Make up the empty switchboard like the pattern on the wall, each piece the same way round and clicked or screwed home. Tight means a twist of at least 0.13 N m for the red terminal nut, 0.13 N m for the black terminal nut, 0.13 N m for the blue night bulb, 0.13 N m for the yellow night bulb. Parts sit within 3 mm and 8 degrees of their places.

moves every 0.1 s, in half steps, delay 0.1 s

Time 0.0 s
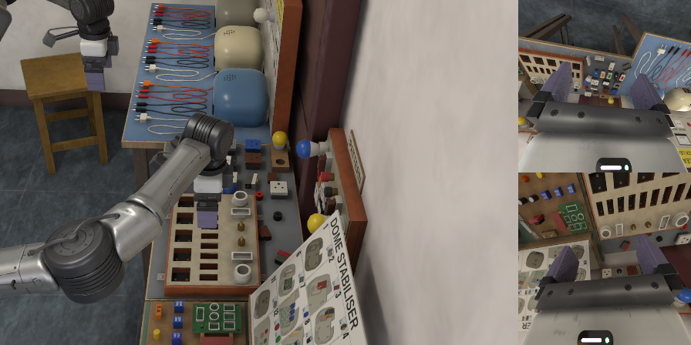C540 R488709469500600500494500600094e447674399 L418687552500600500494500600094e350649596

hold
R500496500 L500496500
R500484500e500484500 L500484500e500484500
R500468500e500466500 L500468500e500466500
R501452501e500454500 L500452500e500454500
R500444500e499450501 L500444500e500450497
R500446500e499452501 L500446500e500452497
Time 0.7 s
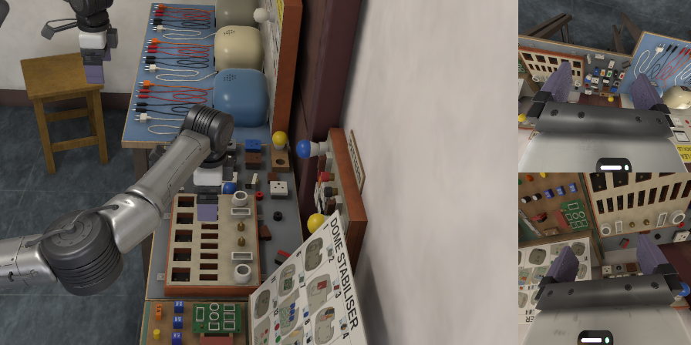C540 R488699469500600500494500600094e447665399 L418678552500600500494500600094e350641596

R500454500e500456500 L500456500e499456499
R500462500e500460500 L500462500e500458500
R500460500e500458500 L500460500e500458500
R500458500e500458500 L500456500e500458500
R500458500e500458500 L500458500e501458501
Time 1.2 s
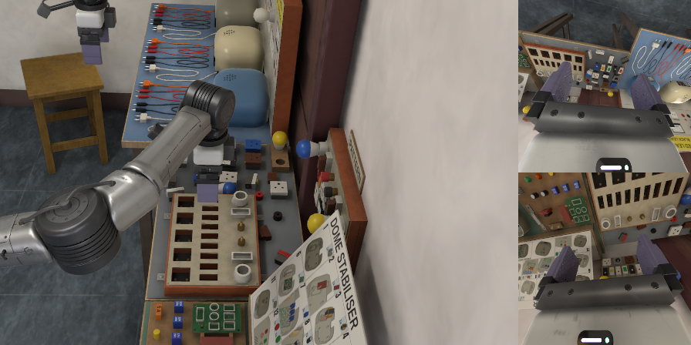C540 R488689469500600500494500600094e447654399 L418667552500600500494500600094e350629596

R500464500e501460499 L500464500e501460501
R500474500e501466499 L500474500e502466504
R500488500
hold
L500500500
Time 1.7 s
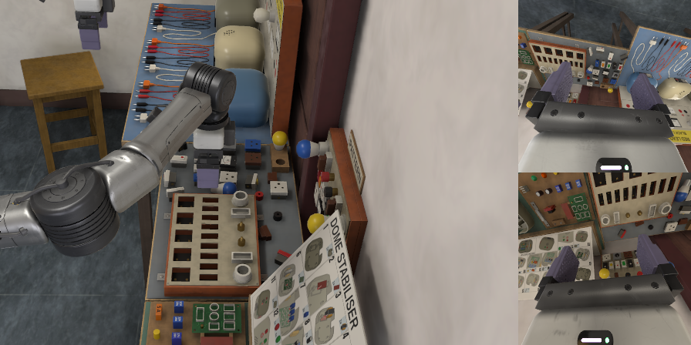C540 R489682469500600500494500600094e447648399 L418661552500600500494500600094e350623597

hold
hold
hold
Le491480489
Le483462477
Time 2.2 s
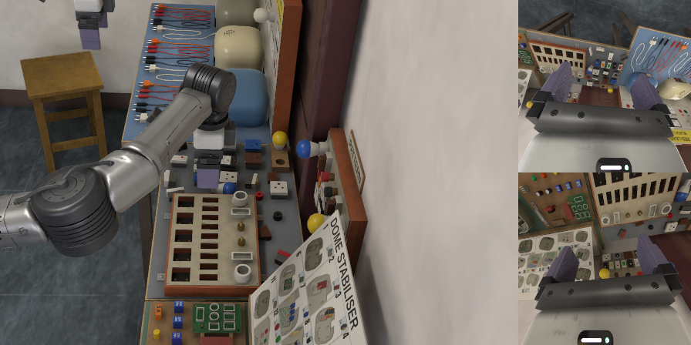C540 R488682469500600500494500600094e447648399 L418661552500600500494500600094e350621596

Le479452470
Le480452466
L499500501e481456467
L496504507500502500500e485480484
L490510518500506500500
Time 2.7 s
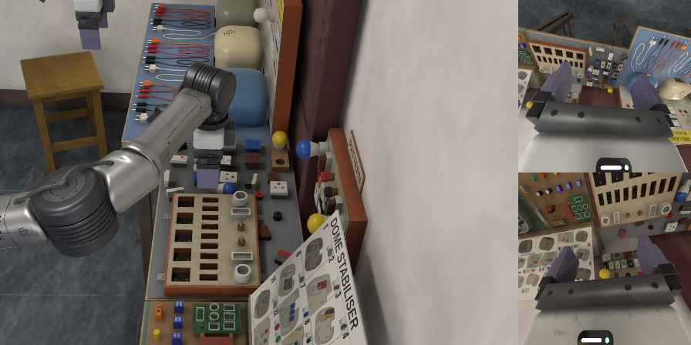C540 R488682469500600500494500600094e447647399 L418661553500600500494500600094e345611589

L477524538500512500500
L462538557500518500500
L451550569500524500500e445596550
L444556574500528500500e426574528
L437558573501530501500e412546505
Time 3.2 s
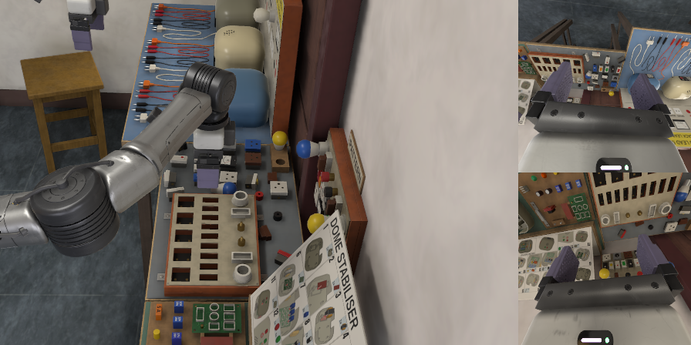C540 R488682469500600500494500600094e447648399 L409670565500600499509501600094e332629598

L432560570501530501500e406528488
L426562568501530501500e404522478
L418562564503530500500e401524470
L414562557503530500500
L411562552500530500500
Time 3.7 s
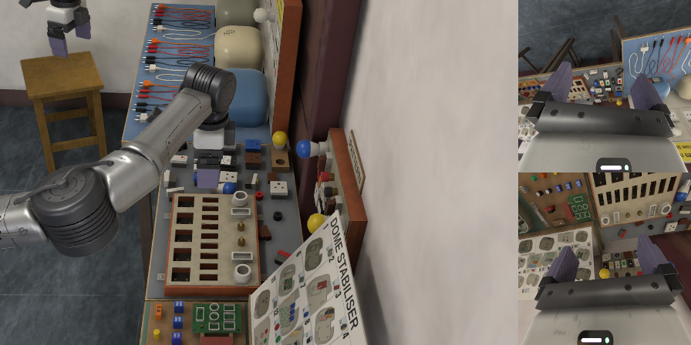C540 R488682469500600500494500600094e447648399 L391685582500600500535500594094e308636592

L406560545500530500500
L403560539501532501500
L400560531501532501500
L399560525501530501500
L406552518500526500500
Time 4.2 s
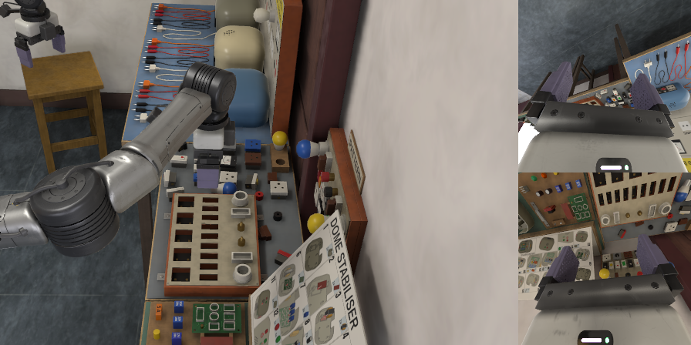C540 R488682469500600500494500600094e447648399 L366702592500600500560500580094e286638577

L420544511500522500500e443520446
L445528507501516501500
L470514503501508501500
L490504502
hold
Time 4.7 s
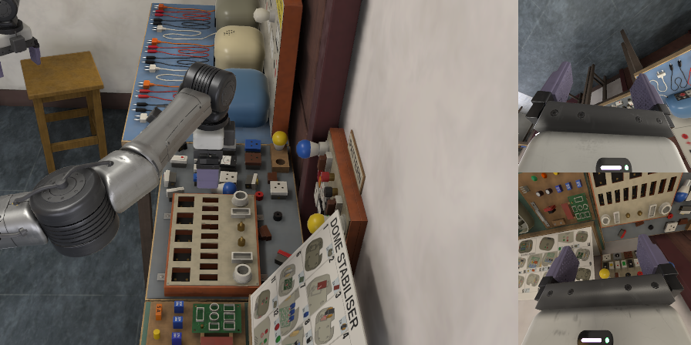C540 R488682469500600500494500600094e447648399 L351710595500600500571500570094e277641569

L500500500
hold
hold
B500501495
B500504485
B500507472
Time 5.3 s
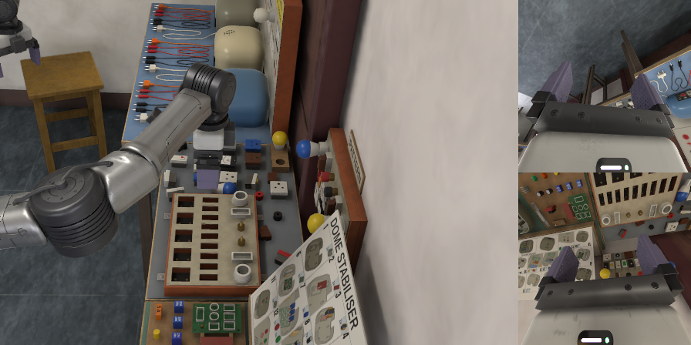C540 R489682466500600500496500600094e446648398 L355710595500600500573500569094e279641570

B500510460
B499513449
B499515439
B498517431
B497518426
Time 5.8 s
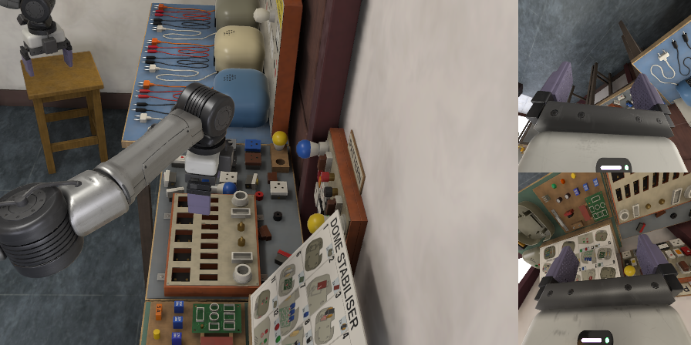C540 R488682446500600500515500599094e433648386 L379710597500600500584500554094e301641587

B496520422
B495520419
B493520419
B492519420
B492518424
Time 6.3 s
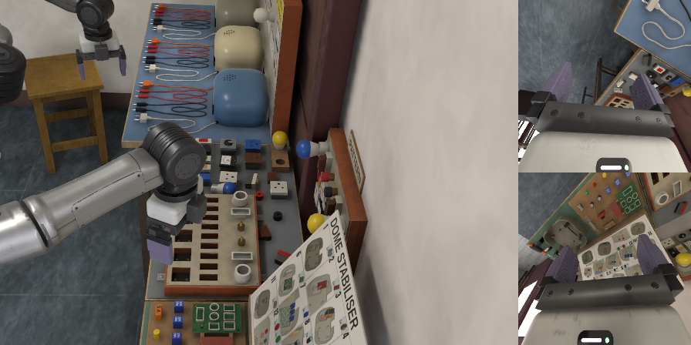C540 R476682415500600500542500591094e406648374 L415710592500600500596500528094e338641604

B492515430
B492513437
B493511446
B494509457
B495506468
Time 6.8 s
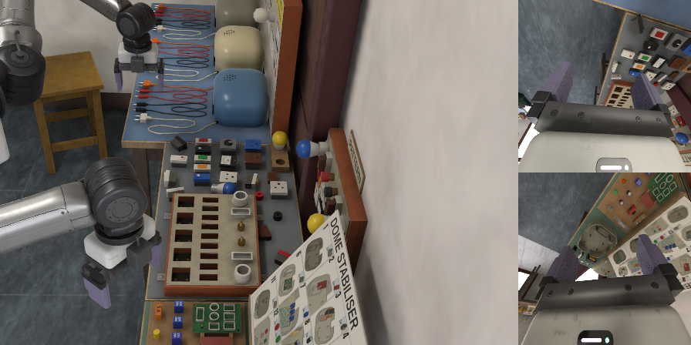C540 R460682396500600500561500580094e383648370 L438710581500600500600500507094e366641610

B496503480
hold
hold
hold
hold
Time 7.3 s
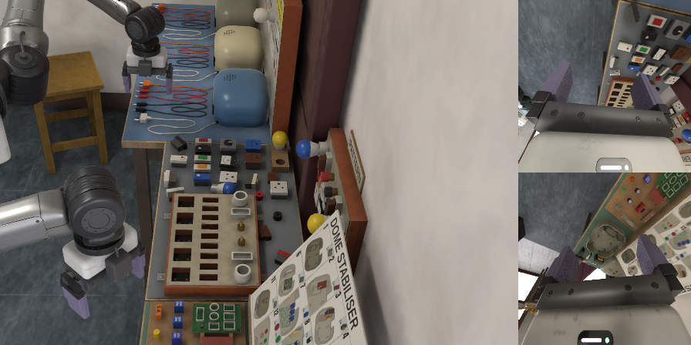C540 R457682393500600500563500577094e379648370 L442710578500600500600500504094e370641610

hold
E503501
E521504
E551509
E582514
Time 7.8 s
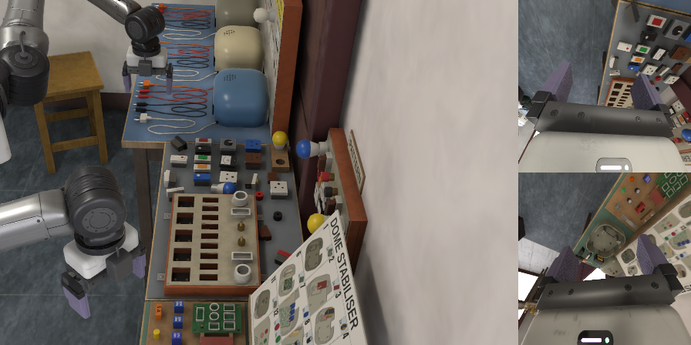C540 R456682393500600500563500577094e379648370 L441710578500600500600500504094e369641610

E600517
E595516
E569512
hold
hold
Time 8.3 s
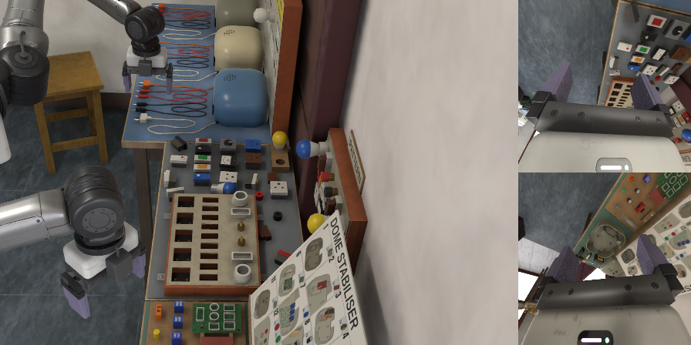C540 R456682393500600500563500577094e379648370 L441710578500600500600500504094e369641610

hold
hold
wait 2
L505506498500500500462
L514516494
L535536485
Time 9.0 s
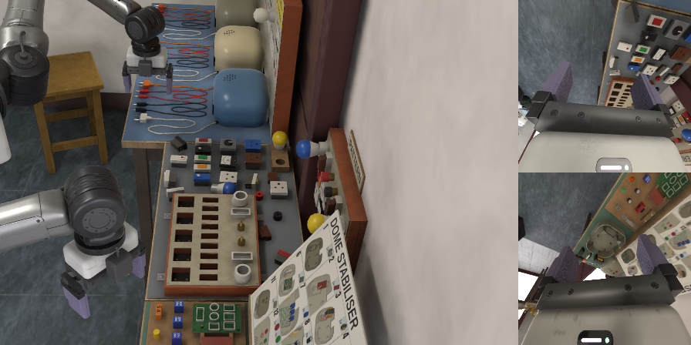C540 R456682393500600500563500577094e379648370 L442711578500600500600500504094e372642610

L558558477
L575578470
L584588466500498500500e628548507
L588592463e627554500
L587590465
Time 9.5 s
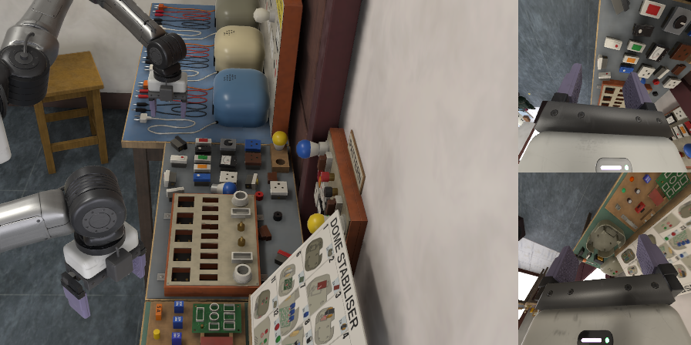C540 R456682393500600500563500577094e379648370 L461731570499600500600501504056e400651613

L582590467
L570588472501498498500
L549582481
L525568491
L510546499
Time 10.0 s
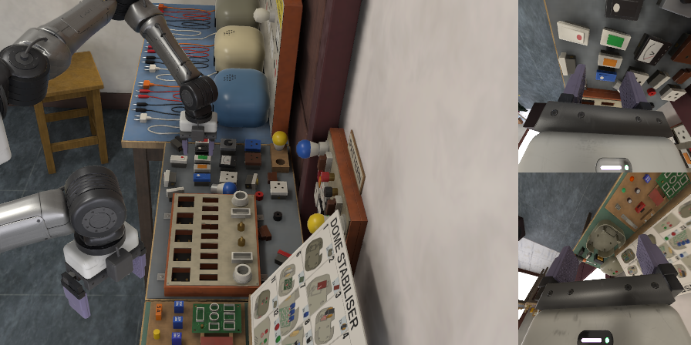C540 R456682393500600500563500577094e379648370 L476751564499600500600501505056e424661607

L503526499
hold
hold
hold
hold
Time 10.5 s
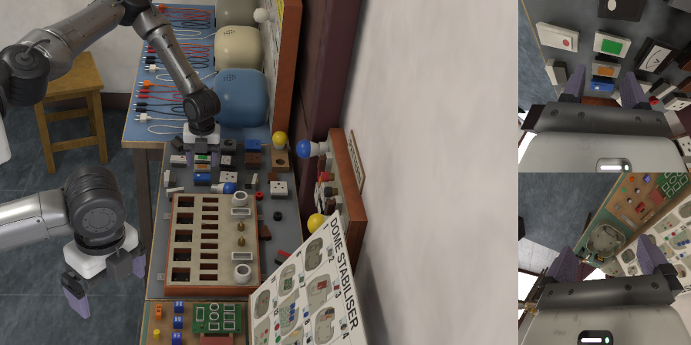C540 R456682393500600500563500577094e379648370 L477756564500600500600500505056e426661606

L502506501
L502512501
L502522501
L502528501e508516498
L500524500e508510498
L500516500498500499500e506508497
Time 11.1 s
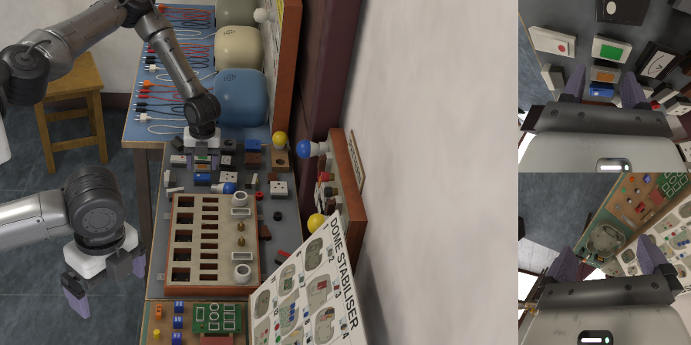C540 R456682393500600500563500577094e379648370 L477761564500600500600500505056e429664605

Le503498499
hold
hold
L500502500500500500481
L500500500
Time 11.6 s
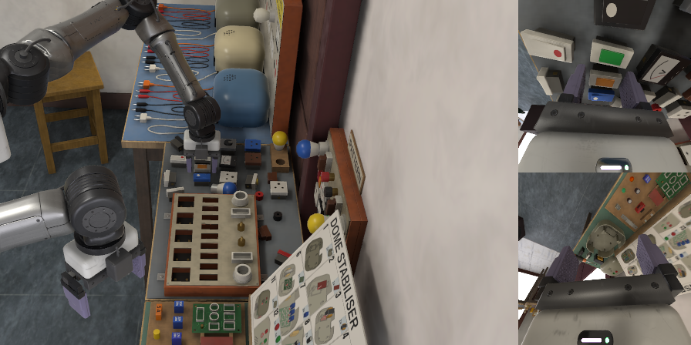C540 R456682393500600500563500577094e379647370 L477762564500600500600500505056e429664605

hold
hold
hold
hold
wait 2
L500488500500500500490
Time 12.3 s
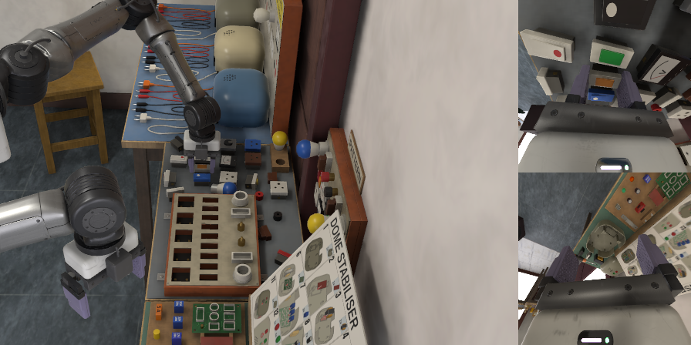C540 R456682393500600500563500577094e379647370 L477762564500600500600500505044e429664605

L501474498
L501454489
L504444475
L512456440
L520476404
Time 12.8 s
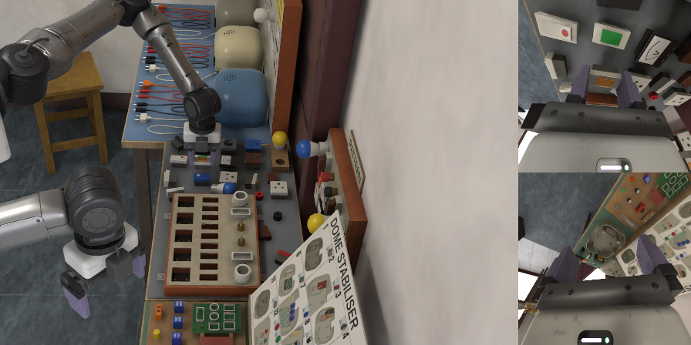C540 R456682393500600500563500577094e379647370 L478752559500600500600500505044e427662606

L526488375
L527492365
L526500371
L522506387
L514506423497498501500
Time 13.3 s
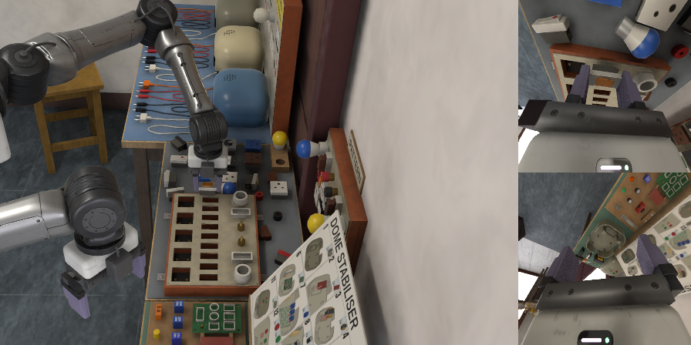C540 R456682393500600500563500577094e379647370 L485751527500600500600500505044e448671592

L507504458
L503502486500500500500
hold
hold
hold
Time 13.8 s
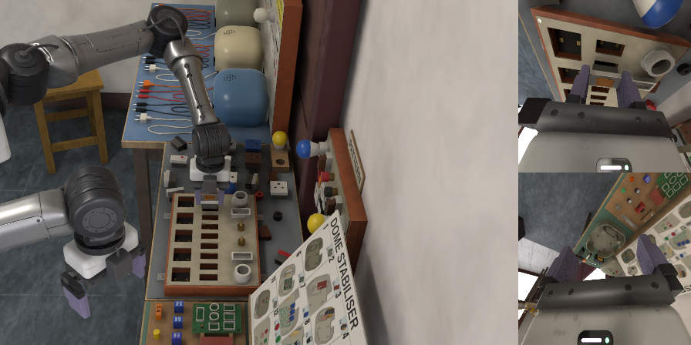C540 R456682393500600500563500577094e379647370 L486751521500600499600500506044e452673588

L501504503
L501506503
L502510501
L503510499503500499500
L502514501
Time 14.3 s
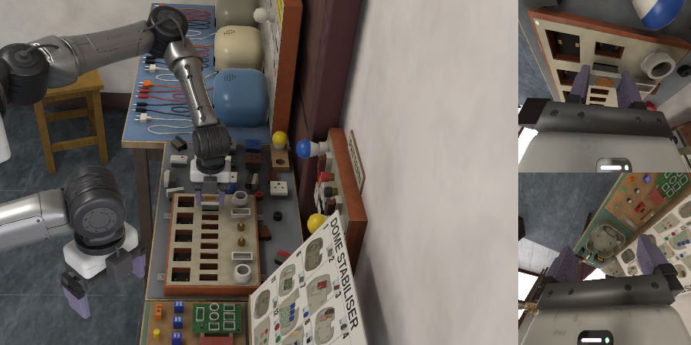C540 R456682393500600500563500577094e379647370 L486753521500600500600500506044e452673588

L500516500500500500500
L500520500
L500518500
L500514500
L500508500
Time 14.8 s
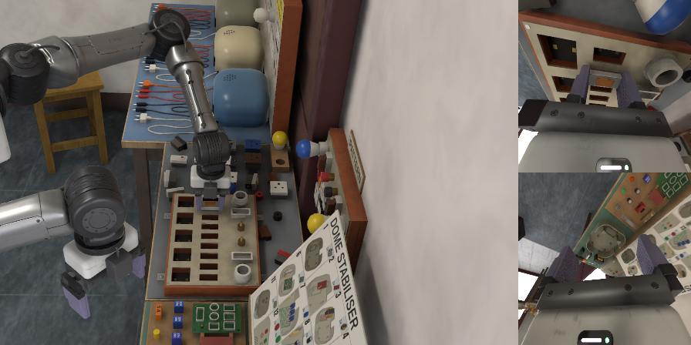C540 R456682393500600500563500577094e379647370 L486757521500600500600500506044e453674587

hold
hold
L500510500
L500518500
L499526502
L499532502
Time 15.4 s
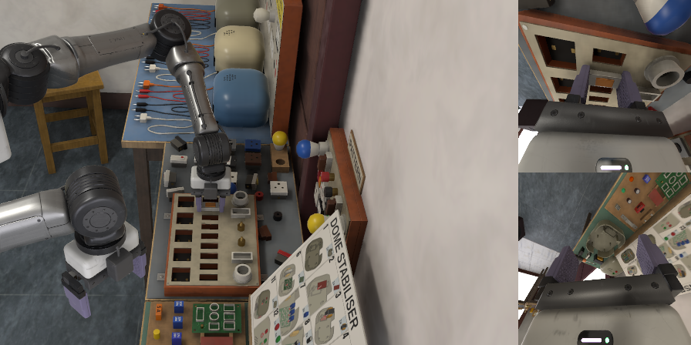C540 R457682393500600500563500577094e379647370 L487757521500600500600500506044e453675586

L497534501
hold
hold
hold
L499524502
L499514502
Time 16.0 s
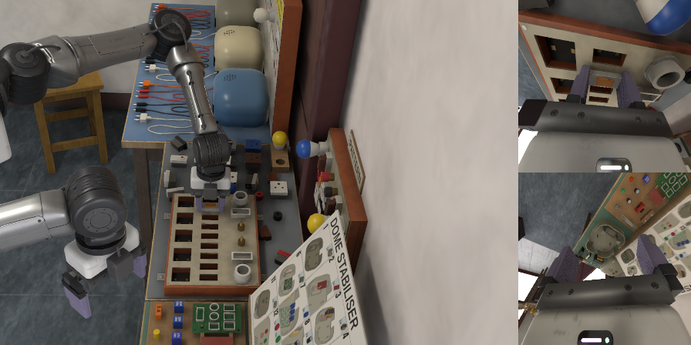C540 R457682393500600500563500577094e379647370 L486758521500600500600500506044e453675586

L499506502
L499498502
L499496502
hold
hold
hold
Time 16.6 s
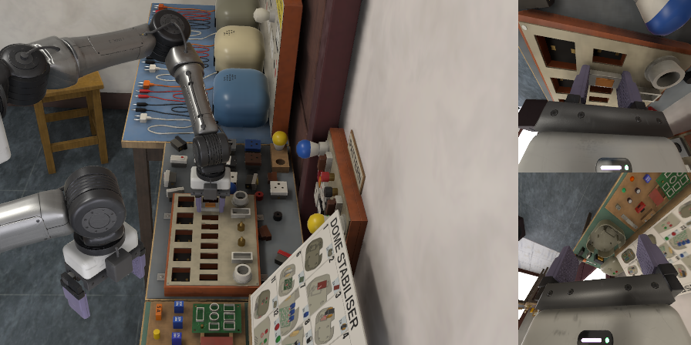C540 R456682393500600500563500577094e379647370 L486758521500600500600500506044e453675587

L499496502502500501510
L499496502502500501508
hold
hold
hold
hold
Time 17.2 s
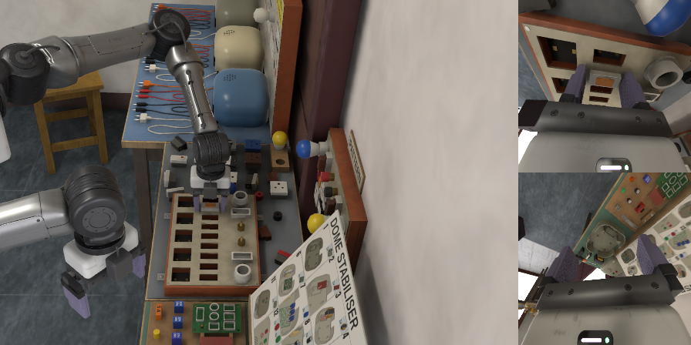C540 R456682393500600500563500577094e379647370 L486757522500600500600500506052e453674587

hold
hold
L500490500
L499480502
L492476514
L482480533500502500503
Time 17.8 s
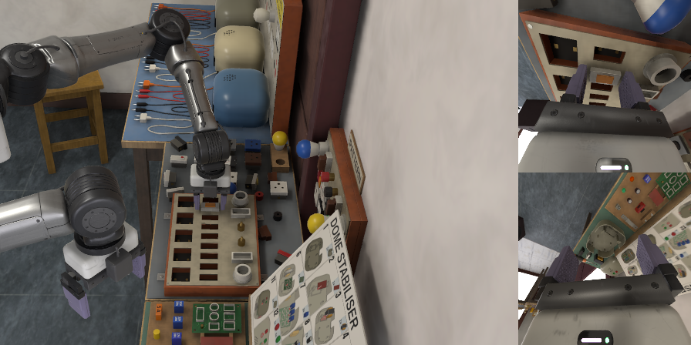C540 R456682393500600500563500577094e379647370 L486754522500600500600500506052e452673588

L467488566e447476549
L452496594500504500500e426468565
L442500612500504500500e409462567
L440500615500504500500e403456562
L441502618499504502500e401452553
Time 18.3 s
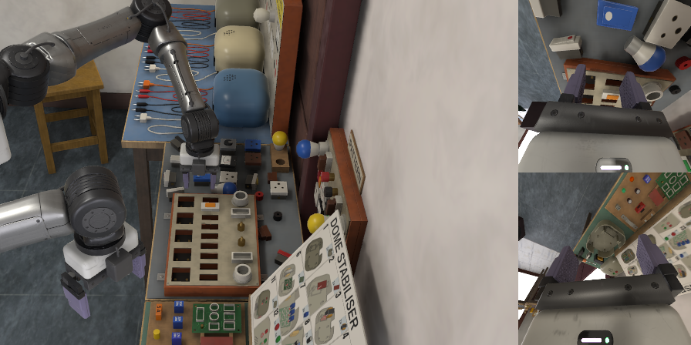C540 R456682393500600500563500577094e379647370 L475752543500600500600500503055e432665603

L442502616499504502500e401452544
L446508605500504500500e415460531
L453516591500504500500e435472520
L470518561
L483516532
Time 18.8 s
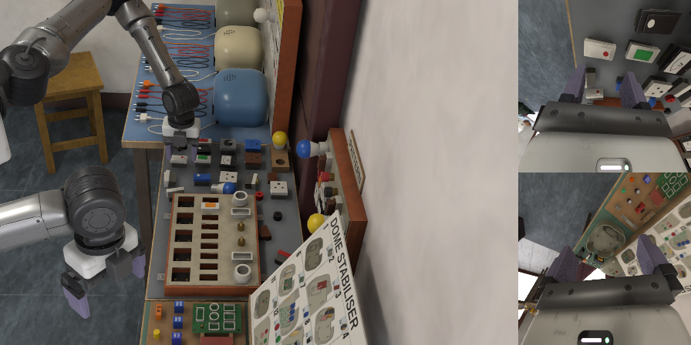C540 R456682393500600500563500577094e379648370 L461755571500600499600500499055e413656610

L494510511
hold
hold
hold
L501506498
L501512498
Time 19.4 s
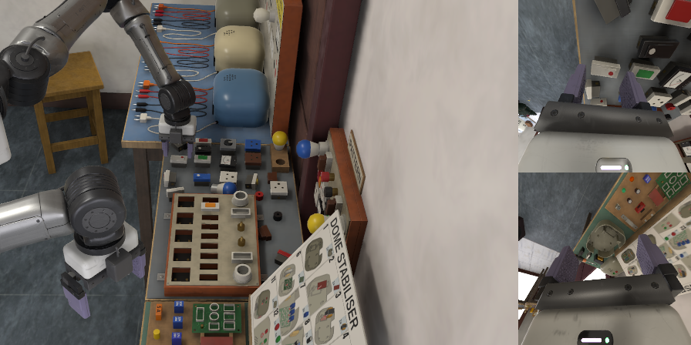C540 R456682393500600500563500577094e379648370 L460756572500600500600500499055e413656610

L500522500
L500528500
L500524500
L500516500
hold
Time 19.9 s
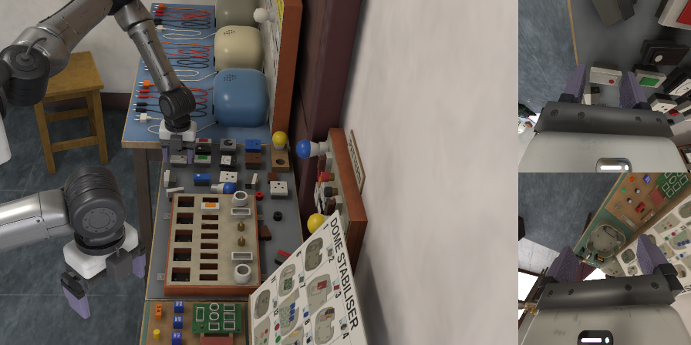C540 R456682393500600500563500577094e379648370 L460762572500600499600500499055e417657609

hold
hold
L500500500500502500482
hold
hold
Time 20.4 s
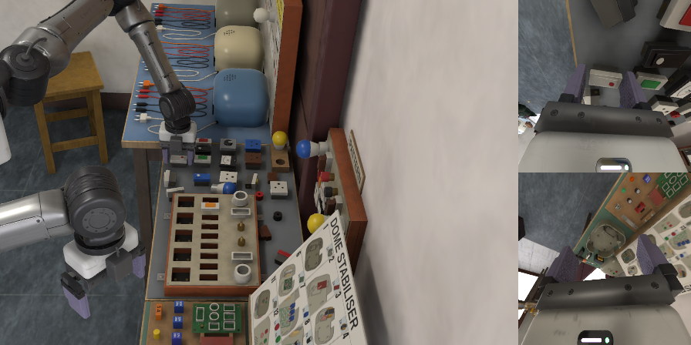C540 R456682393500600500563500577094e379648370 L460762572500600500600500498055e417657609

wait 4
L500500500500500500492
hold
hold
L500490500500500500490
L501474498
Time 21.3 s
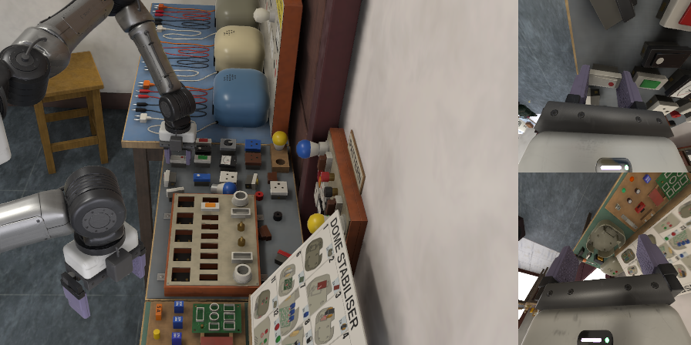C540 R456682393500600500563500577094e379648370 L460761572500600500600500498044e417657609

L503446495e468486508
L507428483500498500500e466482509
L521438452e501500498
L536462420500498500500e542518489
L551482389500496500500e581538476
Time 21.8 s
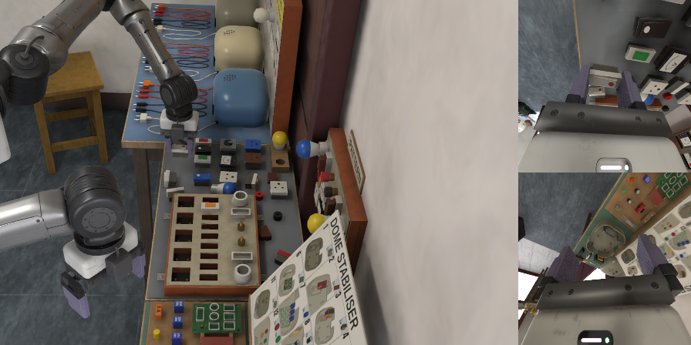C540 R456683393500600500563500577094e379648370 L464748563500600500600500500044e415656610

L557492372500496500500e605550461
L558496367500496500500
L560496367498496499500
L558498370498496499500
L556502375500496500500
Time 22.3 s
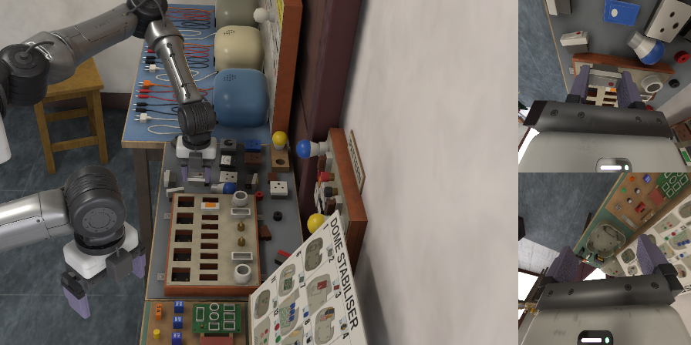C540 R456682393500600500563500577094e379647370 L479747530500600500600500503044e443669596

L544514397500496500500
L531526426
L515528463
L507522488
L502512501
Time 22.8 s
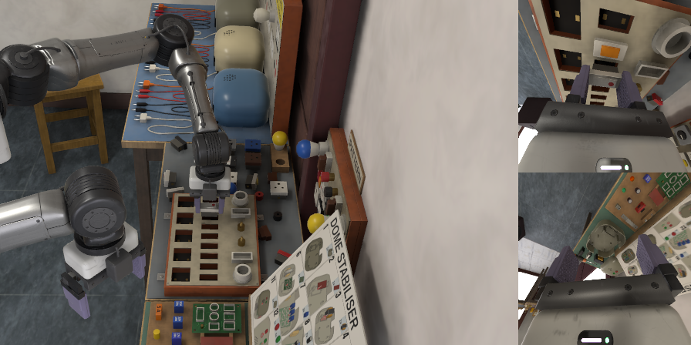C540 R456682393500600500563500577094e379647370 L487752513500600500600500505044e456676583

L501504503500498500500
L499500502
hold
hold
L500502500
L500506500
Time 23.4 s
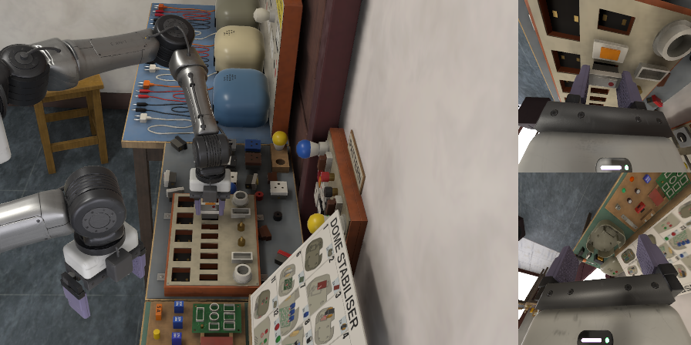C540 R456682393500600500563500577094e379648370 L487752513500600500600500506044e456676583

L500512500
L502518501
L502520501
L500522500
L498516499
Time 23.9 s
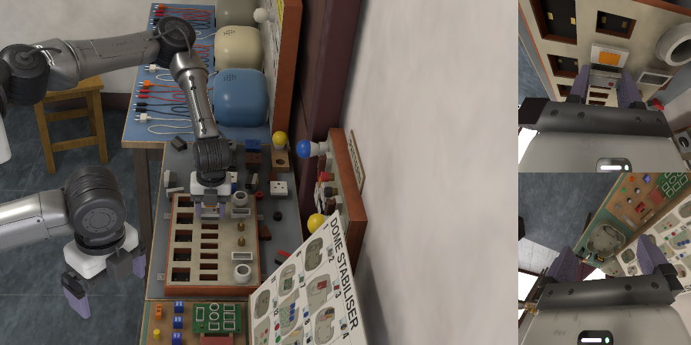C540 R456682393500600500563500577094e379648370 L487756513500600500600500506044e457677582

L500510500
L500504500
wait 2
L500512500
L500518500
L500526500
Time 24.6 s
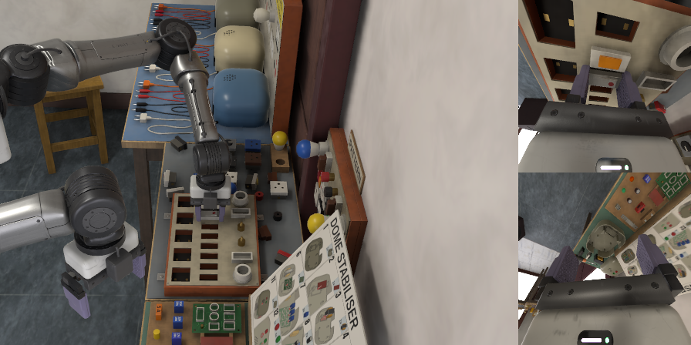C540 R457682393500600500563500577094e379647370 L487758513500600500600500506044e457678582

L497534501
L497534501
hold
hold
L500524500
L500516500
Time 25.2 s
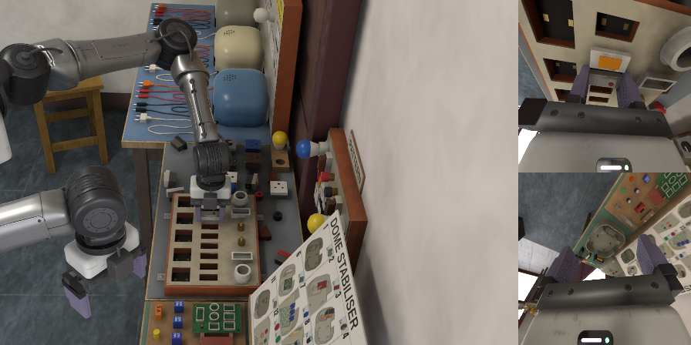C540 R457682393500600500563500577094e379648370 L487758513500600500600500506044e457678581

L500506500
L500498500
hold
hold
hold
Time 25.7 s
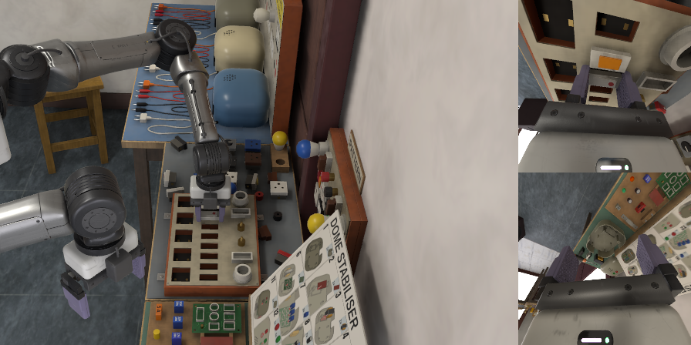C540 R456682393500600500563500577094e379648370 L487758513500600500600500506044e457678582

hold
L500496500500500500510
L500496500500500500508
hold
hold
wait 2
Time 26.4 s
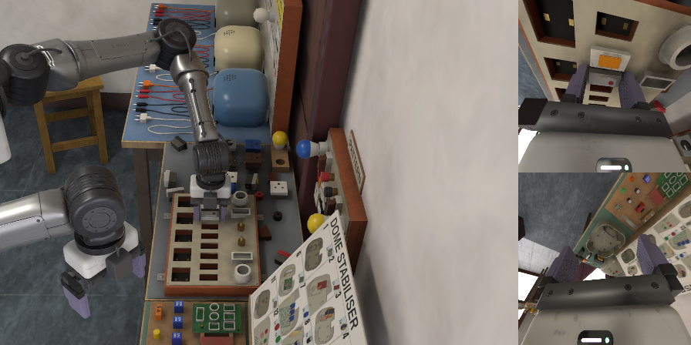C540 R456682393500600500563500577094e379647370 L487757513500600500600500506052e457678582

hold
L500502500
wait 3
L500488500
L499476502500498500500
L498474512500484500500
L496480529500464500503
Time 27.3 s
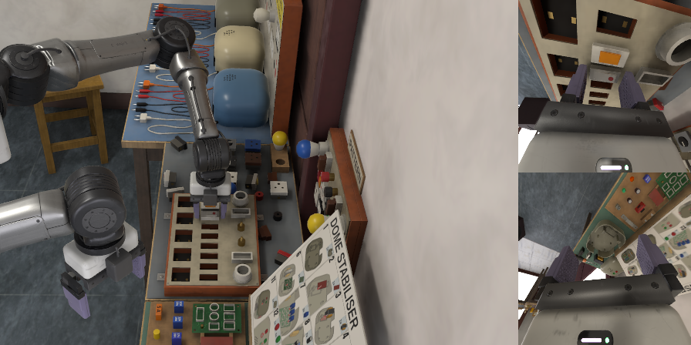C540 R456682393500600500563500577094e379647370 L487754514500600500599500510052e456677583

L493490551500436500500
L490498569500414500500
L487500579500400500500
L486500581500394500500
L488500582500392500500e450476543
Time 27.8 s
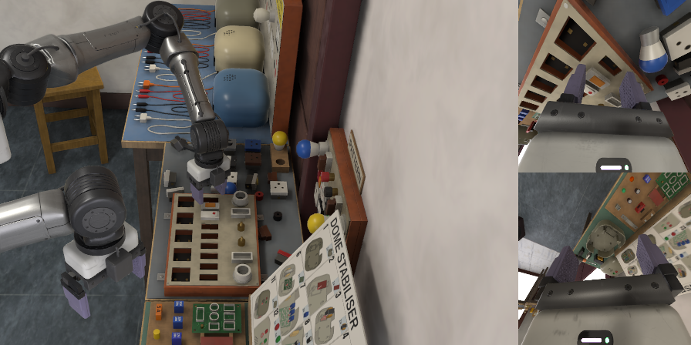C540 R456682393500600500563500577094e379648370 L484752531501600500565500576055e446670594

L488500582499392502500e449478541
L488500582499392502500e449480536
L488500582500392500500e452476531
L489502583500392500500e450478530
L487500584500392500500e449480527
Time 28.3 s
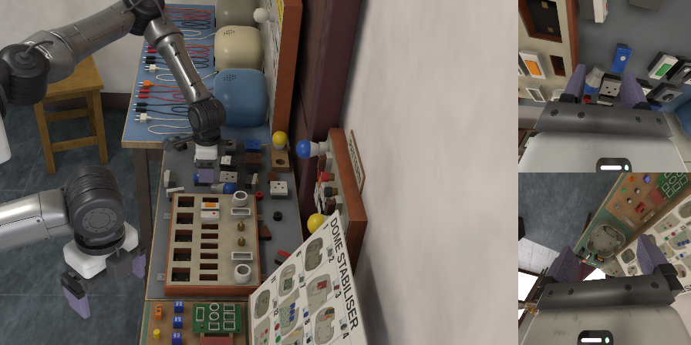C540 R456682393500600500563500577094e379647370 L481752552500600500474500597055e432664603

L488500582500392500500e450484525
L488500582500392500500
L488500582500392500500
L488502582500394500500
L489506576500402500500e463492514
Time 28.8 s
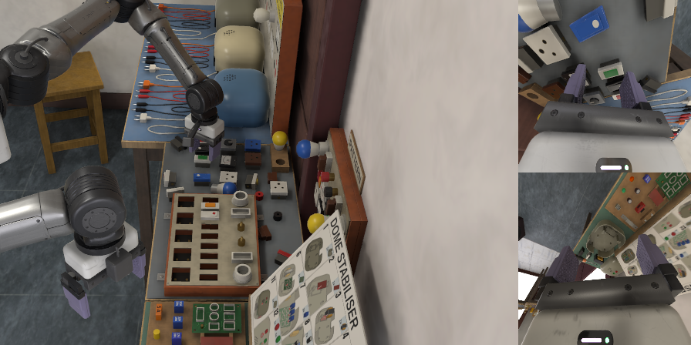C540 R456682393500600500563500577094e379647370 L478753574500600500406500533055e420659608

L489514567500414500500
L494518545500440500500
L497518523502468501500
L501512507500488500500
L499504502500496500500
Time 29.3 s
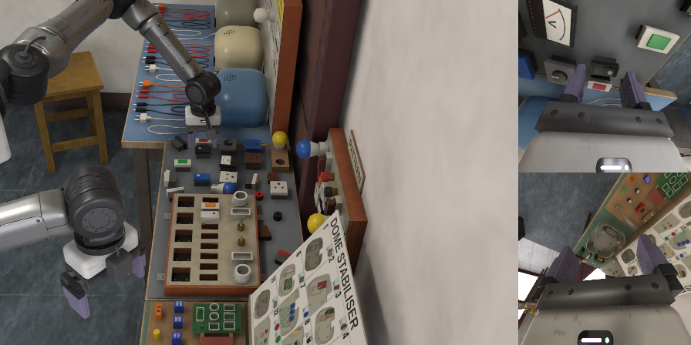C540 R456682393500600500563500577094e379647370 L476756584500600500401500486055e418659609

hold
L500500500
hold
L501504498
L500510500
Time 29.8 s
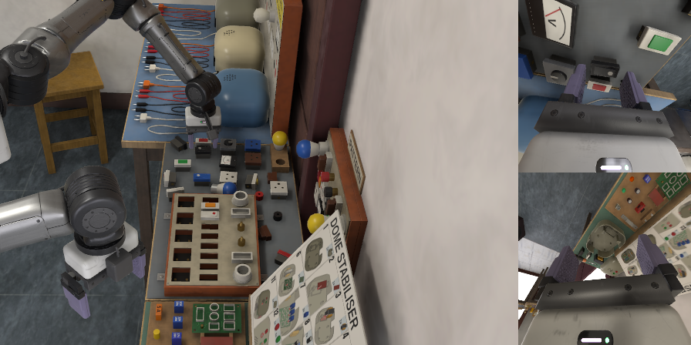C540 R456682393500600500563500577094e379647370 L476757584500600500401500486055e418659609

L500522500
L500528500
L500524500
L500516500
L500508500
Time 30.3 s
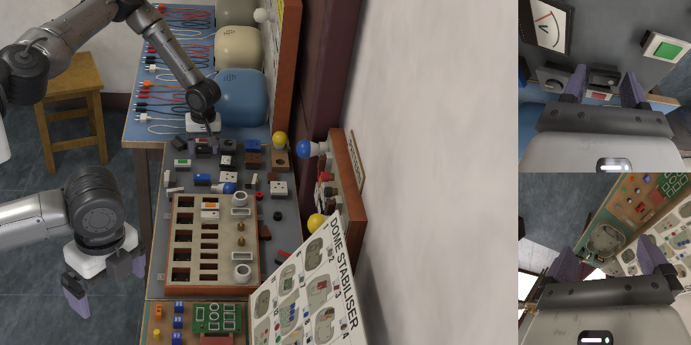C540 R456682393500600500563500577094e379647370 L476762584500600500401500486055e421661608

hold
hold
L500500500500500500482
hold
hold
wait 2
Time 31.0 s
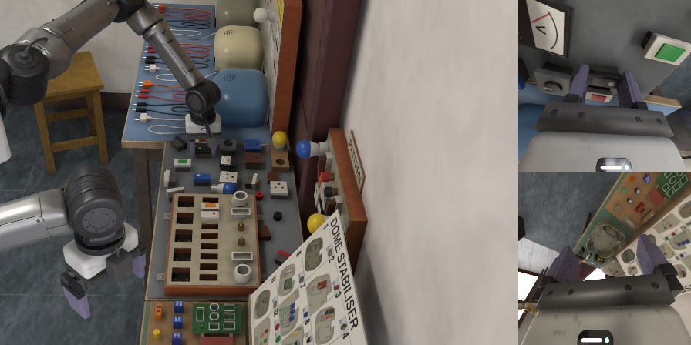C540 R456682393500600500563500577094e379647370 L476762584500600500401500486045e421661608

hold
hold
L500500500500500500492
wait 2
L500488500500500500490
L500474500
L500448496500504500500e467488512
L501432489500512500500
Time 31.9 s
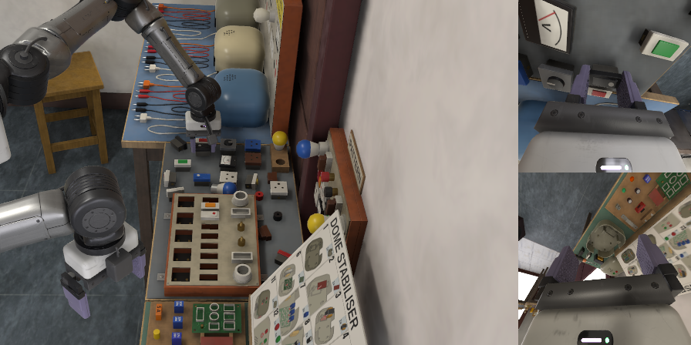C540 R456682393500600500563500577094e379647370 L476757584500600500401500487044e418659609

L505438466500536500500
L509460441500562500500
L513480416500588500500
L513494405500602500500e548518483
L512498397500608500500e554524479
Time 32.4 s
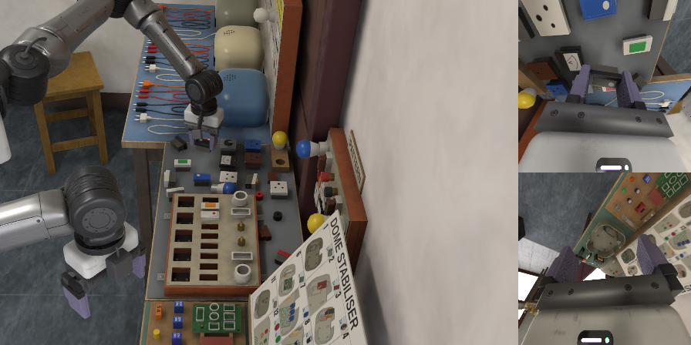C540 R456682393500600500563500577094e379648370 L479747568500600500411500545044e421659608

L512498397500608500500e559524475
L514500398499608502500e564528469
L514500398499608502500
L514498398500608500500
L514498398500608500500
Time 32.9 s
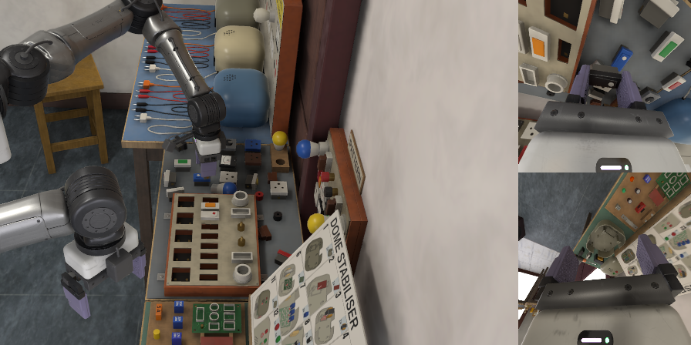C540 R456682393500600500563500577094e379648370 L482747539500600500498500600044e437666600

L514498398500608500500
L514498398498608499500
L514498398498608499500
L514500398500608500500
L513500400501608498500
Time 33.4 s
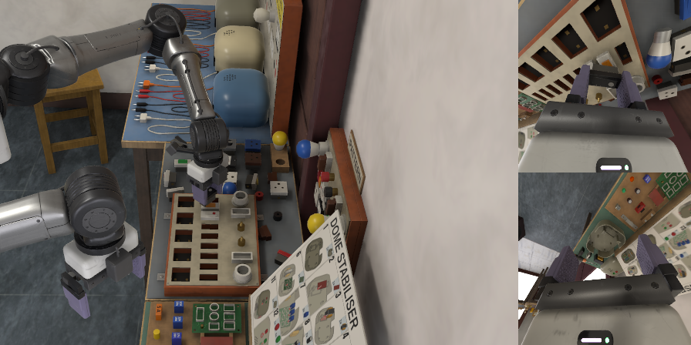C540 R456682393500600500563500577094e379648370 L485747515500600500575500566044e454674586

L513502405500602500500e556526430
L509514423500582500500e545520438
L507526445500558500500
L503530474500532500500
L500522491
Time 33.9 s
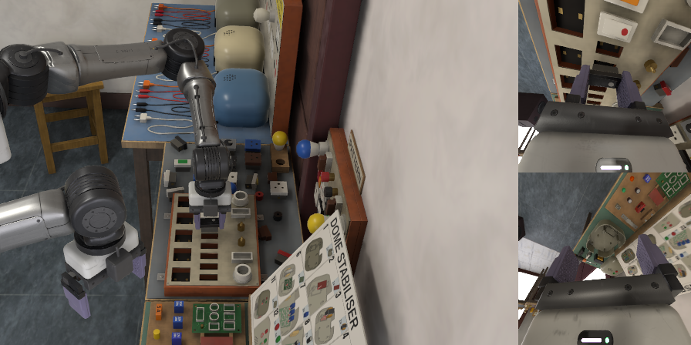C540 R456682393500600500563500577094e379647370 L488751497500600500600500507044e464680572

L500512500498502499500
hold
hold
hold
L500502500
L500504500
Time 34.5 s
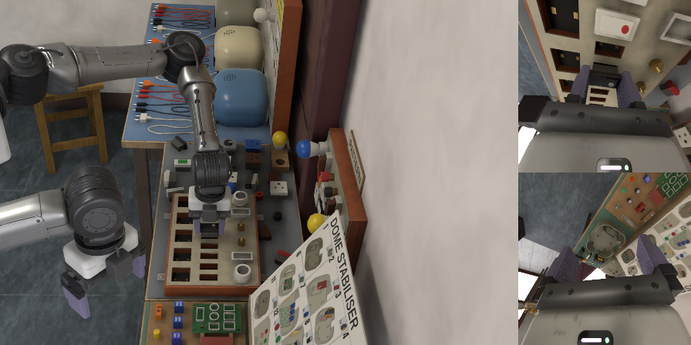C540 R456682393500600500563500577094e379647370 L488753497500600499600500506044e464681572

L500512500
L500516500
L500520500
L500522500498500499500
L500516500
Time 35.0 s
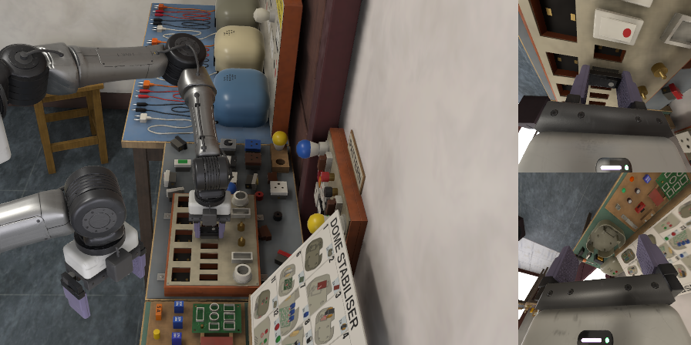C540 R456682393500600500563500577094e379647370 L488757497500600499600500506044e464682571

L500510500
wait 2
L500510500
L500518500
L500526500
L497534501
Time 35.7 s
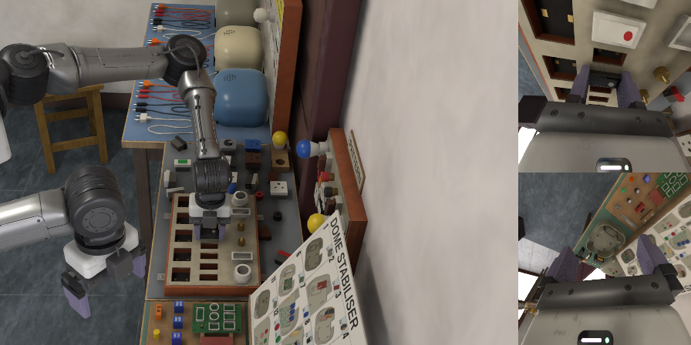C540 R457682393500600500563500577094e379647370 L488758497500600499600500506044e465683570

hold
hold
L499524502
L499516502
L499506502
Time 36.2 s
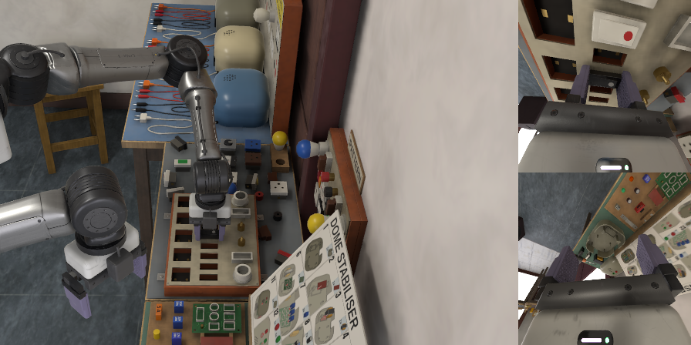C540 R457682393500600500563500577094e379648370 L488758497500600500600500506044e465683570

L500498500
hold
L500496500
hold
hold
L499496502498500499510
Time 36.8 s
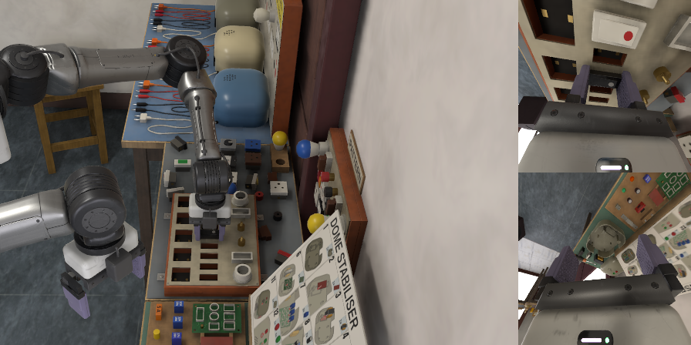C540 R456682393500600500563500577094e379647370 L488758497500600500600500506044e465683570

L499496502498500499508
hold
hold
hold
hold
hold
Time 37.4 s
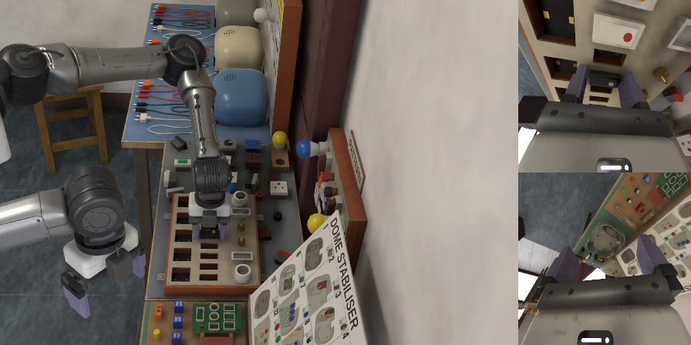C540 R456682393500600500563500577094e379647370 L488757497500600499600500506052e464683571

hold
L500490500
L499478502
L495474518
L487478541500500500503
L473488576
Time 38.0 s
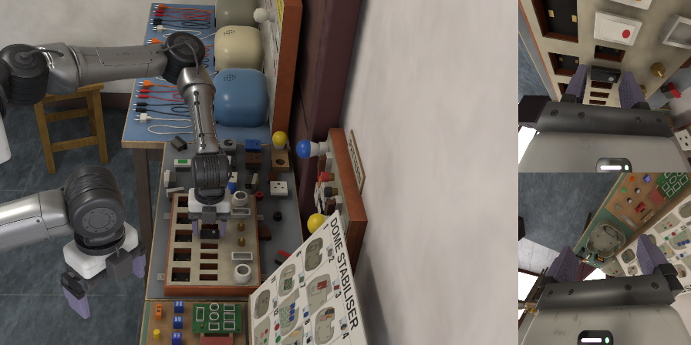C540 R456682393500600500563500577094e379647370 L487753500501600499600499506052e462680575

L464496605
L458500625502498501500
L455502630
L455500630e410446579
L455500630500498500500e403450571
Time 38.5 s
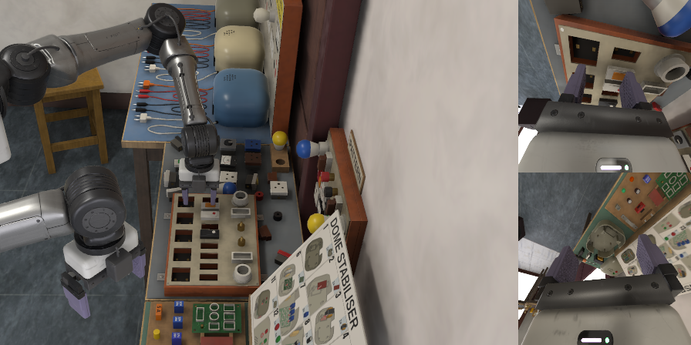C540 R456682393500600500563500577094e379648370 L477752528500600499600500507055e443668596

L455500630
L456502628502498501500
L459508619
L466516602e437464525
L476518569e460482515
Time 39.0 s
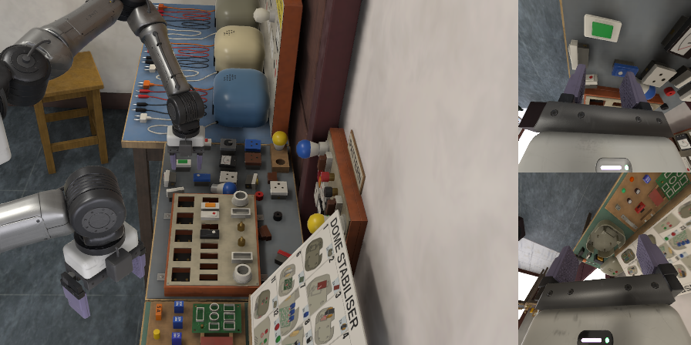C540 R456682393500600500563500577094e379648370 L466753561500600500600500508055e421656608

L486518538e483494507
L497512514
hold
hold
hold
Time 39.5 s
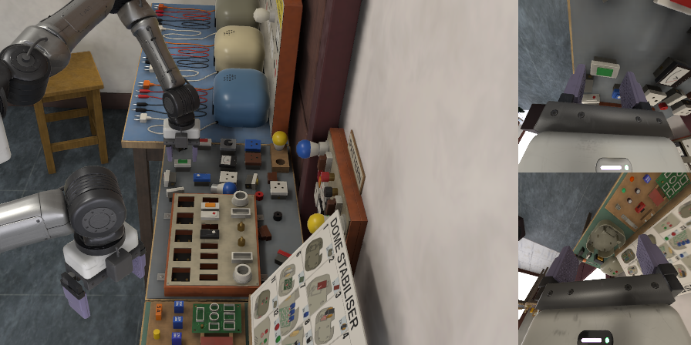C540 R456682393500600500563500577094e379647370 L464756568500600500600500508055e418655608

L498504499500498500500
L501510498
L501522498
L500528500
L500524500
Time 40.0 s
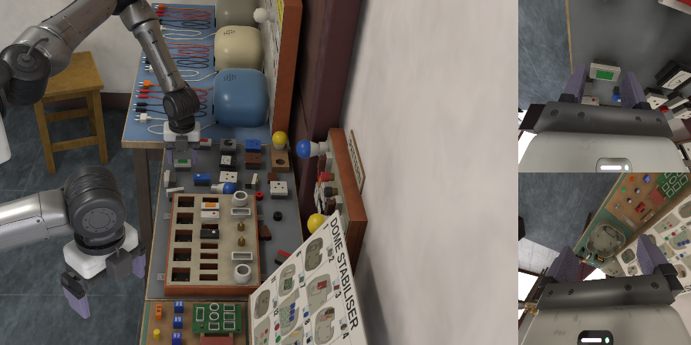C540 R456682393500600500563500577094e379647370 L464760568500600500600500509055e421656608

L500516500
L500508500
hold
hold
L500500500500500500482
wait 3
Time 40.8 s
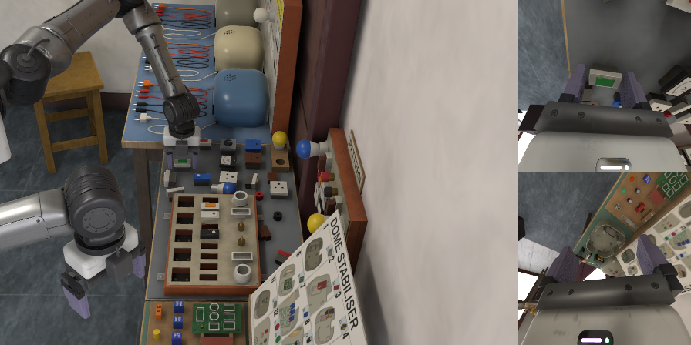C540 R456682393500600500563500577094e379647370 L464762568500600500600500509055e423657607

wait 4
L500500500500500500492
hold
hold
L500490500500500500490
L500476500
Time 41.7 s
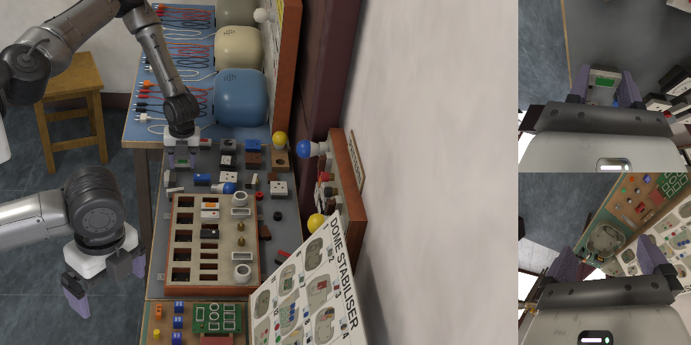C540 R456682393500600500563500577094e379647370 L464762568500600500600500509044e422657607

L501452498
L503436490e465482511
L510438465
L519454435
L531474403
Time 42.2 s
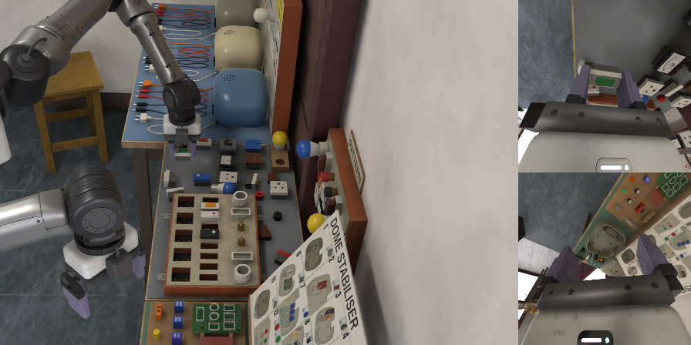C540 R456682393500600500563500577094e379648370 L466748559500600500600500509044e419654608

L538490382500502500500
L540498374
L540500371
L540500371500502500500
L540498371
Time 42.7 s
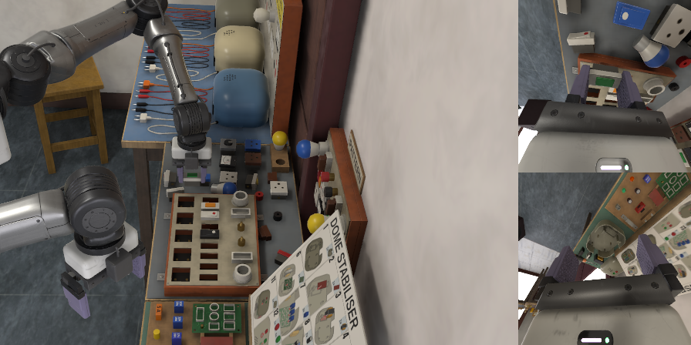C540 R456682393500600500563500577094e379648370 L476747529500600501600500508044e443668596

L539498373498502499500
L540498374
L539500378e577542403
L537504384500502500500e568534403
L529516409e550526420
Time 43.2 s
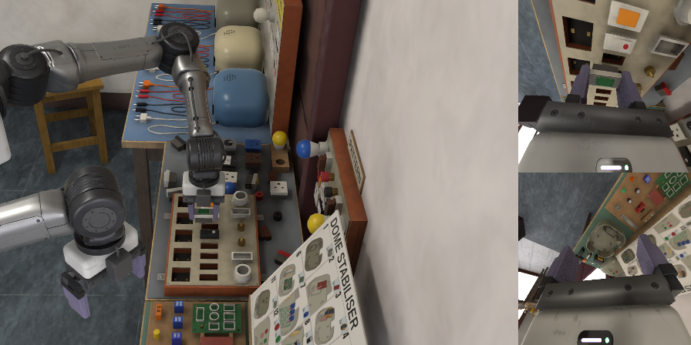C540 R456682393500600500563500577094e379647370 L486747497500600500600500506044e463680573

L517528439
L508528472
L502520492
L502510501
hold
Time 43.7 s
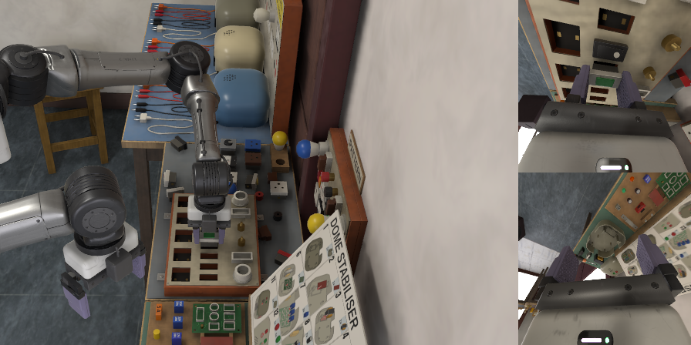C540 R456682393500600500563500577094e379648370 L488752489500600500600500506044e468684565

hold
hold
L499502502
L499504502
L500510500
L500516500
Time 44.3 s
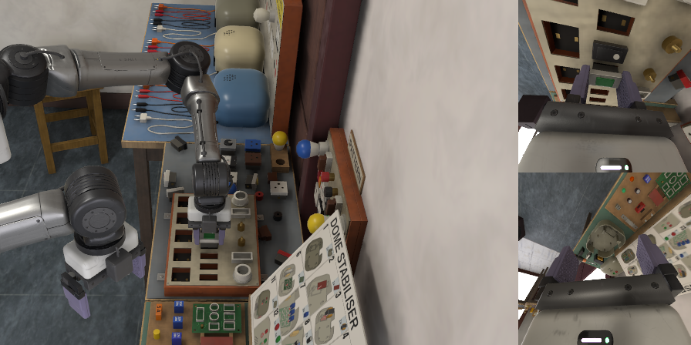C540 R456682393500600500563500577094e379648370 L488753489500600500600500506044e468684565

L500520500
L500520500
L500516500
L500510500
hold
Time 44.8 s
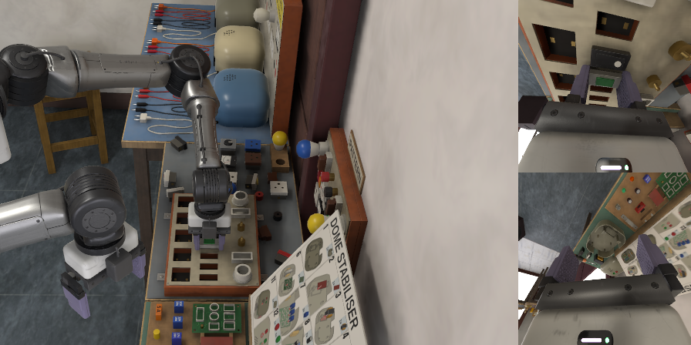C540 R456682393500600500563500577094e379648370 L488758489500600500600500506044e468686564

hold
L500510500
L500518500
L499526502
L499534502
hold
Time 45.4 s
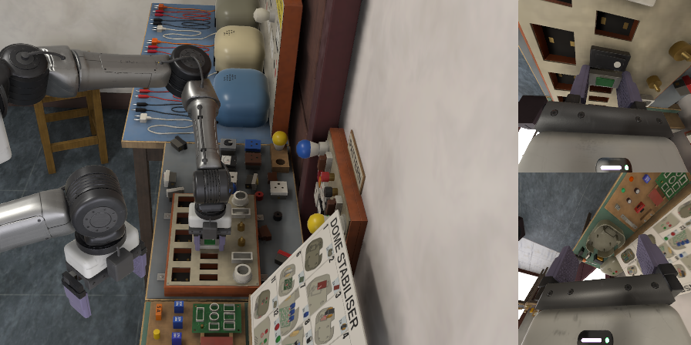C540 R457682393500600500563500577094e379647370 L489758489500600500600500506044e468686564

L497534501500500500500
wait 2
L497526501
L497516501
L497506501
L497500501
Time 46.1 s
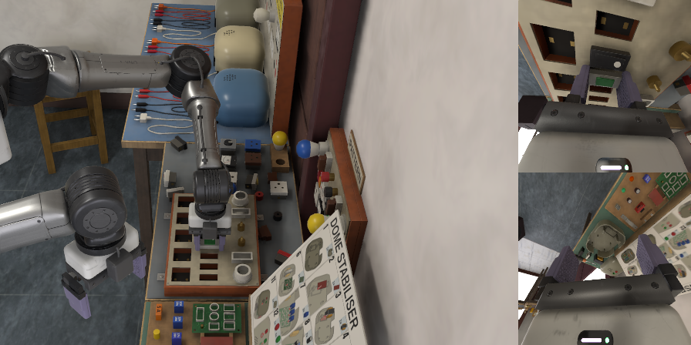C540 R457682393500600500563500577094e379648370 L488758489500600500600500506044e468686564

L497498501
hold
L500498500
hold
L500502500
L500510500
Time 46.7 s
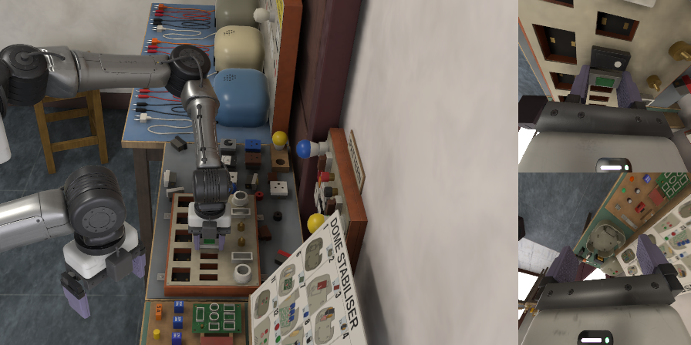C540 R456682393500600500563500577094e379647370 L488757489500600500600500506044e468686564

L500520500
L500530500
L499538502
L497540501
hold
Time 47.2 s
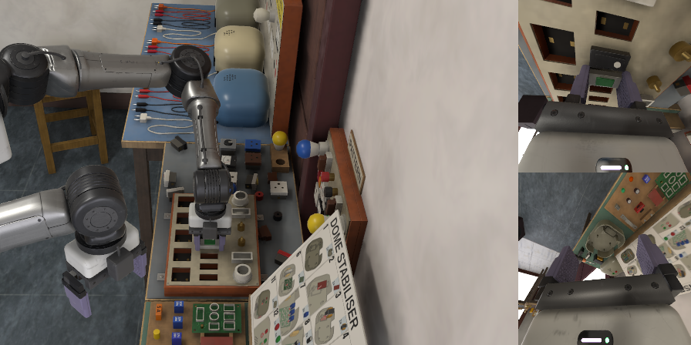C540 R457682393500600500563500577094e379647370 L488758489500600500600500506044e468686564

hold
L499540502
L499538502
L499528502
L499518502
L499508502
L500500500
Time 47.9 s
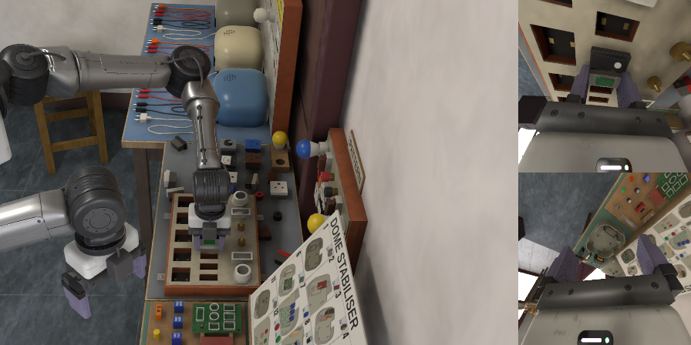C540 R457682393500600500563500577094e379648370 L488758489500600500600500506044e468686564

L500498500
hold
hold
L500496500500500500510
L500496500500500500508
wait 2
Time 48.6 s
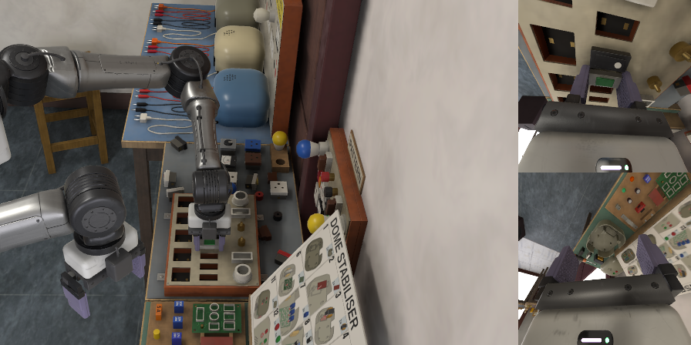C540 R456682393500600500563500577094e379647370 L488758489500600500600500506044e468686564

hold
L499500502
hold
hold
L500502500
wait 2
L500490500
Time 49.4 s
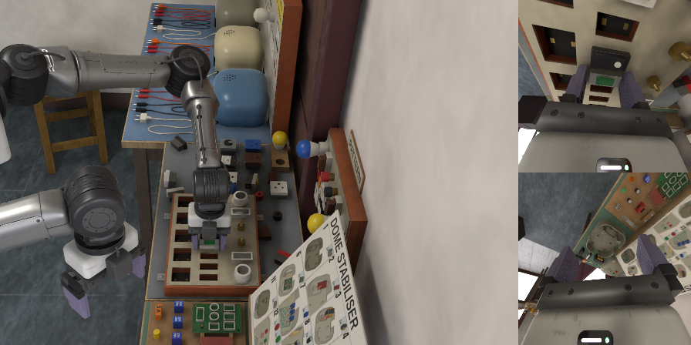C540 R456682393500600500563500577094e379647370 L488757489500600500600500506052e467686564

L501476503
L501466514
L504466531500502500503
L507478567
L511490601500504500500
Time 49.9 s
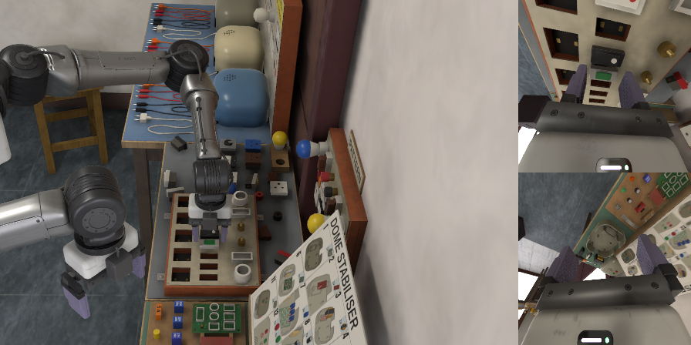C540 R456682393500600500563500577094e379648370 L489751493500600500600500505052e464682571

L516500627500506500500
L516502636500506500500
L516500636500506500500
L516500636
L516500636502504501500
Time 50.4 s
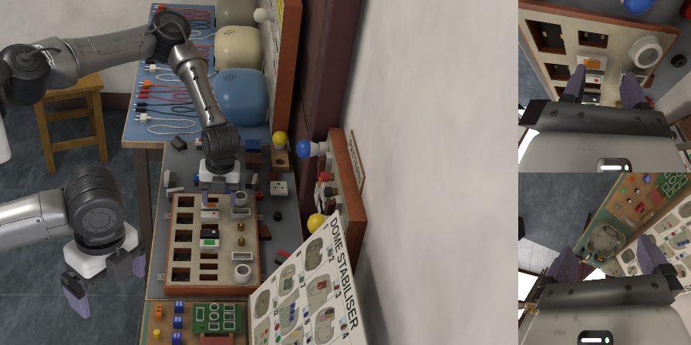C540 R456682393500600500563500577094e379648370 L493750526500600500600500500055e449671591

L514504630502506501500
L512516609e460480533
L508528582500504500500
L505528546
L503522520
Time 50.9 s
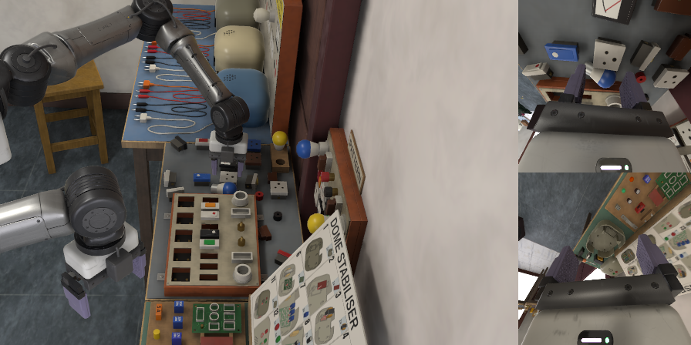C540 R456682393500600500563500577094e379648370 L496754554500600500600500496055e440667598

hold
hold
L500500500
hold
L500502500
L501506498
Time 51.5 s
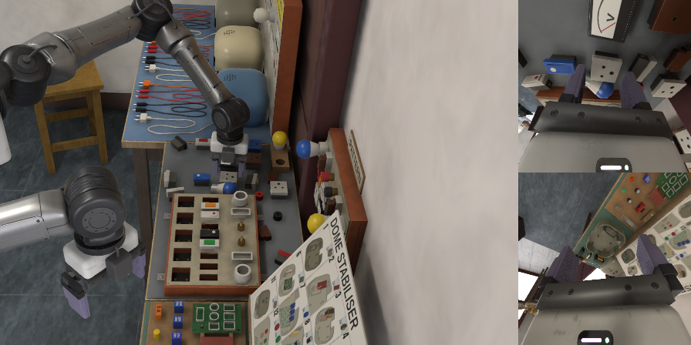C540 R456682393500600500563500577094e379648370 L496756556500600500600500496055e441667598

L501510498500498500500
L501520498
L500528500
L500526500
L500516500
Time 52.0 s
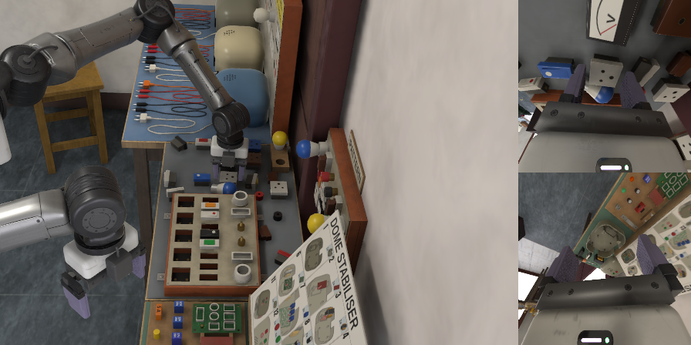C540 R456682393500600500563500577094e379648370 L496761555500600500600500497055e443669596

L500506500
L500502500
hold
L500500500500500500482
hold
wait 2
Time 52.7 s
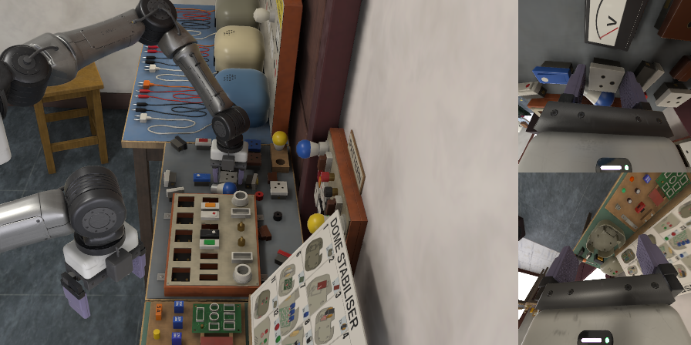C540 R456682393500600500563500577094e379648370 L496762555500600500600500497055e443669596

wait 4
L500500500500500500492
hold
hold
L500490500500500500490
L498476499
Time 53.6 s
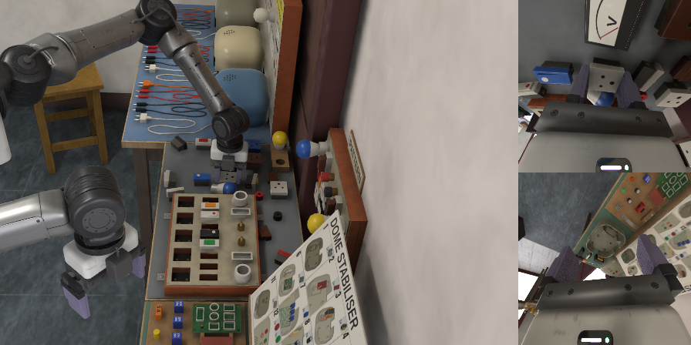C540 R456682393500600500563500577094e379648370 L496762555500600500600500497044e443669596

L496452495
L487438486500498500500
L468446462500496500500
L446466435500496500500
L425484412500494500500
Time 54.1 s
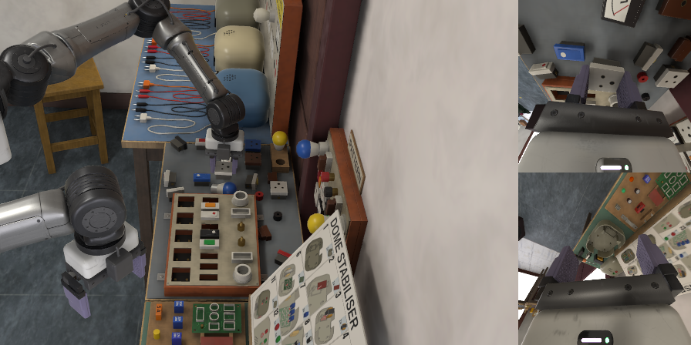C540 R456682393500600500563500577094e379648370 L490750548500600500600500499044e439665599

L416494403499492502500
L419504409499492502500
L432512423500492500500
L455516449
L476516473
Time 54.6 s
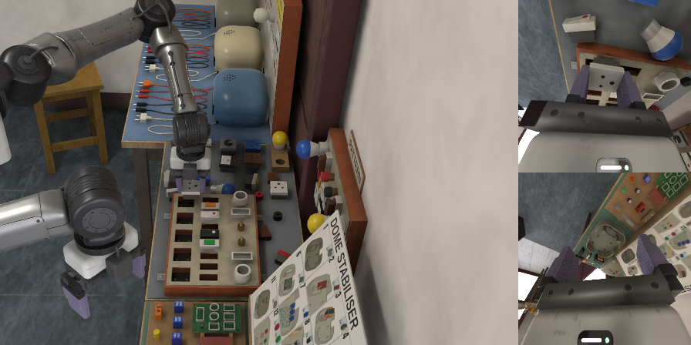C540 R456682393500600500563500577094e379648370 L472751527501600501600499506044e444668595

L493510492499500502500
hold
hold
L500500500
hold
L499504502
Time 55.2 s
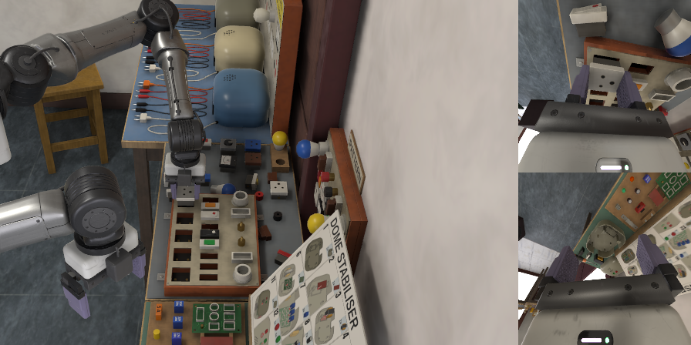C540 R456682393500600500563500577094e379648370 L471752526500600500600500506044e445669594

L501506503
L502512501
L500518500
L500522500
L500520500
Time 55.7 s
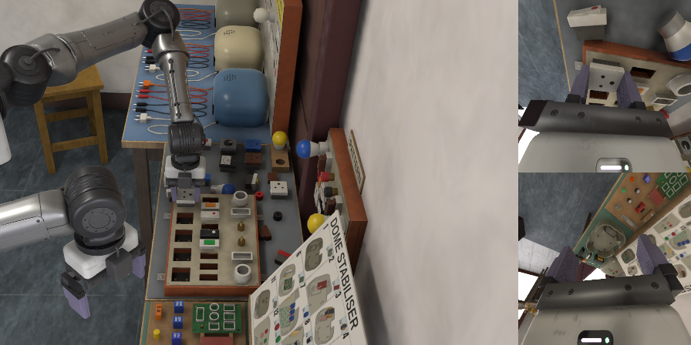C540 R456682393500600500563500577094e379648370 L471756526500600500600500506044e446670594

L500514500
L500510500
hold
hold
L500512500
L500520500
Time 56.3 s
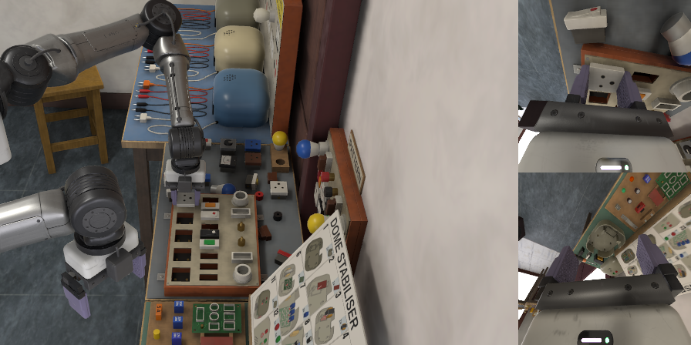C540 R457682393500600500563500577094e379648370 L471758526500600500600500506044e447671593

L500526500
L500534500
hold
L500534500
hold
hold
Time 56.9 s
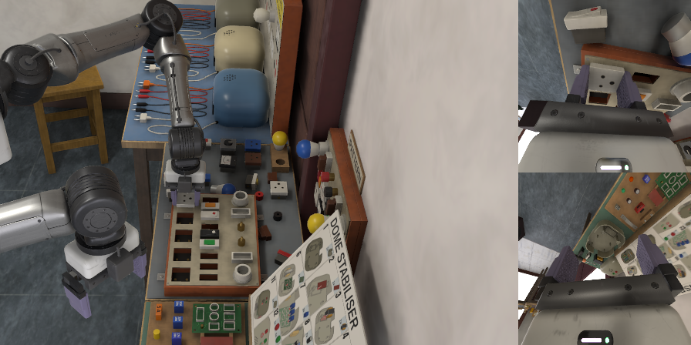C540 R457682393500600500563500577094e379648370 L471758526500600500600500506044e447671593

L500524500
L500516500
L500506500
L500498500
hold
L500496500
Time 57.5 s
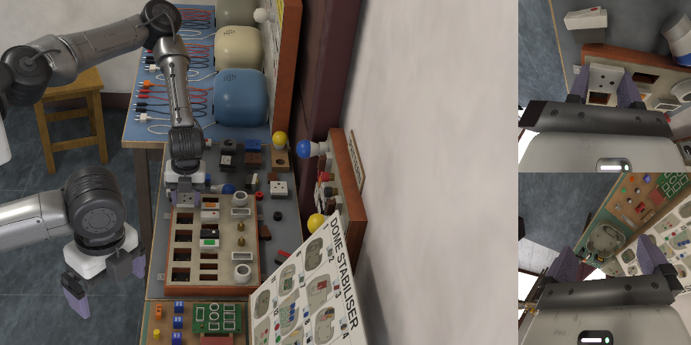C540 R456682393500600500563500577094e379648370 L471758526500600500600500506044e447671593

hold
hold
L500496500500500500510
L500496500500500500508
hold
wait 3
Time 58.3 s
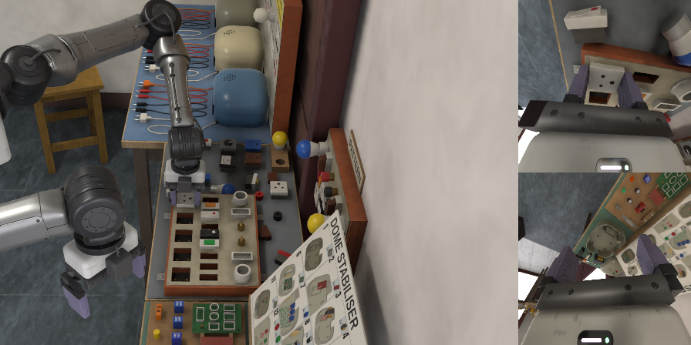C540 R456682393500600500563500577094e379648370 L471757526500600500600500506052e446671593

L500502500
hold
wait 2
L501490503500498500500
L502482505500492500500
L508482515500472500500
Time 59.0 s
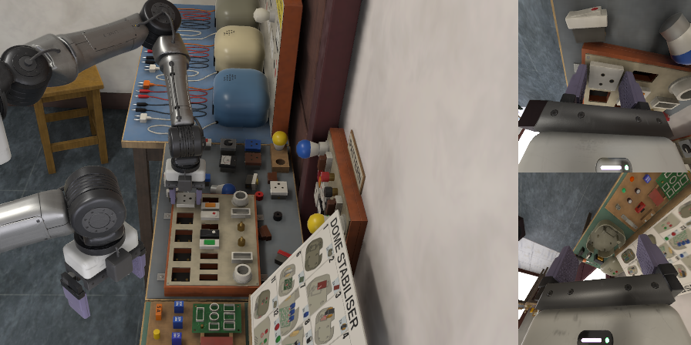C540 R456682393500600500563500577094e379648370 L471755527500600500600500508052e446670594

L514492528500448500503
L523498542500420500500
L528500554500402500500
L531500557500392500500
L531500560500388500500
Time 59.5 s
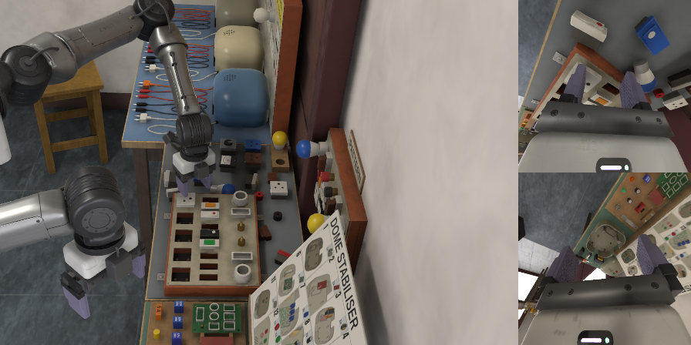C540 R456682393500600500563500577094e379648370 L477754538500600500570500572055e441665597

L531500560500388500500
L531500560500390500500e478490515
L530500559500390500500e479496514
L530500559500388500500
L530500559500388500500
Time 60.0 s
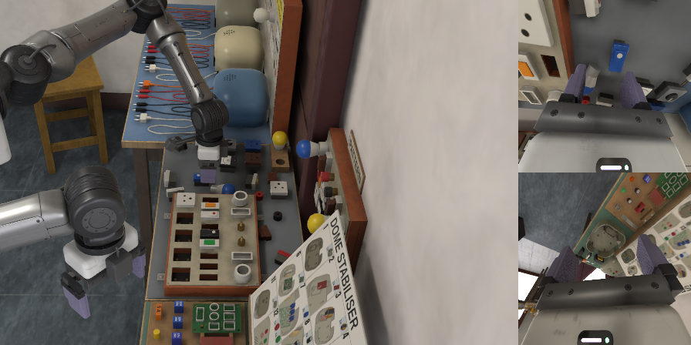C540 R456682393500600500563500577094e379648370 L485754553500600500476500597055e436663601

L532500558501390498500
L531500560501390498500
L530500559500390500500
L527506555500398500500
L525512547500410500500
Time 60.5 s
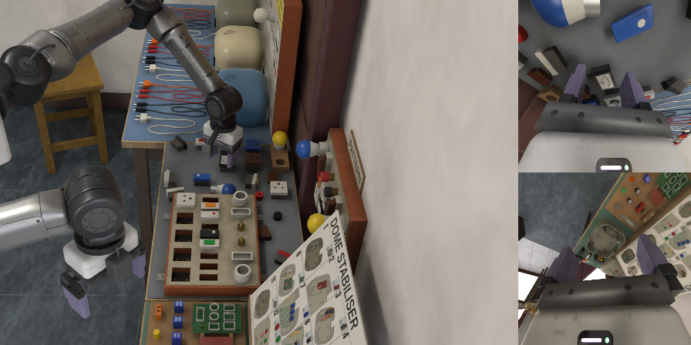C540 R456682393500600500563500577094e379648370 L492755568500600500406500535055e434661601

L517512532500438500500e505510498
L508506518500464500500e499508502
L503502506
L501500503500496500500
hold
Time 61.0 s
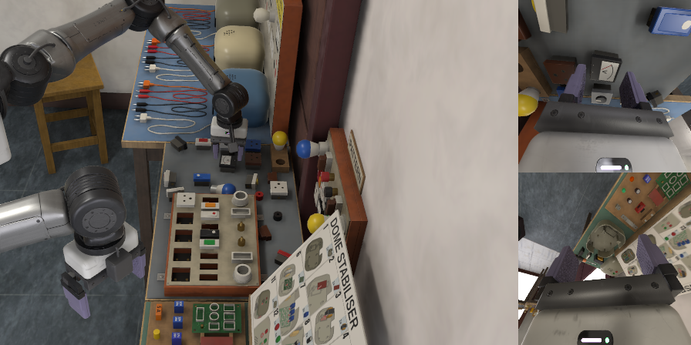C540 R456682393500600500563500577094e379648370 L495756573500600500400500503055e435662601

L500500500
hold
L500506500
L500510500
L500520500
L500528500
L500526500
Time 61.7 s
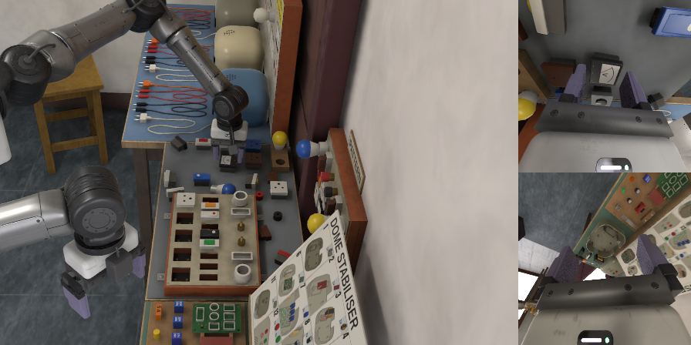C540 R456682393500600500563500577094e379648370 L495760573500600500400500504055e436664600

L500516500
L500508500
hold
hold
L500500500500500500482
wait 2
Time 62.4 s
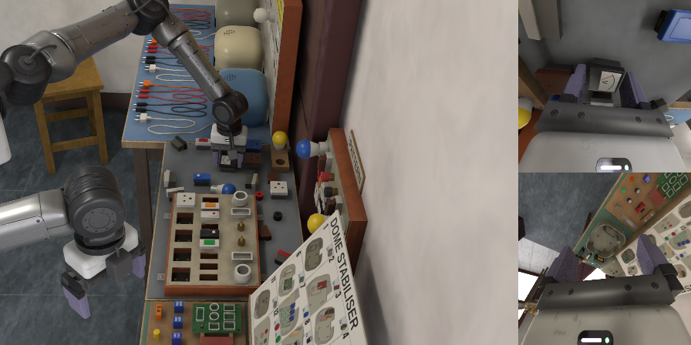C540 R456682393500600500563500577094e379648370 L495763573500600500400500504055e437664600

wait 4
L500500500500500500492
hold
hold
L500488500500500500490
L500474500
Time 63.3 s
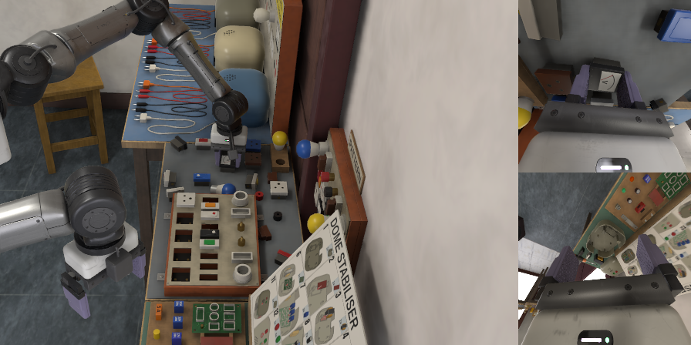C540 R456682393500600500563500577094e379648370 L495762573500600500400500504044e437664600

L498450495500506500500
L495436488500516500500
L488448471500542500500
L483470452500570500500
L477488433500592500500
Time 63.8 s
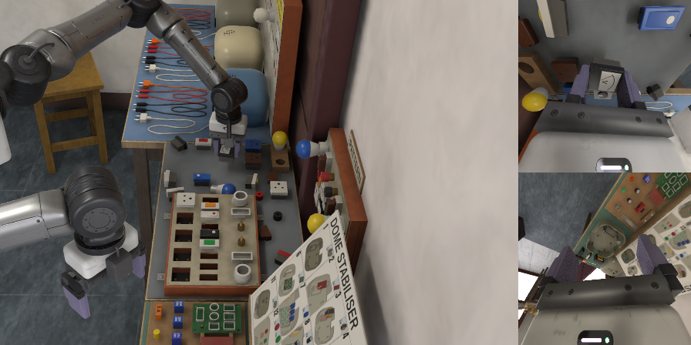C540 R456682393500600500563500577094e379648370 L493750569500600500403500525044e433660602

L472496426500602500500e509512496
L471498423500606500500
L471498423500608500500
L471500423502608501500
L471500423502608501500
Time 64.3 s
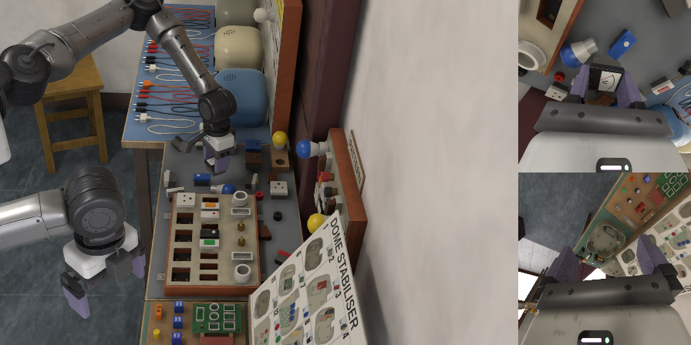C540 R456682393500600500563500577094e379648370 L486749550500600500462500592044e437663600

L471498423499608502500
L473498424499608502500
L473498424500608500500
L471498423500608500500
L471498423500608500500
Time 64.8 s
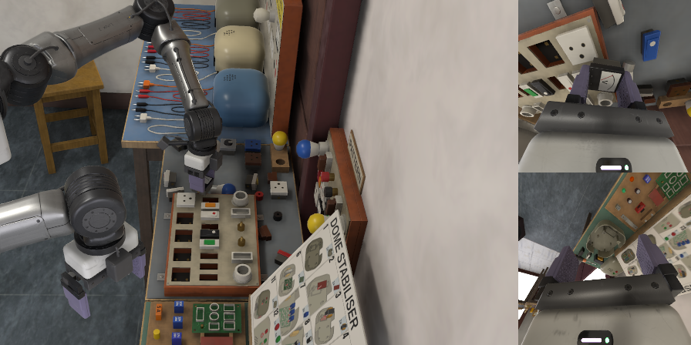C540 R456682393500600500563500577094e379648370 L479749530500600500555500583044e445668594

L470500425499606502500
L475508432500598500500
L478514443500582500500
L487518461500554500500
L493516480500528500500
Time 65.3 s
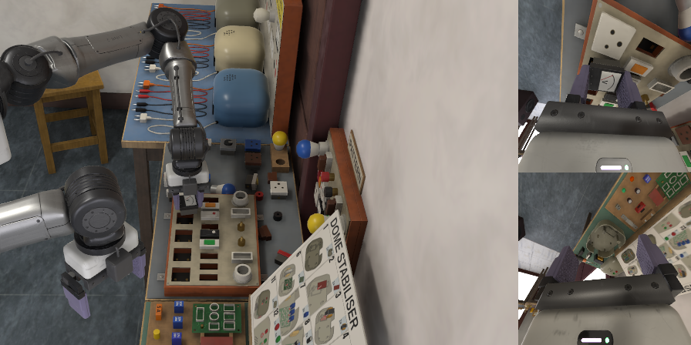C540 R456682393500600500563500577094e379648370 L472750513500600500599500514044e453676586

L497512494500512500500
hold
hold
hold
L502502501
L502504501
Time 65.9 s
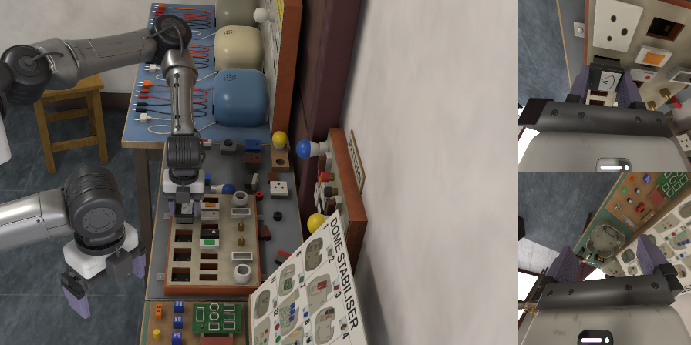C540 R456682393500600500563500577094e379648370 L472753511500600500600500506044e454677585

L500510500
L500516500498500499500
L500520500
L500520500
L500516500
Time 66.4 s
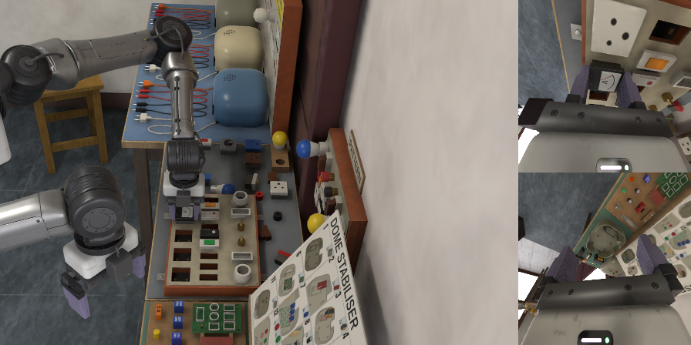C540 R456682393500600500563500577094e379648370 L472757511500600500600500506044e454679585

L500510500
hold
hold
L500510500
L500518500
L500526500
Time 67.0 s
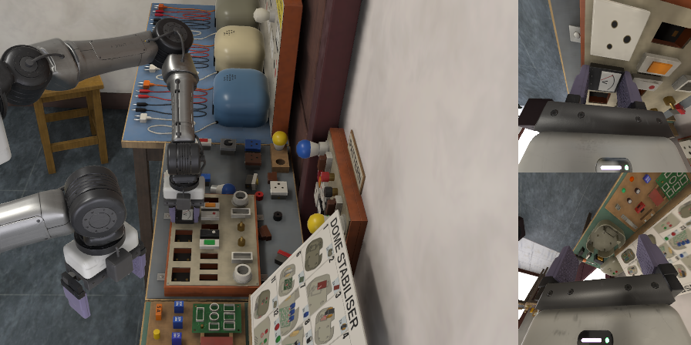C540 R457682393500600500563500577094e379648370 L472758511500600500600500506044e455679584

L500532500
L500534500
hold
hold
L500524500
L500516500
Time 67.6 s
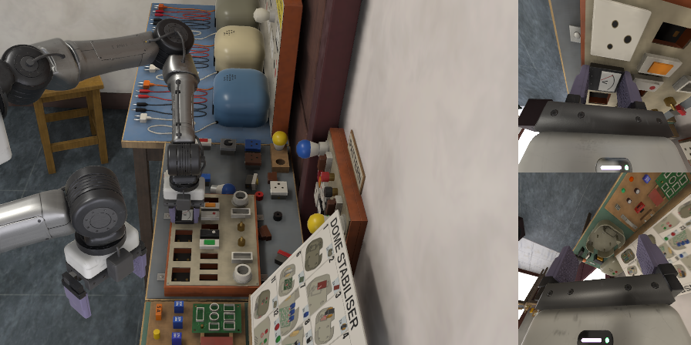C540 R457682393500600500563500577094e379648370 L472758511500600500600500506044e455680584

L500506500
L500498500
L500496500
hold
hold
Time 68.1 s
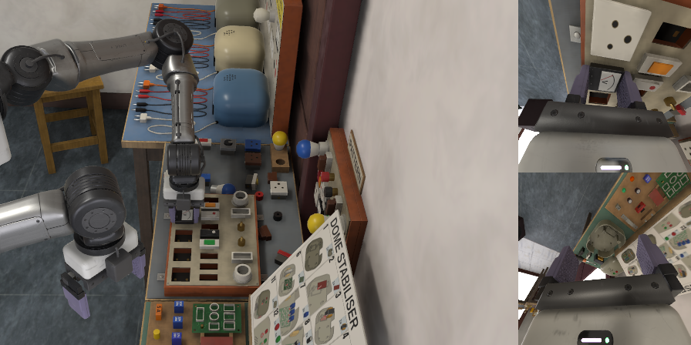C540 R456682393500600500563500577094e379648370 L472758511500600500600500506044e455679584

hold
L500496500498500499510
L500496500498500499508
hold
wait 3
L500502500
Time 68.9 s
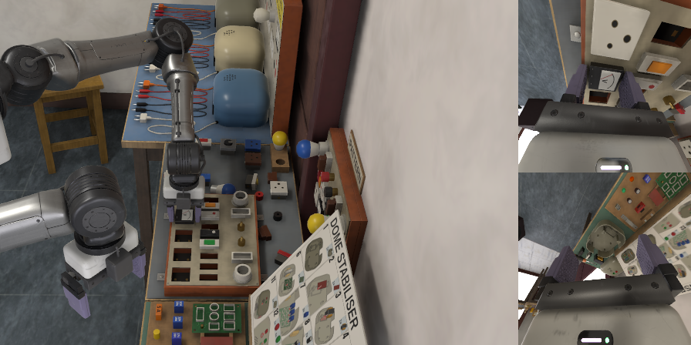C540 R456682393500600500563500577094e379648370 L472757511500600500600500506052e454679585

hold
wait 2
L500488500
L503476504
L512472520
L524478540500500500503
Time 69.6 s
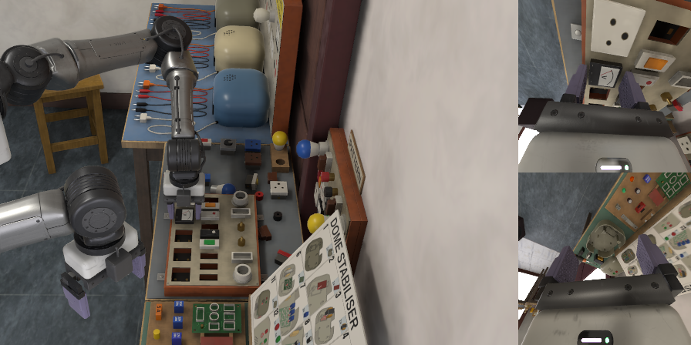C540 R456682393500600500563500577094e379648370 L472754513500600499600500506052e453677586

L545488572
L561496598
Re500502500 L571500618502500501500e457466538
L572500620
L574500619
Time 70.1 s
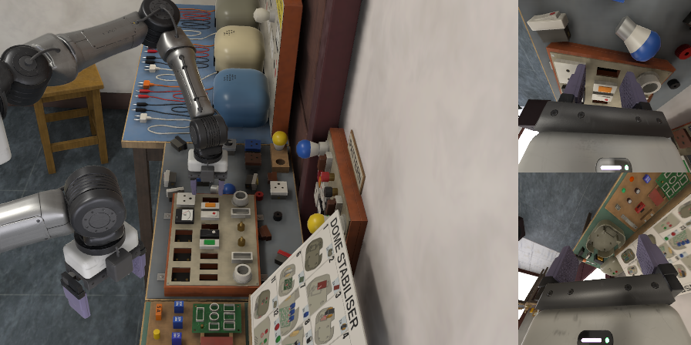C540 R456682393500600500563500577094e379648370 L490752540500600500600500506055e444668595

L573500621
L573500621
L573500618
L567508611501502498500
L560516596
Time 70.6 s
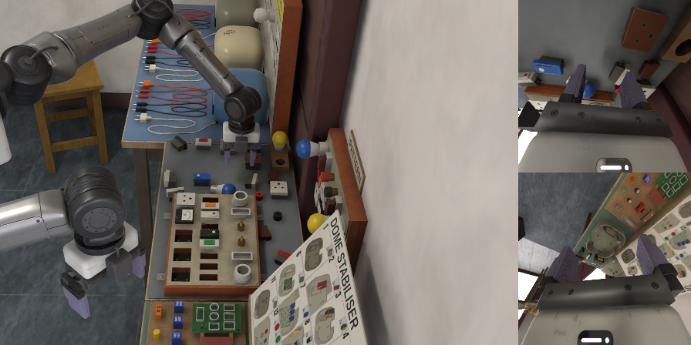C540 R456682393500600500563500577094e379648370 L508753571500600500600500505055e441666597

L540520565
L522518535
L509514512
hold
hold
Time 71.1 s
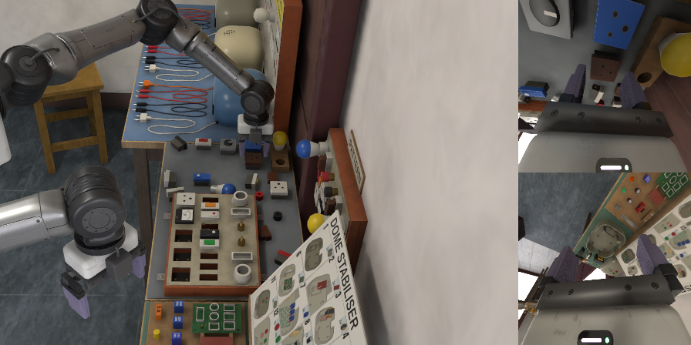C540 R456682393500600500563500577094e379648370 L512756578500600500600500505055e444668595

hold
L498500499
hold
L500504500
L500510500
L500522500
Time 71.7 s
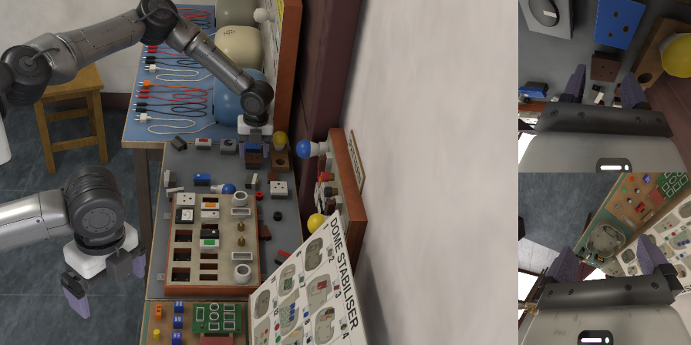C540 R456682393500600500563500577094e379648370 L512757578500600500600500505055e444669595

L498530499
L498526499
L500514500
L502506501
hold
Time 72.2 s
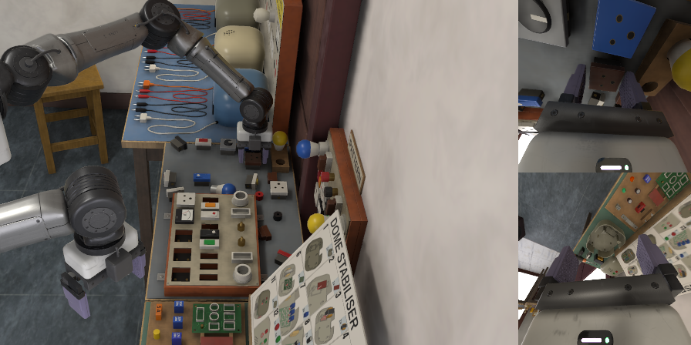C540 R456682393500600500563500577094e379648370 L512762578500600500600500505055e446671594

hold
L498500499500500500482
hold
hold
hold
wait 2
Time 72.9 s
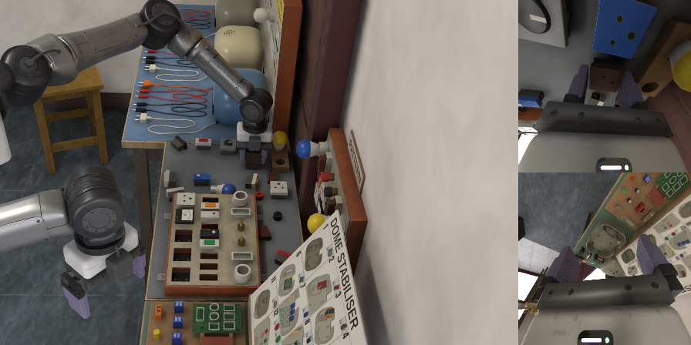C540 R456682393500600500563500577094e379648370 L512762578500600500600500505045e446671594

hold
L500500500500500500492
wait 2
L500490500500500500490
L500474500
L499448497
L496430486
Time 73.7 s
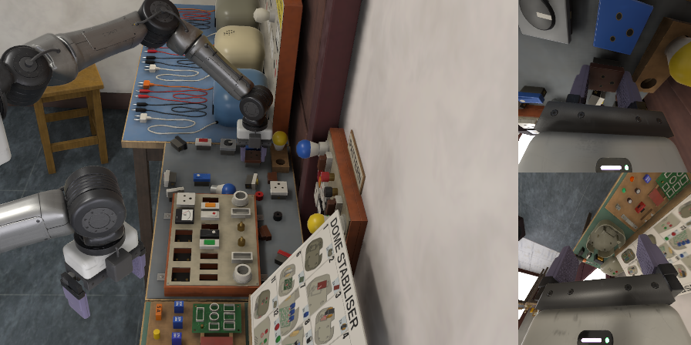C540 R456682393500600500563500577094e379648370 L512757577501600500600499505044e444668595

L480438457
L465458426
L450480398e492498507
L442492380499500502500
L439498372
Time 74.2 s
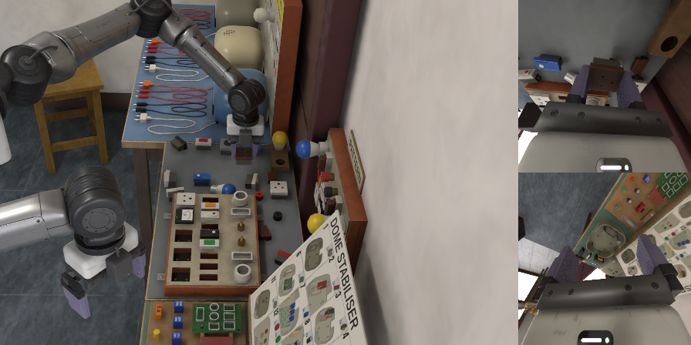C540 R456682393500600500563500577094e379648370 L501747554501600500600499505044e440665598

L438500371
L438500374
L437500373
L437498373
L438498374
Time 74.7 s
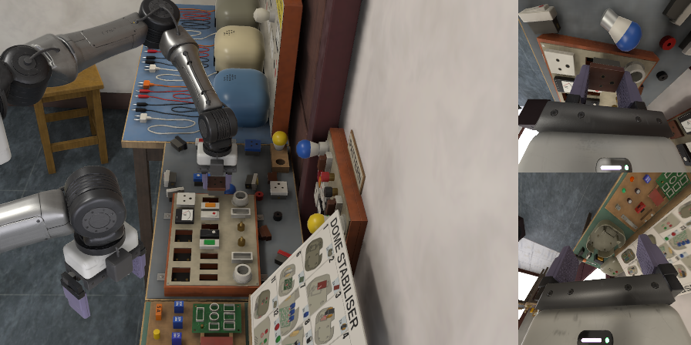C540 R456682393500600500563500577094e379648370 L486747524500600500600500505044e449671591

L440498375
L444502381500498500500
L454516405e547542439
L467528435
L484528466
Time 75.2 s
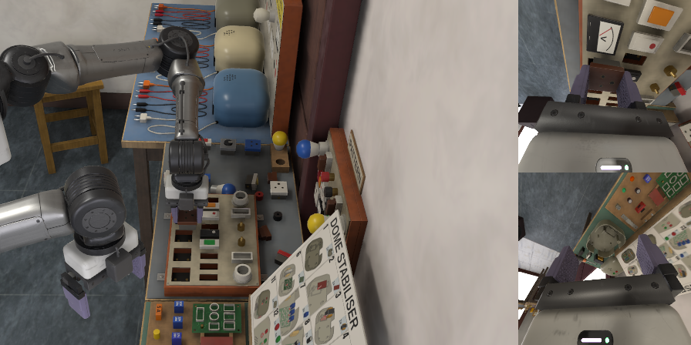C540 R456682393500600500563500577094e379648370 L473749498500600500600499506044e461683576

L494522490
L498512499
hold
hold
hold
L502502501
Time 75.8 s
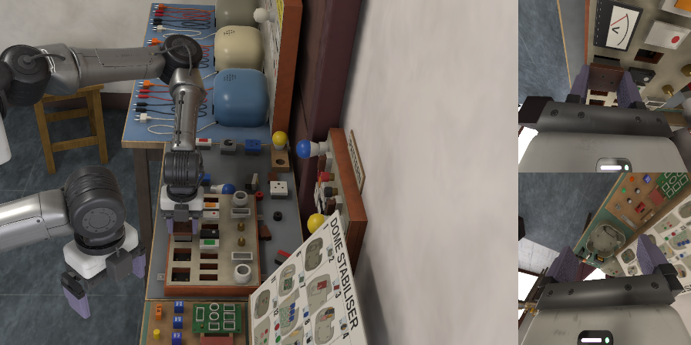C540 R456682393500600500563500577094e379648370 L472752496500600500600500506044e462685574

L502506501497500501500
L502512501
L500516500
L500520500
L500520500
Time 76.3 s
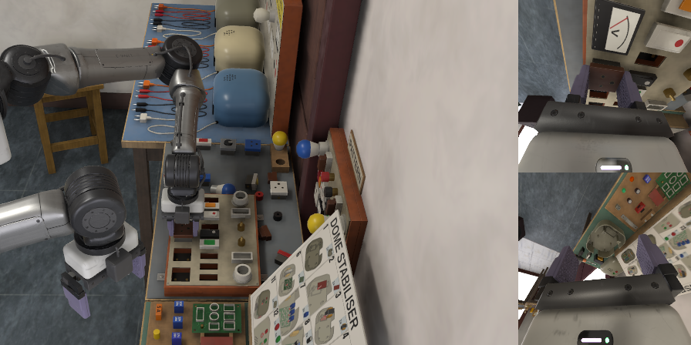C540 R456682393500600500563500577094e379648370 L473755496500600499600500506044e462685574

L500516500
L500510500
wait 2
L500510500
L500518500
L500526500
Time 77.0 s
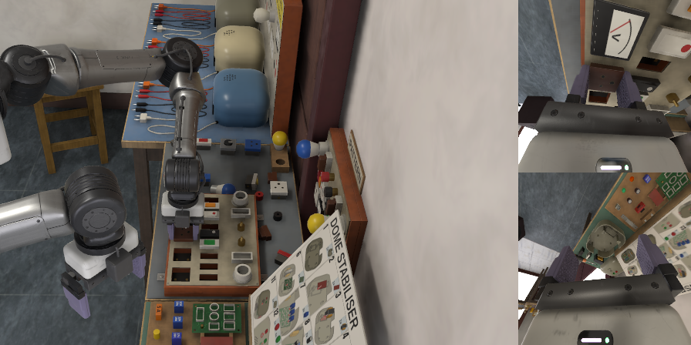C540 R456682393500600500563500577094e379648370 L473757496500600499600500506044e462686574

L500532500
L500534500
hold
hold
L500524500
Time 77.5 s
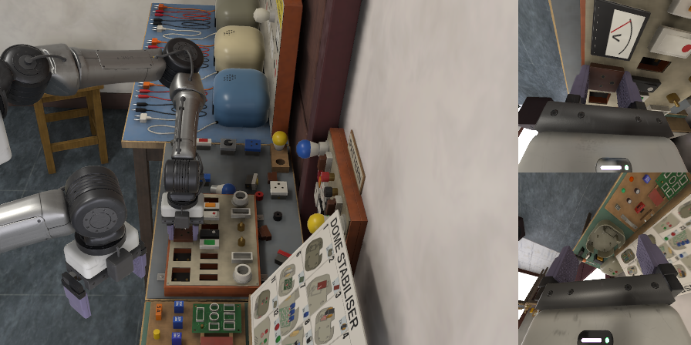C540 R457682393500600500563500577094e379648370 L472758496500600500600500506044e462687573

L500514500
L500506500
L500498500
L500496500
hold
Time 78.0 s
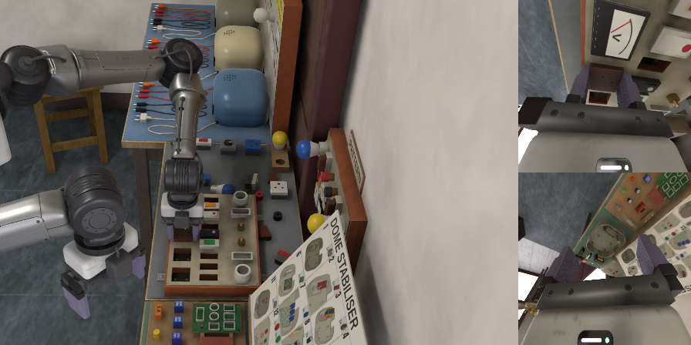C540 R456682393500600500563500577094e379648370 L472758496500600500600500506044e462687574

hold
hold
L500496500497500501510
L500496500497500501508
hold
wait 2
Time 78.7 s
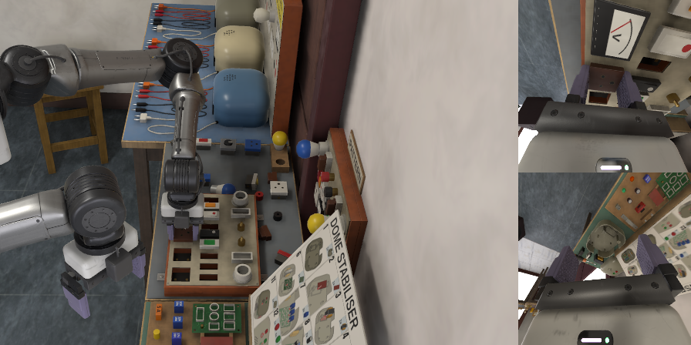C540 R456682393500600500563500577094e379648370 L472757496500600499600500506052e462686574

hold
hold
hold
L502490501
L503480504
L504476518500492500500
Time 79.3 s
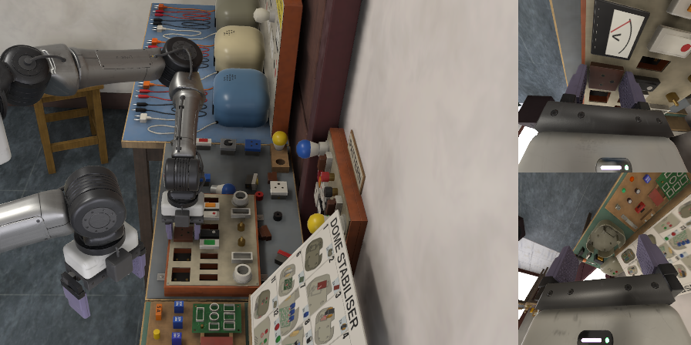C540 R456682393500600500563500577094e379648370 L473756496500600499600500506052e461685575

L507480538502482501503
L516488572502468501500
L522496603500456500500
L527498623500446500500
L528500629500442500500
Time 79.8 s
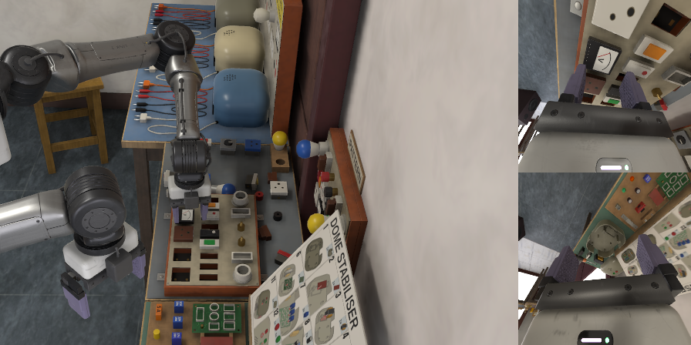C540 R456682393500600500563500577094e379648370 L477752517500600499593500536055e452675588

L528500629500440500500
L528500629500440500500e439450549
L527500631502442501500
L528500629502442501500
L527500631502442501500
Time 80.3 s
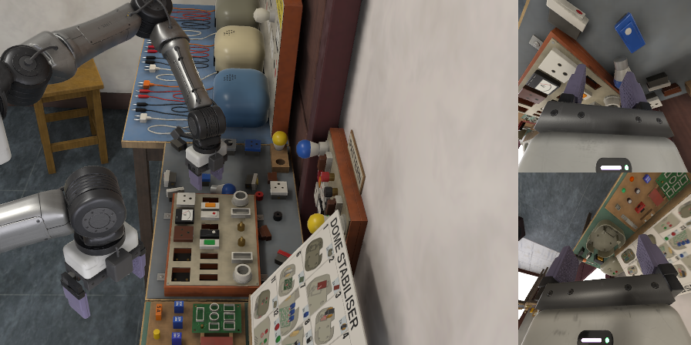C540 R456682393500600500563500577094e379648370 L484752550500600500562500579055e437662600

L530500630501442498500
L529500632501442498500
L528500626500442500500
L524508615500448500500
L522516598500456500500e495512504
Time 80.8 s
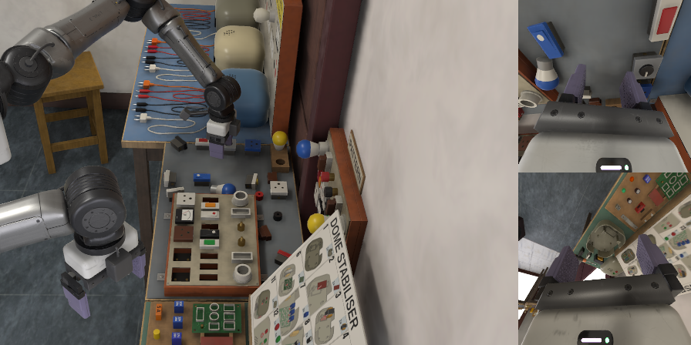C540 R456682393500600500563500577094e379648370 L491752580500600500519500598055e430656603

L514520567502470501500e502514501
L509518534502484501500
L504510514500494500500
L501504503501498498500
hold
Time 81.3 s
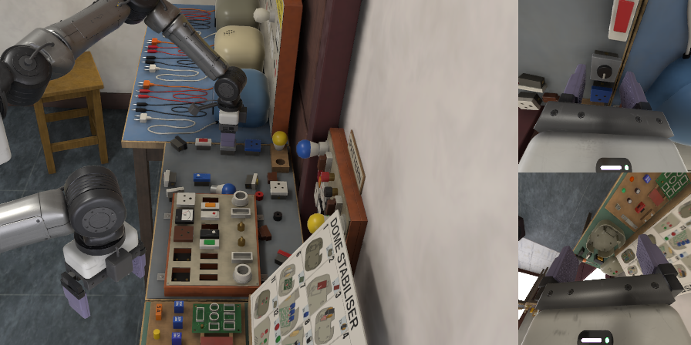C540 R456682393500600500563500577094e379648370 L494756593500600500499500600055e431659603

hold
L501504498
L501510498
L500522500
L500530500
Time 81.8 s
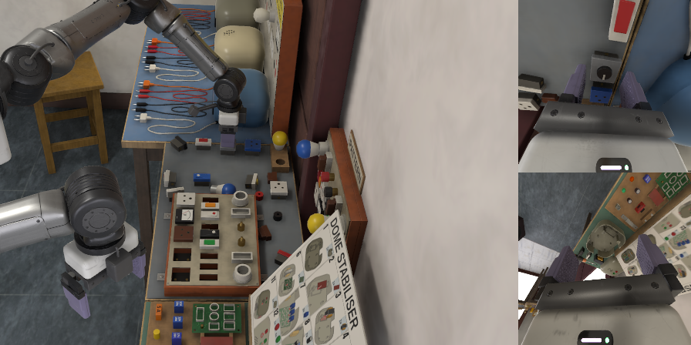C540 R456682393500600500563500577094e379648370 L494758593500600500499500600055e432660603

L499526497
L498516499
hold
hold
hold
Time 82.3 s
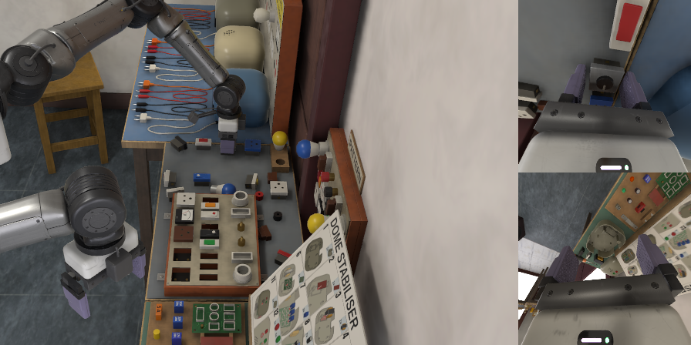C540 R456682393500600500563500577094e379648370 L494762593500600500499500600055e434661602

L500500500499500502481
hold
L500502500500500500500
hold
L500500500
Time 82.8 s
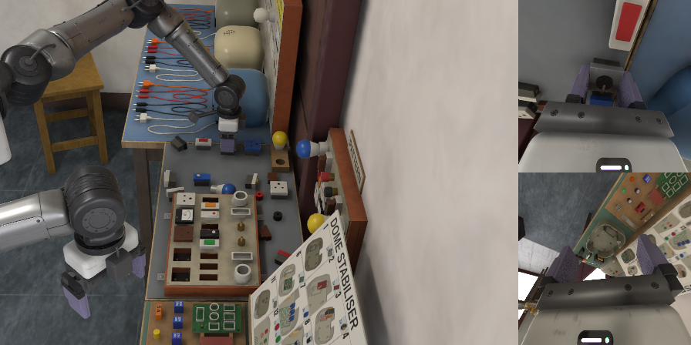C540 R456682393500600500563500577094e379648370 L494762593500600500499500600044e434661602

hold
L500500500500500500492
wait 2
L500492500500500500490
L501478498
L500452496
L499432488
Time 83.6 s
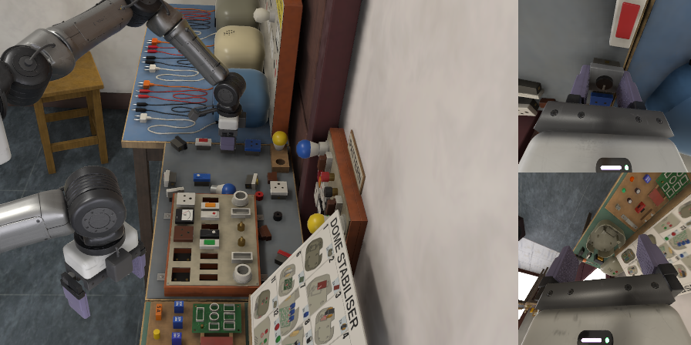C540 R456682393500600500563500577094e379648370 L494758592500600500499500600043e432659603

L493436462
L488456430
L481478397500498500500
L478492377
L476498367e523522492
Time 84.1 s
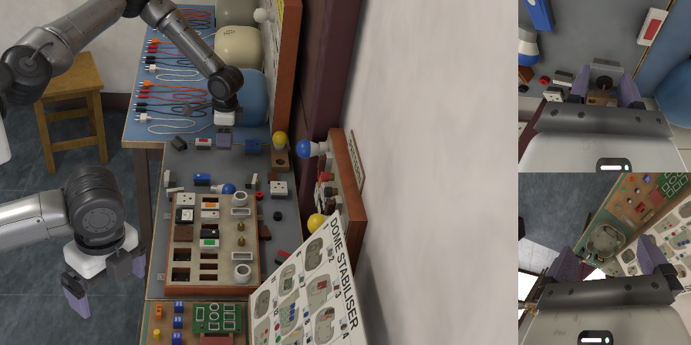C540 R456682393500600500563500577094e379648370 L490747572500600501498499600043e430655603

L475498369499498502500e533532486
L474498366
L474500366
L476498367498498499500
L474498366
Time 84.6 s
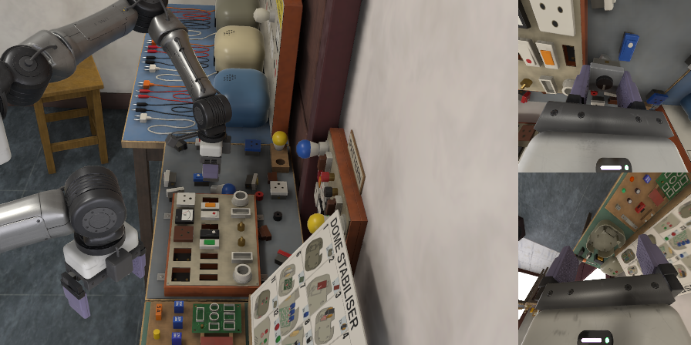C540 R456682393500600500563500577094e379648370 L484747538500600500497500600043e441664597

L474498366500498500500
L476498367499498502500
L476498367
L476498367500498500500
L477500370500498500500
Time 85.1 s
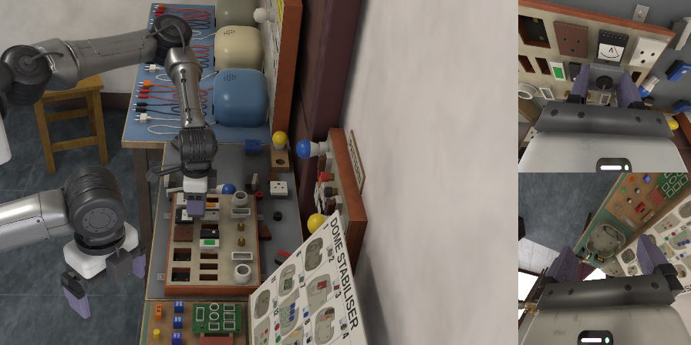C540 R456682393500600500563500577094e379648370 L477746500500600500495500600043e458681580

L478504377e557554403
L481516404e542540418
L487528436
L494528469
L497520489
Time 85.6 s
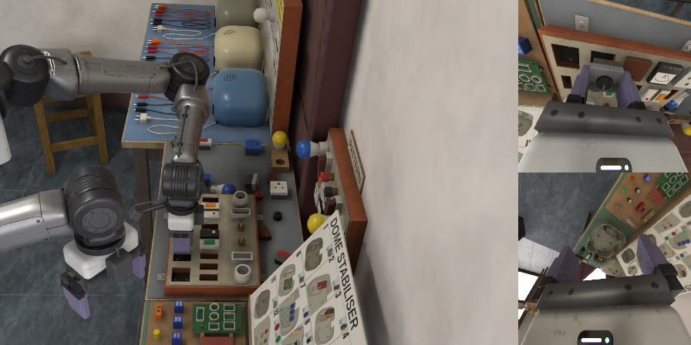C540 R456682393500600500563500577094e379648370 L473751481500600500495500600043e468691562

L500510500
L500504500500498500500
hold
L500500500
hold
L501502503
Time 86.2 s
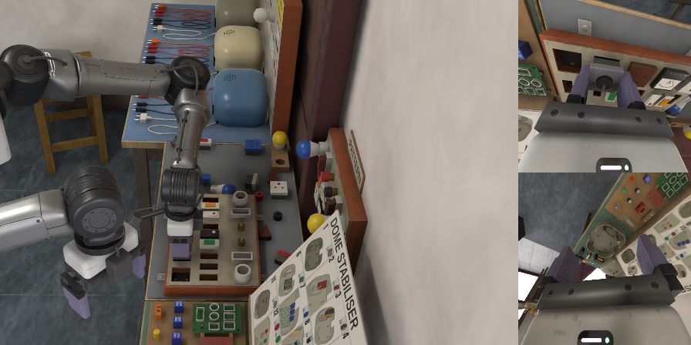C540 R456682393500600500563500577094e379648370 L473752481500600500494500600043e468692561

L500506500
L500512500
L500518500
L500520500
L500520500
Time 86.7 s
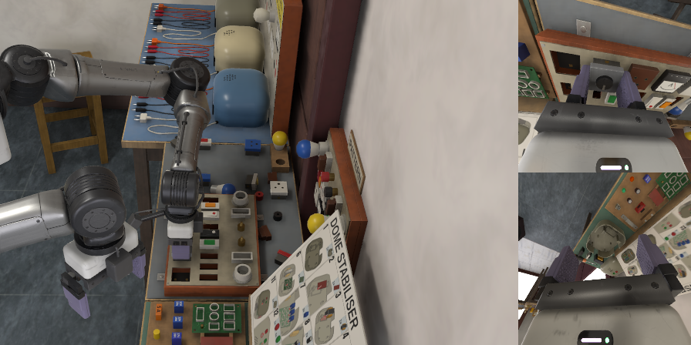C540 R456682393500600500563500577094e379648370 L473755481500600500494500600043e467693561

L500514500
L500510500
hold
hold
L500510500
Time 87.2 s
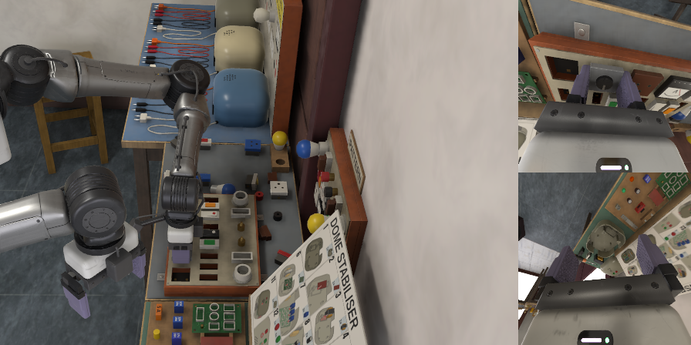C540 R456682393500600500563500577094e379648370 L473757481500600500494500600043e467694561

L500518500
L500526500
L500532500
L497534501
hold
hold
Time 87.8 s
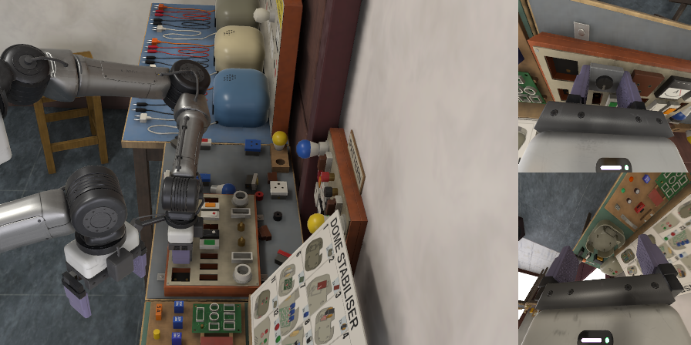C540 R457682393500600500563500577094e379648370 L473758481500600500494500600043e467694561

hold
L500524500
L500514500
L500506500
L500498500
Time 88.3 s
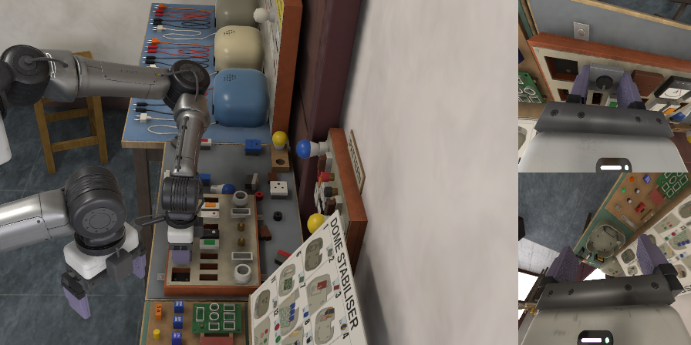C540 R456682393500600500563500577094e379648370 L473758481500600500494500600043e467694561

L498496499
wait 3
L500496500500500500510
L500496500500500500509
hold
hold
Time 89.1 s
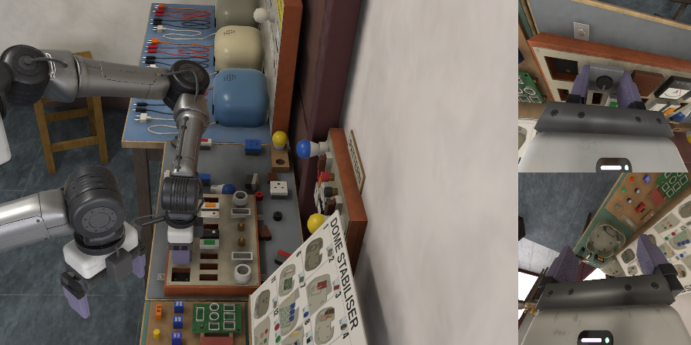C540 R456682393500600500563500577094e379648370 L473757481500600500494500600049e467694561

hold
hold
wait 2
L500488500
L502474501
L511466513
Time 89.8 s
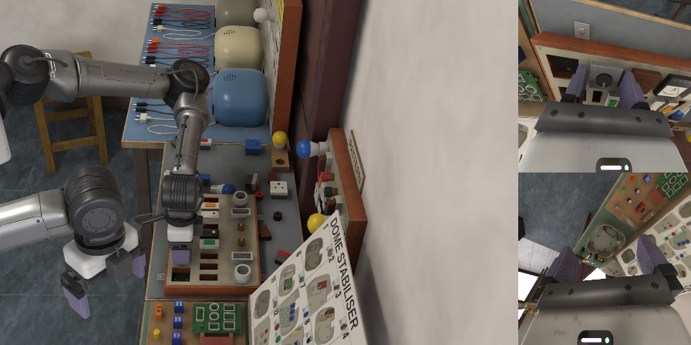C540 R456682393500600500563500577094e379648370 L473755481500600500494500600052e467693561

L527468530500500500503
L553480562
L575494588
L587500604500502500500
L592500608
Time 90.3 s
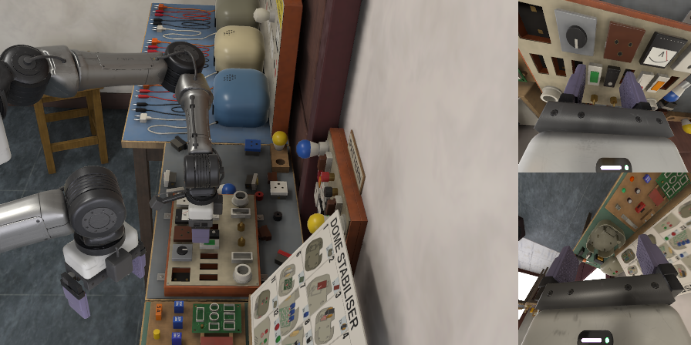C540 R456682393500600500563500577094e379648370 L488750498500600500494500600055e462685574

L593500609
L595500610
L595500610
L595500610
L594500607
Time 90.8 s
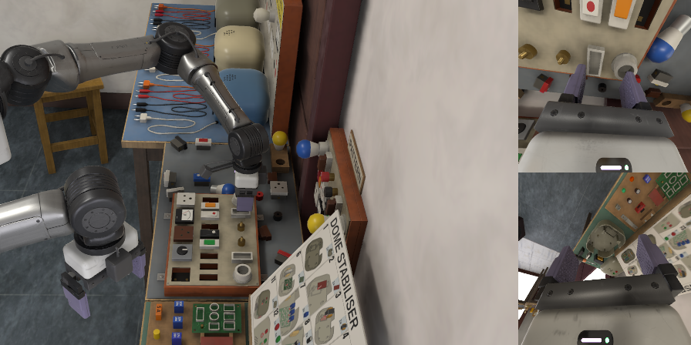C540 R456682393500600500563500577094e379648370 L515750530500600500495500600055e457680582

L591504606
L577516589
L559528568501502498500e512512482
L534530539e511512483
L515524515e508508489
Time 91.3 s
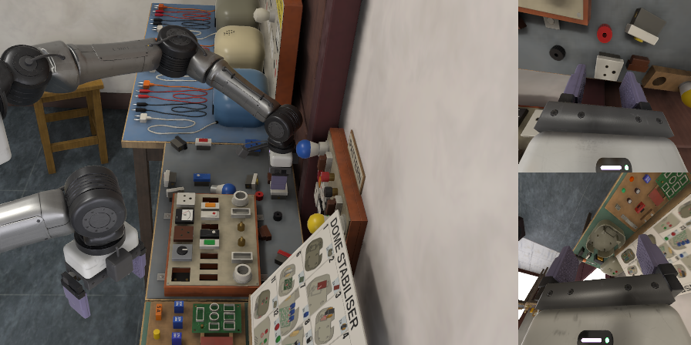C540 R456682393500600500563500577094e379648370 L530754548500600499496501600055e459682579

L504516502
hold
hold
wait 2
L498504499
L498510499
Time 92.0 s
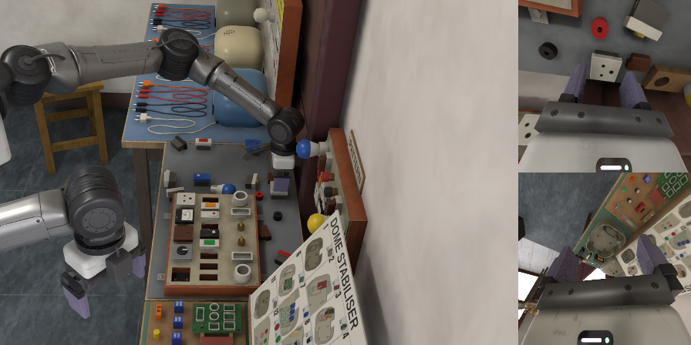C540 R456682393500600500563500577094e379648370 L531756548500600500496500600055e460683578

L498522499
L500530500
L500526500
L500516500
hold
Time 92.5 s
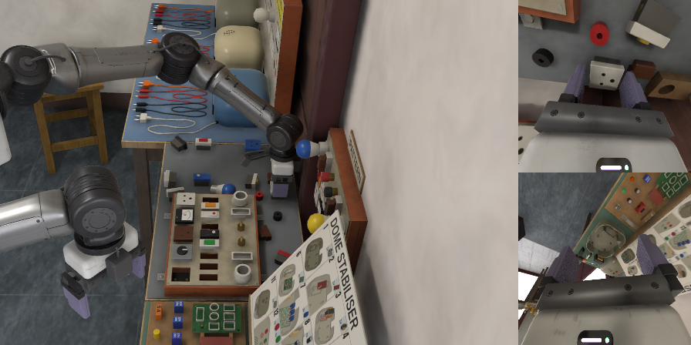C540 R456682393500600500563500577094e379648370 L530762548500600500496500600055e460685577

hold
L500500500500500500482
hold
hold
hold
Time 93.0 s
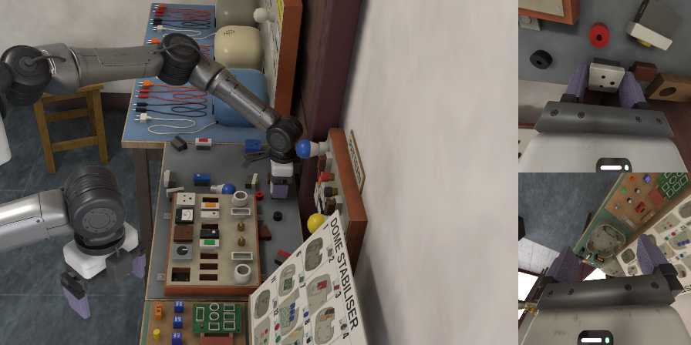C540 R456682393500600500563500577094e379648370 L530762548500600500496500600046e460685576

hold
hold
L500500500500500500492
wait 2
L500488500500500500490
L500472500
L501444498
L495424493500504500500
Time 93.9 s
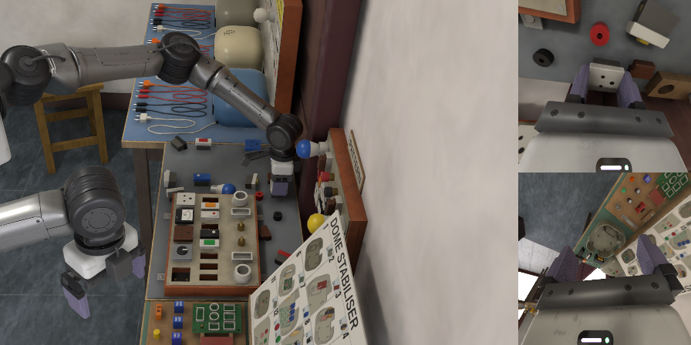C540 R456682393500600500563500577094e379648370 L530759548500600500496500600044e459683578

L479428471500516500500
L462446443499530502500
L440472413501546503500
L426488392500558500500
L418498381500566500500
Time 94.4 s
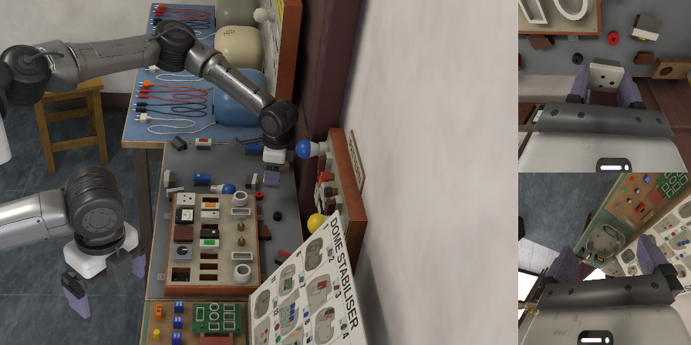C540 R456682393500600500563500577094e379648370 L521745534500600500521499598044e457678581

L417500380499566502500
L418500379499566502500e521516470
L418498379499566502500e526520460
L419498380500566500500e532522449
L417500380500564500500
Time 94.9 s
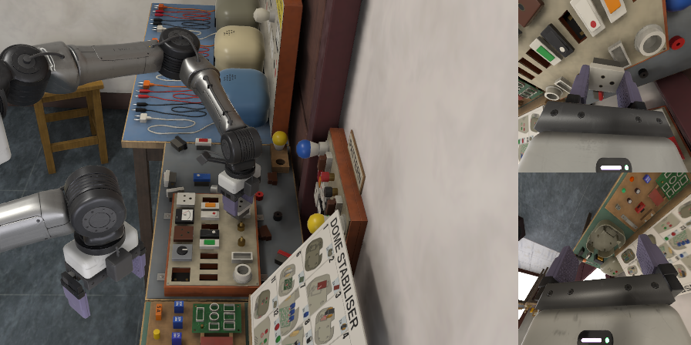C540 R456682393500600500563500577094e379648370 L498744500500600500576500564044e463683573

L417498380499564502500
L420498382499564502500
L425504390500560500500
L432512402500554500500
L452528433499536502500e517522439
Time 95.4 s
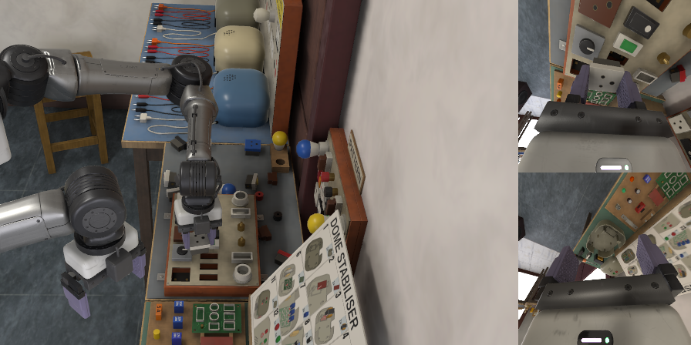C540 R456682393500600500563500577094e379648370 L479744473500600500598500519044e471692552

L474538463499520502500e507518465
L492536489
L498524499
L500512500
hold
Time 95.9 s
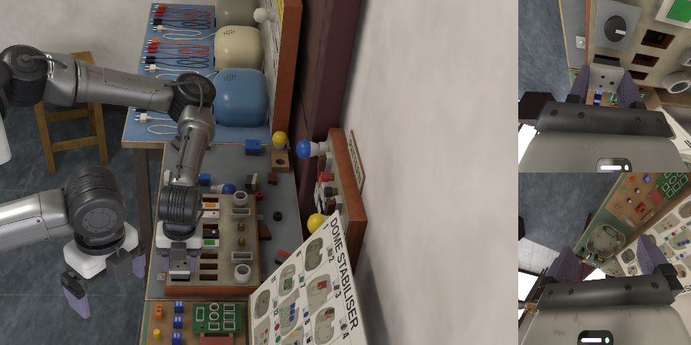C540 R456682393500600500563500577094e379648370 L474752466500600500600500506044e472696547

L502500501
hold
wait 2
L500502500
L500506500
L500512500501502498500
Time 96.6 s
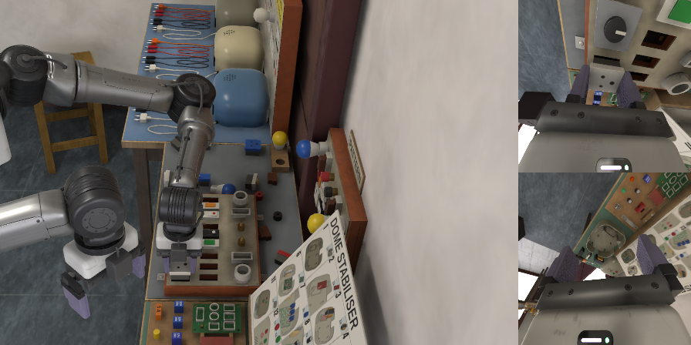C540 R456682393500600500563500577094e379648370 L474752466500600500600500506044e472696548

L500518500
L500520500
L500520500
L500516500
L500510500
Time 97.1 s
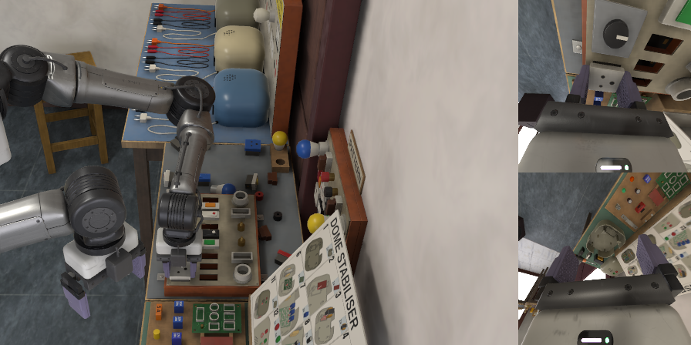C540 R456682393500600500563500577094e379648370 L474757466500600500600500505044e472698547

hold
hold
L500510500
L500518500
L500526500
L500532500
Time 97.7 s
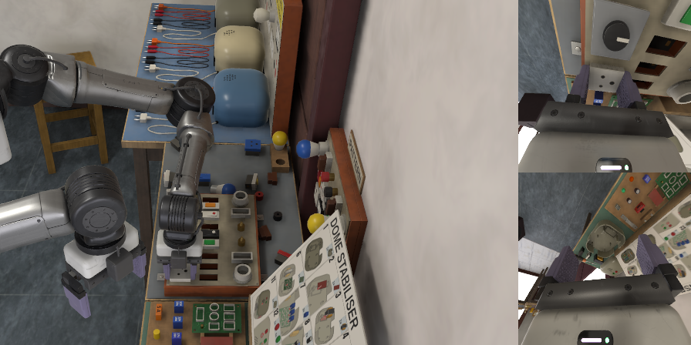C540 R457682393500600500563500577094e379648370 L474758466500600500600500505044e471698547

L500534500
hold
hold
L500524500
L500514500
L500506500
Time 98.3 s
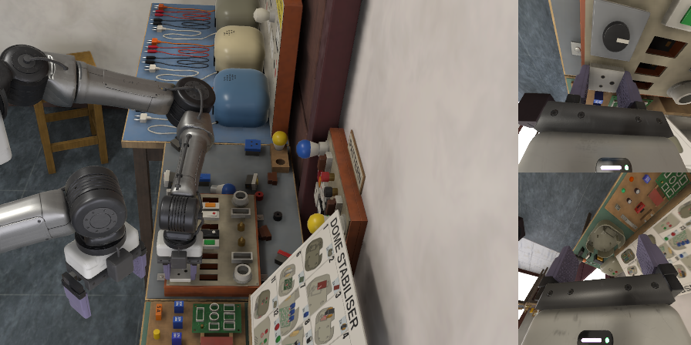C540 R457682393500600500563500577094e379648370 L474758466500600500600500505044e471698547

L500498500
L498496499
hold
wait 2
L500496500500500500510
L500496500500500500508
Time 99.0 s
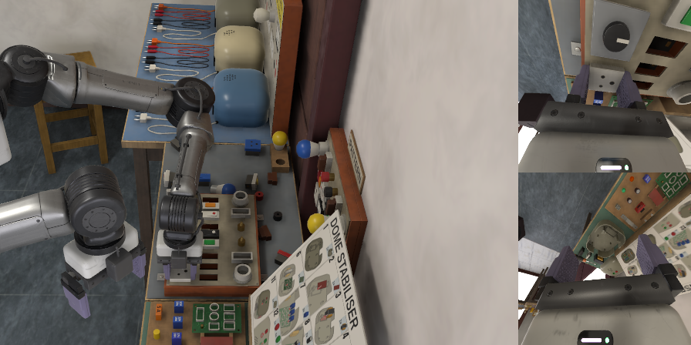C540 R456682393500600500563500577094e379648370 L474758466500600500600500505044e471698547

hold
hold
hold
hold
hold
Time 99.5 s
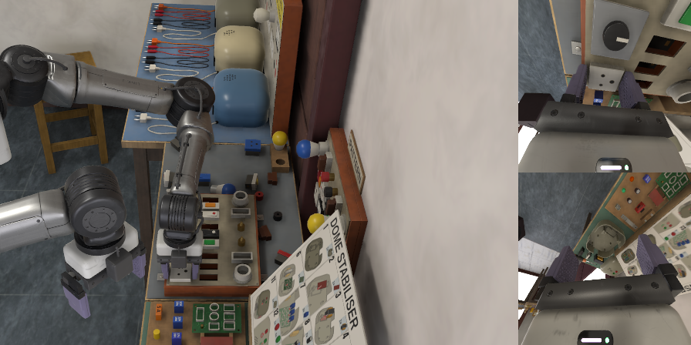C540 R456682393500600500563500577094e379648370 L474757466500600500600500505052e471698547

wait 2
L500488500
L498478504500498500500
L495478522498488499500
L489486546494474499503
L479494582490458497500
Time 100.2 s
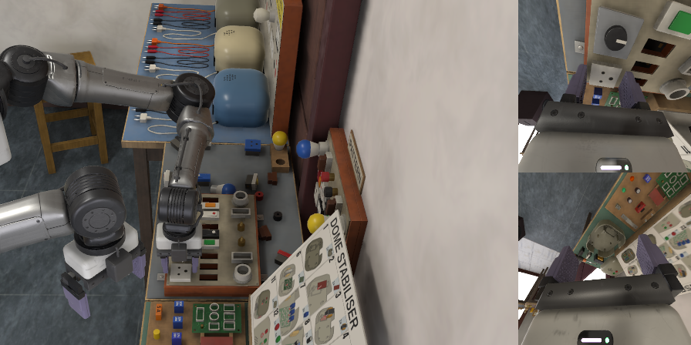C540 R456682392500600500563500577094e379648370 L473753471501600498599500514052e470695553

L473498610488444498500
L469500629487434495500
L470500632486432492500
L470500632487432491500
L470500632487432491500
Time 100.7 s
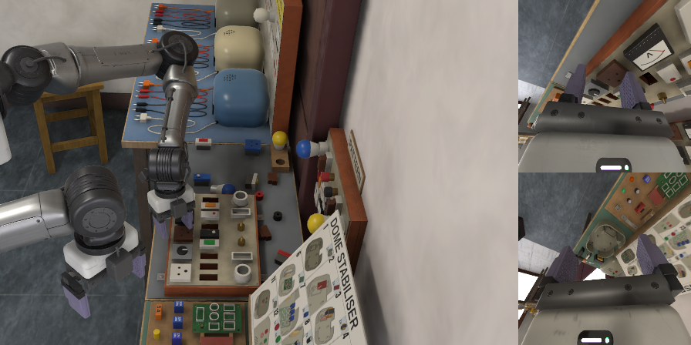C540 R456682393500600500563500577094e379648370 L466753502511599489576499565055e455680584

L472498632488432489500
L471498634491430486500e416404568
L472500637494430486500
L472500632494432486500
L473506626496438486500
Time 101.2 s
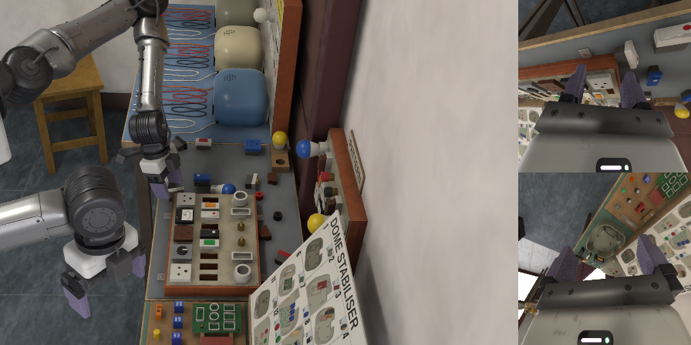C540 R456682393500600500563500577094e379648370 L458753541531595494518500598055e433656601

L475512609498444487500
L484510576500462491500
L493506539500478496500
L499502515
hold
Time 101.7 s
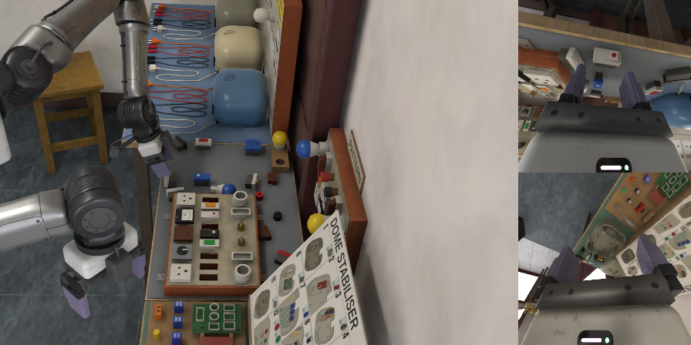C540 R456682393500600500563500577094e379648370 L455754554536593502494500600055e423650605

hold
hold
L501504498
L501510498
L503522499501498498500
L503532499
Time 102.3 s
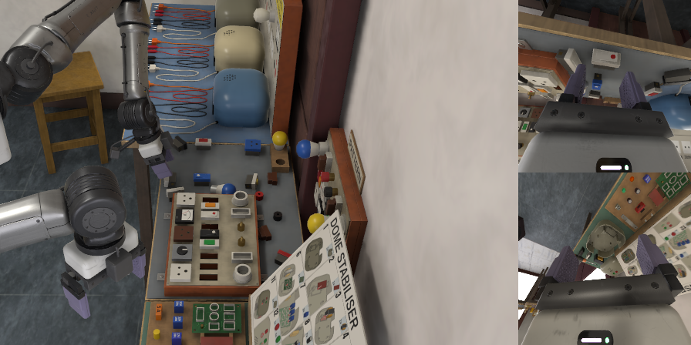C540 R456682393500600500563500577094e379648370 L455757554537593502494500600055e425652605

L504538500
L502536501
L502528501
L500516500
L500508500
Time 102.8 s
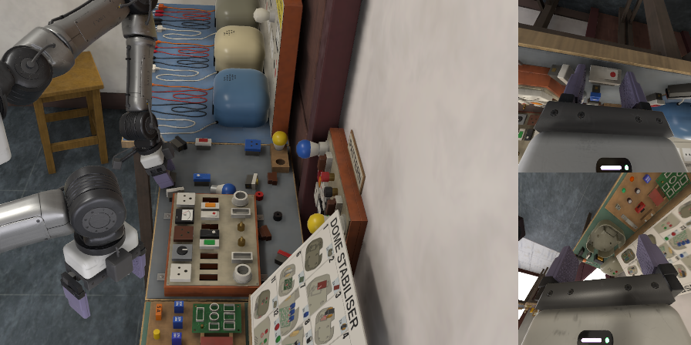C540 R456682393500600500563500577094e379648370 L455764554537593503493500600055e430658603

hold
hold
L500498500500500500482
hold
hold
hold
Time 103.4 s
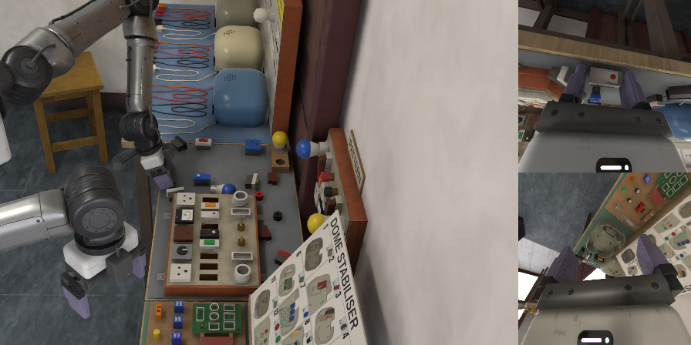C540 R456682393500600500563500577094e379648370 L455765554537593503493500600046e430658603

hold
hold
L500500500500500500492
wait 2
L500490500499500502490
L501478503500504504500
L501478510500514513500
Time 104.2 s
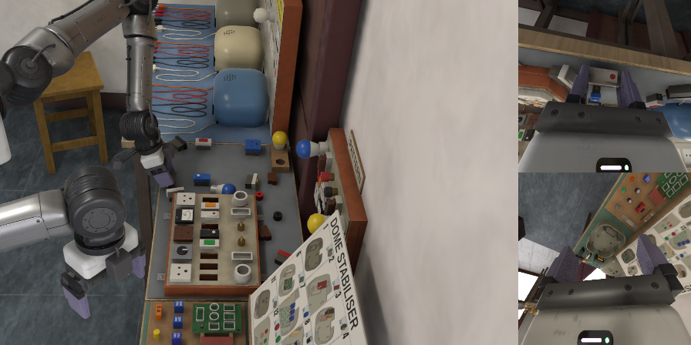C540 R456682393500600500563500577094e379648370 L455762555535594502495500600044e429656604

L502484517500526525500
L503492524503536536500
L505496528508544540500e529456472
L505498528510546541500e538468468
L505498528513550543500e538484471
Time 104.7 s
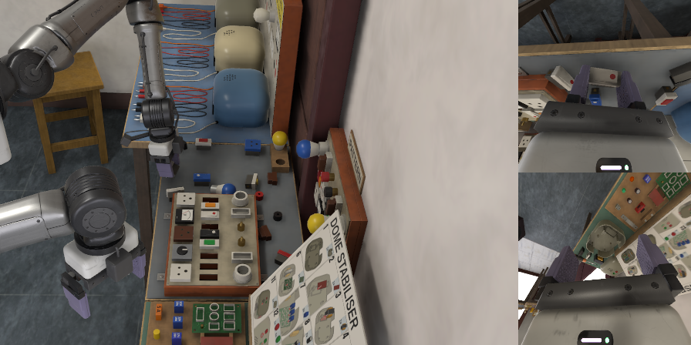C540 R456682393500600500563500577094e379648370 L457760561503600501530498595044e433645599

L505498532519554549500
L505498532524558552500
L505498537535566553500
L507498542547572552500
L508500545558576549500
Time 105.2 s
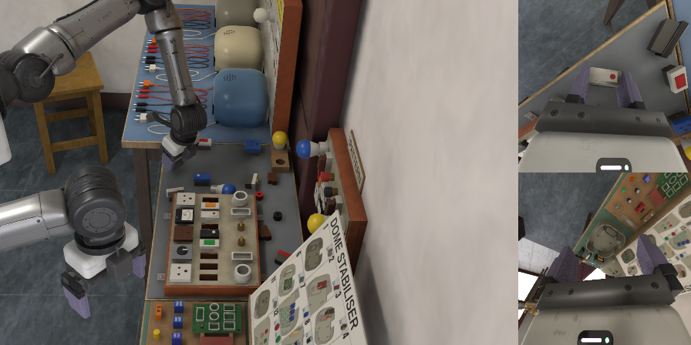C540 R456682393500600500563500577094e379648370 L458760570470589534574499568044e443653594

L508500545562576540500
L508506540562572529500
L506508535556562519500
L504508522540542510500
L503506511521524502500
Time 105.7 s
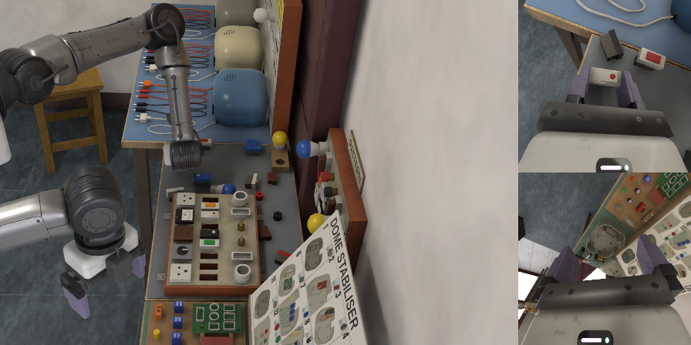C540 R456682393500600500563500577094e379648370 L460761579484553583598500518044e448674591

L503506504509510500500
L501506503
L500508500
L500506500
hold
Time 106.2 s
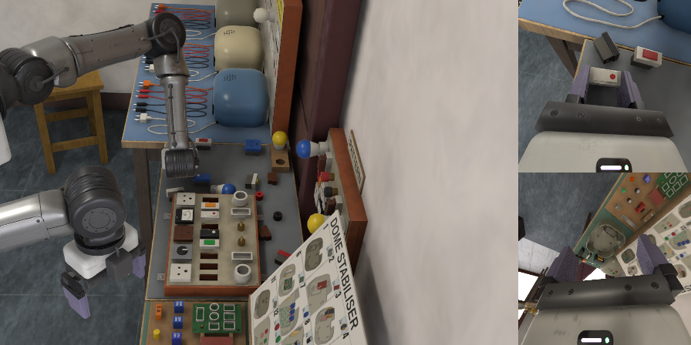C540 R456682393500600500563500577094e379648370 L460762580488550586599500514044e448677591

hold
L500502500500500500511
hold
hold
hold
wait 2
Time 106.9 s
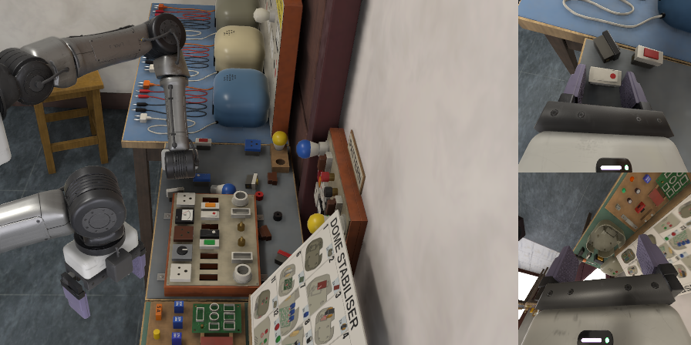C540 R456682393500600500563500577094e379648370 L460763580488550586599500514055e448678591

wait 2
L500498500494500499500
L500498500485500499500
L502500501466500495500
L500500500449500493500
L500498500438500492500
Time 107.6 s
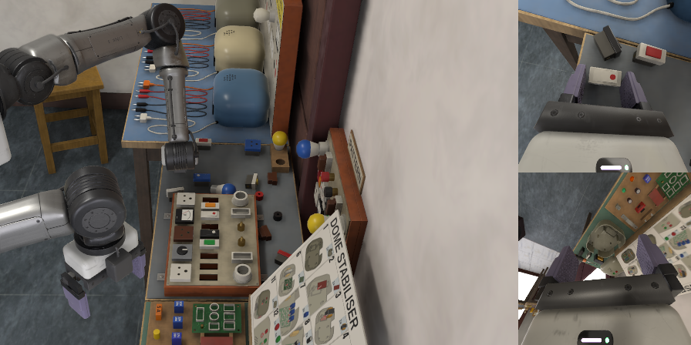C540 R456682393500600500563500577094e379648370 L460763580490568573599500514055e447666592

L501498498434500492500e470392509
L499500497431500490500
L499500497431500490500
L499500497432500491500
L502498496438500492500
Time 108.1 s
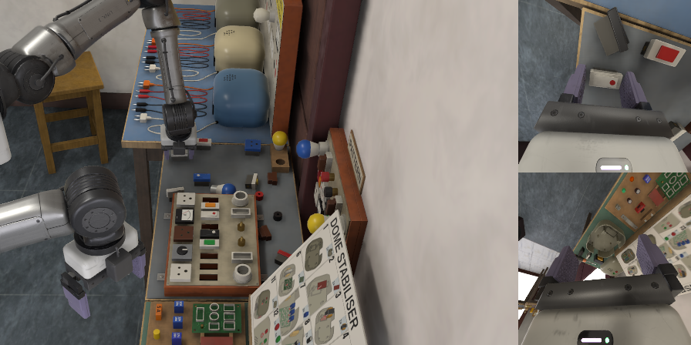C540 R456682393500600500563500577094e379648370 L460763580496598522599501514055e439642593

L502498496456500492500
L504498497475500496482
L501500498489500499500
hold
hold
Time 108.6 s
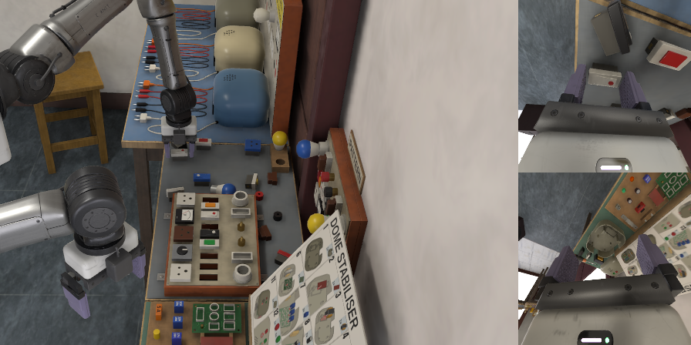C540 R456682393500600500563500577094e379648370 L460762580500600500599500514046e438638593

hold
hold
L501500498500500500492
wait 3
L500490500500500500490
L500476500
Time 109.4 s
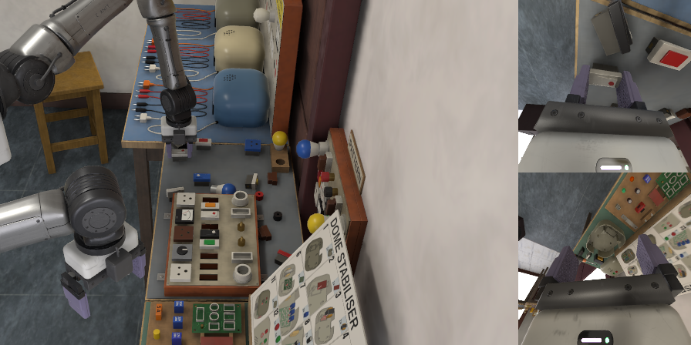C540 R456682393500600500563500577094e379648370 L460762579500600500599500514044e438638593

L502450496
L505432487
L513438459
L521458427
L530480394500502500500
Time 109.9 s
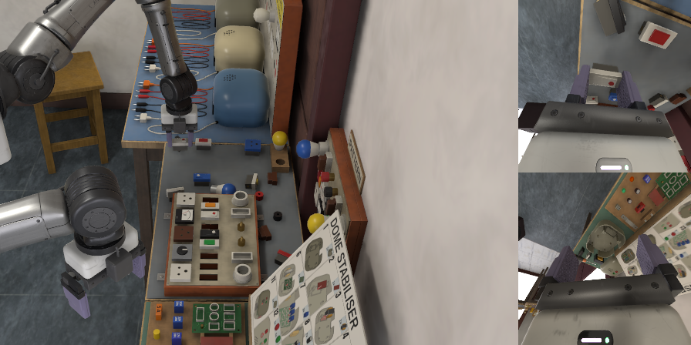C540 R456682393500600500563500577094e379648370 L462749574500600500599500514044e434628590

L535492376500504500500
L537498368
L540498367498504499500
L538498366
L538500366498504499500
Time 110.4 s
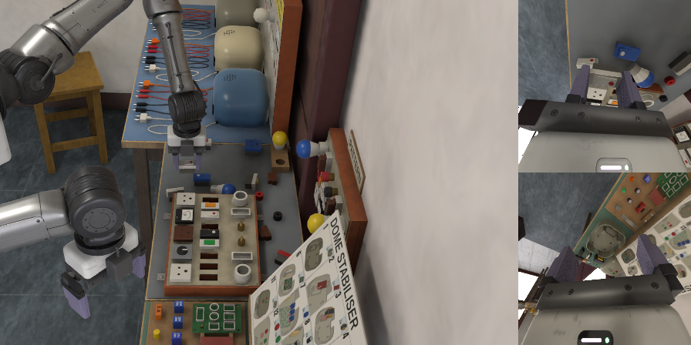C540 R456682393500600500563500577094e379648370 L471747541500600501599500510044e444644590

L536500374
L535498380500502500500
L535498385500502500500e528708461
L537500381e532698424
L537500377501504498500e539660394
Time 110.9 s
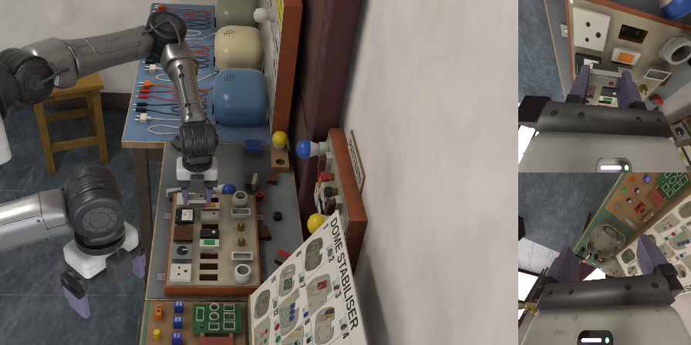C540 R456682393500600500563500577094e379648370 L480746510499600500600501509044e453692583

L536500374
L531508387500504500500
L523522415
L513530450
L506528480
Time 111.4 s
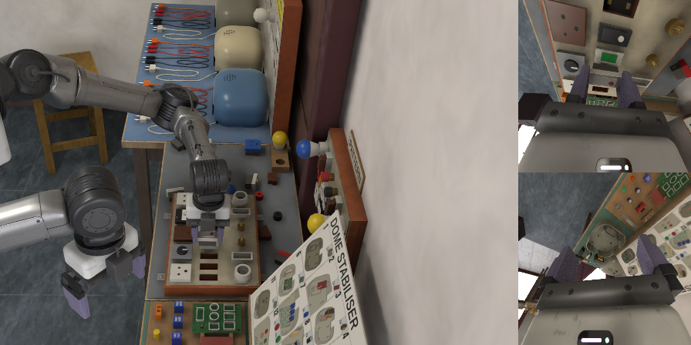C540 R456682392500600500563500577094e379648370 L488749482499600500600501506044e461713558

L502518496
hold
hold
hold
L500502500
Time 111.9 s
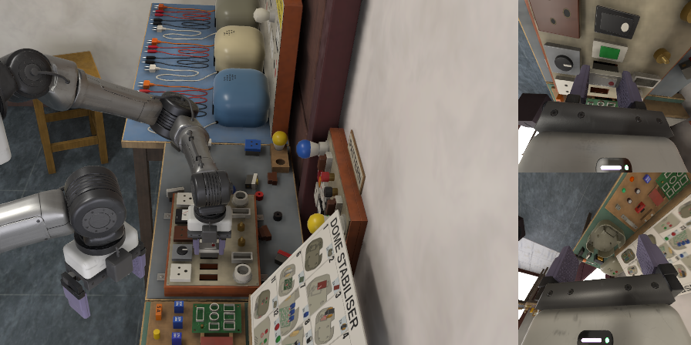C540 R456682393500600500563500577094e379648370 L489752481500600500600500506044e460714557

L500506500
L500512500
L500516500501502498500
L500520500
L500520500500500500500
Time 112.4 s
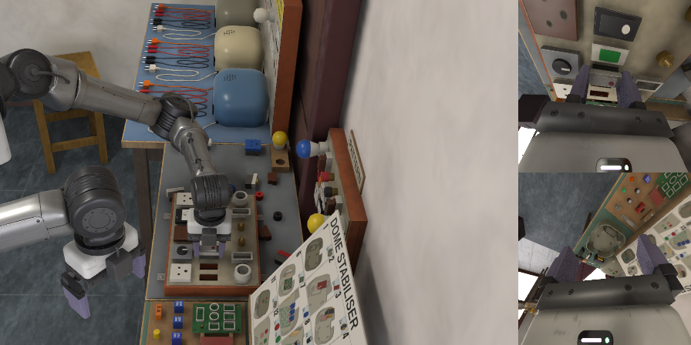C540 R456682393500600500563500577094e379648370 L489755481500600501600500505044e460715557

L500516500
L500510500
hold
hold
L500512500
L500520500
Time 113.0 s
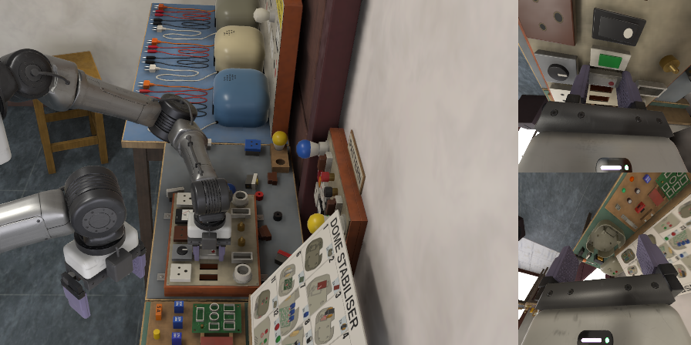C540 R456682393500600500563500577094e379648370 L489757481500600500600500506044e459716557

L500530500
L499538502
L499540502
hold
L500538500
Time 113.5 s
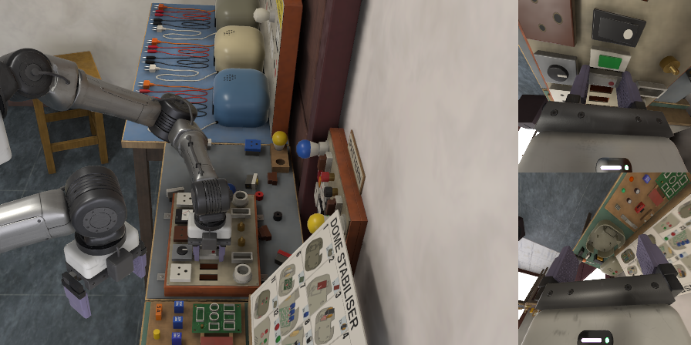C540 R457682393500600500563500577094e379648370 L489758481500600500600500506044e459716557

hold
L500536500
L500528500
L500518500
L500506500
L500498500
L500496500
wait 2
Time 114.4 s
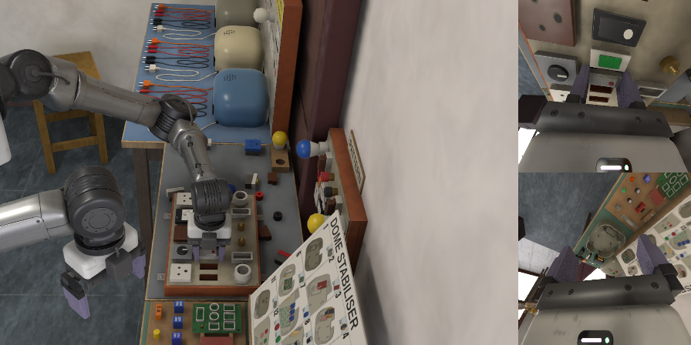C540 R456682393500600500563500577094e379648370 L489758481500600500600500506044e459716557

hold
L500496500500500500510
L500496500500500500508
hold
hold
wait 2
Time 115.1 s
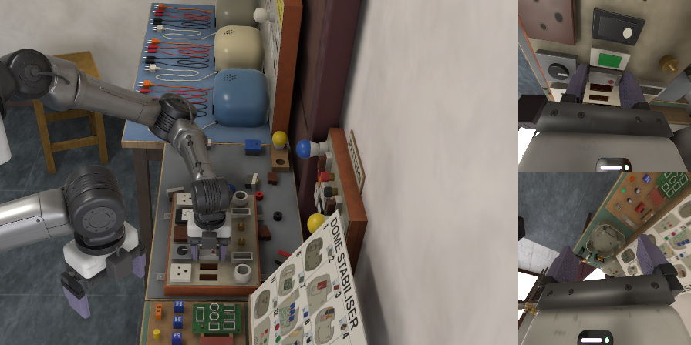C540 R456682393500600500563500577094e379648370 L489757481500600500600500506052e459716557

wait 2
L500488500
L497476505
L489476526494496499500
L477486551488494498503
L464496580482490499500
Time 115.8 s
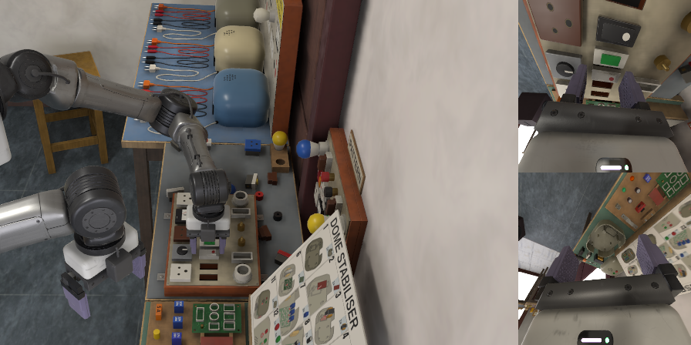C540 R457682392500600500563500577094e379648370 L487753486501600496600499508052e458712564

L457500597479488498500
L457498597479488498500
L461498586480492499500
L465498574481492497500
L466498575481492497500e498292512
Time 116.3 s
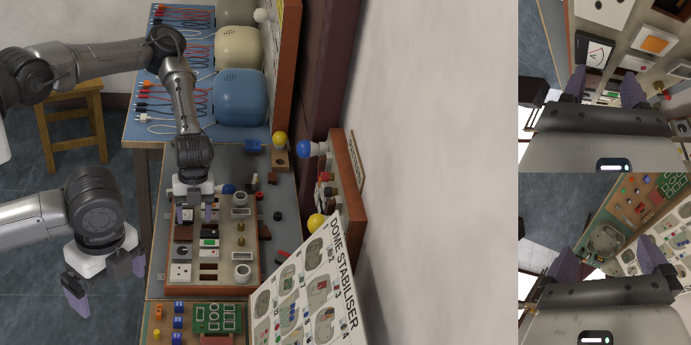C540 R456682393500600500563500577094e379648370 L475753511505597477598499518055e450675590

L463498587479490498500e489312492
L458498600477488497500
L453502604478488495500
L455504601476488494500
L464508580480490496500
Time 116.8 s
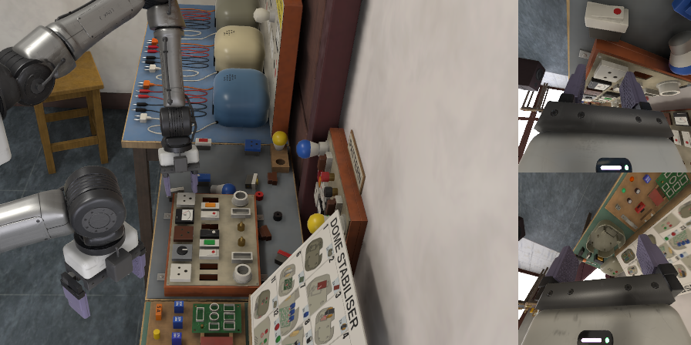C540 R456682393500600500563500577094e379648370 L465753534512591461596499527055e443640590

L474508552488494498500
L486506526
hold
L499502502500500500500
hold
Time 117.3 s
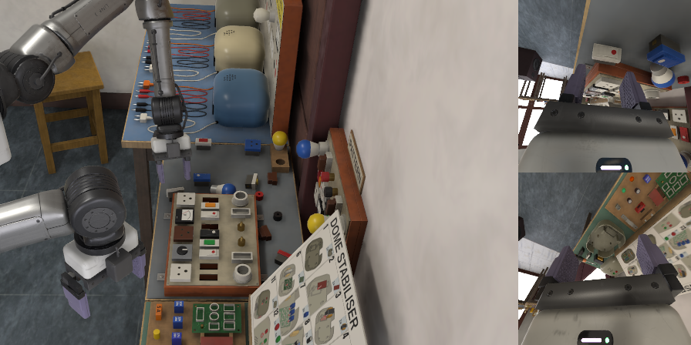C540 R456682393500600500563500577094e379648370 L462754541514589456595500530055e438640593

hold
hold
L501504498
L501512498
L499524497
L500532496
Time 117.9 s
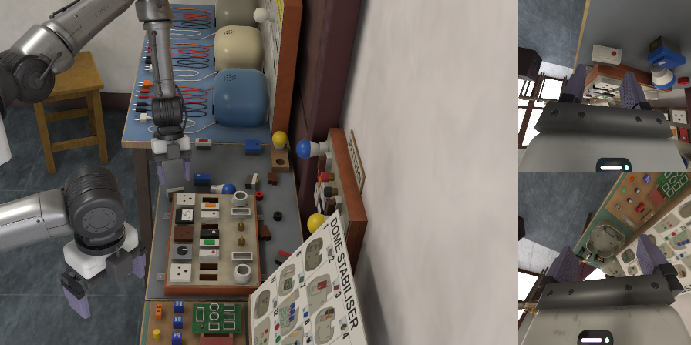C540 R456682393500600500563500577094e379648370 L462756541514589456595500530055e438643595

L502536496
L502536496
L502528496
L501516498
L500506500
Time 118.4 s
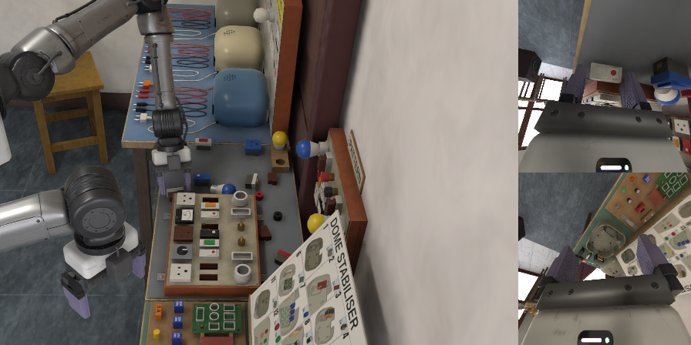C540 R456682393500600500563500577094e379648370 L462764540514589456595500530055e438652597

hold
hold
L500500500500502500482
hold
L502500501500500500500
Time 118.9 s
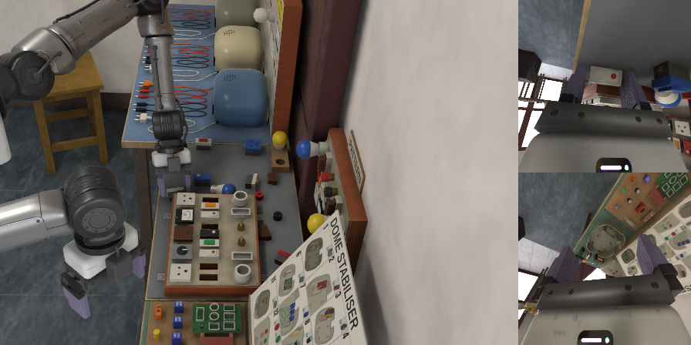C540 R456682393500600500563500577094e379648370 L462764540513589456596500529055e439652597

L500500500
hold
hold
L500500500
hold
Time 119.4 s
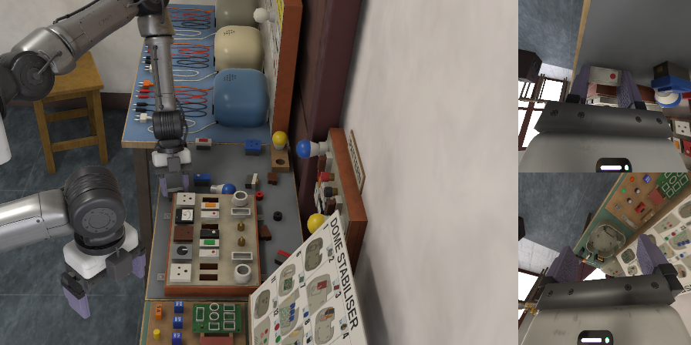C540 R456682393500600500563500577094e379648370 L462764540514589456596500529044e438653597

L500500500500500500492
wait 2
L501492503504500500490
L501484507510504503500
L500486516524510506500
L500496525540514510500e530470469
L499500531555518511500e523492478
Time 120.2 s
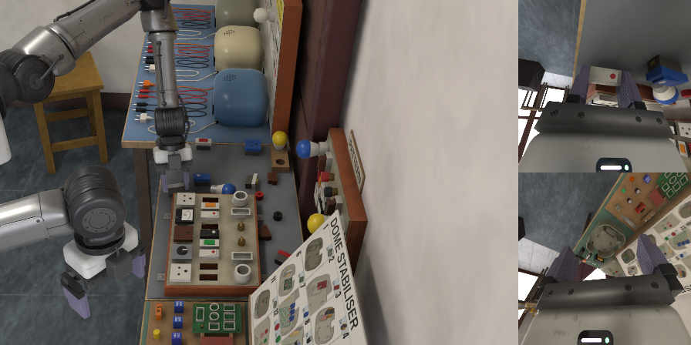C540 R457682393500600500563500577094e379648370 L462762543508595471597499524044e443646592

L496500541570524513500
L495498547582528512500
L496498550587530508500
L498498551585530503500
L498500551585528498500
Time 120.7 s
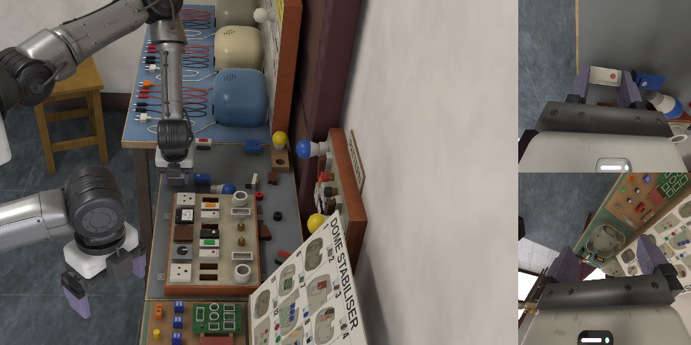C540 R456682393500600500563500577094e379648370 L461762555500592538600500499044e449658590

L498500551586528492500
L498500542575526491500
L499500527550518491500
L500502513526510494500
L502504505511504497500
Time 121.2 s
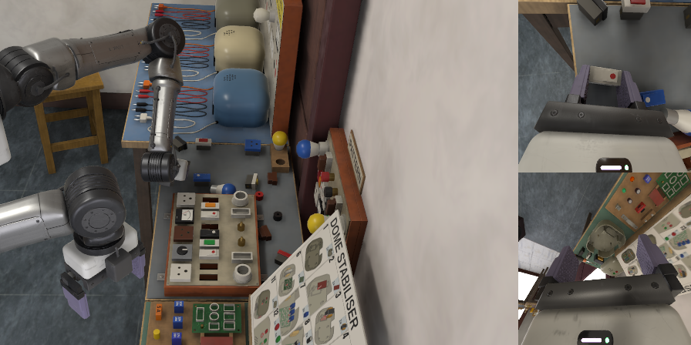C540 R456682393500600500563500577094e379648370 L461762564516560579598500480044e448682591

L502506501
L500506500
L500506500
hold
hold
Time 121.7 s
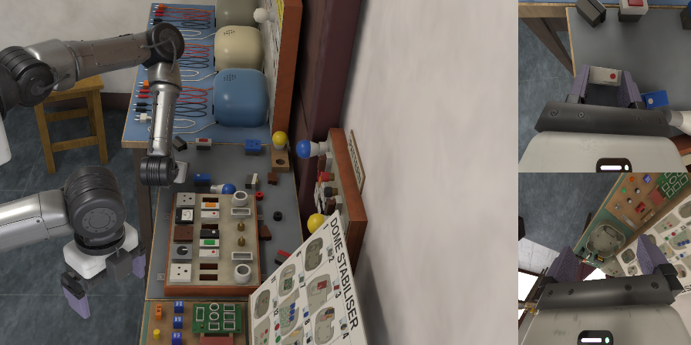C540 R456682393500600500563500577094e379648370 L461763564516558580598500480044e448684591

L500502500500500500511
hold
hold
hold
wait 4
L500500500495500502500
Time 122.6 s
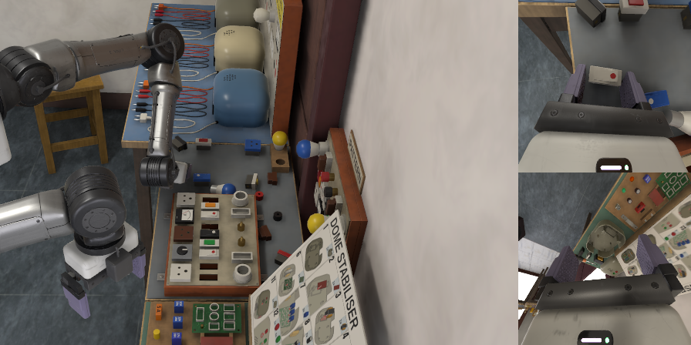C540 R456682393500600500563500577094e379648370 L461763564516558580598500480055e447685591

L500500500487500502500
L502498501472500505500
L501498503455500508500
L501498503444500511500
L500498500438500514500
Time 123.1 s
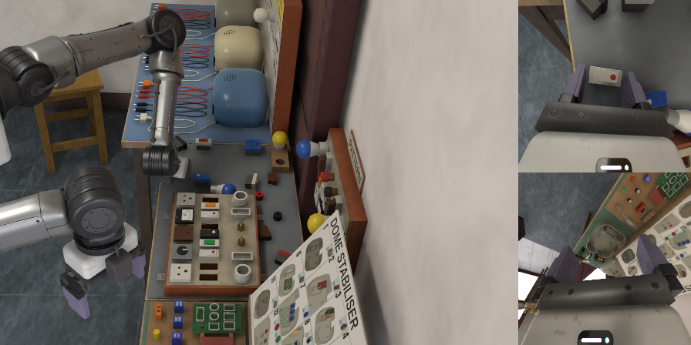C540 R456682393500600500563500577094e379648370 L461763564514576563598499480055e449664590

L499498497435500515500e489378487
L499498497436500513500
L498498499439500513500
L500496500446500512500
L501496498462500507500
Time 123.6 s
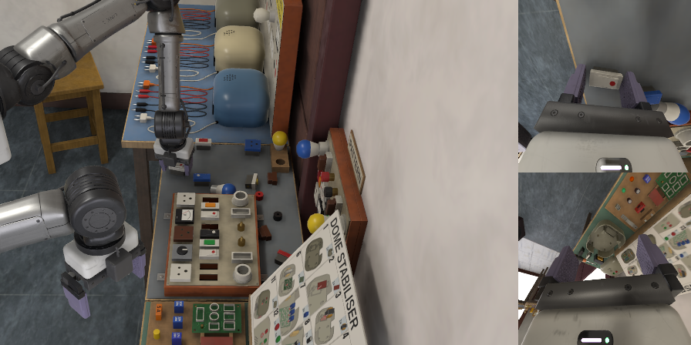C540 R456682393500600500563500577094e379648370 L460763564502599514598501480055e446640587

L504498497478500502482
L499500497490500501500
hold
hold
hold
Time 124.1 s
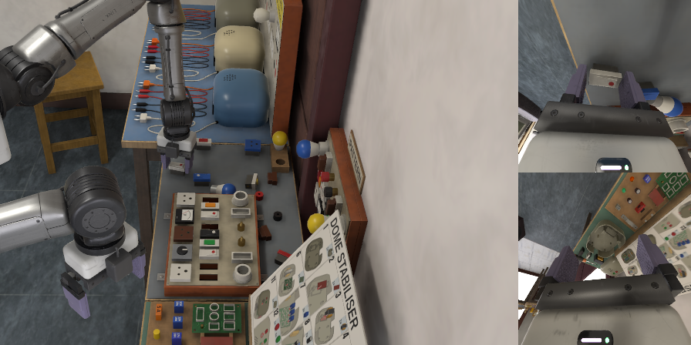C540 R456682393500600500563500577094e379648370 L461762564500600500598500480046e447638585

L500502500
hold
L500502500500500500492
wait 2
L500490500500500500490
L501474498
L504448493
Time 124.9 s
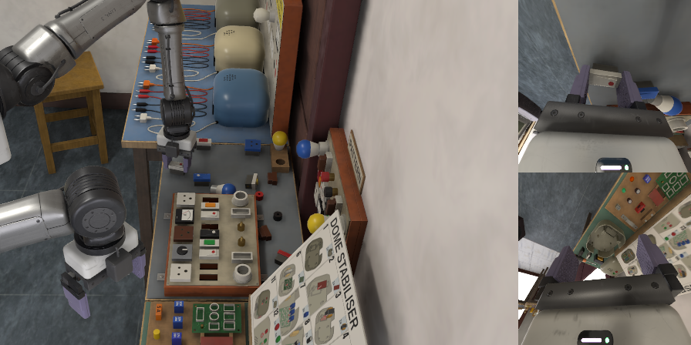C540 R456682393500600500563500577094e379648370 L461760564500600500598500480044e447635584

L509430484500498500500
L523436453500494500500
L536460420500490500500
L548482390499486502500
L556492375500484500500
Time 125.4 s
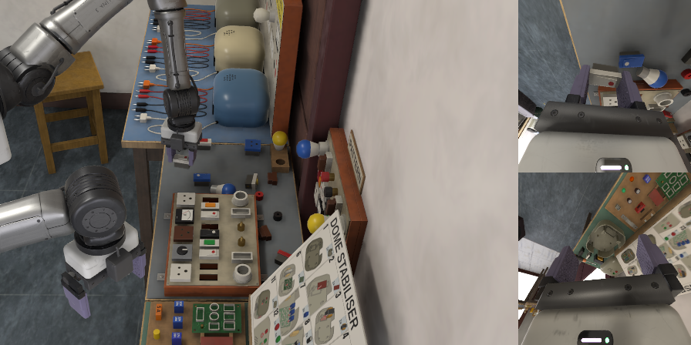C540 R456682393500600500563500577094e379648370 L468747549500600500599500486044e448627577

L557496374500484500500
L555496377498484499500e541574495
L552496387498486499500e544574485
L550496395498486499500e548556465
L545502404498488499500e552528437
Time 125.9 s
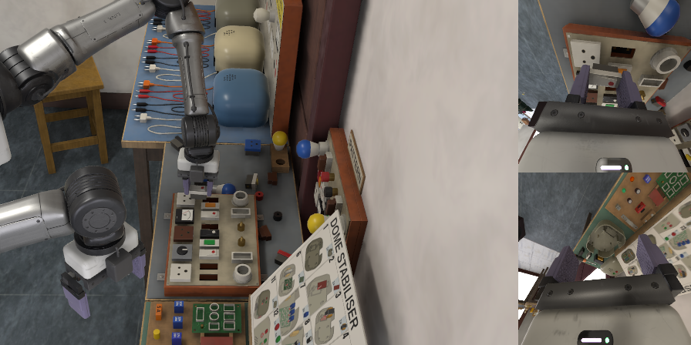C540 R456682393500600500563500577094e379648370 L481746519499600501600501500044e459644574

L538516416498490499500
L528526436498494499500
L515526463498496499500
L505520487
L501510498
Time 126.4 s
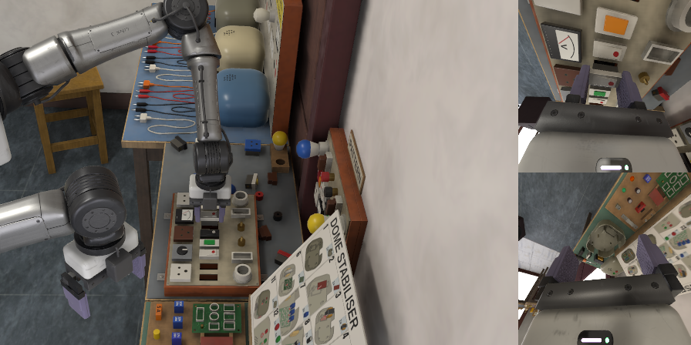C540 R456682393500600500563500577094e379648370 L487751505500600500600500506044e468646559

hold
hold
L500502500
L500506500
L502512501
L503518499
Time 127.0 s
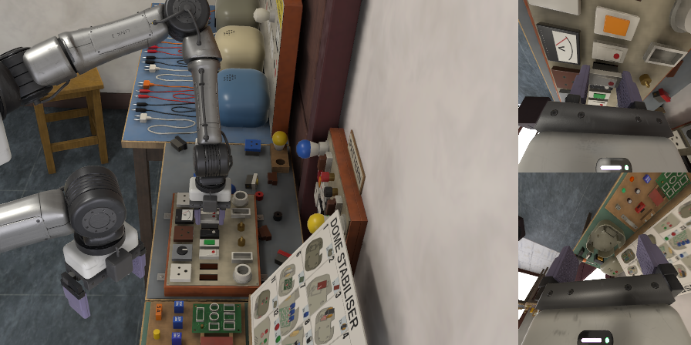C540 R456682393500600500563500577094e379648370 L487753505500600500600500506044e469647558

L500520500
L500520500
L500516500
L500510500
hold
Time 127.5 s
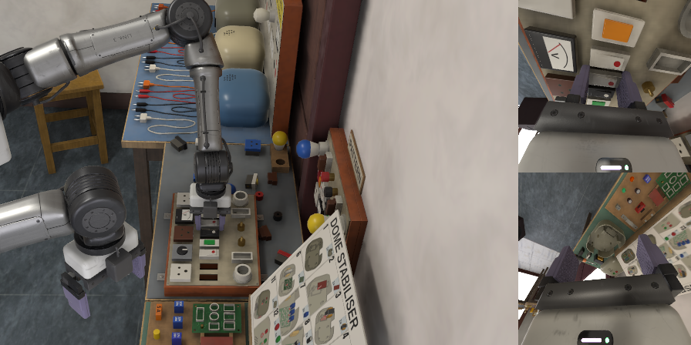C540 R456682393500600500563500577094e379648370 L488757505500600500600500506044e470649555

hold
L500512500
L500520500
L500530500
L500538500
L499540502
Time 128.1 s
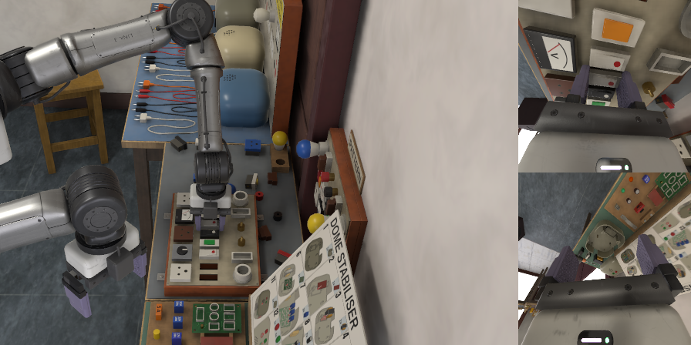C540 R457682393500600500563500577094e379648370 L487758505500600500600500506044e471649555

hold
hold
hold
L500528500
L500518500
L500506500
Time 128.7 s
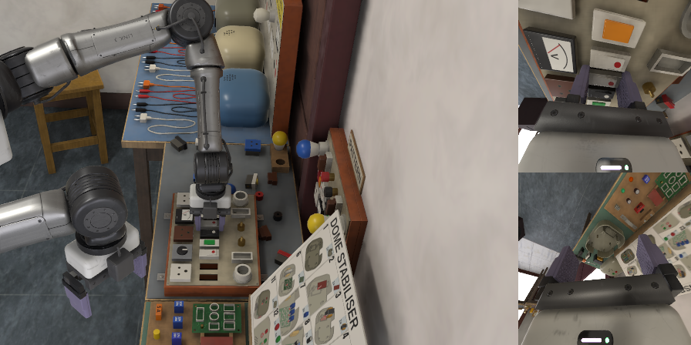C540 R457683393500600500563500577094e379648370 L487758505500600500600500506044e471649555

L500498500
L500496500
hold
hold
hold
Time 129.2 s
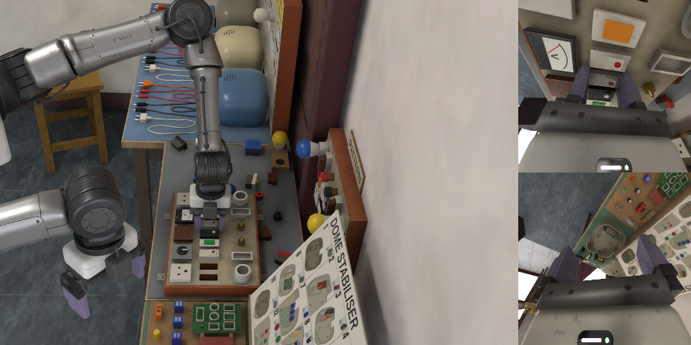C540 R456682393500600500563500577094e379648370 L487758505500600500600500506044e470649556

L501496498500500500510
L500496500500500500508
hold
hold
hold
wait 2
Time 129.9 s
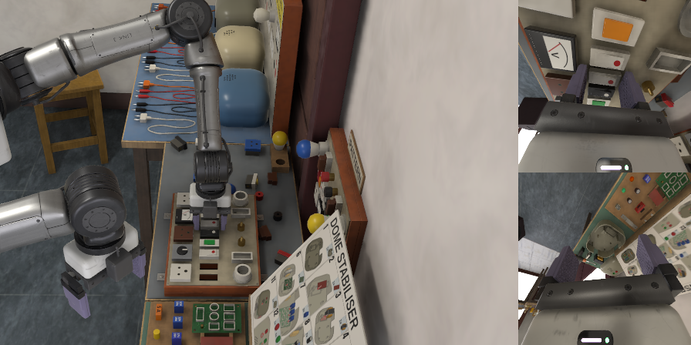C540 R456682393500600500563500577094e379648370 L487757505500600500600500506052e470649556

hold
L500488500
L502474501502502501500
L508462511504510500500
L516460529512520499500
L533472561527544496500
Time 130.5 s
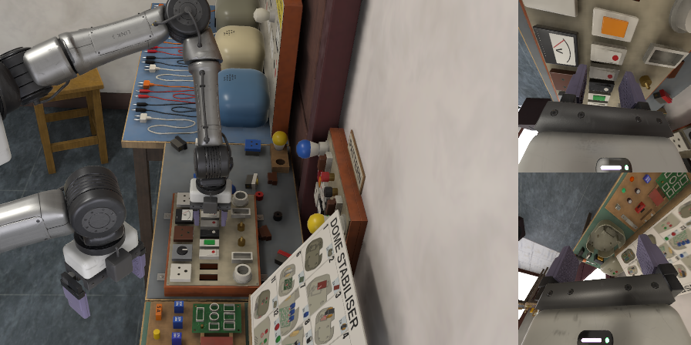C540 R456682393500600500563500577094e379648370 L488751507500600502600500501052e468645559

L551488591540566492490
L565496612547582484500
L572498620548590478500e493474496
L574496619546590470500
L574494612540586464500
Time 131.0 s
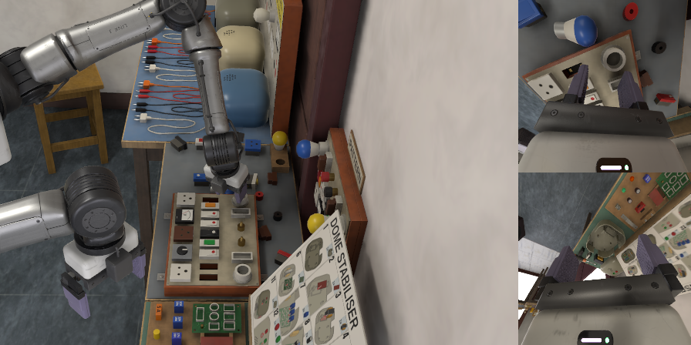C540 R456682393500600500563500577094e379648370 L503748532524592531580499440042e466640559

L569494600530580462500e469516570
L562496588523574462500e455534596
L555500579517568464500
L549514569512562465500
L539524555507552470500
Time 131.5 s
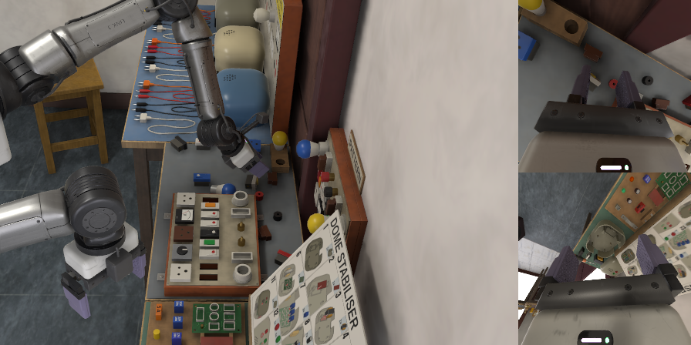C540 R456682393500600500563500577094e379648370 L520747556569570518525500403042e456647579

L521530532503532481500
L507524513500516491500
L502514501
hold
L500500500
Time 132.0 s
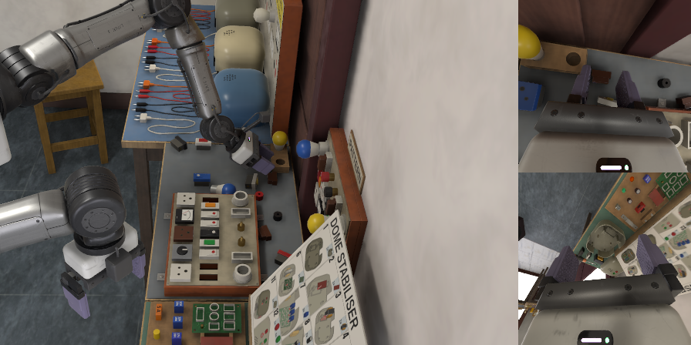C540 R456682393500600500563500577094e379648370 L524752562579561504505500400042e453655585

hold
L500502500
L500506500
L502512501500498500500
L504522502
L505532503
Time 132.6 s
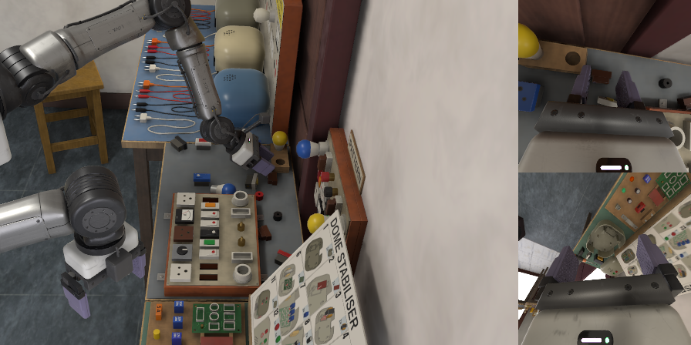C540 R456682393500600500563500577094e379648370 L524754562579561504506500400042e453658586

L505538503
L507536499
L505526498
L503516499
hold
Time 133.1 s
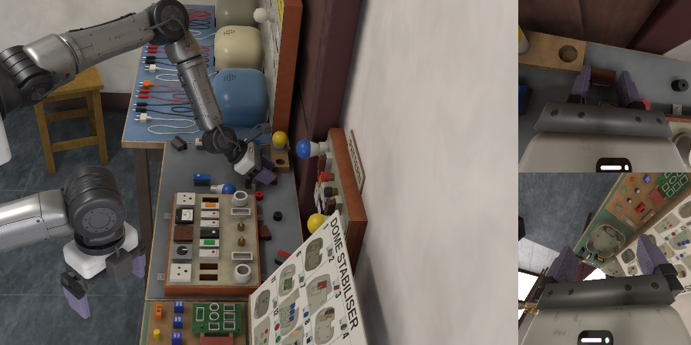C540 R456682393500600500563500577094e379648370 L526762562579561505506500400042e451668589

hold
L500500500500500500483
hold
hold
hold
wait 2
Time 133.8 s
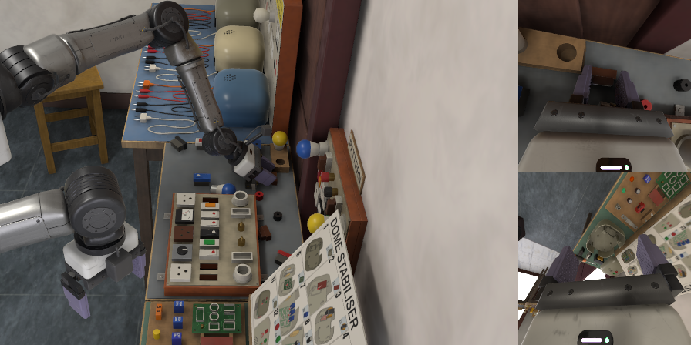C540 R456682393500600500563500577094e379648370 L526763562579561505506500400033e451668589

L500500500
hold
L500500500500500500492
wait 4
Re500498500 Le494506506
hold
Re500498500 Le492508507
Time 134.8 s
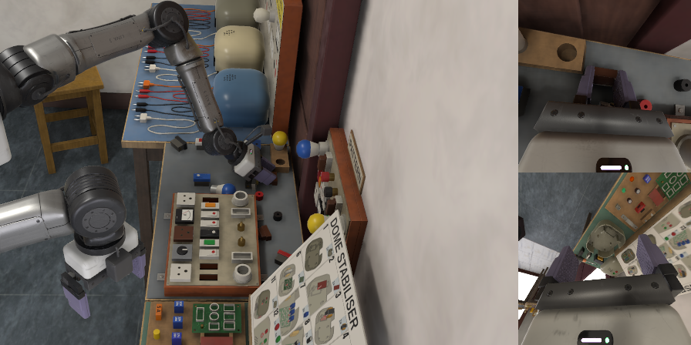C540 R456682393500600500563500577094e379648370 L526763562579561505506500400032e450669590

hold
Re498500499 Le494506506
hold
hold
Le494506503
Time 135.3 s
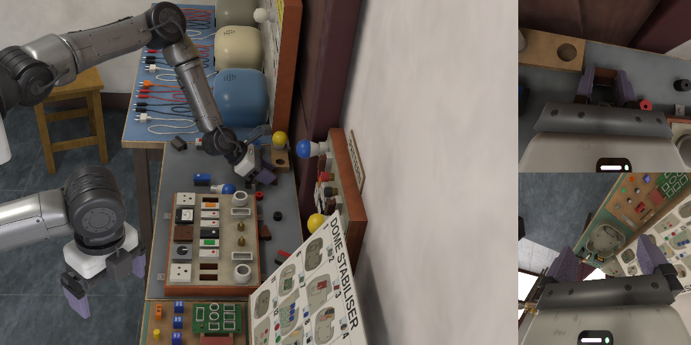C540 R456682393500600500563500577094e379648370 L526763562579561505506500400032e449670591

hold
hold
hold
Re500502500 Le495506504
L501498503500500500490
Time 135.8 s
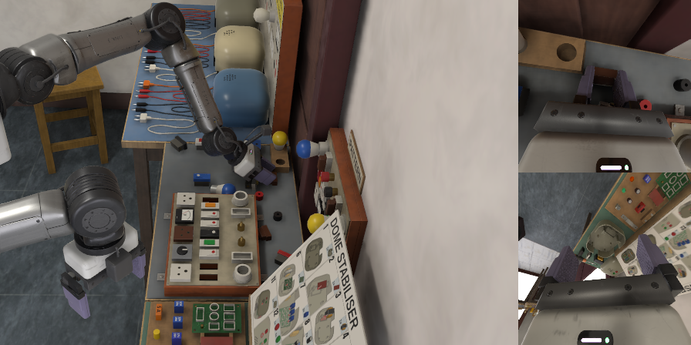C540 R456682393500600500563500577094e379648370 L526763562579561505506500400032e448671592

L500490500499498502500
L499482502499494506500
L497484505497482519500
L493492510496468532500
L489498512491458543500
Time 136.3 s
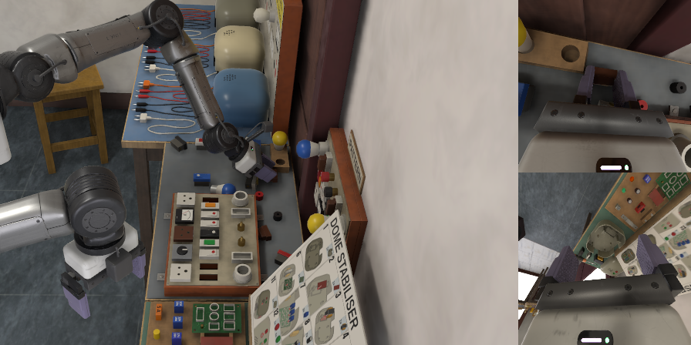C540 R456682393500600500563500577094e379648370 L525760563573568510515499401032e447669592

L487500511486452547500
L484502512481450549500
L481504515473444551500
L477504517463438555500
L474504518455434555500
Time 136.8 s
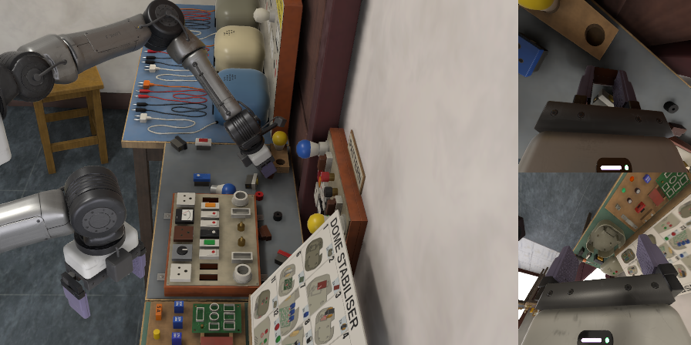C540 R456682393500600500563500577094e379648370 L521760567530593520557499418032e449671591

L472506519445430552500
L469506520440430545500
L470506518436432534500
L474506515439436524500
L475504514441440516500
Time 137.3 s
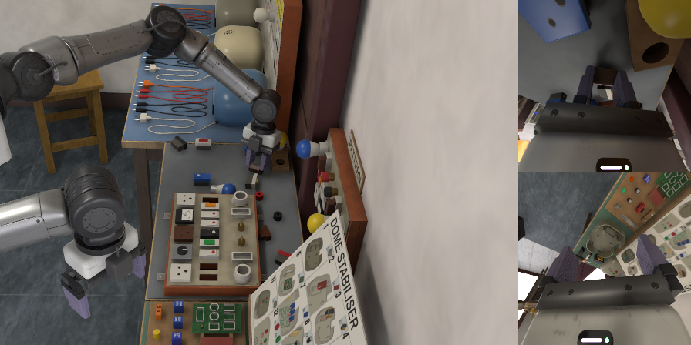C540 R456682393500600500563500577094e379648370 L514762572491596473594499466032e449674591

L478502511449450511500
L486500509463464505500
L494502503478480502500
L498504499
L499504497
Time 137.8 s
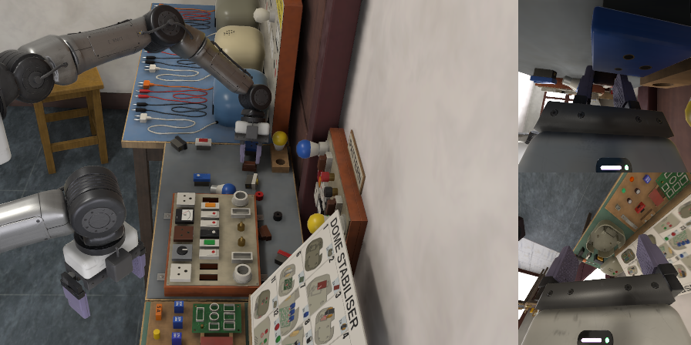C540 R456682393500600500563500577094e379648370 L510762574499581442600500499032e448673592

L499506497
hold
hold
L500502500500500500512
hold
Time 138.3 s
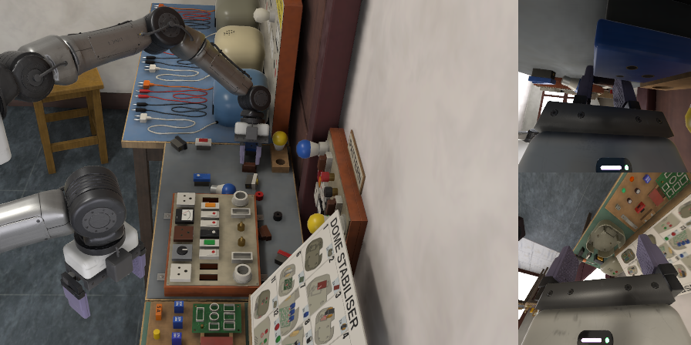C540 R456682393500600500563500577094e379648370 L510763574499581441600500499032e448674591

hold
hold
hold
hold
hold
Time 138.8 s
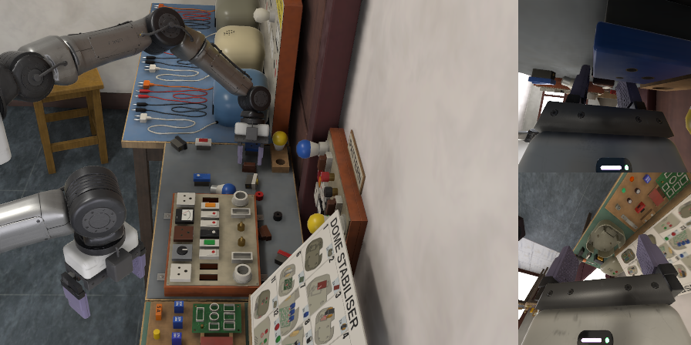C540 R456682393500600500563500577094e379648370 L510764574499581441600500498044e448674591

hold
L500494500
L497488501
L496486503
Re500498500 L495488502e491494509
L490486501500502500500e487490511
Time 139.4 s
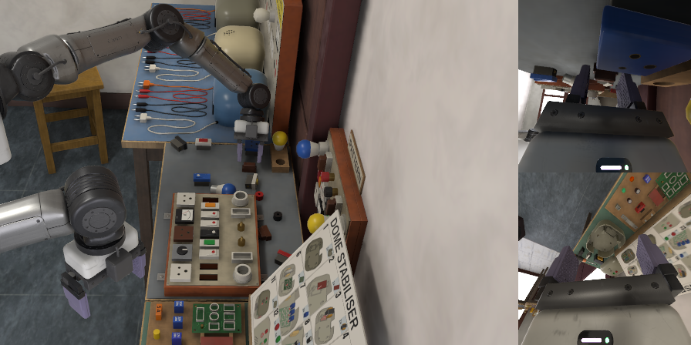C540 R456682393500600500563500577094e379648370 L509761574499581441600500498044e447672592

L472470501504510500500e477470522
L455462503512524499500e468458526
L462474500521552495500e484474512
L478494495530580491486
L492502489535596485500
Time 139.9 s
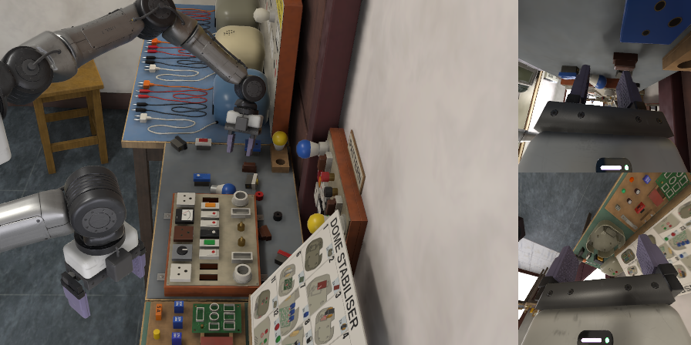C540 R456682393500600500563500577094e379648370 L502755574484589456593499464044e443666596

L499504490535600478500
L501504494531602471500
L507502495525600466500
L523500494517594464500
L538500493511584467500
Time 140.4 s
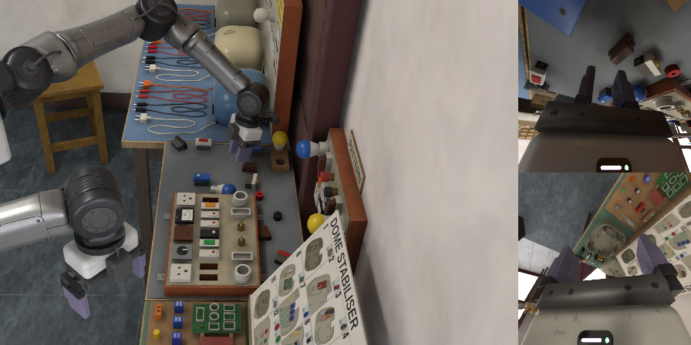C540 R456682393500600500563500577094e379648370 L504756572489599496530499405030e443665595

L540502494505556478500
L533502497501528489500
L521500500500510496500
hold
hold
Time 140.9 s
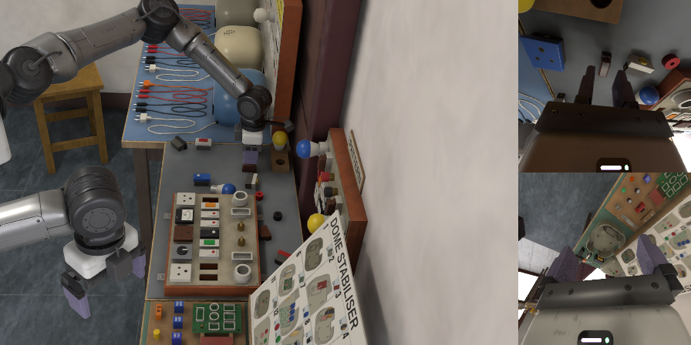C540 R456682393500600500563500577094e379648370 L510756571500600500503500400030e445667594

hold
L499504502500500500500
L497508501500504500500
L498518499
L498526499500504500500
L500532500
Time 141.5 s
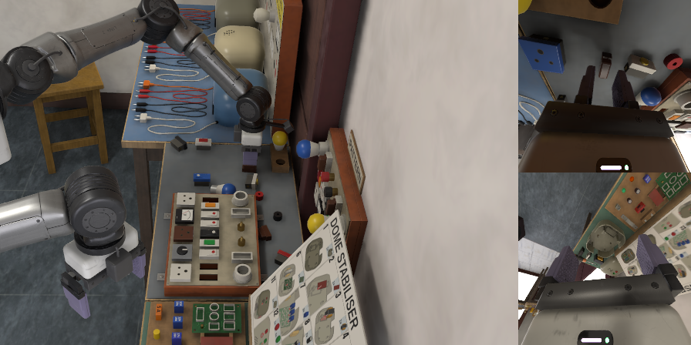C540 R456682393500600500563500577094e379648370 L510759571500600500501500400030e446668594

L500530500
L500522500
L500512500
hold
hold
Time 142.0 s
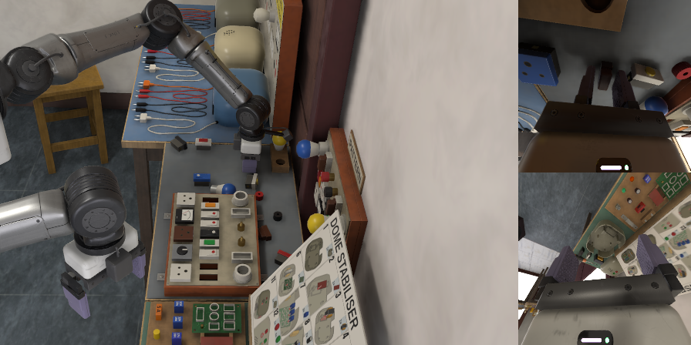C540 R456682393500600500563500577094e379648370 L510764571500600500500500400030e447670593

L500500500500500500478
hold
hold
hold
hold
hold
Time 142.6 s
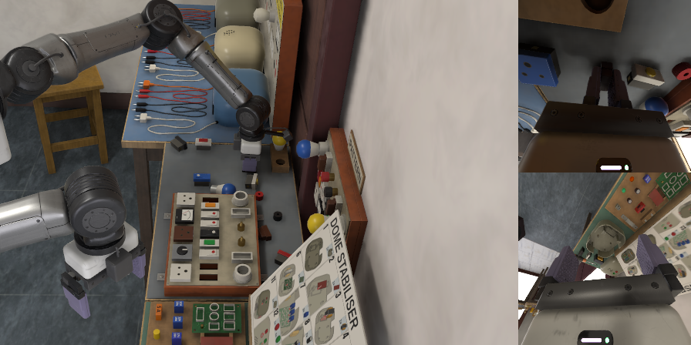C540 R456682393500600500563500577094e379648370 L510764571500600500500500400015e447670593

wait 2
L500488500
L499474497
L499450493
L500436479
L497442446500498500500
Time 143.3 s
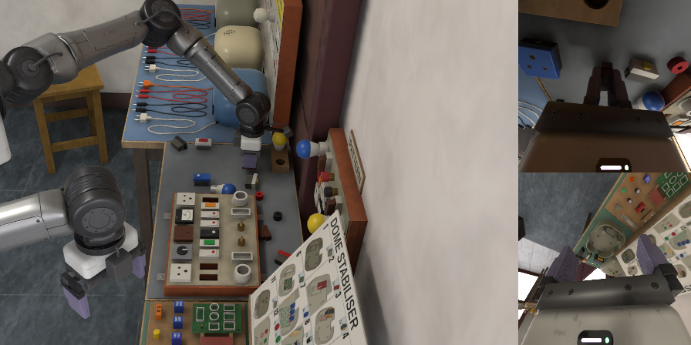C540 R456682393500600500563500577094e379648370 L510757570500600500500500400015e445666594

L494462410
L490480379499496502500
L491486365
L491488361500496500500
L489490365500496500500
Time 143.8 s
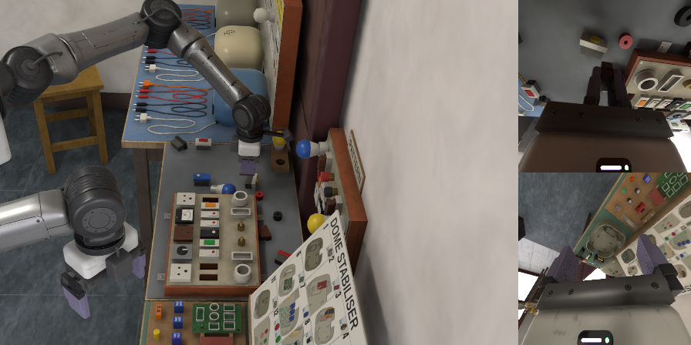C540 R456682393500600500563500577094e379648370 L508749544499600500502500400015e450672590

L490498374500496500500
L492506393500496500500
L495512429
L497514464
L499510490
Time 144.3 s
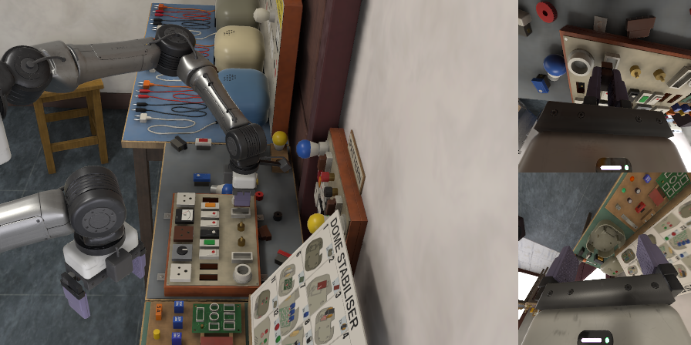C540 R456682392500600500563500577094e379648370 L506750517500600500505500400015e458683580

hold
hold
hold
L500504500
L499508502
L499516502
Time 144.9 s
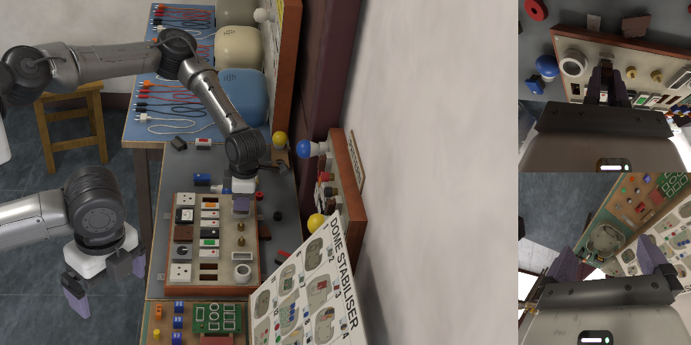C540 R456682393500600500563500577094e379648370 L506751517500600500505500400015e458683579

L499518502
L500516500
L500510500
hold
L500502500
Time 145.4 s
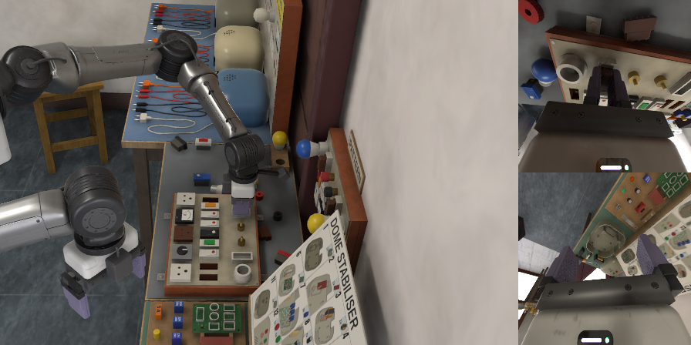C540 R456682393500600500563500577094e379648370 L506754517500600500505500400015e458684579

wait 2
L500510500
L500518500
L500524500
L500530500
hold
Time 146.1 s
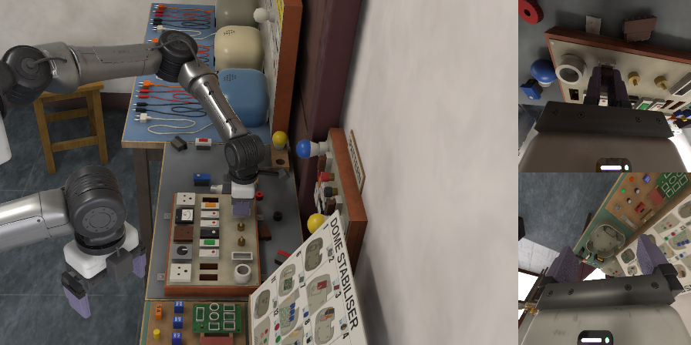C540 R457682393500600500563500577094e379647370 L506754517500600500505500400015e458684579

hold
L500522500
L500514500
L500504500
L500496500
L500494500
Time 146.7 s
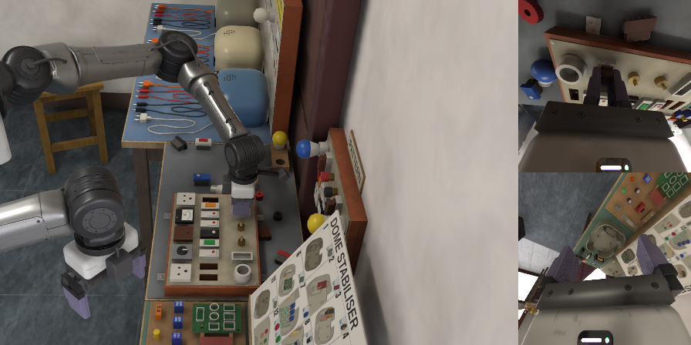C540 R456682393500600500563500577094e379648370 L506754517500600500505500400015e458685579

hold
hold
hold
L500494500500500500512
hold
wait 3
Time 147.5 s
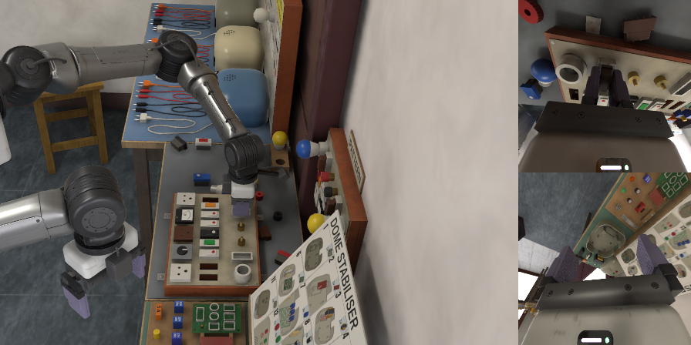C540 R456682393500600500563500577094e379647370 L506754517500600500505500400027e458684579

hold
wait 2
L502488501
L502474505
L504470522499502497500
L507476547500506496528
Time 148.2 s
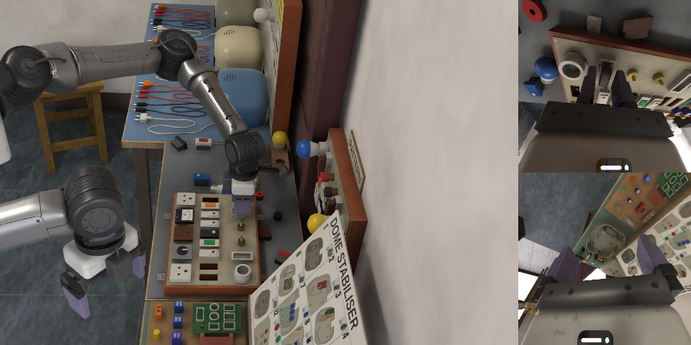C540 R456682393500600500563500577094e379648370 L506750518500600500505500400027e457682581

L510486587500512491500
L515494619499516488500
L516500638499518486500
L517506634499518486500e453442545
L514522605499514488500e466468529
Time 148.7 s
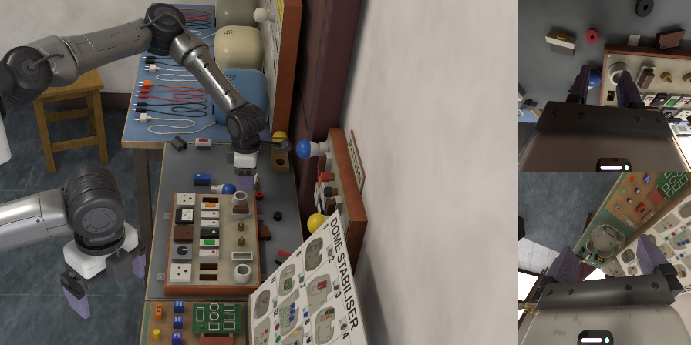C540 R456682393500600500563500577094e379648370 L510748548511599499491500400055e446667593

L510536569500510491500
L504536534
L501526512
L500514500
hold
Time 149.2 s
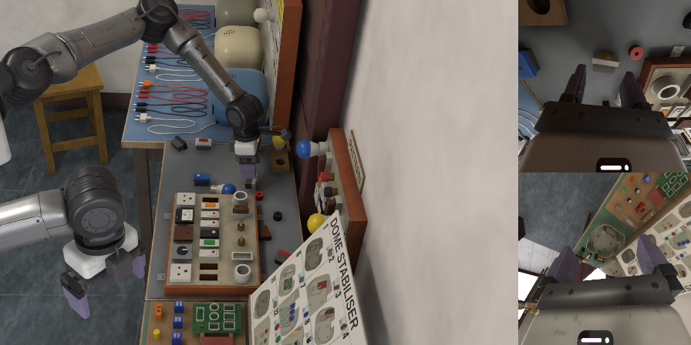C540 R456682393500600500563500577094e379648370 L511755557514599498487500401055e445667594

hold
hold
L500504500
L503510499
L503520499
L505530498
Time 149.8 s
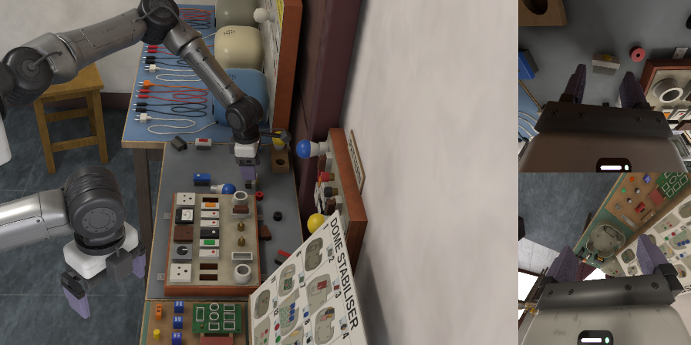C540 R456682393500600500563500577094e379648370 L511757557514599498487500401055e446668594

L505536498
L504534500
L503524499
L502514501
L502506501
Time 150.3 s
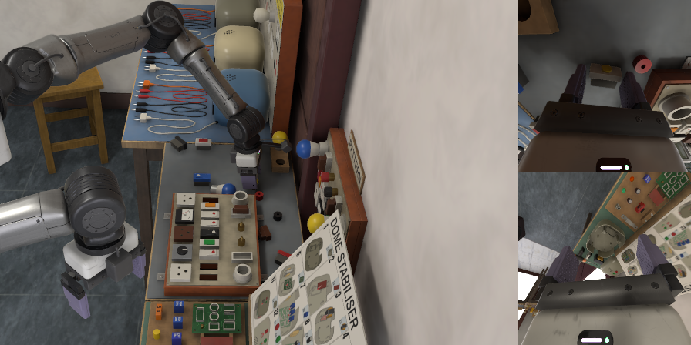C540 R456682393500600500563500577094e379648370 L512764557514599498487500401055e448672592

hold
hold
L500500500500500500497
hold
hold
L500500500500500500497
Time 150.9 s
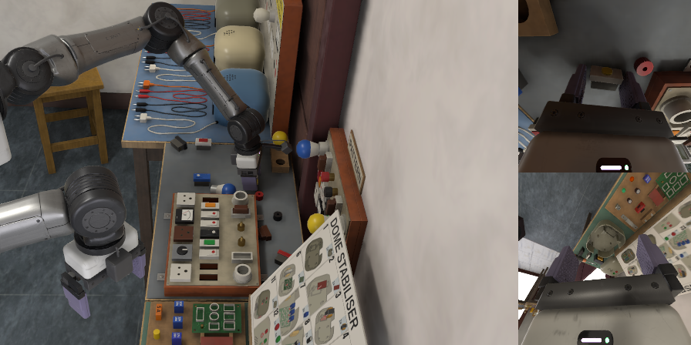C540 R456682393500600500563500577094e379648370 L513765557514599498487500401052e448672592

hold
L500500500500500500497
hold
L500500500500500500497
hold
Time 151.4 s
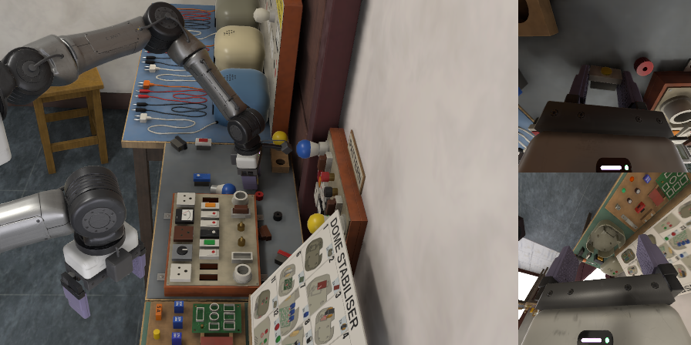C540 R456682393500600500563500577094e379648370 L513765557514599498487500401045e448672592

L500500500500500500497
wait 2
L500496500500494500500
L499492502500482500500
L500492504500458500500
L500498509500434500500
L499500511500414500500
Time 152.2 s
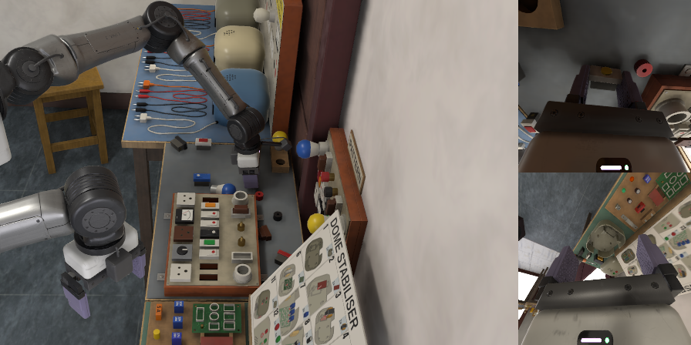C540 R456682393500600500563500577094e379648370 L513764558514599501508500400045e448672592

L498500512500404500500
L500500513500398500500
L500500513500396500500
L498500512500396500500
L498500512500398500500
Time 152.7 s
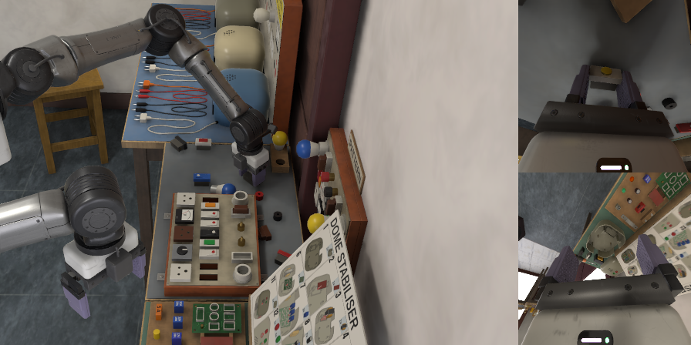C540 R456682393500600500563500577094e379648370 L512764561508599512582500442045e449674590

L499500511500406500500
L500500509500420500500
L499500506500446500500
L500500504500470500500
L499502502500488500500
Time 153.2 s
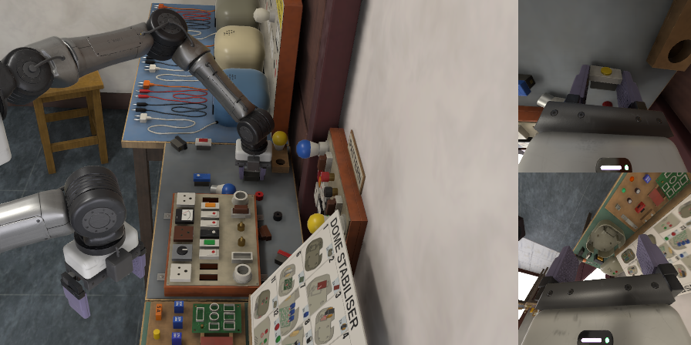C540 R456682393500600500563500577094e379648370 L512764563499599514600500507045e451675589

L499504502
L500506500
L500506500
hold
hold
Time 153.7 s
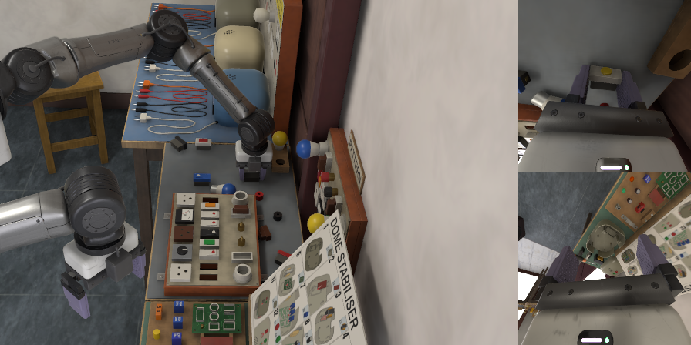C540 R456682393500600500563500577094e379648370 L512765563498599514600500510045e451676589

hold
L500500500500500500511
hold
hold
hold
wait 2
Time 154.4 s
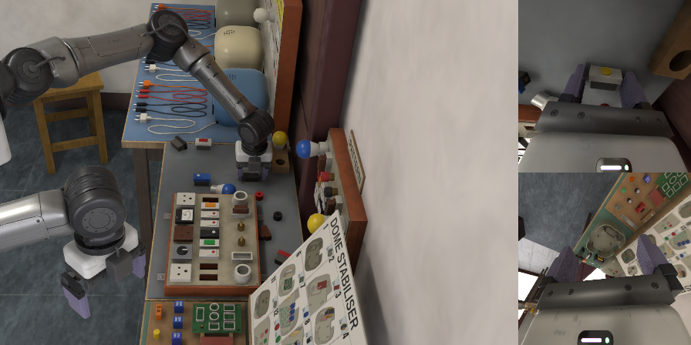C540 R456682393500600500563500577094e379648370 L512765563498599514600500510056e451676589

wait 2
L501486498
L502472496497500501500
L502458496487500500500
L500454500472500496500
L497466505453500495500
L496484512437500495500
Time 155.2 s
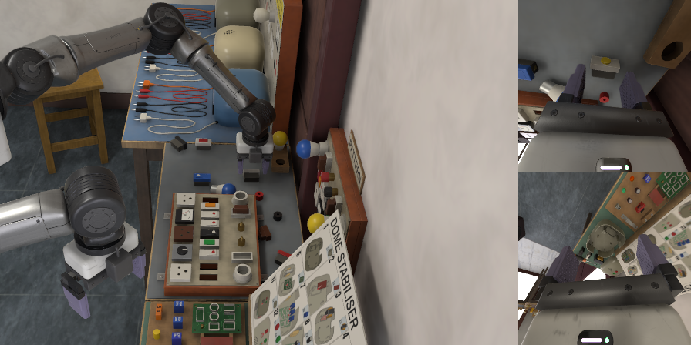C540 R456682393500600500563500577094e379648370 L512756563500600495600500509056e447669593

L500492513442498494500e477486522
L503492511458498493500
L503494504477500497500
L500500500491500500500
hold
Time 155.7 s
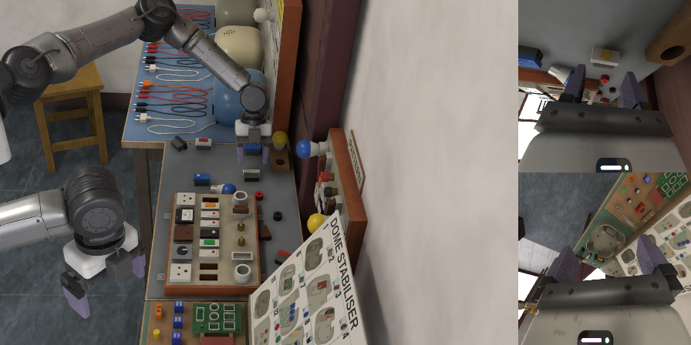C540 R456682393500600500563500577094e379648370 L512754565504593464600500510056e443667596

hold
hold
hold
L498504499
L498510499
L498522499
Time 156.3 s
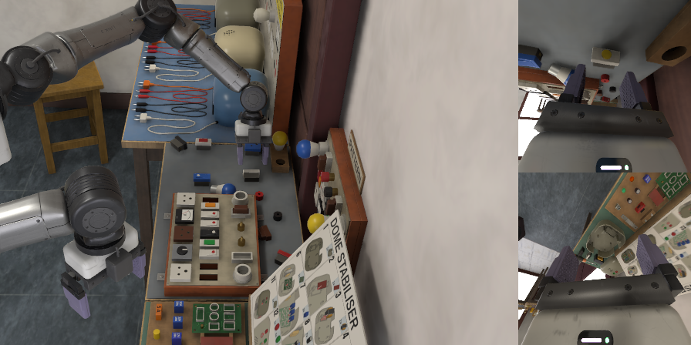C540 R456682393500600500563500577094e379648370 L512755565504593464599500510056e443667596

L499532497
L499538497
L499536497500498500500
L501528498
L501516498
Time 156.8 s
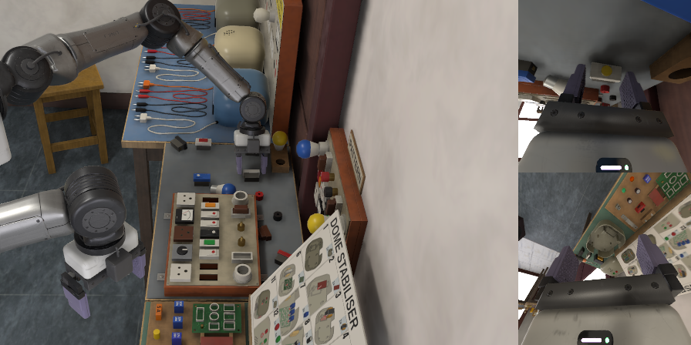C540 R456682393500600500563500577094e379648370 L511764564504593464599500511056e446671593

hold
hold
L500500500500500500481
hold
hold
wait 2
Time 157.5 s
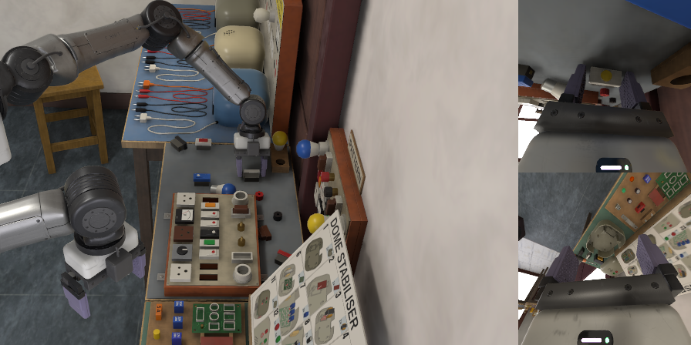C540 R456682393500600500563500577094e379648370 L512765564504593464599500511046e446671593

hold
hold
hold
L501492503502500501490
L500486504509500500500
L499486511530500503500
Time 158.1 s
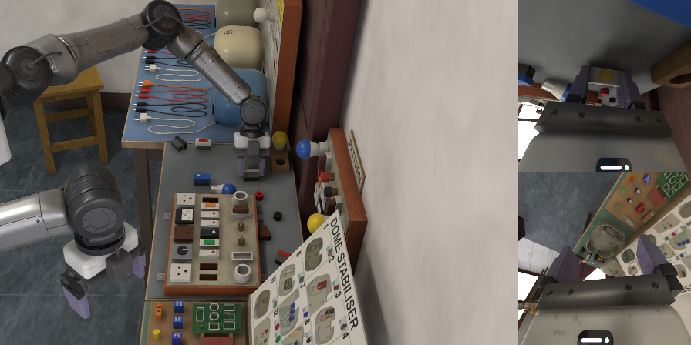C540 R456682393500600500563500577094e379648370 L512763564504594466599500511044e446671593

L498494517553502508500
L499498522570502508500
L499500527581500510500
L499498531588500509500
L499498536599500510500
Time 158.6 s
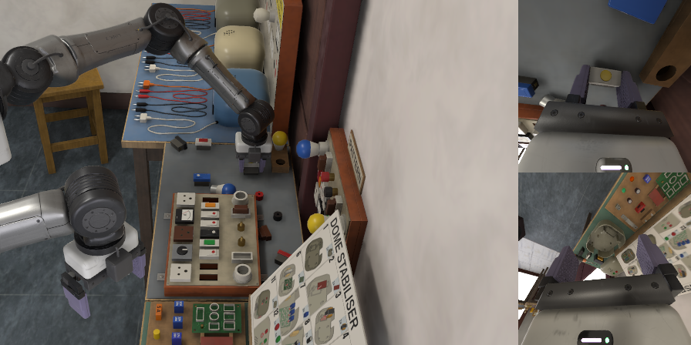C540 R456682393500600500563500577094e379648370 L511762571496596526599501511044e450675589

L499498536603500510500
L499498531597500509500
L497498523579500509500
L497498514551500507500
L498500508525500504500
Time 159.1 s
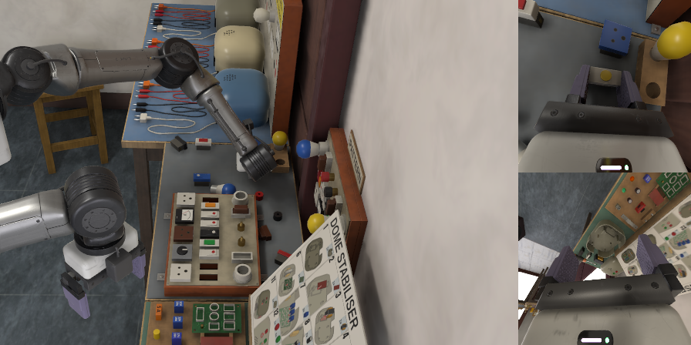C540 R456682393500600500563500577094e379648370 L511762577491553584599500511044e459690576

L500502504
L499506502
L500506500502500501500
L500506500
hold
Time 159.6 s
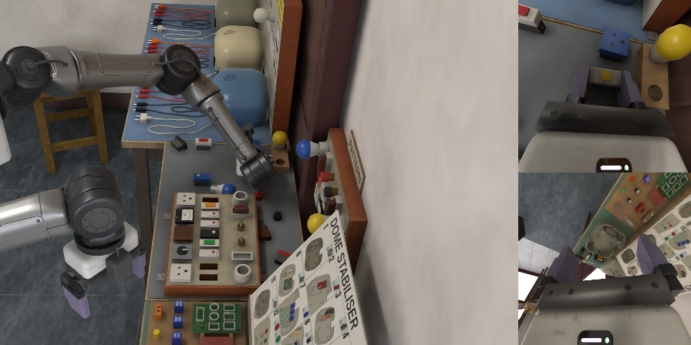C540 R456682393500600500563500577094e379648370 L511763578490550586599500511044e460692574

hold
hold
L500500500500500500511
hold
hold
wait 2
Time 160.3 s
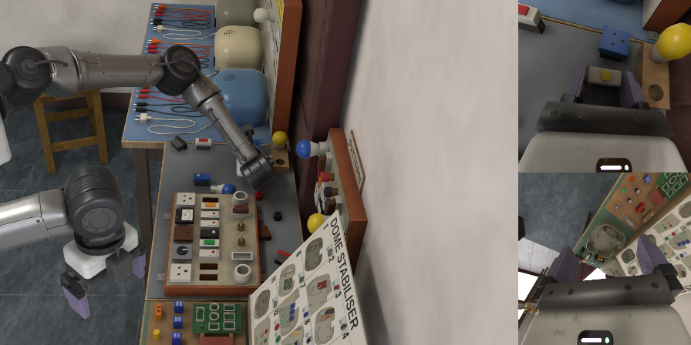C540 R456682393500600500563500577094e379648370 L511763578490550586599500511055e460692574

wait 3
L500500500494500499500
L500500500485500499500
L499500502466500495500
L500500500448500495500
L499498502438500494500
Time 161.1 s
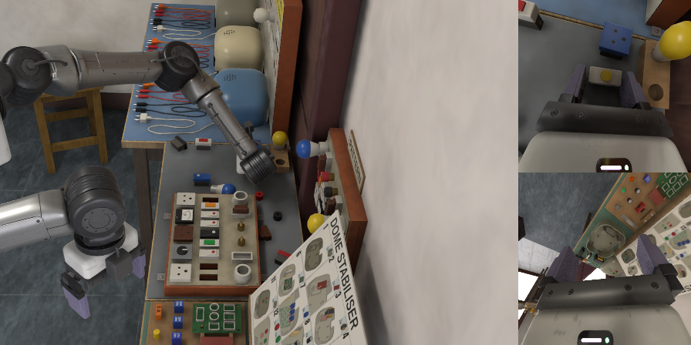C540 R456682393500600500563500577094e379648370 L511763578491564577599500511055e457686580

L500498500433500494500
L501500498431500493500
L501498498430500492500
L501498498433500494500
L500498500440500493500
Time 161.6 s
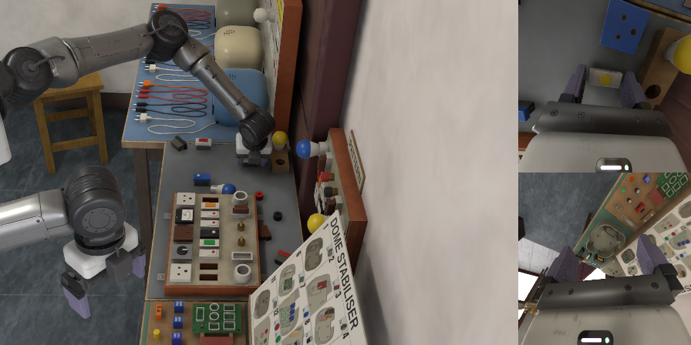C540 R456682393500600500563500577094e379648370 L511762578497596527599501510055e448672591

L501498498457498495500
L500498500474498497482
hold
hold
L500500500500500500500
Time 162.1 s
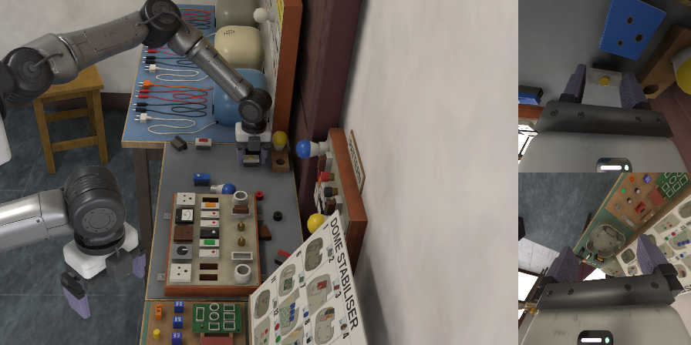C540 R456682393500600500563500577094e379648370 L511762577499600500599501511055e446669593

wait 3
L500500500500500500492
hold
hold
L500490500500500500490
L500476500
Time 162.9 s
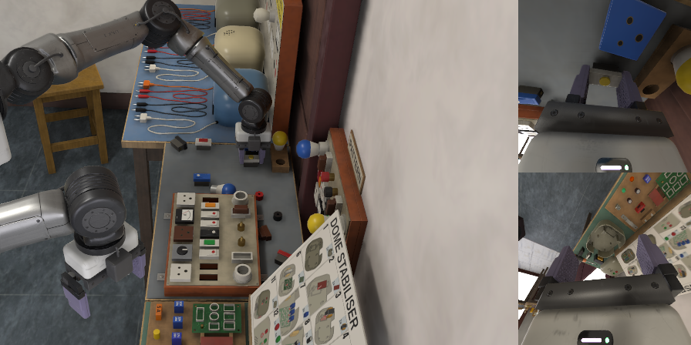C540 R456682393500600500563500577094e379648370 L511761577499600500599501511044e446669593

L500448500
L499428493e476476519
L495428472e478478515
L488444441
L479468407500502500500
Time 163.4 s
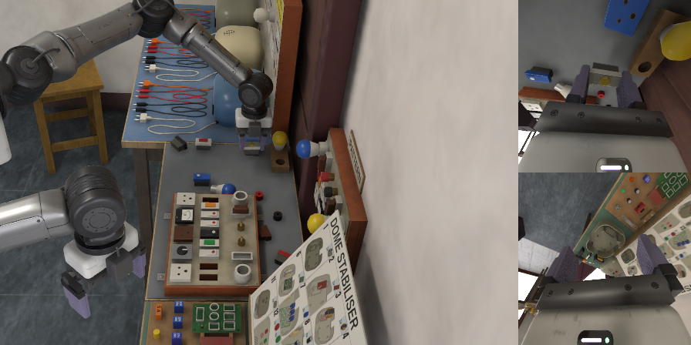C540 R456682393500600500563500577094e379648370 L510746572500600500599500511044e441663597

L476486380
L473498368
L473498365499502502500
L472498362
L472498362500502500500
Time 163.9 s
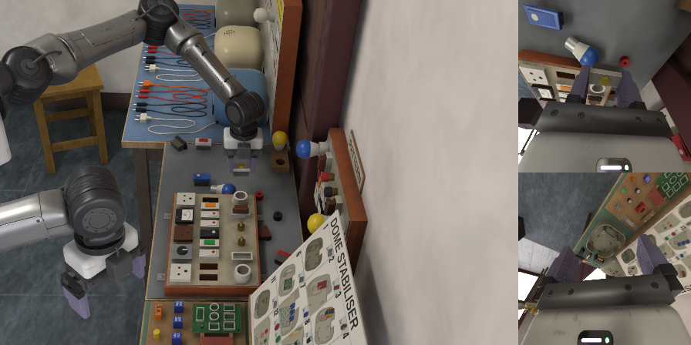C540 R456682393500600500563500577094e379648370 L503744539500600500600500509044e448670592

L471498364500502500500
L471498364
L473498365500502500500e552552433
L473498365500504500500
L474498363
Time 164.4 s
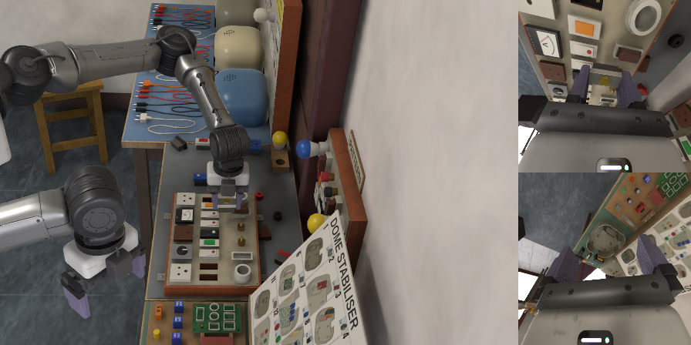C540 R456682393500600500563500577094e379648370 L496743503500600501600500507044e461683576

L472500367497502501500
L473504377
L479512396500502500500
L485530431
L492540464
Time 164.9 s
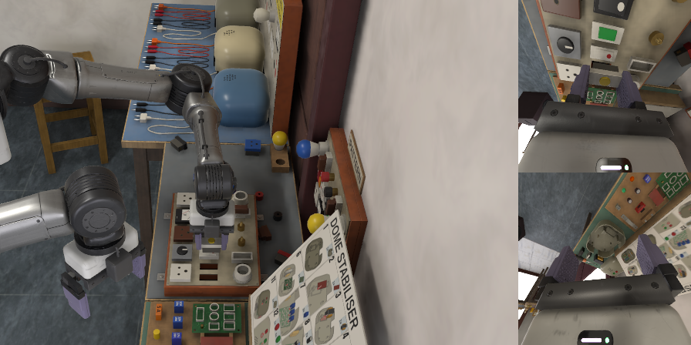C540 R456682393500600500563500577094e379648370 L490746474500600500600500506044e470696554

L497536489
L498522499
L500510500
hold
hold
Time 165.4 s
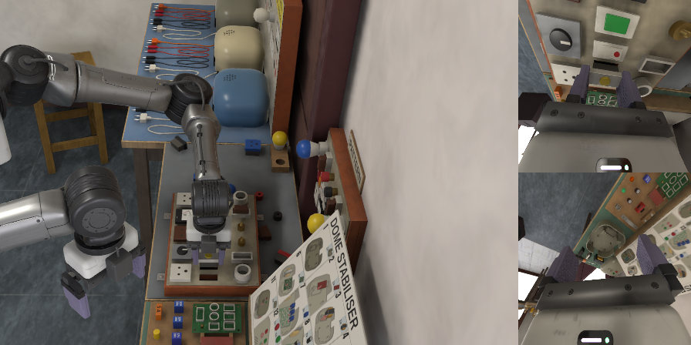C540 R456682393500600500563500577094e379648370 L489752473500600500600500506044e470698552

hold
L502502501
L502506501
L500514500
L500518500e501500498
L500520500
L500520500
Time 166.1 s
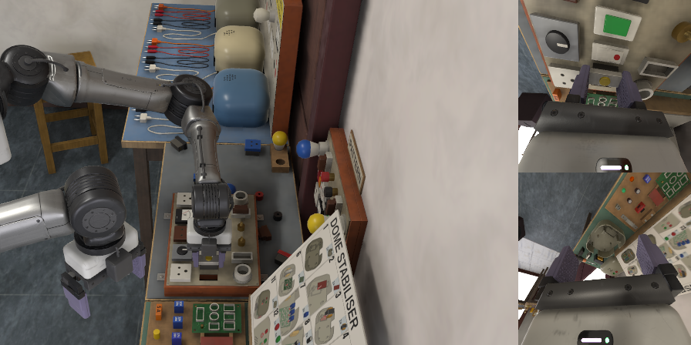C540 R456682393500600500563500577094e379648370 L489755473500600500600500506044e470699552

L500516500
L500510500
hold
hold
L500510500
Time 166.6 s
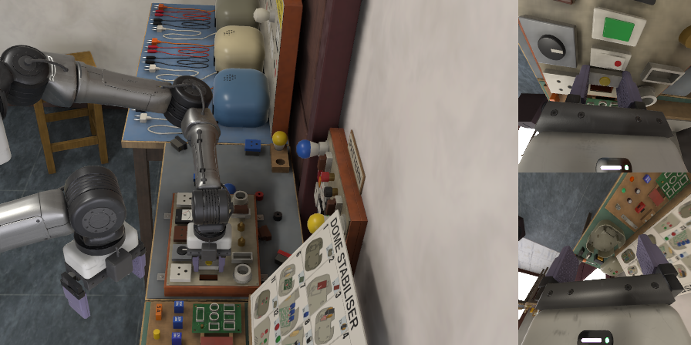C540 R456682393500600500563500577094e379648370 L489757473500600500600500506044e470699551

L500520500
L497528501
L497536501
L497538501
hold
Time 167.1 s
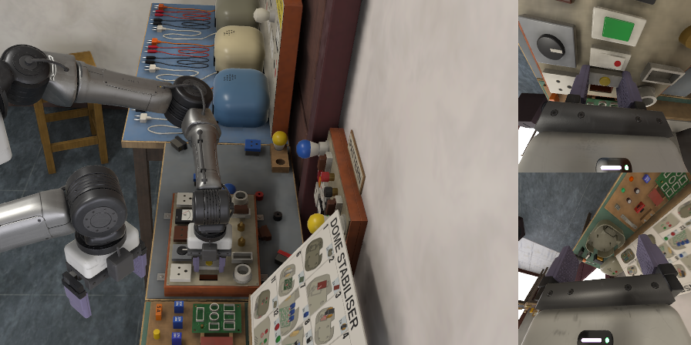C540 R457682393500600500563500577094e379648370 L489758473499600500600501506044e470700551

hold
L499526502
L499516502
L500504500
L500496500
L500494500
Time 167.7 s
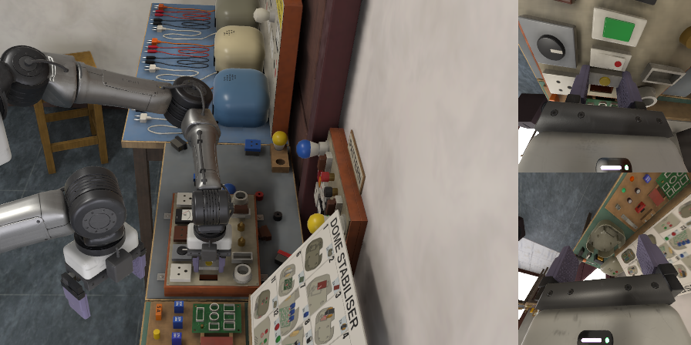C540 R456682393500600500563500577094e379648370 L489758473499600500600501506044e470700551

hold
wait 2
L500494500500500500510
L500494500500500500508
hold
hold
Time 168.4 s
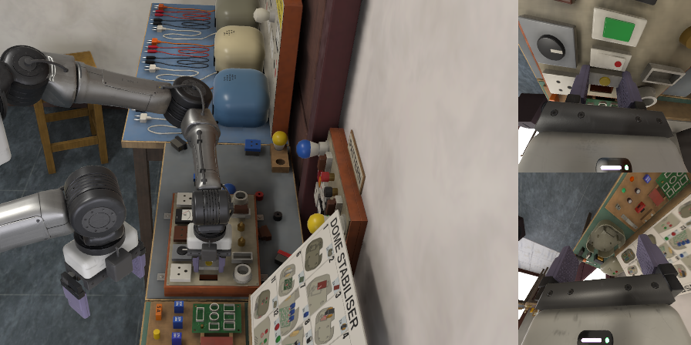C540 R456682393500600500563500577094e379648370 L489757473499600500600501506051e470700551

hold
hold
hold
hold
L500490500
L500480500
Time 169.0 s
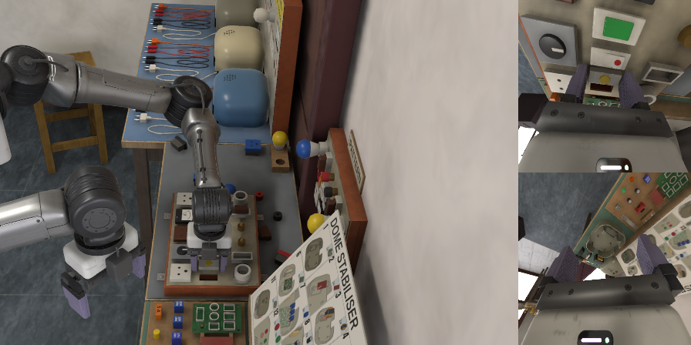C540 R456682393500600500563500577094e379648370 L489756473499600500600501506052e470699551

L510466503500504500500
L523462508503508499500
L553472515504518500500
L581488523507530499503
L604498531510538499500
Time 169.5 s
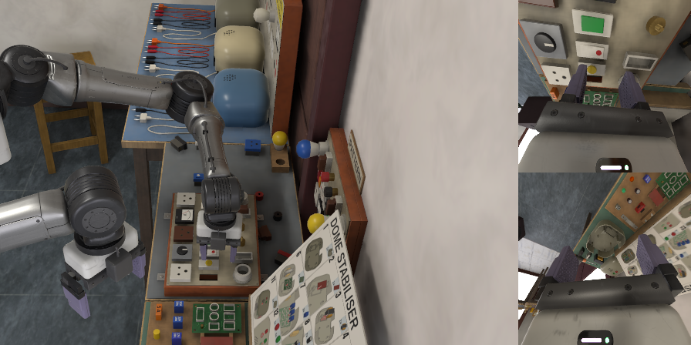C540 R456682393500600500563500577094e379648370 L499749476500600503600500493052e471696551

L617500536513544498500
L622502539511544497500
L617506536512542495500
L593518530509534496500
L567528518506526497500e507500465
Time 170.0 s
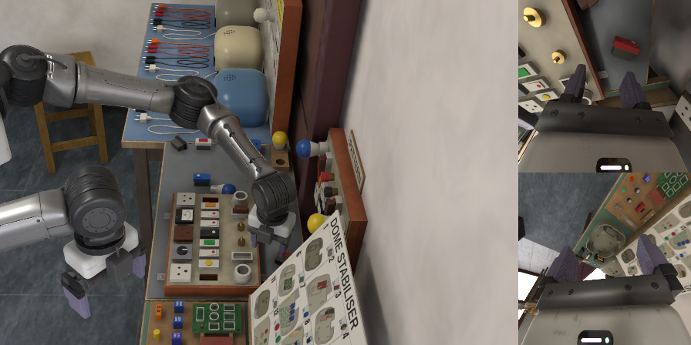C540 R456682393500600500563500577094e379648370 L528751485504599512591501458055e474694541

L537530511504516497500
L516522504
hold
hold
hold
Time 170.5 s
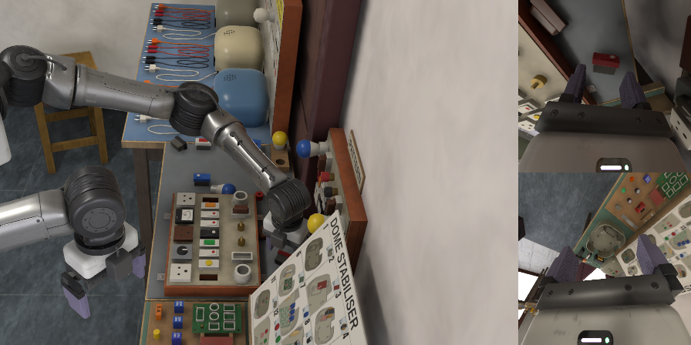C540 R456682393500600500563500577094e379648370 L533755486506599513588501452055e474695538

hold
L500506500
L502512501
L501522503
L503528504
L502534505
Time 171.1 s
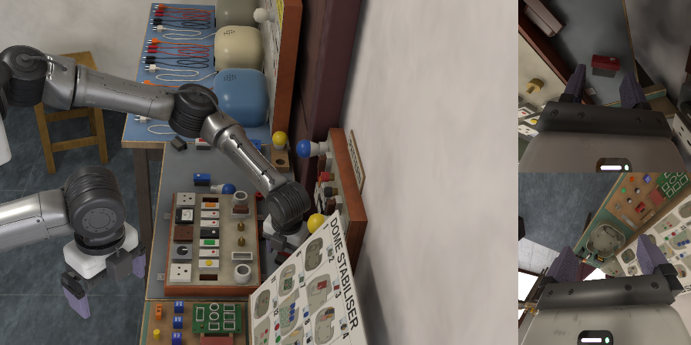C540 R456682393500600500563500577094e379648370 L533760487506599513588501452055e474697537

L503534504
L501526503
L502514501
L502506501
hold
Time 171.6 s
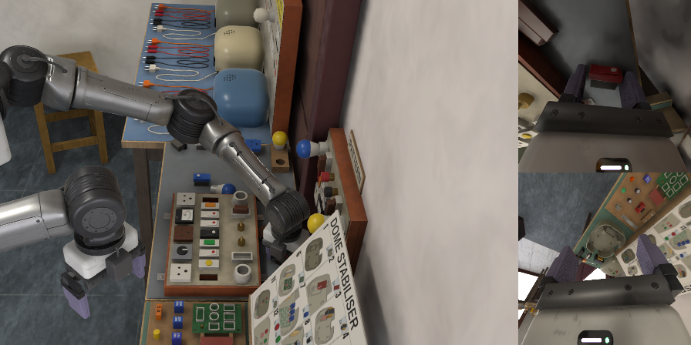C540 R456682393500600500563500577094e379648370 L534765487506599513588501452055e474699536

hold
L500500500500502500497
hold
hold
hold
L500500500500498500497
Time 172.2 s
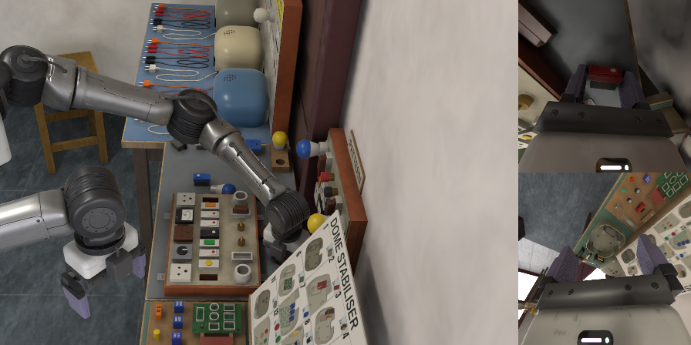C540 R456682393500600500563500577094e379648370 L534765487507599513587501451052e474699536

L500500500500498500497
L500500500500500500497
L500500500500500500497
L500500500500500500497
L500500500500500500497
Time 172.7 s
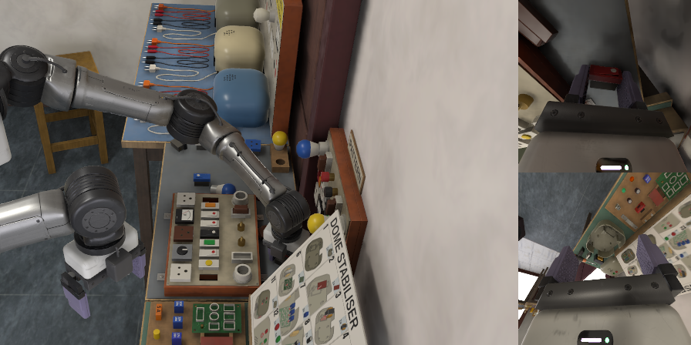C540 R456682393500600500563500577094e379648370 L534765487506599513588501452045e474699536

hold
L500500500500500500497
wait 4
L500490500
L496476500
L485450499
L471430503
L463432523500494500500
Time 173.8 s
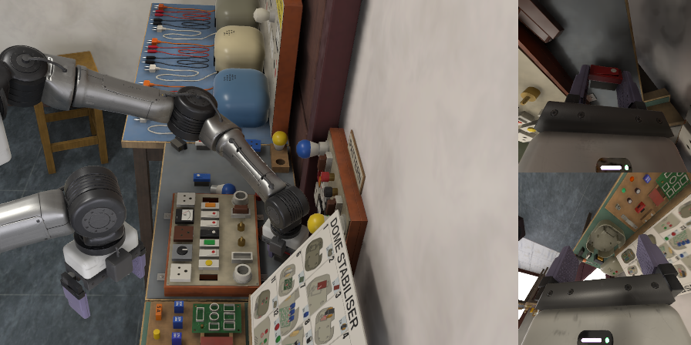C540 R456682393500600500563500577094e379648370 L532758487507599513588500452045e474696541

L461450547500488500500
L466472584500478500500
L472490615500472500500e469468599
L478500634500466500500
L479502636499466502500
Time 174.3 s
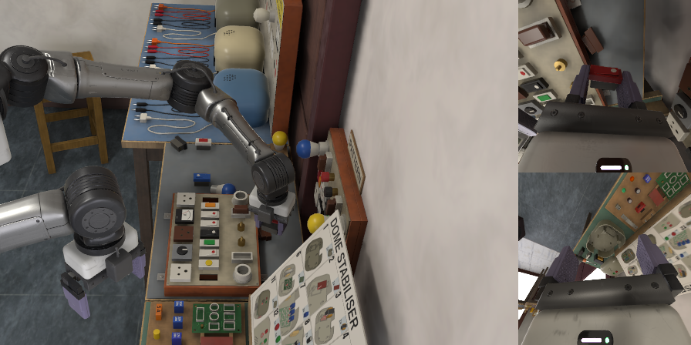C540 R456682393500600500563500577094e379648370 L523749506505599514594500467045e467688564

L479500636499466502500
L479500636500466500500
L484500635500466500500
L494502629500468500500
L513512607502474501500
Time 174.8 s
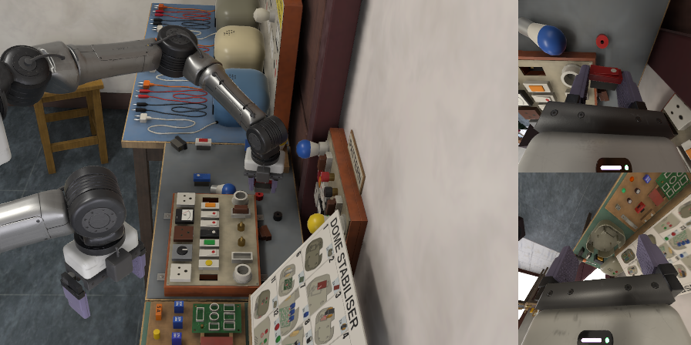C540 R456682393500600500563500577094e379648370 L518749541501599514600500497045e456678584

L529524577502480501500
L528540540
L515550515500496500500
L504552502
L501546498
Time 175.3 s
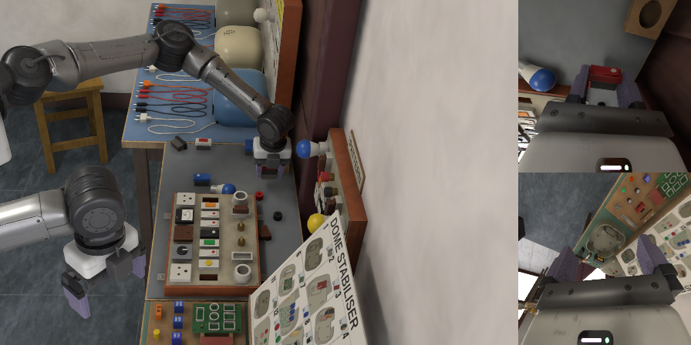C540 R456682393500600500563500577094e379648370 L523758556498599514599500510045e456681582

L501534498
L501520498
L498510499
L498506499
L500504500
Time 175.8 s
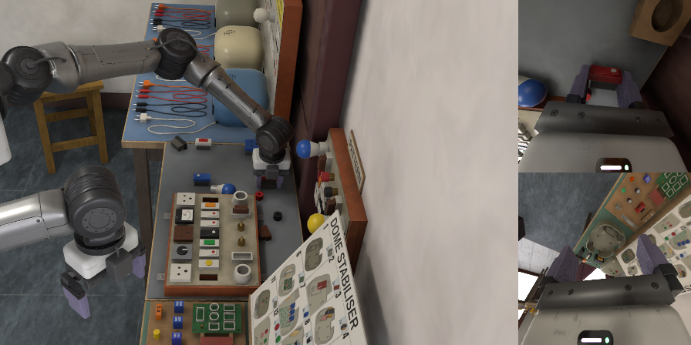C540 R456682393500600500563500577094e379648370 L523764555498599515600500510045e457684581

L500504500
L500504500
hold
hold
L500500500500500500511
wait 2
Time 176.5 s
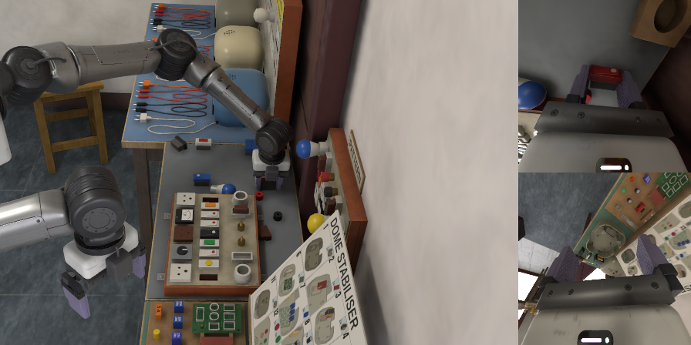C540 R456682393500600500563500577094e379648370 L523765555498599515600500510045e457684580

hold
hold
hold
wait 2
L501490498
L501478498498500499500
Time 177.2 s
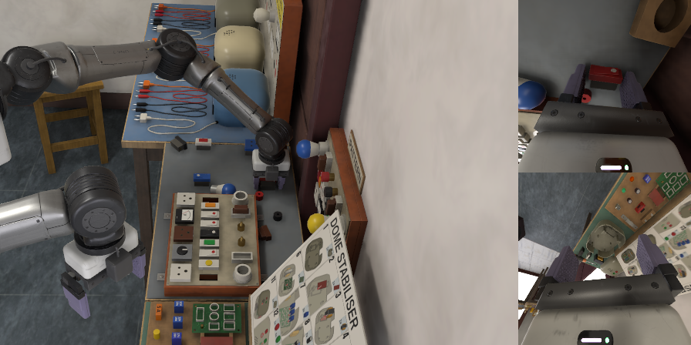C540 R456682393500600500563500577094e379648370 L523764555498599515600500510056e457684581

L502462496494500499500
L500456496485500499500
L500464500462500498500
L499480506441500496500
L498488512433500494500
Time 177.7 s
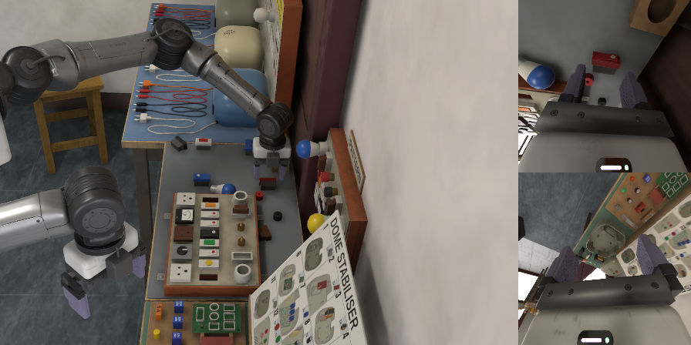C540 R456682393500600500563500577094e379648370 L523756555500599490600501509056e453677586

L498488512433500494500
L501490510451500494500
L502494505471498496500
L500498500
L500500500496500500500
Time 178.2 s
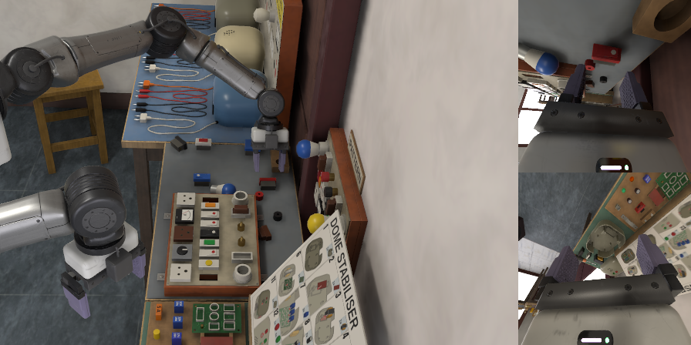C540 R456682393500600500563500577094e379648370 L523754557504589455600500510056e450674590

hold
hold
L500504500
L499510497
L499522497
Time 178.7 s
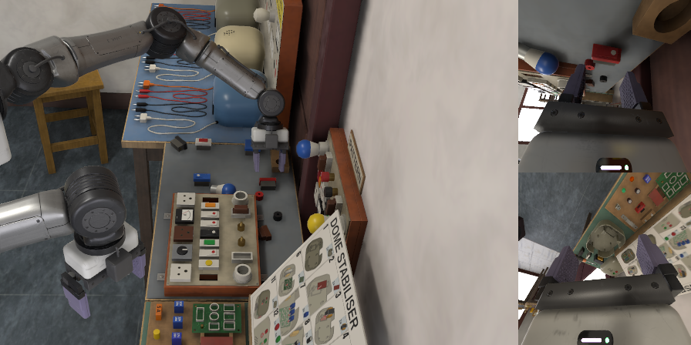C540 R456682393500600500563500577094e379648370 L523755557504589454600500510056e450675589

L500530496
L500534496
L499534497
L499526497
L500514500
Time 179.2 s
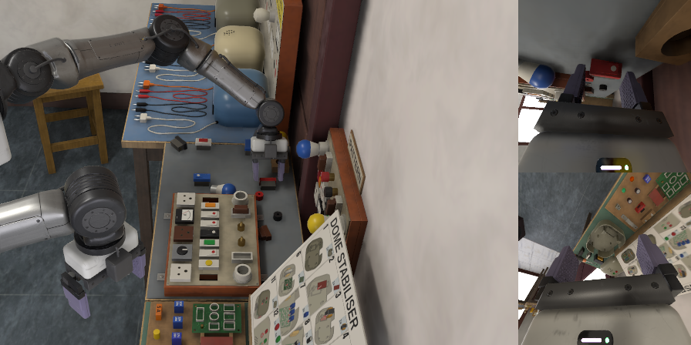C540 R456682393500600500563500577094e379648370 L523763556504589454600500510056e452679587

hold
L500502500
L500500500500500500481
hold
hold
hold
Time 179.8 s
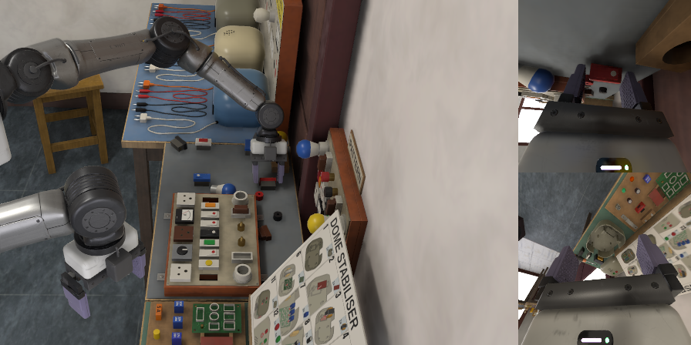C540 R456682393500600500563500577094e379648370 L523763556504589454600500510054e452679587

hold
hold
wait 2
L500492500503500499490
L500486500509500500500
L499488502532500504500
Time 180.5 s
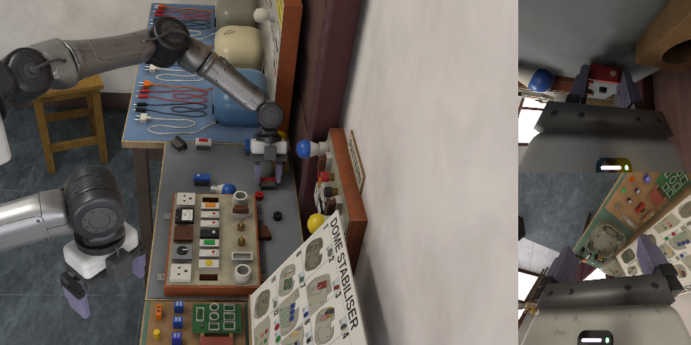C540 R456682393500600500563500577094e379648370 L523762556505589455600500510044e452678588

L499494502554500506500
L501498503569500507500
L500500504578500508500
L501502507585500507500e539528453
L501502507596502508500
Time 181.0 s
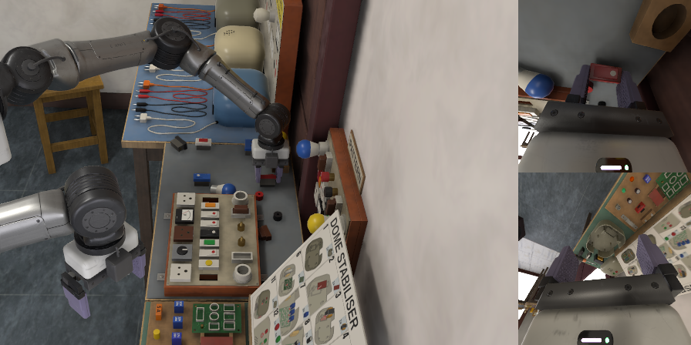C540 R456682393500600500563500577094e379648370 L523761557499600507600500510044e456681582

L503500506602502509500
L502502505597500509500
L499502506582500508500
L497502505554500506500
L498502504528500503500
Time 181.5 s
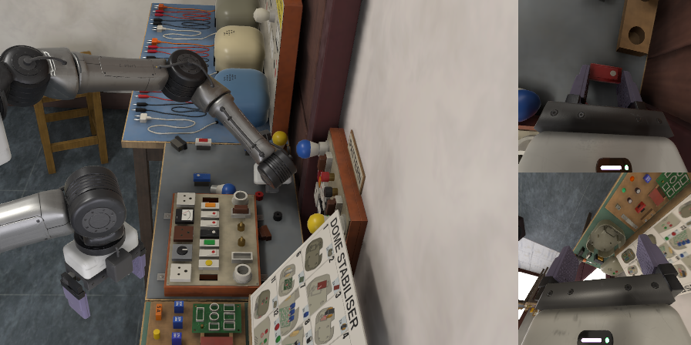C540 R456682393500600500563500577094e379648370 L523761558493565576600500509044e467693563

L500502504511500501500
L499506502
hold
L498506499
hold
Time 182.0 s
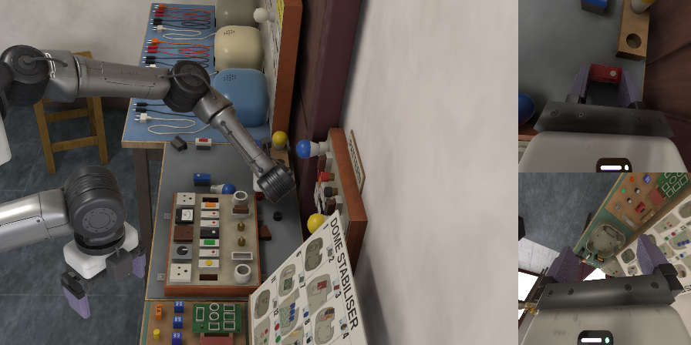C540 R456682393500600500563500577094e379648370 L523762559493559580600500509044e467695561

hold
L500500500500500500511
hold
hold
hold
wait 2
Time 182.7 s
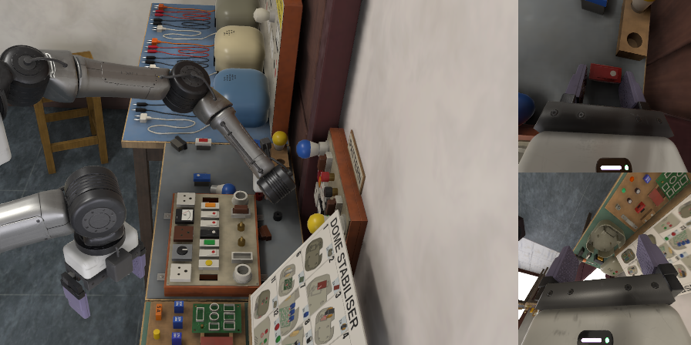C540 R456682393500600500563500577094e379648370 L523763559493559580600500509055e467695561

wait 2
L500500500496500500500
L500500500487500500500
L501502503471500498500
L500500504456500497500
L500498504444500495500
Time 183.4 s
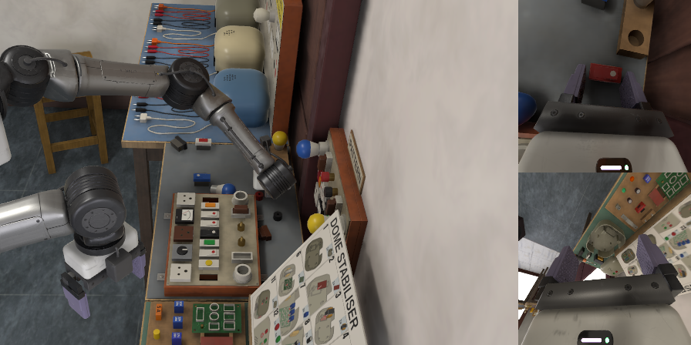C540 R456682393500600500563500577094e379648370 L523763559493570571600500509055e465691567

L500498504438500494500
L500500504436500493500
L499500502435500494500
L499500502439500495500
L499498502446500496500
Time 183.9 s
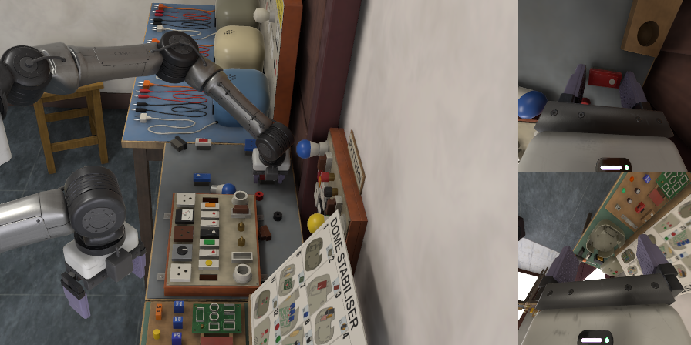C540 R456682393500600500563500577094e379648370 L523763560497597524600500509055e457682582

L502498501462500495500
L502498501479500498482
hold
hold
L500500500500500500500
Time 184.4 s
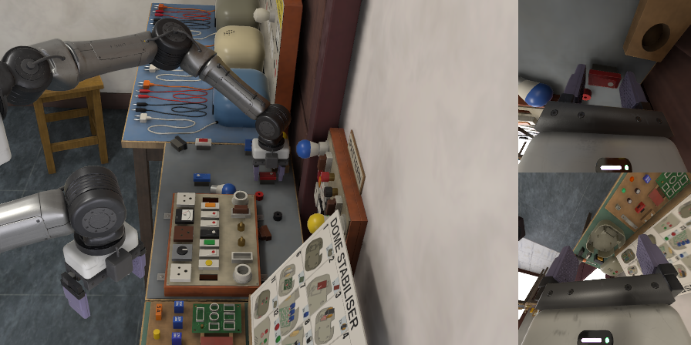C540 R456682393500600500563500577094e379648370 L523762560500600500600500509052e454679585

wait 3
L500500500500500500492
hold
hold
L500492500500500500490
L498478499
L495456497
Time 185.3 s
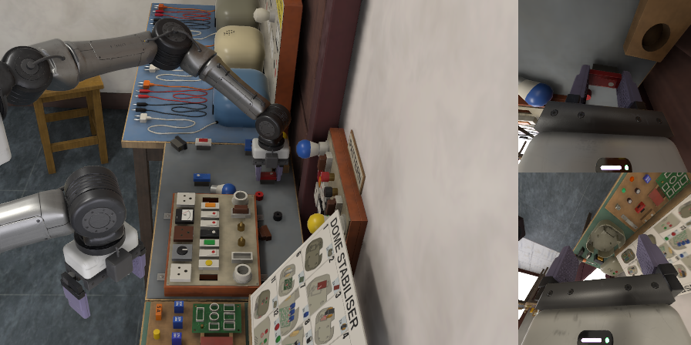C540 R456682393500600500563500577094e379648370 L523761560500600500600500509044e454679586

L489440492
L469444474
L446462453499502502500
L422482433
L406492422500502500500
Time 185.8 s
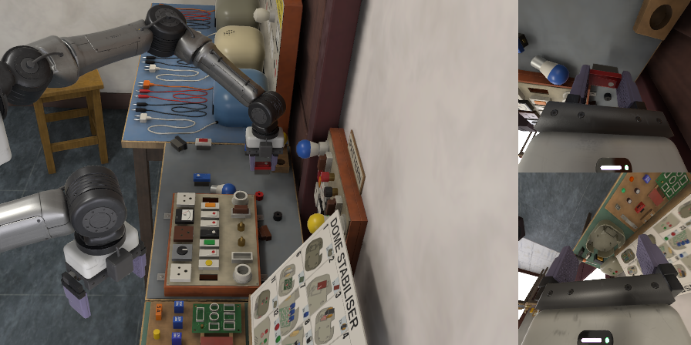C540 R456682393500600500563500577094e379648370 L515749553500600500600500508044e449671591

L400496417500502500500
L401498417499504502500
L413506426
L427514441
L451518460
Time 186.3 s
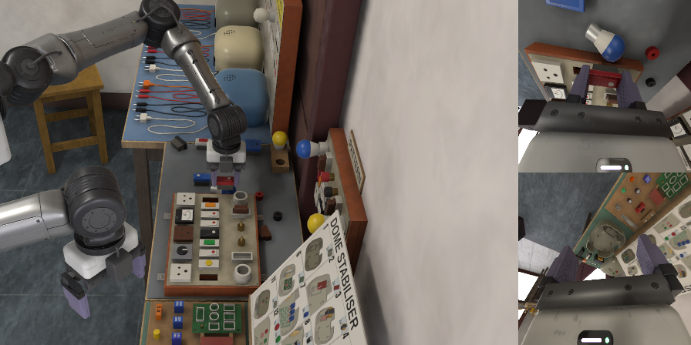C540 R456682393500600500563500577094e379648370 L491749533500600500600500506044e447669593

L475516480
L492510494
hold
hold
hold
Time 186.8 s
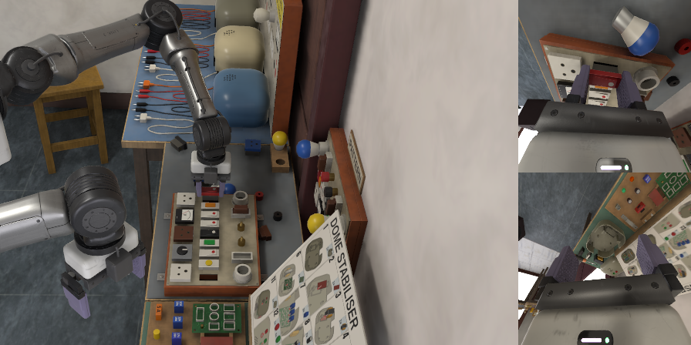C540 R456682393500600500563500577094e379648370 L486752529500600500600500506044e448670592

L503502499
L503506499
L501512498
L500518500
L500522500
L500522500
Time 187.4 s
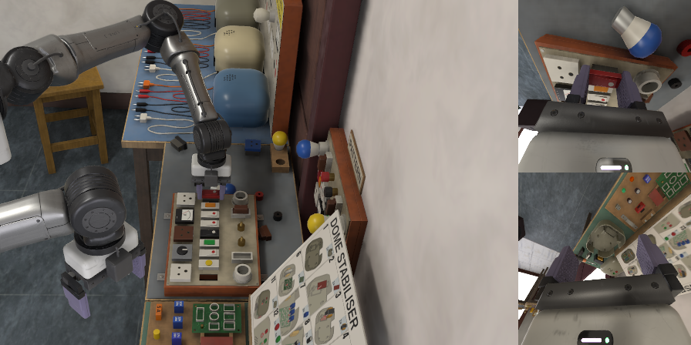C540 R456682393500600500563500577094e379648370 L486755529500600500600500506044e449671591

L500516500
L500508500
L500504500
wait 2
L500512500
L500520500
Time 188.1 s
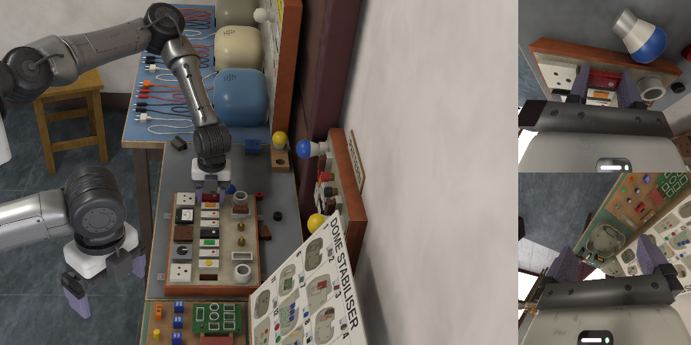C540 R456682393500600500563500577094e379648370 L486757529500600500600500506044e449672591

L500530500
L498538499
L498540499
L500538500
hold
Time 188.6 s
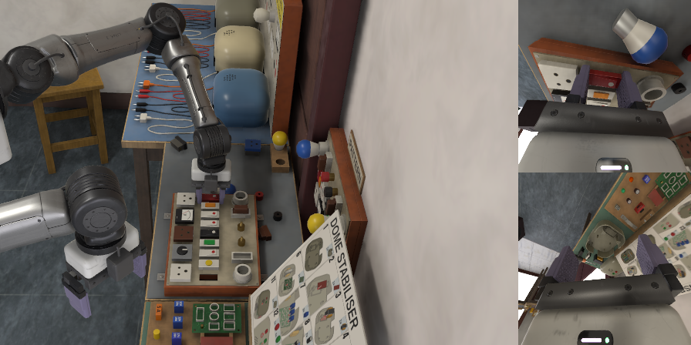C540 R457682393500600500563500577094e379648370 L486758529499600500600501506044e449673590

hold
L500528500
L500518500
L500506500
L500498500
L500496500
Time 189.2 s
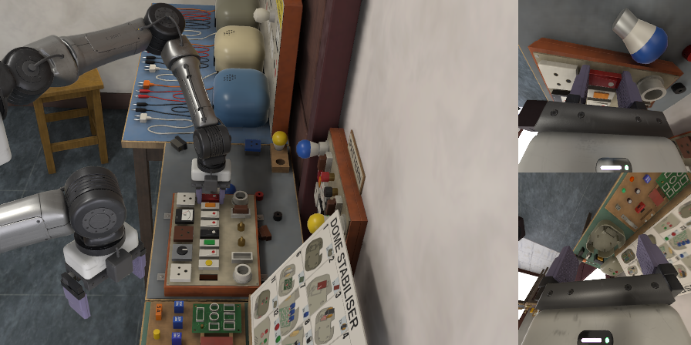C540 R456682393500600500563500577094e379648370 L486758529500600500600500506044e449673591

hold
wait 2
L500496500500502500510
L500496500500502500508
hold
hold
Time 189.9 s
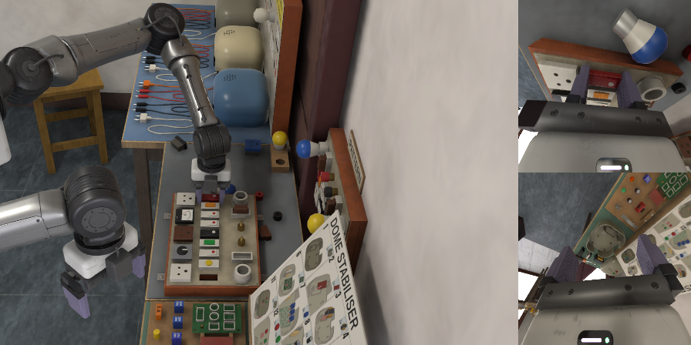C540 R456682393500600500563500577094e379648370 L486757529500600500600500506051e449672591

L500498500500500500500
hold
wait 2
L500490500
L498482504
L492480519501494498500
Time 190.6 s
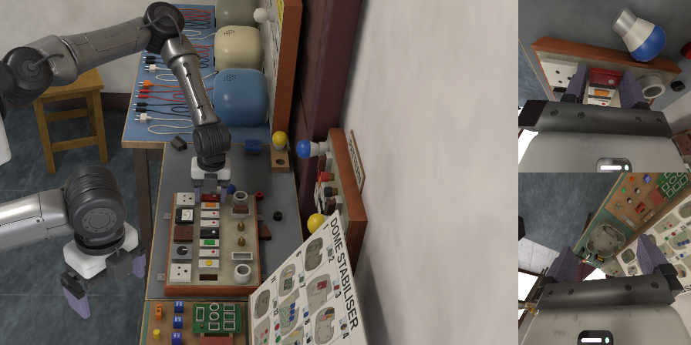C540 R456682393500600500563500577094e379648370 L486755530500600500600500506052e448671591

L484484539499488497490
L469492570500480496500e452454538
L458498595501472494500
L449500611501466494500
L445500618503464495500
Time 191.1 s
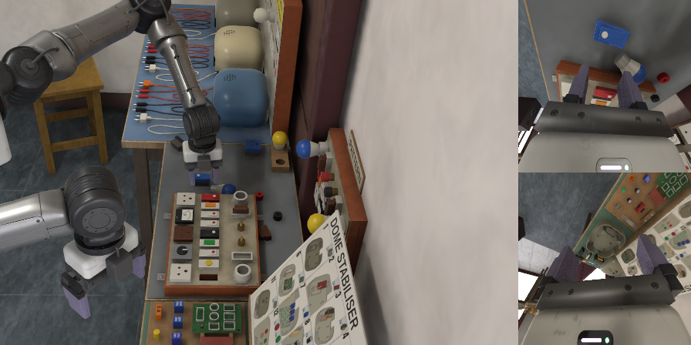C540 R456682393500600500563500577094e379648370 L477753548504600501597496526042e436658600

L447500619504466493500
L446500617504466493500
L445500618504464493500e434448517
L447500615504464493500e435458515
L452506606504468493500e446470512
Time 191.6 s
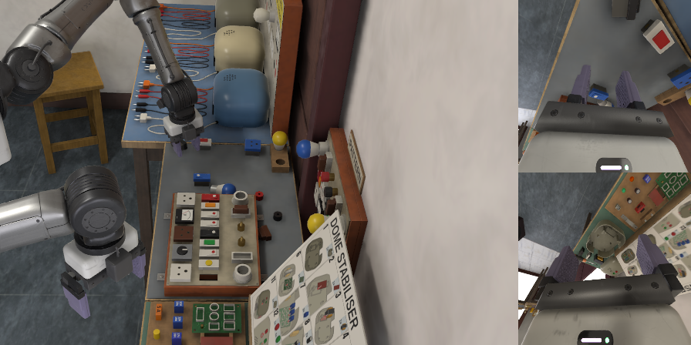C540 R456682393500600500563500577094e379648370 L464753579510599506583489554042e418642605

L458514591505474496500e464482508
L472512560504482497500
L487506532
L496500512500496500500
hold
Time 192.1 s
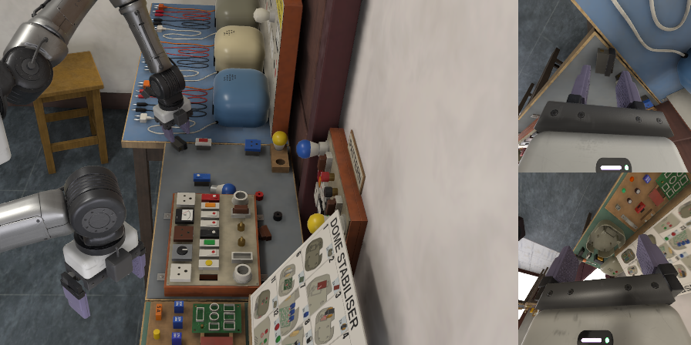C540 R456682393500600500563500577094e379648370 L457755593511599509574485565042e413640606

hold
hold
L500506500
L502512501500498500500
L503522504
L503530504
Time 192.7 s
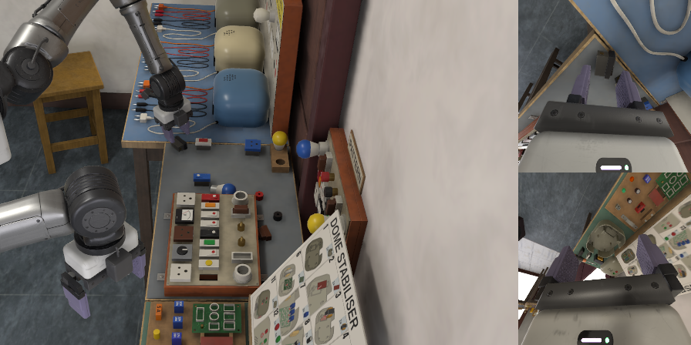C540 R456682393500600500563500577094e379648370 L457757593511599509573486566042e414641606

L503534504
L504534502
L503526504
L503516504
hold
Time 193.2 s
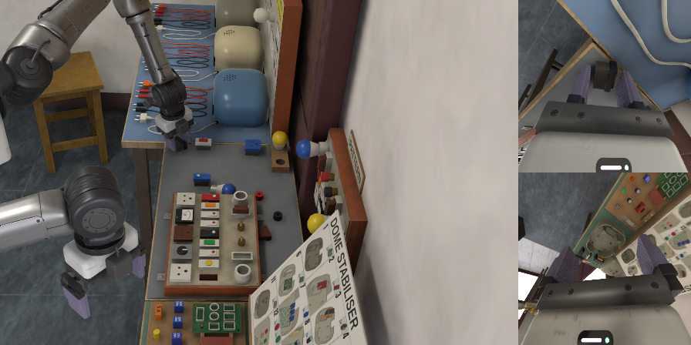C540 R456682393500600500563500577094e379648370 L458765594511599509573486566042e419647606

L500502500
hold
L500500500500498500497
hold
hold
hold
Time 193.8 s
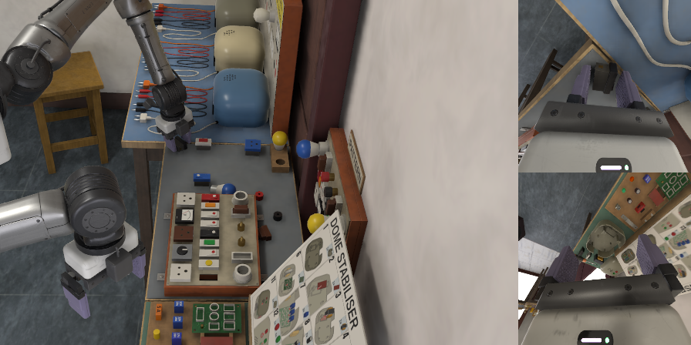C540 R456682393500600500563500577094e379648370 L458765594511599510573486567042e419647606

hold
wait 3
L500500500500500500497
hold
L500500500500500500497
hold
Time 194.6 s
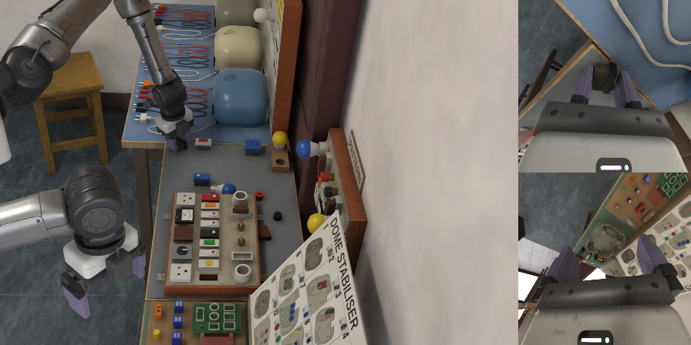C540 R456682393500600500563500577094e379648370 L458765594511599510573486567033e419647606

L500500500500500500497
hold
L500500500500500500497
hold
hold
L500500500500500500497
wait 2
L500496496500506500500
L501492494500516500500
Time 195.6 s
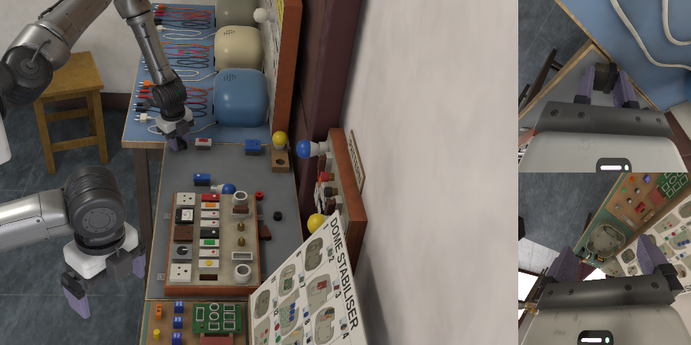C540 R456682393500600500563500577094e379648370 L458765594511599509574486566031e419647606

L500494487500538500500
L501498480500556500500e507494495
L503500474500566500500
L502500476500564500500
L501500482500546500500
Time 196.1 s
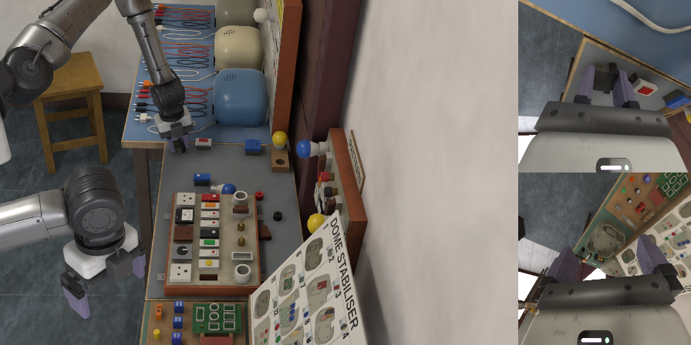C540 R456682393500600500563500577094e379648370 L458764589514599504596486526031e422644604

L501500489500526500500
L500502496
L500504500500504500500
L500506500
L500506500
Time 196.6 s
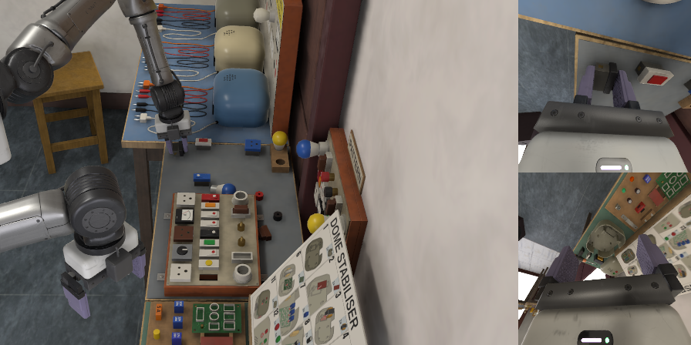C540 R456682393500600500563500577094e379648370 L458765588514599502598486513031e423644604

hold
hold
L500502500500500500511
hold
hold
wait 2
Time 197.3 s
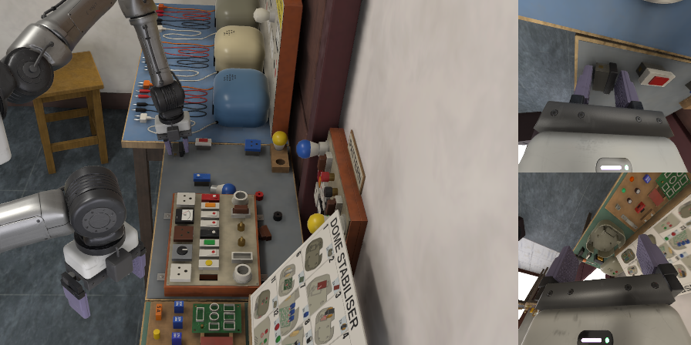C540 R456682393500600500563500577094e379648370 L458765587514599502598486513042e423645604

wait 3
L497490501
L493476501
L473454499
L456442497498504499500
L463456496497508501500e467452494
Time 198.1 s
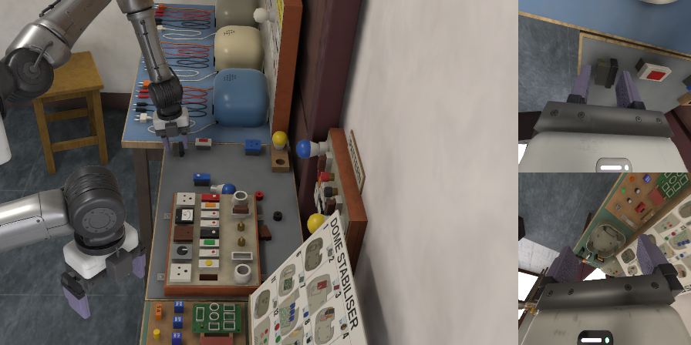C540 R457682393500600500563500577094e379648370 L455759587515599502598485513042e418636603

L483478498495512502500
L497492496495516502500
L496494498495516502500e520482484
L494494499495516502500
L496492500495514502500
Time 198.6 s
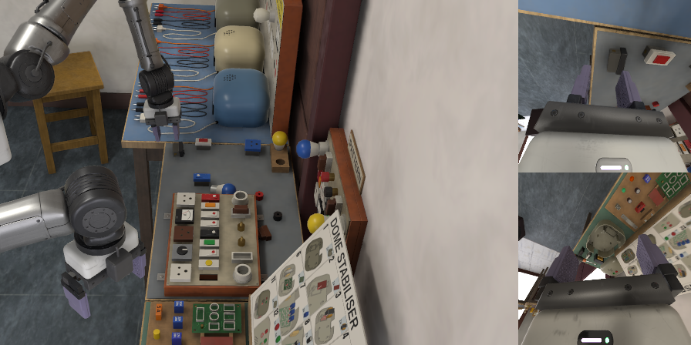C540 R456682393500600500563500577094e379648370 L451754587513599496599487502042e420630599

L497492501495514502500
L498494499495514502514
L498496499495516502500
L500500496494518503500
L499500497494518503500
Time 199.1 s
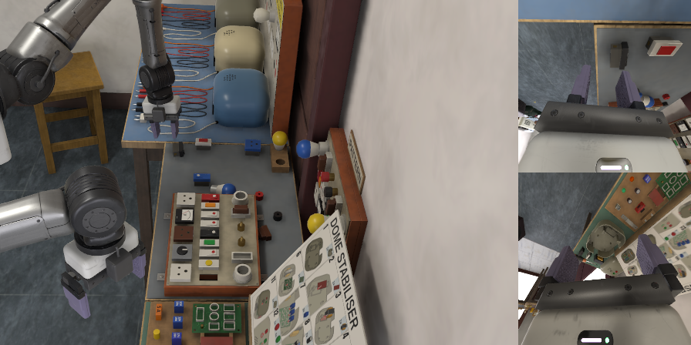C540 R456682393500600500563500577094e379648370 L450752586511599489599488489042e440625584

L500500500494518503500
L502500501494518503500
L503500499494518503500
L501498498494518503500
L500498500494518503500
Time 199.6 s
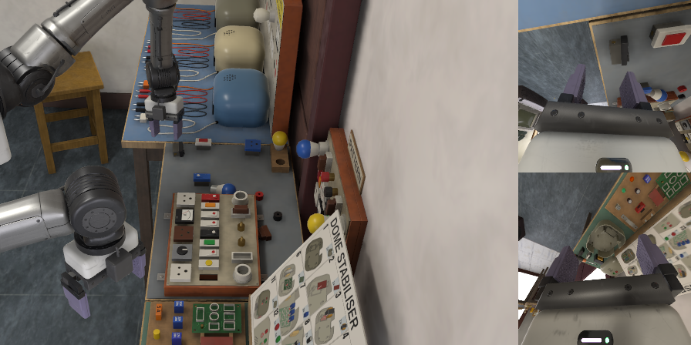C540 R456682393500600500563500577094e379648370 L451752586505598481595490472056e447627577

L503498499494518503500
L503500499494518503500
L501498498491534509500
L503498499484562517500
L504494500482584525500
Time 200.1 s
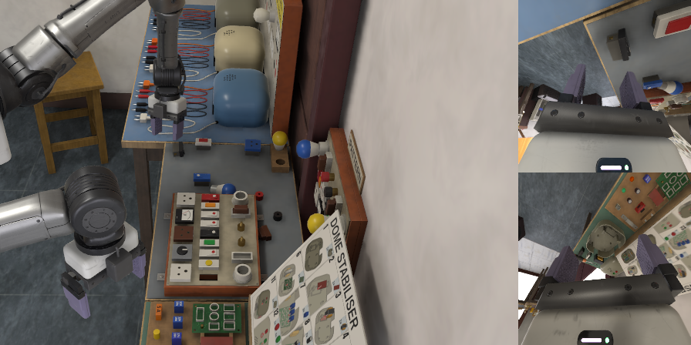C540 R456682393500600500563500577094e379648370 L451751586495597475587492452056e454630571

L505494503481594531500
L513498505486594534500
L529506509492586532500
L538512509496570525500
L535516507499542515500e520534484
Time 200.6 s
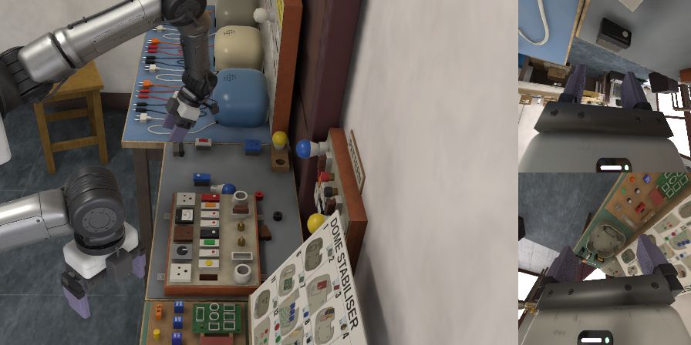C540 R456682393500600500563500577094e379648370 L457752587449585487522499403056e467640557

L523514503501518507500e504518505
L512508504502506501500
hold
hold
hold
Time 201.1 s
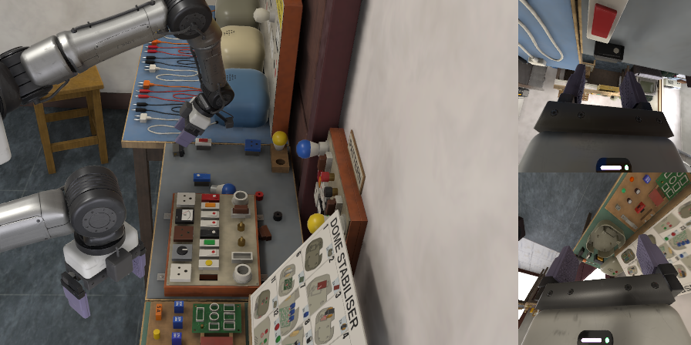C540 R456682393500600500563500577094e379648370 L460754588445583493514500401056e468643558

L501504498500502500500
L501512498500504500500e496504512
L499524497500504500500e493514526
L496532500
L493536501e497526523
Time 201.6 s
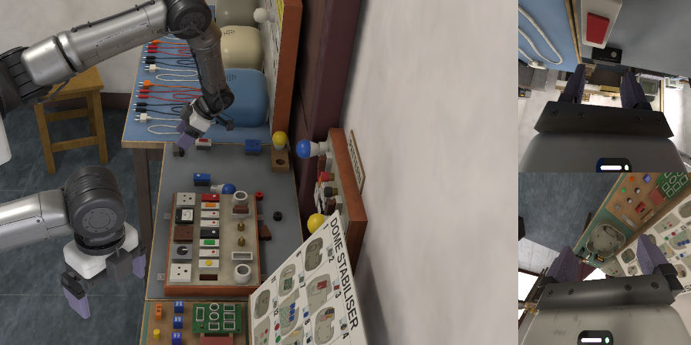C540 R456682393500600500563500577094e379648370 L460757588445583494511500401056e467645561

L494536499e494528528
L496528498e490518527
L498516499e492510519
L500506500
hold
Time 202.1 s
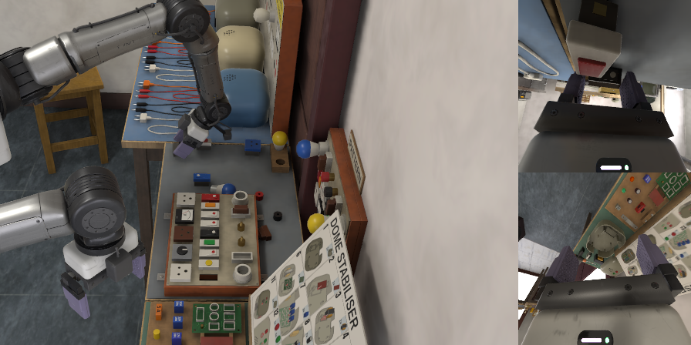C540 R456682393500600500563500577094e379648370 L459764587445583494512500401056e465649566

hold
L500500500500500500481
hold
hold
L500500500
hold
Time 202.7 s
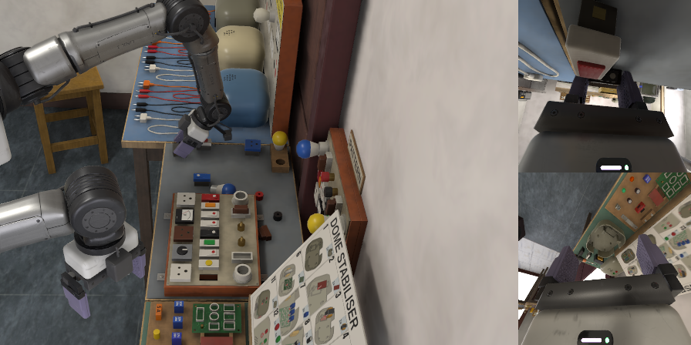C540 R456682393500600500563500577094e379648370 L459764587445583494511500401045e465649566

hold
hold
L500500500500500500492
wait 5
L500492500499498497490
L500486500501494494500
L499488502503480481500
L497494501509464466500
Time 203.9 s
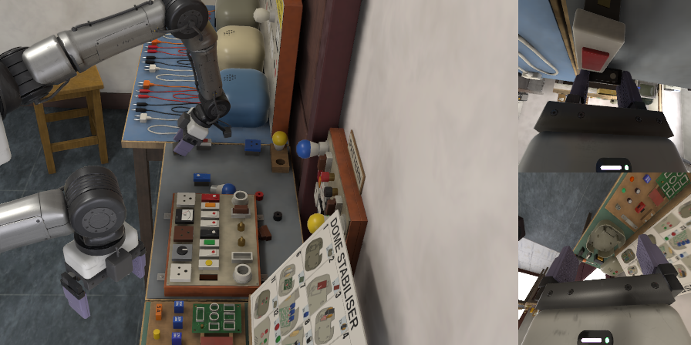C540 R456682393500600500563500577094e379648370 L459762587451587491518500402044e464646567

L497500501515448451500
L498500499523436444500
L498500499533430443500
L498500499542428443500
L500500500550428450500
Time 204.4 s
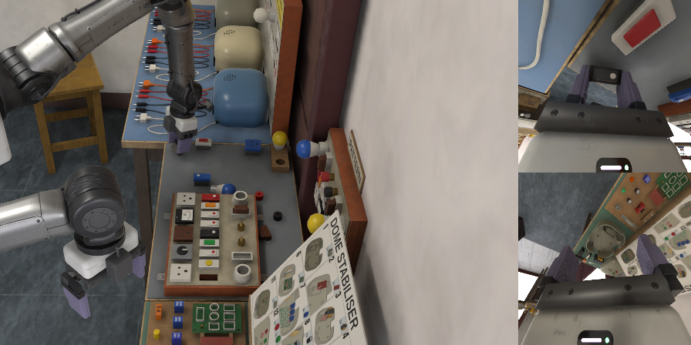C540 R456682393500600500563500577094e379648370 L459762587501600502568501427044e451635579

L500500500556426455500
L504500500563426463500
L504500497565428472500e517570516
L502500501564434482500
L499500502558442490500
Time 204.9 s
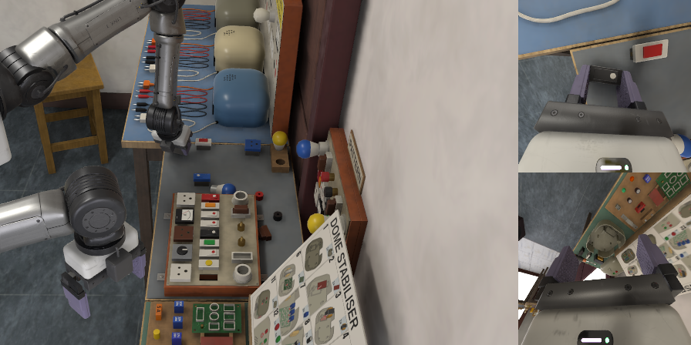C540 R456682393500600500563500577094e379648370 L459762587510581558599500483044e451647585

L499498502542458498500
L499498502523476499500
L501502503
L502504501504498500500
L500506500502500501500
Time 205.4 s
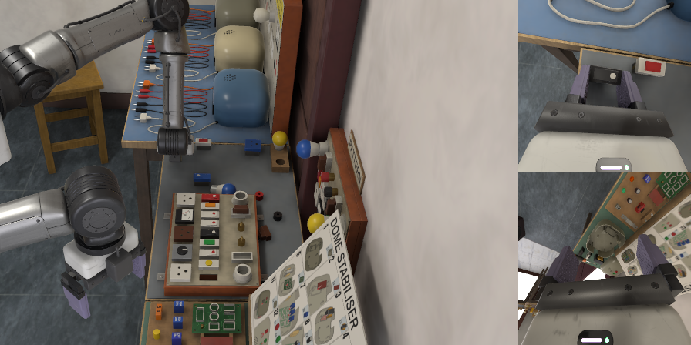C540 R456682393500600500563500577094e379648370 L458762587497567574600500504044e451658588

hold
hold
L502502501
hold
hold
L502502501500500500511
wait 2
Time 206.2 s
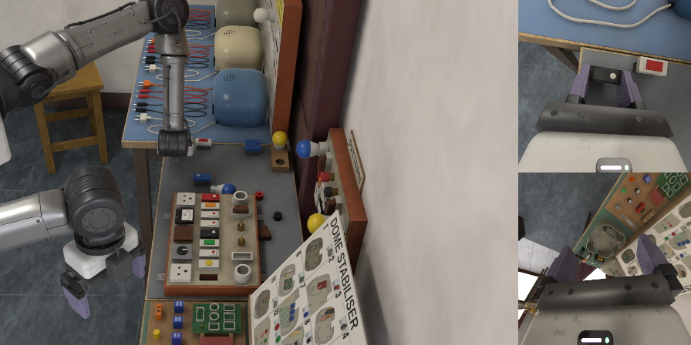C540 R456682393500600500563500577094e379648370 L458763587496567574600500504050e451659588

hold
hold
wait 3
L500500500494500499500
L500500500483500498500
L499498502464500499500
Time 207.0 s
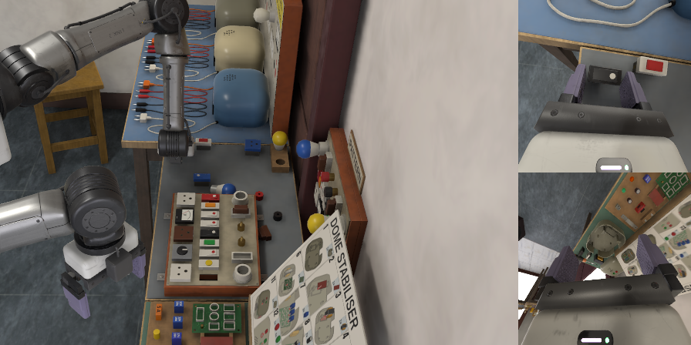C540 R456682393500600500563500577094e379648370 L458763587497569572600500504055e451656587

L499498502446500498500
L501498503436500497500
L500498500431500497500
L499498497433498498500
L497496496439498499500
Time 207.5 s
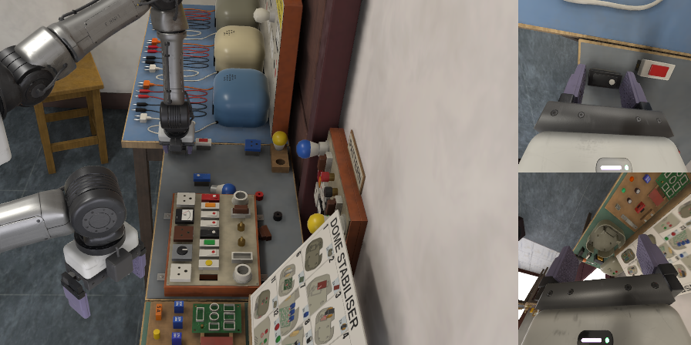C540 R456682393500600500563500577094e379648370 L458763587498595530600500504055e448637583

L501496498454500498500
L504498497470500497482
L502500496483500498500
Le513504484
L500500500
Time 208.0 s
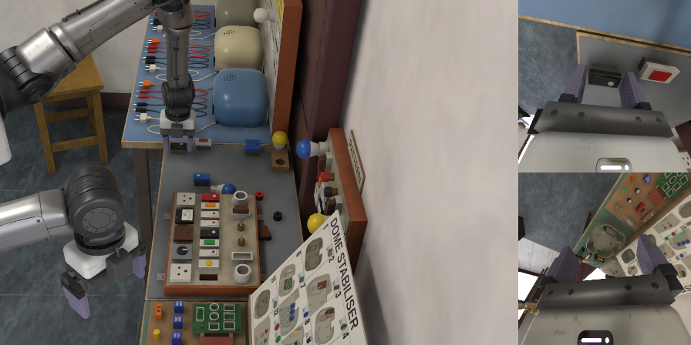C540 R456682393500600500563500577094e379648370 L458762587500600500600500505052e456635573

hold
hold
hold
L500500500500500500492
L500500500
hold
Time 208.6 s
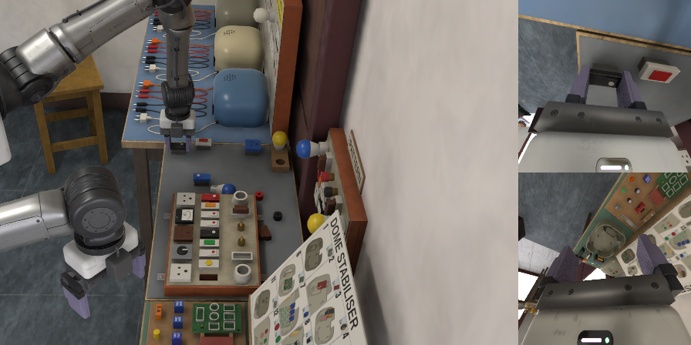C540 R456682393500600500563500577094e379648370 L458762587500600500600500505044e456636573

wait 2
Le506500494
Le512502486
L500500500500500500490e515502481
L500492500e510494481
L500478500
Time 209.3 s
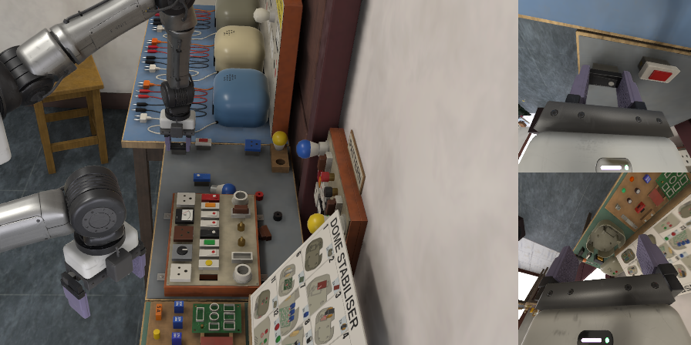C540 R456682393500600500563500577094e379648370 L458762587500600500600500505044e458636570

L501452494
L503430486
L512434457
L520458420
L528480385e504466441
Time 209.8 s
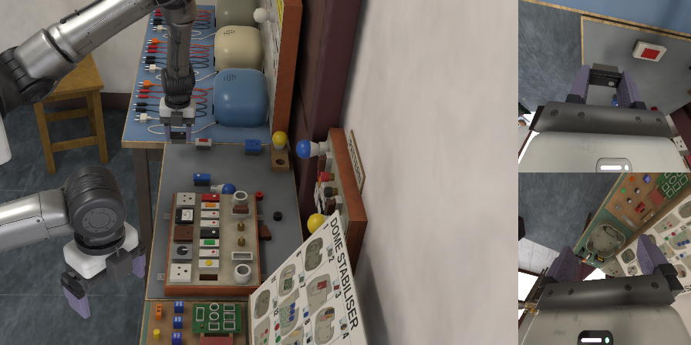C540 R456682393500600500563500577094e379648370 L460749581500600500600500505044e460623556

L533492368e505476448
L535498362e511484447
L534500364e504492471
L533500363e498502508
L534498361e496518541
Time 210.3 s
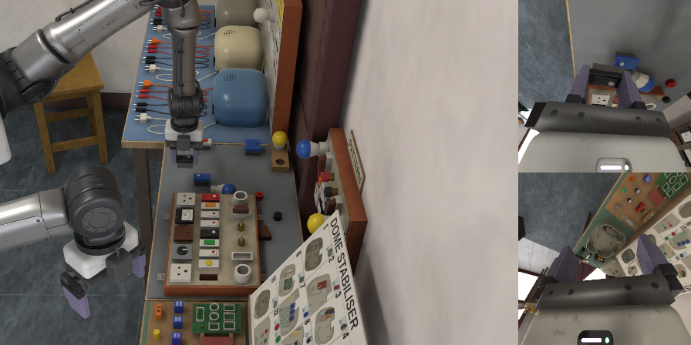C540 R456682393500600500563500577094e379648370 L469747547500600500600500505044e461620547

L537498359e509534539
L539496360e524536493
L538498357498498499500e534542471
L538498357e537544456
L537498359e536546449
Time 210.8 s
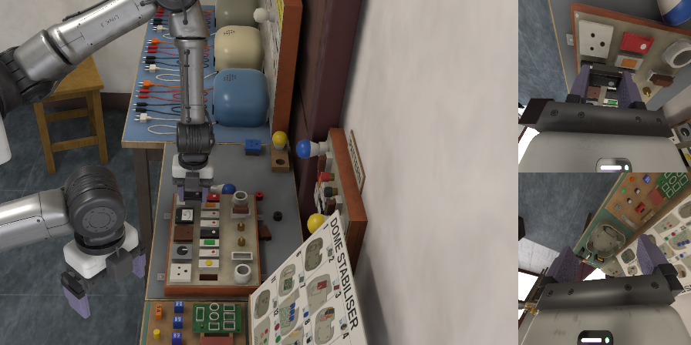C540 R456682393500600500563500577094e379648370 L478747510500600500600500505044e467629545

L537498359e535544430
L537500359e533544422
L536500361e526538409
L529512382
L523526410
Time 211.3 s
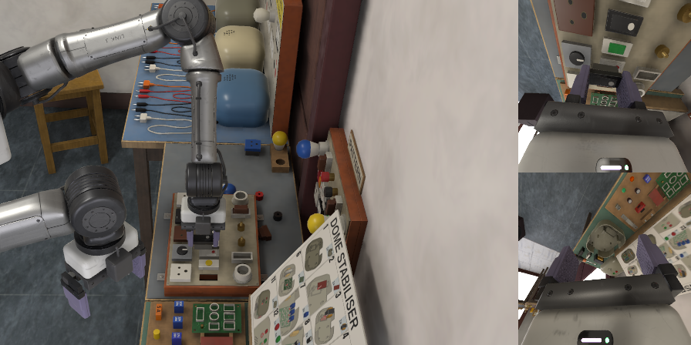C540 R456682393500600500563500577094e379648370 L487746474500600500600500506044e474640524

L515530447e513542459
L508526477e510536490
L504516497e507524504
Le503508504
L502502501
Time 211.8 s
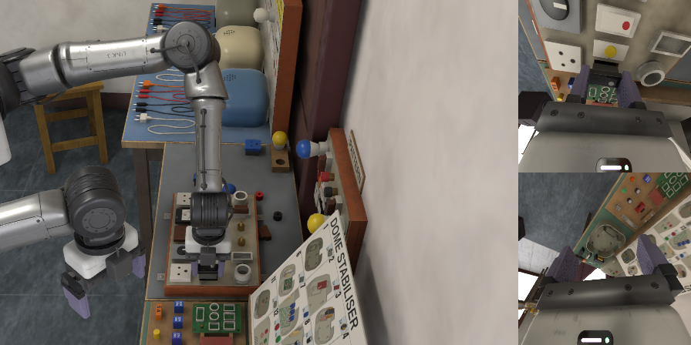C540 R456682393500600500563500577094e379648370 L490752465500600500600500506044e476647520

hold
hold
hold
L502502501
L502504501497500501500
L502506501e499498493
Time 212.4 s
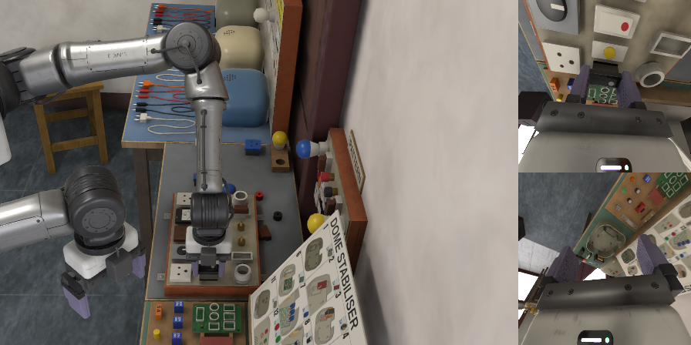C540 R456682393500600500563500577094e379648370 L490753465500600499600500505044e476647520

L501510503e498494483
L500514500e496492473
L498520499e496494469
L500526500500500500500e497498464
L500520500e497498471
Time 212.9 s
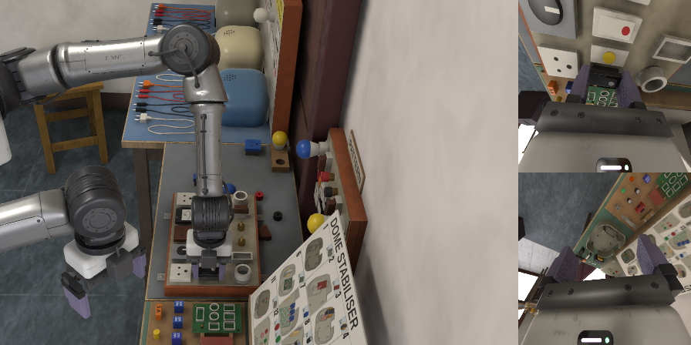C540 R456682393500600500563500577094e379648370 L490757465500600499600500506044e476645513

hold
L501502503
hold
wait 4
L499500502
R500498500e501506503 Le498500504
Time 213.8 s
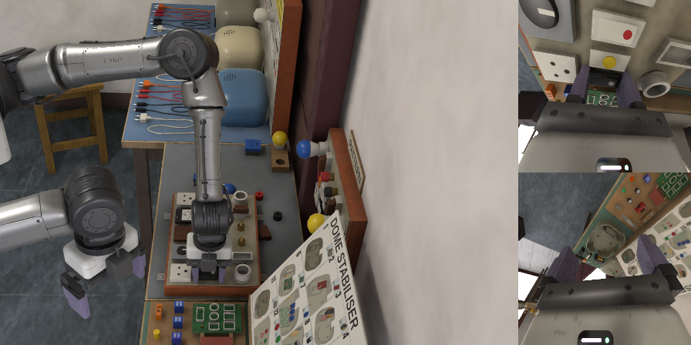C540 R456682393500600500563500577094e379648370 L490757465500600499600500506044e475645512

Re500512504 Le496504507
Re501516507 L499498502e493508512
Re500516509 Le494510515
Re501516510 L500500500e494512515
Re501514507 Le494512515
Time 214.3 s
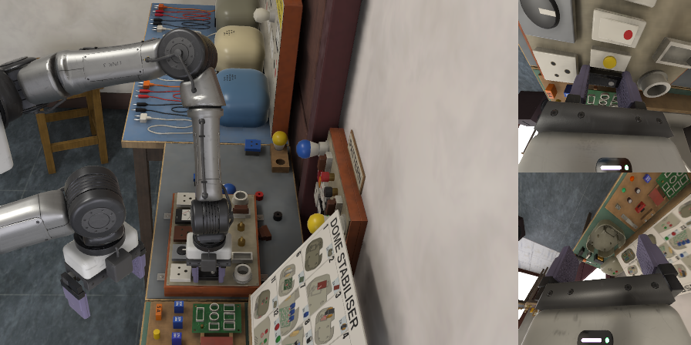C540 R456682393500600500563500577094e379651372 L490757465500600499600500506044e474647514

Re501514507 Le496510512
R500502500 L499502502
hold
hold
L500500500500500500500
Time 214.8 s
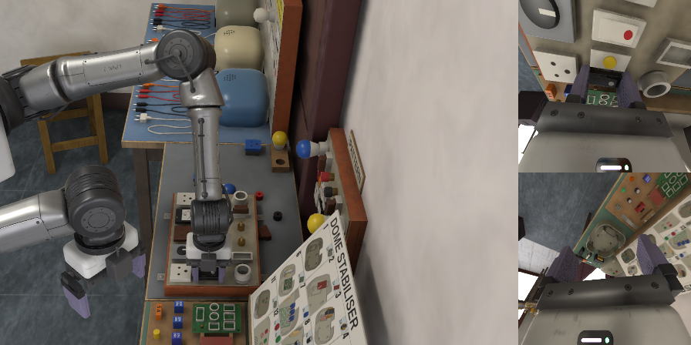C540 R456682393500600500563500577094e379653373 L490757465500600498600500506044e474649516

hold
hold
L500510500e503512504
L500520500e506522506
L499530502e510532503
L499538502e510532499
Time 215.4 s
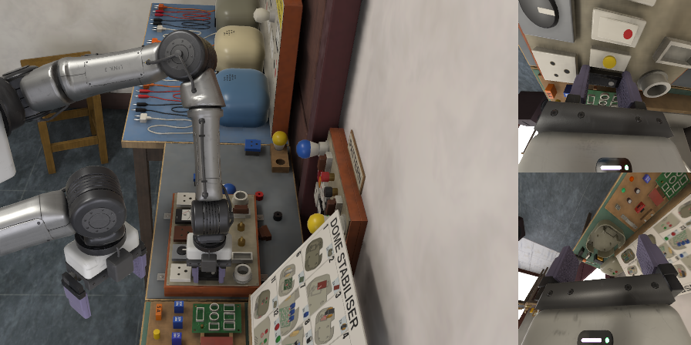C540 R457682393500600500563500577094e379653373 L490758465500600499600500506044e474650517

L499540502e509530496
hold
hold
hold
L499530502
L499518502e506518510
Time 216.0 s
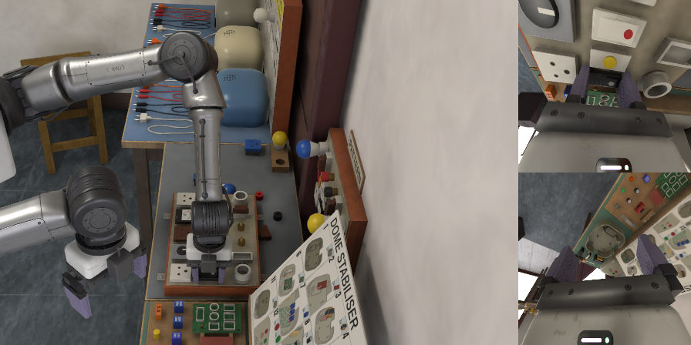C540 R457682393500600500563500577094e379654373 L490758465500600500600500506044e474651518

L499508502e506516519
L499500502e505512521
L499498502e503508515
Le501500512
hold
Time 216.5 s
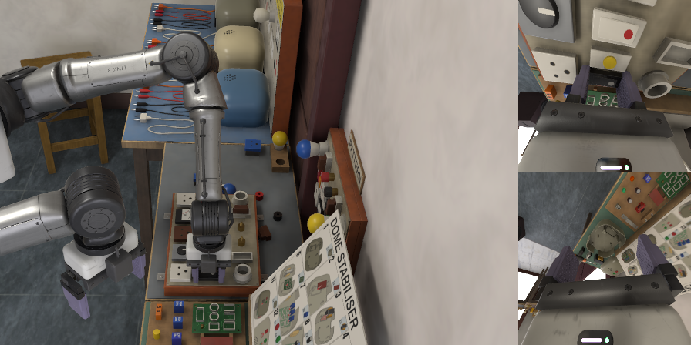C540 R456682392500600500563500577094e379654373 L490758465500600500600500506044e475653521

hold
L499498502498500499510
L499498502498500499508
hold
hold
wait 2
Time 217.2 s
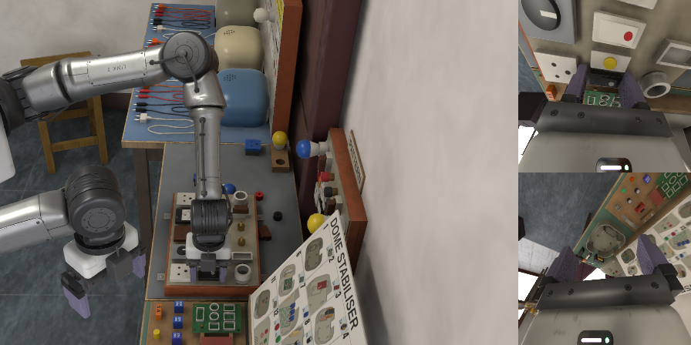C540 R456682393500600500563500577094e379654373 L490757466500600499600500506052e475653521

L501500498
hold
hold
L500488500
L502474501499498502500
L509462509497488501500
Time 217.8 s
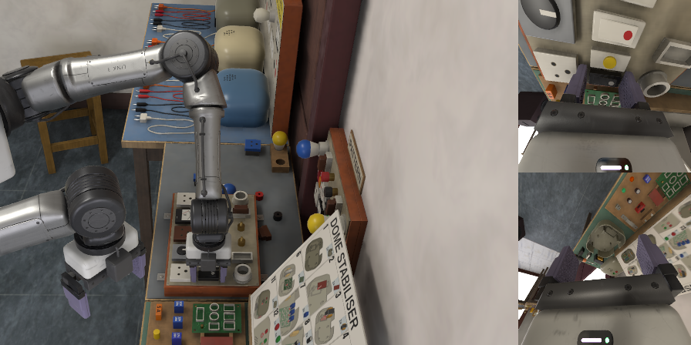C540 R456682393500600500563500577094e379654373 L490756465500600499600500506052e475652523

L517462523496474500497
L534474546495448497500
L551490566493422496500
L566498581491402495500
L569500587490394493500e487488550
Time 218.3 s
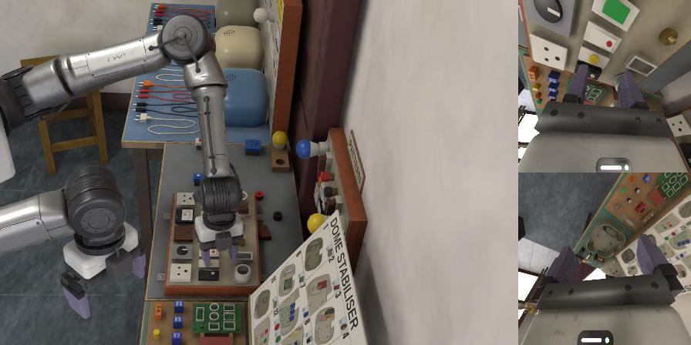C540 R456682393500600500563500577094e379654373 L498749476504600494588500548049e472648536

L572500591491392491500e486482535
L572500591492392489500e489482521
L572500591495394488500e492484507
L570504590498396487500
L559514577501412489500
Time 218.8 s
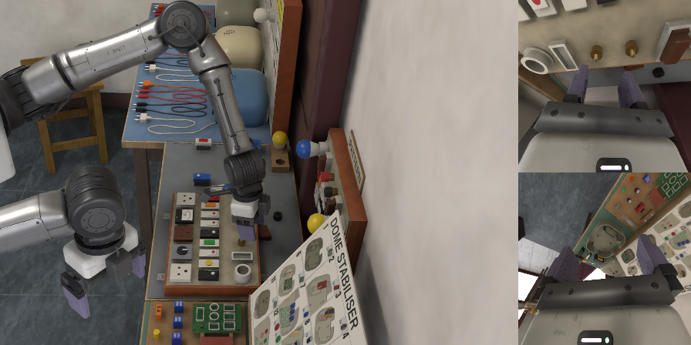C540 R456682393500600500563500577094e379654373 L519750502519598499501501600049e470645541

L544526558502432492500e510520494
L523530533503460495500e512526499
L509524514501482498500e508520498
L501512503
hold
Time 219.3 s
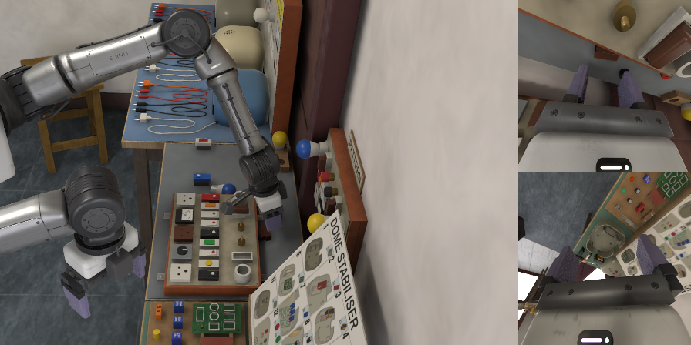C540 R456682393500600500563500577094e379654373 L525755510521597507467500595049e472649540

L500500500
hold
L500502500
L502504501
L504510500500498500500
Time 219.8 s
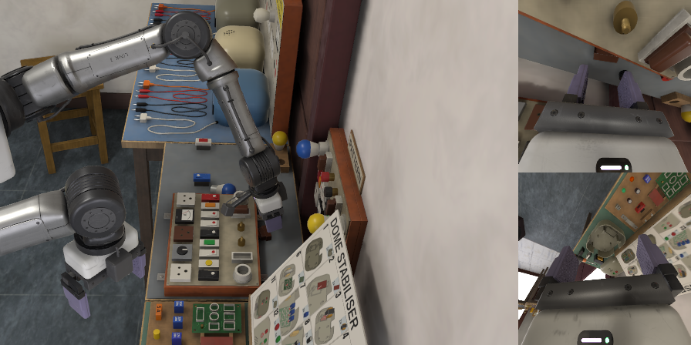C540 R456682393500600500563500577094e379654373 L525756510521597507468500595049e472649540

L506522501
L506532501500498500500
L505538503
L507538504
L507528504
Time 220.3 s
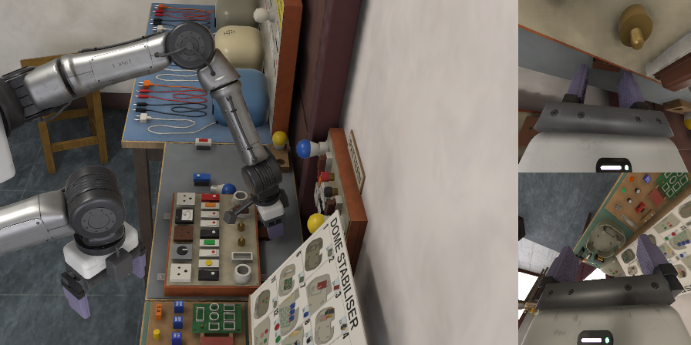C540 R456682393500600500563500577094e379654373 L526764511521597508466500594049e474655537

L504516500
L503506499
hold
hold
L499500502500500500497
hold
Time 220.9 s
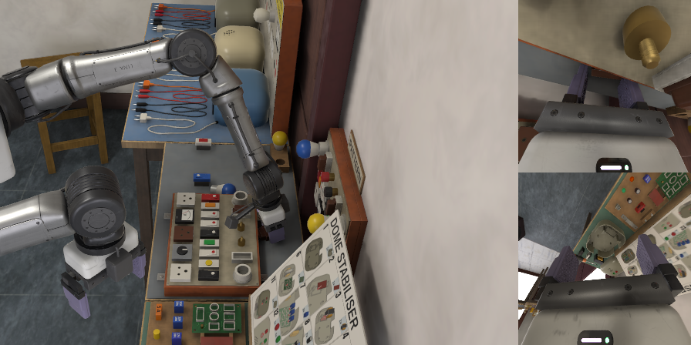C540 R456682393500600500563500577094e379654373 L527766511521597507467500594049e475657537

hold
hold
hold
hold
L500500500500500500497
hold
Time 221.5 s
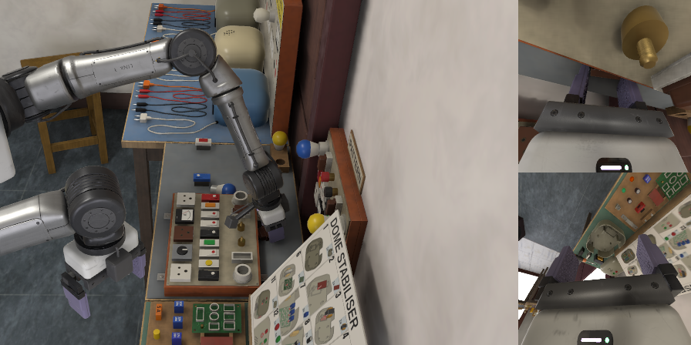C540 R456682393500600500563500577094e379654373 L527766511521597507466500594043e475657537

L500500500500500500497
hold
L500500500500500500497
hold
hold
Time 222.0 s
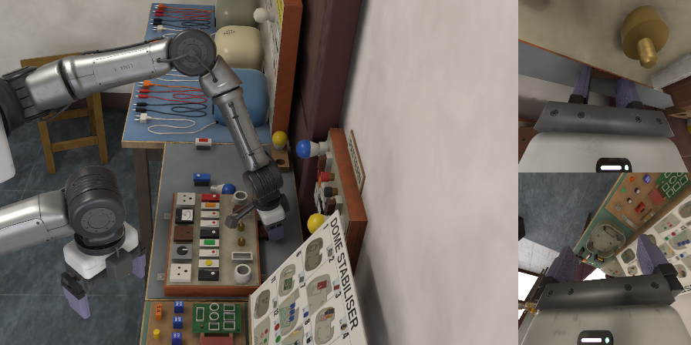C540 R456682393500600500563500577094e379654373 L527766511521597507466500594039e475657537

L500500500500500500497
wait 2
L500492500
L500478500
L497456505500496500500
L494440515500490500500
L485448544500470500500e479452527
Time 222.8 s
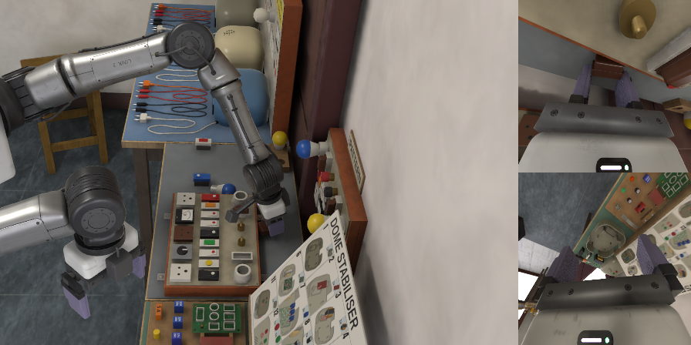C540 R457682393500600500563500577094e379654373 L527758512521597508464501593039e473652540

L472468578502450501500
L464486605500430500500
L459496623500418500500
L456498633500412500500e476480544
L453500629500412500500e476482541
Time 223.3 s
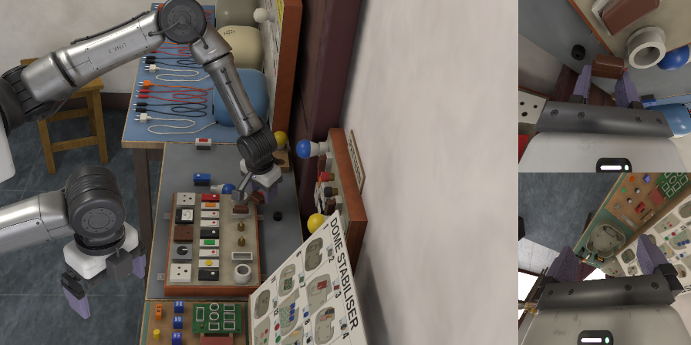C540 R456682393500600500563500577094e379654373 L518753539513597519416501555039e466643551

L457504618500418500500e480492541
L461510602499430502500e485502537
L476524571502452501500e497516523
L485538540502472501500e508528511
L494544515e515532501
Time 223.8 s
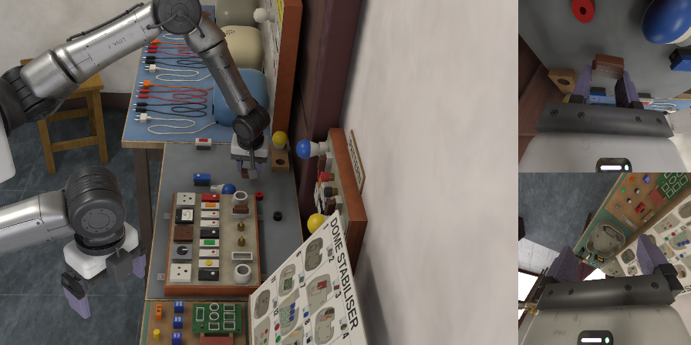C540 R456682393500600500563500577094e379654373 L509758562501597522400500504039e464645559

L498542504e516530495
L500530500500500500500
L502518501
L503508499
L501506498
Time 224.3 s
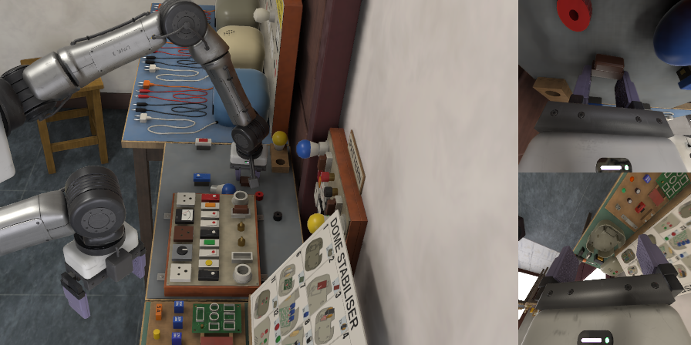C540 R456682393500600500563500577094e379654373 L509765562500597522400500503039e466650558

L500506500
hold
L500502500
hold
hold
L500502500500500500511
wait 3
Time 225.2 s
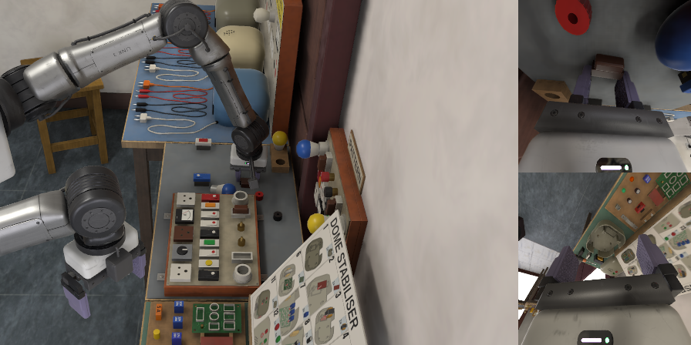C540 R456682393500600500563500577094e379654373 L509766562501597522400500503039e467651558

hold
L500500500
hold
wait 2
L499488497
L498476495498500499500
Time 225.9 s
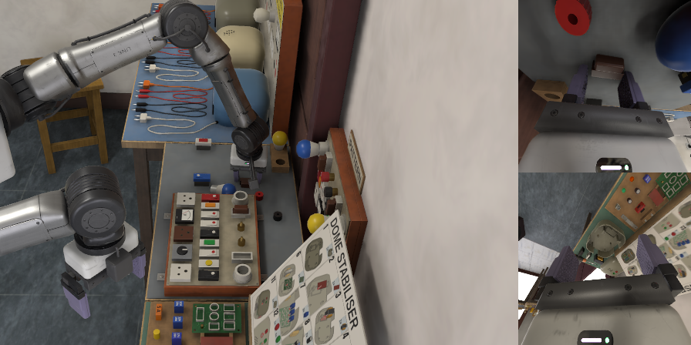C540 R456682393500600500563500577094e379654373 L509766562501597522400500503050e466650558

L500460491491500500500
L500454491482500499500
L500466496467500503500e453498579
L499484502452500501500e445534607
L499496502443500501497e439556613
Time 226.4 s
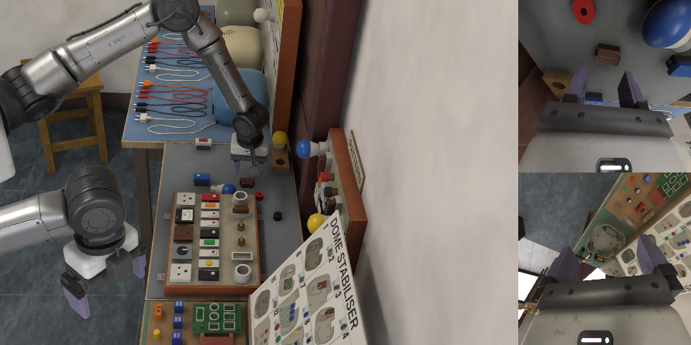C540 R457682393500600500563500577094e379654373 L509757560500600505400500503050e457649574

L497496501440500502500
L500494500439500504500
L501492498437502503497
L501492498448502499500
L502494501466500500500
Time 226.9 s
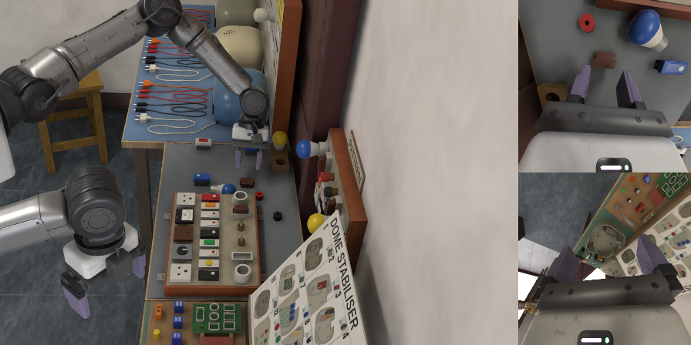C540 R456682393500600500563500577094e379654373 L509755561498588453400500503044e446665592

L502496501481500501500
L502496501486500501500
L500498500487500500500
L499498502485500499500
L499496502484500500500
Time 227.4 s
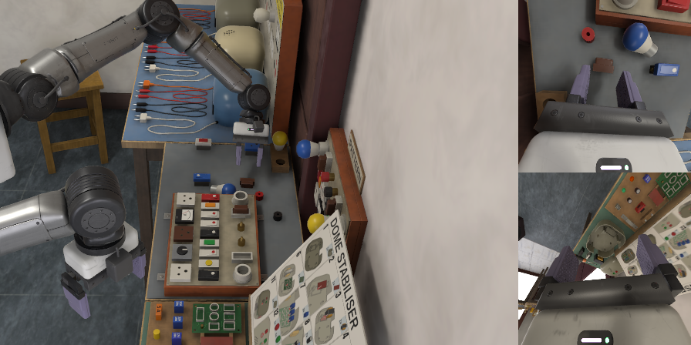C540 R456682393500600500563500577094e379654373 L509754561498578438400500503044e445669594

L501496503484500500500
L500498500486500501500
L500498500486500501500
L499498502486500501500
L501496503485500499500
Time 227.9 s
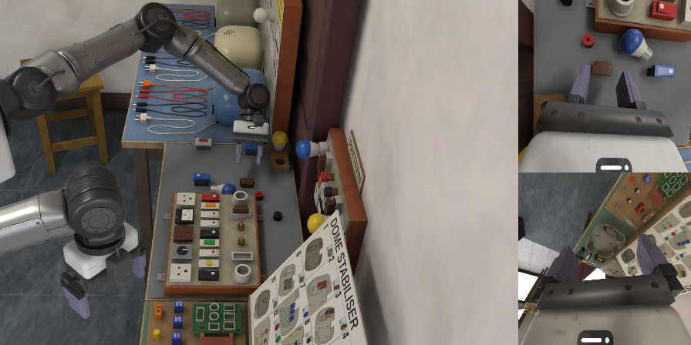C540 R456682393500600500563500577094e379654373 L509753561498569428400500503044e442677597

L501496503485500499500
L500496500487500500500
L501498498
L501500498497500501500
hold
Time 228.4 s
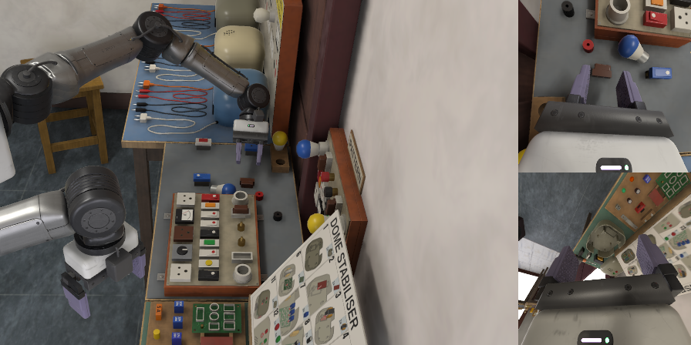C540 R456682393500600500563500577094e379654373 L509753561498561421400500503044e440682598

hold
L500500500504500500506
L499502497513500500500e490500506
L500506491532500499500
L499508486553500499500
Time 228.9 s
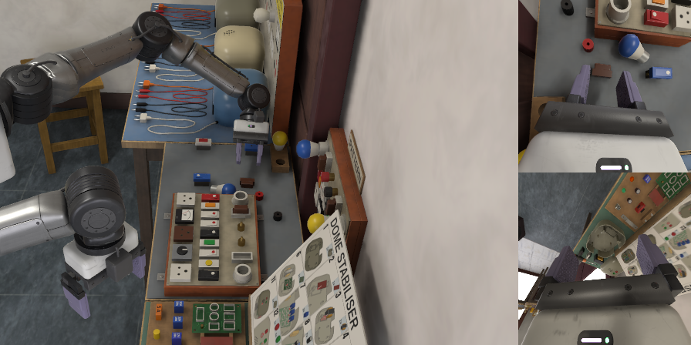C540 R456682393500600500563500577094e379654373 L509753561498569428400500503047e439682599

L500508484573500499500
Re501500498 L502506483582500496500e515470490
L504508484580500495500e527476478
L502514488570500497500
L502510492547498498500
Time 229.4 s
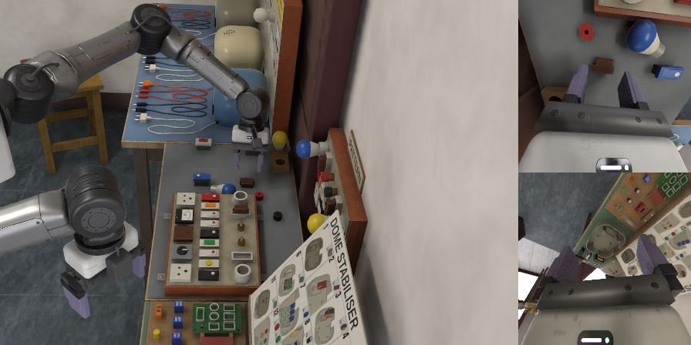C540 R457682393500600500563500577094e379654373 L509755557499598480400500503050e442677596

L502502496526498498500
hold
hold
L499500502500500500500
hold
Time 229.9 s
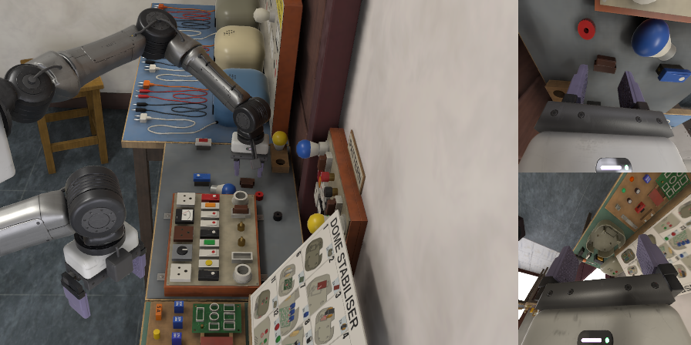C540 R456682393500600500563500577094e379654373 L509756556500600497400500503050e444678595

hold
L500504500
L500510500502498501500
L498522499
L498532499500498500500
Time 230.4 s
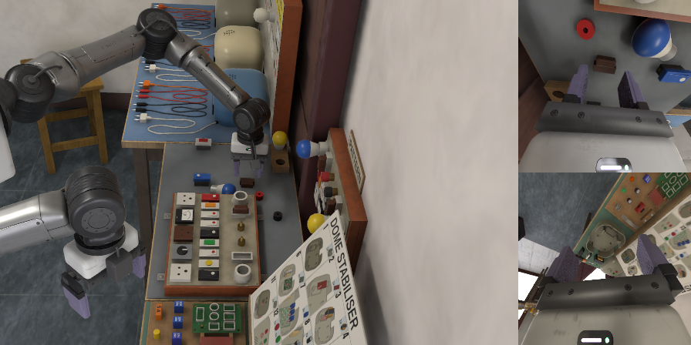C540 R456682393500600500563500577094e379654373 L509758556500600498400500502050e444679595

L498538499
L500536500
L500528500
L500518500
hold
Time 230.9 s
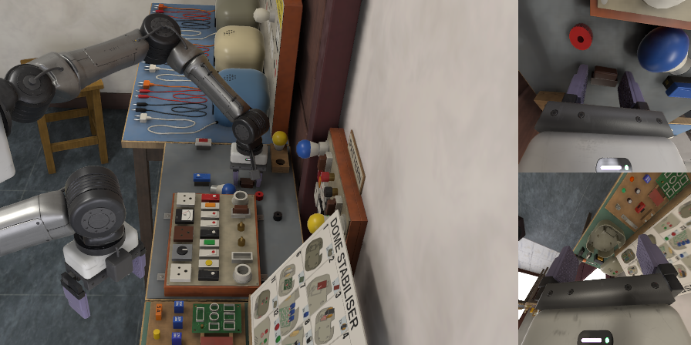C540 R456682393500600500563500577094e379654373 L509766556500600497400500501050e446681593

L500502500
L500500500500500500497
hold
hold
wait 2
L500500500500500500497
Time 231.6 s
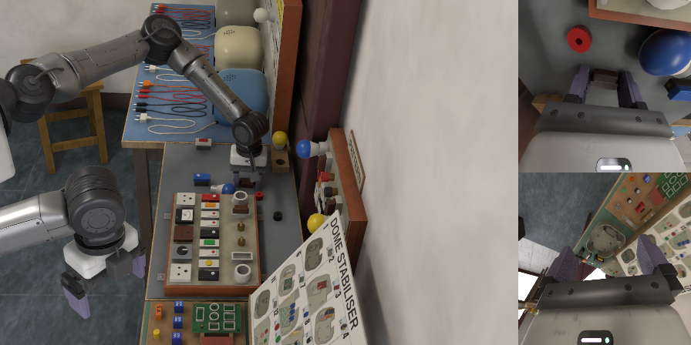C540 R456682393500600500563500577094e379654373 L509766556500600497400500501047e447681593

hold
L500500500500500500497
hold
L500500500500500500497
hold
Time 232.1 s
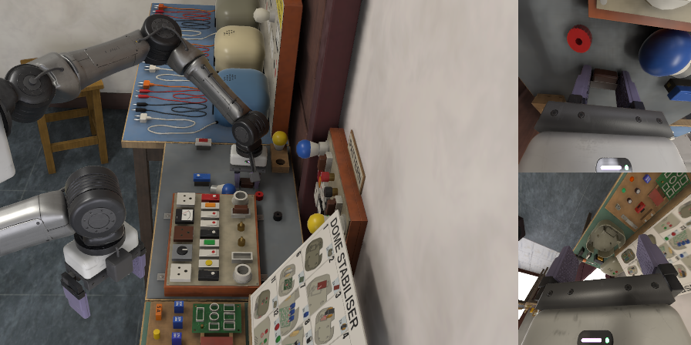C540 R456682393500600500563500577094e379654373 L509766556500600497400500501039e447681593

L500500500500500500497
hold
hold
L500500500500500500497
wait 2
L499496506
L499492518
L499494540
L496498562
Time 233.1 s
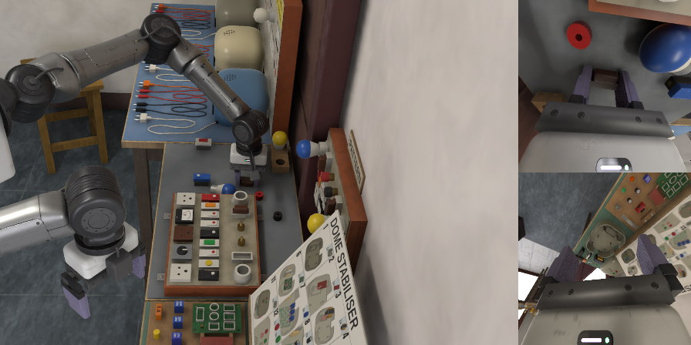C540 R456682393500600500563500577094e379654373 L509765558500600497400500501039e445680594

L494498574
L496498571
L498500551
L499502527
L499502511
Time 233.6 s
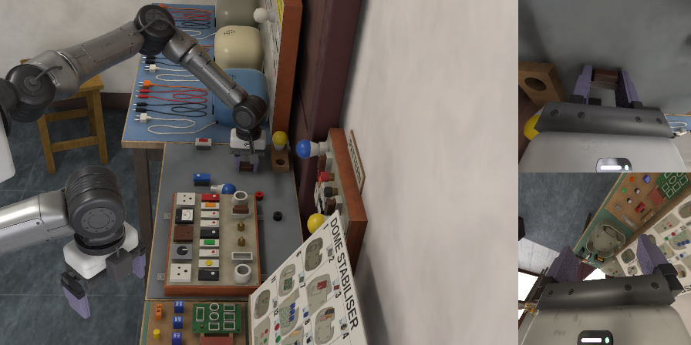C540 R456682393500600500563500577094e379654373 L508765574500600497400500501039e442676597

L501504503
L500504500
L500504500
L500502500
L500502500
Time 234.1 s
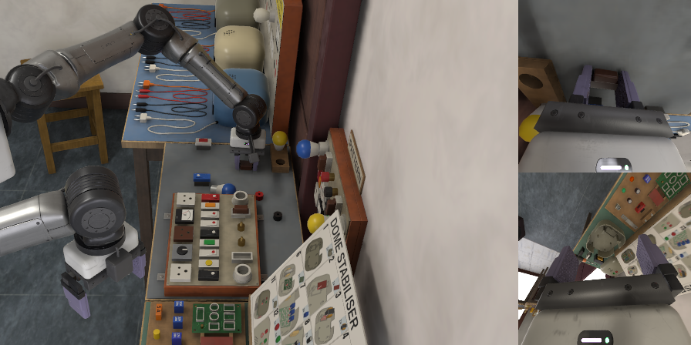C540 R456682393500600500563500577094e379654373 L508766575500600497400500501039e442677597

hold
hold
L500500500500500500511
hold
hold
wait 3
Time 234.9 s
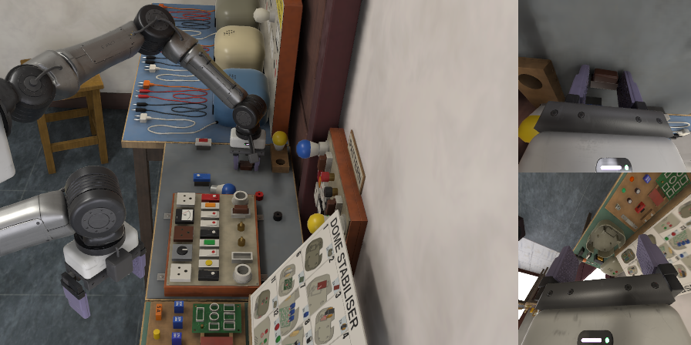C540 R456682393500600500563500577094e379654373 L508766575500600497400500501050e442677597

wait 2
L500488500
L500474500500502500500
L500458500497510501500
L501454498493524501500
L498468495485552503500
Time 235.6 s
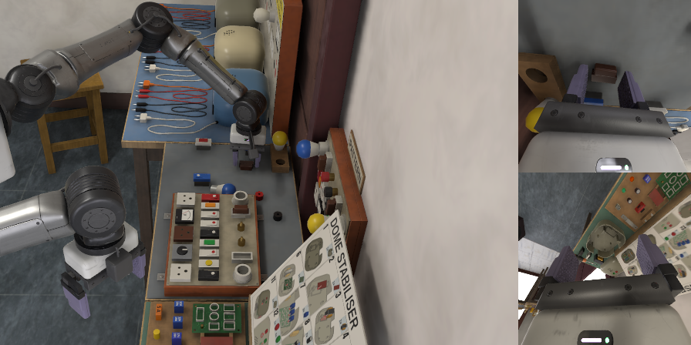C540 R456682393500600500563500577094e379654373 L508760575500600496400500506050e439674598

L497486489478578507497
L496496486475596512500
L495496488475604516500
L494496490479608523500
L492496494484608525500
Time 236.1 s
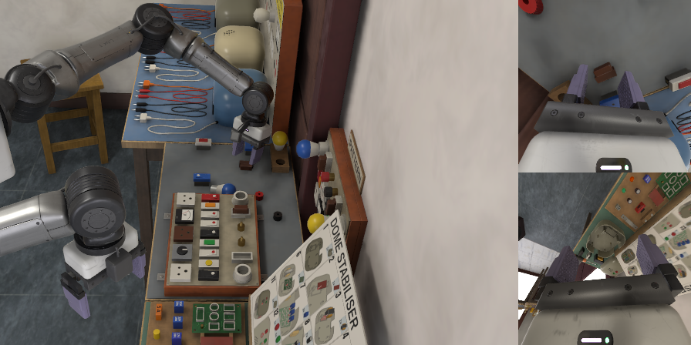C540 R456682393500600500563500577094e379654373 L507757572481597483432500574048e444679595

L491496495489608528497
L492494498493608530500
L494494499499608531500
L497494501506608531500
L501494503512608529500
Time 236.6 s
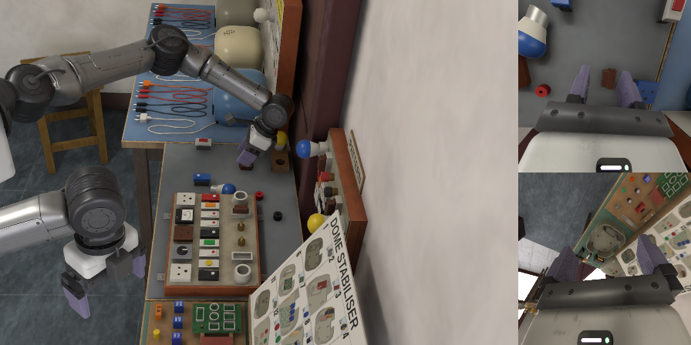C540 R456682393500600500563500577094e379654373 L505755571451586511522500597044e454688585

L503494504517608527500
L504494505522608523500
L507492504525606518500e502496501
L511492501527598512500e495486509
L512492499526588507500e489490512
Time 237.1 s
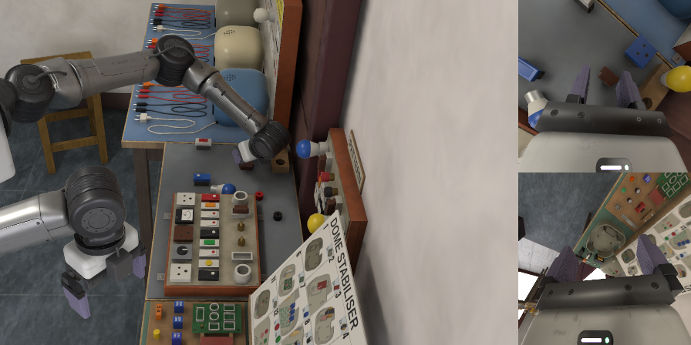C540 R456682393500600500563500577094e379654373 L506753572473569567593500537044e456689583

L510496499516560504500
L504498500508534502500
L504498502504514500500
L502500501
hold
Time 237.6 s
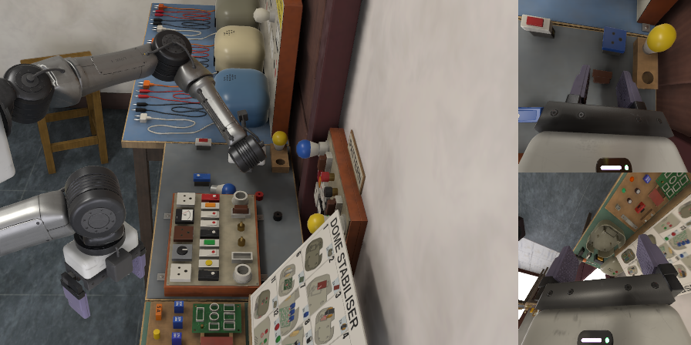C540 R456682393500600500563500577094e379654373 L508752572501561580600500498044e454688585

hold
L500504500498498499500
L499510502498496499500
L498522504
L499532506
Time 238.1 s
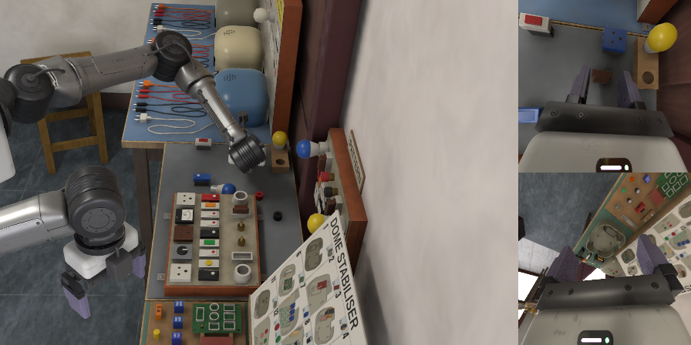C540 R456682393500600500563500577094e379654373 L508754572500561579600500500044e455689585

L501538507
L501536507
L500528504
L501516503
hold
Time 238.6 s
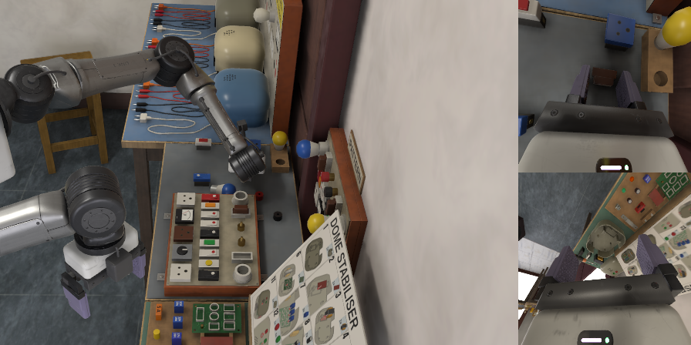C540 R456682393500600500563500577094e379654373 L508762574500561579600500500044e456691583

L500502500
L500500500500500500481
hold
hold
hold
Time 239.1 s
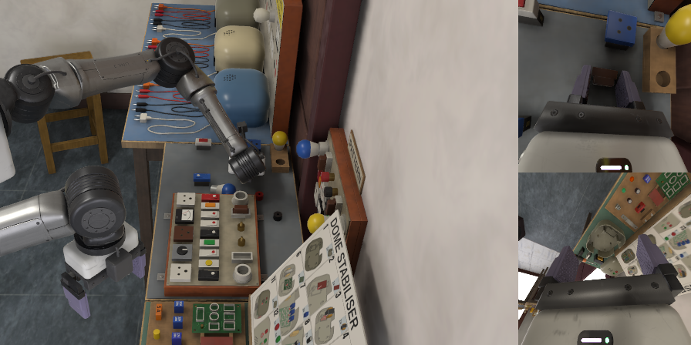C540 R456682393500600500563500577094e379654373 L508763574500561579600500500033e456691583

hold
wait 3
L500490500500500500490
L500484500496500500500
L500484500479500500500
L500492500460500499500
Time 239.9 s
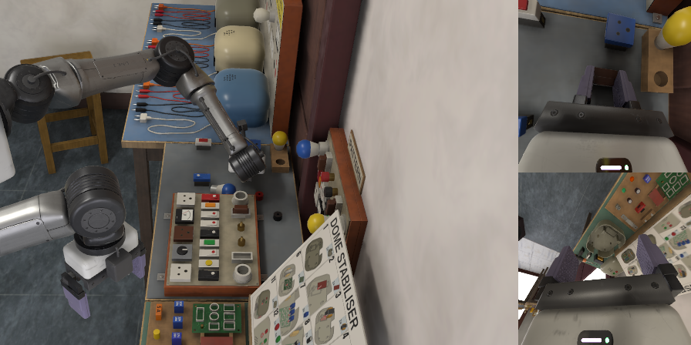C540 R456682393500600500563500577094e379654373 L508761574500563577600500500032e454689585

L500498500436500500500
L500502500416500500500
L501504498404500501500
L500504496401498499500
L501504494408498498500e454482534
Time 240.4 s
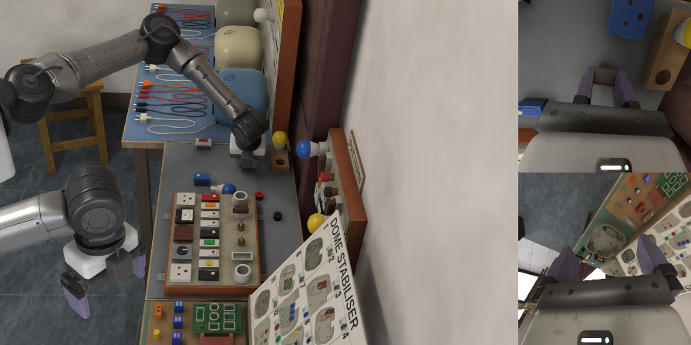C540 R456682393500600500563500577094e379654373 L508761573499598522600501500032e442678597

L501504494415500497500
Re500500500 L501506494421500499500e482518513
L500506496425500500500
L503504495437500498500
L503502495461500497500
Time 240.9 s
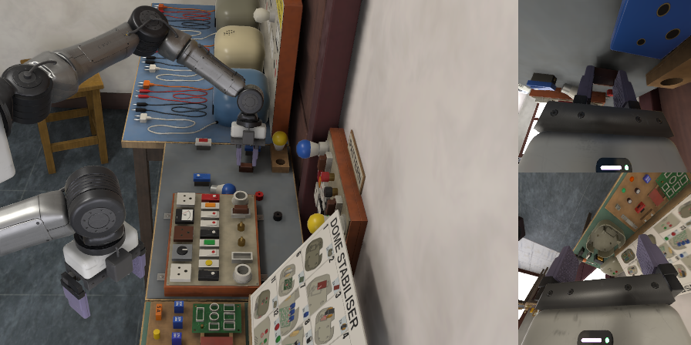C540 R456682393500600500563500577094e379654373 L508762572499588452600501500032e438681600

L502502496482500499500
L499504497
L500504500
L500506500
hold
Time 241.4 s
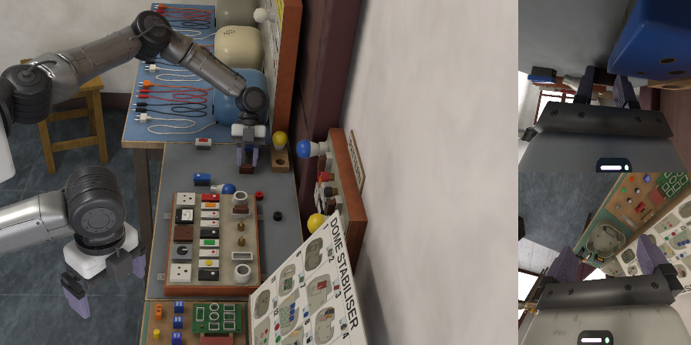C540 R456682393500600500563500577094e379654373 L508763572500581441600500500032e439682599

hold
L500502500500500500512
hold
hold
hold
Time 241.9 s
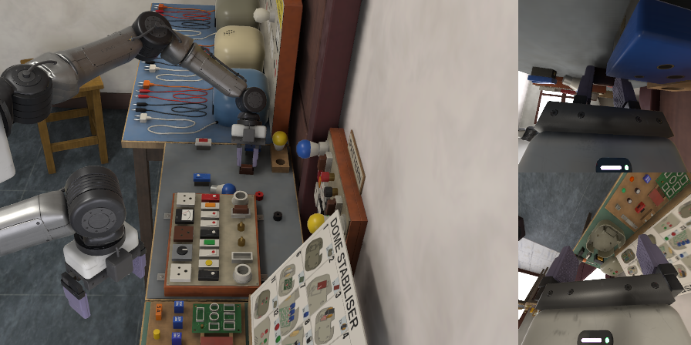C540 R456682393500600500563500577094e379654373 L508763572500581441600501500032e439682599

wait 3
L500500500
hold
hold
L501500498503500499500
L501500498510500499500
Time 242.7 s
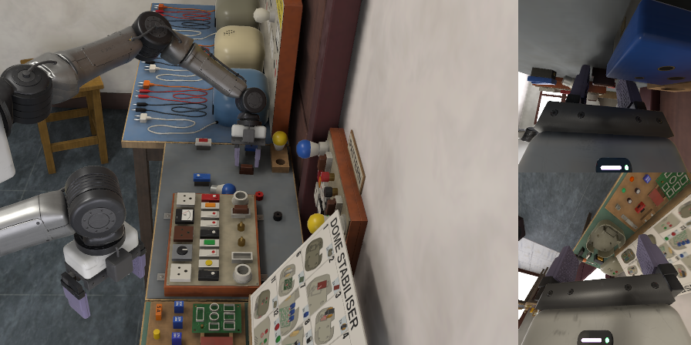C540 R456682393500600500563500577094e379654373 L508764571500581442600500500044e439682599

L499500497525500500500
L498500495540500501500
L499500493552500501500
L500498491556500501500
L501498494555500500500
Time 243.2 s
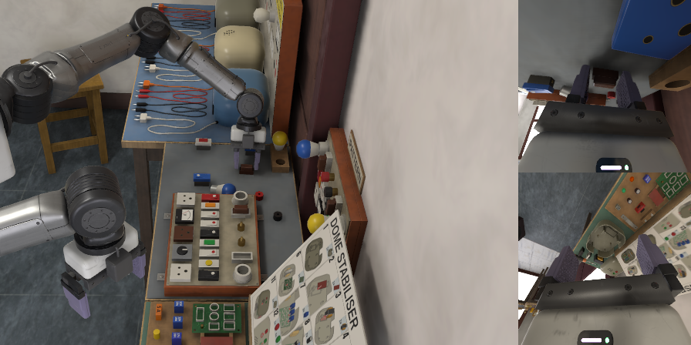C540 R456682393500600500563500577094e379654373 L508763570500598479600500500044e439679599

L502498496548500499500
L501498498534500500500
L501500498519500499481
L500500500507500499500
hold
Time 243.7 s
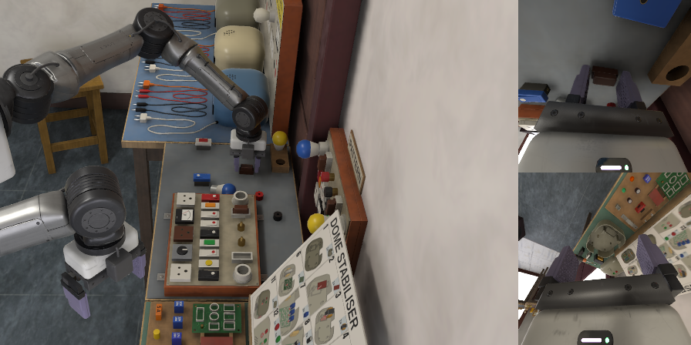C540 R456682393500600500563500577094e379654373 L508763569501600500600499500044e441679597

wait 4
L500500500500500500492
hold
hold
L500490500500500500490
L500476500
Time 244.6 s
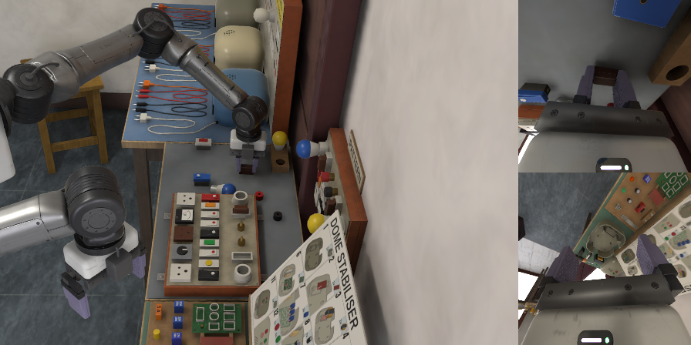C540 R456682393500600500563500577094e379654373 L508763569500600500600500500032e441679597

L500452500
L500430496
L501428473
L500440445
L499462409
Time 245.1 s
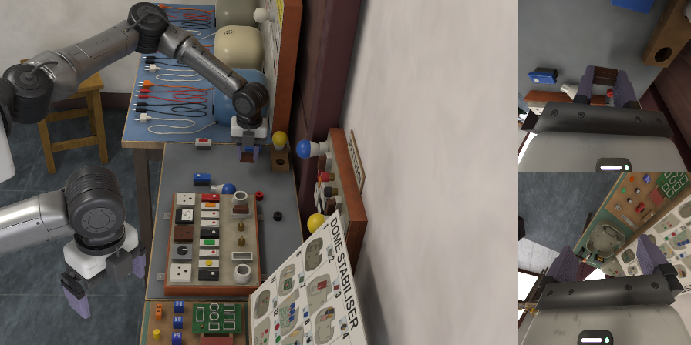C540 R456682393500600500563500577094e379654373 L508749566501600500600499500032e438677599

L500480382499498502500
L501492367499496502500
L500494364
L499494363500498500500
L499494363500498500500
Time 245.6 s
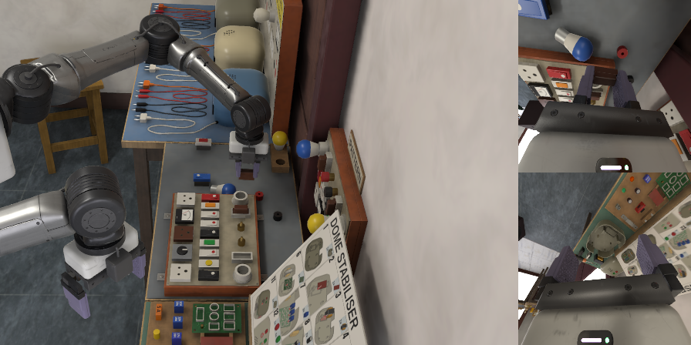C540 R456682393500600500563500577094e379654373 L508744534500600500600500502032e452683588

L500494364500496500500e565528426
L500492364e561524419
L500492364498498499500e563516409
L499494366e556522405
L500500377500498500500e547520407
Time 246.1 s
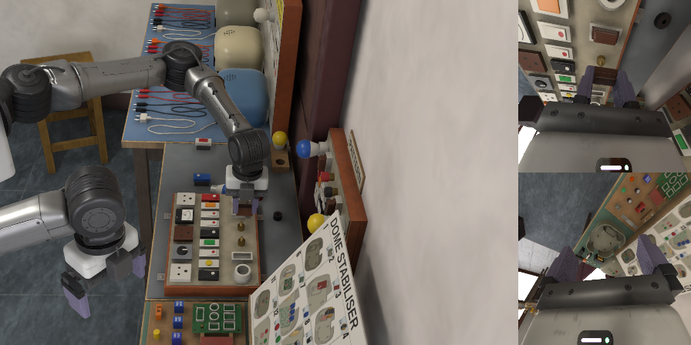C540 R456682393500600500563500577094e379654373 L508743499500600500600500505032e468689566

L499512397
L499528434500498500500
L499536468
L500534491
L501522498
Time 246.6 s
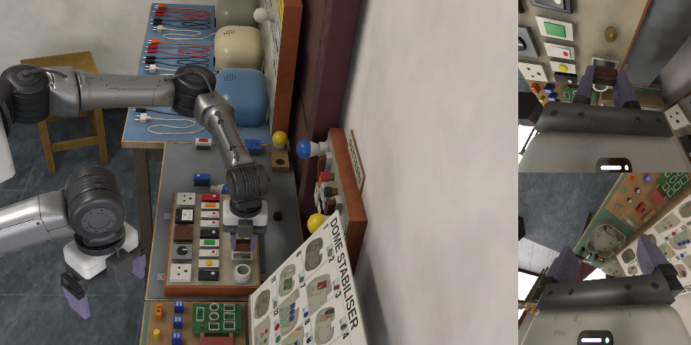C540 R456682393500600500563500577094e379654373 L508748480500600500600500506032e473694553

L500510500
hold
hold
hold
L502502501
L502506501
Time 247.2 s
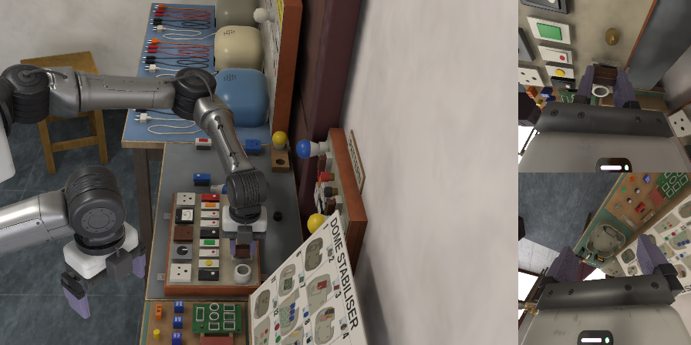C540 R456682393500600500563500577094e379654373 L508750480500600500600500506032e473695553

L500512500
L500518500
L500516500
L500510500
L500504500
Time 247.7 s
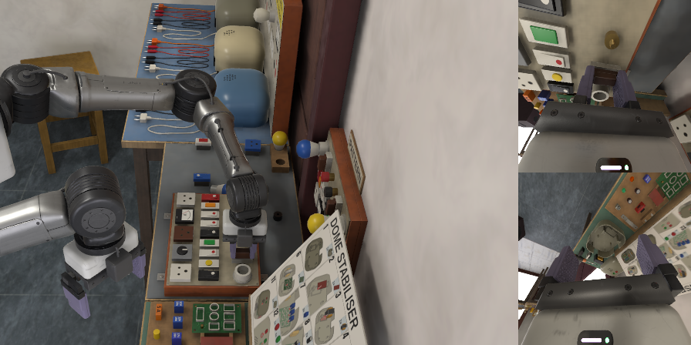C540 R456682393500600500563500577094e379654373 L508753480500600500600500506032e473696553

hold
hold
L500510500
L500518500
L500526500
L500532500
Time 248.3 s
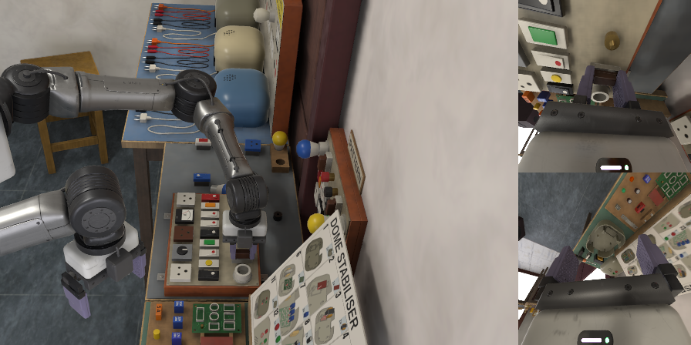C540 R456682393500600500563500577094e379654373 L508753480500600500600500506032e473696553

hold
hold
L500524500
L500516500
L500506500
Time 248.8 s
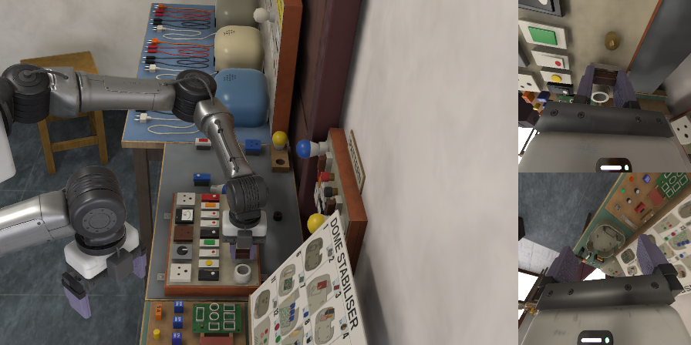C540 R457682393500600500563500577094e379654373 L508753480500600500600500506032e473696553

L500498500
L500496500
hold
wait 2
L500496500500500500513
hold
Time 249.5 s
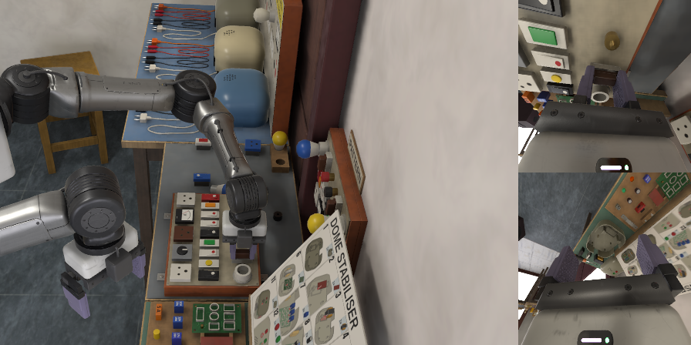C540 R456682393500600500563500577094e379654373 L508753480500600500600500506032e473696553

hold
hold
hold
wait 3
L500488500
L501478503500494500500
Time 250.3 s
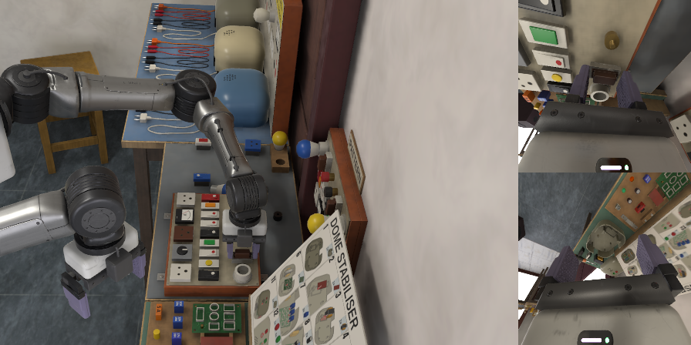C540 R456682393500600500563500577094e379654373 L508753480500600500600500506045e473696553

L503478515500476500500
L505488532500454500492
L507496554500428500500e485488540
L509500568500406500500e481486549
L511500576500392500500e478484554
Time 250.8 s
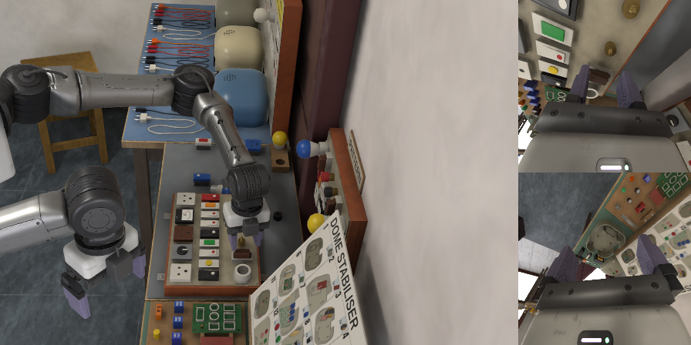C540 R456682393500600500563500577094e379654373 L509749488500600500590500544043e470693561

L512500579499388502500
L510498578499390502500
L510500578500390500500
L511502576500388500500
L513500577500388500500
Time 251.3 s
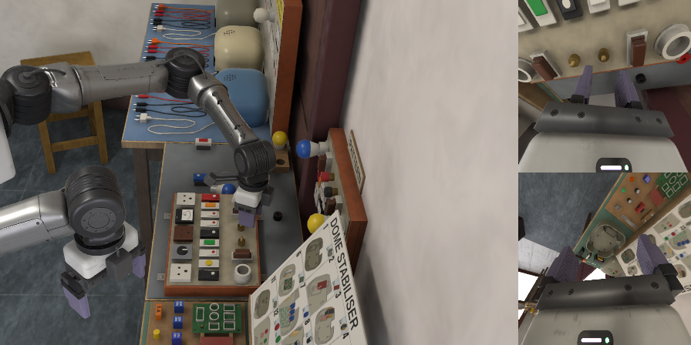C540 R456682393500600500563500577094e379654373 L512749508500600500512500599037e463690574

L512500579500388500500
L512500579500388500500
L512500579500388500500
L511500576500390500500
L509502575500392500500
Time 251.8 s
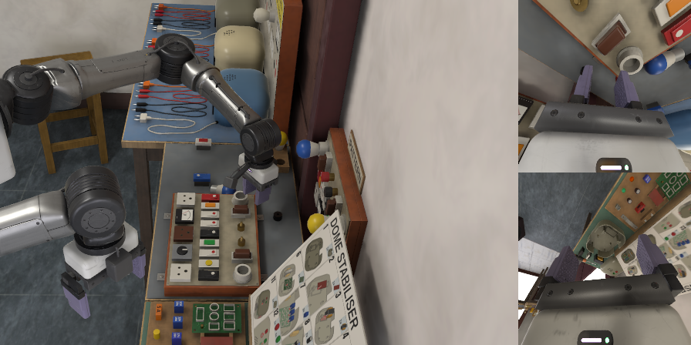C540 R456682393500600500563500577094e379654373 L515749529500600499422500563037e455686584

L511506572500398500500
L508520557500418500500
L507534538500444500500
L502536517502472501500
L501526507502490501500
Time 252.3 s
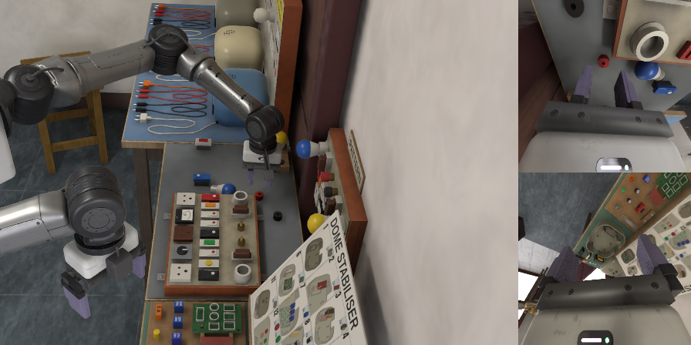C540 R456682393500600500563500577094e379654373 L517754543500600500400500496037e452685587

L500514500500498500500
hold
hold
hold
L500504500
L500510500
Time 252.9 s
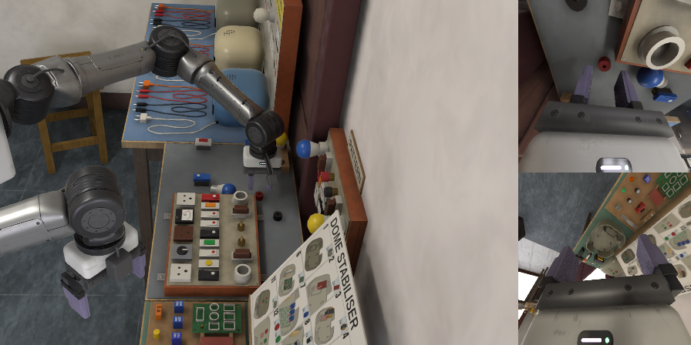C540 R456682393500600500563500577094e379654373 L517756543500600500400500494037e453686587

L500522500
L501532498
L500538500
L500538500
L500528500
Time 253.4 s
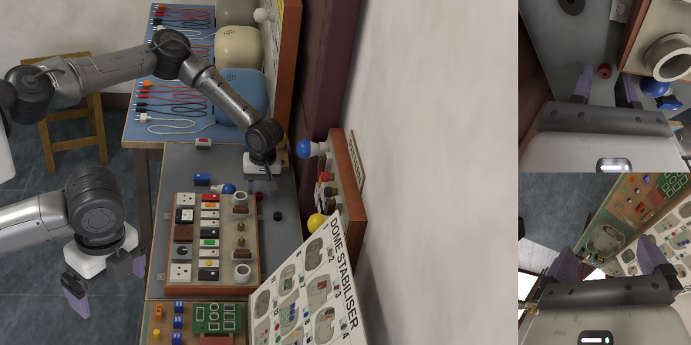C540 R456682393500600500563500577094e379654373 L517764543500600500400500494037e454688585

L500518500
hold
hold
hold
L500500500500500500478
hold
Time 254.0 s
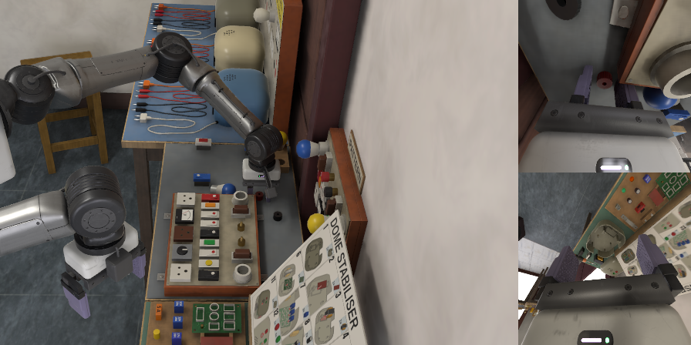C540 R456682393500600500563500577094e379654373 L517767543500600500400500494037e455689585

hold
hold
hold
hold
hold
hold
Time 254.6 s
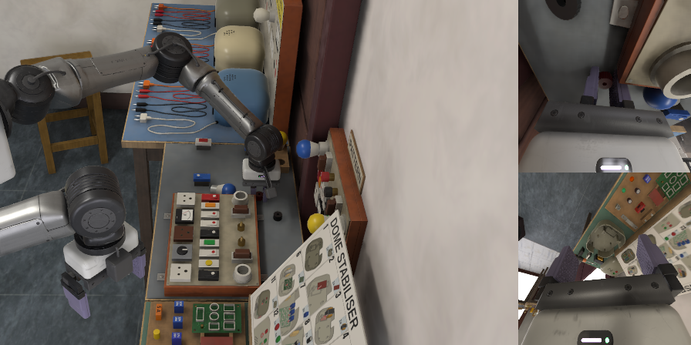C540 R456682393500600500563500577094e379654373 L517767543500600500400500494020e455689585

L500500500500500500495
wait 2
L500490500500500500490
L500476500
L499452497
L499434490
L491432466500498500500
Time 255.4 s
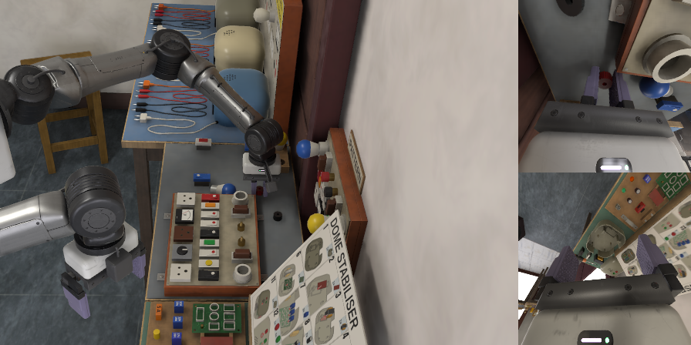C540 R456682393500600500563500577094e379654373 L517756542500600500400500494020e453686587

L482442436500496500500
L472460403500494500500e522500480
L467472384500494500500e531506464
L468478378500494500500e538512455
L468486385499494502505
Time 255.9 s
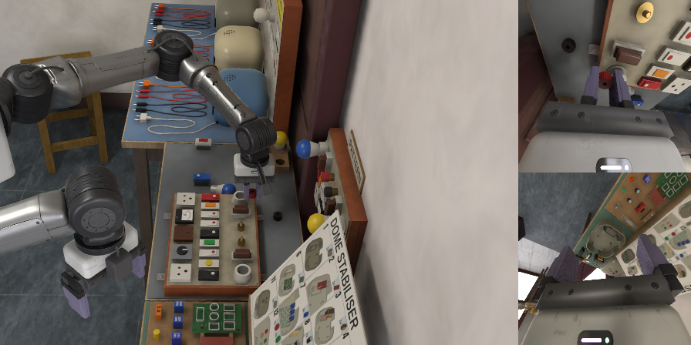C540 R456682393500600500563500577094e379654373 L510747519500600500401500489020e458687580

L475502412500494500500
L480518439
L491524470
L497518489
L500510500
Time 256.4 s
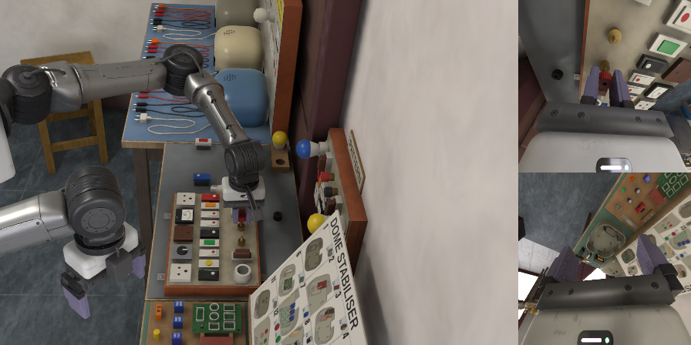C540 R456682393500600500563500577094e379654373 L506751504500600500401500487020e464691573

hold
hold
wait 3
L500502500
L500506500499498502500
L499514502
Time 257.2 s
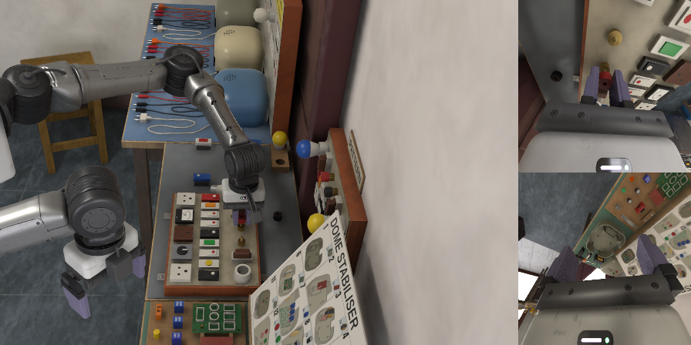C540 R456682393500600500563500577094e379654373 L506751505500600500401500486020e464691573

L499518502
L500516500
L500510500
hold
hold
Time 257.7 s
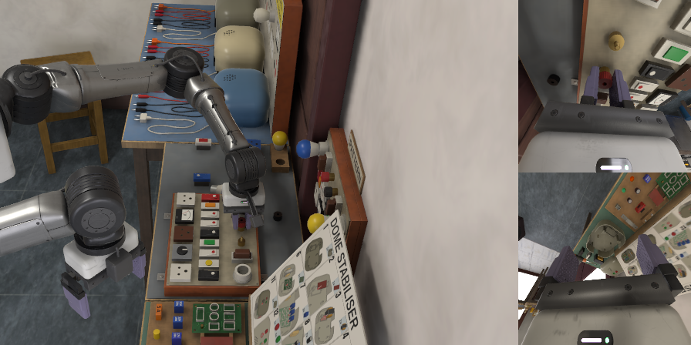C540 R456682393500600500563500577094e379654373 L506754505500600500401500486020e464692573

L500504500500518500500
L500504500500540500500
L499504502500572500500
L499504502500598500500
L499504502500612500500
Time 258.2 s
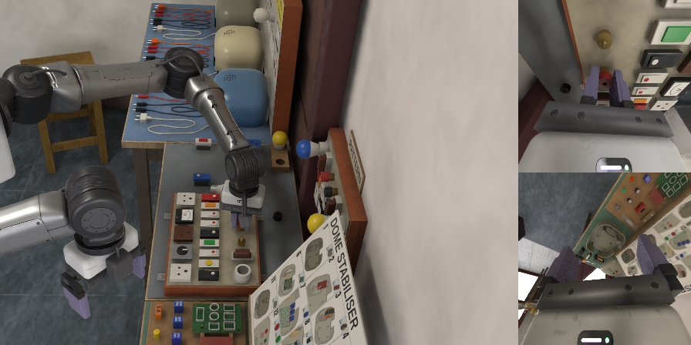C540 R456682393500600500563500577094e379654373 L506754505500600500405500531020e464692573

L500504500500616500500e500496500
L500504500500618500500
L500504500500618500500
L499504502500616500500
L499504502500616500500
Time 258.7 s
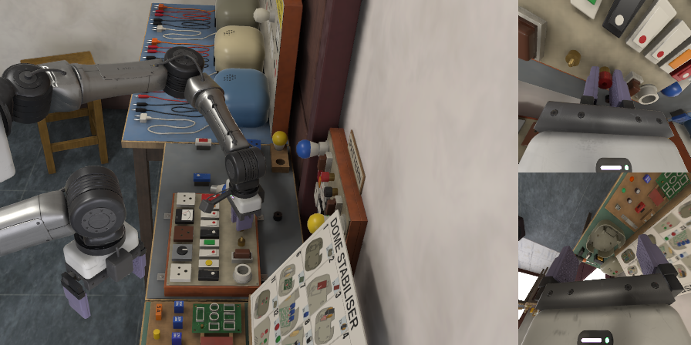C540 R456682393500600500563500577094e379654373 L507754505500600500478500598020e464692572

L499504502500616500500
L500502500501616498500e504492497
L500502500501616498500
L499502502500616500500
L499502502500616500500
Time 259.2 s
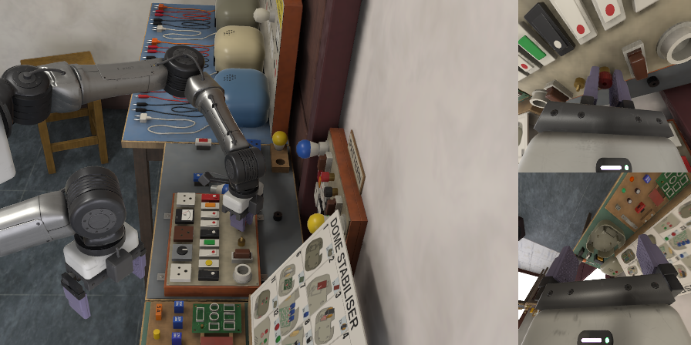C540 R456682393500600500563500577094e379654373 L507754505500600500572500569020e464691572

L499502502500616500500
L500502500501616498500
L500502500501616498500
L500502500500614500500
L499502502500614500500
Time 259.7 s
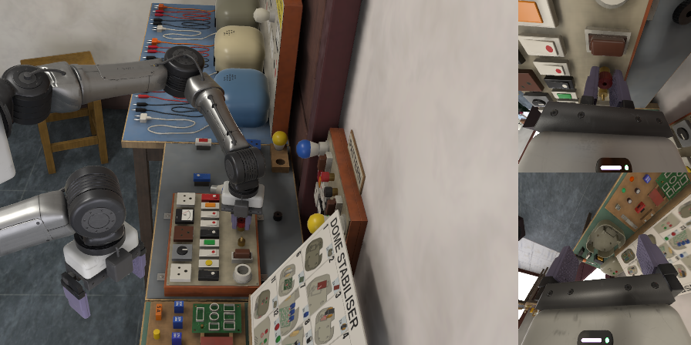C540 R456682393500600500563500577094e379654373 L506754504500600500596500474020e464691572

L499502502500616500500e500496500
L499502502500616500500
L500502500500614500500
L500502500500614500500
L500502500500614500500
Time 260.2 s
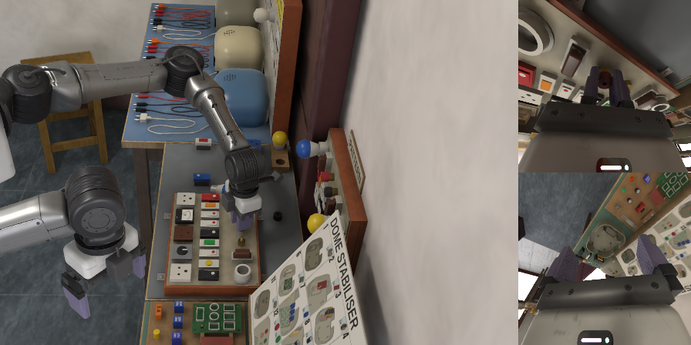C540 R456682393500600500563500577094e379654373 L506754505500600500527500404020e464691572

L499502502500616500500e499496502
L499502502498616499500
L499502502500610500500
L500502500500586500500
L500502500500558500511
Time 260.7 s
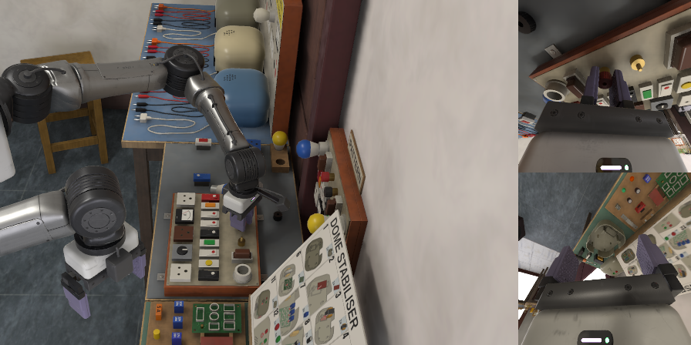C540 R456682393500600500563500577094e379654373 L506754505500600500437500422020e464691572

L500502500500530500500
hold
hold
L500500500500496500500
L500500500500482500500
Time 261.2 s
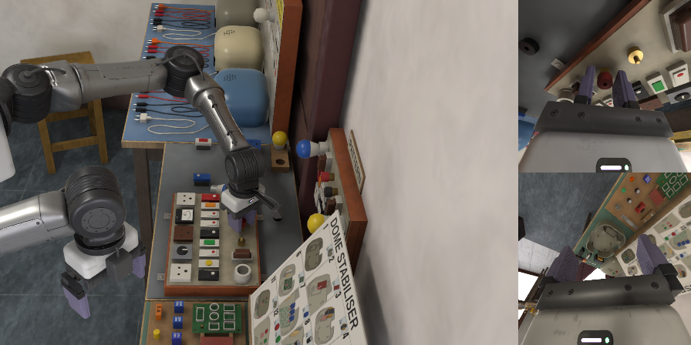C540 R456682393500600500563500577094e379654373 L506755505500600500429500430031e464691572

L500500500500464500500
L500498500500434500500
L500498500500406500500e499496502
L500500500500392500500
L500500500500388500500
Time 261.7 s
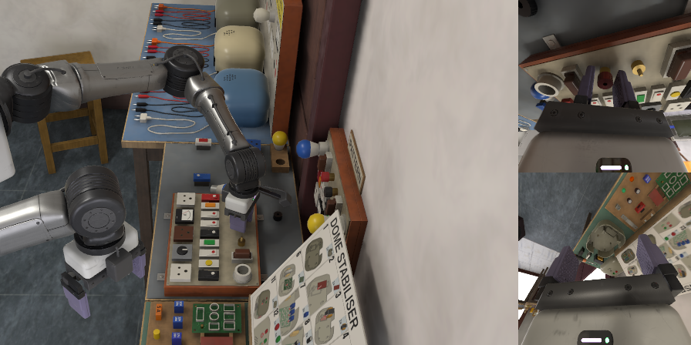C540 R456682393500600500563500577094e379654372 L506754505500600500484500401031e464690572

L500500500500388500500
L500500500500388500500
L500500500500390500500e503494499
L500500500500388500500
L500498500500388500500
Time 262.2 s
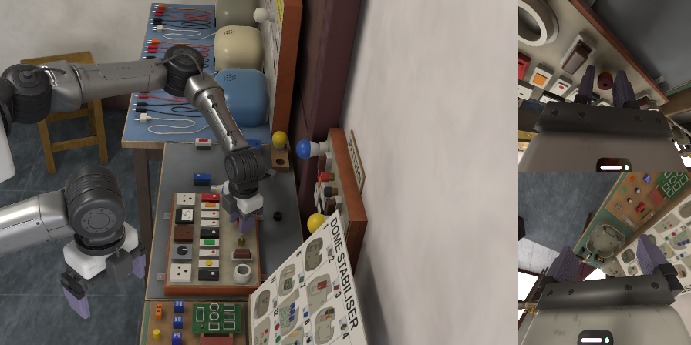C540 R456683393500600500563500577094e379654373 L506755505500600500574500433031e464690572

L500500500500388500500
L500500500500388500500
L500500500500388500500
L500500500500388500500
L500500500500388500500
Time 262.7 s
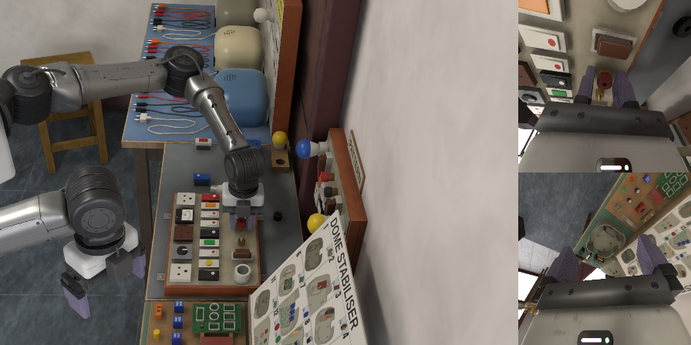C540 R456682393500600500563500577094e379654373 L506754505500600500593500536031e464691573

L500500500500388500500
L500500500500388500500e501496498
L500500500500388500500
L500498500500388500500
L500500500500388500500
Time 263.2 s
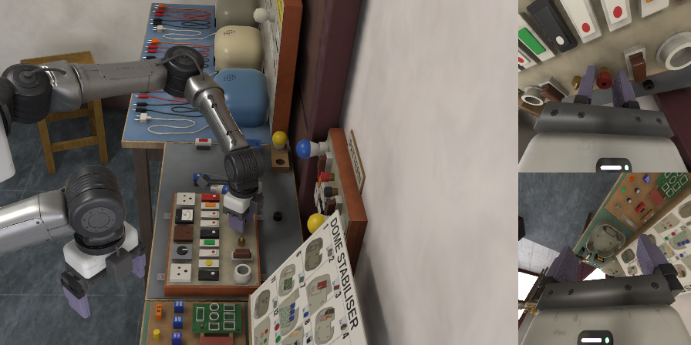C540 R456682393500600500563500577094e379654373 L506754505500600501529499596031e464691572

L500500500498388499500
L500500500498388499500
L500500500500388500500
L500500500500388500500e500498500
L501500498500390500500
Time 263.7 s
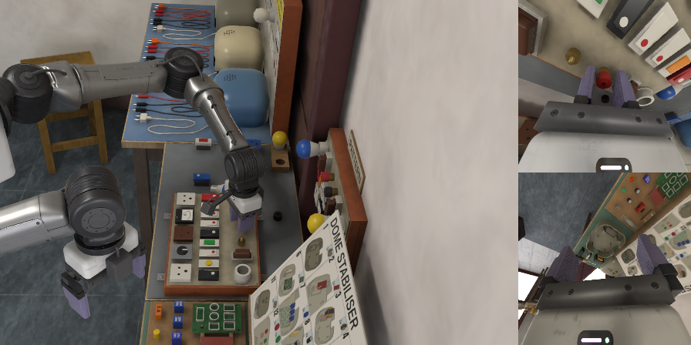C540 R456682393500600500563500577094e379654373 L506754505500600500435500576031e464692572

L500500500498390499500
L500500500500394500500
L499500502500416500500
L500500500500444500500
L500500500500472500500
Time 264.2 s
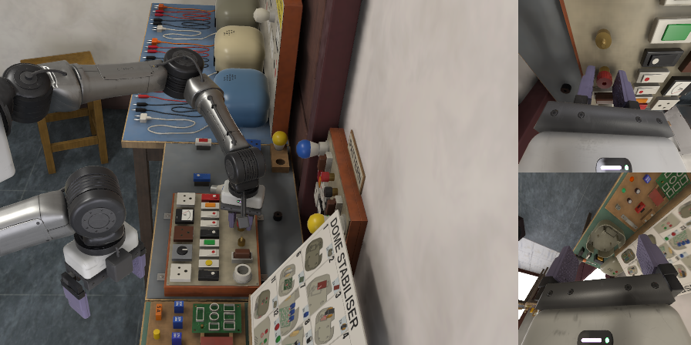C540 R456682393500600500563500577094e379654373 L506754505500600500400500506031e463692573

hold
hold
L500500500500500500481
hold
hold
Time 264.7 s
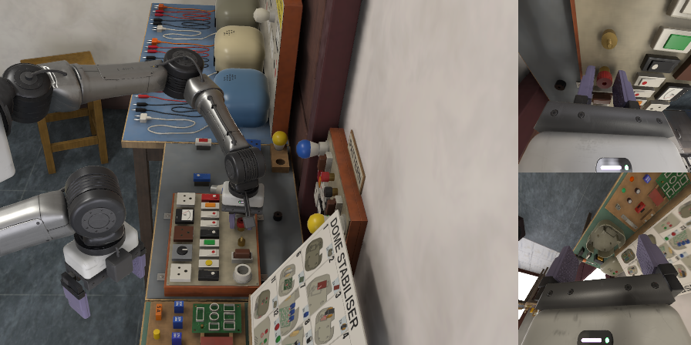C540 R456682393500600500563500577094e379654373 L506754505500600500400500502025e464692572

hold
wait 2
L498500499500502500492
hold
hold
L498500499500516500500e503490499
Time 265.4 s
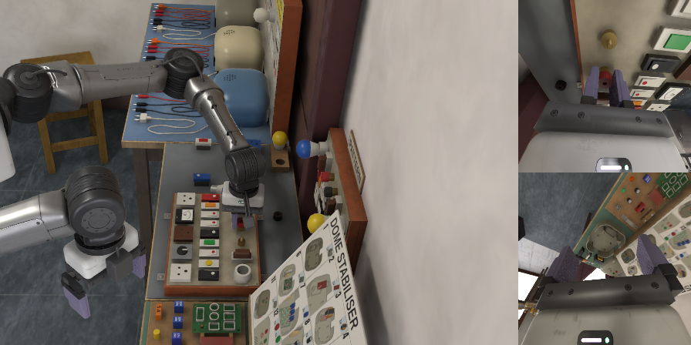C540 R457682393500600500563500577094e379654373 L506754505500600500400500502020e464692572

L500500500500536500500
L498500499500568500500
L498500499500594500500
L498500499500608500500
L498500499500612500500
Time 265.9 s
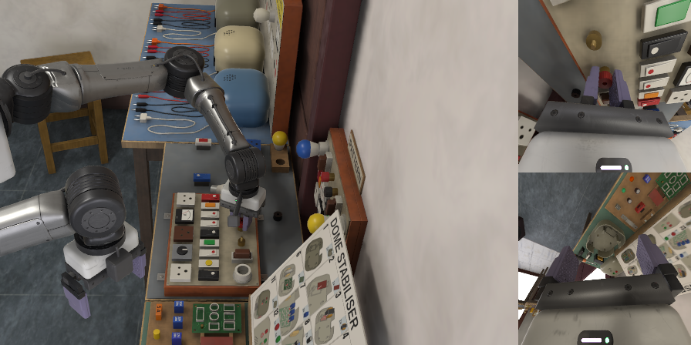C540 R457682393500600500563500577094e379654373 L507754505500600500416500553020e464691572

L498500499500612500500
L498500499500612500500
L497500501500612500500
L497500501500612500500
L497500501500612500500e499494502
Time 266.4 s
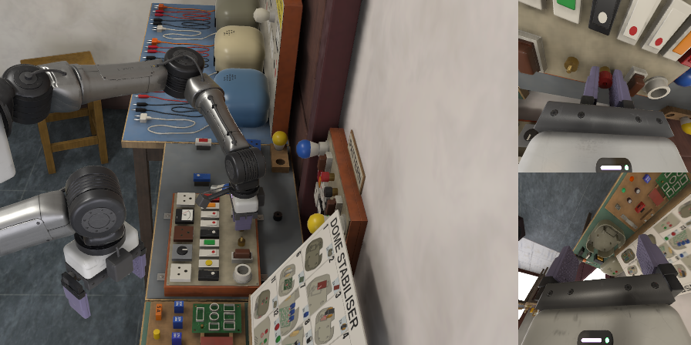C540 R457682393500600500563500577094e379654373 L507754505500600500499500600020e464692572

L497500501500612500500
L497500501502614501500
L497500501502614501500
L498500504500612500500
L498500504500612500500
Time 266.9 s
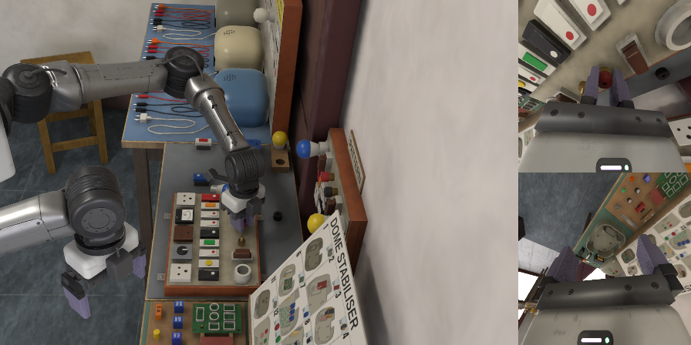C540 R457682393500600500563500577094e379654373 L507754504500600500584500554020e464691572

L498500504502612501500e503492499
L498500504502612501500
L498500504500612500500
L501500503500612500500
L501500503500612500500
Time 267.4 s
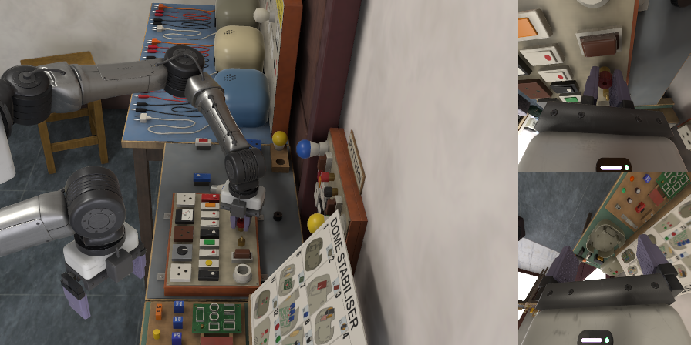C540 R456682393500600500563500577094e379654373 L506755504500600499591500458020e464691572

L501500503501612498500
L501500503501610498500
L501500503500612500500
L501500503500612500500e499494502
L501500503501612498500
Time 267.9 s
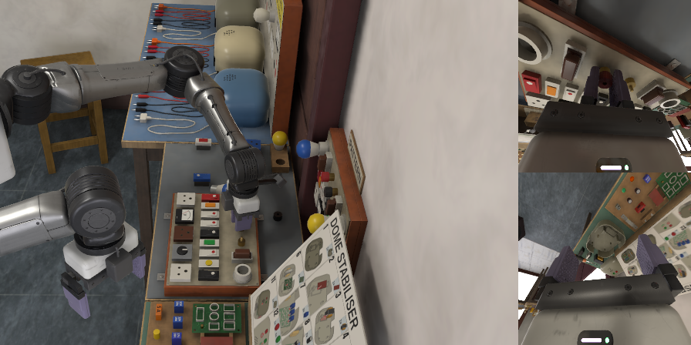C540 R456682393500600500563500577094e379654373 L506755505500600500513500401020e464691572

L502500501501610498500
L502500501500606500500
L502500501500584500500
L502500501500556500511
L500500500500528500500
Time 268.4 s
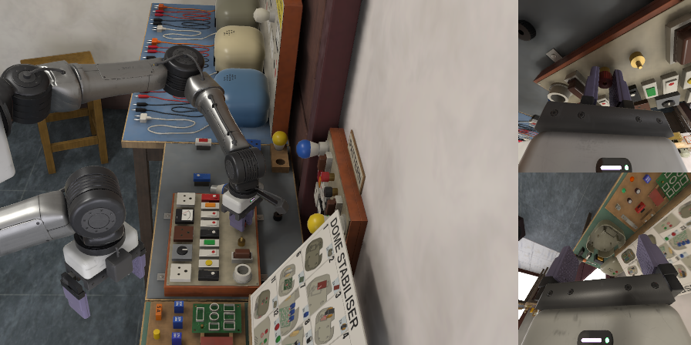C540 R456682393500600500563500577094e379654373 L506755505500600500433500425020e464691572

hold
hold
hold
hold
L500500500500498500500
L500500500500484500500
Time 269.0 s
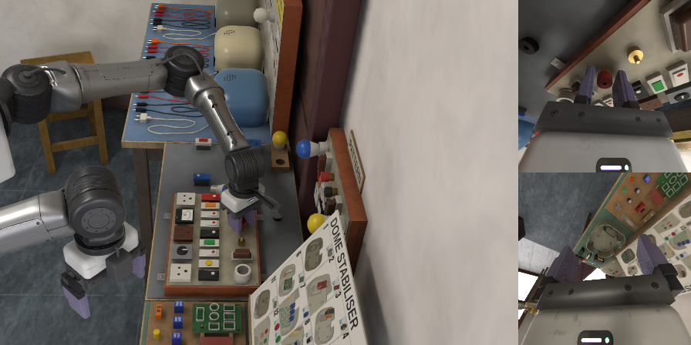C540 R456682393500600500563500577094e379654373 L506755505500600500428500431031e464691572

L500500500500464500500
L500500500500432500500
L500500500500406500500e499498502
L500500500500392500500
L500500500500388500500
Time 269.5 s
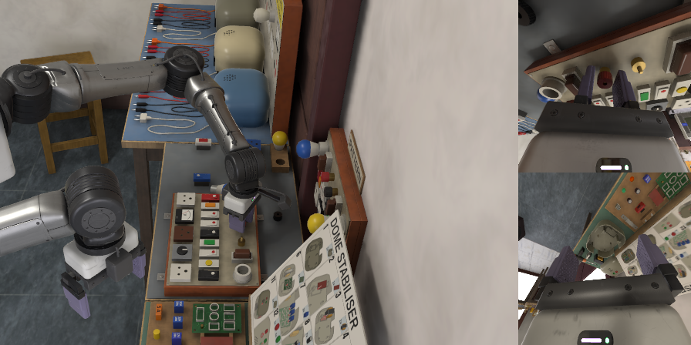C540 R456682393500600500563500577094e379654373 L506755505500600500474500403031e464691572

L500500500500388500500
L500500500500388500500e501498498
L500500500500388500500
L500500500500388500500
L500500500500388500500
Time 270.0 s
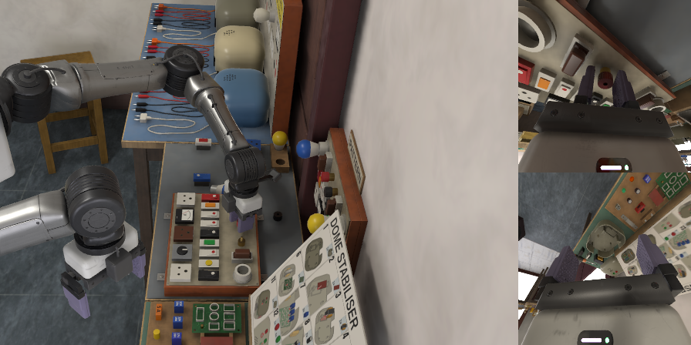C540 R456682393500600500563500577094e379654372 L506755505500600500567500426031e464691572

L500500500500388500500
L500500500500388500500
L500500500500388500500e504494497
L500500500500390500500
L502498501500390500500
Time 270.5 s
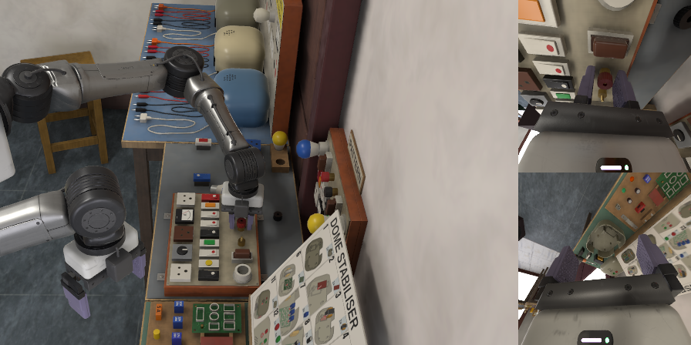C540 R456682393500600500563500577094e379654373 L506755505500600500599500517031e464691572

L500500500499388502500
L500500500500388500500
L500500500500388500500
L500500500500388500500
L500500500500388500500
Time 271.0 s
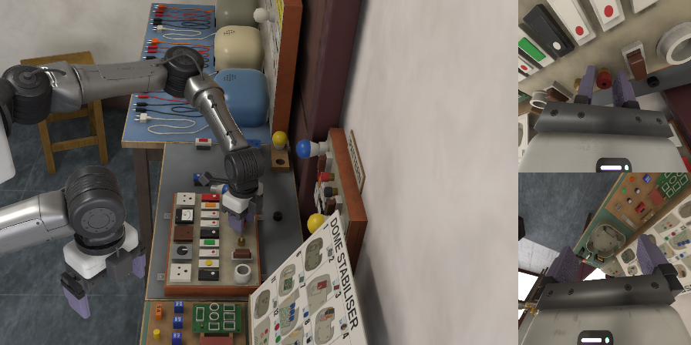C540 R456682393500600500563500577094e379654373 L506755505500600500539500592031e464691573

L500500500500388500500
L500500500500388500500e500496500
L500500500500388500500
L501500498498388499500
L500502500498388499500
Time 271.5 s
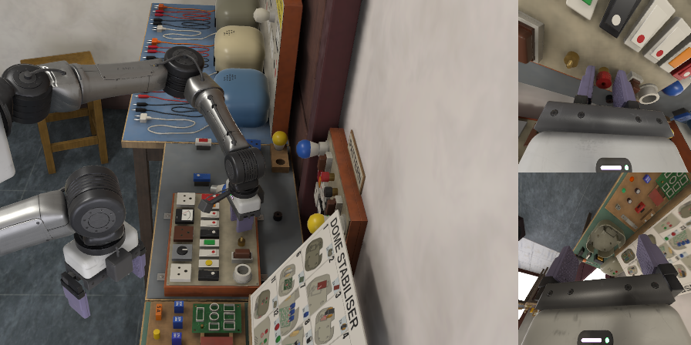C540 R456682393500600500563500577094e379654373 L506754505500600500443500582031e464692572

L500500500500390500500
L499500502500394500500
L500500500500416500500
L500500500500444500500
L500500500500472500500
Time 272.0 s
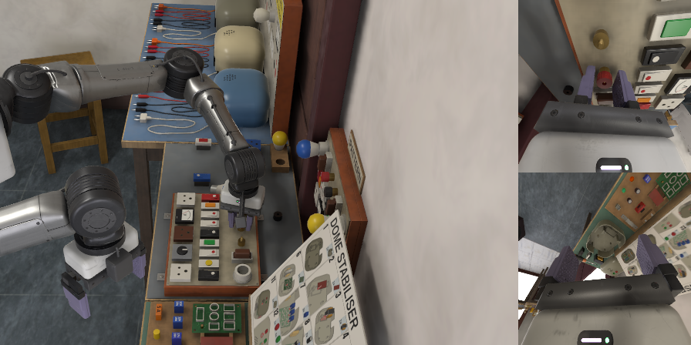C540 R456682393500600500563500577094e379654373 L506755505500600500400500510031e464692573

hold
hold
L500500500500502500481
hold
hold
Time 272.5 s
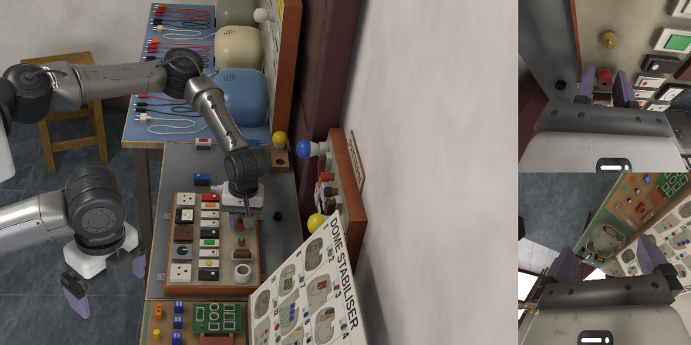C540 R456682393500600500563500577094e379654373 L506755505500600500400500502031e464692573

hold
hold
hold
hold
hold
L498500499500516500500e504490497
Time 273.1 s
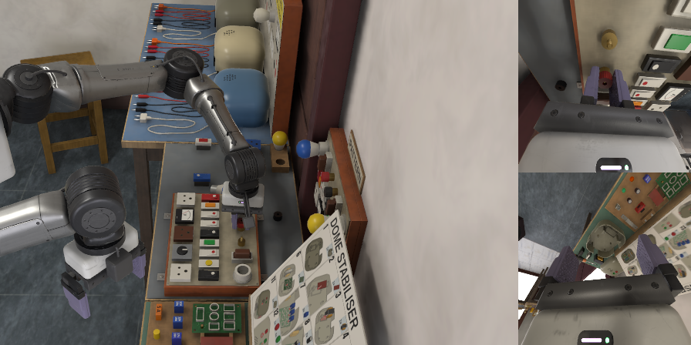C540 R456682393500600500563500577094e379654373 L506755505500600500400500503020e464692573

L498500499500536500500
L498500499500568500500
L498500499500594500500
L498500499500608500500
L498500499500612500500
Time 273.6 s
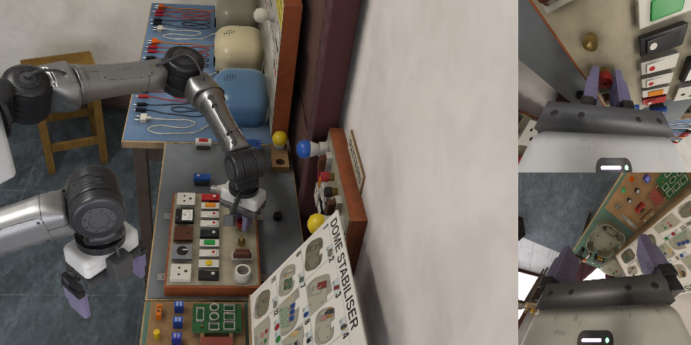C540 R457682393500600500563500577094e379654373 L507755505500600500421500561020e464691572

L498500499500614500500
L498500499500614500500
L497500501500612500500
L497500501500612500500
L497500501502612501500e500496500
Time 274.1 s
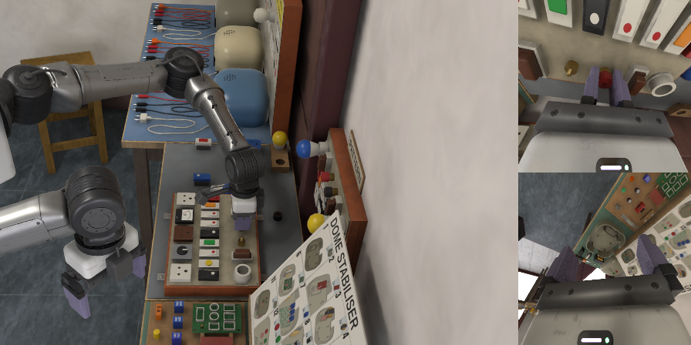C540 R457682393500600500563500577094e379654373 L507755505500600500510500600020e464692573

L497500501502612501500
L497500501500612500500
L496500503500612500500
L498500504500612500500
L498500504500612500500e499496502
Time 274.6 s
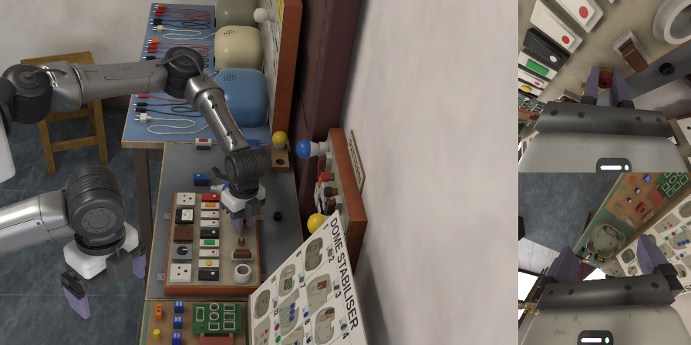C540 R457682393500600500563500577094e379654373 L507755504500600499589500546020e464692572

L498500504500612500500
L498500504501612498500
L498500504501614498500
L500500504500614500500
L501500503500612500500e503492499
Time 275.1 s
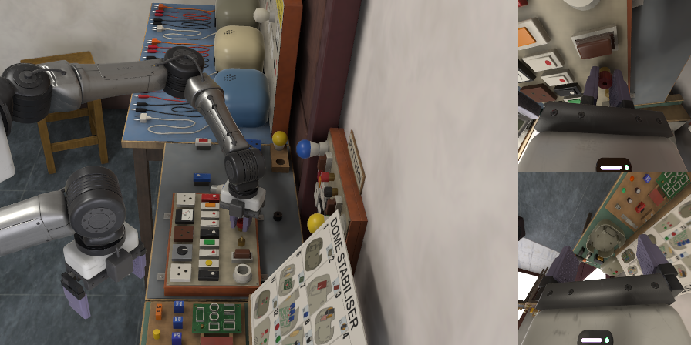C540 R456682393500600500563500577094e379654372 L506755504500600500586500449020e464691572

L501500503501612498500
L501500503501612498500
L501500503500612500500
L501500503500612500500
L501500503500612500500
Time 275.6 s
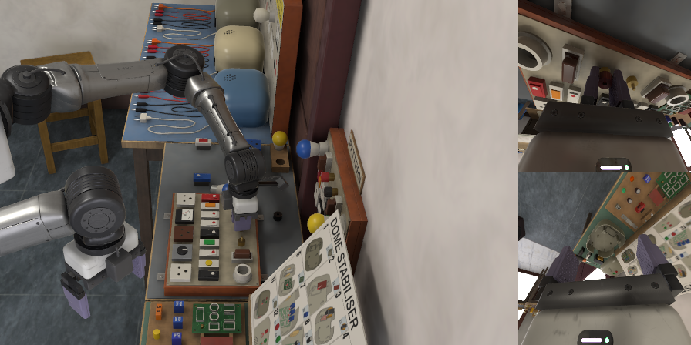C540 R456682393500600500563500577094e379654373 L506755505500600500504500400020e464691572

L502500501500610500500
L502500501500606500500
L502500501498584499500
L502500501500556500511
L500500500500528500500
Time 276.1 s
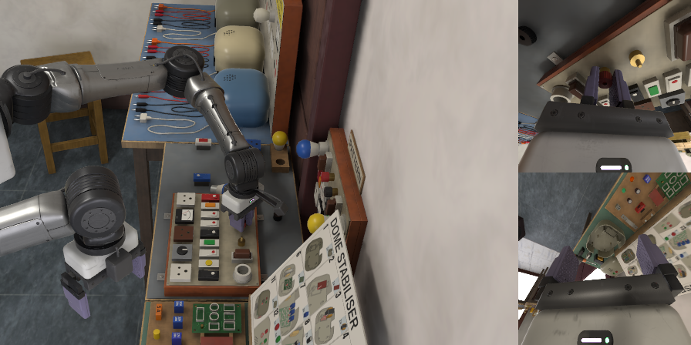C540 R456682393500600500563500577094e379654373 L506755505500600500431500428020e464691572

hold
hold
L500500500500496500500
L500500500500484500500
L500500500500464500500e500496500
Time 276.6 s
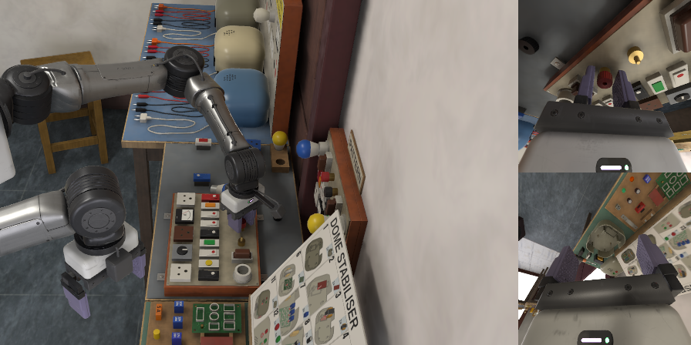C540 R456682393500600500563500577094e379654373 L506755505500600500431500428031e464691572

L500500500500432500500
L501500498500406500500
L500502500500392500500
L500500500500388500500
L500500500500388500500e499496502
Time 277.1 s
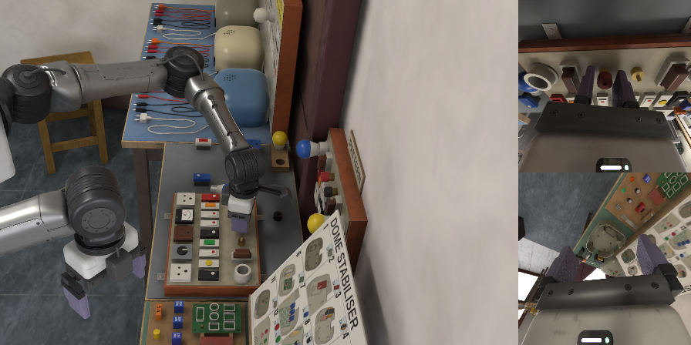C540 R456682393500600500563500577094e379654373 L506755505500600500504500400031e464691572

L500500500500388500500
L500500500500388500500
L500500500500388500500
L500500500500390500500
L500500500500390500500
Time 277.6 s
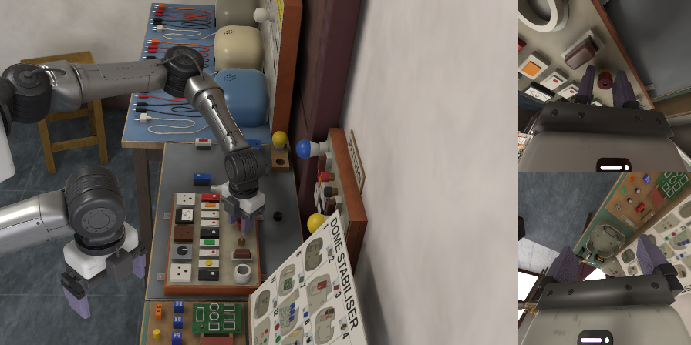C540 R456682393500600500563500577094e379654373 L506755505500600500586500449031e464691572

L500500500500388500500e503494499
L500500500500388500500
L500498500500388500500
L500500500500388500500
L500500500500388500500
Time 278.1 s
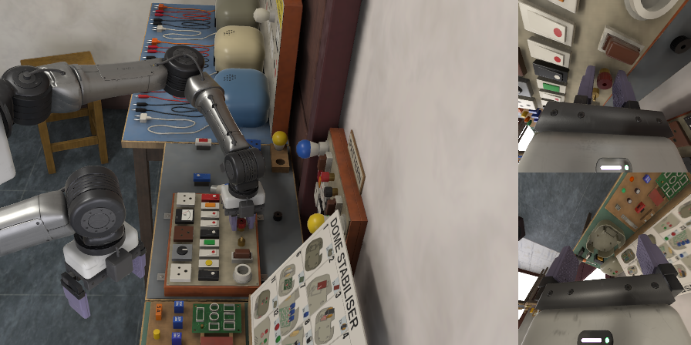C540 R456682393500600500563500577094e379654373 L506755505500600500589500545031e464691572

L500500500500388500500
L500500500500388500500
L500500500500388500500
L500500500500388500500
L500500500500388500500e500494500
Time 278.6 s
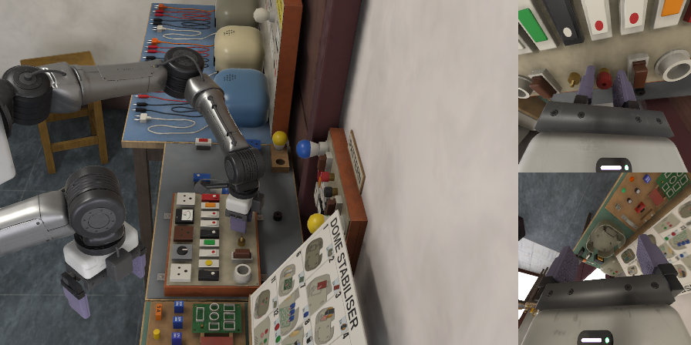C540 R456682393500600500563500577094e379654373 L506755505500600500510500600031e464692572

L500500500498388499500
L500500500498388499500
L500502500500388500500
L500500500500388500500
L500500500500390500500
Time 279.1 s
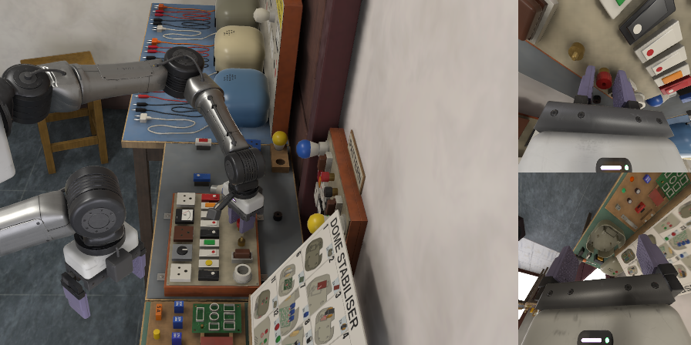C540 R456682393500600500563500577094e379654373 L506755505500600500421500562031e464692572

L500500500500394500500
L500500500500418500500
L500500500498446499500
L500500500500472500500
L500500500500490500500
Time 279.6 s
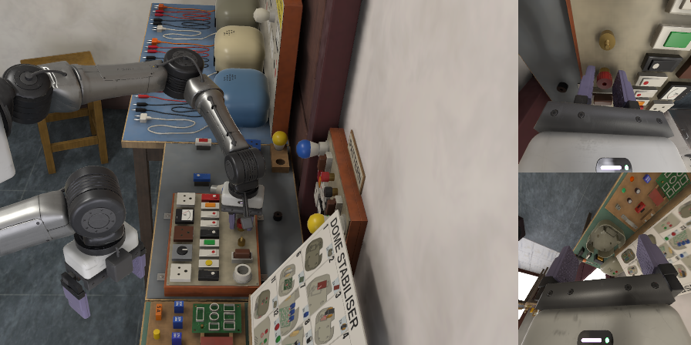C540 R456682393500600500563500577094e379654373 L506755505500600500400500503031e464692573

hold
L500500500500500500481
hold
hold
hold
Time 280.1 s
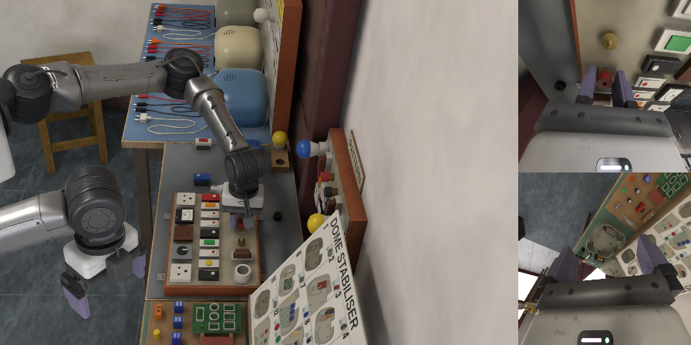C540 R456682393500600500563500577094e379654373 L506755505500600500400500502021e464693572

hold
hold
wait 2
L500500500500518500500
L500500500500538500500e499494502
L500500500500568500500
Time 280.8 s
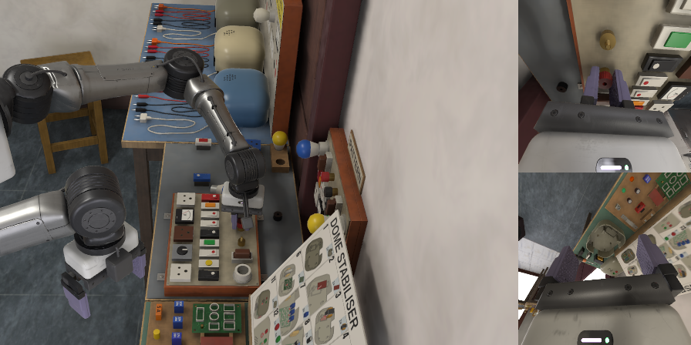C540 R456682393500600500563500577094e379654373 L507755505500600500401500514020e464692572

L498500499500594500500
L498500499500608500500
L498500499500612500500
L498500499500614500500
L497500501500612500500e503490499
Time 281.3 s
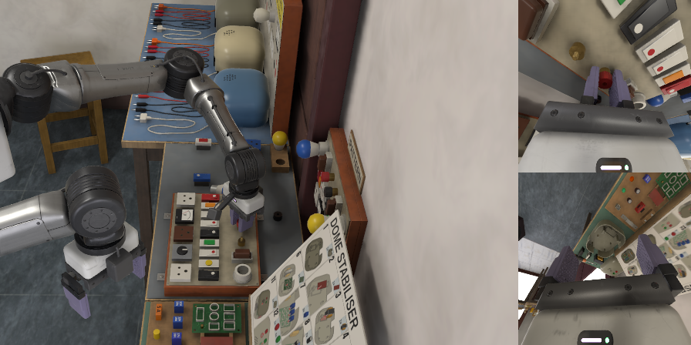C540 R457682393500600500563500577094e379654372 L507755505500600500452500588020e464692572

L497500501500612500500
L497500501500612500500
L497500501500612500500
L497500501500612500500
L497500501500612500500
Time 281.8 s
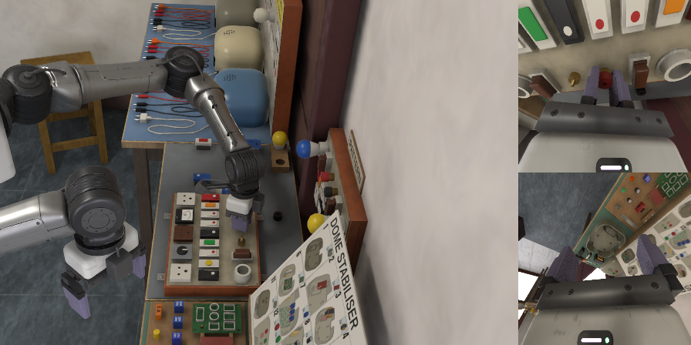C540 R457682393500600500563500577094e379654373 L507755504500600500548500588020e464691572

L497500501500612500500
L499500502500614500500
L499500502500622500500
L500500500500622500500
L500500500501614498500e500494500
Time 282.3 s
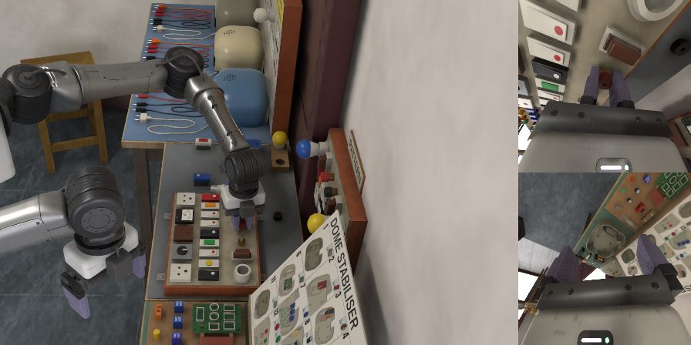C540 R456682393500600500563500577094e379654373 L506755505500600500599500510021e464692573

L500500500501592498500
L500500500500566500500
L498500499500538500500
hold
hold
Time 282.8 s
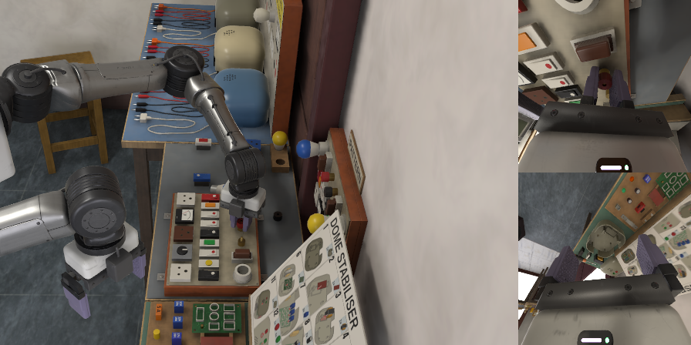C540 R456682393500600500563500577094e379654372 L507755505500600500593500464020e464691572

L498500499500504500511
hold
hold
hold
hold
hold
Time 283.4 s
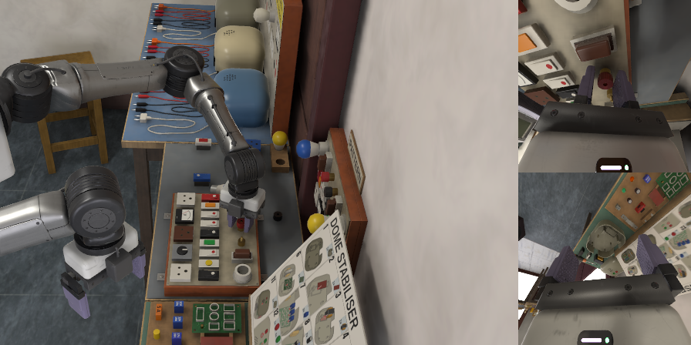C540 R456682393500600500563500577094e379654372 L506755505500600500593500463031e464691572

hold
hold
L500488500
L502476501500498500500
L506470506499488502500
L511472513497472501507
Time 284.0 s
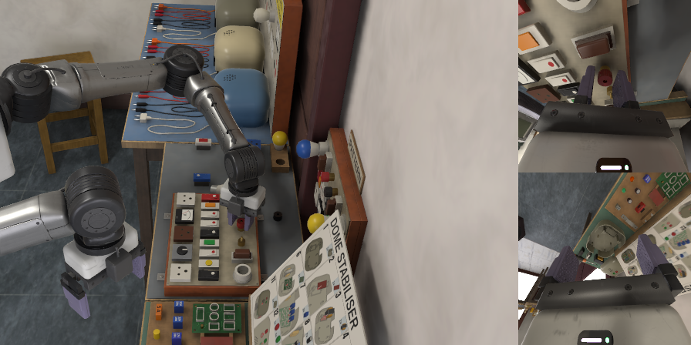C540 R456682393500600500563500577094e379654372 L507752505500600500593500464031e464690573

L522482523493444501500
L530494532490420501500
L538500539488404501500
L542500541488398498500
L544500542488396493500
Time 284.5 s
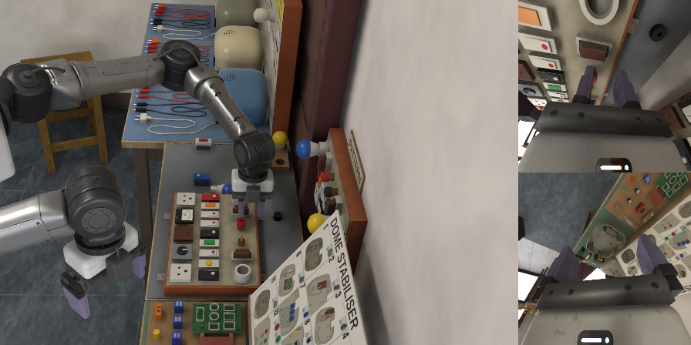C540 R456682393500600500563500577094e379654372 L514749512502600492597500526038e460688578

L544502542489396492500
L545500542490398490500
L544504542491402491500
L535516537496420491500
L523530526498442492500
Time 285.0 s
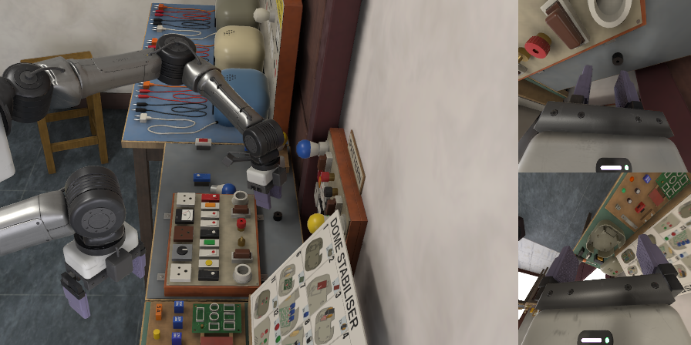C540 R456682393500600500563500577094e379654372 L525750523517598492540500592038e458688581

L511532513498468495500
L504522505498486499500
L502510501
L500504500
hold
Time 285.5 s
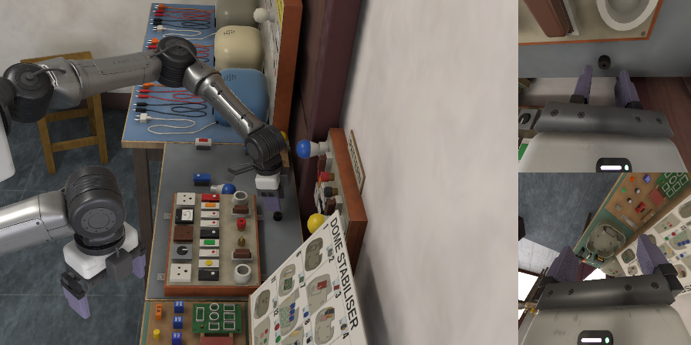C540 R456682393500600500563500577094e379654372 L527755526521598495520501598038e458689580

hold
L502504501
L503510499
L505524498
L506534497
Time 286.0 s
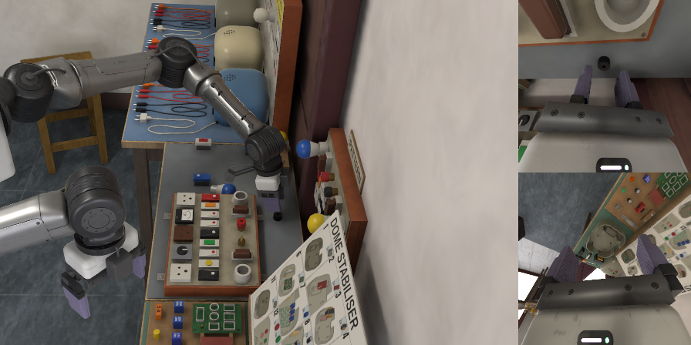C540 R456682393500600500563500577094e379654372 L528757526521598495520500598038e459690579

L508538498
L508536498
L505528498
L503518499
L502508501
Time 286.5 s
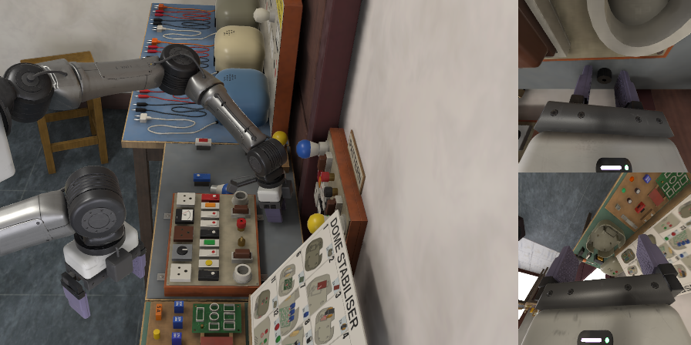C540 R456682393500600500563500577094e379654372 L529765525521598495520501598038e461693577

hold
hold
L500498500500500500477
hold
hold
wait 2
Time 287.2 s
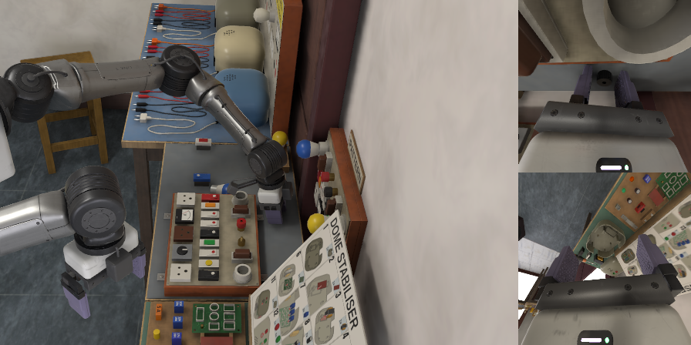C540 R456682393500600500563500577094e379654372 L530766525521598495520500598038e461693577

hold
hold
hold
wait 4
L500490500500500500490
L500476500
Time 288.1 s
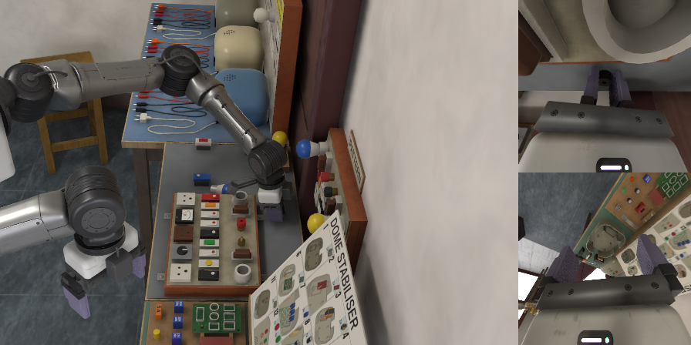C540 R456682393500600500563500577094e379654372 L530766525521598495520500598020e461693577

L499452497500496500500
L494436490500486500500
L484442475500462500500
L474460459500436500500
L464474444500414500500
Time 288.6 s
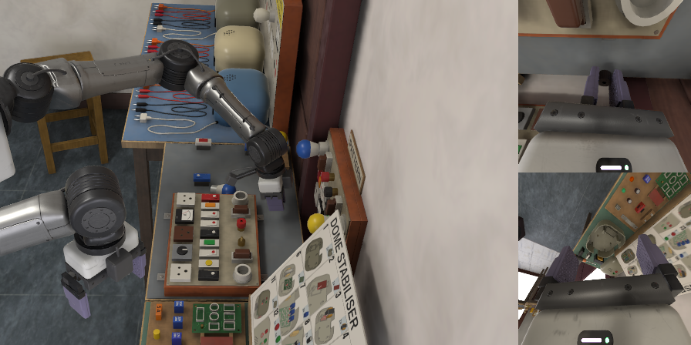C540 R457682393500600500563500577094e379654372 L527753522522598499501500600020e460690577

L458482434500402500500
L455484432500396500500e532512449
L453484431499394502500
L455484432499394502500
L455488432500396500505
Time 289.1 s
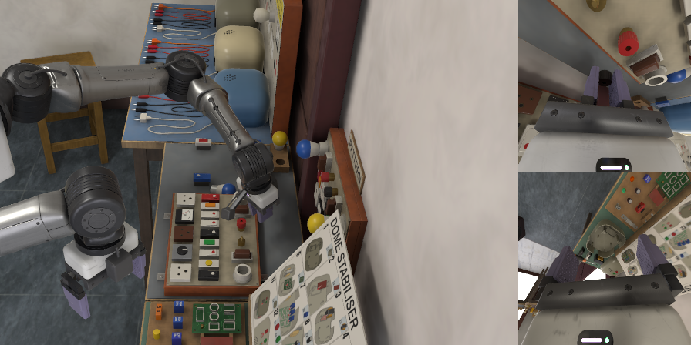C540 R456682393500600500563500577094e379654373 L516748505514598516423500564020e468694565

L458496439500406500500
L464504449500420500500
L476512469500446500500
L488514484500472500500
L496510495
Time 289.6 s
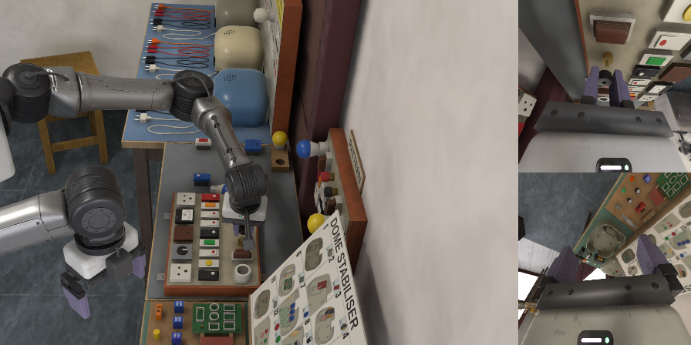C540 R456682393500600500563500577094e379654373 L507748493501598522400500502020e471699556

hold
hold
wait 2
L500504500
L501508498
L501514498
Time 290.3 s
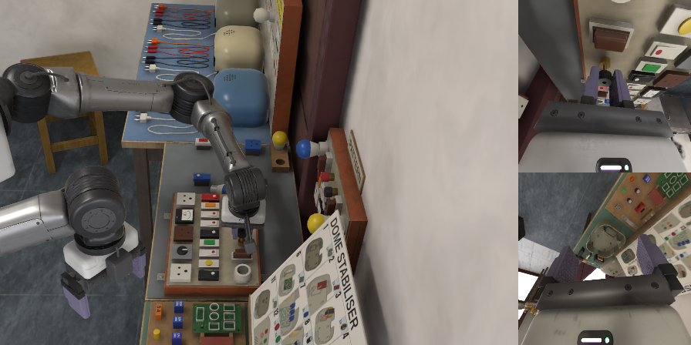C540 R456682393500600500563500577094e379654372 L507750492500598522400500500020e471699555

L500518500
L500516500
L500512500
hold
hold
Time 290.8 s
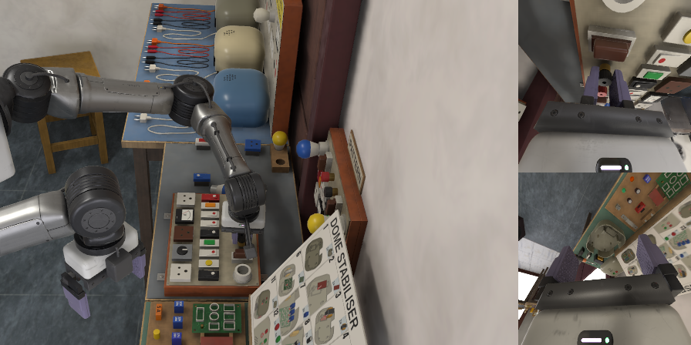C540 R456682393500600500563500577094e379654372 L507753492500598522400500500020e471700555

L500504500500516500500
L500504500500538500500
L499504502500570500500e497488514
L499504502500596500500
L499504502500612500500
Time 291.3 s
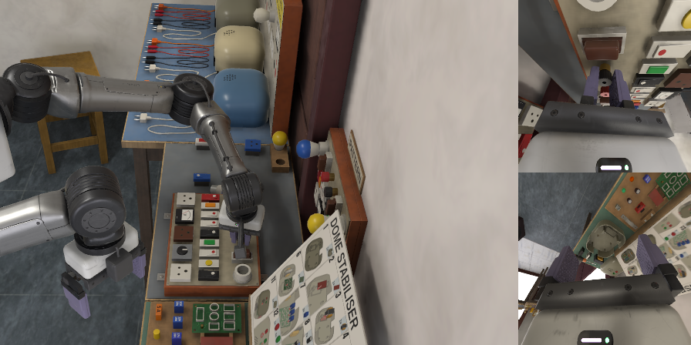C540 R456682393500600500563500577094e379654372 L507753492508598521406500534020e470699557

L499504502500614500500
L499504502500614500500
L499504502500614500500e486482534
L499504502500616500500
L499504502502614501500
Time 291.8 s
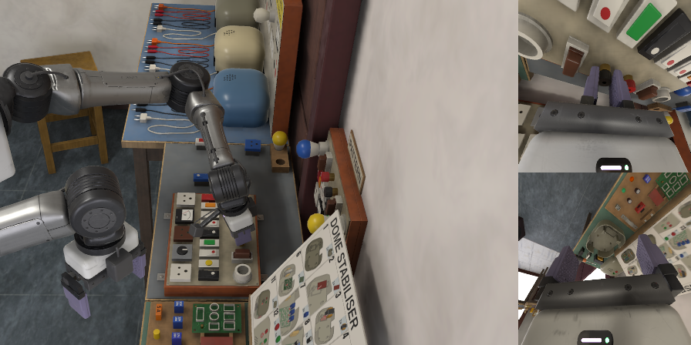C540 R456682393500600500563500577094e379654372 L507753492521598504479500598020e467695566

L500502500502614501500
L500502500500614500500
L500502500500616500500
L500502500501614498500
L500502500501614498500
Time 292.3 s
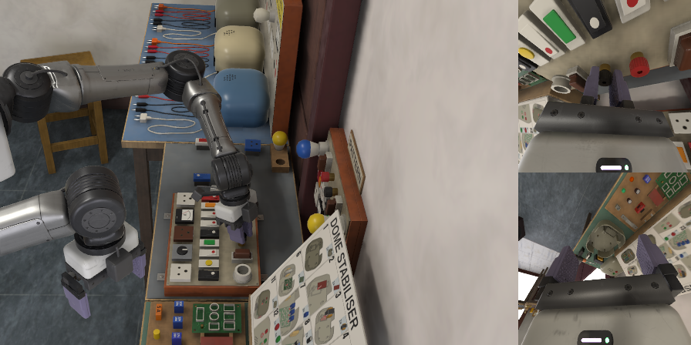C540 R456682393500600500563500577094e379654372 L507753492515598484573500569020e464693572

L500502500500614500500e506492494
L500502500501614498500
L500502500501614498500
L500502500501614498500
L500502500501614498500
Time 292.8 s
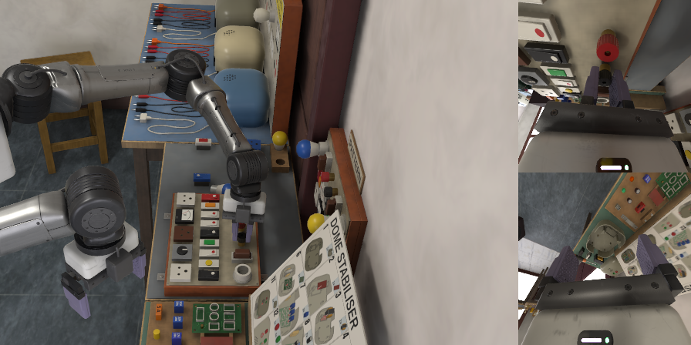C540 R456682393500600500563500577094e379654373 L507753492494598479597500475020e466693568

L500502500500614500500
L500502500500614500500
L500502500501614498500
L500502500499614497500e517500464
L500502500498614499500
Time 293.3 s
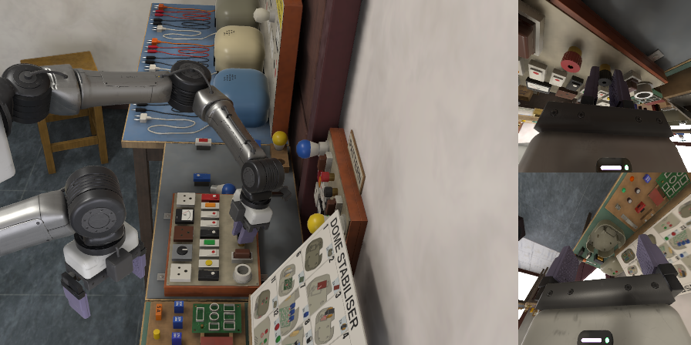C540 R456682393500600500563500577094e379654373 L507753492479598494529500404020e470695560

L500502500500612500500
L498502499500612500500
L498502499498608499500
L498502499498586499500
L500502500500558500511
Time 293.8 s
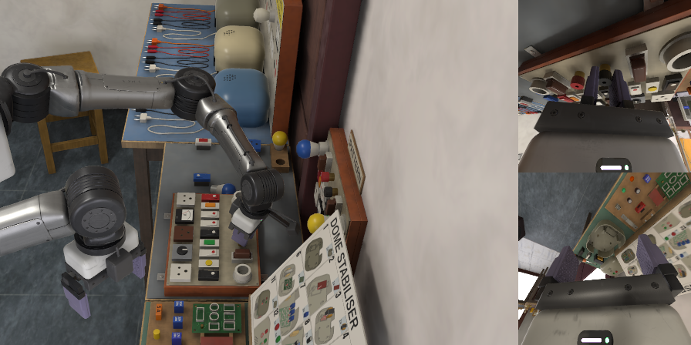C540 R457682393500600500563500577094e379654372 L507753492483598514437500423020e472696554

L500502500500528500500
hold
hold
L500500500498498499500
L500500500498484499500
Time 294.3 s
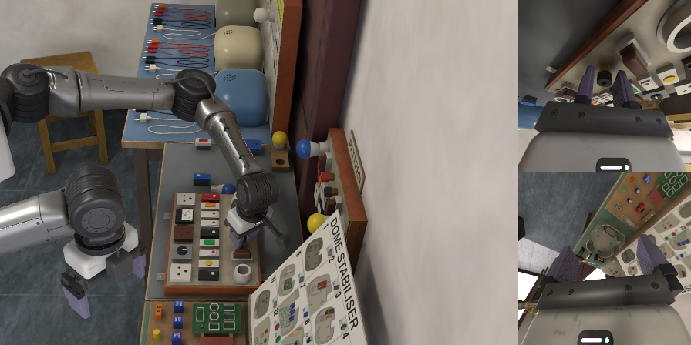C540 R456682393500600500563500577094e379654372 L507753492486598517424500436031e472696554

L498500499498464499500e499494506
L500500500498432499500
L502500501497406496500
L501500503498392495500
L499500502500388496500
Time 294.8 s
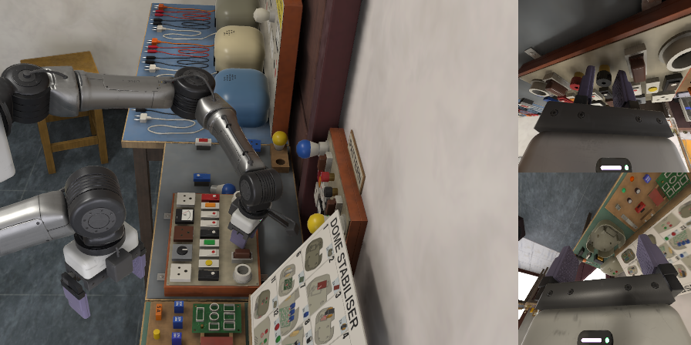C540 R456682393500600500563500577094e379654373 L507753492482598506468500405031e471696557

L498500499500388496500e488496527
L500500500500388496500
L500502500502388496500
L500502500502388496500
L498500499502390496500e490492522
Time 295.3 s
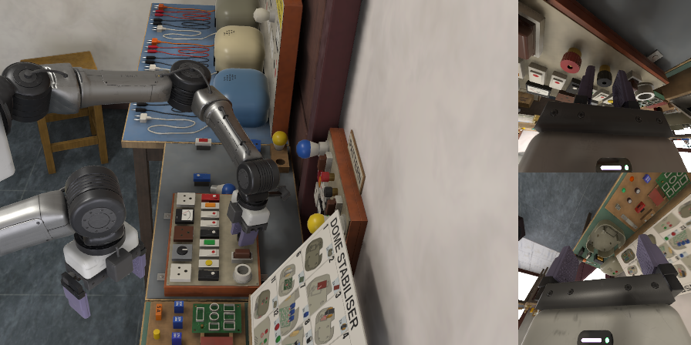C540 R456682393500600500563500577094e379653372 L507754492488599491563500422031e468695564

L500500500504388497500
L500500500503388499500
L500500500504388500500
L500502500504388502500
L500502500504388502500e502498496
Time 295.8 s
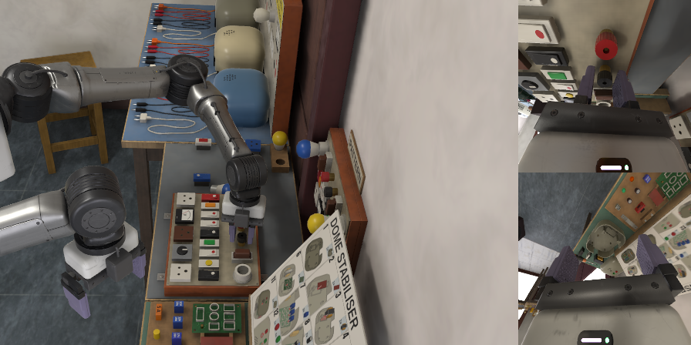C540 R456682393500600500563500577094e379654372 L507754492501599489599500510031e466694567

L500500500504388502500
L500500500504388502500
L500502500503388504500
L500500500502388505500
L500500500502388505500e507502488
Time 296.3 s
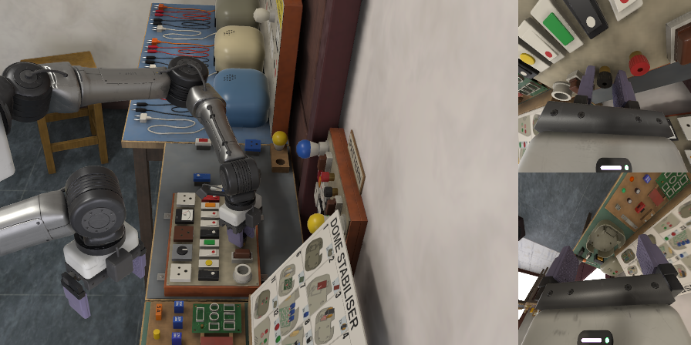C540 R456682393500600500563500577094e379653372 L507754492507600496545500589031e467695565

L500500500500388504500
L500500500500388504500
L500502500500388504500
L500502500498388504500
L500500500496390503500e502500496
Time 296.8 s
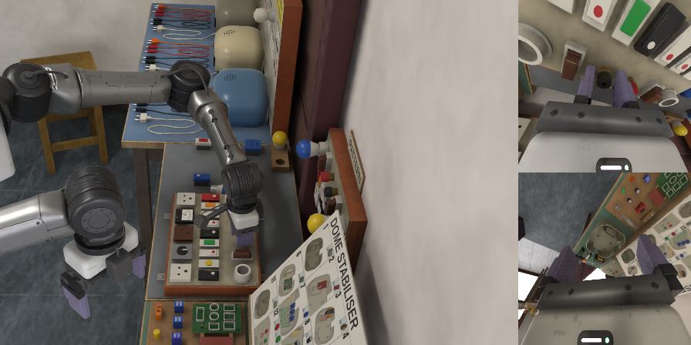C540 R456682393500600500563500577094e379654372 L507754492503600502449500586031e468697563

L499500502496390503500
L500500500496394503500
L500502500496416503500
L500502500497444501481
L500500500498472499500
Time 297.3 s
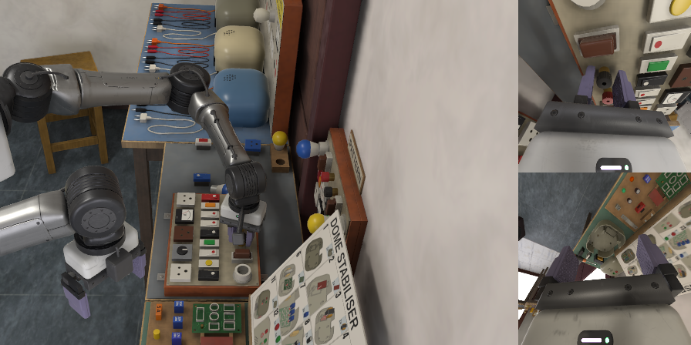C540 R456682393500600500563500577094e379654372 L507754492500600500401500516031e468697563

hold
hold
hold
hold
hold
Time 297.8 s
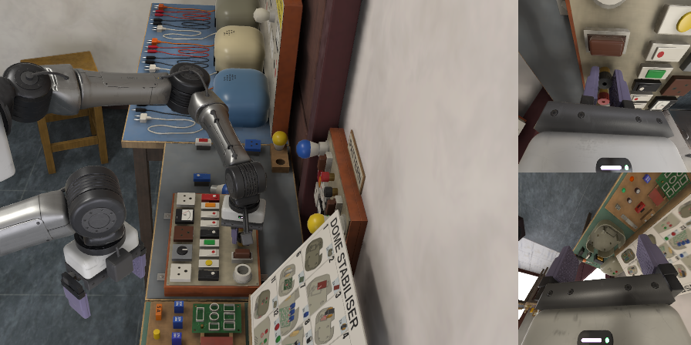C540 R456682393500600500563500577094e379654372 L507754492500600500400500509020e468697563

L500500500500500500492
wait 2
L500500500500516500500
L500500500500538500500
L500500500500568500500e503490499
L500500500500594500500
L500500500500608500500
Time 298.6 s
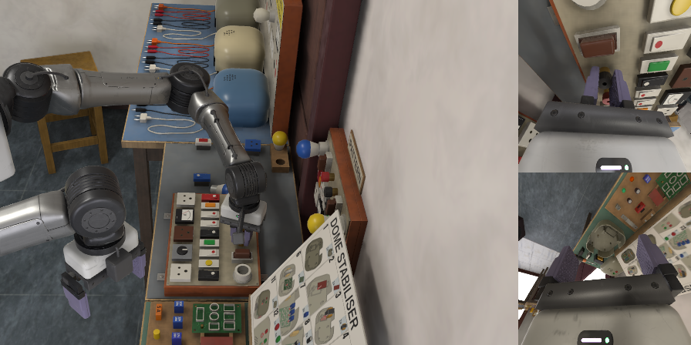C540 R456682393500600500563500577094e379654372 L507754492500600500409500542020e468696563

L498500499500612500500
L498500499500612500500
L498500499500612500500
L498500499500612500500
L498500499500612500500
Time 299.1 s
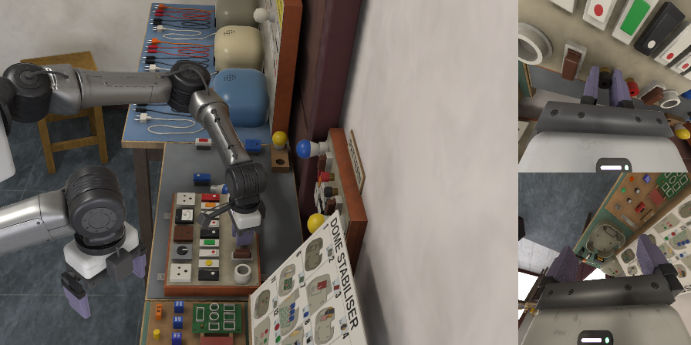C540 R457682393500600500563500577094e379654372 L507754492500600500496500600020e468696563

L498500499500612500500e503490499
L500500500500612500500
L500500500500612500500
L500500500500612500500
L500500500500612500500
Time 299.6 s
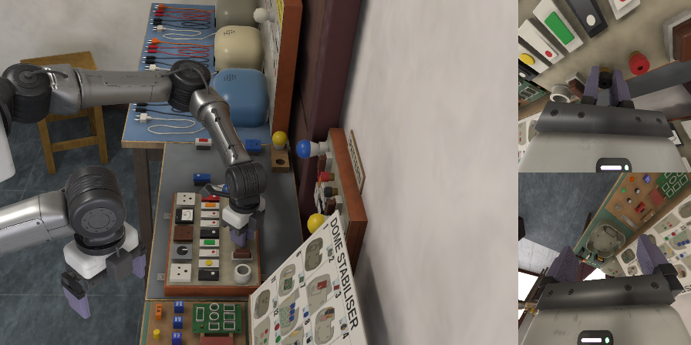C540 R456682393500600500563500577094e379654373 L507754492500600500576500565020e469695563

L500500500500612500500
L500500500500612500500
L500500500500612500500e500494500
L500500500500612500500
L500500500500612500500
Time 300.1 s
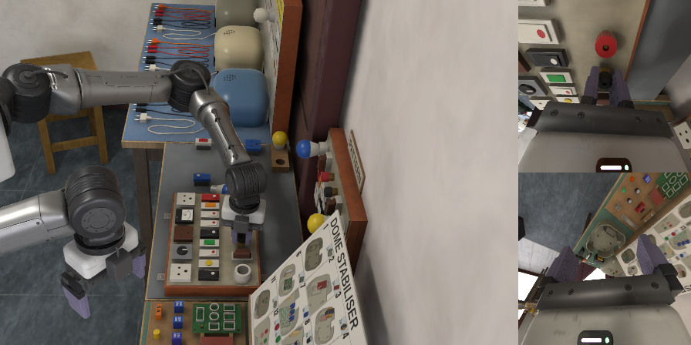C540 R456682393500600500563500577094e379653372 L507754492500600500596500471020e469694563

L500500500500612500500
L500500500500612500500
L500500500500612500500e502490501
L500500500500612500500
L500500500500610500500
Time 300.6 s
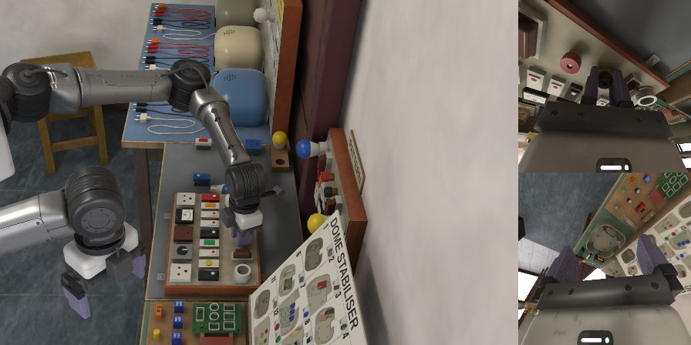C540 R456682393500600500563500577094e379654372 L507754492500600500527500404020e469693563

L500500500500610500500
L500500500500612500500
L500500500500608500500
L500500500500584500500
L500500500500556500511
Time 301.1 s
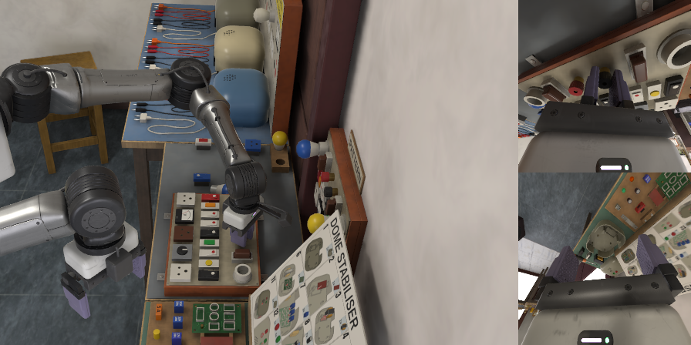C540 R456682393500600500563500577094e379654372 L507755492500600500436500423020e469694563

L500500500500528500500
hold
hold
hold
hold
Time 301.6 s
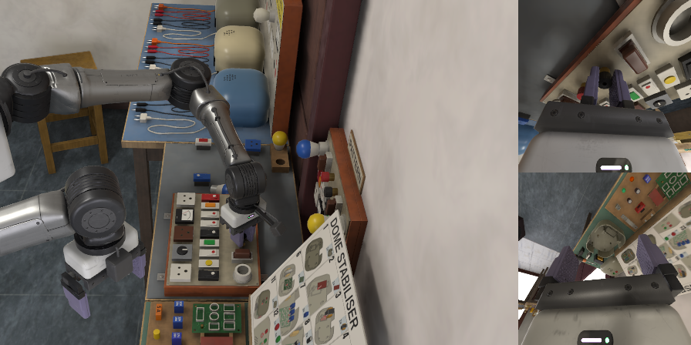C540 R456682393500600500563500577094e379654372 L507755492500600500423500436025e469694563

hold
hold
L500500500500496500500
L500500500500484500500
L500500500500464500500
L500500500500432500500e500498500
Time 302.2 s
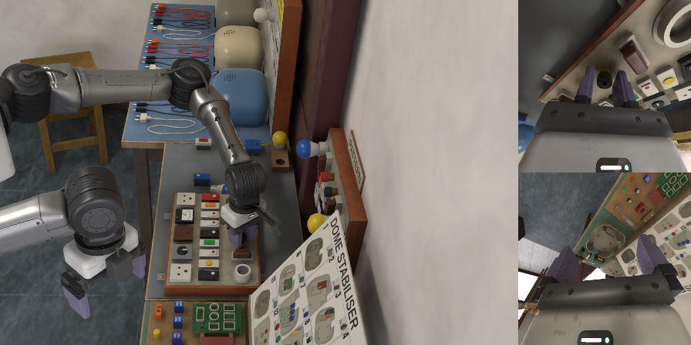C540 R456682393500600500563500577094e379654372 L507754492500600500428500430031e469694563

L500502500500406500500
L500500500500392500500
L498500499500388500500
L498500499500388500500e500500500
L500500500500390500500
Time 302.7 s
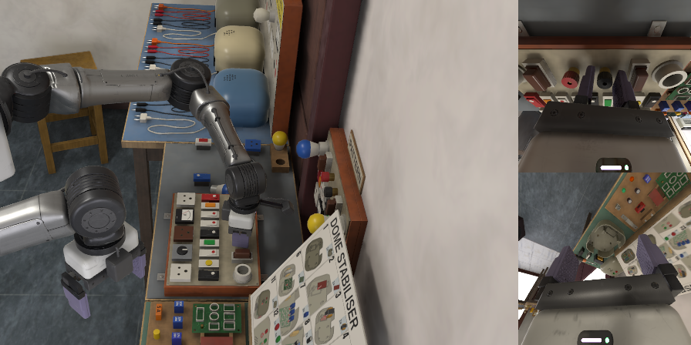C540 R456682393500600500563500577094e379654372 L507755492500600500507500400031e469694563

L502500501500388500500
L500500500500388500500
L500500500500388500500e500500500
L500500500500388500500
L500500500500388500500
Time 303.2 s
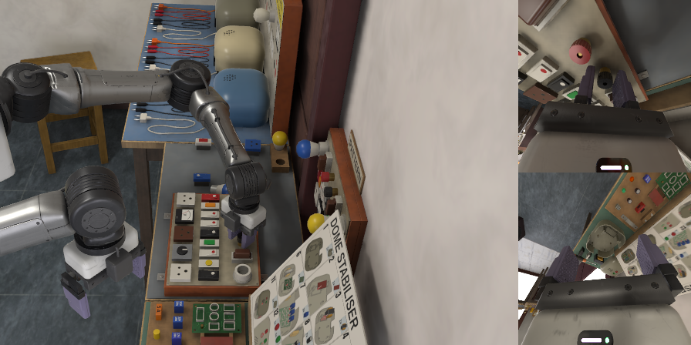C540 R456682393500600500563500577094e379654372 L507755492500600500592500461031e469695563

L500500500500388500500
L500500500500388500500e499500502
L500500500500388500500
L500500500500388500500
L500500500500390500500
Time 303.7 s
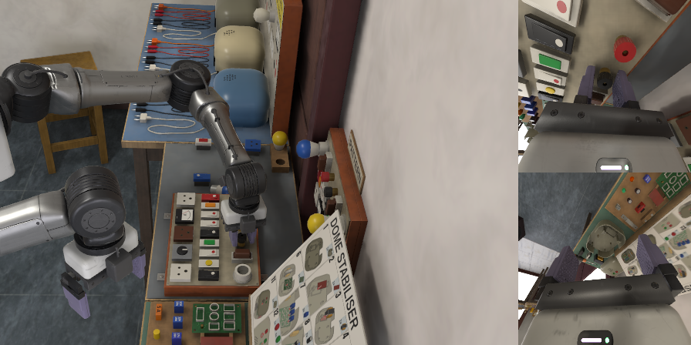C540 R456682393500600500563500577094e379654372 L507754492500600500587500549031e468695563

L500500500500390500500e499500502
L500500500500388500500
L500500500500388500500
L500500500500388500500
L500500500500388500500e499500502
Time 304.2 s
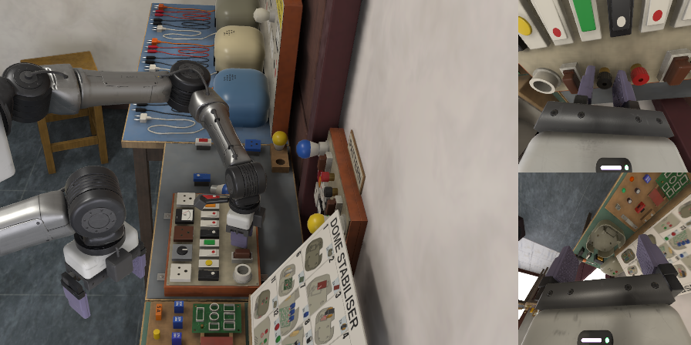C540 R456682393500600500563500577094e379654372 L507755492500600500507500600031e468696563

L500500500500388500500
L500500500500388500500
L500500500500388500500
L500500500500390500500
L500500500500394500500e499500502
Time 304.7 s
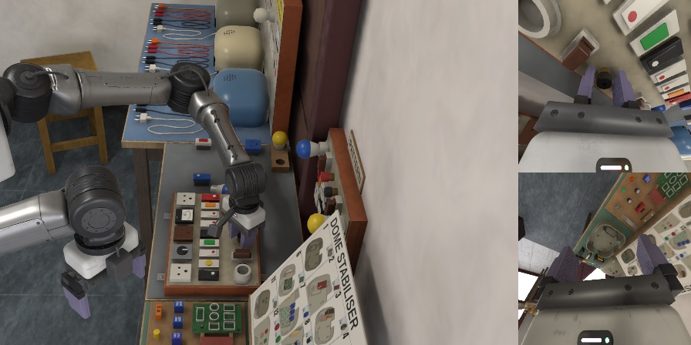C540 R456682393500600500563500577094e379654372 L507755492500600500419500559031e468697563

L500500500500416500500
L500500500500444500500
L500500500500472500500
hold
hold
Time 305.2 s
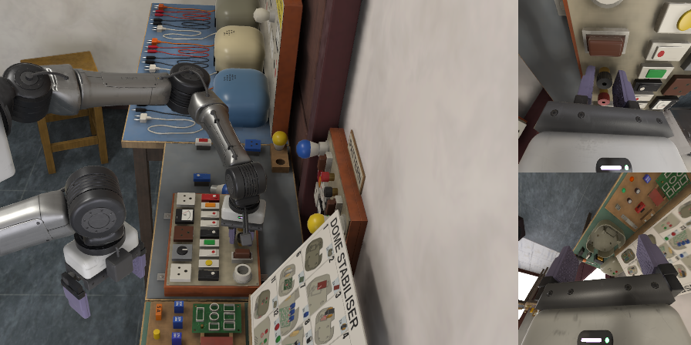C540 R456682393500600500563500577094e379654372 L507755492500600500400500508031e468697563

L500500500500502500481
hold
hold
hold
hold
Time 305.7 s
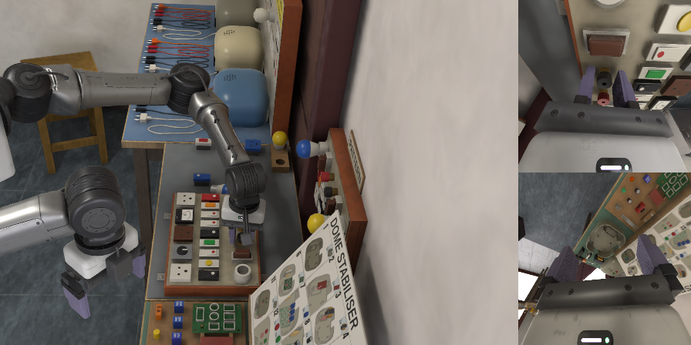C540 R456682393500600500563500577094e379654372 L507755492500600500400500509024e468697563

hold
hold
hold
L498500499500516500500
L498500499500538500500
L498500499500568500500
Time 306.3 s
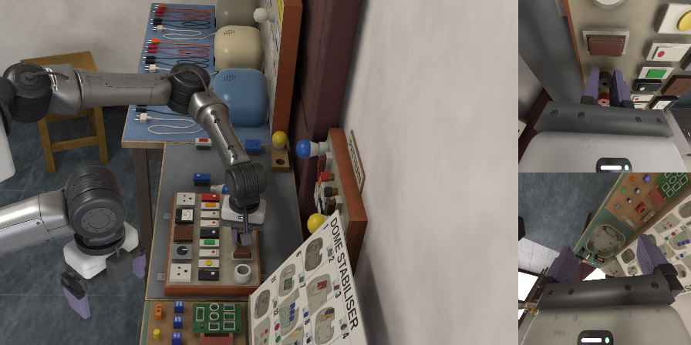C540 R456682393500600500563500577094e379654372 L507755492500600500401500517020e468697563

L498500499500594500500e502490501
L498500499500608500500
L498500499500612500500
L498500499500612500500
L498500499500612500500
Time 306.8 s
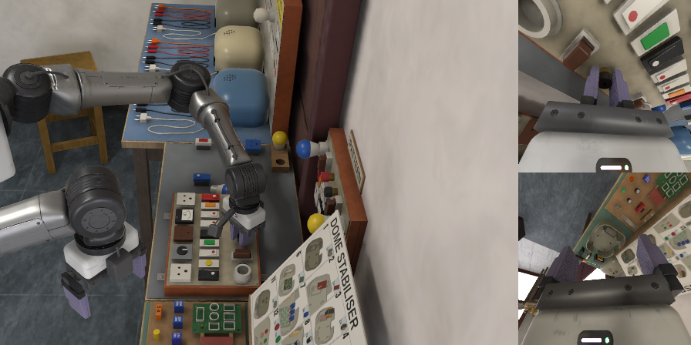C540 R457682393500600500563500577094e379654373 L507755492500600500449500586020e468696563

L498500499500612500500
L498500499500612500500
L498500499500612500500e500494500
L498500499500612500500
L497500501500612500500
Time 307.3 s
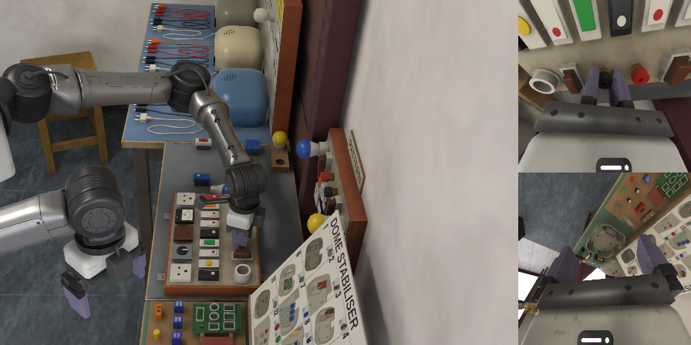C540 R456682393500600500563500577094e379653372 L507755492500600500545500589020e468695563

L497500501500612500500
L497500501500612500500
L499500502500612500500e503492499
L499500502500612500500
L499500502500612500500
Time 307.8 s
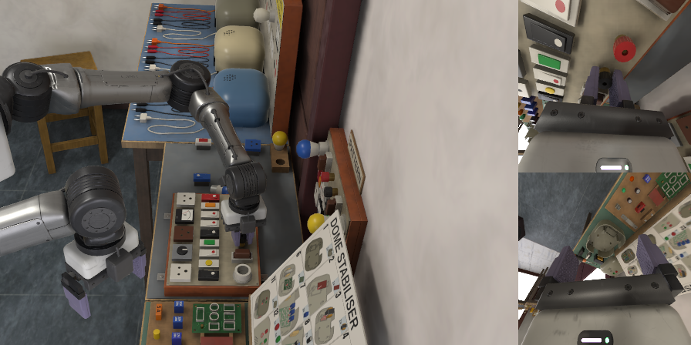C540 R456682393500600500563500577094e379654372 L507755492500600500599500510020e469695563

L500500500500612500500
L500502500500610500500
L500502500500610500500
L500502500500612500500e500496500
L500502500500612500500
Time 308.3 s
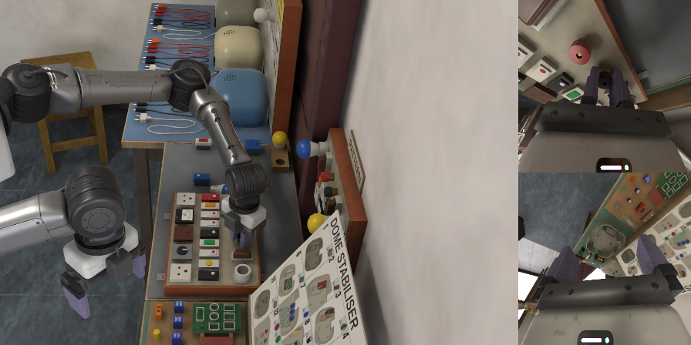C540 R456682393500600500563500577094e379654372 L507755492500600500563500422020e469695563

L500502500500612500500
L500502500500612500500
L500502500500612500500e503492499
L500502500500612500500
L500502500500606500500
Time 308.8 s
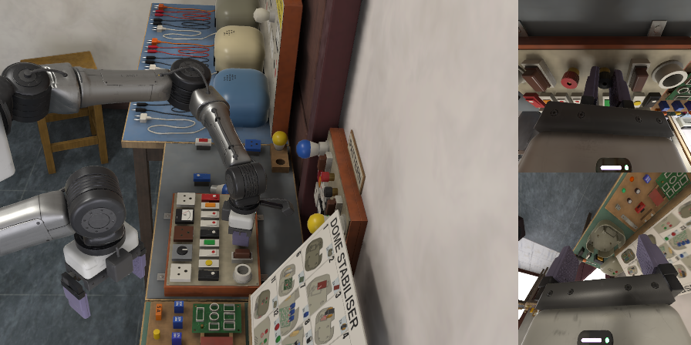C540 R456682393500600500563500577094e379654373 L507755492500600500468500405020e469693563

L500502500500582500500
L500502500500556500511
L500502500500528500500
L500502500500510500500
L500500500
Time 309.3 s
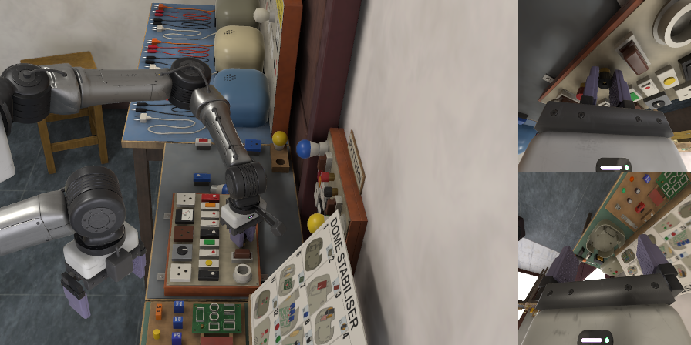C540 R456682393500600500563500577094e379654373 L507755492500600500423500436030e469693563

L500498500500496500500
L500498500500482500500
L500500500500464500500
L500502500500434500500
L500500500500406500500
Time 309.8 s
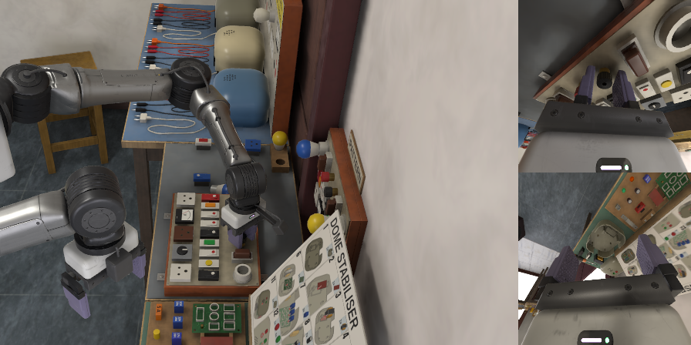C540 R456682393500600500563500577094e379654373 L507755492500600500436500423031e469694563

L500500500500392500500
L500500500500388500500e500498500
L500500500500388500500
L500498500500388500500
L500500500500388500500
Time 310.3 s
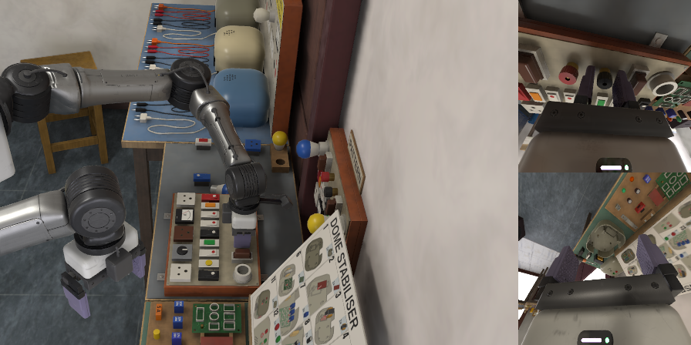C540 R456682393500600500563500577094e379654372 L507755492500600500536500407031e469694563

L500500500500388500500
L500500500500388500500e501500498
L500500500500388500500
L500500500500388500500
L500500500500388500500
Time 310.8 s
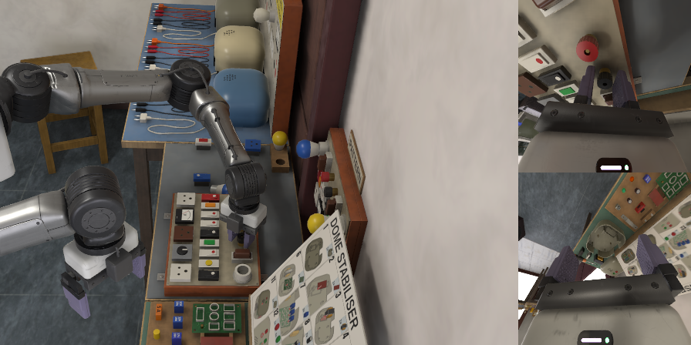C540 R456682393500600500563500577094e379654372 L507755492500600500596500471031e468695563

L500500500500388500500
L500500500500390500500e501500498
L500500500500390500500
L500500500500388500500
L500500500500388500500
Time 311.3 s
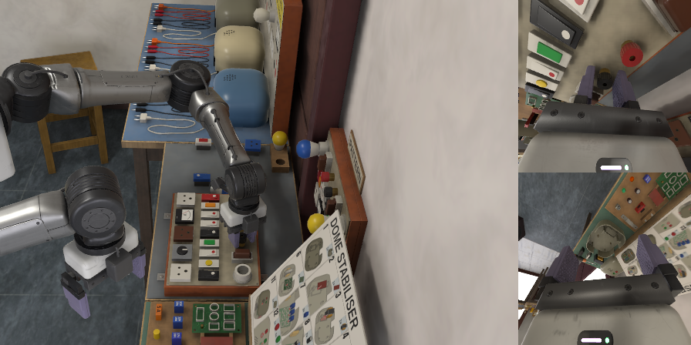C540 R456682393500600500563500577094e379654372 L507755492500600500576500565031e468696563

L500500500500388500500e500500500
L500500500500388500500
L500500500500388500500
L500500500500388500500
L500500500498388499500e500500500
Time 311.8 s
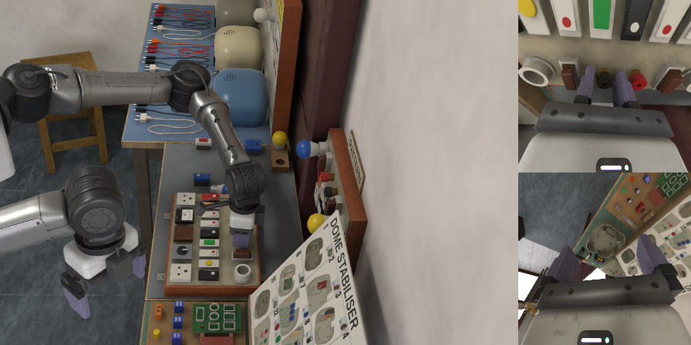C540 R456682393500600500563500577094e379654372 L507755492500600501486499599031e468697563

L500500500498388499500
L500500500500388500500
L500500500500390500500
L498500499500394500500e500500500
L498500499500416500500
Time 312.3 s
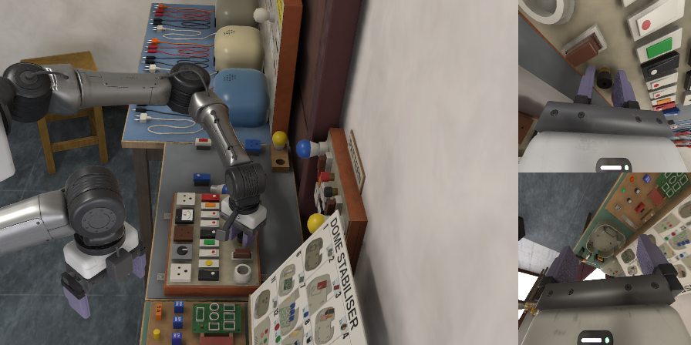C540 R456682393500600500563500577094e379654372 L507755492500600500409500542031e468697563

L500500500498446499500
L500502500500472500500
L500500500
hold
L501498498498502499481
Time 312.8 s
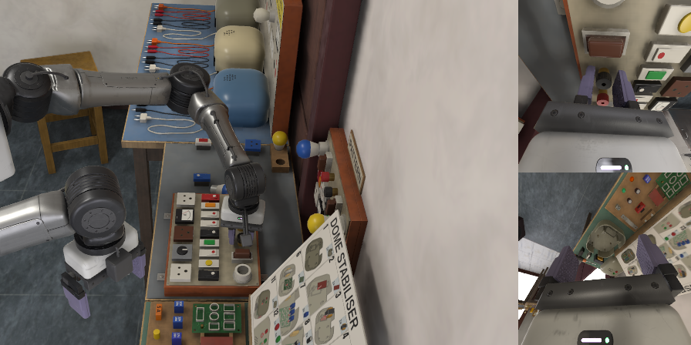C540 R456682393500600500563500577094e379654372 L507755492500600500400500508031e468697563

L500500500
L499500502500500500500
hold
hold
hold
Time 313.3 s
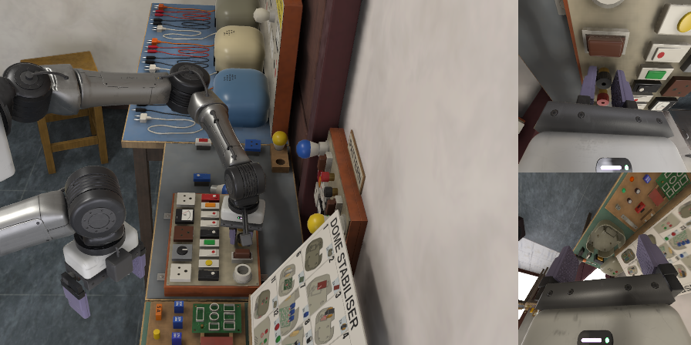C540 R457682393500600500563500577094e379654372 L507755492500600500400500508021e468697563

L498500499
hold
hold
hold
L498500499500518500500
L498500499500540500500
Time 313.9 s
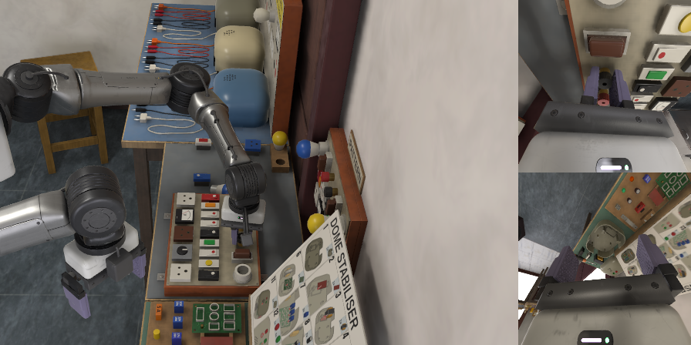C540 R457682393500600500563500577094e379654372 L507755492500600500401500513020e468697563

L498500499500570500500
L498500499500594500500
L498500499500610500500e503490499
L498500499500614500500
L498500499500614500500
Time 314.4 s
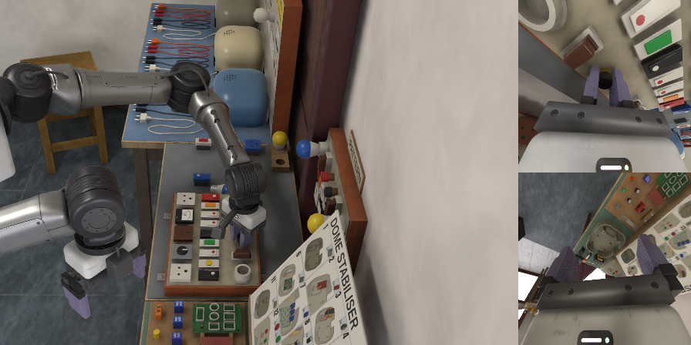C540 R457682393500600500563500577094e379654372 L507755492500600500441500581020e468696563

L498500499500614500500
L498500499500614500500
L498500499500614500500
L497500501500612500500
L497500501500612500500
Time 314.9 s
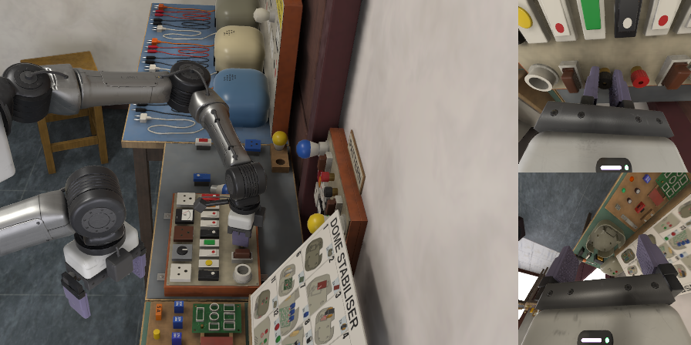C540 R457682393500600500563500577094e379654372 L507755492500600500538500593020e468696563

L497500501500614500500e503490499
L497500501500614500500
L497500501500614500500
L500500500501620498500
L501500498500622500500
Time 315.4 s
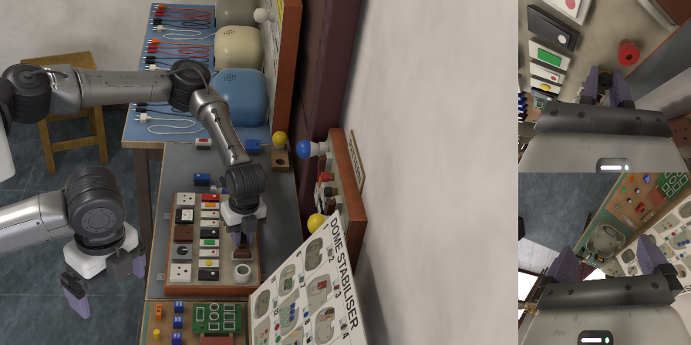C540 R456682393500600500563500577094e379654373 L507755492500600500598500521021e469695563

L499500497500622500500
L498500499500620500500
L498500499500618500500e500494500
L500500500500594500500
L498500499500564500500
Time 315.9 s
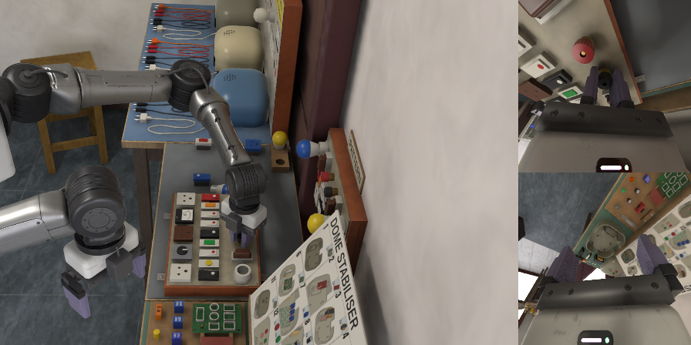C540 R456682393500600500563500577094e379653372 L507755492500600500575500434020e469694563

L500500500500536500500
L500500500500520500500
hold
hold
L500500500500510500511
hold
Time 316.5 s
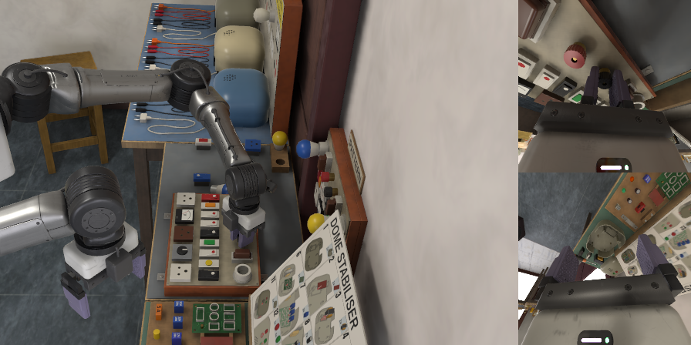C540 R456682393500600500563500577094e379653372 L507755492500600500566500425020e469694563

hold
hold
hold
hold
hold
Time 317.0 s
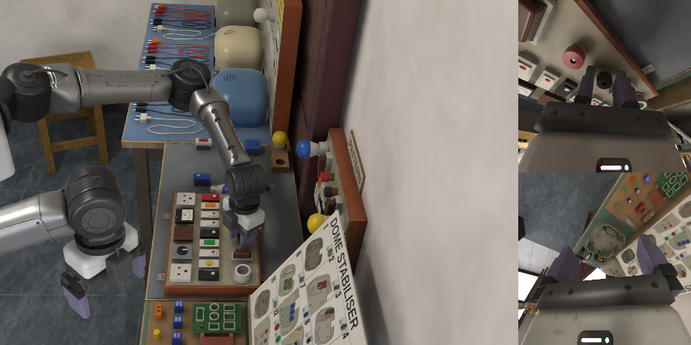C540 R456682393500600500563500577094e379653372 L507755492500600500563500422031e469694563

hold
L500488500
L499476502500498500500
L502462508500492500500
L505456521500482500500
L509466546499458502500
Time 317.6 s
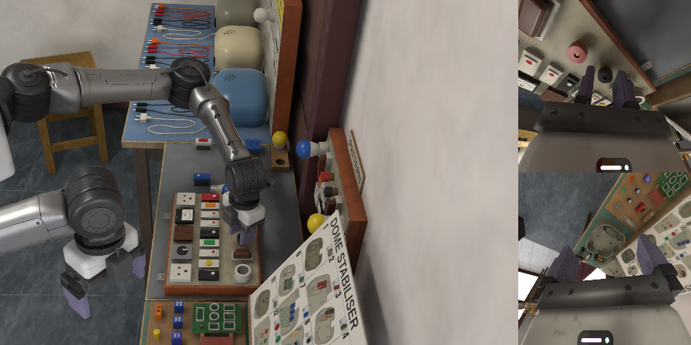C540 R456682393500600500563500577094e379653372 L507749493500600500566500425031e468692565

L516484572497432501525
L521498593496412503500
L522500603496402503500
L525500606497398501500
L526500607496396500500
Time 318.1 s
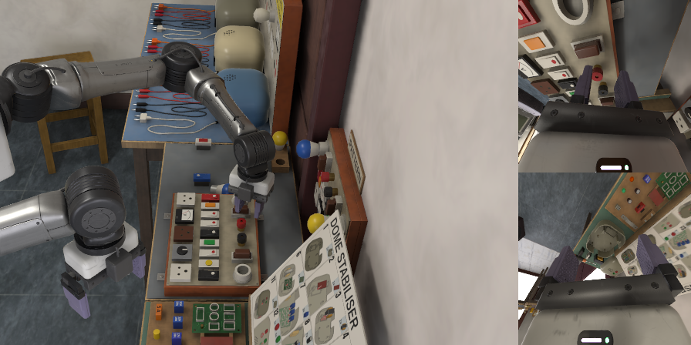C540 R456682393500600500563500577094e379653372 L512746514499600497599500485046e459687579

L526498605496398500500
L525498606496398498500
L525500606496398498500
L525500609497396496500
L526500607497398496500
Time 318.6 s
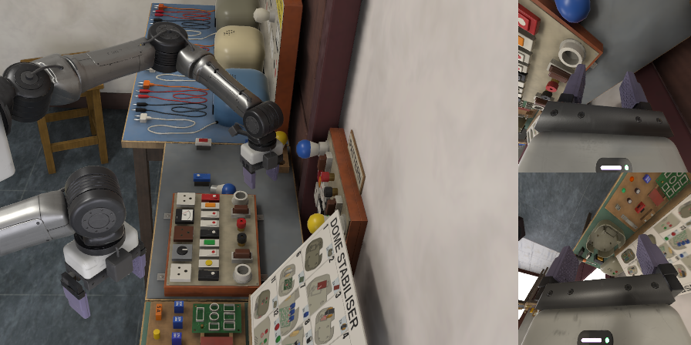C540 R456682393500600500563500577094e379653372 L519746542505600495572500570056e450681590

L526500607499398497500
L525500609499398497500e482494517
L525500609500396496500e485496515
L524498608500396496500e491498509
L522498607502398496500e498498504
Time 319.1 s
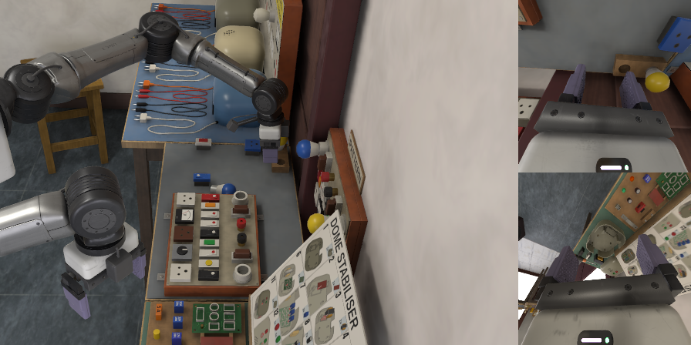C540 R456682393500600500563500577094e379654373 L525746570510600501486500599056e445679594

L522500598502408496500e504502497
L519500583502420496500e509506496
L513500557502446496500
L506500531503470499500
hold
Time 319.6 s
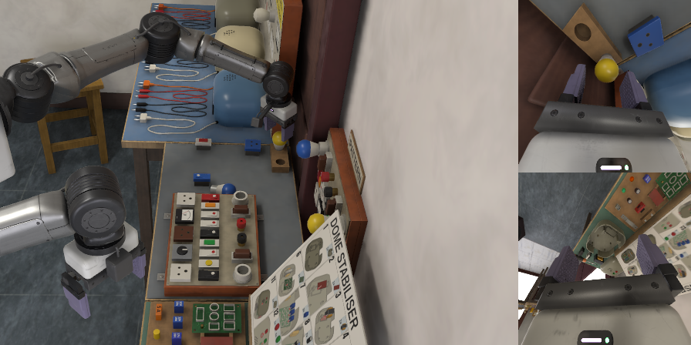C540 R456682393500600500563500577094e379654372 L530746591509599509427501568056e447680593

L502500501
L500500500
hold
hold
L502506501
L501512503
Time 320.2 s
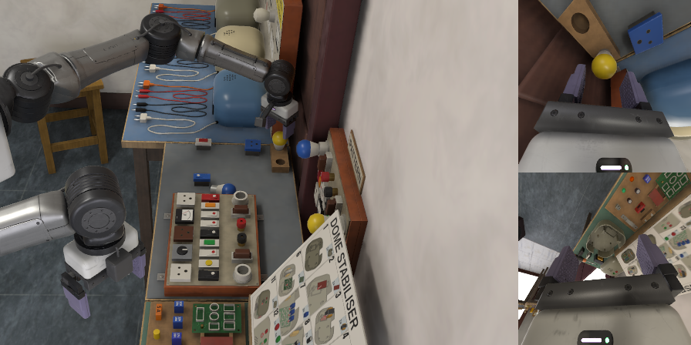C540 R456682393500600500563500577094e379654372 L530746592508599510425500566056e447680593

L503524504
L503534504
L504540505
L504538505
L503528504
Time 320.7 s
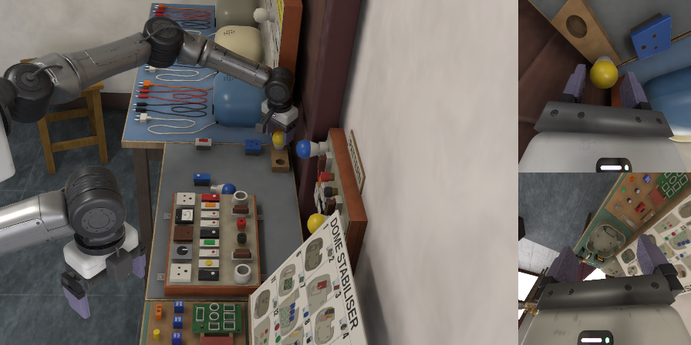C540 R456682393500600500563500577094e379654372 L531753593508599510425500566056e449683590

L502516501
L500508500
hold
hold
L500500500500500500497
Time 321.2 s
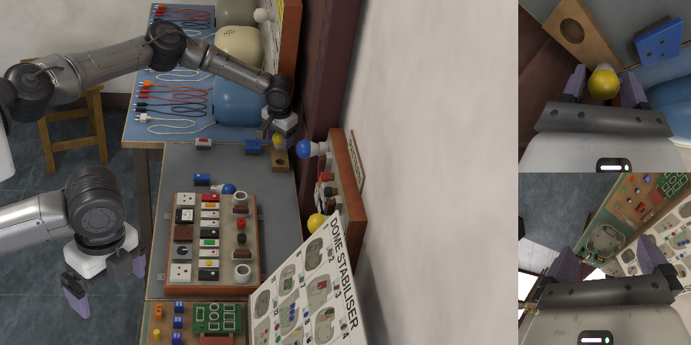C540 R456682393500600500563500577094e379654372 L531757593508599510425500567056e450684590

hold
hold
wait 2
L500500500500500500497
hold
L500500500500500500497
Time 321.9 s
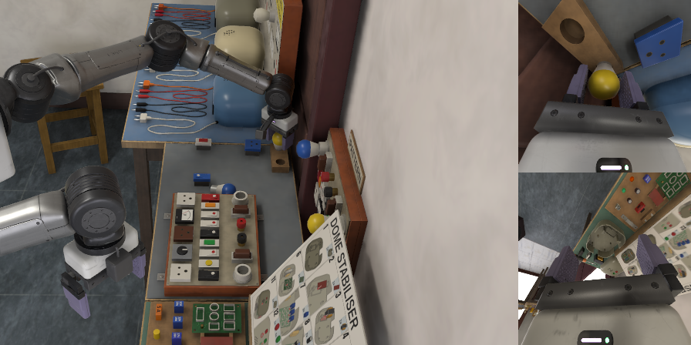C540 R456682393500600500563500577094e379654372 L531757593508599510425500567050e450684590

hold
L500500500500500500497
hold
L500500500500500500497
hold
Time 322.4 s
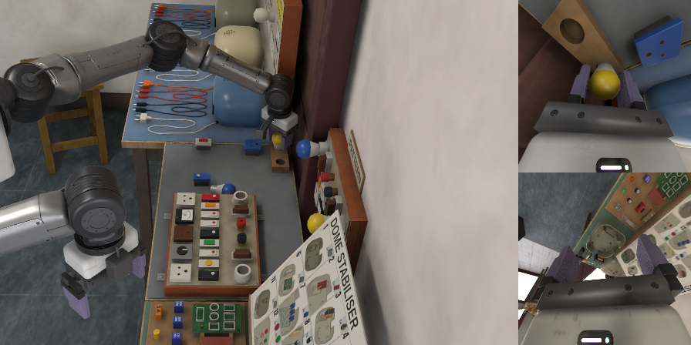C540 R456682393500600500563500577094e379654372 L531757593508599510425500567042e450684590

L500500500500500500497
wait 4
L500488500
L501474498
L499452493500498500500
L497436480500496500500
L489444449500492500500
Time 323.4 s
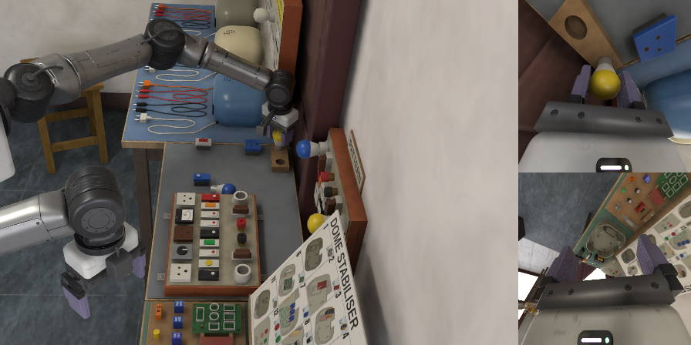C540 R456682393500600500563500577094e379654372 L531750592508599510425500566042e448681592

L484466412500486500500
L479484382500482500500
L478492368500480500500
L476496362500478500500
L476496362500478500500
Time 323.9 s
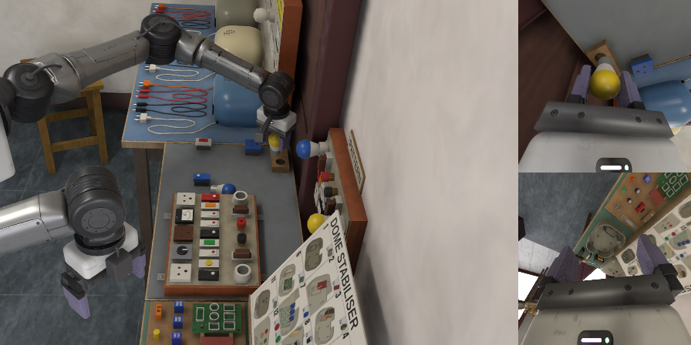C540 R456682393500600500563500577094e379654372 L526743566507599511416500555042e449681591

L475496361497478501500
L475496361497478501500
L476496362500478500500e545520449
L476496362500478500500e548520440
L476492362500478500500e551518430
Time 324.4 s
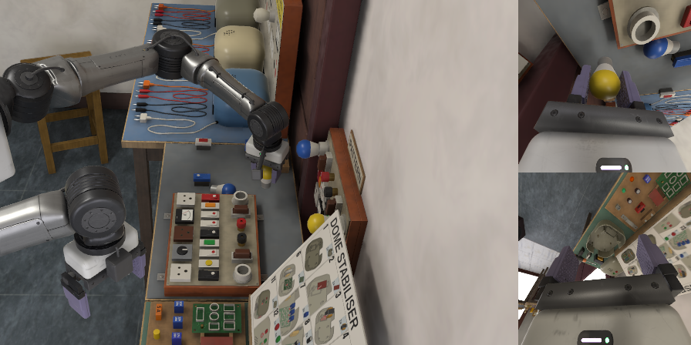C540 R456682393500600500563500577094e379654372 L520742530505599513407500537042e460687579

L475496361499478502500
L476494362499478502500
L476496362500478500500
L476494362498478499500
L475496364498478499500e536516399
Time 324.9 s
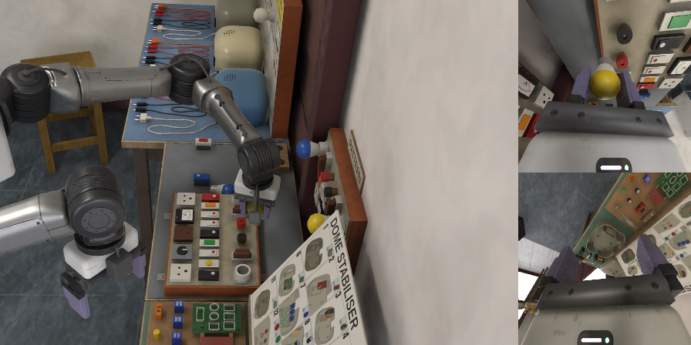C540 R456682393500600500563500577094e379654373 L513740491502599513401500516042e472693556

L478504377500480500500e529510404
L481512397500484500500e520512416
L487516432500490500500
L493516467500494500500
L499512490
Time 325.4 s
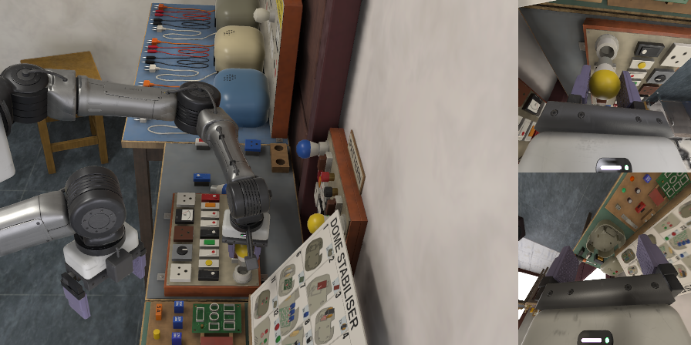C540 R456682393500600500563500577094e379654373 L509742468501599513400500504042e477696537

hold
hold
hold
hold
L501502503501500503500
L501506503
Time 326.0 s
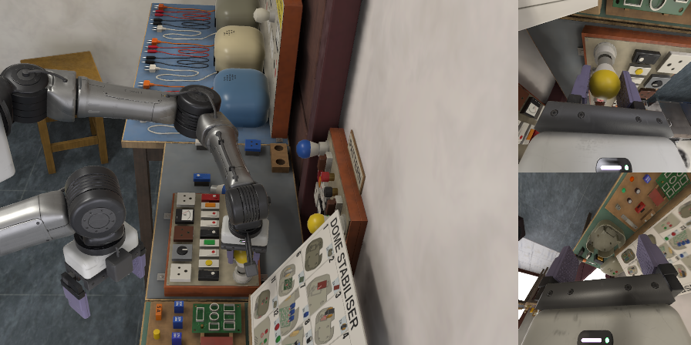C540 R456682393500600500563500577094e379654372 L509743468500599513400500503042e477696537

L502508501502500501500
L500512500
L500516500
L500516500
L499512502
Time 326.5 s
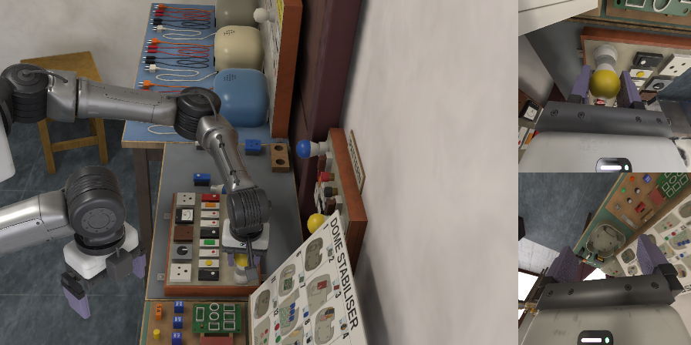C540 R456682393500600500563500577094e379654372 L509746468500599514400499503042e477698536

hold
hold
hold
L499506502500516500496
L499506502500536500500
L499506502500566500500
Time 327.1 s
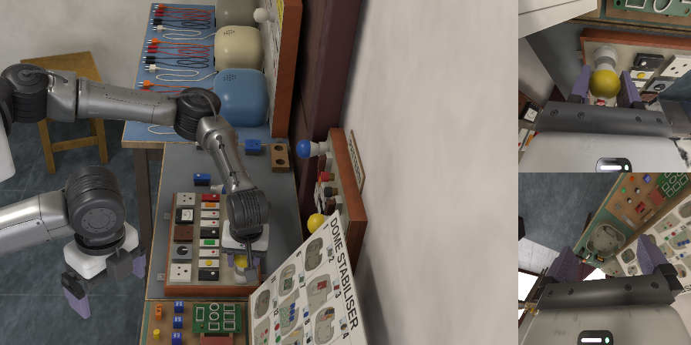C540 R457682393500600500563500577094e379654372 L509746468501599514401499511042e477698537

L502506501500590500500
L502504501500606500500e499492515
L500504500500610500500
L500504500500610500500
L500504500500610500500e498490521
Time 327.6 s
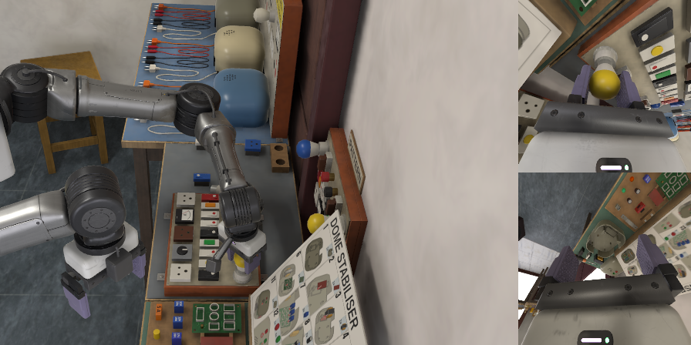C540 R457682393500600500563500577094e379654372 L509747468511599509441499581042e476696541

L500504500500610500500
L500504500500610500500
L500504500501610498500
L498504499501610498500
L498504499500610500500e497494514
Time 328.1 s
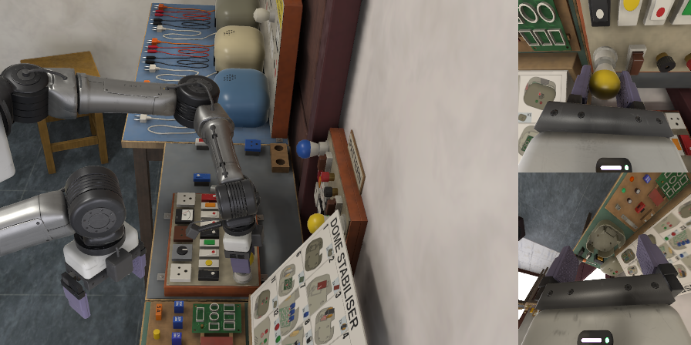C540 R456682393500600500563500577094e379654372 L509747467513599496534499594042e475695546

L498504499500610500500
L498504499501610498500
L498504499501610498500
L498504499500610500500e501496498
L498504499500610500500
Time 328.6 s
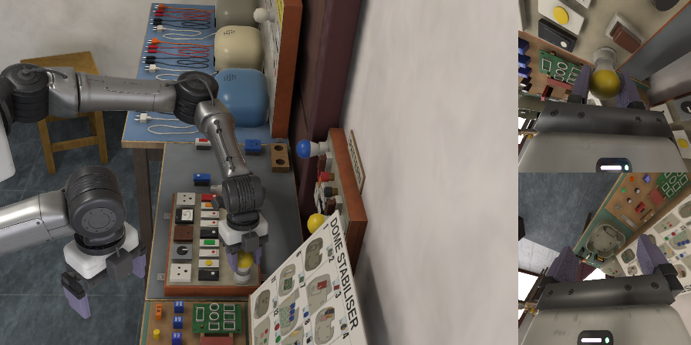C540 R456682393500600500563500577094e379654372 L509747467504599486597500524042e475694548

L497504501501610498500
L497504501500610500500
L497502501500610500500e505500482
L497502501498610499500
L497502501500610500500
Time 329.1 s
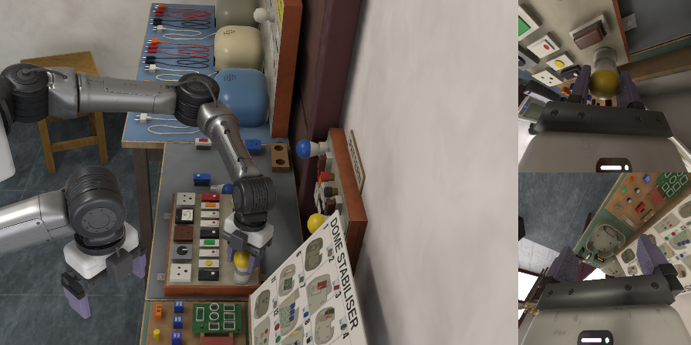C540 R456682393500600500563500577094e379654372 L508747467491599489574499433042e476694544

L497502501500608500500e505496478
L497502501498608499500
L497502501500604500500
L497502501500582500500
L497502501500552500511
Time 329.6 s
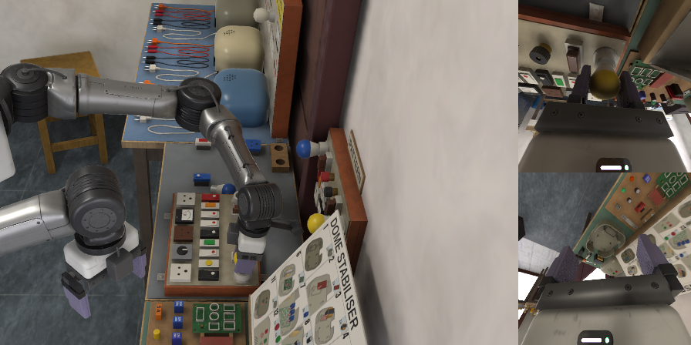C540 R457682393500600500563500577094e379654372 L508747467486599501489500401042e477693539

L497502501500526500500
hold
hold
L500500500
hold
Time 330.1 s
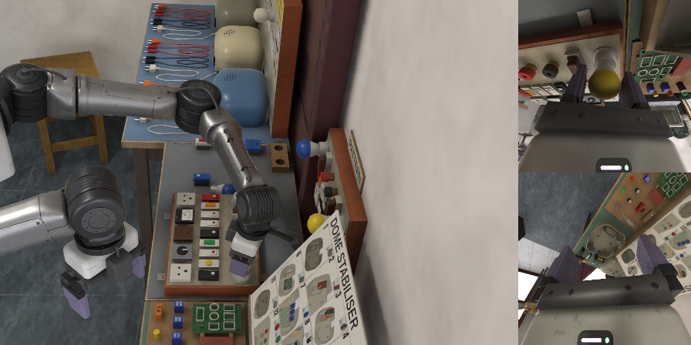C540 R456682393500600500563500577094e379654372 L508748468486599504472500404053e477693538

L503498499500496500500
L500500500498484499500
L500500500498466499500
L500500500501434498500e499496511
L501500498501408498500
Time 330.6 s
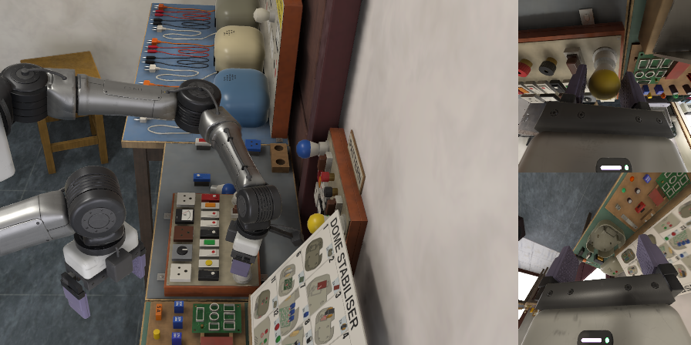C540 R456682393500600500563500577094e379654372 L508747468487599501489499401053e477693540

L501500498499394497500
L500500500501390498500
L500500500503390499500e496494520
L501500498504390497500
L503498499504390497500
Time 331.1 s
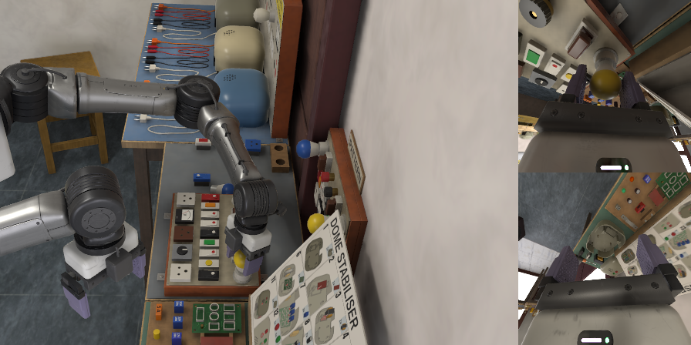C540 R456682393500600500563500577094e379654373 L508747467493599491575500434053e476693544

L501500498503390499500
L500500500503390499500
L502500501503390499500e500498500
L502500501502392501500
L502500501502390501500
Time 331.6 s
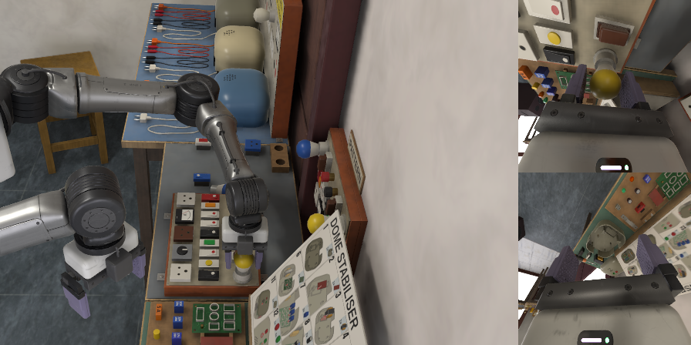C540 R456682393500600500563500577094e379653372 L509747467503600492597499526053e475693545

L499502502503390504500
L500500500501390503500e503500490
L500500500501390503500
L500498500501390503500
L499500502500390504500
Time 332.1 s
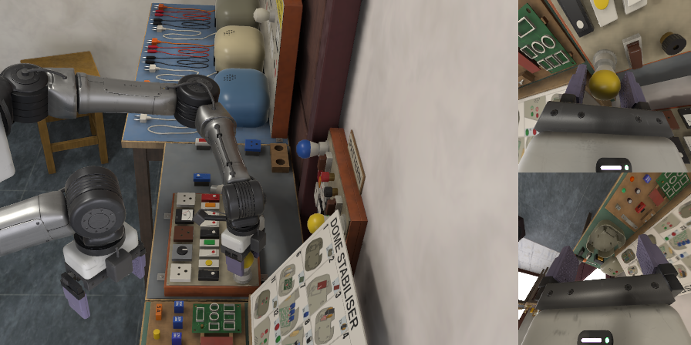C540 R456682393500600500563500577094e379654372 L509747467505600498532500595053e476694543

L500500500500390504500e501500494
L500500500500390504500
L500498500499390502500
L500500500499392502500
L500502500497392501500
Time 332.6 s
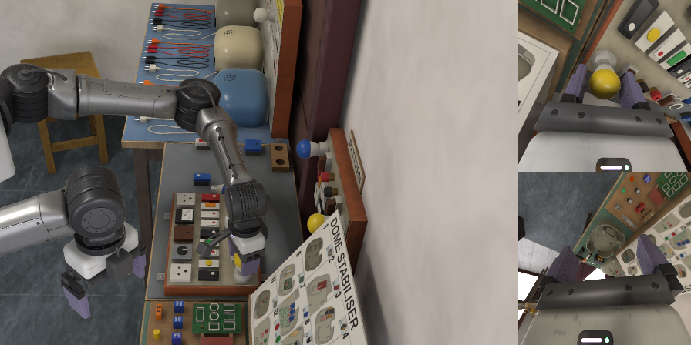C540 R456682393500600500563500577094e379654373 L509747467502600502439500579053e476696542

L498500499497390501500e499500502
L500498500497396501500
L500498500497420501500
L500502500497446501496
L498500499498474499500
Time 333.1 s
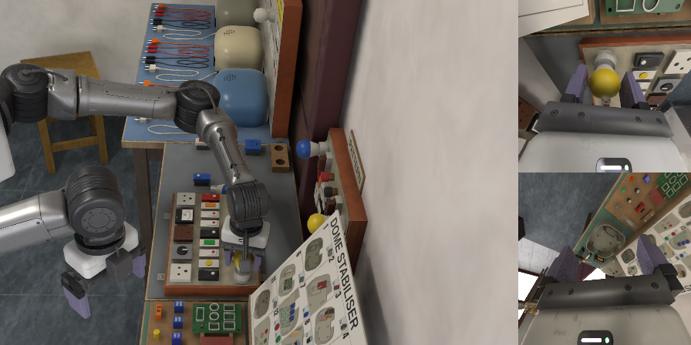C540 R456682393500600500563500577094e379654372 L509747467500600500400500507053e476697542

L500500500500492500500
L500500500500500500496
L500500500500500500500
L500500500500500500496
hold
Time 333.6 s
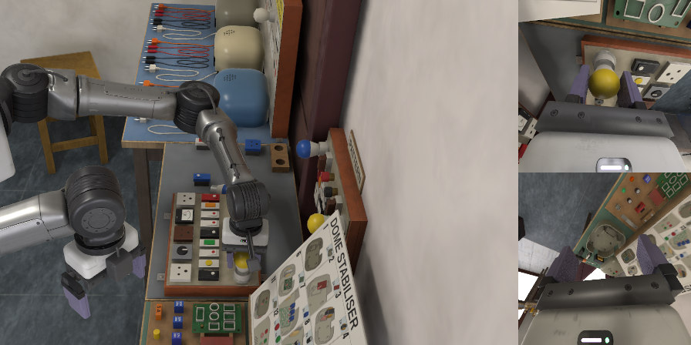C540 R456682393500600500563500577094e379654372 L509747467500600500400500499043e476697542

L499500502500500500496
hold
hold
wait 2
L498502499500516500500
L498502499500538500500
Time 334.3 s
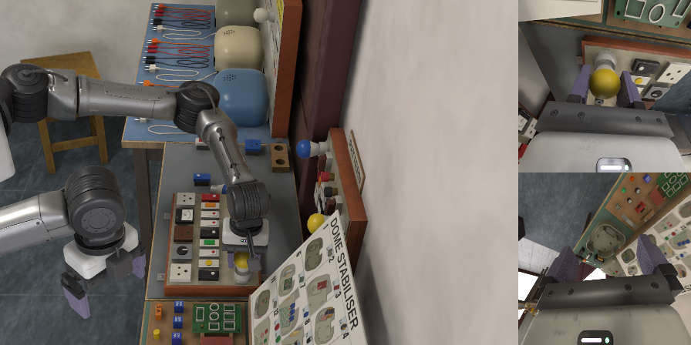C540 R456682393500600500563500577094e379654372 L509747467500600500400500503043e476697542

L499502502500568500500
L499502502500594500500
L499502502500608500500e502490501
L500502500500610500500
L500502500500610500500
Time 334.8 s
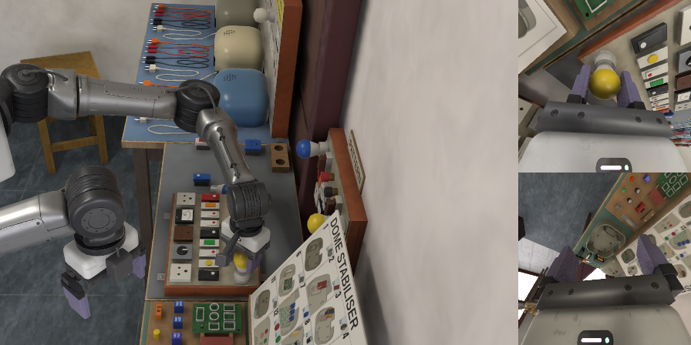C540 R456682393500600500563500577094e379654372 L509747467500600500440500580043e476695542

L500502500500612500500
L500502500500612500500
L500502500501612498500e501494498
L500502500501612498500
L500502500500612500500
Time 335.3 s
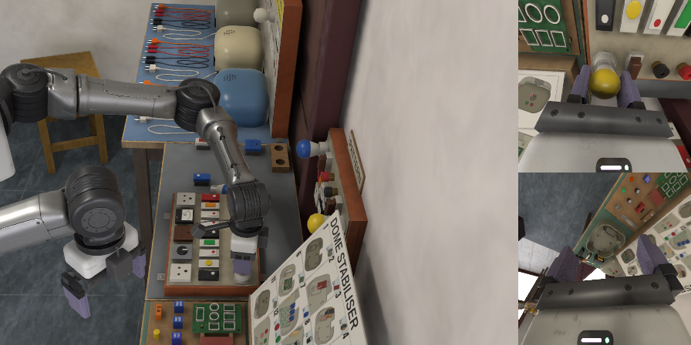C540 R457682393500600500563500577094e379653372 L509747467500600500526500597043e476695542

L500502500500610500500
L500502500500610500500e501490503
L500502500500612500500
L500502500501612498500
L498502499500612500500
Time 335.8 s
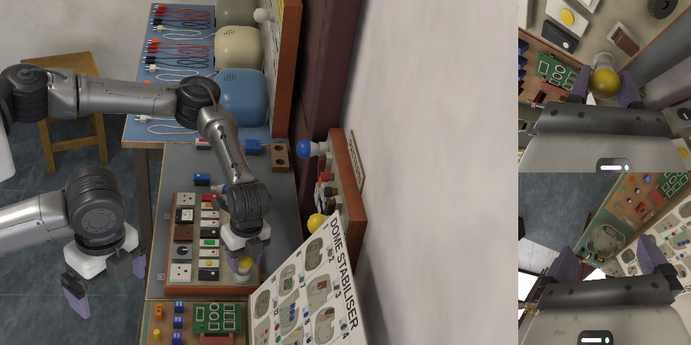C540 R456682393500600500563500577094e379654372 L509747467500600500595500531043e476693542

L498502499500612500500
L498502499500610500500
L498502499500612500500e501494498
L498502499500612500500
L498502499500612500500
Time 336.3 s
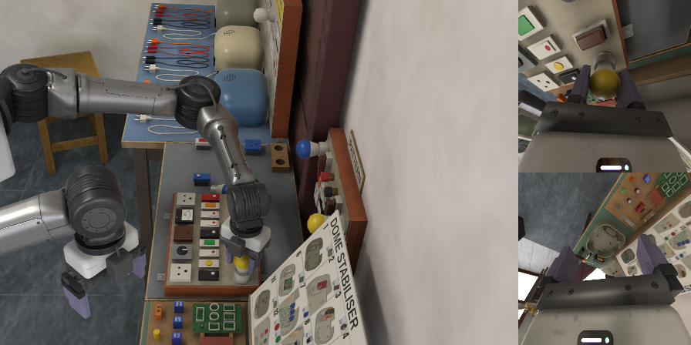C540 R457682393500600500563500577094e379653372 L509748467500600500571500429043e476693542

L498502499500612500500
L498504499500612500500e500496500
L498504499500610500500
L498504499500606500500
L498504499500582500500
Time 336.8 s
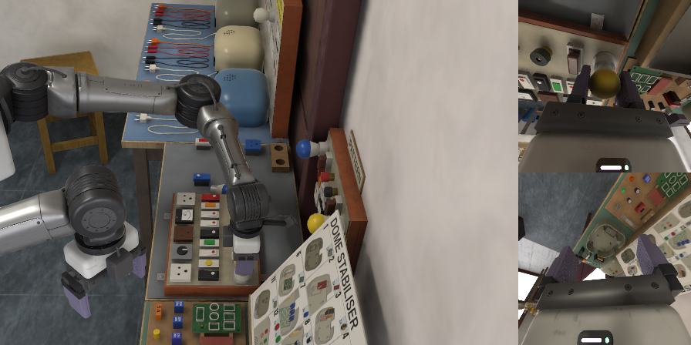C540 R457682393500600500563500577094e379653372 L509748467500600500490500400043e476692542

L498502499500554500510
L498502499500528500500
hold
hold
hold
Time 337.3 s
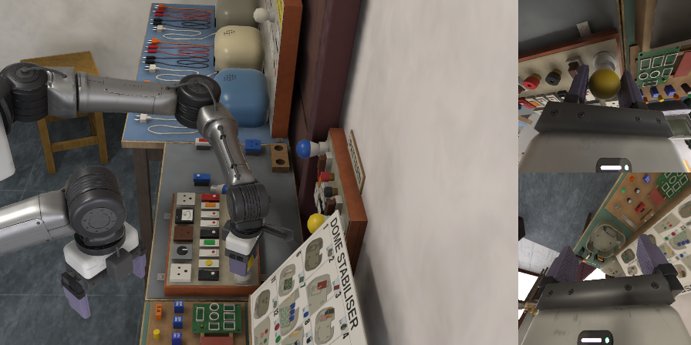C540 R456682393500600500563500577094e379653372 L508748467500600500465500406053e476692542

hold
L502500501500498500500
L500500500500484500500e500492504
L500500500500464500500
L500498500500432500500
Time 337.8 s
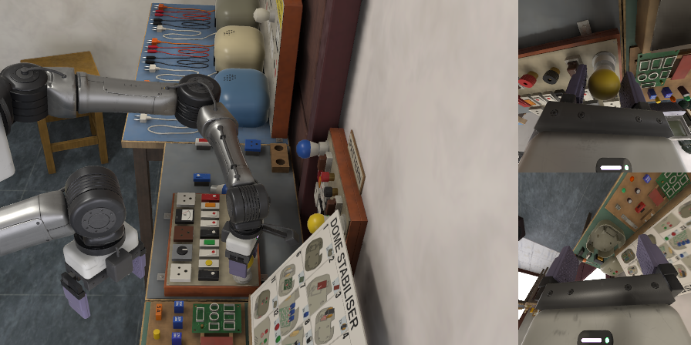C540 R456682393500600500563500577094e379654372 L508748467500600500477500403053e477692542

L502498501500406500500
L500500500500392500500
L500502500500388500500e499500502
L500502500500388500500
L500500500500388500500
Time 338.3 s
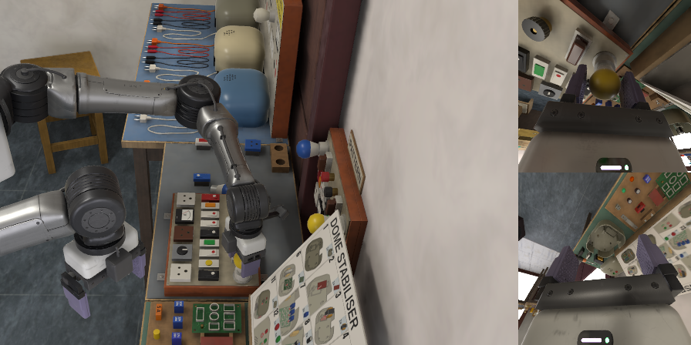C540 R456682393500600500563500577094e379654372 L509748467500600500564500423053e476692542

L500500500500388500500
L498500499500388500500
L500500500500388500500e499500502
L500500500500388500500
L502500501500388500500
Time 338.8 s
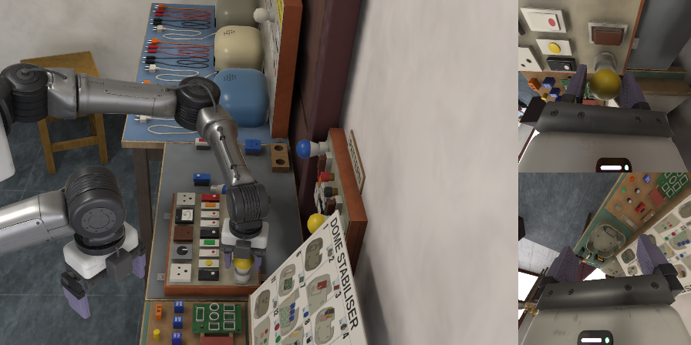C540 R456682393500600500563500577094e379653372 L509748467500600500599500512053e476694542

L500500500500388500500
L500500500500388500500e500502500
L500500500500390500500
L500500500500390500500
L500500500500388500500e499500502
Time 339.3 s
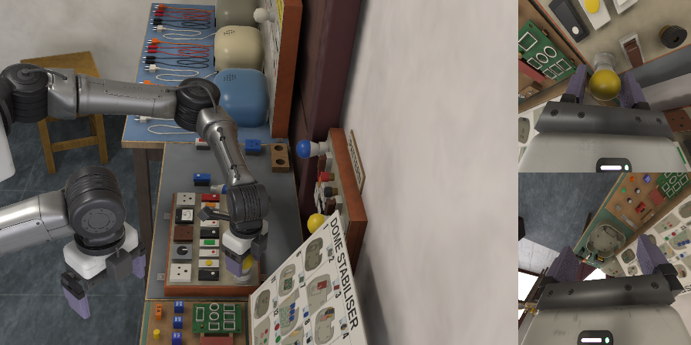C540 R456682393500600500563500577094e379654372 L509748467500600500543500590053e476695542

L498500499500388500500
L500500500500388500500
L500500500500388500500
L500500500500388500500
L500500500500388500500e499502502
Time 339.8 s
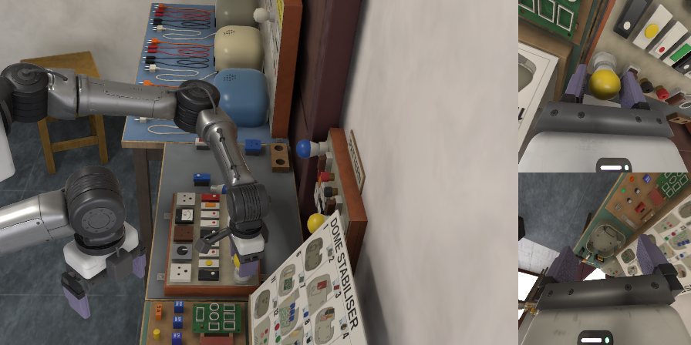C540 R456682393500600500563500577094e379654372 L509748467500600500447500585053e476696542

L500500500500388500500
L500500500500390500500
L500500500500394500500e499502502
L500502500500416500500
L502500501500444500500
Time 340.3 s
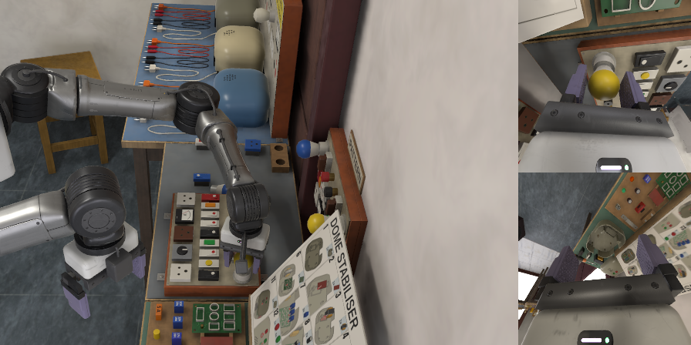C540 R456682393500600500563500577094e379654372 L509748467500600500400500509053e476697542

L499500502500472500500
hold
L500500500
L501500498500500500496
hold
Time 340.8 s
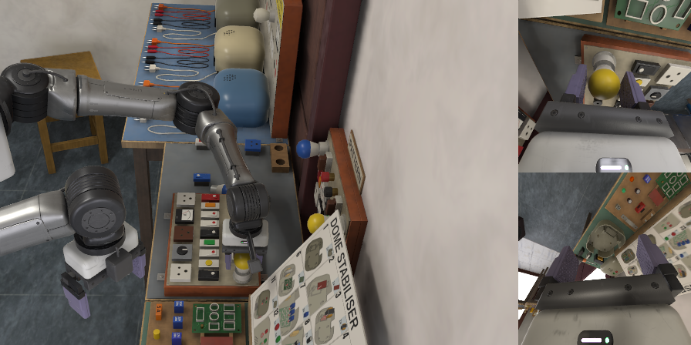C540 R456682393500600500563500577094e379654372 L509748467500600500400500496053e476697542

hold
L500500500500502500496
L500500500500502500496
L500500500500500500496
L500500500500500500496
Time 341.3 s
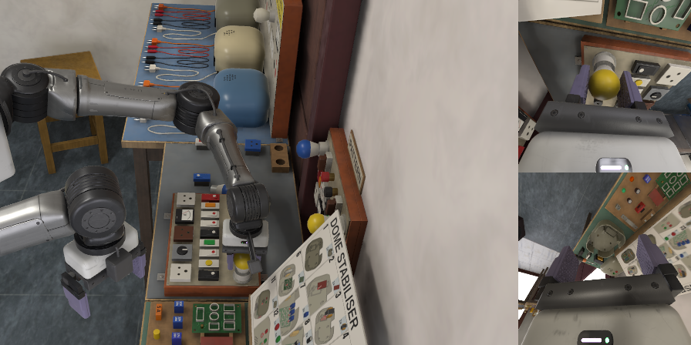C540 R456682393500600500563500577094e379654372 L509748467500600500400500497043e476697542

hold
L499500502500500500496
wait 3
L500500500500516500500
L500500500500536500500
L500500500500566500500
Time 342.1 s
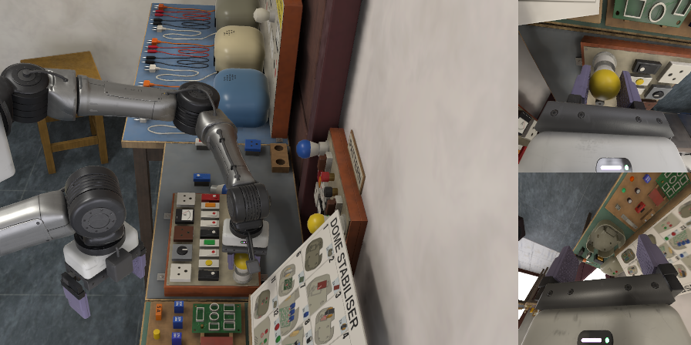C540 R456682393500600500563500577094e379654372 L509748467500600500400500509042e476697542

L500500500500592500500
L499500502500606500500e502490501
L500500500500610500500
L500500500500612500500
L500500500500610500500
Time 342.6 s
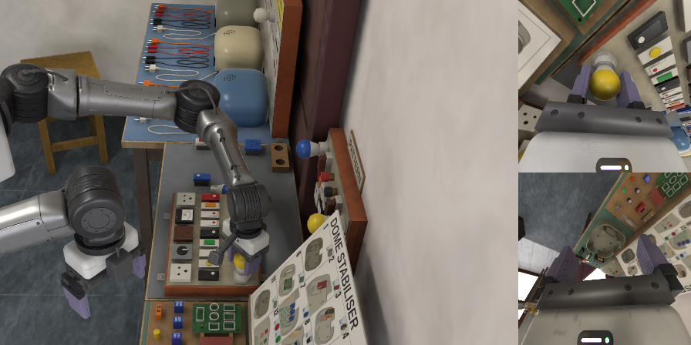C540 R456682393500600500563500577094e379654372 L509748467500600500455500589042e476696542

L500500500500610500500e501490503
L500500500500610500500
L500500500500612500500
L500500500500612500500
L500500500500610500500
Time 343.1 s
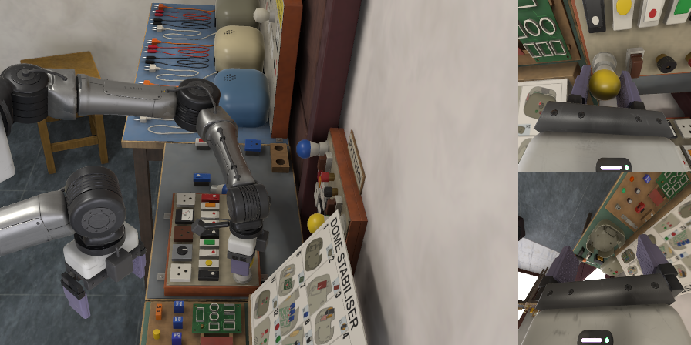C540 R456682393500600500563500577094e379654373 L509748467500600500541500591042e476695542

L500500500500610500500
L500500500500610500500e501488503
L498500499500612500500
L498500499500614500500
L498500499500624500506
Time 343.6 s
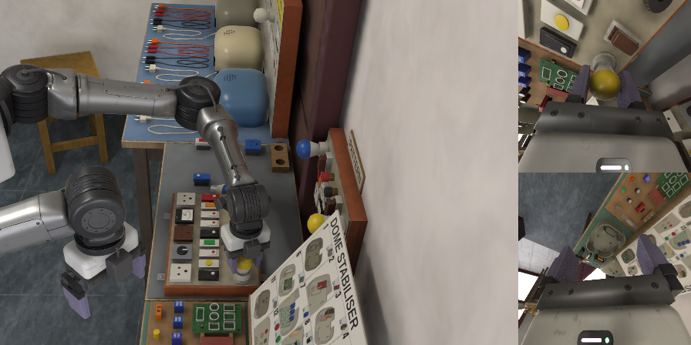C540 R456682393500600500563500577094e379654373 L509748467500600500597500523044e476694542

L498500499500626500500
L498500499500618500506
L498502499500598500506e501494498
L498502499500572500500
L498502499500538500506
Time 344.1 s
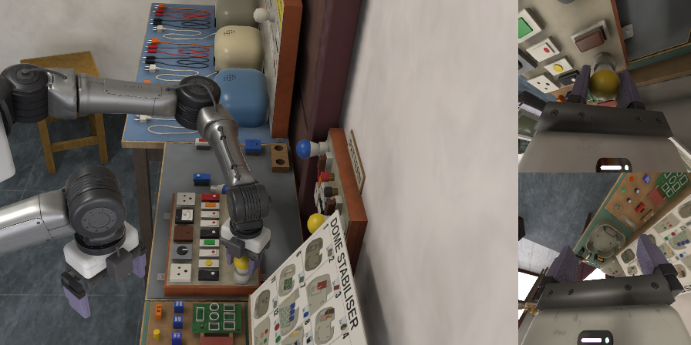C540 R457682393500600500563500577094e379654372 L509748467500600500584500445043e476693542

hold
L499502502500512500500
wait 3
L499502502500510500511
hold
hold
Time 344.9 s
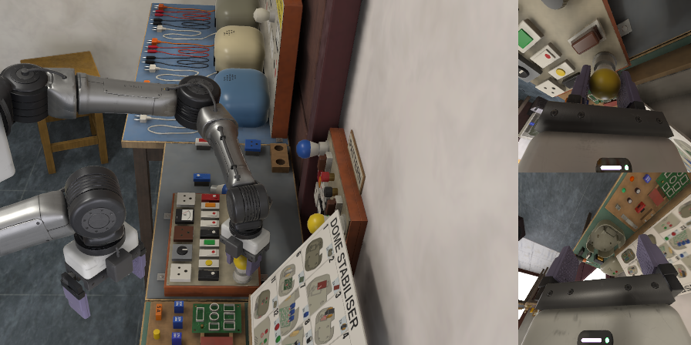C540 R456682393500600500563500577094e379654372 L509748467500600500581500441043e476693542

L500500500
hold
hold
hold
hold
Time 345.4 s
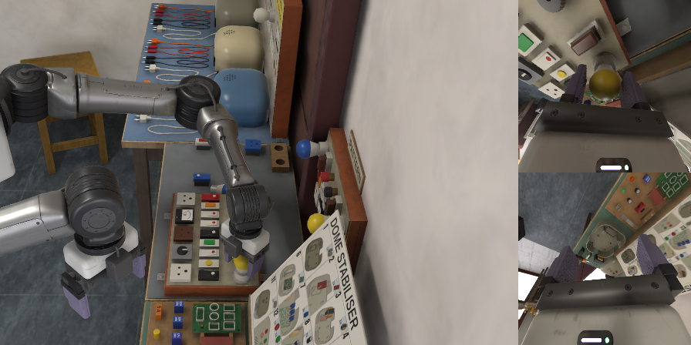C540 R456682393500600500563500577094e379654372 L509749467500600500578500438053e476693542

L500488500
L501474503
L499452511502496501500
L497442526504490502500
L492454562509476505500
L486478597513464509500
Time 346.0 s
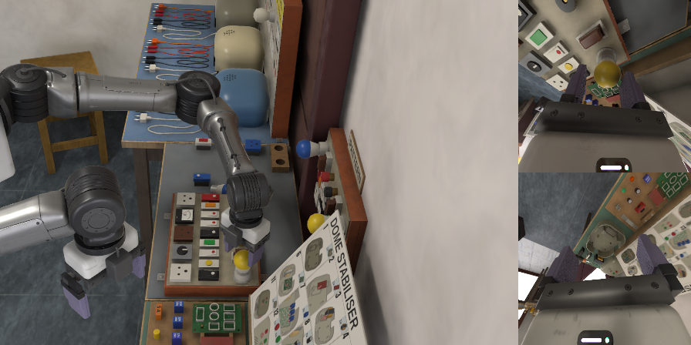C540 R456682393500600500563500577094e379654372 L508738471499600502581501442053e476689547

L480494626516452513500
L475498639517446514500
L475500643518444517500
L476500642515444519500
L476500642512444520500
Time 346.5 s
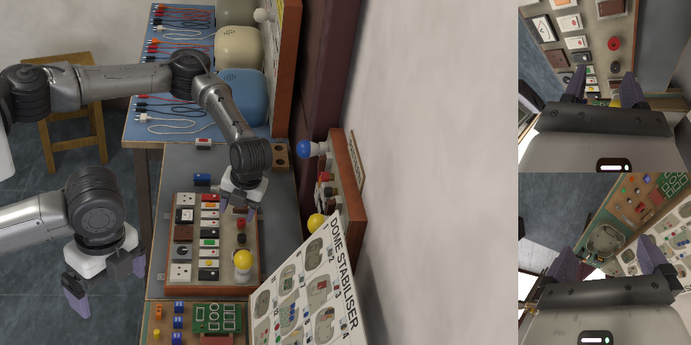C540 R456682393500600500563500577094e379654372 L503737504484598512597518484053e466686570

L474500641511444522500
L475500636508444523500
L478504625507446522500
L484520598505458516500
L490540565503472511500
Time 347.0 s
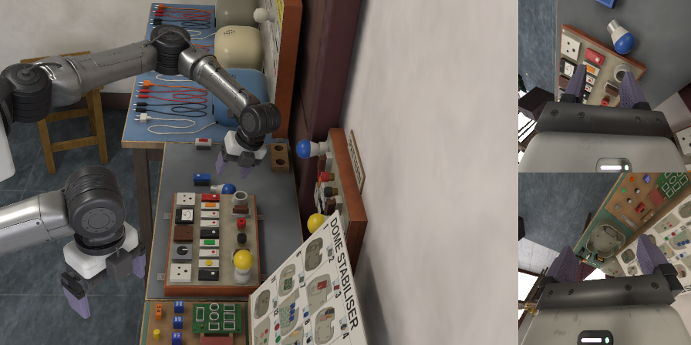C540 R456682393500600500563500577094e379654372 L496738539461592506587535533053e451682588

L496556529502488505500
L498562508501496503500
L498548499
L500526500
L502510501
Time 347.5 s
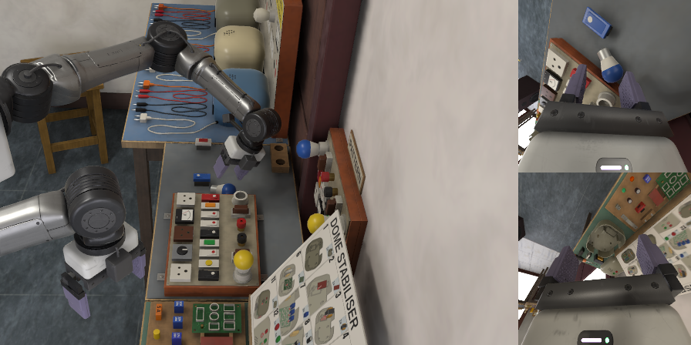C540 R456682393500600500563500577094e379654372 L495750545457590503583539541053e452684588

hold
hold
hold
L500504500
L502512501
L502526501
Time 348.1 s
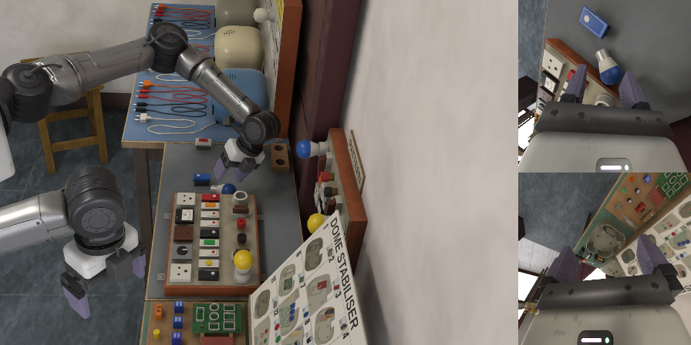C540 R456682393500600500563500577094e379654372 L496752545457590503583538541053e452684588

L500536500
L497540501
L496538500
L497528501
L498518499
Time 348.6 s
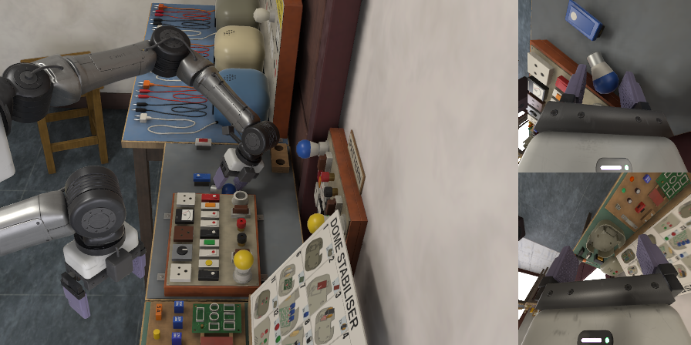C540 R456682393500600500563500577094e379654372 L495761545457590503583538541053e454686586

L500508500
hold
L500500500
L500500500500500500497
hold
hold
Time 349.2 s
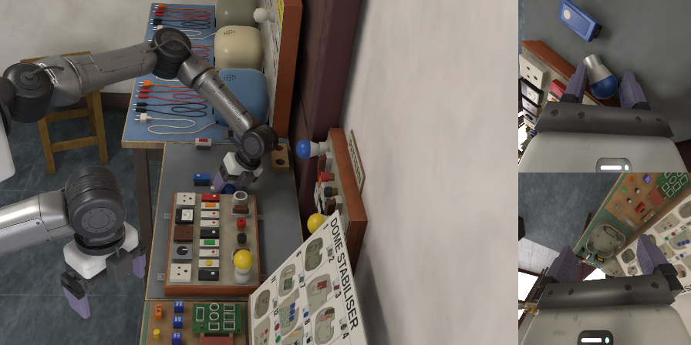C540 R456682393500600500563500577094e379654372 L495762545457590503583538541052e454686586

L500500500500500500497
hold
L500500500500500500497
hold
L500500500500500500497
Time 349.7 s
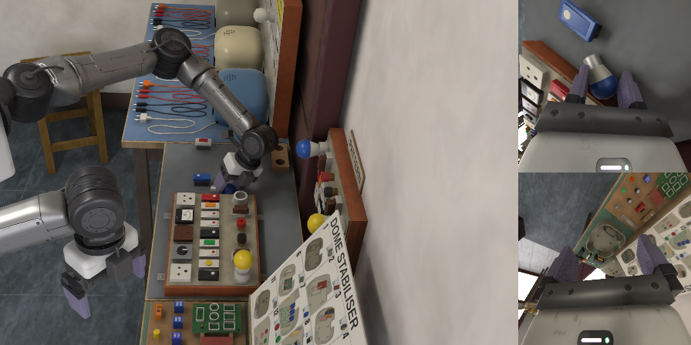C540 R456682393500600500563500577094e379654372 L495762545457590503583538541045e454686586

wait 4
L504496509
L508494523
L518494546
L524498561499500497500
L521500554
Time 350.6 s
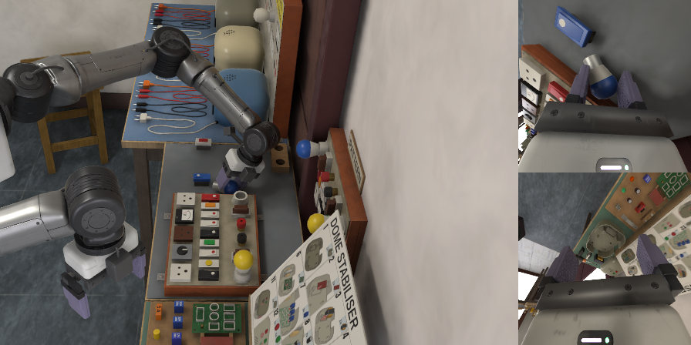C540 R456682393500600500563500577094e379654372 L498761551457590503583538541045e453686587

L514500537
L508502515
L503504504
L500506500
L500506500
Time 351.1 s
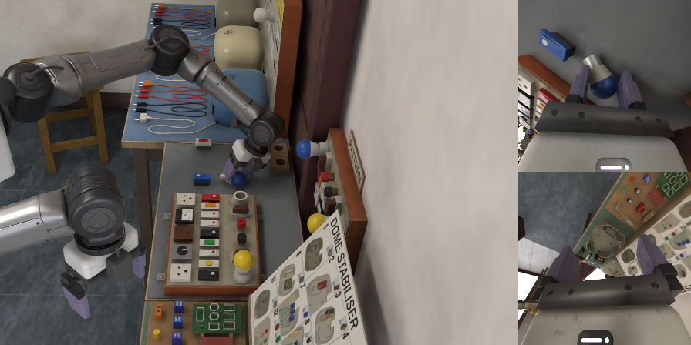C540 R456682393500600500563500577094e379654372 L500762558458591502583538541045e452685587

hold
hold
L500502500500500500509
hold
hold
hold
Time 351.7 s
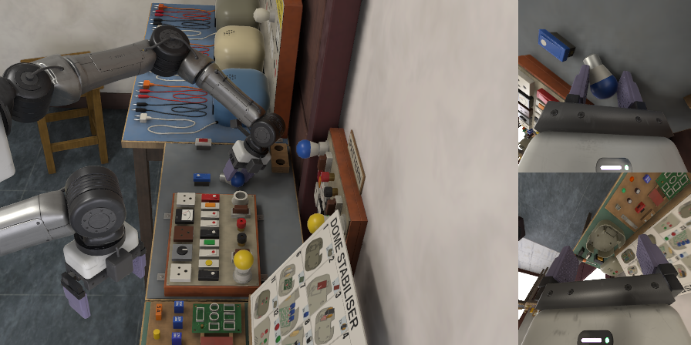C540 R456682393500600500563500577094e379654372 L500762558457590502583538541045e452686587

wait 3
L500500500
hold
hold
L503490499
L509478500
L530462500503496499500
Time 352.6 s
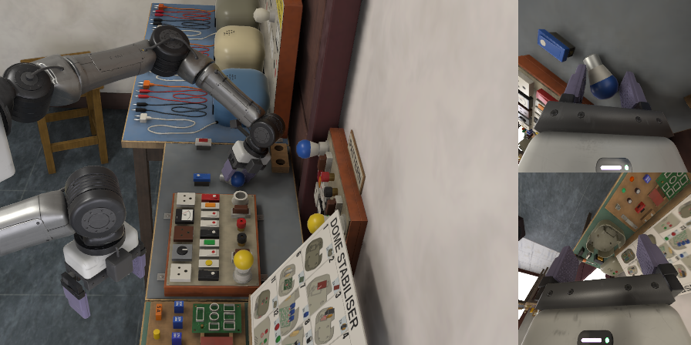C540 R456682393500600500563500577094e379654372 L501761558458591502583538541054e452685587

L547454501508490498500
L544464499522472493500
L527482496537454495504
L510494494548442499500
L498496492553438503500
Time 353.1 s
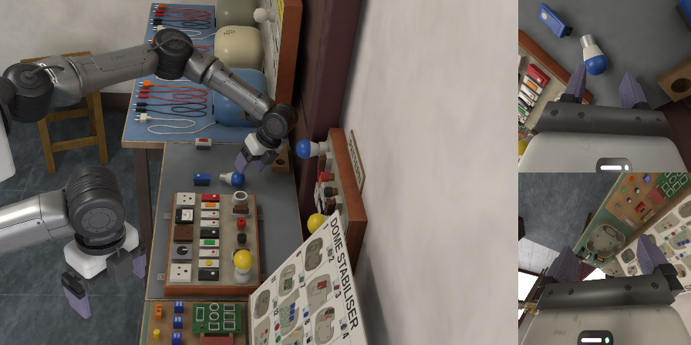C540 R456682393500600500563500577094e379654372 L509753558459591510571525566054e457687582

L481494490550442509500
L465494490541450513500
L460496494526468511500
L468498496514484508500
L482498499
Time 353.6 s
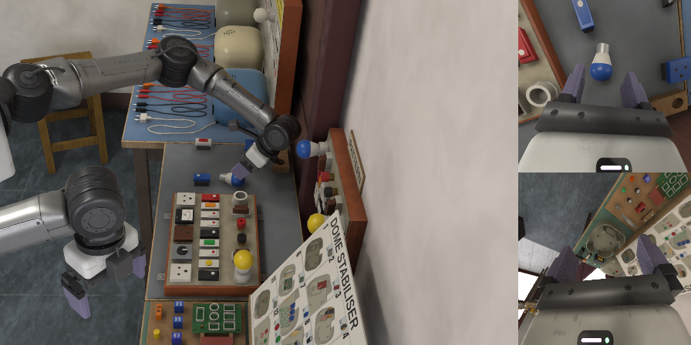C540 R456682393500600500563500577094e379654372 L502752555445581521536500593058e458688581

hold
hold
hold
L500506500500498500500
L500514500
L497526501499498502500
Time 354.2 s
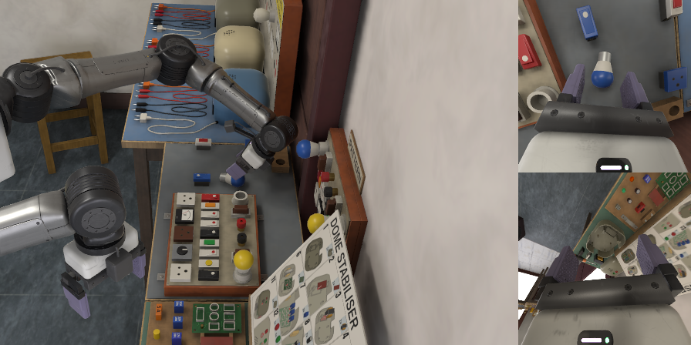C540 R456682393500600500563500577094e379654372 L501753556444581521535500594058e458689581

L497534501499498502500
L495540502
L495538502
L495530502
L497518501
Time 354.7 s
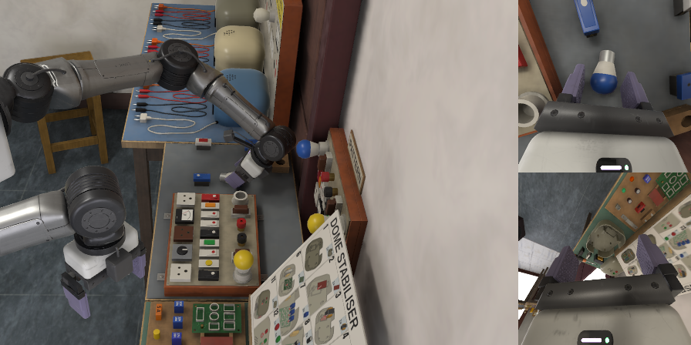C540 R456682393500600500563500577094e379654372 L500761556444580520534500594058e459691579

L499508502
hold
hold
L500500500500500500497
hold
hold
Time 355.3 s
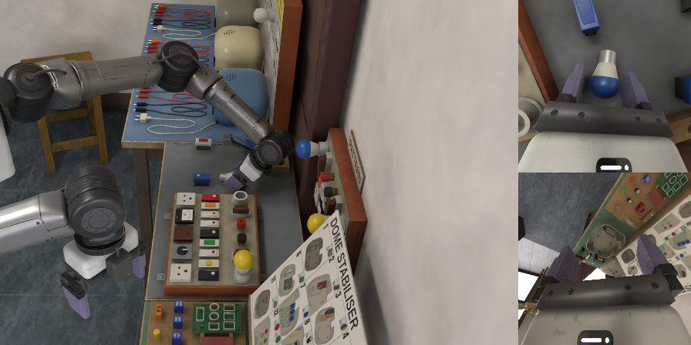C540 R456682393500600500563500577094e379654372 L500763556444580520534500594058e459692579

hold
L500500500500500500497
hold
L500500500500500500497
hold
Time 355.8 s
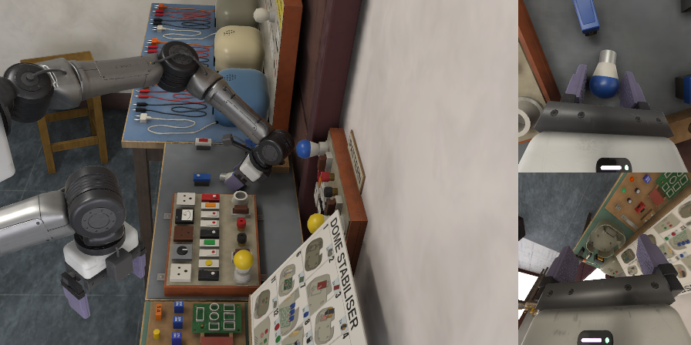C540 R456682393500600500563500577094e379654372 L500763556444580520534500594049e459692579

L500500500500500500497
hold
L500500500500500500497
hold
L500500500500500500497
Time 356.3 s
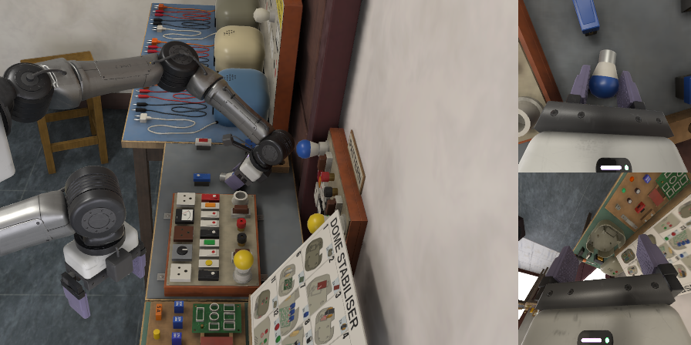C540 R456682393500600500563500577094e379654372 L500763556444580520534500594043e459692579

hold
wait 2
L500490500
L500476500
L502452496498500495500
L503434490496498486500
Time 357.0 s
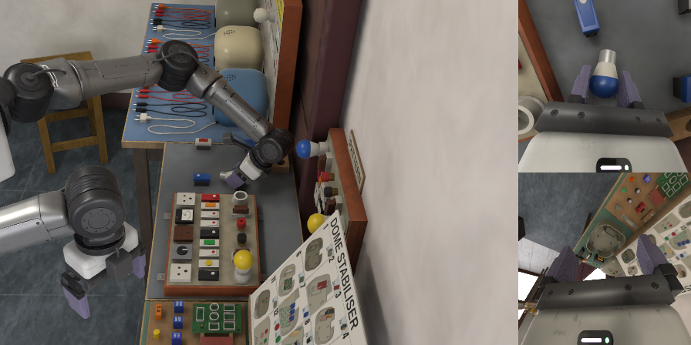C540 R456682393500600500563500577094e379654372 L500760556444580520534500594042e458690581

L505438473489494465500
L508456456481492442500
L511468442475488421500
L514470435472486408500
L515470433474486404500e435468554
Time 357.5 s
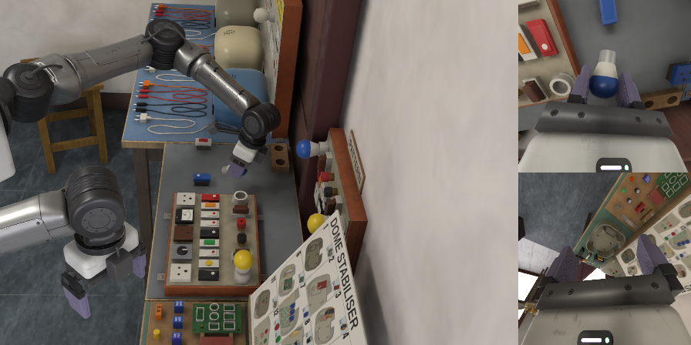C540 R456682393500600500563500577094e379654372 L502747546487599505527499596042e445679595

L515468433478488406500e443480542
L513476439479490416500e463492526
L510486448482492427500
L507494461486494445500
L503502477493496467500
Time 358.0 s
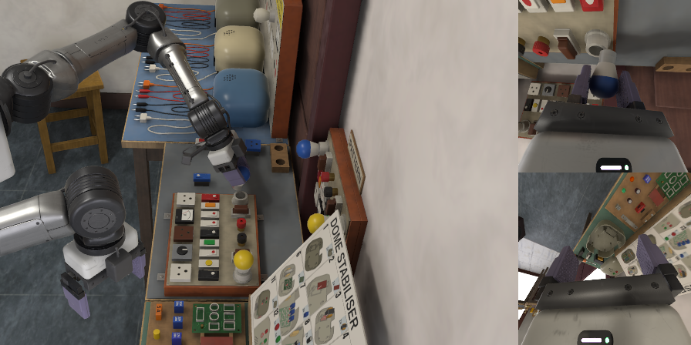C540 R456682393500600500563500577094e379654373 L505741531558581491517500599042e437676600

L501506489497498485500
L502506496
hold
hold
hold
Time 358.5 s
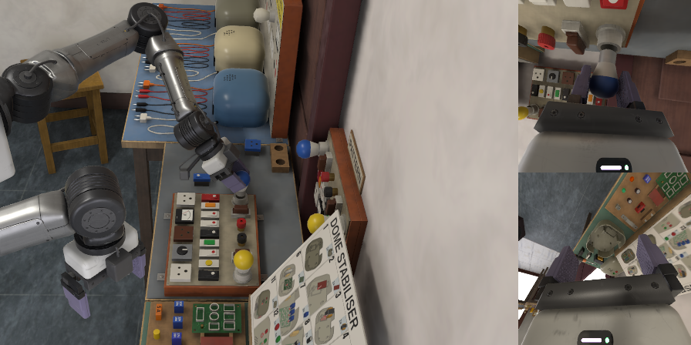C540 R456682393500600500563500577094e379654373 L506742529566574489515500599042e438677600

L500502500
L500506500
L500514500
L500518500
L500516500
L499512502
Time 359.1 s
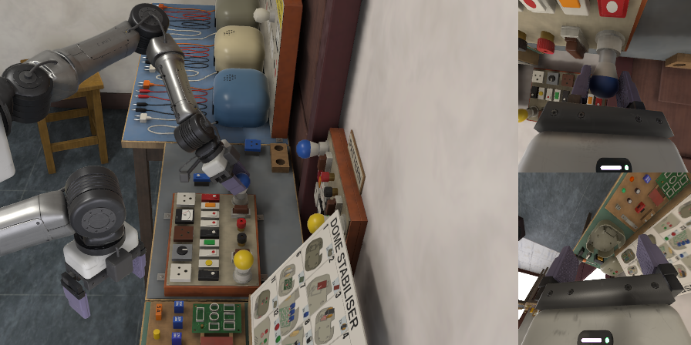C540 R456682393500600500563500577094e379654373 L506745529566574489516500599042e439678599

hold
L500504500
hold
hold
L500504500500500500511
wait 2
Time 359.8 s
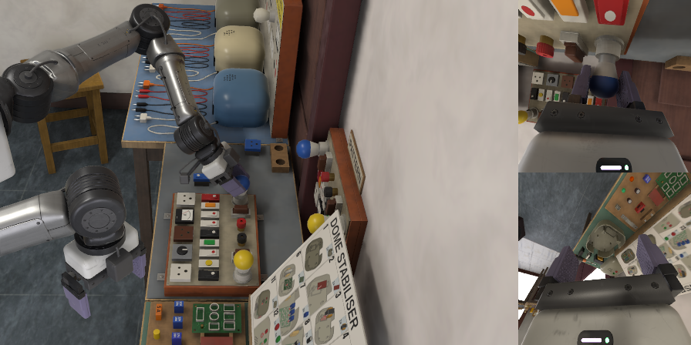C540 R456682393500600500563500577094e379654372 L506746529566574489516501599044e439678599

hold
hold
hold
L500498500500492504500
L499500502501478512500
L501502503498456524500
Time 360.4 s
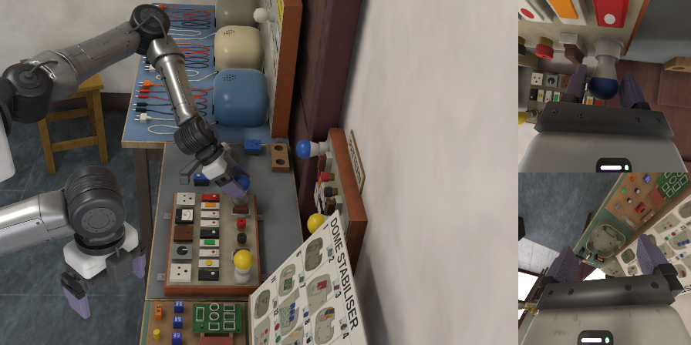C540 R456682393500600500563500577094e379654373 L506746529565576492512501599053e440678598

L501502503495430538500
L499502502490414549500
L496502500483406552500
L495500502474406548500
L494500499467406541500
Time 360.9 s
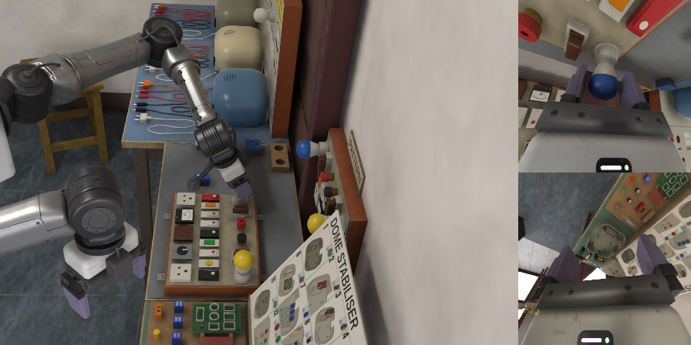C540 R456682393500600500563500577094e379654373 L505747530522596516439502579053e451683589

L496500498465404531500
L497500496469400520500
L499500497479398509500
L498500499489394503500
L500500500497408501500
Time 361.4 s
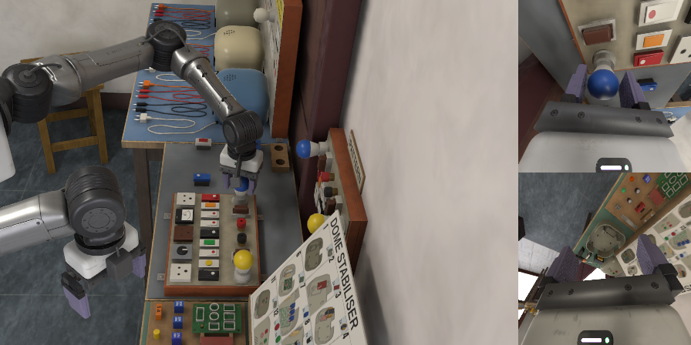C540 R456682393500600500563500577094e379654373 L505747529500600500400500510053e451683589

L500500500500434500500
L500500500500462500496
L500500500500484500500
hold
hold
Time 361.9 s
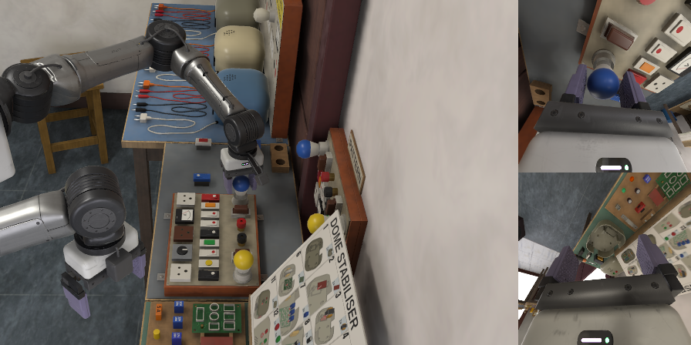C540 R456682393500600500563500577094e379654373 L504746529500600500406500467053e451683589

hold
L500500500500500500496
hold
L498500499500500500496
hold
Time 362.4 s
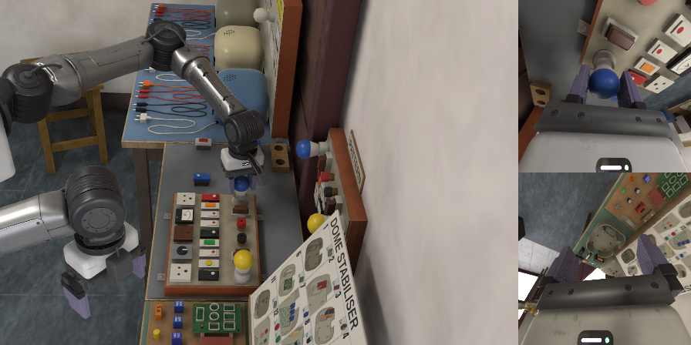C540 R457682393500600500563500577094e379654373 L505746529500600500406500467042e451683589

L496500498500500500496
hold
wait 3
L496500498500518500500
L496500498500540500500
L496502498500572500500
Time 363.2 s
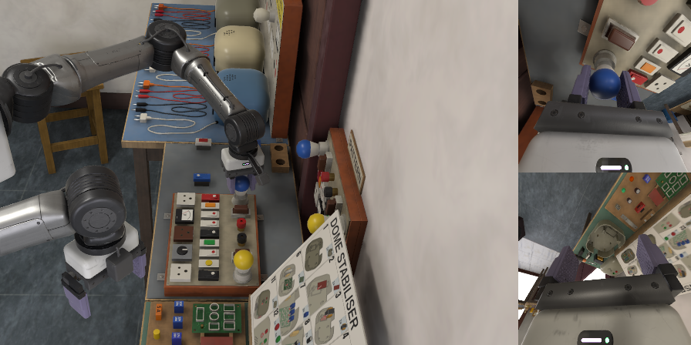C540 R457682393500600500563500577094e379654373 L505747529500600500403500475042e451683589

L496502498500598500500
L496502498500614500500
L496502498500616500500
L496502500500616500500
L496502500500618500500
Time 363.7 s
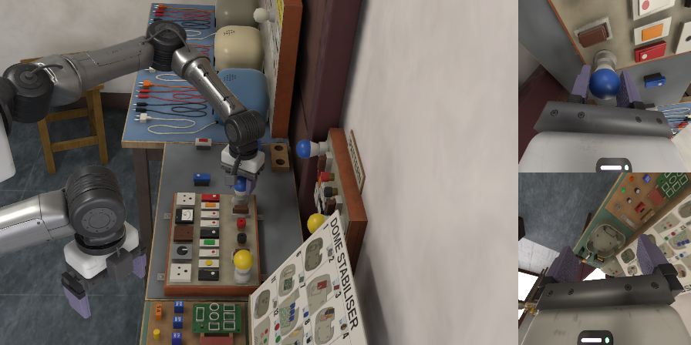C540 R457682393500600500563500577094e379654373 L505747529500600500420500560042e451683589

L496502500500618500500
L496502500500616500500
L496502500500616500500
L496502500500616500500
L496502500500616500500
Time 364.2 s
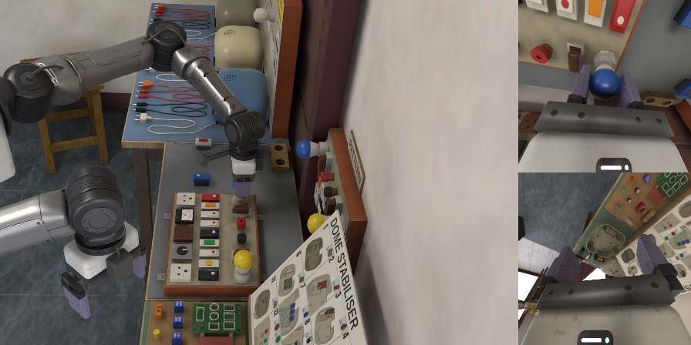C540 R457682393500600500563500577094e379654372 L505747529500600500510500599042e451683589

L496502500500616500500
L495502502500616500500
L495502502500616500500
L495502502500618500500
L495502502500618500500
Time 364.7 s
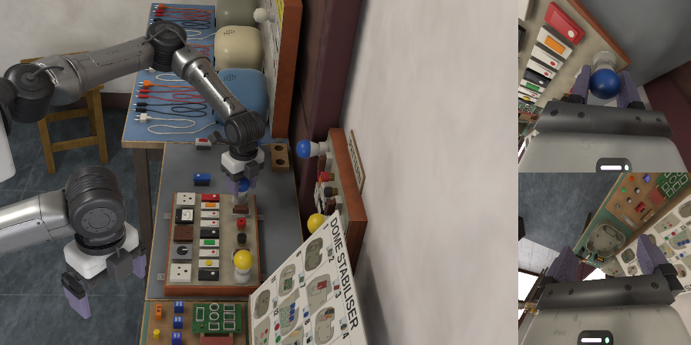C540 R457682393500600500563500577094e379654372 L505747529500600500590500543042e451683589

L495502502500616500500
L496502503500616500500
L496502503500616500500
L497502501500616500500
L497502501500616500500
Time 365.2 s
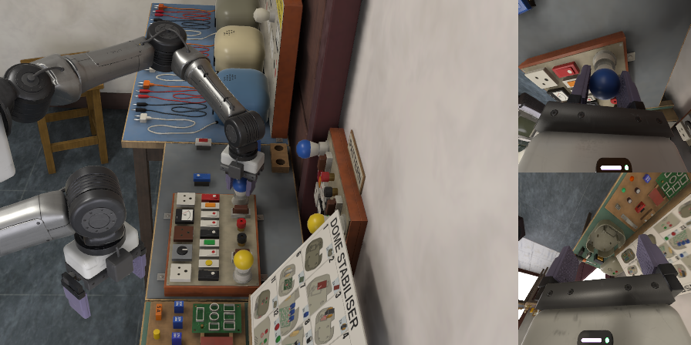C540 R457682393500600500563500577094e379654373 L505747529500600500583500444042e451683589

L497502501500616500500
L497502501500616500500
L497502501500616500500
L497502501500614500500
L497502501500610500500
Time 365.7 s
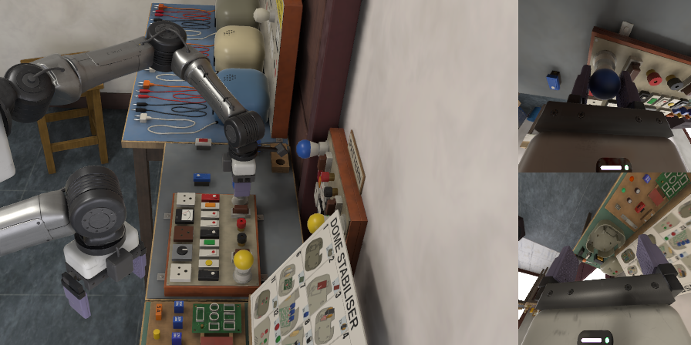C540 R457682393500600500563500577094e379654373 L505747529500600500494500400042e451683589

L497502501500586500500
L498502499500558500511
L498502499500530500500
hold
hold
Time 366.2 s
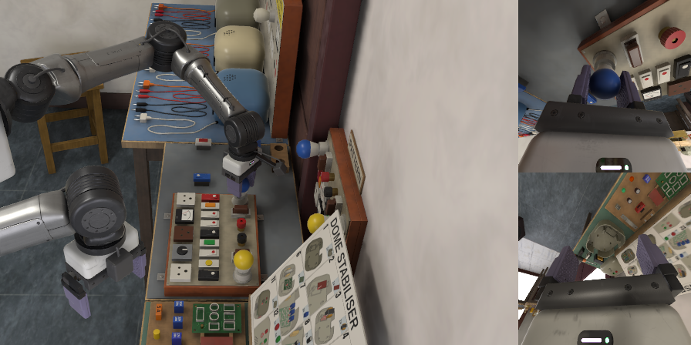C540 R456682393500600500563500577094e379654373 L504748529500600500441500419053e451683589

L500500500500496500500
L500500500500484500500
L500500500500466500500
L500500500500436500500
L500500500500410500500
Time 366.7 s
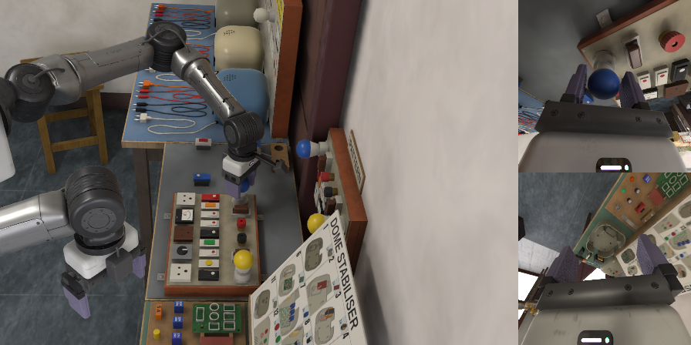C540 R456682393500600500563500577094e379654373 L504748529500600500456500410053e451683589

L500500500500396500500
L500500500500392500500
L500500500500392500500
L500500500500392500500
L500500500500392500500
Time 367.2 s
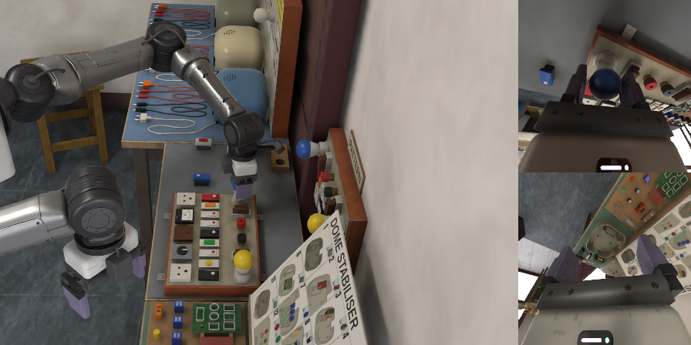C540 R456682393500600500563500577094e379654373 L504748529500600500546500411053e451683589

L500500500500392500500
L500500500500390500500
L500500500500392500500
L500500500500392500500
L500500500500392500500
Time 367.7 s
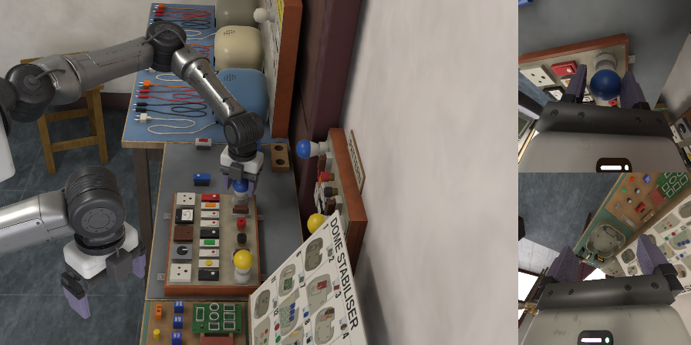C540 R456682393500600500563500577094e379654373 L504748529500600500599500488053e451683589

L500500500500392500500
L500500500500392500500
L500500500500392500500
L500500500500392500500
L500500500500392500500
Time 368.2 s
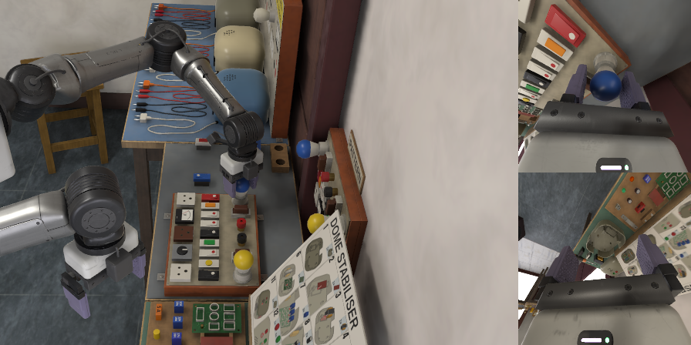C540 R456682393500600500563500577094e379654373 L504748529500600500566500575053e451683589

L500500500500392500500
L500500500500392500500
L500500500500392500500
L500500500500392500500
L500500500498392499500
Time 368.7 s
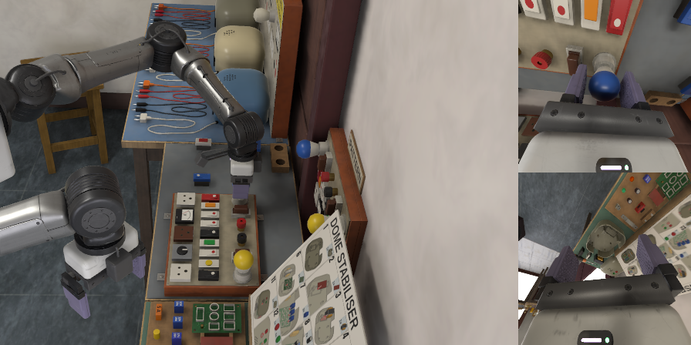C540 R456682393500600500563500577094e379654373 L504748529500600500476500597053e451683588

L500500500498392499500
L500500500500390500500
L500500500500390500500
L500500500500392500500
L499500502500394500500
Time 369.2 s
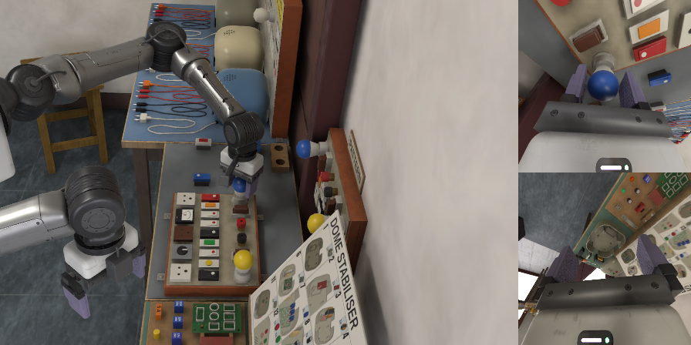C540 R456682393500600500563500577094e379654373 L505748529500600500406500534053e451683589

L500500500500398500500
L500500500500420500500
L500500500500448500500
L500500500500474500500
hold
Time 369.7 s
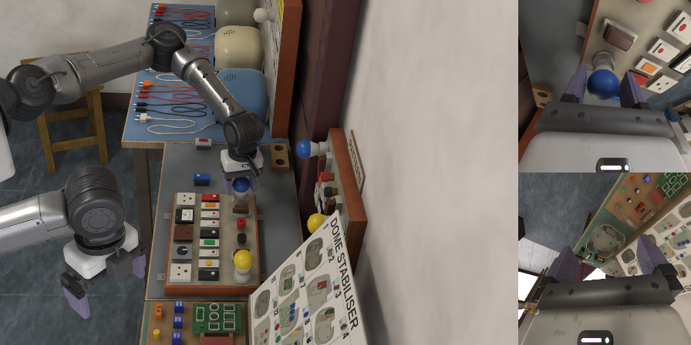C540 R456682393500600500563500577094e379654373 L504748529500600500406500466053e451683589

hold
L500500500500502500496
hold
hold
hold
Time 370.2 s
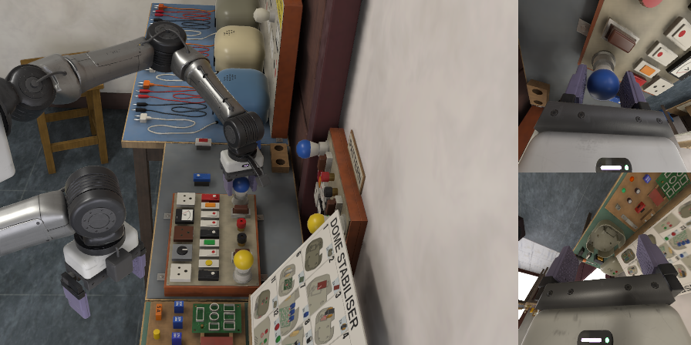C540 R456682393500600500563500577094e379654373 L504748529500600500406500465053e451683589

hold
L500500500500500500496
hold
L498500499500500500496
hold
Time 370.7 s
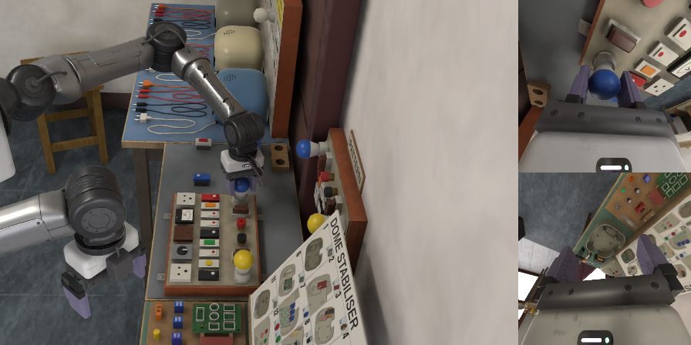C540 R457682393500600500563500577094e379654373 L505748529500600500406500465043e451683589

L496500498500500500496
hold
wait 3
L496500498500516500500
L496500498500534500500
L496500498500564500500
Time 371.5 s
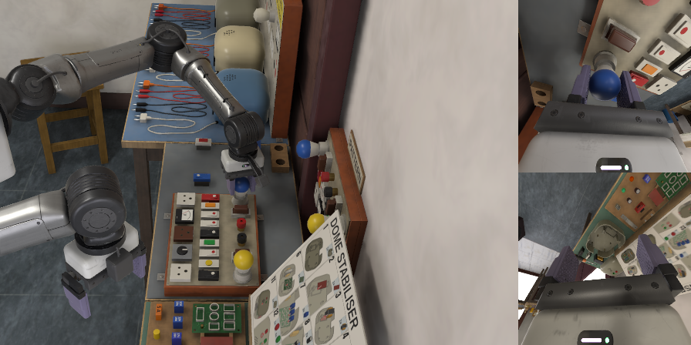C540 R457682393500600500563500577094e379654373 L505748529500600500403500475042e451683589

L496500498500592500500
L496500498500606500500
L496500498500610500500
L496500498500610500500
L496500498500610500500
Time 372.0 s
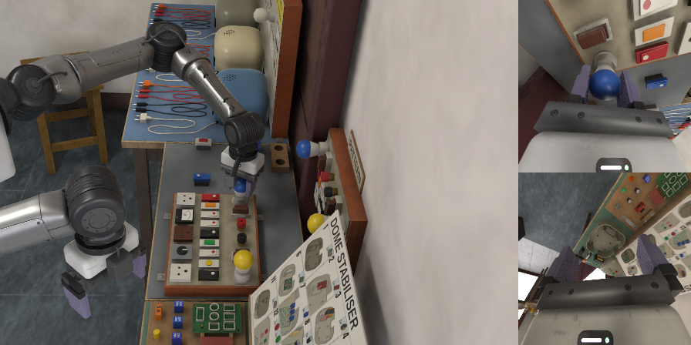C540 R457682393500600500563500577094e379654373 L505748529500600500420500560042e451683589

L496500500500610500500
L496500500500610500500
L494500499500610500500
L494500499502608501500
L494500499502610501500
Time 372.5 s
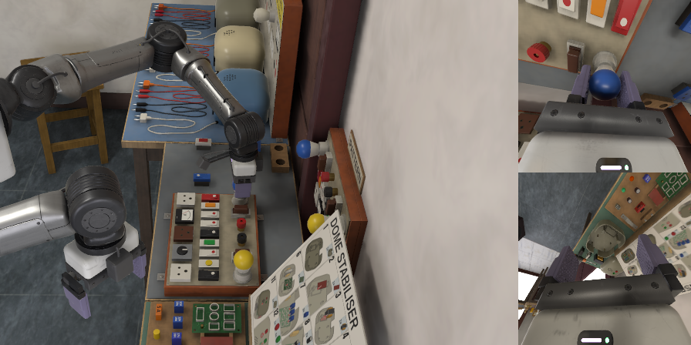C540 R457682393500600500563500577094e379654372 L505748529501600500504500600042e451683589

L496500500502610501500
L495500502502610501500
L495500502502608501500
L495500502502610501500
L495500502500610500500
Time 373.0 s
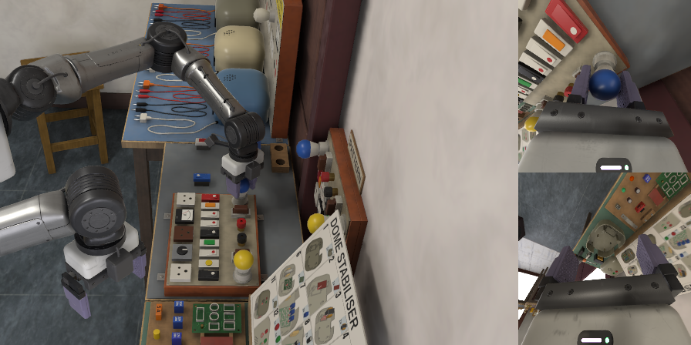C540 R457682393500600500563500577094e379654372 L505748529500600499585500553042e451684588

L495500502501610498500
L496500503501610498500
L496500503501610498500
L496500503501610498500
L496500503501608498500
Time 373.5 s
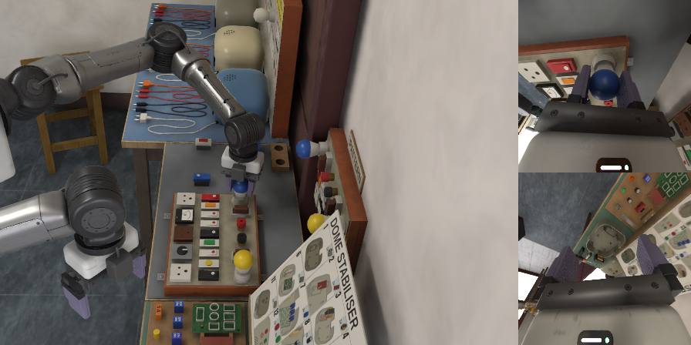C540 R457682393500600500563500577094e379654372 L505748529500600500592500460042e451684588

L497500501501608498500
L497500501500610500500
L497500501500610500500
L497500501500608500500
L497500501500608500500
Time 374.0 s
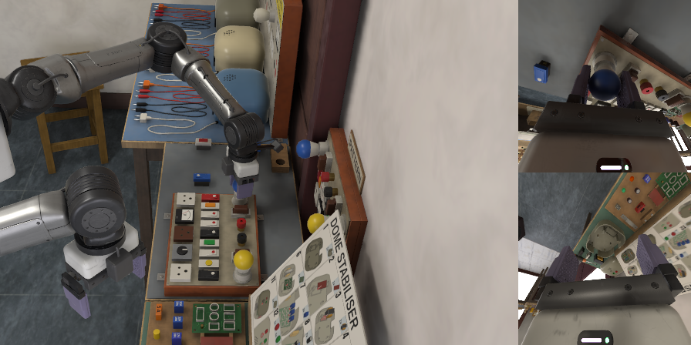C540 R457682393500600500563500577094e379654373 L505748529500600500518500402042e451684588

L497500501500608500500
L497500501500604500500
L497500501500580500500
L498498499500552500511
L498498499500526500500
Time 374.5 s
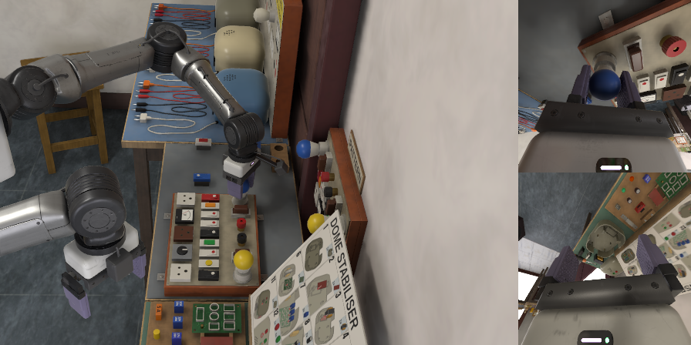C540 R457682393500600500563500577094e379654373 L505749529500600500445500417042e451684588

hold
hold
L500500500500496500500
L500500500500482500500
L500500500500462500500
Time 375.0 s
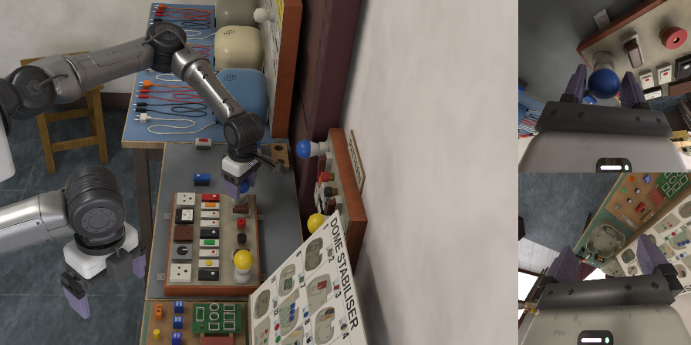C540 R456682393500600500563500577094e379654373 L504748529500600500445500416053e451684589

L500500500500430500500
L500500500500402500500
L500500500500390500500
L500500500500386500500
L500500500500386500500
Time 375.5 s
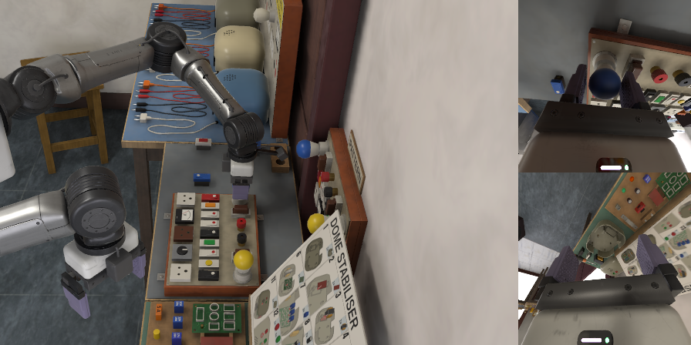C540 R456682393500600500563500577094e379654373 L504748529500600500525500403053e451684589

L500500500500386500500
L500500500500384500500
L500500500500384500500
L500500500500386500500
L500500500500386500500
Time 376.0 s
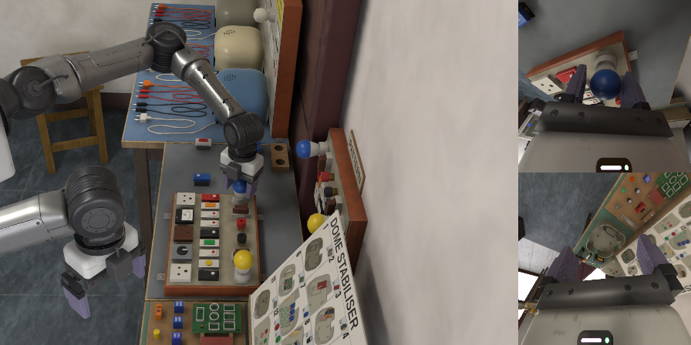C540 R456682393500600500563500577094e379654373 L504748529500600500596500471053e451684589

L500500500500386500500
L500500500500386500500
L500500500500386500500
L500500500500386500500
L500500500500384500500
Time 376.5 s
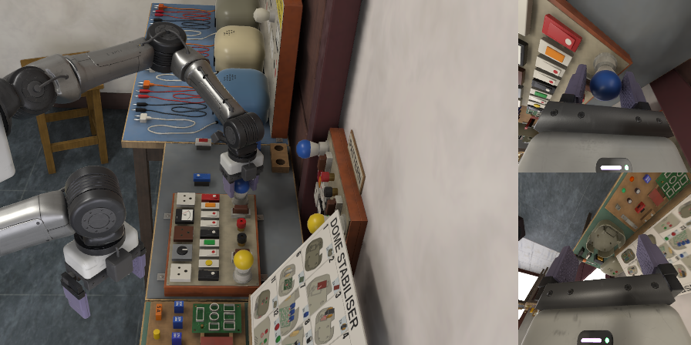C540 R456682393500600500563500577094e379654373 L504748529500600500567500574053e451684589

L500500500500390500500
L500500500500414500500
L500500500500442500500
L500500500500470500500
hold
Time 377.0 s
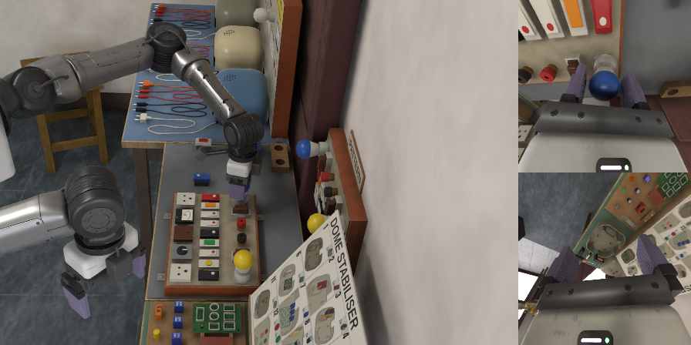C540 R456682393500600500563500577094e379654373 L504748529500600500517500599053e451684589

hold
L500500500500502500496
hold
hold
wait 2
L500500500500500500496
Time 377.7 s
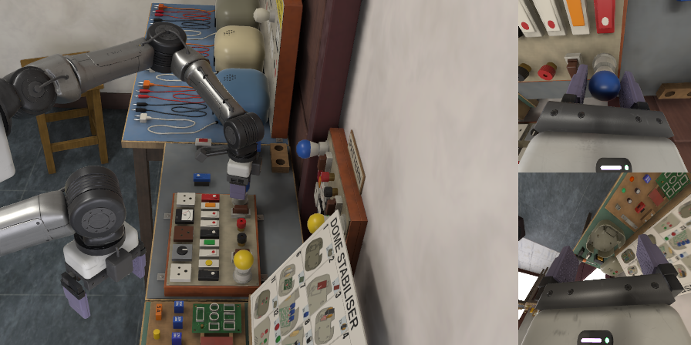C540 R456682393500600500563500577094e379654373 L504748529500600500517500599049e451684589

hold
L500500500500500500496
hold
L500500500500500500496
hold
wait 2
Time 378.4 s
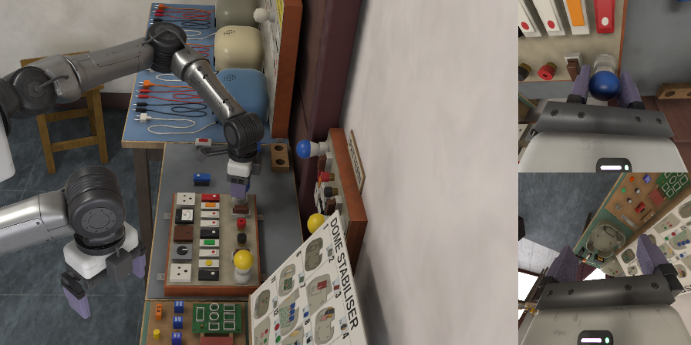C540 R456682393500600500563500577094e379654373 L505748529500600500517500599043e451684589

hold
L500500500500514500500
L500500500500534500500
L500500500500564500500
L500500500500590500500
L500500500500604500500
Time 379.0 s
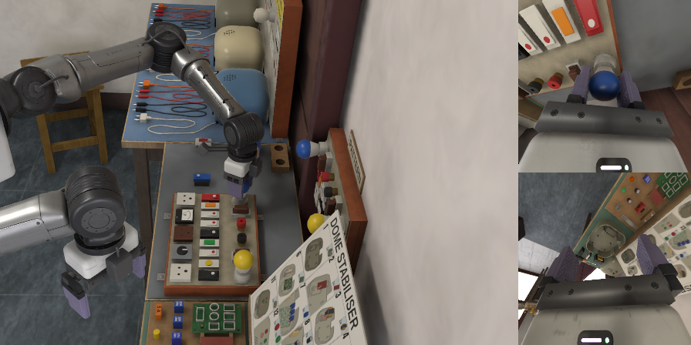C540 R456682393500600500563500577094e379654373 L505748530500600500556500583043e451684589

L499500497500606500500
L499500497500608500500
L499500497500608500500
L497500496500608500500
L497500496500608500500
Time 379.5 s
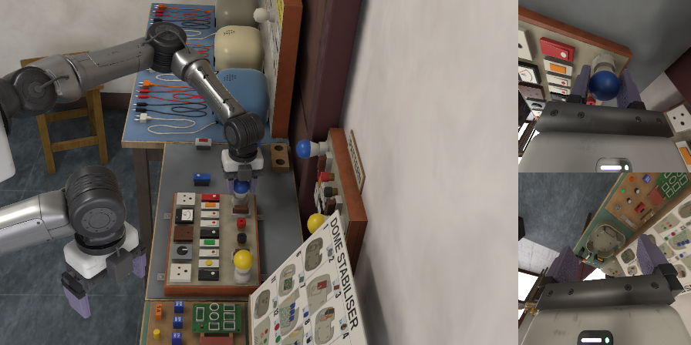C540 R457682393500600500563500577094e379654373 L505749530500600500600500506044e451684589

L496500495500618500500
L496500495500614500500
L494500494500592500500
L494500494499566502506
L493500496499538502506
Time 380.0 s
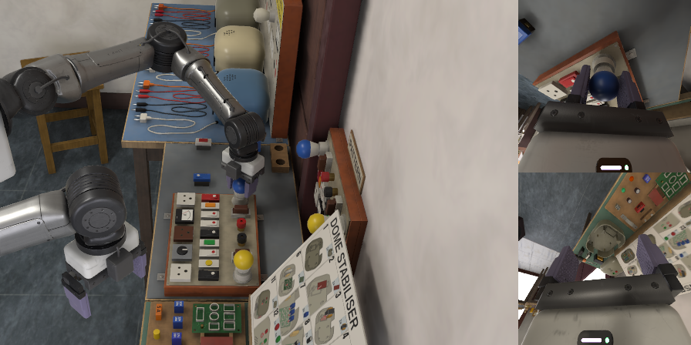C540 R457682393500600500563500577094e379654372 L505748530501600500576500435042e451684589

hold
L495500497500514500500
hold
L495500497500512500506
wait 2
L495500497499510502511
hold
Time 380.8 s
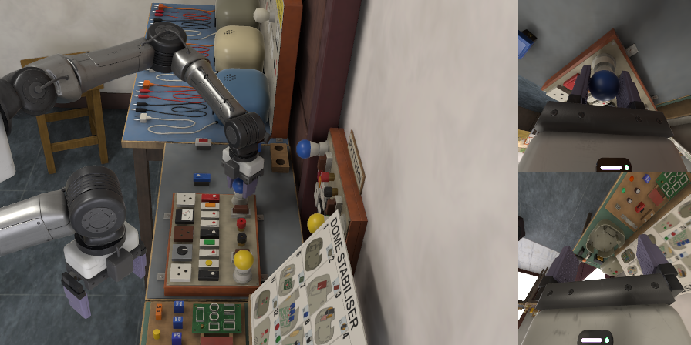C540 R457682393500600500563500577094e379654373 L505748530500600500574500433042e451684589

hold
L496500500500508500500
hold
hold
hold
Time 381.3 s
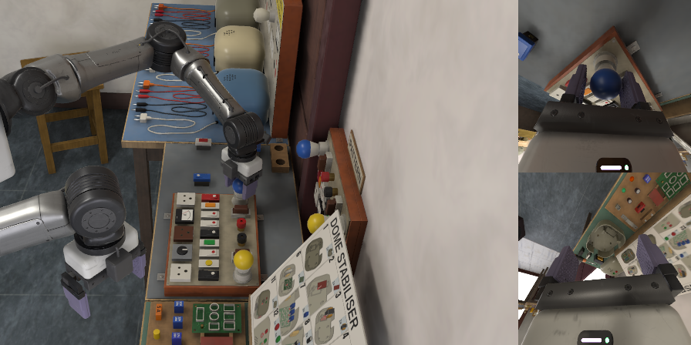C540 R456682393500600500563500577094e379654373 L504748529500600500571500429053e451684589

hold
L500492500
L500478500
L500452500
L497432501
L485428508
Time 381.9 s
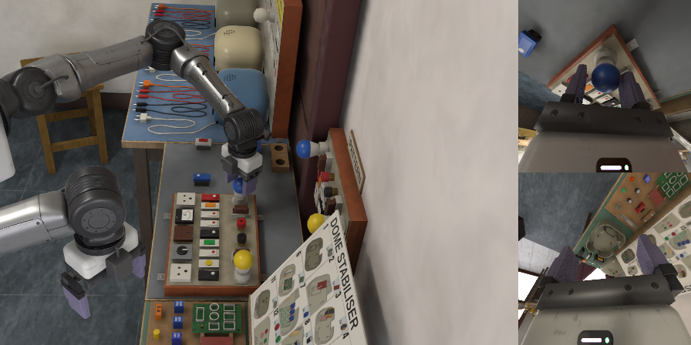C540 R456682393500600500563500577094e379654373 L504742529500600500571500429053e450681590

L466438516
L438448530e452428533
L416452541500500500540
L403452550500500500540
L398452550502500501540
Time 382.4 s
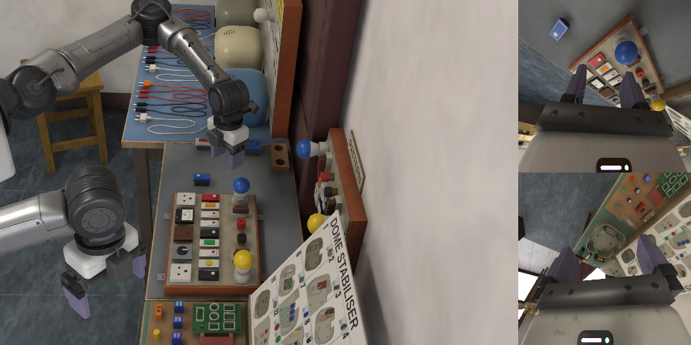C540 R456682393500600500563500577094e379654372 L490727536501600500571499429053e436661598

L406454545499500502540
L418462538499500502540
L445474527499500502535
L469486515
hold
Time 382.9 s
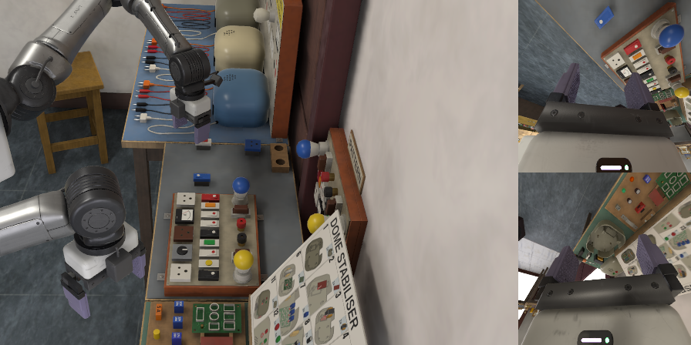C540 R456682393500600500563500577094e379654372 L470717546500600500571500429082e417646603

L497498501
hold
hold
hold
hold
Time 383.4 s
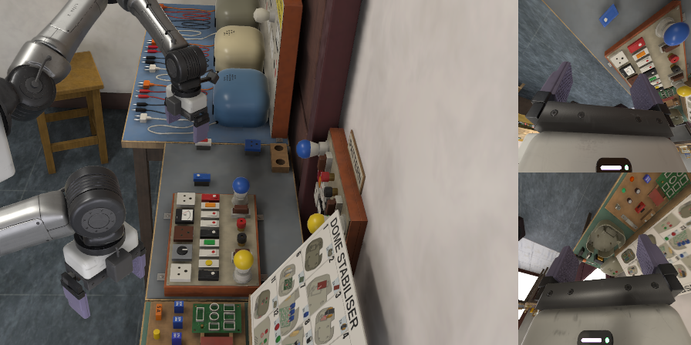C540 R456682393500600500563500577094e379654372 L469717546500600500571500429094e416646603

hold
hold
hold
hold
hold
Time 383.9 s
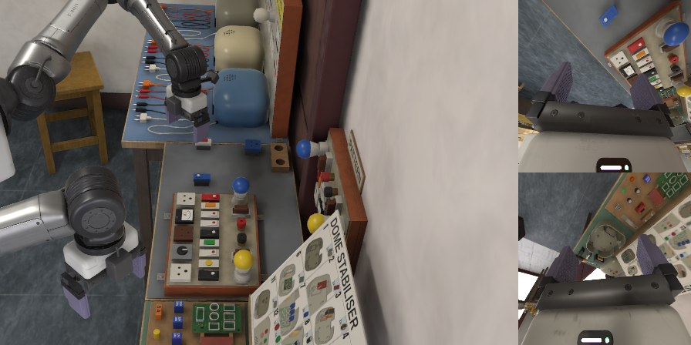C540 R456682393500600500563500577094e379654372 L469717546500600500571500429094e416646603

done
